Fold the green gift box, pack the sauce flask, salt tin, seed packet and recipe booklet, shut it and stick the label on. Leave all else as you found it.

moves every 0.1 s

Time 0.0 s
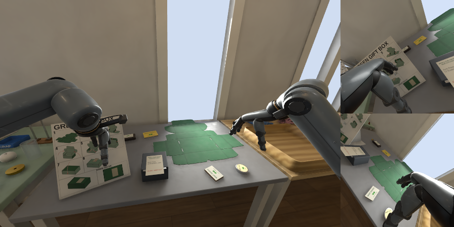C522 R573565347500600501457499590096t517487622i529606624m506607625r482607621e614582272 L439572337500600499543499410096t517513622i529394623m506393625r482393621e389539252 E474521

hold
R500498500 L500498500
R500492500e500493500 L500492500e500493500
R500485500e500485499 L500485500e500485500
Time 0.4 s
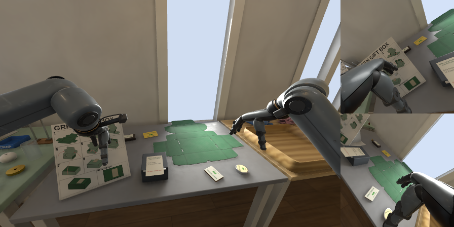C522 R573564347500600501457499590096t517487622i529606624m506607625r482607621e614582272 L439571337500600499543499410096t517513622i529394623m506393625r482393621e389540252 E474521

R500479499e500479500 L500479499e500479500
R500475499e500477502 L500475499e501477500
R500474500e500477502 L500474500e501477500
R500478500e500478501 L500478500e500479500
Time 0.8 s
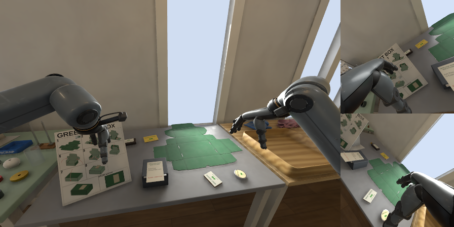C522 R573563347500600501457499590096t517487622i529606624m506607625r482607621e614582272 L439570337500600499543499410096t517513622i529394623m506393625r482393621e389540252 E474521

R500480500e500480500 L500480500e500480500
R500480500e500480500 L500481500e500480500
R500480500e500480500 L500480500e500480500
R500481500e500480499 L500480500e500480500
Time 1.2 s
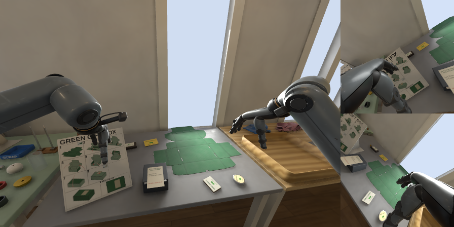C522 R573563347500600501457499590096t517487622i529606624m506607625r482607621e614582272 L439570337500600499543499410096t517513622i529394623m506393625r482393621e389539252 E474521

R500480500e500480499 L500480500e500480500
R500479500e500480500 L500480500e500480500
R500480500e500480500 L500480499e500480500
R500482500e500482499 L500482499e499481500
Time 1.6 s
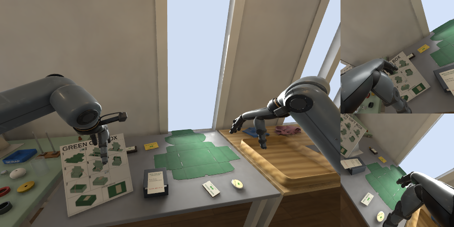C522 R573563347500600501457499590096t517487622i529606624m506607625r482607621e614582272 L439570337500600499543499410096t517513622i529394623m506393625r482393621e389540252 E474521

R500487499e500485497 L500487500e499483500
R499494499 L500494500
hold
hold
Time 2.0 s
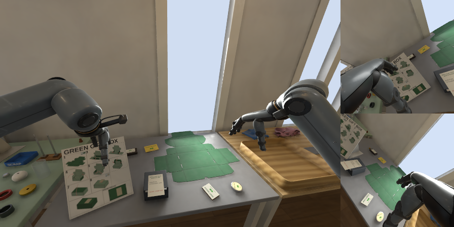C522 R573565347500600501457499590096t517487622i529606624m506607625r482607621e614582272 L439571337500600499543499410096t517513622i529394623m506393625r482393621e389539252 E474521

hold
R500499500
hold
B500500496
B500500488
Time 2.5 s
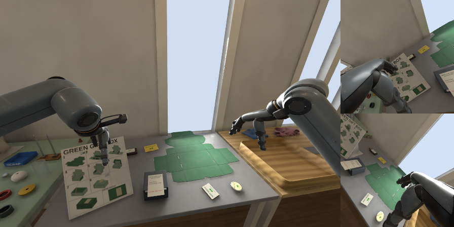C522 R573564347500600501457499590096t517487622i529606623m506607625r482607621e614582272 L439571337500600499543499410096t517513622i529394623m506393625r482393621e389539252 E474521

B500500477
R502500500 B500500467
L502500501 B500500459
R502500499 B500500451
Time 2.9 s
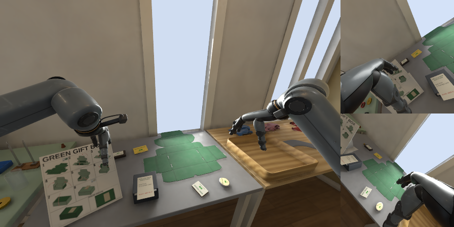C522 R573564347500600501457499590096t517487622i529606623m506607625r482607621e613582274 L440571337501600499543499410096t517513622i529394623m506393625r482393621e388539250 E474521

L501499500 B500500445
B500500438
B500500432
R501500499 L501500500 B500500427
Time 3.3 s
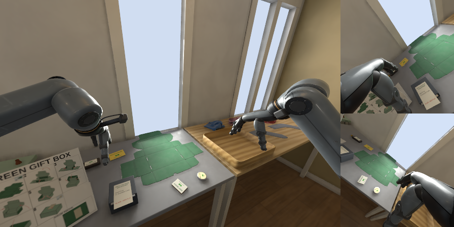C522 R574564347500600501457499590096t517487622i529606623m506607625r482607621e613582275 L440571337501600499543499410096t517513622i529394623m506393625r482393621e388539249 E474521

B500500422
B500500420
B500500417
B500500417
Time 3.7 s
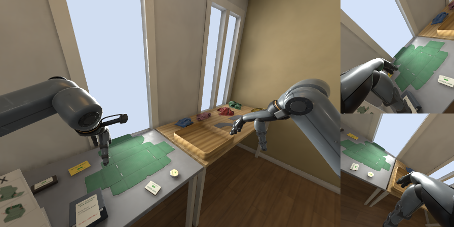C522 R574565347500600501457499590096t517487622i529606623m506607625r482607621e614582271 L440571337500600499543499410096t517513622i529394623m506393625r482393621e389539252 E474521

B500500417
B500500419
B500500421
B500500425
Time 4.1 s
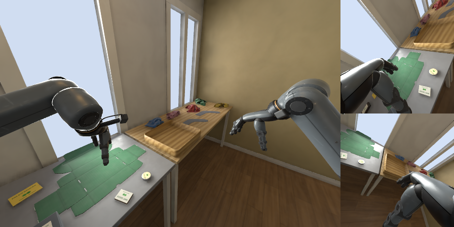C522 R574565347500600501457499590096t517487622i529606623m506607625r482607621e612582274 L440571337500600499543499410096t517513622i529394623m506393625r482393621e388539249 E474521

B500500430
B500500436
B500500442
R499499500 B500500449
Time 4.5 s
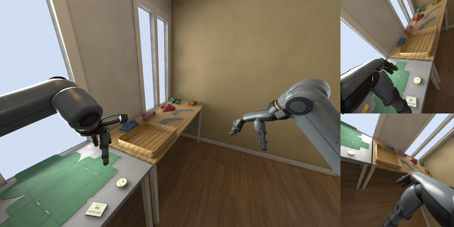C522 R574565347499600501457499590096t517487622i529606623m506607625r482607621e613582274 L440571338500600499543499410096t517513622i529394623m506393625r482393621e388539250 E474521

B500500457
L499500499 B500500465
B500500474
R499500500 B500500484
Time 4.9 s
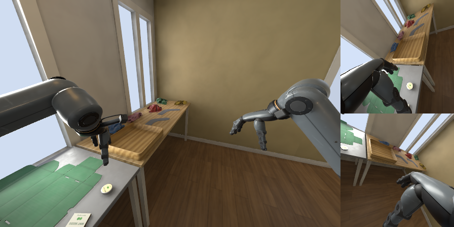C522 R574564347499600501457499590096t517487622i529606623m506607625r482607621e614582272 L440571337500600499543499410096t517513622i529394623m506393625r482393621e389539252 E474521

R498500501 L498500499
B505500499
B514500501
B525500501
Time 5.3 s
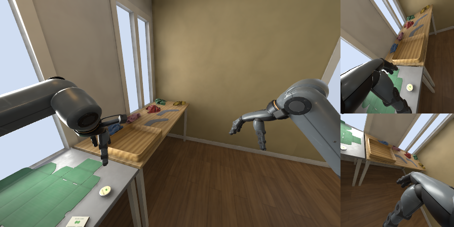C522 R573564348499600501457499590096t517487622i529606623m506607625r482607621e614582272 L439571337500600500543500410096t517513622i529394623m506393625r482393621e389539252 E474521

B535500501
B545500500
B553500500
R499500501 B559500500
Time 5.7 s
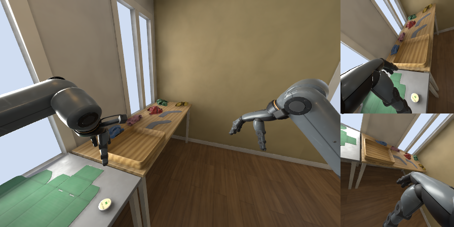C522 R573564347499600501457499590096t517487622i529606623m506607625r482607621e615582269 L439571337500600500543499410096t517513622i529394623m506393625r482393621e390539249 E474521

B564500501
R499500501 B566500500
B568500500
B567500500
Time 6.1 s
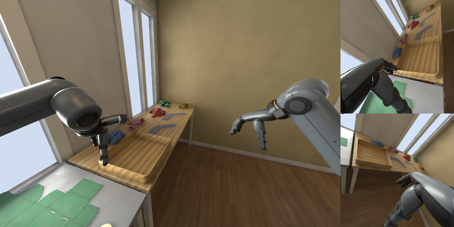C522 R573564347500600501457499590096t517487622i529606623m506607625r482607621e616582268 L439571337500600499543499410096t517513622i529394623m506393625r482393621e390539249 E474521

B564500501
B559500501
B552500500
B545500500
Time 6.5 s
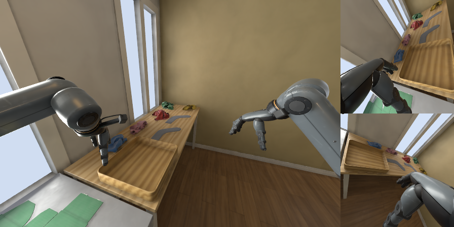C522 R573564347500600501457499590096t517487622i529606623m506607625r482607621e615581271 L440572337501600499543499410096t517513622i529394623m506393625r482393621e389539251 E474521

B536500500
B526500500
B515500500
B506500501
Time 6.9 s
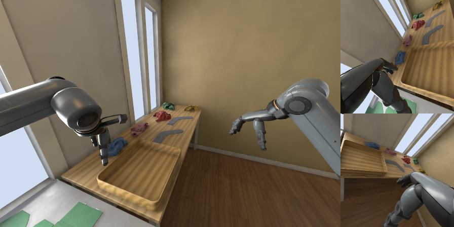C522 R573565347500600500457500590096t517487622i529606623m506607625r482607621e615581271 L440572337501600499543499410096t517513622i529394623m506393625r482393621e389539251 E474521

B503500508
B506500518
B510500531
R496501504 L496502503 B515501542
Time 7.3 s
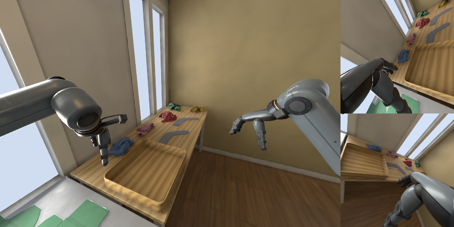C522 R573564347499600501457499590096t517487622i529606623m506607625r482607621e615582270 L439571337500600499543499410096t517513622i529394623m506393625r482393621e389539254 E474521

B519501551
B522501558
R498499499 L499500499 B524502564
L499499499 B526502571
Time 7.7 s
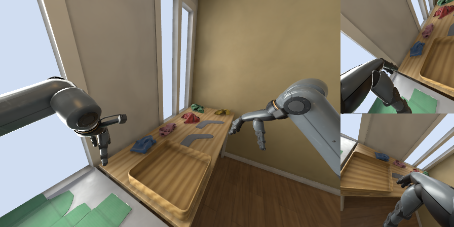C522 R573564347499600501457499590096t517487622i529606623m506607625r482607621e616581268 L439571337500600499543499410096t517513622i529394623m506393625r482393621e390539254 E474521

B528502575
B529502577
B530502580
L499500499 B530502580
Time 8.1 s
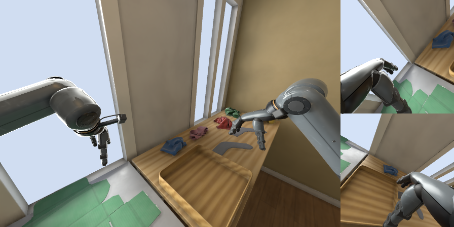C522 R573564347500600501457499590096t517487622i529606623m506607625r482607621e614581272 L439571337500600499543499410096t517513622i529394623m506393625r482393621e389539251 E474521

B529502578
R506498493 L506494494501500501500 B499500497
L507492495 B495501488
B496502479
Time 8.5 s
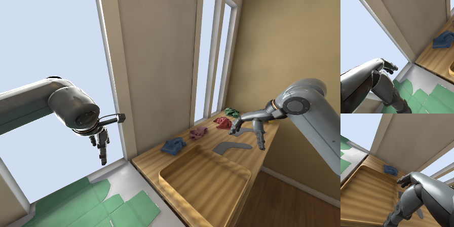C522 R572564348500600501457499590096t517487622i529606623m506607625r482607621e613581273 L438570338500600500544500410096t517513622i529394623m506393625r482393621e387539253 E474521

hold
hold
hold
hold
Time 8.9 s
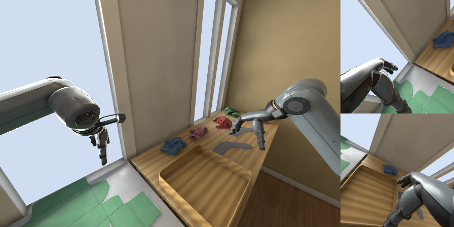C522 R573564347500600500457500590096t517487622i529606623m506607625r482607621e615581271 L439571337501600499543499410096t517513622i529394623m506393625r482393621e389539251 E474521

hold
hold
hold
L497502502
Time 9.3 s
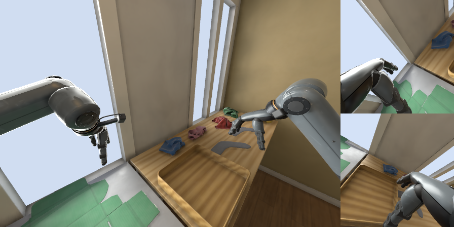C522 R572564347500600501457499590096t517487622i529606623m506607625r482607621e615581272 L439571337500600500543500410096t517513622i529394623m506393625r482393621e389539251 E474521

hold
B500500500
hold
hold
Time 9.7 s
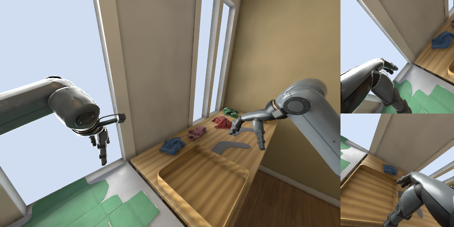C522 R572564347500600501457499590096t517487622i529606623m506607625r482607621e614581272 L438571337500600500543500410096t517513622i529394623m506393625r482393621e388539252 E474521

hold
hold
hold
B499500498
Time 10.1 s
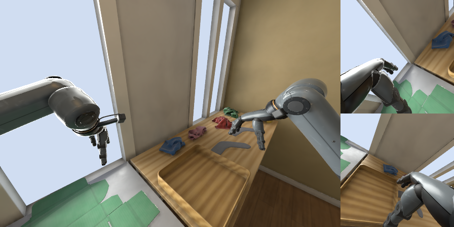C522 R572564347500600501457499590096t517487622i529606623m506607625r482607621e614581272 L438571337500600500543500410096t517513622i529394623m506393625r482393621e388539251 E474521

B498500494
B497500491
B497500491
B500500501
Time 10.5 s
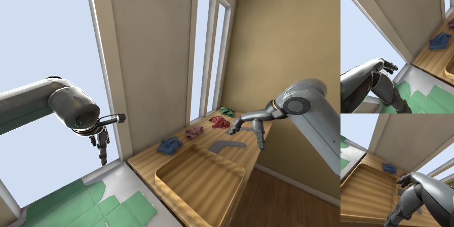C522 R572564347500600501457499590096t517487622i529606623m506607625r482607621e614581272 L438571337500600500543500410096t517513622i529394623m506393625r482393621e388539251 E474521

R499500500 E506514
R496500502 L496501500 E518540
L497501500 E534575
R502500498 L502499500 E547604
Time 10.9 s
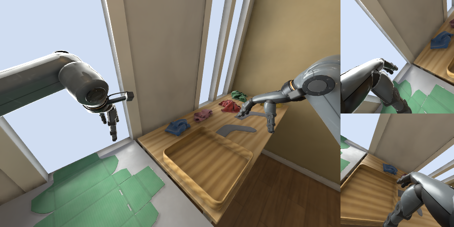C533 R582559342500600501465499594096t517487622i529606623m506607625r482607621e618576263 L448566343501600500536499407096t517513622i529394623m506393625r482393621e391534261 E479532

E554622
R502500499 E554621
E547604
E532572
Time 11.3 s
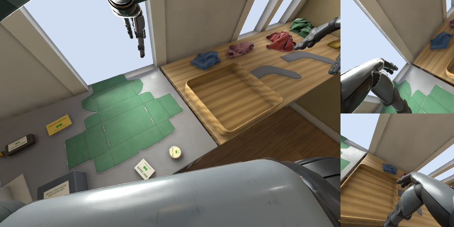C559 R604550328500600501484499599096t517487622i529606623m506607625r482607621e623567244 L473556356500600500516500401096t517513622i529394623m506393625r482393621e401524288 E491558

hold
hold
hold
hold
hold
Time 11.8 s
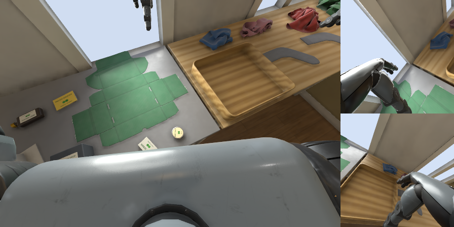C566 R610547324500600501490499599096t517487622i529606623m506607625r482607621e624564239 L480553360500600500510500401096t517513622i529394623m506393625r482393621e404522296 E494566

hold
hold
B497500506
B490500521
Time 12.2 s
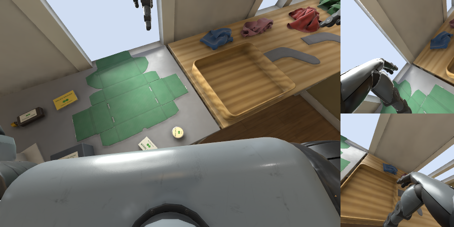C566 R610547324500600501490499599096t517487622i529606623m506607625r482607621e624564239 L480554360500600499510499401096t517513622i529394623m506393625r482393621e404522297 E494566

R499499500 L499499498 B481499541
L497498496 B475499556
B474498559
R498499499 B477499551
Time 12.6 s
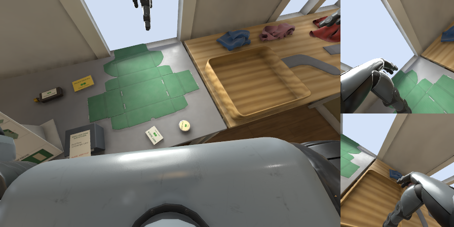C566 R610547325500600501490499599096t517487622i529606623m506607625r482607621e625564239 L480553360500600500510500401096t517513622i529394623m506393625r482393621e406522300 E494566

B485499534
R503502502 L503502503 B497500515
L503502504 B512500514
B527500526
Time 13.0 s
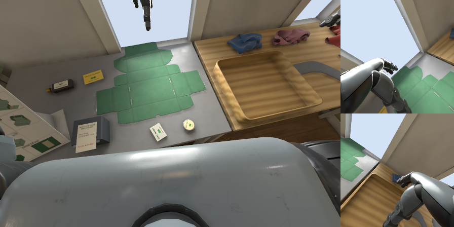C566 R610547325500600501490499599096t517487622i529606623m506607625r482607621e623564241 L480553360500600500510500401096t517513622i529394623m506393625r482393621e403522298 E494566

L498502505 B541501543
R496501506 B551502556
R496500505 L496502504 B556502562
B555502561
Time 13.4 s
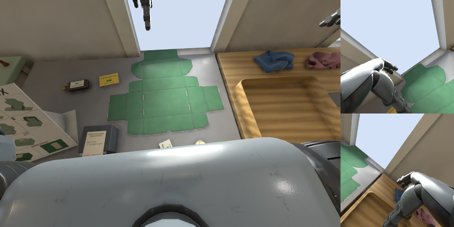C566 R610547325500600501490499599096t517487622i529606623m506607625r482607621e624564233 L480554360500600499511499401096t517513622i529394623m506393625r482393621e406521295 E494566

B549502554
B537501542
B523500524
hold
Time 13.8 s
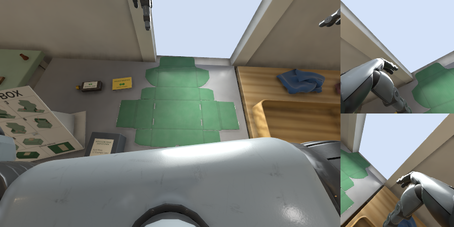C567 R610547325500600500490500599096t517487622i529606623m506607625r482607621e624564238 L480554360501600499510499401096t517513622i529394623m506393625r482393621e405521295 E494566

R503499493 L504497494
hold
L501499499
hold
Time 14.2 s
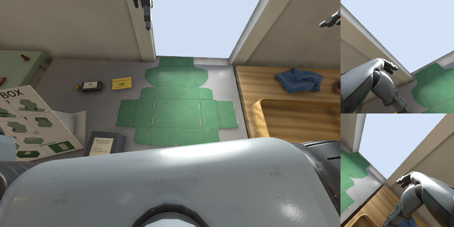C566 R610547325500600501490499599096t517487622i529606623m506607625r482607621e623564240 L480553360500600500510500401096t517513622i529394623m506393625r482393621e404522297 E494566

hold
hold
hold
hold
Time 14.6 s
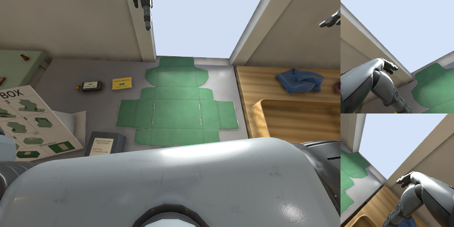C566 R610547325500600501490499599096t517487622i529606623m506607625r482607621e624564240 L480553360500600500510500401096t517513622i529394623m506393625r482393621e404522297 E494566

hold
R495504505501498500500t500501500i500499500m500499500r500499500
R490510510503496501500t500502501i500498501m500497500r500497500
R484518516505493502500t500503501m500499500r500497500
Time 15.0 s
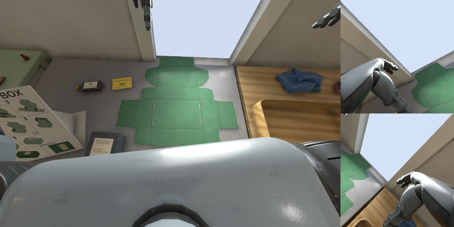C566 R607550327499600504486496599096t517489622i529605624m506605625r482605621e623565239 L480553360500600500510500401096t517513622i529394623m506393625r482393621e404522296 E494566

R479525523508489503500t500511503i499492502m500493500r500495500
R474529527509487504500t500504501i500495501m500496500
R472531529509487504500t500506501i500497501m500499500r500495500
R472532530510487504500t500512501i500495501m500499500r500496500
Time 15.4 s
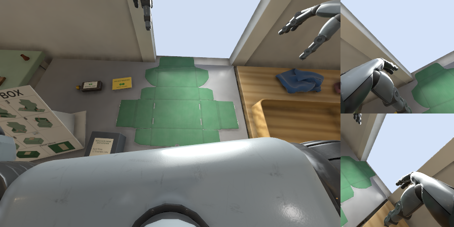C566 R596562340492599515468483593089t517496624i528600625m506602625r483600621e621572240 L480553360500600500510500401096t517513622i529394623m506393625r482393621e404522296 E494566

R471532530510487505500t500503500i500497500m500495500r500496500
R471532530510487505500t500501499m500495500r500496500
R472532530510486504500t500499499i500500499m500495500r500495500
R472532530510486504500t500501499i500499499m500495500r500495500
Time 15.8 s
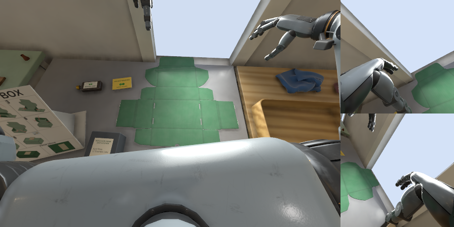C566 R583576353482595526451468582080t517500624i528596625m506597625r483594621e618580244 L480553360500600500510500401096t517513622i529394623m506393625r482393621e404522296 E494566

R472532530510487504500t500504500i500497500m500495500r500495500
R472532530510487504500t500504500i500497500m500495500r500495500
R472532530510487504500t500505500i500496500m500495500r500495500
R472533531510487505500t500504500m500495500r500495500
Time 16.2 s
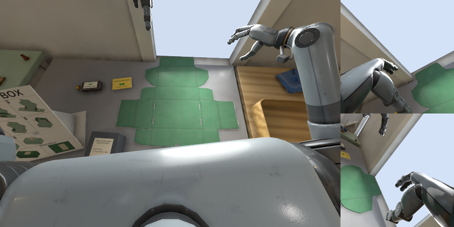C566 R570589367470589534439455565070t517505624i528592625m506590625r484588621e613587252 L480553360500600500510500401096t517513622i529394623m506393625r482393621e404522296 E494566

R472533531510487505500t500504500i500495500m500495500r500495500
R472532530510487504500t500504500m500495500r500495500
R472532530510487504500t500504500i499494500m500495500r500495500
R472532531510486504500t500504500i499491500m500495500r500495500
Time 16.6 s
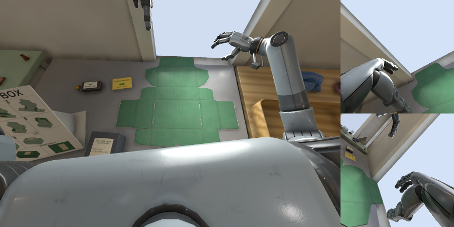C566 R559601378459583538432444548061t517509624i527587625m506585625r484583621e604594264 L480553360500600500510500401096t517513622i529394623m506393625r482393621e404522296 E494566

R472532531510486504500t500504500i499494500m500495500r500495500
R472532530510487504500t500504500i500496500m500495500r500495500
R473531529509488504500t500504500i500495500m500495500r500495500
R475529528508490503500t500504500m500495500
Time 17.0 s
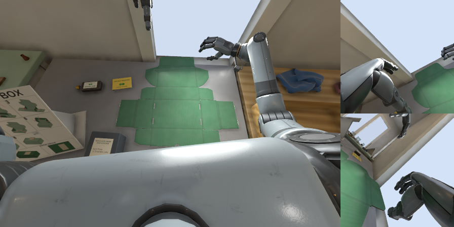C566 R547614392446574540429434525050t517513624i527580625m506579625r485577621e590597281 L480553360500600500510500401096t517513622i529394623m506393625r482393621e404522296 E494566

R478528525506492502500t500504500i500495500m500496500
R484525520504495501500t500504500
R489521516t500504500i500496500
R494515511t500509499i500494499m500497500
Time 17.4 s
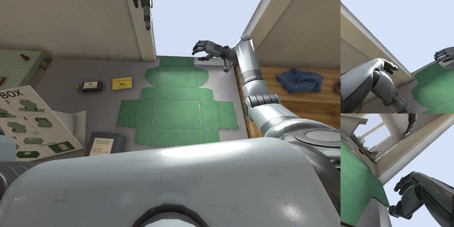C566 R539626402440570540429431514040t517518624i526574625m506575625r485576621e579592295 L480553360500600500510500401096t517513622i529394623m506393625r482393621e404522296 E494566

R496509506500500499500t500501500i500499500m500499500
R499504502i500502500m500501500
Rm500501500
R501500500m500501500
hold
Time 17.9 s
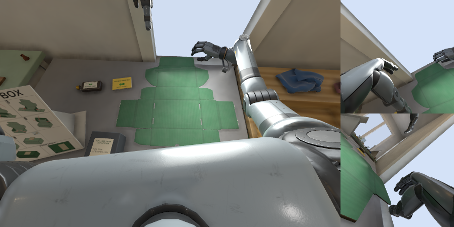C566 R538627403441570540428432514040t517519624i526575625m506575625r485576621e577590298 L480553360500600500510500401096t517513622i529394623m506393625r482393621e404522296 E494566

R500500500
R499501500
R497504500
R495507501
R493509501
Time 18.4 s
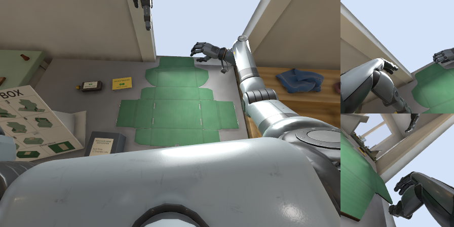C566 R537629403441570540428432514040t517519624i526575625m506575625r485576621e576590299 L480553360500600500510500401096t517513622i529394623m506393625r482393621e404522296 E494566

R491510501
R490510500
R490506500
R490503500
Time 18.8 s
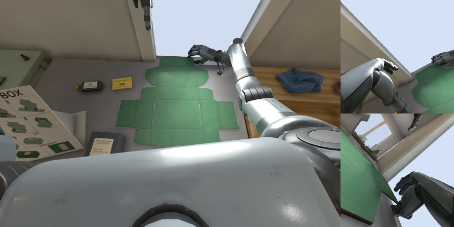C566 R534633403441570540428432514040t517519624i526575625m506575625r485576621e573590300 L480553360500600500510500401096t517513622i529394623m506393625r482393621e404522296 E494566

R490502500
R491501500
R494497500
R497494500501500501500
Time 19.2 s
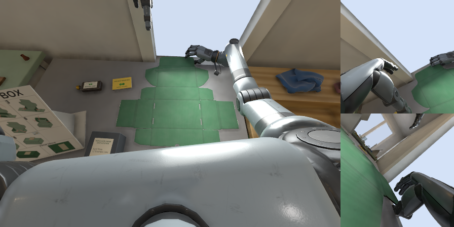C566 R529633404441570540428432514040t517519624i526575625m506575625r485576621e571591300 L480553360500600500510500401096t517513622i529394623m506393625r482393621e404522296 E494566

R500491500502500503500
R501487499503500504500t499500500
R501482499503500505500
R502478498504500506500
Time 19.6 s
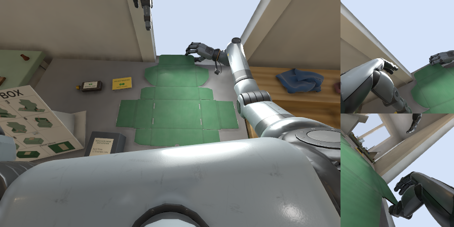C566 R529627403437566542432428512040t517518624i526575625m506575625r485576621e572592298 L480553360500600500510500401096t517513622i529394623m506393625r482393621e404522296 E494566

R502473498505500507500
R502470496505499508500e507505492
R501468496505499508500e508504492
R501469495505500506500
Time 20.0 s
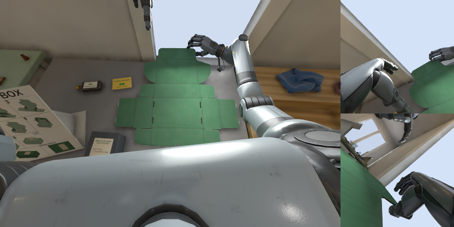C566 R530615402431555546440420506040t516518624i526575625m506575625r485576621e575595295 L480553360500600500510500401096t517513622i529394623m506393625r482393621e404522296 E494566

R500468495505500504500
R500469494505499502500
R500469493505499501500
R500471493504500501500t500501500
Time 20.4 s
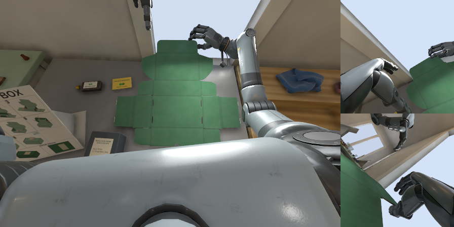C566 R530601399429549550443418499040t516518624i526575625m506575625r485576621e578597291 L480553360500600500510500401096t517513622i529394623m506393625r482393621e404521296 E494566

R500474493503500501500
R500478493503500500500
R500483495503500500500
R500489497t501500499
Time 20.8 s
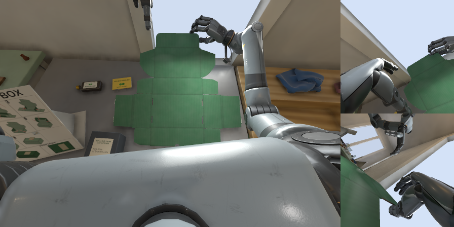C566 R530591397429547552443418496040t517519624i526575625m506575625r485576621e580598288 L480553360500600500510500401096t517513622i529394623m506393625r482393621e404522296 E494566

hold
hold
hold
Rt500501500
hold
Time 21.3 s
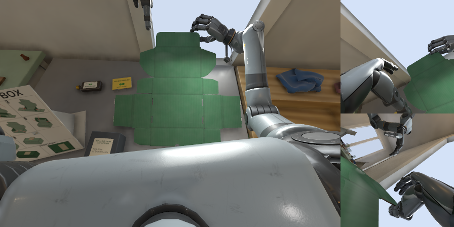C566 R530590397428546552443418496040t517518623i526575625m506575625r485576621e580598288 L480553360500600500510500401096t517513622i529394623m506393625r482393621e404521296 E494566

L500498500
Rt499501501e501495500 L500496500e500496500
Re500492499 L500493499e500492500
Re498490499 L500490499e500489500
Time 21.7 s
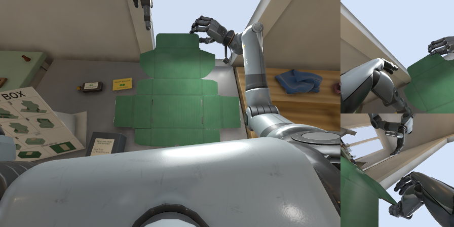C566 R530592397428546552443418495040t517519624i526575625m506575625r485576621e580598288 L480553360500600500510500401096t517513622i529394623m506393625r482393621e404522296 E494566

R500501499e497490499 L500488500e500488500
Re497487499 L500485500e500485500
Re496485499 L500483500e500483500
Re496483500 L500481499e500481500
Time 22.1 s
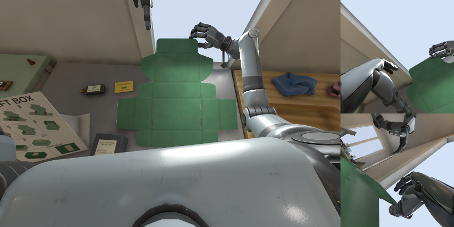C566 R530599397428546552444418495040t516519624i526575625m506575625r485576621e579600288 L480553360500600500510500401096t517513622i529394623m506393625r482393621e404523296 E494566

Re496482500 L500480499e500480500
Re496481501 L500479500e500479500
R500500499e495481501 L500479500e500479500
Re495480501 L500479500e500479500
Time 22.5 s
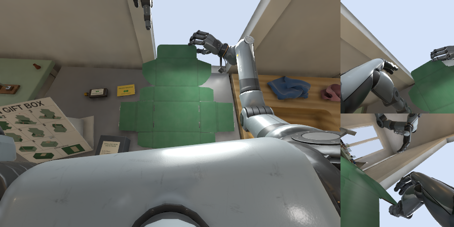C566 R530607397428546552444418495040t516519624i526575625m506575625r485576621e577600288 L480553360500600500510500401096t517513622i529394623m506393625r482393621e404521296 E494566

Rt501500500e496479502 L500478500e500479500
Re496478503 L500479500e500479500
Rt501500499e495478504 L500480499e499480500
Re495479504 L500482499e499481500
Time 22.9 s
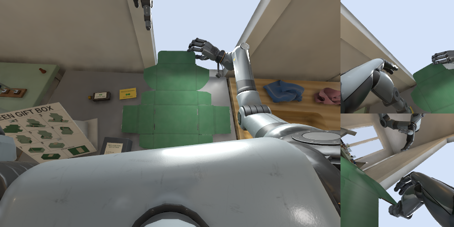C566 R530617397428546552444418495040t517519624i526575625m506575625r485576621e575601289 L480553360500600500510500401096t517513622i529394623m506393625r482393621e404523296 E494566

R500499499e496481504 L499484500e500483500
Re497484503 L499486500e500486500
Re498487503 L500488500e500488500
R500499500t499500500 L500490500e500491500
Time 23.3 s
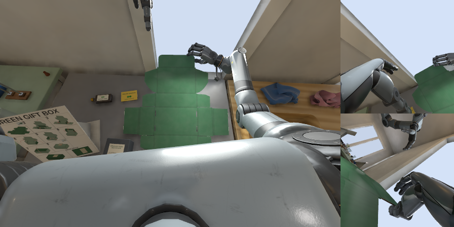C566 R530623396428546552443418495040t517518623i526575625m506575625r485576621e573599291 L480554360500600500510500401096t517513622i529394623m506393625r482393621e404522296 E494566

L500493500e500494500
L500496499
Rt500500501
L500499500
Rt500501501
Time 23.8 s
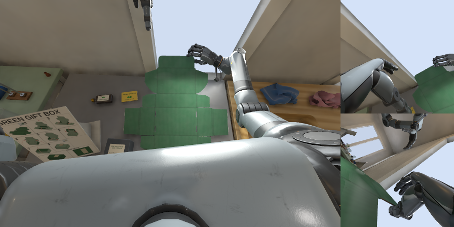C566 R530624397428546552443418495041t517518624i526575625m506575625r485576621e573599291 L480553360500600500510500401096t517513622i529394623m506393625r482393621e404522296 E494566

hold
hold
L501500499500500499500
L505502497499500497500
Rt500501499 L511505495497500492500
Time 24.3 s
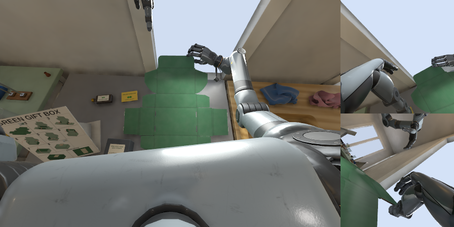C566 R530624397428546552443418496040t517518624i526575625m506575625r485576621e573599291 L482554359504600499510498401096t517513622i529394623m506393625r482393621e404522296 E494566

L519509492495501487500e498509501
L526511488493500481500e497512501
L533510483490499475500e496516501
L538507479487498470500e494520500
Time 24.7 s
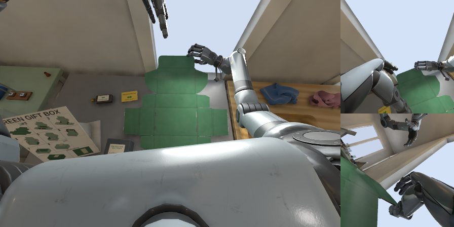C566 R530624397428546552443418496040t517519623i526575625m506575625r485576621e573599291 L495558353534593487508483402096t517513622i529394623m506393625r482393621e403527297 E494566

L542502476483496465500e494525500
L543493474479493460500e494529499
L541483475474490456500e492534497
L536472478468487453500e491536494
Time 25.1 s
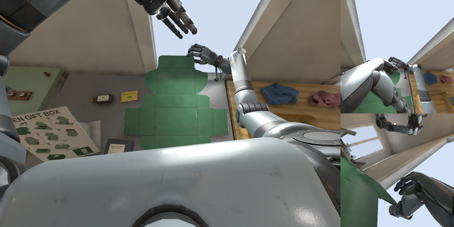C566 R530624397428546552443418496040t517519623i526575625m506575625r485576621e573599291 L515552342581550470499449414096t517513622i529394623m506393625r482393621e400539297 E494566

L526461486462485450500e490537491
L512453497456482448500e490540488
L495451512450480447500e491543485
L478452525444480445500e492544482
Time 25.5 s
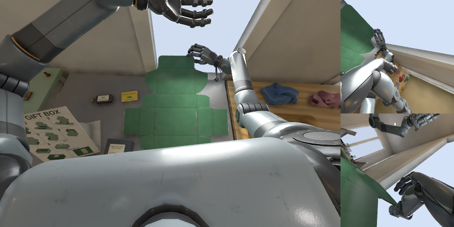C566 R530624397428546552443418495040t517519623i526575625m506575625r485576621e573599291 L519532343595474486470418451096t517513622i529394623m506393625r482393621e397555292 E494566

L463458531439483443500e493546478
L449469534435486442500
L438488538433488442500
Rt500500501 L431512540431489442500
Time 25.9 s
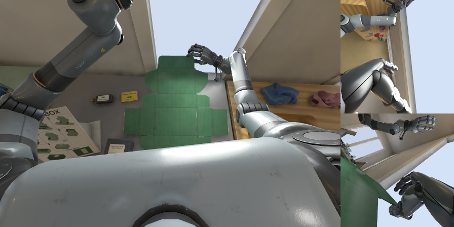C566 R530624397428546552443418496040t517519623i526575625m506575625r485576621e573599291 L497518360544431558413451507096t517513622i529394623m506393625r482393621e394573282 E494566

L429537537431490442500
L432559529432491443500e503542461
L441576516434491445500e505539458
L450585502436491448500e506533458
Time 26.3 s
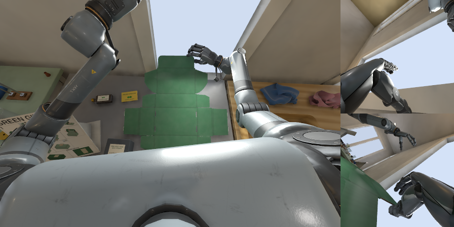C566 R530624397428546552443418496040t517518624i526575625m506575625r485576621e573599291 L465549374498516599413549491096t517513622i529394623m506393625r482393621e394589266 E494566

Rt500501499 L457585491440489453500e506527461
L465581482444488458500e506521465
L474575472447488463500e505516467
L483567463451488467500e505512469
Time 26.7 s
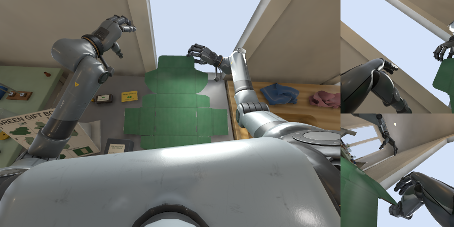C566 R530624397428546552443418496040t517519623i526575625m506575625r485576621e573599291 L452585363515580557456558431096t517513622i529394623m506393625r482393621e396599250 E494566

L489558457454489471500e505510470
L494548455459491475500e504508473
L498538456464492480500e504506476
L500530458468493484500e503504479
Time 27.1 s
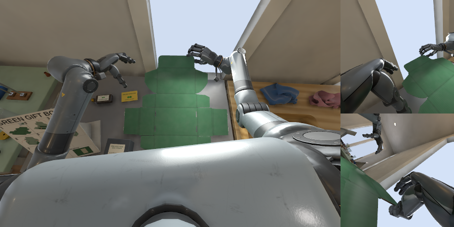C566 R530624397428546552443418495040t517519623i526575625m506575625r485576621e573599291 L451605342542590510482519403096t517513622i529394623m506393625r482393621e398603238 E494566

L497523467474495488500e501501485
L489519481480496494500e499499495
L484514493486497499500e497498502
L486509499491498500500e497497504
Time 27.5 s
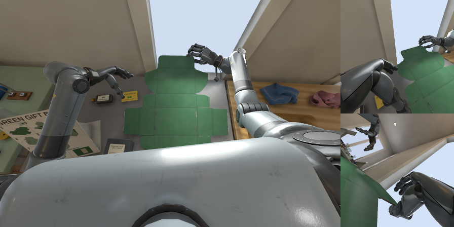C566 R530624397428546552443418495040t517519623i526575625m506575625r485576621e573599291 L446612334549586490489494401096t517513622i529394623m506393625r482393621e398603234 E494566

L492505500495499500500e498498503
hold
hold
L503503506500500501500
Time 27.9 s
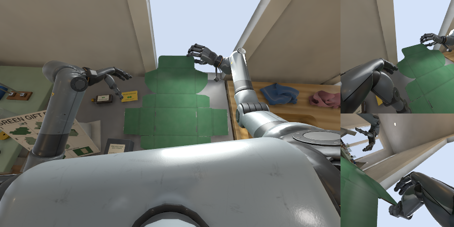C566 R530624397428546552443418495040t517519623i526575625m506575625r485576621e573599291 L445613334549586487490491401096t517513622i529394623m506393625r482393621e398602234 E494566

Rt499500500 L506507514499500501500
L512512526498499500500
L516517536498499500500
L519520542498499501500
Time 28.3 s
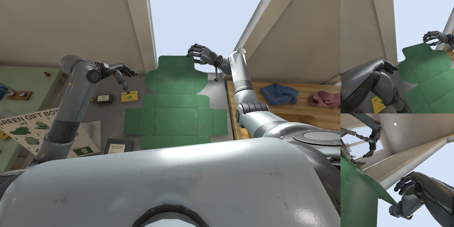C566 R530624397429546552443418496040t516518623i526575625m506575625r485576621e573599291 L451619346549586485490488401096t517513622i529394623m506393625r482393621e400603245 E494566

Rt500500501 L519521544497498500500
L517523542497498498500
L513525538498498496500
Rt501501500 L507529532498497491500
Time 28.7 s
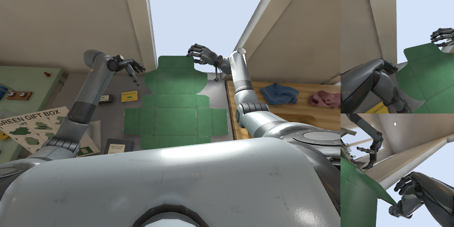C566 R530624397429546552443418496041t516518624i526575625m506575625r485576621e573599291 L457630363553583482492483402096t517513622i529394623m506393625r482393621e407603261 E494566

L502533526497497487500
Rt501501499 L497535523497496484500
L496535521497496482500
L498532517498496482500
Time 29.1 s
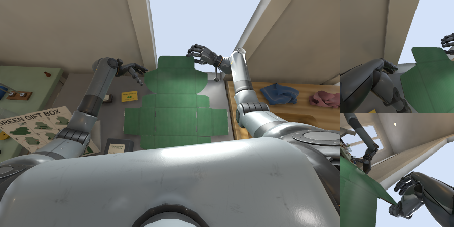C566 R530624397429546552443418496040t517518624i526575625m506575625r485576621e573599291 L457644372572566480492480402096t517513622i529394623m506393625r482393621e414603268 E494566

L501527514498496482500
L506518508499495482500
L510511503499495481500
L512507499500496482500
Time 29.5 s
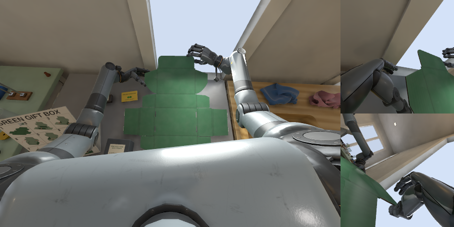C566 R530624397429546552443418496040t517518623i526575625m506575625r485576621e573599291 L461650376589543485493480402096t517513622i529394623m506393625r482393621e421603273 E494566

L514505499500496482500
L519504499500497483500
L524502499501497484500
L528500499501497487500
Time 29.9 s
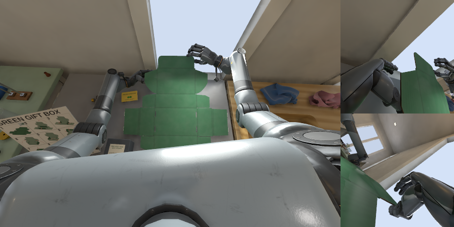C566 R530624397429546552443418496040t517518623i526575625m506575625r485576621e573599291 L470651375597520489493483402096t517513622i529394623m506393625r482393621e428604274 E494566

L530499498501498490500
R500500499 L527498498501499493500
R500501499t500497500i500503500m500503500r500502500 L522497498500499496500
R500503500 L513494498500499498500
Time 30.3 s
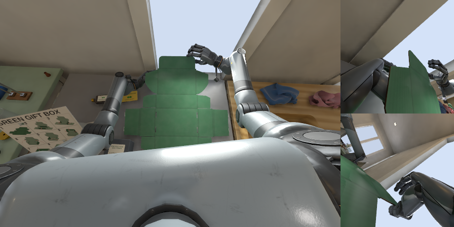C566 R530625396428546552443418496042t517517623i526576625m506576625r485576621e573599291 L481649375599511491493484402096t517513622i529394623m506393625r482393621e434606274 E494566

R500504500r500502500 L507493497500500499500e497504492
R501504500t500497500i500503500m500503500r500504500 L503494497e493502494
R503504499r500503500 L501495498e493501496
R508503499t500495500i500505500m500505500r500505500
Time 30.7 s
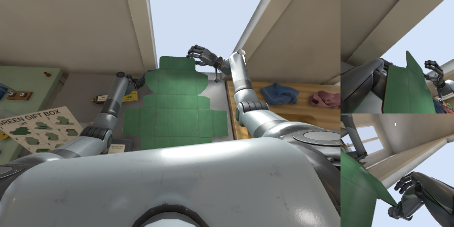C566 R531626396428546552443418495049t517514623i527580625m506580625r484580621e573598292 L482647374599511491493484401096t517513622i529394623m506393625r482393621e432607271 E494566

R514502499t500498500i500502500m500502500r500502500
R520500498t500494500i501505500m500505500r500505500 L500499500
R523498497t500498500i500502500m500502500r500502500
R522497495t500493500i501506500m500506500r499506500
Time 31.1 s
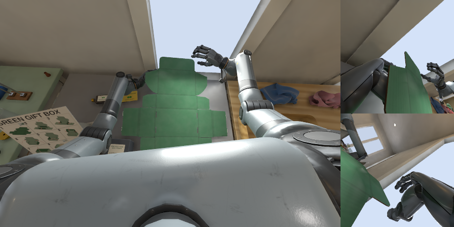C566 R540626395428546552443418495058t517510623i527584625m506584625r484584621e575596292 L482647374599511491493484401096t516513622i529394623m506393625r482393621e432607271 E494566

R519496492499501499500t500498500i500502500m500502500r500502500 Lt501501500
R512492484496503497500t500493500i501506500m500506500r499506500
R502487475494505495500t500499500i500500499m500501500r500501500
R494485466493507494500t500495500i501505500m500505500r500506500e519523443
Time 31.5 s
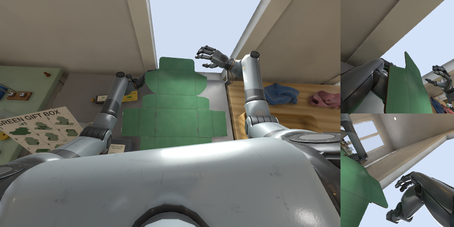C566 R543623387434554553439421504067t517505624i527588625m506588625r484588621e581603280 L482647374599511491493484401096t517513622i529394623m506393625r482393621e432607271 E494566

R489485459493508494500t500496500i500504500m500504500e521517439
R485491454492509494500t500495500i501506500m500505500r500505500 Lt501500500
R483502453492510493500t500496500i500504500m500504500r500504500
R483510453492510493500t500496500i500504500m500504500r500504500
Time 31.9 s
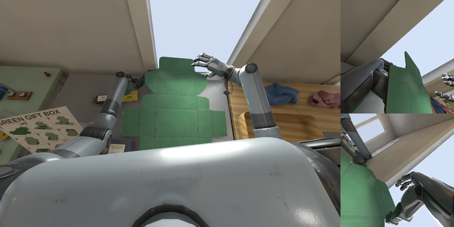C566 R538622368449567554433430524078t517500624i528594625m506594625r483594621e589608254 L482647374599511491493484401096t517513622i529394623m506393625r482393621e432607271 E494566

R483515452491509493500t500496500i500503500m500504500
R482517451491509493500t500496500i500504500m500505500r500504500
R482518452492510493500t500497500m500503500e495497449 Lt501499500
R482518452492510493500t500496500i500504500m500504500r500504500e480501448
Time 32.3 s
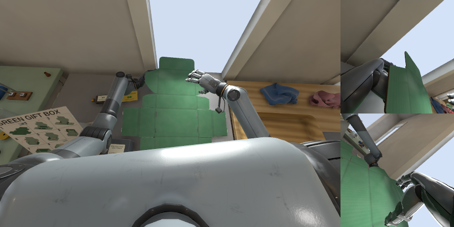C566 R532629350462577551431440540086t517495623i528598625m506598625r483598621e591606231 L482647374599511491493484401096t517513622i529394623m506393625r482393621e432607271 E494566

R482518452492510493500e467503447
R483519452491510493500t500497500i500503500m500504500r500504500e456501447
R483519453491510492500
R483519453491510492500t501497499i500503499m500504499r500504500e453488451
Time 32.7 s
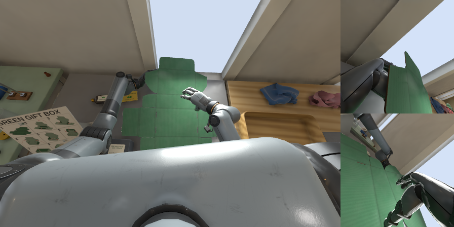C566 R524639327480588544434455560094t516492623i529602625m506602625r482602621e573606209 L482647374599511491493484401096t517512622i529394623m506393625r482393621e432607271 E494566

R484519453491510492500m500503499e465481456
R485518454491510492500t500496499i500503499m500504500r500504500e473476460 Lt501502499
R485518456492510492500e475474465 Lt501503498
R487515464494508494500i500502500e479478473 Lt500505498
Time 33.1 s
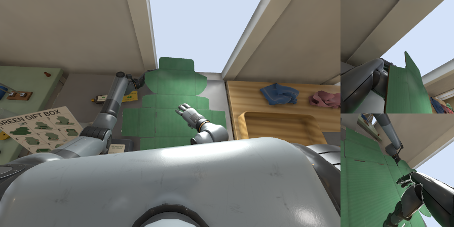C566 R518647307495594534441470575096t517488622i529605624m506607625r482607621e560597191 L482647374599511491493484401096t517515620i529394623m506393625r482393621e432607271 E494566

R490510475495505496500t500499500i500501500e487485483 Lt500504498
R495505486497502497500e494491492
Re498496497 Lt500501499
R500502499
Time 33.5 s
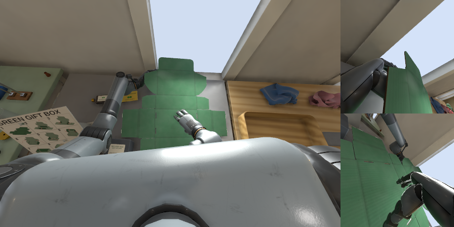C566 R517649302500595531442474578096t517487622i529606624m506607625r482607621e556592186 L482647374599511491493484401096t517518619i529394623m506393625r482393621e432607271 E494566

R500501500500500500500
hold
R501501499500500501500e506501501
R502503499499499502500e514503504
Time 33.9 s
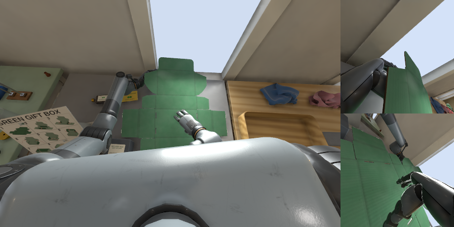C566 R517649302499595531442474578096t517487622i529606624m506607625r482607621e557592186 L482647374599511491493484401096t516517619i529394623m506393625r482393621e432607271 E494566

R503506499497499503500e522505507
R504510499496498506500e530506511
R505512499496497506500e532506513
R505512500496498506500 L501500500
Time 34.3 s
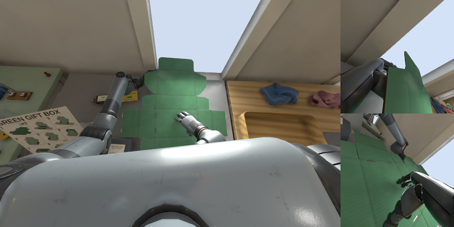C566 R518654301491596525442474577096t517487622i529606624m506607625r482607621e568594190 L482647374599511491493484401096t516517619i529394623m506393625r482393621e432607271 E494566

R504511501496499504500 L502500500e495499501
R501509501497499501500 L503500499e494498501
R499508501497499499500 L503501499t501500500e495499500
R499507501496500498500 L503501498e495500498
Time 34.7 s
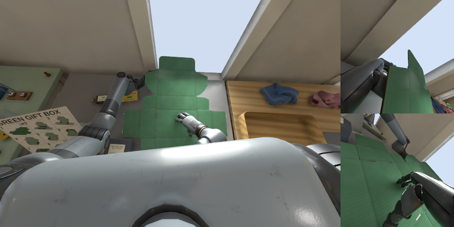C566 R518657302488597521441477577096t517487622i529606624m506607624r482607621e572596194 L483647374599511491493484401096t516517619i529394623m506393625r482393621e430606272 E494566

R500508502496501498500 L502501496500500501500e495502496
R499509502496500498500 L501501494500500502500
R499509502495500497500 L500502494500500502500t502501500
R499509502495500497500 L500502494501499502500
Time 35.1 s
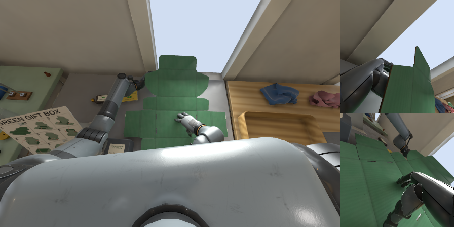C566 R518660302491598516441482579096t517487622i529606624m506607624r482607621e570599196 L484648372599513491493485401096t515515619i529394623m506393625r482393621e428607270 E494566

R500509502495501497500 L500502493501499502500
R500510502495501497500 L500501493500500502500t503502499
R500510502495500497500 L500501494500500502500
R500510502494500497500 L500502494500500502500
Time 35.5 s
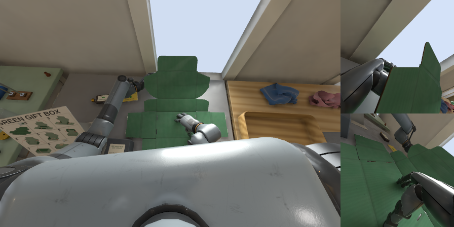C566 R518664303495599510441489580096t517487622i529606624m506607624r482607621e568602199 L483649369598516492494486401096t516515619i529394623m506393625r482393621e427609266 E494566

R500510501494500497500 L500502494500500502500t504502500
R499510501495500497500 L500501493500500502500
R500510501496500498500 L499499490501500503500
R500509500497500498500 L500497486503500504500
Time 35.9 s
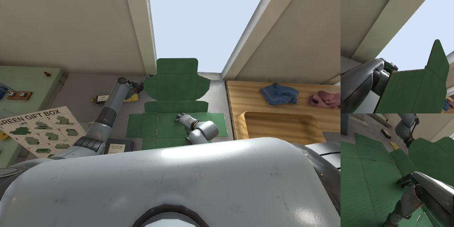C566 R518666304498600504441495581096t517485621i529606624m506606624r482607621e567604203 L483649365597521492494488401096t519514621i529394623m506393625r482393621e425610262 E494566

R501510499497500498500 L501497480504502505500
Rm500502502 L502498477505504506500
Rt501503501 L502502475506505507500t500504498
L503507473505507506500t499504498
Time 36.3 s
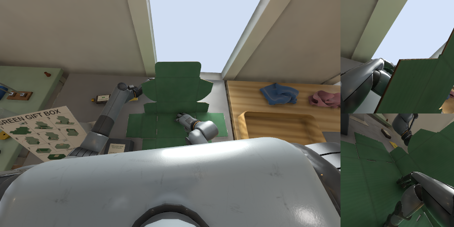C566 R517666304498600505441495581096t517485621i529606624m506606624r482607621e567604203 L484649355594531489489495401096t519513621i529394623m506393625r482393621e422612253 E494566

L505509471505510506500t498504498
Rt501504501 L507506471505512507500
Rm500502501 L506503474504512508500
Rt501504502m500503501 L506501479503510507500t498503498
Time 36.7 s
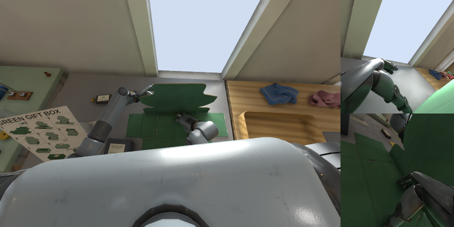C566 R517666304498600505441495580096t517486621i529606624m506606625r482607621e567604203 L486651343588542476474500404096t519513621i529394623m506393625r482393621e418612248 E494566

Rt501505502 L504500487502507504500
L502500495t497503498
L499501500500501501500
Rm500503501 L499501501
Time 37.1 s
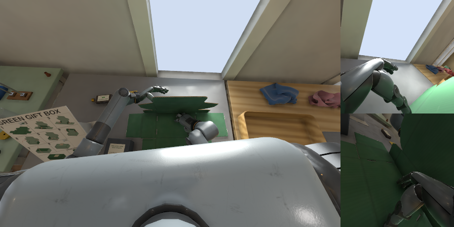C566 R518666304498600505441495581096t517486622i529606624m506606625r482607621e567604203 L487651340585545473469500405096t517513620i529394623m506393625r482393621e416612247 E494566

Rt501505502
hold
hold
hold
Rm500504500
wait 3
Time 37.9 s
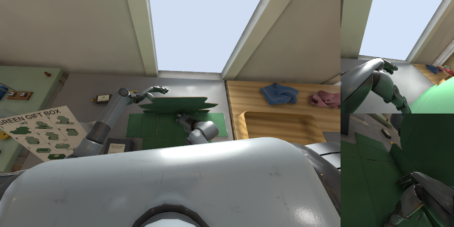C566 R518666304498600505441495581096t517487622i529606624m506607624r482607621e567604203 L487651340585545473469500405096t516513620i529394623m506393625r482393621e416612247 E494566

L498501506499498498500t500503499
L497502512498496496500
L495502519497492494500t500503499
L493501527496489493500
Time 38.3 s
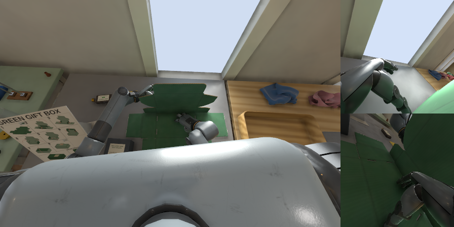C566 R518666304498600505441495581096t517487622i529606624m506607624r482607621e567604203 L485651345590538479477499403096t516515620i529394623m506393625r482393621e418612248 E494566

L493498532495488492500
L494495535494489492500
L495497535493491493500
L496504535492492493500
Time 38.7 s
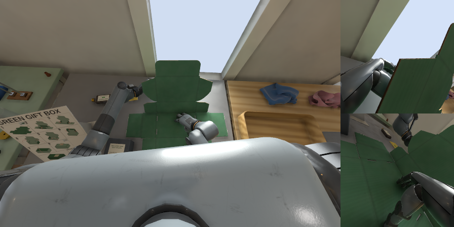C566 R518666304498600505441495581096t517487622i529606624m506607624r482607621e567604203 L483649360596526490492491401096t516516619i529394623m506393625r482393621e422612255 E494566

L497509529492495494500
L499509520494497495500t501501500
L499507513497498497500t501500501
Lt501497502
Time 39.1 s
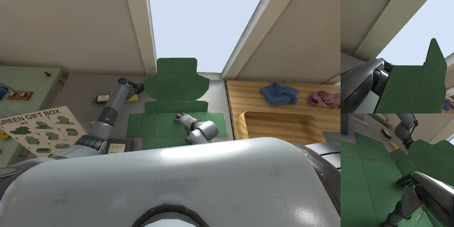C566 R518666304498600505441495581096t517487622i529606624m506607624r482607621e567604203 L483652367598519492495485401096t517516620i529394623m506393625r482393621e427610264 E494566

hold
hold
L500501502499500500500t500499501
R500509501
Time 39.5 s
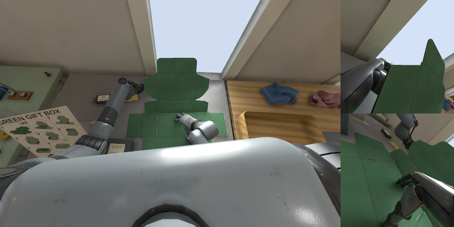C566 R518666304498600504441495581096t517487622i529606624m506607624r482607621e567604203 L483652367598519492495484401096t517513622i529394623m506393625r482393621e427610264 E494566

R502505501
R507500501497501499500
R519495503497502499500t501504501
R532490505498503499500m500500501
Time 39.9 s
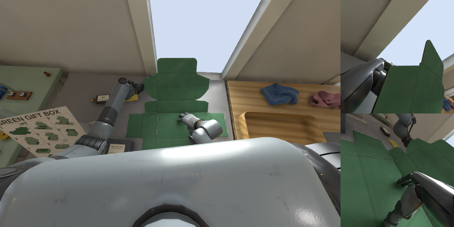C566 R522665304499600502442498581096t518491623i529606624m506611625r482607621e569604202 L483652367598519492495484401096t517513622i529394623m506393625r482393621e427610263 E494566

R543490505499505500500t499498499m500497500
R550495504500506500500t499496499e521488495
R552497504500506500500t499496499e521487495 L501500499
R553497505500506500500e523487497
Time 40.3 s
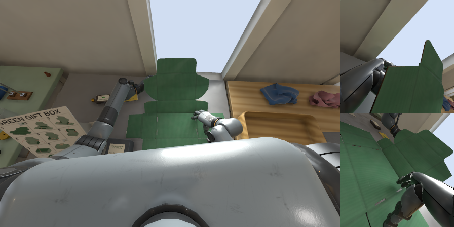C566 R544662306499600502449498586096t517488622i529606624m506608625r482607621e579599201 L483652367598519492495484401096t517513622i529394623m506393625r482393621e427610263 E494566

R552498505500506499500t500499500e523486498
R552498504500506499500e521486498
R548501502500505500500e518487499 L499500500
R541504501500505500500
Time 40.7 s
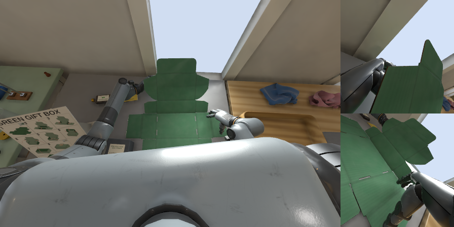C566 R563662307499600501455498590096t517487622i529606624m506608625r482607621e588593200 L483652366598519492495484401096t517513622i529394623m506393625r482393621e427610263 E494566

R528509501
R515514500500502499500
R506515500
R501513500
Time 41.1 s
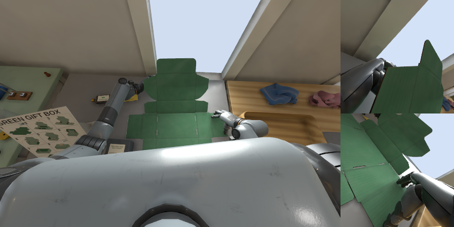C566 R572666308499600503459497591096t517487622i529606624m506607624r482607621e590592201 L483652367598519492495484401096t517513622i529394623m506393625r482393621e427610264 E494566

R500513498m500499500
R500514498
Rm500499501
hold
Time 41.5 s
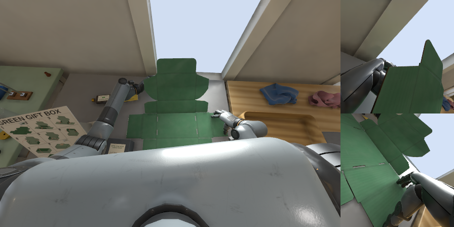C566 R572666309499600505459495591096t517486621i529606624m506607623r482607621e590593201 L483652367598519492495484401096t517513622i529394623m506393625r482393621e427610264 E494566

Rm500500502
Rt500502501
Rm500500503
L501499498501500502500
Rt500503501 L502496492502501504500
Rm500501502 L502492484504502506500e485504479
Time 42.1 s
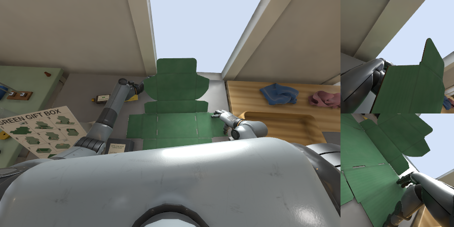C566 R572666309499600506459495591096t517486621i529606624m506606624r482607621e590592201 L483651365597522492495486401096t517513622i529394623m506393625r482393621e426611262 E494566

L503489478506503507500
Rm500501502 L505489473505505508500t501501500
Rt501503501 L507490471504508507500
L507492471504510507500
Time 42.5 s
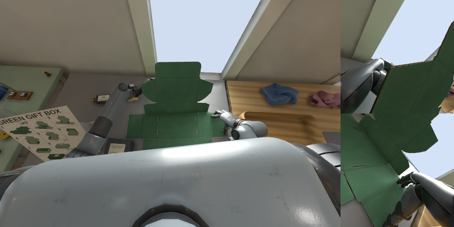C566 R572666309499600506459494591096t517486622i529606624m506607625r482607621e590592201 L484646353593534487488493401096t517511622i529394623m506393625r482393621e419612251 E494566

Rt501503501m500501501 L507495471503511507500
L508499471503511506500t500503499
L507503471504510505500t499503499
Rt501504501 L506507471506508504500t499504499
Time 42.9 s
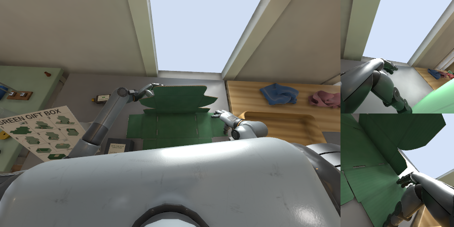C566 R572666309499600506459494591096t517486622i529606624m506607625r482607621e590592201 L487645339587543475474497403096t518512622i529394623m506393625r482393621e414611244 E494566

Rm500502501 L505511471506506503500t498504499
L504516475506504502500
L503520481507503501500
L502521488506501500500t498503499
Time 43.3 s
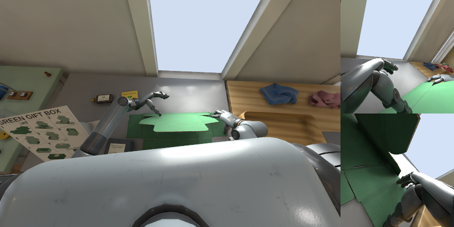C566 R572666309499600506459495591096t517487621i529606624m506607625r482607621e590592201 L488651328583549474467506406096t518513622i529394623m506393625r482393621e413611236 E494566

Rt501505501 L501518494504500500500
L501513498503500501500t497501499
Rt501506502 L502511499t494501499
Lt491501499
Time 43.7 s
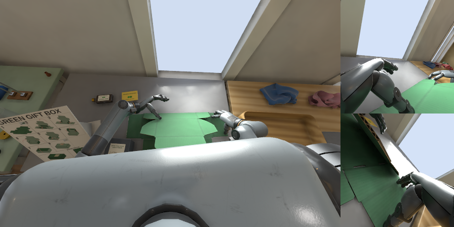C566 R572666309500600505459495591096t517487621i529606624m506608625r482607621e590592201 L488655326583550476467509406096t523514621i529394623m506393625r482393621e414612235 E494566

Rt501506502m500500501
Rt502507502 Lt489500499
Lt488499499
Rt502506501 L502506500t487499499
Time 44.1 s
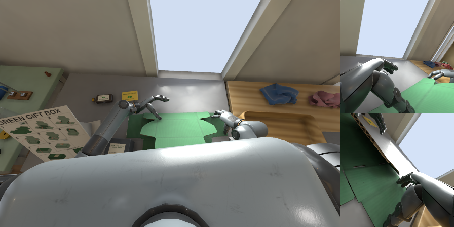C566 R572666309500600505459495591096t517487622i529606624m506608625r482607621e590592201 L488655326583550475467508406096t523515621i529394623m506393625r482393621e414612235 E494566

Rt501505501 Lt487497500
Rm500500501 Lt486497500
Lt486496500
Rm500499501 Lt487497499
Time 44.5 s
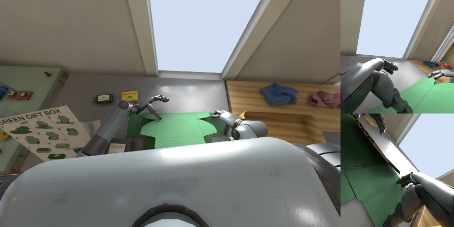C566 R572666309500600505459495591096t517488622i529606624m506608624r482607621e590592202 L488656326583550475467508406096t519512622i529394623m506393625r482393621e414612235 E494566

hold
hold
Rt502504500m500498501 Lt488496499
hold
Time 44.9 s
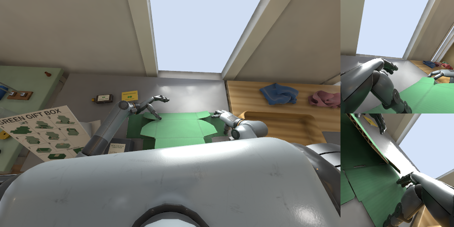C566 R572666309500600505459496591096t517488622i529606624m506609624r482607621e590592202 L488656326583550475467508406096t518512622i529394623m506393625r482393621e414612235 E494566

Rm500497502 Lt488494499
hold
Rm500496502
hold
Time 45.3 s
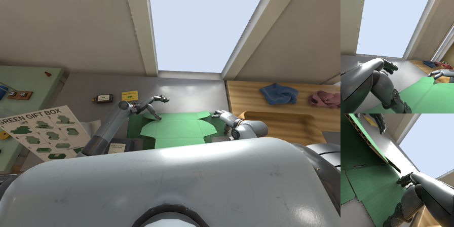C566 R572666309500600504458496591096t517488621i529606624m506609624r482607621e590592202 L488656326583550475467508406096t517511621i529394623m506393625r482393621e414612235 E494566

Rm500495502 Lt488495500
Rt502504501
Rm500495502
Rm500494502
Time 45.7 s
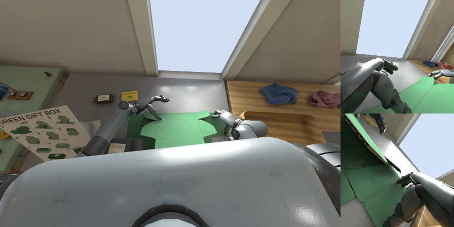C566 R572666309500600505458496591096t517487621i529606624m506609624r482607621e590592202 L488656325583550475467508406096t517512621i529394623m506393625r482393621e414612235 E494566

hold
Rm500494503
hold
Rm500494503
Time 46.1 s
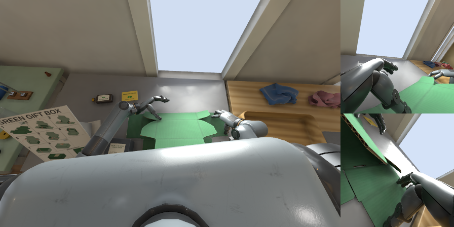C566 R572666309500600505458495591096t517487621i529606624m506608624r482607621e590592202 L488656325583550475467508406096t517512621i529394623m506393625r482393621e414612234 E494566

hold
Rm500493502
hold
hold
hold
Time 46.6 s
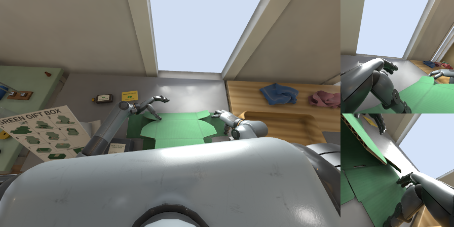C566 R572666309500600505458495591096t517487621i529606624m506608624r482607621e590592202 L488656325583550475467508406096t517512621i529394623m506393625r482393621e414612234 E494566

L500504505
L500502506501500500500
Rt501505501m500493502 L500495509500500499500
R500514499 L500487514498500499500
L499481522495499499500t493496500
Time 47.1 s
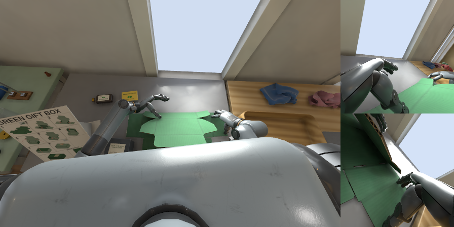C566 R572666309500600505459495591096t518487621i529606624m506608624r482607621e590592202 L488653327584548474467506406096t511509622i529394623m506393625r482393621e413612236 E494566

Rm500492503 L498481528493498499500t496498500
L497485532493496498500
Rt500505501 L498490534494494496500t499500500
Rt499505501 L497495533495492495500t505503500
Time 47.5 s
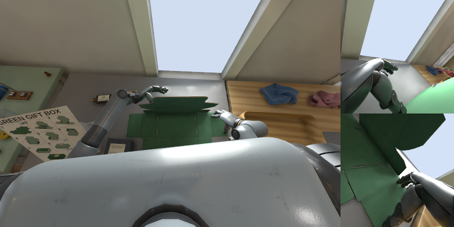C566 R572666309499600505459495591096t518487621i529606624m506607625r482607621e590592201 L487646339587543474473497404096t507507622i529394623m506393625r482393621e414611245 E494566

Rm500493502 L496498530496491495500t509505500
L496502526497492496500t509506500
L496503524498492496500
Rt499505501 L498504518498494497500
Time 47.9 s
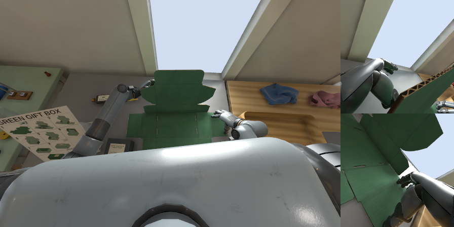C566 R572666309499600505459495591096t518487621i529606624m506607625r482607621e590592201 L485645350592535483484494401096t516512622i529394623m506393625r482393621e417611250 E494566

L499503512498496498500
hold
hold
Rt498505501
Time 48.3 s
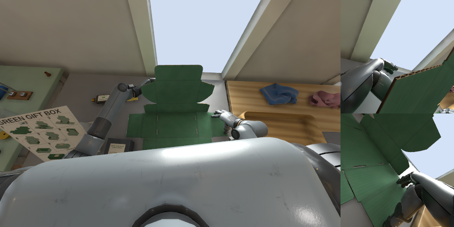C566 R572666309499600505459495591096t517487621i529606624m506607625r482607621e590592201 L484646353593533486488493401096t516513622i529394623m506393625r482393621e418612251 E494566

L501502502
Lt501500500
hold
hold
hold
hold
hold
Rm500494502
Rt498505501
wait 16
R501514499t497505501 L501501504 B499500500
R500514502 L501501506 B497500500
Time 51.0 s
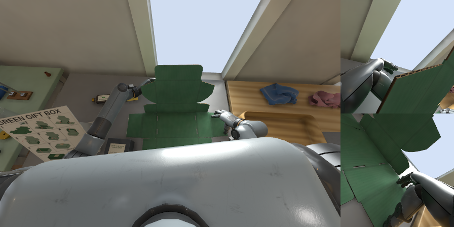C566 R572666309499600505459495591096t517487621i529606624m506607624r482607621e590593201 L484646353593533486488493401096t517513622i529394623m506393625r482393621e418612251 E494566

R500514504 L501501508 B494500500
R500514506 L501501510 B491500499
R500514508t499505501m500496502 L501501513 B489500498
R500514510m500497502 L501501515 B488500497
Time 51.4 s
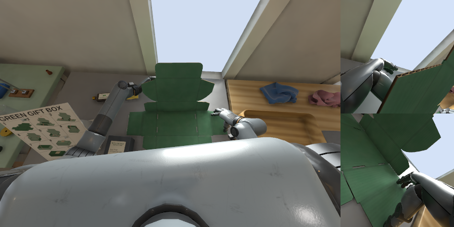C566 R572666313499600505460495591096t516487621i529606624m506605624r482607621e590595204 L484646357593533486488493401096t517512622i529394623m506393625r482393621e419611255 E494566

R500514511 L501501516500500501500 B486500497
R500514512496500500500m500497502 L501501517 B485500497
R500514512 L501501517 B485500497
R500515513m500497502 L501501516 B485500497
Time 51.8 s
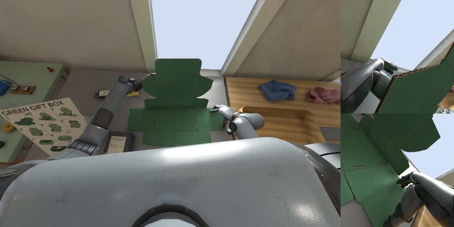C566 R571666318499600505460495591096t516488621i529606624m506606625r482607621e591598209 L484646363593534486488493401096t517512622i529394623m506393625r482393621e421609261 E494566

R500515513t500504501 L500502516 B486500497
R500515511m500497502 L500502515 B487500497
R500515510 L500502514 B489500497
R500515507m500497502 L500501511 B491500498
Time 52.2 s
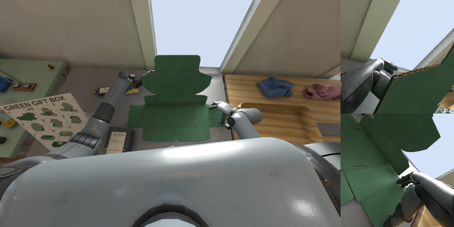C566 R571666324499600505459495591096t516489622i529606624m506607625r482607621e591600215 L484646369593534486488493401096t517512622i529394623m506393625r482393621e423608267 E494566

R501515505t501503501 L500501509 B493500499
R501515503 L499502506 B495500500
R501515500
Rt501503501 L500502503
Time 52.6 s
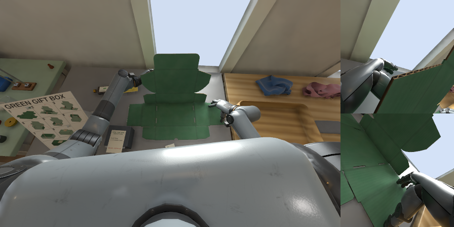C566 R570666327499600505459495591096t516489622i529606624m506607625r482607621e592601217 L483646370593534486488493401096t517512622i529394623m506393625r482393621e423607268 E494566

R502515498496500500500t502503500m500497501
R501515498 L500501502
L500501502
R501515498497500499500 L500502502
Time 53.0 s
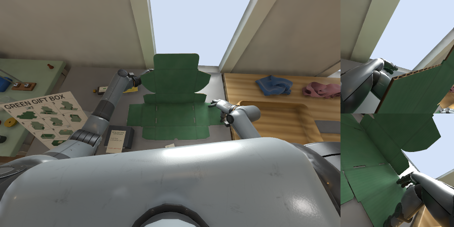C566 R570666327499600504459496591096t517489621i529606624m506607624r482607621e592601217 L482645370593534486488493401096t517512622i529394623m506393625r482393621e423607268 E494566

Rt502503501
L501502502
hold
L502502502
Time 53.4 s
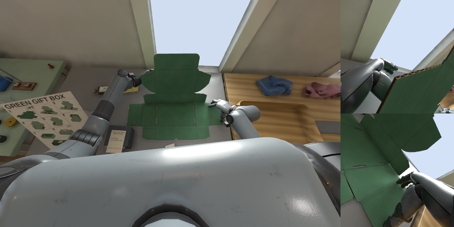C566 R570666327500600505458495591096t517487621i529606624m506606624r482607621e592601217 L482646370593534486488493401096t517512622i529394623m506393625r482393621e423607268 E494566

R501501502500500500500 L501501502
Rm500499502
hold
R500503500499500500500m500502499 L500501500
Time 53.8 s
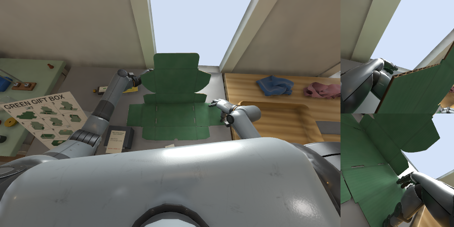C566 R570665326499600506458495591096t519490622i529606624m506604626r482607621e591601215 L482646370593534486488493401096t517512622i529394623m506393625r482393621e422607267 E494566

R500501499t499502500 L498500501500499501500
R500497499m500503498 L493498505501498503500
R498491499t499502500i500499500m500500499r500499500 L484495509502497507500
R496483498502499501500t499498501 L474491514502495512500
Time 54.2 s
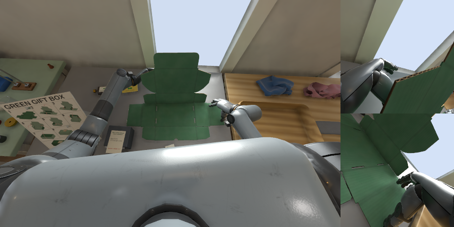C566 R570664326499600505458495591096t518492622i529606624m506607624r482607621e591601215 L478645372591539489491493401096t517512622i529394623m506393625r482393621e420606267 E494566

R490480495505498502500t499500501i500497501m500496500r500496500 L467489517503493515500
R482482492509496503500 L464488518504492516500
R475488489512494504500t500506501i499493501m500494500r500496500 L466487512504493516500
R472493486513493506500m500494501r500496500 L470485503505495516500
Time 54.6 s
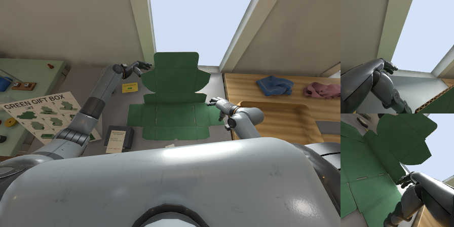C566 R563656323495598517454483587094t517492623i529602625m506603624r482602621e591597208 L463640379580560500502497400096t517512622i529394623m506393625r482393621e412603267 E494566

R471497483514492508500t500510502i500495501m500498501r501494500 L477484487507500516500
R471500479513491509500t500503500i500499500m500498500r500499500 L483481470508504515500
R473502475512491510500t500504500i500496500m500493500r500495500 L487480459509507514500
R473502470512492512500i499491499m500489499r500496500 L488479454509508514500
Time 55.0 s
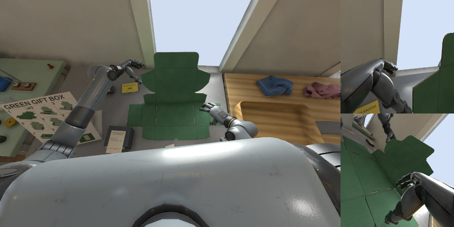C566 R550655315480592534447461575081t517499624i528596625m506598625r483599621e597588202 L454633369565576506498509400096t517512622i529394623m506393625r482393621e402602255 E494566

R475502466510492513500t500507500i499490500m500488500r501490500 L489479454509509514500
R479501461509492513500t500503500i500501500m500499500 L489479453509510514500
R484500458508493514500t500513500i500497500m500498500r501492500 L493482455509510514500
R487497455506493515500t500501500i500498500m500498500r500499500 L499486457508510513500
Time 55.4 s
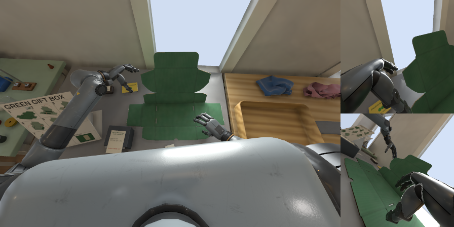C566 R539655299459580543449441562069t517505624i528591625m506590625r484589621e617570217 L449624349548587510481521404096t517512622i529394623m506393625r482393621e392597238 E494566

R488494453505492515500t500505500i499491500m500490500r500496500 L511493461506512513500
R489493454504493515500t500506500i499489500m500489500r501491500 L526503466504513513500
R492493463503494513500t500510500i499490500m500490500r501489500 L538511471503514512500
R495495475502496509500t500506500i500498500m500499500r501493500 L543515474503515512500
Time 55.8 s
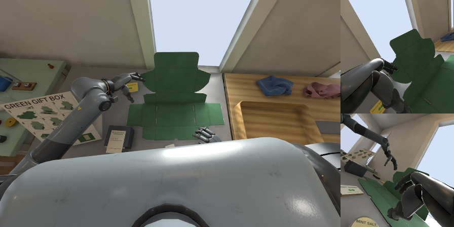C566 R534652281440567544457427554049t517513624i526579625m506579625r484580621e620567223 L459625335532594510460523411096t517512622i529394623m506393625r482393621e390595232 E494566

R497498486501497505500t500499500i500498500m500498500r500499500 L545516477503515512500
R497500495t500502500i500498500m500498500r500498500 L546515480502515511500
Rt500507499i500494499 L545512488503515510500
Rt501518497i499489498m500495499 L545509501504516507500
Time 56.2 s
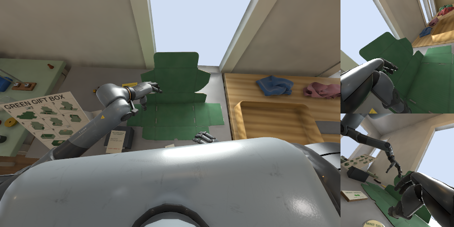C566 R533651277436564543459425552043t517516624i526576625m506576625r485577621e620567223 L477631326518598508438518424096t517512622i529394623m506393625r482393621e395600238 E494566

R500500500t500501500i500499500m500499500 L544506512504517505500
Ri500503500m500501500 L540504519503516504500
Rt499492501 L530503521502512502500
Rm500501500 L518503519501507501500
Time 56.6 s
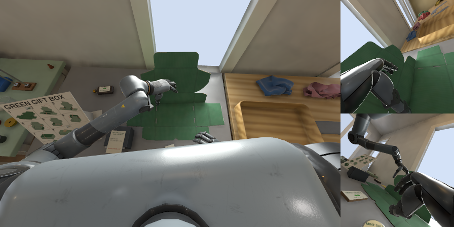C566 R533651277436564543459425552040t517519624i526575624m506576624r485576621e620567223 L494633333513599509421516440096t517512622i529394623m506393625r482393621e402601256 E494566

L508504517501503500500
L502504516
L499504516
L499505517
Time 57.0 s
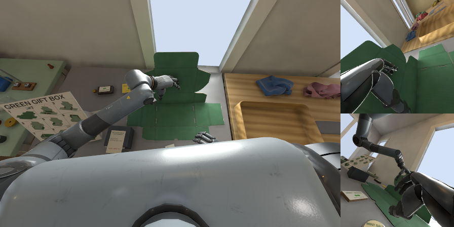C566 R533651277436564543459425552041t517518624i526576624m506576624r485576621e620567223 L496635340513599510420517443096t517512622i529394623m506393625r482393621e405601263 E494566

L499506516
L500505515
L500505512
L500504509
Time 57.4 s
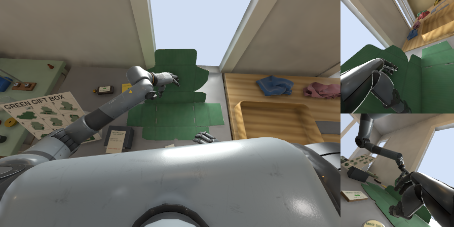C566 R533651277436564543459425552041t517518624i526576624m506576624r485576621e620567223 L496637346514599510420517442096t517512622i529394623m506393625r482393621e407600266 E494566

L500502505
hold
hold
hold
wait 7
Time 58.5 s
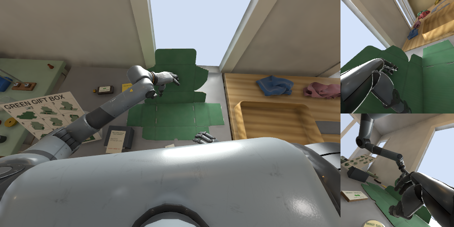C566 R533651277436564543459425552041t517518624i526576624m506576624r485576621e620567223 L496638348514599510420517442096t517512622i529394623m506393625r482393621e408600267 E494566

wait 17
L499501502
R500501500 L499503504
R499502499499501500500 L500505507
R499502499 L500507510
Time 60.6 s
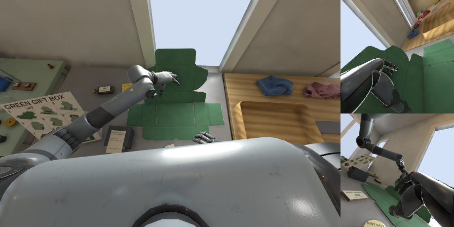C566 R533651277436564543459425552041t517518624i526576624m506576624r485576621e620567223 L496639349514599510420517442096t517512622i529394623m506393625r482393621e408600268 E494566

R499502499499500500500 L500508513
R499502499498500500500 L500509514
R500502499 L500509512
R500501499 L500509510
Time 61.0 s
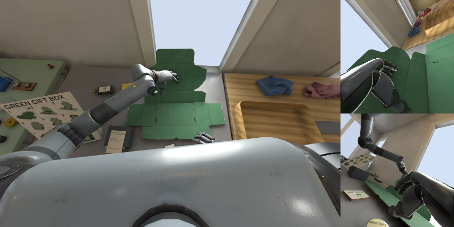C566 R533652277437565542460426554041t517518624i526576624m506576624r485576621e620568222 L496643355514599510420517442096t517512622i529394623m506393625r482393621e410599271 E494566

L500507508
L500504505
hold
hold
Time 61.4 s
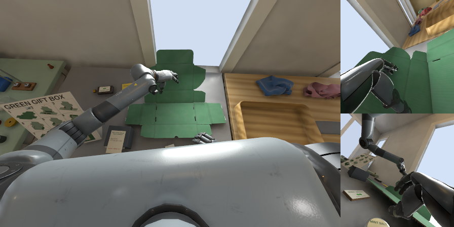C566 R533652276437565542460426554041t517518624i526576624m506576624r485576621e620568222 L496645357514599510420517442096t517512622i529394623m506393625r482393621e412599273 E494566

L500500500
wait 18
L500501501
L500503503
R499501502t500499500i500501500m500501500r500501500 L500504504
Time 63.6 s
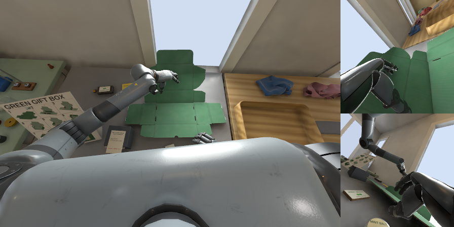C566 R533652276437565542460426554041t517518624i526576624m506576624r485576621e620568222 L496646358514599510420517442096t517512622i529394623m506393625r482393621e412599273 E494566

R496502507 L500504504
R494503511t500498500i500502500m500502500r500502500 L500503503
R493503515t500498500
R492504518501500500500t500498500
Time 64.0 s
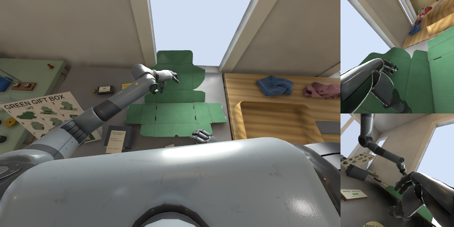C566 R530654282437565542460426554045t517516624i526577624m506578624r485578621e619571223 L496647359514599510420517442096t517512622i529394623m506393625r482393621e413599274 E494566

R491504518m500501500
R492504516
R494503513
R495502511
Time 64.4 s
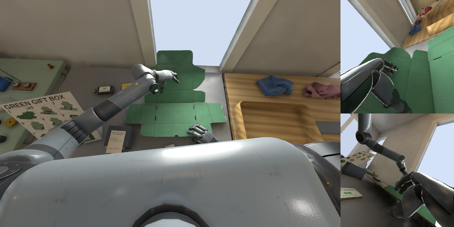C566 R527655288436565542460426554046t517515624i526578624m506578624r485578621e617576225 L496647359514599510420517442096t517512622i529394623m506393625r482393621e413599274 E494566

R497500507
R498498504 L500500498
L500498494500501500500
R500498500 L499496488500502500500
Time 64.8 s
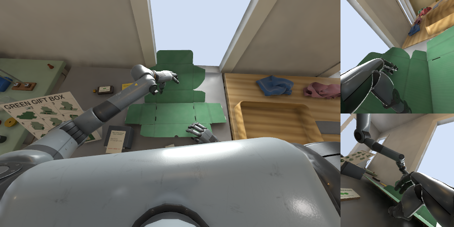C566 R526655290437565542460426554046t517515624i526578624m506578624r485578621e616577225 L496646357514599510419517443096t517512622i529394623m506393625r482393621e412599273 E494566

L499497482499505501500
L499500478498508502500
L498505477496513503500
L497509479495516504500
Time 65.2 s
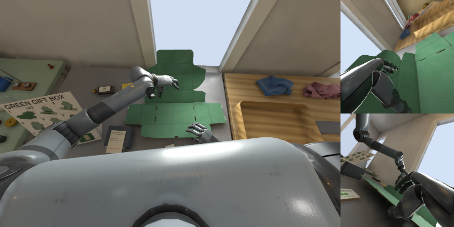C566 R526655290437565542460426554046t517515624i526578624m506578624r485578621e617577225 L495647348511599504411512455096t517512622i529394623m506393625r482393621e408597272 E494566

L498510480495517504500
L498511480495517504500
L498510480495518505500
L497511480496517505500
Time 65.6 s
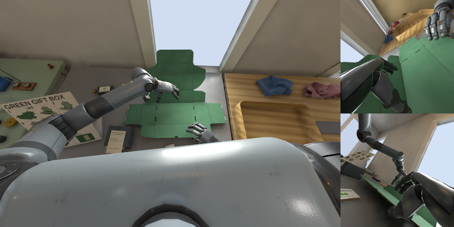C566 R526655290437565542460426554046t517515624i526578624m506578624r485578621e617577225 L494651340506600496403505476096t517512622i529394623m506393625r482393621e406593276 E494566

L498513481496515504500
L498515483496513503500
L499517487497508502500
Rt500501500 L500520491499504501500
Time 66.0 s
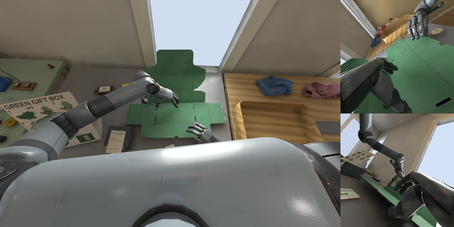C566 R526655290437565542460426554046t517515624i526578624m506578624r485578621e617577225 L493658332500600491400500494096t517512622i529394623m506393625r482393621e407592278 E494566

R500500500502500500500m500499500 L501518494
R500500499503500500500i500499500m500498500r500499500 L500515495502500500500
R500501499504500500500t500504500m500499500 L500510497503500500500
R501501499505500500500t500502500m500498500r500498500 L500507497504500500500
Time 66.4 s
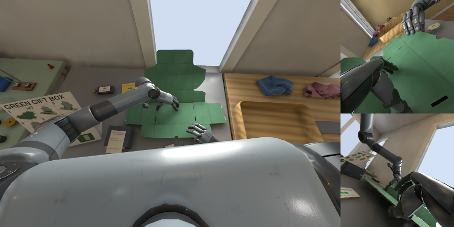C566 R526655290437563545460423550043t517517624i526577624m506577624r485577621e616577225 L493665330500600494400500496096t517512622i529394623m506393625r482393621e408594276 E494566

R501501500506500500500t500503500i500499500m500499500 L500505498505500500500
R500501500506500501500t500506499i500496500m500498500r500498500 L500505498505500500500
R500501499505500501500t500501500i500500501m500500501 L500505498506500500500
R500500499505500500500t500504500i500499500m500499500r500495500 L500506497506500501500
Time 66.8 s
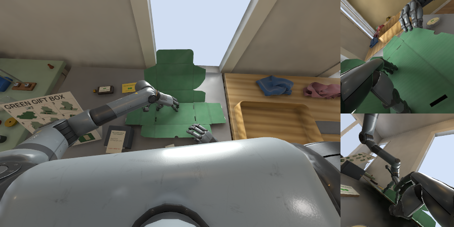C566 R527655290436558550460419543040t517519623i526575625m506576625r485575621e615579225 L493666330500600502400500496096t517513622i529394623m506393624r482393621e407596273 E494566

R500501500505500500500t501508499i500497499m500498499 L499507497506500501500
R501501500505500500500i500496499 L500508497506500501500
R501500500505500500500t501512497i500495499m500497499 L500509497505500501500
R500500500504500500500t500507499i500499500m500499500 L500510498504500501500
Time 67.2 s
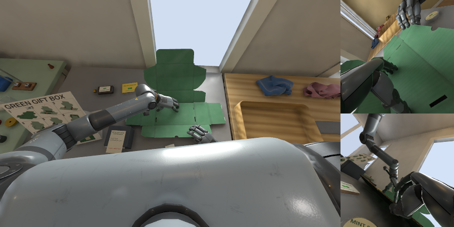C566 R527655290436555554460416538033t517523623i526572624m506574624r485571621e614581225 L493667330501599510400501496096t517513621i529394623m506393624r482393621e405597270 E494566

R500500501503500500500 L499510498503500502500
R500500501502500500500t501507499i500498500m500497500r500498500 L499510498502500502500t500499500
Rt501508499r500497500 Lt500499500
Rt500499501i500501501m500500501r500501500
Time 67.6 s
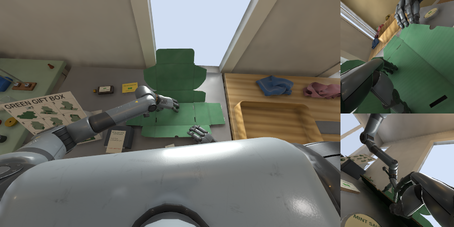C566 R527656290436553556460415535030t517523623i526569624m506571624r485569621e613582225 L493668330501599514400501495096t517514621i529394623m506393625r482393621e405598269 E494566

Rt500498501m500501501 Lt500498500
R500499501500500500500t500498500 Lt500497501
Lt500496501
Rt500504499 Lt501494502
Rt500506499 Lt501493502i500501500
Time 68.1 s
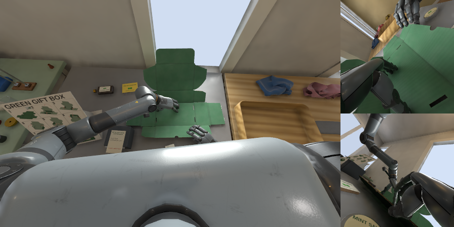C566 R527656290436553556460415535039t517516624i526572625m506572625r485572621e613582225 L493668330500599514400501495096t517513621i529393623m506392624r482393621e405598268 E494566

Rt500507499 Lt501492502
Rt500508499 Lt501494502
Rt500508499 Lt501495501i500502501m500501501
Rt500508499
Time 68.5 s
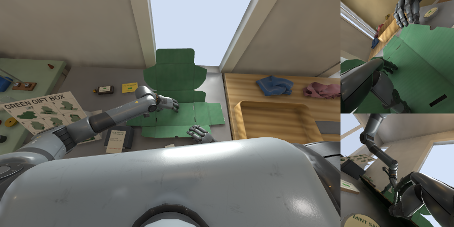C566 R527656290436553556460415535037t517518624i526572625m506572625r485572621e613582225 L493668330500599514400501495096t517512622i529393623m506392624r482393621e405598268 E494566

Rt500509499 Lm500502501
Rt501509499 Li500503501
hold
Rt501508499
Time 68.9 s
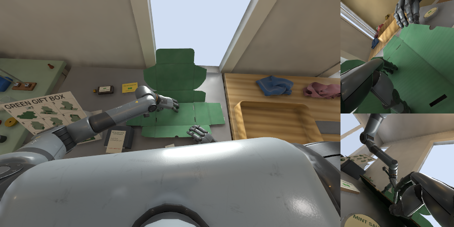C566 R527656290436553556460415535035t516521624i526572625m506572625r485572621e613582225 L493668330500599514400501495096t517512622i529393623m506392625r482393621e405598269 E494566

Rt501508499
Lm500502500
hold
Li500503501m500503500
R500499501
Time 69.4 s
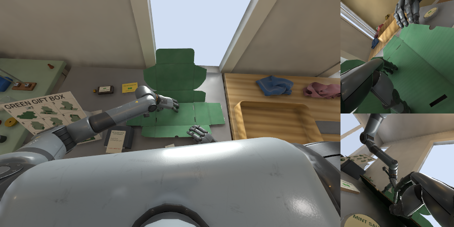C566 R527656290436553556460415535034t517521624i526572625m506572625r485572621e613582225 L493668330500599514400501495096t517512622i529393623m506393624r482393621e405598269 E494566

L499508499
hold
Li500504501
Lm500501501
hold
Li499505502
Li499507502
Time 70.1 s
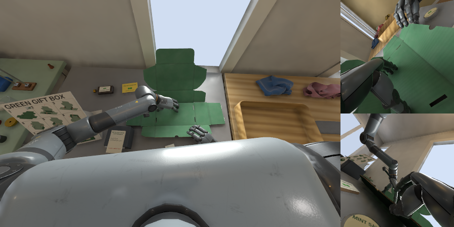C566 R527655290436553556460415535034t517522624i526572625m506572625r485572621e613582225 L493668330500599514400501496096t517511622i529393623m506394625r482393621e405598269 E494566

Li499508502
Rt501507498 Li499508502
Li499510502m500499500
Li499510503m500499500
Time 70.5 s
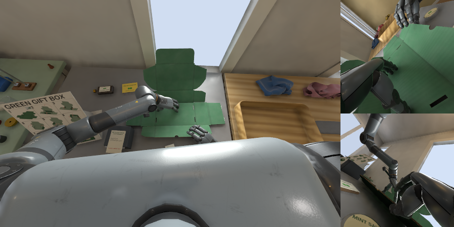C566 R527656290436553556460415535033t517522623i526572625m506572625r485572621e613582225 L493668330500599514400501496096t517511622i529394623m506394625r482393621e405598269 E494566

Rt501506499 Li499512503
Li499513504
L498509499500500501500i498515504m500498500
Lt502497501
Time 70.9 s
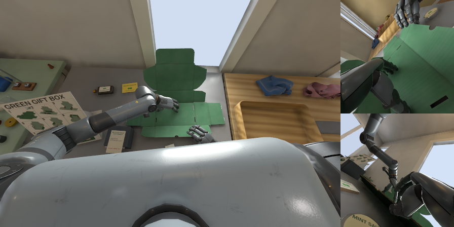C566 R527656290436553556460415535034t517522623i526572625m506572625r485572621e613582225 L494668330501599514400501496096t517511622i529395624m506394625r482393621e405598268 E494566

hold
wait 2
Rt501506500
hold
hold
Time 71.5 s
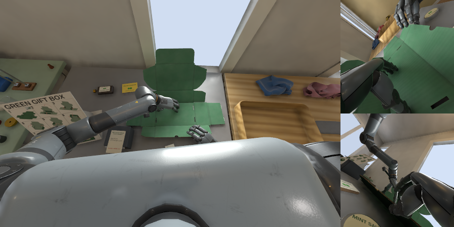C566 R527656290436553556460415535034t517521624i526572625m506572625r485572621e613582225 L494668330501599515400502496096t517512622i529397624m506393625r482393621e405598268 E494566

L496511499
R500498502 L496514499
R500494506 L496514499
R500489511t500507498e505494506 Lt503496500
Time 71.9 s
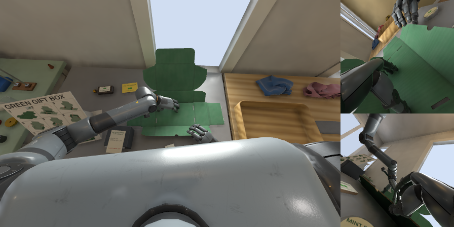C566 R527654291436553556460415535035t518521624i526572625m506572625r485572621e614582225 L494669330501599515400502496096t517512622i529397624m506393625r482393621e405598269 E494566

R500485518
R500483525 Lm500500499
R500485530 Lt503495501m500501499
R500489534 Lt503495502
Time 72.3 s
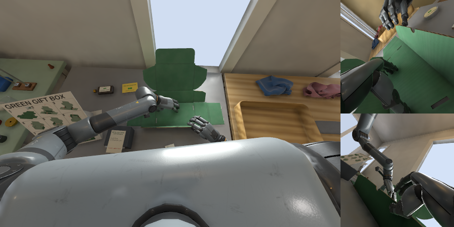C566 R527648301436553556460415535032t518523623i526572625m506572625r485572621e616579229 L494669330501599515400502496096t517512621i529397624m506393624r482393621e405598269 E494566

R499496536
R499502536t498503500
R500508533 Lm500499501
R500512530t497502500
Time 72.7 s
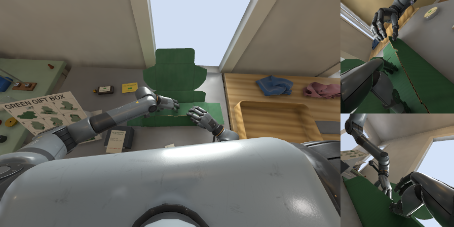C566 R527648314436553556460415535030t519525623i526572625m506572625r485572621e615583235 L494669330501599515400502496096t517513621i529397625m506393624r482393621e405598269 E494566

R500512524
R500511516t497499500 Lt503495501
R500508509t497498500
R500505506t496496501 L496512499
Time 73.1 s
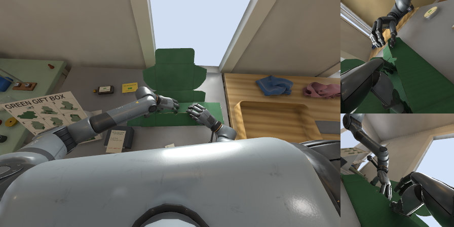C566 R526651319436553556461415535028t518528622i526572625m506572625r485572621e613587239 L494669330501599515400502495096t517512622i529397624m506392625r482393621e405598269 E494566

Rt496494501 Lt503496501
Rt496492501
Rt495491501
Rt495490501 Lt503496501
Rt495490501
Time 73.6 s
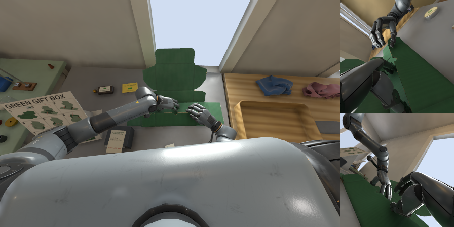C566 R526651319436553556461415535029t518527623i526572625m506572625r485572621e613587239 L494669330501599515400502495096t517512621i529397625m506392625r482393621e406598269 E494566

Rt495489501
Rt494488501
Rt494487501
Rt494486502
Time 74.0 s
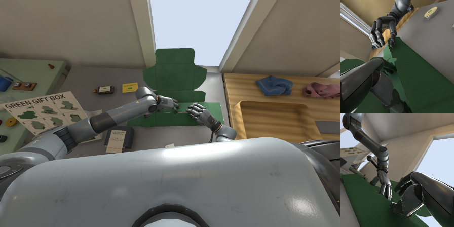C566 R526651319436553556461415535030t518525623i526572625m506572625r485572621e613587239 L494669330501599515400502496096t517512621i529397624m506392625r482393621e406598269 E494566

hold
Rt494485501
hold
Rt494484501
Rt494484501
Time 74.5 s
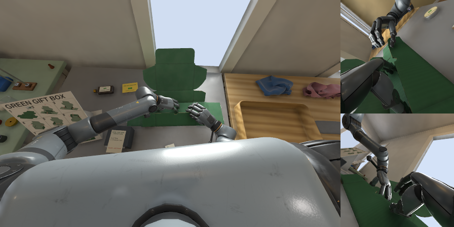C566 R526650319436552556461415535031t517524623i526572625m506572625r485572621e613587239 L494669330501599515400502496096t517512621i529397624m506392625r482393621e406598269 E494566

hold
Rt494483500
hold
Rt494483500
Rt494482500
hold
hold
Rt493482500
Rt493481500
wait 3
R503506502t493481500
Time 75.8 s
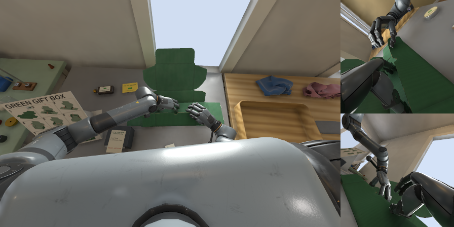C566 R526650320436552556461415535033t517522623i526572625m506572625r485572621e613587239 L494669330501599515400502495096t517512621i529397624m506392625r482393621e406598269 E494566

R503504498t493480500 Lt504496501
R503499490
R502494480t495483500
R501493472t497491500e508485486
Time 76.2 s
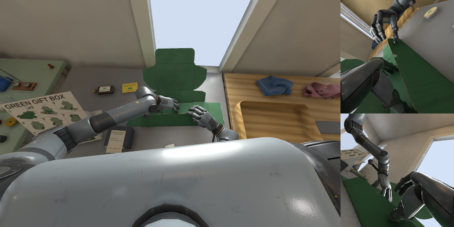C566 R527648313436553556460415535049t511506624i526572625m506572625r485572621e614584235 L494668330501599515400502496096t517512621i529397625m506392625r482393621e405598269 E494566

R501495467t500498500 Lt503496501
R500499467t502504500
R500503471t504511500
R500505480t505514500
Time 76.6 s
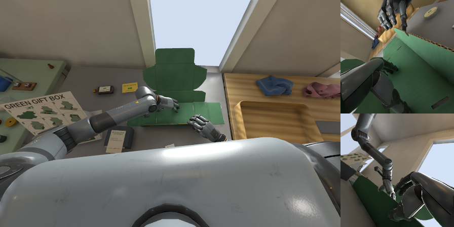C566 R527647299437553556460415535045t514511624i526572625m506572625r485572621e616579229 L494668330501599515400502496096t517512621i529397625m506392625r482393621e405598269 E494566

R500505489t504512500
R500503496t502508500
hold
hold
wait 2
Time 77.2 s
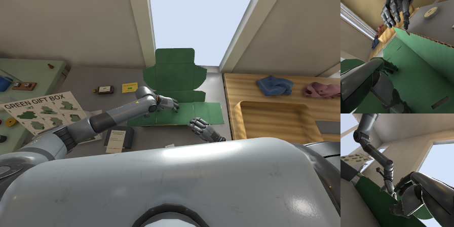C566 R527648297436553556460415535035t516521624i526572625m506572625r485572621e616579228 L494668330501599515400502496096t517512621i529397625m506392625r482393621e405598269 E494566

R499501501 Lt502496501
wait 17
Lt502496501
hold
hold
hold
hold
hold
hold
R503501497499500499500i500501500m500501500r500501500
R507501492497500498500t500498500i500503500m500503500r500503500
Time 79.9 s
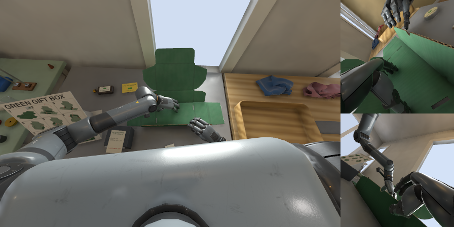C566 R527648296437553556460415535035t516521624i526572625m506572625r485572621e616578227 L494668330501599515400502496096t517512621i529397625m506392625r482393621e405598269 E494566

R511502488494500495500t500496500i500504500m500504500r500504500
R513503485490500492500t500498500i500502500m500502500r500502500 Lt501496501
R513504484488499489500t500494500i501506500m500506500r499506500
R512505485486499488500t500499500i500501500m500501500r500501500
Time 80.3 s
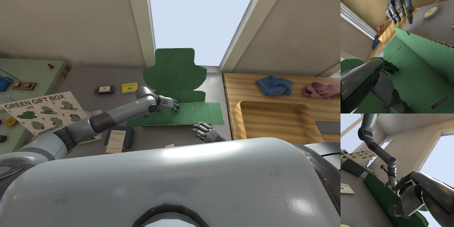C566 R533650290443567548451426546041t516518624i526576625m506576625r485576621e620569225 L494668330501599515400502496096t517512621i529398625m506392625r482393621e405598269 E494566

R512505486485500488500t500493500i501506500m500506500r499506500
R512505486486500488500t500499500i500501500m500501500r500501499
R512506488486502488500t500493500i501506500m500506500r499506500
R512507491486504488500t500499500i500501500m500501500r500501500
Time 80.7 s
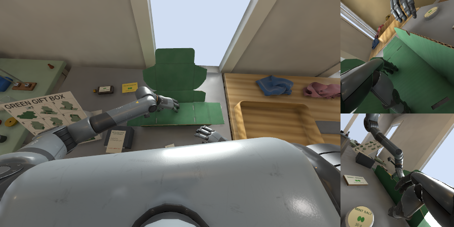C566 R538653283457584532440447560050t516514624i527580625m506580625r484580621e621558220 L494668330501599515400502496096t517512621i529398625m506392625r482393621e405598269 E494566

R512507494488507490500t501493500i501506500m500506500r499507500
R512507497489511491500t501498500i500502500m500502500r500502500 L496512499
R514507500490513491500t500493500i501507500m500507500r499507500
R516508500490513491500t500497500i500503500m500503500r500502500e437521439 Lt502496501
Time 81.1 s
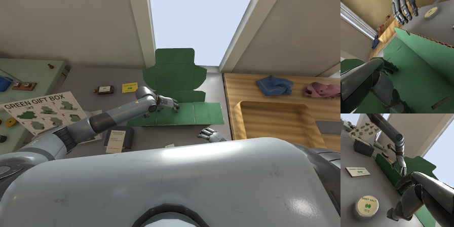C566 R544656281473594522444466576060t517509624i527585625m506585625r484585621e604563193 L494668330501599515400502495096t517512621i529398625m506392625r482393621e405598269 E494566

R516509501490513492500t500492500i501507500m500508500r499507500e464512472
R515509503490513492500t500496500i500502500m500502500r500502500e470512482
R513508503491513492500t500493500i501507500m500507500r499507500e468514483
R514508503491514491500i500503500m500503500r500503500e464516485
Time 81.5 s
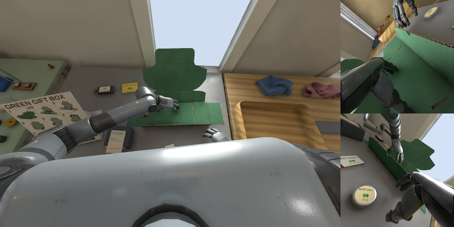C566 R552660281488599511457485589073t517502624i528591625m506591625r483591621e589568183 L494668330501599515400502496096t517512621i529398625m506392625r482393621e405598269 E494566

R513508505491513492500t500493500i501508500m500508500r499508500e464519489
R511507509492511493500t500496500i500504500m500503500r500504500e467522495
R507505517495507495500t500495500i501506500m500506500r499507500
R503503526497504497500
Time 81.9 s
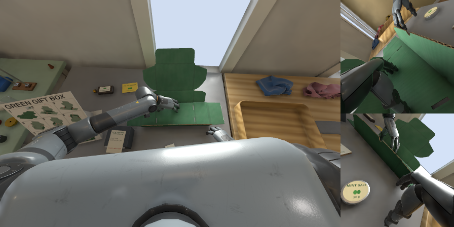C566 R558663284499600501471498596086t517495624i528598625m506597625r483598621e577578181 L494669330501599515400502496096t517512622i529398625m506392625r482393621e406598269 E494566

R499502531498502498500
R496501533499502499500
R491500532498503499500m500501500
R487500530498503499500m500502499
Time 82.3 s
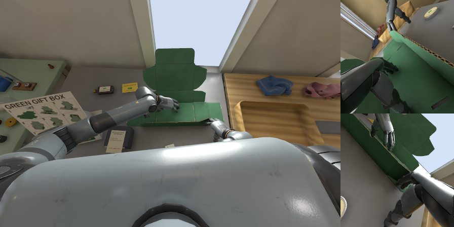C566 R556663296500600498475502597091t516493624i528600625m506600625r483601621e575590190 L494669330501599515400502496096t517512622i529398625m506392625r482393621e405598269 E494566

R481500526498503499500
R476500521498503499500
R471500515498503500500
R469501510498503500500m500499500e489513512
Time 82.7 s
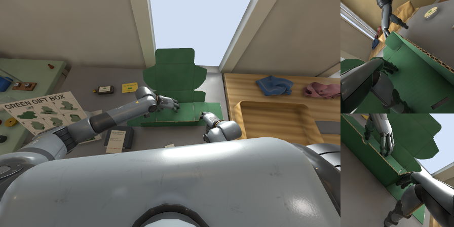C566 R547663305501600495480505598091t516493624i528599625m506602624r483601621e567600197 L494669330501599515400502496096t517512622i529398625m506392625r482393621e405598269 E494566

R469501503498503499500i500502499e495508508
R470501496498503499500e499503504
R476500493498502500500e500501501
R486500495e499500499
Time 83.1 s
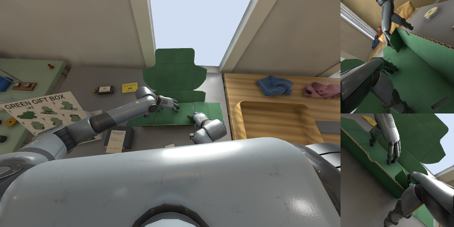C566 R535663304501600493485508599091t517493624i529601624m506601624r483601621e566602200 L494668330501599515400502496096t517512622i529398625m506392625r482393621e405598269 E494566

R502501501e504499500
R518501507501498500500
R531501511501497501500
R538499512501497503500t500499500m500501501
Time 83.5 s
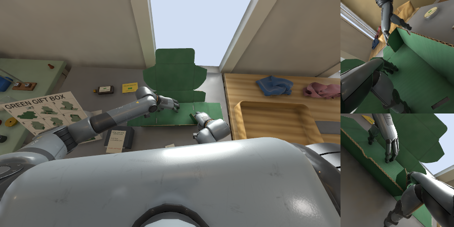C566 R541663306501600493483507598092t517493624i529602624m506601624r483601621e571602201 L494669330501599515400502496096t517512622i529398625m506392625r482393621e406598269 E494566

R540496518499498507500
R541492525497499511500
R540489534496500515500r500501500
R538487539495501517500t500498499i500501500m500501499r500502500
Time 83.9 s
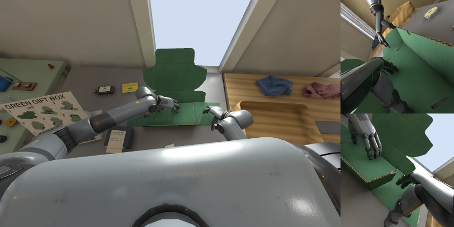C566 R557660315486599490479507598093t516492623i529601624m506602625r483601621e589599210 L494669330501599515400502496096t517512622i529398625m506392625r482393621e406598269 E494566

R530487544494502518500t500498500
R521488548494504518500t500499500r500501500e534493549
R512489551495505518500t500498499i500502500m500503500r500502500e519501550
R506490553495506518500t500501500i500500501m500500501r500500499e500511550
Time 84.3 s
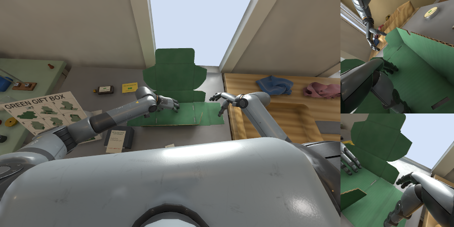C566 R566654334460590484481509598096t516491623i529603624m506603624r482603622e602598230 L494668330501599515400502496096t517512622i529398625m506392625r482393621e405598269 E494566

R501492554495506518500t500497499i500503499m500503500r500503500e491515551
R500492554495506518500t500501500i500498500m500498500r500499500e489511553
R498495552496506518500t501497499i500503499m500503500r500504500e486508551
R494498549497505517500r500502500e483505548
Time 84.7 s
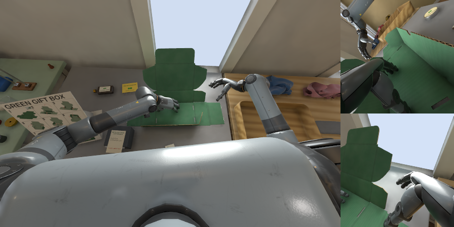C566 R566650357436574482485512598096t517490622i529603624m506604624r482604621e597603253 L494669330501599515400502496096t517512622i529398625m506392625r482393621e405598269 E494566

R489502545497505516500e479505546
R486505542498505516500
R485507540498506516500t500499500
R486507538498506515500
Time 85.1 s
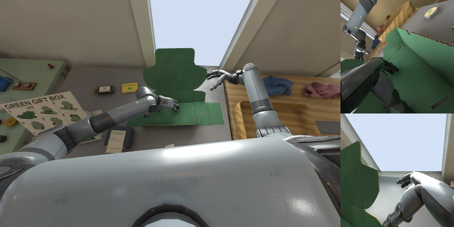C566 R560650375418555484489512599096t517487622i529606623m506607625r482607621e588603273 L494668330501599515400502496096t517512622i529398625m506392625r482393621e405598269 E494566

R488506530499504512500
R492504520499503507500
R496503511499502503500
R500502504500501501500
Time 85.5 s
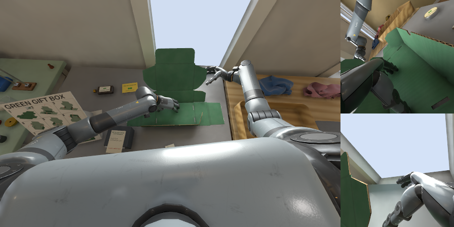C566 R556651384411543486491512599096t517487622i529606623m506607625r482607621e582600285 L494668330501599515400502496096t517512622i529398625m506392625r482393621e406598269 E494566

R501502502
R501502501
hold
R499501501
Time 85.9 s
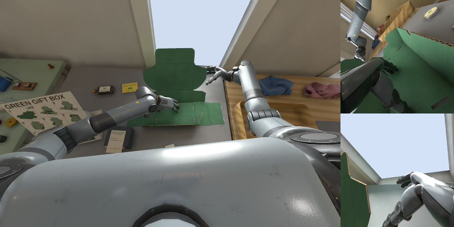C566 R556651385411543487491512599096t517487622i529606623m506607625r482607621e582600285 L494668330501599515400502496096t517512622i529398625m506392625r482393621e405598269 E494566

hold
hold
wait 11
R495502501500500502500
R488502501499501505500
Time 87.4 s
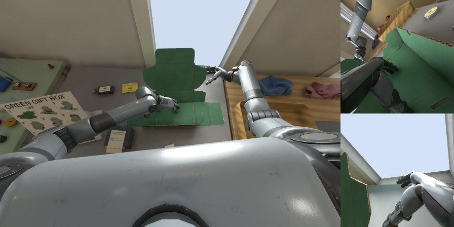C566 R555651384410543487491512599096t517487622i529606623m506607625r482607621e582600285 L494668330501599515400502496096t517512622i529398625m506392625r482393621e405598269 E494566

R477502501499501508500
R469502500499501510500
R466502500499501509500
R467501499499501507500
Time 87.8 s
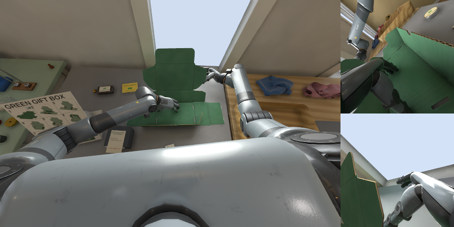C566 R545651384406532488491512599096t517487622i529606623m506607625r482607621e576603284 L494668330501599515400502496096t517512622i529398625m506392625r482393621e405598269 E494566

R469500498500501505500
R473498495501500503500
R481496489502499501500
R487495482504498499500
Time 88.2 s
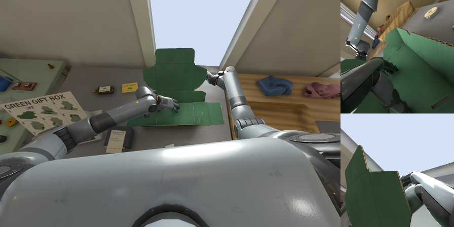C566 R533650382404526488491510599096t517487622i529606623m506607625r482607621e573607279 L494668330501599515400502496096t517512622i529398625m506392625r482393621e406598269 E494566

R493499475505496497500
R495503472506494496500
R495506472505491495500
R495506473504489494500e510502485
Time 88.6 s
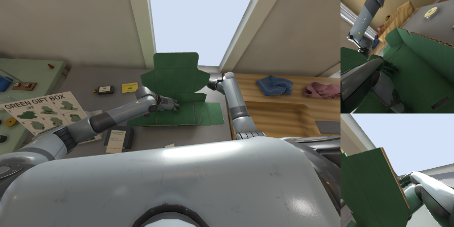C566 R529650371407532485485503599096t517488622i529606623m506607625r482607621e574611268 L494668330501599515400502496096t517512622i529398625m506392625r482393621e405598269 E494566

R495503478504490494500e510500489
R496500484503492495500
R497500493
R500501501499500500500t499498499
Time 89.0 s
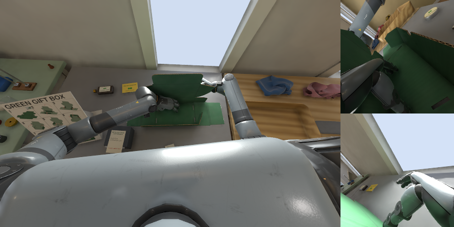C566 R528651361412541475472500596096t517488622i529606623m506607625r482607621e577611264 L494668330501599515400502496096t517512622i529398625m506392625r482393621e405598269 E494566

R503503511498504503500
R507503519498506504500t499500500i500498501m500499500r500498500
R517501521497506501500
R527497517496504496500t500505502i499495501m500498500r500498500
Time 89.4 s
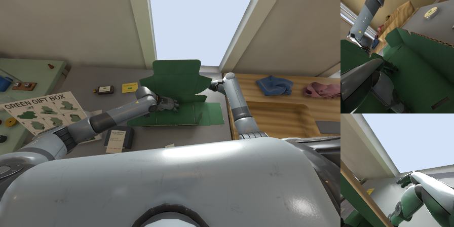C566 R531651367410537479479502598096t516487622i529605624m506606625r482605621e577610268 L494668330501599515400502496096t517512622i529398625m506392625r482393621e406598269 E494566

R539493510496502489500m500495500r500496500
R545490502496500485500i500496500r500496500
R544492491496499483500t500504501i500500499m500495500r500496500
R538495481496498482500t500504501i500503499m500501500r500497500
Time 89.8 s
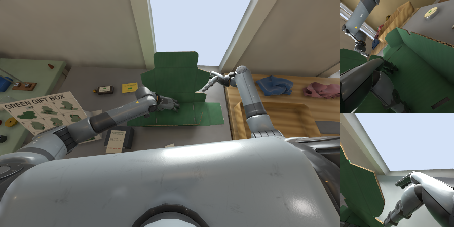C566 R549648368418553478481512598090t517492623i528596626m506601625r483601621e587606267 L494668330501599515400502496096t517512622i529398625m506392625r482393621e405598269 E494566

R530500472496496481500t500511502i500501500m500499500
R523504467496495481500t500503500i500502498m500496500r500496500
R516509469497496482500
R513514474498496482500t500500499m500495500r500496500
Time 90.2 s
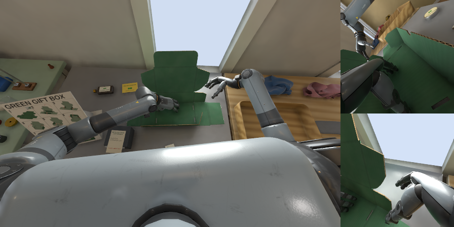C566 R560649356435571472481521596082t517499625i528596626m506599625r483598621e597603255 L494668330501599515400502496096t517512622i529398625m506392625r482393621e405598269 E494566

R510518479498497482500t500502499i500498499m500496500r500496500
R508518483498497483500t500502500i500498500m500499500r500496500
R505515488499498487500t500512501i499492501m500496500
R504510493499499491500t500501500i500499500m500500499
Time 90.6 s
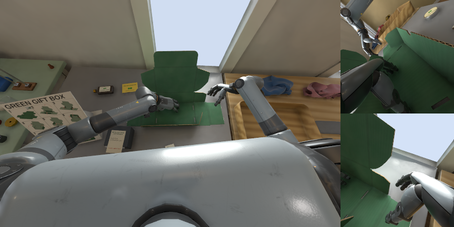C566 R565657346457585468484528595077t517501624i528594625m506595625r483593621e600601249 L494668330501599515400502496096t517512622i529398625m506392625r482393621e405598269 E494566

R502505497t500508501i500496501m500497500
Rt500496499i500501499m500499500
hold
Rt500495499
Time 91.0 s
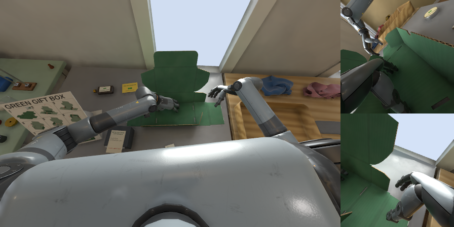C566 R566658345461586467485529595072t517504624i528592625m506592624r483593621e600601249 L494668330501599515400502496096t517512622i529398625m506392625r482393621e405598269 E494566

hold
hold
R500502502
hold
hold
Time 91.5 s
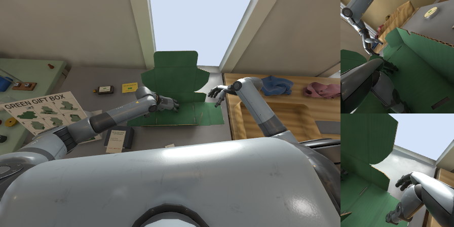C566 R566659345460586467485529594075t517501624i528592624m506592624r483593621e600601249 L494668330501599515400502496096t517512622i529398625m506392625r482393621e405598269 E494566

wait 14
R495501502
R489501503
R480501502500499499500
R476501500501499499500
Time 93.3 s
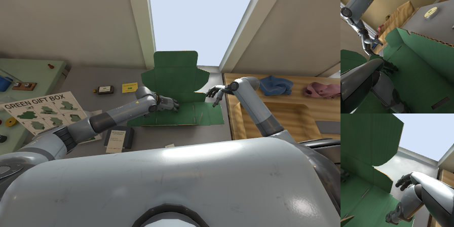C566 R561659345461586467485529594075t517501624i528592624m506592624r483593621e599602250 L494668330501599515400502496096t517512622i529398625m506392625r482393621e405598269 E494566

R480502493502497498500
R487503484504495496500
R495504480507493493500
R500506478508491491500
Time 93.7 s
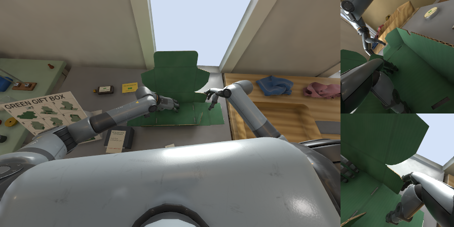C566 R555660339469590471480524595075t517501624i528593624m506592624r483593621e599602244 L494668330501599515400502496096t517512622i529398625m506392625r482393621e406598269 E494566

R500506480509489490500
R497507481510488490500i500499501
R494507482511489490500
R491507481511490490500
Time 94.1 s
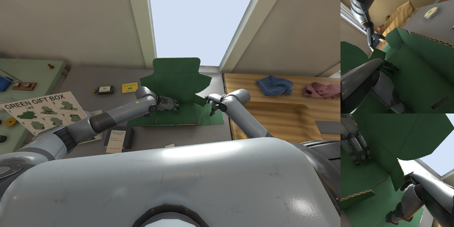C566 R555662331487598482468513594076t517501624i528594625m506592624r483593621e600600234 L494668330501599515400502496096t517512622i529398625m506392625r482393621e405598269 E494566

R488506482511493491500
R485506485510498492500t500499500m500501500r500501500
R481505489508505494500
R479503493505511497500
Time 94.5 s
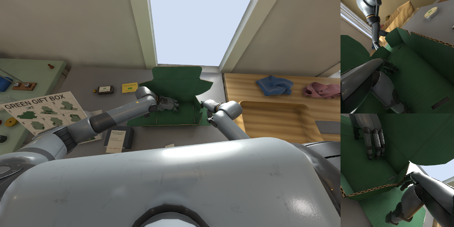C566 R550664325499600497467503594076t517500624i528592625m506593624r483593621e593602223 L494668330501599515400502496096t517512622i529398625m506392625r482393621e405598269 E494566

R477502497503516499500
R476502502501518499500t500499500i500502500m500501500r500501500
R474502503500517499500
R473502504500515500500t500497500i500504499m500503500r500503500
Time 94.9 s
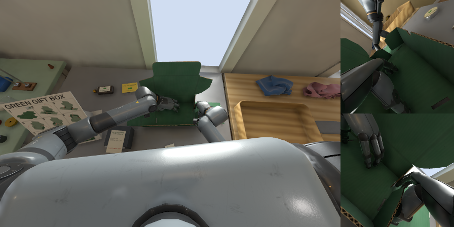C566 R540664324500600500491501600078t516499623i528593625m506594624r483594621e575609217 L494668330501599515400502496096t517512622i529398625m506392625r482393621e405598269 E494566

R475502504499511500500t501497500i500504499m500503500
R478501503499507500500t501496500i500505499m500503500r500503500e485506507
R479501502500504500500t502495500i501506500m500504500r500504500e500504510
R481502502m500502500r500502500e505503511
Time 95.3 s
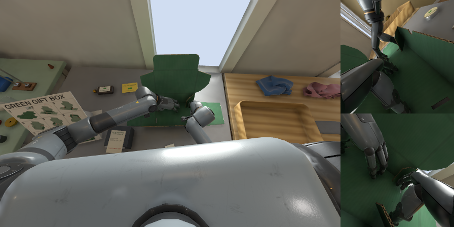C566 R532664325500600499502501600083t515497624i528597624m506597625r483597621e567612219 L494668330501599515400502496096t517512622i529398625m506392625r482393621e405598269 E494566

R485502502499501500500t502492498i501506499m500505500r500504500e501503509
R488502502499501500500m500503500e497502505
R491502502t502491497i501505499m500505500r500505500
R494501501t501495499m500502500r500502500
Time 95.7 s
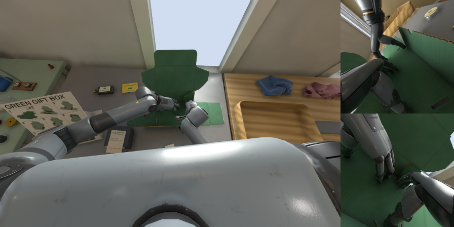C566 R526665325500600499504501600096t517490622i529604624m506602625r483601621e567613222 L494669330501599515400502496096t517512622i529398625m506392625r482393621e406598269 E494566

R496501501t501494498i500504498m500505500r500504500
R497501501t501496498i500504498
hold
R498501500t502498499m500501500
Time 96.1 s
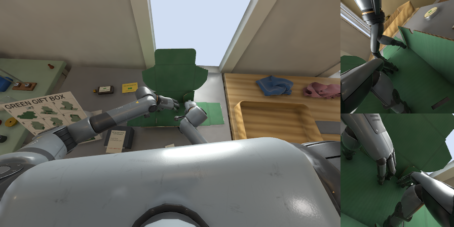C566 R524665325500600499504501600096t517488621i529604624m506606625r482605621e566613222 L494669330501599515400502496096t517512622i529398625m506392625r482393621e405598269 E494566

Rt502499500
Rt502501501
Rt501502501
Rt501502501
Rt501503501m500499500
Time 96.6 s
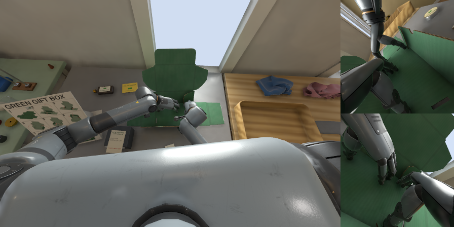C566 R524665325500600499504501600096t518491622i529604624m506607625r482605621e566613222 L494669330501599515400502496096t517512622i529398625m506392625r482393621e406598269 E494566

hold
Rt500502501i501505498
Rt499501500
Ri501506498
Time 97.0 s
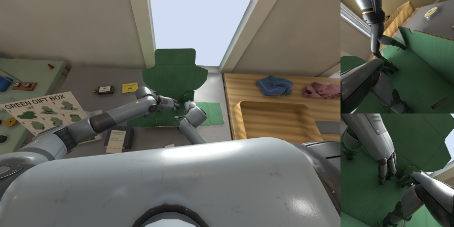C566 R524665325500600499504501600095t519494623i529605624m506606624r482605621e566613222 L494669330501599515400502496096t517512622i529398625m506392625r482393621e406598269 E494566

Rt499499499
hold
Ri500502499
Ri500500499
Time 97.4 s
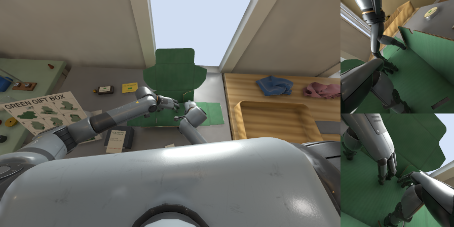C566 R524665325500600499504501600096t518494623i529609622m506606624r482605621e566613222 L494669330501599515400502496096t517512622i529398625m506392625r482393621e406598269 E494566

Ri500499500
Rt499499500
Ri500499501
Ri500498501
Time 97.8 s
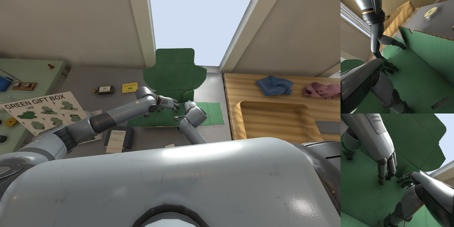C566 R524665325500600499504501600096t518494623i529607623m506606625r482605621e566613222 L494669330501599515400502496096t517512622i529398625m506392625r482393621e406598269 E494566

Ri500497501
Ri500497501
Rt500502501i499494502m500497500r500497500
Rt499500500i500495501m500499500r500500499
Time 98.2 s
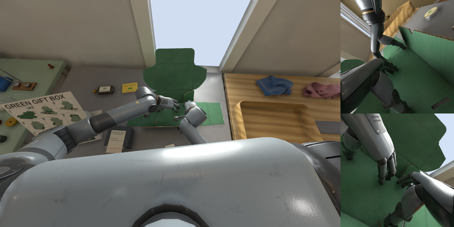C566 R524665325500600499504501600094t517494623i529603624m506605625r482605621e566613222 L494669330501599515400502496096t517512622i529398625m506392625r482393621e406598269 E494566

R501501502t500502501i499494502m500497500r500498500
R502501502t500501500i500496501r500499500
R503501502t500503501i499495502m500495500r500495500
R503501501i500499500m500495500
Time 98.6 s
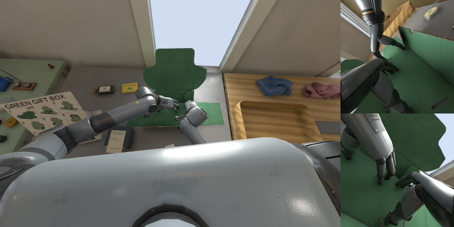C566 R525665325500600499504501600086t517497624i528597626m506602624r482602621e566613222 L494669330501599515400502496096t517512622i529398625m506392625r482393621e406598269 E494566

R504501501t499502501i500501499m500497500r500498500
R504501501t499500500i500501498m500496500r500496500
R505501501t500500499m500496500r500495500 Lt501496500
R508501501i500498499
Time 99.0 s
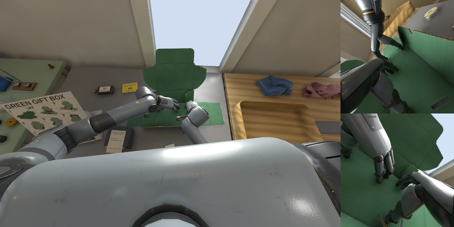C566 R527665325500600499504501600080t517500624i528596625m506597624r483597621e567613221 L494669330501599515400502496096t517512621i529398625m506392625r482393621e406598269 E494566

R511500502t500505500i500497500m500497500r500497500 Lt501496501
R516500502t500516501i499490501m500494500
R521500502500499500500t500520500i499489501m500492500r500498500
R525500502500498500500t500513500i500492500m500495500
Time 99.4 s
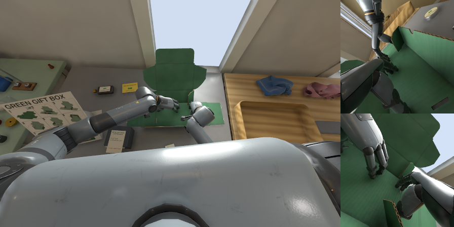C566 R533665325500600499503501600060t517512625i527587626m506591624r483594621e571612220 L494669330501599515400502496096t517513621i529398625m506392625r482393621e406598269 E494566

R527500502500498500500t500501500i500499500m500499500
R530501502500497500500t500493500i500504500m500502500
R529501503500496500500t500490499i500502499m500498500r501493500
R523501502500497500500t500487499i501506499m500503500r500499500
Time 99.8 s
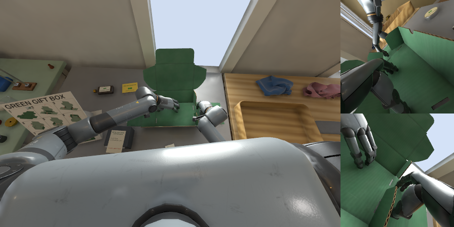C566 R546665326500600499499501600060t517511624i527587625m506589624r483592621e580608219 L494669330501599515400502495096t517512621i529398625m506392625r482393621e406598269 E494566

R515500502500498500500t500489499i501506499m500504500r500501500
R507500502 Lt502496501
hold
Rr500501500
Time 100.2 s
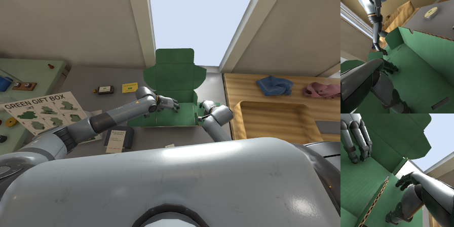C566 R550665326500600500497500600076t517501623i528593624m506593624r483593621e583607218 L494669330501599515400502496096t517512621i529398625m506392625r482393621e406598269 E494566

hold
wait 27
L496507499
L496501499t502493502i499514503m500504500r500503500
L496491498499498502500t502495501i499512502m500501499r500501500
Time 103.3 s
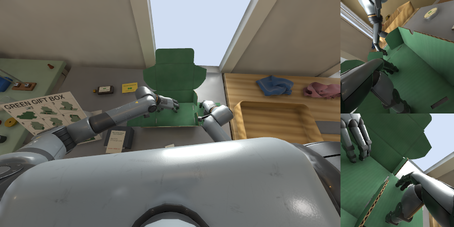C566 R549665325500600499497501600076t517501623i528593624m506593624r483593621e583607218 L493668329500599514400501495092t518508623i528404626m506394625r482395621e405598268 E494566

R500499500 L497479498499496501500t500497501i499513502m500504499r500504500
R503496499 L500471496499491500500t499501501i500498500m500502500
R508492498m500499500 L501470494498487500500t498499501i501493499m500503501
R514487496500499500500 L502471492497484500500t499497501i501490498r500504500
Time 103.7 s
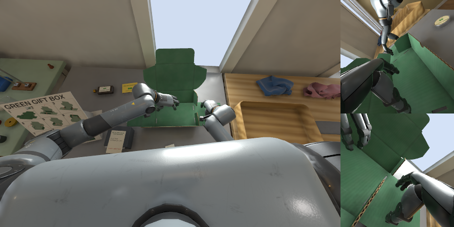C566 R551663325500600499497501600076t517501623i528593624m506593624r483593621e584606217 L493657327499599512401501483089t518508623i528407627m506397625r482397621e402598265 E494566

R519484495501498501500t500502500i500497500m500497500r500498500 L502472493497482499500t499490501i501496498m500502500r501507500
R517490492505496503500t500505500m500499500 L502477491498482499500t500498500i500496499r500502500
R512498490509493505500t500503500i500497500m500498500 L502481489499482498500t500497499i500501499m500504499r500505500
R510505487512492506500t500503500i500497500r500496500 L502487486499482497500i500503499m500504499r500504500
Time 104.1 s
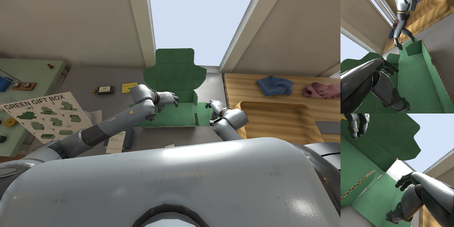C566 R558659322495599508489491599070t517504623i528590624m506591624r483591621e590599211 L494646323498600508411502454084t517501624i528403625m506400624r483403621e403602256 E494566

R511507484515492506500t500509500i499494500m500496500r501493500 L502492485500482497500t500497500i500503500m500505500
R515505482517494504500t500505500m500495500r500496500 L502494484500482496500t500497500i500504500m500506501r500504500
R518501481518496502500t500505500i499494500m500495500r500495500 L502494484500482496500t500496500i500505500m500506500r500504500
R521497480518498500500t500503500m500495500r500496500 L502495485500482496500i500504500m500505500
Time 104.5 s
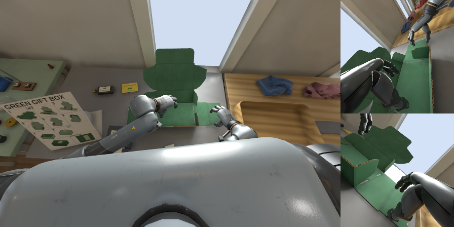C566 R563660316489595529482469593059t517510623i527584624m506586624r484586621e589590198 L495644317501600508425506434075t517498624i528408625m506406625r483408621e406608243 E494566

R524494480518500499500t500504500i500495500m500495500r500495500 L502495485500482496500t500496500i500504500m500505500r500504500
R526491479518502498500t500504500m500495500r500495500 L502495484501482497500i500501500m500501500
R526490479516503496500t500503500i500497500m500495500r500496500 L502495484501482497500t500491500i500504500m500502500r500504500
R520492484512502496500t500504500i500497500m500499500 L502498484502482497500t500497500m500504500
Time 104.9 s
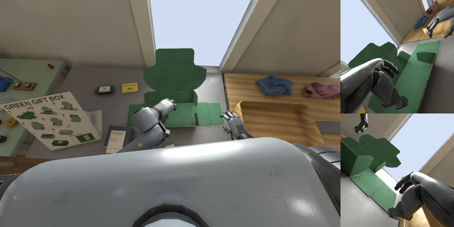C566 R576655307494584554482446582049t517514623i526579624m506580625r485579621e579585186 L496641309505599510449511415065t517492624i527412625m506410624r484412621e414612229 E494566

R513496491508502498500t500501500i500499500m500498500 L503501483503483497500t500496500i500502500m500502500r500504500
R507498497t500504500i500497500 L505505482505483498500t500489500i500507500m500505500
Rt500499500i500500501 L505507482506482499500t499497500i500504500m500504500r500504500
L505507481506483500500i500504500m500505500r500503500
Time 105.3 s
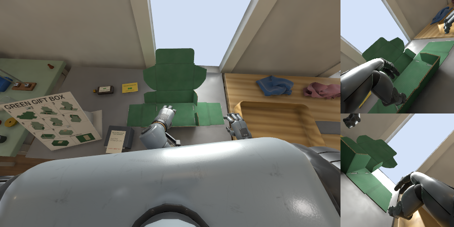C566 R578654305495581559482442579046t517516623i526578625m506579625r485579621e576584184 L498643301504598518473518405052t517485624i527417625m506415625r484416621e423612212 E494566

Rt500499500i500501500 L506507482506484499500t500499500m500501500r500505500
L505510486506485499500t501491499i500505500m500502500
R500500500 L504514490505488500500t500497500m500505500r500504500
L503518497503493500500t500497500i500505500r500505500
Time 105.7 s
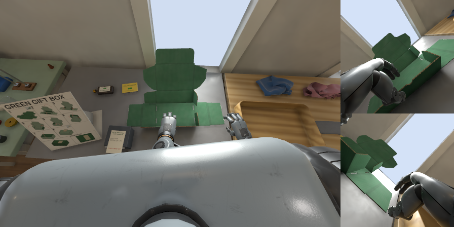C566 R578654305495581559482442579047t517515623i526578625m506579625r485579621e576584184 L500648296500597526493526404045t517481623i526421625m506419625r485421621e431610201 E494566

L501522503501497500500t499498500i499505500m500507500r500505500
L500522507i499505500m500505500r500505500e499504509
L500519507t500497500i499506500m500505500r500505500e498504509
L500513504t500497500i500505500m500505500r500505500e499503506
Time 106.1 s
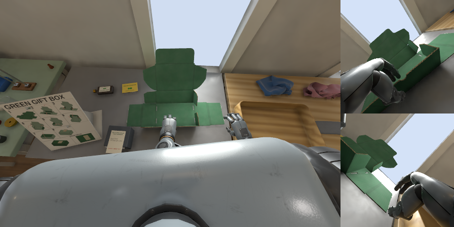C566 R578654305495581558482442579047t517515623i526578625m506579625r485579621e576584184 L500656298499596527494526404036t517479623i526428625m506426625r485427621e431611203 E494566

L500508502t500497500m500505500
L499504501t500497500i500503500m500501500
Lt501491498i499507498m500502499
L500500500500499500500t500501500i500501500m500501500
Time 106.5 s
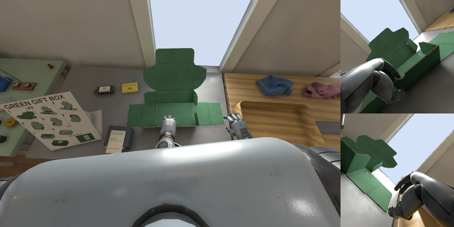C566 R578654305495581558482442579047t517515623i526578625m506579625r485579621e576584184 L500658299499596527494527404026t517473623i525434624m506429624r485430621e431611204 E494566

L500500500t500496499i500503499m500503499r501506500
Lt500502501i500500501m500501501r500502500
Lt500498500i500504500m500504500r500505500
Lt500498501m500504501r500505500
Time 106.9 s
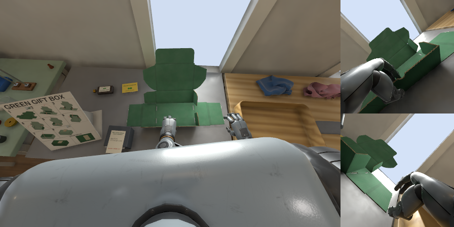C566 R578654305495581558482442579047t517515623i526578625m506579625r485579621e576584184 L500658299499596527495527404024t517473623i525435625m506432625r486434621e431611204 E494566

Lt500497501i500505500m500505500
Lt500497500i500504500m500505500r500505500
Lt500496500i500504500m500506500r500505500
Lt500495500i500505500m500505500r500505500
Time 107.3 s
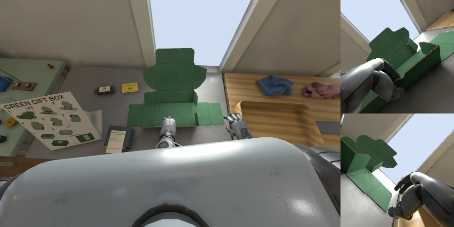C566 R578654305495581558482442579047t517515623i526578625m506579625r485579621e576584184 L500658299499596527495527404014t517470623i525440625m506438625r486441621e431611204 E494566

Li500505500m500505500r500505500
Lt500496500i500505500m500506500r500506500
Lt500495500i500505500m500505500r500506500
Lt500495500i500505500m500506500
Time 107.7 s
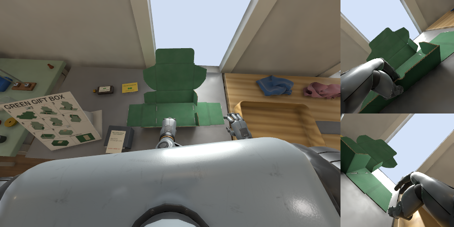C566 R578654305495581558482442579047t517515623i526578625m506579625r485579621e576584184 L500658299499596527495527404003t517464624i524445625m506445625r487447621e431611204 E494566

Lt500495500m500505500
Lt500497499m500501499r500502500
Lt501489496i499507497m500502498r500504500
Lt502480492i499511495m500504497
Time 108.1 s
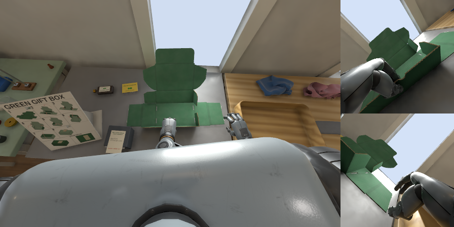C566 R578654305495581558482442579047t517515623i526578625m506579625r485579621e576584184 L500658299499596527495527404000t517463624i524447625m506447624r487449622e431611204 E494566

Lt503477490i499513494m500505497r500505498
Lr500506497
Lt503477491i499513494m500505498
Lr500505498
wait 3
R499500499
R499499499
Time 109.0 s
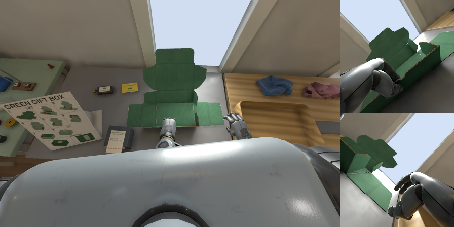C566 R578654305495581558482442579047t517515623i526578625m506579625r485579621e576584184 L500658299499596527495527404000t517462623i524448625m506448624r487450622e431611204 E494566

R500499499
hold
hold
hold
L500497502498500499500
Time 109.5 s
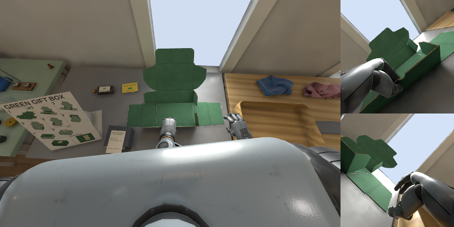C566 R578654305495581558482442579047t517515623i526578625m506579625r485579621e576584184 L500658299499596526495526404000t517462623i524448625m506448624r487450622e431611204 E494566

L500493504496500499500t503477490m500504498r500506497
L499487506492500500500
L499484508489500500500
L500481511488500500500
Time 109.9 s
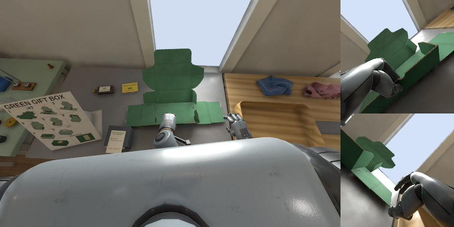C566 R578654305495581558482442579047t517515623i526578625m506579625r485579621e576584184 L499652301500599514495514401000t517462623i524447625m506448624r487450621e435613206 E494566

L500481512487500500500e514508522
L500481512487500500500e507509531
L500483511488500500500e505509534
L499487509491500500500e503507528
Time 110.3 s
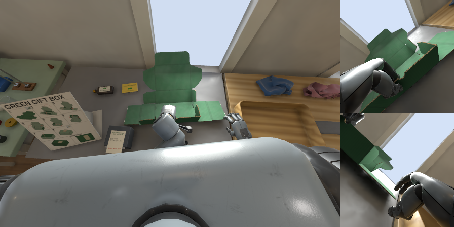C566 R578654305495581558482442579047t517515623i526578625m506579625r485579621e576583184 L499645305500600496494496400000t517461623i524447625m506448624r487450621e439616217 E494566

L500491506494500500500e501504520
hold
L500499501
hold
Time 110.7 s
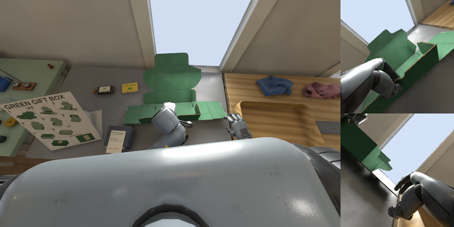C566 R578654305495581558482442579047t517515623i526578625m506579625r485579621e576584184 L500643306500600492494492400000t517461623i524447625m506448624r487451621e440617223 E494566

hold
R499501504500499499500
R498502508
R497503514500498500500
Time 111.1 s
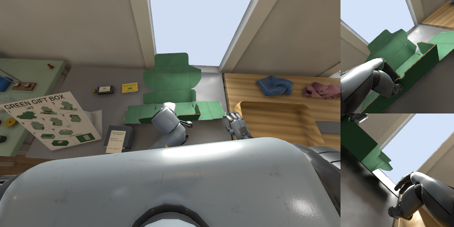C566 R578655307495581559481442579047t517515623i526578625m506579625r485579621e576585185 L499643307500600492494492400000t517461623i524447625m506448624r487450621e440617223 E494566

R495504519500497500500
R494505521
R494506519500498500500
R495504515 L500501498501500500500e494500501
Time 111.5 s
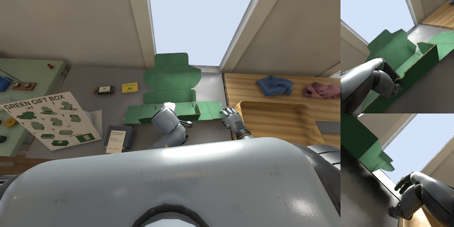C566 R575657316493581558478442578047t517515623i526578625m506579625r485579621e580590191 L499643306500600493494493400000t517461623i524447625m506448624r487450621e440617222 E494566

R496502511501499500500 L500503497502500500500t503478491i499515494m500503499e489499501
R496499505503499500500 L500507495505499500500e487498496
R497497502504498500500 L500510493507500500500
R499496499504498500500 L500511491508500500500
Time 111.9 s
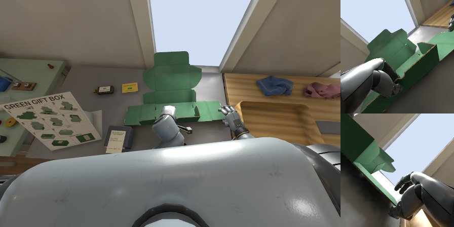C566 R574657318492579561477439576047t517515623i526578625m506579625r485579621e580592193 L500646305500600499495499400000t517461623i524447625m506448624r487450621e435616221 E494566

R500495499504498499500 L501511491508500501500
R499495498504498499500 L501512492509500501500
R499495499505498500500 L501513492509500500500
R498495499505498500500 L500513493508500500500
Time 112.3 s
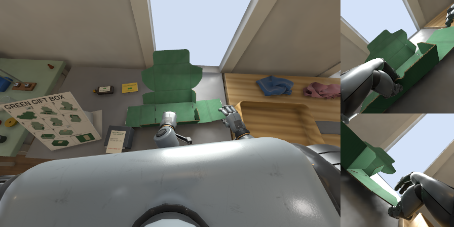C566 R574654317491574566474434570047t517515624i526578625m506579625r485579621e580592193 L500652301499599514495514401000t517461623i524447625m506448624r487451621e429615216 E494566

R498494500505498499500 L500513493508500501500
R499494499504497499500 L500512494508500501500
R499494499504497500500 L501512494507500500500
R497492499503495500500 L501510496505500500500
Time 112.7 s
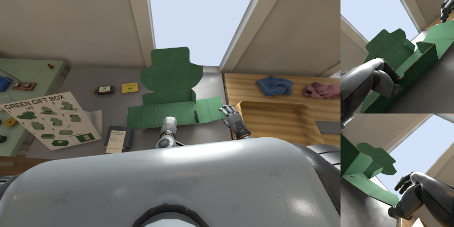C566 R573652317489570570471430565047t517515624i526578625m506579625r485579621e581591193 L500656299498597524494523403000t517461623i524447625m506448624r487451621e426613213 E494566

R495488500501491499500t499500500 L500508497503500500500
R492482501499487499500 L499505498
R490479502497484499500 L499504500
R486478502496482499500
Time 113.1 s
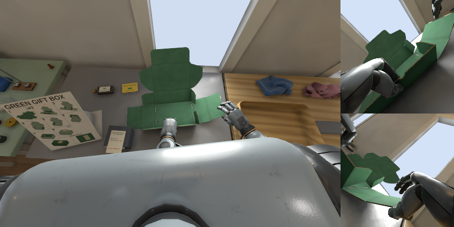C566 R568644317476572565456432559048t516514624i526578625m506579625r485579621e593585196 L500658299499596527494527404000t517462623i524447625m506448624r487452621e425613213 E494566

R485480501496483499500t500502500
R490487501498489499500
hold
R499499500t501503500
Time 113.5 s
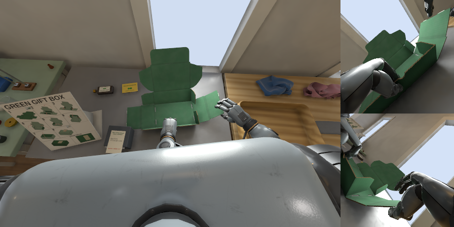C566 R564639317468574559448434554048t516514624i526578625m506579625r485579621e605577201 L500658299498596527494527404000t517462623i524447625m506448624r487452621e425613213 E494566

hold
Rt501503500 L499502500
R499498501500499500500
R496496503499496500500
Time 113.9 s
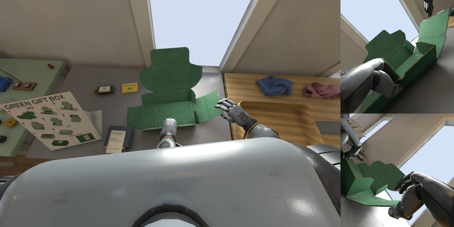C566 R564639317467574559447434554047t517515624i526578625m506579625r485579621e605577202 L500658299498596527494527404000t517462623i524447625m506448624r487452621e425613213 E494566

R492493506499492499500
R488489509498487499500
R484487508497484498500
R482487504497482497500 Li499516493m500502500r500503498
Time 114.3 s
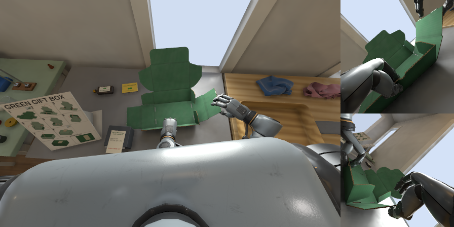C566 R558635320459577549436437544047t517515624i526578625m506579625r485579621e614572212 L500658299498596527494527404000t517462623i524447625m506448624r487452621e425613213 E494566

R479487502497482497500
R478487501496482497500
R478488500496482497500
R479488500497482496500
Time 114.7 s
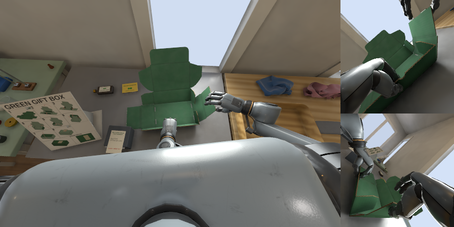C566 R550630319452581535424442530047t517515624i526578625m506579625r485579621e623562229 L500658299498596527494527404000t517462623i524447625m506448625r487452620e425613213 E494566

R476489501497482496500
R473491500498483495500
R471494500499485494500 Lm500502499r500502499
R468496499499486494500
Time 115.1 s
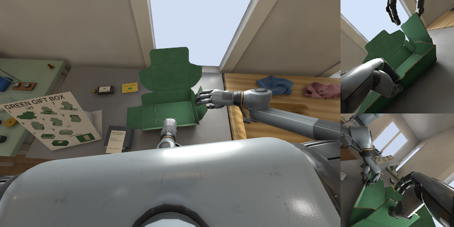C566 R537627318452586519414450509046t517516624i526578625m506579625r485579621e625556246 L500658299498596527494527404000t517462623i524447625m506448625r487452620e425613213 E494566

R466499498500488495500t500502499
R466502498500491496500
R468507498500495498500
R469512498t499500500
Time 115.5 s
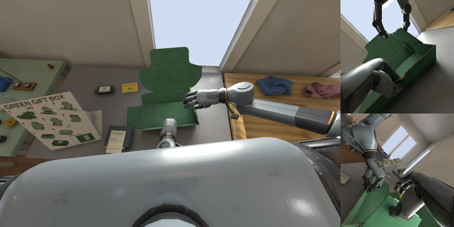C566 R523629317455588514411455499045t517517623i526578625m506579625r485579621e623560258 L500658299498596527495527404000t517462623i524447625m506448625r487452620e425613213 E494566

R474514498
R482513498
R489510499
Rt501499501
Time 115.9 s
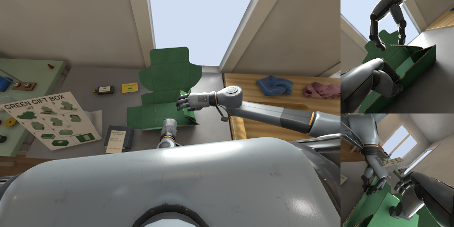C566 R516633316455588514411455499045t516517623i526578625m506579625r485579621e621567262 L500658299498596527495527404000t517462623i524447625m506448625r487452620e425613213 E494566

R502499501
R510494501t501498501
R519490501500503502500
R526488502500506503500
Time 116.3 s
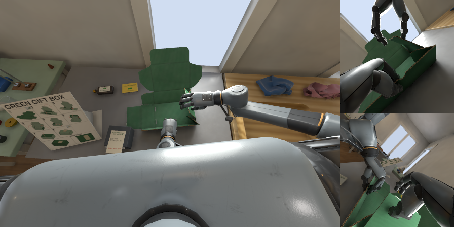C566 R521630317454588515412453502047t516515624i526578625m506579625r485579621e622564258 L500658299499596527495526404000t517462623i524447625m506448625r487452620e425613213 E494566

R531489502500510504500t501499500
R534493501500514506500
R534497501501516507500e502502452
R532500501502518507500t500501500e497509450 Lt502478490i499517492r500501500
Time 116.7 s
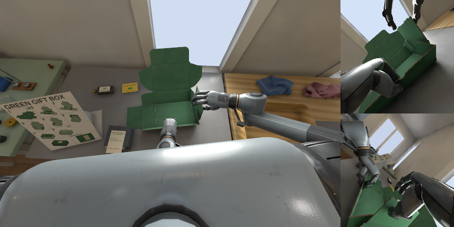C566 R535627318451583525418446519048t517514624i526578625m506579625r485579621e624561243 L500658299499596527495527404000t517462623i524447625m506448625r487452620e425613213 E494566

R529502501503519506500e493511451
R527505500503519504500e489514452
R526507500503519503500
R525508501504518503500
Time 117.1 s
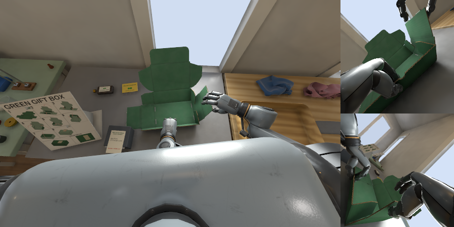C566 R547629319454579542430439538047t517515624i526578625m506579625r485579621e620567223 L500658299498596527495526404000t517462623i524447625m506448625r487451621e425613213 E494566

R524509501504518503500
R524510501503517502500
R521509500503513501500
R515507501502508501500
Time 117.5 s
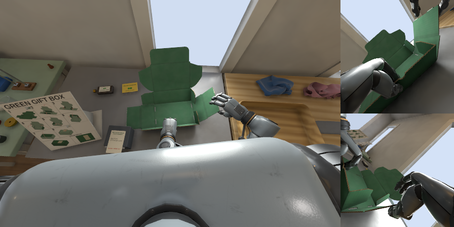C566 R556632320462575554441435548047t517515624i526578625m506579625r485579621e611574208 L500658299498596527495526404000t517462623i524447625m506448625r487451621e425613213 E494566

R509505501501505501500
hold
hold
R500500500
hold
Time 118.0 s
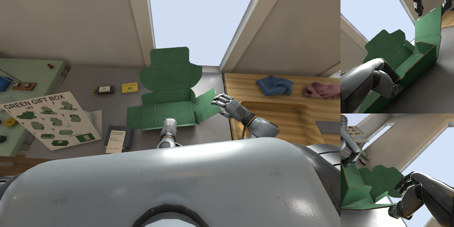C566 R559634320464574556444434550047t517515624i526578625m506579625r485579621e609576206 L500658299498596527495526404000t517462623i524447625m506448625r487451621e425613213 E494566

R503500500 L500501501
R508500500500501500500 L501500504500501500500
R514498501500502499500t500499500i500501500m500501500r500501500 L503500506500502500500
R519495504499502497500 L505500508500503500500
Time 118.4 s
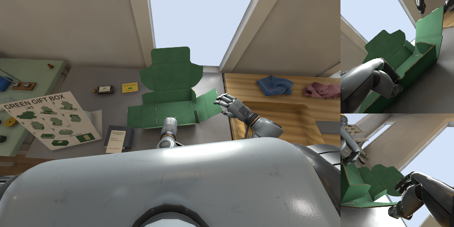C566 R563633320465575557444435551048t517515624i526578625m506579625r485579621e609575205 L501658300499596527493527404000t517462623i524447625m506448625r487451621e426613214 E494566

R516489511498501493500t500495500i500505500m500505500r500505500 L505500509500503500500
R508481520496500490500 L505500510500504500500
R496478527493501490500t500495500i500505500m500504500r500504500 L505500510500504500500
R483483532491505492500t500493500i501507500m500507500r499507500 L504500511500503500500
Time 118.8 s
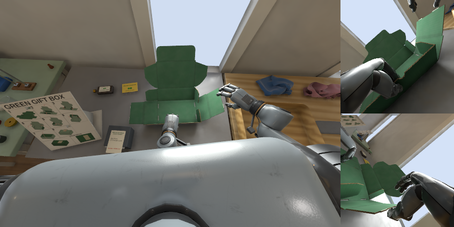C566 R565626329476583551437447557057t517510624i527583625m506584624r484584621e616567213 L503658304500596527488527404000t517462623i524447625m506448625r487451621e426614217 E494566

R474491534490508494500t500496500i500505500m500504500r500504500 L505500512499504500500
R469498533488511496500t500491500i501509500m500509500r499509500 L506500511499504500500
R467506528487511495500t500496500i500504500m500504500r500504500 L506501511500504500500
R466515520487507493500t500491500i501508500m500508500r499508500 L506501511500504500500
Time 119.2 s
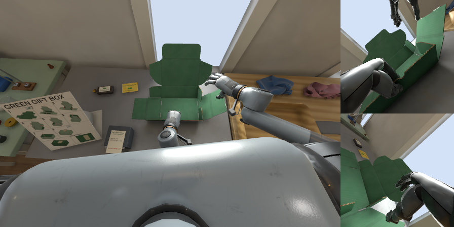C566 R552627341490592537443464574073t517502624i528592625m506592625r483592621e623566235 L505658309501596526483526405000t517462623i524447625m506448625r487451621e427615221 E494566

R467521512488503491500t500496500i500504500m500504500r500504500 L506500512500504500500
R467526507487501489500t500491499i501507500m500509500r499509500 L506500512500504500500
R467529503487499489500t500495500m500505500r500505500 L505500511500504500500
R467530501487498491500t500491498i501508499m500509500r499509500 L505501510500504500500e499500513
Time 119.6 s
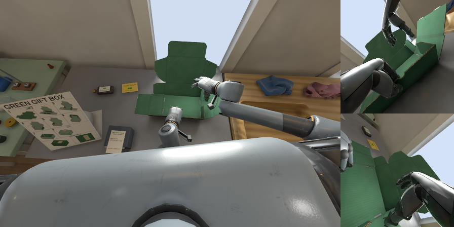C566 R540637343503598521441485579088t517494624i528599625m506599625r483599621e620571258 L508658313502596526478526406000t517462623i524447625m506448625r487451621e428616226 E494566

R470530497487498495500t500496499i500504500m500504500r500504500 L505501509500503500500e499500513
R475530492488498501500t501495498i501505499m500507500r499506500 L504501509500503500500
R483526491490499505500i500503499m500504500 L503501508500503500500
R491518493493500506500 L503501507500502500500
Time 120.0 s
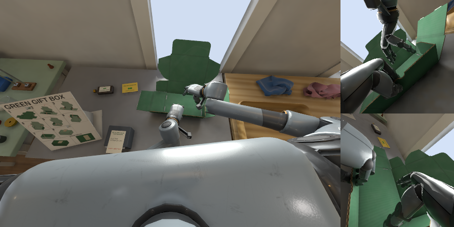C566 R529650340504600503438500579096t517489622i529604624m506606625r482606621e613580268 L510658317504596526474526407000t517462623i524447625m506448625r487451621e428616231 E494566

R497510496497501505500 L503501504
Rt500499500 L502501502500501500500
hold
R499500501500500500500
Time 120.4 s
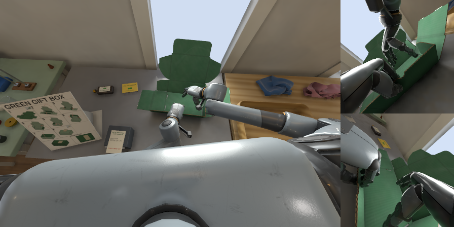C566 R528653339500600501439499579096t517487622i529603624m506607625r482607621e613581267 L510658319504596526473526407000t517462623i524447625m506448625r487451621e429617232 E494566

hold
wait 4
R501500500
Lt502482493i499514494m500502499r500502499
R500502500 Lt501492498i500506498m500501500r500501500
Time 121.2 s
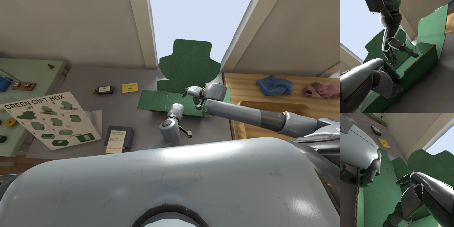C566 R528653339500600500439500579096t517487622i529603624m506607625r482607621e613581267 L510658319504596526473526407000t517462623i524447625m506448625r487451621e429617232 E494566

R499506499 Lt500501500i500499500m500499500r500499500
R500513498 L500501500t500501500i500499500
R500519497500501500500 L500500500t500499500i500501500m500500499r500500499
R501522497 L500497499t500499500i500500499m500499500r500499500
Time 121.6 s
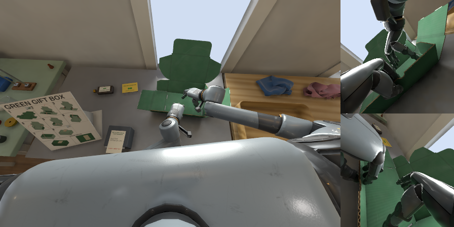C566 R528658339500600501439500580096t517487622i529604624m506607625r482607621e611584266 L510658318504596526473526407001t517464623i524445625m506447625r487450621e429617232 E494566

R500522496500501500500 L500493497t500500499i500499499m500498500r500498500
R500519497500501500500 L499487495t500507499i501489500m500490500r499490500
R500516498 L498483494t500505500i500495500m500496500r499493500
R500511499 L498481494t500508500i501492500m500493500r499492500
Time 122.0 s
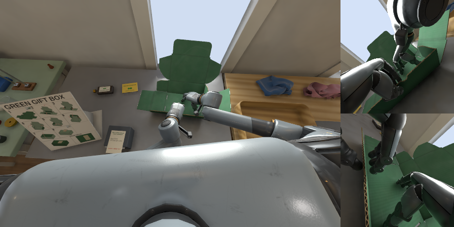C566 R528665338499600501440498580096t517487622i529604624m506607624r482607621e609588264 L510653317504596526473526408012t517468623i525439625m506441624r487443621e428616231 E494566

R501511498 L497482494t500503500i500498499r499494500
R501511499 L490487492499500500500t500507500i501493500m500491500r499491500
L480492489498501500500t500502500i500498500m500496500r500495500
L468500484496502501500t500507500i501494500m500493500r499492500e469490485
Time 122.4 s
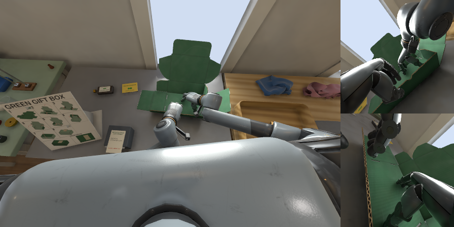C566 R528666339498600504440496580096t517486621i529604624m506607624r482607621e608590263 L505647313504597525472526407023t517474623i525434625m506434624r486435621e423615228 E494566

L459508480493503502500t500503500i500498500m500498500r500497500
L457514477490504502500t500508500i501493500m500492500r499492500
Rt500501501m500500502 L458518476488504502500t500503500i500498500m500498500r500498500
Rm500501502 L458521482489504503500t500507500i501493500m500493500r499493500
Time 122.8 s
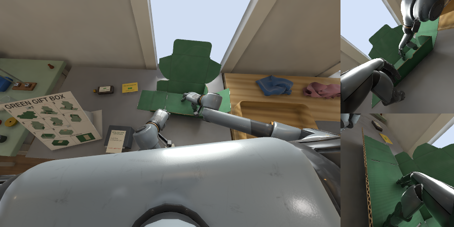C566 R528666339498600504441496580096t517486621i529604624m506607624r482607621e608590263 L488652302503599512466513407035t517480623i526429624m506428624r485428621e407607220 E494566

Rt500502500 L458523491491504503500t500502500i500498500m500498500r500498500e465476498
L459525502493503502500t500507500i501493500m500493500r499493500
Rt499502500 L461525513495503501500t500502500i500498500m500498500r500498500
L469520515497502501500t500507500i501493500m500493500r499493500
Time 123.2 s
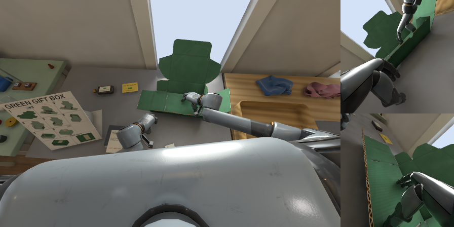C566 R528666339498600504441496580096t517487621i529604624m506607624r482607621e608590263 L470662301500600502461502408045t517485623i526423625m506423625r485423621e394598221 E494566

L479514511498501501500t500511500i501490500m500490500r499490500
L489508506t500516500i501485500m500484500r499485500
Rt500503501m500502501 Lt500518500i501485500m500482500r498483500
Lt500512501i501488501m500485500r499485500
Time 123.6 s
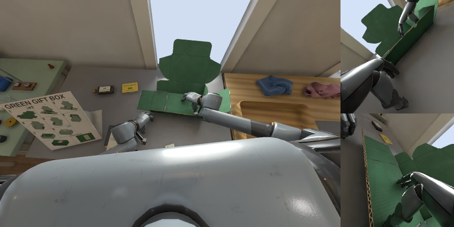C566 R528666339498600504441495580096t517488622i529604624m506607625r482607621e608590263 L464665303500600501460500408074t517500623i528409625m506408625r483409621e391595222 E494566

Rt501504501 Lt500508500i501492500
Li501495500
Rt501504500
L500501503
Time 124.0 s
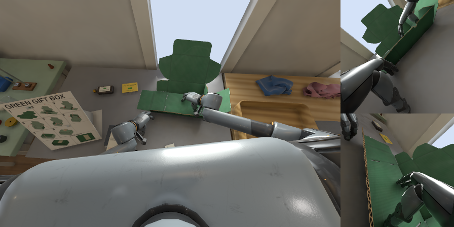C566 R528666339498600504441496580096t517489622i529604624m506607625r482607621e608589263 L464665303500600501460500408091t517507624i528400625m506400625r483400621e391596222 E494566

L500501504
hold
hold
L500501502
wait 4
R501509499 L500501506
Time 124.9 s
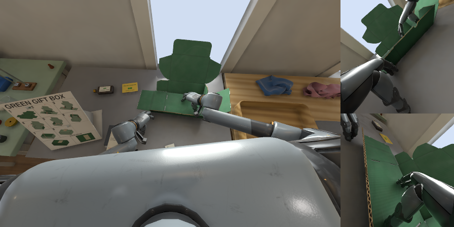C566 R528666339498600504440496580096t517490621i529605624m506607625r482607621e608589263 L464665304500600501460500408091t517507623i528400625m506400625r483399621e391596223 E494566

R501508499m500502501 L501501512
L502501521
L504500527499500500500
L507500531
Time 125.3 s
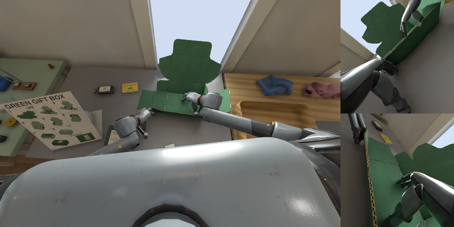C566 R528665339498600503441496580096t517491622i529605624m506607625r482607621e609589263 L465666311500600500461500408091t517507623i528400625m506400625r483399621e393598229 E494566

L509500531499499500500
L513500529498497501500
L518500527498497501500
L524500521498497501500m500499500e520512526
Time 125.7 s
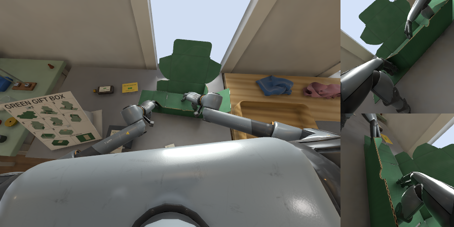C566 R528665339498600504441496580096t517491622i529605624m506607625r482607621e609589263 L471666323499600498464497407091t517507623i528401625m506400625r483399621e399603240 E494566

L527500516498497501500
Rm500501500 L529500510498497500500i500497499
L531501503498497500500
L530501496498497501500
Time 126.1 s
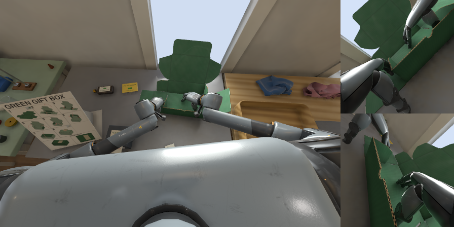C566 R528666338498600503441496580096t517491622i529605624m506607624r482607621e609589263 L483666327498600494468494405092t517507623i528400625m506399625r483399621e409608248 E494566

Rt501500501 L527500491498497501500
L520500491
L509501495499499500500
L493501504500500500500
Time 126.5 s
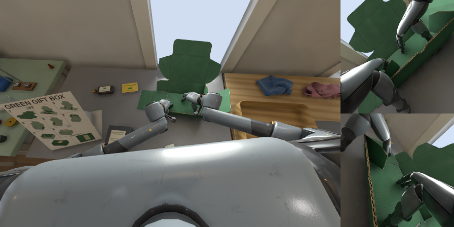C566 R528666339499600503440497580096t518492622i529605624m506607624r482607621e608589263 L491665323498600492471492405092t517507623i529399624m506399625r483399621e415611248 E494566

L479501512501502500500t500499500i500501500m500501500
L469501515501503499500
Rm500501501 L464501517501503497500t500497500i500504500m500502500r500502500e473485501
Rt501501500 L462500524499503495500t500496501i500503501m500501500
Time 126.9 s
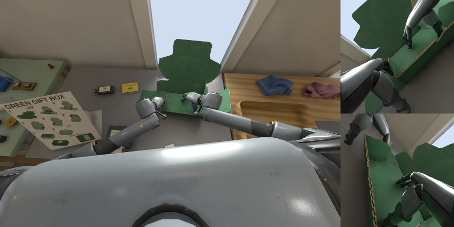C566 R528666339499600503440497580096t518492623i529605624m506607624r482607621e609589263 L480666328499600494468494405090t517506624i528400624m506400625r483400621e407607248 E494566

L463499532497502494500t500491501i500505501m500502500r500505500
L467499538495501492500t500484502i499509502m500504500
L473498541493499491500t500498500i500504500m500504500r500504500
L481496541490497490500i500499500m500501500
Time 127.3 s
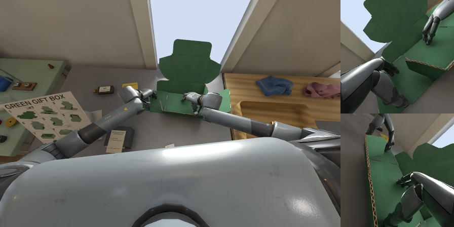C566 R528666339499600503440497580096t518492622i529605624m506607624r482607621e609589263 L466665343510599487466491406072t517494625i528408626m506404625r483404621e400600257 E494566

L490495540487496490500t500499500i500500499m500501500r500502500
Rt500501500 L495495539486495490500t500502499i500500499m500503500
L498495539486494490500t500497500i500502500m500502500r500502500
Rt500500499 L501496539488495491500t500505499i500499500
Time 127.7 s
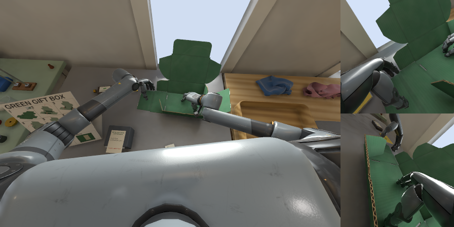C566 R528666338499600503440497580096t518492622i529605624m506607624r482607621e609589263 L464662359527591470470478407074t517497624i528407625m506406625r483406621e405594273 E494566

L504497539491496493500t500500499i500502500m500501500
L511499533494497496500t500492500i500507500m500503500
L518500526t500501500i500499500m500501500
L523501513500500501500t500502500i500498500m500501500
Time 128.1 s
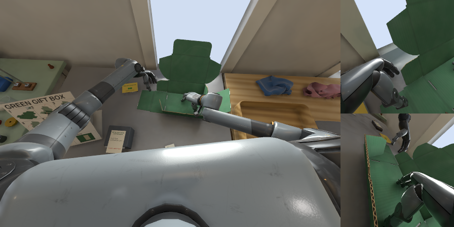C566 R528666338498600503440496580096t518491621i529605624m506607624r482607621e609589263 L469661372535586462472471409068t517494624i527411625m506408625r483407621e417590287 E494566

Rm500501501 L523501500501501502500
L515503488503503503500
L505504481506505504500
L498505478508507506500
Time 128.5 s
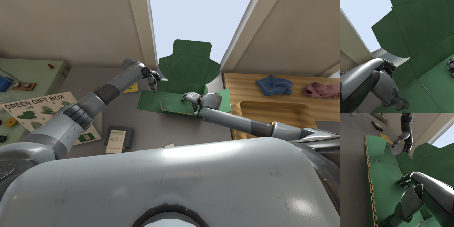C566 R528666338498600503440496580096t518492621i529605624m506607624r482607621e608589263 L475662370531588464470473409075t517499624i528408625m506408625r483407621e417593285 E494566

L496506478510510507500
L497507477511511508500e479504481
L500507476511511509500
Rt499501500 L504507476512510509500
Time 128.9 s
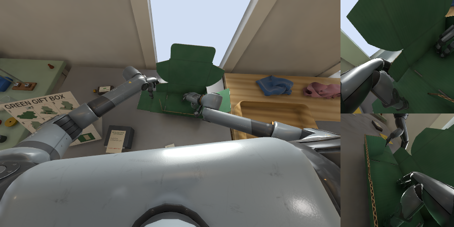C566 R528666338498600503440496580096t518491621i529605624m506607625r482607621e609589263 L473664359513596477458484411075t517499624i528407625m506408625r483407621e408595276 E494566

L508508476513509508500t500501500m500499500
L511507476512506507500
L514506477510501506500i500501500r500499500
Rt500500501 L517505481507494504500
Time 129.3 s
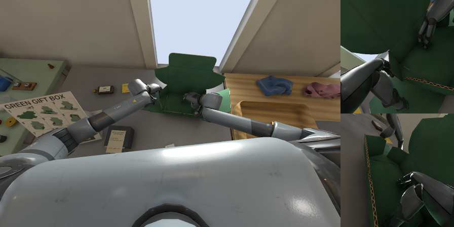C566 R528666339498600503441496580096t517492621i529605624m506607625r482607621e609589263 L477666349501600494452495412077t517500624i528407625m506407625r483407621e406600266 E494566

L520504486505488502500i500501499
L522502493503483501500i500500499
Rm500501501 L524501498501482500500t500501500i500499500m500499500r500499500
L525501500500483500500i500498500
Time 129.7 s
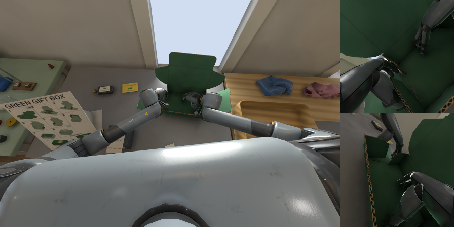C566 R528665339499600503441497580096t517492622i529605624m506607625r482607621e609589263 L486667345500600499473499404077t516500624i528407624m506407625r483406621e416608259 E494566

L525502501499485500500t500503500i500496500m500497500r500497500
L524502501499490500500t501504500i500496500m500497500
L522502501500494500500t501504500i500495500m500497500r500497500
L520501501500497500500t502506500i501494500m500496500r500496500
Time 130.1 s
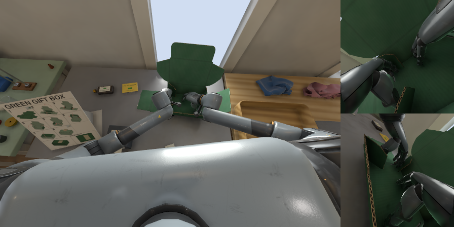C566 R528665339498600503441496580096t517492622i529605624m506607625r482607621e609589263 L496667344500600499488499401083t516503624i528404625m506404625r483404621e428612259 E494566

L519502501500498500500t502506499i501494500e514500507
L516502501t502508498i501493499m500495500r500495500
Rm500502500 L511501500t502507498i501494499
L508501500t501508498i501494498m500495500r500495500
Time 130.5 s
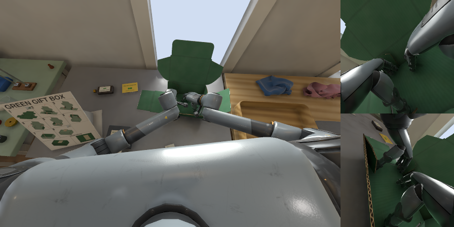C566 R528666339498600503441496580096t517492622i529605624m506607625r482607621e608589263 L502667344500600499490499400094t517509623i529397625m506399625r483399621e432612261 E494566

L505501501t501505498m500498499r500498500
R501508499 L503501501t500505498i500496498m500496500r500497500
L502501501r500498500
Lt500502499m500498500
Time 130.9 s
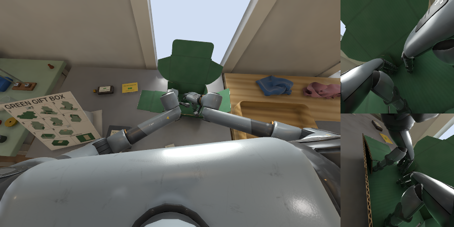C566 R528666339499600503441497580096t517492622i529605624m506607624r482607621e608589263 L504667344500600499490499400096t518515621i529395624m506394625r482395621e434612261 E494566

Lt500501500
L500501501499499500500t500499500
Lt500499501
Lt500498501
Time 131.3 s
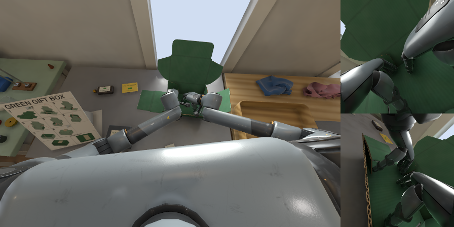C566 R528666339499600503441497580096t517492622i529605624m506607624r482607621e608589263 L504667344500600499491499400096t517514621i529395624m506394624r482394621e434612261 E494566

hold
Lt500498500
Rt501500500 Lt499499500
hold
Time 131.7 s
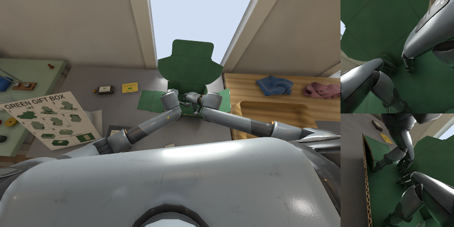C566 R528666339499600503441497580096t517492622i529605624m506607624r482607621e608589263 L504667344500600499491499400096t517511622i529395624m506394624r482394621e434612261 E494566

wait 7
Rm500502501
hold
hold
Lt500500499
hold
hold
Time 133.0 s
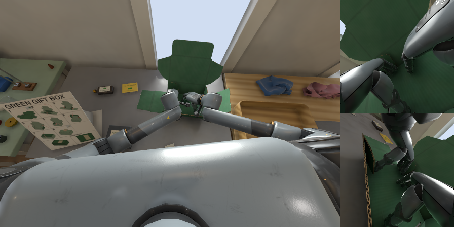C566 R528666339499600503440497580096t518492622i529605624m506607625r482607621e608589263 L504667344500600499491499400096t517510622i529395624m506394624r482394621e434612261 E494566

Lt500498501i500497499m500501500r500502500
Lt500497501i500496499r500501500
L499501502t501493502i500499499m500503500r500503500
L498501502t501493502i500501500
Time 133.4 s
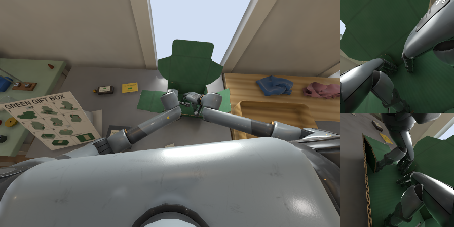C566 R528666339498600503440497580096t518492622i529605624m506607625r482607621e608589263 L504667344500600499491499400094t517506623i529395624m506396624r482396621e434612261 E494566

L497501502t500496502m500503500r500502500
L496501502t500501501i500503500m500504500r500504500
L496501502t499500500i500503500m500505500r500505500
L496501502i500502499m500505500
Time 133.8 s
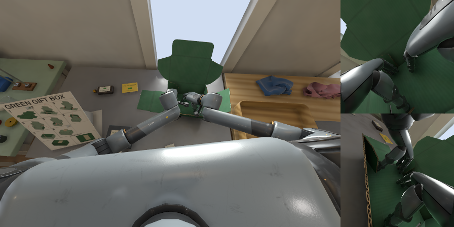C566 R528666339498600503440497580096t518492622i529605624m506607625r482607621e608589263 L502667344500600499491499400085t517504624i528404627m506401624r483401621e433612261 E494566

L495501502t500501499m500505500r500505500
Rm500502500 L492501502t500501499m500504500
L488501502i500501499m500503500r500504500
L483500503t500499499i500503500m500502500
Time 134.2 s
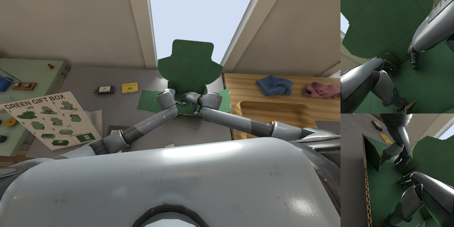C566 R528666339499600503440497580096t518492622i529605624m506607624r482607621e608589263 L498667344500600499491499400082t517503624i528404625m506405624r483406621e431612260 E494566

L479500503500501500500t500497499i500504500m500502500
L475501504500502500500t500495500m500502500
L473501505500503500500t500488501i500507501m500505500
L471501506500503500500t500486501i499508501e477494498
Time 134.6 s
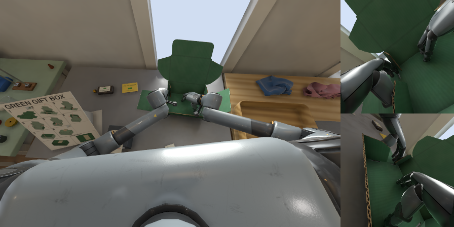C566 R528666339499600503440497580096t518492622i529605624m506607624r482607621e608589263 L489667345500600499488499401073t517498624i528408625m506408624r483406621e423611258 E494566

L471501506500504500500t500502500i500499500m500499500
L477501505
L486501504499502500500
Rt500500499 L494500502
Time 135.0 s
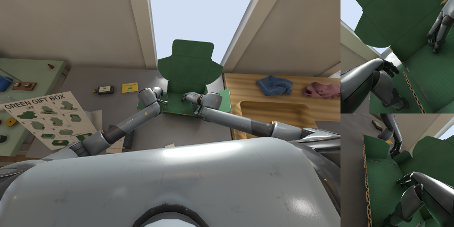C566 R528666339499600503440497580096t518492622i529605624m506607624r482607621e609589263 L479667347500600499484499401074t517498624i528408625m506407624r483406621e416609257 E494566

Rt500500499m500502501 L498500502
Rt500500499
Rt500500501
Rt500500501
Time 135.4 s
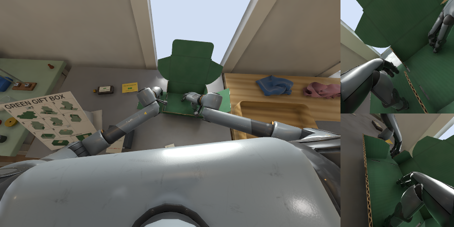C566 R528666339498600503440496580096t518492622i529605624m506607625r482607621e608589263 L479667347500600499484499401076t517499624i528408625m506407624r483406621e415609258 E494566

hold
hold
hold
hold
L500501501
hold
hold
hold
hold
hold
hold
hold
hold
Rm500502500
hold
hold
hold
hold
hold
hold
hold
hold
hold
Rm500502501
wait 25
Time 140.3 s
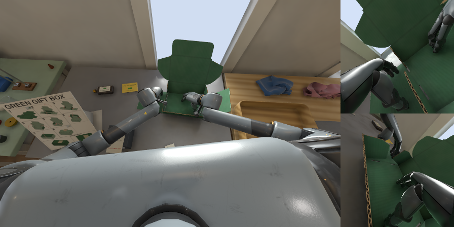C566 R528666339499600503441497580096t518492622i529605624m506607625r482607621e608589263 L479667347500600499484499401076t517499624i528408625m506407624r483406621e415609257 E494566

R501504499 L498494501t500501500i500498500m500499500r500499500
R501498499t499503500i500499500m500499500r500497500 L497485502t500503500i500496500m500497500r500497500
R501486499498498500500t499499501i500501500m500499500r500499500 L494473502t500505500i500495500m500495500r500496500
R501473499499496502500t499500501i500497501m500494500r500496500 L492464502500500499500t500503500i500497500m500497500r500498500
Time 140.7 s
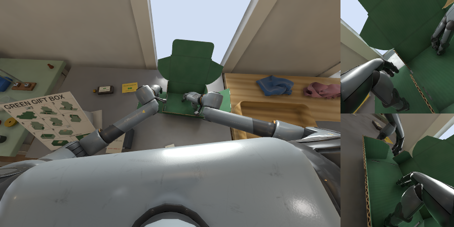C566 R528663337499600501440498580095t517493623i529602625m506607625r482605621e610587263 L478660347500600499484499401081t517502624i528404625m506404624r483404621e413608257 E494566

R504463497501494504500m500495500r500497500 L493464501499500495500t500504500i500497500m500496500r500496500
R507458495503491507500t500505501m500498500r500498500 L494470501498500491500t500503500i500497500m500497500
R511458494504489508500i500496500m500496500r500496500 L495480502496500487500t500503500m500497500r500497500
R517461494505489509500t500503500i500497500m500496500 L496488504495500484500t500502500i500498500m500497500r500498500e488494497
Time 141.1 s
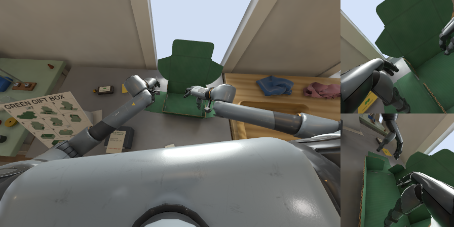C566 R531646336490599505431489571090t517494624i528600626m506603625r482602621e619571263 L475647348513599496484498401090t517507624i528400625m506400624r483400621e408605257 E494566

R526468495507490509500i500498499r500496500 L496491504495500483500m500498500e488494496
R534476495508490509500t500503500i500499498m500494500r501494500 L496491504496499482500t500501500i500499500m500498500r500498500e490495495
R541482495509491508500t500507500i500497498r500496500 L496491503496499482500e491496494
R546485496509491508500t500495499i500498498m500493500r501494500 L496491503496499482500t500502500i500499500m500498500r500498500
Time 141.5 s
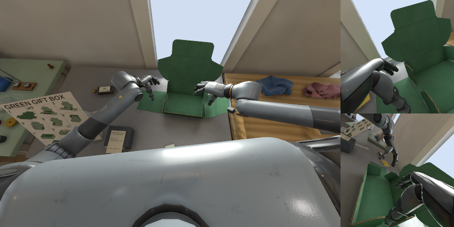C566 R544635334476596514424472558079t517499625i528593626m506596625r483595621e625548257 L475643349538592490484496401093t517508623i529398625m506398624r483398621e404603255 E494566

R548487496509491507500i501509499 L496492503495499482500m500499500
R549488497510492507500m500493500r501494500 L496493504495500482500i500499499m500498500r500498500
R548491495509492506500 L498495504496500482500t500501500m500499500
R549494494508492505500m500493500r501494500 L500497503496499482500t500502499i500498499m500498500
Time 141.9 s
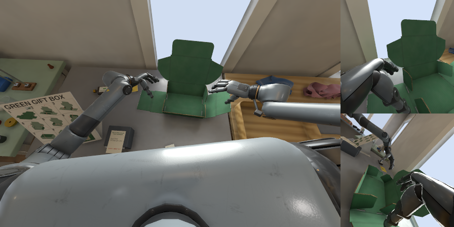C566 R564629332464590524421457543088t517491623i529602625m506589625r484590621e624534255 L475640351561577484483494402095t517509623i528400625m506396625r482396621e401602253 E494566

R547499491506492502500 L503499502495499482500t500501500m500499500r500499500
R545506489504493498500m500493500r501494500 L504501502495499483500t500501500m500498500r500499500
R542513487502493494500r501490500 L504502502496499483500m500499500r500499500
R538518485500494491500m500493500r501489500 L505502502496500482500t500502499i501494498m500499500r500498500
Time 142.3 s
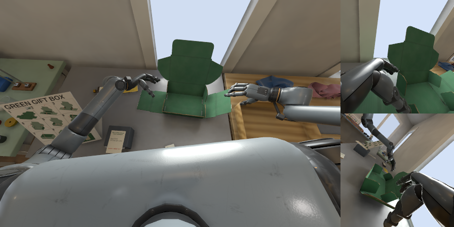C566 R583631328463589527416456531084t517491623i529602625m506582625r484583621e624532255 L477639351579558481483492402096t516510623i528400625m506395625r482395621e403603253 E494566

R534520486499494489500m500495500r501490500 L504502502495500482500m500499500
R529520491499493488500m500495500 L504502502495499482500t500501500i500496499m500499500r500500499
R519520501499492489500m500495500r500495500 L505502502496499483500t501501500i500496499m500499500r500499500
R509518510499492491500m500495500 L505501502496499484500t501499501i500499500m500501500r500501500
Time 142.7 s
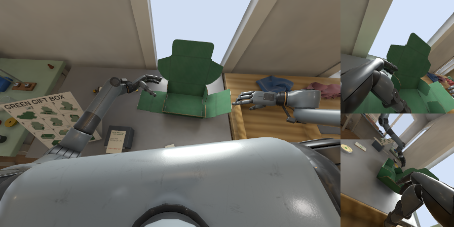C566 R595640325476594523407471522081t517491623i529602625m506576625r485573621e625536255 L479639352592533479481490402096t516512622i529396624m506394625r482394621e408606254 E494566

R501513514499493493500t500503501m500499500r500505500 L504502502497500488500t501501500i500498499m500499500r500499500
R496508513500495496500t500511502i500496501m500499499r499512500 L502502501498500493500
R496503508500497498500t500522503i499490502m500497498 L500500500499500497500t500501500i500498499r500499500
R498500502t501531502i499484503m500493498
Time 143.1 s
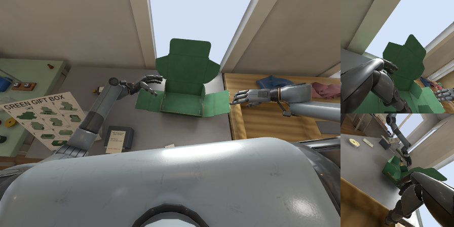C566 R595644329480596521404477515068t517501625i528598626m506573624r484581622e625543256 L480639352595521478480490403096t517513622i529395623m506393625r482394621e412608254 E494566

Rt501528500i499485502m500493498r500502499 L500500499
Rt500486498i501507498m500501502r500497500
R501500499t500482497i501507497m500503502r501492500
Rt499486498i500503497r501489500
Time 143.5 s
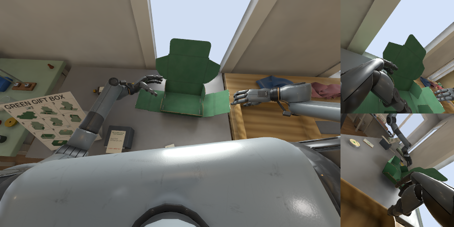C566 R595644329481596521404477515058t517508626i528594626m506570624r484580621e625543257 L480639353595521478480490403096t517513622i529394623m506393625r482393621e412608254 E494566

R500500500t500500498i499494498r500495500
Rt500508499i499491499r500495500 L499500499
Rt500510500i499489500
Rt500512500i499487500 L500500499
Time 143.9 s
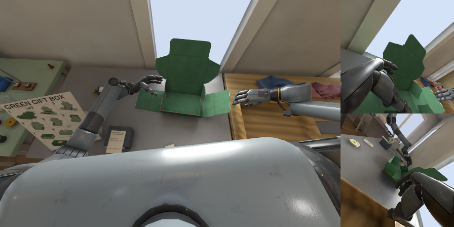C566 R595644329481596521404477515050t517511624i527584624m506571625r485572621e625543257 L480639352595521478480490403096t517513622i529394623m506393625r482393621e412608254 E494566

Rt500512500i499488500
Rt500504500i500498500m500499500
Rt501515497i500493499m500495499
Rt502525493i499487497m500492497 Lt500503499i500496499m500498499
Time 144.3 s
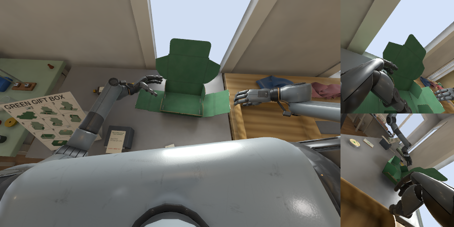C566 R595644329481596521404477515034t517522624i526575625m506570625r485571621e625543257 L480639352595521478480490403096t517513622i529394623m506393625r482393621e412608254 E494566

R499500500t502528491i499484496m500492497 L499500500t500510495i501488494m500492496r500496498
Rt502520493i499487497 Lt500518490i502480487m500484490r499492495
Ri499492499m500498500 Lt500519487i502482486m500483488r498482488
Rt500503499 Lt500514490i501490491m500484487r498481486
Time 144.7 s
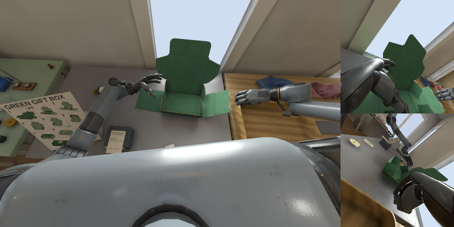C566 R595644329481596521404477515000t519548616i525559621m506562622r485571621e625543257 L480639352595521478480490403096t517529613i531377613m506380616r481385616e412608254 E494566

Rt500502500i500495499 Lt500509493i501493494
Lt500504496m500494495r499492493
Li500497497
Rt501503499
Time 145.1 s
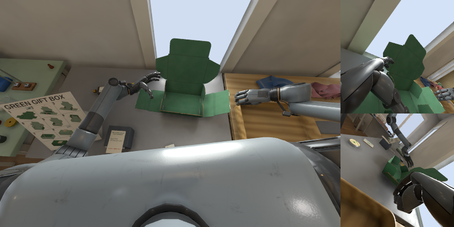C566 R595644329481596521404477515000t519548617i525558622m506562622r485571621e625543257 L480639352595521478480490403096t517537606i532370607m506369608r480370604e412608254 E494566

Rt498480506i501509503m500506502r500496500
Rt498477506i501512503m500509502r500500499
Rt498477506m500508502
Rr500502500
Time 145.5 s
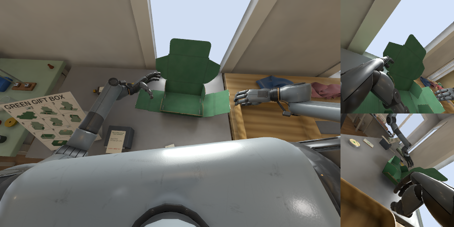C566 R595644329481596521404477515027t517526623i526569625m506570624r485571620e625543257 L480639352595521478480490403096t517537606i532370606m506369608r480370604e412608254 E494566

Ri500502500
Rt500499500r500499501 L501499500t500499501i500500501r500501501
R499501501r500499500 L502499500t500497503i500502502m500501501
R499502501t500501500i500499500m500499500r500499500 L505499500501500499500t500497502i500503503m500503503r500503503
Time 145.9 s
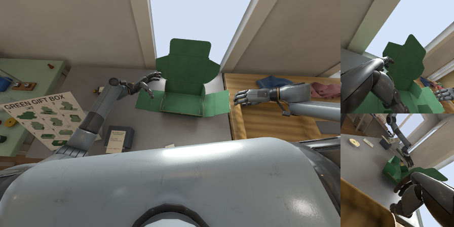C566 R595644330480596521404477515030t517524623i526570625m506570625r485570621e625543257 L481639352595521478480490403096t517535608i532371607m506370608r480370605e412608254 E494566

R499502501 L509498500502500498500t500496503i499506505m500505504r501505504
R499502501500500499500m500499500r500499500 L513497500503500497500t500495505i499509507m500508507r501508507
R499502501t501505499i500498499m500499499 L515496501504500497500i499505504m500505504r501505504
R499502500t501500500i500499500m500501500r500498500 L515496501503500497500t500492506i499507506m500507506r501507506
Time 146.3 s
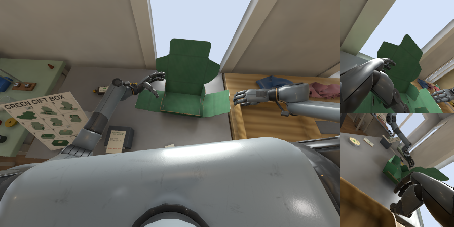C566 R594645330481596520404478515026t517526623i525568624m506569624r485569621e625544257 L487637353596518479480495402096t517530613i531379613m506377614r480377611e416610254 E494566

R499502500t500503500i500498500m500499500r500499500 L516496501503500497500t500489506m500505504
R498503501t500500501m500498501r500499500 L515497500503500497500t500489506i499508506m500508506r501508506
Rt500503500i500499500m500499500 L513500500503500497500i499507505
R499502501t500499500r500499500 L509505500502499498500t500496502i499508505m500506504r501506504
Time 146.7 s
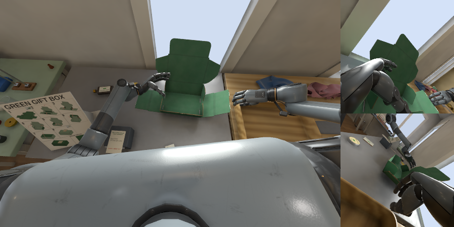C566 R594646330481596520404478515024t517527624i525567624m506568625r486568621e625545257 L493637353597514480480500402096t517518620i530386620m506385620r481385617e420611255 E494566

R499502501t499500500m500499500 L505510500t500498501m500506503r501506503
R498502501500500499500t499500500m500500501r500498500 L502512500t499500500i500505502m500503501
R498502501t500505499i500498500m500499500 L501511500t499501499i500507502m500503500
R498502501t500501500m500498500 L500509500t500506497i500501500m500502501
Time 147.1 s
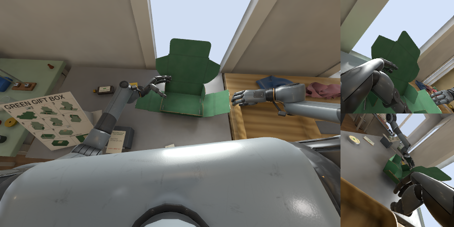C566 R593647331482596520403479515022t517529623i525566624m506568625r486566621e625546258 L494642353597514481480501402096t517518620i529394623m506389622r482390619e423612255 E494566

R499502500t501503499m500498499r500499500 L500506500t500500499m500501501
R499502500t500498500i500500501m500499500 L500503500t500493502i500499500m500499500
Ri500501500m500499500 L500503500500500500500t500483505i500506502m500502500
Rt500499501i500499500 Lt500481505i499509503m500503500
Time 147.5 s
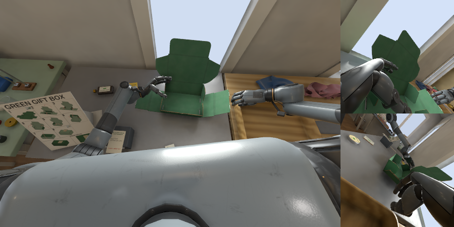C566 R593648331482596521403479515022t517528623i525566625m506566625r486566621e625547258 L494642353597514481480502402096t517509622i529396624m506390623r482390619e424612256 E494566

Ri500499500 L499502500t500488503i500506501
Lt500509498i501494498m500499501
Rt500498500i500502500m500501500r500502500 Lt500514497
R497498501500499501500t500498500 Lm500498500
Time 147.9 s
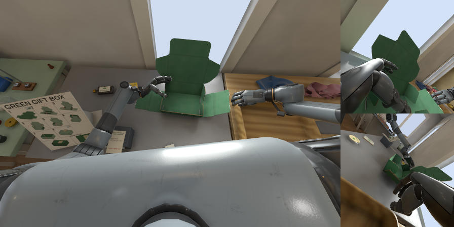C566 R593648331482596521403479514022t517528624i525566625m506566625r486566621e625547258 L494642353597514481480502402096t517513621i529393623m506390623r482390619e424612256 E494566

R494495502500499504500t500497500i500503500m500503500r500503500
R489492502501500508500t500495500i501505500m500506500r500505500
R484490502502501511500t500497500i500503500m500503500r500503500
R480490503502500514500t500493500i501507500m500507500r499507500
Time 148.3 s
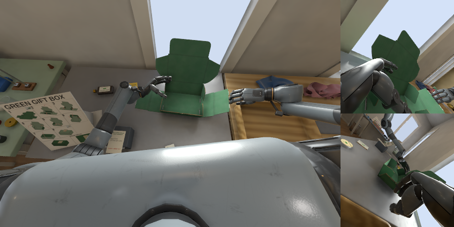C566 R587644332470593522407466514030t517523624i526570625m506569624r485571621e625548258 L494642353597514481480502402096t517516620i529392622m506390623r482390619e424612256 E494566

R478493503502500516500t500498500i500502500m500504501r500502500
R477495505503500517500t500493500i501507500m500510501r499506500 Lr500501501
R477497505502500517500t500498500i500501500m500505501r500501500
R475499506502500516500t500493500i501506500m500511500r499506500
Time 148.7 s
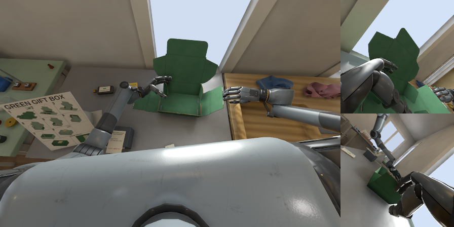C566 R577641334448581525418444512042t517518624i526576625m506577625r485576621e624556258 L494643353597514481480502402096t517516620i529392622m506390623r482390620e424612256 E494566

R475500508502500514500t500498500i500501500m500504500r500502500
R476500509502500512500t500493500i501507500m500507499r499507500
R479500507502500510500t500498500i500502500m500499500r500502500
R486501505501500508500t500494500i501506500m500503500r499506500 L501501500
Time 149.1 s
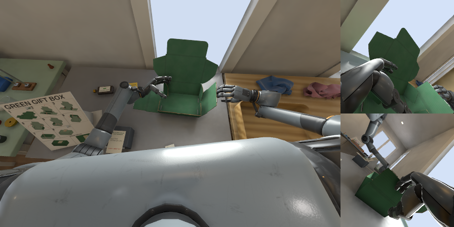C566 R567640337434570527429430510052t516513624i527580625m506582625r484581621e622566259 L494643353597514481480502402096t517516620i529392622m506390623r482390620e424612256 E494566

R491500503500500505500m500502500
Rm500504500 Lr500501500
hold
R500500500i500501500m500502500
Lr500501500
L500501499
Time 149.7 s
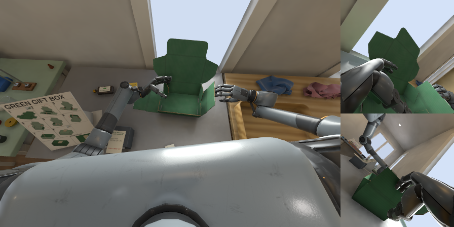C566 R566640338432569527431428510059t516509624i527584625m506585625r484585621e621568260 L494643353597514481480502402096t517516620i529392622m506390623r482390620e424612256 E494566

L499501498
L498501496500500501500
L497502493
R499500500m500499500 L495503491500500502500
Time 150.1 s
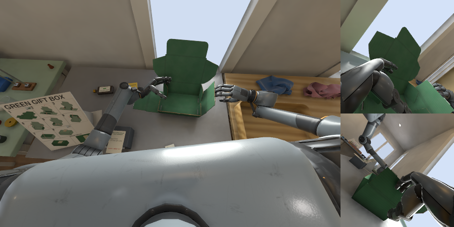C566 R566640338432569527431428510059t516509624i527584625m506586625r484585621e621568260 L493643351597516481480502402096t517516620i529392622m506390623r482390619e423612254 E494566

L495504490501500502500
L495505490501500502500
L496505490502501503500
L496506490502501503500
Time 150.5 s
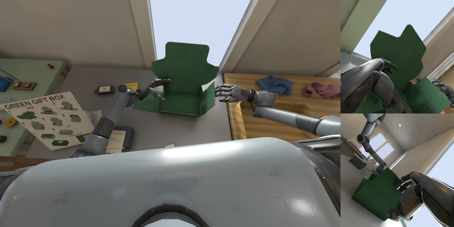C566 R565640338432569527431428510059t516509624i527584625m506585625r484585621e621568260 L492643348596520481479506402096t517516620i529392622m506390623r482391620e421613251 E494566

L496507490502501503500
L496508490503500503500
R499500501 L497509490504500502500
L497509491504500502500
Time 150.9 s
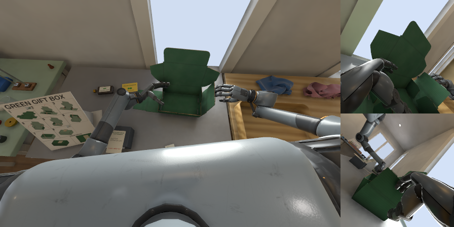C566 R565640338432569527431428510059t516509624i527584625m506585625r484585621e621568260 L490646343595525482478512403096t517516620i529392622m506390623r482391620e421613246 E494566

R498500501 L497508494504501501500
R497501502 L497508496504500501500r500499500
R497501502500499500500 L498507497504500500500
R497501501 L499507498504500500500
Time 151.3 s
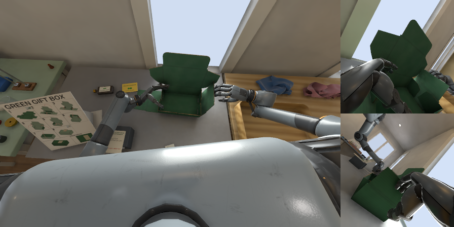C566 R564641338432568527431428510059t516509624i527584625m506584625r484585621e620569261 L490648341595528484478521405096t517516621i529392622m506390623r482391620e422614244 E494566

R497500501 L499506499502500500500
R497500501 L500505499500500500500
hold
Lt496500499
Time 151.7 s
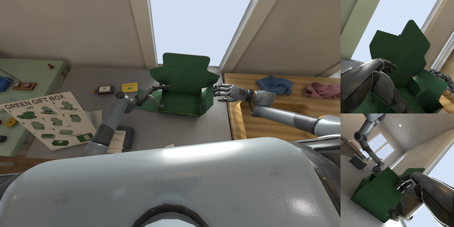C566 R563641338432568527431428510059t516509624i527584625m506584625r484585621e620569261 L490648341594529485477523405096t520515621i529392622m506390623r482390620e423614244 E494566

Lt496501499
Rm500501500 Lt495501499
hold
L499505500500500499500t494502499
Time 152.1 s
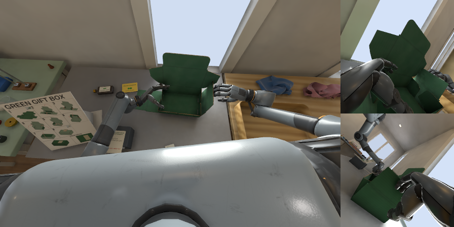C566 R563641338432568527431428509059t516509624i527584625m506585625r484585621e620569261 L490648341594529485477523405096t519515621i529392622m506390623r482390620e422614244 E494566

Lt494502499
hold
R499501501 L498505500t493502499
Rm500499500 Lt494500500i500501501m500501501r500501501
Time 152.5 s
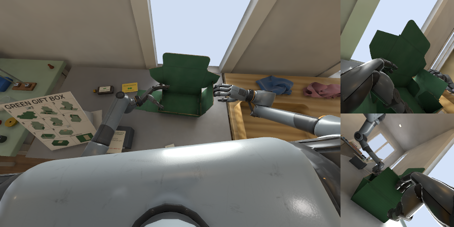C566 R563641338432568527431428509059t516509624i527584625m506585625r484585621e620569261 L490648341595529485477523405096t519516621i529392622m506390623r482390620e423614244 E494566

Rm500499500 Lt497497501i500502501m500501500
L499505500t498491503i500505502m500503501r500505501
L500505501501500500500t499485504i499509503m500505501
L501505501t499479504i499511503m500507501r501507501
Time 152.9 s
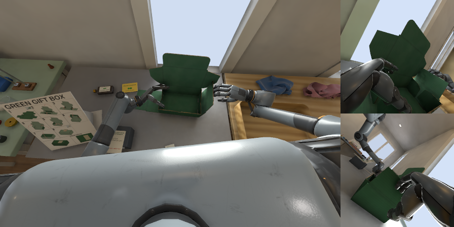C566 R563641338432568527431428509059t516509624i527584625m506584625r484585621e620569261 L490648341594529485477525406093t519506624i529399625m506394624r482394620e423614244 E494566

Rm500501500 L502505501501500499500t499471504i499517504m500512502r501506501
R500500501 L502505501501500499500t499479502i499513502m500511501r501509501
L502505501500500499500t500484501i500509500m500509501
L503505501500500499500t500491499i500505499m500505500r501508500
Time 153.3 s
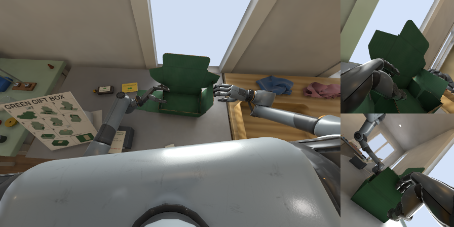C566 R563641338432568527431428509059t516509624i527584625m506585625r484585621e620569261 L491649341595529486478528407053t518481627i527416628m506406625r483400621e425615245 E494566

L503505501500500500500t500490498i500506499m500504500r501507500
L502505501500500500500t500491497i500505499m500504499r501507500
Lt500490495i500509497m500510498
L501505501t500502498i500502498m500506499
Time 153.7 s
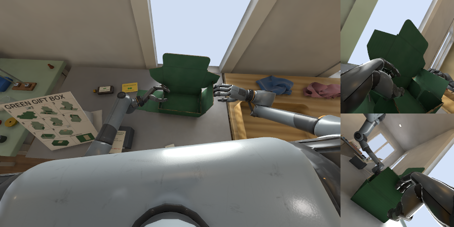C566 R563641338432568527431428509059t516509624i527584625m506585625r484585621e620569261 L492649342595529487478531408037t518470624i526422626m506411625r483404620e426615245 E494566

Lt499512500i501495499m500501500
Lt499519502i501490501m500496501
Lt498518501i501491500m500495500
Lt498514500i501493500
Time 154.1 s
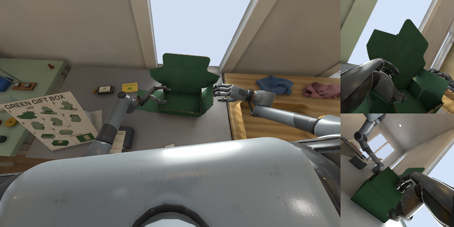C566 R563641338432568527431428509059t516509624i527584625m506585625r484585621e620569261 L492649342595529487478531408057t518486624i527415625m506411625r483405620e426615246 E494566

L500504499498500499500t499510500m500497500
L499504499t499508499i500496499
hold
Lt499504500i500498500
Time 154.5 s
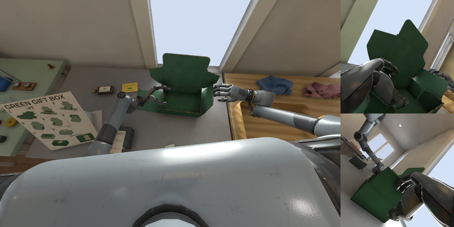C566 R563641338432568527431428509059t516509624i527584625m506585625r484585621e620569261 L492649342595529487478531408068t518494624i527410624m506409625r483405620e426615245 E494566

Lt499503500
Li500499500
L500505500
Lt499502500
L501505501499500500500t499500500i500501500m500501500r501505501
Lt500494500i500504501m500503500r501508501
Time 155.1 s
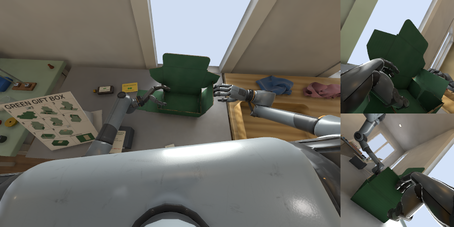C566 R563641338432568527431428509059t516509624i527584625m506585625r484585621e620569261 L492649342595529487478532408072t517497624i528409625m506409625r483405620e426615246 E494566

L501505501499500499500t500484500i499509501m500505500
L502505502499500499500t501475498i499514500m500507499r501508501
L502506502499500499500t501472496i499516499m500510499
L501506501499500499500t501481496i499513498m500509499
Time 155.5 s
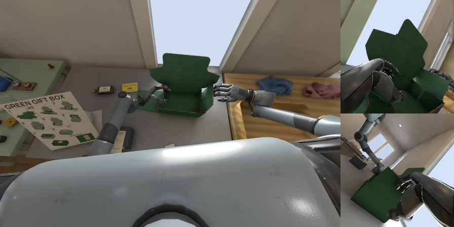C566 R563641338432568527431428509059t516509624i527584625m506585625r484585621e620569261 L493650343595529488478534408039t518474623i526423625m506416624r484411621e427615247 E494566

L502506501499500500500t500493498i500506499
L502505501499500500500t499510501i501496500m500499500r500504500
L501505501t498522503i501489501m500495501r500504500
Lt498523503i501488501m500494501
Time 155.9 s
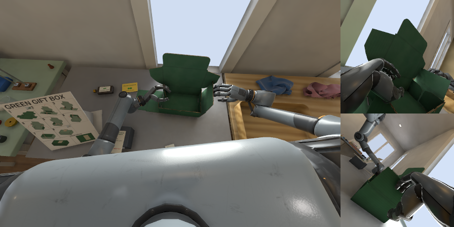C566 R563641338432568527431428509059t516509624i527584625m506585625r484585621e620569261 L493650343595529489478535409030t519470622i526426624m506421624r484413621e428615247 E494566

Lt498521501r500503500
Lt498515499r500503500
L499506499t498511499
Lt497507499r500503500
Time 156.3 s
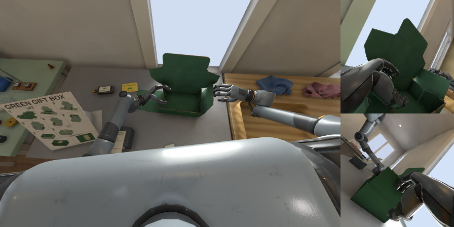C566 R563641338432568527431428509059t516509624i527584625m506585625r484585621e620569261 L493650344595530488478535409061t518494623i527416625m506416625r484415621e428615248 E494566

Lt498501500r500502500
Lt499493500i500503500m500502500r500501500
Lt499487500i500505500m500503500
Lt500484499i499507499m500504499
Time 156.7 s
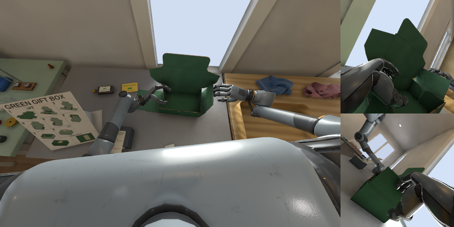C566 R563641338432568527431428509059t516509624i527584625m506585625r484585621e620569261 L493650343595530488477535409055t518489624i527419625m506417625r484415621e428615248 E494566

L500505499496500499500t499489499i500504499
L500503500494500499500t499496500i500501500m500501500
L499502501491500500500t499502500r500504500
L499500501490500500500t499510501i501494501m500496501r500501500
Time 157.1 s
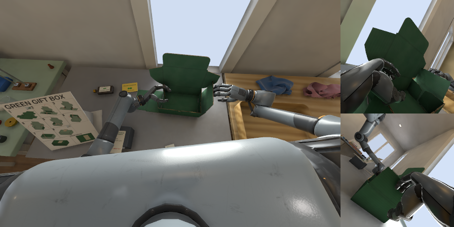C566 R563641338432568527431428509059t516509624i527584625m506585625r484585621e620569261 L493649343595529486477530407043t517480623i526422625m506419624r484414621e427615247 E494566

L499500501489500500500t500509500i500496500m500497500r500503500e489497502
L498501500489502500500t500508500i500495500m500497500r500501501
L497501499490504499500t500505500m500497500
L496501499491505499500t500505500i500495500m500496500r500499501
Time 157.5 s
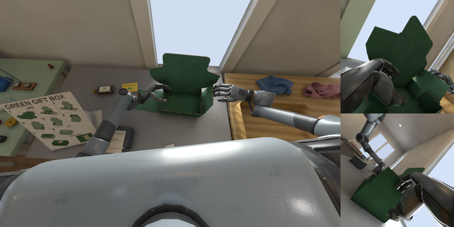C566 R563641338432568527431428509059t516509624i527584625m506585625r484585621e620569261 L493648343594528480475519405057t517490623i527417625m506416624r484414621e423613249 E494566

L496501499491505499500t500506500m500496500r500499500
L496501498491506498500i500495500m500496500r500497500
L497501498491506497500t500505500i500496500
L496502498493505496500t500504500i500495500m500495500r500495500
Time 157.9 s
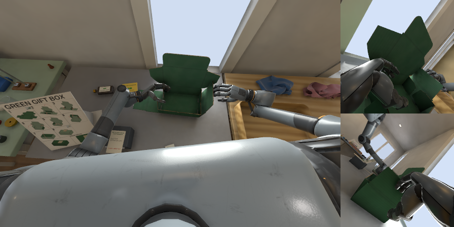C566 R563641338432568527431428509059t516509624i527584625m506585625r484585621e620569261 L491646343593524472468512406067t517495623i527412625m506412624r484410621e421612253 E494566

L496503499494504496500t500506500i501495500r500498500
L496503499494504496500i500495500m500495500r500495500
L496503499494504495500t500506500i501494500r500495500
L497503499495503495500m500495500r499493500
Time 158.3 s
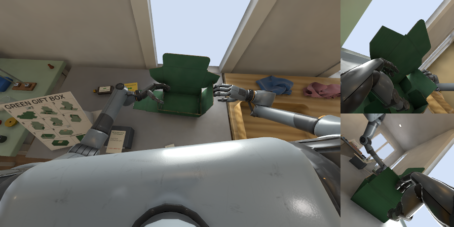C566 R563641338432568527431428509059t516509624i527584625m506585625r484585621e620569261 L490645342592516464463509408080t517502623i528405625m506406624r483403621e421611256 E494566

L498504500t500508499i500495500m500490500r499489500
L498504500497501499500t500507499r499490499
Li500497500r499492499
Li500496500
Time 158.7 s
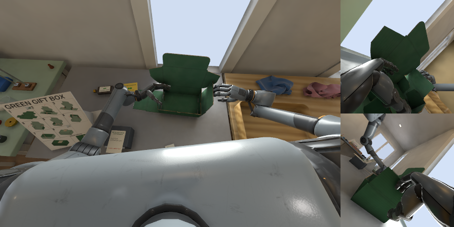C566 R563641338432568527431428509059t516509624i527584625m506585625r484585621e620569261 L489645342592513463461509408095t516510623i528400625m506397625r482393621e422611258 E494566

Lr500498500
hold
hold
L499505500498500499500t500498501i500499500m500501500r500503500
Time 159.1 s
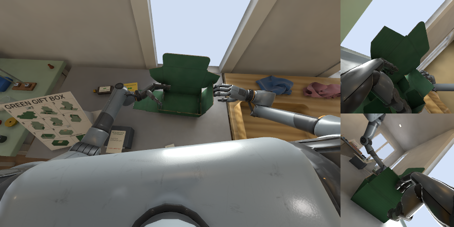C566 R563641338432568527431428509059t516509624i527584625m506585625r484585621e620569261 L489645342592513463461509408096t516510622i529398625m506396625r482392621e422611258 E494566

L499506500500500498500t500499501
L498506500502499498500i500499500r500504500
L498507500503499497500
L498507499503500497500i500501500m500501500
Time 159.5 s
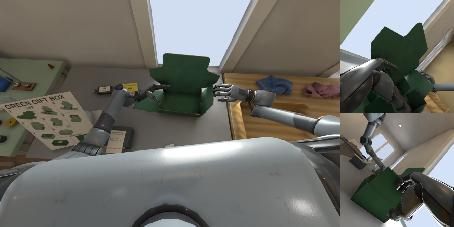C566 R563641338432568527431428509059t516509624i527584625m506585625r484585621e620569261 L489646342592512464462516409096t516510623i529397625m506397624r482396621e424611258 E494566

L499507499503500497500t500497501i500501500r500502500
L499507500503500498500t500492502i500503501m500502500r500504500
L499506500502500498500t500488503i500503501m500504501
L499506501501500499500t500486503i500504501m500505501r500505500
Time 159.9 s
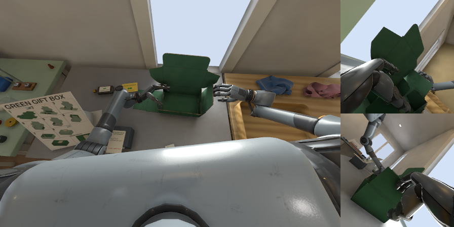C566 R563641338432568527431428509059t516509624i527584625m506585625r484585621e620569261 L489647341593512465463524410085t517503625i528403626m506399625r483399621e426612259 E494566

L499505501500500499500t500476502i499512502m500508501
L499505502499500499500t500476501i499513502m500508500r500504500
L500505502499500499500t501480500i499511501r500503500
L500505502500500499500t501488498i500507499m500505499r500503500
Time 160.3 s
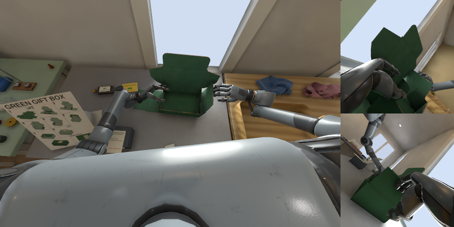C566 R563641338432568527431428509059t516509624i527584625m506585625r484585621e620569261 L489647342593511465463527411049t517477627i527416628m506408625r483404621e427611261 E494566

L500505502500500499500t501493497i500505498r500503500
L500505503500500499500t499515498i500505497m500514500r502517500
L499505503500500499500t499517498i500498497m500507500r501512500
L499506502500500499500t498517499i500496499m500504500r501513500
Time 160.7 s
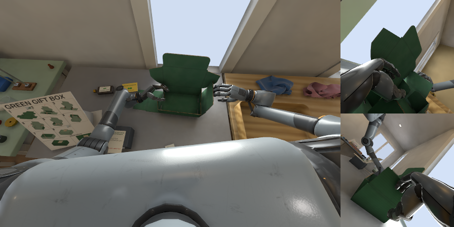C566 R563641338432568527431428509059t516509624i527584625m506585625r484585621e620569261 L489648343593511465464531412042t520479625i526422625m506418625r484416621e428611263 E494566

L499507500501500499500t496510498i500499499m500502499r501511499
L499508499502500499500t494509499i500501500m500501500r501508499
L500508499502500498500t493514499i500498500m500499500r500501499
L501508498502500498500t492516499m500497500
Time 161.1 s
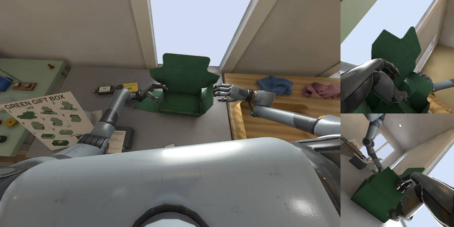C566 R563641338432568527431428509059t516509624i527584625m506585625r484585621e620569261 L489648344593512465463535414047t521483624i527420625m506419625r485426620e429610265 E494566

L501508497501499498500t492516498r500495501
Lt494509498r500495501
L501507498t497503500r500494501
Lt500492501i500503500m500502500
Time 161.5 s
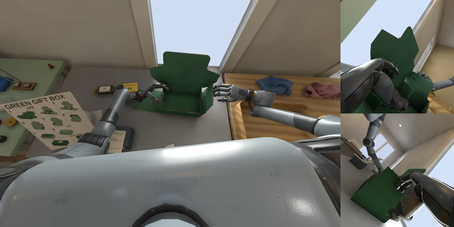C566 R563641338432568527431428509059t516509624i527584625m506585625r484585621e620569261 L489648344593512465463536414064t516497623i527417625m506416624r484419621e430609266 E494566

Lt501483500i499507499m500504499
Lt501476498i499512499m500506499
Lt500481498i499509499
Lt499494499i500502500m500501500
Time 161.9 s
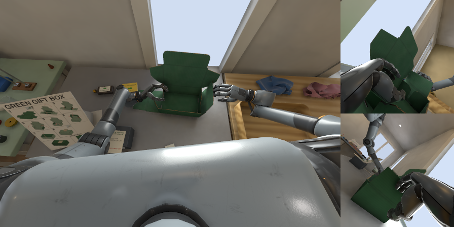C566 R563641338432568527431428509059t516509624i527584625m506585625r484585621e620569261 L489648344593512465463537415038t519477623i526425624m506421624r484416621e430609266 E494566

Lt499506501i501495501m500498501
Lt498512502i501493501m500497501
Lt498511501
L500505498497499499500t498510500i500495500m500497500
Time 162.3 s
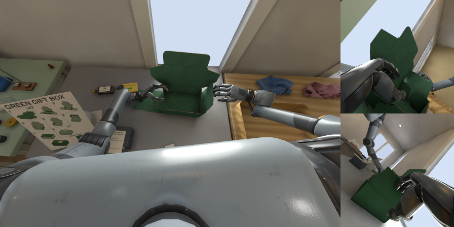C566 R563641338432568527431428509059t516509624i527584625m506585625r484585621e620569261 L489648344593512466464537415043t518480624i526421625m506419624r484416621e430609266 E494566

L500504498495499499500t498508500i500498500m500499500r500502500
L500504499493499499500t499511500i501493500m500495500r500497500
L500503499493499500500t499507500i500497500m500498500r500500499
L500502500492499500500t499509500i500495500m500496500r500496500
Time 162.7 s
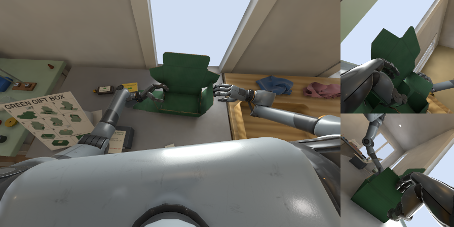C566 R563641338432568527431428509059t516509624i527584625m506585625r484585621e620569261 L489648343593510465464532413058t517490624i527416625m506415624r484415621e429610264 E494566

L499502501492500500500t499507500
L499502502492500500500t500503500r500497500
L499502501492499501500m500499500r500498500
L499502501492499501500r500499500
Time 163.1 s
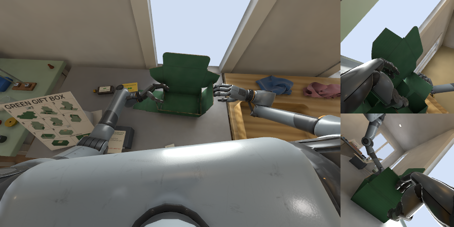C566 R563641338432568527431428509059t516509624i527584625m506585625r484585621e620569261 L489647343593508465464525410065t517495624i527414625m506414624r484413621e428611262 E494566

L498502501492500501500
L499502501493500501500i500499500
L500503501494499502500t500502500i500496500m500496500r500497500
L500503499495499502500t500503500
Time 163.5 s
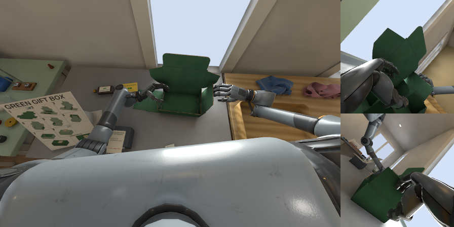C566 R563641338432568527431428509059t516509624i527584625m506585625r484585621e620569261 L489646344593508465464519409066t517495624i527412625m506413624r484413621e427611260 E494566

L500504498496498503500t500505500i501494500m500494500r499493500
L500504498497498504500t500505500m500495500r499493500
L500504498497498504500t500505500i500495500m500495500r499493499
L500504498497498503500t500506500i500495500m500495500r499492499e492500493
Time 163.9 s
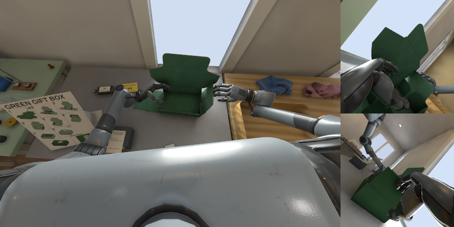C566 R563641338432568527431428509059t516509624i527584625m506585625r484585621e620569261 L490646343594512467465515408078t517500624i528406625m506406624r483405621e425612257 E494566

L500504498498498504500t500505500i500495500m500495500r499493499
L500503498498498504500t500506500i501494500m500494500r499492499
L500503498497498503500m500495500r499493499
L500503498497499504500t500505499i500495499m500494500r499493500
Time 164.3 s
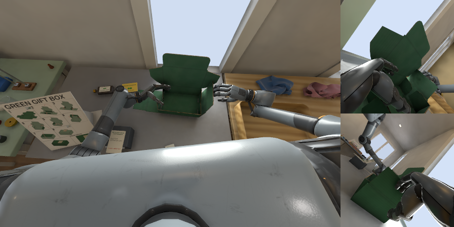C566 R563641338432568527431428509059t516509624i527584625m506585625r484585621e620569261 L490646342594517469467513407092t516507624i529398625m506400625r482396620e422612254 E494566

L500503498498499504500t500504499i500497499m500495500
L500503498498498504500t500506498i501495498m500493499r499493499
L501503498498498503500t500504499i500497499m500496500r500497500
L502503497498498503500t501507497i501493497m500494498r499494497
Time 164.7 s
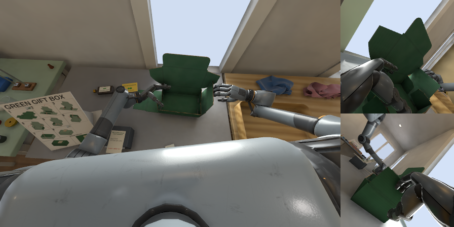C566 R563641338432568527431428509059t516509624i527584625m506585625r484585621e620569261 L491646341593522471468511406096t516513622i529396624m506393624r481387619e420612251 E494566

L502503496498498504500t500506497i501491496
L502503496498498504500t500507496i501492495m500493496r499493496
L503503496498498503500t500502499i500496498m500498499r500501500
L503503496498498503500t500505497i501493495m500494496r500497497
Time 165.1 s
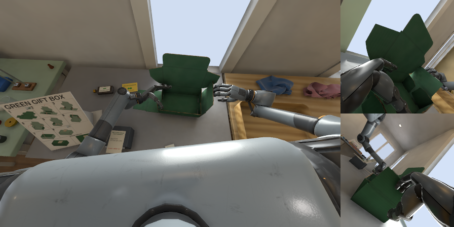C566 R563641338432568527431428510059t516509624i527584625m506585625r484585621e620569261 L492647340592527473470509405096t517520619i529391622m506386621r481381615e418612248 E494566

L502503496498498504500t500509496i501489493m500492494r500496496
L503503496498498504500t500510495i501488492m500491494r499495495
L503503496498498503500t500505498i501493495m500495497r500496496
L502503497498498503500t500505495i501493494m500494495r499494494
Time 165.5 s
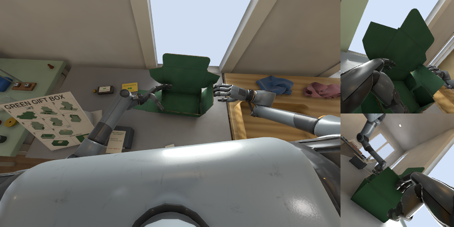C566 R563641338432568527431428510059t516509624i527584625m506585625r484585621e620569261 L493647338591532475472507404096t517527615i531380615m506378616r480376610e416612246 E494566

L502504497498498504500t500504495r499494494
L502503497499498504500t500506494i501493494m500493494r499492492
L501503497t501504496i500496497m500496497r500496495
L501502498499499501500t501504496i500496496m500496496r499496495
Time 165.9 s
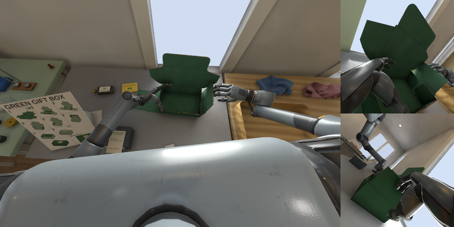C566 R563641338432568527431428510059t516509624i527584625m506585625r484585621e620569261 L494648337590537477473505404096t516532610i531374610m506373611r479369603e415612244 E494566

Li500498498m500498498r500498498
Lt500502498
L500501500499500500500r500498499
Lr500499500
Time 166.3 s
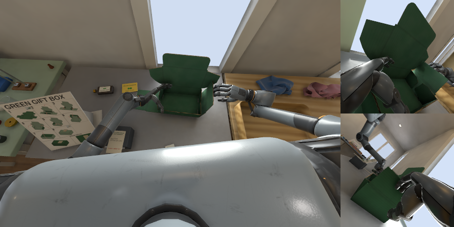C566 R563641338432568527431428510059t516509624i527584625m506585625r484585621e620569261 L495648337590538477473505404096t517535607i532371607m506370608r479366600e415612244 E494566

Lr500500501
Lr500501502
L500501500500500499500r500502503
L500502500501500497500m500500501r500503503
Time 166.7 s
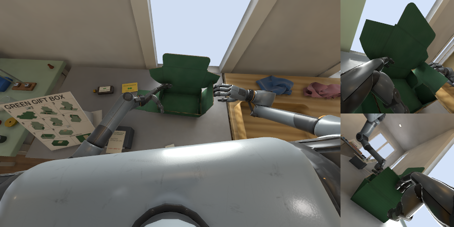C566 R563641338432568527431428510059t516509624i527584625m506585625r484585621e620569261 L495648337590537477473506404096t517536607i532371607m506370608r479366602e415612244 E494566

L499503500503500495500r501505504
L499504499504500495500t500498501m500501500r501505504
L500505499504500495500t500499500i500501501m500501500r500505504
L500505500504500495500t500499501i500500501m500501501
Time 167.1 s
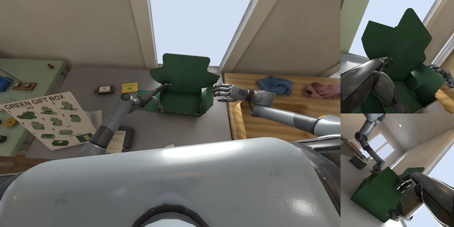C566 R563641338432568527431428510059t516509624i527584625m506585625r484585621e620569261 L495649337592533480474515405096t518534608i532372608m506371609r480371605e418613243 E494566

L500505499503500495500i500501501m500501501r500502502
L500505499502500496500t498499501m500499500r500502502
L500505500501501497500t497495503i500502501m500501500
L499505501t496491506i500504502m500502500r500504504
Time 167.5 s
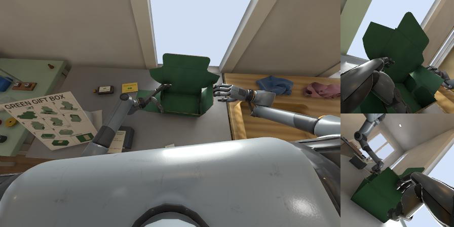C566 R563641338432568527431428509059t516509624i527584625m506585625r484585621e620569261 L494650337594529481474519405096t522534608i531373609m506371609r480372606e421614243 E494566

L499504501500501499500t495486509i500506504m500504502
L499504501500501499500t495486508i500507504m500504502r501505504
L500504502500502499500t495487507i500506504m500504503r501505503
L500504502t495489505i500505503m500503502r501505503
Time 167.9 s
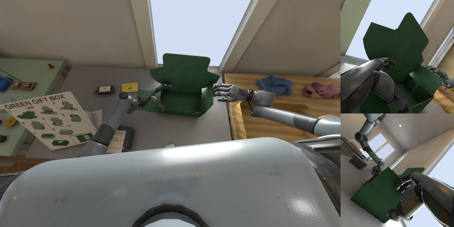C566 R563641338432568527431428509059t516509624i527584625m506585625r484585621e620569261 L494649338593530479472520406096t522522616i531381613m506376612r480376610e421614245 E494566

L500504501500501499500i500503502
L500504502500501499500t495494503i500502501m500502501r500503502
L500504502500501499500t495495503i500502501m500502501r500503502
L499504502500501499500
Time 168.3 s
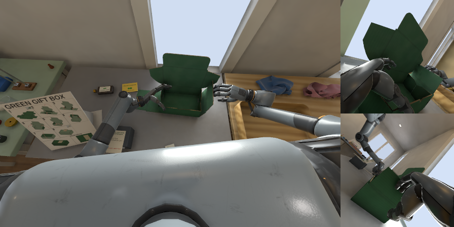C566 R563641338432568527431428509059t516509624i527584625m506585625r484585621e620569261 L493649338593529478471521407096t522515620i530383615m506378613r481379612e421614246 E494566

L499504502500502499500t495497502
L499504503t495497501i500502501m500502501r500501501
L498504503500501499500t495497501i500502502m500502502r500502502
L497504502i500502502m500502502
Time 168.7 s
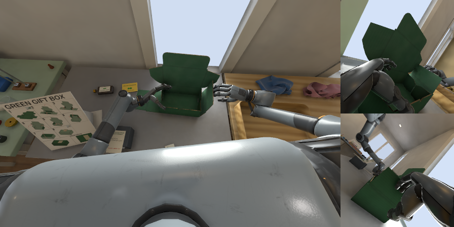C566 R563641338432568527431428509059t516509624i527584625m506585625r484585621e620569261 L493649339593529476470521407096t523513622i530385616m506380614r481380613e421613248 E494566

Lt494496501i500502502m500502502r500503502
Lt495489501i500509505m500509506r501507504
Lt495488501r501509505
Li500508504r501508505
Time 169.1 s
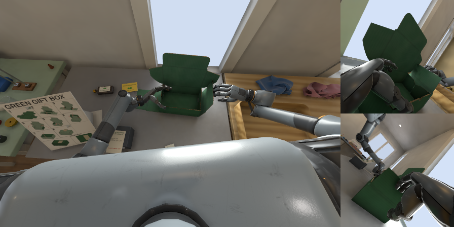C566 R563641338432568527431428509059t516509624i527584625m506585625r484585621e620569261 L493649339593529476469521407096t523508623i529392621m506387620r481385616e421613248 E494566

L499504502m500503502
hold
Lt495493501i500502500m500502500r500504502
Lt495493503i500504503m500505503r501509503
R498501502 Lt495498502i500500502m500503503
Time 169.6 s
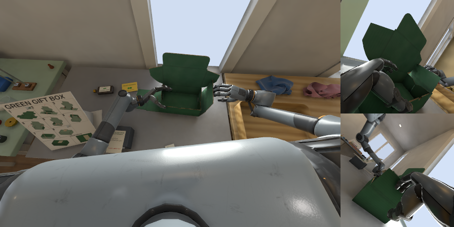C566 R563641338432568527431428509059t516509624i527584625m506585625r484585621e620569261 L493649339593529476469522407096t522507623i529397623m506391622r482389619e421613248 E494566

R495501503 Lt495500501i500498501m500501502
R490501504 Lt495501500
R485501505 Lt495501500i500498499m500499500
R481501506t500499500i500501500r500501500 Lt495505498i500496498m500497499r499495498
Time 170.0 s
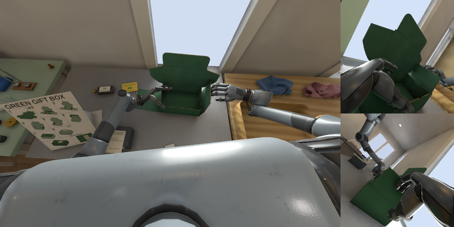C566 R559641339432568527431428509059t516509624i527584625m506585625r484585621e620570262 L493649339593529476469522407096t522511623i529395624m506392624r482394621e421613248 E494566

R478502506 Lt495504498
R478503506i500502500m500501500 Lt495503498
R479504506 Lt495503498m500499499
R480505505500500499500t500499500i500502500r500501500 Li501495497
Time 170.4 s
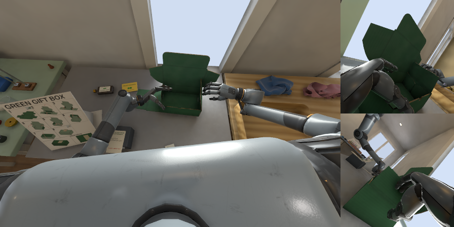C566 R550642342432568527431428509060t516509624i527585625m506585625r484585621e618573263 L493649339593529476469522407096t521515621i529395624m506390623r482389619e421613248 E494566

R480506504500500497500 Lt496500500i501496498
R482508504499500494500t501498500i500504500m500501500r500501500 Lt496494502i500499499m500502501
R485509503499500490500r500501500 Lt496487503i500503500m500504501
R488508503498500486500i500504500 Lt496484502i500505500m500505501
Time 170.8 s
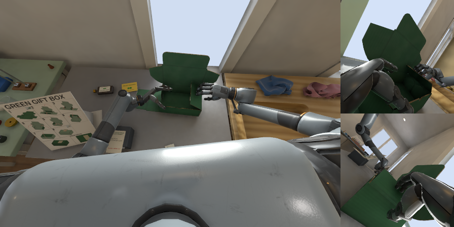C566 R543645343438574526425434510063t517507624i527587625m506586625r484586621e617574265 L493649339593529476469522407096t522509623i529398625m506391623r482389618e421613248 E494566

R491507502497500483500i500502499 Lt496483503i500507502m500508502r501511503
R493506502498500483500 Lt495491503i500502501m500505502
R495506502498500484500 Lt495495502i500499500m500502501
R497505502498500486500 Lt495498501i500497499
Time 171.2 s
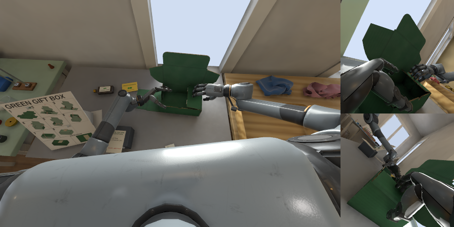C566 R541647343458587523412454512064t517507624i527589624m506586625r484587621e618568269 L493649339593529476469522407090t522506624i528402626m506397625r482397620e421613248 E494566

R499504502499500490500i500499501 L501505502t495499500i501495499m500498500
R500503502499500495500 Lt495499500
Ri500498501 Lt495499500i501495498
R500502502500500499500i500497500 Lt495500500i500497499m500499500
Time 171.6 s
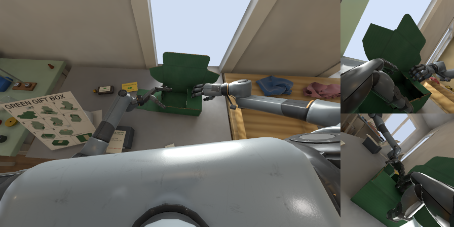C566 R541648343466591522408462512065t517507624i527589625m506586625r484587621e619565271 L493649339593529476469522407095t522508624i529398625m506396625r482398621e422613248 E494566

Lr500502500
Ri500496500
Ri500498500 Lt495504498i501494497m500494497r499490498
R500503502500500498500i500497500 Lt495500500i500501501m500501500r500503500
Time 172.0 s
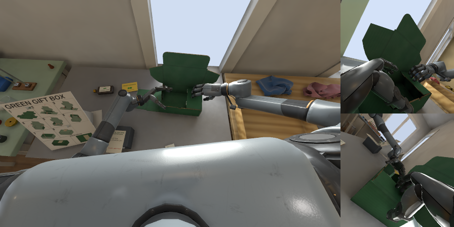C566 R541648343466591522408463512064t517507624i527589624m506586625r484587621e619565271 L493649339593529476469522407096t522510623i529395624m506394625r482397620e422613248 E494566

R500504502500500496500i500498500r500499500 Lt495498500
R499506502500501493500t500504500i500496501m500499500
R498508502500501491500t500509500i499494501m500497500 L499505501
R497509502500500490500t500512500i499492501m500496500r500499500 L499505501
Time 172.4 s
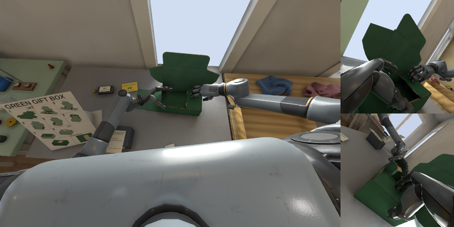C566 R540651343476594523405473512057t517512624i527586625m506585625r484586621e618563274 L493649339593529476469522407096t522509623i529397624m506396625r483400620e422613248 E494566

R498510502499500490500t500507500i500494500r501494500 Li500499500
R498510502499500490500t500496500i500499500m500499500r500498500
R499509502500500490500t500498500r500498500
R499508501501501492500t500496500i500499500m500499500
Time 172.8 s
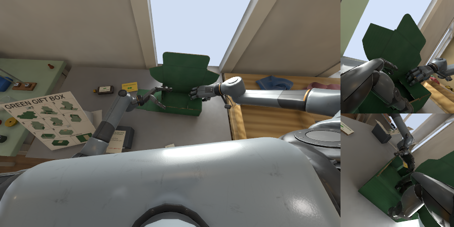C566 R540654343490597523402486513054t517513624i527584625m506583625r484583621e617560279 L493649339593529476469522407096t522509623i529396624m506396625r483401620e421613248 E494566

R500508501501501493500t500501500i500500499m500497500r500497500
R501508501501500494500t500502500i500498500m500499500r500495500
R502507502502500494500t500506499i500497500m500499500
R502507502502500495500
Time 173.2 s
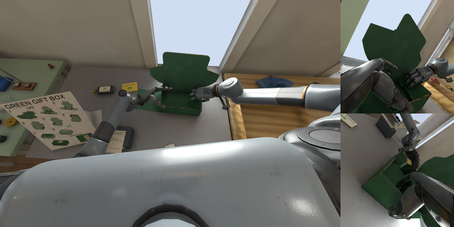C566 R541657343498597526401495513049t517516624i527583625m506581625r485578621e615557283 L493649339593529476469522407096t522509623i529396624m506396625r483401620e421613248 E494566

R502506502501500497500t500506499i500495500m500498500r500497500
R503506501501500497500t500504500i500495500m500497500r500497500
R504506501t500504500m500496500r500497500 L500505501
R502504502501500498500t500503500i500496500r500497500
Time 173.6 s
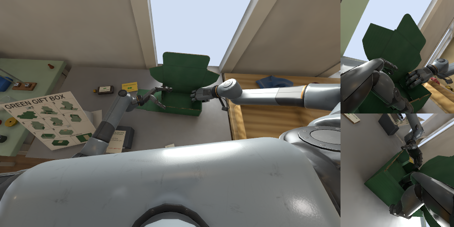C566 R542659343501596527401498513041t517522623i527580625m506578625r485575621e615557284 L493649339593529476469522407096t522510623i529396624m506396625r483401620e422613248 E494566

R501504502t500503500i500495500m500497500r500497500
Rt500503500m500497500r500497500
Rt500503500i500495500m500497500r500497500
R501501501t500503500i500496500m500497500r500497500
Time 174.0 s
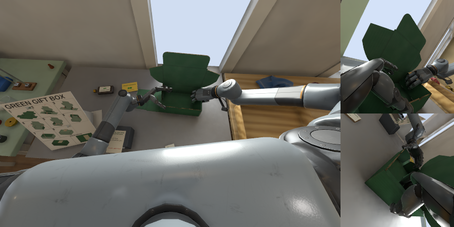C566 R542659343502596528401498513035t517525623i526576625m506575625r485572621e615557284 L493649339593529476469522407096t522510623i529396624m506396625r483401620e422613248 E494566

Rt499495501m500499500r500502500
Ri500496500m500499500
R501501502m500499500
R502502502499501500500t500499500i500497500r500499500
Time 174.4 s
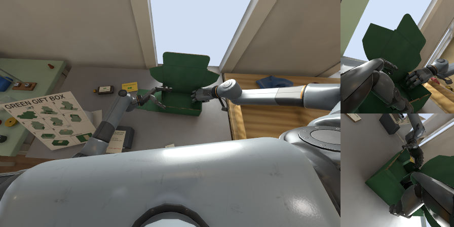C566 R542659343502596527401498513038t516520624i526575625m506574625r485574621e615557284 L493649339593529476469522407096t522510623i529396624m506396625r483401620e422613248 E494566

R503503502498502500500t500501500i500495500m500498500
R504505502497503500500t500502500i500497500m500499500r500499500
R505506502497503500500t500504499i500497499r500495500
R505506501497503500500t501507499i500497499m500499500
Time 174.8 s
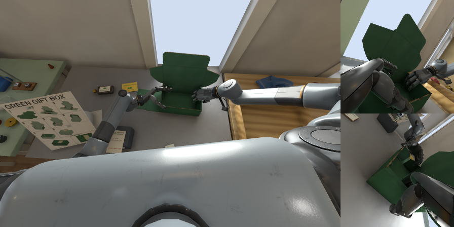C566 R544661343503597524401499517034t517523624i526573625m506573625r485571621e614557284 L493649339593529476469522407096t522510623i529396624m506396625r483401620e422613248 E494566

R504505501497503499500t501510498i500495499m500498499
R503504501497502499500t501511498i500494499m500496499r500498499
R502503501498501500500t501509498i500494499m500496499
Rt499493501i500501500m500499500r500501500
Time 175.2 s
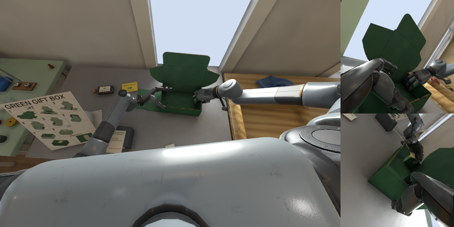C566 R545662343504598521402500520018t518534622i525567624m506569624r485569621e614557285 L493649339593529476469522407096t522510623i529396624m506396625r483401620e422613248 E494566

Ri500502501m500500501r500501500
Rt499493502i500504501m500501501
Rt500502501i500502501
L499505501
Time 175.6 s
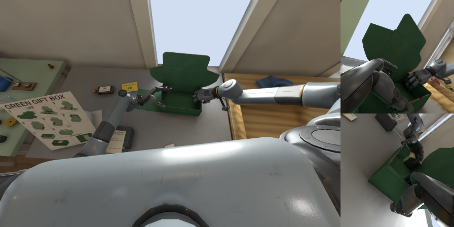C566 R545662343504598521402500520028t517527624i526571625m506571625r485571621e614557285 L493649339593529476469522407096t522510623i529396624m506396625r483401620e422613248 E494566

Rt500505500
Rt500505500
Rt500505500
hold
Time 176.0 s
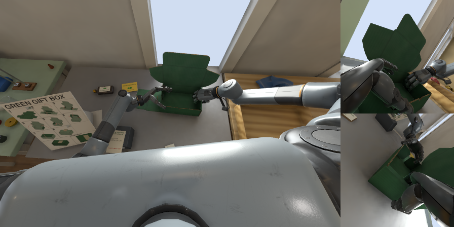C566 R545662343504598521402500520022t517533624i526571625m506571625r485571621e614557285 L493649339593529476469522407096t522510623i529396624m506396625r483401620e422613248 E494566

Rt500504500
Rt500504500
Rt500504500
Rt500504500
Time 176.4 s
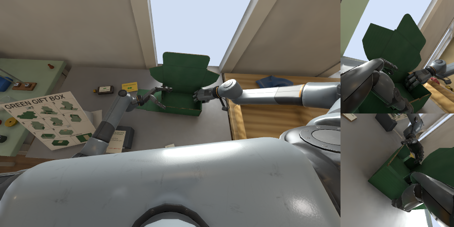C566 R545662343504598521402500520018t517537624i526571625m506571625r485571621e614557285 L493649339593529476469522407096t522510623i529396624m506396625r483401620e421613248 E494566

Rt500504500
Rt500504500
Rt500500499i500497499r500500501
Rt501507497i499493499m500497499r500499500
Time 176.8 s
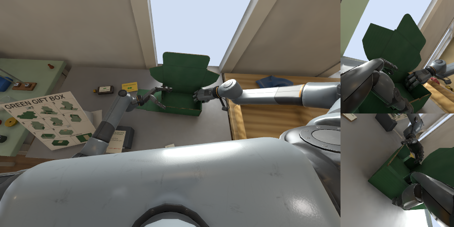C566 R545662343504598521402500520014t517540624i526571625m506571625r485571621e614557285 L493649339593529476469522407096t522510623i529396624m506396625r483401620e421613248 E494566

Rt502517492i499487497m500494498r500497499
Rt503526487i499483495m500491497r500495499
hold
Rt503521489m500494498
Rr500497499
hold
Rr500497499
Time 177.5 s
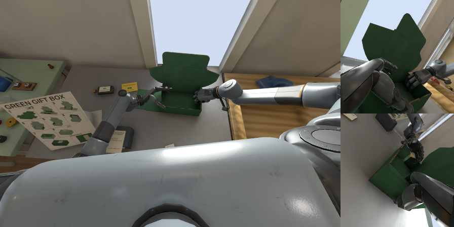C566 R545662343504598521402500520004t517545621i525565624m506567623r486568620e614557285 L493649339593529476469522407096t522510623i529396624m506396625r483401620e421613248 E494566

R498501502501500500500
R498501501504500499500
R498501500508500498500
R498502500513500497500
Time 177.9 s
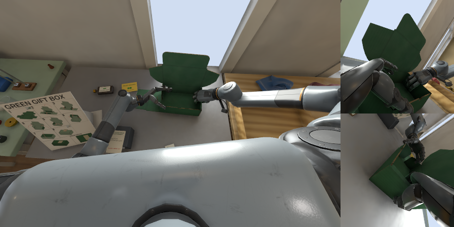C566 R545663343506596529402500520004t516545621i525564624m506567623r486568620e615558283 L493649339593529476469522407096t522510623i529396624m506396625r483401620e421613248 E494566

R498502500516500497500
R498503499517500497500
R498504499516500496500
R498505500515499496500t505521490i499489497
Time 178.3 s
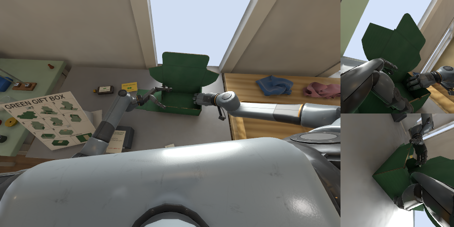C566 R545663344510587548402500520004t516545621i525564623m506566623r486568620e617567273 L493649339593529476469522407096t522509623i529396624m506396625r483401620e421613248 E494566

R499507501512499497500
R499508501508500498500
R500511501505500498500
R500513501505499498500t504523489 Lt495500500
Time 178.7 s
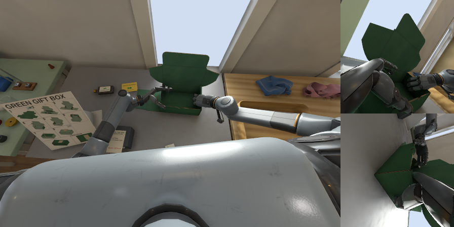C566 R545663345512581558402500520004t516544622i525563623m506566623r486567620e618573267 L493649339593529476469522407096t522508623i529396624m506396625r483401620e422613249 E494566

R501515501505499499500
R501516501505499499500
hold
hold
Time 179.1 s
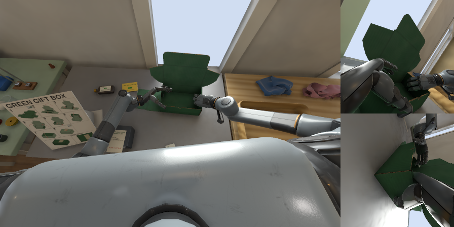C566 R546663345513581557402500522004t515544622i525564623m506566623r486568620e619573267 L493649340593529476469522407095t521508624i529396624m506396625r483401620e423613249 E494566

R500516502 L502505502499501500500
hold
L502505503
R500516501
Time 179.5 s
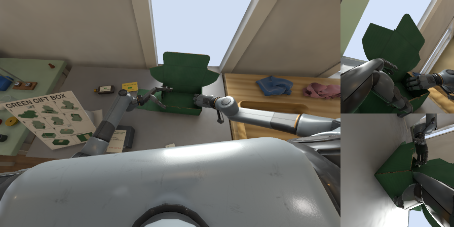C566 R546663345513581558403500522004t516545621i525564623m506566623r486568620e619573267 L494649340593529476469522408095t521508624i529396624m506396625r483401620e423613250 E494566

hold
hold
R500516501505497498500
R501516501505497497500t504518492i499491498m500496499r500498500
R501515502505497496500t501507497i500496499m500498499r500499500
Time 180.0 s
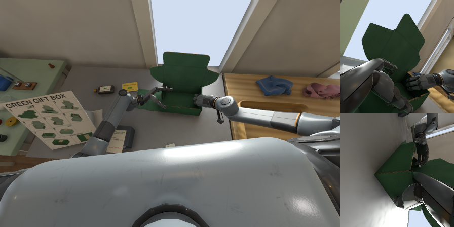C566 R546663345514581558403501522004t516545621i525565624m506567624r486568620e619572268 L494649340593529476469522408096t521508624i529396624m506396625r483401620e423613250 E494566

R503514502505497494500t500499500i500499500m500501500r500501500
R504513502505497493500t500498500i500500499 L501505502
R505513502504498493500t500499500i500499500 L501505502
R507512502504498493500t500499500i500499500r500501500
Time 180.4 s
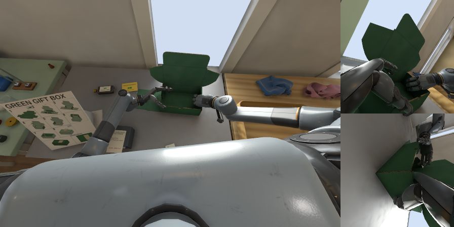C566 R546663344519580557402508521008t516544621i525568624m506569624r485569620e618568274 L493649339593529476469522408096t521508623i529396624m506396625r483401620e422613249 E494566

R508510502504498493500t500497500i500501500m500502500r500503500
R510505502504499493500t500485501i501507500m500509500r499509500
R510498502504500494500t501488502i500503500m500505501r500503500
R508486503t501484502i501507500m500509501r499506500
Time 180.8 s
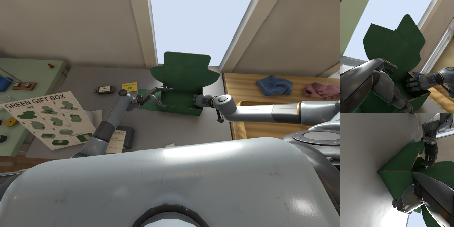C566 R548662344525578558403516520025t516534622i526575624m506575624r485575621e617564276 L493649339593529476469522407096t521509623i529396624m506396625r483401620e422613249 E494566

R503474502502499499500t501485501i501510500m500508501r499507500
R501470500498499501500i501510500m500506500r499506500
R499473500494500503500t500492500m500502500r500502500
R499480500489501505500r500498500
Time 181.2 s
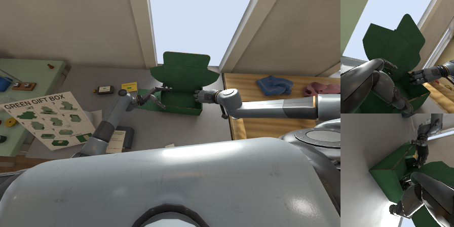C566 R548650344524580555403515519048t517520623i527587625m506582625r484581621e619553276 L493649339592529475469521408096t521509623i529396624m506396625r483401620e422613249 E494566

R499486499485502507500t500498500i500498500m500499500r500496500
R499490498483502508500i500497500m500498500r500496500
R498491498483502508500i500496500m500497500 L499505500
R497491498483502507500i500496500m500496500
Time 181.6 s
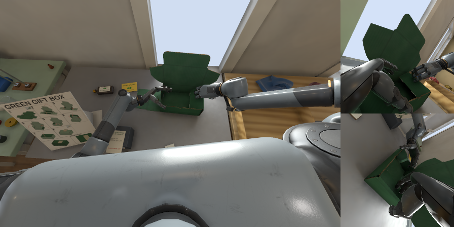C566 R547646342516591538402510518049t517518623i527586625m506581625r485577621e617541281 L493649339592529475469521407096t521509623i529396624m506396625r483401620e421613248 E494566

R497492499484502507500i500496500m500496500
R498493499486501506500m500497500
R499495500489501505500i500497500
R499494505493502505500i500496500e487483513
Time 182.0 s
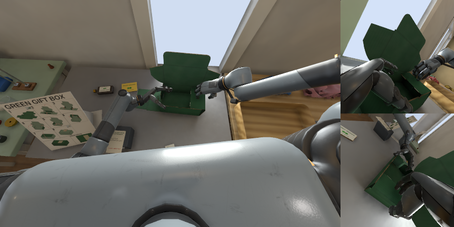C566 R546643340506599515402503518045t517518623i527581625m506576625r485576621e610527291 L493649339592529476469521407096t521508623i529396624m506396625r483401620e421613248 E494566

R498495503493502504500i500495500e496499505
R503499497491501503500e500504501
R510504494490500502500i500497500e500503501
R512505497492500502500e501505500
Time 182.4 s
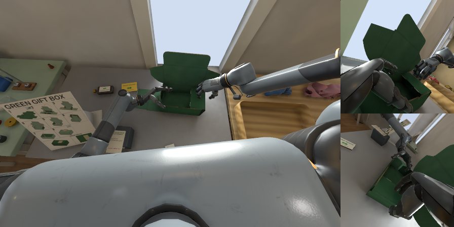C566 R547641339501600504402501520042t517518623i526576625m506576625r485576621e609527292 L493649339592529476469521407096t521508624i529396624m506396625r483401620e421613248 E494566

R512509498e504508497
R509512499e504512498
R504513500e504512498
R500512501
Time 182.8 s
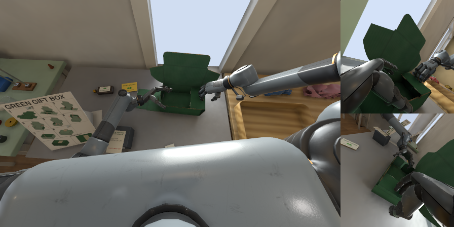C566 R551645338500600501402500520041t517518623i526576625m506575624r485576621e610531291 L493649339592529476469521407096t521508624i529396624m506396625r483401620e421613248 E494566

R501513501
R502514500 Lt496507497i501494497m500493497r499487498
R503515500i500502501m500504502e501511501 Lt496509496
R503516500m500505503
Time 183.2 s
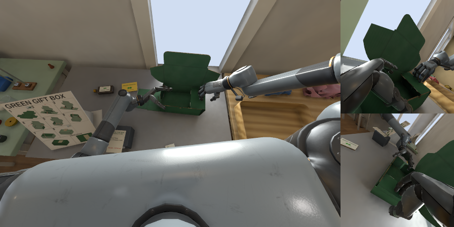C566 R550646339498600501402498519039t517518623i526573624m506572622r485576621e612533291 L493650339592529476469522408096t519512622i529394624m506391623r482391619e422613249 E494566

Rm500506503
Ri500504501m500507503 Lm500499500
Rm500508504 Lt499491503i500503501m500507502r501514503
R504515500i500505501m500509504 Lt499491504
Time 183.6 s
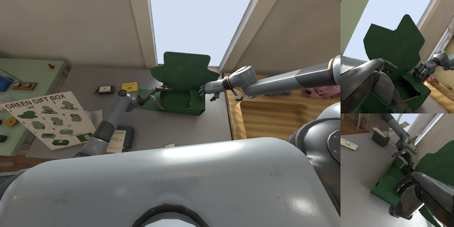C566 R550646339497600501402497520039t517518623i526573624m506572623r485576621e612534291 L493650339592529476469522408096t517514621i529397624m506392623r482394620e422613249 E494566

Ri500506502m500509505 Lm500507502
Rm500510505 Lt499503499i501492496m500495499r499492498
Ri501506502m500511505 Li501492497m500497500r499494499
R503514500498500497500 Lt499498500i500495498m500494498r499494499
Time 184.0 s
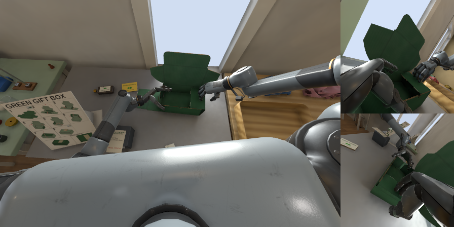C566 R550646339497600502402497520041t517518623i526578626m506573623r485576621e612534291 L493650339592529476469522408096t518515621i529395624m506392623r482393619e422613249 E494566

R503511500i500505501m500512505 Lt499502498i501494497m500497499r500496499
R504508500i500499499m500513505e499502502
R503506500i500497499m500513505e500503500 Lt499497501i500499500m500503501r501506501
R502506501i500496499 Lt499493503i500503501m500507502r501512502
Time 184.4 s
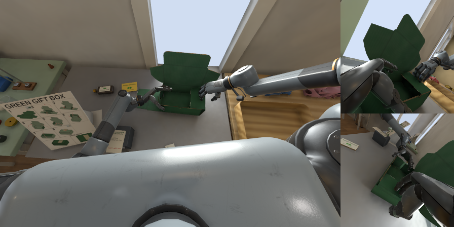C566 R551644338499600502402498520042t517518623i526577625m506576625r485576621e613533289 L493649339592530476469522408096t517515620i529395624m506391623r482394620e422613249 E494566

R501506501
R501506501m500511503 L501503503t499500500i500496498m500496499r499492499
Rm500507502 Lt499504498i501493497m500494498r499489498
Rm500506502
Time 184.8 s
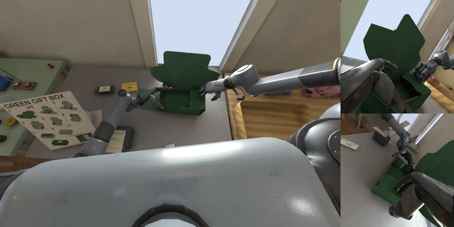C566 R551644338499600501402499520044t517518623i526576625m506581626r485576621e613533289 L493649339592530476469522408096t518515621i529392622m506390623r482390619e422613248 E494566

Rm500504501
R500505501m500502501
R499502501m500501501
R498500501500500500500t500499500i500501500m500502500r500501500
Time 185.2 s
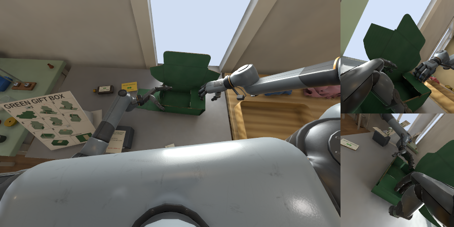C566 R551644338499600501402499520045t517518623i526576625m506582627r485576621e612533289 L493649339592529476469522408096t518517620i529390622m506389622r482389619e421613248 E494566

R496497502502500503500m500501500 Lt499490504i499507503m500508502r501513502
R495498503504500507500t500496500i500504499m500501498r500504500
R495502505506499512500i500503500m500498498 Lt499495502i500501501m500499500r500498500
R495506505508499515500t500494500i500505500m500501498r500505500 Lt499504498i501495498
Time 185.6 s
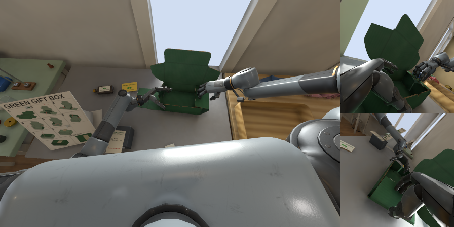C566 R548644339486599507403485518049t517514623i527579625m506581625r484580621e615537285 L493649339592529476469521407096t518510623i529395624m506393623r482395620e422613248 E494566

R496508506509499516500i500504500r500504500 Lt499497501i500502501m500502501r500504501
R495509505509499516500t500495500i501505500m500503500r500505500
R494510505509499515500t500495500i501505500m500503500r500504500 Lt499501499i500499499m500498499r500497499
R493511505508500512500t500495500i501506500m500504500r500504500 L499500500t499508496i501492496m500494498
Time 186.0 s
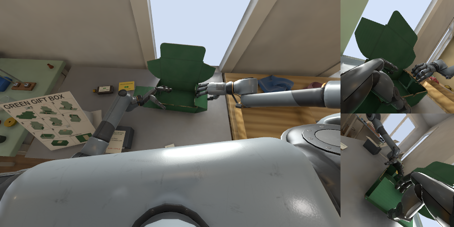C566 R546646342466592518408464514059t516509623i527584625m506584625r484584621e617548281 L493650339593529475469521407096t517509623i529397625m506395624r483400621e422613248 E494566

R491510505506500506500t501496500 Li501491496
R492508503504499500500t501498500m500501500r500501500 Lt500505498
Ri500499500 Li501494498
R499504501500500499500t500504500
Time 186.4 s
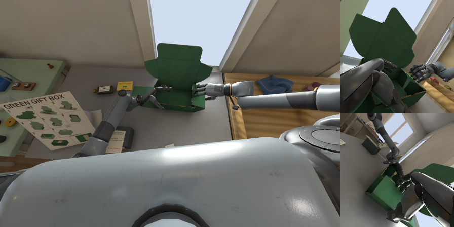C566 R543648343461589523410458511066t517506623i528591624m506586625r484587621e617552281 L492650339593529475469521407096t517517620i530390622m506389622r482389619e422613248 E494566

Rt500508500i500495501m500498500
Rt500509500i500494501 Li500501500
R500500501500500500500m500498500r500495500
Ri499492500
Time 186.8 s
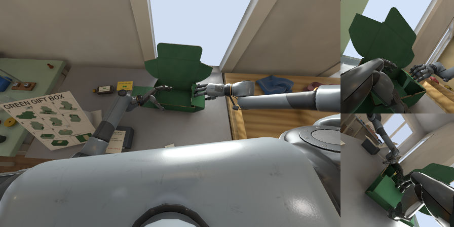C566 R544648343460589523410457511058t517512623i527588625m506585625r484584621e617553280 L492650339592529475469521407096t517517620i530390621m506389622r482389619e421613248 E494566

Rt500506500i500494500m500498500r500495500
Ri500495500m500498500r500496500
Rt500506500i500495500m500498500
R498502500500500498500t500503500i500496500r500497500
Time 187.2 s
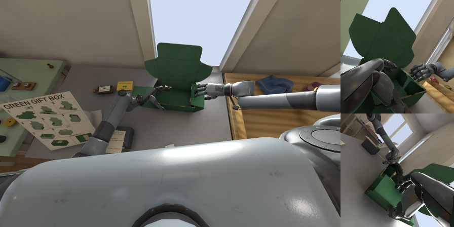C566 R543648343461589523410457511055t517513624i527586625m506583625r484580621e617553280 L492650339592529475469521407096t517517620i530390621m506389622r482389619e421613248 E494566

R495504500500500494500t500502500i500497500
R494507500499500491500t500501500
R493510500499500490500t500500499i500497500 L499500501
R493513500499500489500t500499500
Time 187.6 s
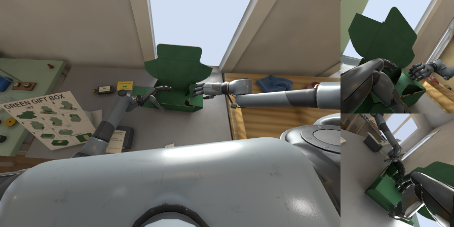C566 R542648344468592523407464511055t517514623i527588624m506582625r485578621e617551282 L492650339592529475469521407096t517517620i530390621m506389622r482389619e421613249 E494566

R494517500499500486500t500498500m500501500r500502500
R496520500499500483500t500497501r500504500 L500501502
R497524499499501483500t500497500r500505500
R499528499499501483500t500501500i499491501m500499500r500502500
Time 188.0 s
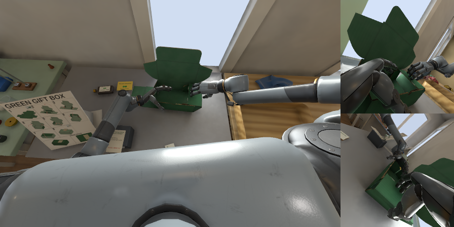C566 R539647346481595524403478511059t517511624i528590623m506583625r484582621e615548286 L492649339593529475469522408096t517517620i530390621m506389622r482389619e421613250 E494566

R500532499499501484500t500505500i499494502
R500503505499500501500t500504500 B500500500
Rt500501500r500501500
Rt500497500m500501500
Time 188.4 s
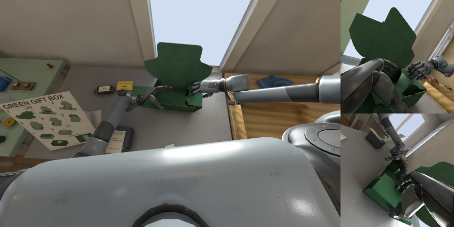C566 R539646345477595523404474511055t517513624i527586624m506582624r484582621e616548283 L492649338593529475469521407096t517517620i530390621m506389622r482389619e421613247 E494566

Rt500497500
R501504498t500497500i500497500
R501504499i500496500 L500501500
R501503499i500495500
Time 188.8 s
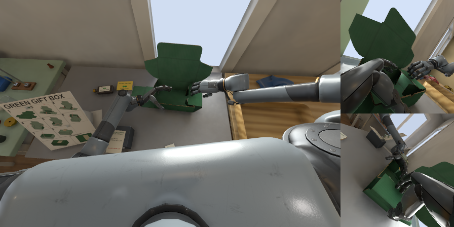C566 R539646345479595523403476511058t517510624i527586624m506583624r484583621e616547284 L493650339593529475469521407096t517517620i530390621m506389622r482389619e422613248 E494566

R502502500
Ri500495500
R502501500
R501501500i499495500 L499500500
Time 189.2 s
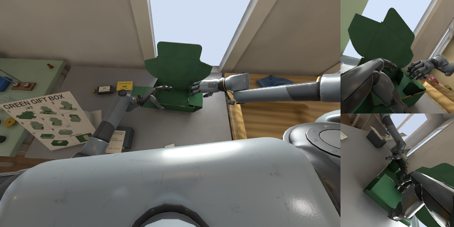C566 R540646345480595523403477511057t517510624i527584624m506583624r484583621e616547284 L493650339593529475469521407096t517517620i530390621m506389622r482389619e422613248 E494566

R500501500
Ri500496501
hold
hold
L500497501t500502499i500498499m500498499r500498499
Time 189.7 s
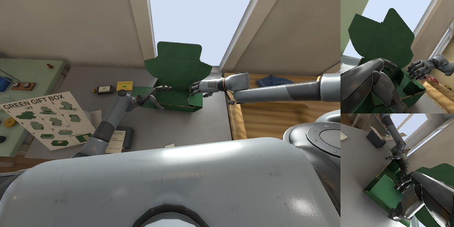C566 R539645345480595523403477511056t517510624i527582625m506583624r484583621e616546284 L492649339593529475469521407096t517517620i530390621m506389622r482389619e422613248 E494566

Ri500498500 L499493501i500498498m500497498r500497498
L497489502500499500500t500506497i501494496m500493496r499493496
L495488504500498499500t500502499i500498499m500498499r500498499
L493491507499496499500t500507497i501493496m500494496r499494496
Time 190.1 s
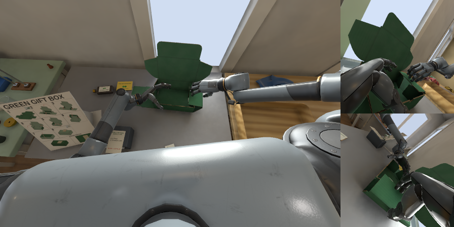C566 R539645345480595523403477511056t517510624i527582625m506583624r484583621e616546284 L491645339593528477470521407096t517522617i530385618m506384619r481384616e420613247 E494566

L492495510499494498500t500502499i500499499m500499499r500499499
Ri500499499 L491497512499493498500t500507496i501493495m500493495r499493495
L491499513499493498500t500504498i500497498m500497498r500497498
L491500513500493498500t500507495i501492494m500492494r499492494
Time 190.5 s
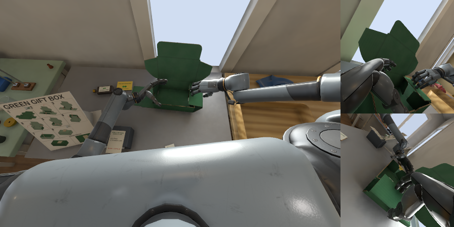C566 R539646345480595523403477511057t517510624i527583624m506583624r484583621e616546284 L488644344595526485480520404096t517525616i531380615m506379616r481379612e420613246 E494566

Ri500499500 L492501511500494498500t500508495i500499499m500499499r500499499
L494505508500495499500t500506494i501494495m500494495r499495495
L496508506500496499500t500510492i501493494m500493494r499493494
L498510503r499493494
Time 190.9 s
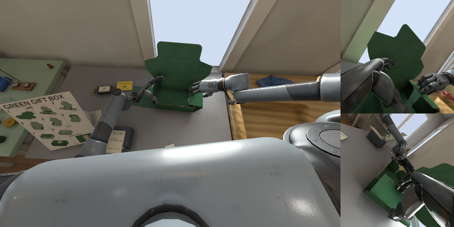C566 R539646345480595523403477511057t517510624i527583624m506583624r484583621e616546284 L485645348597524493487521403096t517533610i531374610m506373611r480374608e422614246 E494566

L500510501501500500500t500501498i500499499m500499499r500499499
Ri500499501 L500508500t500502498i500500499m500500499r500500499
L499507500501500500500t497499499i500503502m500503502r500503503
L499506499i500501500m500500501
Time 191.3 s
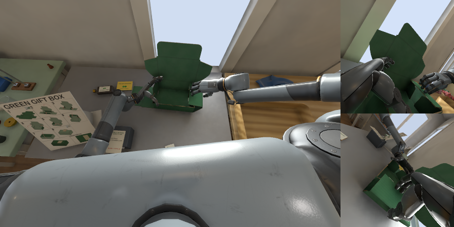C566 R539646345481595524403477511057t517510624i527583625m506583624r484583621e616546285 L485648349597523493488522403096t521535608i532372608m506371609r480371605e424614248 E494566

L499506499500501500500t495496502i500502502m500501501r501505505
L498506499500502500500t495492505i500505503m500502501
L498506499t495487508i500508505m500505502r501506505
Ri500500499 L498506499500501500500t495488508i500508505m500505503r501505504
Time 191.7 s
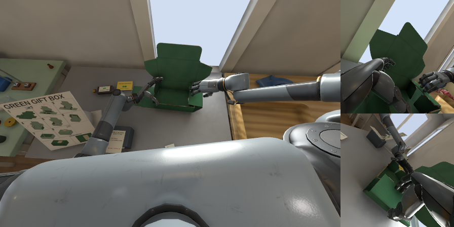C566 R539646345481595524403477511057t517510624i527583625m506583624r484583621e616546285 L484648349597524492486523404096t522530611i531377611m506373610r480374609e423614248 E494566

L498506499t494489507i500506504m500505503r501506504
L499506500500501499500t494491505i500504503
R501502501 L499506500t494492504i500504502m500503502r500504503
Lt494492503i500503502m500503502
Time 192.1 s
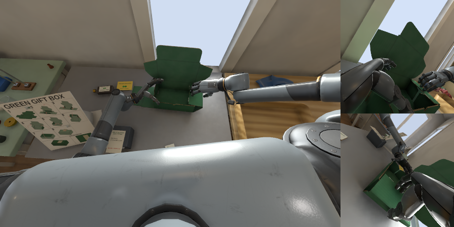C566 R540646345481595524403478511057t517510624i527583624m506583624r484583621e616546285 L483648348597524490484524404096t523521617i530384616m506378613r481379612e423614249 E494566

Ri500500501 Lt494493503i500503501
Lt494493503i500502502m500502502r500502501
Lt494492503i500504503m500504503r501506503
L500505501t494493502i500503502
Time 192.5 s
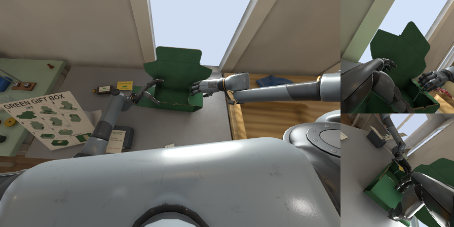C566 R540646345481595524403478511057t517510624i527583625m506583624r484583621e616546285 L483648348597524490484524404096t523518620i530387618m506381616r481380613e423614249 E494566

Lt494495502i500502501
Lt494496501r500504502
Lt494499500i500498500m500499500r500503502
Lt494502499i501497499m500498500
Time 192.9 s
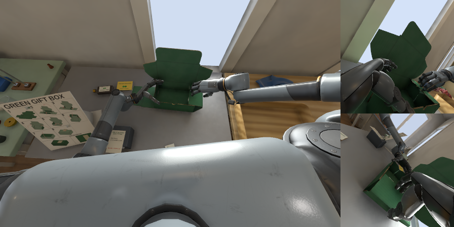C566 R540645345480595524403477511057t517510624i527583625m506583624r484583621e616546285 L483648348597524490484524404096t523517620i530389619m506384618r481384615e423614249 E494566

Rt500505500i500498500m500499500 Li501497499
R501503501t500507500i500497500m500498500 Lt494502499i500497499
R502503501501501498500t500504500i500498500m500499500 Lt495502498i500498499m500499499
R503503501t500498500i500501500m500502500r500502500 Lt495503498i500498499r500502501
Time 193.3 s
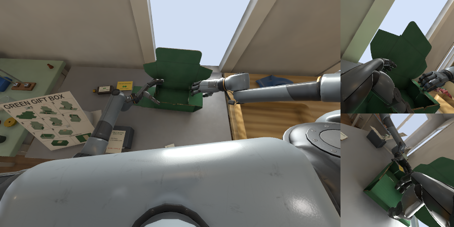C566 R540645345481595524403478511053t517513624i527584625m506582624r484583621e616546284 L483648348597524490485524404096t522520619i530385618m506382617r481384616e423614249 E494566

R504503501501501497500t500493500i500503500m500505500r500504500 L500506500499501500500t495504498i500498499
R504503501t500495500i500501500m500503500r500502500 Lm500499500
R504503501501500497500t500493500i500503500m500506500r500505500 Lt495501499i500499500r500502501
R504504501501500498500t500497500i500501500m500503500r500502500 Lt495498500i500501500m500501501r500497498
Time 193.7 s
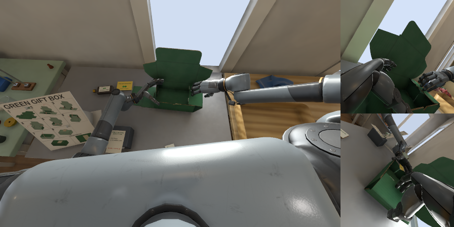C566 R541646345483595526403480511063t516508624i527589625m506586624r484586621e616546284 L484648348597524490484524404096t522523618i530383617m506381617r481385616e423614249 E494566

R504506501501501503500t500495500i500503500m500505500r500505500 Lt495499500i500501500m500501501
R504507501501501507500 Lt495491502i499508504m500507504r500504502
R504509501501500510500t500496500i500503500m500503500r500504500 Lt495493502r501510506
R502509501501500512500t500498500i500501500m500501500r500501500 Lt495495501i500505503m500505503
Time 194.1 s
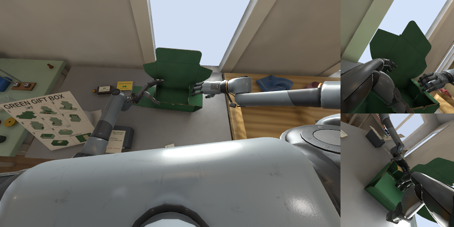C566 R542647345474593528405470511072t516503624i528592625m506591624r483591621e617551281 L483648348596524490484524404096t522518619i530389620m506386620r481385617e423614249 E494566

R501508501501500512500 Lt495498500m500501501
R500507501502500511500t500502500i500497500m500498500r500498500 Lt495499500i500499500
R498505501502500509500m500499500
R498504501501500508500t501509501i500494501m500497500r500497500 Lt495499500i500499500
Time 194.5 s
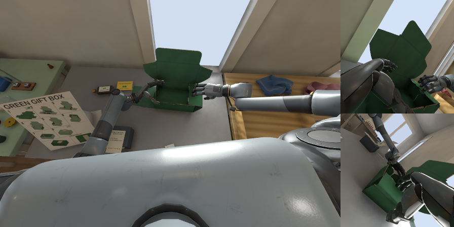C566 R541649345459586530412454510071t516503624i528592624m506590624r484590621e617557279 L484648348596524490484524404096t522519619i530389620m506387621r482390620e423614249 E494566

R498504501500500508500t501517500i499490501m500495500 Lt495499500m500499500
R498503501501501507500t501517500i499490501m500494500r500497500
R499503501501501505500t501514499i499489500m500494500
R499503501500500503500t500490499i500499499m500501500
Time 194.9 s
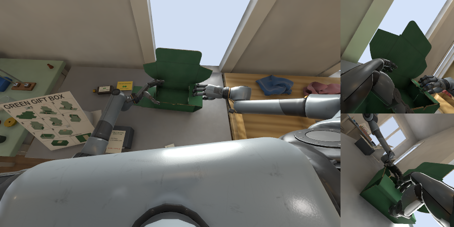C566 R541650345450581531417445510051t517518624i527587625m506585624r484587621e617561279 L484648348597524490484524404096t522519619i530389620m506386621r482390620e423614249 E494566

Rt500487499 Lt495500500
Rt499485499
Rt499494500 L499505500
Rt500499500
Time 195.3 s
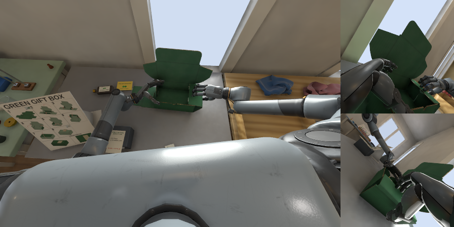C566 R540650345449580531418444510066t517504623i527587624m506587624r484587621e616561279 L484648348597524490484524404096t521520618i530389620m506386621r482390620e423614249 E494566

Rt500502500
R500501502500500501500t500502500
R501501504500499503500
R501500506499498507500i500500501
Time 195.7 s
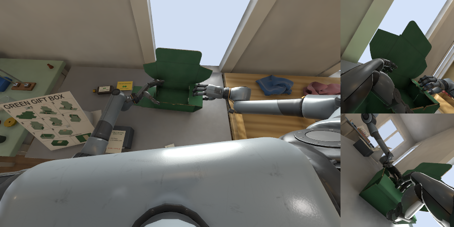C566 R541650346446578530420441509064t517506623i527587624m506587624r484587621e616562279 L484648348597524490484524404096t521520618i530389620m506386621r482390620e423614249 E494566

R501499508499498510500
R501498509498499510500
R500498508498499507500r500501500
R497498506499499502500
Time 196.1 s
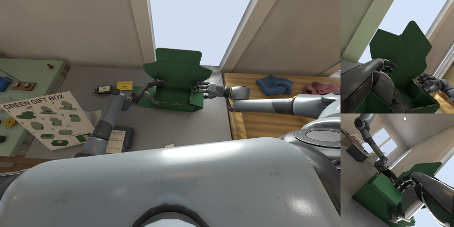C566 R541649348436572527427432509064t517506623i527587625m506587624r484587621e613566282 L484648348597524490484524404096t521520618i530389620m506386621r482390620e423614249 E494566

R494497504499499497500
R492497504499499494500
R491497503498500493500
R490498503498500492500
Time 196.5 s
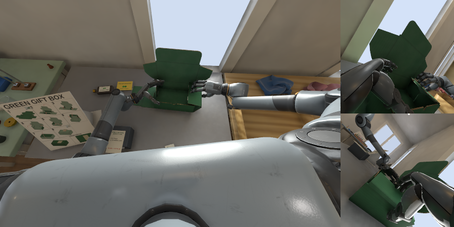C566 R538648349441577525423437510065t517506623i527587625m506587624r484588621e613564283 L484648348597524490484524404096t521520618i530389620m506386621r482390620e423614249 E494566

R490498502499500491500
R491498502499500490500
R491499502498500489500r500499500
R491501502498500489500t500502500
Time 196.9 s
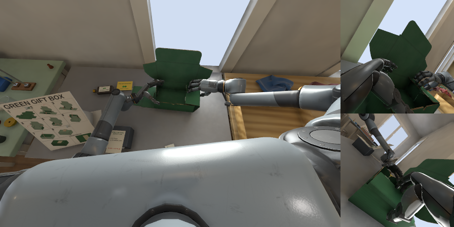C566 R534647350453585524414450511066t517505623i527587625m506587624r484588621e614560284 L484648348596524490484524404096t521520618i530389620m506386621r482390620e423614249 E494566

R492502502499500489500i500502499r500498500
R494501502499500492500t501507501i500499500m500498500r500495500
R495501502499500495500t501509500i500498500
R497501502499499497500
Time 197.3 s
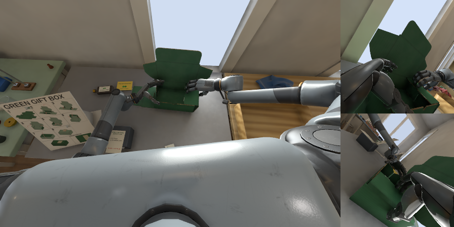C566 R532648350465591522408462512063t517507624i527587625m506586624r484583621e613557286 L484648348596524490484524404096t521520618i530389620m506386621r482390620e423614249 E494566

Rt500507500
R498501501500500500500t500504500i500500499
Rt500502500i500501500
Rt500501500m500501500
hold
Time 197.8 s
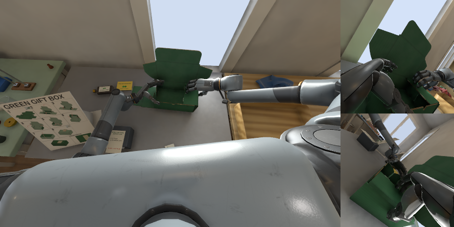C566 R532648350465591522408462512062t517507623i527587625m506585624r484582621e613557287 L483648348596524490484524404096t521520618i530389620m506386621r482390620e423614249 E494566

R498502501500500499500t500501500r500501500
R498503501500500496500i500499500r500502500
R496505502500500492500t500501500r500504500
R495508503499500489500i500498500m500499500r500502500
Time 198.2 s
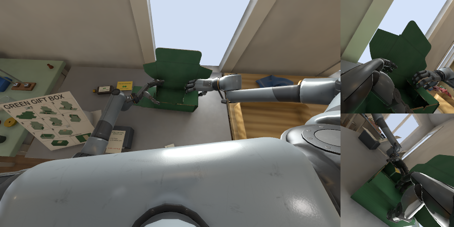C566 R532649350471593523406468511064t517506623i527587625m506586624r484584621e612556288 L483648348596524490484524404096t521520618i530389620m506386621r482390620e423614249 E494566

R495509502499500489500t500505500i500499500r500497500
R496509502500500489500t500509500i500497500m500498500
R498509501500500490500i500498500
R499509501500500491500t500508500i500497500m500498500r500498500
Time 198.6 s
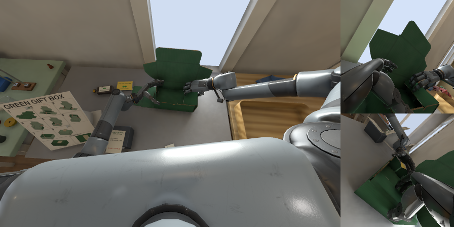C566 R531652351486596522402483512059t517509623i527585625m506585624r484582621e609553293 L484648348596524490484524404096t521520618i530389620m506386621r482390620e423614249 E494566

R500510501501500492500i500497500m500498500r500498500
R500511501501500493500i500496500
R502512501501501493500i500497500
R503514501501501493500
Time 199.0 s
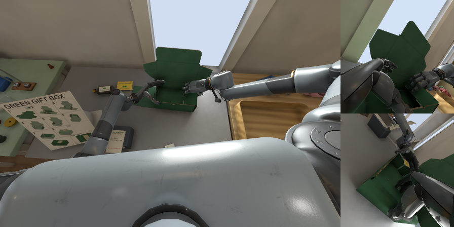C566 R531654351494597525401491512057t517511623i527586624m506584624r484580621e608551296 L484648348597524490484524404096t521520619i530389620m506386621r482390620e423614250 E494566

R505516502501500494500
R506518502501500494500
R507519502500501494500t500506500
R508520502500501494500 Lt497505497i501494496m500495496r499491494
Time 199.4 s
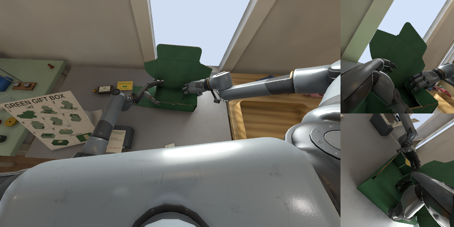C566 R531654352497596528401494511058t517511623i527586624m506584623r484580621e608552297 L484648349597524490484524404096t520519619i530389620m506386621r482390620e423614250 E494566

R509521502
R509522502499501494500
hold
hold
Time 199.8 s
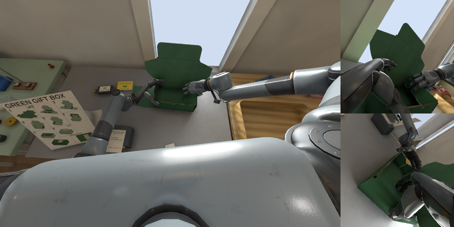C566 R531654352498596529401495511057t517512624i527587624m506584623r484580621e608552296 L484648348597524490484524404096t519523617i530383617m506382617r481382615e424614250 E494566

hold
R509522502498502495500
R511523502497503494500
R513524502496504494500
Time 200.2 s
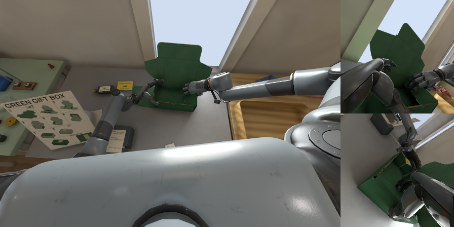C566 R531654352498596529401494512057t516513624i527587624m506585623r484580621e609552296 L484648348597524490484524404096t519523617i530383616m506381617r481382614e424614250 E494566

R515526502495504494500
R517528503494505494500
R518529503494505493500
R518530503495505492500
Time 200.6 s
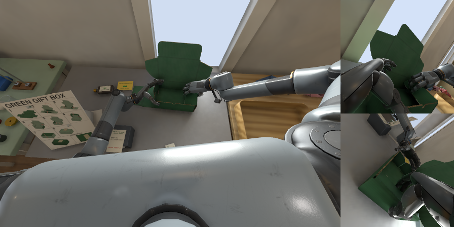C566 R533655352497597524401493515057t516516623i528590623m506589623r484580621e608552297 L484648349597524490484524404096t518523617i530383616m506381617r481381614e424614251 E494566

R518530503496505492500
hold
hold
R517530503
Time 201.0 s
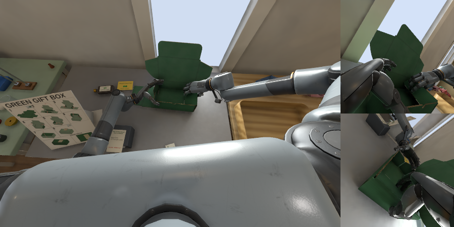C566 R533655352496597523402492516058t517516623i528591623m506590623r484581621e609552297 L484648349597524490484524404096t518523617i530383616m506381617r481381614e424614251 E494566

L502504505
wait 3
Rr500499500
hold
R515528503496503492500t500499500
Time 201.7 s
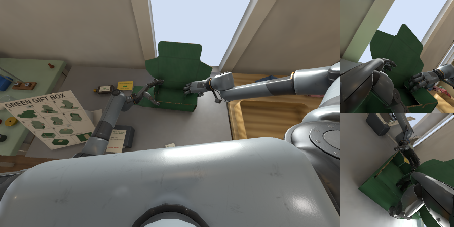C566 R533655352496597524402492516058t517517623i528591623m506591623r484581621e609552297 L484648349597524490484524404096t518523617i530383616m506381617r481381614e424614251 E494566

R514523502497502495500t500496500i499493501m500494502r500502500
R511518502498501499500t500492500i499495501m500496502r500505500
R507511501498500502500t500490500i499495501m500496501r499506500
R503504501498500505500m500495501
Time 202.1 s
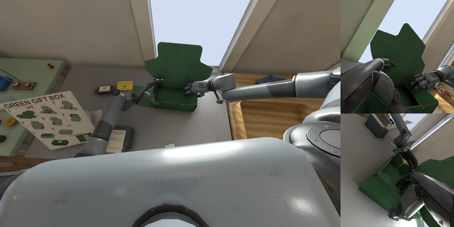C566 R533655351489597523402486515066t517510623i528593623m506592624r484585621e610554293 L484648348597524490484524404096t519523617i530383616m506381617r481381614e424614249 E494566

R499497500499499507500i499492502m500494501
R497492499501498508500i499492502m500494501
R496489499501498508500i499493501m500498500
R495491500500498507500m500501500 L499503500
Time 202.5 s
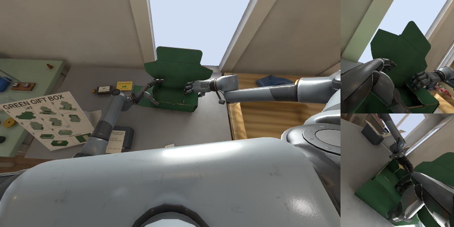C566 R531651350476595522405473513063t516506623i527585625m506586625r484587621e612556289 L484648348596524490484524404096t519523617i530383616m506381617r481381614e423614249 E494566

Ri500499500
R498500501t500502500i500502499
Ri500503500
hold
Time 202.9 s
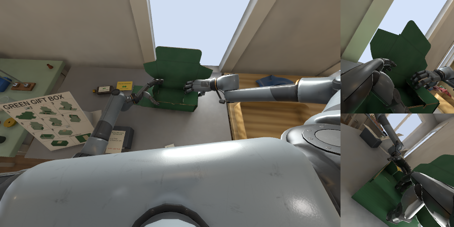C566 R530650350473594522405470512066t516504623i527586625m506587625r484588621e612556288 L483648348596524490484524404096t519523617i530383616m506381617r481381614e423614249 E494566

Rt501504501i500502500
hold
R500501501t501505501m500499500r500497500
Rt500508500i500499500m500498500r500495500
R499501501t500513499i500495500m500497499
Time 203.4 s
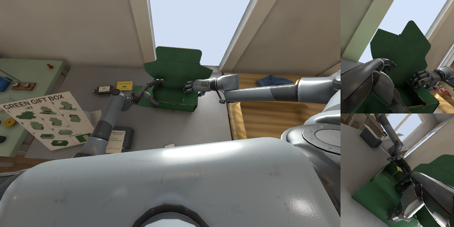C566 R530650350473594522405470512065t517505624i527587625m506587625r484585621e612556288 L483648348596524490484524404096t519523617i530383616m506381617r481381614e423614249 E494566

R498501502500501501500t501514499i500494500m500497499
R497500502t501516499i500493500m500496499 L500503500
R497500502t501508500i500497500m500499500
Rt500499500i500502500m500501500
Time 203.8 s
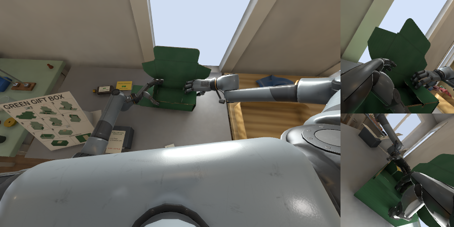C566 R530650351473594522406470513052t516514623i527582625m506583624r484583621e612557288 L483648348596524490484524404096t519523617i530383616m506381617r481380613e423614249 E494566

Rt500494500
Ri500503500
Rt500498500i500501500
hold
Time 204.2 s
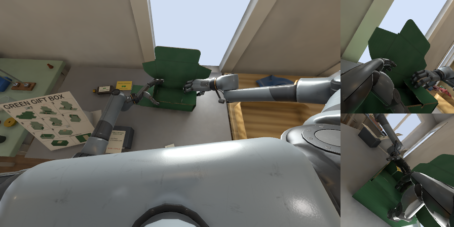C566 R530650351473594522406469512060t516508623i527585625m506585624r484583621e612557289 L483648348596524490484524404096t519523617i530383616m506381617r481380613e423614249 E494566

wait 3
R500501501
R500501502
hold
hold
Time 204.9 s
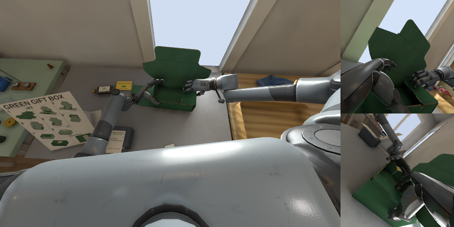C566 R530650351473594522406469512060t516508623i527585625m506585624r484583621e611557289 L484648348597524490484524404096t519523617i530383616m506381617r481380613e423614249 E494566

hold
L500503500
Lt498502499
L500503501t498503499i500498498m500498499r500499499
L500504501i500499500m500499500r500501500
L500504501t498505498i500497498m500497498r500498498
Lt498505498
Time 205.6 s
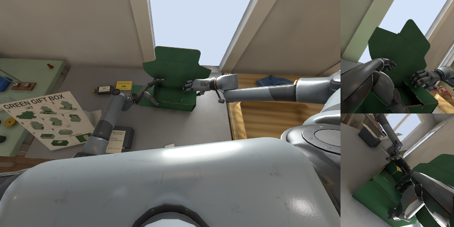C566 R530650351473594522406469512060t516508623i527585625m506585624r484583621e611557289 L484649348596524490484524404096t518526616i531381616m506380617r481380613e423614249 E494566

Lt497504498r500498498
Lt497503498r500499499
hold
Lt496504497
R498501501 L499503501499500499500
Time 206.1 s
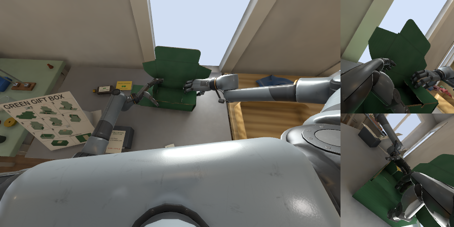C566 R530650351473594522406469512060t516508623i527585625m506585624r484583621e611557289 L484649348596524490484524404096t518530614i531380614m506378615r480378611e423614249 E494566

R498501502500500499500 Lr500500501
R497501502t500501500 Lt496500499
R497501502500501499500
R497501502 Lt496499500r500501501
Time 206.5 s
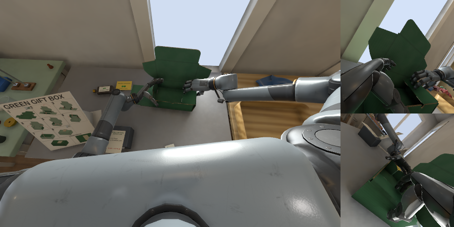C566 R529650352474594523405471513061t516507623i527585625m506585624r484583621e611557290 L483649348597524490484524404096t517532612i531380614m506378615r480377611e423614249 E494566

Rt500503501 Lt496498501
L500504501t497497502r500502501
Rt500505501 Lt497497501
hold
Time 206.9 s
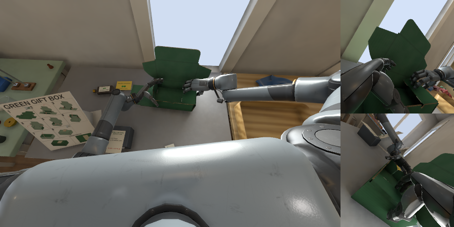C566 R529650352474594523405471513062t516506624i527585625m506585624r484583621e611557290 L484649349597524490484524404096t517531613i531380614m506378615r480378612e423614250 E494566

Rt500506500
hold
Rt501506499 Lt496498501
Rt501506499 L500503500500500499500t496499500i500499499m500499499r500500499
L500503501501500499500t496500500
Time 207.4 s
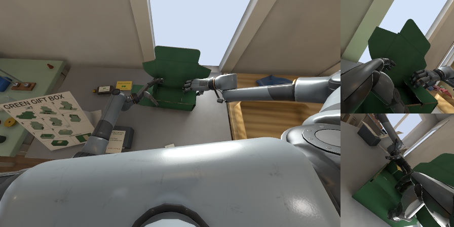C566 R529651352475594523405471513060t516508623i527585625m506585624r484583621e611557290 L483649348597524490484524404096t517530613i531379614m506378615r480378612e423614249 E494566

Rt501506500 L500503501502500499500i500498499m500498499r500499499
R498500501 L500502501502500499500
L500502501502500499500
L500502501503500499500
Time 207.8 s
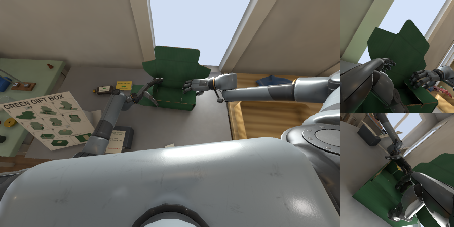C566 R529651352475594523405471513060t516509623i527585625m506585624r484583621e611557290 L483648349597524491484526405096t517531613i531377613m506376614r480378611e424614250 E494566

Lr500499500
hold
Rt502506500
Lt496498501
hold
Lt496498501
Lt496498500
Rt502506501 L500502501502500499500t495498500
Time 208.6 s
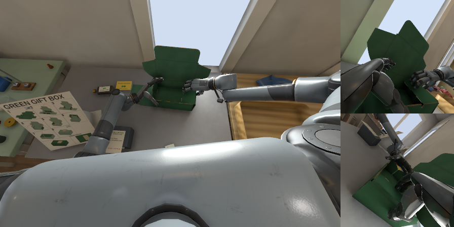C566 R529651352474594523405471513059t516509623i527585625m506585624r484583621e611557290 L483648349597524491484527405096t517531613i531377613m506376614r480377611e424614250 E494566

hold
L500500501503501498500
Rt501502500 Lt499499500
L501500501502500499500t500499500
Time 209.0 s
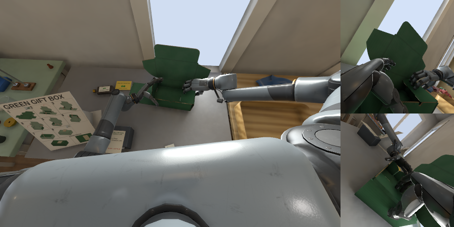C566 R529650352474594523405471513057t517512624i527585625m506585624r484583621e611557289 L483649349597523491484530406096t514530613i531377613m506376614r480377611e425614250 E494566

Rt501501500
Rt501500500 Lt500499501
Lt500500501
Rt500500499 Lt500500501
hold
Rt499500499 L500499499t500501499
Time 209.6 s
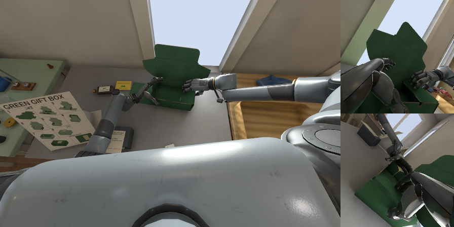C566 R529651352474594523405471513058t517510624i527585625m506585624r484583621e611557289 L484649349597523492485531406096t516529614i531377613m506376614r480377611e426614250 E494566

Rt499500500 L499498499t500501499
Rt499499500 L499495499
L499491498t501500500
L499492498
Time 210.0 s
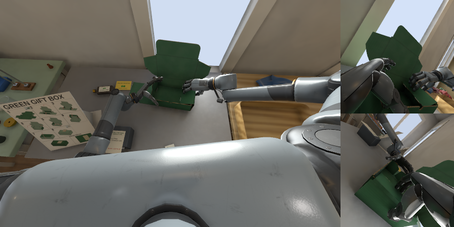C566 R529651352474594523405471513059t516509623i527585625m506585624r484583621e611557289 L483646349597523492485531406096t516530613i531377613m506376614r480377611e425614249 E494566

L499494499
hold
L500499500
hold
hold
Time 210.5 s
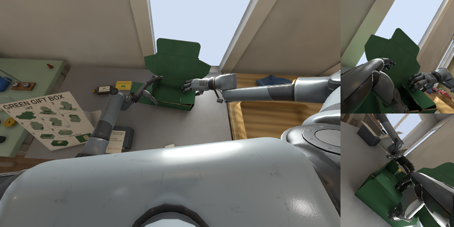C566 R529651352474594523405471513059t516509623i527585625m506585624r484583621e611557289 L483645348597523492485531406096t517530613i531377613m506376614r480377611e424614248 E494566

L499496499t500498501i500502501r500502501
L498491497500500501500t500496502i500504502m500502500r501506504
Ri500499500 L495482492499501505500t500499501m500503502r500503502e482496488
L493473485499502508500t500493504i499505504m500508506r501505504e471492482
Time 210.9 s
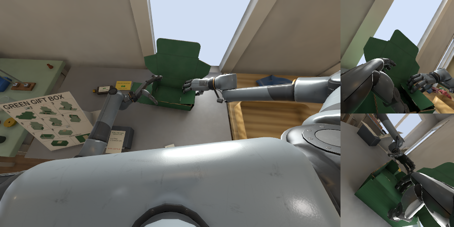C566 R529651352474594522405471513059t516509623i527585625m506585624r484583621e611557289 L482641347596526491483530406096t517528614i531381615m506378614r481381613e421613245 E494566

L492467476499503512500t500490505m500510508r501505503
L493465470498504516500t500490505i499506504m500511507r501508505
L494467470498504518500i499506504m500506503
L497473474498503518500t500497501i499508505m500506503r501507504
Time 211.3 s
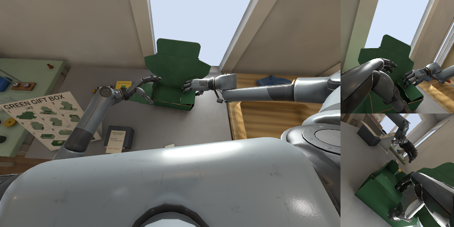C566 R529651352474594523405471513059t516509623i527585625m506585624r484583621e611558289 L479629337589544486474524406096t517519619i530385618m506388622r481386617e403606236 E494566

L502486483498501518500t500498500i499510505m500505502
L506497492498499518500t500498501i499508504m500507502r501507502
L509505498498497518500t500496502i499506502
L510509501498496518500t500491503i499505501m500506500r501506501
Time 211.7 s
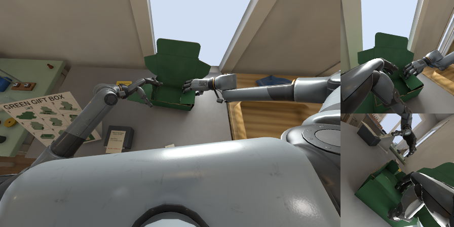C566 R529651352474594523405471513059t516509623i527585625m506585624r484583621e611558289 L480626331571568484469511406096t517515621i529396624m506395624r482395621e396601237 E494566

L510510502499495518500t500489503i500504501m500505500r501506500
L510510502499495519500t500491502i500503499m500505500r501506500
L511511502499495519500t500493501i500500499m500505500r500505500
L511511502499495519500t500494500i500502498m500508500r500505500
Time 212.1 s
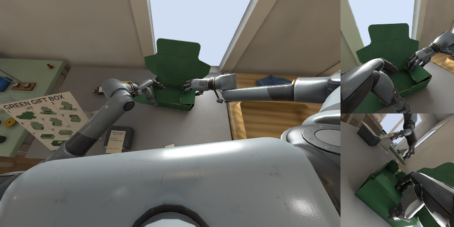C566 R529651352474594523405471513059t516509623i527585625m506585624r484583621e611558289 L484631331551585487474500403085t517504624i528404626m506401624r483402621e402605242 E494566

L510511502500496519500i499507499m500505500r501506500
L509511502502497518500t500494500i499505500m500507500r501507500
L509511502505499517500t500494500i499509500m500505500r501511500
L508510501508501517500t500492500i499507500m500507500r501507500
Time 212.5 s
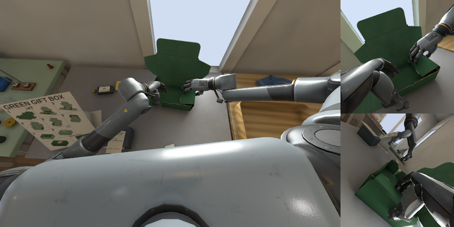C566 R529651352474594523405471513059t516509623i527585625m506585624r484583621e611558289 L487636332527596491479497402071t517497624i528410625m506409624r484410621e408607248 E494566

L507511501509502517500t500489500i499511500m500511500r501510500
L507512501509502515500t500489500i499512500m500512500
L506516501508502512500t500489500i499512500m500512500r501511500
L505520502506502508500t500490500i499506500m500511500r501512500
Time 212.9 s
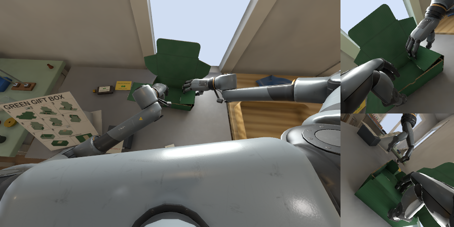C566 R529651352474594523405471513059t516509623i527585625m506585624r484583621e611558289 L489642333505600503476504403046t517485624i526424625m506422624r484420621e412609251 E494566

L503524502503501504500t500491500i499505500m500505500r501507500
L501525502t499491500i499505500m500505500r500505500
L500524502t500497500i499506500m500505500r500505500
L500520503t500497500i499506500
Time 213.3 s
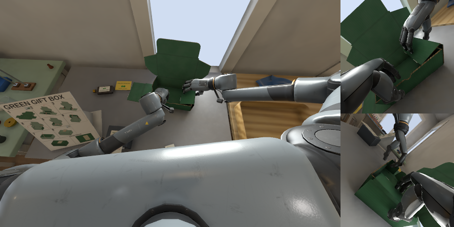C566 R529651352474594523405471513059t516509623i527585625m506585624r484583621e611558289 L489652334501600506475506403029t517475624i526430625m506430625r485430621e414610250 E494566

L501514502i500502500m500502500r500505500
L501509501t500493499i500504499m500501500
Lt500498500i500501500m500502500r500501500
L500501500t500497500i500503500m500501500
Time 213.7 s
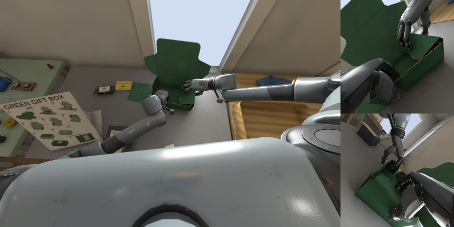C566 R529651352474594523405471513059t516509623i527585625m506585624r484583621e611558289 L489657335501600506475506403022t517471623i525435624m506433625r486434621e415610250 E494566

Lt500493498i500505499m500503499
Lt500496500i500504500m500504500r500505500
Lt500497500i500505500m500505500
Lt500499501
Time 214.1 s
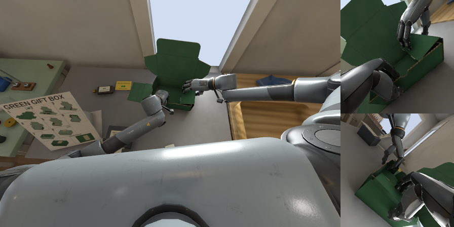C566 R529651352474594523405471513059t516509623i527585625m506585624r484583621e611558289 L489657335502600506475506403014t517467623i525438624m506436624r486436621e415610250 E494566

Lt500498500i500505500m500505500r500505500
Lt500497500i500505500m500505500r500505500
Lt500496500i500505500m500505500r500505500
Li500505500m500505500r500505500
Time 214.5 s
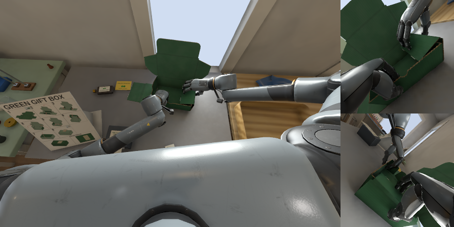C566 R529651352474594523405471513059t516509623i527585625m506585624r484583621e611558289 L489657335502600506475506403005t517465623i524444625m506442624r487443621e415610250 E494566

Lt500496500i500505500m500505500r500505500
Lt500498500i500502500m500505500r500505500
Lt500496498i500503498m500500499r500505500
Lt501487495i499508496m500501498
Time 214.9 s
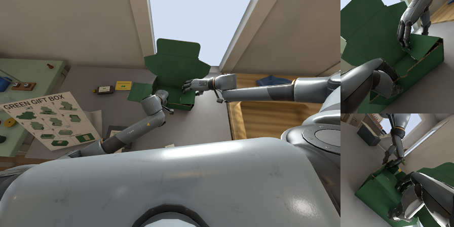C566 R529651352474594523405471513059t516509623i527585625m506585624r484583621e611558289 L489657335502600506475506403001t517464624i524446625m506447625r487448621e415610250 E494566

Lt502479491i499513494m500503497
Lt503478491m500505497r500504498
Lr500505498
Lt503480492m500504499
hold
hold
Lm500503498
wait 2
L500501500
L500502500499500500500
L500502501498500501500
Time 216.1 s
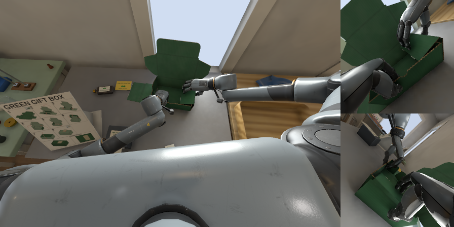C566 R529651352474594523405471513059t516509623i527585625m506585624r484583621e611558289 L489657335502600506475506403000t517462623i524447624m506447623r487449621e415610250 E494566

L500502502496500501500
R499501501 L500502503495500501500
R498501502500501499500 L500502503495500501500
R497501502500503499500 L500502503
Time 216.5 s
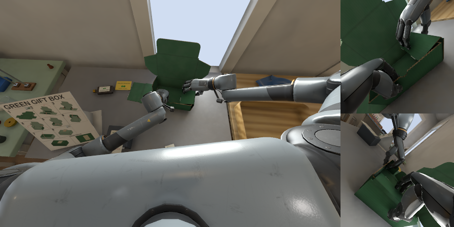C566 R528651352475594523405471514059t516509623i527584625m506585624r484583621e611558290 L490657336500600500474500403000t517462623i524447624m506447623r487450621e416610253 E494566

R496500502500503499500 L500502501498499500500
R496501502500502499500 Lr500505497
R497500502500502499500 L500502500
R498500502t500501501
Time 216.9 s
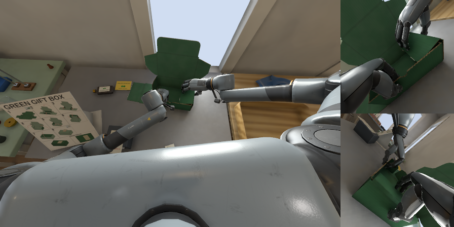C566 R527651353477594524405473517060t516508623i527584625m506585624r484583621e611559289 L490657336500600498475498403000t517462623i524447624m506448623r487450621e416610254 E494566

hold
hold
Rt501503500
Rt501500500m500500501r500501500
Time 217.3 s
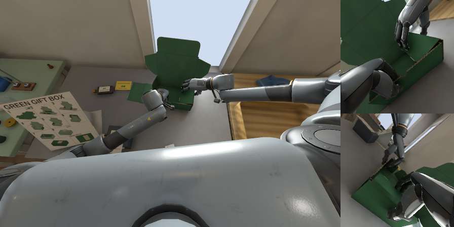C566 R527651353477594524405473518060t516508624i527584625m506585624r484583621e610559290 L490657336500600498475498403000t517462623i524447624m506448623r487450621e416610254 E494566

Rt501504500i500497500m500499501r500496500
R499501500500500498500t501508500i500495500m500497501
R500502500500500495500t501514499i499492499m500496499
R499503500499500492500t501518498i499490499m500495499
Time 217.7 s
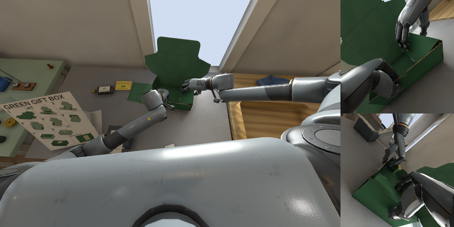C566 R527652353481595524405476518053t517512624i527581625m506582625r485579621e610558290 L490657336500600498475498403000t517462623i524447624m506448623r487450621e416610254 E494566

R499504500499500490500t501514498i500493499m500497499
R498504500499500490500t501512499i499492500m500494500r500496500
R499504499499500491500t501506499i500495500m500496500r500495500
R500504499500500493500t500501500i500499500m500499500r500499500
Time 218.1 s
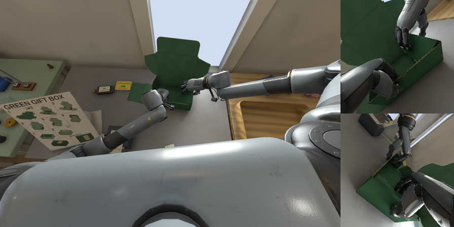C566 R527653353494597523402489518042t516518623i526576625m506576624r485576621e607552296 L490657336500600498475498403000t517462623i524447624m506448623r487450621e416610254 E494566

R500506500500500494500m500502500
R501506500500500495500t500499500i500501500m500503500r500503500
R502506500500500496500m500501500r500502500
hold
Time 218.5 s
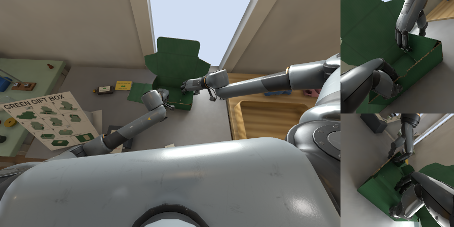C566 R527654353499597523402495518046t516516623i526578624m506579624r485578621e605551298 L490657336500600498475499403000t517462623i524447624m506448623r487450621e417610254 E494566

Rt500501500m500499500
hold
Ri500497500
Rr500501500 Lt504477490i499514494m500504498
Lt505475489i499515493
R502504500499500499500m500501500 Lt503481492i499512495r500504498
R502503500499500500500t501501500 L500501500t501493498i500504499m500501500r500501499
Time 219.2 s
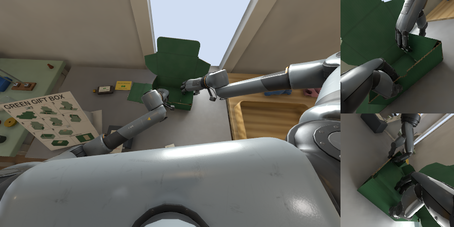C566 R527654353499597523402495518046t516516623i526579624m506578624r485579621e605550299 L490657336500600498475499403000t517462623i524447624m506448623r487450621e417610254 E494566

R501502500499500501500r500501500 L500500500t500501500i500499500m500499500r500499500
L500498500t500502500i500499500m500498500r500499500
R501502500500500500500i500497500 L500495500t500499500i500501500m500500499r500501500
R501501500500500500500 L500488501t500499500i500500499m500499500r500499500
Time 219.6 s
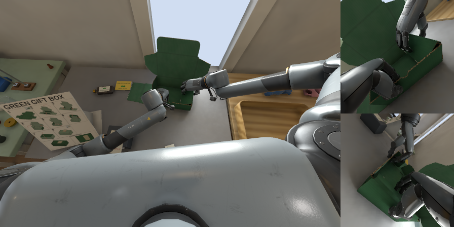C566 R527653353498597522402494518047t517515623i526578624m506579624r484580621e605550298 L490656336500600498475498403002t517464623i524446625m506446623r487449621e416610254 E494566

L500483501t500501499i500498499m500497500r500497500
R501502500 L500480500t500509499i501488500m500490501r499490500
L499479499t500504500i501494501m500496501r499492500e495496506
L495478499500501497500t500508500i501491500m500493501r499492500
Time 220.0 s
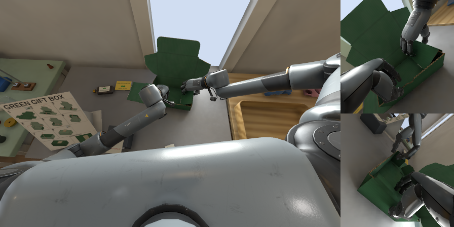C566 R527653353498597522402494518046t517515623i526578624m506579624r484580621e605550298 L489647336501600498475499403015t517470623i525438625m506440624r486441621e415609255 E494566

L489477500499501493500t500504501i500497500m500495501r499493500
Rt500502500 L481475499498501488500t500508501i501491500m500490501r499491500
L475474498498501484500t500502500i500497500m500496500r500495500
L473475498498501482500t500506500i501493500m500493500r499492500
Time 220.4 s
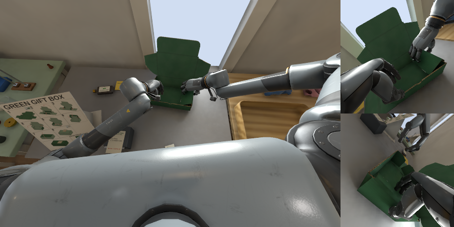C566 R527654353498597522402494518046t517515623i526578624m506579624r484580621e605550298 L481636335520598496473502404027t517475624i525432625m506432624r486432621e406606250 E494566

L475477499499500482500t500502500i500499500m500498500r500497500
L482483502499500482500t500507500i501493500m500493500r499493500
L490490504498500481500t500503500i500498500m500498500r500498500
L496496507498500481500t500507500i501493500m500493500r499493500
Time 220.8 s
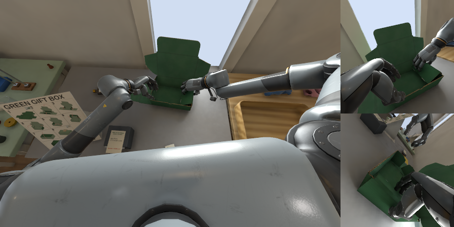C566 R527653353498597522402494518046t517515623i526578624m506579624r484580621e605551298 L476629336543590494474506404037t517480623i526427625m506427624r485427621e399602242 E494566

Rt499502500i500499499 L499500508499499481500t500502500i500498500m500498500r500498500
L501502508499499482500t500507500i501493500m500493500r499493500
L502502509499499482500t500502500i500498500m500498500r500498500
Rt500502500 L502504509499500481500t500507500i501493500m500493500r499493500
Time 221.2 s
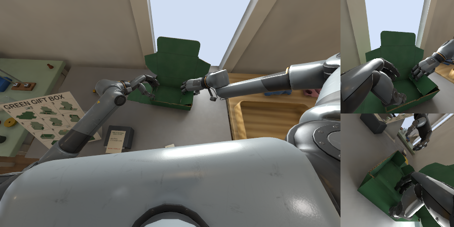C566 R527654353498597522402494518046t516516624i526578624m506579624r484580621e605551298 L477629339566575494478511403048t517486624i526421625m506421625r485421621e398602240 E494566

L502506510499500481500t500502500i500498500m500498500r500498500
Ri500498501 L501510513499500481500t500507500i501493500m500493500r499493500
L502515516499501482500t500502500i500499500m500498500r500498500
L502519518499501482500t500507500i501493500m500493500r499493500e521513514
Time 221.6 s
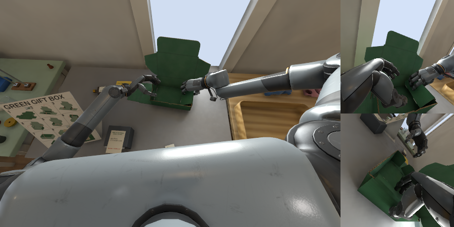C566 R527654353498597522402494518046t516516624i526578624m506579624r484580621e605551298 L479633346586551492481516403058t516491624i527416625m506416625r484416621e399603244 E494566

L502521519500501482500t500503500i500498500m500498500r500499500
Ri500499500 L503520519500502482500t500508500i501493500m500493500r499493500
L503518517500502483500t500503500i500498500m500498500r500498500
L503514513500501488500t500507500i501493500m500493500r499493500
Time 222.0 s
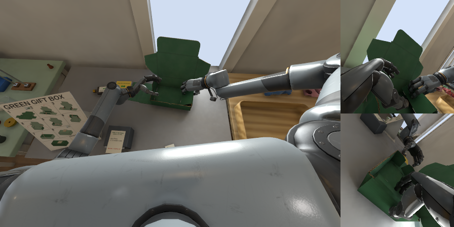C566 R527654353498597522402494518046t516516624i526578624m506579624r484580621e605550298 L480641353596526490484521403070t516497624i527411625m506411625r484410621e414610251 E494566

L502510508500501492500t500511500i501490500m500489500r499490500
Rt501502500 Lt501515498i501486499m500484500r499486500
Lt501517495i502484496m500482498r499485498
Lt501517493i502483493m500484495r499485496
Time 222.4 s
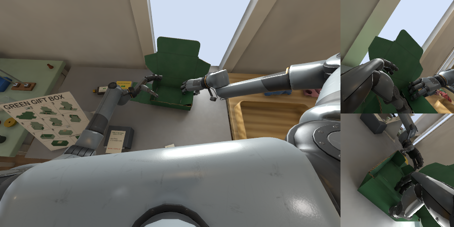C566 R527654353498597522402494518046t516516624i526578624m506579624r484580621e605550298 L480642354597522489485522404096t517515621i529394623m506393624r482395620e418611254 E494566

Rt501501499 Lt500518492i502483491m500484491r499485493
Lt500518488i502482487m500482487r498480487
Lt500515489i501488491m500488491
Li501489491m500490492
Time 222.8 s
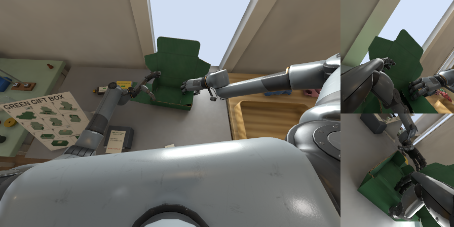C566 R527654353498597522402494518046t517515623i526578624m506579624r484580621e605551298 L480642354597522490485522404096t517535609i531375610m506374612r480374608e418611254 E494566

Rt500503500i500499499r500499500 Lt500504496m500494495r499494494
R500502500
R501503500500500498500t500500501i500500501m500499501r500498500
R502504501501500497500t501503501i500498501m500500501r501494500
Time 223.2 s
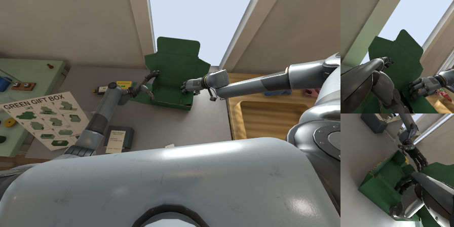C566 R528654353499597522402495518046t517516623i526578624m506579624r485579621e605550298 L480642354597522490485522404096t517537607i532370606m506369608r480370604e418611254 E494566

R502505502501500496500t501506500i500496500m500499500
R502506502501500496500
R503507502501500496500
R503508501501500496500t500504499
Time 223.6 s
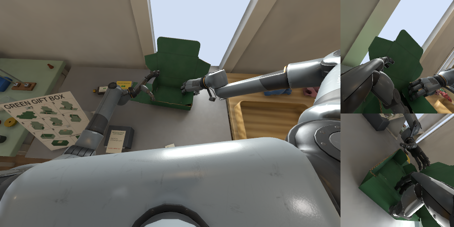C566 R528655354503597524402498518044t517518623i527579624m506578624r485573621e604550300 L480642355597522490485522404096t517536607i532370606m506369608r480370603e418611255 E494566

R504508501501500496500 L501501502
hold
Rt500504500
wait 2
R503507501499501499500 L501503501
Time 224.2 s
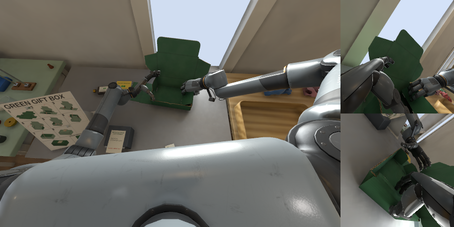C566 R528655354504597525402499518044t517518623i527580624m506578624r485573621e604550300 L481642355597522490485522404096t517536607i532370606m506369608r480370603e419611255 E494566

R503505501499501500500 L501506501500501500500
R502503501499500502500t500502500i500496501r500501500 L502509501500502500500
R501500501499500503500t500499500i500498500m500501500r500504500 L502511501501502500500
R500499501499500503500t500496500i500499500r499506500 L501510501
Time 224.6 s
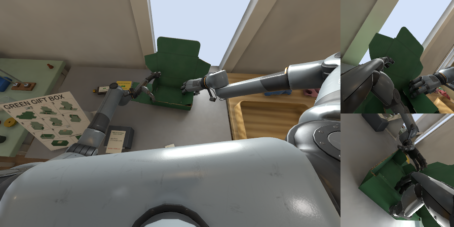C566 R528655353500597523402496518045t517518624i527580625m506578624r485574621e605551298 L481646354597522488483523404096t517536607i532370606m506369608r480370603e420611256 E494566

R500499501499500502500i500499500 L500507500501500499500r500501501
Rt500497500 L500505499501500500500t498499500i500501501m500501501
L500504499t497498501i500502502m500502502r500502503
R500500501 L500504498501501500500t496497502m500501500
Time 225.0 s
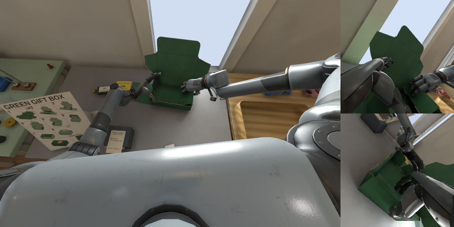C566 R528654353498597522402494518049t517514623i527580625m506579624r485579621e605551298 L481647355597522488482523404096t521536607i532371607m506370608r480370604e421611258 E494566

Lt496493505i500505503m500503501r500504504
Ri500498500 L499503498t495487508i500508504m500505502
L499503498t495483510i500510505m500506503r501506504
L499503498t495479511i500511506m500507504
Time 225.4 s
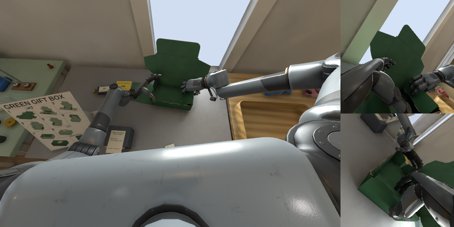C566 R528654353498597522402494518049t517514623i527579625m506579624r485579621e605551298 L480647354597522487482523405096t521531611i531377611m506374610r480373608e421611258 E494566

L499504499501501500500t496480510i500510506m500506504r501506504
Rt500501500 Lt496484506i500508504m500505503r500504504
L499503500t496486505i500506503m500504503r500504504
Rt500502500 Lt496488504i500505502m500504502
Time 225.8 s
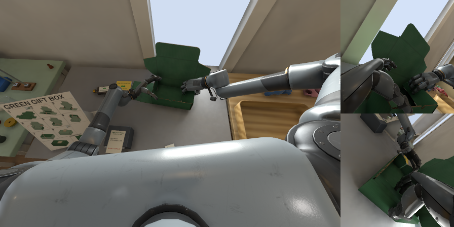C566 R528654354498597522402494518050t517513624i526579625m506579624r485579621e605551298 L480648353596522486480524405096t520511622i530389617m506381614r481379612e421610258 E494566

Lt496490503i500504502m500503502
Rt500503500 Lt498493501i500504502m500504502r500504503
Lt499498500i500501501m500502502r500505503
Lt499499499i500503503m500506505r501507504
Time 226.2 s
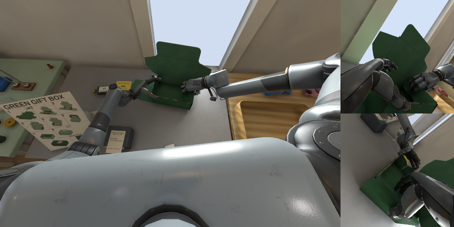C566 R528654353498597522402494518049t516513624i526579625m506579624r485579621e605551298 L480648353597522486480524405096t518503624i529394620m506385617r481382615e421610258 E494566

Rt500503500 Lt499503498i500500502m500503504r501508505
Lt499507497i500498501m500502503
Rt501504500i500500501 Lt499508497r501506503
Lt499507498m500500501r501505502
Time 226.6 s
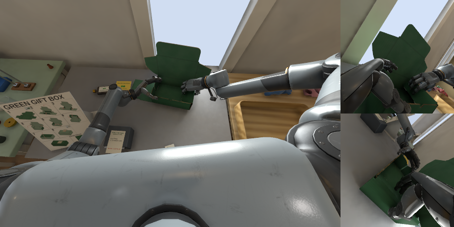C566 R528654353498597522402494518049t516513624i526579625m506579624r485579621e605551298 L480648353597522486481525405096t518507622i529393621m506388621r482388619e421610258 E494566

Lt499512497i501492496m500494497r499492494
Lt500511497i501492496
Rt501504500 Li501493496
R500501501500501499500i500499499 Lt500505498m500497498
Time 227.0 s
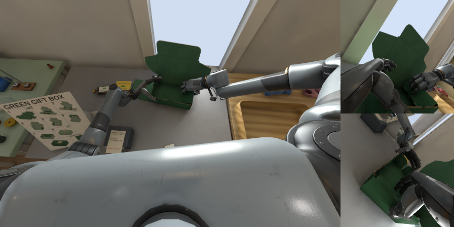C566 R528654353498597522402494518048t517515624i526579626m506579624r485579621e605551298 L480648353597522486481525405096t517521618i530385617m506383618r481382614e421610258 E494566

R500502502500502498500t500502500i500498499m500499500r500498500 Lt500503498i500498499
R501503503500503497500t500504499i500496499r501494500
R501504504501504496500t500508499i500494499m500498500 Lt500499500i500500501
R501505503501503495500t500514498i499491499m500497500 Lt500502499i500499500
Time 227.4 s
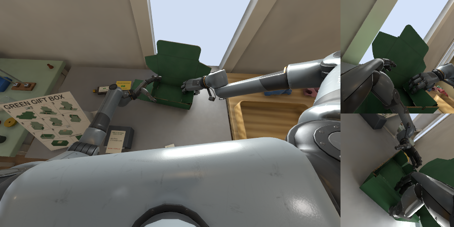C566 R528655354503597523403498522044t517517623i526577625m506578624r485575621e604551299 L480648353597522486481525405096t517524617i530383617m506381617r481381613e421610258 E494566

R501505501501501495500t501518497i499489499m500496500r500498500 Li500499499
R501504501501500496500t501515497i499492499m500497499 Li500499499
R501504500500500497500t501510498i499492499m500495499r500495500
Rt501505500i500495500m500496500
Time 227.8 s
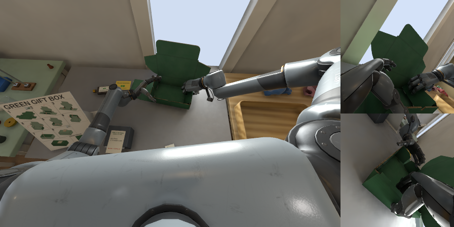C566 R529657355510597524403504524030t516527622i526571624m506574623r485572621e602550301 L480648353597522486481525405096t517525616i530382616m506381617r481381613e421610258 E494566

Rt501501501i500497500m500498501r500496500
Rt501499501i500498500m500501501r500498500
Rt500498500i500499499
Ri500499500
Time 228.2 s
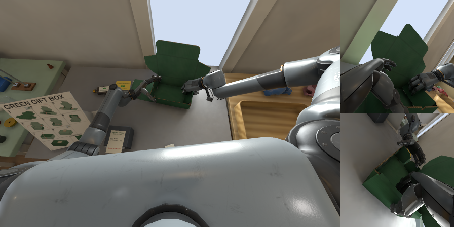C566 R529657355510597524403504524031t517524623i526570624m506572624r486568621e602550301 L480648353597522486481525405096t517525616i530382616m506381617r481381613e421610258 E494566

R501503500501500499500t500501500i500500501m500499500
R502503500501500498500t500499500i500502500m500501500r500503500
R503504500500500497500t500503500i500499500m500499500r500499500
R503505500500500497500t501505499i500497499m500499500
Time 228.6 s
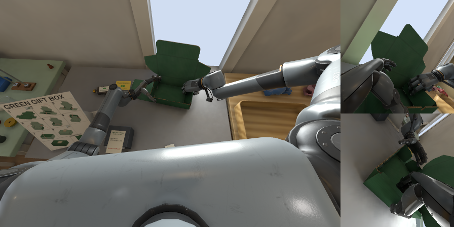C566 R530658355512596524403507523032t517524623i526573625m506572624r485569621e602550302 L480648353597522486481525405096t517525616i530382616m506381617r481381613e421610258 E494566

R503506500500500497500
R504506500499500497500 Lr500501501
R505506500
R505506500t500502500
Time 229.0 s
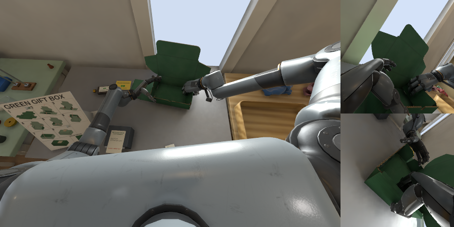C566 R530658355515596524403509523029t517527622i526572624m506571624r486567621e601549303 L480648353597522486481525405096t517525616i530382616m506381617r481381614e421610258 E494566

Ri500496500
Rt500503500
Rm500499500
Rt500504500
Rt500505499i500495499 Lr500499499
R502503501t500506499i500494499
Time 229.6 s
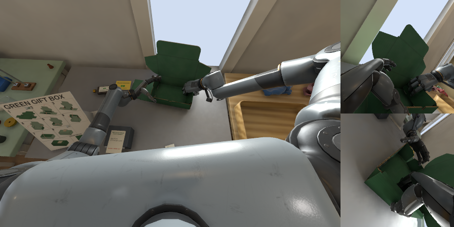C566 R531659355515596524403509523028t517527623i526572624m506571624r486567621e601549303 L480648353597522486481525405096t517525616i530382616m506381617r481381614e421610258 E494566

R501502501500500500500t500504499i500496500 Lt500499500i500501500r500500499
R499499502500499502500t500501500i500499500 L500500501t500499500
R498497503500499503500t500499500i500501500m500501500r500501500 L500500502t500498500i500502501m500501501r500502501
R498497503t500499500i500502500m500502500r500502500 L500501502t500497501
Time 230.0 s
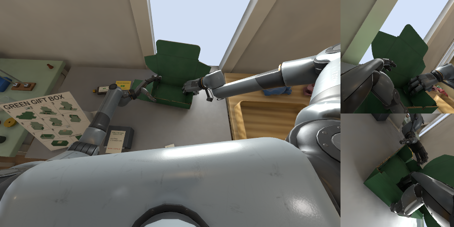C566 R530658355512596524403506523031t517525623i526573624m506571624r486567621e601550302 L480648354597522486481524405096t517523617i530383616m506381618r481382614e421610258 E494566

R498497502500500501500t500499500i500502500m500503500r500503500 L501501502t500494503i500504502m500502501r500502502
R498497501500500501500t500499500i500502500 L501501502t500490504i500506503m500504501r500502502
Rm500501500 L500501502t500492503
Rr500501500 L500502502t500491503i500505502m500503501
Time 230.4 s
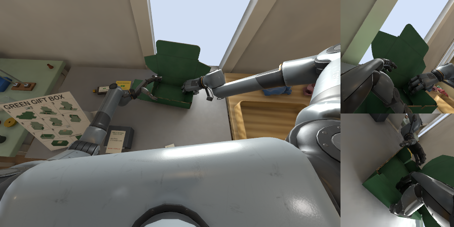C566 R529657356511596524403505523036t517522624i526576625m506574624r485570621e601550302 L480648354597522486481525405096t517515620i530388619m506385619r481384616e421610259 E494566

L501502502t500494502i500504502m500503502r501506504
Rt500502499 L501501502t499497500i500501501m500501501
Lt499501499
Rt500503499 Lt499503499m500500501r500503502
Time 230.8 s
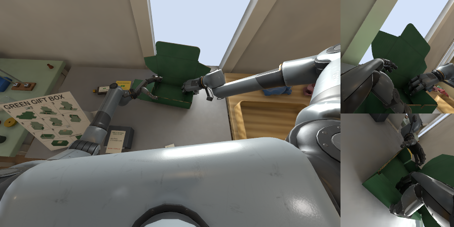C566 R529657356511597524403505523036t517522623i526576625m506574624r485571621e601550302 L480648355597522486481525405096t517512620i530390620m506387620r482389619e422610259 E494566

Lt500504499i500499500r500502501
Ri500499500 Lt500504499i500498500r500502501
Rt500503499 Li500499500r500502501
Lr500502501
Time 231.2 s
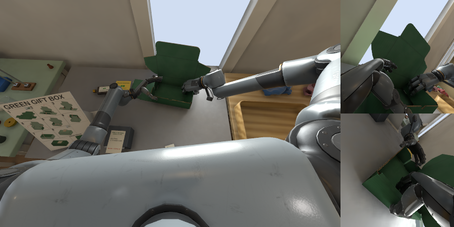C566 R529657356511597524403505523036t517522623i526576625m506574624r485571621e601550302 L480648355597522486481525405096t517516619i530389620m506387621r482391620e422610259 E494566

R500501500t500501500r500499500 Lt500501500r500502501
R500502501500500499500t500505500i500497500m500499500 Lt500501500
R500502501501500498500t501509499i500495499m500497499
R500503502501500497500t501515497i499492499m500496499 Lt500503498i500497498m500498499r500497498
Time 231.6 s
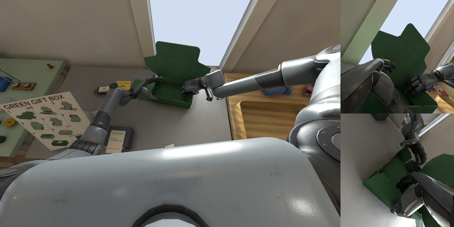C566 R529658356512596524403506523033t517524623i526574625m506573624r485570621e601550302 L480648355597522486481525405096t517517619i530389620m506387621r482391621e422610259 E494566

R501504502500499497500t502521495i499489498m500495499 Lt500501500i500499500m500500501r500502500
R501504502499499497500t502517495
R501504501499500498500t502514496i499491498m500497499 Lt500502499i500499499m500499499r499495497
R501504500499500498500t501506498i500495499
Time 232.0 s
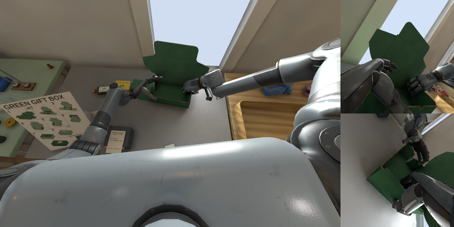C566 R530659357516596524403510522014t518537620i525566623m506568623r485570621e599549304 L480648355597522486481525405096t517519619i530388620m506386621r482391620e422610259 E494566

R501504499t501508498i500493498m500495499r500495500 Lt500498500i500501500m500501500r500503502
R500503500499500499500t500506499i500495499m500496500 Lt500501499i500499499m500499499r500497498
R500503500t500504500r500495500 Lm500499500
R499502500499500500500t500502501i500498501m500499501r500497500
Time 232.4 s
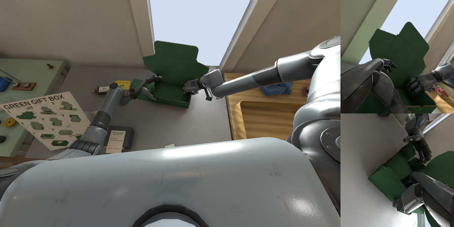C566 R531660356517596523403512522008t517539620i525562622m506564623r486565621e598548305 L480648355597522486481525405096t517520617i530387619m506385620r481387617e422610259 E494566

Rt500499501i500501501r500497500 Lt499500500i500499500
Rt500498501m500500501r500497500 Lt500501500i500499500
Rt500498501r500497500
Rt499497501i500501501
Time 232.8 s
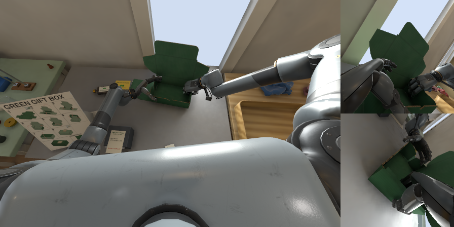C566 R531660356517596523403512522012t517536622i525564624m506564624r486561621e597548306 L480648355597522486481525405096t517522617i530386618m506384620r481385616e422610259 E494566

Rt499497501i500501501
Rt500499501
Rt501499500 Lt500499501m500501500r500501501
R501501501500501501500t501498500r500501500 L500501501i500501500
R502502501500502503500t500496500m500501501r500503500 L499501501t500497502i500503502m500503502r500503502
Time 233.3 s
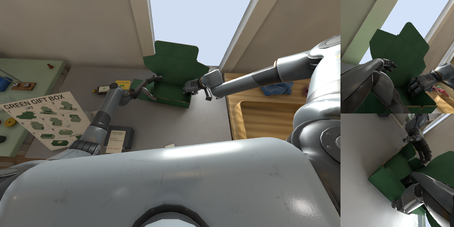C566 R531660356517596523403512522014t517533623i525565625m506564624r486562621e598548305 L480648355597522486481525405096t517522618i530386618m506385620r481385617e422610259 E494566

R502503502499502504500t500495501r500504500 L499501502t500497501i500502501m500502501
R502504502499503505500t500497501r500502500 Lt500488504i500506503m500504501r500504502
R501504502499503505500i500499500 L500501502t500478505i499511503m500506500
R503504501499503505500t500502500m500499500r500497500 L499502502t500472506i499516505m500510503r500503502
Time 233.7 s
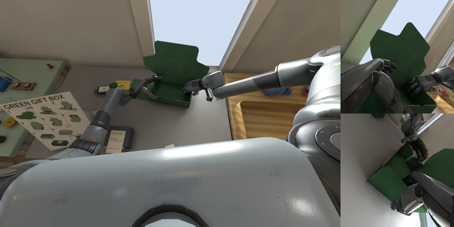C566 R531662357511597521404505526020t517529624i525565625m506565625r486565621e600553303 L480648355597522486481525405096t518512621i529392621m506389621r482388618e422610260 E494566

R502503502500502504500t500501500r500499500 L499502502t500479503i499512503r501505503
R502502501500501503500i500499500m500498500 Lt500486503i500509504m500508504r501508503
Rm500499500 Lt500501501i500499501m500500501r500501500
Lt500525495i501487497m500493499r500498499
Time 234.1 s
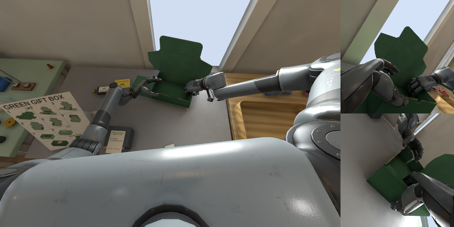C566 R532662357507598520404501528019t517529624i525565625m506564625r486564621e602555300 L479649356597522486481524405075t517493625i528404626m506398625r482394621e422610261 E494566

Rm500499500r500499500 L500499500t499528493
Rm500494500r500494500 Lt500519495
Lt500506498
R500501500t500503499m500499499
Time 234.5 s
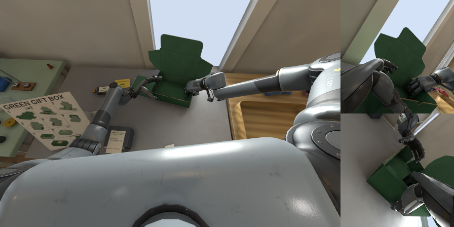C566 R532662357507598520404501528017t517529624i525564625m506561626r486560621e602555300 L479649356597522486481524405096t517517620i529391622m506390623r482391620e422610261 E494566

Rt501515496i499493498m500498498 Lt500499501
Rt503526491i499487496m500496497r500496499
Rt504530488i499485494m500493496r500495498
Rt503522491i499488495m500494497r500494498 Lt500499500
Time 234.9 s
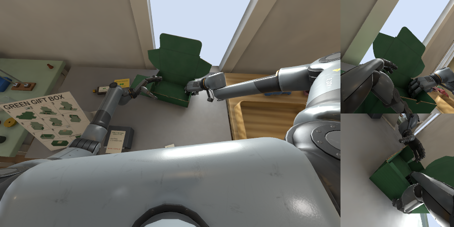C566 R532663357507598520404501528004t517539622i525559623m506559624r486558621e602555300 L479649356597522486481524405096t517516621i529391622m506390623r482391620e422610261 E494566

Ri499486495m500493497r501493497
Rt503521491
hold
Rt503522490
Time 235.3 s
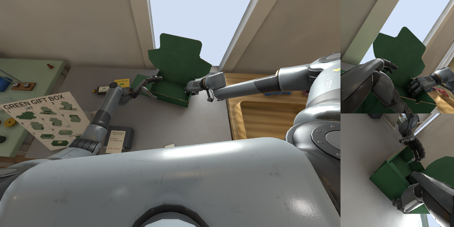C566 R532663357507598520404501528004t517538622i525559624m506558623r487557621e602555300 L479649356597522486481524405096t517516620i529391622m506390623r482391620e422610261 E494566

hold
hold
R499499499
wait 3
R500500499502501499500 L499498500
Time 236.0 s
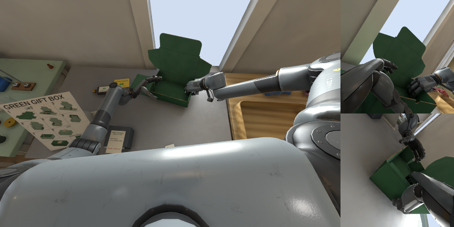C566 R531662357507598520404501528004t517538622i525559624m506558623r487557621e602555300 L479649356597522486481524405096t517516620i529391622m506390623r482391620e422610261 E494566

R500500499505502498500 L498496500
R500501499510503497500 L496492500
R500502498514503495500 L494489500
R501503498516504494500 L493487500
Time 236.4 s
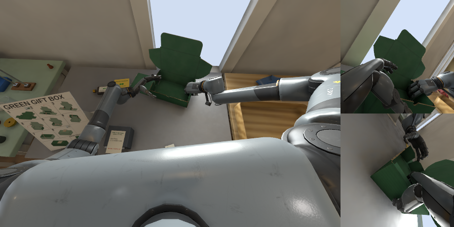C566 R531663357512594532405502531004t517538622i525559624m506559623r487557621e606563293 L478646356597522486481524405096t517516620i529391622m506390623r482391620e420609259 E494566

R500502499517504494500 L494487500
R501503500516504494500 L496491500
R501505500514504495500 L498494500
R501506500510502497500 L499497500
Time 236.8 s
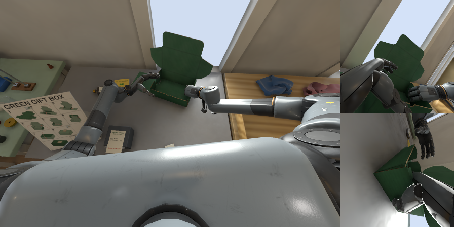C566 R532663358521584550407501537004t516538622i524558623m506558623r487557621e608576283 L476641356597522486481524405096t517516620i529391622m506390623r482391620e418609258 E494566

R501508500507501497500
R502511500506500497500
R502512500506500497500
R502513501t504525489i499489496m500495498r500497499
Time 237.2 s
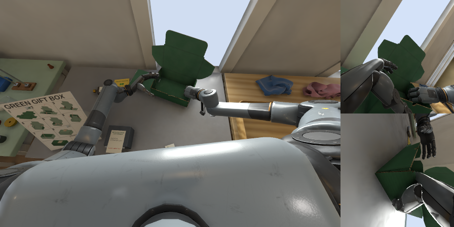C566 R532663358524580555408501539004t516537622i524557623m506557623r487556620e607579282 L476641357597522486481524405096t517516620i529391622m506390623r482391620e418609259 E494566

R502514501504499498500
hold
hold
hold
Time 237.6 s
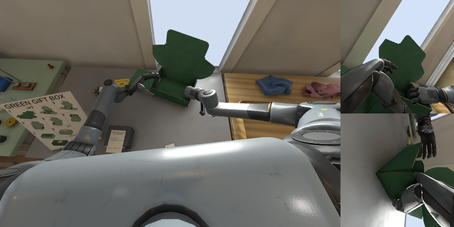C566 R532663359524580556408501539004t516537622i524557623m506557623r487556621e607580282 L476641357597522486481525405096t517516620i529391622m506390623r482391620e418609259 E494566

hold
hold
L500502505
hold
hold
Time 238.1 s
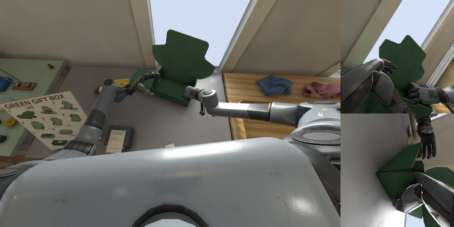C566 R532663359524580556408501539004t516537622i524557623m506557623r487556621e607580282 L476641357597522486481525405096t517516620i529391622m506390623r482391620e418609260 E494566

hold
R503513501t504524490i499490496r500497499
R503513501503500497500t503517494i499493498m500497499r500498499
R505512501502501495500t501506498i500497499m500499499r500499500
R506511501502501494500t500499500i500501500m500501500r500501500
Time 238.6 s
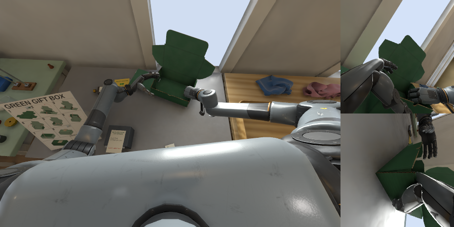C566 R532663359526579555408503539005t516537622i524558623m506558623r487556621e607579283 L476641357597522486481525405096t517516620i529391622m506390623r482391620e418609260 E494566

R508511501502501494500t500498500i500501500m500501500r500501500
R510510501501502493500t500499500
R511509501501503493500t500499500r500501500 L502501502500501500500
R511508501501503493500t500497500i500501500m500503500r500503500 L502501502
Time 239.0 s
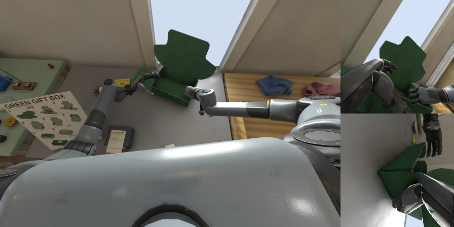C566 R534663358533578553410510541009t516535622i525560624m506559623r486558621e607578285 L476641357597522485480525405096t517516620i529391622m506390623r482391620e419609260 E494566

R511508501500502493500t500488500i501510500m500510500r499511500
R510507501500502493500t501492501i501506500m500507500r499507500
R509507501t501487501i501512500m500509501r499509500
R507508502501501497500t501485501i502516501m500510501r499510500 L500501501
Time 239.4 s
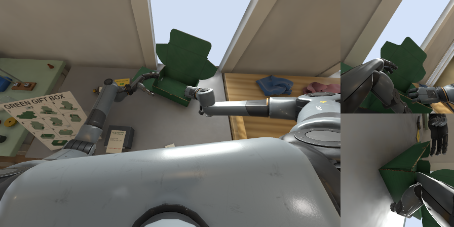C566 R536663358539577551411516543026t516525623i525567623m506567624r486566621e606576286 L476641357597522485480525405096t517516620i529391622m506390623r482391620e419609260 E494566

Rt501485500i502518501r499510500
R505508502501500498500t500495500i502518501
Rt500502500i502518501
Ri502518501
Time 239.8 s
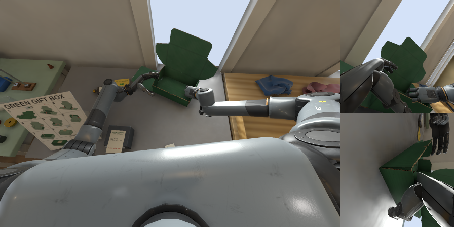C566 R536663358541576551412517544044t517513623i526572623m506576624r485576621e606576287 L476641357597522485480525405096t517516620i529391622m506390623r482391620e418609260 E494566

Rt500503500i502518501
R504508501t500502500i502519501
R503506501i502520502
R502502501
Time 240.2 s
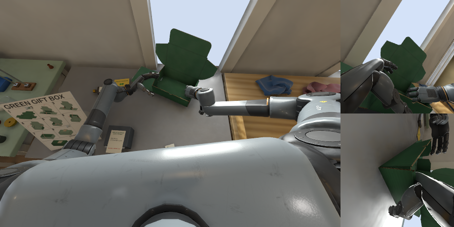C566 R537662358541576551412518545043t517518623i526577624m506576624r485576621e606576287 L476641357596522485480525405096t517516620i529391622m506390623r482391620e418609260 E494566

R502499501i502518501
R502497500
R501494500i501508500
R500493500i500495500
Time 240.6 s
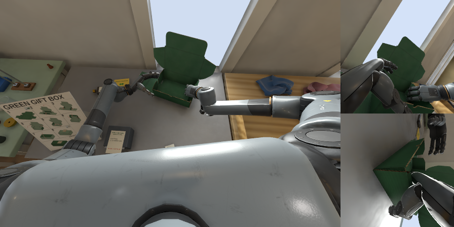C566 R537660357541575551412518544051t517518623i528594625m506577625r485576621e607574285 L476641357596522485480524405096t517516620i529391622m506390623r482391620e418609259 E494566

R500495500i499485500m500499500
Rt500503500i501500500r500503500
Rt501513498i500499500m500496499
Rt500507499i501505500m500498499
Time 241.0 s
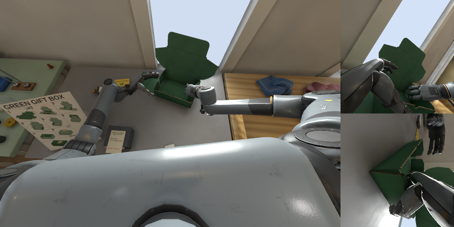C566 R537659358541575551412518544045t517521623i527588625m506576624r485578621e607574286 L476641357596522485480524405096t517516620i529391622m506390623r482391620e418609259 E494566

R500500500i500499500m500496499r500499500
Ri500499500m500495499r500498500
Rm500495500
R501501500500500501500
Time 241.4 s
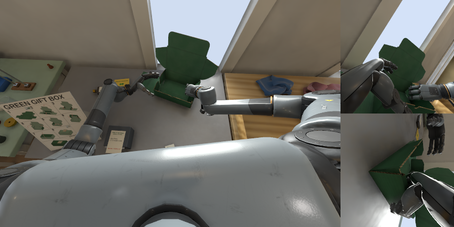C566 R537659358541575551412518544039t517525622i527587625m506573624r485577621e607574286 L476641357596522485480524405096t517516620i529391622m506390623r482391620e418609259 E494566

R501502500501501502500t500501500i500499500r500499500
R503504499502501503500t500502500
R503505499502500504500i500499500r500499500
R504506499501500504500i500499500m500498499r500499500
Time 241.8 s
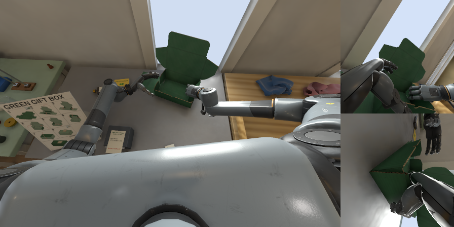C566 R537660358537576553411512544036t517526622i527586625m506572624r485576621e608575283 L476641357596522485480524405096t517516620i529391622m506390623r482391620e418609259 E494566

R504506499502501505500t500501500m500497499r500499500
R504506499502501505500t500502500i500498500r500499500
R504506498502500504500t500503500i500498500r500499500
R504506498502500504500t500504499i500497500m500497500r500499500
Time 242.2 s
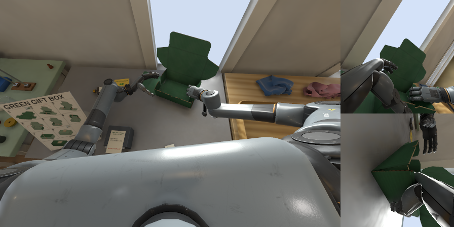C566 R539662357532577555411504545032t517529622i527584625m506570623r485575621e609577279 L476641357596522485480524405096t517516620i529391622m506390623r482391620e418609259 E494566

R503505499501500504500t500505499i500497500m500496500r500498500
R502504499t500507499i500496500
R502503499501500501500t501507499i500496500r500498500
Rt501509498i500495499m500496499r500498500
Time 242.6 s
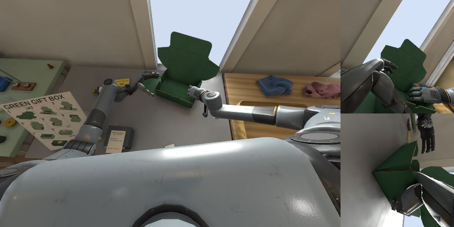C566 R539662357529577556411501545027t517531622i527580625m506569624r485573621e610579277 L476641357596522485480524405096t517516620i529391622m506390623r482391620e418609259 E494566

Rt501510497i500495499m500495499r500497500
R501503500500500500500t501511497i500496499m500494499
Rt502512497i500497500m500494499r500498500
Rt502513497i500497500m500494499r500498500
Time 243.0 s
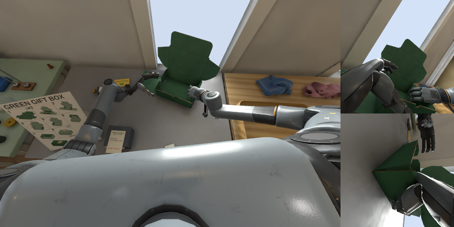C566 R539662357530578555411501546022t517533622i526575624m506567624r485570621e610579277 L476641357596522485480524405096t517516620i529391622m506390623r482391620e418609259 E494566

Rt502514496i500496500m500493499
Rt502515495i500496499m500492498r500498500
Rt503516495i500495500m500491498r500498500
Rt503518494i500496499m500490497r500498500
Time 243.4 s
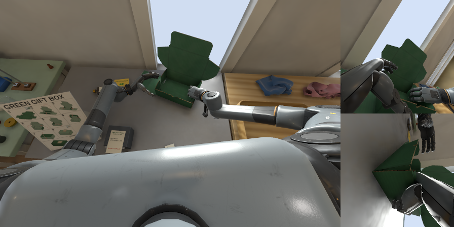C566 R539662357530578555411501546017t517535622i526570624m506566624r486568621e610578277 L476641357596522485480524405096t517516620i529391622m506390623r482391620e418609259 E494566

R500502501498500502500t503518494i500496500r500498500
R500501501495500503500t503519493i500496499m500489497r500498500
R501500502492501505500t504519493r500498500
R501499502489501507500t503513496i500499500m500491498r500499500
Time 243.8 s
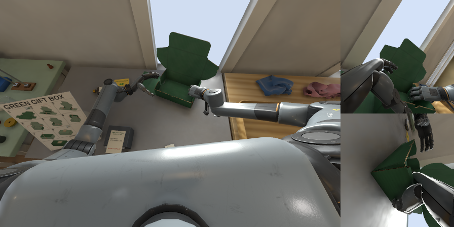C566 R539662357526584548411501546013t517538622i525568623m506566625r486566621e610576279 L476641357596522485480524405096t517516620i529391622m506390623r482391620e418609259 E494566

R501499503488501507500t501503499m500497499r500501500
R502499502488502506500t500498500i500501500m500500499
R502499502489502505500t499498500i500501500m500501500r500502500
R502500501491501505500t499500500i500500499m500499500r500501500
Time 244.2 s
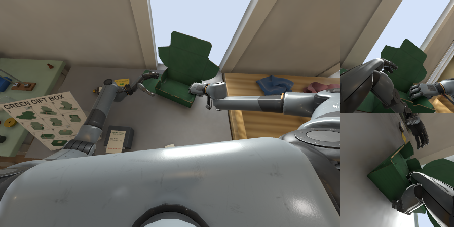C566 R539662357519593532412501547018t516534622i526569624m506568625r486567621e611569284 L476641357596522485480524405096t517516620i529391622m506390623r482391620e418609259 E494566

R502500501493500504500t500501500i500501500m500499500
R502500500495500503500t501495501i500501501r500497500
R502500500495501503500i500499501m500499499
R502500500495501502500i500496501r500496500
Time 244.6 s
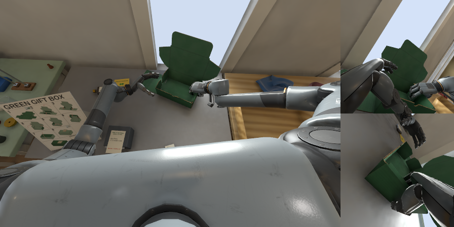C566 R540662357514596525412501548022t517530623i526569624m506567624r486566621e610565287 L476641357596522485480524405096t517516620i529391622m506390623r482391620e418609259 E494566

R501499501496500502500i500497501
Rt500499500i500497500r500501500
R501500500499500501500i500495500m500501500r500501500
Rt500507499i500496499m500499500r500499500
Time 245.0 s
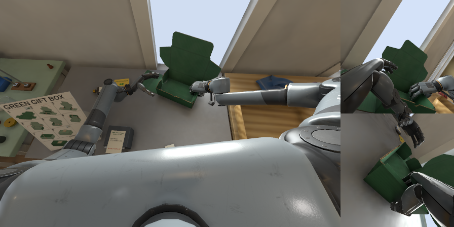C566 R540662357512597522412500547022t517528623i525566625m506567624r486565621e610562288 L476641357596522485480524405096t517516620i529391622m506390623r482391620e418609259 E494566

Rt501517496i499492498m500496499r500498499
Rt503526491i499487496m500493498r500496499
Rt503525490i499486495m500493498r500496499
Ri499486495m500493498r500496499
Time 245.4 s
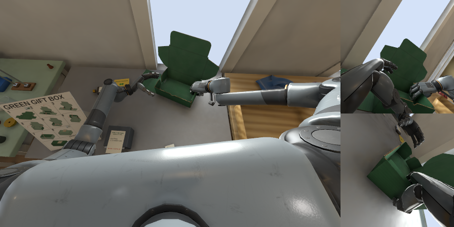C566 R540662357512597522412500547004t517541620i525561623m506562623r486563620e610562288 L476641357596522485480524405096t517516620i529391622m506390623r482391620e418609259 E494566

Rt502516493i499485494m500493498r500495499
hold
Rt503518493r500495499
Ri499486495m500494498 Lm500501500
Rt503519492 Li500501501m500515501r501508501
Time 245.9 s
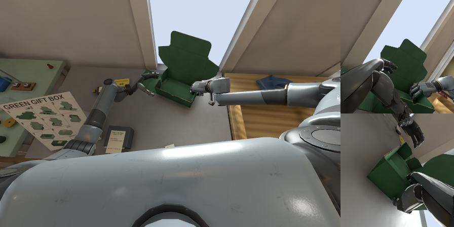C566 R540662357512597522412500547004t517540621i525560623m506561623r486561620e610562289 L476641357596522485480524405096t517516620i529391622m506390623r482391620e418609259 E494566

Lt500498501i500503501m500547488r503538498
Ri499485495m500493498r500495498 Lm500561465r505564473
Lt500497501i500503501m500547456r504557453
Lm500522467r502532451
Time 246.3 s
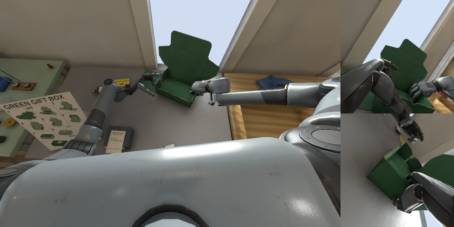C566 R540662357512597522412500547004t517540621i525560624m506561624r486561620e610562289 L476641357596522485480524405075t517514621i529394623m506451594r487452597e418609259 E494566

hold
Lm500502493
Lm500501495r500500496
L501500500t500497501i500504501m500500496
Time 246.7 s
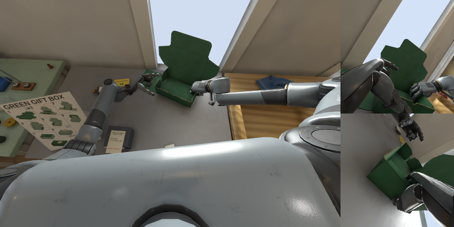C566 R540662357512597522412500547004t517540621i525560624m506561624r486561620e610562289 L476641357596522485480524405071t517512622i529394623m506456577r487460568e418609259 E494566

L504499498501500502500t500500501i500501501e495499499
L507498497502501505500t500497501i500503501
L512498494504503510500t499499500i500500501
Rm500493497r500496499 L518497492506504514500i500503501
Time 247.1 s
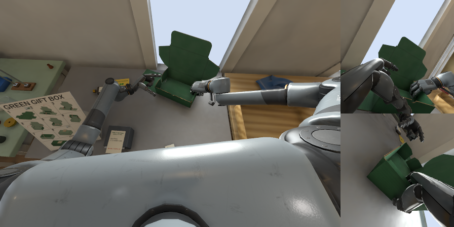C566 R540662357512597522412500547004t517540621i525560624m506560624r486561620e610562289 L479641355594530484476526406068t517511622i529397624m506456575r487459567e416608258 E494566

L522496491507504516500t500498501
L523495490508504516500t500496501i500501500
L523496490508505517500t500497501i500499500
L523496490508505517500t500493502i500504501m500500498r500500499
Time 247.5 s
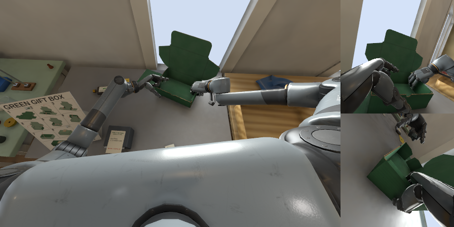C566 R540662357512597522412500547004t517540621i525560624m506560624r486561621e610562289 L488641351583553482463528411062t517507624i528402626m506456575r487459567e411606257 E494566

L524496490508504517500t500498500i500502499m500500499r500501500
L524497490507504517500t500493501i500504501r500500499
L524497490507505517500t500501499i500497498m500500501r500500501
L524496490507505517500t500498499i500501499
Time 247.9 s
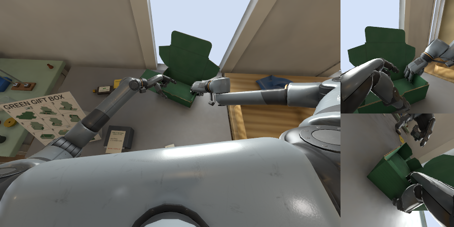C566 R540662357512597522412500547004t517540621i525560624m506560624r486561620e610562289 L497640347565574484450526418055t517502624i528404626m506456574r487460566e408604260 E494566

Rt503519492m500492496r500495498 L524497489508505517500t500499499i500500499
L524497489508504517500t500496500i500503500
L524497490508504517500t500496500i500504500
L524497490508504517500t500495500
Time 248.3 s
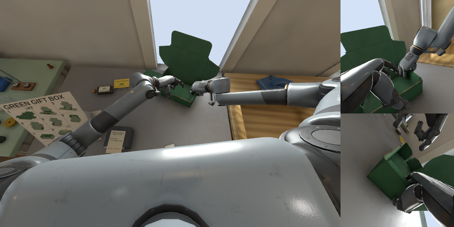C566 R540662357512597522412500547004t517540622i525559624m506560623r486560620e610562289 L507639343543590489438521424052t517500624i528406625m506456575r487460567e412604264 E494566

L525497490508505517500i500504500
L524498490507505517500t500496500i500504500
L524499489507505517500i500504500
L523500490507504516500t500497500i500504500
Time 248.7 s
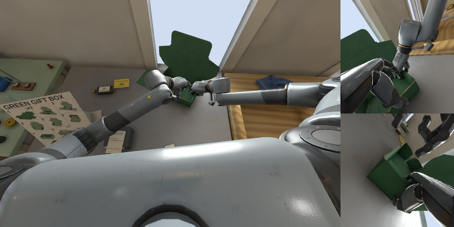C566 R540662357512597522412501547004t517539622i525559624m506560623r486560620e610562289 L517639339519598497429512431045t517495624i527411625m506456575r487460567e420605269 E494566

L519503492506503513500t500497500i500502500r500500499
L513506494504503509500t500491500i500507500m500500498r500500497
L506507497502502505500t500499500i500501500m500501500r500500499
L502506499t500497500i500504500m500500499
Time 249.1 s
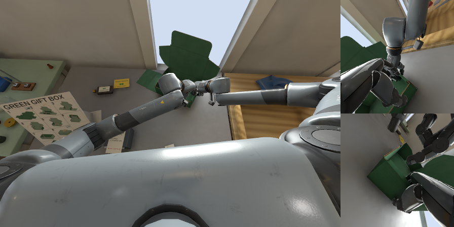C566 R540662357512597522412500547004t517539622i525559624m506560623r486560620e610562289 L522641337504600503425505434036t517489624i527417625m506456574r487460565e426605273 E494566

L500503499t499504500i500498500m500500501
L500501499r500500501
hold
Lt500501500
hold
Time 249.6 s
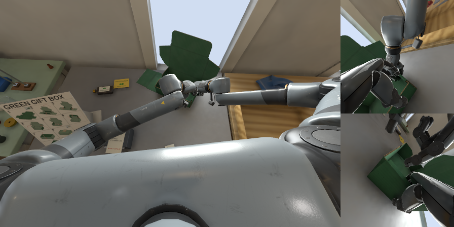C566 R540662357512597522412500547004t517539622i525559624m506560623r486560620e610562289 L522642336504600503425505435041t517493624i527415625m506456575r487460567e427605273 E494566

hold
L499500499
Rt502518492 L499499498
L500499498
hold
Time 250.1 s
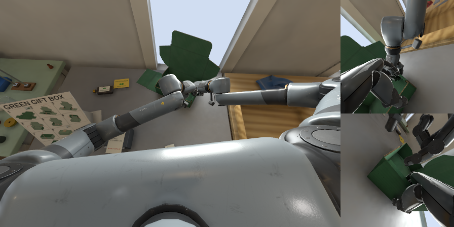C566 R540662357512597522412501547004t517539622i525559624m506560623r486560620e610562289 L522642336504600503425505435041t517493624i527415625m506456575r487460567e426605272 E494566

L500500499
hold
Rm500492495
L500502500
R500500500 L500504500
R500501500 L499508500
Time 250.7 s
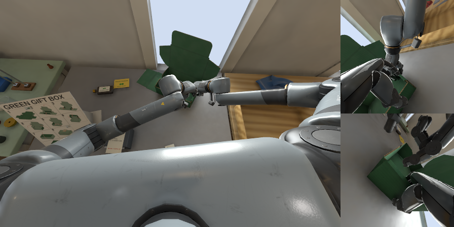C566 R540662357512597522412501547004t517539622i525559624m506560623r486560620e610562289 L522642336504600503425505435041t517493624i527415625m506456575r487460567e426605272 E494566

L499510501
L499510501
R500500500 L499509500501500500500
R500501500 L499508500
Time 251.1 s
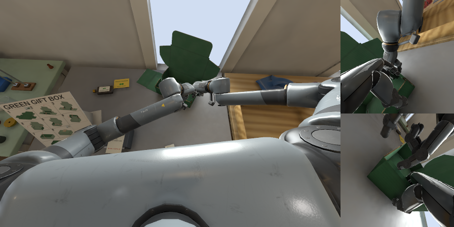C566 R540663357512597522412501547004t517539622i525559624m506559622r486560620e610563289 L522647336504600503425505435041t517493624i527415625m506456575r487460567e426606271 E494566

L500507500
R500501500 L500507500
L499508500i500499500
hold
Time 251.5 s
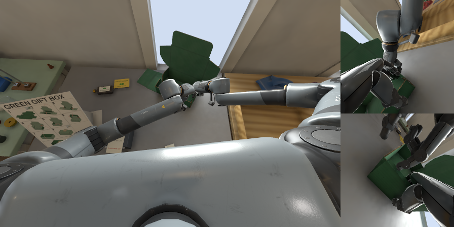C566 R540663357512597522412501547004t517539622i525559624m506559622r486559620e610563289 L522647337506600505425507435040t517493624i527416625m506456575r487460567e427606271 E494566

hold
R500502500 L499508500
Li500498500
L499510500
R500503500 L499511501
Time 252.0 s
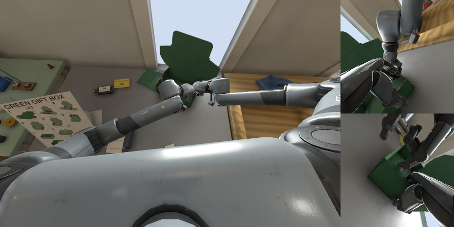C566 R541663357512597522412500547004t517539622i525559624m506559622r486559620e610563289 L522648337507600505425508435040t517493624i527416625m506456575r487460567e427607271 E494566

R500503500499500500500 L498512501
L498513500
R500504500 L498514501
Li500497501
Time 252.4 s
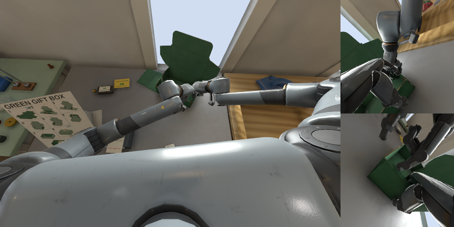C566 R541663358512597522412501547004t516539622i525559624m506559622r486559620e610563290 L522648337507600506425510435040t517493624i527416624m506456575r487460567e426607270 E494566

Rt503518493r500497499
hold
hold
L498511501
R500503500 L498506501
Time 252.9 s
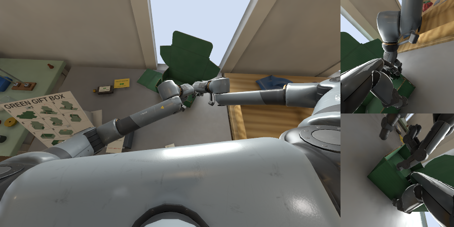C566 R541663358512597522412501547004t516539622i525559624m506559622r486559620e610563290 L522648337507600506425509435041t517493624i527415625m506456575r487460567e426607270 E494566

L499498501i500497501
R500502500 L499489502t500501500i500497500
L496482506498498502500
L491481512499496501500t500503500
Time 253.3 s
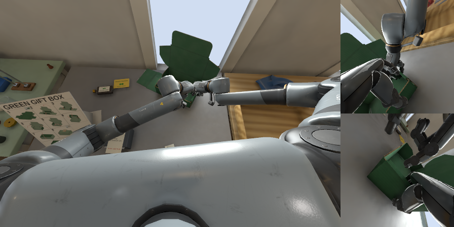C566 R540663357512597521412501547004t517539622i525559624m506559622r486559620e609563289 L521643337505600504425506434043t517493624i527412625m506456575r487460567e426605271 E494566

L483487522499493501500
L477493531498491501500t500505500i500497500
L473497538498489501500
L470498540499488501500t500504500i500497500
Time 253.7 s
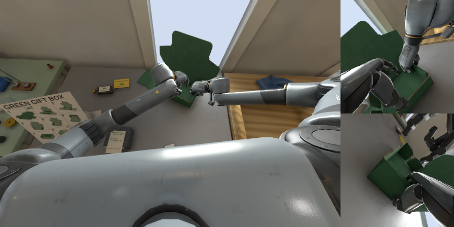C566 R540663357512597521412501547004t517539622i525559624m506559622r486559620e609563289 L510640351503600502436503423049t516498624i528409625m506456575r487460567e425603275 E494566

L469499540499488501500t500504500i500497500
L469499540499488501500t500504500i500497500
L470499540499488501500t500504500i500496500
L471499540499488502500t500503500i500497500
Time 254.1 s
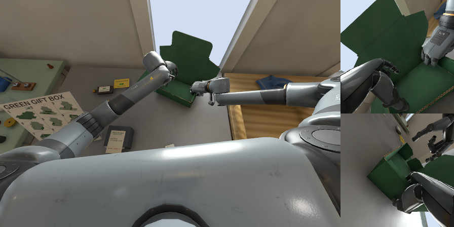C566 R540663357512597521412501547004t517539622i525559624m506559622r486559620e610563289 L497639369501600500451501413055t516502624i528405625m506456575r487460567e425599280 E494566

L472501536499489501500t500504500i500496500
L474504531499491501500
L478508523500494501500e499492509
R500502500 L484511515
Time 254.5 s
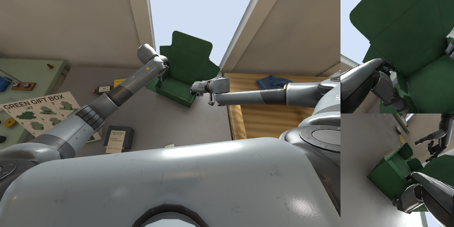C566 R540663357512597521412501547004t517539622i525559624m506559622r486559620e609563289 L486641380500600499461499408060t516506624i528402625m506456575r487460567e426595285 E494566

L489511509500499500500t501500500
L493508504
hold
hold
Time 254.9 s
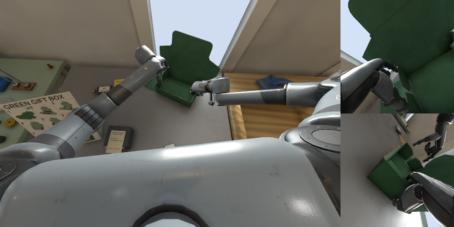C566 R540663357512597521412501547004t517539622i525559624m506559622r486559620e609563289 L484644382500600498461498408060t517506624i528402625m506456575r487460567e426595286 E494566

hold
Rt502509497i500493497m500496498r500498500 L499503502
Rt499500500i500499500m500499500r500499500 L498505503
Rt500499500i500501500m500501500r500501500 L498507503
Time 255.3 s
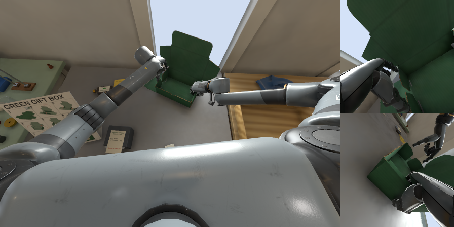C566 R540663357512597521412501547005t517538622i525559624m506559622r486559620e609563289 L483645383500600498461499408060t517506624i528402625m506456575r487460567e426595286 E494566

L497509502
L498508502
L499507501t500498500i500502500
L500505500t500496501i500503501
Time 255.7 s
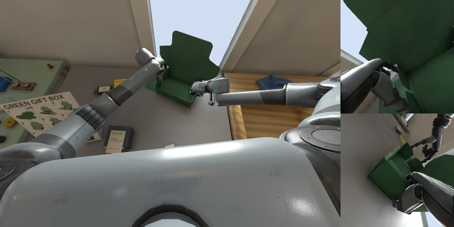C566 R540663357512597521412501547008t516536622i525560624m506560622r486560620e609563289 L483648384500600499461499408060t517505624i528402625m506456575r487460567e427595286 E494566

L500504499t500489502i499510502m500500498r500500498
Lt500478502i498521502m500500497r500500497
L499505500t501471501i498529500
Rt501502500 L499506500t501474499i498526498m500500497r500500497
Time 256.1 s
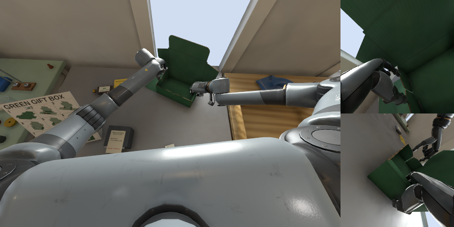C566 R540663357512597521412501547008t516536622i525560624m506560622r486560620e609563289 L483648384500600499461499408035t517488626i527418627m506456572r487460564e427595286 E494566

Lt501481498i499519497m500500497r500500497
Rt501502500 L499506499t501488496i499512496m500500497
Rt500502499i500499500 L499505499t499505499i500496499m500500504r500500504
Lt499514500i501486501
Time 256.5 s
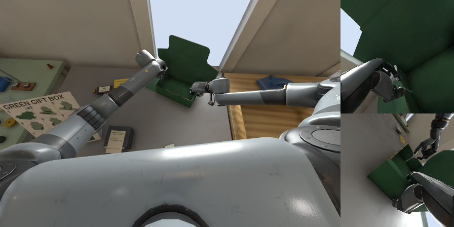C566 R540663357512597521412501547007t517537622i525560624m506560622r486560620e610563289 L483650383500600499461499408007t518470623i525437623m506456570r487460562e428595285 E494566

Lt499521501i502480502m500500505
Lt499508501i501491502r500500502
Ri500498499 Lt499511500i501486501
Rt501502499 L499507500t499517499i502481500
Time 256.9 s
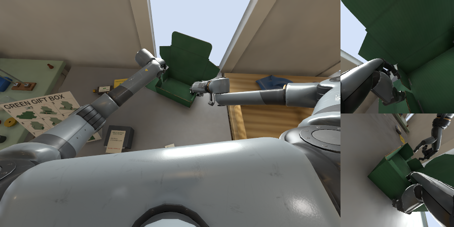C566 R540663357512597521412501547007t516537622i525560624m506561622r486560620e609563290 L483649384500600499461499408022t517481623i526428624m506456575r487460567e427595286 E494566

Lt499524499i502473499
Ri500498499m500499499 Lt500525499i503471499
Lt499524498i503471498
Lt499518498
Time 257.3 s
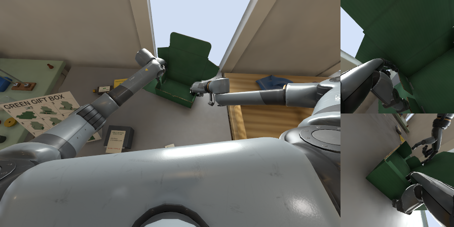C566 R540663357512597521412501547007t517536622i525560623m506561622r486561620e609563289 L483649384500600499461499408059t517503623i529399623m506456575r487460567e427595286 E494566

Rt500498501i500501500m500503502r500501501 L498507499t499506499i500499500
Rt501502500i500500501 Lt501487502i499516503m500500499r500500498
Rt501504500i500499500m500502502 Lt502475501i498527502m500500497r500500497
Rt501504499r500499500 Lt502465499i497538500
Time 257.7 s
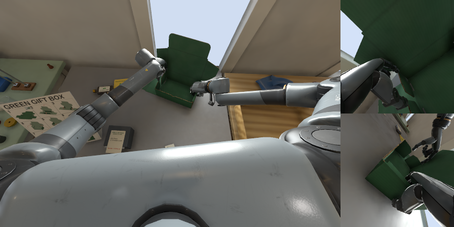C566 R540663357512597521412501547008t517537622i525560624m506563624r486562621e609563289 L483648384501600500461500408040t517489624i528410625m506456573r487460565e427595286 E494566

Rt500502499m500499500 Lt501473498i497533498m500500497r500500497
Rt499500500i500499500 Lt499513500i500494500m500500503r500500502
Rt500498500i500500501 Li502479500m500500503r500500503
Rt500498501m500500501 Li503471501
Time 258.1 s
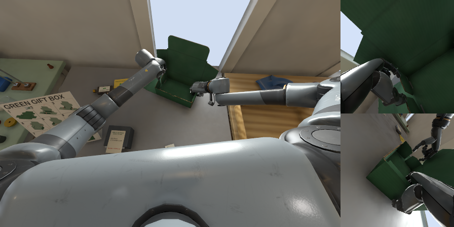C566 R540663357512597521412501547009t517536622i525561625m506562624r486562621e610563290 L483649384501600500461500408035t517489624i527420625m506456574r487460566e427595286 E494566

Li502477498
Lt500507499i502482498
L501501502500500500500
Lt501507499i501497500
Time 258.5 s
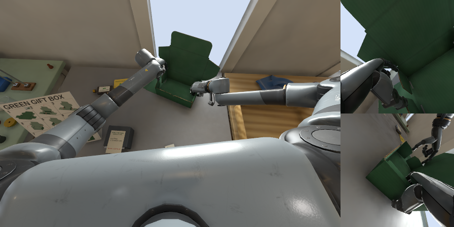C566 R540663357512597521412501547011t517534623i525561625m506563625r486562621e609563289 L483648384501600500461500408052t517496624i529399623m506456575r487460567e427595285 E494566

Rt500501500 Li500507501
L499500499i499511502
Li499510501
Rt500501500 Lt499500500
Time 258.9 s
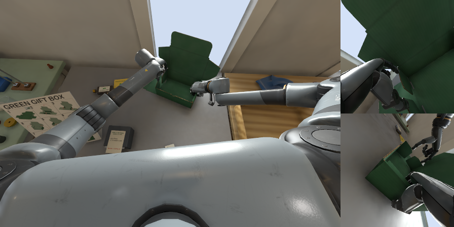C566 R540663357512597521412501547011t517534623i525561625m506563625r486562621e609563289 L483648384501600500461501408051t517499623i528408625m506456575r487460567e427595285 E494566

L500502500t500498500i500504500
R500499500 L499505498499500501500i500504501
R500499499500500501500 L499507497498499502500
L499507497i500504501
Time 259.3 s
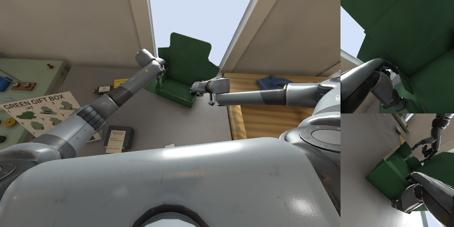C566 R540663357512597521412500547011t517534623i525561625m506563625r486562621e610563289 L483648384500600500462500408048t517498623i528410625m506456575r487460567e427596286 E494566

L499508498498500501500
Rt500499500 Li500504500
hold
R500500501
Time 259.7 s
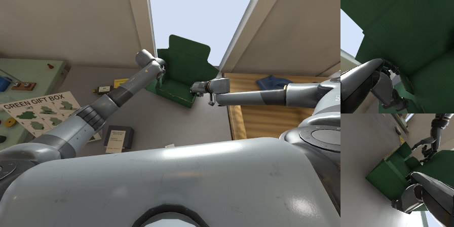C566 R540663357511597521412500547012t517534623i525561625m506563625r486562621e610563289 L483649384501600500461500408046t517497623i527413625m506456575r487460567e427596285 E494566

Lt500499501i500501501
R500500502t500498500i500501499m500499499r500501500 Li500500501
Ri500502499 Li500499501
Rt500498500 Lt499500500i500498500
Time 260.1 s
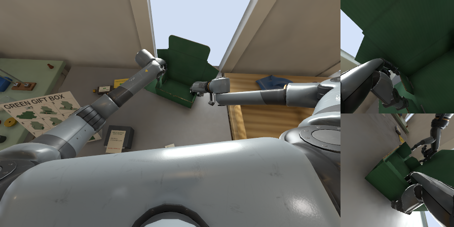C566 R540663357511597521412500547014t517532623i525562624m506562624r486563621e610563289 L483648384501600500461500408045t517496624i527414626m506456575r487460567e427596286 E494566

hold
Rm500500501 Li500497499
L499507500
Rt500501500r500498500 Li500497500
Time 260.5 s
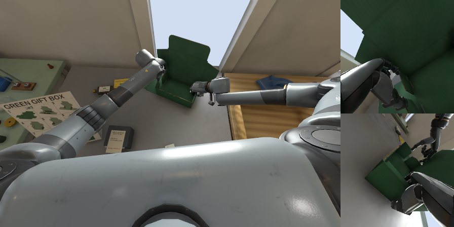C566 R540663357511597521412500547015t517532623i525563624m506563625r486563621e610563289 L483649384501600500461500408045t516496624i527413625m506456575r487460567e427596286 E494566

R501501501t500503500i500497500m500500499r500497500 Li500496500
Rt500504500m500500499r500499500 Lt501501500
R502501501500500500500t500504500i500497500 L499507500
Rt500501500i500501500m500499500r500498499 Li500496500
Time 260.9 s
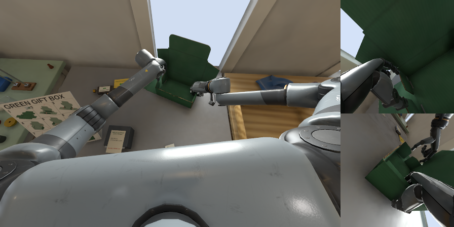C566 R541663357511597521412500547011t517535623i525561624m506563624r486562622e610563289 L483649384501600500461500408046t517496624i527412625m506456575r487460567e427596286 E494566

R501500501t501511496i500494498m500496499r500497499
Rt503521491i499488495m500493497r500495498
Rt503526488i499485494m500492496
Rt503523489m500493497r500495498
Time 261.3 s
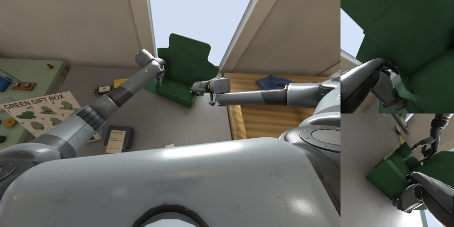C566 R541663357511597521412500547004t517539622i525559623m506560623r486561621e610563289 L483649384501600500461500408047t517496624i527410625m506456575r487460567e427596286 E494566

hold
hold
Rt504522490
hold
R499501501 Lt500502499
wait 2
Li500499500
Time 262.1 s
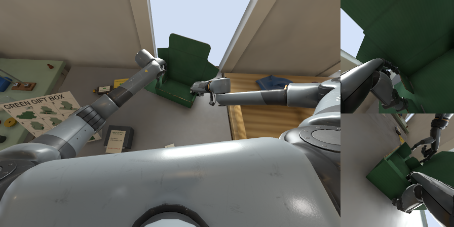C566 R540663357511597521412500547004t517539622i525559623m506560623r486561621e610563289 L483649384501600500461501408048t517497623i527410625m506456575r487460567e427596286 E494566

hold
Lt500500501
R500502502 Lt501500501
R499503502 Lt501499501i500499501
R499504502
R500506502
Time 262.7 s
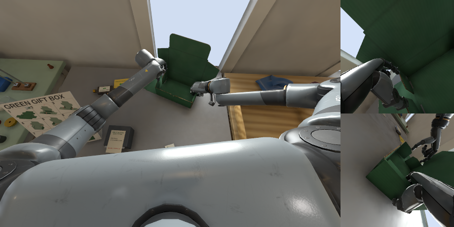C566 R540663357511597522412500547004t517539622i525559623m506560623r486560621e610563289 L483648384500600500461500408047t517497624i527410625m506456575r487460567e427596286 E494566

R500508502
R500510501
R500513501 Li500501499
R500515502t504523490i499488496r500497499 Lt500501499
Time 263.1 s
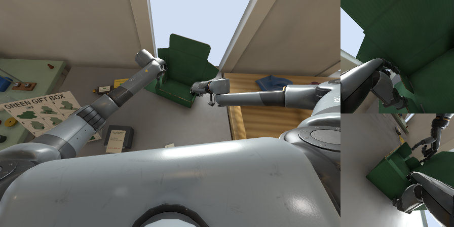C566 R540664358511597523412499547004t516538622i525558623m506559623r486560620e610565290 L483649384500600500462500408046t517495624i528409625m506456575r487460567e427596287 E494566

R500516501 L499508502
R500516501 Li500502500
R500516501 L498507502
Li500503501
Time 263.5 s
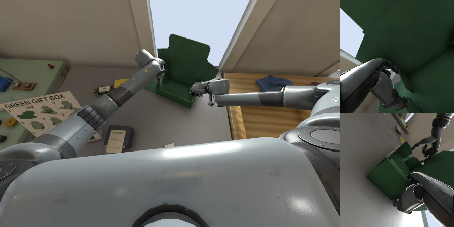C566 R540664358511597523412499547004t516538622i524557623m506558622r486559620e609565290 L483649384500600500462500408046t517495623i528409625m506456575r487460567e427596287 E494566

Lt499502500
hold
hold
R500513501498500499500 Li500503500
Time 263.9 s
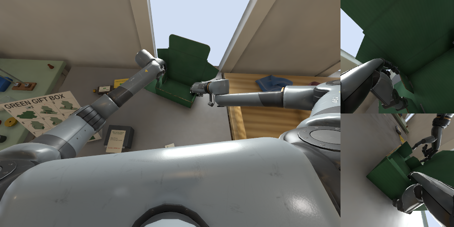C566 R540665358511597523412499547004t516538622i524557623m506558622r486559620e609566290 L483649384500600500461500408046t516495623i528410625m506456575r487460567e427596287 E494566

R500512501498500498500 Lt500501500i500504500
R500511502497500497500 L499507502
R500509502497500497500 L499507502
R500507502497500496500 L500507502
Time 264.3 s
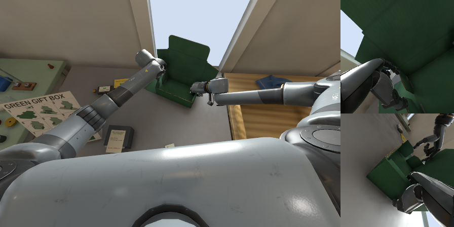C566 R540664358515597521412503547004t516537622i524557623m506558622r486559620e608563292 L483649384500600500461500408046t516496623i527412625m506456575r487460567e427596286 E494566

R500505502497500496500 Lt501501500
R500503502497500496500
R500502502 Li500501500
R500502502499500500500
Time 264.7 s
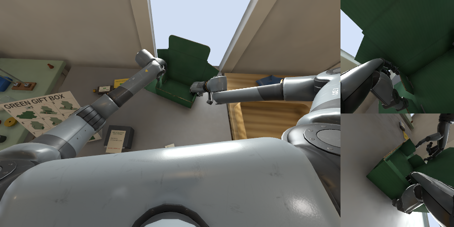C566 R540664357519597518412508547004t516537622i524557623m506558623r486559620e607560294 L483649384501600500461500408046t517496623i527413625m506456575r487460567e427596286 E494566

R500502501501500502500 Lt500499500
R500502501502500503500 Lt500499501i500499501
R501502501501500503500
R500502501501500502500 Lt500500501
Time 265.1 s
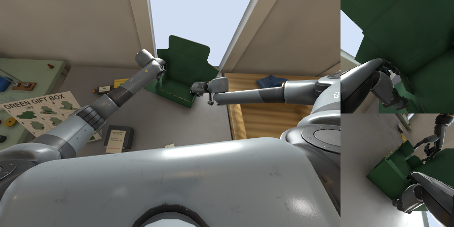C566 R540664357514597520412504547004t516538622i524558623m506559623r486559620e608562292 L483648384501600500461500408045t517496624i527413626m506456575r487460567e427596286 E494566

Li500498500
R500502501500500501500 Lt499501500
Li500497499
Lt499502499
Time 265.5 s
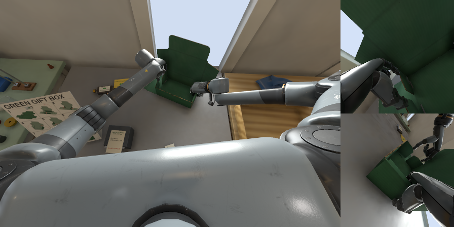C566 R540664357513597521412502547004t516538622i524558623m506559623r486559620e609563291 L483649384501600500461500408045t516496624i527413625m506456575r487460567e427596286 E494566

Li500496499
hold
hold
Li500496501
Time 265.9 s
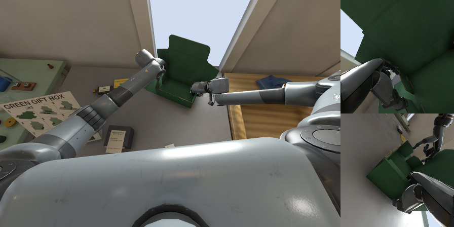C566 R540664357513597521412502547004t516538622i524558623m506559623r486559620e609563291 L483649384500600500461500408046t516496623i527412624m506456575r487460567e427596286 E494566

Lt501502500
R500504501
R500505501 Lt501500500
R500507501
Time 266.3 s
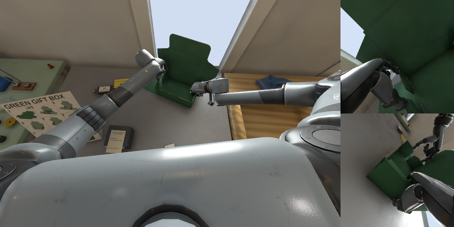C566 R540664357513597521412502547004t516538622i524558623m506559623r486559620e609563291 L483649384501600500461500408047t517497623i527410625m506456575r487460567e427596286 E494566

R500510501
R501512501
R501514501 Li500499499
R501515501
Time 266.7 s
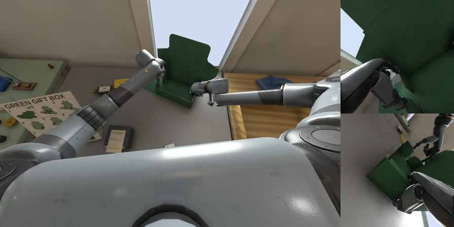C566 R540665358513597522412502547004t515538622i524557623m506558622r486559620e609564291 L483649384500600500462500408047t517496623i528409625m506456575r487460567e427596287 E494566

R501516501t503518493i499492497m500497499r500499500 L499507502
Rt501505498i500498499m500499500
Rt501500500i500501500m500501500r500501500 Li500501500
Rt501500500i500502501 Lt500502500i500502500
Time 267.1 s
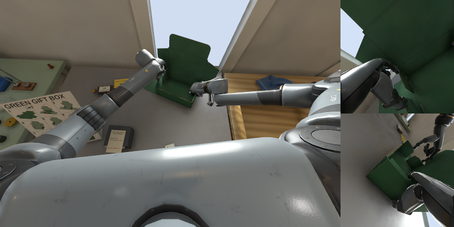C566 R540665358513597522412501547007t515534623i524555621m506558622r486559620e608565291 L483649384500600500461500408047t517496623i528409624m506456575r487460567e427596286 E494566

L499507502t500503501
Rm500499500 Li500502501
Rt501505499i500505503 L500507501i500502501
Rt501506498i501506503 Lt500503500i500502501
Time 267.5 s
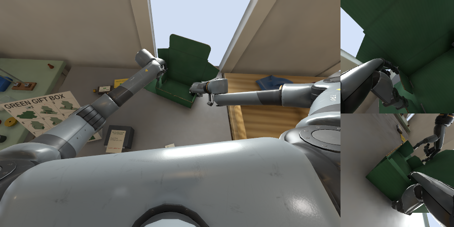C566 R540665358513597521412501547007t515532623i524554621m506558622r486560620e608565291 L483649384500600500461500408046t516496624i528410625m506456575r487460567e428596286 E494566

Rt501507498i501507503
Rt501508498i501508504 Li500502500
R504512499t501509498i501509504 Lt501503499
R504510499t502504500i501510504m500503502r500498501 Li500502500
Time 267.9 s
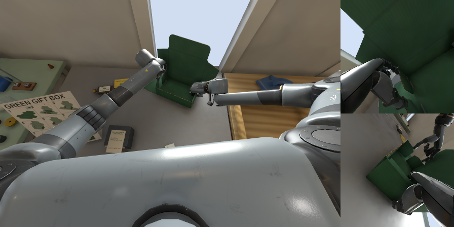C566 R540665358512597521412501547007t515533623i524554621m506558622r486560620e608565291 L483649384500600500461500408046t516496624i527411625m506456575r487460567e428596286 E494566

R504508499t502506499i501506503m500502502 L500507501
R503504500500500500500t502507498 Lt501503499
R503501500t502506498i500504502
R502498500500500501500t501504499r500499499
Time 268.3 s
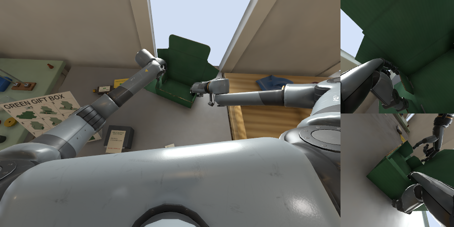C566 R540665357512597521412501547007t517536622i525559623m506560624r486560622e609564290 L483648384500600500461500408047t517498623i527412625m506456575r487460567e427596286 E494566

R501496501i500501501m500499500r500498499
R501495502i500498500
Rt500502500r500498499 Li500499501
Lt500500501
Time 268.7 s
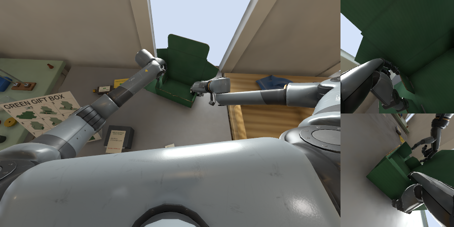C566 R541663357511597521412500547007t517536623i525559624m506560625r486560621e610563289 L483648384501600500461500408048t517498623i527413625m506456575r487460567e427596286 E494566

Rt500501500i500501500 Lt500499500i500498500
Rt500506498i500495498m500497499 Li500498500
Rt501513496i499491497m500495498r500496499
Rt501517493i499488495m500494497 Lt499499500i500498500
Rt502517494m500494497
Rt503522491i499486494m500492497r500494498
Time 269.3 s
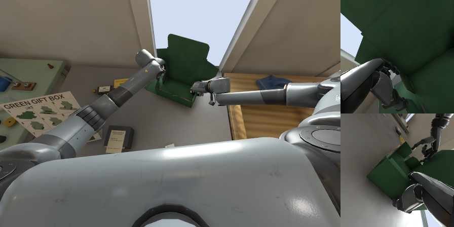C566 R541663357511597521412500547004t516538622i524558623m506559624r486560621e610563289 L483649384501600500462501408046t517497623i527412625m506456575r487460567e427596285 E494566

Rt503523490i499486494 Li500497500
Rt503524490i499485494m500492497
hold
L499505500
L499501500
L501495499
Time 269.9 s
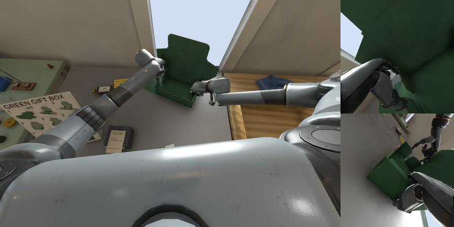C566 R541663357511597521412500547004t516538623i524557623m506559624r486559621e610563289 L483648383500600499462499408047t516497623i527410625m506456575r487460567e427596285 E494566

L503486498499501501500t500499500i500497499
L507481490500503500500t500497501i500501500
L513484480501506500500t501493500i500505500m500500499r500500499
R499499499i499484493 L519490470501508500500t501499500i500502500m500500501r500500501
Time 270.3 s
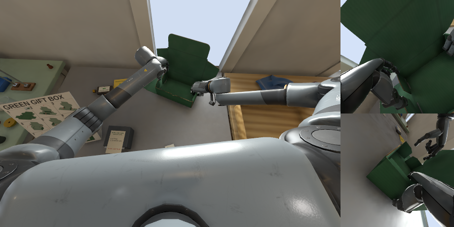C566 R541663357511597521412500547004t516538623i524557623m506558624r486559621e610563289 L487642377500600500456500410042t517493624i527412625m506456574r487460566e425596284 E494566

L524494464501510499500t501496500i500504500m500500499r500500499
R499500500 L528497460501512499500t500503500i500501500m500500501r500500501
Rt502517494i499488495m500495498r500496498 L528498459501512499500t500501500i500501500
Rt502516494i499489495 L528498459501512499500i500501500
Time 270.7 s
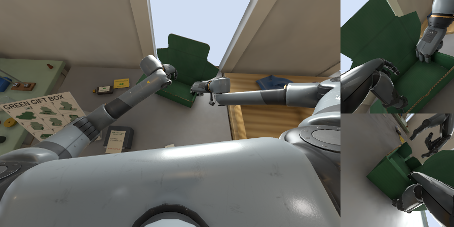C566 R540663357511597521412500547004t516537623i524557623m506558624r486559621e610563289 L497640362501600502443502418042t517493624i527413625m506456575r487460567e422601277 E494566

Rr500496499 L529497459501512499500t500501500
Rr500497499 L529497460501512499500t500498500i500503500m500500499r500500499
R501499500 L529498461500511499500t500494500i500507500m500500497r500500498e499504494
L527501467500509499500t500499500i500502500m500500499r500500499
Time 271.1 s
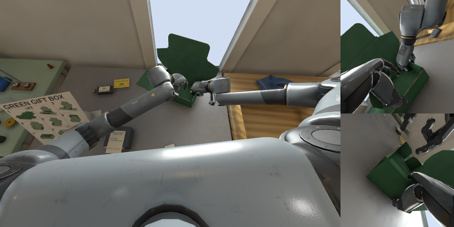C566 R541663357511597521412500547004t516537623i524557623m506558624r486559621e610563289 L511639343503600503429505430037t517491624i527418625m506456573r487460566e421603273 E494566

R500500500 L525505473500507499500i500499500m500500501
L523508480500504500500r500500501
L520510486
L516509492i500499500
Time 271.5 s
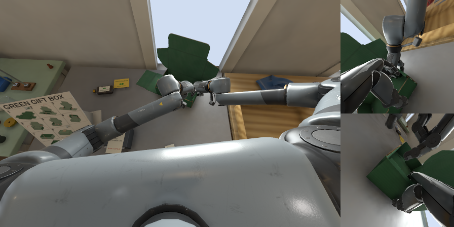C566 R540663357511597521412500547004t516537623i524557623m506558624r486559621e610563289 L521642335503600503425505434040t517492624i527415625m506456575r487460567e425606271 E494566

L511507495
L506504497
hold
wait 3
Rt502516494i499488495m500496498
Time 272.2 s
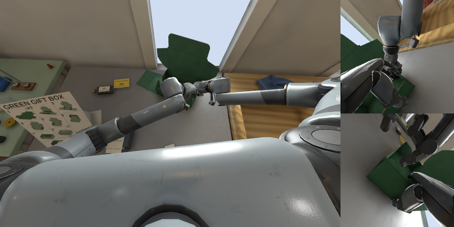C566 R540663357511597521412500547004t516537623i524557623m506558624r486559621e610563289 L523644335503600503425505434041t517493623i527415625m506456575r487460567e428606271 E494566

R500499498
hold
hold
hold
L499502500
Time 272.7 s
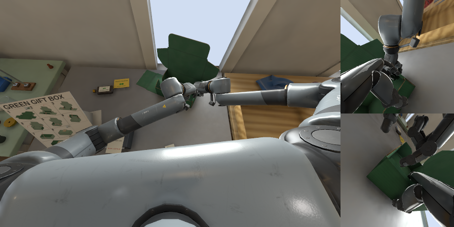C566 R541663356511597521412500547004t516537623i524557623m506558624r486559621e610563288 L523644335503600503425505434041t517493623i527415625m506456575r487460567e428606271 E494566

L499503500
R500500500 L499505500
R500501500 L499506501
R500503500 L499507500
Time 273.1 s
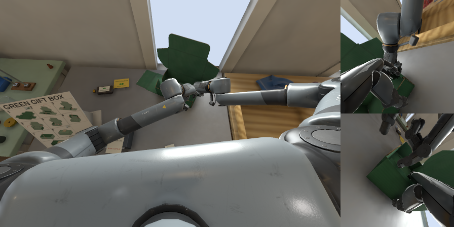C566 R541663357512597521412500547004t516537623i524557623m506558624r486559621e610563288 L522646335503600503425505434041t517493623i527415625m506456575r487460567e427607270 E494566

R500504500 L499507500
L499507500
R500501499t502518493i499485493m500495498 L499508500500500500500
Rt503521492i499484493m500494498r500496499 L499510500
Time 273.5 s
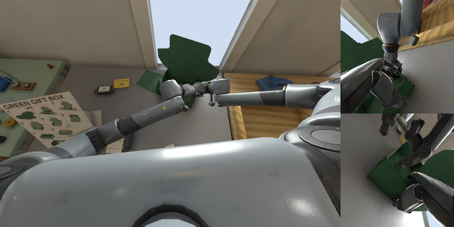C566 R541665357512597521412500547004t516537623i524557623m506558624r486559621e610564288 L523647335505600504425507434041t517493623i527415625m506456575r487460567e427607270 E494566

Rt503524490i499482491m500493497 L499512500
L498513500
Rr500495498 L498514499
hold
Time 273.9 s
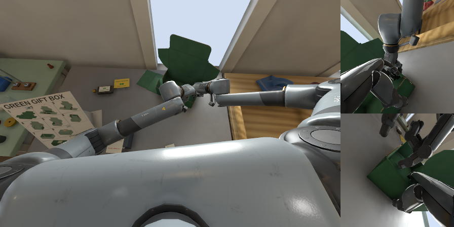C566 R541665357512597521412500547004t515537623i524557623m506558624r486558621e610564289 L523648336507600506425509434041t517493623i527415625m506456575r487460567e427607269 E494566

hold
L498513500
R500500500
Rt503521492i499484493m500494498r500497499
Rt502516494i499488495m500496498
Rt502512497i499491497m500497499r500498499
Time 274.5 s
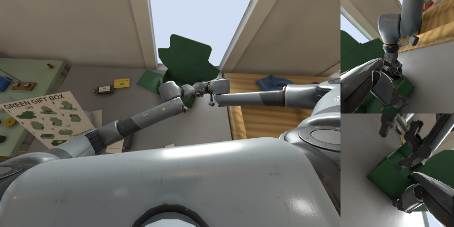C566 R541665357512597521412500547004t515537623i524557623m506558625r486558621e610564289 L523648336507600506425509434041t517493623i527415624m506456575r487460567e427608269 E494566

Rt502510497i499493497m500498499 Li500499501
Rt502508498i500495498r500498500
Rt502507498m500499500r500499500
Ri500496498
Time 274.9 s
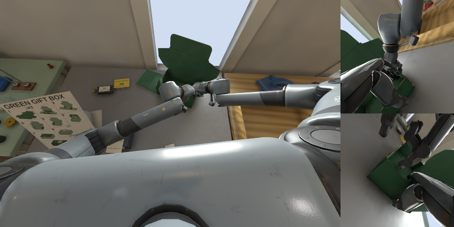C566 R541664357512597521412500547006t516536623i524558623m506559625r486559622e610564289 L523648336507600506425509434041t517493623i527415625m506456575r487460567e427608269 E494566

Rt501506498r500498499
Ri500496499
Rt501505499 L499513500
L499514500
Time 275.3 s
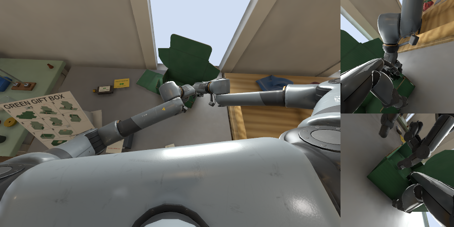C566 R541664357512597521412500547006t515536623i524558624m506559625r486559621e610564289 L523648336507600506425509434041t517493623i527415625m506456575r487460567e427608269 E494566

Ri500497499 L499516500i500499501
Rm500499499r500499500 L499517500
L499518500
Rt502506498i500496499m500498499
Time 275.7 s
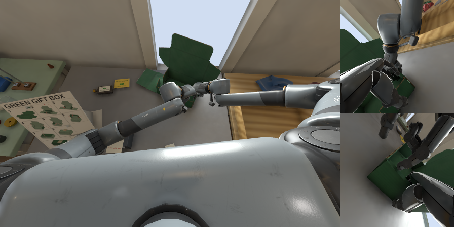C566 R541664357512597521412500547006t515536624i524558624m506559625r486559622e610564289 L524648336508599507425511434040t517493623i527416625m506456575r487460567e428608269 E494566

hold
Rr500498499
Li500498500
Li500497500
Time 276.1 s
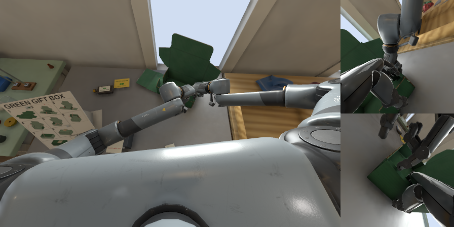C566 R541664357512597521412500547006t515535623i524557624m506558625r486558621e610564289 L524648336508599507425511434041t517493623i527416625m506456575r487460567e428608269 E494566

Rt503513496i499492497m500497499 L498516500
Rt504523492i499487495m500494498r500497499 L498514500
Rt505528488i499483493m500492497 L499511500
Rt505528488r500496499 L499507500
R500501501i499483492 L500502500
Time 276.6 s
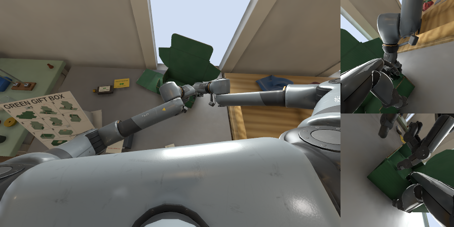C566 R541664357511597521412500547004t515537623i524556624m506557625r486558621e610564289 L523648335507600506425509434041t517493623i527414625m506456575r487460567e428608269 E494566

Rt505521492i499487494m500495498r500497499 L500497500
Rt502511497i499493498m500497499r500499500 L501493500
R501499500t500501500i500500501m500499500r500500499 L501490500i500501500
Rt500499500i500501500m500501500r500501500 L500492500
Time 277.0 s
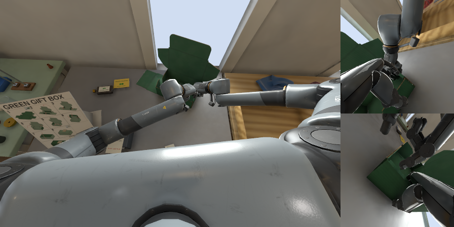C566 R541664356511597521412500547005t515535624i524557624m506558625r486558622e610564288 L523645335504600504425506434042t517493623i527413625m506456575r487460567e428607270 E494566

R500498500t500499500i500501500m500502500r500502500 L500496500i500502500
Rt500502499i500499499m500500499r500499500
R500498500t500501499i500500499r500501500
Rt500495499i501506499m500506499r499506500
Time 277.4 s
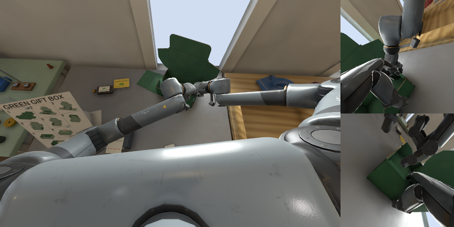C566 R541664356511597521412500547008t515534624i524558624m506559625r486559621e610563288 L523644335504600504425505434041t517493623i527415625m506456575r487460567e428607270 E494566

Rt501487500i501514500m500508500r499512500
Rt502483499i502519500m500513500r499509499
Rt502490500i501511501m500510500r499509500
Rt501497500i500503501
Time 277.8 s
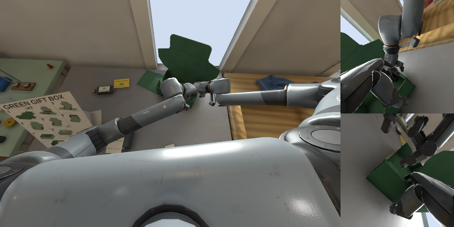C566 R541663356511597521412500547036t517520623i526575624m506571625r485570621e610563288 L523644335504600504425505434041t517493623i527415625m506456575r487460567e428607270 E494566

hold
Rr500501500
Rt500504500i500496500m500497500r500497500 L499498499
R500499500t500505500i500498500m500499500 L499496498
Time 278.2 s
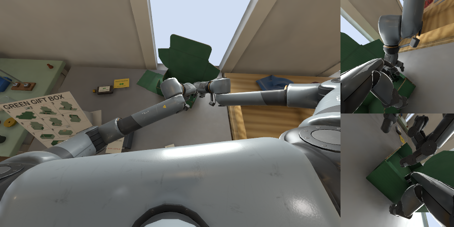C566 R541663356511597521412500547035t517521623i526572625m506573624r485573621e610563288 L523644335504600504425505434041t517493623i527415625m506456575r487460567e428607270 E494566

R500498500t500502500i500498500m500498500 L498492497
R500498500t500504500i500496500m500495500r500496500 L497488496
R500498500t500503500i499495500r500495500 L495485495
Ri499494500m500495500r500494500 L493484494501499500500
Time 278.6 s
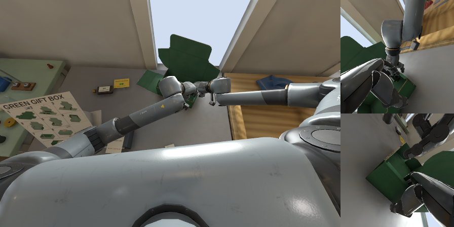C566 R541663356511597521412500547026t517526623i525568625m506568624r486568621e610562288 L522639333504600504425505434041t517493623i527415625m506456575r487460567e426606270 E494566

Rt500503500i499494500m500495500r501494500 L491484494502498499500
R500500499t500503500i499494500m500495500r500495500 L489485493503496499500
Rt500508500i499494500m500495500r501494500 L485487493504494498500
Rt500504500i499494500m500495500 L482490493505493498500
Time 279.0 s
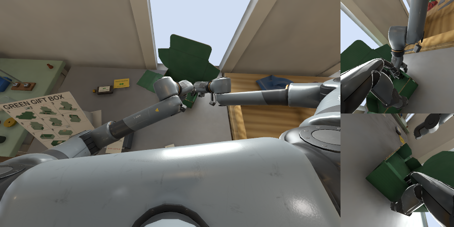C566 R541663356511597521412500547015t517530623i525561625m506562624r486561621e610562288 L517633330505599508429510430041t517493623i527415625m506456575r487460567e422607266 E494566

Rt500504500i499494500m500495500r501494500 L480493493506492497500
Rt500504500i499494499m500495500r501494500 L480494493507491497500
R503500499500499500500t500502500i500498499m500495500r501494499 L479495493508490497500
R507500497500497500500t500499500m500495500r500500499 L480495493508490497500
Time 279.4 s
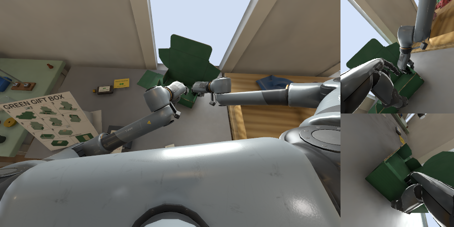C566 R541662356511597521411500546007t517533624i524556625m506557625r487556622e611562288 L508630328508598520440520423041t517493623i527415625m506456575r487460567e416610254 E494566

R511500495500496500500t500502500i500499500m500499500r500498499 L479497493508491498500
R514500493500495500500t501514496i499492498m500498498r500498499 L479498493508491498500
R516500492500493500500t503525491i499486495m500495497r500497499 L479500493507490497500e491500469
R517500491500492500500t504531486i499482492m500492495r500496498 L479502494507490497500
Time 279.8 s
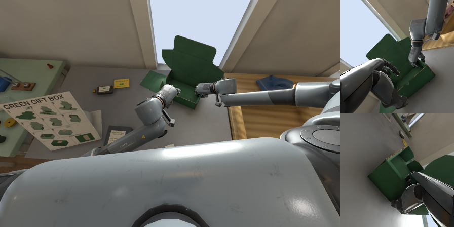C566 R547663353509597522408500539005t517535624i524556625m506556624r487554621e612558287 L499628325508594532452532418041t517493623i527415625m506456575r487460567e412611241 E494566

R518500492500492500500t503529488r500496498 L479504494508490497500
R518500491500491500500t503528488i498481491m500492496 L479505493508490497500
R518499490500491500500i498480491 L479506493508490497500
R519500490500491500500r500498499 L480508494508490497500
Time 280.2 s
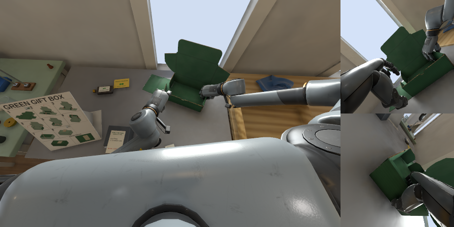C566 R554663350507597524404500527003t517536623i524556625m506555624r487553620e614553285 L490630323507590544466543416041t517493623i527415625m506456575r487460567e411610225 E494566

R518500491500491500500 L480509494508491498500
R518500491500491500500 L480508494507491498500e503494470
R516500491499491500500 L482507495506492498500e503494475
R516500491499491500500 L485506495506493498500e503495479
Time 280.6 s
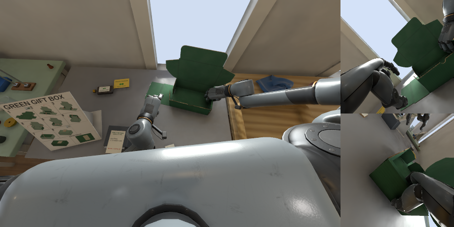C566 R562663346503597524401500514003t517536623i524556625m506555624r487553620e615549285 L481633321504584554479553418041t517493623i527415625m506456575r487460567e412608212 E494566

R514500492500492500500 L488505496505494498500
R513500492500493500500 L491504497503496498500
R511500493500493500500 L495503498502497499500
R510500495500494500500
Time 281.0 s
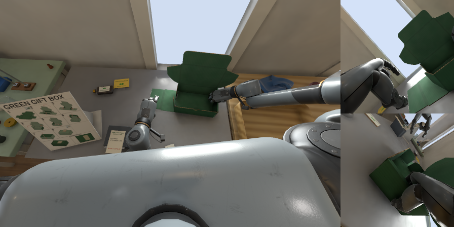C566 R567663342500597525400499503003t517536623i524556625m506555624r487553620e616547284 L478635319502581558486558420041t517493623i527415625m506456575r487460567e413606207 E494566

R507500496500496500500
hold
hold
hold
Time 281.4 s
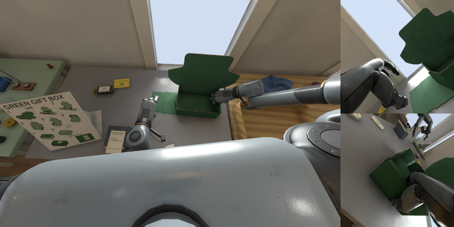C566 R569663341499597524400499499003t517536623i524556625m506555624r487553620e616547284 L478635319501581558486558420041t517493623i527415625m506456575r487460567e413606207 E494566

hold
Lt500501500i500499500
Lt500505500i501494500m500499511r500501505
L499500500t500512500i501486500m500488532r500497526
Lt500517499i501485499m500460546r498471550
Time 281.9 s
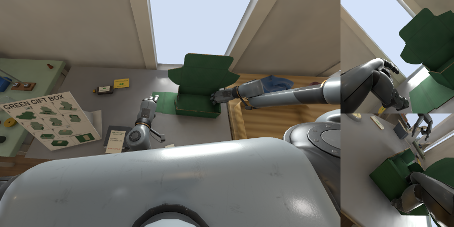C566 R569663341499597524400499499003t517536623i524556625m506555624r487553620e616547284 L477635319501581558486558420055t517500624i528405626m506453596r487461582e413606207 E494566

Lt500516498i501486498m500440538r496443549
Li501492498m500448518r495442530
Rr500499500 Lt500504499m500475503r496457506
Lm500489499r498483498
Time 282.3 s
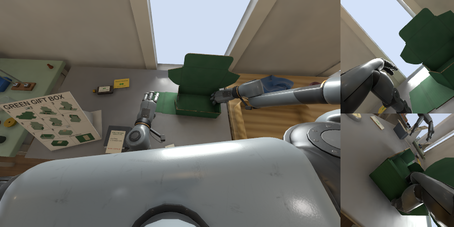C566 R569663341499597524400499499003t517536623i524556625m506555624r487554620e616547284 L477635319501581558486558420096t517513622i529394624m506397625r483399622e413606207 E494566

Lm500496500r499491498
Lm500496500
Lt500499500m500499500r500498500
Rt502528488i498479490m500493497r500498499 L499502499
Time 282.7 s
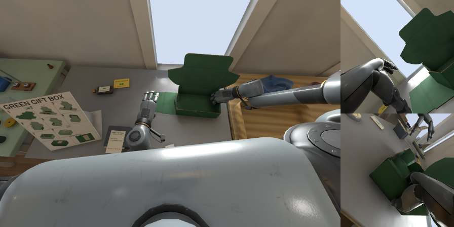C566 R569663341499597525400499499003t517536623i524556625m506555624r487554621e616547284 L477635319502581558486558420096t517513622i529394623m506393625r482394621e413606207 E494566

L498504498t500498501i500503501m500501500r500503500
R500499500 L496507497t500497501m500503500
R500499500499500500500 L495508496t500495502i499505501m500505500r500504500
R500498501497500500500 L495509495m500505500r500503500
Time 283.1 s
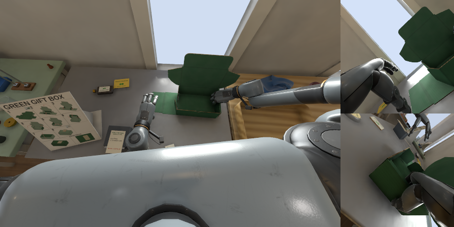C566 R569663341499597524400499499003t517536623i524556625m506555624r487554620e616546284 L476637318501581558486558420096t517510623i529398624m506396625r482397621e412605205 E494566

R500497502495499500500 L495510495t500495501i500505500m500505500r500505500
R500496503494499500500 L495510496t500498500i500501500m500499500
R500497503494500501500 L494510496t500492502i500505501m500503500r501506500
R499496503493500501500 L494510495t500499500i500502500r500501500
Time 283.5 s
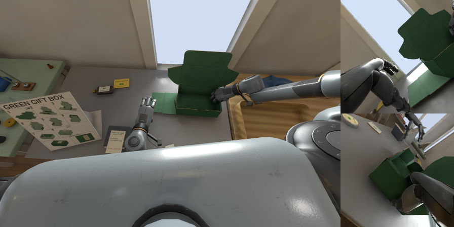C566 R569661342498599516400499499003t517536623i524556625m506555624r487554620e614545287 L474641316501581558486558420088t517505624i528401625m506399625r483402621e410604204 E494566

R500496503493500500500 L495509495t500496500i500505500m500505500r500505500
R500496503493500500500 L495509495t500500499m500505500r500504500
R500497503493500501500 L495510496t500494499i500504500m500505500
R500497503493500501500 L495510496t500498499i500504500m500505500r500505500
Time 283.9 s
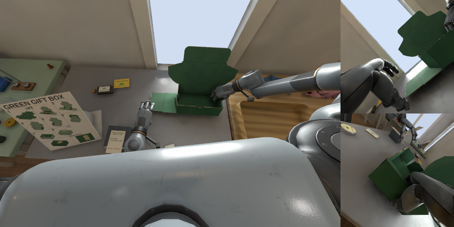C566 R569660343497600505400497499003t517536623i524556625m506555624r487554620e611544292 L471646314501581559486558420077t517499624i528407625m506406625r483407621e408602203 E494566

R500496503493500501500 L496509497t500497500i500504500m500505500r500505500
R501496503493500501500e495504506 L497510497t500496500i500504500m500505500r500505500
R500497504494500500500e496506505 L498510498t500495500i500504500m500505500r500505500
R500497503494500500500e495504506 L500509499i500504500m500505500r500504500
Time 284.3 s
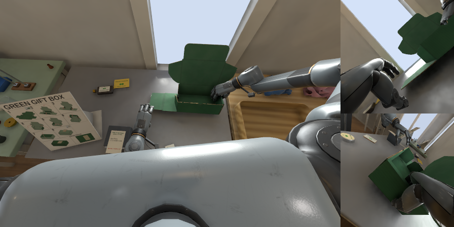C566 R569659344497600495400497500003t517536623i524556625m506555624r487554620e608546295 L470650313501581559486558420067t517495624i527412625m506412625r484413621e407602203 E494566

R500497503495500501500 L500509500t500496500i500504500m500505500r500505500
R500498502496500501500 L500509501t499496500i500504500m500505500r500504500
L500509500t499495500i500505500m500505500r500505500
L500508500i500505500m500505500
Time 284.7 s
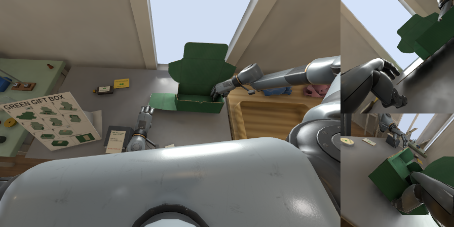C566 R569658344496599490400496500003t517536623i524556625m506555625r487554620e607547296 L470654313501581559486558420056t517490624i527417625m506418625r484419621e407602205 E494566

L500507499t500496500i500505500m500505500r500504500
L500505500t500496500r500502500
Lt500499500i500501500m500501500
L500501500t501493499i500504499m500502499
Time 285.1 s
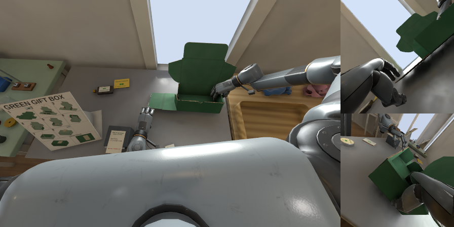C566 R569658344496599490400496500003t517536623i524556625m506555625r487554620e607547297 L470656313501581559486558420049t517487624i526421625m506421625r485421621e407603206 E494566

Lt500499500i500501500m500501500
Lt500494500i500503500m500502500
Lt500501500i500498500m500499500
L502497502499501500500t500501500i500499500m500499500
L507493506497503501500
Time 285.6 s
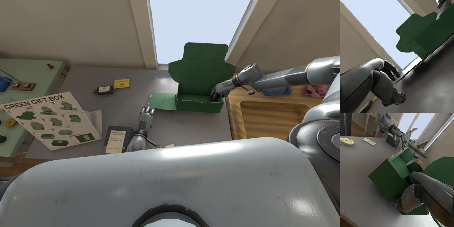C566 R569658344496599490400496500003t517536623i524556625m506555624r487554620e607547297 L471656313502582558485557419046t517484623i526422624m506422624r485421621e407603206 E494566

L514487513494504502500
Rt503527488i498478489r500499500 L522481522491506502500e513515516
L529480529489509503500e504517540
L533486533487511503500e499515559
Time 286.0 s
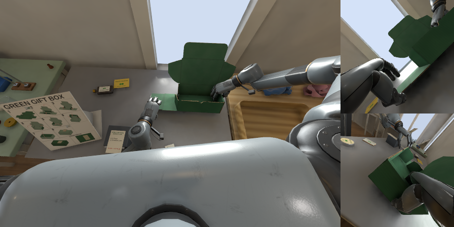C566 R569658345496599490400496500003t517535623i524555625m506555625r487555621e607547297 L481649324505589545474545414047t517485623i526422625m506422624r485421621e411608214 E494566

R500500501 L535493533488510503500e503512564
L536498527490508503500
L535499518493505502500
Rt504528488i498479490r500497499 L532499510
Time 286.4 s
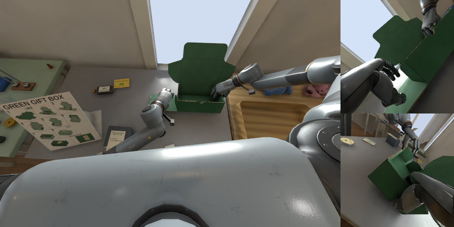C566 R570658344496599490400496500003t516535623i524555625m506555625r487555621e607546296 L496648333505594533464532412047t517485623i526422625m506422624r485421621e416613237 E494566

L527500504500501500500
L521501502
L511501501
L501500501
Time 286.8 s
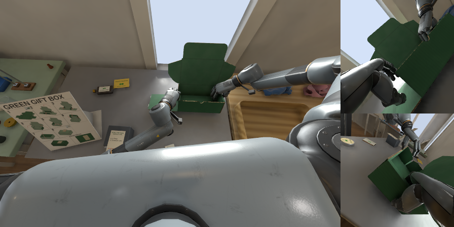C566 R570658345496599490400496500003t517535623i524555625m506555625r487554621e607547296 L503648334505594533464533413047t517485623i526422625m506422624r485421621e423615241 E494566

L489499498
L476499495501499499500
L466500489503498499500e474492478
L461501482506498498500
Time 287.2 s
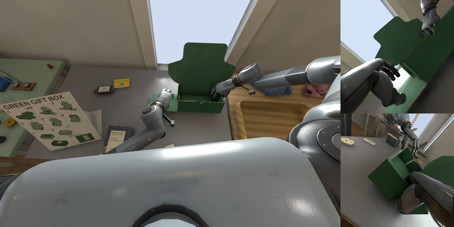C566 R570658344496599490400495500003t517535623i524555625m506555625r487554621e607547296 L493648331506593536466536413047t517485623i526422625m506422624r485421621e416613236 E494566

L458503478508497497500
L458505476510495497500
L461508481511495497500
L466513491511496497500e513493454
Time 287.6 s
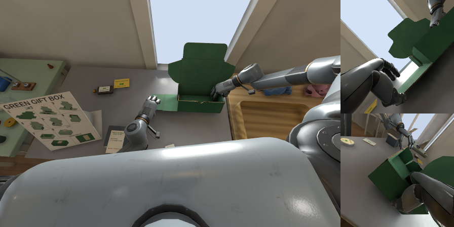C566 R570658345496599490400495500003t517535623i524555625m506555625r487554621e607547297 L476650324508586550473550418047t517485623i526422625m506422624r485421621e411608214 E494566

L474518501509496497500e520499471
L482521508506497498500e515503490
L491518512504498499500e506505506
L499512515e502506515
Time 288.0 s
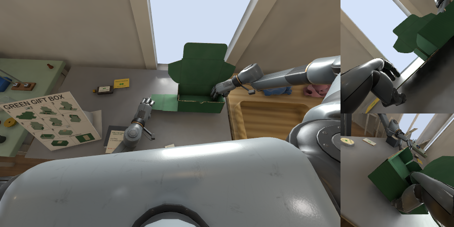C566 R570658344496599490400496500003t517535623i524555625m506555625r487554621e607547296 L469657327507581558477558422047t517485623i526422625m506422624r485421621e416608208 E494566

L504508515e504507515
L504508515e506507513
L503508514e506506510
L501505511e503504507
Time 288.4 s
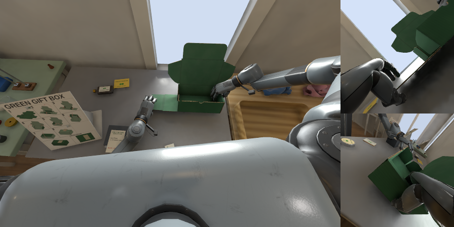C566 R569658345495599490400495500003t517535623i524555625m506555625r487554621e606547297 L472659333508581558477558422047t517485623i526422625m506422624r485421621e418611214 E494566

L499504507e501502504
Le501501501
hold
hold
L497500503
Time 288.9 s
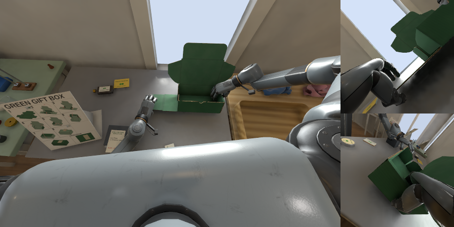C566 R569658345495599490400495500003t517535623i524555625m506555625r487554621e606547298 L472659334508581558477558422047t517485623i526422625m506422624r485421621e418612216 E494566

L498497502499499500500
L501493501e517502489
L503489499499499500500i500499500e521502487
R500499499 L502485499499499500500e516501491
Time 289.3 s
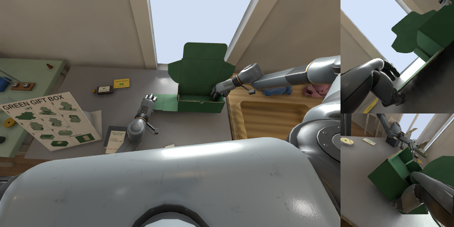C566 R570658344496599490400496500003t517535623i524555625m506555625r487554621e607546296 L473657333507582557478557421047t517485623i526422625m506422624r485421621e425612210 E494566

L502484502498500500500t500502500i500498500m500498500r500499500
R499500500 L502484506497501500500
R499501500501500499500 L501485507496502500500t500503500i500498500m500497500r500497500
R499502499503500499500 L502485506496503500500t500503500i500498500
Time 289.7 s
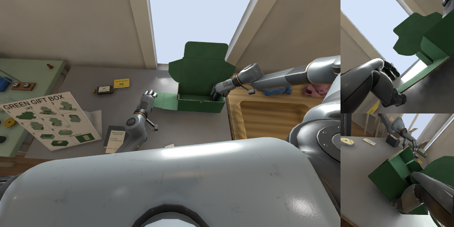C566 R569658345496599490400496500003t517535623i524555625m506555625r487554621e607546296 L473651334508584554477554419050t517487623i527420625m506420624r484420621e419612215 E494566

R500502497505499500500 L504486504497505499500t500503500i500497500m500498500r500497500
R501503495507500500500 L507487502499506498500t500504500i500497500m500497500r500497500
R501504495508500499500 L507487501501507498500
R500505495510500498500 L507488499503508497500t501505500i500496500m500496500r500496500
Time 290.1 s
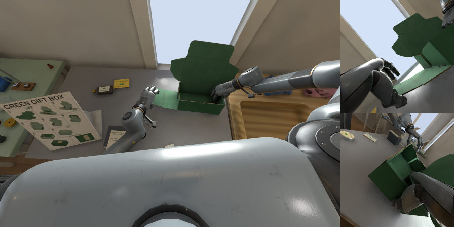C566 R569659343497600500400497499004t517535624i524555625m506555624r487553621e610546293 L476644336514585551471553420059t516492623i527417625m506417624r484416621e410609221 E494566

R499505495511500498500t504528488i498478489 L508490496505509496500i500497500
R500505494511499499500 L510491493506510495500t501505500i500495500m500495500r500495500
R500505494511499499500 L511491492505510496500i500497500m500497500r500497500
R500506495510500499500 L513492492505510496500t501504500i500496500m500496500r500496500
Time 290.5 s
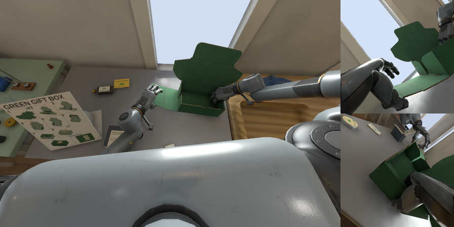C566 R569661342498599516400499499004t517534624i524555625m506554624r487552620e614546286 L480640334527580554464560429069t517498623i527412625m506412624r484412621e410609219 E494566

R499506497508500499500m500495498r500497499 L514492492505509496500m500497500
R499505498505500499500 L515491493504508497500t501502500i500497500m500497500r500497500
R500504499 L517490494502508498500
R500503500501500499500 L518489497499507498500t501499501
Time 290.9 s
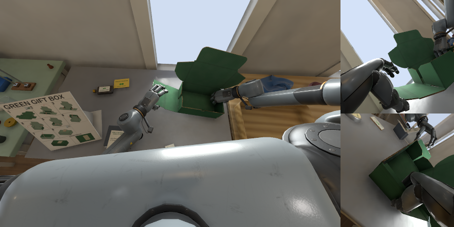C566 R569663342499597524400499499004t518534624i524555624m506554624r487551620e616548283 L487636331537575554458566437076t517502623i528409625m506409624r483409621e410609219 E494566

R500503500 L518488500498505498500t501498501
L515490500497503499500t501496501
L511493500497502500500t501495501
L506496501499502500500t501495501
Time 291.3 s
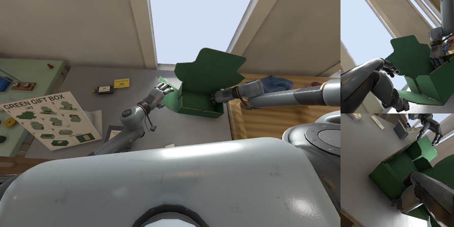C566 R569663341499597525400499499004t518534624i524555624m506553624r487551620e617548283 L493632330541576550456564438076t517501624i528409625m506409624r483408621e403606229 E494566

Lt501495500
hold
L500501500t501496500
hold
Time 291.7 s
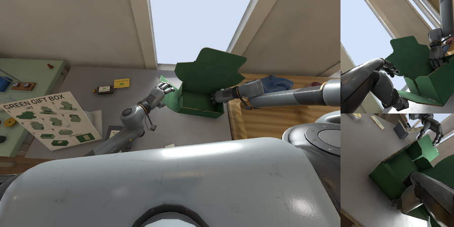C566 R569663342499597525400499499004t518534624i524555624m506553624r487551620e617548283 L494632330542577549455564438073t517498624i528409625m506409624r483408621e403606229 E494566

hold
R500503500500499498500 L500501501
R499503500499499497500 L500502502
R498503500499500495500 L499503503500499500500
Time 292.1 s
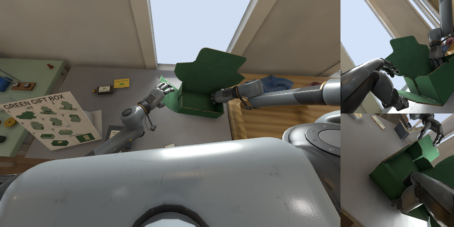C566 R569663342500597525400500499004t518534624i524555624m506553624r487551620e616548283 L494632331542577549455564438072t517497624i528409625m506409624r483408621e403606229 E494566

R498503500499500493500 L498503504
R498503500499500492500 L498504504
R498504500499500492500 L498504504500499500500
R498504500499500492500t502529488m500497499 L498504503
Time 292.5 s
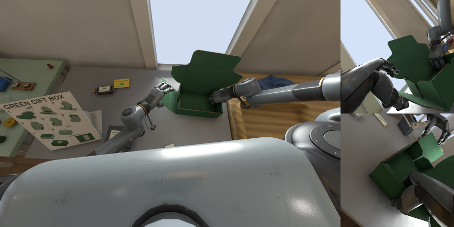C566 R568663342510597524401510499004t518534624i524554624m506553624r487551620e615545286 L493634332541576550456564438072t517497624i528409625m506409624r483408621e405607228 E494566

R498504500499500492500 L498504503t500499500
R498504500499500493500 L498505503
R499504501499500493500 L498505504500499500500
R500504501499500494500
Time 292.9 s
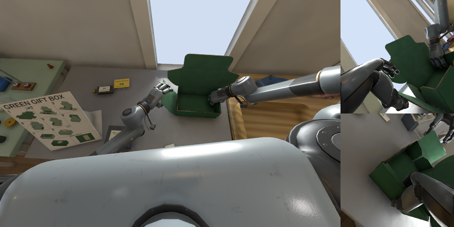C566 R568663342519595523402520499004t517534624i524554624m506553624r487551620e612542291 L492636333541576550456564437073t517498624i528409625m506409624r483408621e407608228 E494566

R500504501499500495500 L500502502
hold
L500501502
hold
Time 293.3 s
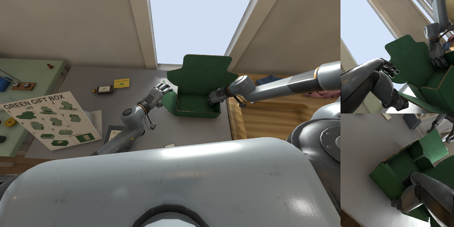C566 R568663342522595523403523499004t517534624i524555624m506553624r487551620e611541292 L492636334541576550456564437072t517497624i528409625m506409624r483408621e407608228 E494566

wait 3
Lt501500500
L501501502
hold
hold
Lt500499500
hold
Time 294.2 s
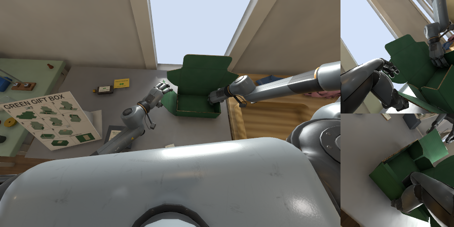C566 R568663342522595523403523499004t517534624i524555624m506553624r487551620e611541292 L492636334541576550456564437073t517498623i528409625m506409624r483408621e407608228 E494566

L502500501499500500500
L506498501499501500500
L512496501499502500500
L518494501498503500500
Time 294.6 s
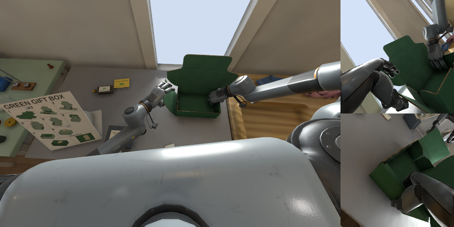C566 R568663342522595523403523499004t517534624i524555624m506553624r487551620e611541292 L495635334542577548455563437073t516498623i528409625m506409624r483408621e406608231 E494566

Rt501529487 L523493501496503501500t501499501
L526493501496502501500e493493536
L528494501496501501500e500496532
L528496501496499502500e508500527
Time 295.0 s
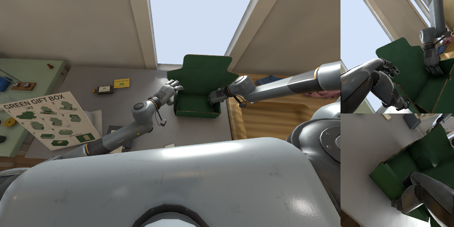C566 R568664342522595523403523499004t517533624i524554624m506553624r487551620e611541292 L507632334541580543453559435073t517498624i528409625m506409624r483408621e404606245 E494566

L527498500496497503500t501499500e513503524
L525501501495496503500
L523504502494495504500
L521506502493495506500
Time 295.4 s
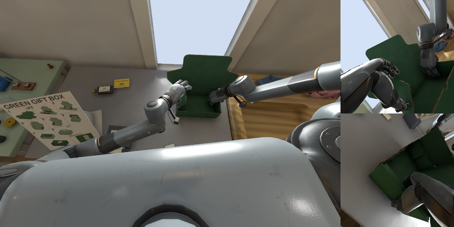C566 R568663342522595523403523499004t517533624i524554624m506553624r487551620e611541292 L516633334534586539454551427076t514501623i528409625m506409624r483408621e410607254 E494566

L519509503492494507500t503496500
L517512503490493508500t504495500
L515514504489492509500
L512516505488492509500t504497500
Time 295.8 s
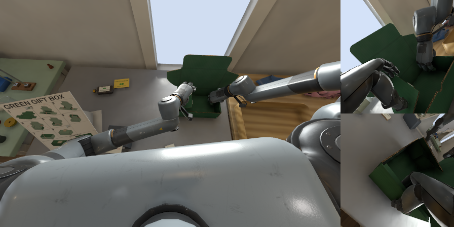C566 R568663342522595523403523499004t517533624i524554624m506553624r487551620e611541292 L522639335519594528456533416072t516497623i528409625m506409624r483408621e420608263 E494566

Rm500498500 L509517505487492509500t504498500
L506517505487493509500e524498517
L504515505488494508500
L503512504488495507500t501500501
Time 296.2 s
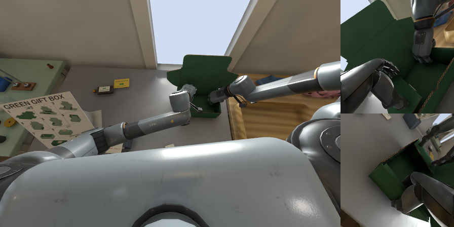C566 R568663342522595523403523499004t517533624i524554624m506554624r487551620e611541292 L524645336505599510462511408070t519496623i528409625m506409624r483408621e430608270 E494566

R501503500 L502509503490497505500t501501501
L500506502493498503500t500502501
L500504501
Lt499502500
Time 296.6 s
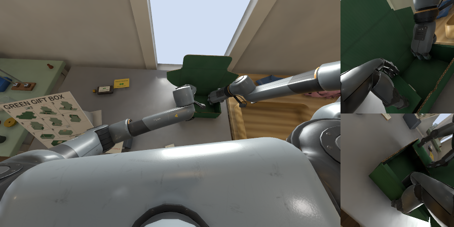C566 R568663342522595523403523499004t517533624i524554624m506554625r487551620e611541292 L524647336501600501464502407071t519496624i528409625m506409624r483408621e435607272 E494566

L500501501500500500500t499502499
Lt499503499
Lt499502499
L500501500500500500500t499502500
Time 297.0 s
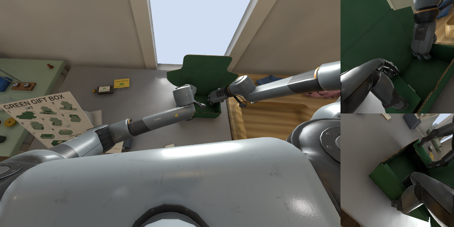C566 R568663342522595523403523499004t517533624i524554624m506554625r487551620e611541292 L524647336500600501464501407073t518498623i528409625m506409624r483408621e435607272 E494566

L500501500499500500500t499502500
L500502501498500501500
L500502502496500502500
L501501502494500502500
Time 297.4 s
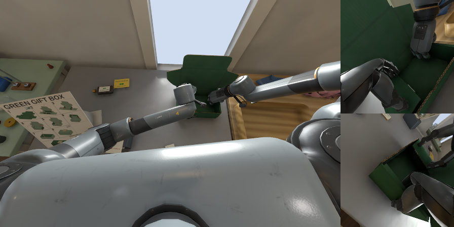C566 R568663342522595523403523499004t517533624i524554624m506554625r487551620e611541292 L525648336499600496464496407074t517499624i528409625m506408624r483408621e436606273 E494566

L500500502493503503500t500499500
L499498502493506503500
L498496503494509503500
L497496503495511503500
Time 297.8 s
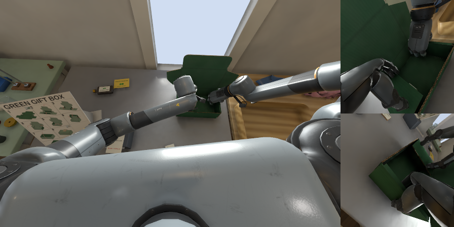C566 R568663342522595523403523499004t517533624i524554624m506554625r487551620e611541292 L524646337493599488455486412073t517498624i528409625m506409624r483408621e438604277 E494566

L496496503496514503500
L495497503497516502500
L494498504498517501500m500500501
L494498504498518501500
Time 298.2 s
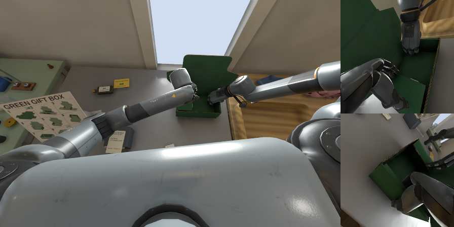C566 R568663342522595523403523499004t517533624i524554624m506554625r487551620e611541292 L521645338488598486436481426073t517498624i528409625m506409625r483408621e435601281 E494566

L494498504498518501500
L495499504499518501500m500499500
L495500504499518501500
L495500505499518501500
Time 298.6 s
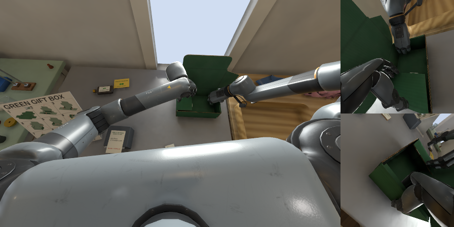C566 R568663342522595523403523499004t517533624i524554624m506554625r487551620e611541292 L519644339483598489418479446073t517498624i528409625m506409625r483408621e432597286 E494566

L495500505500518501500m500499500
L495501505500518500500
L495501506500518499500
L496501506500518498500
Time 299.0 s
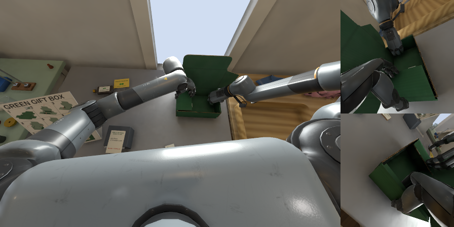C566 R568663342522595523403523499004t517533624i524554624m506554625r487551620e611541292 L517644342481598494406480471073t517498624i528409625m506408625r483408621e430593289 E494566

L496502505502517497500
L495504505503516494500
L495504505503515492500
L495504504503513490500
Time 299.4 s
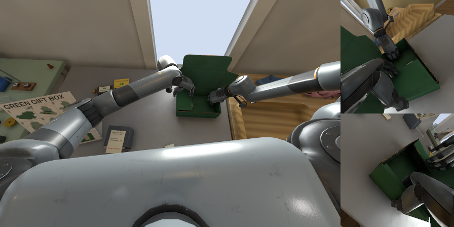C566 R568663342522595523403523499004t517533624i524554624m506554625r487551620e611541292 L516645344491600502401491493073t517498624i528409625m506408625r483408621e427591290 E494566

L496506504503510488500
L497507503504508486500t500499500i500501500r500501500
L497507502504506484500m500501500
L497508501504504483500t500497500i500503500m500503500r500502500
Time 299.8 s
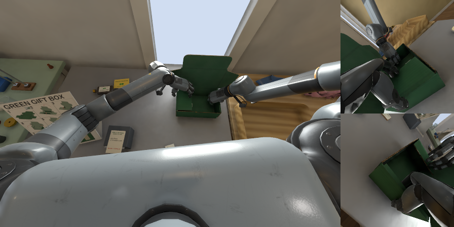C566 R568663342522595523403523499004t517533624i524554624m506554625r487551620e611541292 L515648345514599508401513504073t517498624i528409625m506408625r483409621e422594285 E494566

L499508500505502484500t500497500i500502500m500501499r500503500
L500508500505500485500t500491500i500505500m500502499r500504500
L501507500504499489500t501483500i499510501m500505500
L501505500503499493500t501480499i499512500m500506500r500505500
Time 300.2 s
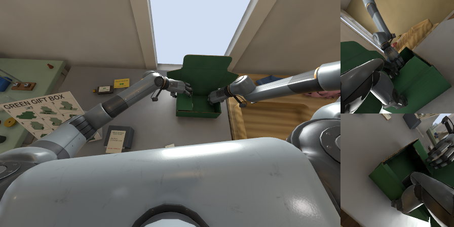C566 R568663342522595523403523499004t517533624i524554624m506554625r487551620e611541292 L515650345532594515405532506062t517492624i527415625m506412624r484413621e420599278 E494566

Lt501484499i499508500m500504500
Lt501488500m500503500r500505500
L505502499t501494500i500501500m500501500
Lt500497500i500499500m500499500
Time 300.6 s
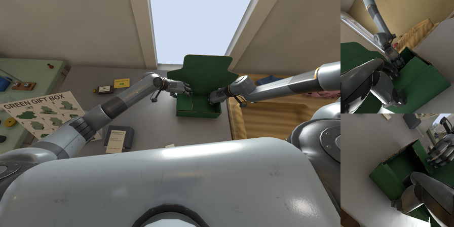C566 R568663342522595523403523499004t517533624i524554624m506554625r487551620e611541292 L515651345533593516406533506056t517490624i527420625m506416624r484418621e419600277 E494566

Lt500499500i500497500m500498500
Rt502530488m500497498 L505503499t500499500i500496500
L504504500500500502500t501499500m500498500
L503505500500500504500t501498500i500498500r500499500
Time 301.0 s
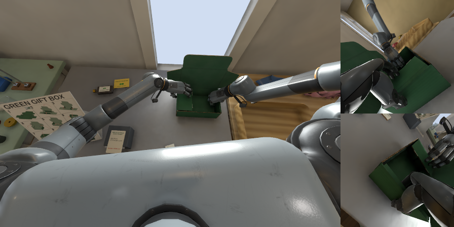C566 R568663342522595523403523499004t517533624i524554624m506554624r487551620e611541292 L515651345532593516405531506062t516493623i527416625m506414624r484418621e419600277 E494566

L503506500501500506500t501499500m500500501r500497500e501496506
L503507499501500508500i500499500m500501500r500496500
L502507499501500508500i500501500m500502500r500498500
L502508499502500508500t501498500i500501500
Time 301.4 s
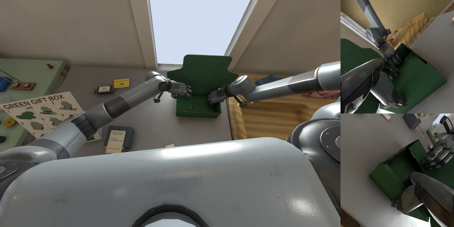C566 R568663342522595523403523499004t517533624i524554624m506554624r487551620e611541292 L515654344522596518402521506062t516493623i527415625m506415624r484415621e420598279 E494566

R500503500 L501508500502500508500i500502500m500502500r500502500
L500507501502499507500t500494500i500502500m500501500r500505500
L499507501502499507500t500491500i500503500m500501500
L499507501502500506500t500492500
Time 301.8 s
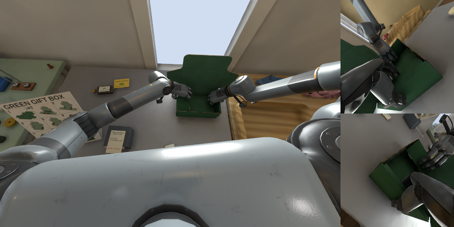C566 R568663342522595523403523499004t517533624i524554624m506554624r487551620e611541292 L515656345511597521401510506057t516489623i527416625m506416624r484419621e421598281 E494566

L499507501502500505500t500493500i500505500m500502500r500503500
L498508501502500504500m500503500r500503500
L499508502503500503500t501494500i500505500
L499507502503500503500t501494500i500504500m500503500r500503500
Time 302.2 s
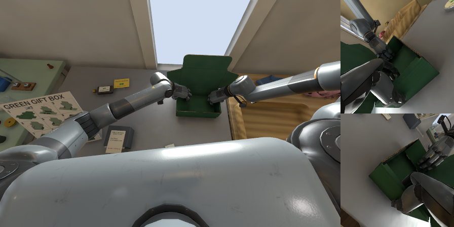C566 R568663342522595523403523499004t517533624i524554624m506554624r487551620e611541292 L514659345507597524400505507051t516486623i527419625m506418624r485422621e422598281 E494566

L498506502i500504500
L497506501502499502500t500493500i500505500m500503500r500503500
L498506501t500492500i500506500m500503500
L498504501501500501500t500493499i500506499m500503499r500503500
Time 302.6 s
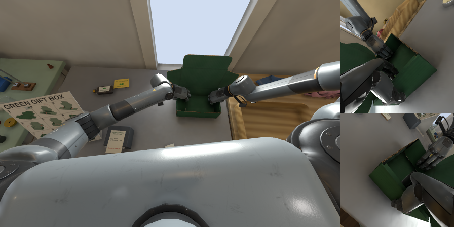C566 R568663342522595523403523499004t517533624i524554624m506554624r487551620e611541292 L513661345504596527400502506043t516482624i526424625m506422624r485425621e422599280 E494566

L499503502501500501500t501492499i500506500m500504500r500503500
Lt501490498i500507499m500504499r500503500
Lt501490499i500507499m500504500r500503500
L500501501t501489499i500508499m500504500r500503500
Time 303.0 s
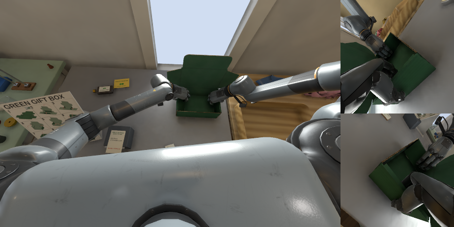C566 R568663342522595523403523499004t517533624i524554624m506554624r487551620e611541292 L513661345503596527400501506036t517479623i526427624m506426624r485429621e422599280 E494566

Lt501488498m500503500
Lt500489498r500502500
Lt500493499i500503500
Lt500496499i500501500m500499500r500501500
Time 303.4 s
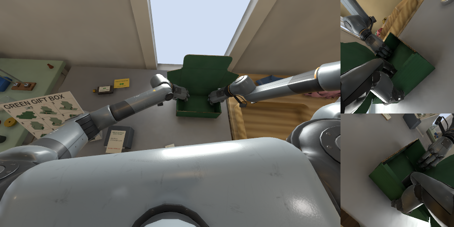C566 R568663342522595523403523499004t517533624i524554624m506554624r487551620e611541292 L512661345503596527400501506032t516477623i526429624m506429624r485431621e422599280 E494566

Lt500497500
L502501501t500498500i500501500
L501502501t501501501i500499500m500499501r500498500
L499503501499500500500t501498500i500501500r500501500
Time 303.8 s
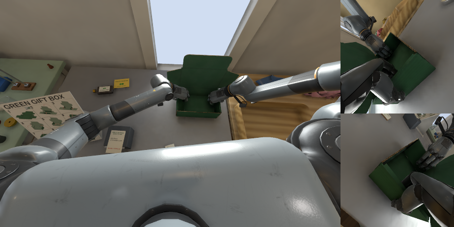C566 R568663342522595523403523499004t517533624i524554624m506554624r487551620e611541292 L513661345503596527400501506036t516480624i526428625m506427624r485431621e422599280 E494566

L497504500498499500500t501492499i500504500m500501500r500502500
L496504501498499500500t501482496i499510498m500504499
L496505500498499501500t502474492i499515496m500507497
L497505500t503474492i499515496m500507498
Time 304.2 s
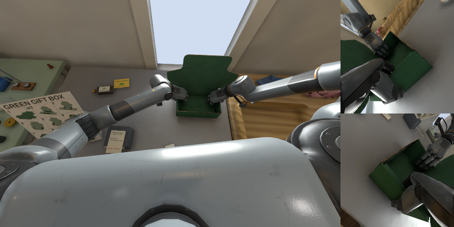C566 R568663342522595523403523499004t517533624i524554624m506554624r487551620e611541292 L511663345502597525400500505023t516471622i525432624m506432623r486433621e422599280 E494566

L499504500499499500500t504476492i499515496m500507499r500501500
L498505500498499500500i499516495m500505499r500502500
L497507500498499501500t504476492i499517495m500506499r500503500
Li499517495m500506499r500504500
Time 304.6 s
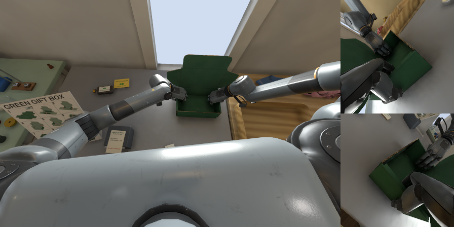C566 R568663342522595523403523499004t517533624i524554624m506554624r487551620e611541293 L510663345501597524400501503020t515469622i525433624m506433623r486434621e422599280 E494566

L497508500r500505498
Rm500498499 L497509500498499501500
hold
L497509500499500501500
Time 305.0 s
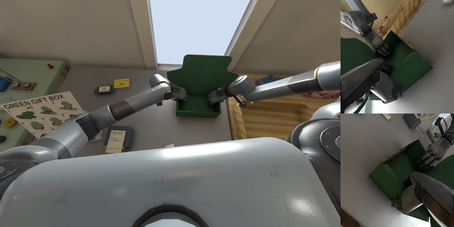C566 R568663342522595523403523499004t517533624i524554624m506554624r487551620e610541293 L510663345501597523400501503020t515470622i525434624m506434623r486435621e422599280 E494566

hold
Lt505476491m500506498r500503499
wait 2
L497508500
L497507500
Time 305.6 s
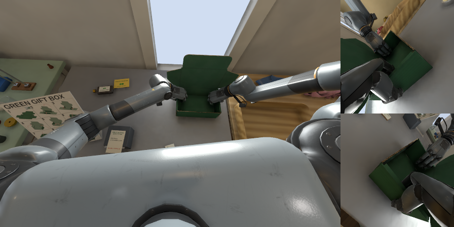C566 R568663342522595523403523499004t517533624i524554624m506554624r487551620e610541293 L510663345501597523400501503019t515469622i525434624m506434623r486435621e422599280 E494566

L497506500
L497504500
L497503500
L498501500t506477492
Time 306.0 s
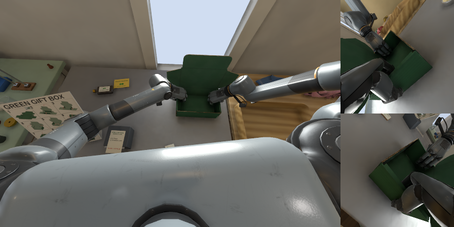C566 R568663342522595523403523499004t517533624i524554624m506554624r487551620e610541292 L510663345501597523400501503018t515469622i525434624m506434623r486435621e421599280 E494566

L498500500
L499499500t506476492i499517495m500508498
hold
hold
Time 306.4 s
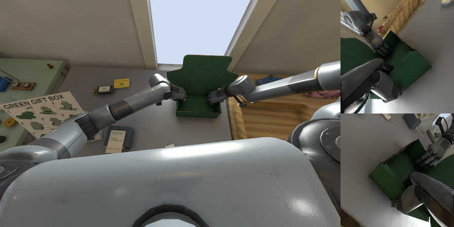C566 R568663342522595523403523499004t517533624i524554624m506554624r487551620e611541292 L509663345501597523400500503013t516466622i525438624m506437623r486437620e421598280 E494566

L501499500t505477491i499515495m500507498r500502500
hold
Lt504478491i499513495
Lt504478492m500504499r500502500
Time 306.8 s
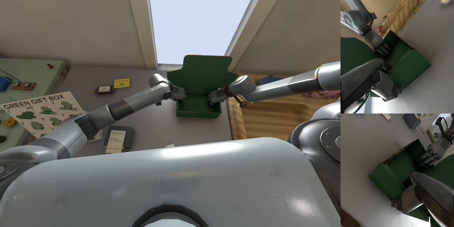C566 R568663342522595523403523499004t517533624i524554624m506554624r487551620e611541292 L509663345500597523400499503005t517463621i524443623m506441622r486439620e421598280 E494566

Li499511496m500504498
Lm500505498
Lt504478491r500502500
Li499512496
L503501500
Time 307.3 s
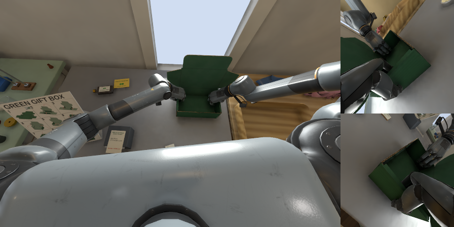C566 R568663342522595523403523499004t517533624i524554624m506554624r487551620e611541292 L509663345500597523400499503004t517463622i524443623m506441622r486440620e421598280 E494566

L503502500r500503499
L502504500
L502507500
L501509499499499500500
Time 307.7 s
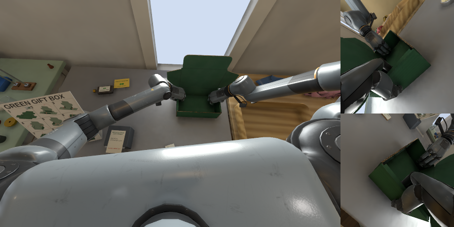C566 R568663342522595523403523499004t517533624i524554624m506554624r487551620e611541293 L509663345501597523400500503004t516463622i524443623m506442622r486441620e421599280 E494566

L501510499499499500500
L500511500
Lt504477490m500503499
hold
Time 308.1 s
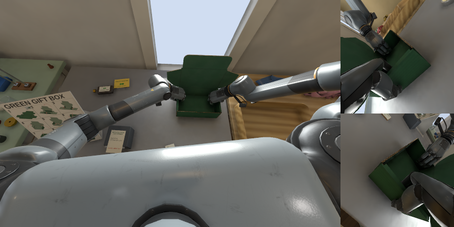C566 R568663342522595523403523499004t517533624i524554624m506554624r487551620e611541293 L509663345501597523400500502004t516462622i524443623m506441622r486441620e421599280 E494566

hold
L501509500
L501508500t504481492i499509496m500502499r500501500
L501505500t503487496i500506498m500501501
L500503500t502492498i500503499m500500501
L501502500t501497499i500502500m500501500r500501500
L501501500t500500499i500501500m500500499r500500499
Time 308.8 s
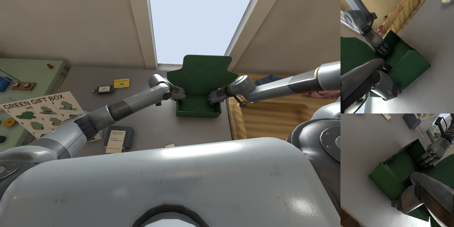C566 R568663342522595523403523499004t517533624i524554624m506554624r487551620e611541292 L509663345500597522400500502006t516464622i524442624m506441623r486440621e421599279 E494566

L501499500t500501500i500499500m500499499r500499500
L500498500t500499499i500500499m500500499
L500498500t500499500i500499500m500499500
L500498500t500502500i500496500m500496500r500496500
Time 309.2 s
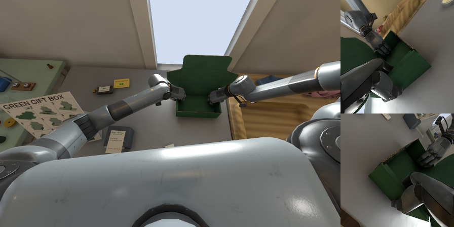C566 R568663342522595523403523499004t517533624i524554624m506554624r487551620e610541292 L509662345500598522400500502009t516466622i525441623m506440622r486440620e421599279 E494566

Lt501509500i501490500m500491501r499492500
Lt501511501i501491501m500492502
Rm500499500r500499500 Lt501508501
Lr500498501
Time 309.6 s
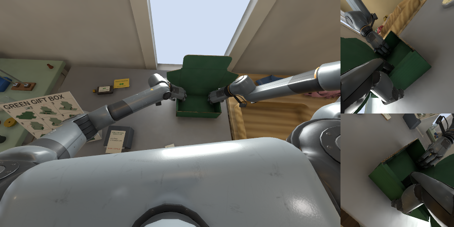C566 R568663342522595523403523499004t517533624i524554624m506554624r487551620e610541292 L509662345500597522400500502027t516475623i525432624m506432624r486432620e420598279 E494566

L500500501i500498500m500498500r500498501
L500496501t500501500
L500490500t500502500i500497500m500497500r500497500
L500480500t500503500i500497500m500497500r500496500
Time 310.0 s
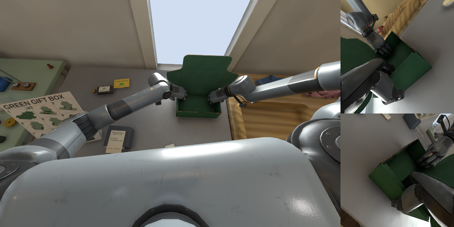C566 R568663342522595523403523499004t517533624i524554624m506554624r487551620e610541292 L509660345500597522400500502030t516476623i526430625m506430624r485430621e420598280 E494566

L500472500t500503500i500497500m500497500
L499470499498500500500t500504500i500496500m500496500r500496500
L498472497495499500500
L497477493491499500500t500503500i500497500m500497500
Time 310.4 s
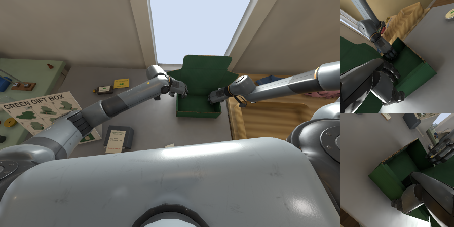C566 R568663342522595523403523499004t517533624i524554624m506554624r487551620e611541292 L509648344500598519400500501038t516480623i526426625m506425624r485425621e417595281 E494566

L495484491488498500500r500499500
L492492490487498500500
L490497492489499500500
L488503496493499500500
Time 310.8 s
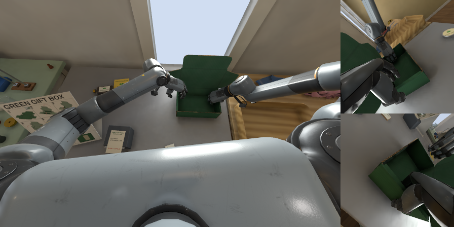C566 R568663342522595523403523499004t517533624i524554624m506554624r487551620e610541292 L506643339500600503400500499042t516482623i526424625m506424624r485424621e415593283 E494566

L488508500
L492511500
L496511500
L499511501
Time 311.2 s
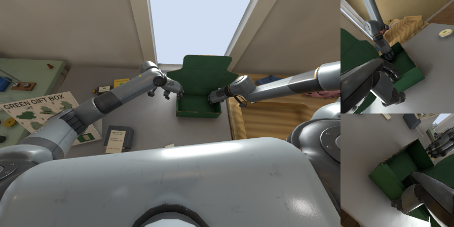C566 R568663342522595523403523499004t517533624i524554624m506554624r487551620e611541292 L502647339500600500400500498041t516482623i526424625m506424624r485424621e414594281 E494566

L500510501
L499513501499500501500
L498514501m500498502
L497514501
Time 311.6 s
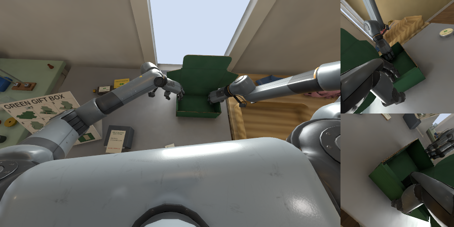C566 R568663342522595523403523499004t517533624i524554624m506554625r487551620e610541293 L503648339502600501400502499040t516482623i526424625m506428621r485424621e414594282 E494566

L496514501m500496504
L496514501
Lm500494505
Lm500493506
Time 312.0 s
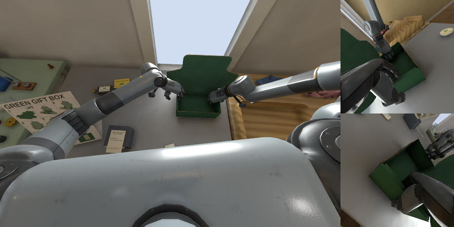C566 R568663342522595523403523499004t517534624i524554624m506554625r487551620e610541293 L503648339503600501400503499039t516482623i526424625m506429620r485424621e415594282 E494566

Lm500492506
Lm500491507
Lm500489507
Lm500488508
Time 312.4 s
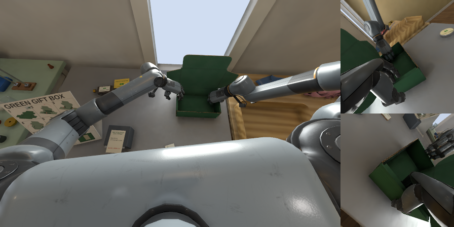C566 R568663342522595523403523499004t517534624i524554624m506554625r487551620e610541293 L503648340503600501400503499039t516482623i526424625m506429621r485424621e415594282 E494566

Lm500486508
Lm500485508
Lm500484507
Lm500484506
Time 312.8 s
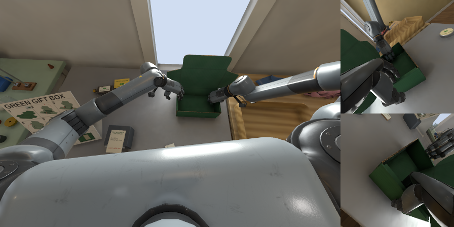C566 R568663342522595523403523499004t517534624i524554624m506554625r487551620e611541293 L503647340503600502400503499039t516482623i526424625m506428624r485424621e414594282 E494566

L496517501m500483505
L496518501
L495519501m500482505
hold
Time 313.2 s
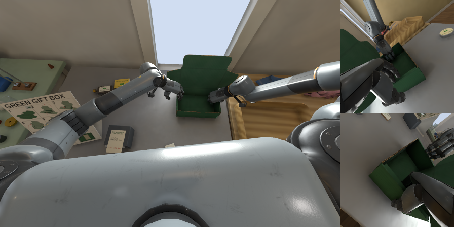C566 R568663342522595523403523499004t517534624i524554624m506554625r487551620e611541294 L503647340504600502400504499040t516482623i526424625m506427623r485424621e414594282 E494566

L496520501m500482505
hold
Lm500482506
L496519501
hold
L497518501m500482506
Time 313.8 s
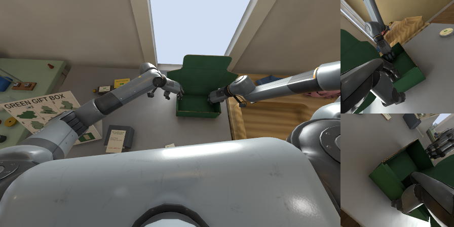C566 R568663342522595523403523499004t517534624i524554624m506554625r487551620e611541294 L503648340504600502400504499041t516482623i526424625m506426623r485424621e414595281 E494566

L497515501
L499508500t500502500i500499500m500480505r500498500
Rt503530488r500498499 L501498499
L504486498498499503500t500505500i500496500m500477503r500495500
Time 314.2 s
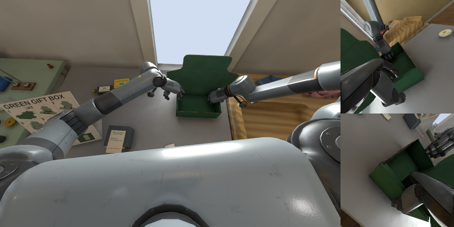C566 R568663341522595523403523499004t517533624i524554624m506554625r487551620e611541292 L503646338501600500400501498051t516483623i526423625m506409628r485423621e414594281 E494566

L507470499500497502500m500499499
L506463498501493500500t501501500i500498500m500492496r500495500
L504464500501487499500t501502500i500498500m500490496r500498500
L502467504501483498500m500494498
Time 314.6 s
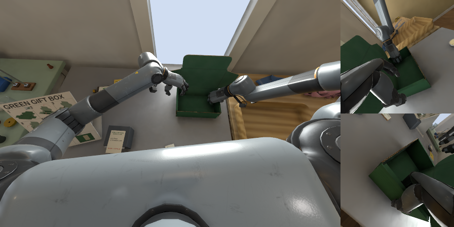C566 R568663342522595523403523499004t517534624i524554624m506554625r487551620e611541292 L505631338501600502401502484061t517486623i527420625m506399625r484418621e412592282 E494566

R500503501 L503469507501482498500m500505499
L504469507501482498500m500512500
L504469507502482498500m500512500
L504469507502481497500m500512500
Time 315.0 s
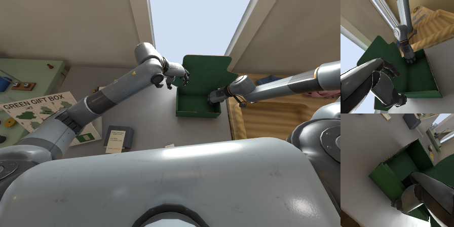C566 R567663342522595523403523499004t517534624i524554624m506554625r487551620e610541292 L506617341504600505410505458056t517488623i527419625m506410624r484418621e412593281 E494566

L504469507502481497500t500496500i500502500m500500501
R501503500 L504470507502481498500t500488499i500507500m500499500
L504470508501481498500t499500500i500499500m500503500
L504469508501482498500i500498500m500505499
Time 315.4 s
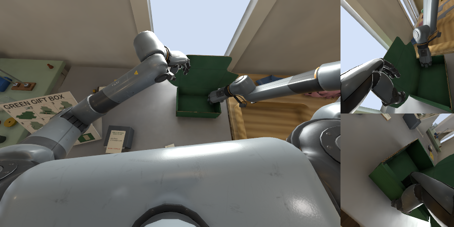C566 R568663342522595523403523499004t517534624i524554624m506554625r487551620e611541292 L508604344505600508426509434048t517482623i526422625m506414625r484418621e416593283 E494566

L504469507502482498500t500507501m500505500
L504470507502481498500m500504500
L505471507502481498500
L508474509502481498500
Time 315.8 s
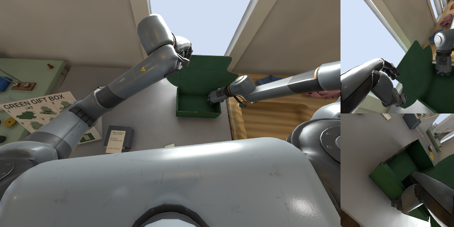C566 R568663342522595523403523499004t517534624i524554624m506554625r487551620e611541292 L509592347505599512445513418052t517488624i527419625m506418625r484418621e423592288 E494566

L514483513502481498500
L520492517501481499500
L527501520501482499500e529485518
L531507521501482499500e525476521
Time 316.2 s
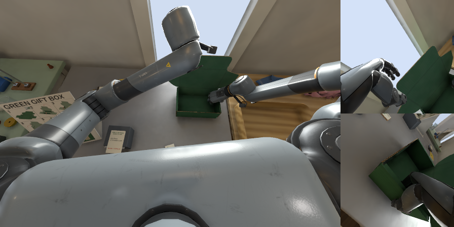C566 R568663342522595523403523499004t517534624i524554624m506554625r487551620e611541292 L519588355503599515473516405052t517488624i527419625m506419625r484418621e435587295 E494566

L530511522501482499500e523472521
L525516521501485499500e519473517
L517525517501490499500e512485509
L510534514501494499500e507499501
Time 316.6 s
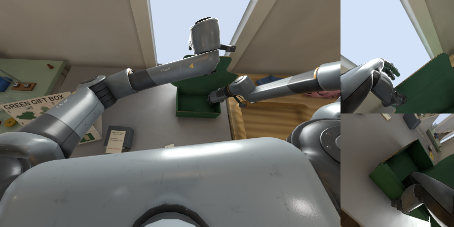C566 R567663342522595523403522499004t517534624i524554624m506554625r487551620e610541292 L528596363501599517493517402052t517488624i527419625m506419625r484418621e443577302 E494566

L504540510
L501538508
L500528506
L500518503
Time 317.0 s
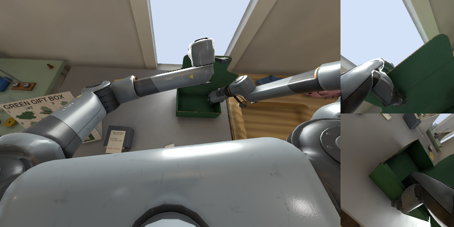C566 R568663342522595523403523499004t517534624i524554624m506554625r487551620e611541292 L529610366501598517494517402052t517488624i527419625m506419625r484418621e445581300 E494566

hold
hold
hold
L500500500502500500500t500499500i500501500m500501500r500502500
L500500498505500500500t500496500i500502500r500505500
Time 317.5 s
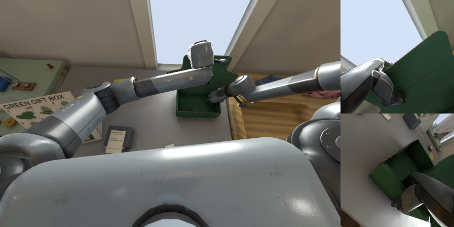C566 R568663342522595523403523499004t517534624i524554624m506554625r487551620e611541292 L529611366501598519494519402052t517488624i527419625m506419625r484419621e444582299 E494566

L499500496510500499500t500498500m500502500r500502500
L498499495515500499500t500497500i500502500r501506500
L498499494517500499500t501488498i499507499m500505499
L500499494518500499500t501482497i499510499m500506499r500505500e491504497
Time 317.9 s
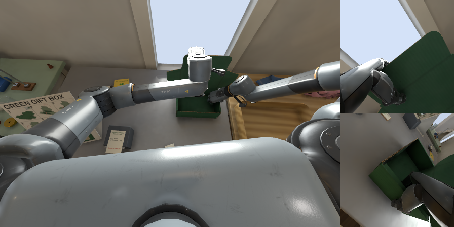C566 R568663342522595523403523499004t517534624i524554624m506554625r487551620e611541292 L529610364502593538495538408045t517483624i526423624m506421625r485424621e441584297 E494566

L500501495518500499500t500499500i500501500m500502500e492503497
L500501497518500499500t499504501i500498501m500504501r501506500e494503497
L499502498518500499500m500504501
L499504498518500499500m500507500r501506500
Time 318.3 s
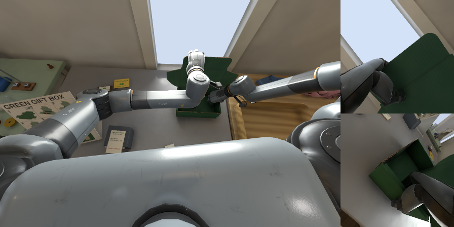C566 R568663342522595523403523499004t517534624i524554624m506554625r487551620e611541292 L529609363503581558495559419040t517481623i526425625m506426625r485429621e438586296 E494566

L500505499518500499500r500501500
L499506500519500499500m500506500
L499507501519500499500t501497500i500502500m500501500r500501499
L499508503519500499500t501493499i500505499m500501499r500502499e507501500
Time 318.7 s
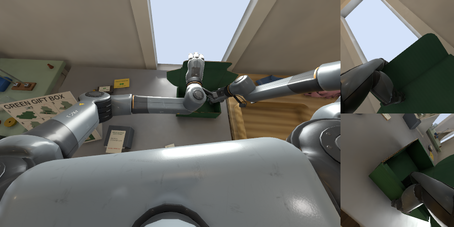C566 R568663342522595523403523499004t517534624i524554624m506554625r487551620e611541293 L529609363505560580496580440037t516482624i526424625m506433625r485431621e438588295 E494566

L499508503519499499500e510500501
L499507503519499499500t501494499
L500506503519500499500t501493499i500503500m500502500
L500505503518500499500t501493499i500503500
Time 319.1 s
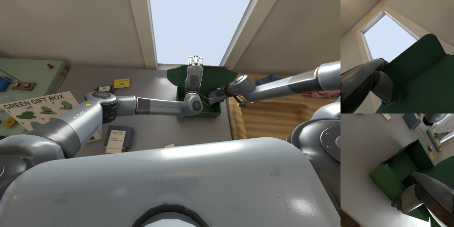C566 R568663342522595523403523499004t517534624i524555624m506554625r487551620e611541293 L529610363505536593498593464030t517477623i526428624m506433624r486433621e442588295 E494566

L499504503515500499500t501492499i500504500m500502500
L499502503510500499500t500491499i500505500m500502500
Lt500490498i500505499m500503499
L499500503498499500500t500490498i500505499m500504499r500501500
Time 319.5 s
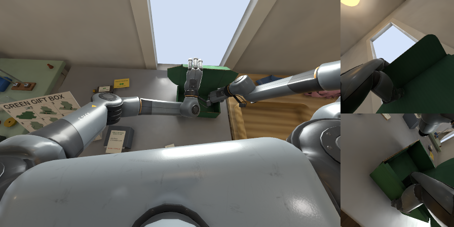C566 R568663342522595523403523499004t517534624i524555624m506554625r487550620e610541293 L529610363506523597499597478022t517472622i525432624m506435624r486433621e446589294 E494566

L499498503492499501500t501490498i500505499m500504500
L499497503487499501500m500503500
L499496503484499501500t500499500i500502500m500500501
L499495503483500501500t500506502i500497501m500494501r500498500e489495503
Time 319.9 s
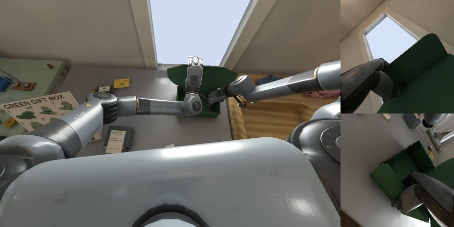C566 R567663342522595523403523499004t517534624i524555624m506554625r487550620e610541293 L529609363505540592498592460010t518465621i525437623m506440623r486434621e442588294 E494566

L499494502483500501500t499514502i501491501m500488501r499494500e489494503
L500493501483500501500t499510502i500495501m500493501r500497500e491497502
L500493499482500501500t499513501i501491501m500492500r499494500e493499501
L500491497482500501500t500504501i500497501m500498500r500498500e495498501
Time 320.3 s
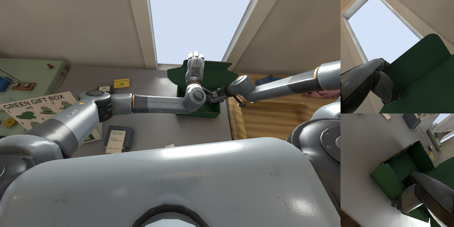C566 R568663342522595523403523499004t517534624i524555624m506554625r487550620e611541292 L529607363504563578497578437031t517477623i526429625m506430625r485430621e438587295 E494566

L500484493484500501500t500507500i501493500m500493500r499493500
L500477488486500501500t500501500i500499500m500498500r500498500
L500470483489500501500t500506500i501495500m500493500r499494500
L499467480492500501500t500501500i500499500m500499500r500499500e501495504
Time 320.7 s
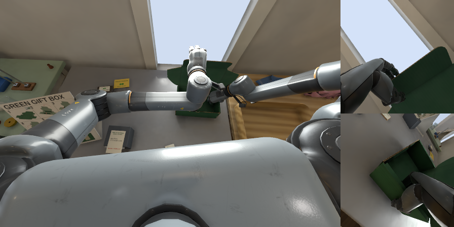C566 R568663342522595523403523499004t517534624i524555624m506554625r487550620e610541292 L528599357504578563496563422041t517482624i526424625m506425625r485424621e437586296 E494566

L499473484495500500500t500507500i501494500m500493500r499493500e501494504
L499482490t500509500i501491500m500491500r499491500
L500491495499500501500
hold
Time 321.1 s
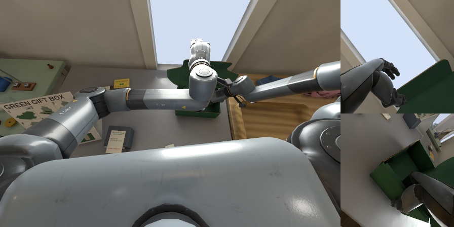C566 R568664342522595523403523499004t517534624i524555624m506554625r487550620e610541292 L528590352504581559495559419059t516491624i527415625m506415625r484415621e437584297 E494566

hold
hold
R502503500500500500500t501523492i499484493 L496502502499501498500
R502502499500501502500t500508498i500494498m500499500r500499500 L490503502498502496500t500502500i500499500m500499500r500498500
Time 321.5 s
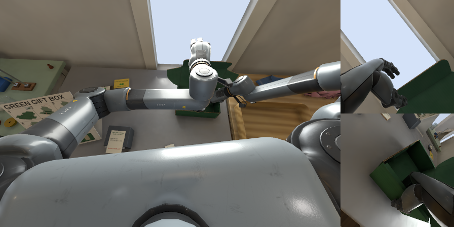C566 R567664342521595523402522500004t517534624i524555624m506554625r487550620e611541292 L528591352504581558495558419062t516492624i527414625m506414625r484414621e436585297 E494566

R502500499499502504500t500499500i500501500m500501500r500501500 L481506502497503493500
R503498499499503506500 L474508503496504491500t500502500i500498500m500498500r500498500
R504497499500503507500i500501500m500501500r500501500 L469510504495506489500
R503495499500504508500 L466510503494506488500t500502500i500497500m500497500r500498500e452503478
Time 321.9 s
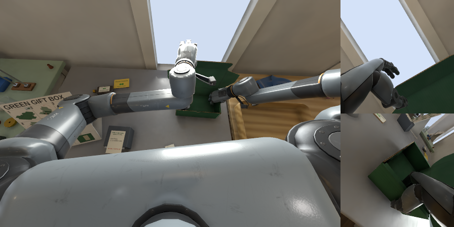C566 R568663341515596522401515503008t517531624i524556625m506555625r487552620e614544287 L520593353516583554497555416065t516494624i527413625m506412624r484412621e422588290 E494566

R502493500500504509500t500498500i500503500m500504500r500503500 L465511503494506487500i500498500m500498500e452500475
R502490500500504509500t500498499m500505500r500505500 L465511503494507487500t500503500i500498500m500498500r500498500
R502485500500503506500t500493499i501509500m500510500r499511500 L466512505494507488500
R501478500500502504500t500499499i500503500m500503500r499508500 L468513507494506488500i500498500m500498500r500498500
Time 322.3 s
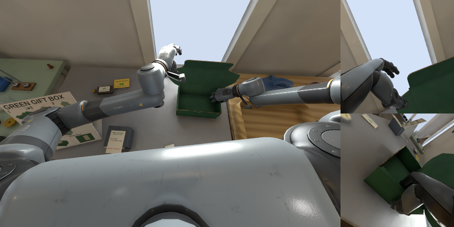C566 R569658341503598521400502509015t517529624i525560625m506560625r486557620e617544281 L504598354539582542498547412070t516497624i527410625m506410624r484410621e403587279 E494566

R500472500t500496500i501507500m500507500r499510500 L470514511494506487500
R498469499t500499500i500503500m500503500r500505500 L473515515493506487500m500499500
R492472498499503501500t500493500i501509500m500509500r499509500 L478516520493506488500e484490490
R485478495498507501500t500498500i500503500m500502500r500502500 L481518525493506488500
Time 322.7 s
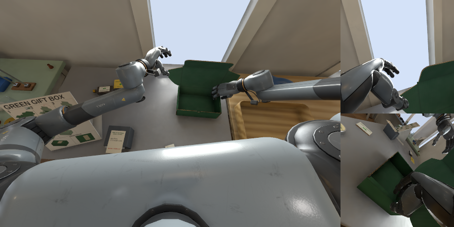C566 R567646341502598521401499511025t517525623i525567625m506567625r486567621e619536277 L493605360557577530498538407072t516497624i528409625m506409624r483409621e393584271 E494566

R476488490496511501500t500494500i501507500m500507500r499506500 L483518529493506488500
R468497487495515502500t500498500i500502500m500502500r500502500 L485519529492506488500
R465506487494517502500t500493500i501507500m500508500r499508500 L485519528492506488500
R466512490494517502500t500497500i500502500m500502500r500502500 L485519528493506488500
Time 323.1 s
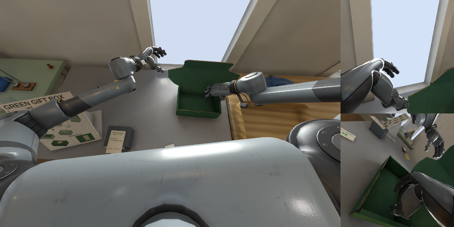C566 R557643336503599514404499528034t517521623i526572625m506572625r485572621e619534277 L488612370570569517495529404072t516497624i528409625m506409624r483409621e392580274 E494566

R470520496493517503500t500493500i501507500m500507500r499507500 L489521526492506488500
R474528499492515503500t500498500i500502500m500502500r500502500 L495522522492506489500
R480531501494512503500t500493500i501507500m500507500r499507500 L504523517491506489500
R487529501496508502500t500489500i501510500m500510500r499510500 L512525511491506490500
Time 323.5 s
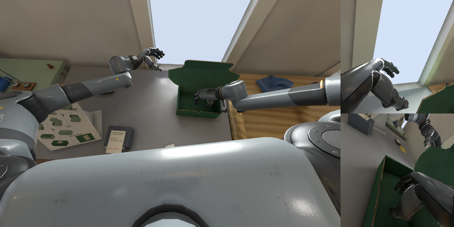C566 R544654334501600502414500552046t517515623i526578625m506578625r485578621e616546283 L485622380584554501490517402072t516497624i528409625m506409624r483409621e397571286 E494566

R494527499498504501500t500484500i501515500m500515500r499515500 L519527506491506491500
R499523500t500482500i502517500m500517500r498517500 L524528501491507492500
R500520499t500488500m500513500 L526527498491507492500
R500516500501500500500i501507500 L525524496492505493500
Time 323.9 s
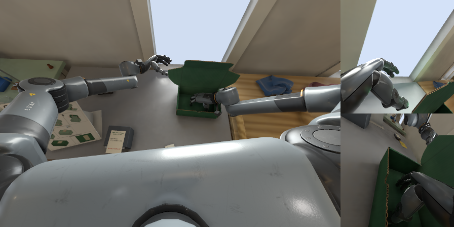C566 R542665334500600499416500555084t517496624i528597625m506597625r483597621e615556284 L495633381590541485481506402072t516497624i528409625m506409624r483409621e412572296 E494566

R500510500 L522520494493504495500
R502511498r500501500 L517515493495503497500
Rm500505501 L511510495498501498500
Rm500506501 L505506497
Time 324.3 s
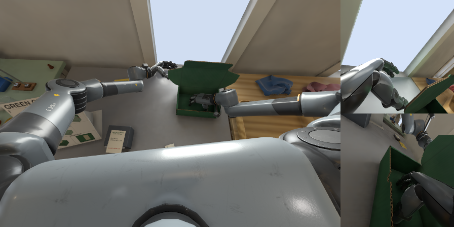C566 R541666335498600502416498555087t517494623i528599625m506596624r483599621e615560282 L502639379591534479477500403072t516497624i528409625m506409624r483409621e421577299 E494566

Rm500507501 L502503499
Lt501501500
Rm500508502
Rm500509502
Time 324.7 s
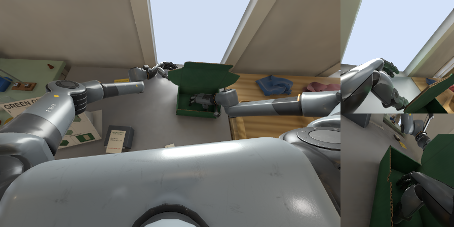C566 R541666335498600502416498555087t517494623i528599625m506596624r483599621e615559282 L503639378592534479477501403072t517497624i528409625m506409624r483409621e421577298 E494566

Rm500510502
R502510499m500511501 L501501502
L501501499t500501499
Rm500512501 L501501495
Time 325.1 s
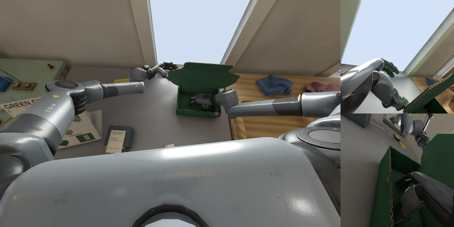C566 R541666335498600502416497555086t517495624i528599625m506596624r483599621e615560282 L503639377592534479477501403072t517497624i528409625m506409624r483409621e420578298 E494566

L502502488499501500500
Rm500513501 L504502481t500502500
Rm500514501 L508502477
L511501477t501504500
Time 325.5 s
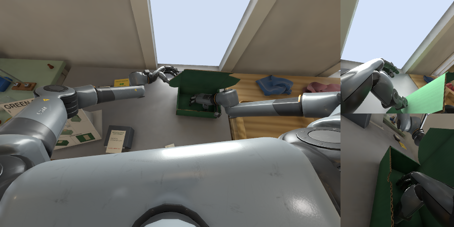C566 R542666335498600503416497555086t517495624i528599625m506596625r483599621e616560282 L505640369591534478477500403069t516494623i528409625m506409624r483409621e414578295 E494566

Rm500515500 L515499480t502506500
Rm500516500 L516498484t502507500
Rt500499500m500516499 L517498489i500501500m500501500r500501500
Rm500514499 L518498493
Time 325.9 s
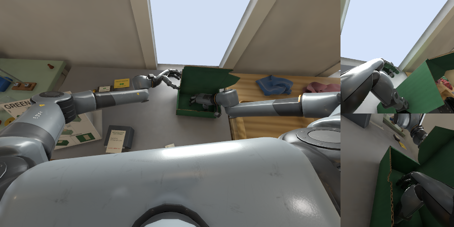C566 R542666335498600503416497555089t517495624i528599625m506602625r483599621e616560282 L511638362591534478476500403074t517500623i528409625m506409624r483409621e411581291 E494566

L519498495t500497500i500503500m500503500r500503500
Rt500501501m500506500 L518499498t500493501i500501500m500501500
Rt500506502i500498501m500497501 L515499499t501485501i500506500m500504500r500504500
Rt500510502i500495501m500494501 L512500500t502475499i499512500m500507500
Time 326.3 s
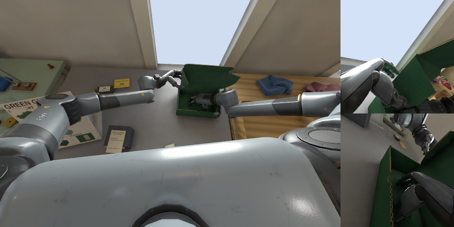C566 R541666335498600502416497555092t517495624i528598625m506607624r483599621e615560282 L518637360591534477476500403062t516491624i527413625m506412625r484412621e413584291 E494566

Rt500515502i500493501m500492501 L509500500t501484499i499508500m500505500r500504500
Rt500518502i499492501m500491501 L507501501t501492499i500505500m500505500r500505500
L506501502i500504499m500507499r501510500
Rt501515501 L507501502t500509500i500500499m500503500r500504500
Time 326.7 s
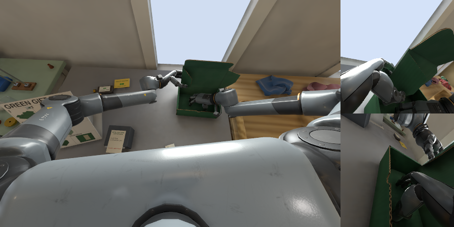C566 R542666335499600501416498555086t516498625i528597625m506605624r483599621e615559283 L520637360591534478476500403044t517480623i527421625m506418624r484418621e415585290 E494566

Rt501512501i500495501m500494501 L507501502t500504500i500502500m500504500r500503500
Rt501509501i500496501m500495501 L507501502t500499500m500499500r500505500
Rt501507501 L506501503t500491499i500504500m500501500
Rt501504501i500497500m500496501 L505500503
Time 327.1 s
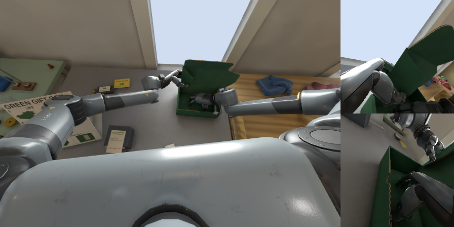C566 R541666335499600501416499555084t516499625i528596626m506604624r483599621e615559283 L523637360591534477476500403043t517481623i526424625m506421624r485425621e417585291 E494566

Rt501503501i500498500 L505500504r500502500
L505501504t501495500i500502500m500501500r500502500
Rt501502500i500499500m500497501 L504501504i500502500m500502500r500502500
L503501504t501496500i500502500r500502500
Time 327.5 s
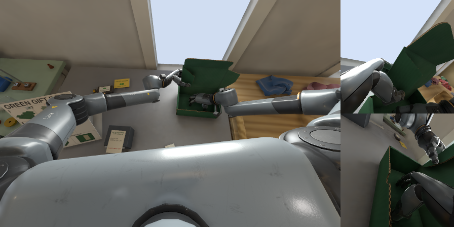C566 R541666335499600501416499555084t516499625i528596625m506603624r483599621e615559283 L524637361591534478476500403036t516477623i526426624m506422624r485427621e418585291 E494566

L503501503t501496500i500502500m500502500r500502500
Rt501501500 L503501503t501495500i500503500m500502500r500502500
Rt501500500i500500501 L503500503t501494499i500504500m500503500r500502500
Rt501499500i500501500 Lt501492499i500504500m500503500r500502500
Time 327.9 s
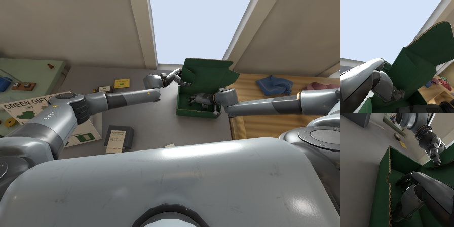C566 R541666335499600501416499555085t516499624i528596626m506603624r483599621e615559283 L525637361591534478476500403030t517474623i526430624m506425624r485429621e419585292 E494566

Rt501498500m500498501 Lt501491498i500505499m500504499r500503500
Lt501491498i500505499m500504499r500503500
Rt501499500 Lt501491498i500505499m500504500r500503500
L501501502t501492498i500505499m500503500
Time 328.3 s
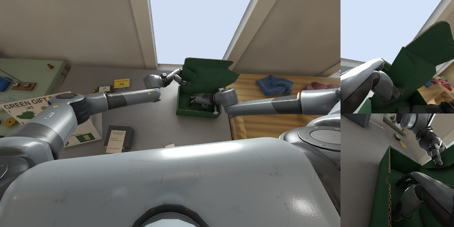C566 R541666335499600501416499555085t516499625i528597625m506603624r483599621e615559283 L525637361591534478476500403019t517467622i525433624m506430624r486433621e419585292 E494566

Rm500497501 Lt501492498i500506499m500503500r500502500
Lt501492498i499507498m500503499r500502500
Lt500492498m500503499r500502500
Lt500492498i499507499m500503500r500503500
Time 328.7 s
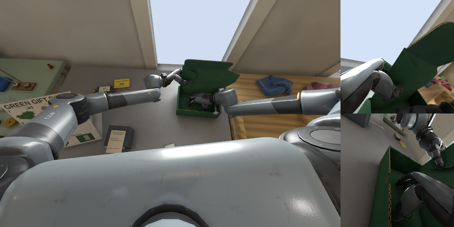C566 R541666335499600501416499555085t516499624i528597625m506603624r483599621e615559283 L526637361591534478476500403010t517462621i525437623m506433623r486435621e419585292 E494566

Lt500492498i500507499m500503500
Lt501491497i499508498m500503500r500502500
Lt501489496i499510497m500504499r500503500
Lt501488496
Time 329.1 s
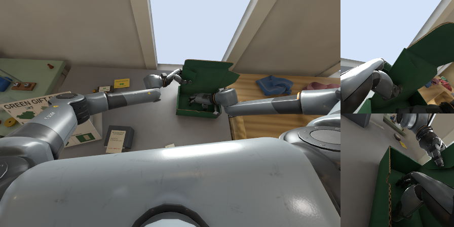C566 R541666335499600501416499555085t516499624i528597625m506603624r483599621e615559283 L525637362591534478476500403007t517461621i525438624m506437623r486438621e419585292 E494566

Li499511497m500503500
Lt501490496i499510497r500501500
Lt501491497i499509497r500502500
Lt500494498i500507498
Lt500496499i500505499m500499500
Lt500498499i500504499
Rm500498501 Lt500499500i500503499
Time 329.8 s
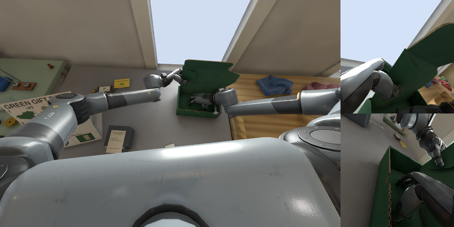C566 R541666335499600501416499555085t516499624i528597625m506603624r483599621e615559283 L525637362591534478476500403008t517462622i525438624m506438623r486441621e419585292 E494566

Lt499500500m500499501
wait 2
Lt500499500i500502500
hold
Lt500499500i500501500
hold
Lt500499500i500500499
Lt500501500i500499500m500499500r500499500
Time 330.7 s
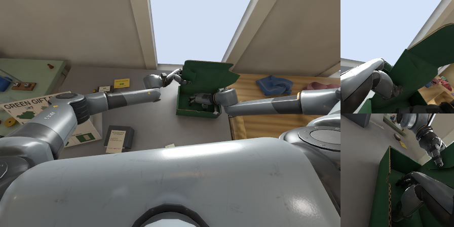C566 R541666335499600501416499555085t516499624i528597625m506603624r483599621e615559283 L525637362591534478476500403010t516464623i525438624m506437624r486441621e419585292 E494566

Lr500498500
Li500499500
Lt500501500i500498500m500499500r500498500
Lt500502499m500498500r500498500
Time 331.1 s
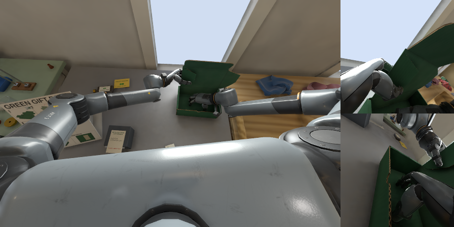C566 R541666335499600501416499555085t516499624i528597625m506603624r483599621e615559283 L525637362591534478476500403013t516466623i525437624m506436624r486439621e419585292 E494566

L500502501m500499500
L499502500t500507500i500496500m500496500r499493500
L499502500t500507500i500498500m500498500
L499501500t500512500i501494500m500494500r499491500
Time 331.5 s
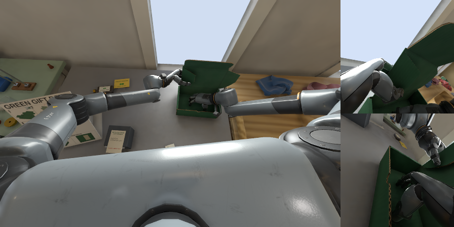C566 R541666335499600501416499555085t516499624i528597625m506603624r483599621e615559283 L525637361591534478476500403023t517473623i525433624m506433624r486433621e419585292 E494566

L498501499t500508500i500497500m500497500r500496500
L498501499t500512500i501492500m500493500r499493500
L497501500t501507501i500496501m500496501r500497500
L496501500t501511500i501491500m500492500r499492500
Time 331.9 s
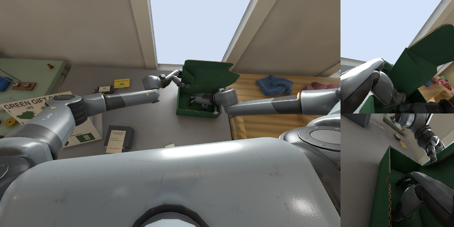C566 R541666335499600501416499555085t516499624i528597625m506603624r483599621e615559283 L523637360591534478476500403042t517485623i526427624m506426624r485426621e417585291 E494566

L494502500t501506500i500496500m500496500r500496500
L492502500t500509500i501492500m500492500r499492500
L490502501t500505500i500496500m500496500r500496500
L487502503t500509500i501491500m500491500r499491500
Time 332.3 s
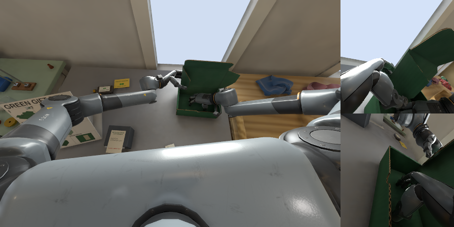C566 R541666335499600501416499555085t516499624i528597625m506603624r483599621e615559283 L520637360591534478476500403059t517494623i527419625m506419625r484419621e414585290 E494566

L485501504t500499500i500497500m500496500r500496500
L479501506t500501500i501492500m500492500r499492500
L476499507t500500501i501494500m500494500r499494500
L477499508
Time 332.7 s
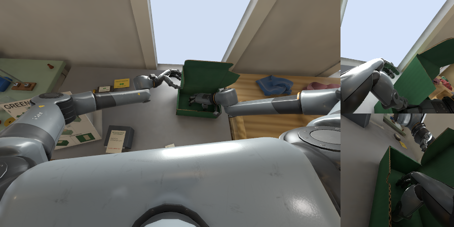C566 R541666335499600501416499555085t516499624i528597625m506603624r483599621e615559283 L512637361591534478476500403067t517496623i527413625m506413625r484413621e410581290 E494566

L484498507
L492499504m500499500
hold
L500501501
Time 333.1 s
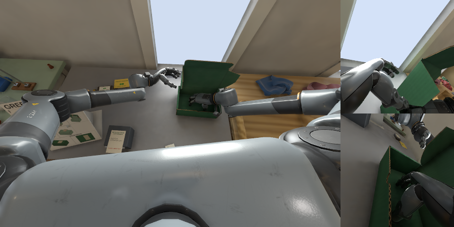C566 R541666335499600501416499555085t516499624i528597625m506603624r483599621e615559283 L506636363591534478476500403072t517498624i528409625m506409624r483409621e408578291 E494566

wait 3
L501502502
L502502502
hold
hold
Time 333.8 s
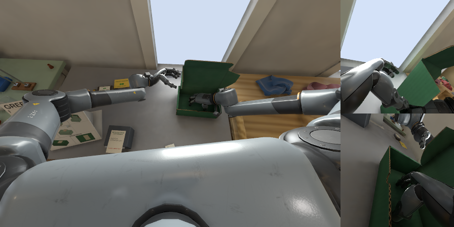C566 R541666335499600501416499555085t516499624i528597625m506603624r483599621e615559283 L506637363591534478476500403072t517498624i528409625m506409624r483409621e408579291 E494566

hold
R504506498 L495500500
R504500498 L488498498501501501500
R504489498 L483497495503503504500
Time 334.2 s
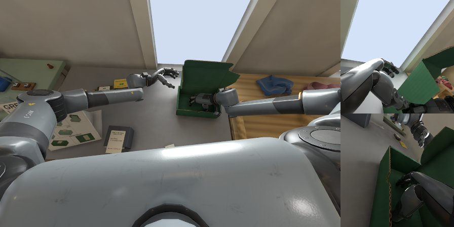C566 R542665334500600500416499555085t517498624i528597625m506603624r483599621e615558282 L503636362591536477475501403072t517498624i528409625m506409624r483409621e406577289 E494566

R505476498t500503500i500498500m500496501r500499500 L483495490504506506500
R507466496t500507501i500495501m500497501 L488496485506508509500
R511462494t500509501i500495501m500497500r500498500 L493497483508510511500
R515461494499501501500t500496499i500501500m500496500 L496498483508511512500
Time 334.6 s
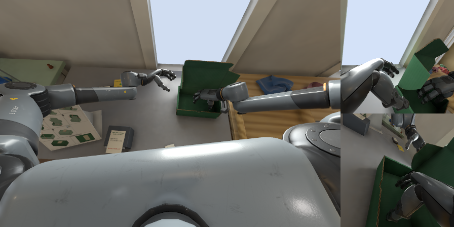C566 R546650332500600500416500555075t517505625i528593626m506599625r483598621e618544281 L498635356581550471463506407072t517498624i528409625m506409624r483409621e401570290 E494566

R519464495498502502500t500496499i500502499m500501499r500498500 L496498483508511512500
R524471496496504504500t500493499i500503499m500499500 L496499483508512513500
R527479497495507505500t500498500r500498500 L497498483509512513500
R531486498493509507500t500505500i500498500m500497500 L497498483509511512500
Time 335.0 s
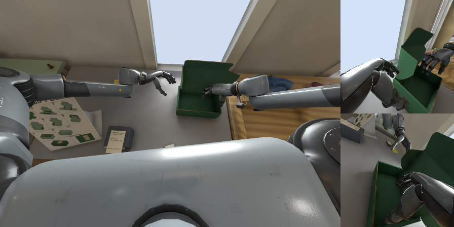C566 R556638330493600495421498561082t517499624i528596625m506598625r483596621e620530273 L496635348565568466447509416072t517498624i528409625m506409624r483409621e398559292 E494566

R534492499492510508500t500501500i500498500m500496500r500498500e504493483 L497499482508511512500
R536496500491510509500t500502500m500499500e505500483 L496499482508511513500
R537498500490511509500t500498499m500499500r500498500e504503487 L497499482508511513500
R536497501491512510500t500500499e504502487 L497498482508511512500
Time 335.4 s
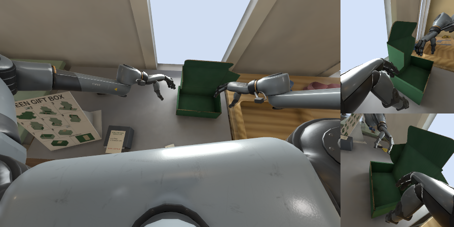C566 R571636330478596484432497573077t517501624i528594625m506596625r483594621e621528266 L494634340545583467433507427072t517498624i528409625m506409624r483409621e398549294 E494566

R536497500491512509500t500506501i500496501m500498500r500498500e502501492 L496498482508512512500
R536497500491511509500t500499500i500501500m500500499e501500496 L496499482508512513500
R535497502492511509500t500505500i500498500m500498500r500498500e501503499 L499499482509511513500i500499500m500499500r500499500
R532499505492511510500t500498499i500501499m500498500e501506502 L506501483509511511500
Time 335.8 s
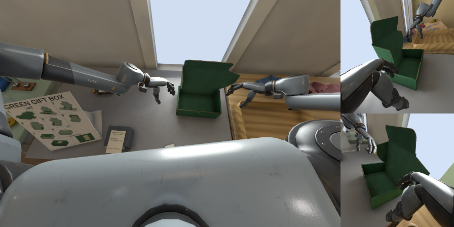C566 R586635331462590477446498584073t517504624i528592625m506594624r483592621e622528263 L492634333524593473420503440073t517498624i528409625m506409624r483409621e401537297 E494566

R528500509493511511500t501500500e500509508 L514503483510512510500t500502500i500498500m500498500r500498500
R523500517494511512500t500507500i500496500m500495500e498511515 L525505484511512509500
R519501523495511512500t500499500i500499500m500498500 L534506484512512508500t500502500i500498500m500498500r500498500
R516502527496511512500 L539508484512512507500
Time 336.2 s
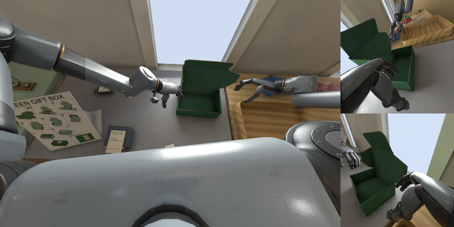C566 R595634338442579478461497592068t517506624i528590625m506591625r483591621e621533269 L504636326508599486411501455077t517500624i528407625m506407624r483407621e412532303 E494566

R515503527496510512500m500501500 L541508486512511506500t500502500i500497500m500497500r500497500
R514502527496510513500 L542510492510508505500
R514502527496511513500 L542512501508505504500t500503500i500497500m500497500r500497500
R513502527496511513500 L542514511t500503500i500497500m500497500r500497500
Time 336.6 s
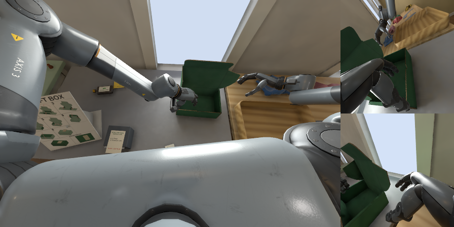C566 R600634349427566482474497596072t517503624i528591625m506591625r483591621e619543278 L519641324500600498407499464081t517502624i528404625m506404624r483404621e431532309 E494566

R512502527497510513500 L541518517502499500500t500503500i500497500m500497500r500497500
R507503527497510512500 L534525520501497499500t500502500
R500503526497509511500 L525531518
R489502524497507511500 L513536514t500501500m500499500r500499500
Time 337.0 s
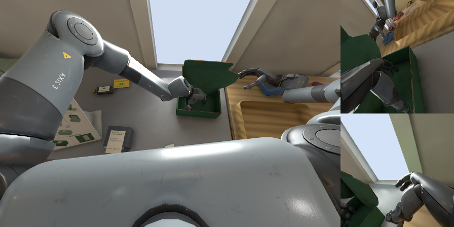C566 R602635361414550490488499599072t517503624i528591625m506591625r483591621e614555285 L534651332500600500407500463087t517505624i528401625m506401625r483401621e446543311 E494566

R480502522498506510500 L504538510
R470503520499505509500 L500534506
R464503516499503507500 L499527502
R466504510500502505500 L499520500
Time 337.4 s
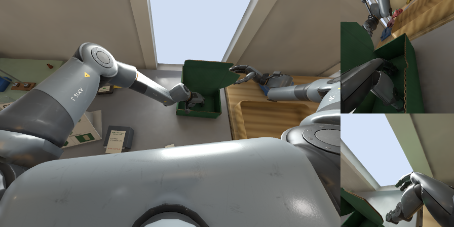C566 R591636369408538495495500600072t517503624i528591625m506591625r483591621e610560289 L536665334500600500407500463088t517506624i528401625m506401625r483401621e449558308 E494566

R472503504500501504500e497498505 L499515500
R482503499 L499513500
R490503498 L498513500
Rt500499500 L498514500m500498502
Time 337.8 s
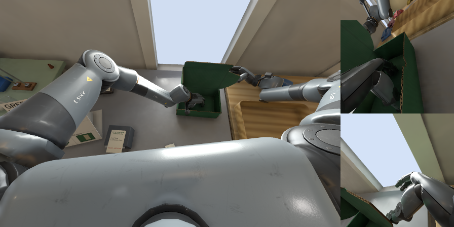C566 R582637370406534496495500600072t517503624i528591625m506591625r483591621e610560291 L537668336501600501407502462089t516507623i528401625m506403623r483401621e449562309 E494566

Lt501498500m500497502
Lt501497500
Lm500495502
Lt501495501i500499500m500495503
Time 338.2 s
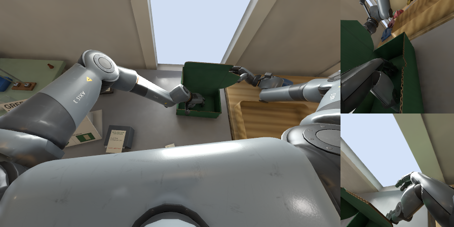C566 R582637370406535496495500600073t517502624i528591625m506591625r483591621e610560291 L537667336502600502407502462090t516509623i528401625m506403623r483401621e449562309 E494566

Lm500494503
R501502503 Lt501494501
R502503504 Lm500493502
R502504505 Lt502493502i500501500
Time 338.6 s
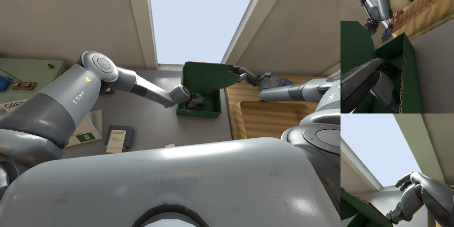C566 R582637371406535496495500600073t517502624i528591625m506591625r483591621e610560291 L537667336502600502407503462090t516508623i528400625m506403625r483401621e448563309 E494566

Lm500493502
Lt502493502m500492502
Lt502493502
Lt502492502m500491501
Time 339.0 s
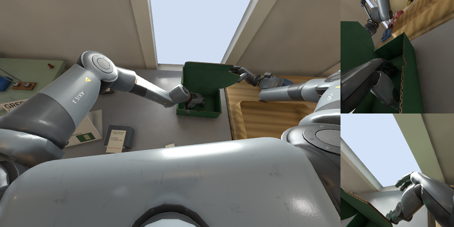C566 R582637371406535496495500600073t517502624i528591625m506591625r483591621e610561291 L537667336502600502407503463089t517507623i528402625m506403625r483401621e448563309 E494566

R502502499
R501502494 Lm500491501
R500503487
R497503480500500501500 Lt502492501m500490500
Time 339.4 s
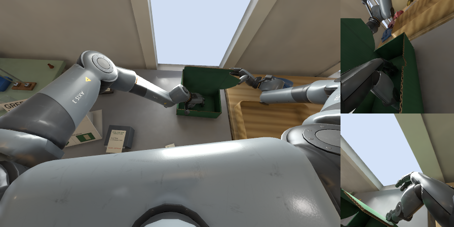C566 R582637366406535496496500600070t516504624i528591625m506591625r483591621e612558289 L537667336502600502407503463088t517507624i528402625m506402625r483401621e448563309 E494566

R492503479
R487502481
R484501485t502493499 Lm500489500
R483500489i500499500m500499500r500499500 Lt502491502
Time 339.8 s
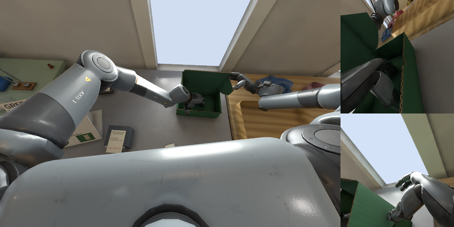C566 R577637359406534496496499600069t515506624i528591625m506591625r483591621e616554284 L536667336502600502407502463089t517507623i528402625m506402624r483401621e448562309 E494566

R482499494
R482499497t502498500r500498500 Lt502491502m500489500
R483499501t501503500i500499500r500498500 L499514500498499502500
R484500503t501509501i500497500m500498500r500496500
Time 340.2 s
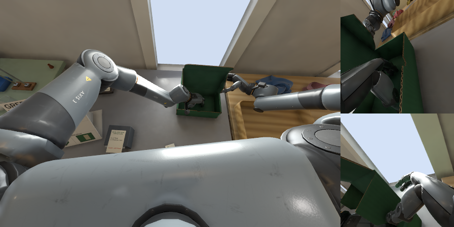C566 R569635356406534496495499600073t517501623i528590625m506591625r484590621e617551283 L536667336501600502407502462088t516506623i528402625m506401624r483401621e449562309 E494566

R488501504t501517500i499492500m500496500r500496500e499497502 Lm500489501
R491502503t501523499i499488500m500493500r500495500e499498502
R493502503t501513499i500493500m500496499e499498502
R494502504t500506500i500495500m500494500r501494500
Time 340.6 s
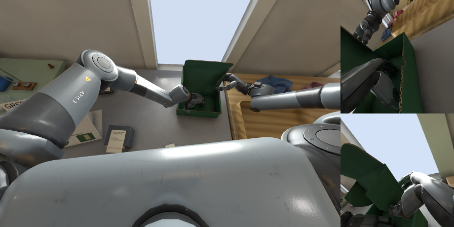C566 R565635356406534496495499600046t517520623i527580625m506585624r484585621e617550283 L536667336502600502407502462088t516505624i528402625m506401625r483401621e449562309 E494566

R496502505t499493500i500501500m500495500r501494500 Lm500489500
R496503505t500494501i500499500m500499501r500499500
R496503505t500497500i500498500m500496500r500496500
R496503504t501503500i500498500m500499500r500495500
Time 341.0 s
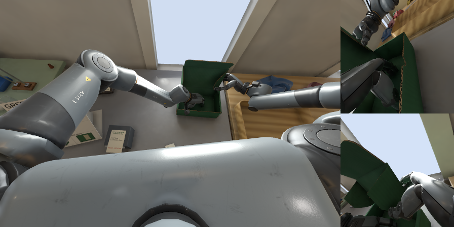C566 R562635357406534496495499600050t516514624i526579625m506581625r484581621e617550284 L536667336502600502407502462088t516505624i528402625m506401625r483401621e449562309 E494566

R497502505t501508499i500496499
R497502506i500497500 Lt503493502
R498502506t501507500i500497500m500499500r500498500
R498502506i500498500m500498500r500498500
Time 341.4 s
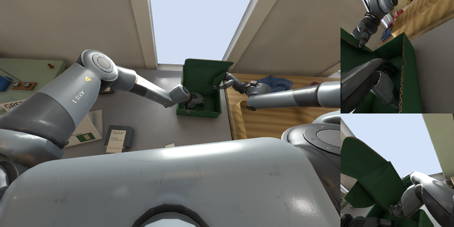C566 R560635358406534496495499600041t517520623i526575625m506580625r485575621e617551284 L536667336502600502407502462087t517505624i528402625m506401625r483401621e449562309 E494566

R499502506t500505500i500498500m500497500r500497500
R499502506t500505500i500497500m500497500r500497500
R500502506t500505499i500497500m500497500r500497500
R500502505t501506499i500496500m500497500r500497500 Lt503493501m500492500
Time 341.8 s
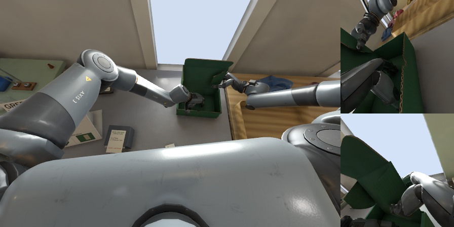C566 R559634359406534496495499600034t516524623i526572624m506576624r485571621e616551285 L536667336501600502407502462089t517505624i528402625m506397624r483401621e449562309 E494566

Rt501508498i500496499m500497499r500497500 Lt501496501i500501500m500496500
Rt501508498i500496499m500497499r500497500 Lt500494501i500503500m500502500
Rt501508498i500496499m500497499 Lt500493502i500504501m500504501
R501502504t501508499i500496500m500497500 Lt500493501m500504501
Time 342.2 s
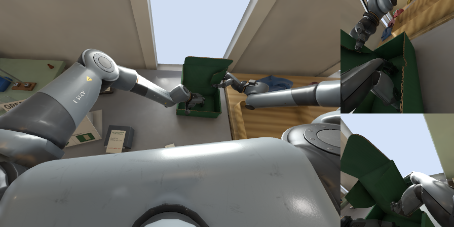C566 R559635359406534496495499600025t517529622i525568624m506572623r486568621e616551285 L536667336501600502408502462089t517506624i528403625m506398624r483401621e449562309 E494566

Rt501508499r500499500 Lt500494501i500501501
Rt501508498i500496499m500497500r500498500 Lt500494501
Rt501509498i500494499m500496500r500497500 Lt500490502i500503500m500505501
Rt501509498i500493499m500496500r500497500 Lt500486502i500505500m500506501
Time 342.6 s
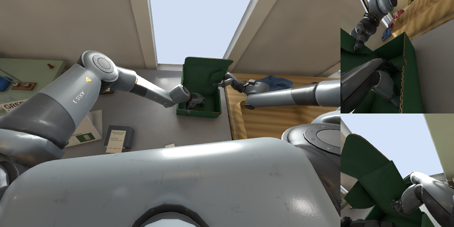C566 R559635359406534496495499600017t518534621i525565623m506569624r486567621e616551285 L537667336502600501408502462088t517505624i528404625m506398624r483401621e448562308 E494566

Rt500508498i499493499m500496500 Lt500485502i500506501
Rt500508498i499493498m500496499r500497500 Lt501486502i500505501
Rt500509498i499492498m500496499r500497500 Lt501488502i500503501m500505501
Rt501510497m500496499r500497500 Lt501492501i500502500m500504501
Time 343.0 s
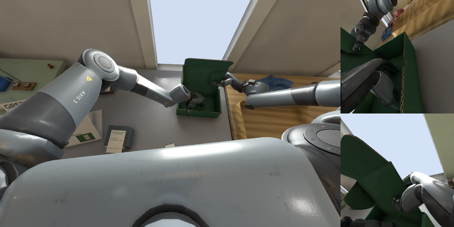C566 R559634359406534496496499600008t517538621i525562624m506564623r486563621e616551285 L536667336501600501408501461089t516506624i528404625m506397624r483401621e449561309 E494566

Rt501511496i499491497r500497500 Lt501494501i500501500
Rt501513496i499489497m500497500 Lt501495501m500503501
Rt501510497i499490497r500498500 Lt501496501i500499500
Rt500508497i499491497m500499500
Rt500506498i500493498r500498500 Lt501497501
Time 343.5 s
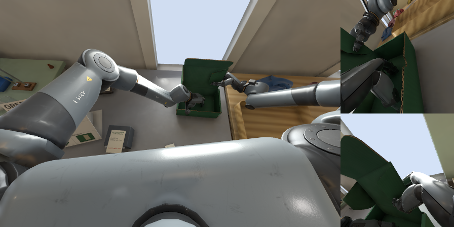C566 R559634359406534496496500600006t517539622i525562624m506561623r486560621e616551285 L536667336501600501408502462089t516506623i528404625m506398623r483401621e449562309 E494566

Rt500503500i500495499m500501501
Rt499501500i500497499m500502501 Lt501498501i500498500
Rt499499500i500498499
Rt499498500m500502500
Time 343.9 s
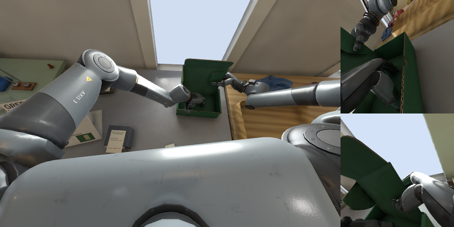C566 R559634359406534496496500600009t517537622i525561624m506563624r486558621e616551285 L536667336502600501408502462089t516506624i528404625m506398624r483401621e449562309 E494566

Ri500498500m500501500r500499500 Lt500496501i500499500
Lt500493501i500501500m500504501
Rt500503499i500498500m500499500 Lt500492501i500502500
hold
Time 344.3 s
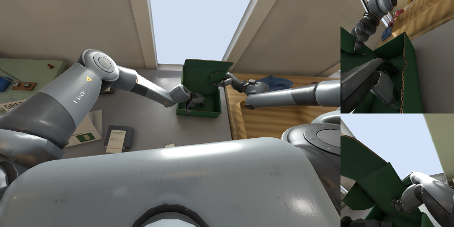C566 R559635359406534496495499600010t516535622i525561624m506563624r486558621e616551285 L536667336501600501408502462089t516506624i528404625m506398624r483401621e449562309 E494566

Rt500501500i500499500 Li500501500
Rt500499500i500501500m500501500 Lt501494501
Rt500498500m500502500r500502500 Lt501495501i500499500m500503501
Ri500502500 Lt501496501
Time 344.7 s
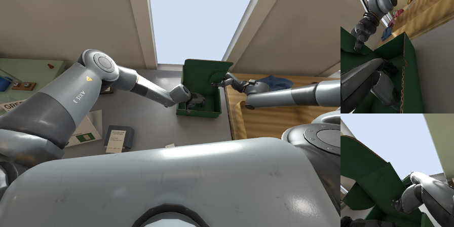C566 R559635359406534496495499600013t517533623i525562624m506564624r486558621e616551285 L536667336501600501408502462090t516507623i528404625m506398623r483401621e449562309 E494566

Ri500501500m500499500 Lt501497501
Ri500501500m500499500r500501500
R501502502t500498500i500502500m500501500r500502500 Li500498500
Rt500499500i500501500m500501500r500501500
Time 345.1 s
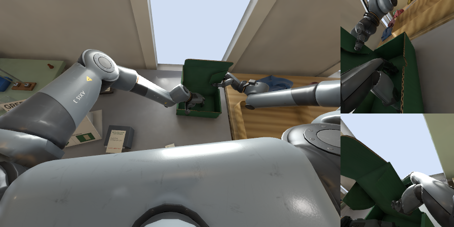C566 R559635359406534496495499600016t517531623i525564624m506564624r486560621e616551285 L536667336501600501408502462089t516506624i528404625m506398624r483401621e449562309 E494566

R502502501t500493500i500505500m500505500r499507500 Li500499500
R502502500t500496500i500502500m500501500 Lt500496501
R502502500t500490500i501507500m500507500r499510500 Lt500495501
R503502500t500495501i500502501m500502501r500504500 Li500500499
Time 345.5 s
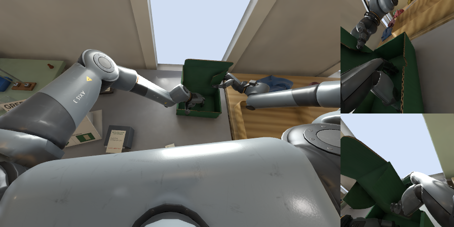C566 R560635358406534496495499600029t517523623i525568624m506568624r485569621e616551284 L536667336501600501408502462089t516506624i528404626m506398624r483401621e449562309 E494566

R504502500t500489501i501507501m500507501r499507500
R504502499t500494501i500502500m500502501r500502500
R504502499t500490500i501507500m500507500r499507500 Lt501495501
R505502499t501497500i500501500m500501500r500501500 Lt501496501i500499501
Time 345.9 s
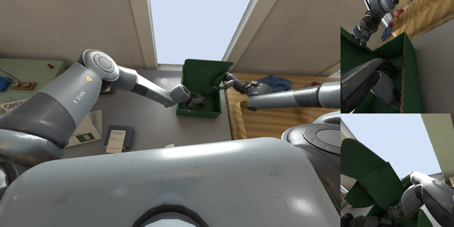C566 R561635357406534496495499600044t516514624i526574625m506574625r485574621e616550284 L536667336501600501408501462090t516507623i528404625m506398623r483401621e449562309 E494566

R508502500t501494499i501506500m500506500r499506500
R511502500t501498499i500502500m500502500r500502500 Lt501497500
R514502501t500493499i501507500m500508500r499508500
R517503501t500498500i500502500m500503500r500503500 Lt500495501m500504501
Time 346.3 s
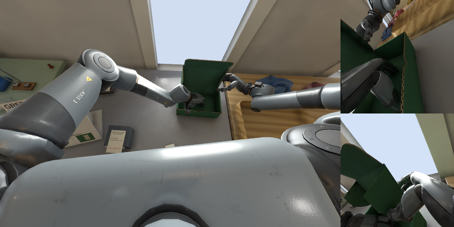C566 R566635356406534496496499600054t517508623i526579625m506579625r485579621e617550283 L536667336501600501408502462090t516507623i528404626m506398624r483401621e449562309 E494566

R521502502t500496500i501507500m500507500r499507500 Lt500495501
R525500503t500495501i501511500m500510500r499510500 Lt500496501m500503501
R525499503i501511500m500511500r499510500
R521499503m500507500
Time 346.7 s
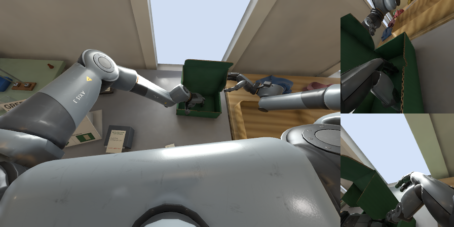C566 R576634356406534496495499600071t517503624i527590625m506590625r484590621e617551282 L536667336501600501408502462090t516507623i528404626m506398624r483401621e449562309 E494566

R513500503r500503500
R506501503
hold
hold
L498509499
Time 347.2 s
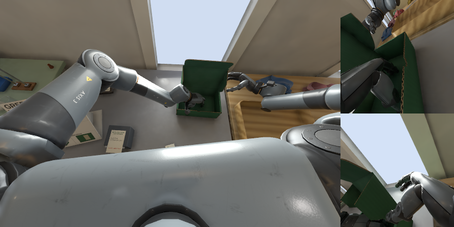C566 R578634357406534496496499600072t517502624i528591625m506591625r483591621e617551282 L536667336501600501408502462090t516507623i528404626m506398624r483401621e449562309 E494566

L497502499
L496489498
L495474497t500496501i500501500m500504501e498467507
L491460495t500502500i500499499e495455508
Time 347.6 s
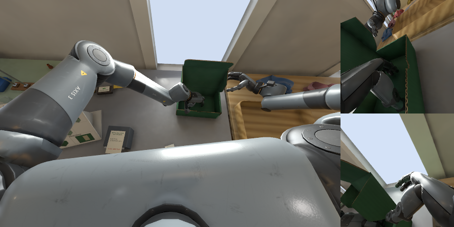C566 R578634356406534496496500600072t517502624i528591625m506591625r483591621e617551280 L535662334500600500408501462085t516503624i528403626m506400625r483401621e447554309 E494566

L486455493
L480455491499498501500
L474459490499495500500
L465468490499490500500
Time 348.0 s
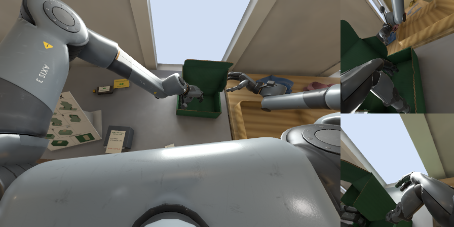C566 R578634356406534496495500600072t517502624i528591625m506591625r483591621e617551281 L527643331500600501409500459088t516506624i528402625m506401625r483401621e439535311 E494566

L457476488499486500500
L451480488500483500500e462476489
L449483489500482501500e461479486
L450489497500483501500e462484484
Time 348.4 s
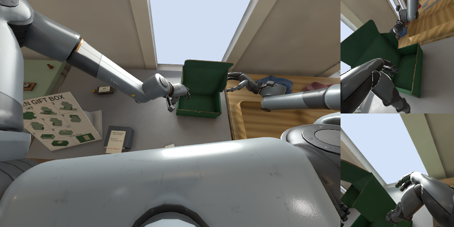C566 R578634356406534496496500600072t517502624i528591625m506591625r483591621e617551281 L507634326500600501421501439088t516506624i528402625m506401625r483401621e423525306 E494566

L451494505500483502500i500499500e467488484
R500500500 L451498515500483503500e472492485
L451501521500484503500m500499500e467501483
L451503523501484503500e464511481
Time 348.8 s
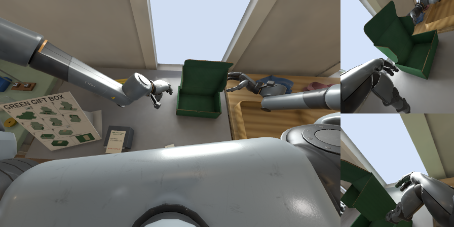C566 R578634356406534496496500600072t517502624i528591625m506591625r483591621e617551281 L489632330498600501436499423089t516506624i528401625m506401625r483401621e408522299 E494566

L451503523501484503500t500501500r500499500e464515479
L452502523501484503500e467517478
L452503523501485503500i500499500m500499500e471517478
L452503523502485503500
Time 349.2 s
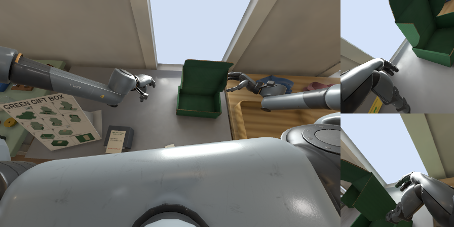C566 R578634356406534496496500600072t517502624i528591625m506591625r483591621e617551281 L465633342493600501459498409090t516507624i528400625m506400625r483400621e394529290 E494566

L451503524502484503500t501501500r500499500
L451502524501484503500
L452502524501484503500i500499500m500499500r500499500e490505489
L452502524502484504500
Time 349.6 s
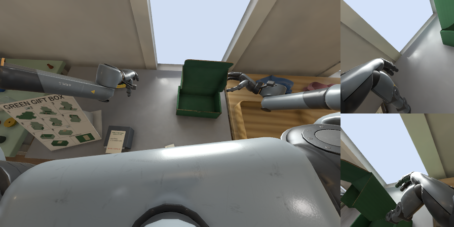C566 R578634356406534496496500600072t517502624i528591625m506591625r483591621e617551281 L443634352488599500482498402092t517508624i529399625m506399625r483399621e388530284 E494566

L452503524502484504500r500499500
L453502523501485503500
L457502521501486502500
L468502516501490502500
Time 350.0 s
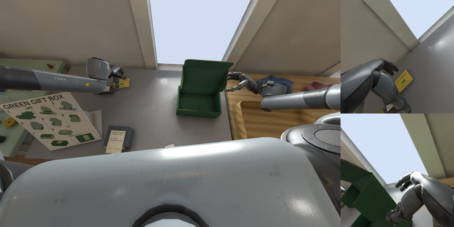C566 R578634356406534496496500600072t517502624i528591625m506591625r483591621e617550281 L423635361484599498504499400093t517508624i529399624m506399625r483398621e386532282 E494566

L479501510501493502500
L491500505
hold
L500500500
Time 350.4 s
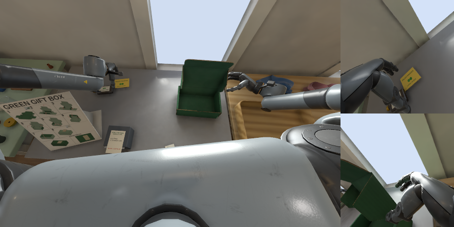C566 R578634356406534496496500600072t517502624i528591625m506591625r483591621e617550281 L418636364483599498510500401093t517508624i529399624m506399625r483398621e386533282 E494566

hold
L500500500
hold
L500499499e501497501
Le501497501
L500499499
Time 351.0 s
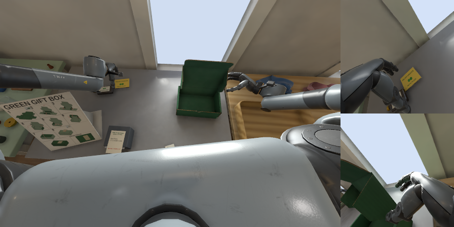C566 R578634356406534496496500600072t517502624i528591625m506591625r483591621e617551281 L417636364483598498510500401093t517508624i529399624m506399625r483398621e386532282 E494566

hold
hold
hold
Le497505497
L501500500e493515493
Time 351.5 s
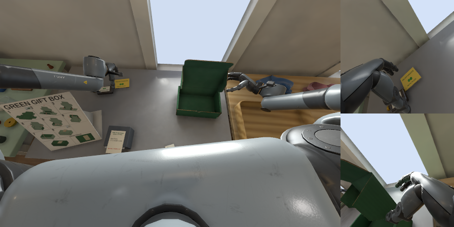C566 R578634356406534496496500600072t517502624i528591625m506591625r483591621e617551281 L417636364483598498510500401093t517508624i529399624m506399625r483398621e386533282 E494566

Le489522488
Le490527487
Le491528486
L500500500e492527486
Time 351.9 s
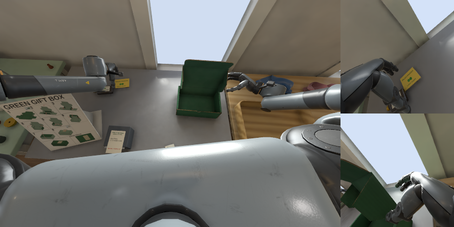C566 R578634356406534496496500600072t517502624i528591625m506591625r483591621e617551281 L418636364483598498510500401093t517508624i529399624m506399625r483398621e382543277 E494566

Re499498502 Le494527487
L501500500e496529487
Le497529486
L500500500e499529487
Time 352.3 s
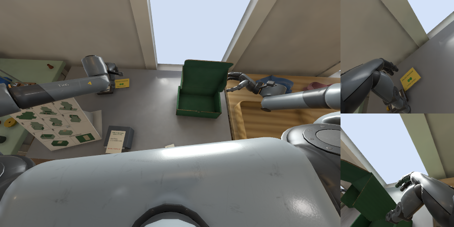C566 R578634356406534496496500600072t517502624i528591625m506591625r483591621e617550282 L417636364482598498510500401093t517508624i529399624m506399625r483398621e380556271 E494566

L500499500501500500500e501530487
L500499501e503532487
Le506534487
Le509536487
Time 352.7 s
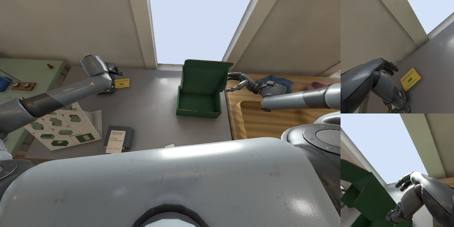C566 R578634356406534496496500600072t517502624i528591625m506591625r483591621e617550282 L417636364483598498510500401093t517508624i529399624m506399625r483398621e381569265 E494566

Le512536487
L500500500e515537488
Le519537489
Le523538489
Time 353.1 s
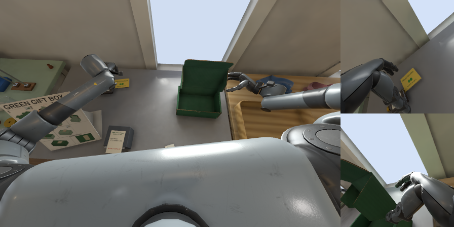C566 R578634356406534496496500600072t517502624i528591625m506591625r483591621e617550282 L417635364483598498510500401093t517508624i529399624m506399625r483398621e387585260 E494566

Le528537490
L500499500e532536492
Le535533493
L500500501e538531495
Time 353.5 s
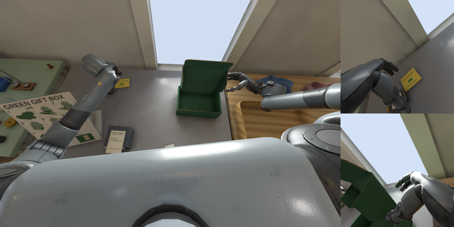C566 R578634356406534496496500600072t517502624i528591625m506591625r483591621e617550282 L417636364483599498510500400093t517508624i529399624m506399625r483398621e400600256 E494566

Le541527497
Le542523499
L500500499e530514499
Le513506500
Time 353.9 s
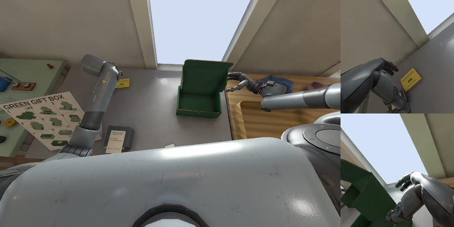C566 R578634356406534496496500600072t517502624i528591625m506591625r483591621e617550281 L417636364483599498510500400093t517508624i529399624m506399625r483398621e416609255 E494566

hold
hold
hold
hold
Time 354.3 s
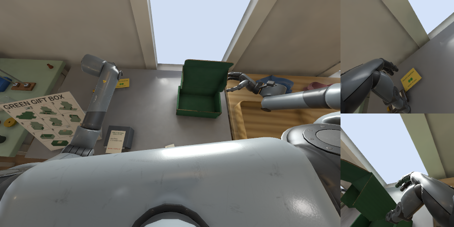C566 R578634356406534496496500600072t517502624i528591625m506591625r483591621e617550282 L417636364483598498510500400093t517508624i529399624m506399625r483398621e417610255 E494566

Lt500501500i500499500m500499500r500502500
Lt500503499i500498500m500498500r502523499
Lt500504499i500496499m500496500r504551482
Lt500504499m500495500r504557457
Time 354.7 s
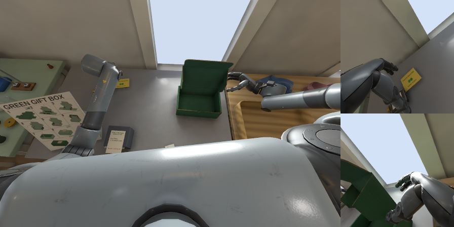C566 R578634356406534496496500600072t517502624i528591625m506591625r483591621e617550282 L417636364483598498510500400096t517511623i529396624m506396625r486435614e417610255 E494566

Li500498499r502538451
hold
L500500500500499500500r500502486
Lr500501494
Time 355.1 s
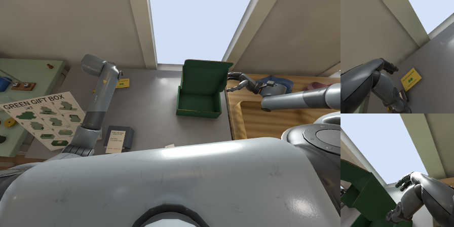C566 R578634356406534496496500600072t517502624i528591625m506591625r483591621e617550282 L417636364483598498511500401096t517513622i529398625m506393625r487460570e417610256 E494566

L499500500i500497499m500501500r500500496
L494503501t500499500
L488507502500500501500t500497501i500499500m500503500
L479513503500500502500t500496501i500501500m500502500
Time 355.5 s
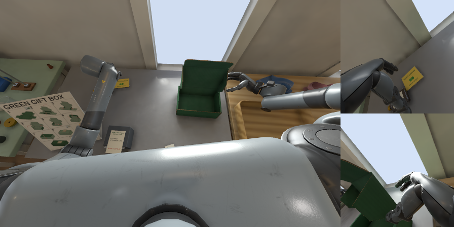C566 R578634356406534496496500600072t517502624i528591625m506591625r483591621e617550282 L415637364482598498511500401096t517512622i529396624m506394625r487460567e416609256 E494566

L471518505500500502500t500490503i500506502m500505501r500500498
L464521505500500502500t500497501i500503500m500504500r500499500
L462522506500500503500t500494502i500504501r500500499
L464521506500500503500t500489502i500506501m500505500r500500498
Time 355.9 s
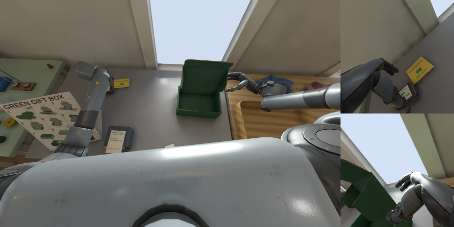C566 R578634356406534496496500600072t517502624i528591625m506591625r483591621e617550282 L399647367478597497511499401086t517505624i528404627m506399625r487460566e413608256 E494566

L469518505t500498500i500499499m500503500r500500501
L477513503501500502500t500501499i500496498r500500501
L486508501i501494497
L494503500
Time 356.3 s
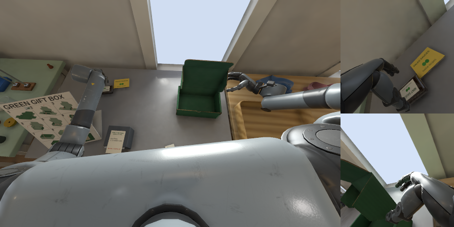C566 R578634356406534496496500600072t517502624i528591625m506591625r483591621e617550281 L390652368476597498511500401083t517503624i528404626m506402625r487460567e410606257 E494566

L498501500
L500500500t500499500i500496499
Lt500501500i500501500
L500501500i500501500
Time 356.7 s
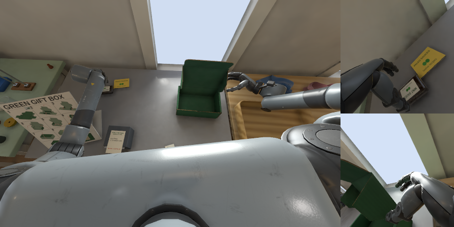C566 R578634356406534496496500600072t517502624i528591625m506591625r483591621e617550281 L390652368476597498511500401085t517504624i528402625m506402625r487460567e410606257 E494566

L500505499
L501510498
L501518497500499500500t500499500
L500523497
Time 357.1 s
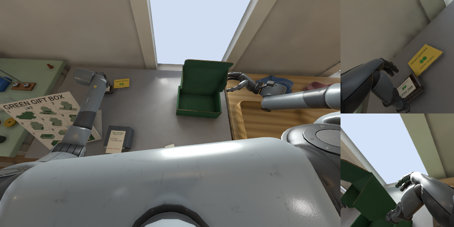C566 R578634356406534496496500600072t517502624i528591625m506591625r483591621e617550282 L390658367476597497512500401085t517504624i528403625m506402625r487460567e411607256 E494566

L500522498
L501519499
L501515499
L500511499
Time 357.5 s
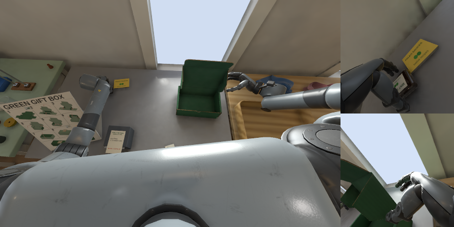C566 R578634356406534496496500600072t517502624i528591625m506591625r483591621e617550281 L390665366476597497512500401085t517503624i528403625m506402625r487460567e413608256 E494566

L500507500
L500505500
hold
hold
Lt500498499i500504500m500502499
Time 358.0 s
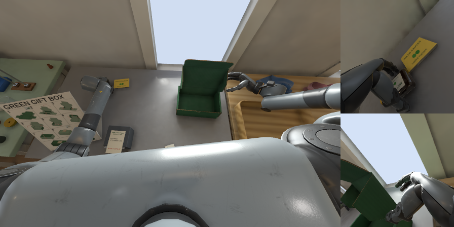C566 R578634356406534496496500600072t517502624i528591625m506591625r483591621e617550281 L390667366476597498512500401085t517503624i528403625m506402625r487460567e414608257 E494566

Lt500496499i499506500m500504499
Lt500496500m500504500
Lt500494500i499506500m500505500
Lt500493500i499506500m500505500
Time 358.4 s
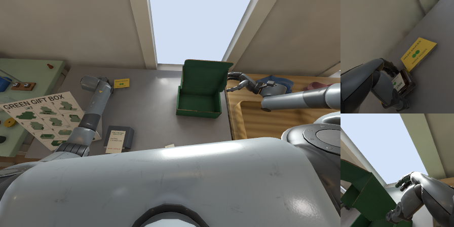C566 R578634356406534496496500600072t517502624i528591625m506591625r483591621e617550281 L390667366476597498512500401073t517498623i527410625m506407625r487460567e414608257 E494566

Li499506500m500505500
Lt500494500i499506500m500505500
Lt500494500i499506500m500505500
Lt500494500i499505500m500505500
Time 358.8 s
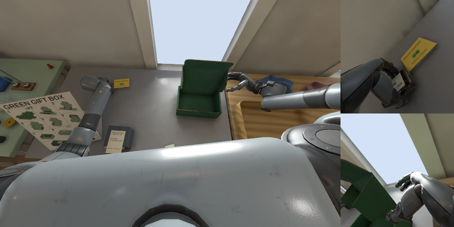C566 R578634356406534496496500600072t517502624i528591625m506591625r483591621e617550281 L390667366476597498512500401059t517490623i527417625m506414624r487460567e414608257 E494566

Lt500495500i500501500m500505500
Lt500501500m500505500
Lt500501500m500505500
Lt500498500i500501500m500501500
Lt500490500i500505500m500503500r500500499
Lt501482499i499508500m500505499r500500497
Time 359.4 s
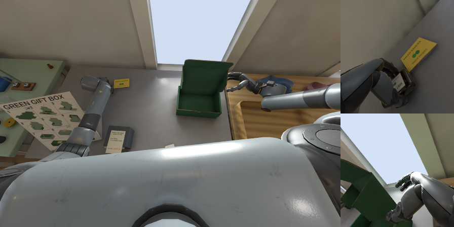C566 R578634356406534496496500600072t517502624i528591625m506591625r483591621e617550281 L390667366476597498512500401056t517490623i527418625m506418625r487460567e414608257 E494566

Lt501479498i499509500m500508499
Li499509499m500508498r500500497
Li499511499m500510498r500500497
Lr500500497
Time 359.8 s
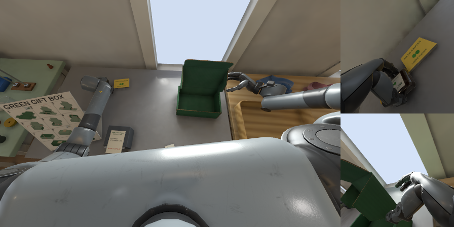C566 R578634356406534496496500600072t517502624i528591625m506591625r483591621e617550281 L390667366476597498512500401053t517488624i527419625m506418624r487460562e413608257 E494566

Li499510499r500500497
hold
L499499500m500509498r500499497
L499496500
L500491500
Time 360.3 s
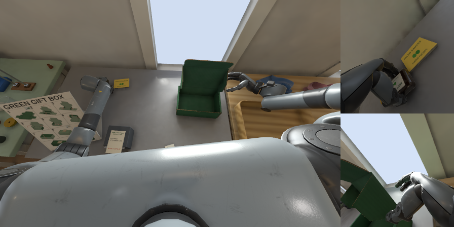C566 R578634356406534496496500600072t517502624i528591625m506591625r483591621e617550281 L390667366476597497512500401053t517488624i527419625m506418624r487459559e413608257 E494566

L504484498r500499498
L510480496
L522481492
L534486488
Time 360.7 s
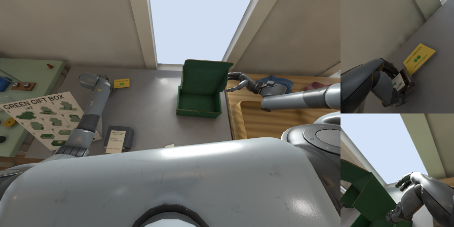C566 R578634356406534496496500600072t517502624i528591625m506591625r483591621e617550281 L393660365476597498512501401053t517488624i527419625m506418624r487458557e414609254 E494566

L542490486499501500500
L545492485
L547493484500502500500e513507486
L547493483e513507486
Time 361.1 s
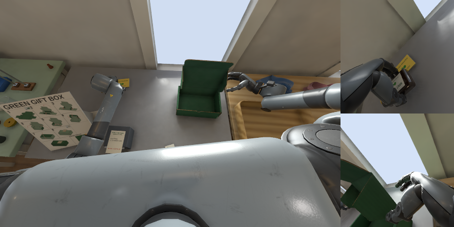C566 R578634356406534496496500600072t517502624i528591625m506591625r483591621e617550281 L413656358476597498510500400053t517488624i527419625m506418624r487458557e419613247 E494566

L546493483500501500500
L546493484500501500500
L546492485499502500500
L547493484
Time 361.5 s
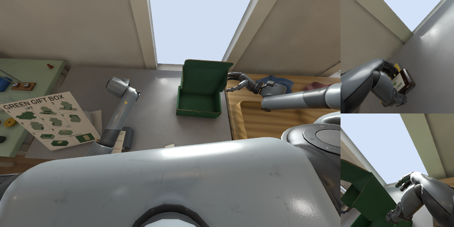C566 R578634356406534496496500600072t517502624i528591625m506591625r483591621e617550282 L431654352476597499508501400053t517488624i527419625m506418624r487458557e427615242 E494566

L546493484500501500500e514503494
L546493484500501500500e503501498
L546493484500502500500e504501500
L546493484e503500504
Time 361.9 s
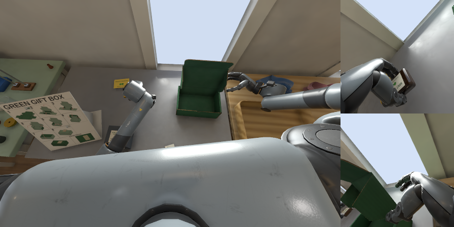C566 R578634356406534496496500600072t517502624i528591625m506591625r483591621e617550282 L453650345475597499506501400053t517488624i527419625m506418624r487458557e430616241 E494566

L547493483499501499500e504500506
L547493484499501499500e502499510
L547492484500502500500t502480497r500499500e503499514
L546491483500502500500e502498518
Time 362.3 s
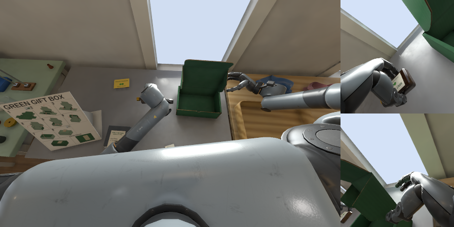C566 R578634356406534496496500600072t517502624i528591625m506591625r483591621e617550281 L474648338476597500504501400053t517488624i527419625m506418624r487458556e431616245 E494566

L545491483e503496522
L545490484499502500500e503494528
L546491484e511495525
L545491484e522498516
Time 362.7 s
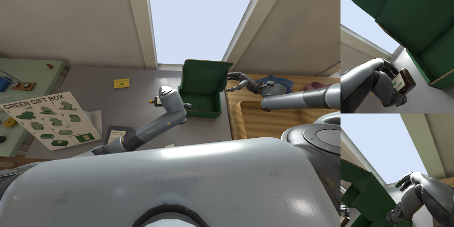C566 R578634356406534496496500600072t517502624i528591625m506591625r483591621e617550281 L493644331475597500502500400053t517488624i527419625m506418624r486457557e434614255 E494566

L546490483500501499500e529499509
L546489484500502499500
L545490487499503500500
L543493493499503500500e528492517
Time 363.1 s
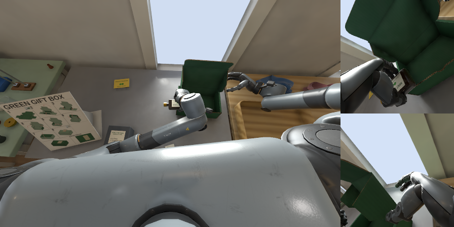C566 R578634356406534496496500600072t517502624i528591625m506591625r483591621e617550282 L513640324476597500499500400053t517488624i527419625m506418624r486457557e447613259 E494566

L541496506500503500500e520484533
L537500518500504500500e515477543
L534502527500505499500e514472545
L530503529500505499500e513470541
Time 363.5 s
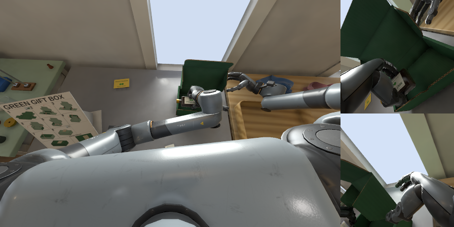C566 R578634356406534496496500600072t517502624i528591625m506591625r483591621e617550281 L529640330475597502494500400053t517488624i527419625m506418624r486457557e456604275 E494566

L521501523e510475531
L513500514500502499500e506482520
L505500506
L501499502
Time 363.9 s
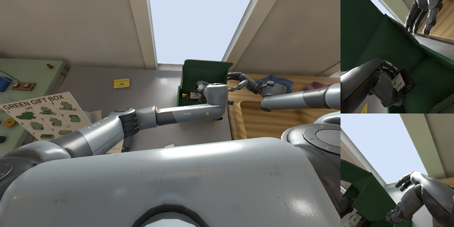C566 R578634356406534496496500600072t517502624i528591625m506591625r483591621e616550281 L536641337476597502491500400053t517488624i527419625m506418624r486457557e459596284 E494566

hold
hold
hold
hold
L500504500e499498502
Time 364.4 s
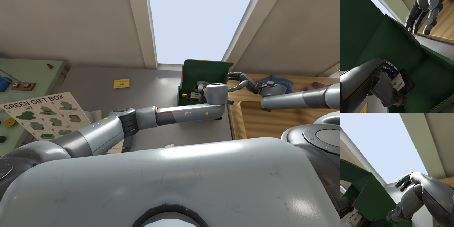C566 R578634356406534496496500600072t517502624i528591625m506591625r483591621e617550281 L536641338476597502491500400053t517488624i527419625m506418624r486457557e459596284 E494566

L500510500e498496505
L499519500e497494508
L500526499e498492509
L499531500e500490510
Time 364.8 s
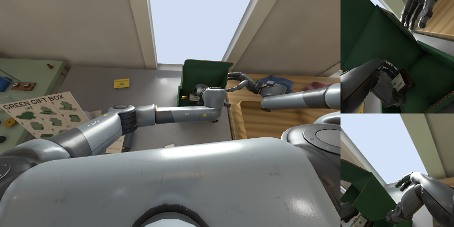C566 R578634356406534496496500600072t517502624i528591625m506591625r483591621e617550281 L536649338476597503491500400053t517488624i527419625m506418624r486457557e458594287 E494566

L500532500e503490509
L500529500e505492507
L500524499e506493505
L499518500e505495503
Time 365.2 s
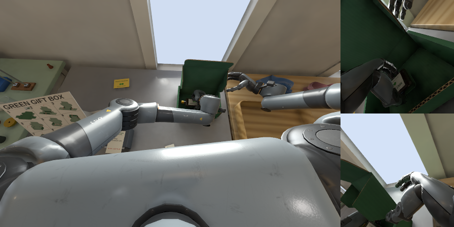C566 R578634356406534496496500600072t517502624i528591625m506591625r483591621e617550281 L536661338476597503491500400053t517488624i527419625m506418624r486457557e460590290 E494566

L499513500e504497501
L500508499e503497502
L501505499t502485498i499508499m500507499e503496503
L500502500t500495500i500503500m500502500
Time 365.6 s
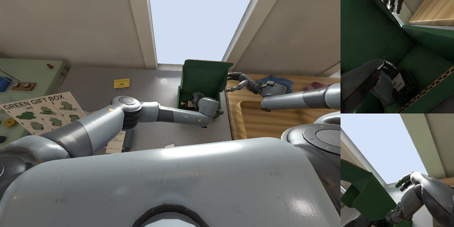C566 R578634356406534496496500600072t517502624i528591625m506591625r483591621e617550281 L536666338476597503491500400053t517488624i527419625m506418624r486457557e462589290 E494566

Lt500501500i500499500m500499500
Lt500501500i500498500
Lt500501500i500498500m500498500
Lt500502500i500498500m500497500
Lt500506500i500495500m500494500r500501502
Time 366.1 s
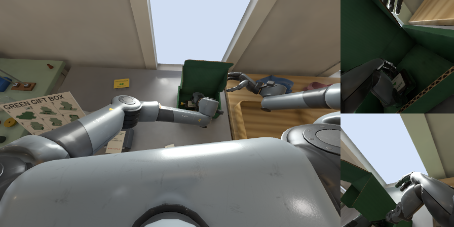C566 R578634356406534496496500600072t517502624i528591625m506591625r483591621e617550282 L536666338476597503491500400059t517491624i527416625m506415625r486457557e462589291 E494566

Lt500509500i501492500m500492500r500501505
Lt500507500m500494500r500503507
Lr500502507
Lr500501505
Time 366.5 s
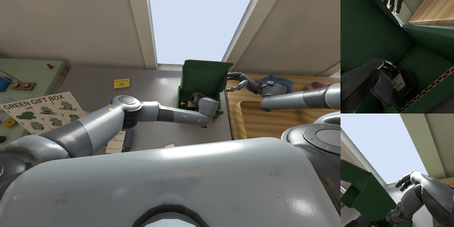C566 R578634356406534496496500600072t517502624i528591625m506591625r483591621e617550282 L536666338476597503491500400074t517498624i528409625m506408625r487460564e462589291 E494566

Lr500500503
hold
Lr500500501
hold
L500499500
L500496499
L499491498
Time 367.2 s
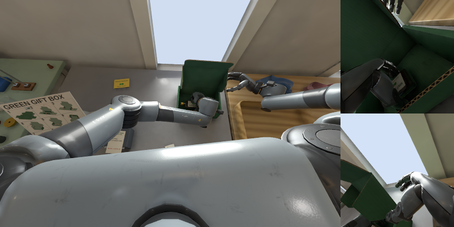C566 R578634356406534496496500600072t517502624i528591625m506591625r483591621e617550282 L536665338476597503491500400074t517499624i528409625m506408625r487460566e461588291 E494566

L499481497e494488512
L499471495e492482516
L499464491e490480517
L499460485499501500500e489483514
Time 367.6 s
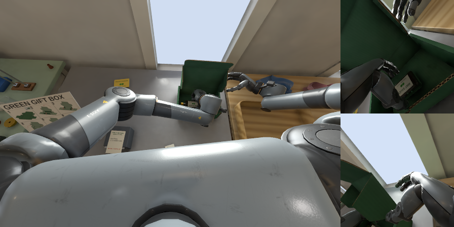C566 R578634356406534496496500600072t517502624i528591625m506591625r483591621e617550281 L536654335477597503491501400074t517499624i528408625m506408625r487460566e458582296 E494566

L501468474499502500500e490491508
L503479463499503499500e492499502
L503490453499504497500e493506498
L503496448498504496500t500501500i500499500m500499500e494510495
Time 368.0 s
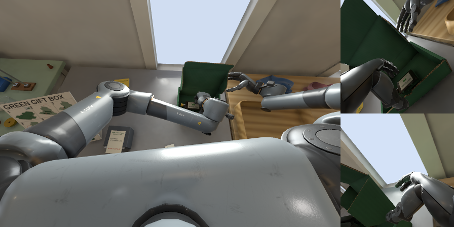C566 R578634356406534496496500600072t517502624i528591625m506591625r483591621e617550282 L537644321480598503486500401074t517498624i528408625m506408625r487460566e453581298 E494566

L502502446498505496500e495512493
L500507446498506496500t500501500e495512492
L498509447498506495500i500499500m500499500e494512492
L497511447498506495500t500501500i500499500m500499500e494513491
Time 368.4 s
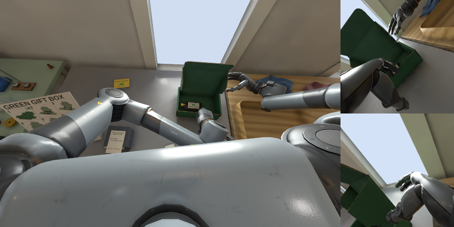C566 R578634356406534496496500600072t517502624i528591625m506591625r483591621e617550282 L538646298487599502478500402075t517499624i528408625m506407625r487460566e451586295 E494566

L497512447498507495500e496513491
L497512447498507494500t500501500i500499500m500499500e498512491
L497511449498507494500e499511491
L497510453498506495500e501510490
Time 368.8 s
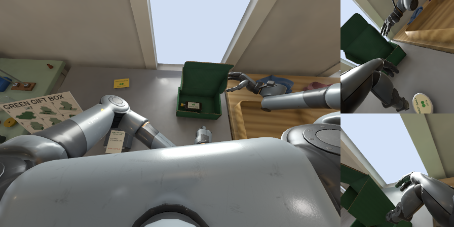C566 R578634356406534496496500600072t517502624i528591625m506591625r483591621e617550282 L537650275496600501468500405077t517500624i528407625m506406625r487460566e450591291 E494566

L497508465499504496500
L498505478499503498500
L499502489
hold
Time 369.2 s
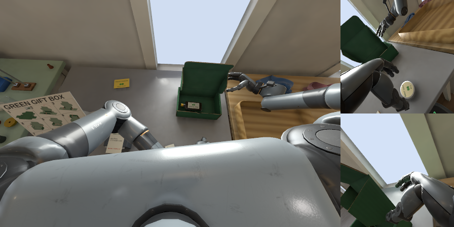C566 R578634356406534496496500600072t517502624i528591625m506591625r483591621e617550282 L536653265500600500464500407078t517500624i528406625m506406625r487460566e451594289 E494566

hold
hold
L500505500
L500511501
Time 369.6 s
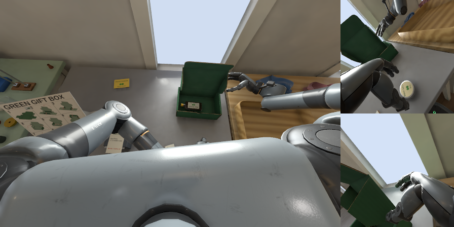C566 R578634356406534496496500600072t517502624i528591625m506591625r483591621e617550282 L536654264500600500464500407078t517500624i528406625m506406625r487460566e450594288 E494566

L500518501
L501522501500500499500
L501522501
L500518501
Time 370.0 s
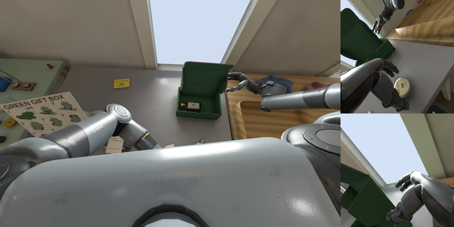C566 R578634356406534496496500600072t517502624i528591625m506591625r483591621e617550282 L536663265500600500464500407078t517500624i528406625m506406625r487460566e450596286 E494566

L500514500e496508492
L500512500e495510490
L500508500e495509491
L500504500e495506493
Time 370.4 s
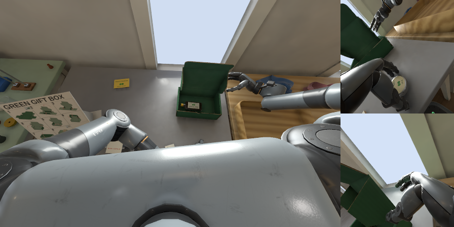C566 R578634356406534496496500600072t517502624i528591625m506591625r483591621e617550282 L537667265500600500464500407078t517500624i528406625m506406625r487460566e449599283 E494566

L500502500e497504496
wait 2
Lt500498500i500502500m500503500
Lt500496500i500504500m500505500
Li500504500
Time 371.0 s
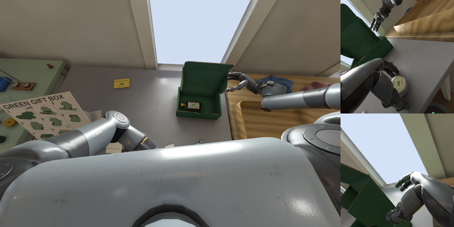C566 R578634356406534496496500600072t517502624i528591625m506591625r483591621e617550282 L537668265500600500464500407075t517499624i528408625m506408624r487460566e448600282 E494566

Lt500496500i500504500m500505500
Lt500496500i500504500m500505500
Lt500496500i500504500m500505500
Lt500495500i500505500m500505500
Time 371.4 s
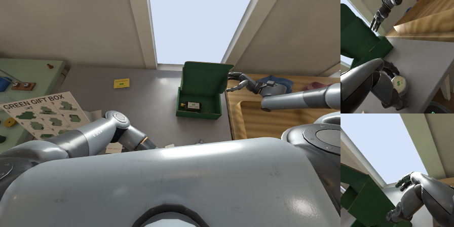C566 R578634356406534496496500600072t517502624i528591625m506591625r483591621e617550282 L537668265500600500464500407067t516496624i527413625m506413624r487460566e448600282 E494566

Li500505500m500505500
Lt500495500i500505500m500505500
Lt500495500i500505500m500505500
Lt500495500i500505500m500505500
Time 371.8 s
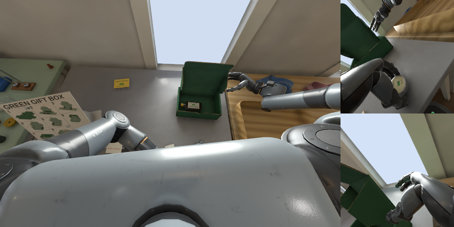C566 R578634356406534496496500600072t517502624i528591625m506591625r483591621e617550282 L537667265500600500464500407058t516493624i527419625m506419624r487460566e448600282 E494566

Lt500495500i500505500m500505500
Lt500495500i500505500m500505500
Lt500495500i500505500m500505500
Lt501499500i500501500m500500501
Lt501495500i500502500m500501500
Lt501490500i500503499m500502499r500500497
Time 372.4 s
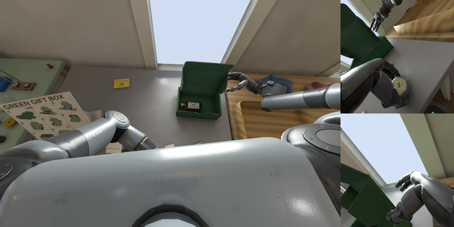C566 R578634356406534496496500600072t517502624i528591625m506591625r483591621e617550282 L537667265500600500464500407051t516491623i526424625m506424625r487460566e448600282 E494566

Lt501487499i500505499m500504499
Lr500500497
Lt501487499i500506499m500505499r500500497
Lr500500497
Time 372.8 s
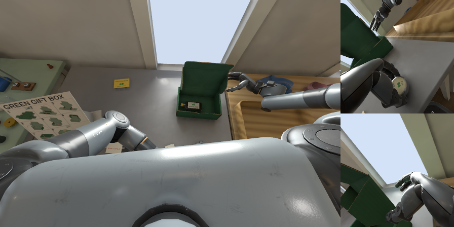C566 R578634356406534496496500600072t517502624i528591625m506591625r483591621e617550282 L537667265500600500464500407049t517490623i526424624m506424624r487460562e448600282 E494566

Lt500488499
Lr500500497
hold
L499497501
L499493501m500505499r500499498
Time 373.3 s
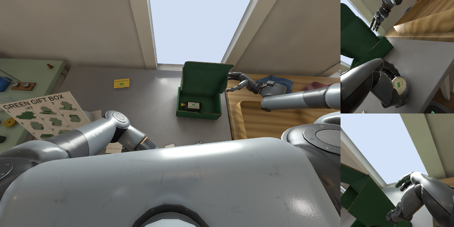C566 R578634356406534496496500600072t517502624i528591625m506591625r483591621e617550282 L536667265500600500464500407049t516490623i526424624m506424624r487460559e448600282 E494566

L501485503
L503479508
L506477518r500499499
L509478528500499500500e500488512
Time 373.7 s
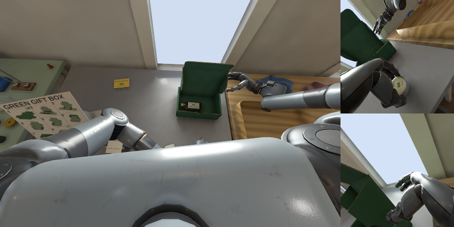C566 R578634356406534496496500600072t517502624i528591625m506591625r483591621e617550282 L538659269500600500464500407049t516490623i526424624m506424624r487459557e447598284 E494566

L511479536e501486514
L513479540500499500500e502487513
L513479542500498500500e503488512
L513480542e504488511
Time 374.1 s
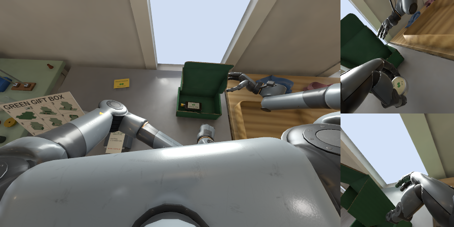C566 R578634356406534496496500600072t517502624i528591625m506591625r483591621e617550281 L543651286500600499466500406049t516490623i526424624m506424624r487458557e448593290 E494566

L513482543501499500500e504488511
L513485543501498500500e506488510
L513489544e507488508
L513492545500498499500e509489507
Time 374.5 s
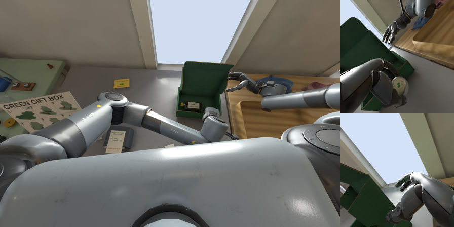C566 R578634356406534496496500600072t517502624i528591625m506591625r483591621e617550282 L549644305500600500468500405049t516490623i526424624m506424624r487458557e451588294 E494566

L513494546e511489507
L513494546501498500500
L513495544e515482509
L512495540500499500500e516472514
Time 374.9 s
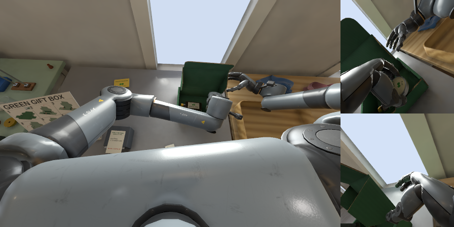C566 R578634356406534496496500600072t517502624i528591625m506591625r483591621e617550281 L554642324500600500470500405049t516490623i526424624m506424624r487458557e457582297 E494566

L509496531500499499500e513472513
L505497520e508479509
L502499509e505488505
L500499502
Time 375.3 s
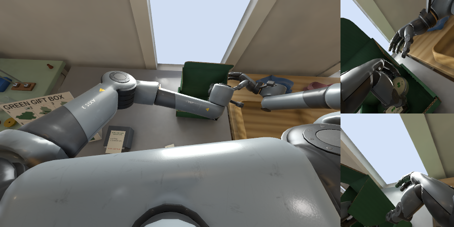C566 R578634356406534496496500600072t517502624i528591625m506591625r483591621e617550281 L557641334500600500471500404049t516490623i526424624m506424624r487458557e461573301 E494566

Lt502488500r500499499
hold
hold
hold
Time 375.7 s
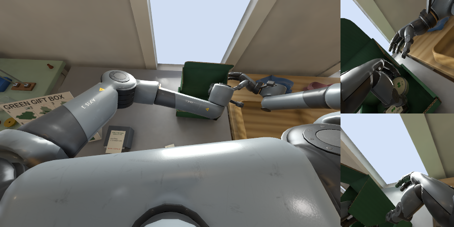C566 R578634356406534496496500600072t517502624i528591625m506591625r483591621e617550282 L557641334501600500471500404049t517490624i526424624m506424624r486457556e461572301 E494566

L500505500
L500511500
L500520500
L500527500
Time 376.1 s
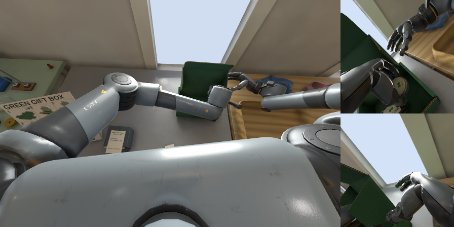C566 R578634356406534496496500600072t517502624i528591625m506591625r483591621e617550282 L557646334500600500471500404049t517490624i526424624m506424624r486457556e462575300 E494566

L500531500
L500532499e509511491
L500530500
L500525500
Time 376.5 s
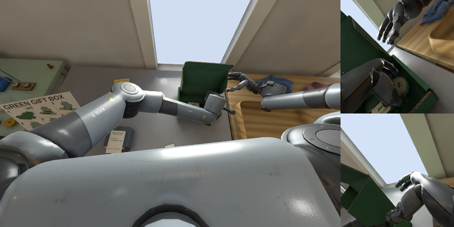C566 R578634356406534496496500600072t517502624i528591625m506591625r483591621e617550281 L557658334500600500471500404049t517490624i526424624m506424624r486457556e465580296 E494566

L500519500
L500514500
L499509500
L500505499t500491499i500504500m500504499
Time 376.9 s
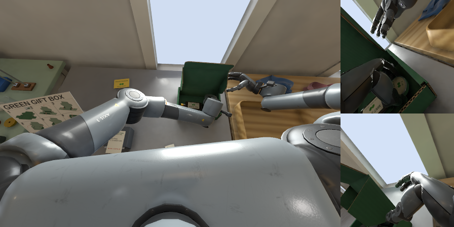C566 R578634356406534496496500600072t517502624i528591625m506591625r483591621e617550282 L557666334500600500471500404049t517490624i526424624m506424624r486457556e467583293 E494566

L500502500t500497500i500501500m500501500
Lt500501500i500499500m500499500
Lt500501500i500499500m500499500
Lt500502500i500498500m500498500
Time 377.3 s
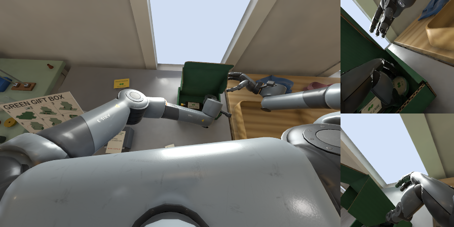C566 R578634356406534496496500600072t517502624i528591625m506591625r483591621e617550282 L557667334500600500471500404052t517491624i526423625m506423625r486457556e468583292 E494566

Lt500502500i500498500m500497500
Lt500505500i501493500m500493500r500501502
Lt500507500i501489500m500489500r500501505
Lt500504500r500501506
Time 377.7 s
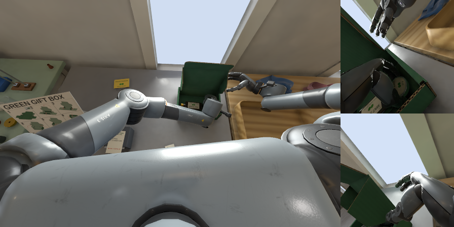C566 R578634356406534496496500600072t517502624i528591625m506591625r483591621e617550282 L557667334500600500471500404063t516495624i527416625m506416625r487458558e468583293 E494566

Lt500501500r500501505
Lr500501505
Lr500501504
Lr500501504
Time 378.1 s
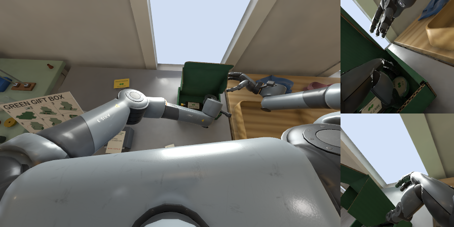C566 R578634356406534496496500600072t517502624i528591625m506591625r483591621e617550282 L557667334500600500471500404070t516497624i527411625m506411625r487459564e468583292 E494566

hold
hold
L500496500t500501500i500499500m500499500
L498490500500499500500t500503500i500496500m500496500
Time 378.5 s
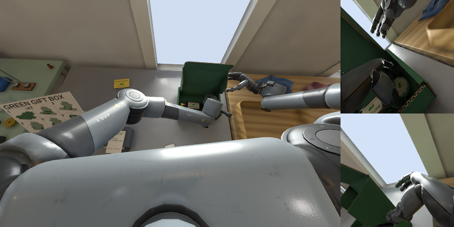C566 R578634356406534496496500600072t517502624i528591625m506591625r483591621e617550282 L557666334500600500471500404070t516497624i527410625m506410625r487460567e467583293 E494566

L493485501500496500500
L486483501500493500500t500503500e486493510
L474486503500490500500i500498500m500498500e478494511
L464492504500488500500t500502500m500498500e472499509
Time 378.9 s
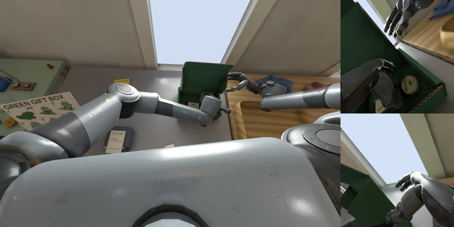C566 R578634356406534496496500600072t517502624i528591625m506591625r483591621e616550282 L549659335501600500483500401077t516500624i528407625m506406625r487460567e461581297 E494566

L460500504500490500500e467502506
L462508503499494500500e470502504
L473514502
L485516501
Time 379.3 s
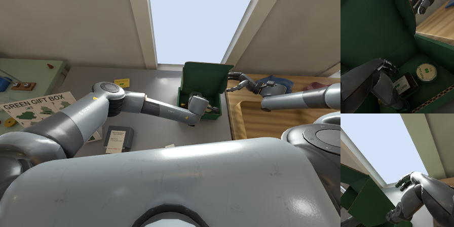C566 R578634356406534496496500600072t517502624i528591625m506591625r483591621e617550282 L536663336501600500490500400079t516501624i528406625m506405625r487460567e449582298 E494566

L495514500
L499509500
L500504500
hold
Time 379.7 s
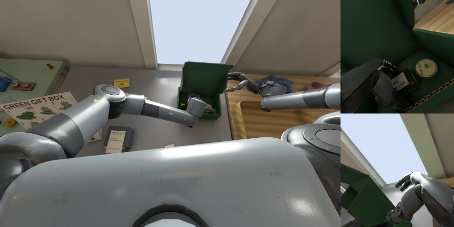C566 R578634356406534496496500600072t517502624i528591625m506591625r483591621e617550282 L535666336501600500490500400079t516501624i528406625m506405625r487460567e449584297 E494566

hold
Lt501499500i500503500m500503500
Lt501496500i500505500m500505500
Lm500505500
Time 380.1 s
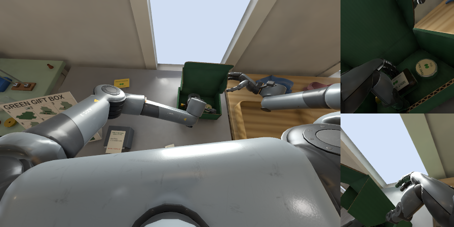C566 R578634356406534496496500600072t517502624i528591625m506591625r483591621e617550282 L535666336501600500490500400074t517499624i528409625m506409625r487460567e449584297 E494566

Lt500496500i500505500m500505500
Lt500497500i500505500m500505500
Lt500496500i500505500m500505500
Li500505500m500505500
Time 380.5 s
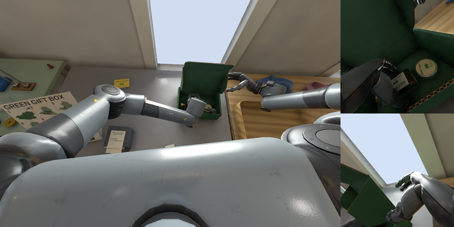C566 R578634356406534496496500600072t517502624i528591625m506591625r483591621e617550282 L535666336501600500490500400064t517495624i527415625m506414625r487460567e449584297 E494566

Lt500496500i500505500m500505500
Lt500497500i500505500m500505500
Lt500496500i500505500m500505500
Lt500496500i500499500m500505500
Lt500501500i500501500m500501500
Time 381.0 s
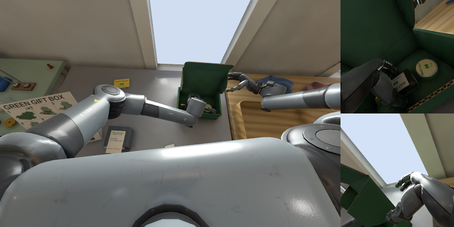C566 R578634356406534496496500600072t517502624i528591625m506591625r483591621e617550282 L535666336501600500490500400056t517492624i527419625m506420625r487460567e449584297 E494566

Lt500494500i500503500m500503500r500500499
Lt500486499i499508499m500506498r500500497
Lt501481498i499510499m500509498
Lr500500497
Lt501481498i499511499m500511498r500500497
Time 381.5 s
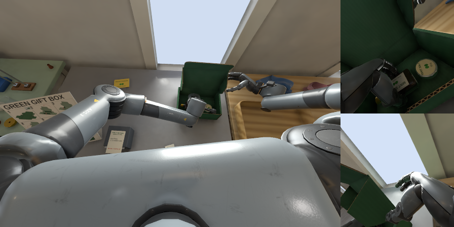C566 R578634356406534496496500600072t517502624i528591625m506591625r483591621e617550282 L535667336501600500490500400053t517490624i527421625m506420624r487460564e449584297 E494566

Lr500500497
Lr500500497
L500499500m500510498r500500497
L501497500
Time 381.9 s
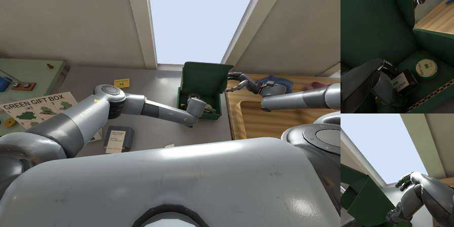C566 R578634356406534496496500600072t517502624i528591625m506591625r483591621e617550282 L535666336501600500490500400053t517490624i526421625m506421625r487460560e449584297 E494566

L502496500r500499497
L504497500
L506499500
L505501500
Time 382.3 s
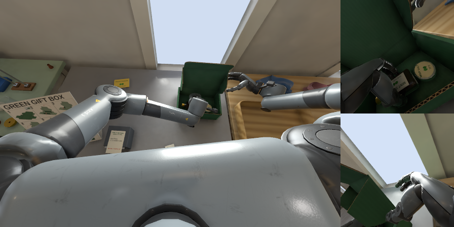C566 R578634356406534496496500600072t517502624i528591625m506591625r483591621e617550282 L536666336501600500490500400053t517490624i526421625m506421625r487459557e450584297 E494566

L502502500t501485499i499508499m500508499r500499499
Lt500495500i500503500m500503500r500499500
Lt500501500i500499500m500499500r500500501
Lt500501500r500501501
Lt500501500i500498500m500498500
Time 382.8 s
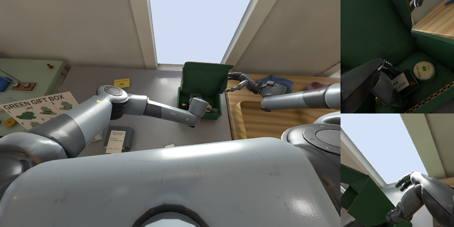C566 R578634356406534496496500600072t517502624i528591625m506591625r483591621e617550282 L537666336501600500490500400057t517492624i527419625m506419625r487459558e451584297 E494566

Lt500502500i500498500m500498500
Lt500505500i501492500m500493500r500500501
Lt500508500i501490500m500490500r500501505
Lt500505500r500501506
Lt500502500r500501506
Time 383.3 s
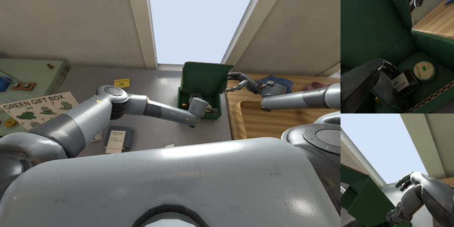C566 R578634356406534496496500600072t517502624i528591625m506591625r483591621e617550282 L537666336501600500490500400073t516499624i528410625m506410625r487460562e451584297 E494566

Lt500499500r500500504
Lr500500503
hold
hold
L500496499
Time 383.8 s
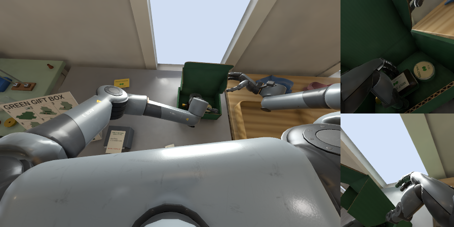C566 R578634356406534496496500600072t517502624i528591625m506591625r483591621e617550282 L537666336501600500490500400073t517498624i528409625m506409625r487460566e451584297 E494566

L499491498
L499482497
L499473497e493488509
L500463495e491483511
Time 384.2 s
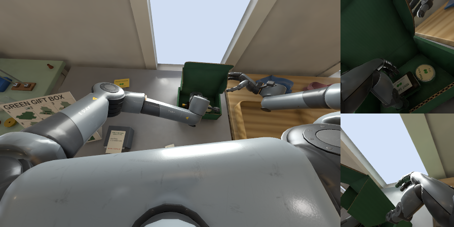C566 R578634356406534496496500600072t517502624i528591625m506591625r483591621e617550282 L537659335501600500490500400073t517498624i528409625m506409625r487460566e448581299 E494566

L498457493500501501500e489483511
L495461488500504501500e485485509
L491469482500507500500e480487507
L486481475500512500500e474489504
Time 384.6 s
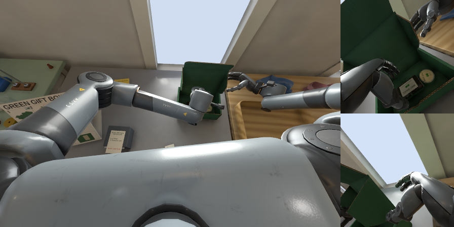C566 R578634356406534496496500600072t517502624i528591625m506591625r483591621e617550281 L535642330501600500485501401073t517498624i528409625m506408625r487460566e441574303 E494566

L482492469500516500500t500501500i500499500e470492501
L480499465500518500500e469493499
L479500463500518501500m500499500e470492498
L479501464499518501500e471491497
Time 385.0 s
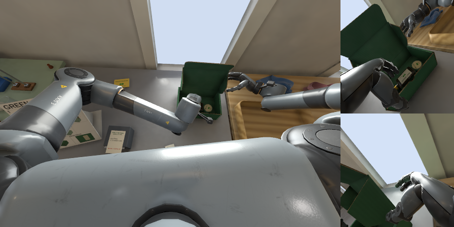C566 R578634356406534496496500600072t517502624i528591625m506591625r483591621e617550282 L527640316501600501461502408074t516499624i528408625m506408625r487460566e428571303 E494566

L480502465499518500500i500499500e472491496
L480504464500519500500e473493494
L479507464500519500500t500501500m500499500e475494493
L479510464499518500500e476495492
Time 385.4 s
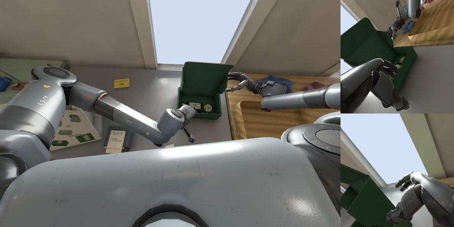C566 R578634356406534496496500600072t517502624i528591625m506591625r483591621e617550281 L519641303501600501439502421075t516499624i528407625m506408625r487460566e417568301 E494566

L480511465499518500500i500499500e478496491
L480512465500518500500e480496491
L480512465500518500500m500499500e481496491
L479512465500518500500e482496491
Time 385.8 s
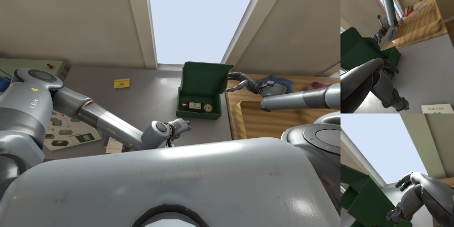C566 R578634356406534496496500600072t517502624i528591625m506591625r483591621e617550282 L509647286502600501418502442077t516500624i528407625m506407625r487460566e408566297 E494566

L480512465500519500500t500501500e485497491
L481512466500518500500e486497492
L482510469499516500500e488496493
L486508477499512500500
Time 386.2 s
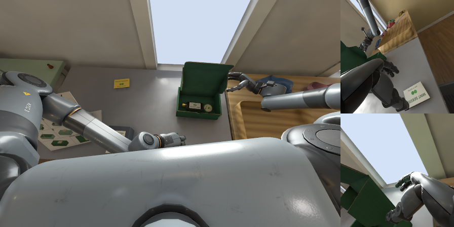C566 R578634356406534496496500600072t517502624i528591625m506591625r483591621e617550282 L502651273502600502407503463078t516501624i528407625m506406625r487460566e402565293 E494566

L492505485499508500500
L496503493
hold
hold
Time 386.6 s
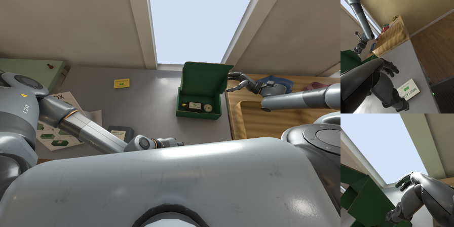C566 R578634356406534496496500600072t517502624i528591625m506591625r483591621e617550282 L499653267503600500404503473078t516501624i528407625m506406625r487460566e400565292 E494566

hold
L500504501
L500511501
L501519501
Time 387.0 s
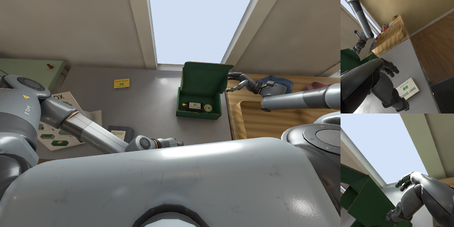C566 R578634356406534496496500600072t517502624i528591625m506591625r483591621e617550282 L499656267502600500404502473078t516501624i528407625m506406625r487460566e400566291 E494566

L501524502
L500524502e504514496
L500520501
L500516501
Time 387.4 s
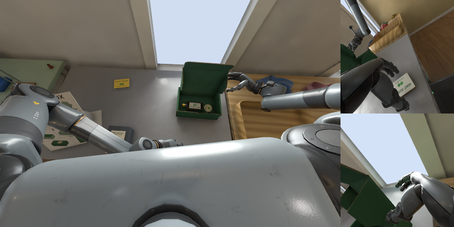C566 R578634356406534496496500600072t517502624i528591625m506591625r483591621e617550282 L499666268502600500404502473078t516501624i528407625m506406625r487460566e402573289 E494566

L500512500
L500508500
L500506500
Lt501499500
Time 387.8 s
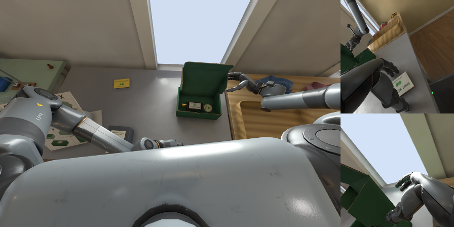C566 R578634356406534496496500600072t517502624i528591625m506591625r483591621e617550282 L500668268502600500404502473080t515503623i528407625m506407625r487460566e403575289 E494566

hold
Lt501494501i500502500m500502500r500500499
Lt501493501r500500497
Lt501494501
L498504500r500500497
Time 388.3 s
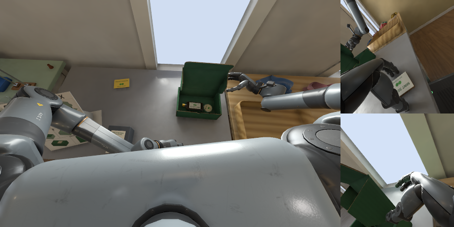C566 R578634356406534496496500600072t517502624i528591625m506591625r483591621e617550282 L499668268502600500404501473079t515502623i528408625m506406624r487460564e403575289 E494566

L498502500r500499498
Lt501493501i500501500m500503500r500499498
Lr500499498
Lm500502500r500499498
Lt501494501i500501500
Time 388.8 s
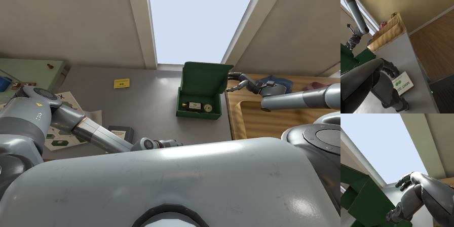C566 R578634356406534496496500600072t517502624i528591625m506591625r483591621e617550282 L499668268502600500404501473075t516501624i528409625m506409624r487459561e403575289 E494566

Lt501493501i500501500m500501500r500500499
hold
Li500501500m500501500r500500499
Lt501492500i500501500m500501500
L500501501r500499499
Li500501500m500501500r500499499
Lt501492501i500503500m500503500
L500501500i500503500m500503500r500500499
Lt501492500i500503500m500503500
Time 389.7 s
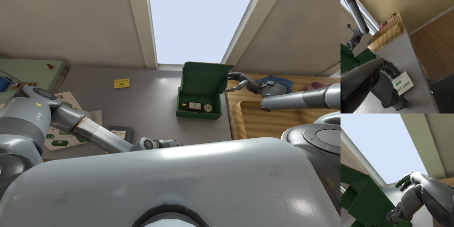C566 R578634356406534496496500600072t517502624i528591625m506591625r483591621e617550282 L499668268502600500404502473067t516496624i527413625m506413625r487458559e403574289 E494566

Lt501493500
Lm500502500
L500500500500500500500t501493500i500503500m500503500
hold
Lt500494500i500504500m500503500
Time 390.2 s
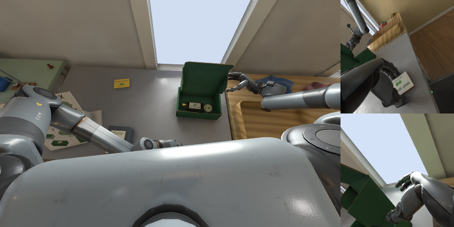C566 R578634356406534496496500600072t517502624i528591625m506591625r483591621e617550282 L499667268501600500404501473057t517489624i527416625m506416625r487458558e403574289 E494566

Lt500495500i500504500m500504500
Lt500495500i500504500m500504500
Lt500495500i500504500m500504500
Lt500495499i500504499m500504499
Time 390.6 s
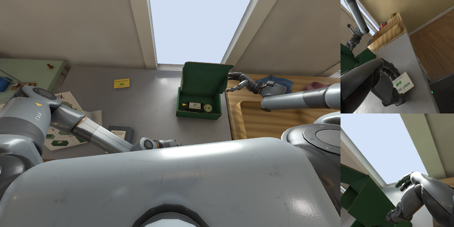C566 R578634356406534496496500600072t517502624i528591625m506591625r483591621e617550282 L499667268502600500404502473048t517486624i526421625m506421624r487458558e402574289 E494566

Lt500495499
Lt500495499m500504499
Lt500494500i500503500m500503500
Lr500500501
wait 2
L500502500
L500503500
L500504500
L500503500
L499500500
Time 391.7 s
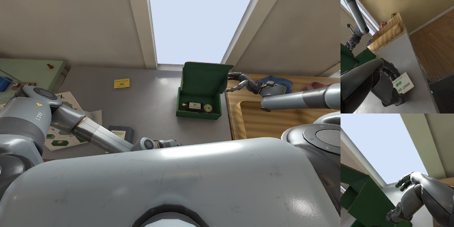C566 R578634356406534496496500600072t517502624i528591625m506591625r483591621e617550282 L499667268501600500404501473048t516486624i526421624m506421625r487458559e403574289 E494566

L499496500
L500489501
L502482503500499500500
L506479509500495500500t500496499i500503500m500504499
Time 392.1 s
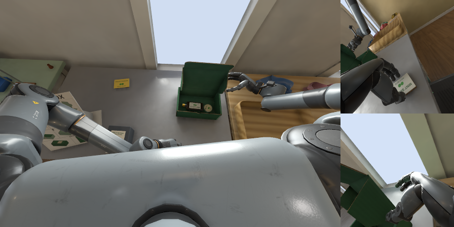C566 R578634356406534496496500600072t517502624i528591625m506591625r483591621e617550282 L499663268502600500404501472041t517481624i526424624m506424624r487458559e402572290 E494566

L510478517500491500500i500503500m500504500e504490508
L514479526500487500500t500499500i500501500m500501500r500502508e508491510
L513485524500488500500t500498501i500504501m500504501e508495508
L507493512t500498501m500504501
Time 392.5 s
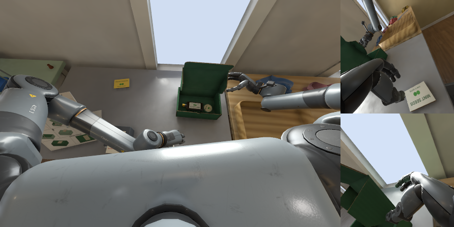C566 R578634356406534496496500600072t517502624i528591625m506591625r483591621e617550282 L504655277502600500410501457036t517478623i526426625m506427624r487460565e404568293 E494566

L502498503500498500500t500496500i500505500
L500500500t500495500i499507500m500505500
Lt500495500i499507500m500506500
Lt500496500m500506500
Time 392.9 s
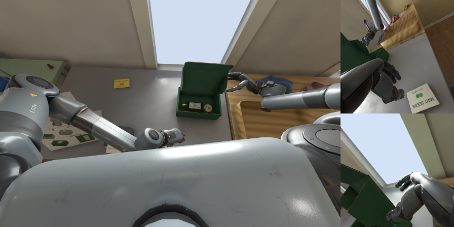C566 R578634356406534496496500600072t517502624i528591625m506591625r483591621e617550282 L505655278502600500410501456024t517474624i525433625m506433625r487460567e405568294 E494566

Lt500496500i499507500m500506500
Lt500496500i499507500m500506500
Lt500496500i499507500m500506500
Lt500495500i499508500m500506500
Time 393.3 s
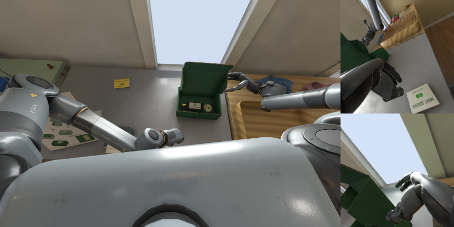C566 R578635356406534496496500600072t517502624i528591625m506591625r483591621e617550282 L505655278502600500410501456013t517470624i525440625m506439625r487460567e405568294 E494566

Lt500495500i499507499m500506499
Lt500495500m500506499
Lt500503500i501488501m500493500
L500500499t500510500i501485501m500486500
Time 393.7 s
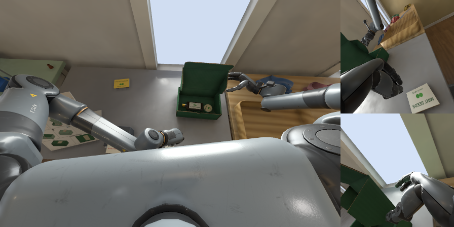C566 R578635356406534496496500600072t517502624i528591625m506591625r483591621e617550282 L505655278502600500410501456002t517464624i524446625m506446624r487460567e405568294 E494566

L499501498500501500500t500516500i502482500m500482500
L498502497500502500500t500518500i502484499m500481500
L497503496500502500500t500519500i502483499m500481500
L497504495500502500500t500518500i502481500m500482500
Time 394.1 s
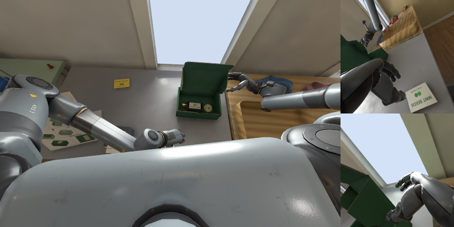C566 R578634356406534496496500600072t517502624i528591625m506591625r483591621e617550282 L504655277502600500409501458044t517484624i526424625m506422625r487460567e404569293 E494566

L497504495500502500500m500488500
L498503495500502500500
L498503495500502500500
L497503495500502500500
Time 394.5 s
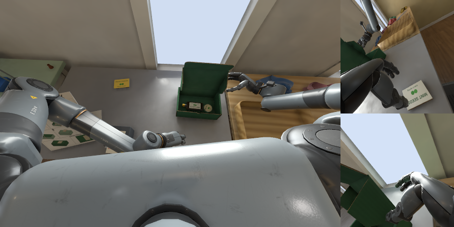C566 R578634356406534496496500600072t517502624i528591625m506591625r483591621e617550282 L503657275502600500408501460069t517496624i527411625m506411625r487460567e404570292 E494566

L497503496501502500500
L498503496501502500500
L498504495500502500500
L497504495500502500500
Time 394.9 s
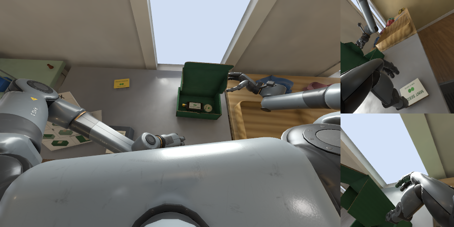C566 R578634356406534496496500600072t517502624i528591625m506591625r483591621e617550282 L502658273501600501407502463069t517496624i527411625m506411625r487460567e403570292 E494566

L497503495500502500500
L497503495500502500500
L497504495500503500500
L497504496
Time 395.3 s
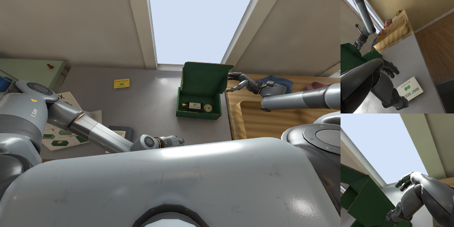C566 R578634356406534496496500600072t517502624i528591625m506591625r483591621e617550282 L501660271502600500406502466069t517496624i527411625m506411625r487460567e402571291 E494566

L498504496500502500500
L498505496
L498507497500501499500
L499510498500501499500e501505498
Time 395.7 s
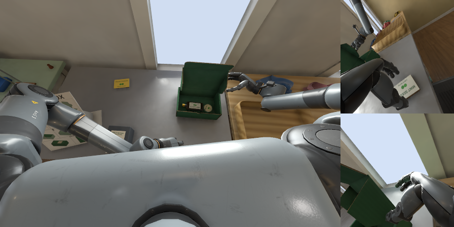C566 R578635356406534496496500600072t517502624i528591625m506591625r483591621e617550282 L500662269502600500405502468069t517496624i527411625m506411625r487460567e401573289 E494566

L500512500
L500512500
L500509500
L500505500
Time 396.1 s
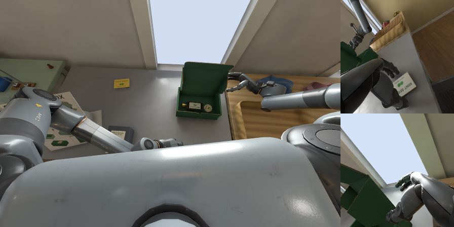C566 R578634356406534496496500600072t517502624i528591625m506591625r483591621e617550282 L500667269502600500405502469069t517496624i527411625m506411625r487460567e402575288 E494566

L500503500
hold
hold
L499503500
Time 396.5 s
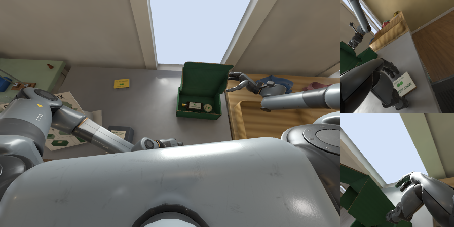C566 R578634356406534496496500600072t517502624i528591625m506591625r483591621e617550282 L500668269502600500405502469070t516497624i527411625m506411625r487460567e403575289 E494566

L499503500500500501500
Lt501498500i500501500m500503500
L500503501t500496500i500503500m500505500
hold
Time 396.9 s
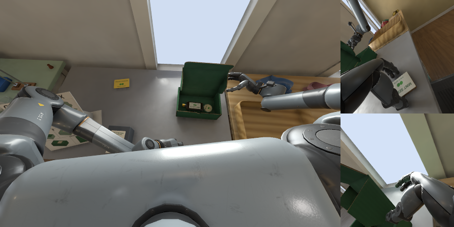C566 R578635356406534496496500600072t517502624i528591625m506591625r483591621e617550282 L500668269501600500405501469069t517497624i527411625m506412625r487460567e403575289 E494566

L499503500t500495500i500503500m500505500
Li500503500m500505500
Li500503500m500505500
Lt500494500i500503499m500505500
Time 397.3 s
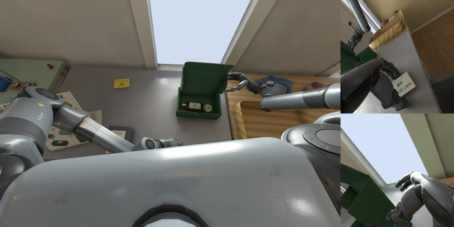C566 R578634356406534496496500600072t517502624i528591625m506591625r483591621e617550282 L500668269501600500405501469064t516497623i527416625m506417625r487460567e404575289 E494566

Li500504499m500505500
Li500504500m500505500
Lt501493500i500505500m500505500
Li499505500m500505500
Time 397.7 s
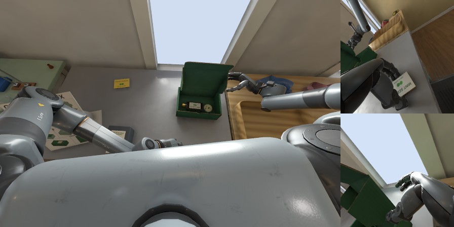C566 R578634356406534496496500600072t517502624i528591625m506591625r483591621e617550282 L500668269501600500405501469058t516495623i526421625m506422624r487460567e404575289 E494566

Lt501493500i500505500m500505500
Lt500493500i500505500m500505500
Lt500493500i500505500m500505500
Lt500492500i500505500m500505500
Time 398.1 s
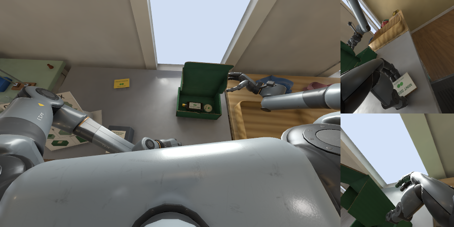C566 R578634356406534496496500600072t517502624i528591625m506591625r483591621e617550282 L500668269501600500405501469051t516493623i526426625m506427624r487460567e404575289 E494566

Li500505500m500505500
Lt501496501i500499500m500501500
Lt501492500i500501499m500501499r500500499
Lt501488500i500503499m500503499r500500497
Lt501487500m500504499
Li500504500m500505499r500500497
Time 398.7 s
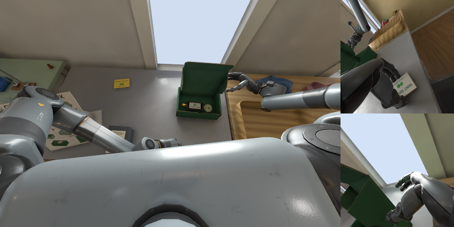C566 R578634356406534496496500600072t517502624i528591625m506591625r483591621e617550282 L500668269501600500405501469048t516492623i526427624m506428624r487460565e404575290 E494566

Li500504500r500500497
Li500505500r500500497
Lr500500497
Lr500500497
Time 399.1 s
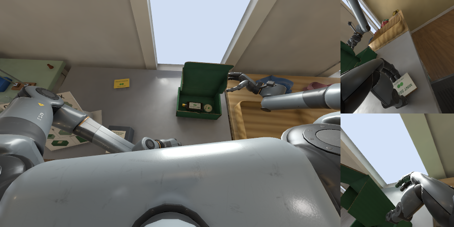C566 R578634356406534496496500600072t517502624i528591625m506591625r483591621e617550282 L500668269501600500405501469048t516492624i526428625m506428624r487460561e404575290 E494566

hold
L499501500t501489499i500503499m500503499r500499497
L499499500
L500495500t500491499
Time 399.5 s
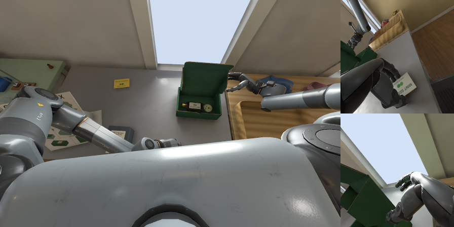C566 R578634356406534496496500600072t517502624i528591625m506591625r483591621e617550282 L500667269501600500405501469047t516491623i526427625m506427625r487459558e403575289 E494566

L500492500t500492500r500499500
L500491500t500493500
L500490500
L502485504500498500500i500503500r500500501
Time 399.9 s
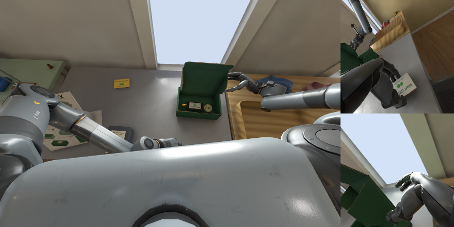C566 R578634356406534496496500600072t517502624i528591625m506591625r483591621e617550282 L500663269501600500405501469048t516491623i526427624m506427624r487458558e402573290 E494566

L505480509500496500500e500488507
L510479518500491500500e505489510
L514480527500487500500e509492510
L518481532500484500500r500500501e512496510
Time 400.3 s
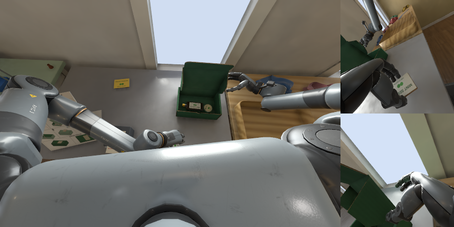C566 R578634356406534496496500600072t517502624i528591625m506591625r483591621e617550282 L505654279501600500411501455048t516491623i526427625m506427624r487458559e404569293 E494566

L520481536500482500500e514498510
L520482537500482500500e516499510
L520482537501482500500e518499511
L520482537501482500500
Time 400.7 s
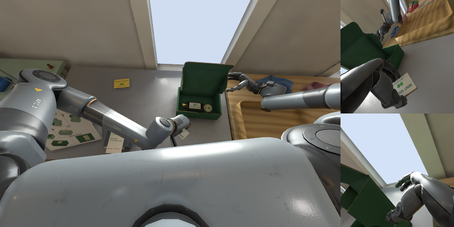C566 R578634356406534496496500600072t517502624i528591625m506591625r483591621e617550282 L513646295501600500426501432048t516491623i526427625m506427624r487458559e411567298 E494566

L520482537500482500500
L520485538500481500500
L520489538500481500500e526502509
L521493538501481500500
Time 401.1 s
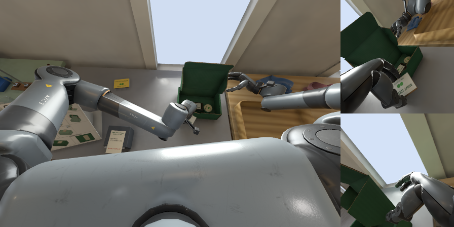C566 R578634356406534496496500600072t517502624i528591625m506591625r483591621e617550282 L522641311501600500448500415048t516491623i526427625m506427624r487458559e420568302 E494566

L521496538501482500500
L521498538500481500500
L521499538500481500500e533506504
L520499537501482500500e534504503
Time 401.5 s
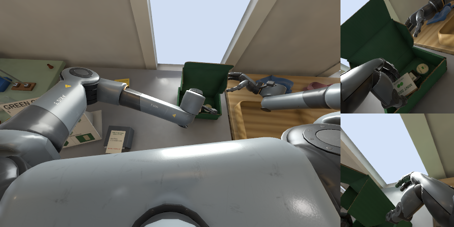C566 R578634356406534496496500600072t517502624i528591625m506591625r483591621e617550282 L531640328500600499474499403048t516491623i526427625m506427624r487458559e434571304 E494566

L518499535501484500500e533504501
L514499526501487500500
L509499517501492500500
L504499508501496500500
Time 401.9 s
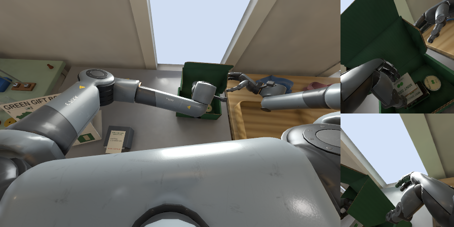C566 R578635356406534496496500600072t517502624i528591625m506591625r483591621e616550282 L536640337500600499491499400048t516491623i526427625m506427624r487458559e444573303 E494566

hold
hold
hold
L500504500
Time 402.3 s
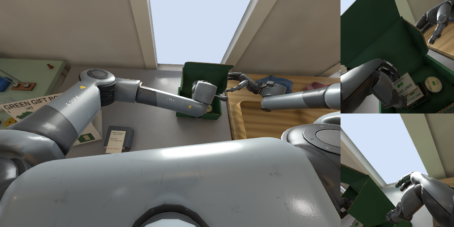C566 R578635356406534496496500600072t517502624i528591625m506591625r483591621e617550282 L537640338500600500491500400048t516491623i526427625m506427624r487458559e445573303 E494566

L500510500
L500517500
L500523500
L499527500e505509495
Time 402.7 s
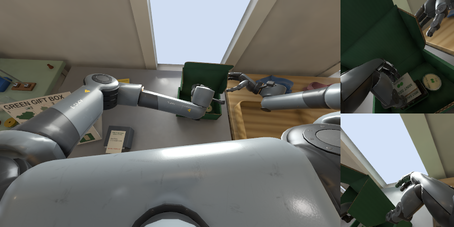C566 R578635356406534496496500600072t517502624i528591625m506591625r483591621e617550282 L537648338500600500491500400048t516491623i526427625m506427624r487458559e447576302 E494566

L500528500e506508495
L500525500
L500520500
L500515500
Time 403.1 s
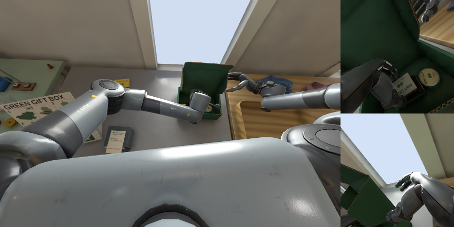C566 R578635356406534496496500600072t517502624i528591625m506591625r483591621e617550282 L537658338500600500491500400048t516491623i526427625m506427624r487458559e449580300 E494566

L499511499
L499507499
L500504500t501495500m500502500
Lt500498500i500501500m500501500
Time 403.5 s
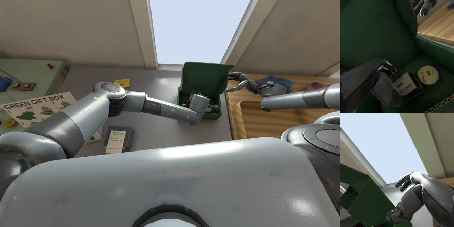C566 R578635356406534496496500600072t517502624i528591625m506591625r483591621e617551282 L537661338500600500491500400048t516492623i526427625m506427625r487458559e450582299 E494566

L500501500t500501500i500499500m500499500
Lt500501500i500498500m500499500
Lt500502500i500498500m500498500
Lt500502500i500497500m500497500
Lt500505500i501493500m500493500r500500501
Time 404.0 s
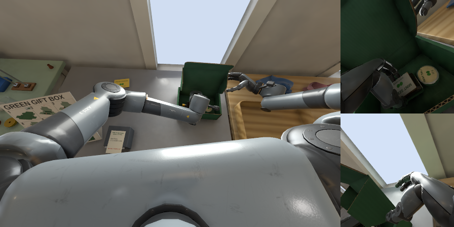C566 R578635356406534496496500600072t517502624i528591625m506591625r483591621e617550282 L536661338500600500491500400052t516494623i526425625m506426625r487458559e450582298 E494566

Lt501507500i501486500m500486500r500501504
Lt501504500i501488500r500501505
Lt501500500r500501505
Lt500496500r500501504
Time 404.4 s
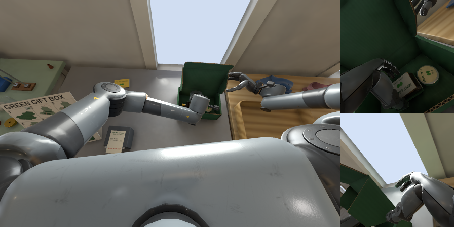C566 R578635356406534496496500600072t517502624i528591625m506591625r483591621e617551282 L537661338500600500491500400071t517499623i527412625m506412625r487459564e450582298 E494566

hold
hold
hold
L500496499
L500490498
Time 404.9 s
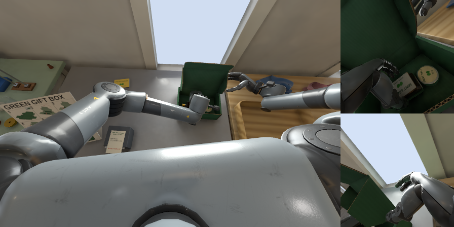C566 R578635356406534496496500600072t517502624i528591625m506591625r483591621e617550282 L537661338500600500491500400068t517496623i527411625m506411625r487460567e450582299 E494566

L499480497
L498471495m500499500e491487509
L496464491e488484510
L492463486t500502500i500498500m500497500e484486508
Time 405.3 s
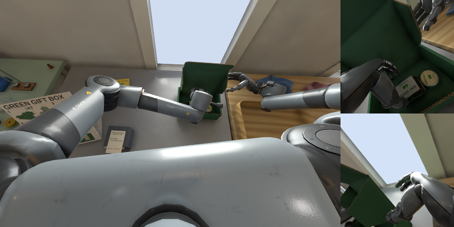C566 R578634356406534496496500600072t517502624i528591625m506591625r483591621e617550282 L536649335500600500491500400068t517496623i527411625m506411625r487460567e446577302 E494566

L483471477t500503500i500497500e477491504
L474482469e472496501
L467491466t500505500i500496500m500496500e468499497
L463496469t500502500i500498500m500498500e465500495
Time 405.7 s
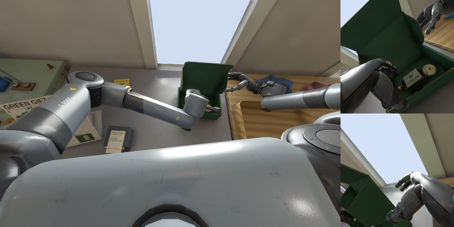C566 R578635356406534496495500600072t517502624i528591625m506591625r483591621e617550282 L526640324500600501491501400074t517499623i528408625m506408625r487460567e434574302 E494566

L460500484499498500500t500505500i500495500m500495500e463498493
L457503501499497501500t500502500i500498500m500498500e461494492
L454505516500497501500t500505500i500495500m500495500e460489491
L452506524500497500500t500502500i500498500m500497500e460487489
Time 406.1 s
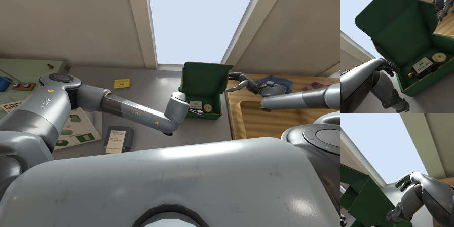C566 R578634356406534496496500600072t517502624i528591625m506591625r483591621e617551282 L510640321500600501493501400082t516503623i528404625m506404625r487460567e418572299 E494566

L452506527500496500500t500504500i500496500m500495500e462486487
L452505527500496500500m500497500e466485486
L453505527500496500500t501504500i500496500m500496500e469485486
L453505527500496500500e472486485
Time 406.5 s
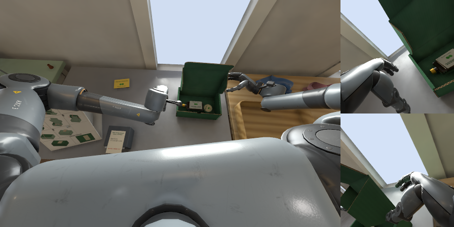C566 R578634356406534496496500600072t517502624i528591625m506591625r483591621e617550282 L487643334500600501500501400092t516507623i529399625m506399625r487460567e402566293 E494566

L454505529500497501500e476488485
L455505530500498500500t500501500i500499500m500498500e479487486
L455505530500498500500m500499500e482488487
L455505531501497500500t500501500i500499500m500499500e486490489
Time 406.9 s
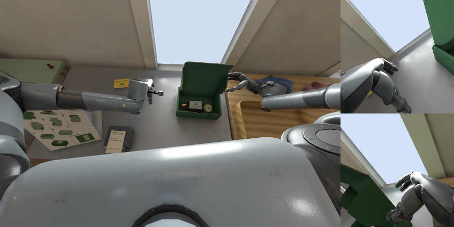C566 R578634356406534496496500600072t517502624i528591625m506591625r483591621e617550282 L467645347500600501503501400096t517510623i529397624m506397625r487460567e393560287 E494566

L455505531501497500500e488491490
L455505531500498500500t500501500m500499500e491491493
L455505531500498500500e493493494
L455505530501497500500t500501500i500499500e496495497
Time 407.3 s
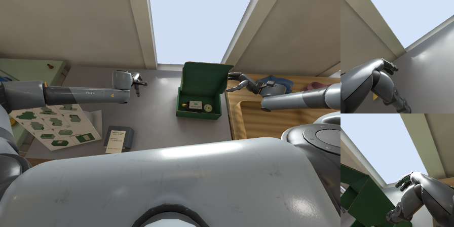C566 R578634356406534496496500600072t517502624i528591625m506591625r483591621e617550282 L448647360500600501507501400096t517510623i529396624m506396625r487460567e389556284 E494566

L455505530501497500500
L456505530m500499500
L456505530500498500500
L460505528501497500500
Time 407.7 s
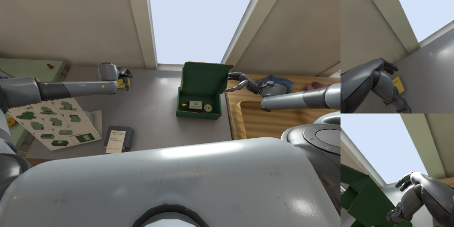C566 R578634356406534496496500600072t517502624i528591625m506591625r483591621e617550282 L429650373500600501510501401096t517511622i529397624m506395625r487460567e388555284 E494566

L470503521
L481502512
L491500506
hold
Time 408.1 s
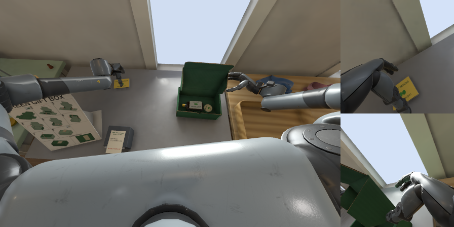C566 R578634356406534496496500600072t517502624i528591625m506591625r483591621e617550281 L419651380500600502512502401096t517511622i529397624m506395625r487460567e389556285 E494566

hold
hold
hold
Le498507495
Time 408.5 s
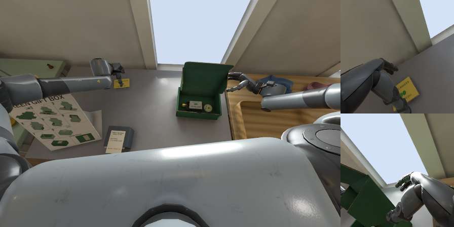C566 R578634356406534496496500600072t517502624i528591625m506591625r483591621e617550282 L419651380500600502512502401096t517511622i529397624m506395625r487460567e389556285 E494566

Le497517491
Le497524487
L501500500e499526487
Le501527487
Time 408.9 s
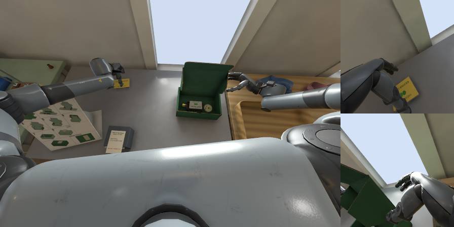C566 R578634356406534496496500600072t517502624i528591625m506591625r483591621e617550282 L420651380500600502512502401096t517511622i529397624m506395625r487460567e388565280 E494566

Le503527487
Le505528487
L500499500e507529487
Le509529488
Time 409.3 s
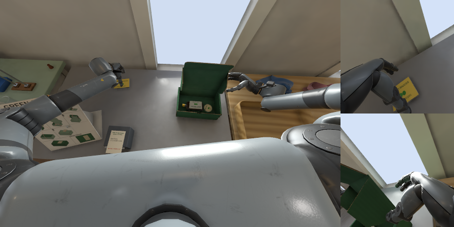C566 R578635356406534496496500600072t517502624i528591625m506591625r483591621e617550282 L419651379500600502512501401096t517511622i529397624m506395625r487460567e390577274 E494566

Le512529489
L500500501e516529489
Le519529490
Le522529491
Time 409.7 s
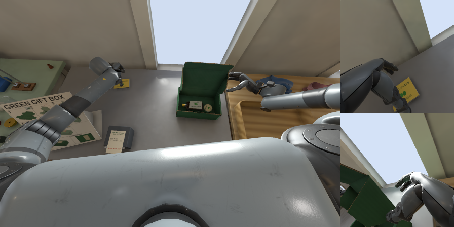C566 R578635356406534496496500600072t517502624i528591625m506591625r483591621e617550282 L420651380500600501512501401096t517511622i529397624m506395625r487460567e397589270 E494566

L500499500e524528491
Le523523493
L500500500
L500501500
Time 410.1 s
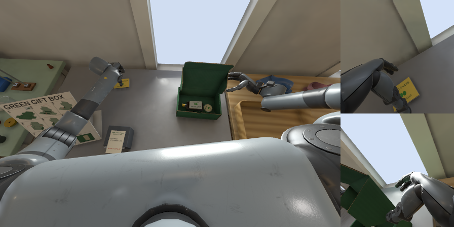C566 R578634356406534496496500600072t517502624i528591625m506591625r483591621e617550282 L419651379500600501512501401096t517511622i529397624m506395625r487460567e405598267 E494566

hold
L500500500501499500500
hold
L499502500500500500500
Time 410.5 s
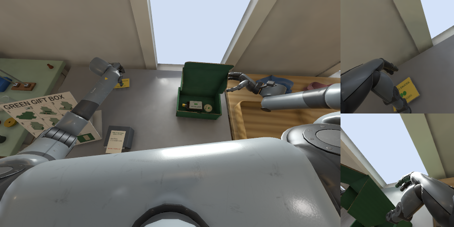C566 R578634356406534496496500600072t517502624i528591625m506591625r483591621e617550282 L419651379500600502512502401096t517511622i529397624m506395625r487460567e405598267 E494566

L497505501
L493512502t500499501i500499500m500501500
L489520502
L487524502t500497501m500499500
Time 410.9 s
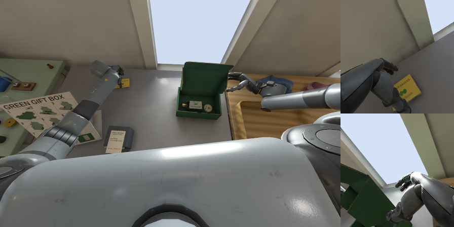C566 R578634356406534496496500600072t517502624i528591625m506591625r483591621e617550282 L416657380500600502512502401096t517510623i529396624m506396625r487460567e406598267 E494566

L488523502t500499500i500501500m500502499
L492519502500500500500
L496516501m500502500
L498512500t500501500
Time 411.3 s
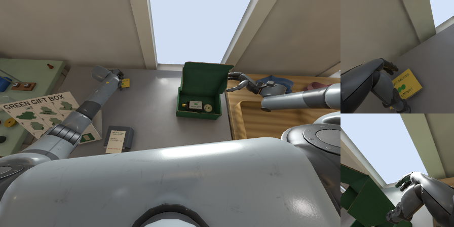C566 R578634356406534496496500600072t517502624i528591625m506591625r483591621e617550282 L413665381500600501512501401095t517509623i529398624m506397624r487460567e408599269 E494566

L499510500
L500508500
L500506500
L500503500
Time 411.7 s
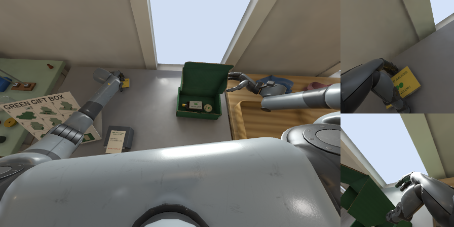C566 R578634356406534496496500600072t517502624i528591625m506591625r483591621e617550282 L413669381500600501512501401096t517509623i529397624m506397625r487460567e409599270 E494566

L500501500
hold
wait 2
L500501500499500500500t500497501i500504501m500502500
Lt500495501i499506501m500505500
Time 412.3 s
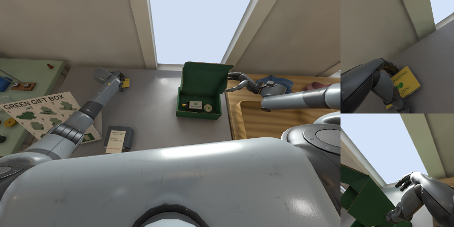C566 R578634356406534496496500600072t517502624i528591625m506591625r483591621e617550282 L413669381500600501512501401094t517509623i529399625m506398625r487460567e409599270 E494566

hold
Lt500495500i500504500m500505500
Lt500496500i500503499m500505500
Lt500496500m500505500
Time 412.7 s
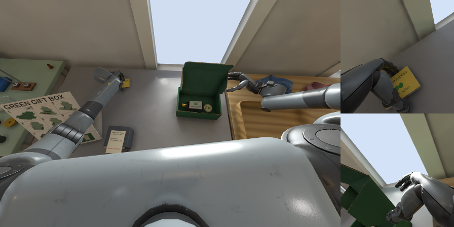C566 R578634356406534496496500600072t517502624i528591625m506591625r483591621e617550282 L413669381500600501512501401083t517504624i528405625m506403624r487460567e409599270 E494566

Lt500495500i500503500m500505500
Li499505500m500505500
Lt500495500i499506500m500505500
Lt500494500m500505500
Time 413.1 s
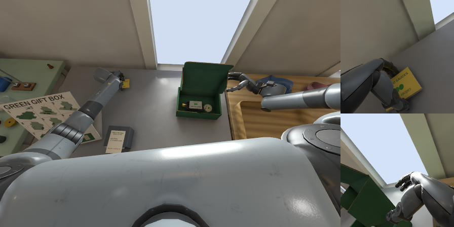C566 R578634356406534496496500600072t517502624i528591625m506591625r483591621e617550282 L413669381500600500512500401075t517501623i527411625m506408624r487460567e409599270 E494566

Lt500494500i500505500m500505500
Lt500494500i499506500m500505500
Lt500499500i500501500m500505500
Lm500505500
Lt500494501i500502500m500501500
Lt500489501i500505500m500502500r500500498
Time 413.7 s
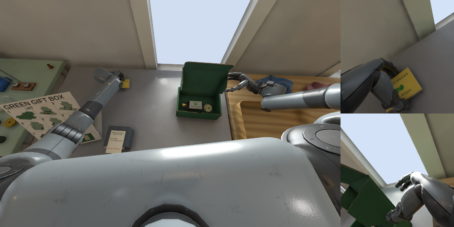C566 R578634356406534496496500600072t517502624i528591625m506591625r483591621e617550282 L413669381500600501512501401072t517500623i527412624m506412624r487460567e409599270 E494566

Lt500486501i500506500m500503500r500500497
Lm500504500
Lr500500497
Lr500500497
hold
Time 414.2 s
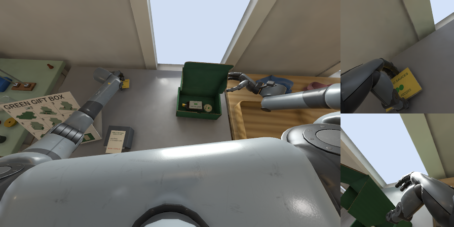C566 R578634356406534496496500600072t517502624i528591625m506591625r483591621e617550282 L413669381500600500512500401070t516499623i527413624m506412624r487460562e409599270 E494566

Lt501489501r500500497
L499500500m500503500
L499497500t501490501r500500497
L500494500r500499498
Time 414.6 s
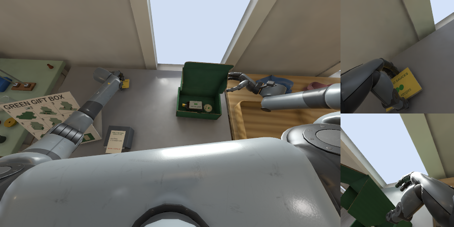C566 R578634356406534496496500600072t517502624i528591625m506591625r483591621e617550282 L413668381500600500512500401070t517498624i527413624m506412625r487460559e409599270 E494566

L500491500t501491500i500505500
L500490500r500498499
L501489500t501492500i500504500
L503485498r500499500
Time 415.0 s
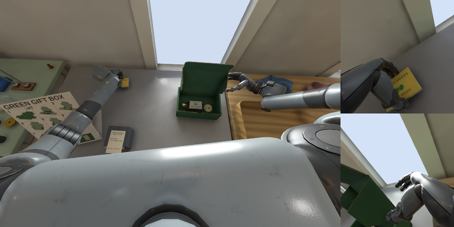C566 R578634356406534496496500600072t517502624i528591625m506591625r483591621e617550282 L413664381500600500512501401070t517499623i527412624m506412625r487458558e408599269 E494566

L506481496m500503500
L514481491500502500500
L524484485500503500500
L531486481500504500500
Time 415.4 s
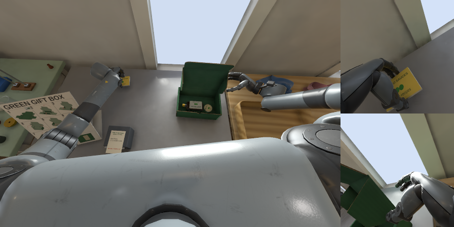C566 R578634356406534496496500600072t517502624i528591625m506591625r483591621e617550281 L419657377500600501510501400070t517499623i527412624m506412625r487458558e405600265 E494566

L535488478500504500500
L536489477500503500500
L536490476499502500500
L535489476499502500500e502505488
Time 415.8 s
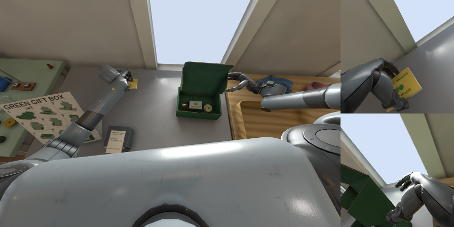C566 R578634356406534496496500600072t517502624i528591625m506591625r483591621e617550282 L434652367500600501505501400070t517498623i527412624m506412625r487458558e406603258 E494566

L535489476e502505489
L535490475500502499500
L536490475
L535489475499502500500
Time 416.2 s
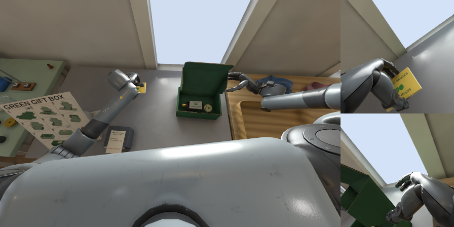C566 R578634356406534496496500600072t517502624i528591625m506591625r483591621e617550282 L449647357500600501503501400070t517498623i527412624m506412625r487458558e408606253 E494566

L535489476
L535490476499502500500
L535490476
L536489475500502500500
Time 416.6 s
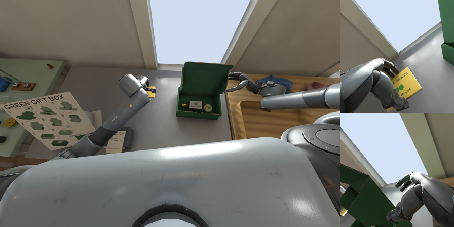C566 R578634356406534496496500600072t517502624i528591625m506591625r483591621e617550282 L465643346500600501500501400070t517498623i527412624m506412625r487458558e413609250 E494566

L535489475
L535489475500502500500
L535490476499502500500e513505501
L535490476499502500500e514504502
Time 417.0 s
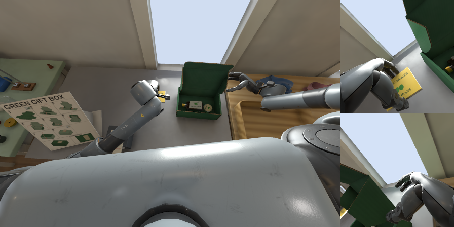C566 R578634356406534496496500600072t517502624i528591625m506591625r483591621e617550282 L480638336500600501498501400070t517498623i527412624m506412625r487458558e418612249 E494566

L536489476e517505502
L536489475500502500500
L535489475
L535489476499502500500
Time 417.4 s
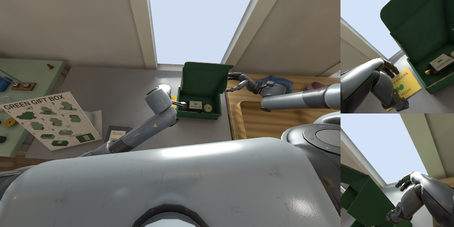C566 R578635356406534496496500600072t517502624i528591625m506591625r483591621e617550282 L495634325499600501496501400070t517498623i527412624m506412625r487458558e426614249 E494566

L535489476
L535490476500502500500
L535491478500502500500
L533495488
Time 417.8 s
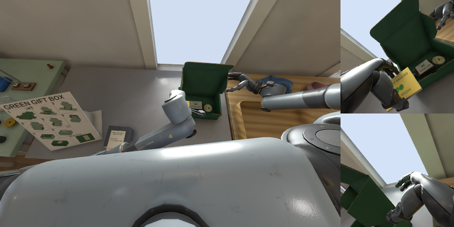C566 R578635356406534496496500600072t517502624i528591625m506591625r483591621e617550282 L509630316500600501493501400070t517498623i527412624m506412625r487458558e437616250 E494566

L531500500499501499500e522498512
L528507514
L527513526500501500500
L526515531500501500500e519492522
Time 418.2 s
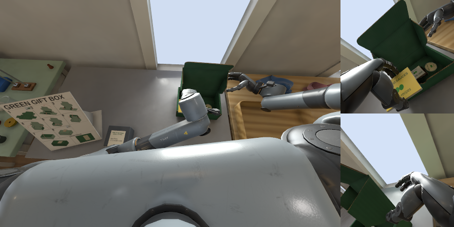C566 R578635356406534496496500600072t517502624i528591625m506591625r483591621e617550282 L523632320499600500492500400070t517498623i527412624m506412625r487458558e446614256 E494566

L526515532500501499500e512487533
L524515531500501499500e506482539
L521514529e505480538
L516510521e505484527
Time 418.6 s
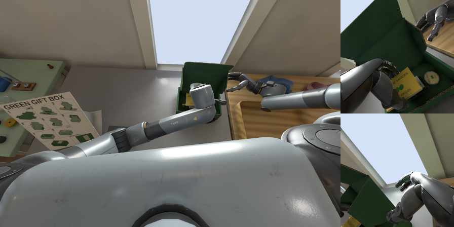C566 R578635356406534496496500600072t517502624i528591625m506591625r483591621e617550282 L534638333499600499491499400070t517498623i527412624m506412625r487458558e451607271 E494566

L510506514e503490516
Le501495508
L501500501
hold
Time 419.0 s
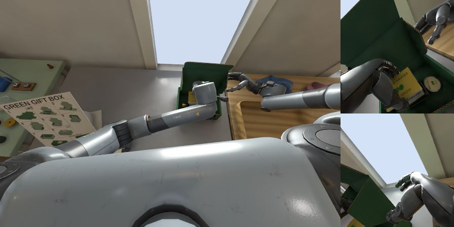C566 R578635356406534496496500600072t517502624i528591625m506591625r483591621e617550282 L536640336500600500491500400070t517498623i527412624m506412625r487458558e452604276 E494566

L499500501
L499501501
L500505500
L500511499e496497505
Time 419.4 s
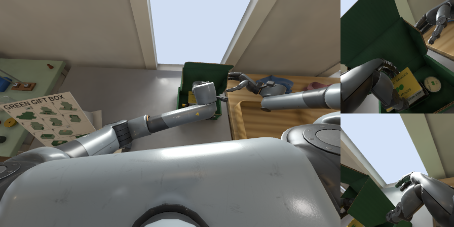C566 R578635356406534496496500600072t517502624i528591625m506591625r483591621e617550282 L536640337500600500491500400070t517498623i527412624m506412625r487458558e452604276 E494566

L500520500e493496508
L499528501e496499503
L500530501
L500526500500501500500
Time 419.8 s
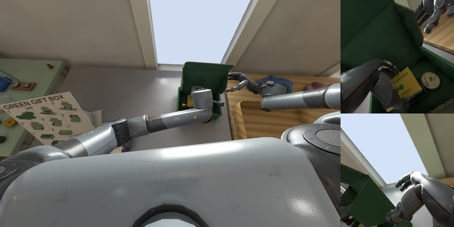C566 R578634356406534496496500600072t517502624i528591625m506591625r483591621e617550281 L537652337500600500491500400070t517498623i527412624m506412625r487458558e451604277 E494566

L500520499
L500515499
L500509500
L500505500t500494500i500504500m500502499r500500501
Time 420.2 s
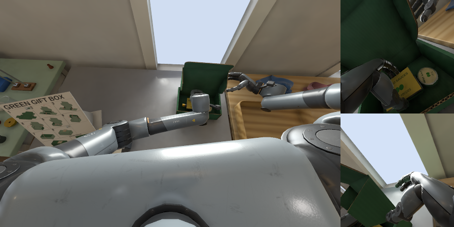C566 R578634356406534496496500600072t517502624i528591625m506591625r483591621e617550282 L536658337500600500490500400070t517498623i527412624m506412625r487458558e451604276 E494566

L500502500t500498500i500501500m500501500r500500501
Lt500501500i500499500m500499500r500500499
Lt500501500i500498500m500498500r500500499
Lt500502500i500498500m500498500
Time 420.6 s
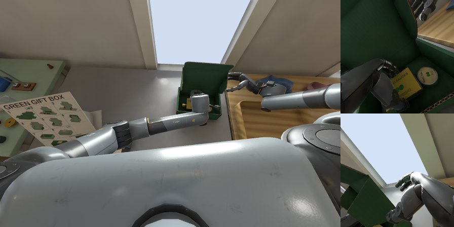C566 R578634356406534496496500600072t517502624i528591625m506591625r483591621e617550282 L536659337500600500490500400073t517500623i527411624m506410625r487458558e451605276 E494566

Lt500502500i500497500m500497500
Lt500505500i501493500m500494500r500500502
Lt500503500i501493500m500494500r500501505
Lm500495500r500502506
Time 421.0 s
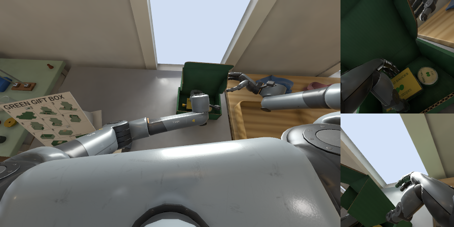C566 R578634356406534496496500600072t517502624i528591625m506591625r483591621e617550282 L536659337500600500490500400081t516504623i528406624m506406625r487458558e451605276 E494566

Lr500502506
Lr500501504
Lr500500503
Lt500500501
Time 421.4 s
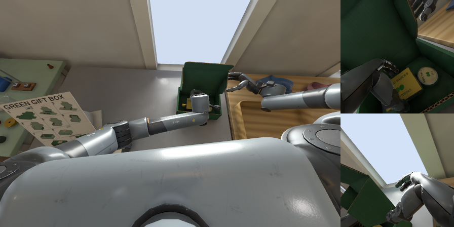C566 R578634356406534496496500600072t517502624i528591625m506591625r483591621e617550282 L536659337500600500490500400085t516504623i528403624m506403625r487460565e451605276 E494566

hold
hold
R501501500501498498500 L500496499
R501502500502497496500i500501500m500501500 L500491498
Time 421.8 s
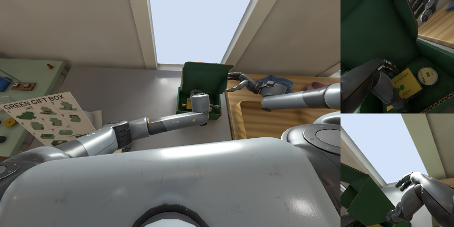C566 R578635356407536495494499600072t517502624i528591625m506591625r483591621e617550282 L537658336500600500490500400085t516504624i528403624m506403625r487460566e451605276 E494566

R502503501503494494500 L499481496
R503504501504492492500t500499500r500501500 L498471495m500499500e495498504
R503505501505491490500 L499460492e496497505
R504505501505490489500 L500454489t500503500i500497501m500497500e499497505
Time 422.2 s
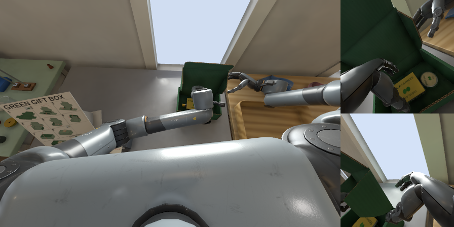C566 R579637356413548487482494598074t517501624i528592625m506592625r483592621e616551283 L536644334500600500490500400086t516504624i528403624m506402625r487460566e450604277 E494566

R504505501506489489500 L502450484e502497504
R504506502506489489500m500501500 L503449481i500497500m500497500e506496504
R504506502506490489500 L504449481t501503500i500498500m500497500e507491511
R504505501506490489500i500501500r500501500 L504449483t501503499i500497499m500497500e507484519
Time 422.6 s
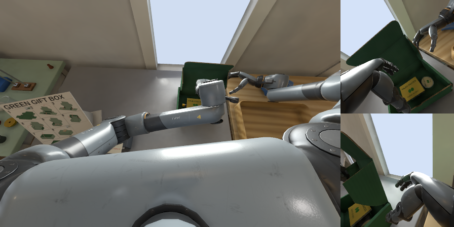C566 R581640357423561480467490594074t517501624i528592625m506592625r483592621e614551286 L537625327501600500490500400092t516508623i529399625m506399625r487460566e451602279 E494566

R504506501506490488500 L504448487i500497499m500497500e507476527
R503506501505489488500t500499500 L505448492t500502499i500497499m500497500e507467534
R503506501505489489500 L506447496t500502500m500497500e508460536
R504506501506490489500m500501500 L506447499e508456534
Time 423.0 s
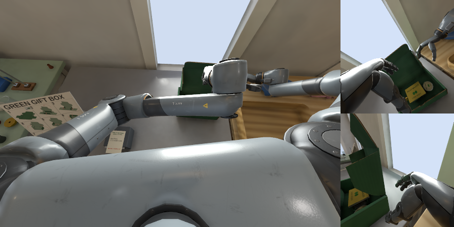C566 R583643357439575474451489587075t517501624i528592625m506593625r483593621e612551289 L540603324500600500491500400096t517511622i529395624m506395625r487460566e454589292 E494566

R504506501506490488500 L506452504t500502500i500499500m500498500e507456529
R504506500506489488500i500501500r500501500 L506461512i500499500e505458524
R503506501506489489500 L506477526e499457522
R503507501505490489500 L507491539500500500500e494456520
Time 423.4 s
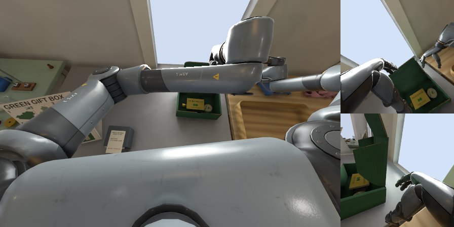C566 R586647357459587474435492575077t517500624i528593625m506593625r483594621e611549291 L543586332500600500491500400096t517513622i529394623m506393625r487460566e455570304 E494566

R502507501505490489500 L507503545e493457516
R502506500506490489500 L506511543e495464511
R499506499505491490500 L504519531e498482505
R496505498504492492500t500499500m500501500 L502526518
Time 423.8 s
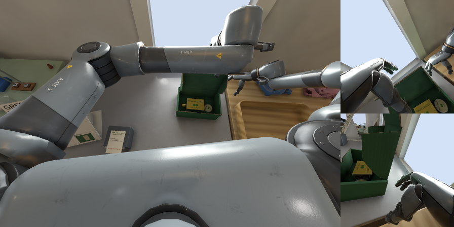C566 R587650357475594476425497566077t517500624i528593625m506593625r483594621e611547291 L545590346500600500491500400096t517513622i529394623m506393625r487460566e454556308 E494566

R490504497503494494500 L501532509
R485503497502496496500 L500535506
R482503496501498498500 L500534504
R482502495501499499500 L500531503
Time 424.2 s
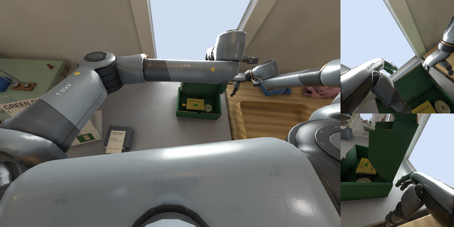C566 R581652356483596478421500561078t517499624i528593625m506594625r483594621e611545292 L546605349500600500491500400096t517513622i529394623m506393625r487460566e454562307 E494566

R485501497 L500525502r500500501
R490500498500500500500 L500516501r500500501
R494500499 L500507500
hold
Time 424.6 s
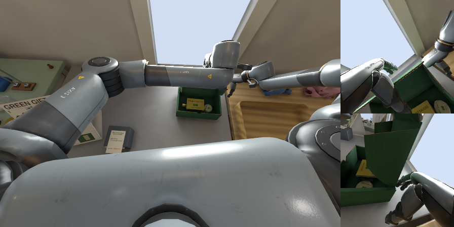C566 R577652355483596478421500561078t517499624i528593625m506594625r483594621e611545292 L546611350500600500490500400096t517514622i529394623m506393625r487459566e454565306 E494566

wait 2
Lr500501502
Lt500498501
R500499498
hold
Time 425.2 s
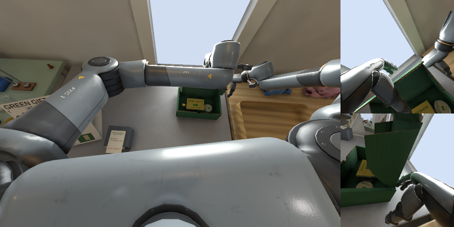C566 R577652355483596478421500561078t517499624i528593625m506594625r483594621e611544292 L546611350500600501490501400096t517514621i529394623m506393625r487460566e454565306 E494566

hold
Lt500497501
hold
Lt500499501r500501500
hold
R500500500 Lr500501505
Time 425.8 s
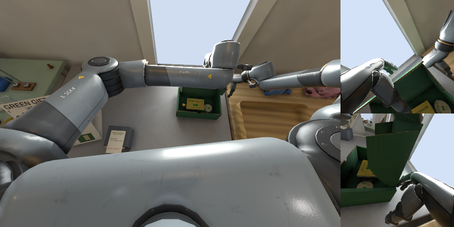C566 R577652354483596478421500561078t517499624i528593625m506594625r483594621e611544291 L546611350500600501490501401096t517513622i529394623m506393625r487460566e454565306 E494566

Lr500498527
Lr498471551
Lr496444551
Lr495435533
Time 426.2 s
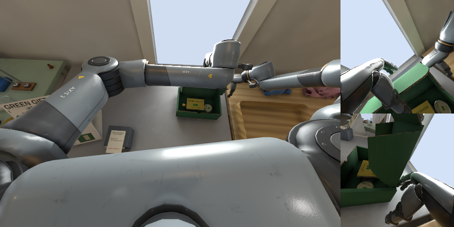C566 R577652355483596478421500561078t517499624i528593625m506594625r483594621e611544292 L546609350500600501490501401096t517514621i529394623m506393625r486443610e454564307 E494566

hold
Lr498480498
Lr499493498
L499499499500500500500
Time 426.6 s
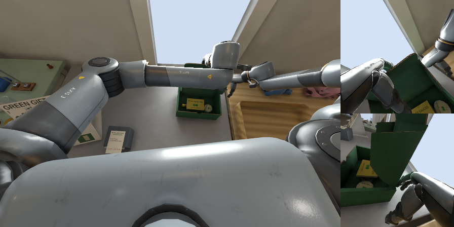C566 R577652354483596478421500561078t517499624i528593625m506594625r483594621e611544291 L545611350500600500491500400096t517513621i529394623m506393625r482394621e454565305 E494566

Lr500499500
hold
hold
hold
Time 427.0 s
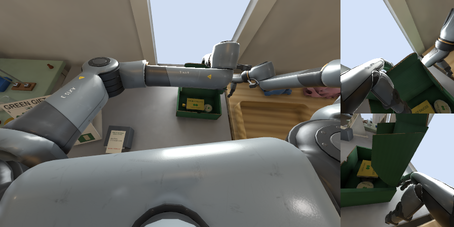C566 R577652354483596478421500561078t517499624i528593625m506594625r483594621e611544291 L545611350500600500490500400096t517513622i529394623m506393625r482393621e454565306 E494566

hold
hold
hold
hold
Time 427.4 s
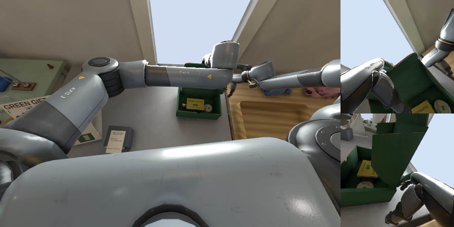C566 R577652354483596478421500561078t517499624i528593625m506594625r483594621e611544291 L545611350500600500490500400096t517513621i529394623m506393625r482393621e454565306 E494566

L500500500
hold
hold
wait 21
R498500500 L501500496e499497501
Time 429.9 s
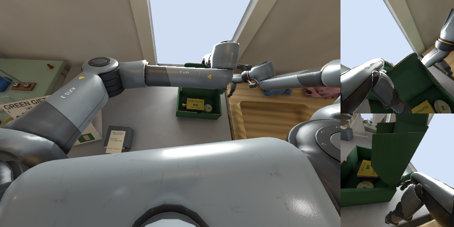C566 R577652354483596478421500561078t517499624i528593625m506594625r483594621e611544291 L545611350500600500491500400096t517513621i529394623m506393625r482393621e454565306 E494566

R497500499 L502500490
R494501498 L503500483
R492501498 L504501476
R491501498 L505502473499501500500
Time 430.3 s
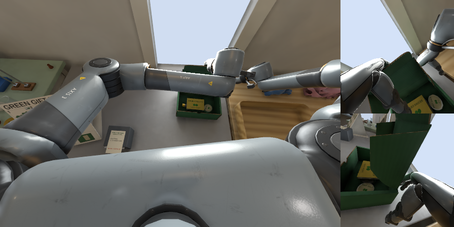C566 R574652354483596478421500561078t517499624i528593625m506594625r483594621e611544291 L547611342500600500490500400096t517513621i529394623m506393625r482393621e454565306 E494566

R490501498 L506504471
R490502498 L506505471
R492502498 L506506471499500500500e505504497
R494501497 L506507473496500500500e506504497
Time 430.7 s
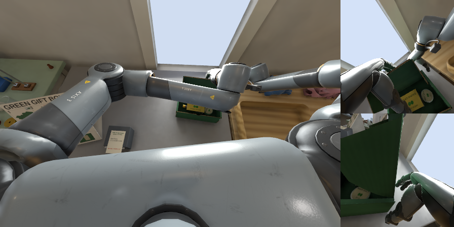C566 R570653353483596478421500561078t517499624i528593625m506594625r483594621e611544292 L550614330500600499490499401096t517513621i529393623m506393625r482392621e455568304 E494566

R496500498 L506509474493500501500e507506496
L504509476489500501500
L502509480486500502500
L502512487483500502500
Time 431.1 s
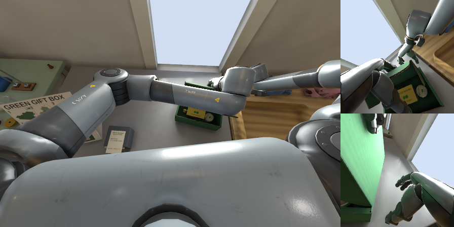C566 R570653353483596478421500561078t517499624i528593625m506594625r483594621e611544292 L551617320498598483490483402096t517514621i529394623m506390624r482389620e458571303 E494566

L501515493482500502500r500504501e504500499
R500501501 L500522501483501502500r501507502e503493503
L500529510484501503500t500498501m500507502r501510503e504492503
L500536518486502504500i499505502m500510503r501512504e505493502
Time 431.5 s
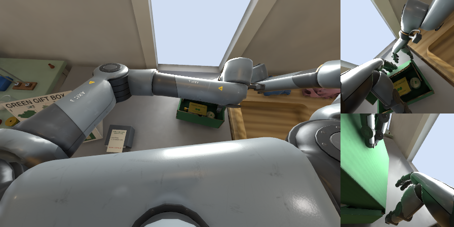C566 R570653353483596479421500561078t516499624i528593625m506594625r483594621e612545294 L553622321496595468487468406096t517516621i529391622m506387623r482389619e460568306 E494566

L501535523490502503500t500495502i499506503m500512503r501513504e505492502
L500522520498503500500i500502500m500508501e502494502
Rt502501500 L499516511505504498500t500496501m500506501r500501501
Ri500501500r500499500 L499513505510505497500i500498499r500499500
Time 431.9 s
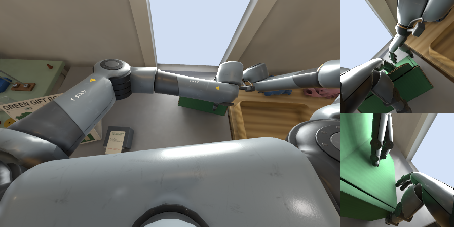C566 R570653353483596478421500561080t516498623i528594625m506594625r483594621e611544292 L553630326495596471481470406096t517512622i529398625m506397625r482397622e460565304 E494566

Rt501505501i500498500m500499500r500495500 L501515505512506497500i500495499r500497500
Rt501508501i500497500m500498500 L503517513511506498500m500500501r500497499
Rt501507501 L504518517508505498500t499500500m500499500r500497499
L502518516507502498500i500499500m500498500
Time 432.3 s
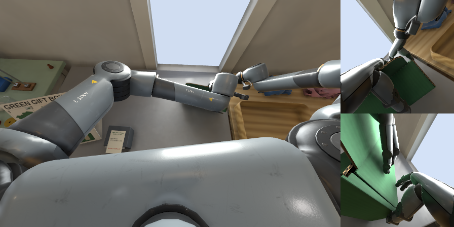C566 R570653353483596479421500561076t515500624i528593625m506593625r484589621e611544292 L555634331497599488473488405096t517510622i529393623m506393625r482394621e459567304 E494566

Rt502504501 L499523510506500499500m500500499
Rt502502500i500499500 L498521505504500499500t500500499
L497519501502500499500i499506502
Rt502501500i500499500m500501500 Li499507503m500507502
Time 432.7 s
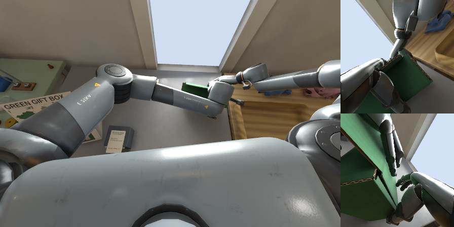C566 R570653354483596479421500562077t514500624i528594625m506592625r484589621e611544292 L555637334500600499472499404096t516510622i530388621m506389623r482391620e459569304 E494566

R497501497499499500500t502501500 Lt501500500i499508503m500508502r500503501
Rt502500501 Lt501499501i499510504m500509503r500504501
L497513499t501498501i499511504m500510503
Li499512505m500510503r500504502
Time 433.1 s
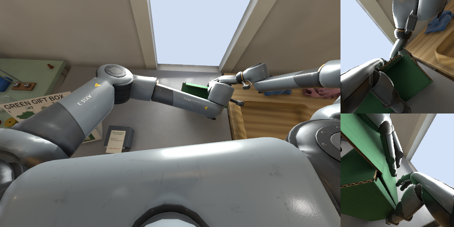C566 R570652354483596479422500562079t515499624i528595624m506593625r484589621e611544292 L555637334500600501473501404096t517510622i530389621m506389623r482391620e459569304 E494566

Rt502502500 Lt501498500i499512504m500511502r500504502
Rt501506500i500496501m500499500 Li499513505m500511503
Rt501508501i500495501m500498500 Li499513504m500511502r500504501
Rt501507501i500496501 Li499513504
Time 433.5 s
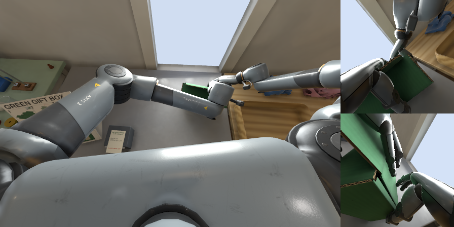C566 R570652354483596479422500562077t516500624i528595625m506592625r484589621e611544292 L555637334501600501473501404096t518509622i529391622m506391624r482393621e459569304 E494566

Rt501505501m500499500r500499500 Li499514504m500511502
Rt501504500i500497500 Lm500512502
Rt501503500 Li498515504
Lr500504501
Rm500501500 Li498516505m500513502
Rt501502501i500498501
Li498517505
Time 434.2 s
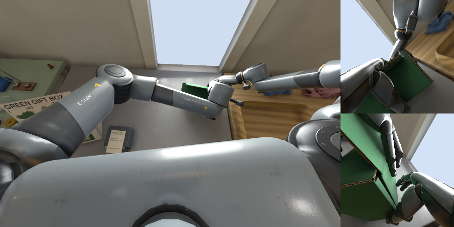C566 R570652353483596479422500562078t516499624i528595624m506592625r484588621e611544292 L555637334501600502473502404096t518509622i529392623m506392624r482393621e459569304 E494566

Rt501501500 Lm500513502
Rt501503500i500498500
Rt501507500i500496500m500499500 Li498517504
Lm500513502r500503500
Rt501505501 Li498518504
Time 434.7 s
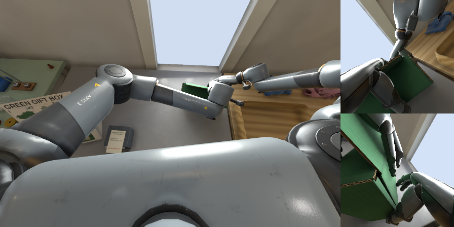C566 R570652353483596479422500562077t516500624i528595624m506592625r484588621e611544292 L555637334501600502473502404096t518509622i529392623m506392624r482394621e459569304 E494566

Rt501503501i500497501 Li498518505
Rt501502501m500501500 Lm500514502r500502501
Rt501502500 Li498518504
Rt501503500 Li498517504
Rt501505500i500496500m500499500
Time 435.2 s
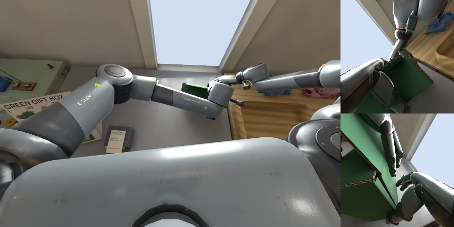C566 R570652354483596479422500562078t516499624i528595625m506592625r484588621e611544292 L555637334501600502473502404096t518509622i529392623m506392624r482394621e459569304 E494566

Ri500497500m500499500
Rt501504501
Rt501503501 Lm500515502
Rt501502501i500498501m500501500
Rt501502500i500498500 Lr500502501
Lt500499500
Rt501505500i500497500
Rt501504501
Rt501503501 Lr500501500
Ri500498501 Lm500516502
Rt501502500
Rt501503500
Rt501505500i500497500m500499500
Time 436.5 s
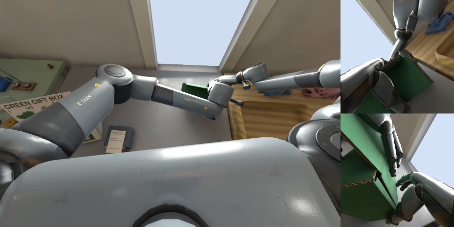C566 R570652353483596479422500562077t516500623i528595625m506592625r484588621e611544292 L555637334501600502473502404096t518508622i529392623m506392624r482393621e459569304 E494566

hold
Rt501503501
Rm500501500
Rt501502501i500498501 Lm500517502
Rt501502500i500498500
Rt501503500
Rt501506500i500496500m500499500
Rt501505501
Rt501504501i500497501
Rt501502501
Rt501502500i500498501m500501500
Ri500498500 Lm500518502
Rt501505500i500497500m500500499
L498510499495500501500
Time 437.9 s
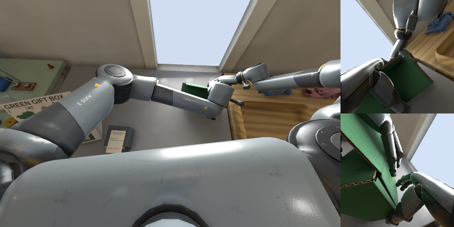C566 R570652353483596479422500562078t516499623i528595625m506592625r484588621e611544292 L555637334501600502473502404096t518509622i529392623m506392624r482393621e459569304 E494566

R498503499t501503501 L500506499498500500500
R499502500i500498501m500500501 L500505498499500500500t499499500m500517502e500499500
R500502501t501502501m500501501 L499506496499500500500r500499500e500499500
R502501501t501502500i500499500 L498507493501500500500
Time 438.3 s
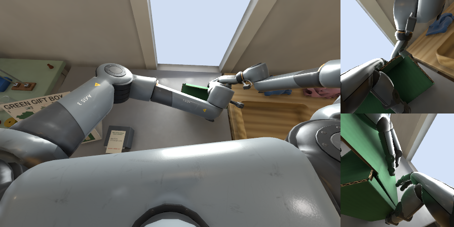C566 R570652353483596478421500562078t516499624i528594625m506592624r484588621e611544292 L555637334502600505473505404096t517510621i529395624m506395625r482394621e459569304 E494566

R503500502t501504500i500498500 L497508491503500499500m500514501
R503500503t500507501i500497500m500499500 L497508489505500499500m500513501
R503500503t500499500i500501500m500502500r499506500 L497509489506500499500i499514503
R503499503 L497509489506501498500m500512501
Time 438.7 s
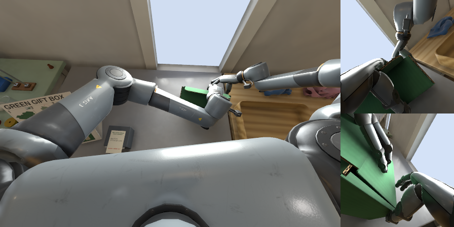C566 R571652354483596478421500561074t517502624i528592625m506592625r484589621e611544292 L555638330504598517473517405096t517510621i529396624m506396626r482393621e458571303 E494566

R504499503m500502500 L497510489506501498500t500498501m500511501
R505500503 L497511490507500499500
R506500504 L497511491507500498500i499514504m500510501
R506500504 L497512491507501498500i499513503m500509500
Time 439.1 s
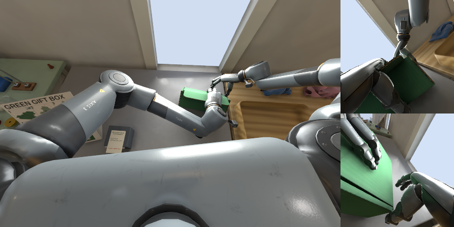C566 R573652356483596478421500561078t517499624i528593625m506594625r483594621e611544293 L554639326508595530474531409096t517512621i529397624m506397626r482393621e458574302 E494566

R507500504 L497512492506500499500m500507500e498518491
R507500504 L497513493506500498500i499511502m500506500e496524488
R507500505 L498515494507500498500m500504500e496524486
R506499505 L498515494507500499500i499509502m500502500e497523485
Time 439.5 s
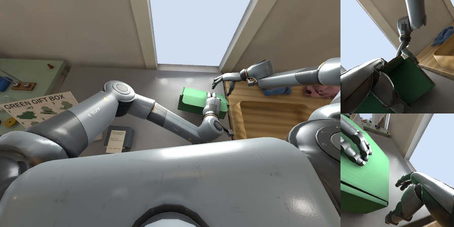C566 R576651357483596478421500561078t517499624i528593625m506594625r483594621e610545293 L553642322511589543475545414096t517513621i529399625m506399625r482393621e458582298 E494566

R506500504 L498515495506501499500i499507502m500501500e496522486
R505501504 L499513499504500500500m500500499e497514490
L500510503500500500500i499506501m500499500
Li499506501m500499500
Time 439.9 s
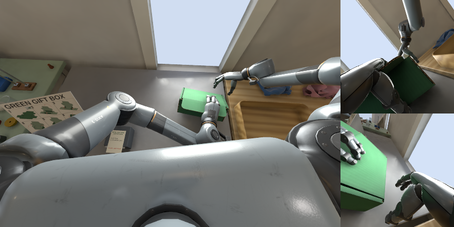C566 R578651358483596478421500561078t517499624i528593625m506594625r483594621e610545294 L552644320513585551476552418096t517512621i529398625m506397625r482393621e457588294 E494566

Li499505501m500499500
Lm500499500
Li500504501m500498500
R501502502 Lm500497500
R501503503 Li500503501
hold
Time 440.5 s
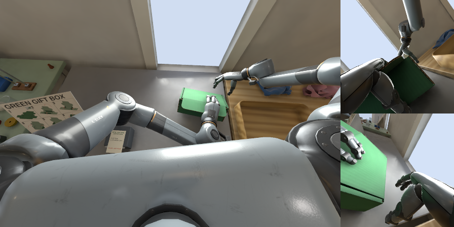C566 R578651358483596478421500561078t517499624i528593625m506594625r483594621e610545294 L552644320513586550476552418096t517511622i529396624m506393625r482393621e457588294 E494566

Li500502501
hold
Lt501497501i500503501
Li500503501
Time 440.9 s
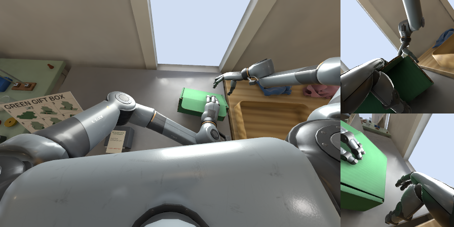C566 R578651358483596478421500561078t517499624i528593625m506594625r483594621e610545294 L552644320513586550476551418096t517511622i529394623m506393625r482393621e457588294 E494566

Lt501498500
hold
hold
hold
hold
Li499505502m500501500
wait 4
Lt501499501i499506502
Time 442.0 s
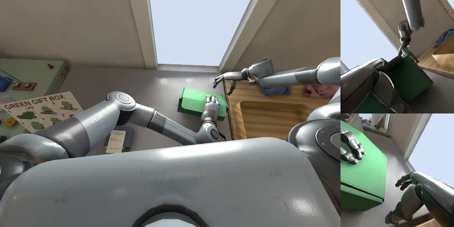C566 R578651358483596478421500561078t517499624i528593625m506594625r483594621e610545294 L552644320513586550476551418096t517510622i529393623m506393625r482393621e457587294 E494566

hold
hold
L499505504499500501500
hold
Lt501497500
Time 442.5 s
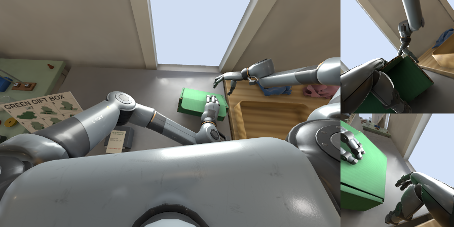C566 R578651358483596478421500561078t517499624i528593625m506594625r483594621e610545294 L552644320513586550476552418096t518510622i529394623m506393625r482393621e457587294 E494566

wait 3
L500505504
hold
hold
L500503502499500500500t500498501
L500502501500500499500e497507496
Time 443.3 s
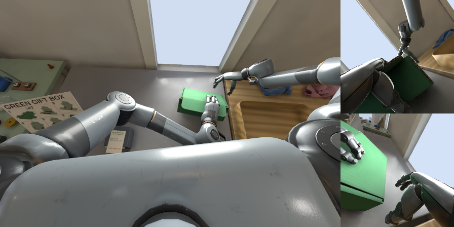C566 R578651358483596478421500561078t517499624i528593625m506594625r483594621e610545294 L552644320513585550476552418096t518511621i529395624m506393625r482393621e457587293 E494566

L499504499502499499500e497511492
L498506496505500499500e499512490
L498508494506500498500e500511489
L498509494506500498500e500512489
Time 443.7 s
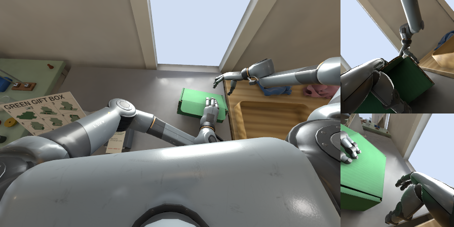C566 R578651358483596478421500561078t517499624i528593625m506594625r483594621e610545293 L552646317515581557477559422096t517511622i529395624m506393625r482393621e456592290 E494566

L498509495507500498500i500503501e501512489
L498509495507500498500e501511489
L498510496506500498500t500497500e502510488
L498510496506500498500i500502501e502510488
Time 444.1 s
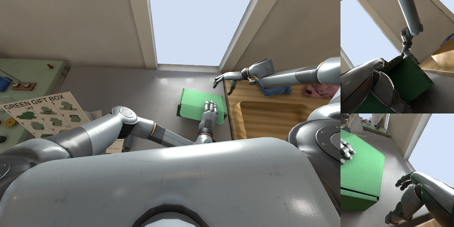C566 R578651358483596478421500561078t517499624i528593625m506594625r483594621e610545293 L551649315516574565479567429096t517510622i529395624m506393625r482393621e456597285 E494566

L498510496507500498500e502510488
L498510496507500498500e502510488
L498510497507500497500e502510487
L498509497506500497500e502508488
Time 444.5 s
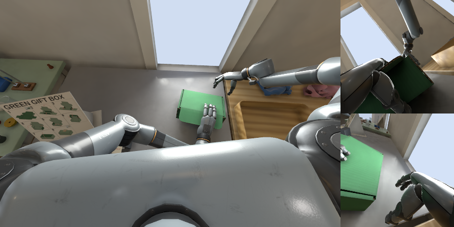C566 R578651358483596478421500561078t517499624i528593625m506594625r483594621e610545293 L550652312518567572481574436096t517510621i529394623m506393625r482393621e457601279 E494566

L499506499e501505493
L499503501501501499500
hold
hold
hold
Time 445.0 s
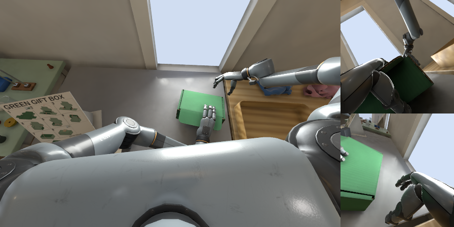C566 R578651358483596478421500561078t517499624i528593625m506594625r483594621e610545293 L550653312519564574482577438096t517509621i529394623m506393625r482393621e458602277 E494566

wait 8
Lt501499501
hold
hold
hold
hold
Li500503501
hold
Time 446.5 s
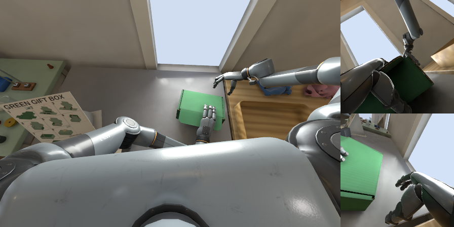C566 R578651358483596478421500561078t517499624i528593625m506594625r483594621e610545293 L550653312519564574482576438096t517510622i529394624m506393625r482393621e458602277 E494566

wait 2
Lt501497501
Li500502501
Lt501498500
hold
L500503502
L499505502499500500500e498504495
L499507502498500500500e496505493
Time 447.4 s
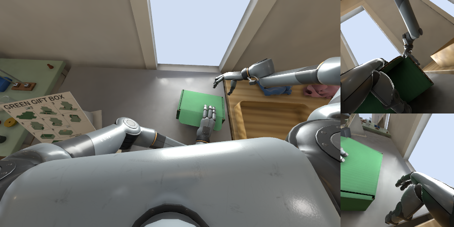C566 R578651358483596478421500561078t517499624i528593625m506594625r483594621e610545293 L550654311518564574482576438096t518509622i529394623m506393625r482393621e458603276 E494566

L499508502497501500500t500499500e495505494
L499506501496501500500e494504495
L499504498496501500500e494505495
L499503497496501500500e494505495
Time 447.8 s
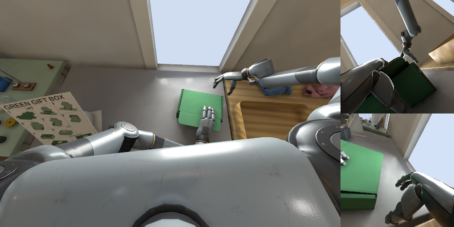C566 R578651358483596478421500561078t517499624i528593625m506594625r483594621e609545293 L550656311518567572481574435096t518509622i529395624m506393625r482393621e456605273 E494566

L498502496496500501500i500501500e494505495
L499501497
hold
hold
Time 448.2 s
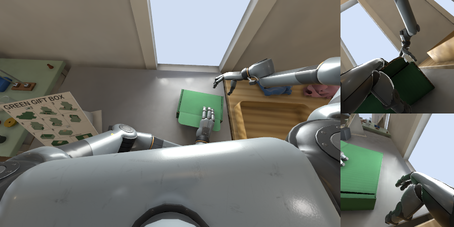C566 R578651358483596478421500561078t517499624i528593625m506594625r483594621e610545293 L550657310517570569480571433096t518509622i529395624m506393624r482393621e455606272 E494566

hold
hold
Li500499500
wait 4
Lt499499500
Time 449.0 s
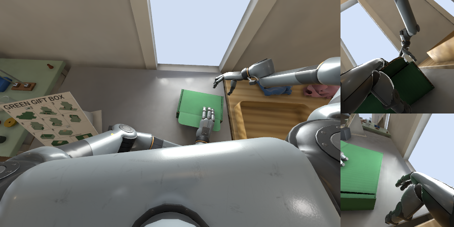C566 R578651358483596478421500561078t517499624i528593625m506594625r483594621e610545293 L550657310517570569480571433096t517508622i529394623m506393624r482393621e455606272 E494566

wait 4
Lt501500500
hold
hold
Li500501500
hold
hold
Li500501500
hold
hold
Lm500501500
hold
Li500499500
hold
hold
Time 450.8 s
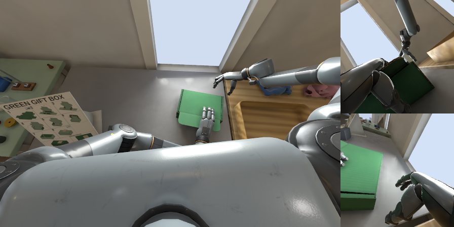C566 R578651358483596478421500561078t517499624i528593625m506594625r483594621e610545293 L550657310517570569480571433096t517508622i529394623m506393624r482393621e455606272 E494566

hold
hold
hold
hold
hold
Lt501500500
Li500501500
hold
Lm500501501
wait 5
Lt499500500m500501500
Li500499499
hold
Li500499499
Li500499499
Li500498499m500501500
hold
Li500497498
Li500497498
Li500496498m500501500
Lt501500501
Li500496498
Li500496498
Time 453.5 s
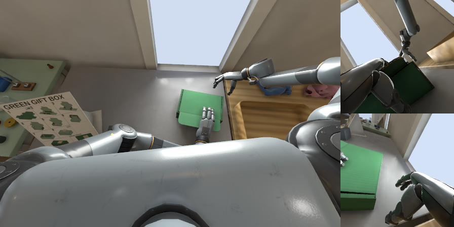C566 R578651358483596478421500561078t517499624i528593625m506594625r483594621e610545293 L550657310517570569480571433096t518509622i529393623m506393624r482393621e455606272 E494566

Li500496498
Lt500499500i501495498
hold
Li500496498m500502500
Li500502501
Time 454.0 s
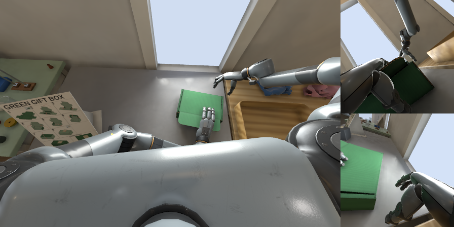C566 R578651358483596478421500561078t517499624i528593625m506594625r483594621e610545293 L550657310517570569480571433096t518508622i530390622m506392624r482393621e455606272 E494566

Li500504502
R501500498 L499500499
R502500496500501500500 L498499497499499499500e497504494
R502500494500502500500 L497497493498498499500i500502501m500503501e494507489
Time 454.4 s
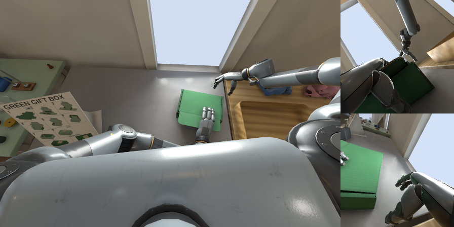C566 R578651357483596478421500562078t517499624i528593625m506594625r483594621e610545292 L549657309517570569480571432096t518508622i529393623m506392624r482393621e454607271 E494566

R502500494500502500500 L495494490497497499500e494506491
R503500492500503500500 L494491488495497500500t499501500e494502497
R503500488500503500500 L495488488493497501500t499504500e493501500
R504501486500504500500 L497483490491498502500t499504500e492501501
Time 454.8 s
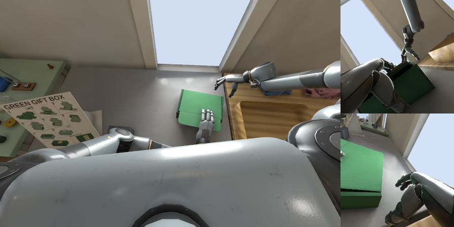C566 R579652354482596479424500565078t517499624i528593625m506594625r483594621e612544289 L547654304515575564483566427096t517510622i529395624m506394625r482393621e451609269 E494566

R505501485500504500500 L498479492489500502500t500503500i500499500e490500502
R505500486500503500500 L499474495486500503500e491499502
R503500488500502500500 L499471498484500504500t500501500e495499502
R501501490500502500500 L500469502482500504500m500499500e499499502
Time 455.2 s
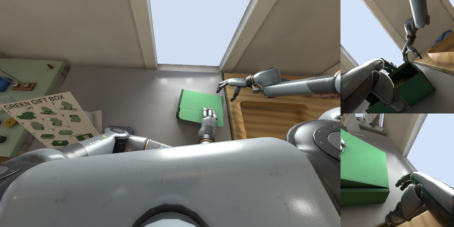C566 R581652348481596480427500568078t517499624i528593625m506594625r483594621e615542285 L547645302512586550481551416096t517512622i529394623m506395625r482393621e448608270 E494566

R501502489500502500500 L501469506482500504500e504499502
R501502491500502500500 L502470509483500504500e510498503
R501501494 L502472511484500504500e513495508
R500500497 L502478509488500503500e512493509
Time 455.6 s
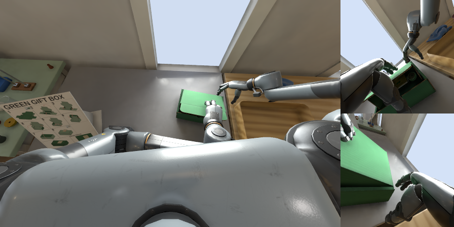C566 R581652344481596480429500570078t517499624i528593625m506594625r483594621e617541282 L547631304506597523479523405096t517513622i529394623m506394625r482393621e450607272 E494566

R499501498 L501488505493500502500e507495506
Lm500499500
R499500499
hold
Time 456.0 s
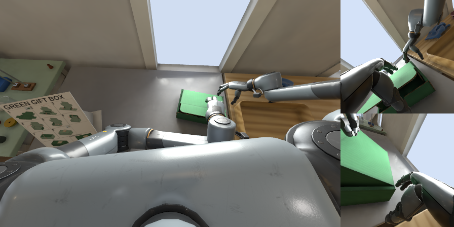C566 R581653344481596480429500570078t517499624i528593625m506594625r483594621e617541281 L547628305504599516478517404096t517513622i529394623m506393625r482393621e452606273 E494566

hold
hold
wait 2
R499498498
hold
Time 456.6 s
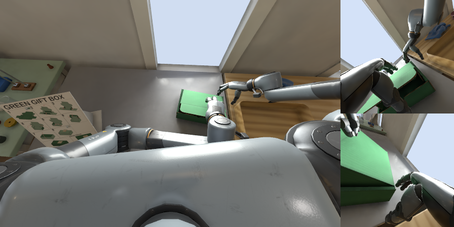C566 R581652343481596480429500570078t517499624i528593625m506594625r483594621e617540281 L547628305504599517478517404096t517513622i529394623m506393625r482393621e452606273 E494566

hold
hold
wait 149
R500500500
R500501500e498498503 L500501500e499496499
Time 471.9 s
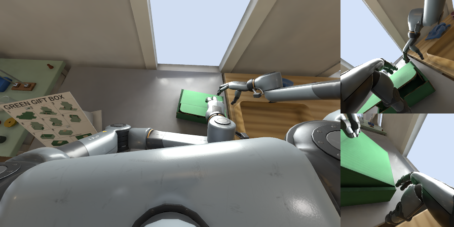C566 R581652343481596480429500570078t517499624i528593625m506594625r483594621e617540281 L547628305504599517478517404096t517513622i529394623m506393625r482393621e452606273 E494566

Re498497505 Le498492498
Re497496505 Le498488498
Re497496505 Le497486498
Re497495505 Le497484497
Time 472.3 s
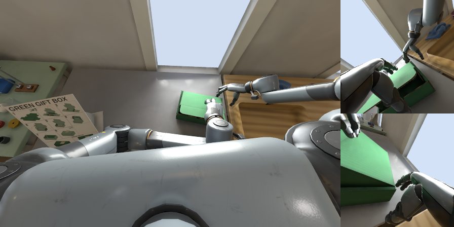C566 R581658343481596480429500570078t517499624i528593625m506594625r483594621e616544283 L547633305504599517478517404096t517513622i529394623m506393625r482393621e451607272 E494566

Re496495505 Le497483497
Re496496505 L500500500e498482497
Re496496504 Le498483498
R500499499e497496503 Le498485498
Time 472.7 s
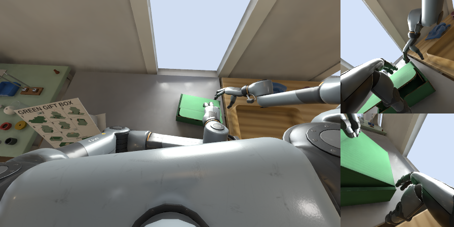C566 R581666343481596480429500570078t517499624i528593625m506594625r483594621e614550286 L547642305504599517479517404096t517513622i529394623m506393625r482393621e450607271 E494566

Re497497502 Le499489498
L500499500
Re499499501 Le500496500
hold
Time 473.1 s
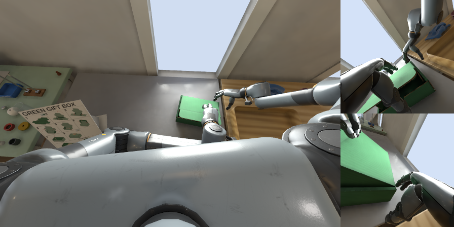C566 R581669343481596480429500570078t517499624i528593625m506594625r483594621e614553286 L547645305504599517478517404096t517513622i529394623m506393625r482393621e450608271 E494566

hold
hold
hold
hold
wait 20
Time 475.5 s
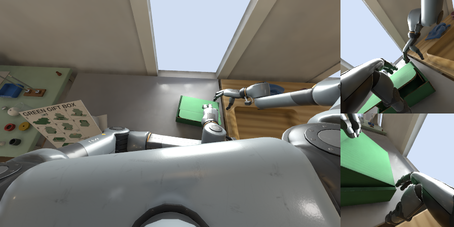C566 R581670343481596480429500570078t517499624i528593625m506594625r483594621e614553286 L547645305504599517478517404096t517513622i529394623m506393625r482393621e450608271 E494566

R499500500 L500498499498501501500
R498500500 L501496499495503501500
R497500500 L502492500492505502500
R497500500 L503488500489507504500
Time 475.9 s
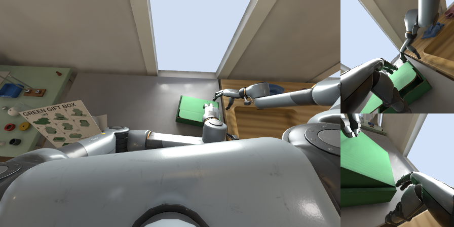C566 R580670343481596480429500570078t517499624i528593625m506594625r483594621e614553286 L548643305502600508473508404096t517513622i529394623m506393625r482393621e450607271 E494566

R497500500 L506484503488509505500e507489516
R497500499 L508483507488511505500e507482525
R497500499 L509486511489511504500e507479528
R497500500 L509491515491510504500e507478527
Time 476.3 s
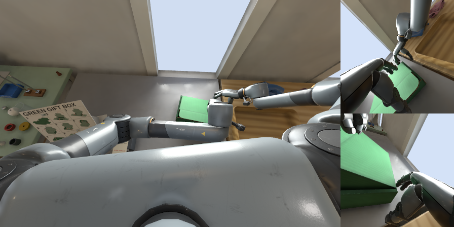C566 R579670343481596480429500570078t517499624i528593625m506594625r483594621e614553286 L551637307495599491458489410096t517513622i529394623m506393625r482393621e453601280 E494566

R497500500 L508501516494509503500e505479524
R497500499 L507509515496507502500e503480520
R497500499 L504515511498505501500e500484515
L502517505e498488511
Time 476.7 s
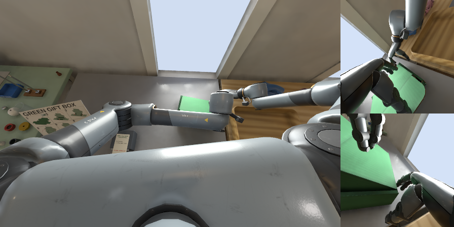C566 R578670343481596480429500570078t517499624i528593625m506594625r483594621e613553286 L554642313491599486450483415096t517513622i529394623m506393625r482393621e455592289 E494566

R498500500 L499518499501501499500e496497504
R497500499 L498518494502501498500e495504498
R496500499 L498518492502500498500
R497500499 L498518491502500498500
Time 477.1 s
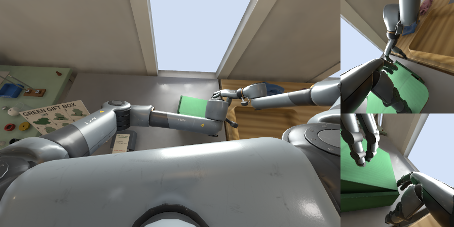C566 R577670343481596480429500570078t517499624i528593625m506594625r483594621e614553286 L553649311493599488449486415096t517513622i529394623m506393625r482393621e454593289 E494566

R497500500 L498518492503500498500
R497500500 L498518493505500497500
R497500500 L498518494508500495500
R497500499 L497518494511500493500
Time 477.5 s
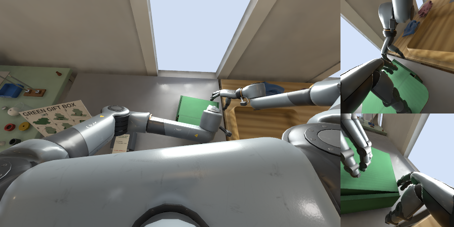C566 R575670343481596480429500570078t517499624i528593625m506594625r483594621e613553286 L553657308498600498449497414096t517513622i529394623m506393625r482393621e451596286 E494566

R497500499 L497517494512500492500
R498500499 L498515495512500493500t500499500e491513486
R498500499 L499512497509500495500
R498500500500501500500 L499508497506500496500
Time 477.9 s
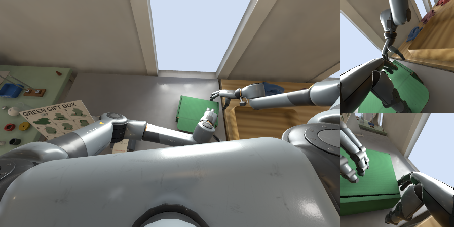C566 R575670342481596480429500570078t517499624i528593625m506594625r483594621e614553286 L552662307507599512449514415096t517513622i529394623m506393625r482393621e448601281 E494566

R498500500
L500501500
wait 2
L500500500t501499500
Lt501498500
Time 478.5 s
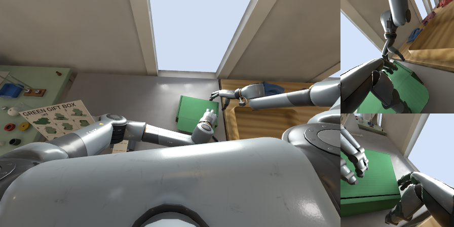C566 R574670342480596480429500571078t517499624i528594625m506594625r483594621e614553286 L552663307509599515450517415096t517512621i529394623m506393625r482393621e447602280 E494566

hold
Lt501498501
Lt501498501
Lt501497501
Lt501496501
hold
Ri500501499
Lt500499500
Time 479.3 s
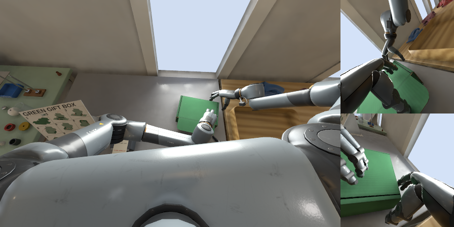C566 R574670342481596480429500571078t517499624i528594625m506594625r483594621e614553286 L552663307509599514450517415096t518508623i529394623m506393625r482393621e447602280 E494566

L499502500502500499500
L499504500505500497500
Ri500499501 L499507500508500495500t499500500
L499510501512500493500
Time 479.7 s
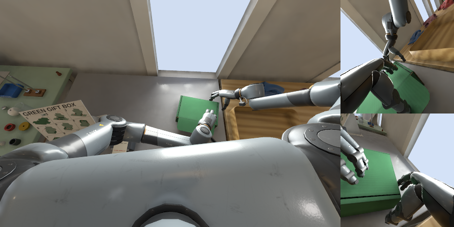C566 R574670342480596480429500571079t517499624i528595624m506594625r483594621e614553286 L552664307511597519450522416096t518509622i529394623m506393625r482393621e446603279 E494566

R500500500 L499512504514500492500t499499500
L499511508514500491500
L500509510512500492500
L501506512509501495500
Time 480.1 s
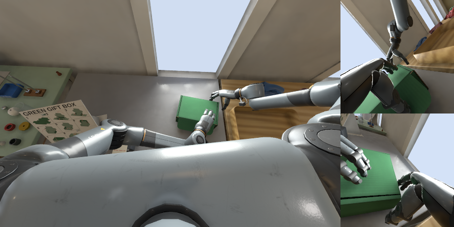C566 R574670343481596481430500571079t517499624i528594625m506594625r483594621e614553287 L553668310523589539455545423096t518510622i529394623m506393625r482393621e446605276 E494566

Ri500499500 L501503512506501497500
L501501510e504496504
L501501507502500499500t498496501e503497504
Ri500496500
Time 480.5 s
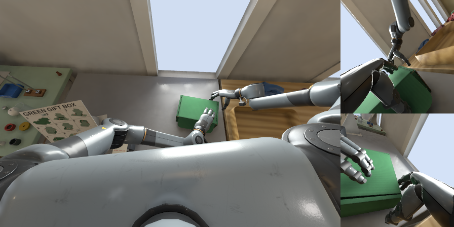C566 R574670343481596481430500571080t517499624i528597624m506594625r483594621e614554286 L553668313525587542455549426096t519512621i529394623m506393625r482393621e447604277 E494566

Lt497495501
L499501504
Ri499495501
Lt497495501
Ri499494501 Lt496495500
hold
Ri499493501 Lt496495501
Lt496495501
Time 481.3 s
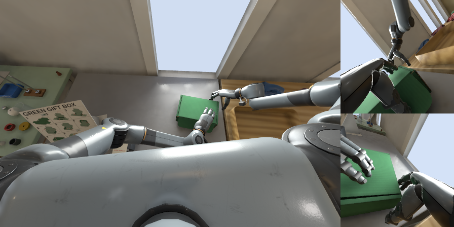C566 R574670343480596481430500572079t517499624i528595624m506594625r483594621e614553286 L553668313526587542455550426096t518513621i529394623m506393625r482393621e447604277 E494566

Lt496495501
hold
Ri499493501
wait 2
L499500505501500500500
L500499507500499500500
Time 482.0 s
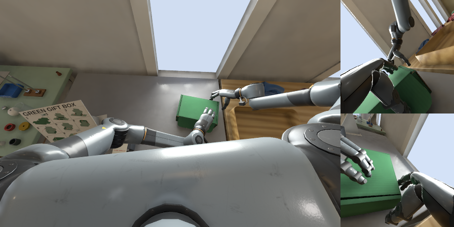C566 R574670343480596481430500572078t517499624i528594625m506594625r483594621e614553286 L553668313525587542455549425096t517513621i529394623m506393625r482393621e447604277 E494566

L501497509498499502500
L502494510497500503500
L502490512496500503500
L502489512495500503500
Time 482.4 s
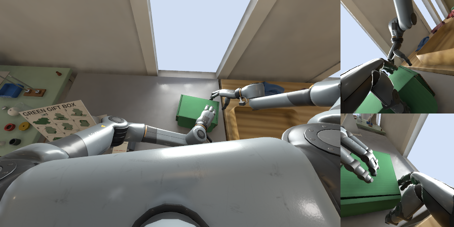C566 R574670343480596481430500572078t517499624i528594625m506594625r483594621e614553286 L554666316522590537454543422096t516513621i529394623m506393625r482393621e447603279 E494566

L502487511493500505500
L503486510492500506500
L503484510491500506500
L503484510490500506500e505488513
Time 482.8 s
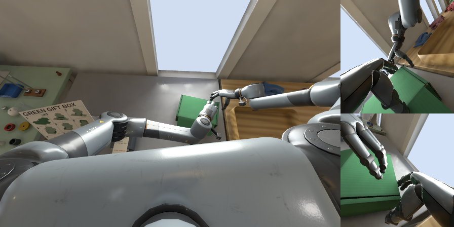C566 R574670343480596481430500571077t517499624i528591625m506594625r483594621e614553286 L555661319515596525452529417096t514510622i529394623m506393625r482393621e448600282 E494566

Ri500497500 L504485508489500506500t500498500
Ri500498500 L503487508490501506500t501499500
Ri500499500 L502490505493501505500t502499500
L501493503496500503500
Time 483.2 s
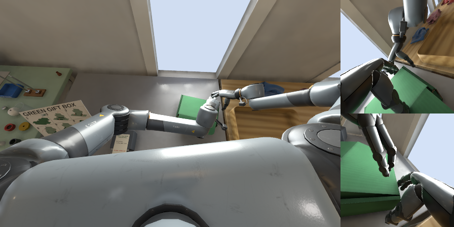C566 R574670342480596480430500571077t517499624i528591625m506594625r483594621e614554286 L556655322506599511449512415096t515508622i529394623m506393625r482393621e451596287 E494566

Ri500500499 L501497501t502500500
Ri500501500 Lt502500500
Ri500501500 L500500500500500500500t502500500
Ri500501500 Lt502500501
Ri500501500
hold
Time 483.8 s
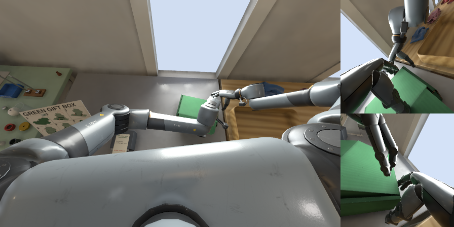C566 R574670342480596480430500571078t517499624i528592625m506594625r483594621e614554286 L556655322506599509449511414096t517508622i529394623m506393625r482393621e451595287 E494566

Ri500501500 Lt501500500
Ri500501500
hold
hold
hold
hold
Ri500501500
hold
hold
Lt499500500
hold
hold
hold
hold
hold
Ri500499500
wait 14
L500495499499500501500
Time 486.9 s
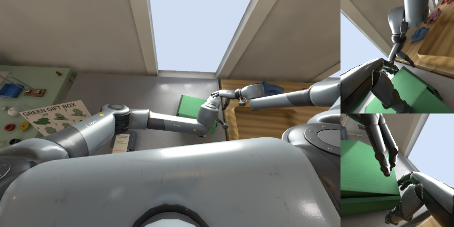C566 R574670342480596480429500571078t517499624i528594625m506594625r483594621e614554286 L556655322506599509449511414096t518508622i529394623m506393625r482393621e451595287 E494566

L500490499
R500499499 L500482498498500501500t500503500
L500477496498500501500t500504500
R499499499500501500500 L499476491498499501500e499494506
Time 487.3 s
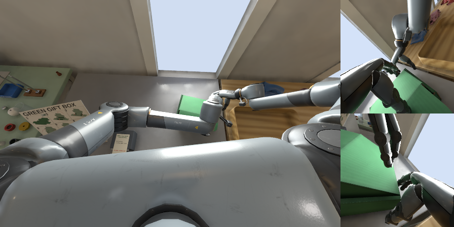C566 R574670342480596480430500571078t517499624i528594625m506594625r483594621e614553286 L556647321504600507449508414096t517512622i529394623m506393625r482393621e451594288 E494566

R499499499 L498478486499497501500t500502500
L496483480501496500500
L495489474503495499500
L494496472505495498500
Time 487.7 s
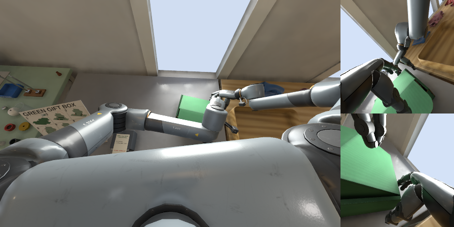C566 R574670342480596480430500572078t517499624i528594625m506594625r483594621e614553286 L554640312505599509455510411096t517513622i529394623m506393625r482393621e450595288 E494566

R499498499500501500500 L494501472506495497500
L494508475506496497500e497509491
L495513480505497497500e498507493
L496520488504498498500
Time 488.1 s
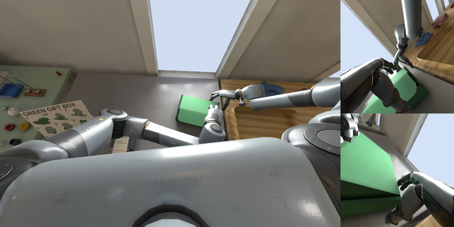C566 R574670342480596481431500572078t517499624i528594625m506594625r483594621e614553285 L552644303508598518461520410096t517513622i529394623m506393625r482393621e449598284 E494566

R500499500 L497523495504499499500
R500499500500501500500 L498520499503500499500
R500499499 L499513500
L499506500
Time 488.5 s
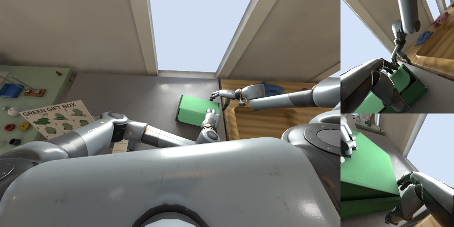C566 R574669342480596481432500573078t517499624i528594625m506594625r483594621e614553285 L551652302509597522461523411096t517513622i529394623m506393625r482393621e448601282 E494566

hold
hold
L500500500
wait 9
L500499501
L501498502
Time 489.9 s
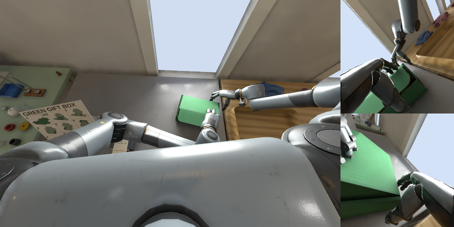C566 R574669342480596481432500573078t517499624i528594625m506594625r483594621e614553285 L551652302509597521461523411096t517513622i529394623m506393625r482393621e448601282 E494566

L502498504
L502498505501501500500
L502500505504501498500
L501503506508500496500
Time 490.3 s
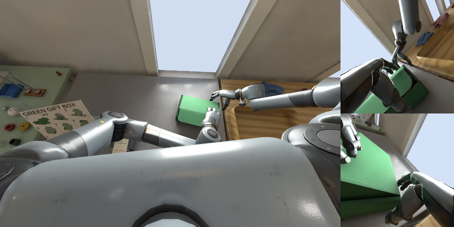C566 R574669342480596481432500573078t517499624i528594625m506594625r483594621e614553285 L552651304510597524461526412096t517513622i529394623m506393625r482393621e448600282 E494566

L500505506510500495500
L501505505512500495500e501499501
L501506506511500495500
L502505508510500495500
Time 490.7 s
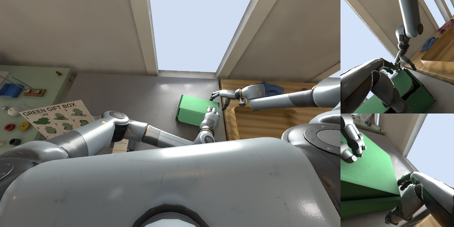C566 R574669342480596481432500573079t517499624i528594625m506594625r483594621e615553285 L553653307517591539463542417096t517515621i529394623m506393625r482393621e449600282 E494566

R499500500 L501504507507500497500
L500503505504500498500t499497501
L500502503502500499500t499496501
Ri500498500
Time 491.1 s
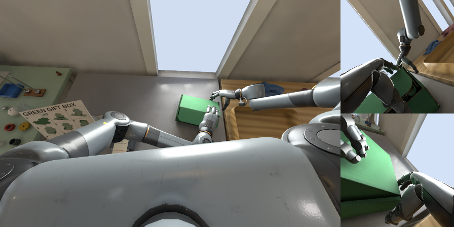C566 R574669342480596481432500573079t517499624i528595625m506594625r483594621e614553285 L553654309520587545465549421096t517515621i529394623m506393625r482393621e449600282 E494566

Lt499495501
Lt499496501
hold
hold
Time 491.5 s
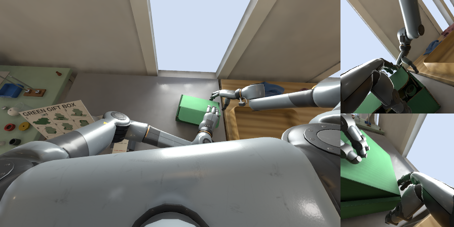C566 R574669342480596481432500573079t517499624i528594624m506594625r483594621e614553285 L553654309520587546465550421096t516511622i529394623m506393625r482393621e449600282 E494566

hold
Lt500499500
Ri500498501
Lt501499500
Lt501498500
Lt501498500
hold
Lt500499500
Ri500498500
Lt499505500i500499500
Lt499510498i501492497m500496498r500498499
Lt499518492i502486492m500490493r499492495
Lt500519489i502480486m500481486r498485491
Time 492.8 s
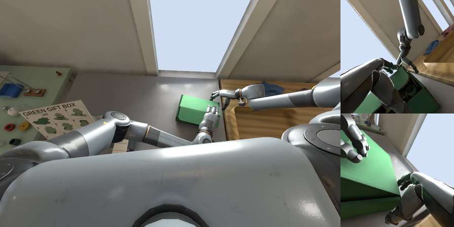C566 R574669342480596481432500573078t517499624i528594625m506594625r483594621e615553285 L553654309520587546465550421096t517520619i530388621m506389623r482391620e449600282 E494566

Lt500517487i502482485m500480485r498484489
Lr498484488
Lt500505495m500493494
Ri500499500 Lt500502498r499494494
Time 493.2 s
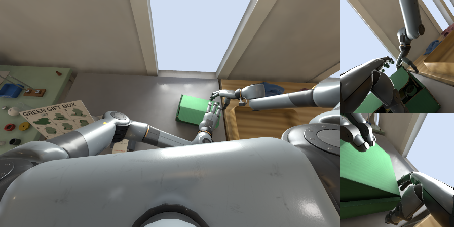C566 R574669342480596481432500573078t517499624i528593625m506594625r483594621e615553285 L553654309520587546465550421096t517537607i532372607m506370609r480373608e449600282 E494566

Lt501501498
hold
L500500499
L499499497
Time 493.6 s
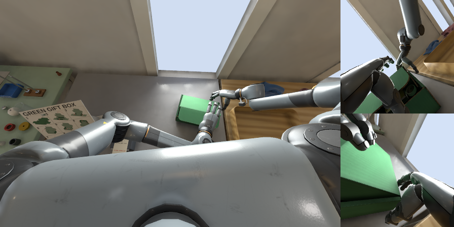C566 R574669342480596481432500573078t517499624i528594625m506594625r483594621e615553285 L553654309520587545465550421096t517537606i532371606m506369607r480370604e449600282 E494566

L499497495499500501500
L499494495498499501500t500502498
L500489497
L501486500499500500500t499502498
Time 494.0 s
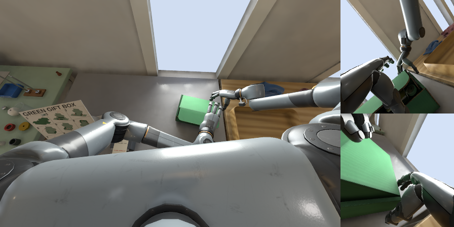C566 R574669342480596481432500573078t517499624i528593625m506594625r483594621e614553285 L553650307519588544465548420096t517537606i532371606m506369607r480370604e449601281 E494566

L501486503t500501499
L502489505
L503494505t499500500e503495505
L503499505t499500500
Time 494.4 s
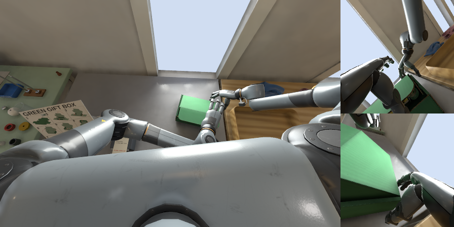C566 R574669342480596481432500573078t517499624i528593625m506594625r483594621e615553285 L554647309519588543465547419096t517537606i532371606m506369607r480370604e449599283 E494566

L501504505
L501507505
L501508505t501500500
Ri500499500 L501508506
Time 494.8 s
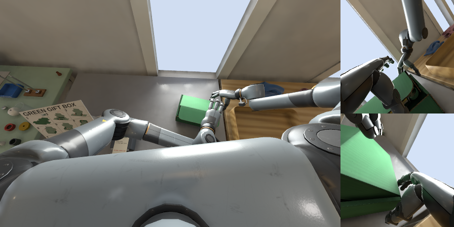C566 R574669342480596481432500573078t517499624i528594625m506594625r483594621e615553285 L555649311519588543465547419096t517537606i532371606m506369607r480370604e450599283 E494566

L501508507
L502508508
L502508509501500500500
L502507509t499500500
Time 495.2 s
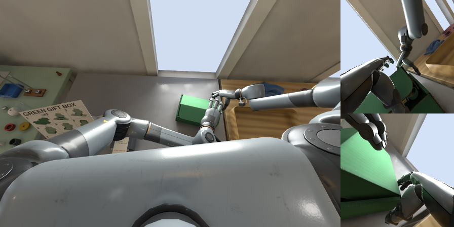C566 R574669342480596481432500573079t517499624i528594625m506594625r483594621e614553285 L555652314519588544465548420096t518537606i532371606m506369607r480370604e451599283 E494566

L502505507
Ri500498500 L501503506
L500502504
hold
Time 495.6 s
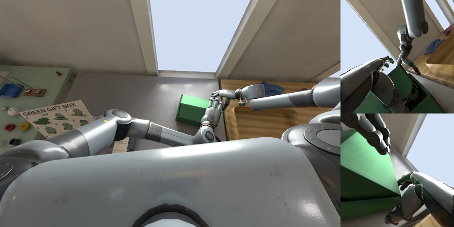C566 R574669342480596481432500573079t517499624i528594624m506594625r483594621e614553285 L556653315519588544465548420096t517537606i532371606m506369607r480370604e451599283 E494566

hold
L500501503501500500500
L500502504
L501503507501500499500
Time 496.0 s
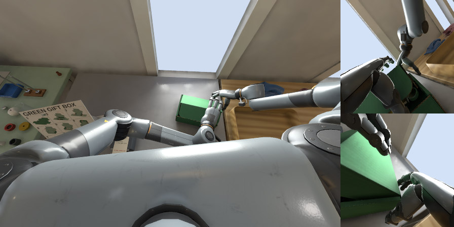C566 R574669342480596481432500573079t517499624i528594624m506594625r483594621e614553285 L556654316519588544465548420096t517537606i532371606m506369607r480370604e452599283 E494566

Ri500497501 L502504509502499499500
L502504511
L503505511502500499500
L503504511502500499500e503503495
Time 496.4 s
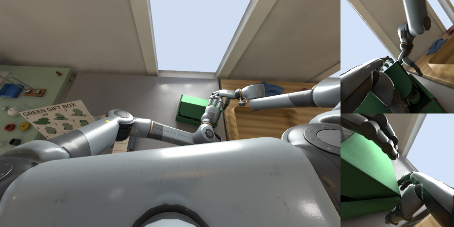C566 R574669342480596481432500573079t517499624i528594625m506594625r483594621e614553285 L557655320520586547466551421096t517537606i532371606m506369607r480370604e453599283 E494566

L503503511502500499500e502505493
L502502511502500499500e502505494
L502501510502500499500e502504495
L502500510502500499500e503503496
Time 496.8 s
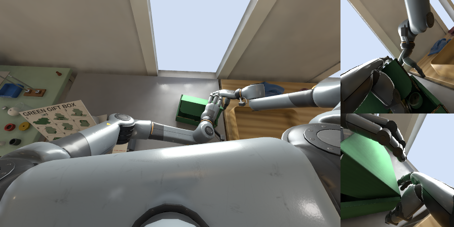C566 R574669342480596481432500573078t517499624i528594625m506594625r483594621e614553285 L558656324521585548466553422096t517537606i532371606m506369607r480370604e454601280 E494566

L502500509e503502496
L502501506501500499500e503501497
L501500504
hold
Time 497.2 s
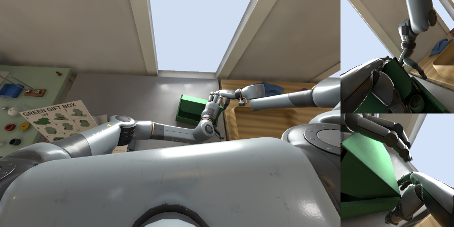C566 R574669342480596481432500573078t517499624i528594625m506594625r483594621e614553285 L559656327522584550467554423096t517537606i532371606m506369607r480370604e455602279 E494566

Ri500497500
hold
hold
hold
Ri500498500
hold
hold
hold
Lt501500500
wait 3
L500500498
L499500494
L497499490499499501500
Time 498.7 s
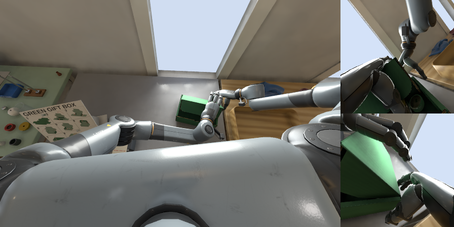C566 R574669342480596481432500573078t517499624i528594624m506594625r483594621e614553285 L559656326522584550467554423096t517537606i532371606m506369607r480370604e454602279 E494566

Ri500498501 L496499488498499501500
L497499486498500501500
L496498484498500501500
L496496483497499501500t499500500
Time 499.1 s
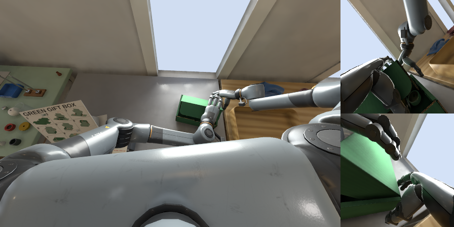C566 R574669342480596481432500573078t517499624i528594625m506594625r483594621e614553285 L557656320520586547466551421096t517537606i532371606m506369607r480370604e452603277 E494566

L496493483495499502500
L496490484494500503500
R500500499 L497484488492500504500e495499503
L499480493489500505500e499497505
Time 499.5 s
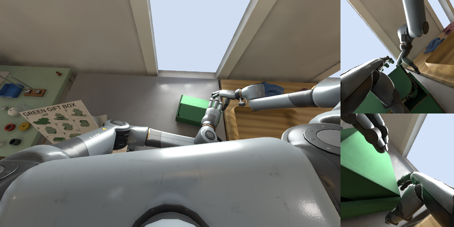C566 R574669342480596481432500573078t517499624i528593625m506594625r483594621e614553285 L555651313516591539465542417096t517537606i532371606m506369607r480370604e449604276 E494566

Ri500499500 L501477499487500506500e503496506
L502479504487500506500
L502484505490500505500
L501490503493500503500
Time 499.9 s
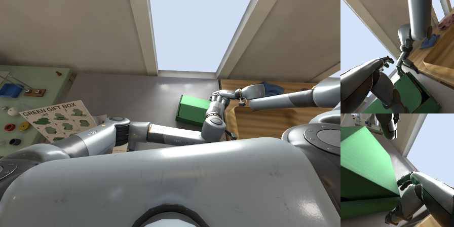C566 R574669342480596481432500573078t517499624i528593625m506594625r483594621e614553285 L556643313509597522462524411096t517537606i532371606m506369607r480370604e451602279 E494566

hold
hold
Ri500500499
hold
hold
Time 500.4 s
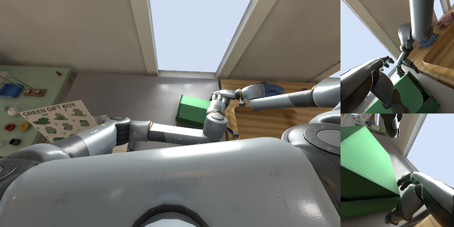C566 R574669342480596481432500573078t517499624i528593624m506594625r483594621e614553285 L556642314508598519462521410096t517537606i532371606m506369607r480370604e452602279 E494566

Li500500501
Lt500496504i499505506m500503503r500501501
Lt500488510i499511510m500508508r501506506
Ri500500501 Lt500480514i498517513m500518514r501510509
Lt500481511i498517511m500520514r502519514
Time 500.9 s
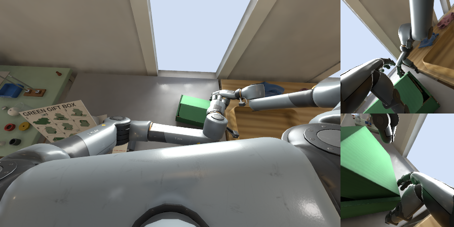C566 R574669342480596481432500573078t517499624i528594624m506594625r483594621e614553285 L556642314508598519462521410096t517530612i531377613m506374612r480372607e452602279 E494566

Lt500486507r502514510
Li499509504m500509505
Lr501507504
hold
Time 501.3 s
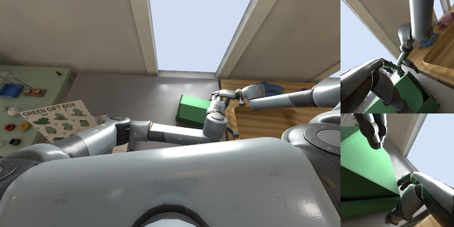C566 R574669342480596481432500573078t517499624i528594625m506594625r483594621e614553285 L556642314508598519462521410096t517513622i529392622m506392624r482388619e452602279 E494566

L500500501499500501500
L500501501497500502500e502495506
L500502502493501503500e503491511
L500504504489501505500e505487515
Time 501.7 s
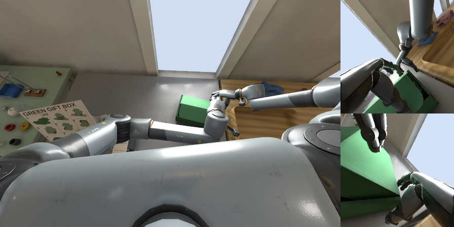C566 R574669342480596481432500573078t517499624i528594625m506594625r483594621e614553285 L556643314506599514461515409096t517513622i529394623m506393625r482393621e453600281 E494566

L500506505486502506500e507484517
L500507505486502506500e507483517
L500507503490501504500e505485514
L500509500497501501500e501491509
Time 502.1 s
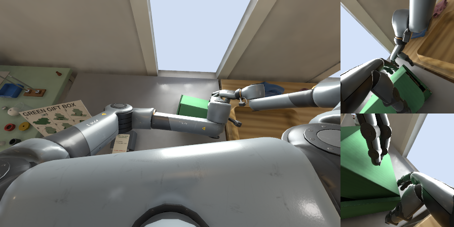C566 R574669342480596481432500573078t517499624i528594625m506594625r483594621e614553285 L555646315498600496459495409096t517513622i529394623m506393625r482393621e455594288 E494566

L499510498503501499500e497497503
L497511498507500497500e494502499
L498512497509500495500
L499513498509500495500
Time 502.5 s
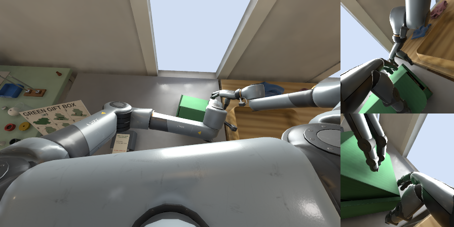C566 R574669342480596481432500573078t517499624i528594625m506594625r483594621e614553285 L555651315502600504458504409096t517513622i529394623m506393625r482393621e453594288 E494566

L500512500508500496500
L501511504507500497500
L502508508504500498500
L502505510
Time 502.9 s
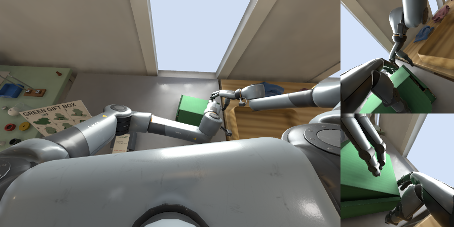C566 R574669342480596481432500573078t517499624i528594625m506594625r483594621e614553285 L556655316506599513458515410096t517515621i529394623m506393625r482393621e453596286 E494566

L503501512498500501500t501497501e505495505
Ri500500499 L503499513497500502500e507491508
L503498512498500501500t500495502e505489509
L502496510502500499500e502490508
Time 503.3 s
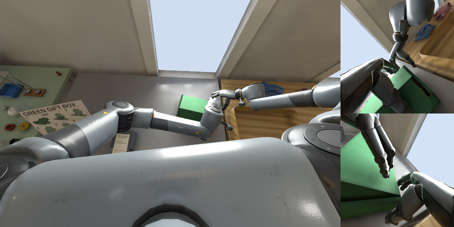C566 R574669342480596481432500573079t517499624i528595624m506594625r483594621e614553285 L557655321504599510458511410096t518516621i529394623m506393625r482393621e455593289 E494566

Ri500499500 L502496508504500498500t500494502e500493506
L500497506504500498500t500493503
L500498503503500499500t500492503
Ri500498501 Lt499491503
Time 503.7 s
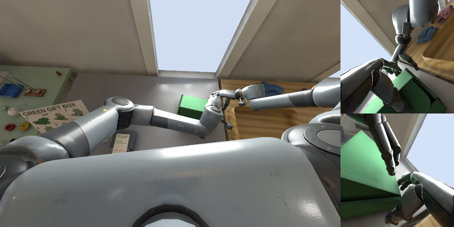C566 R574669342480596481432500573079t517499624i528595624m506594625r483594621e615553285 L558653324507599515459516410096t518515621i529394623m506393625r482393621e455591291 E494566

hold
Lt500492503
Ri500497501
Lt500492502
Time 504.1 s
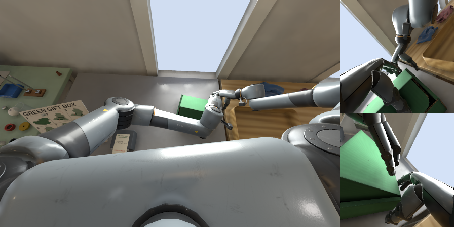C566 R574669342480596481432500573079t517499624i528595625m506594625r483594621e614553285 L558653324507599515459517411096t517514622i529394623m506393625r482393621e455591291 E494566

L499500502
L500500503
L500500504t500494502
Ri500498500 L501500505
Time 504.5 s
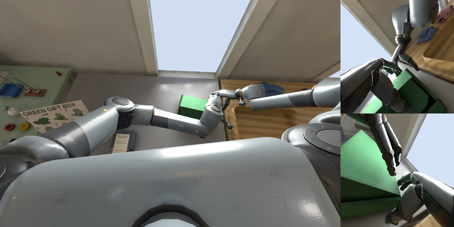C566 R574669342480596481432500573079t517499624i528594625m506594625r483594621e614553285 L558653324507599515458517411096t517512622i529394623m506393625r482393621e456591291 E494566

L501499506
L500499505
Ri500497500 L500500505
hold
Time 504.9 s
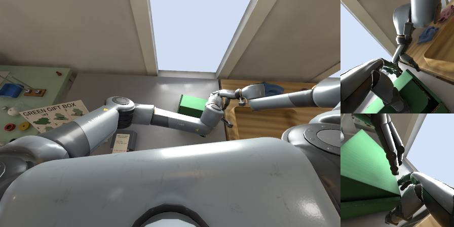C566 R574669342480596481432500573079t517499624i528595625m506594625r483594621e614553285 L558653326507599515459517411096t517514622i529394623m506393625r482393621e456590291 E494566

hold
L499503501502500499500
Ri500496500 L499505499505500498500t501492502
L498506498507500498500
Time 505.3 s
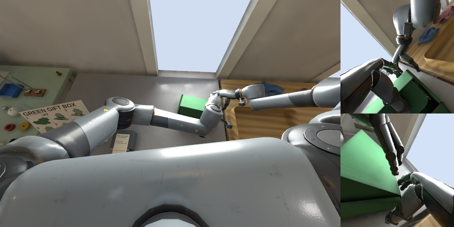C566 R574669342480596481432500574079t517499624i528594624m506594625r483594621e615553285 L558654325508598518459520411096t517513622i529394623m506393625r482393621e456591290 E494566

L498507498508500498500
L499508497508500498500
L499508497508500498500t500493502e500509491
L499507497508500498500e499511489
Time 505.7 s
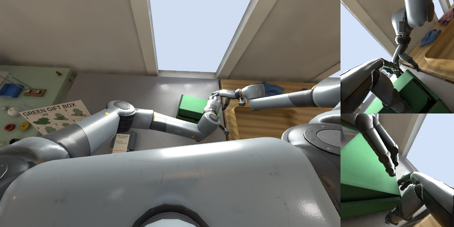C566 R574669342480596481432500573079t517499624i528594624m506594625r483594621e614553285 L558656324510595529459530414096t517513622i529394623m506393625r482393621e455594288 E494566

L499507497508500498500t500492502e499511489
Ri500496501 L499505498506500498500e499509491
L500503499504500499500t500491503e499507492
hold
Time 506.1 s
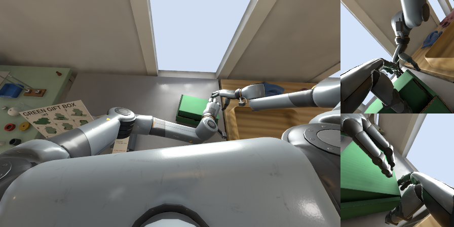C566 R574669342480596481432500573079t517499624i528594625m506594625r483594621e615553285 L557658323512593536460538417096t517513622i529394623m506393625r482393621e455598284 E494566

L500501501
Lt500491502
hold
hold
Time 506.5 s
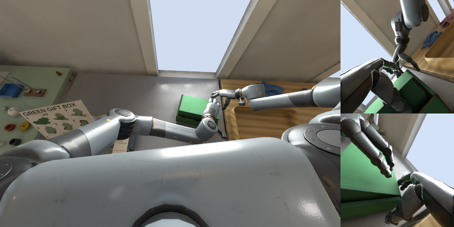C566 R574669342480596481432500574079t517499624i528594625m506594625r483594621e614553285 L557658323512592536460538417096t517512622i529394623m506393625r482393621e455598284 E494566

Lt499492502
hold
Lt499491502
hold
hold
Ri500495501
Lt499493502
Lt499494501
Lt499495501
Lt499496500
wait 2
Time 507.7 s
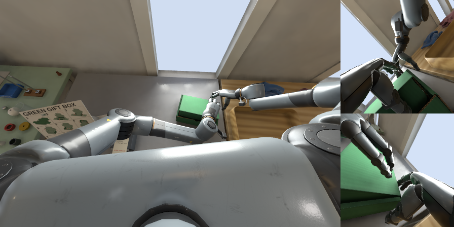C566 R574669342480596481432500574078t517499624i528594625m506594625r483594621e615553285 L557658323512592536460538417096t517511621i529394623m506393625r482393621e455598283 E494566

hold
hold
Ri500496500
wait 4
L500501501498500500500
L499502500495500501500
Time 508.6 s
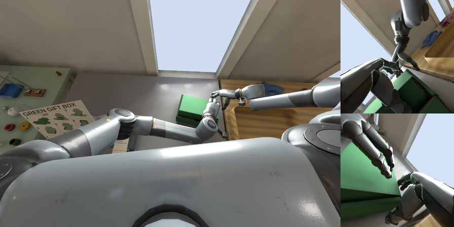C566 R574669342480596481432500574078t517499624i528594625m506594625r483594621e614553285 L557659323512593534460536416096t517511621i529394623m506393625r482393621e455598283 E494566

L499503500490499503500
L499504499486499505500
L499505497484499505500
L499506496485499505500e505493507
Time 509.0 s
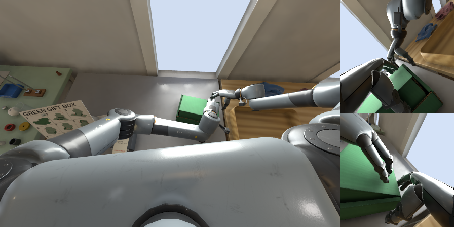C566 R574669342480596481432500573078t517499624i528593625m506594625r483594621e614553285 L557661321505599514460515410096t517510622i529394623m506393625r482393621e456598284 E494566

L498506494487499504500e505488511
L498505494490500504500e504491508
Ri500498500 L498505495493500503500t500501501i500501501
Ri500499500 L499504496496500502500t500504500
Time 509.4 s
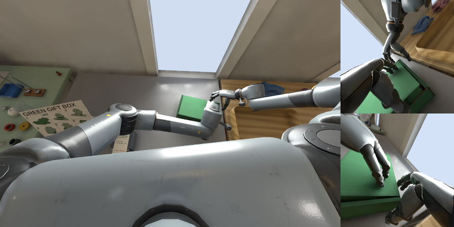C566 R574669342480596481432500573077t517499624i528591625m506594625r483594621e614553285 L556663319501600501460502409096t516510622i529394623m506391624r482393621e458594286 E494566

L500501497498500501500t501504500
Ri500500501 Lm500504500
Ri500501500 Li500499500
hold
Ri500501500 Lm500504501
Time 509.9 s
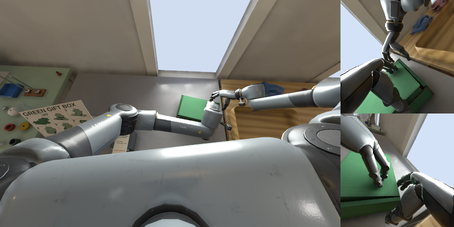C566 R574669342480596481432500573078t517499624i528592625m506594625r483594621e614553285 L556663319500600501460501408096t517513622i529394624m506392624r482393621e458594286 E494566

R500499501i500501500 L500497499i500499500e500496504
R501498501i500501500 L498493498i500501500r500502500e498493507
R501498502 L492489495499499500500t500496501i500503501e492495507
R501498502 L485486491499496500500t500494502i500504502m500502500r501506500
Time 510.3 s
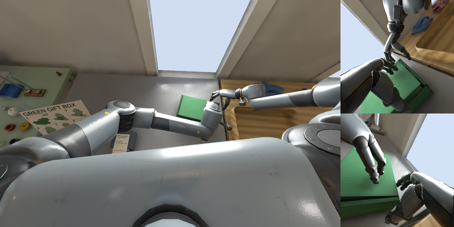C566 R574669342480596481432500573078t517499624i528593625m506594625r483594621e614552285 L554660317500600500461500408096t517511622i529396624m506395625r482395621e456593288 E494566

R501498501 L475486487498493501500t500499501i500504501r500501500
R501498501 L467490483498492501500t500496501i499506501m500504500r500504500
R501498501 L466496483498492501500t500495501i500504500m500504500r500504500
R501498501 L471501486498493501500t500495501i500500499m500504500e478505496
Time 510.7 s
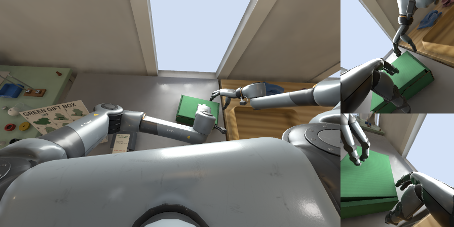C566 R575668343480596481432500573078t517499624i528593625m506594625r483594621e614552286 L541656310500600497472497404087t517506624i528406627m506400625r483400621e445595288 E494566

R502498502 L482507491499495501500i500497498m500504500r500504500e488503498
R502499502 L492512496i500496498
R502499502 L498512498i500496498r500502500
R502498502 L500510499t500504499i500496498m500501500
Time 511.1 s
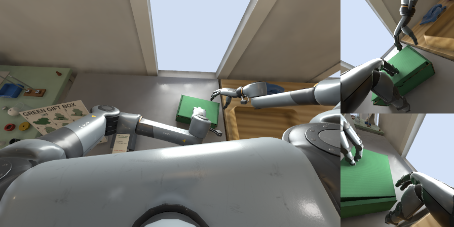C566 R575667344480596481432500573078t517499624i528593625m506594625r483594621e614551286 L537660308499600497475497403083t517504624i528406627m506403625r483403621e442597286 E494566

R502498502 L500508499t499502500i501492498
R501498501 L500505499t500496501i501495499m500502500
hold
Lt500494501
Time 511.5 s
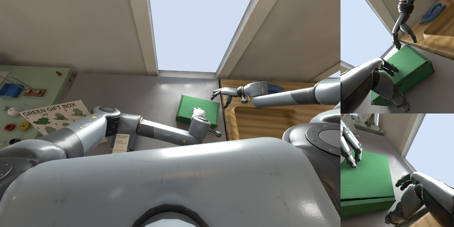C566 R576667344480596481432500573078t517499624i528593625m506594625r483594621e614551286 L538662308499600497475497403083t517502625i528402626m506403625r483403621e442597286 E494566

hold
hold
L499501500
L499503500
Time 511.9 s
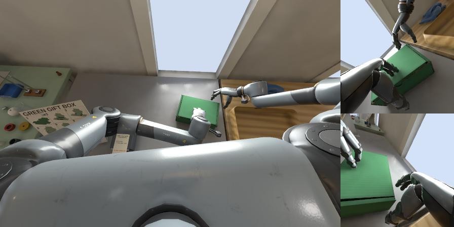C566 R576667344480596481432500573078t517499624i528593625m506594625r483594621e614551286 L538662308499600497474497403081t517500625i528402626m506404625r483403621e442597286 E494566

L499505500m500502500
L500505500t500499500
L500505499i500501500
L500504499
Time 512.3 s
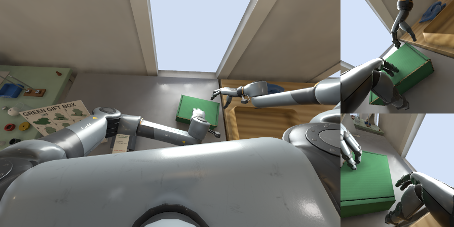C566 R576667344480596481432500573078t517499624i528593625m506594625r483594621e614551286 L537664308499600497475497403079t517499625i528402626m506404624r483403621e442598285 E494566

hold
L500501500
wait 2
R500498500 L500497500
R501497501 L498492499t500501500r500501500
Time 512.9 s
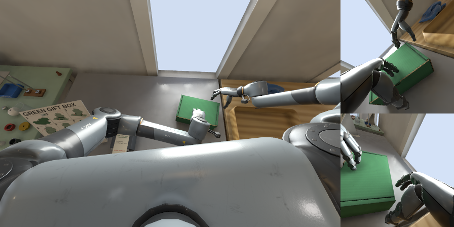C566 R576666344480596481432500573078t517499624i528593625m506594625r483594621e614551286 L537664308499600497475497403079t517499625i528403626m506405624r483403621e442598285 E494566

R501497501 L492488495502500499500t500499500m500501500
R500496500 L483487489504499499500t500501500r500504500
R500494500 L471491480507498499500t500501499i500501499m500502500e473500496
R500492500i500501500 L461496474510498498500t500499499i500504499m500505500r500505500e467500493
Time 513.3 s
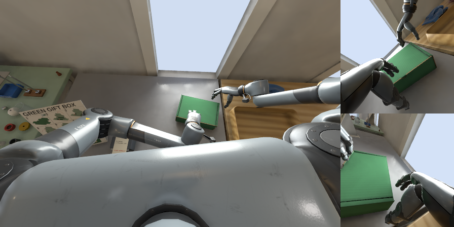C566 R576665345480596481432500573078t517499624i528593625m506594625r483594621e614550285 L528659302501600505476505403078t517500625i528404626m506406624r483407621e435598284 E494566

R500491499t500504500i500498500m500499500 L456500470512498498500t500496499i499508499m500505500r500505500e464501489
R500491499501499500500t500501500i500499500m500498500r500498500 L454502469512498498500t500497499i499509499m500505500r500505500e465502486
R500491498501499499500t500502500m500499500 L454503469512498498500t500498499i500503499m500505500r500505500e466500485
R498491497502498499500t500508501i500496501m500497500r500496500 L454503469512498499500t500497500i500504500m500505500r500505500e469499484
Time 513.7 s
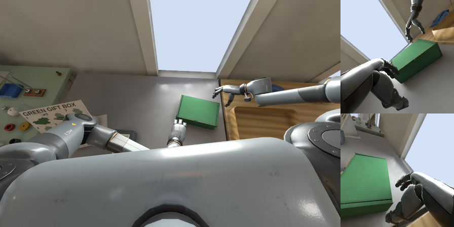C566 R576660344481596482431500572075t517501624i528592625m506593625r483592621e616546284 L509659290503597523479523405067t517496623i527412624m506413625r484413621e419598279 E494566

R497491495502498498500t500501500i500501500m500500499 L454502469512497499500t500495500i499506500m500505500r500505500e471498483
R497491494503498498500t500506500i500497500m500498500r500495500 L454503470512497498500t500492500m500505500r500505500e469500475
R496491493503497498500t500498499i500501499m500498500r500498500 L453503470512498498500t500496500i500505500m500505500r500505500e464502461
R495492491503496497500t500502499i500495499m500495500r500495500 L453503469512498498500t500494500i500505500m500505500r500505500e462501451
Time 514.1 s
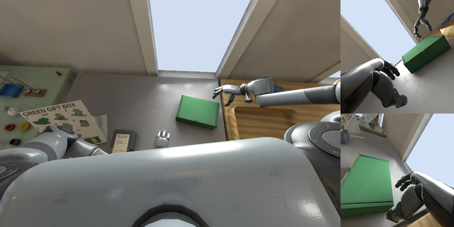C566 R575657341485598485428499569068t517506624i528590625m506591625r484588621e617543281 L489660278505591540484540410055t517490624i527418625m506419625r484419621e405598268 E494566

R494492490504496497500t500502500m500495500r500495500 L453503468512497498500i500505500m500505500r500505500e464497447
R493492489505496497500t500504500i499493500m500493500 L454504469513497498500t500493500i500505500m500505500r500505500e468493447
R494493488505496497500t500505500i499494500r500495500 L454505471513498499500t499496500i500505500m500505500r500505500e472489451
R494494489505496497500t500507500i499494500m500493500r500495500 L452507474513498499500t499496500i500505500m500505500r500505500e478487460
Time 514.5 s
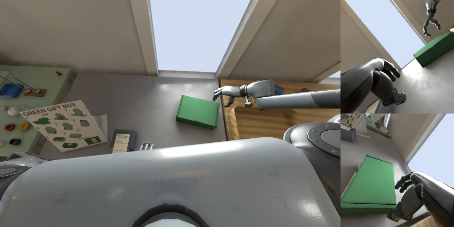C566 R572654337490599492424498565057t517510624i527583624m506583625r484582621e620540276 L469661266505582557488557419043t517484624i526424625m506425625r485425621e391595247 E494566

R493494490505496497500t500504500i499495500r500495500 L451509478514497498500t500496500e484487466
R493494491504496497500t500506500i500495500m500495500r500495500 L450511481515497498500t500496500i500503500m500503500r500503500e489490470
R494494491503496497500i500495500m500495500r500495500 L449513482515497498500t500496500e493493472
R495495491503496497500i500495500m500495500r500495500 L449513484514497498500i500502500r500502500e497496473
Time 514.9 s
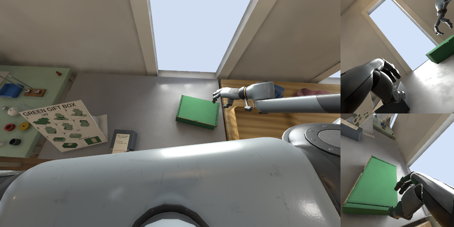C566 R570651333495600498420498560045t517516624i526577624m506577625r485576621e621538271 L447665258505568574493574433035t517480624i526428625m506428625r485428621e386590233 E494566

R497496493503497498500t500504500i500495500m500495500r500495500 L451512485514497498500m500501500e500497471
R497498495502498499500t500504500i500496500m500495500r500495500 L456511486513498498500t500498500e503500469
R498498497501499499500t500504500i500496500m500496500 L467509489509498499500t501494499i500503500m500502500e504501474
R498498497501499499500t500504500 L478505493506498499500t500498500i500501500m500501500e504501482
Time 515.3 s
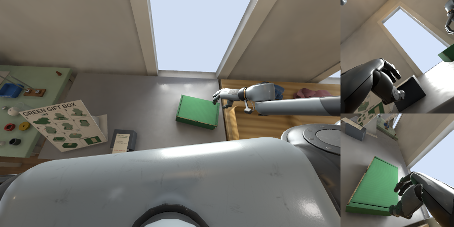C566 R569649331498600501418498558036t517520624i526572624m506571625r485571621e622537269 L431668253505554584497584446030t517476623i526430625m506430624r485429621e386590222 E494566

Ri500499500 L489502497e503500491
Rt500508498i500496499m500497499 Li500499500m500499500
Rt500501500i500501500m500499500 Lt500501500
Rt500505499i500497500m500498500
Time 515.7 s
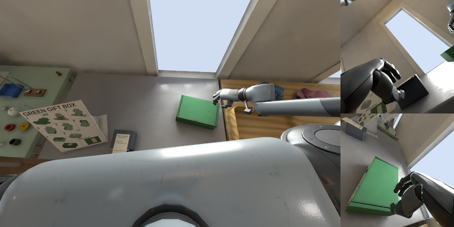C566 R569650331498600501418498557029t517524623i526570624m506569624r485571621e622537268 L429668252504553585498585447031t517477624i526430625m506429625r485429621e387590219 E494566

Rt500498501i500501501m500501501 L500500501
Rm500501500 L499501504
L499501508
L499501515
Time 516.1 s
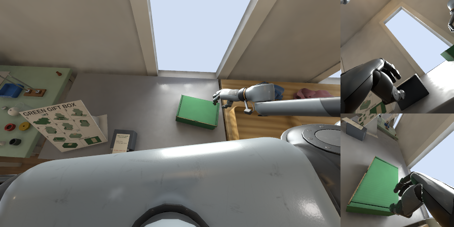C566 R569650331498600501418498557031t517523624i526570625m506570624r485571621e622537269 L429669255504553585498585447031t517477624i526430625m506429625r485429621e387590220 E494566

L498501520
L499502520
L499502518
L500501512
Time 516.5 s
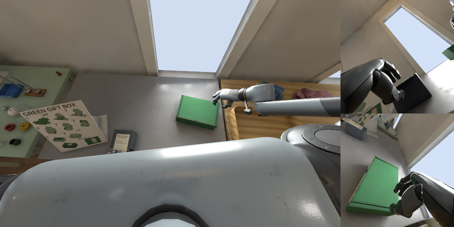C566 R569650331498600501418498557031t517523624i526570625m506570624r485571621e622537268 L428670263504553585498585447031t517477624i526430625m506429625r485429621e386590223 E494566

L500500506
hold
L500500501
L500500500500501500500t500497500i500502500m500503500r500503500
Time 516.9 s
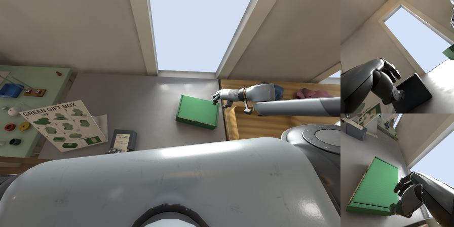C566 R569650331498600501418498557031t517523624i526570625m506570624r485571621e622537269 L428670264504553585498585447031t517477624i526430625m506429625r485429621e386590223 E494566

Lt500495500i500505500m500505500r500505500
Lr500505500
Lt500496500i500505500m500505500r500505500
Lt500496500i500505500m500505500r500505500
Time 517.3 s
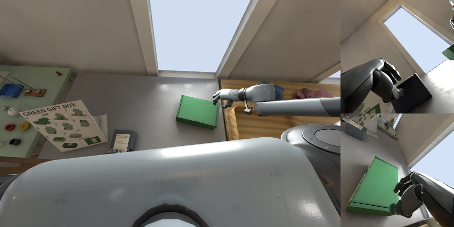C566 R569650331498600501418498557031t517523624i526570625m506570624r485571621e622537269 L428670264505553585497585447021t517472624i525435625m506435625r486435621e386590224 E494566

Li500505500m500505500r500505500
Lt500496500i500505500m500505500r500505500
Lt500496500i500505500m500505500r500505500
Lt500496500i500505500m500505500r500505500
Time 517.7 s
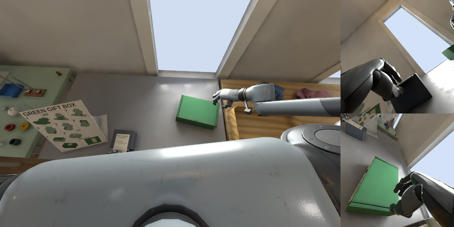C566 R569650331498600501418498557031t517523624i526570625m506570624r485571621e622537269 L428670264505553585497585447010t517467624i525441625m506441625r486441621e386590224 E494566

Lt500496500i500505500m500505500r500505500
Lt500496500i499505500m500505500r500506500
Lt500496500i500503500m500501500r500505500
Lt500495500i500500499m500500499
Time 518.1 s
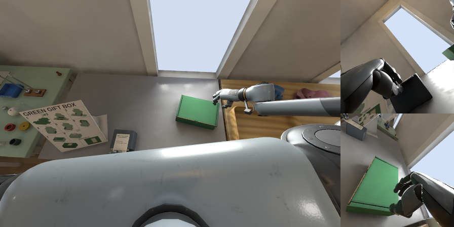C566 R569650331498600501418498557031t517523624i526570625m506570624r485571621e622537269 L428669264505553585497585447003t517464624i524445625m506444625r487446622e386589224 E494566

Lt500497500r500501499
Lt500494498i499507498m500504499r500503499
Lt501487495i499511497m500506498r500504498
Lt502482492i499514495m500508497
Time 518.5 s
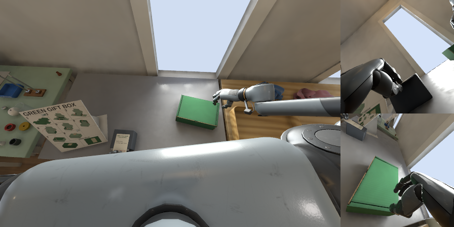C566 R569650331498600501418498557031t517523624i526570625m506570624r485571621e622537269 L428669264505553585497585447000t517462623i524446625m506444625r487447621e386589224 E494566

Lr500504498
hold
Li499511496
hold
Lm500507497
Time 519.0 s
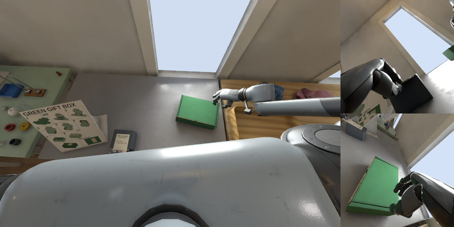C566 R569650331498600501418498557031t517523624i526570625m506570624r485571621e622537269 L428669264505552585497585448000t517461623i524447625m506444625r487447621e386589224 E494566

L500499500
L500496499
L500489498
L499483497
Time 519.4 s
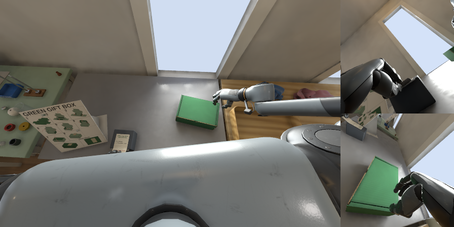C566 R569650331498600501418498557031t517523624i526570625m506570624r485571621e622537268 L428666264505553585497585447000t517460622i524447625m506446624r487449620e384588223 E494566

L499476494
L500471494
L500467494500500500500
L500466493499500500500
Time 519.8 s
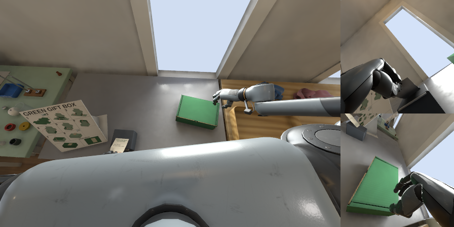C566 R569650331498600501418498557031t517523624i526570625m506570624r485571621e622537269 L428655262505554584497584446000t516459622i524448625m506446624r487450620e379578223 E494566

L499466491496500500500t503486495m500506497
L499468489494500500500
L500476490495500500500
L500484492496500500500
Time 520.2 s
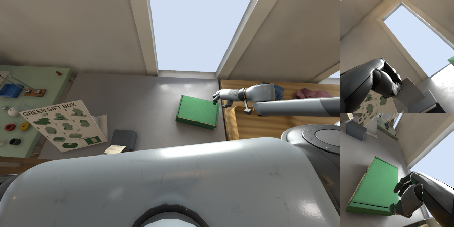C566 R569650331498600501418498557031t517523624i526570625m506570624r485571621e622537269 L428641257504561579497579439000t517459622i524448625m506446624r487450620e374565222 E494566

L500492496
hold
hold
hold
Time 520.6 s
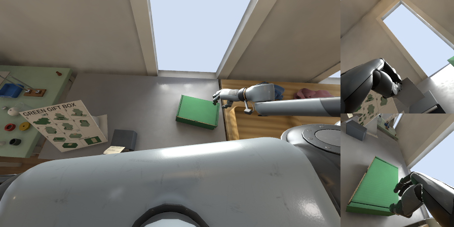C566 R569650331498600501418498557031t517523624i526570625m506570624r485571621e622537268 L428640257504562579497579439000t517459622i524448625m506446624r487450620e373563222 E494566

L506500504
L514499509500501500500
L525498516500502500500
L535497523500502500500e504517509
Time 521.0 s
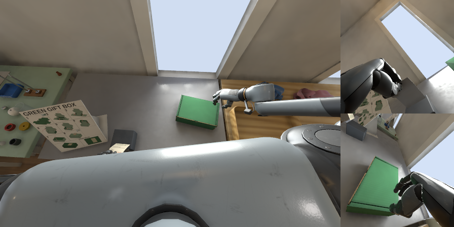C566 R569650331498600501418498557031t517523624i526570625m506570624r485571621e622537269 L436640262506561579496579439000t517459622i524448625m506446624r487450620e374565223 E494566

L542496527500502500500
L544496528500503500500
L544496528
L544495528500502500500
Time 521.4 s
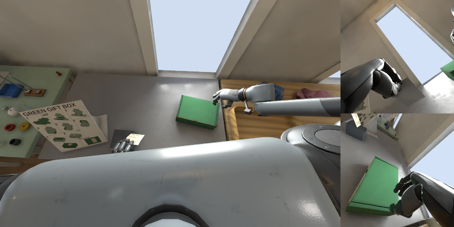C566 R569650331498600501418498557031t517523624i526570625m506570624r485571621e622537268 L455638274507561579494579439000t517459622i524448625m506446624r487450620e377576226 E494566

L545495528500503500500
L545496528500503500500e517530515
L544496529500503500500e520530517
L544496529500503500500e522529516
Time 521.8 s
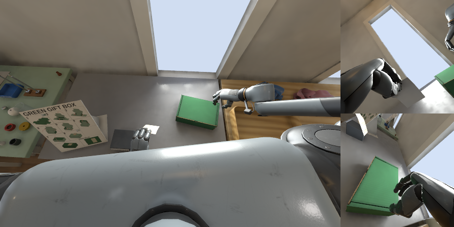C566 R569650331498600501418498557031t517523624i526570625m506570624r485571621e622537269 L474637286510561578492579439000t517459622i524448625m506446624r487450620e385589232 E494566

L544496528500503500500e525529516
L543497527499503500500
L541498528500503500500
L539500528500502500500t503487495i499511495
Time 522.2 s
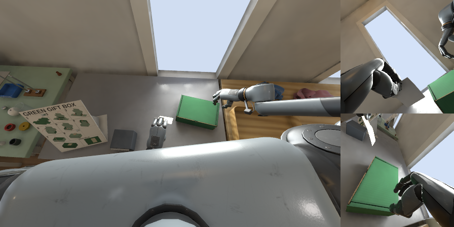C566 R569650331498600501418498557031t517523624i526570625m506570624r485571621e622537269 L493636299513561578489579440000t517459622i524448625m506446624r487450620e396601239 E494566

L538501528500502500500
L536502527500503500500
L535503526e529513521
L535503527499502500500
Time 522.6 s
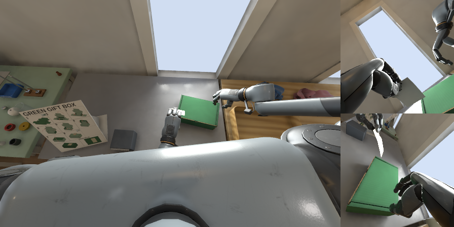C566 R569650331498600501418498557031t517523624i526570625m506570624r485571621e622537269 L507637309515561578488579440000t517459622i524448624m506446624r487450620e410609246 E494566

L535503527499503500500
L535503527500503500500
L535503527
L535504526500502500500
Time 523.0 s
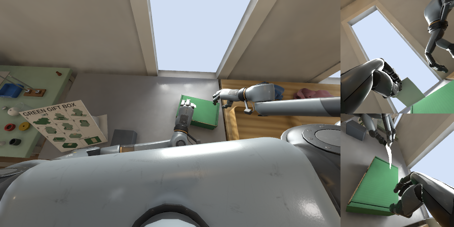C566 R569650331498600501418498557031t517523624i526570625m506570624r485571621e622537268 L524638322517561577486579440000t517459622i524448624m506446624r487450620e424613254 E494566

L535504524500503500500
L534504522
L529505514499502500500e528498513
L525505506e524498509
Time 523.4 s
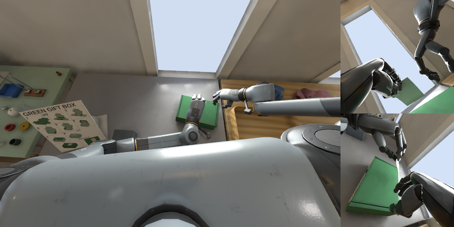C566 R569650331498600501418498557031t517523624i526570625m506570624r485571621e622537268 L538640330520562576484579440000t517459622i524448624m506446624r487450620e438613260 E494566

L517505500m500507496
L510503498
L504502498
hold
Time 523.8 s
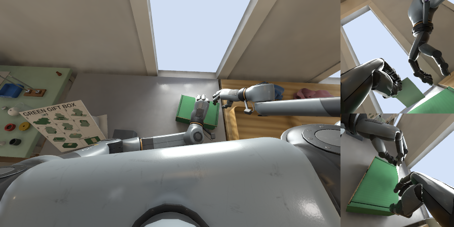C566 R569650331498600501418498557031t517523624i526570625m506570624r485571621e622537269 L542642330520562576484579440000t517459622i524448624m506447624r487450620e443613261 E494566

hold
hold
L500503499
L500507497
L499513494
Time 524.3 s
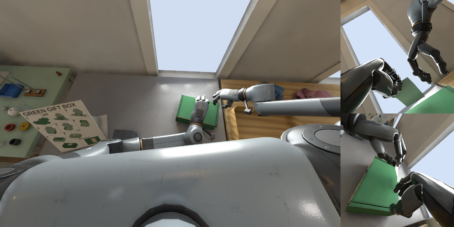C566 R569650331498600501418498557031t517523624i526570625m506570624r485571621e622537268 L542643329520562576484579440000t517459622i524448624m506447624r487450620e444613261 E494566

L498518491
L497520488
R499500500 L497520486
R496501501 L496520486
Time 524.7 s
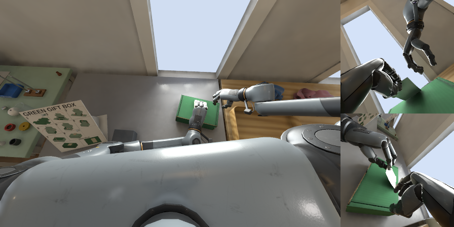C566 R569650331498600501418498557031t517523624i526570625m506570624r485571621e622537269 L541650325520562576484579440000t517459622i524448624m506447624r487450620e444614258 E494566

R491502502 L497519488
R485504505 L498518491
R479506507 L498517493
R475507508 L498514495
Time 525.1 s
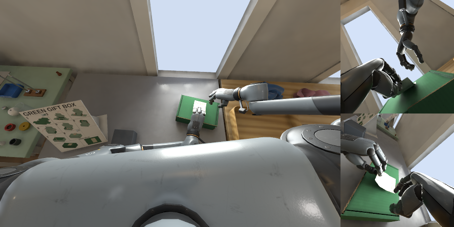C566 R562652333498600501418498557031t517523624i526570625m506570624r485571621e621540272 L540659320520562576484579441000t517459622i524448624m506447624r487450620e446614256 E494566

R474507508501500500500 L499510497
R475506508 L499506498
R475507508 Lt503488495
R475506509
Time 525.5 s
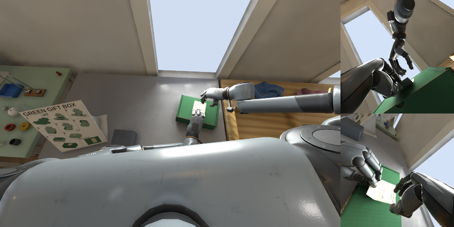C566 R551655336498600501418497557031t517523624i526570625m506570624r485571621e619547277 L540662319520562576484579441000t517459622i524448624m506447624r487450620e447614256 E494566

R477506508
R482504506
R488503503 L500500500
R495501501
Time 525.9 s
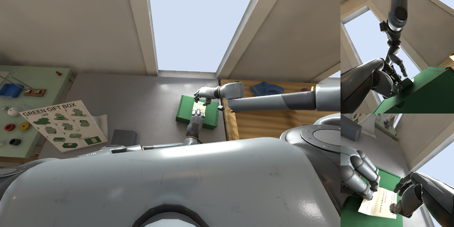C566 R544657339498600501418497557031t517523624i526570625m506570624r485571621e617552281 L540662319520562576484579440000t517459622i524448624m506447623r487450620e447614256 E494566

R499500500
hold
hold
R500502500
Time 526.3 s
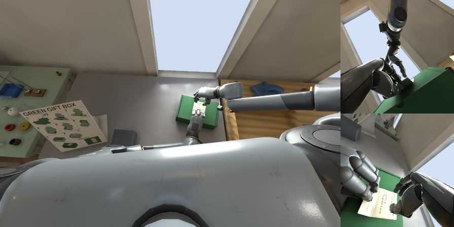C566 R543657339498600501418497557031t517523624i526570625m506570624r485571621e617552282 L540662319520562576484579440000t517459622i524448624m506447623r487450620e447614256 E494566

R500504499
R500507497
R501510496
R501511496
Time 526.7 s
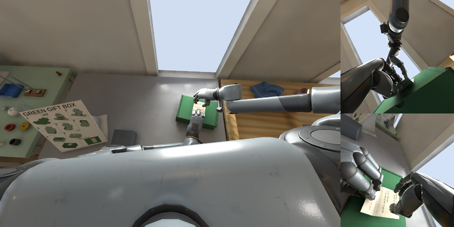C566 R544660338498600501418497557031t517523624i526570625m506570624r485571621e617555281 L540662319520562576484579440000t517459622i524448624m506447623r487450620e447614256 E494566

R500511496
R500508497
R500505498
hold
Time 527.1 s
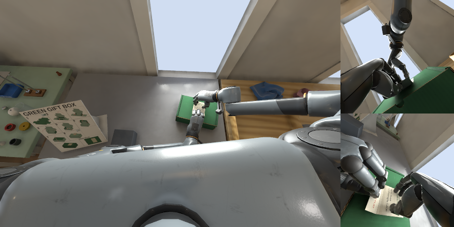C566 R544662337498600502418497557031t516523623i526570625m506570624r485571621e617557280 L540662319520562576484579440000t517460622i524448624m506447623r487450620e447614256 E494566

Lt503488496i499510496r500502499
hold
hold
hold
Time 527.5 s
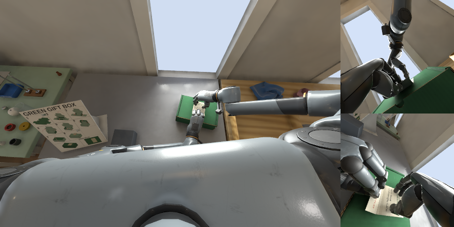C566 R544662337498600501418498557031t516523623i526570625m506570624r485571621e616557280 L540662319520562576484579440000t517460622i524448624m506448623r487450620e447614256 E494566

hold
Lt501493498i500505498m500503499r500501500
Lt500500499i500501500m500501500r500501500
Rt501499500 L500500500t500501500i500499500m500499500r500499500
Lt500502500i500498500m500498500r500498500
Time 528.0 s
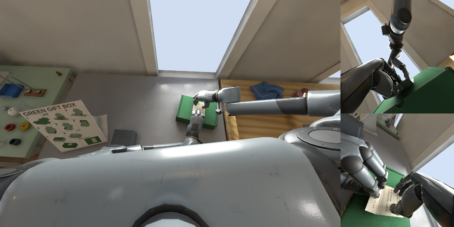C566 R544662337498600501418498557031t516523623i526570625m506570624r485571621e616557280 L540662319520562576484579440000t517462623i524448625m506447624r487450620e447614256 E494566

Rt502499500 Lt500502500i500497500m500497500r500497500
Lt500501500
Rt502500501
Ri500501500
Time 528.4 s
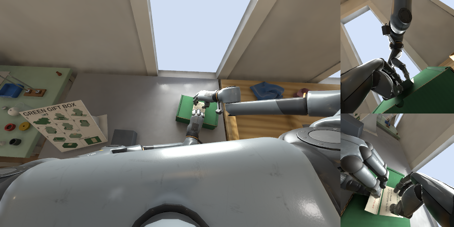C566 R544662337498600502418497557031t516523623i526570625m506570624r485571621e616557280 L540662319520562576484579440003t517464623i524445625m506445624r487447620e447614256 E494566

Lt501503500i501495500m500496500r499494500
Lt500505500i501494500m500495500r499493500
Lt500506500m500495501r499493501
Lt500505500i500497500
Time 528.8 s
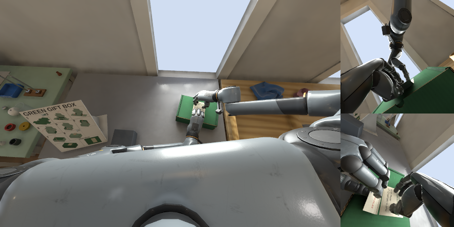C566 R544662337498600502418498557031t517523624i526571625m506570624r485571621e617557280 L540662319520562576484579440012t517469623i525440624m506440624r486441620e447614256 E494566

L500500497t500505500i500496500m500496501r500496501
L498500492t500504500i500497500m500497500
Rt501499500 L496499484t500504500i500497500m500497500r500496500
R501504499500500500500 L494498478i500498500r500498500
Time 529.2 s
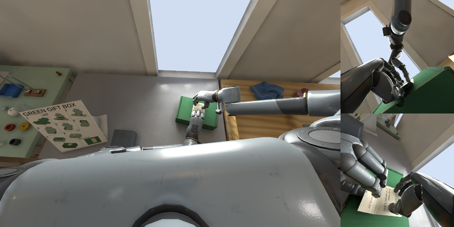C566 R543662337498600501418498557032t521523624i526571625m506570624r485571621e616557280 L539662316520562576484579440021t517474623i525437624m506437624r486437621e446615254 E494566

Rt497500500 L493501473t500503500i500498500m500498500r500498500
Rt496500500 L493504469
Rt495500500 L493512469498500500500t499503500
R503505502t494500500 L494524473495500501500
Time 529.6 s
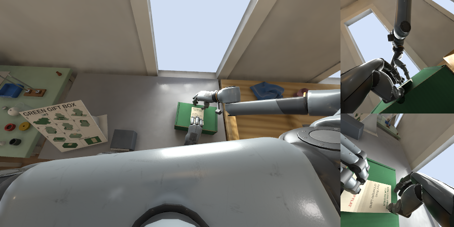C566 R543662336498600500418498557032t521522624i526571625m506570624r485571621e617557281 L537664305520562576484579440017t518468622i525435625m506435624r486435621e443616249 E494566

L495531484492500503500
Rt494500500 L498532498491500503500t497519505
Rt494500500 L500529505492500503500t497531508
L500523508t497539512
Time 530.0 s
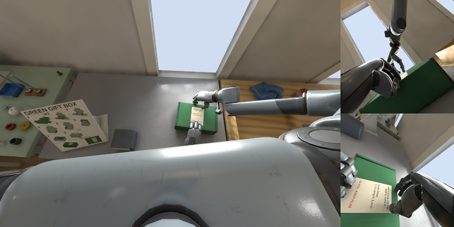C566 R544662337499600501418498557031t517523624i526571625m506570624r485571621e617557282 L537670302520568571484574434000t519445612i525435625m506433624r486435621e445617248 E494566

L500522509t497547513
L500522509496500503500t498551512m500503500
Lt498555512
L500522509t499558511m500504500
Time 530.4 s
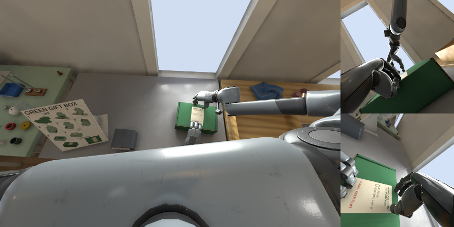C566 R544662338498600501418498557031t515523624i526571625m506570624r485571621e618557283 L537670303519568571484573434000t519445612i525435625m506433624r486435621e445617248 E494566

Lt500559511
Rt498499500 L500521508t501559511
L500519508t502561511
Rt499499499 L499514506t503561510m500501500
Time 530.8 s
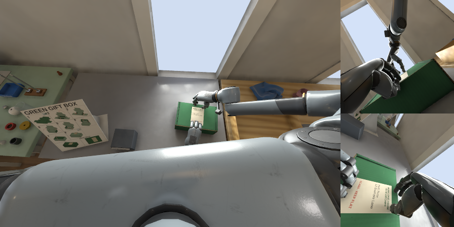C566 R544662338498600501418498557031t516523624i526571625m506570624r485571621e618557282 L537669303519569570484573433000t519449613i525435625m506436624r486435621e444617248 E494566

L499508504t504561509m500499500
Rt499499500 L500502502m500498500e495500503
L500497499
L500497496
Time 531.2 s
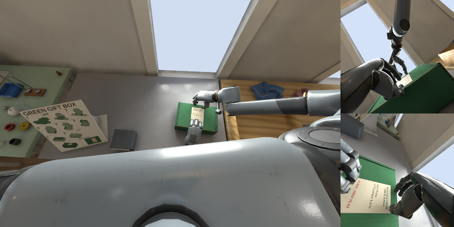C566 R543662337498600501418498557032t517522623i526570625m506570624r485571621e617557281 L536665303519570569484572432013t522464621i525435625m506435624r486435621e440617248 E494566

L499500496t499542500
Rt498500500 L500503496t499535499
Lt498518499
Rt498500501i500499500 L501500502t495477501
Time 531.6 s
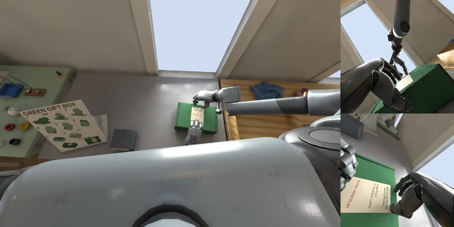C566 R543662337498600501418498557031t517523623i526571625m506570624r485571621e617557281 L535663301518571568482571432055t522506623i525435625m506434624r486435621e439617247 E494566

Lt495468501
Rt498499501 Lt497472500
Lt499485499
hold
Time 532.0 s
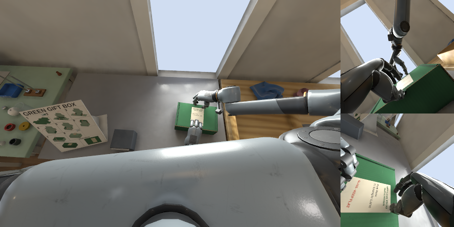C566 R543662337498600501418498557030t517524624i526570625m506570624r485571621e617556281 L535663301518571568482571432025t517476624i525435625m506434624r486435621e439617247 E494566

L500502502t500496499
Rt498498500 L500502503t500496499
Lt500496499
Rt499497500 Lt500496499
Lt500495499
L501501502
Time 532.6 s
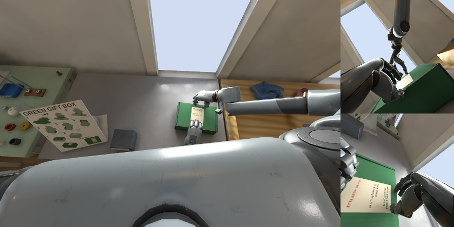C566 R543662337498600501418498557030t516524623i526570625m506570624r485571621e617557281 L535664301518571568482571431023t517474624i525435625m506434624r486435621e439617247 E494566

R502503501 L500500499
R502500500 L500500495t501495499
R501495499t499497501 L499502490t501498500
R499491495500499501500 L499504486500499500500t500501500
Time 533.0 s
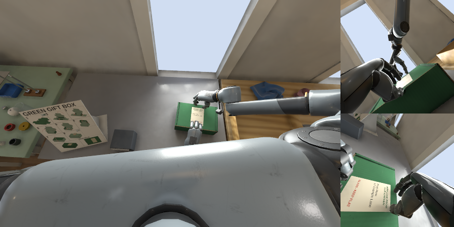C566 R544661336498600501418498557032t516522624i526570625m506570624r485571621e617556280 L535664298518571568482570431018t517469623i525435625m506434624r486435621e438617245 E494566

R496491489500497501500t501500500 L498506483500498500500t500502500
R494494483501495500500t501502499 L499509481500497500500t500502500
R492498479500495500500 L500515484500495500500
R492501479500495500500t501501500 L502520488500494500500
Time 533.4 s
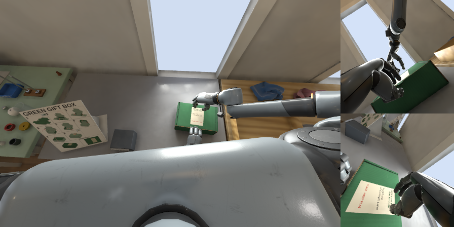C566 R541658330498600501415497552031t516523623i526570625m506570624r485571621e618554278 L534668291514571569486571431020t517471623i525435625m506434624r486435621e442618240 E494566

R494504482500495500500 L502518495500495500500
R496506487500496500500 L502513499500497500500
R497509492 L501510502500498500500
R498510496 L501507503
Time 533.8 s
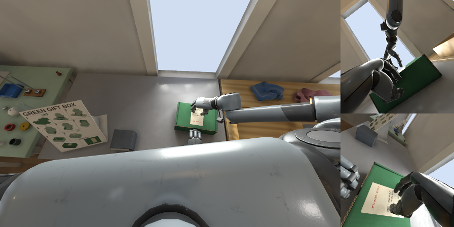C566 R539661324498600501412497548031t517523624i526570625m506570624r485571621e618556276 L535674290511570570489571430020t517471623i525435625m506434624r486435621e448618238 E494566

R499508498 L500505504
R500505499 L500503504
R500505497
R500505495
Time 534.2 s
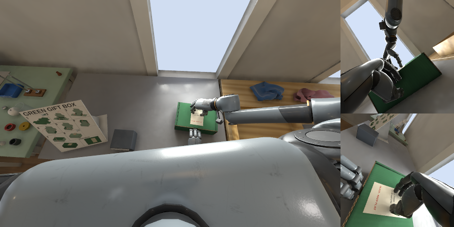C566 R539662324498600502412498548031t516522624i526570625m506570624r485571621e618557276 L535676292510570570490571430020t517471623i525435625m506434624r486435621e449617239 E494566

R499505491t501501500
R499505487t502501500
R498505484t504500500
R498505482i500501500
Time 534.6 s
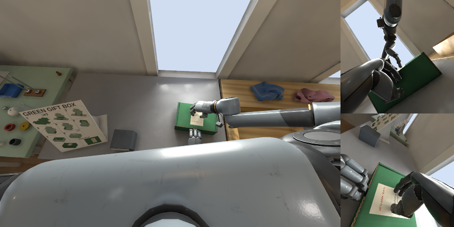C566 R538662319498600502412498548029t515525623i526570625m506570624r485571621e620558273 L535676291510571570490571430020t517471623i525435625m506435624r486435621e449617239 E494566

R498504482
R499504482t503498501
R499504483t500499501m500501501
R498504483499500500500t501497501
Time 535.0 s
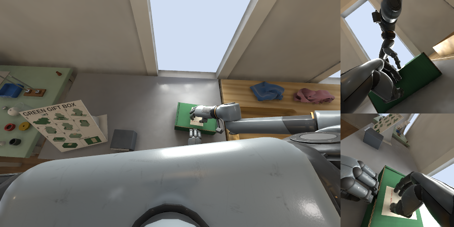C566 R537663312498600502412497548029t517525623i526571625m506570624r485571621e621560268 L535676291510571570490571430020t517471623i525435625m506435624r486435621e449617239 E494566

R499504486
R499504489
R500504492t501496501
hold
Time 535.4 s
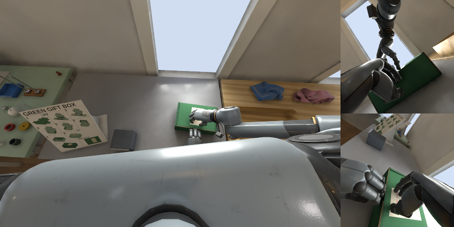C566 R536663308498600502412497548031t517524624i526571625m506571625r485571621e622561265 L535676291510571570489571430020t517471623i525435625m506435624r486435621e449617239 E494566

R501504498
hold
Rt501497500
hold
Rt501497500
hold
Rm500501500
L501500499
hold
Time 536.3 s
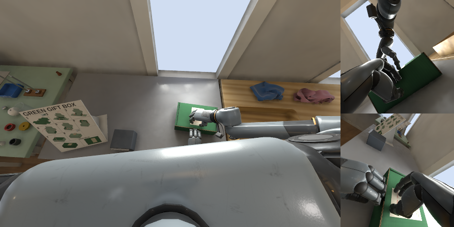C566 R536663308498600501412497548032t517523623i526571625m506571624r485571621e622561265 L535676291510571570490571430020t517471623i525435625m506435624r486435621e449617239 E494566

hold
Ri500499500
hold
R501502499 L499499498t500501500r500499500
R501498499 L497499493
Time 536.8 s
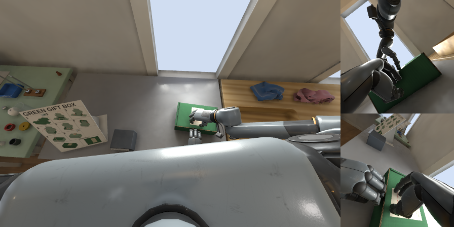C566 R536663308498600501412498548032t517522624i526570625m506571624r485571621e622561265 L535675290510571570489571430021t517472623i525435625m506435624r486434621e449617238 E494566

R503492500t500497501i500501500m500502501r500501500 L492497489t500503500i500498500m500497500r500497500
R506483501t500499500i500501500m500501500 L485494486
R513479502t499497500i500505500m500504500r500505500 L477490487t500506500i501494500m500494500r499494500
R525480505 L470486490
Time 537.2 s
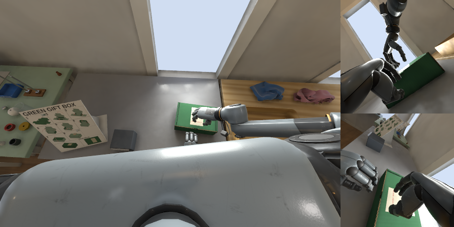C566 R541656308498600501412497548038t517519624i526573625m506574625r485573621e623553264 L527672285510571570489571430029t517476623i526431625m506430624r485430621e441618236 E494566

R536483507t499497500i500505500m500504500r500505500 L465484494t500505500i501495500m500495500r500495500
R544486508t500495500i501506500m500506500r499506500 L462483497t500506500i501494500m500494500r499494500
R548487508t500496500i500504500m500504500r500504500 L461482498r500496500
R548487508t500492500i501508500m500508500r499508500 L462481498t500508500i501492500m500492500r499493500e460488502
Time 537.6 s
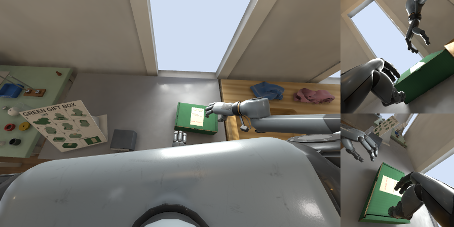C566 R560649312498600501412497548048t517515624i526579625m506579625r485579621e624539259 L511664283511571570489570430041t517482623i526424625m506424624r485424621e423615235 E494566

R546487508t500497500i500502500m500502500r500502500 L463482499t500504500i500496500m500497500r500497500e463487503
R544488508t500493500i501507500m500507500r499507500 L466484499500499500500t500508500i501492500m500493500r499492500e467486501
R537490506t500497500i500502500m500502500r500502500 L472487499t500504500i500497500m500497500r500497500
R526493504t500492500i501508500m500508500r499508500 L480491499t500507500i501494500m500494500r499494500
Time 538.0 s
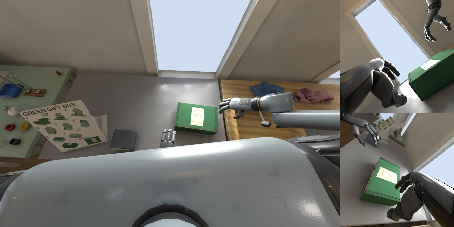C566 R577645315498600501412497548060t517508624i527585625m506585625r484585621e624529256 L498657283510571569490570430055t517489623i527417625m506418624r484417621e408609235 E494566

R514497502t500493500i501506500m500507500r499507500 L489495500m500496500
R506499501m500506500 L496498500
hold
Ri500501500
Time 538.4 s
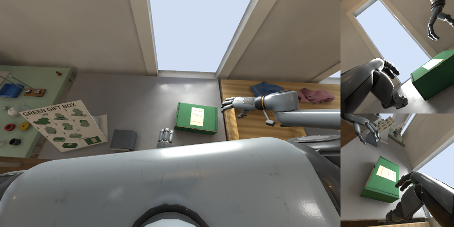C566 R579644315498600501412497548072t516502624i528591625m506591625r483592621e623528255 L496657283510571570490571430062t517493623i527414625m506414624r484414621e406608235 E494566

hold
hold
hold
hold
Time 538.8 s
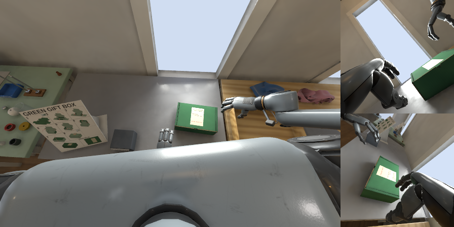C566 R579644315498600501412498548073t516502624i528591625m506591625r483592621e623528255 L496657283510571570490571430062t517493623i527414625m506414624r484414621e406608235 E494566

hold
hold
hold
hold
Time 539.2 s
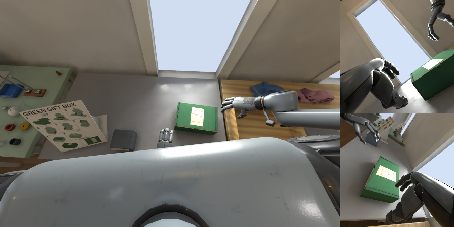C566 R579644315498600501412498548073t516502624i528591625m506591625r483592621e623528255 L496657283510571570490571430062t517493623i527414625m506414624r484414621e406608235 E494566

done
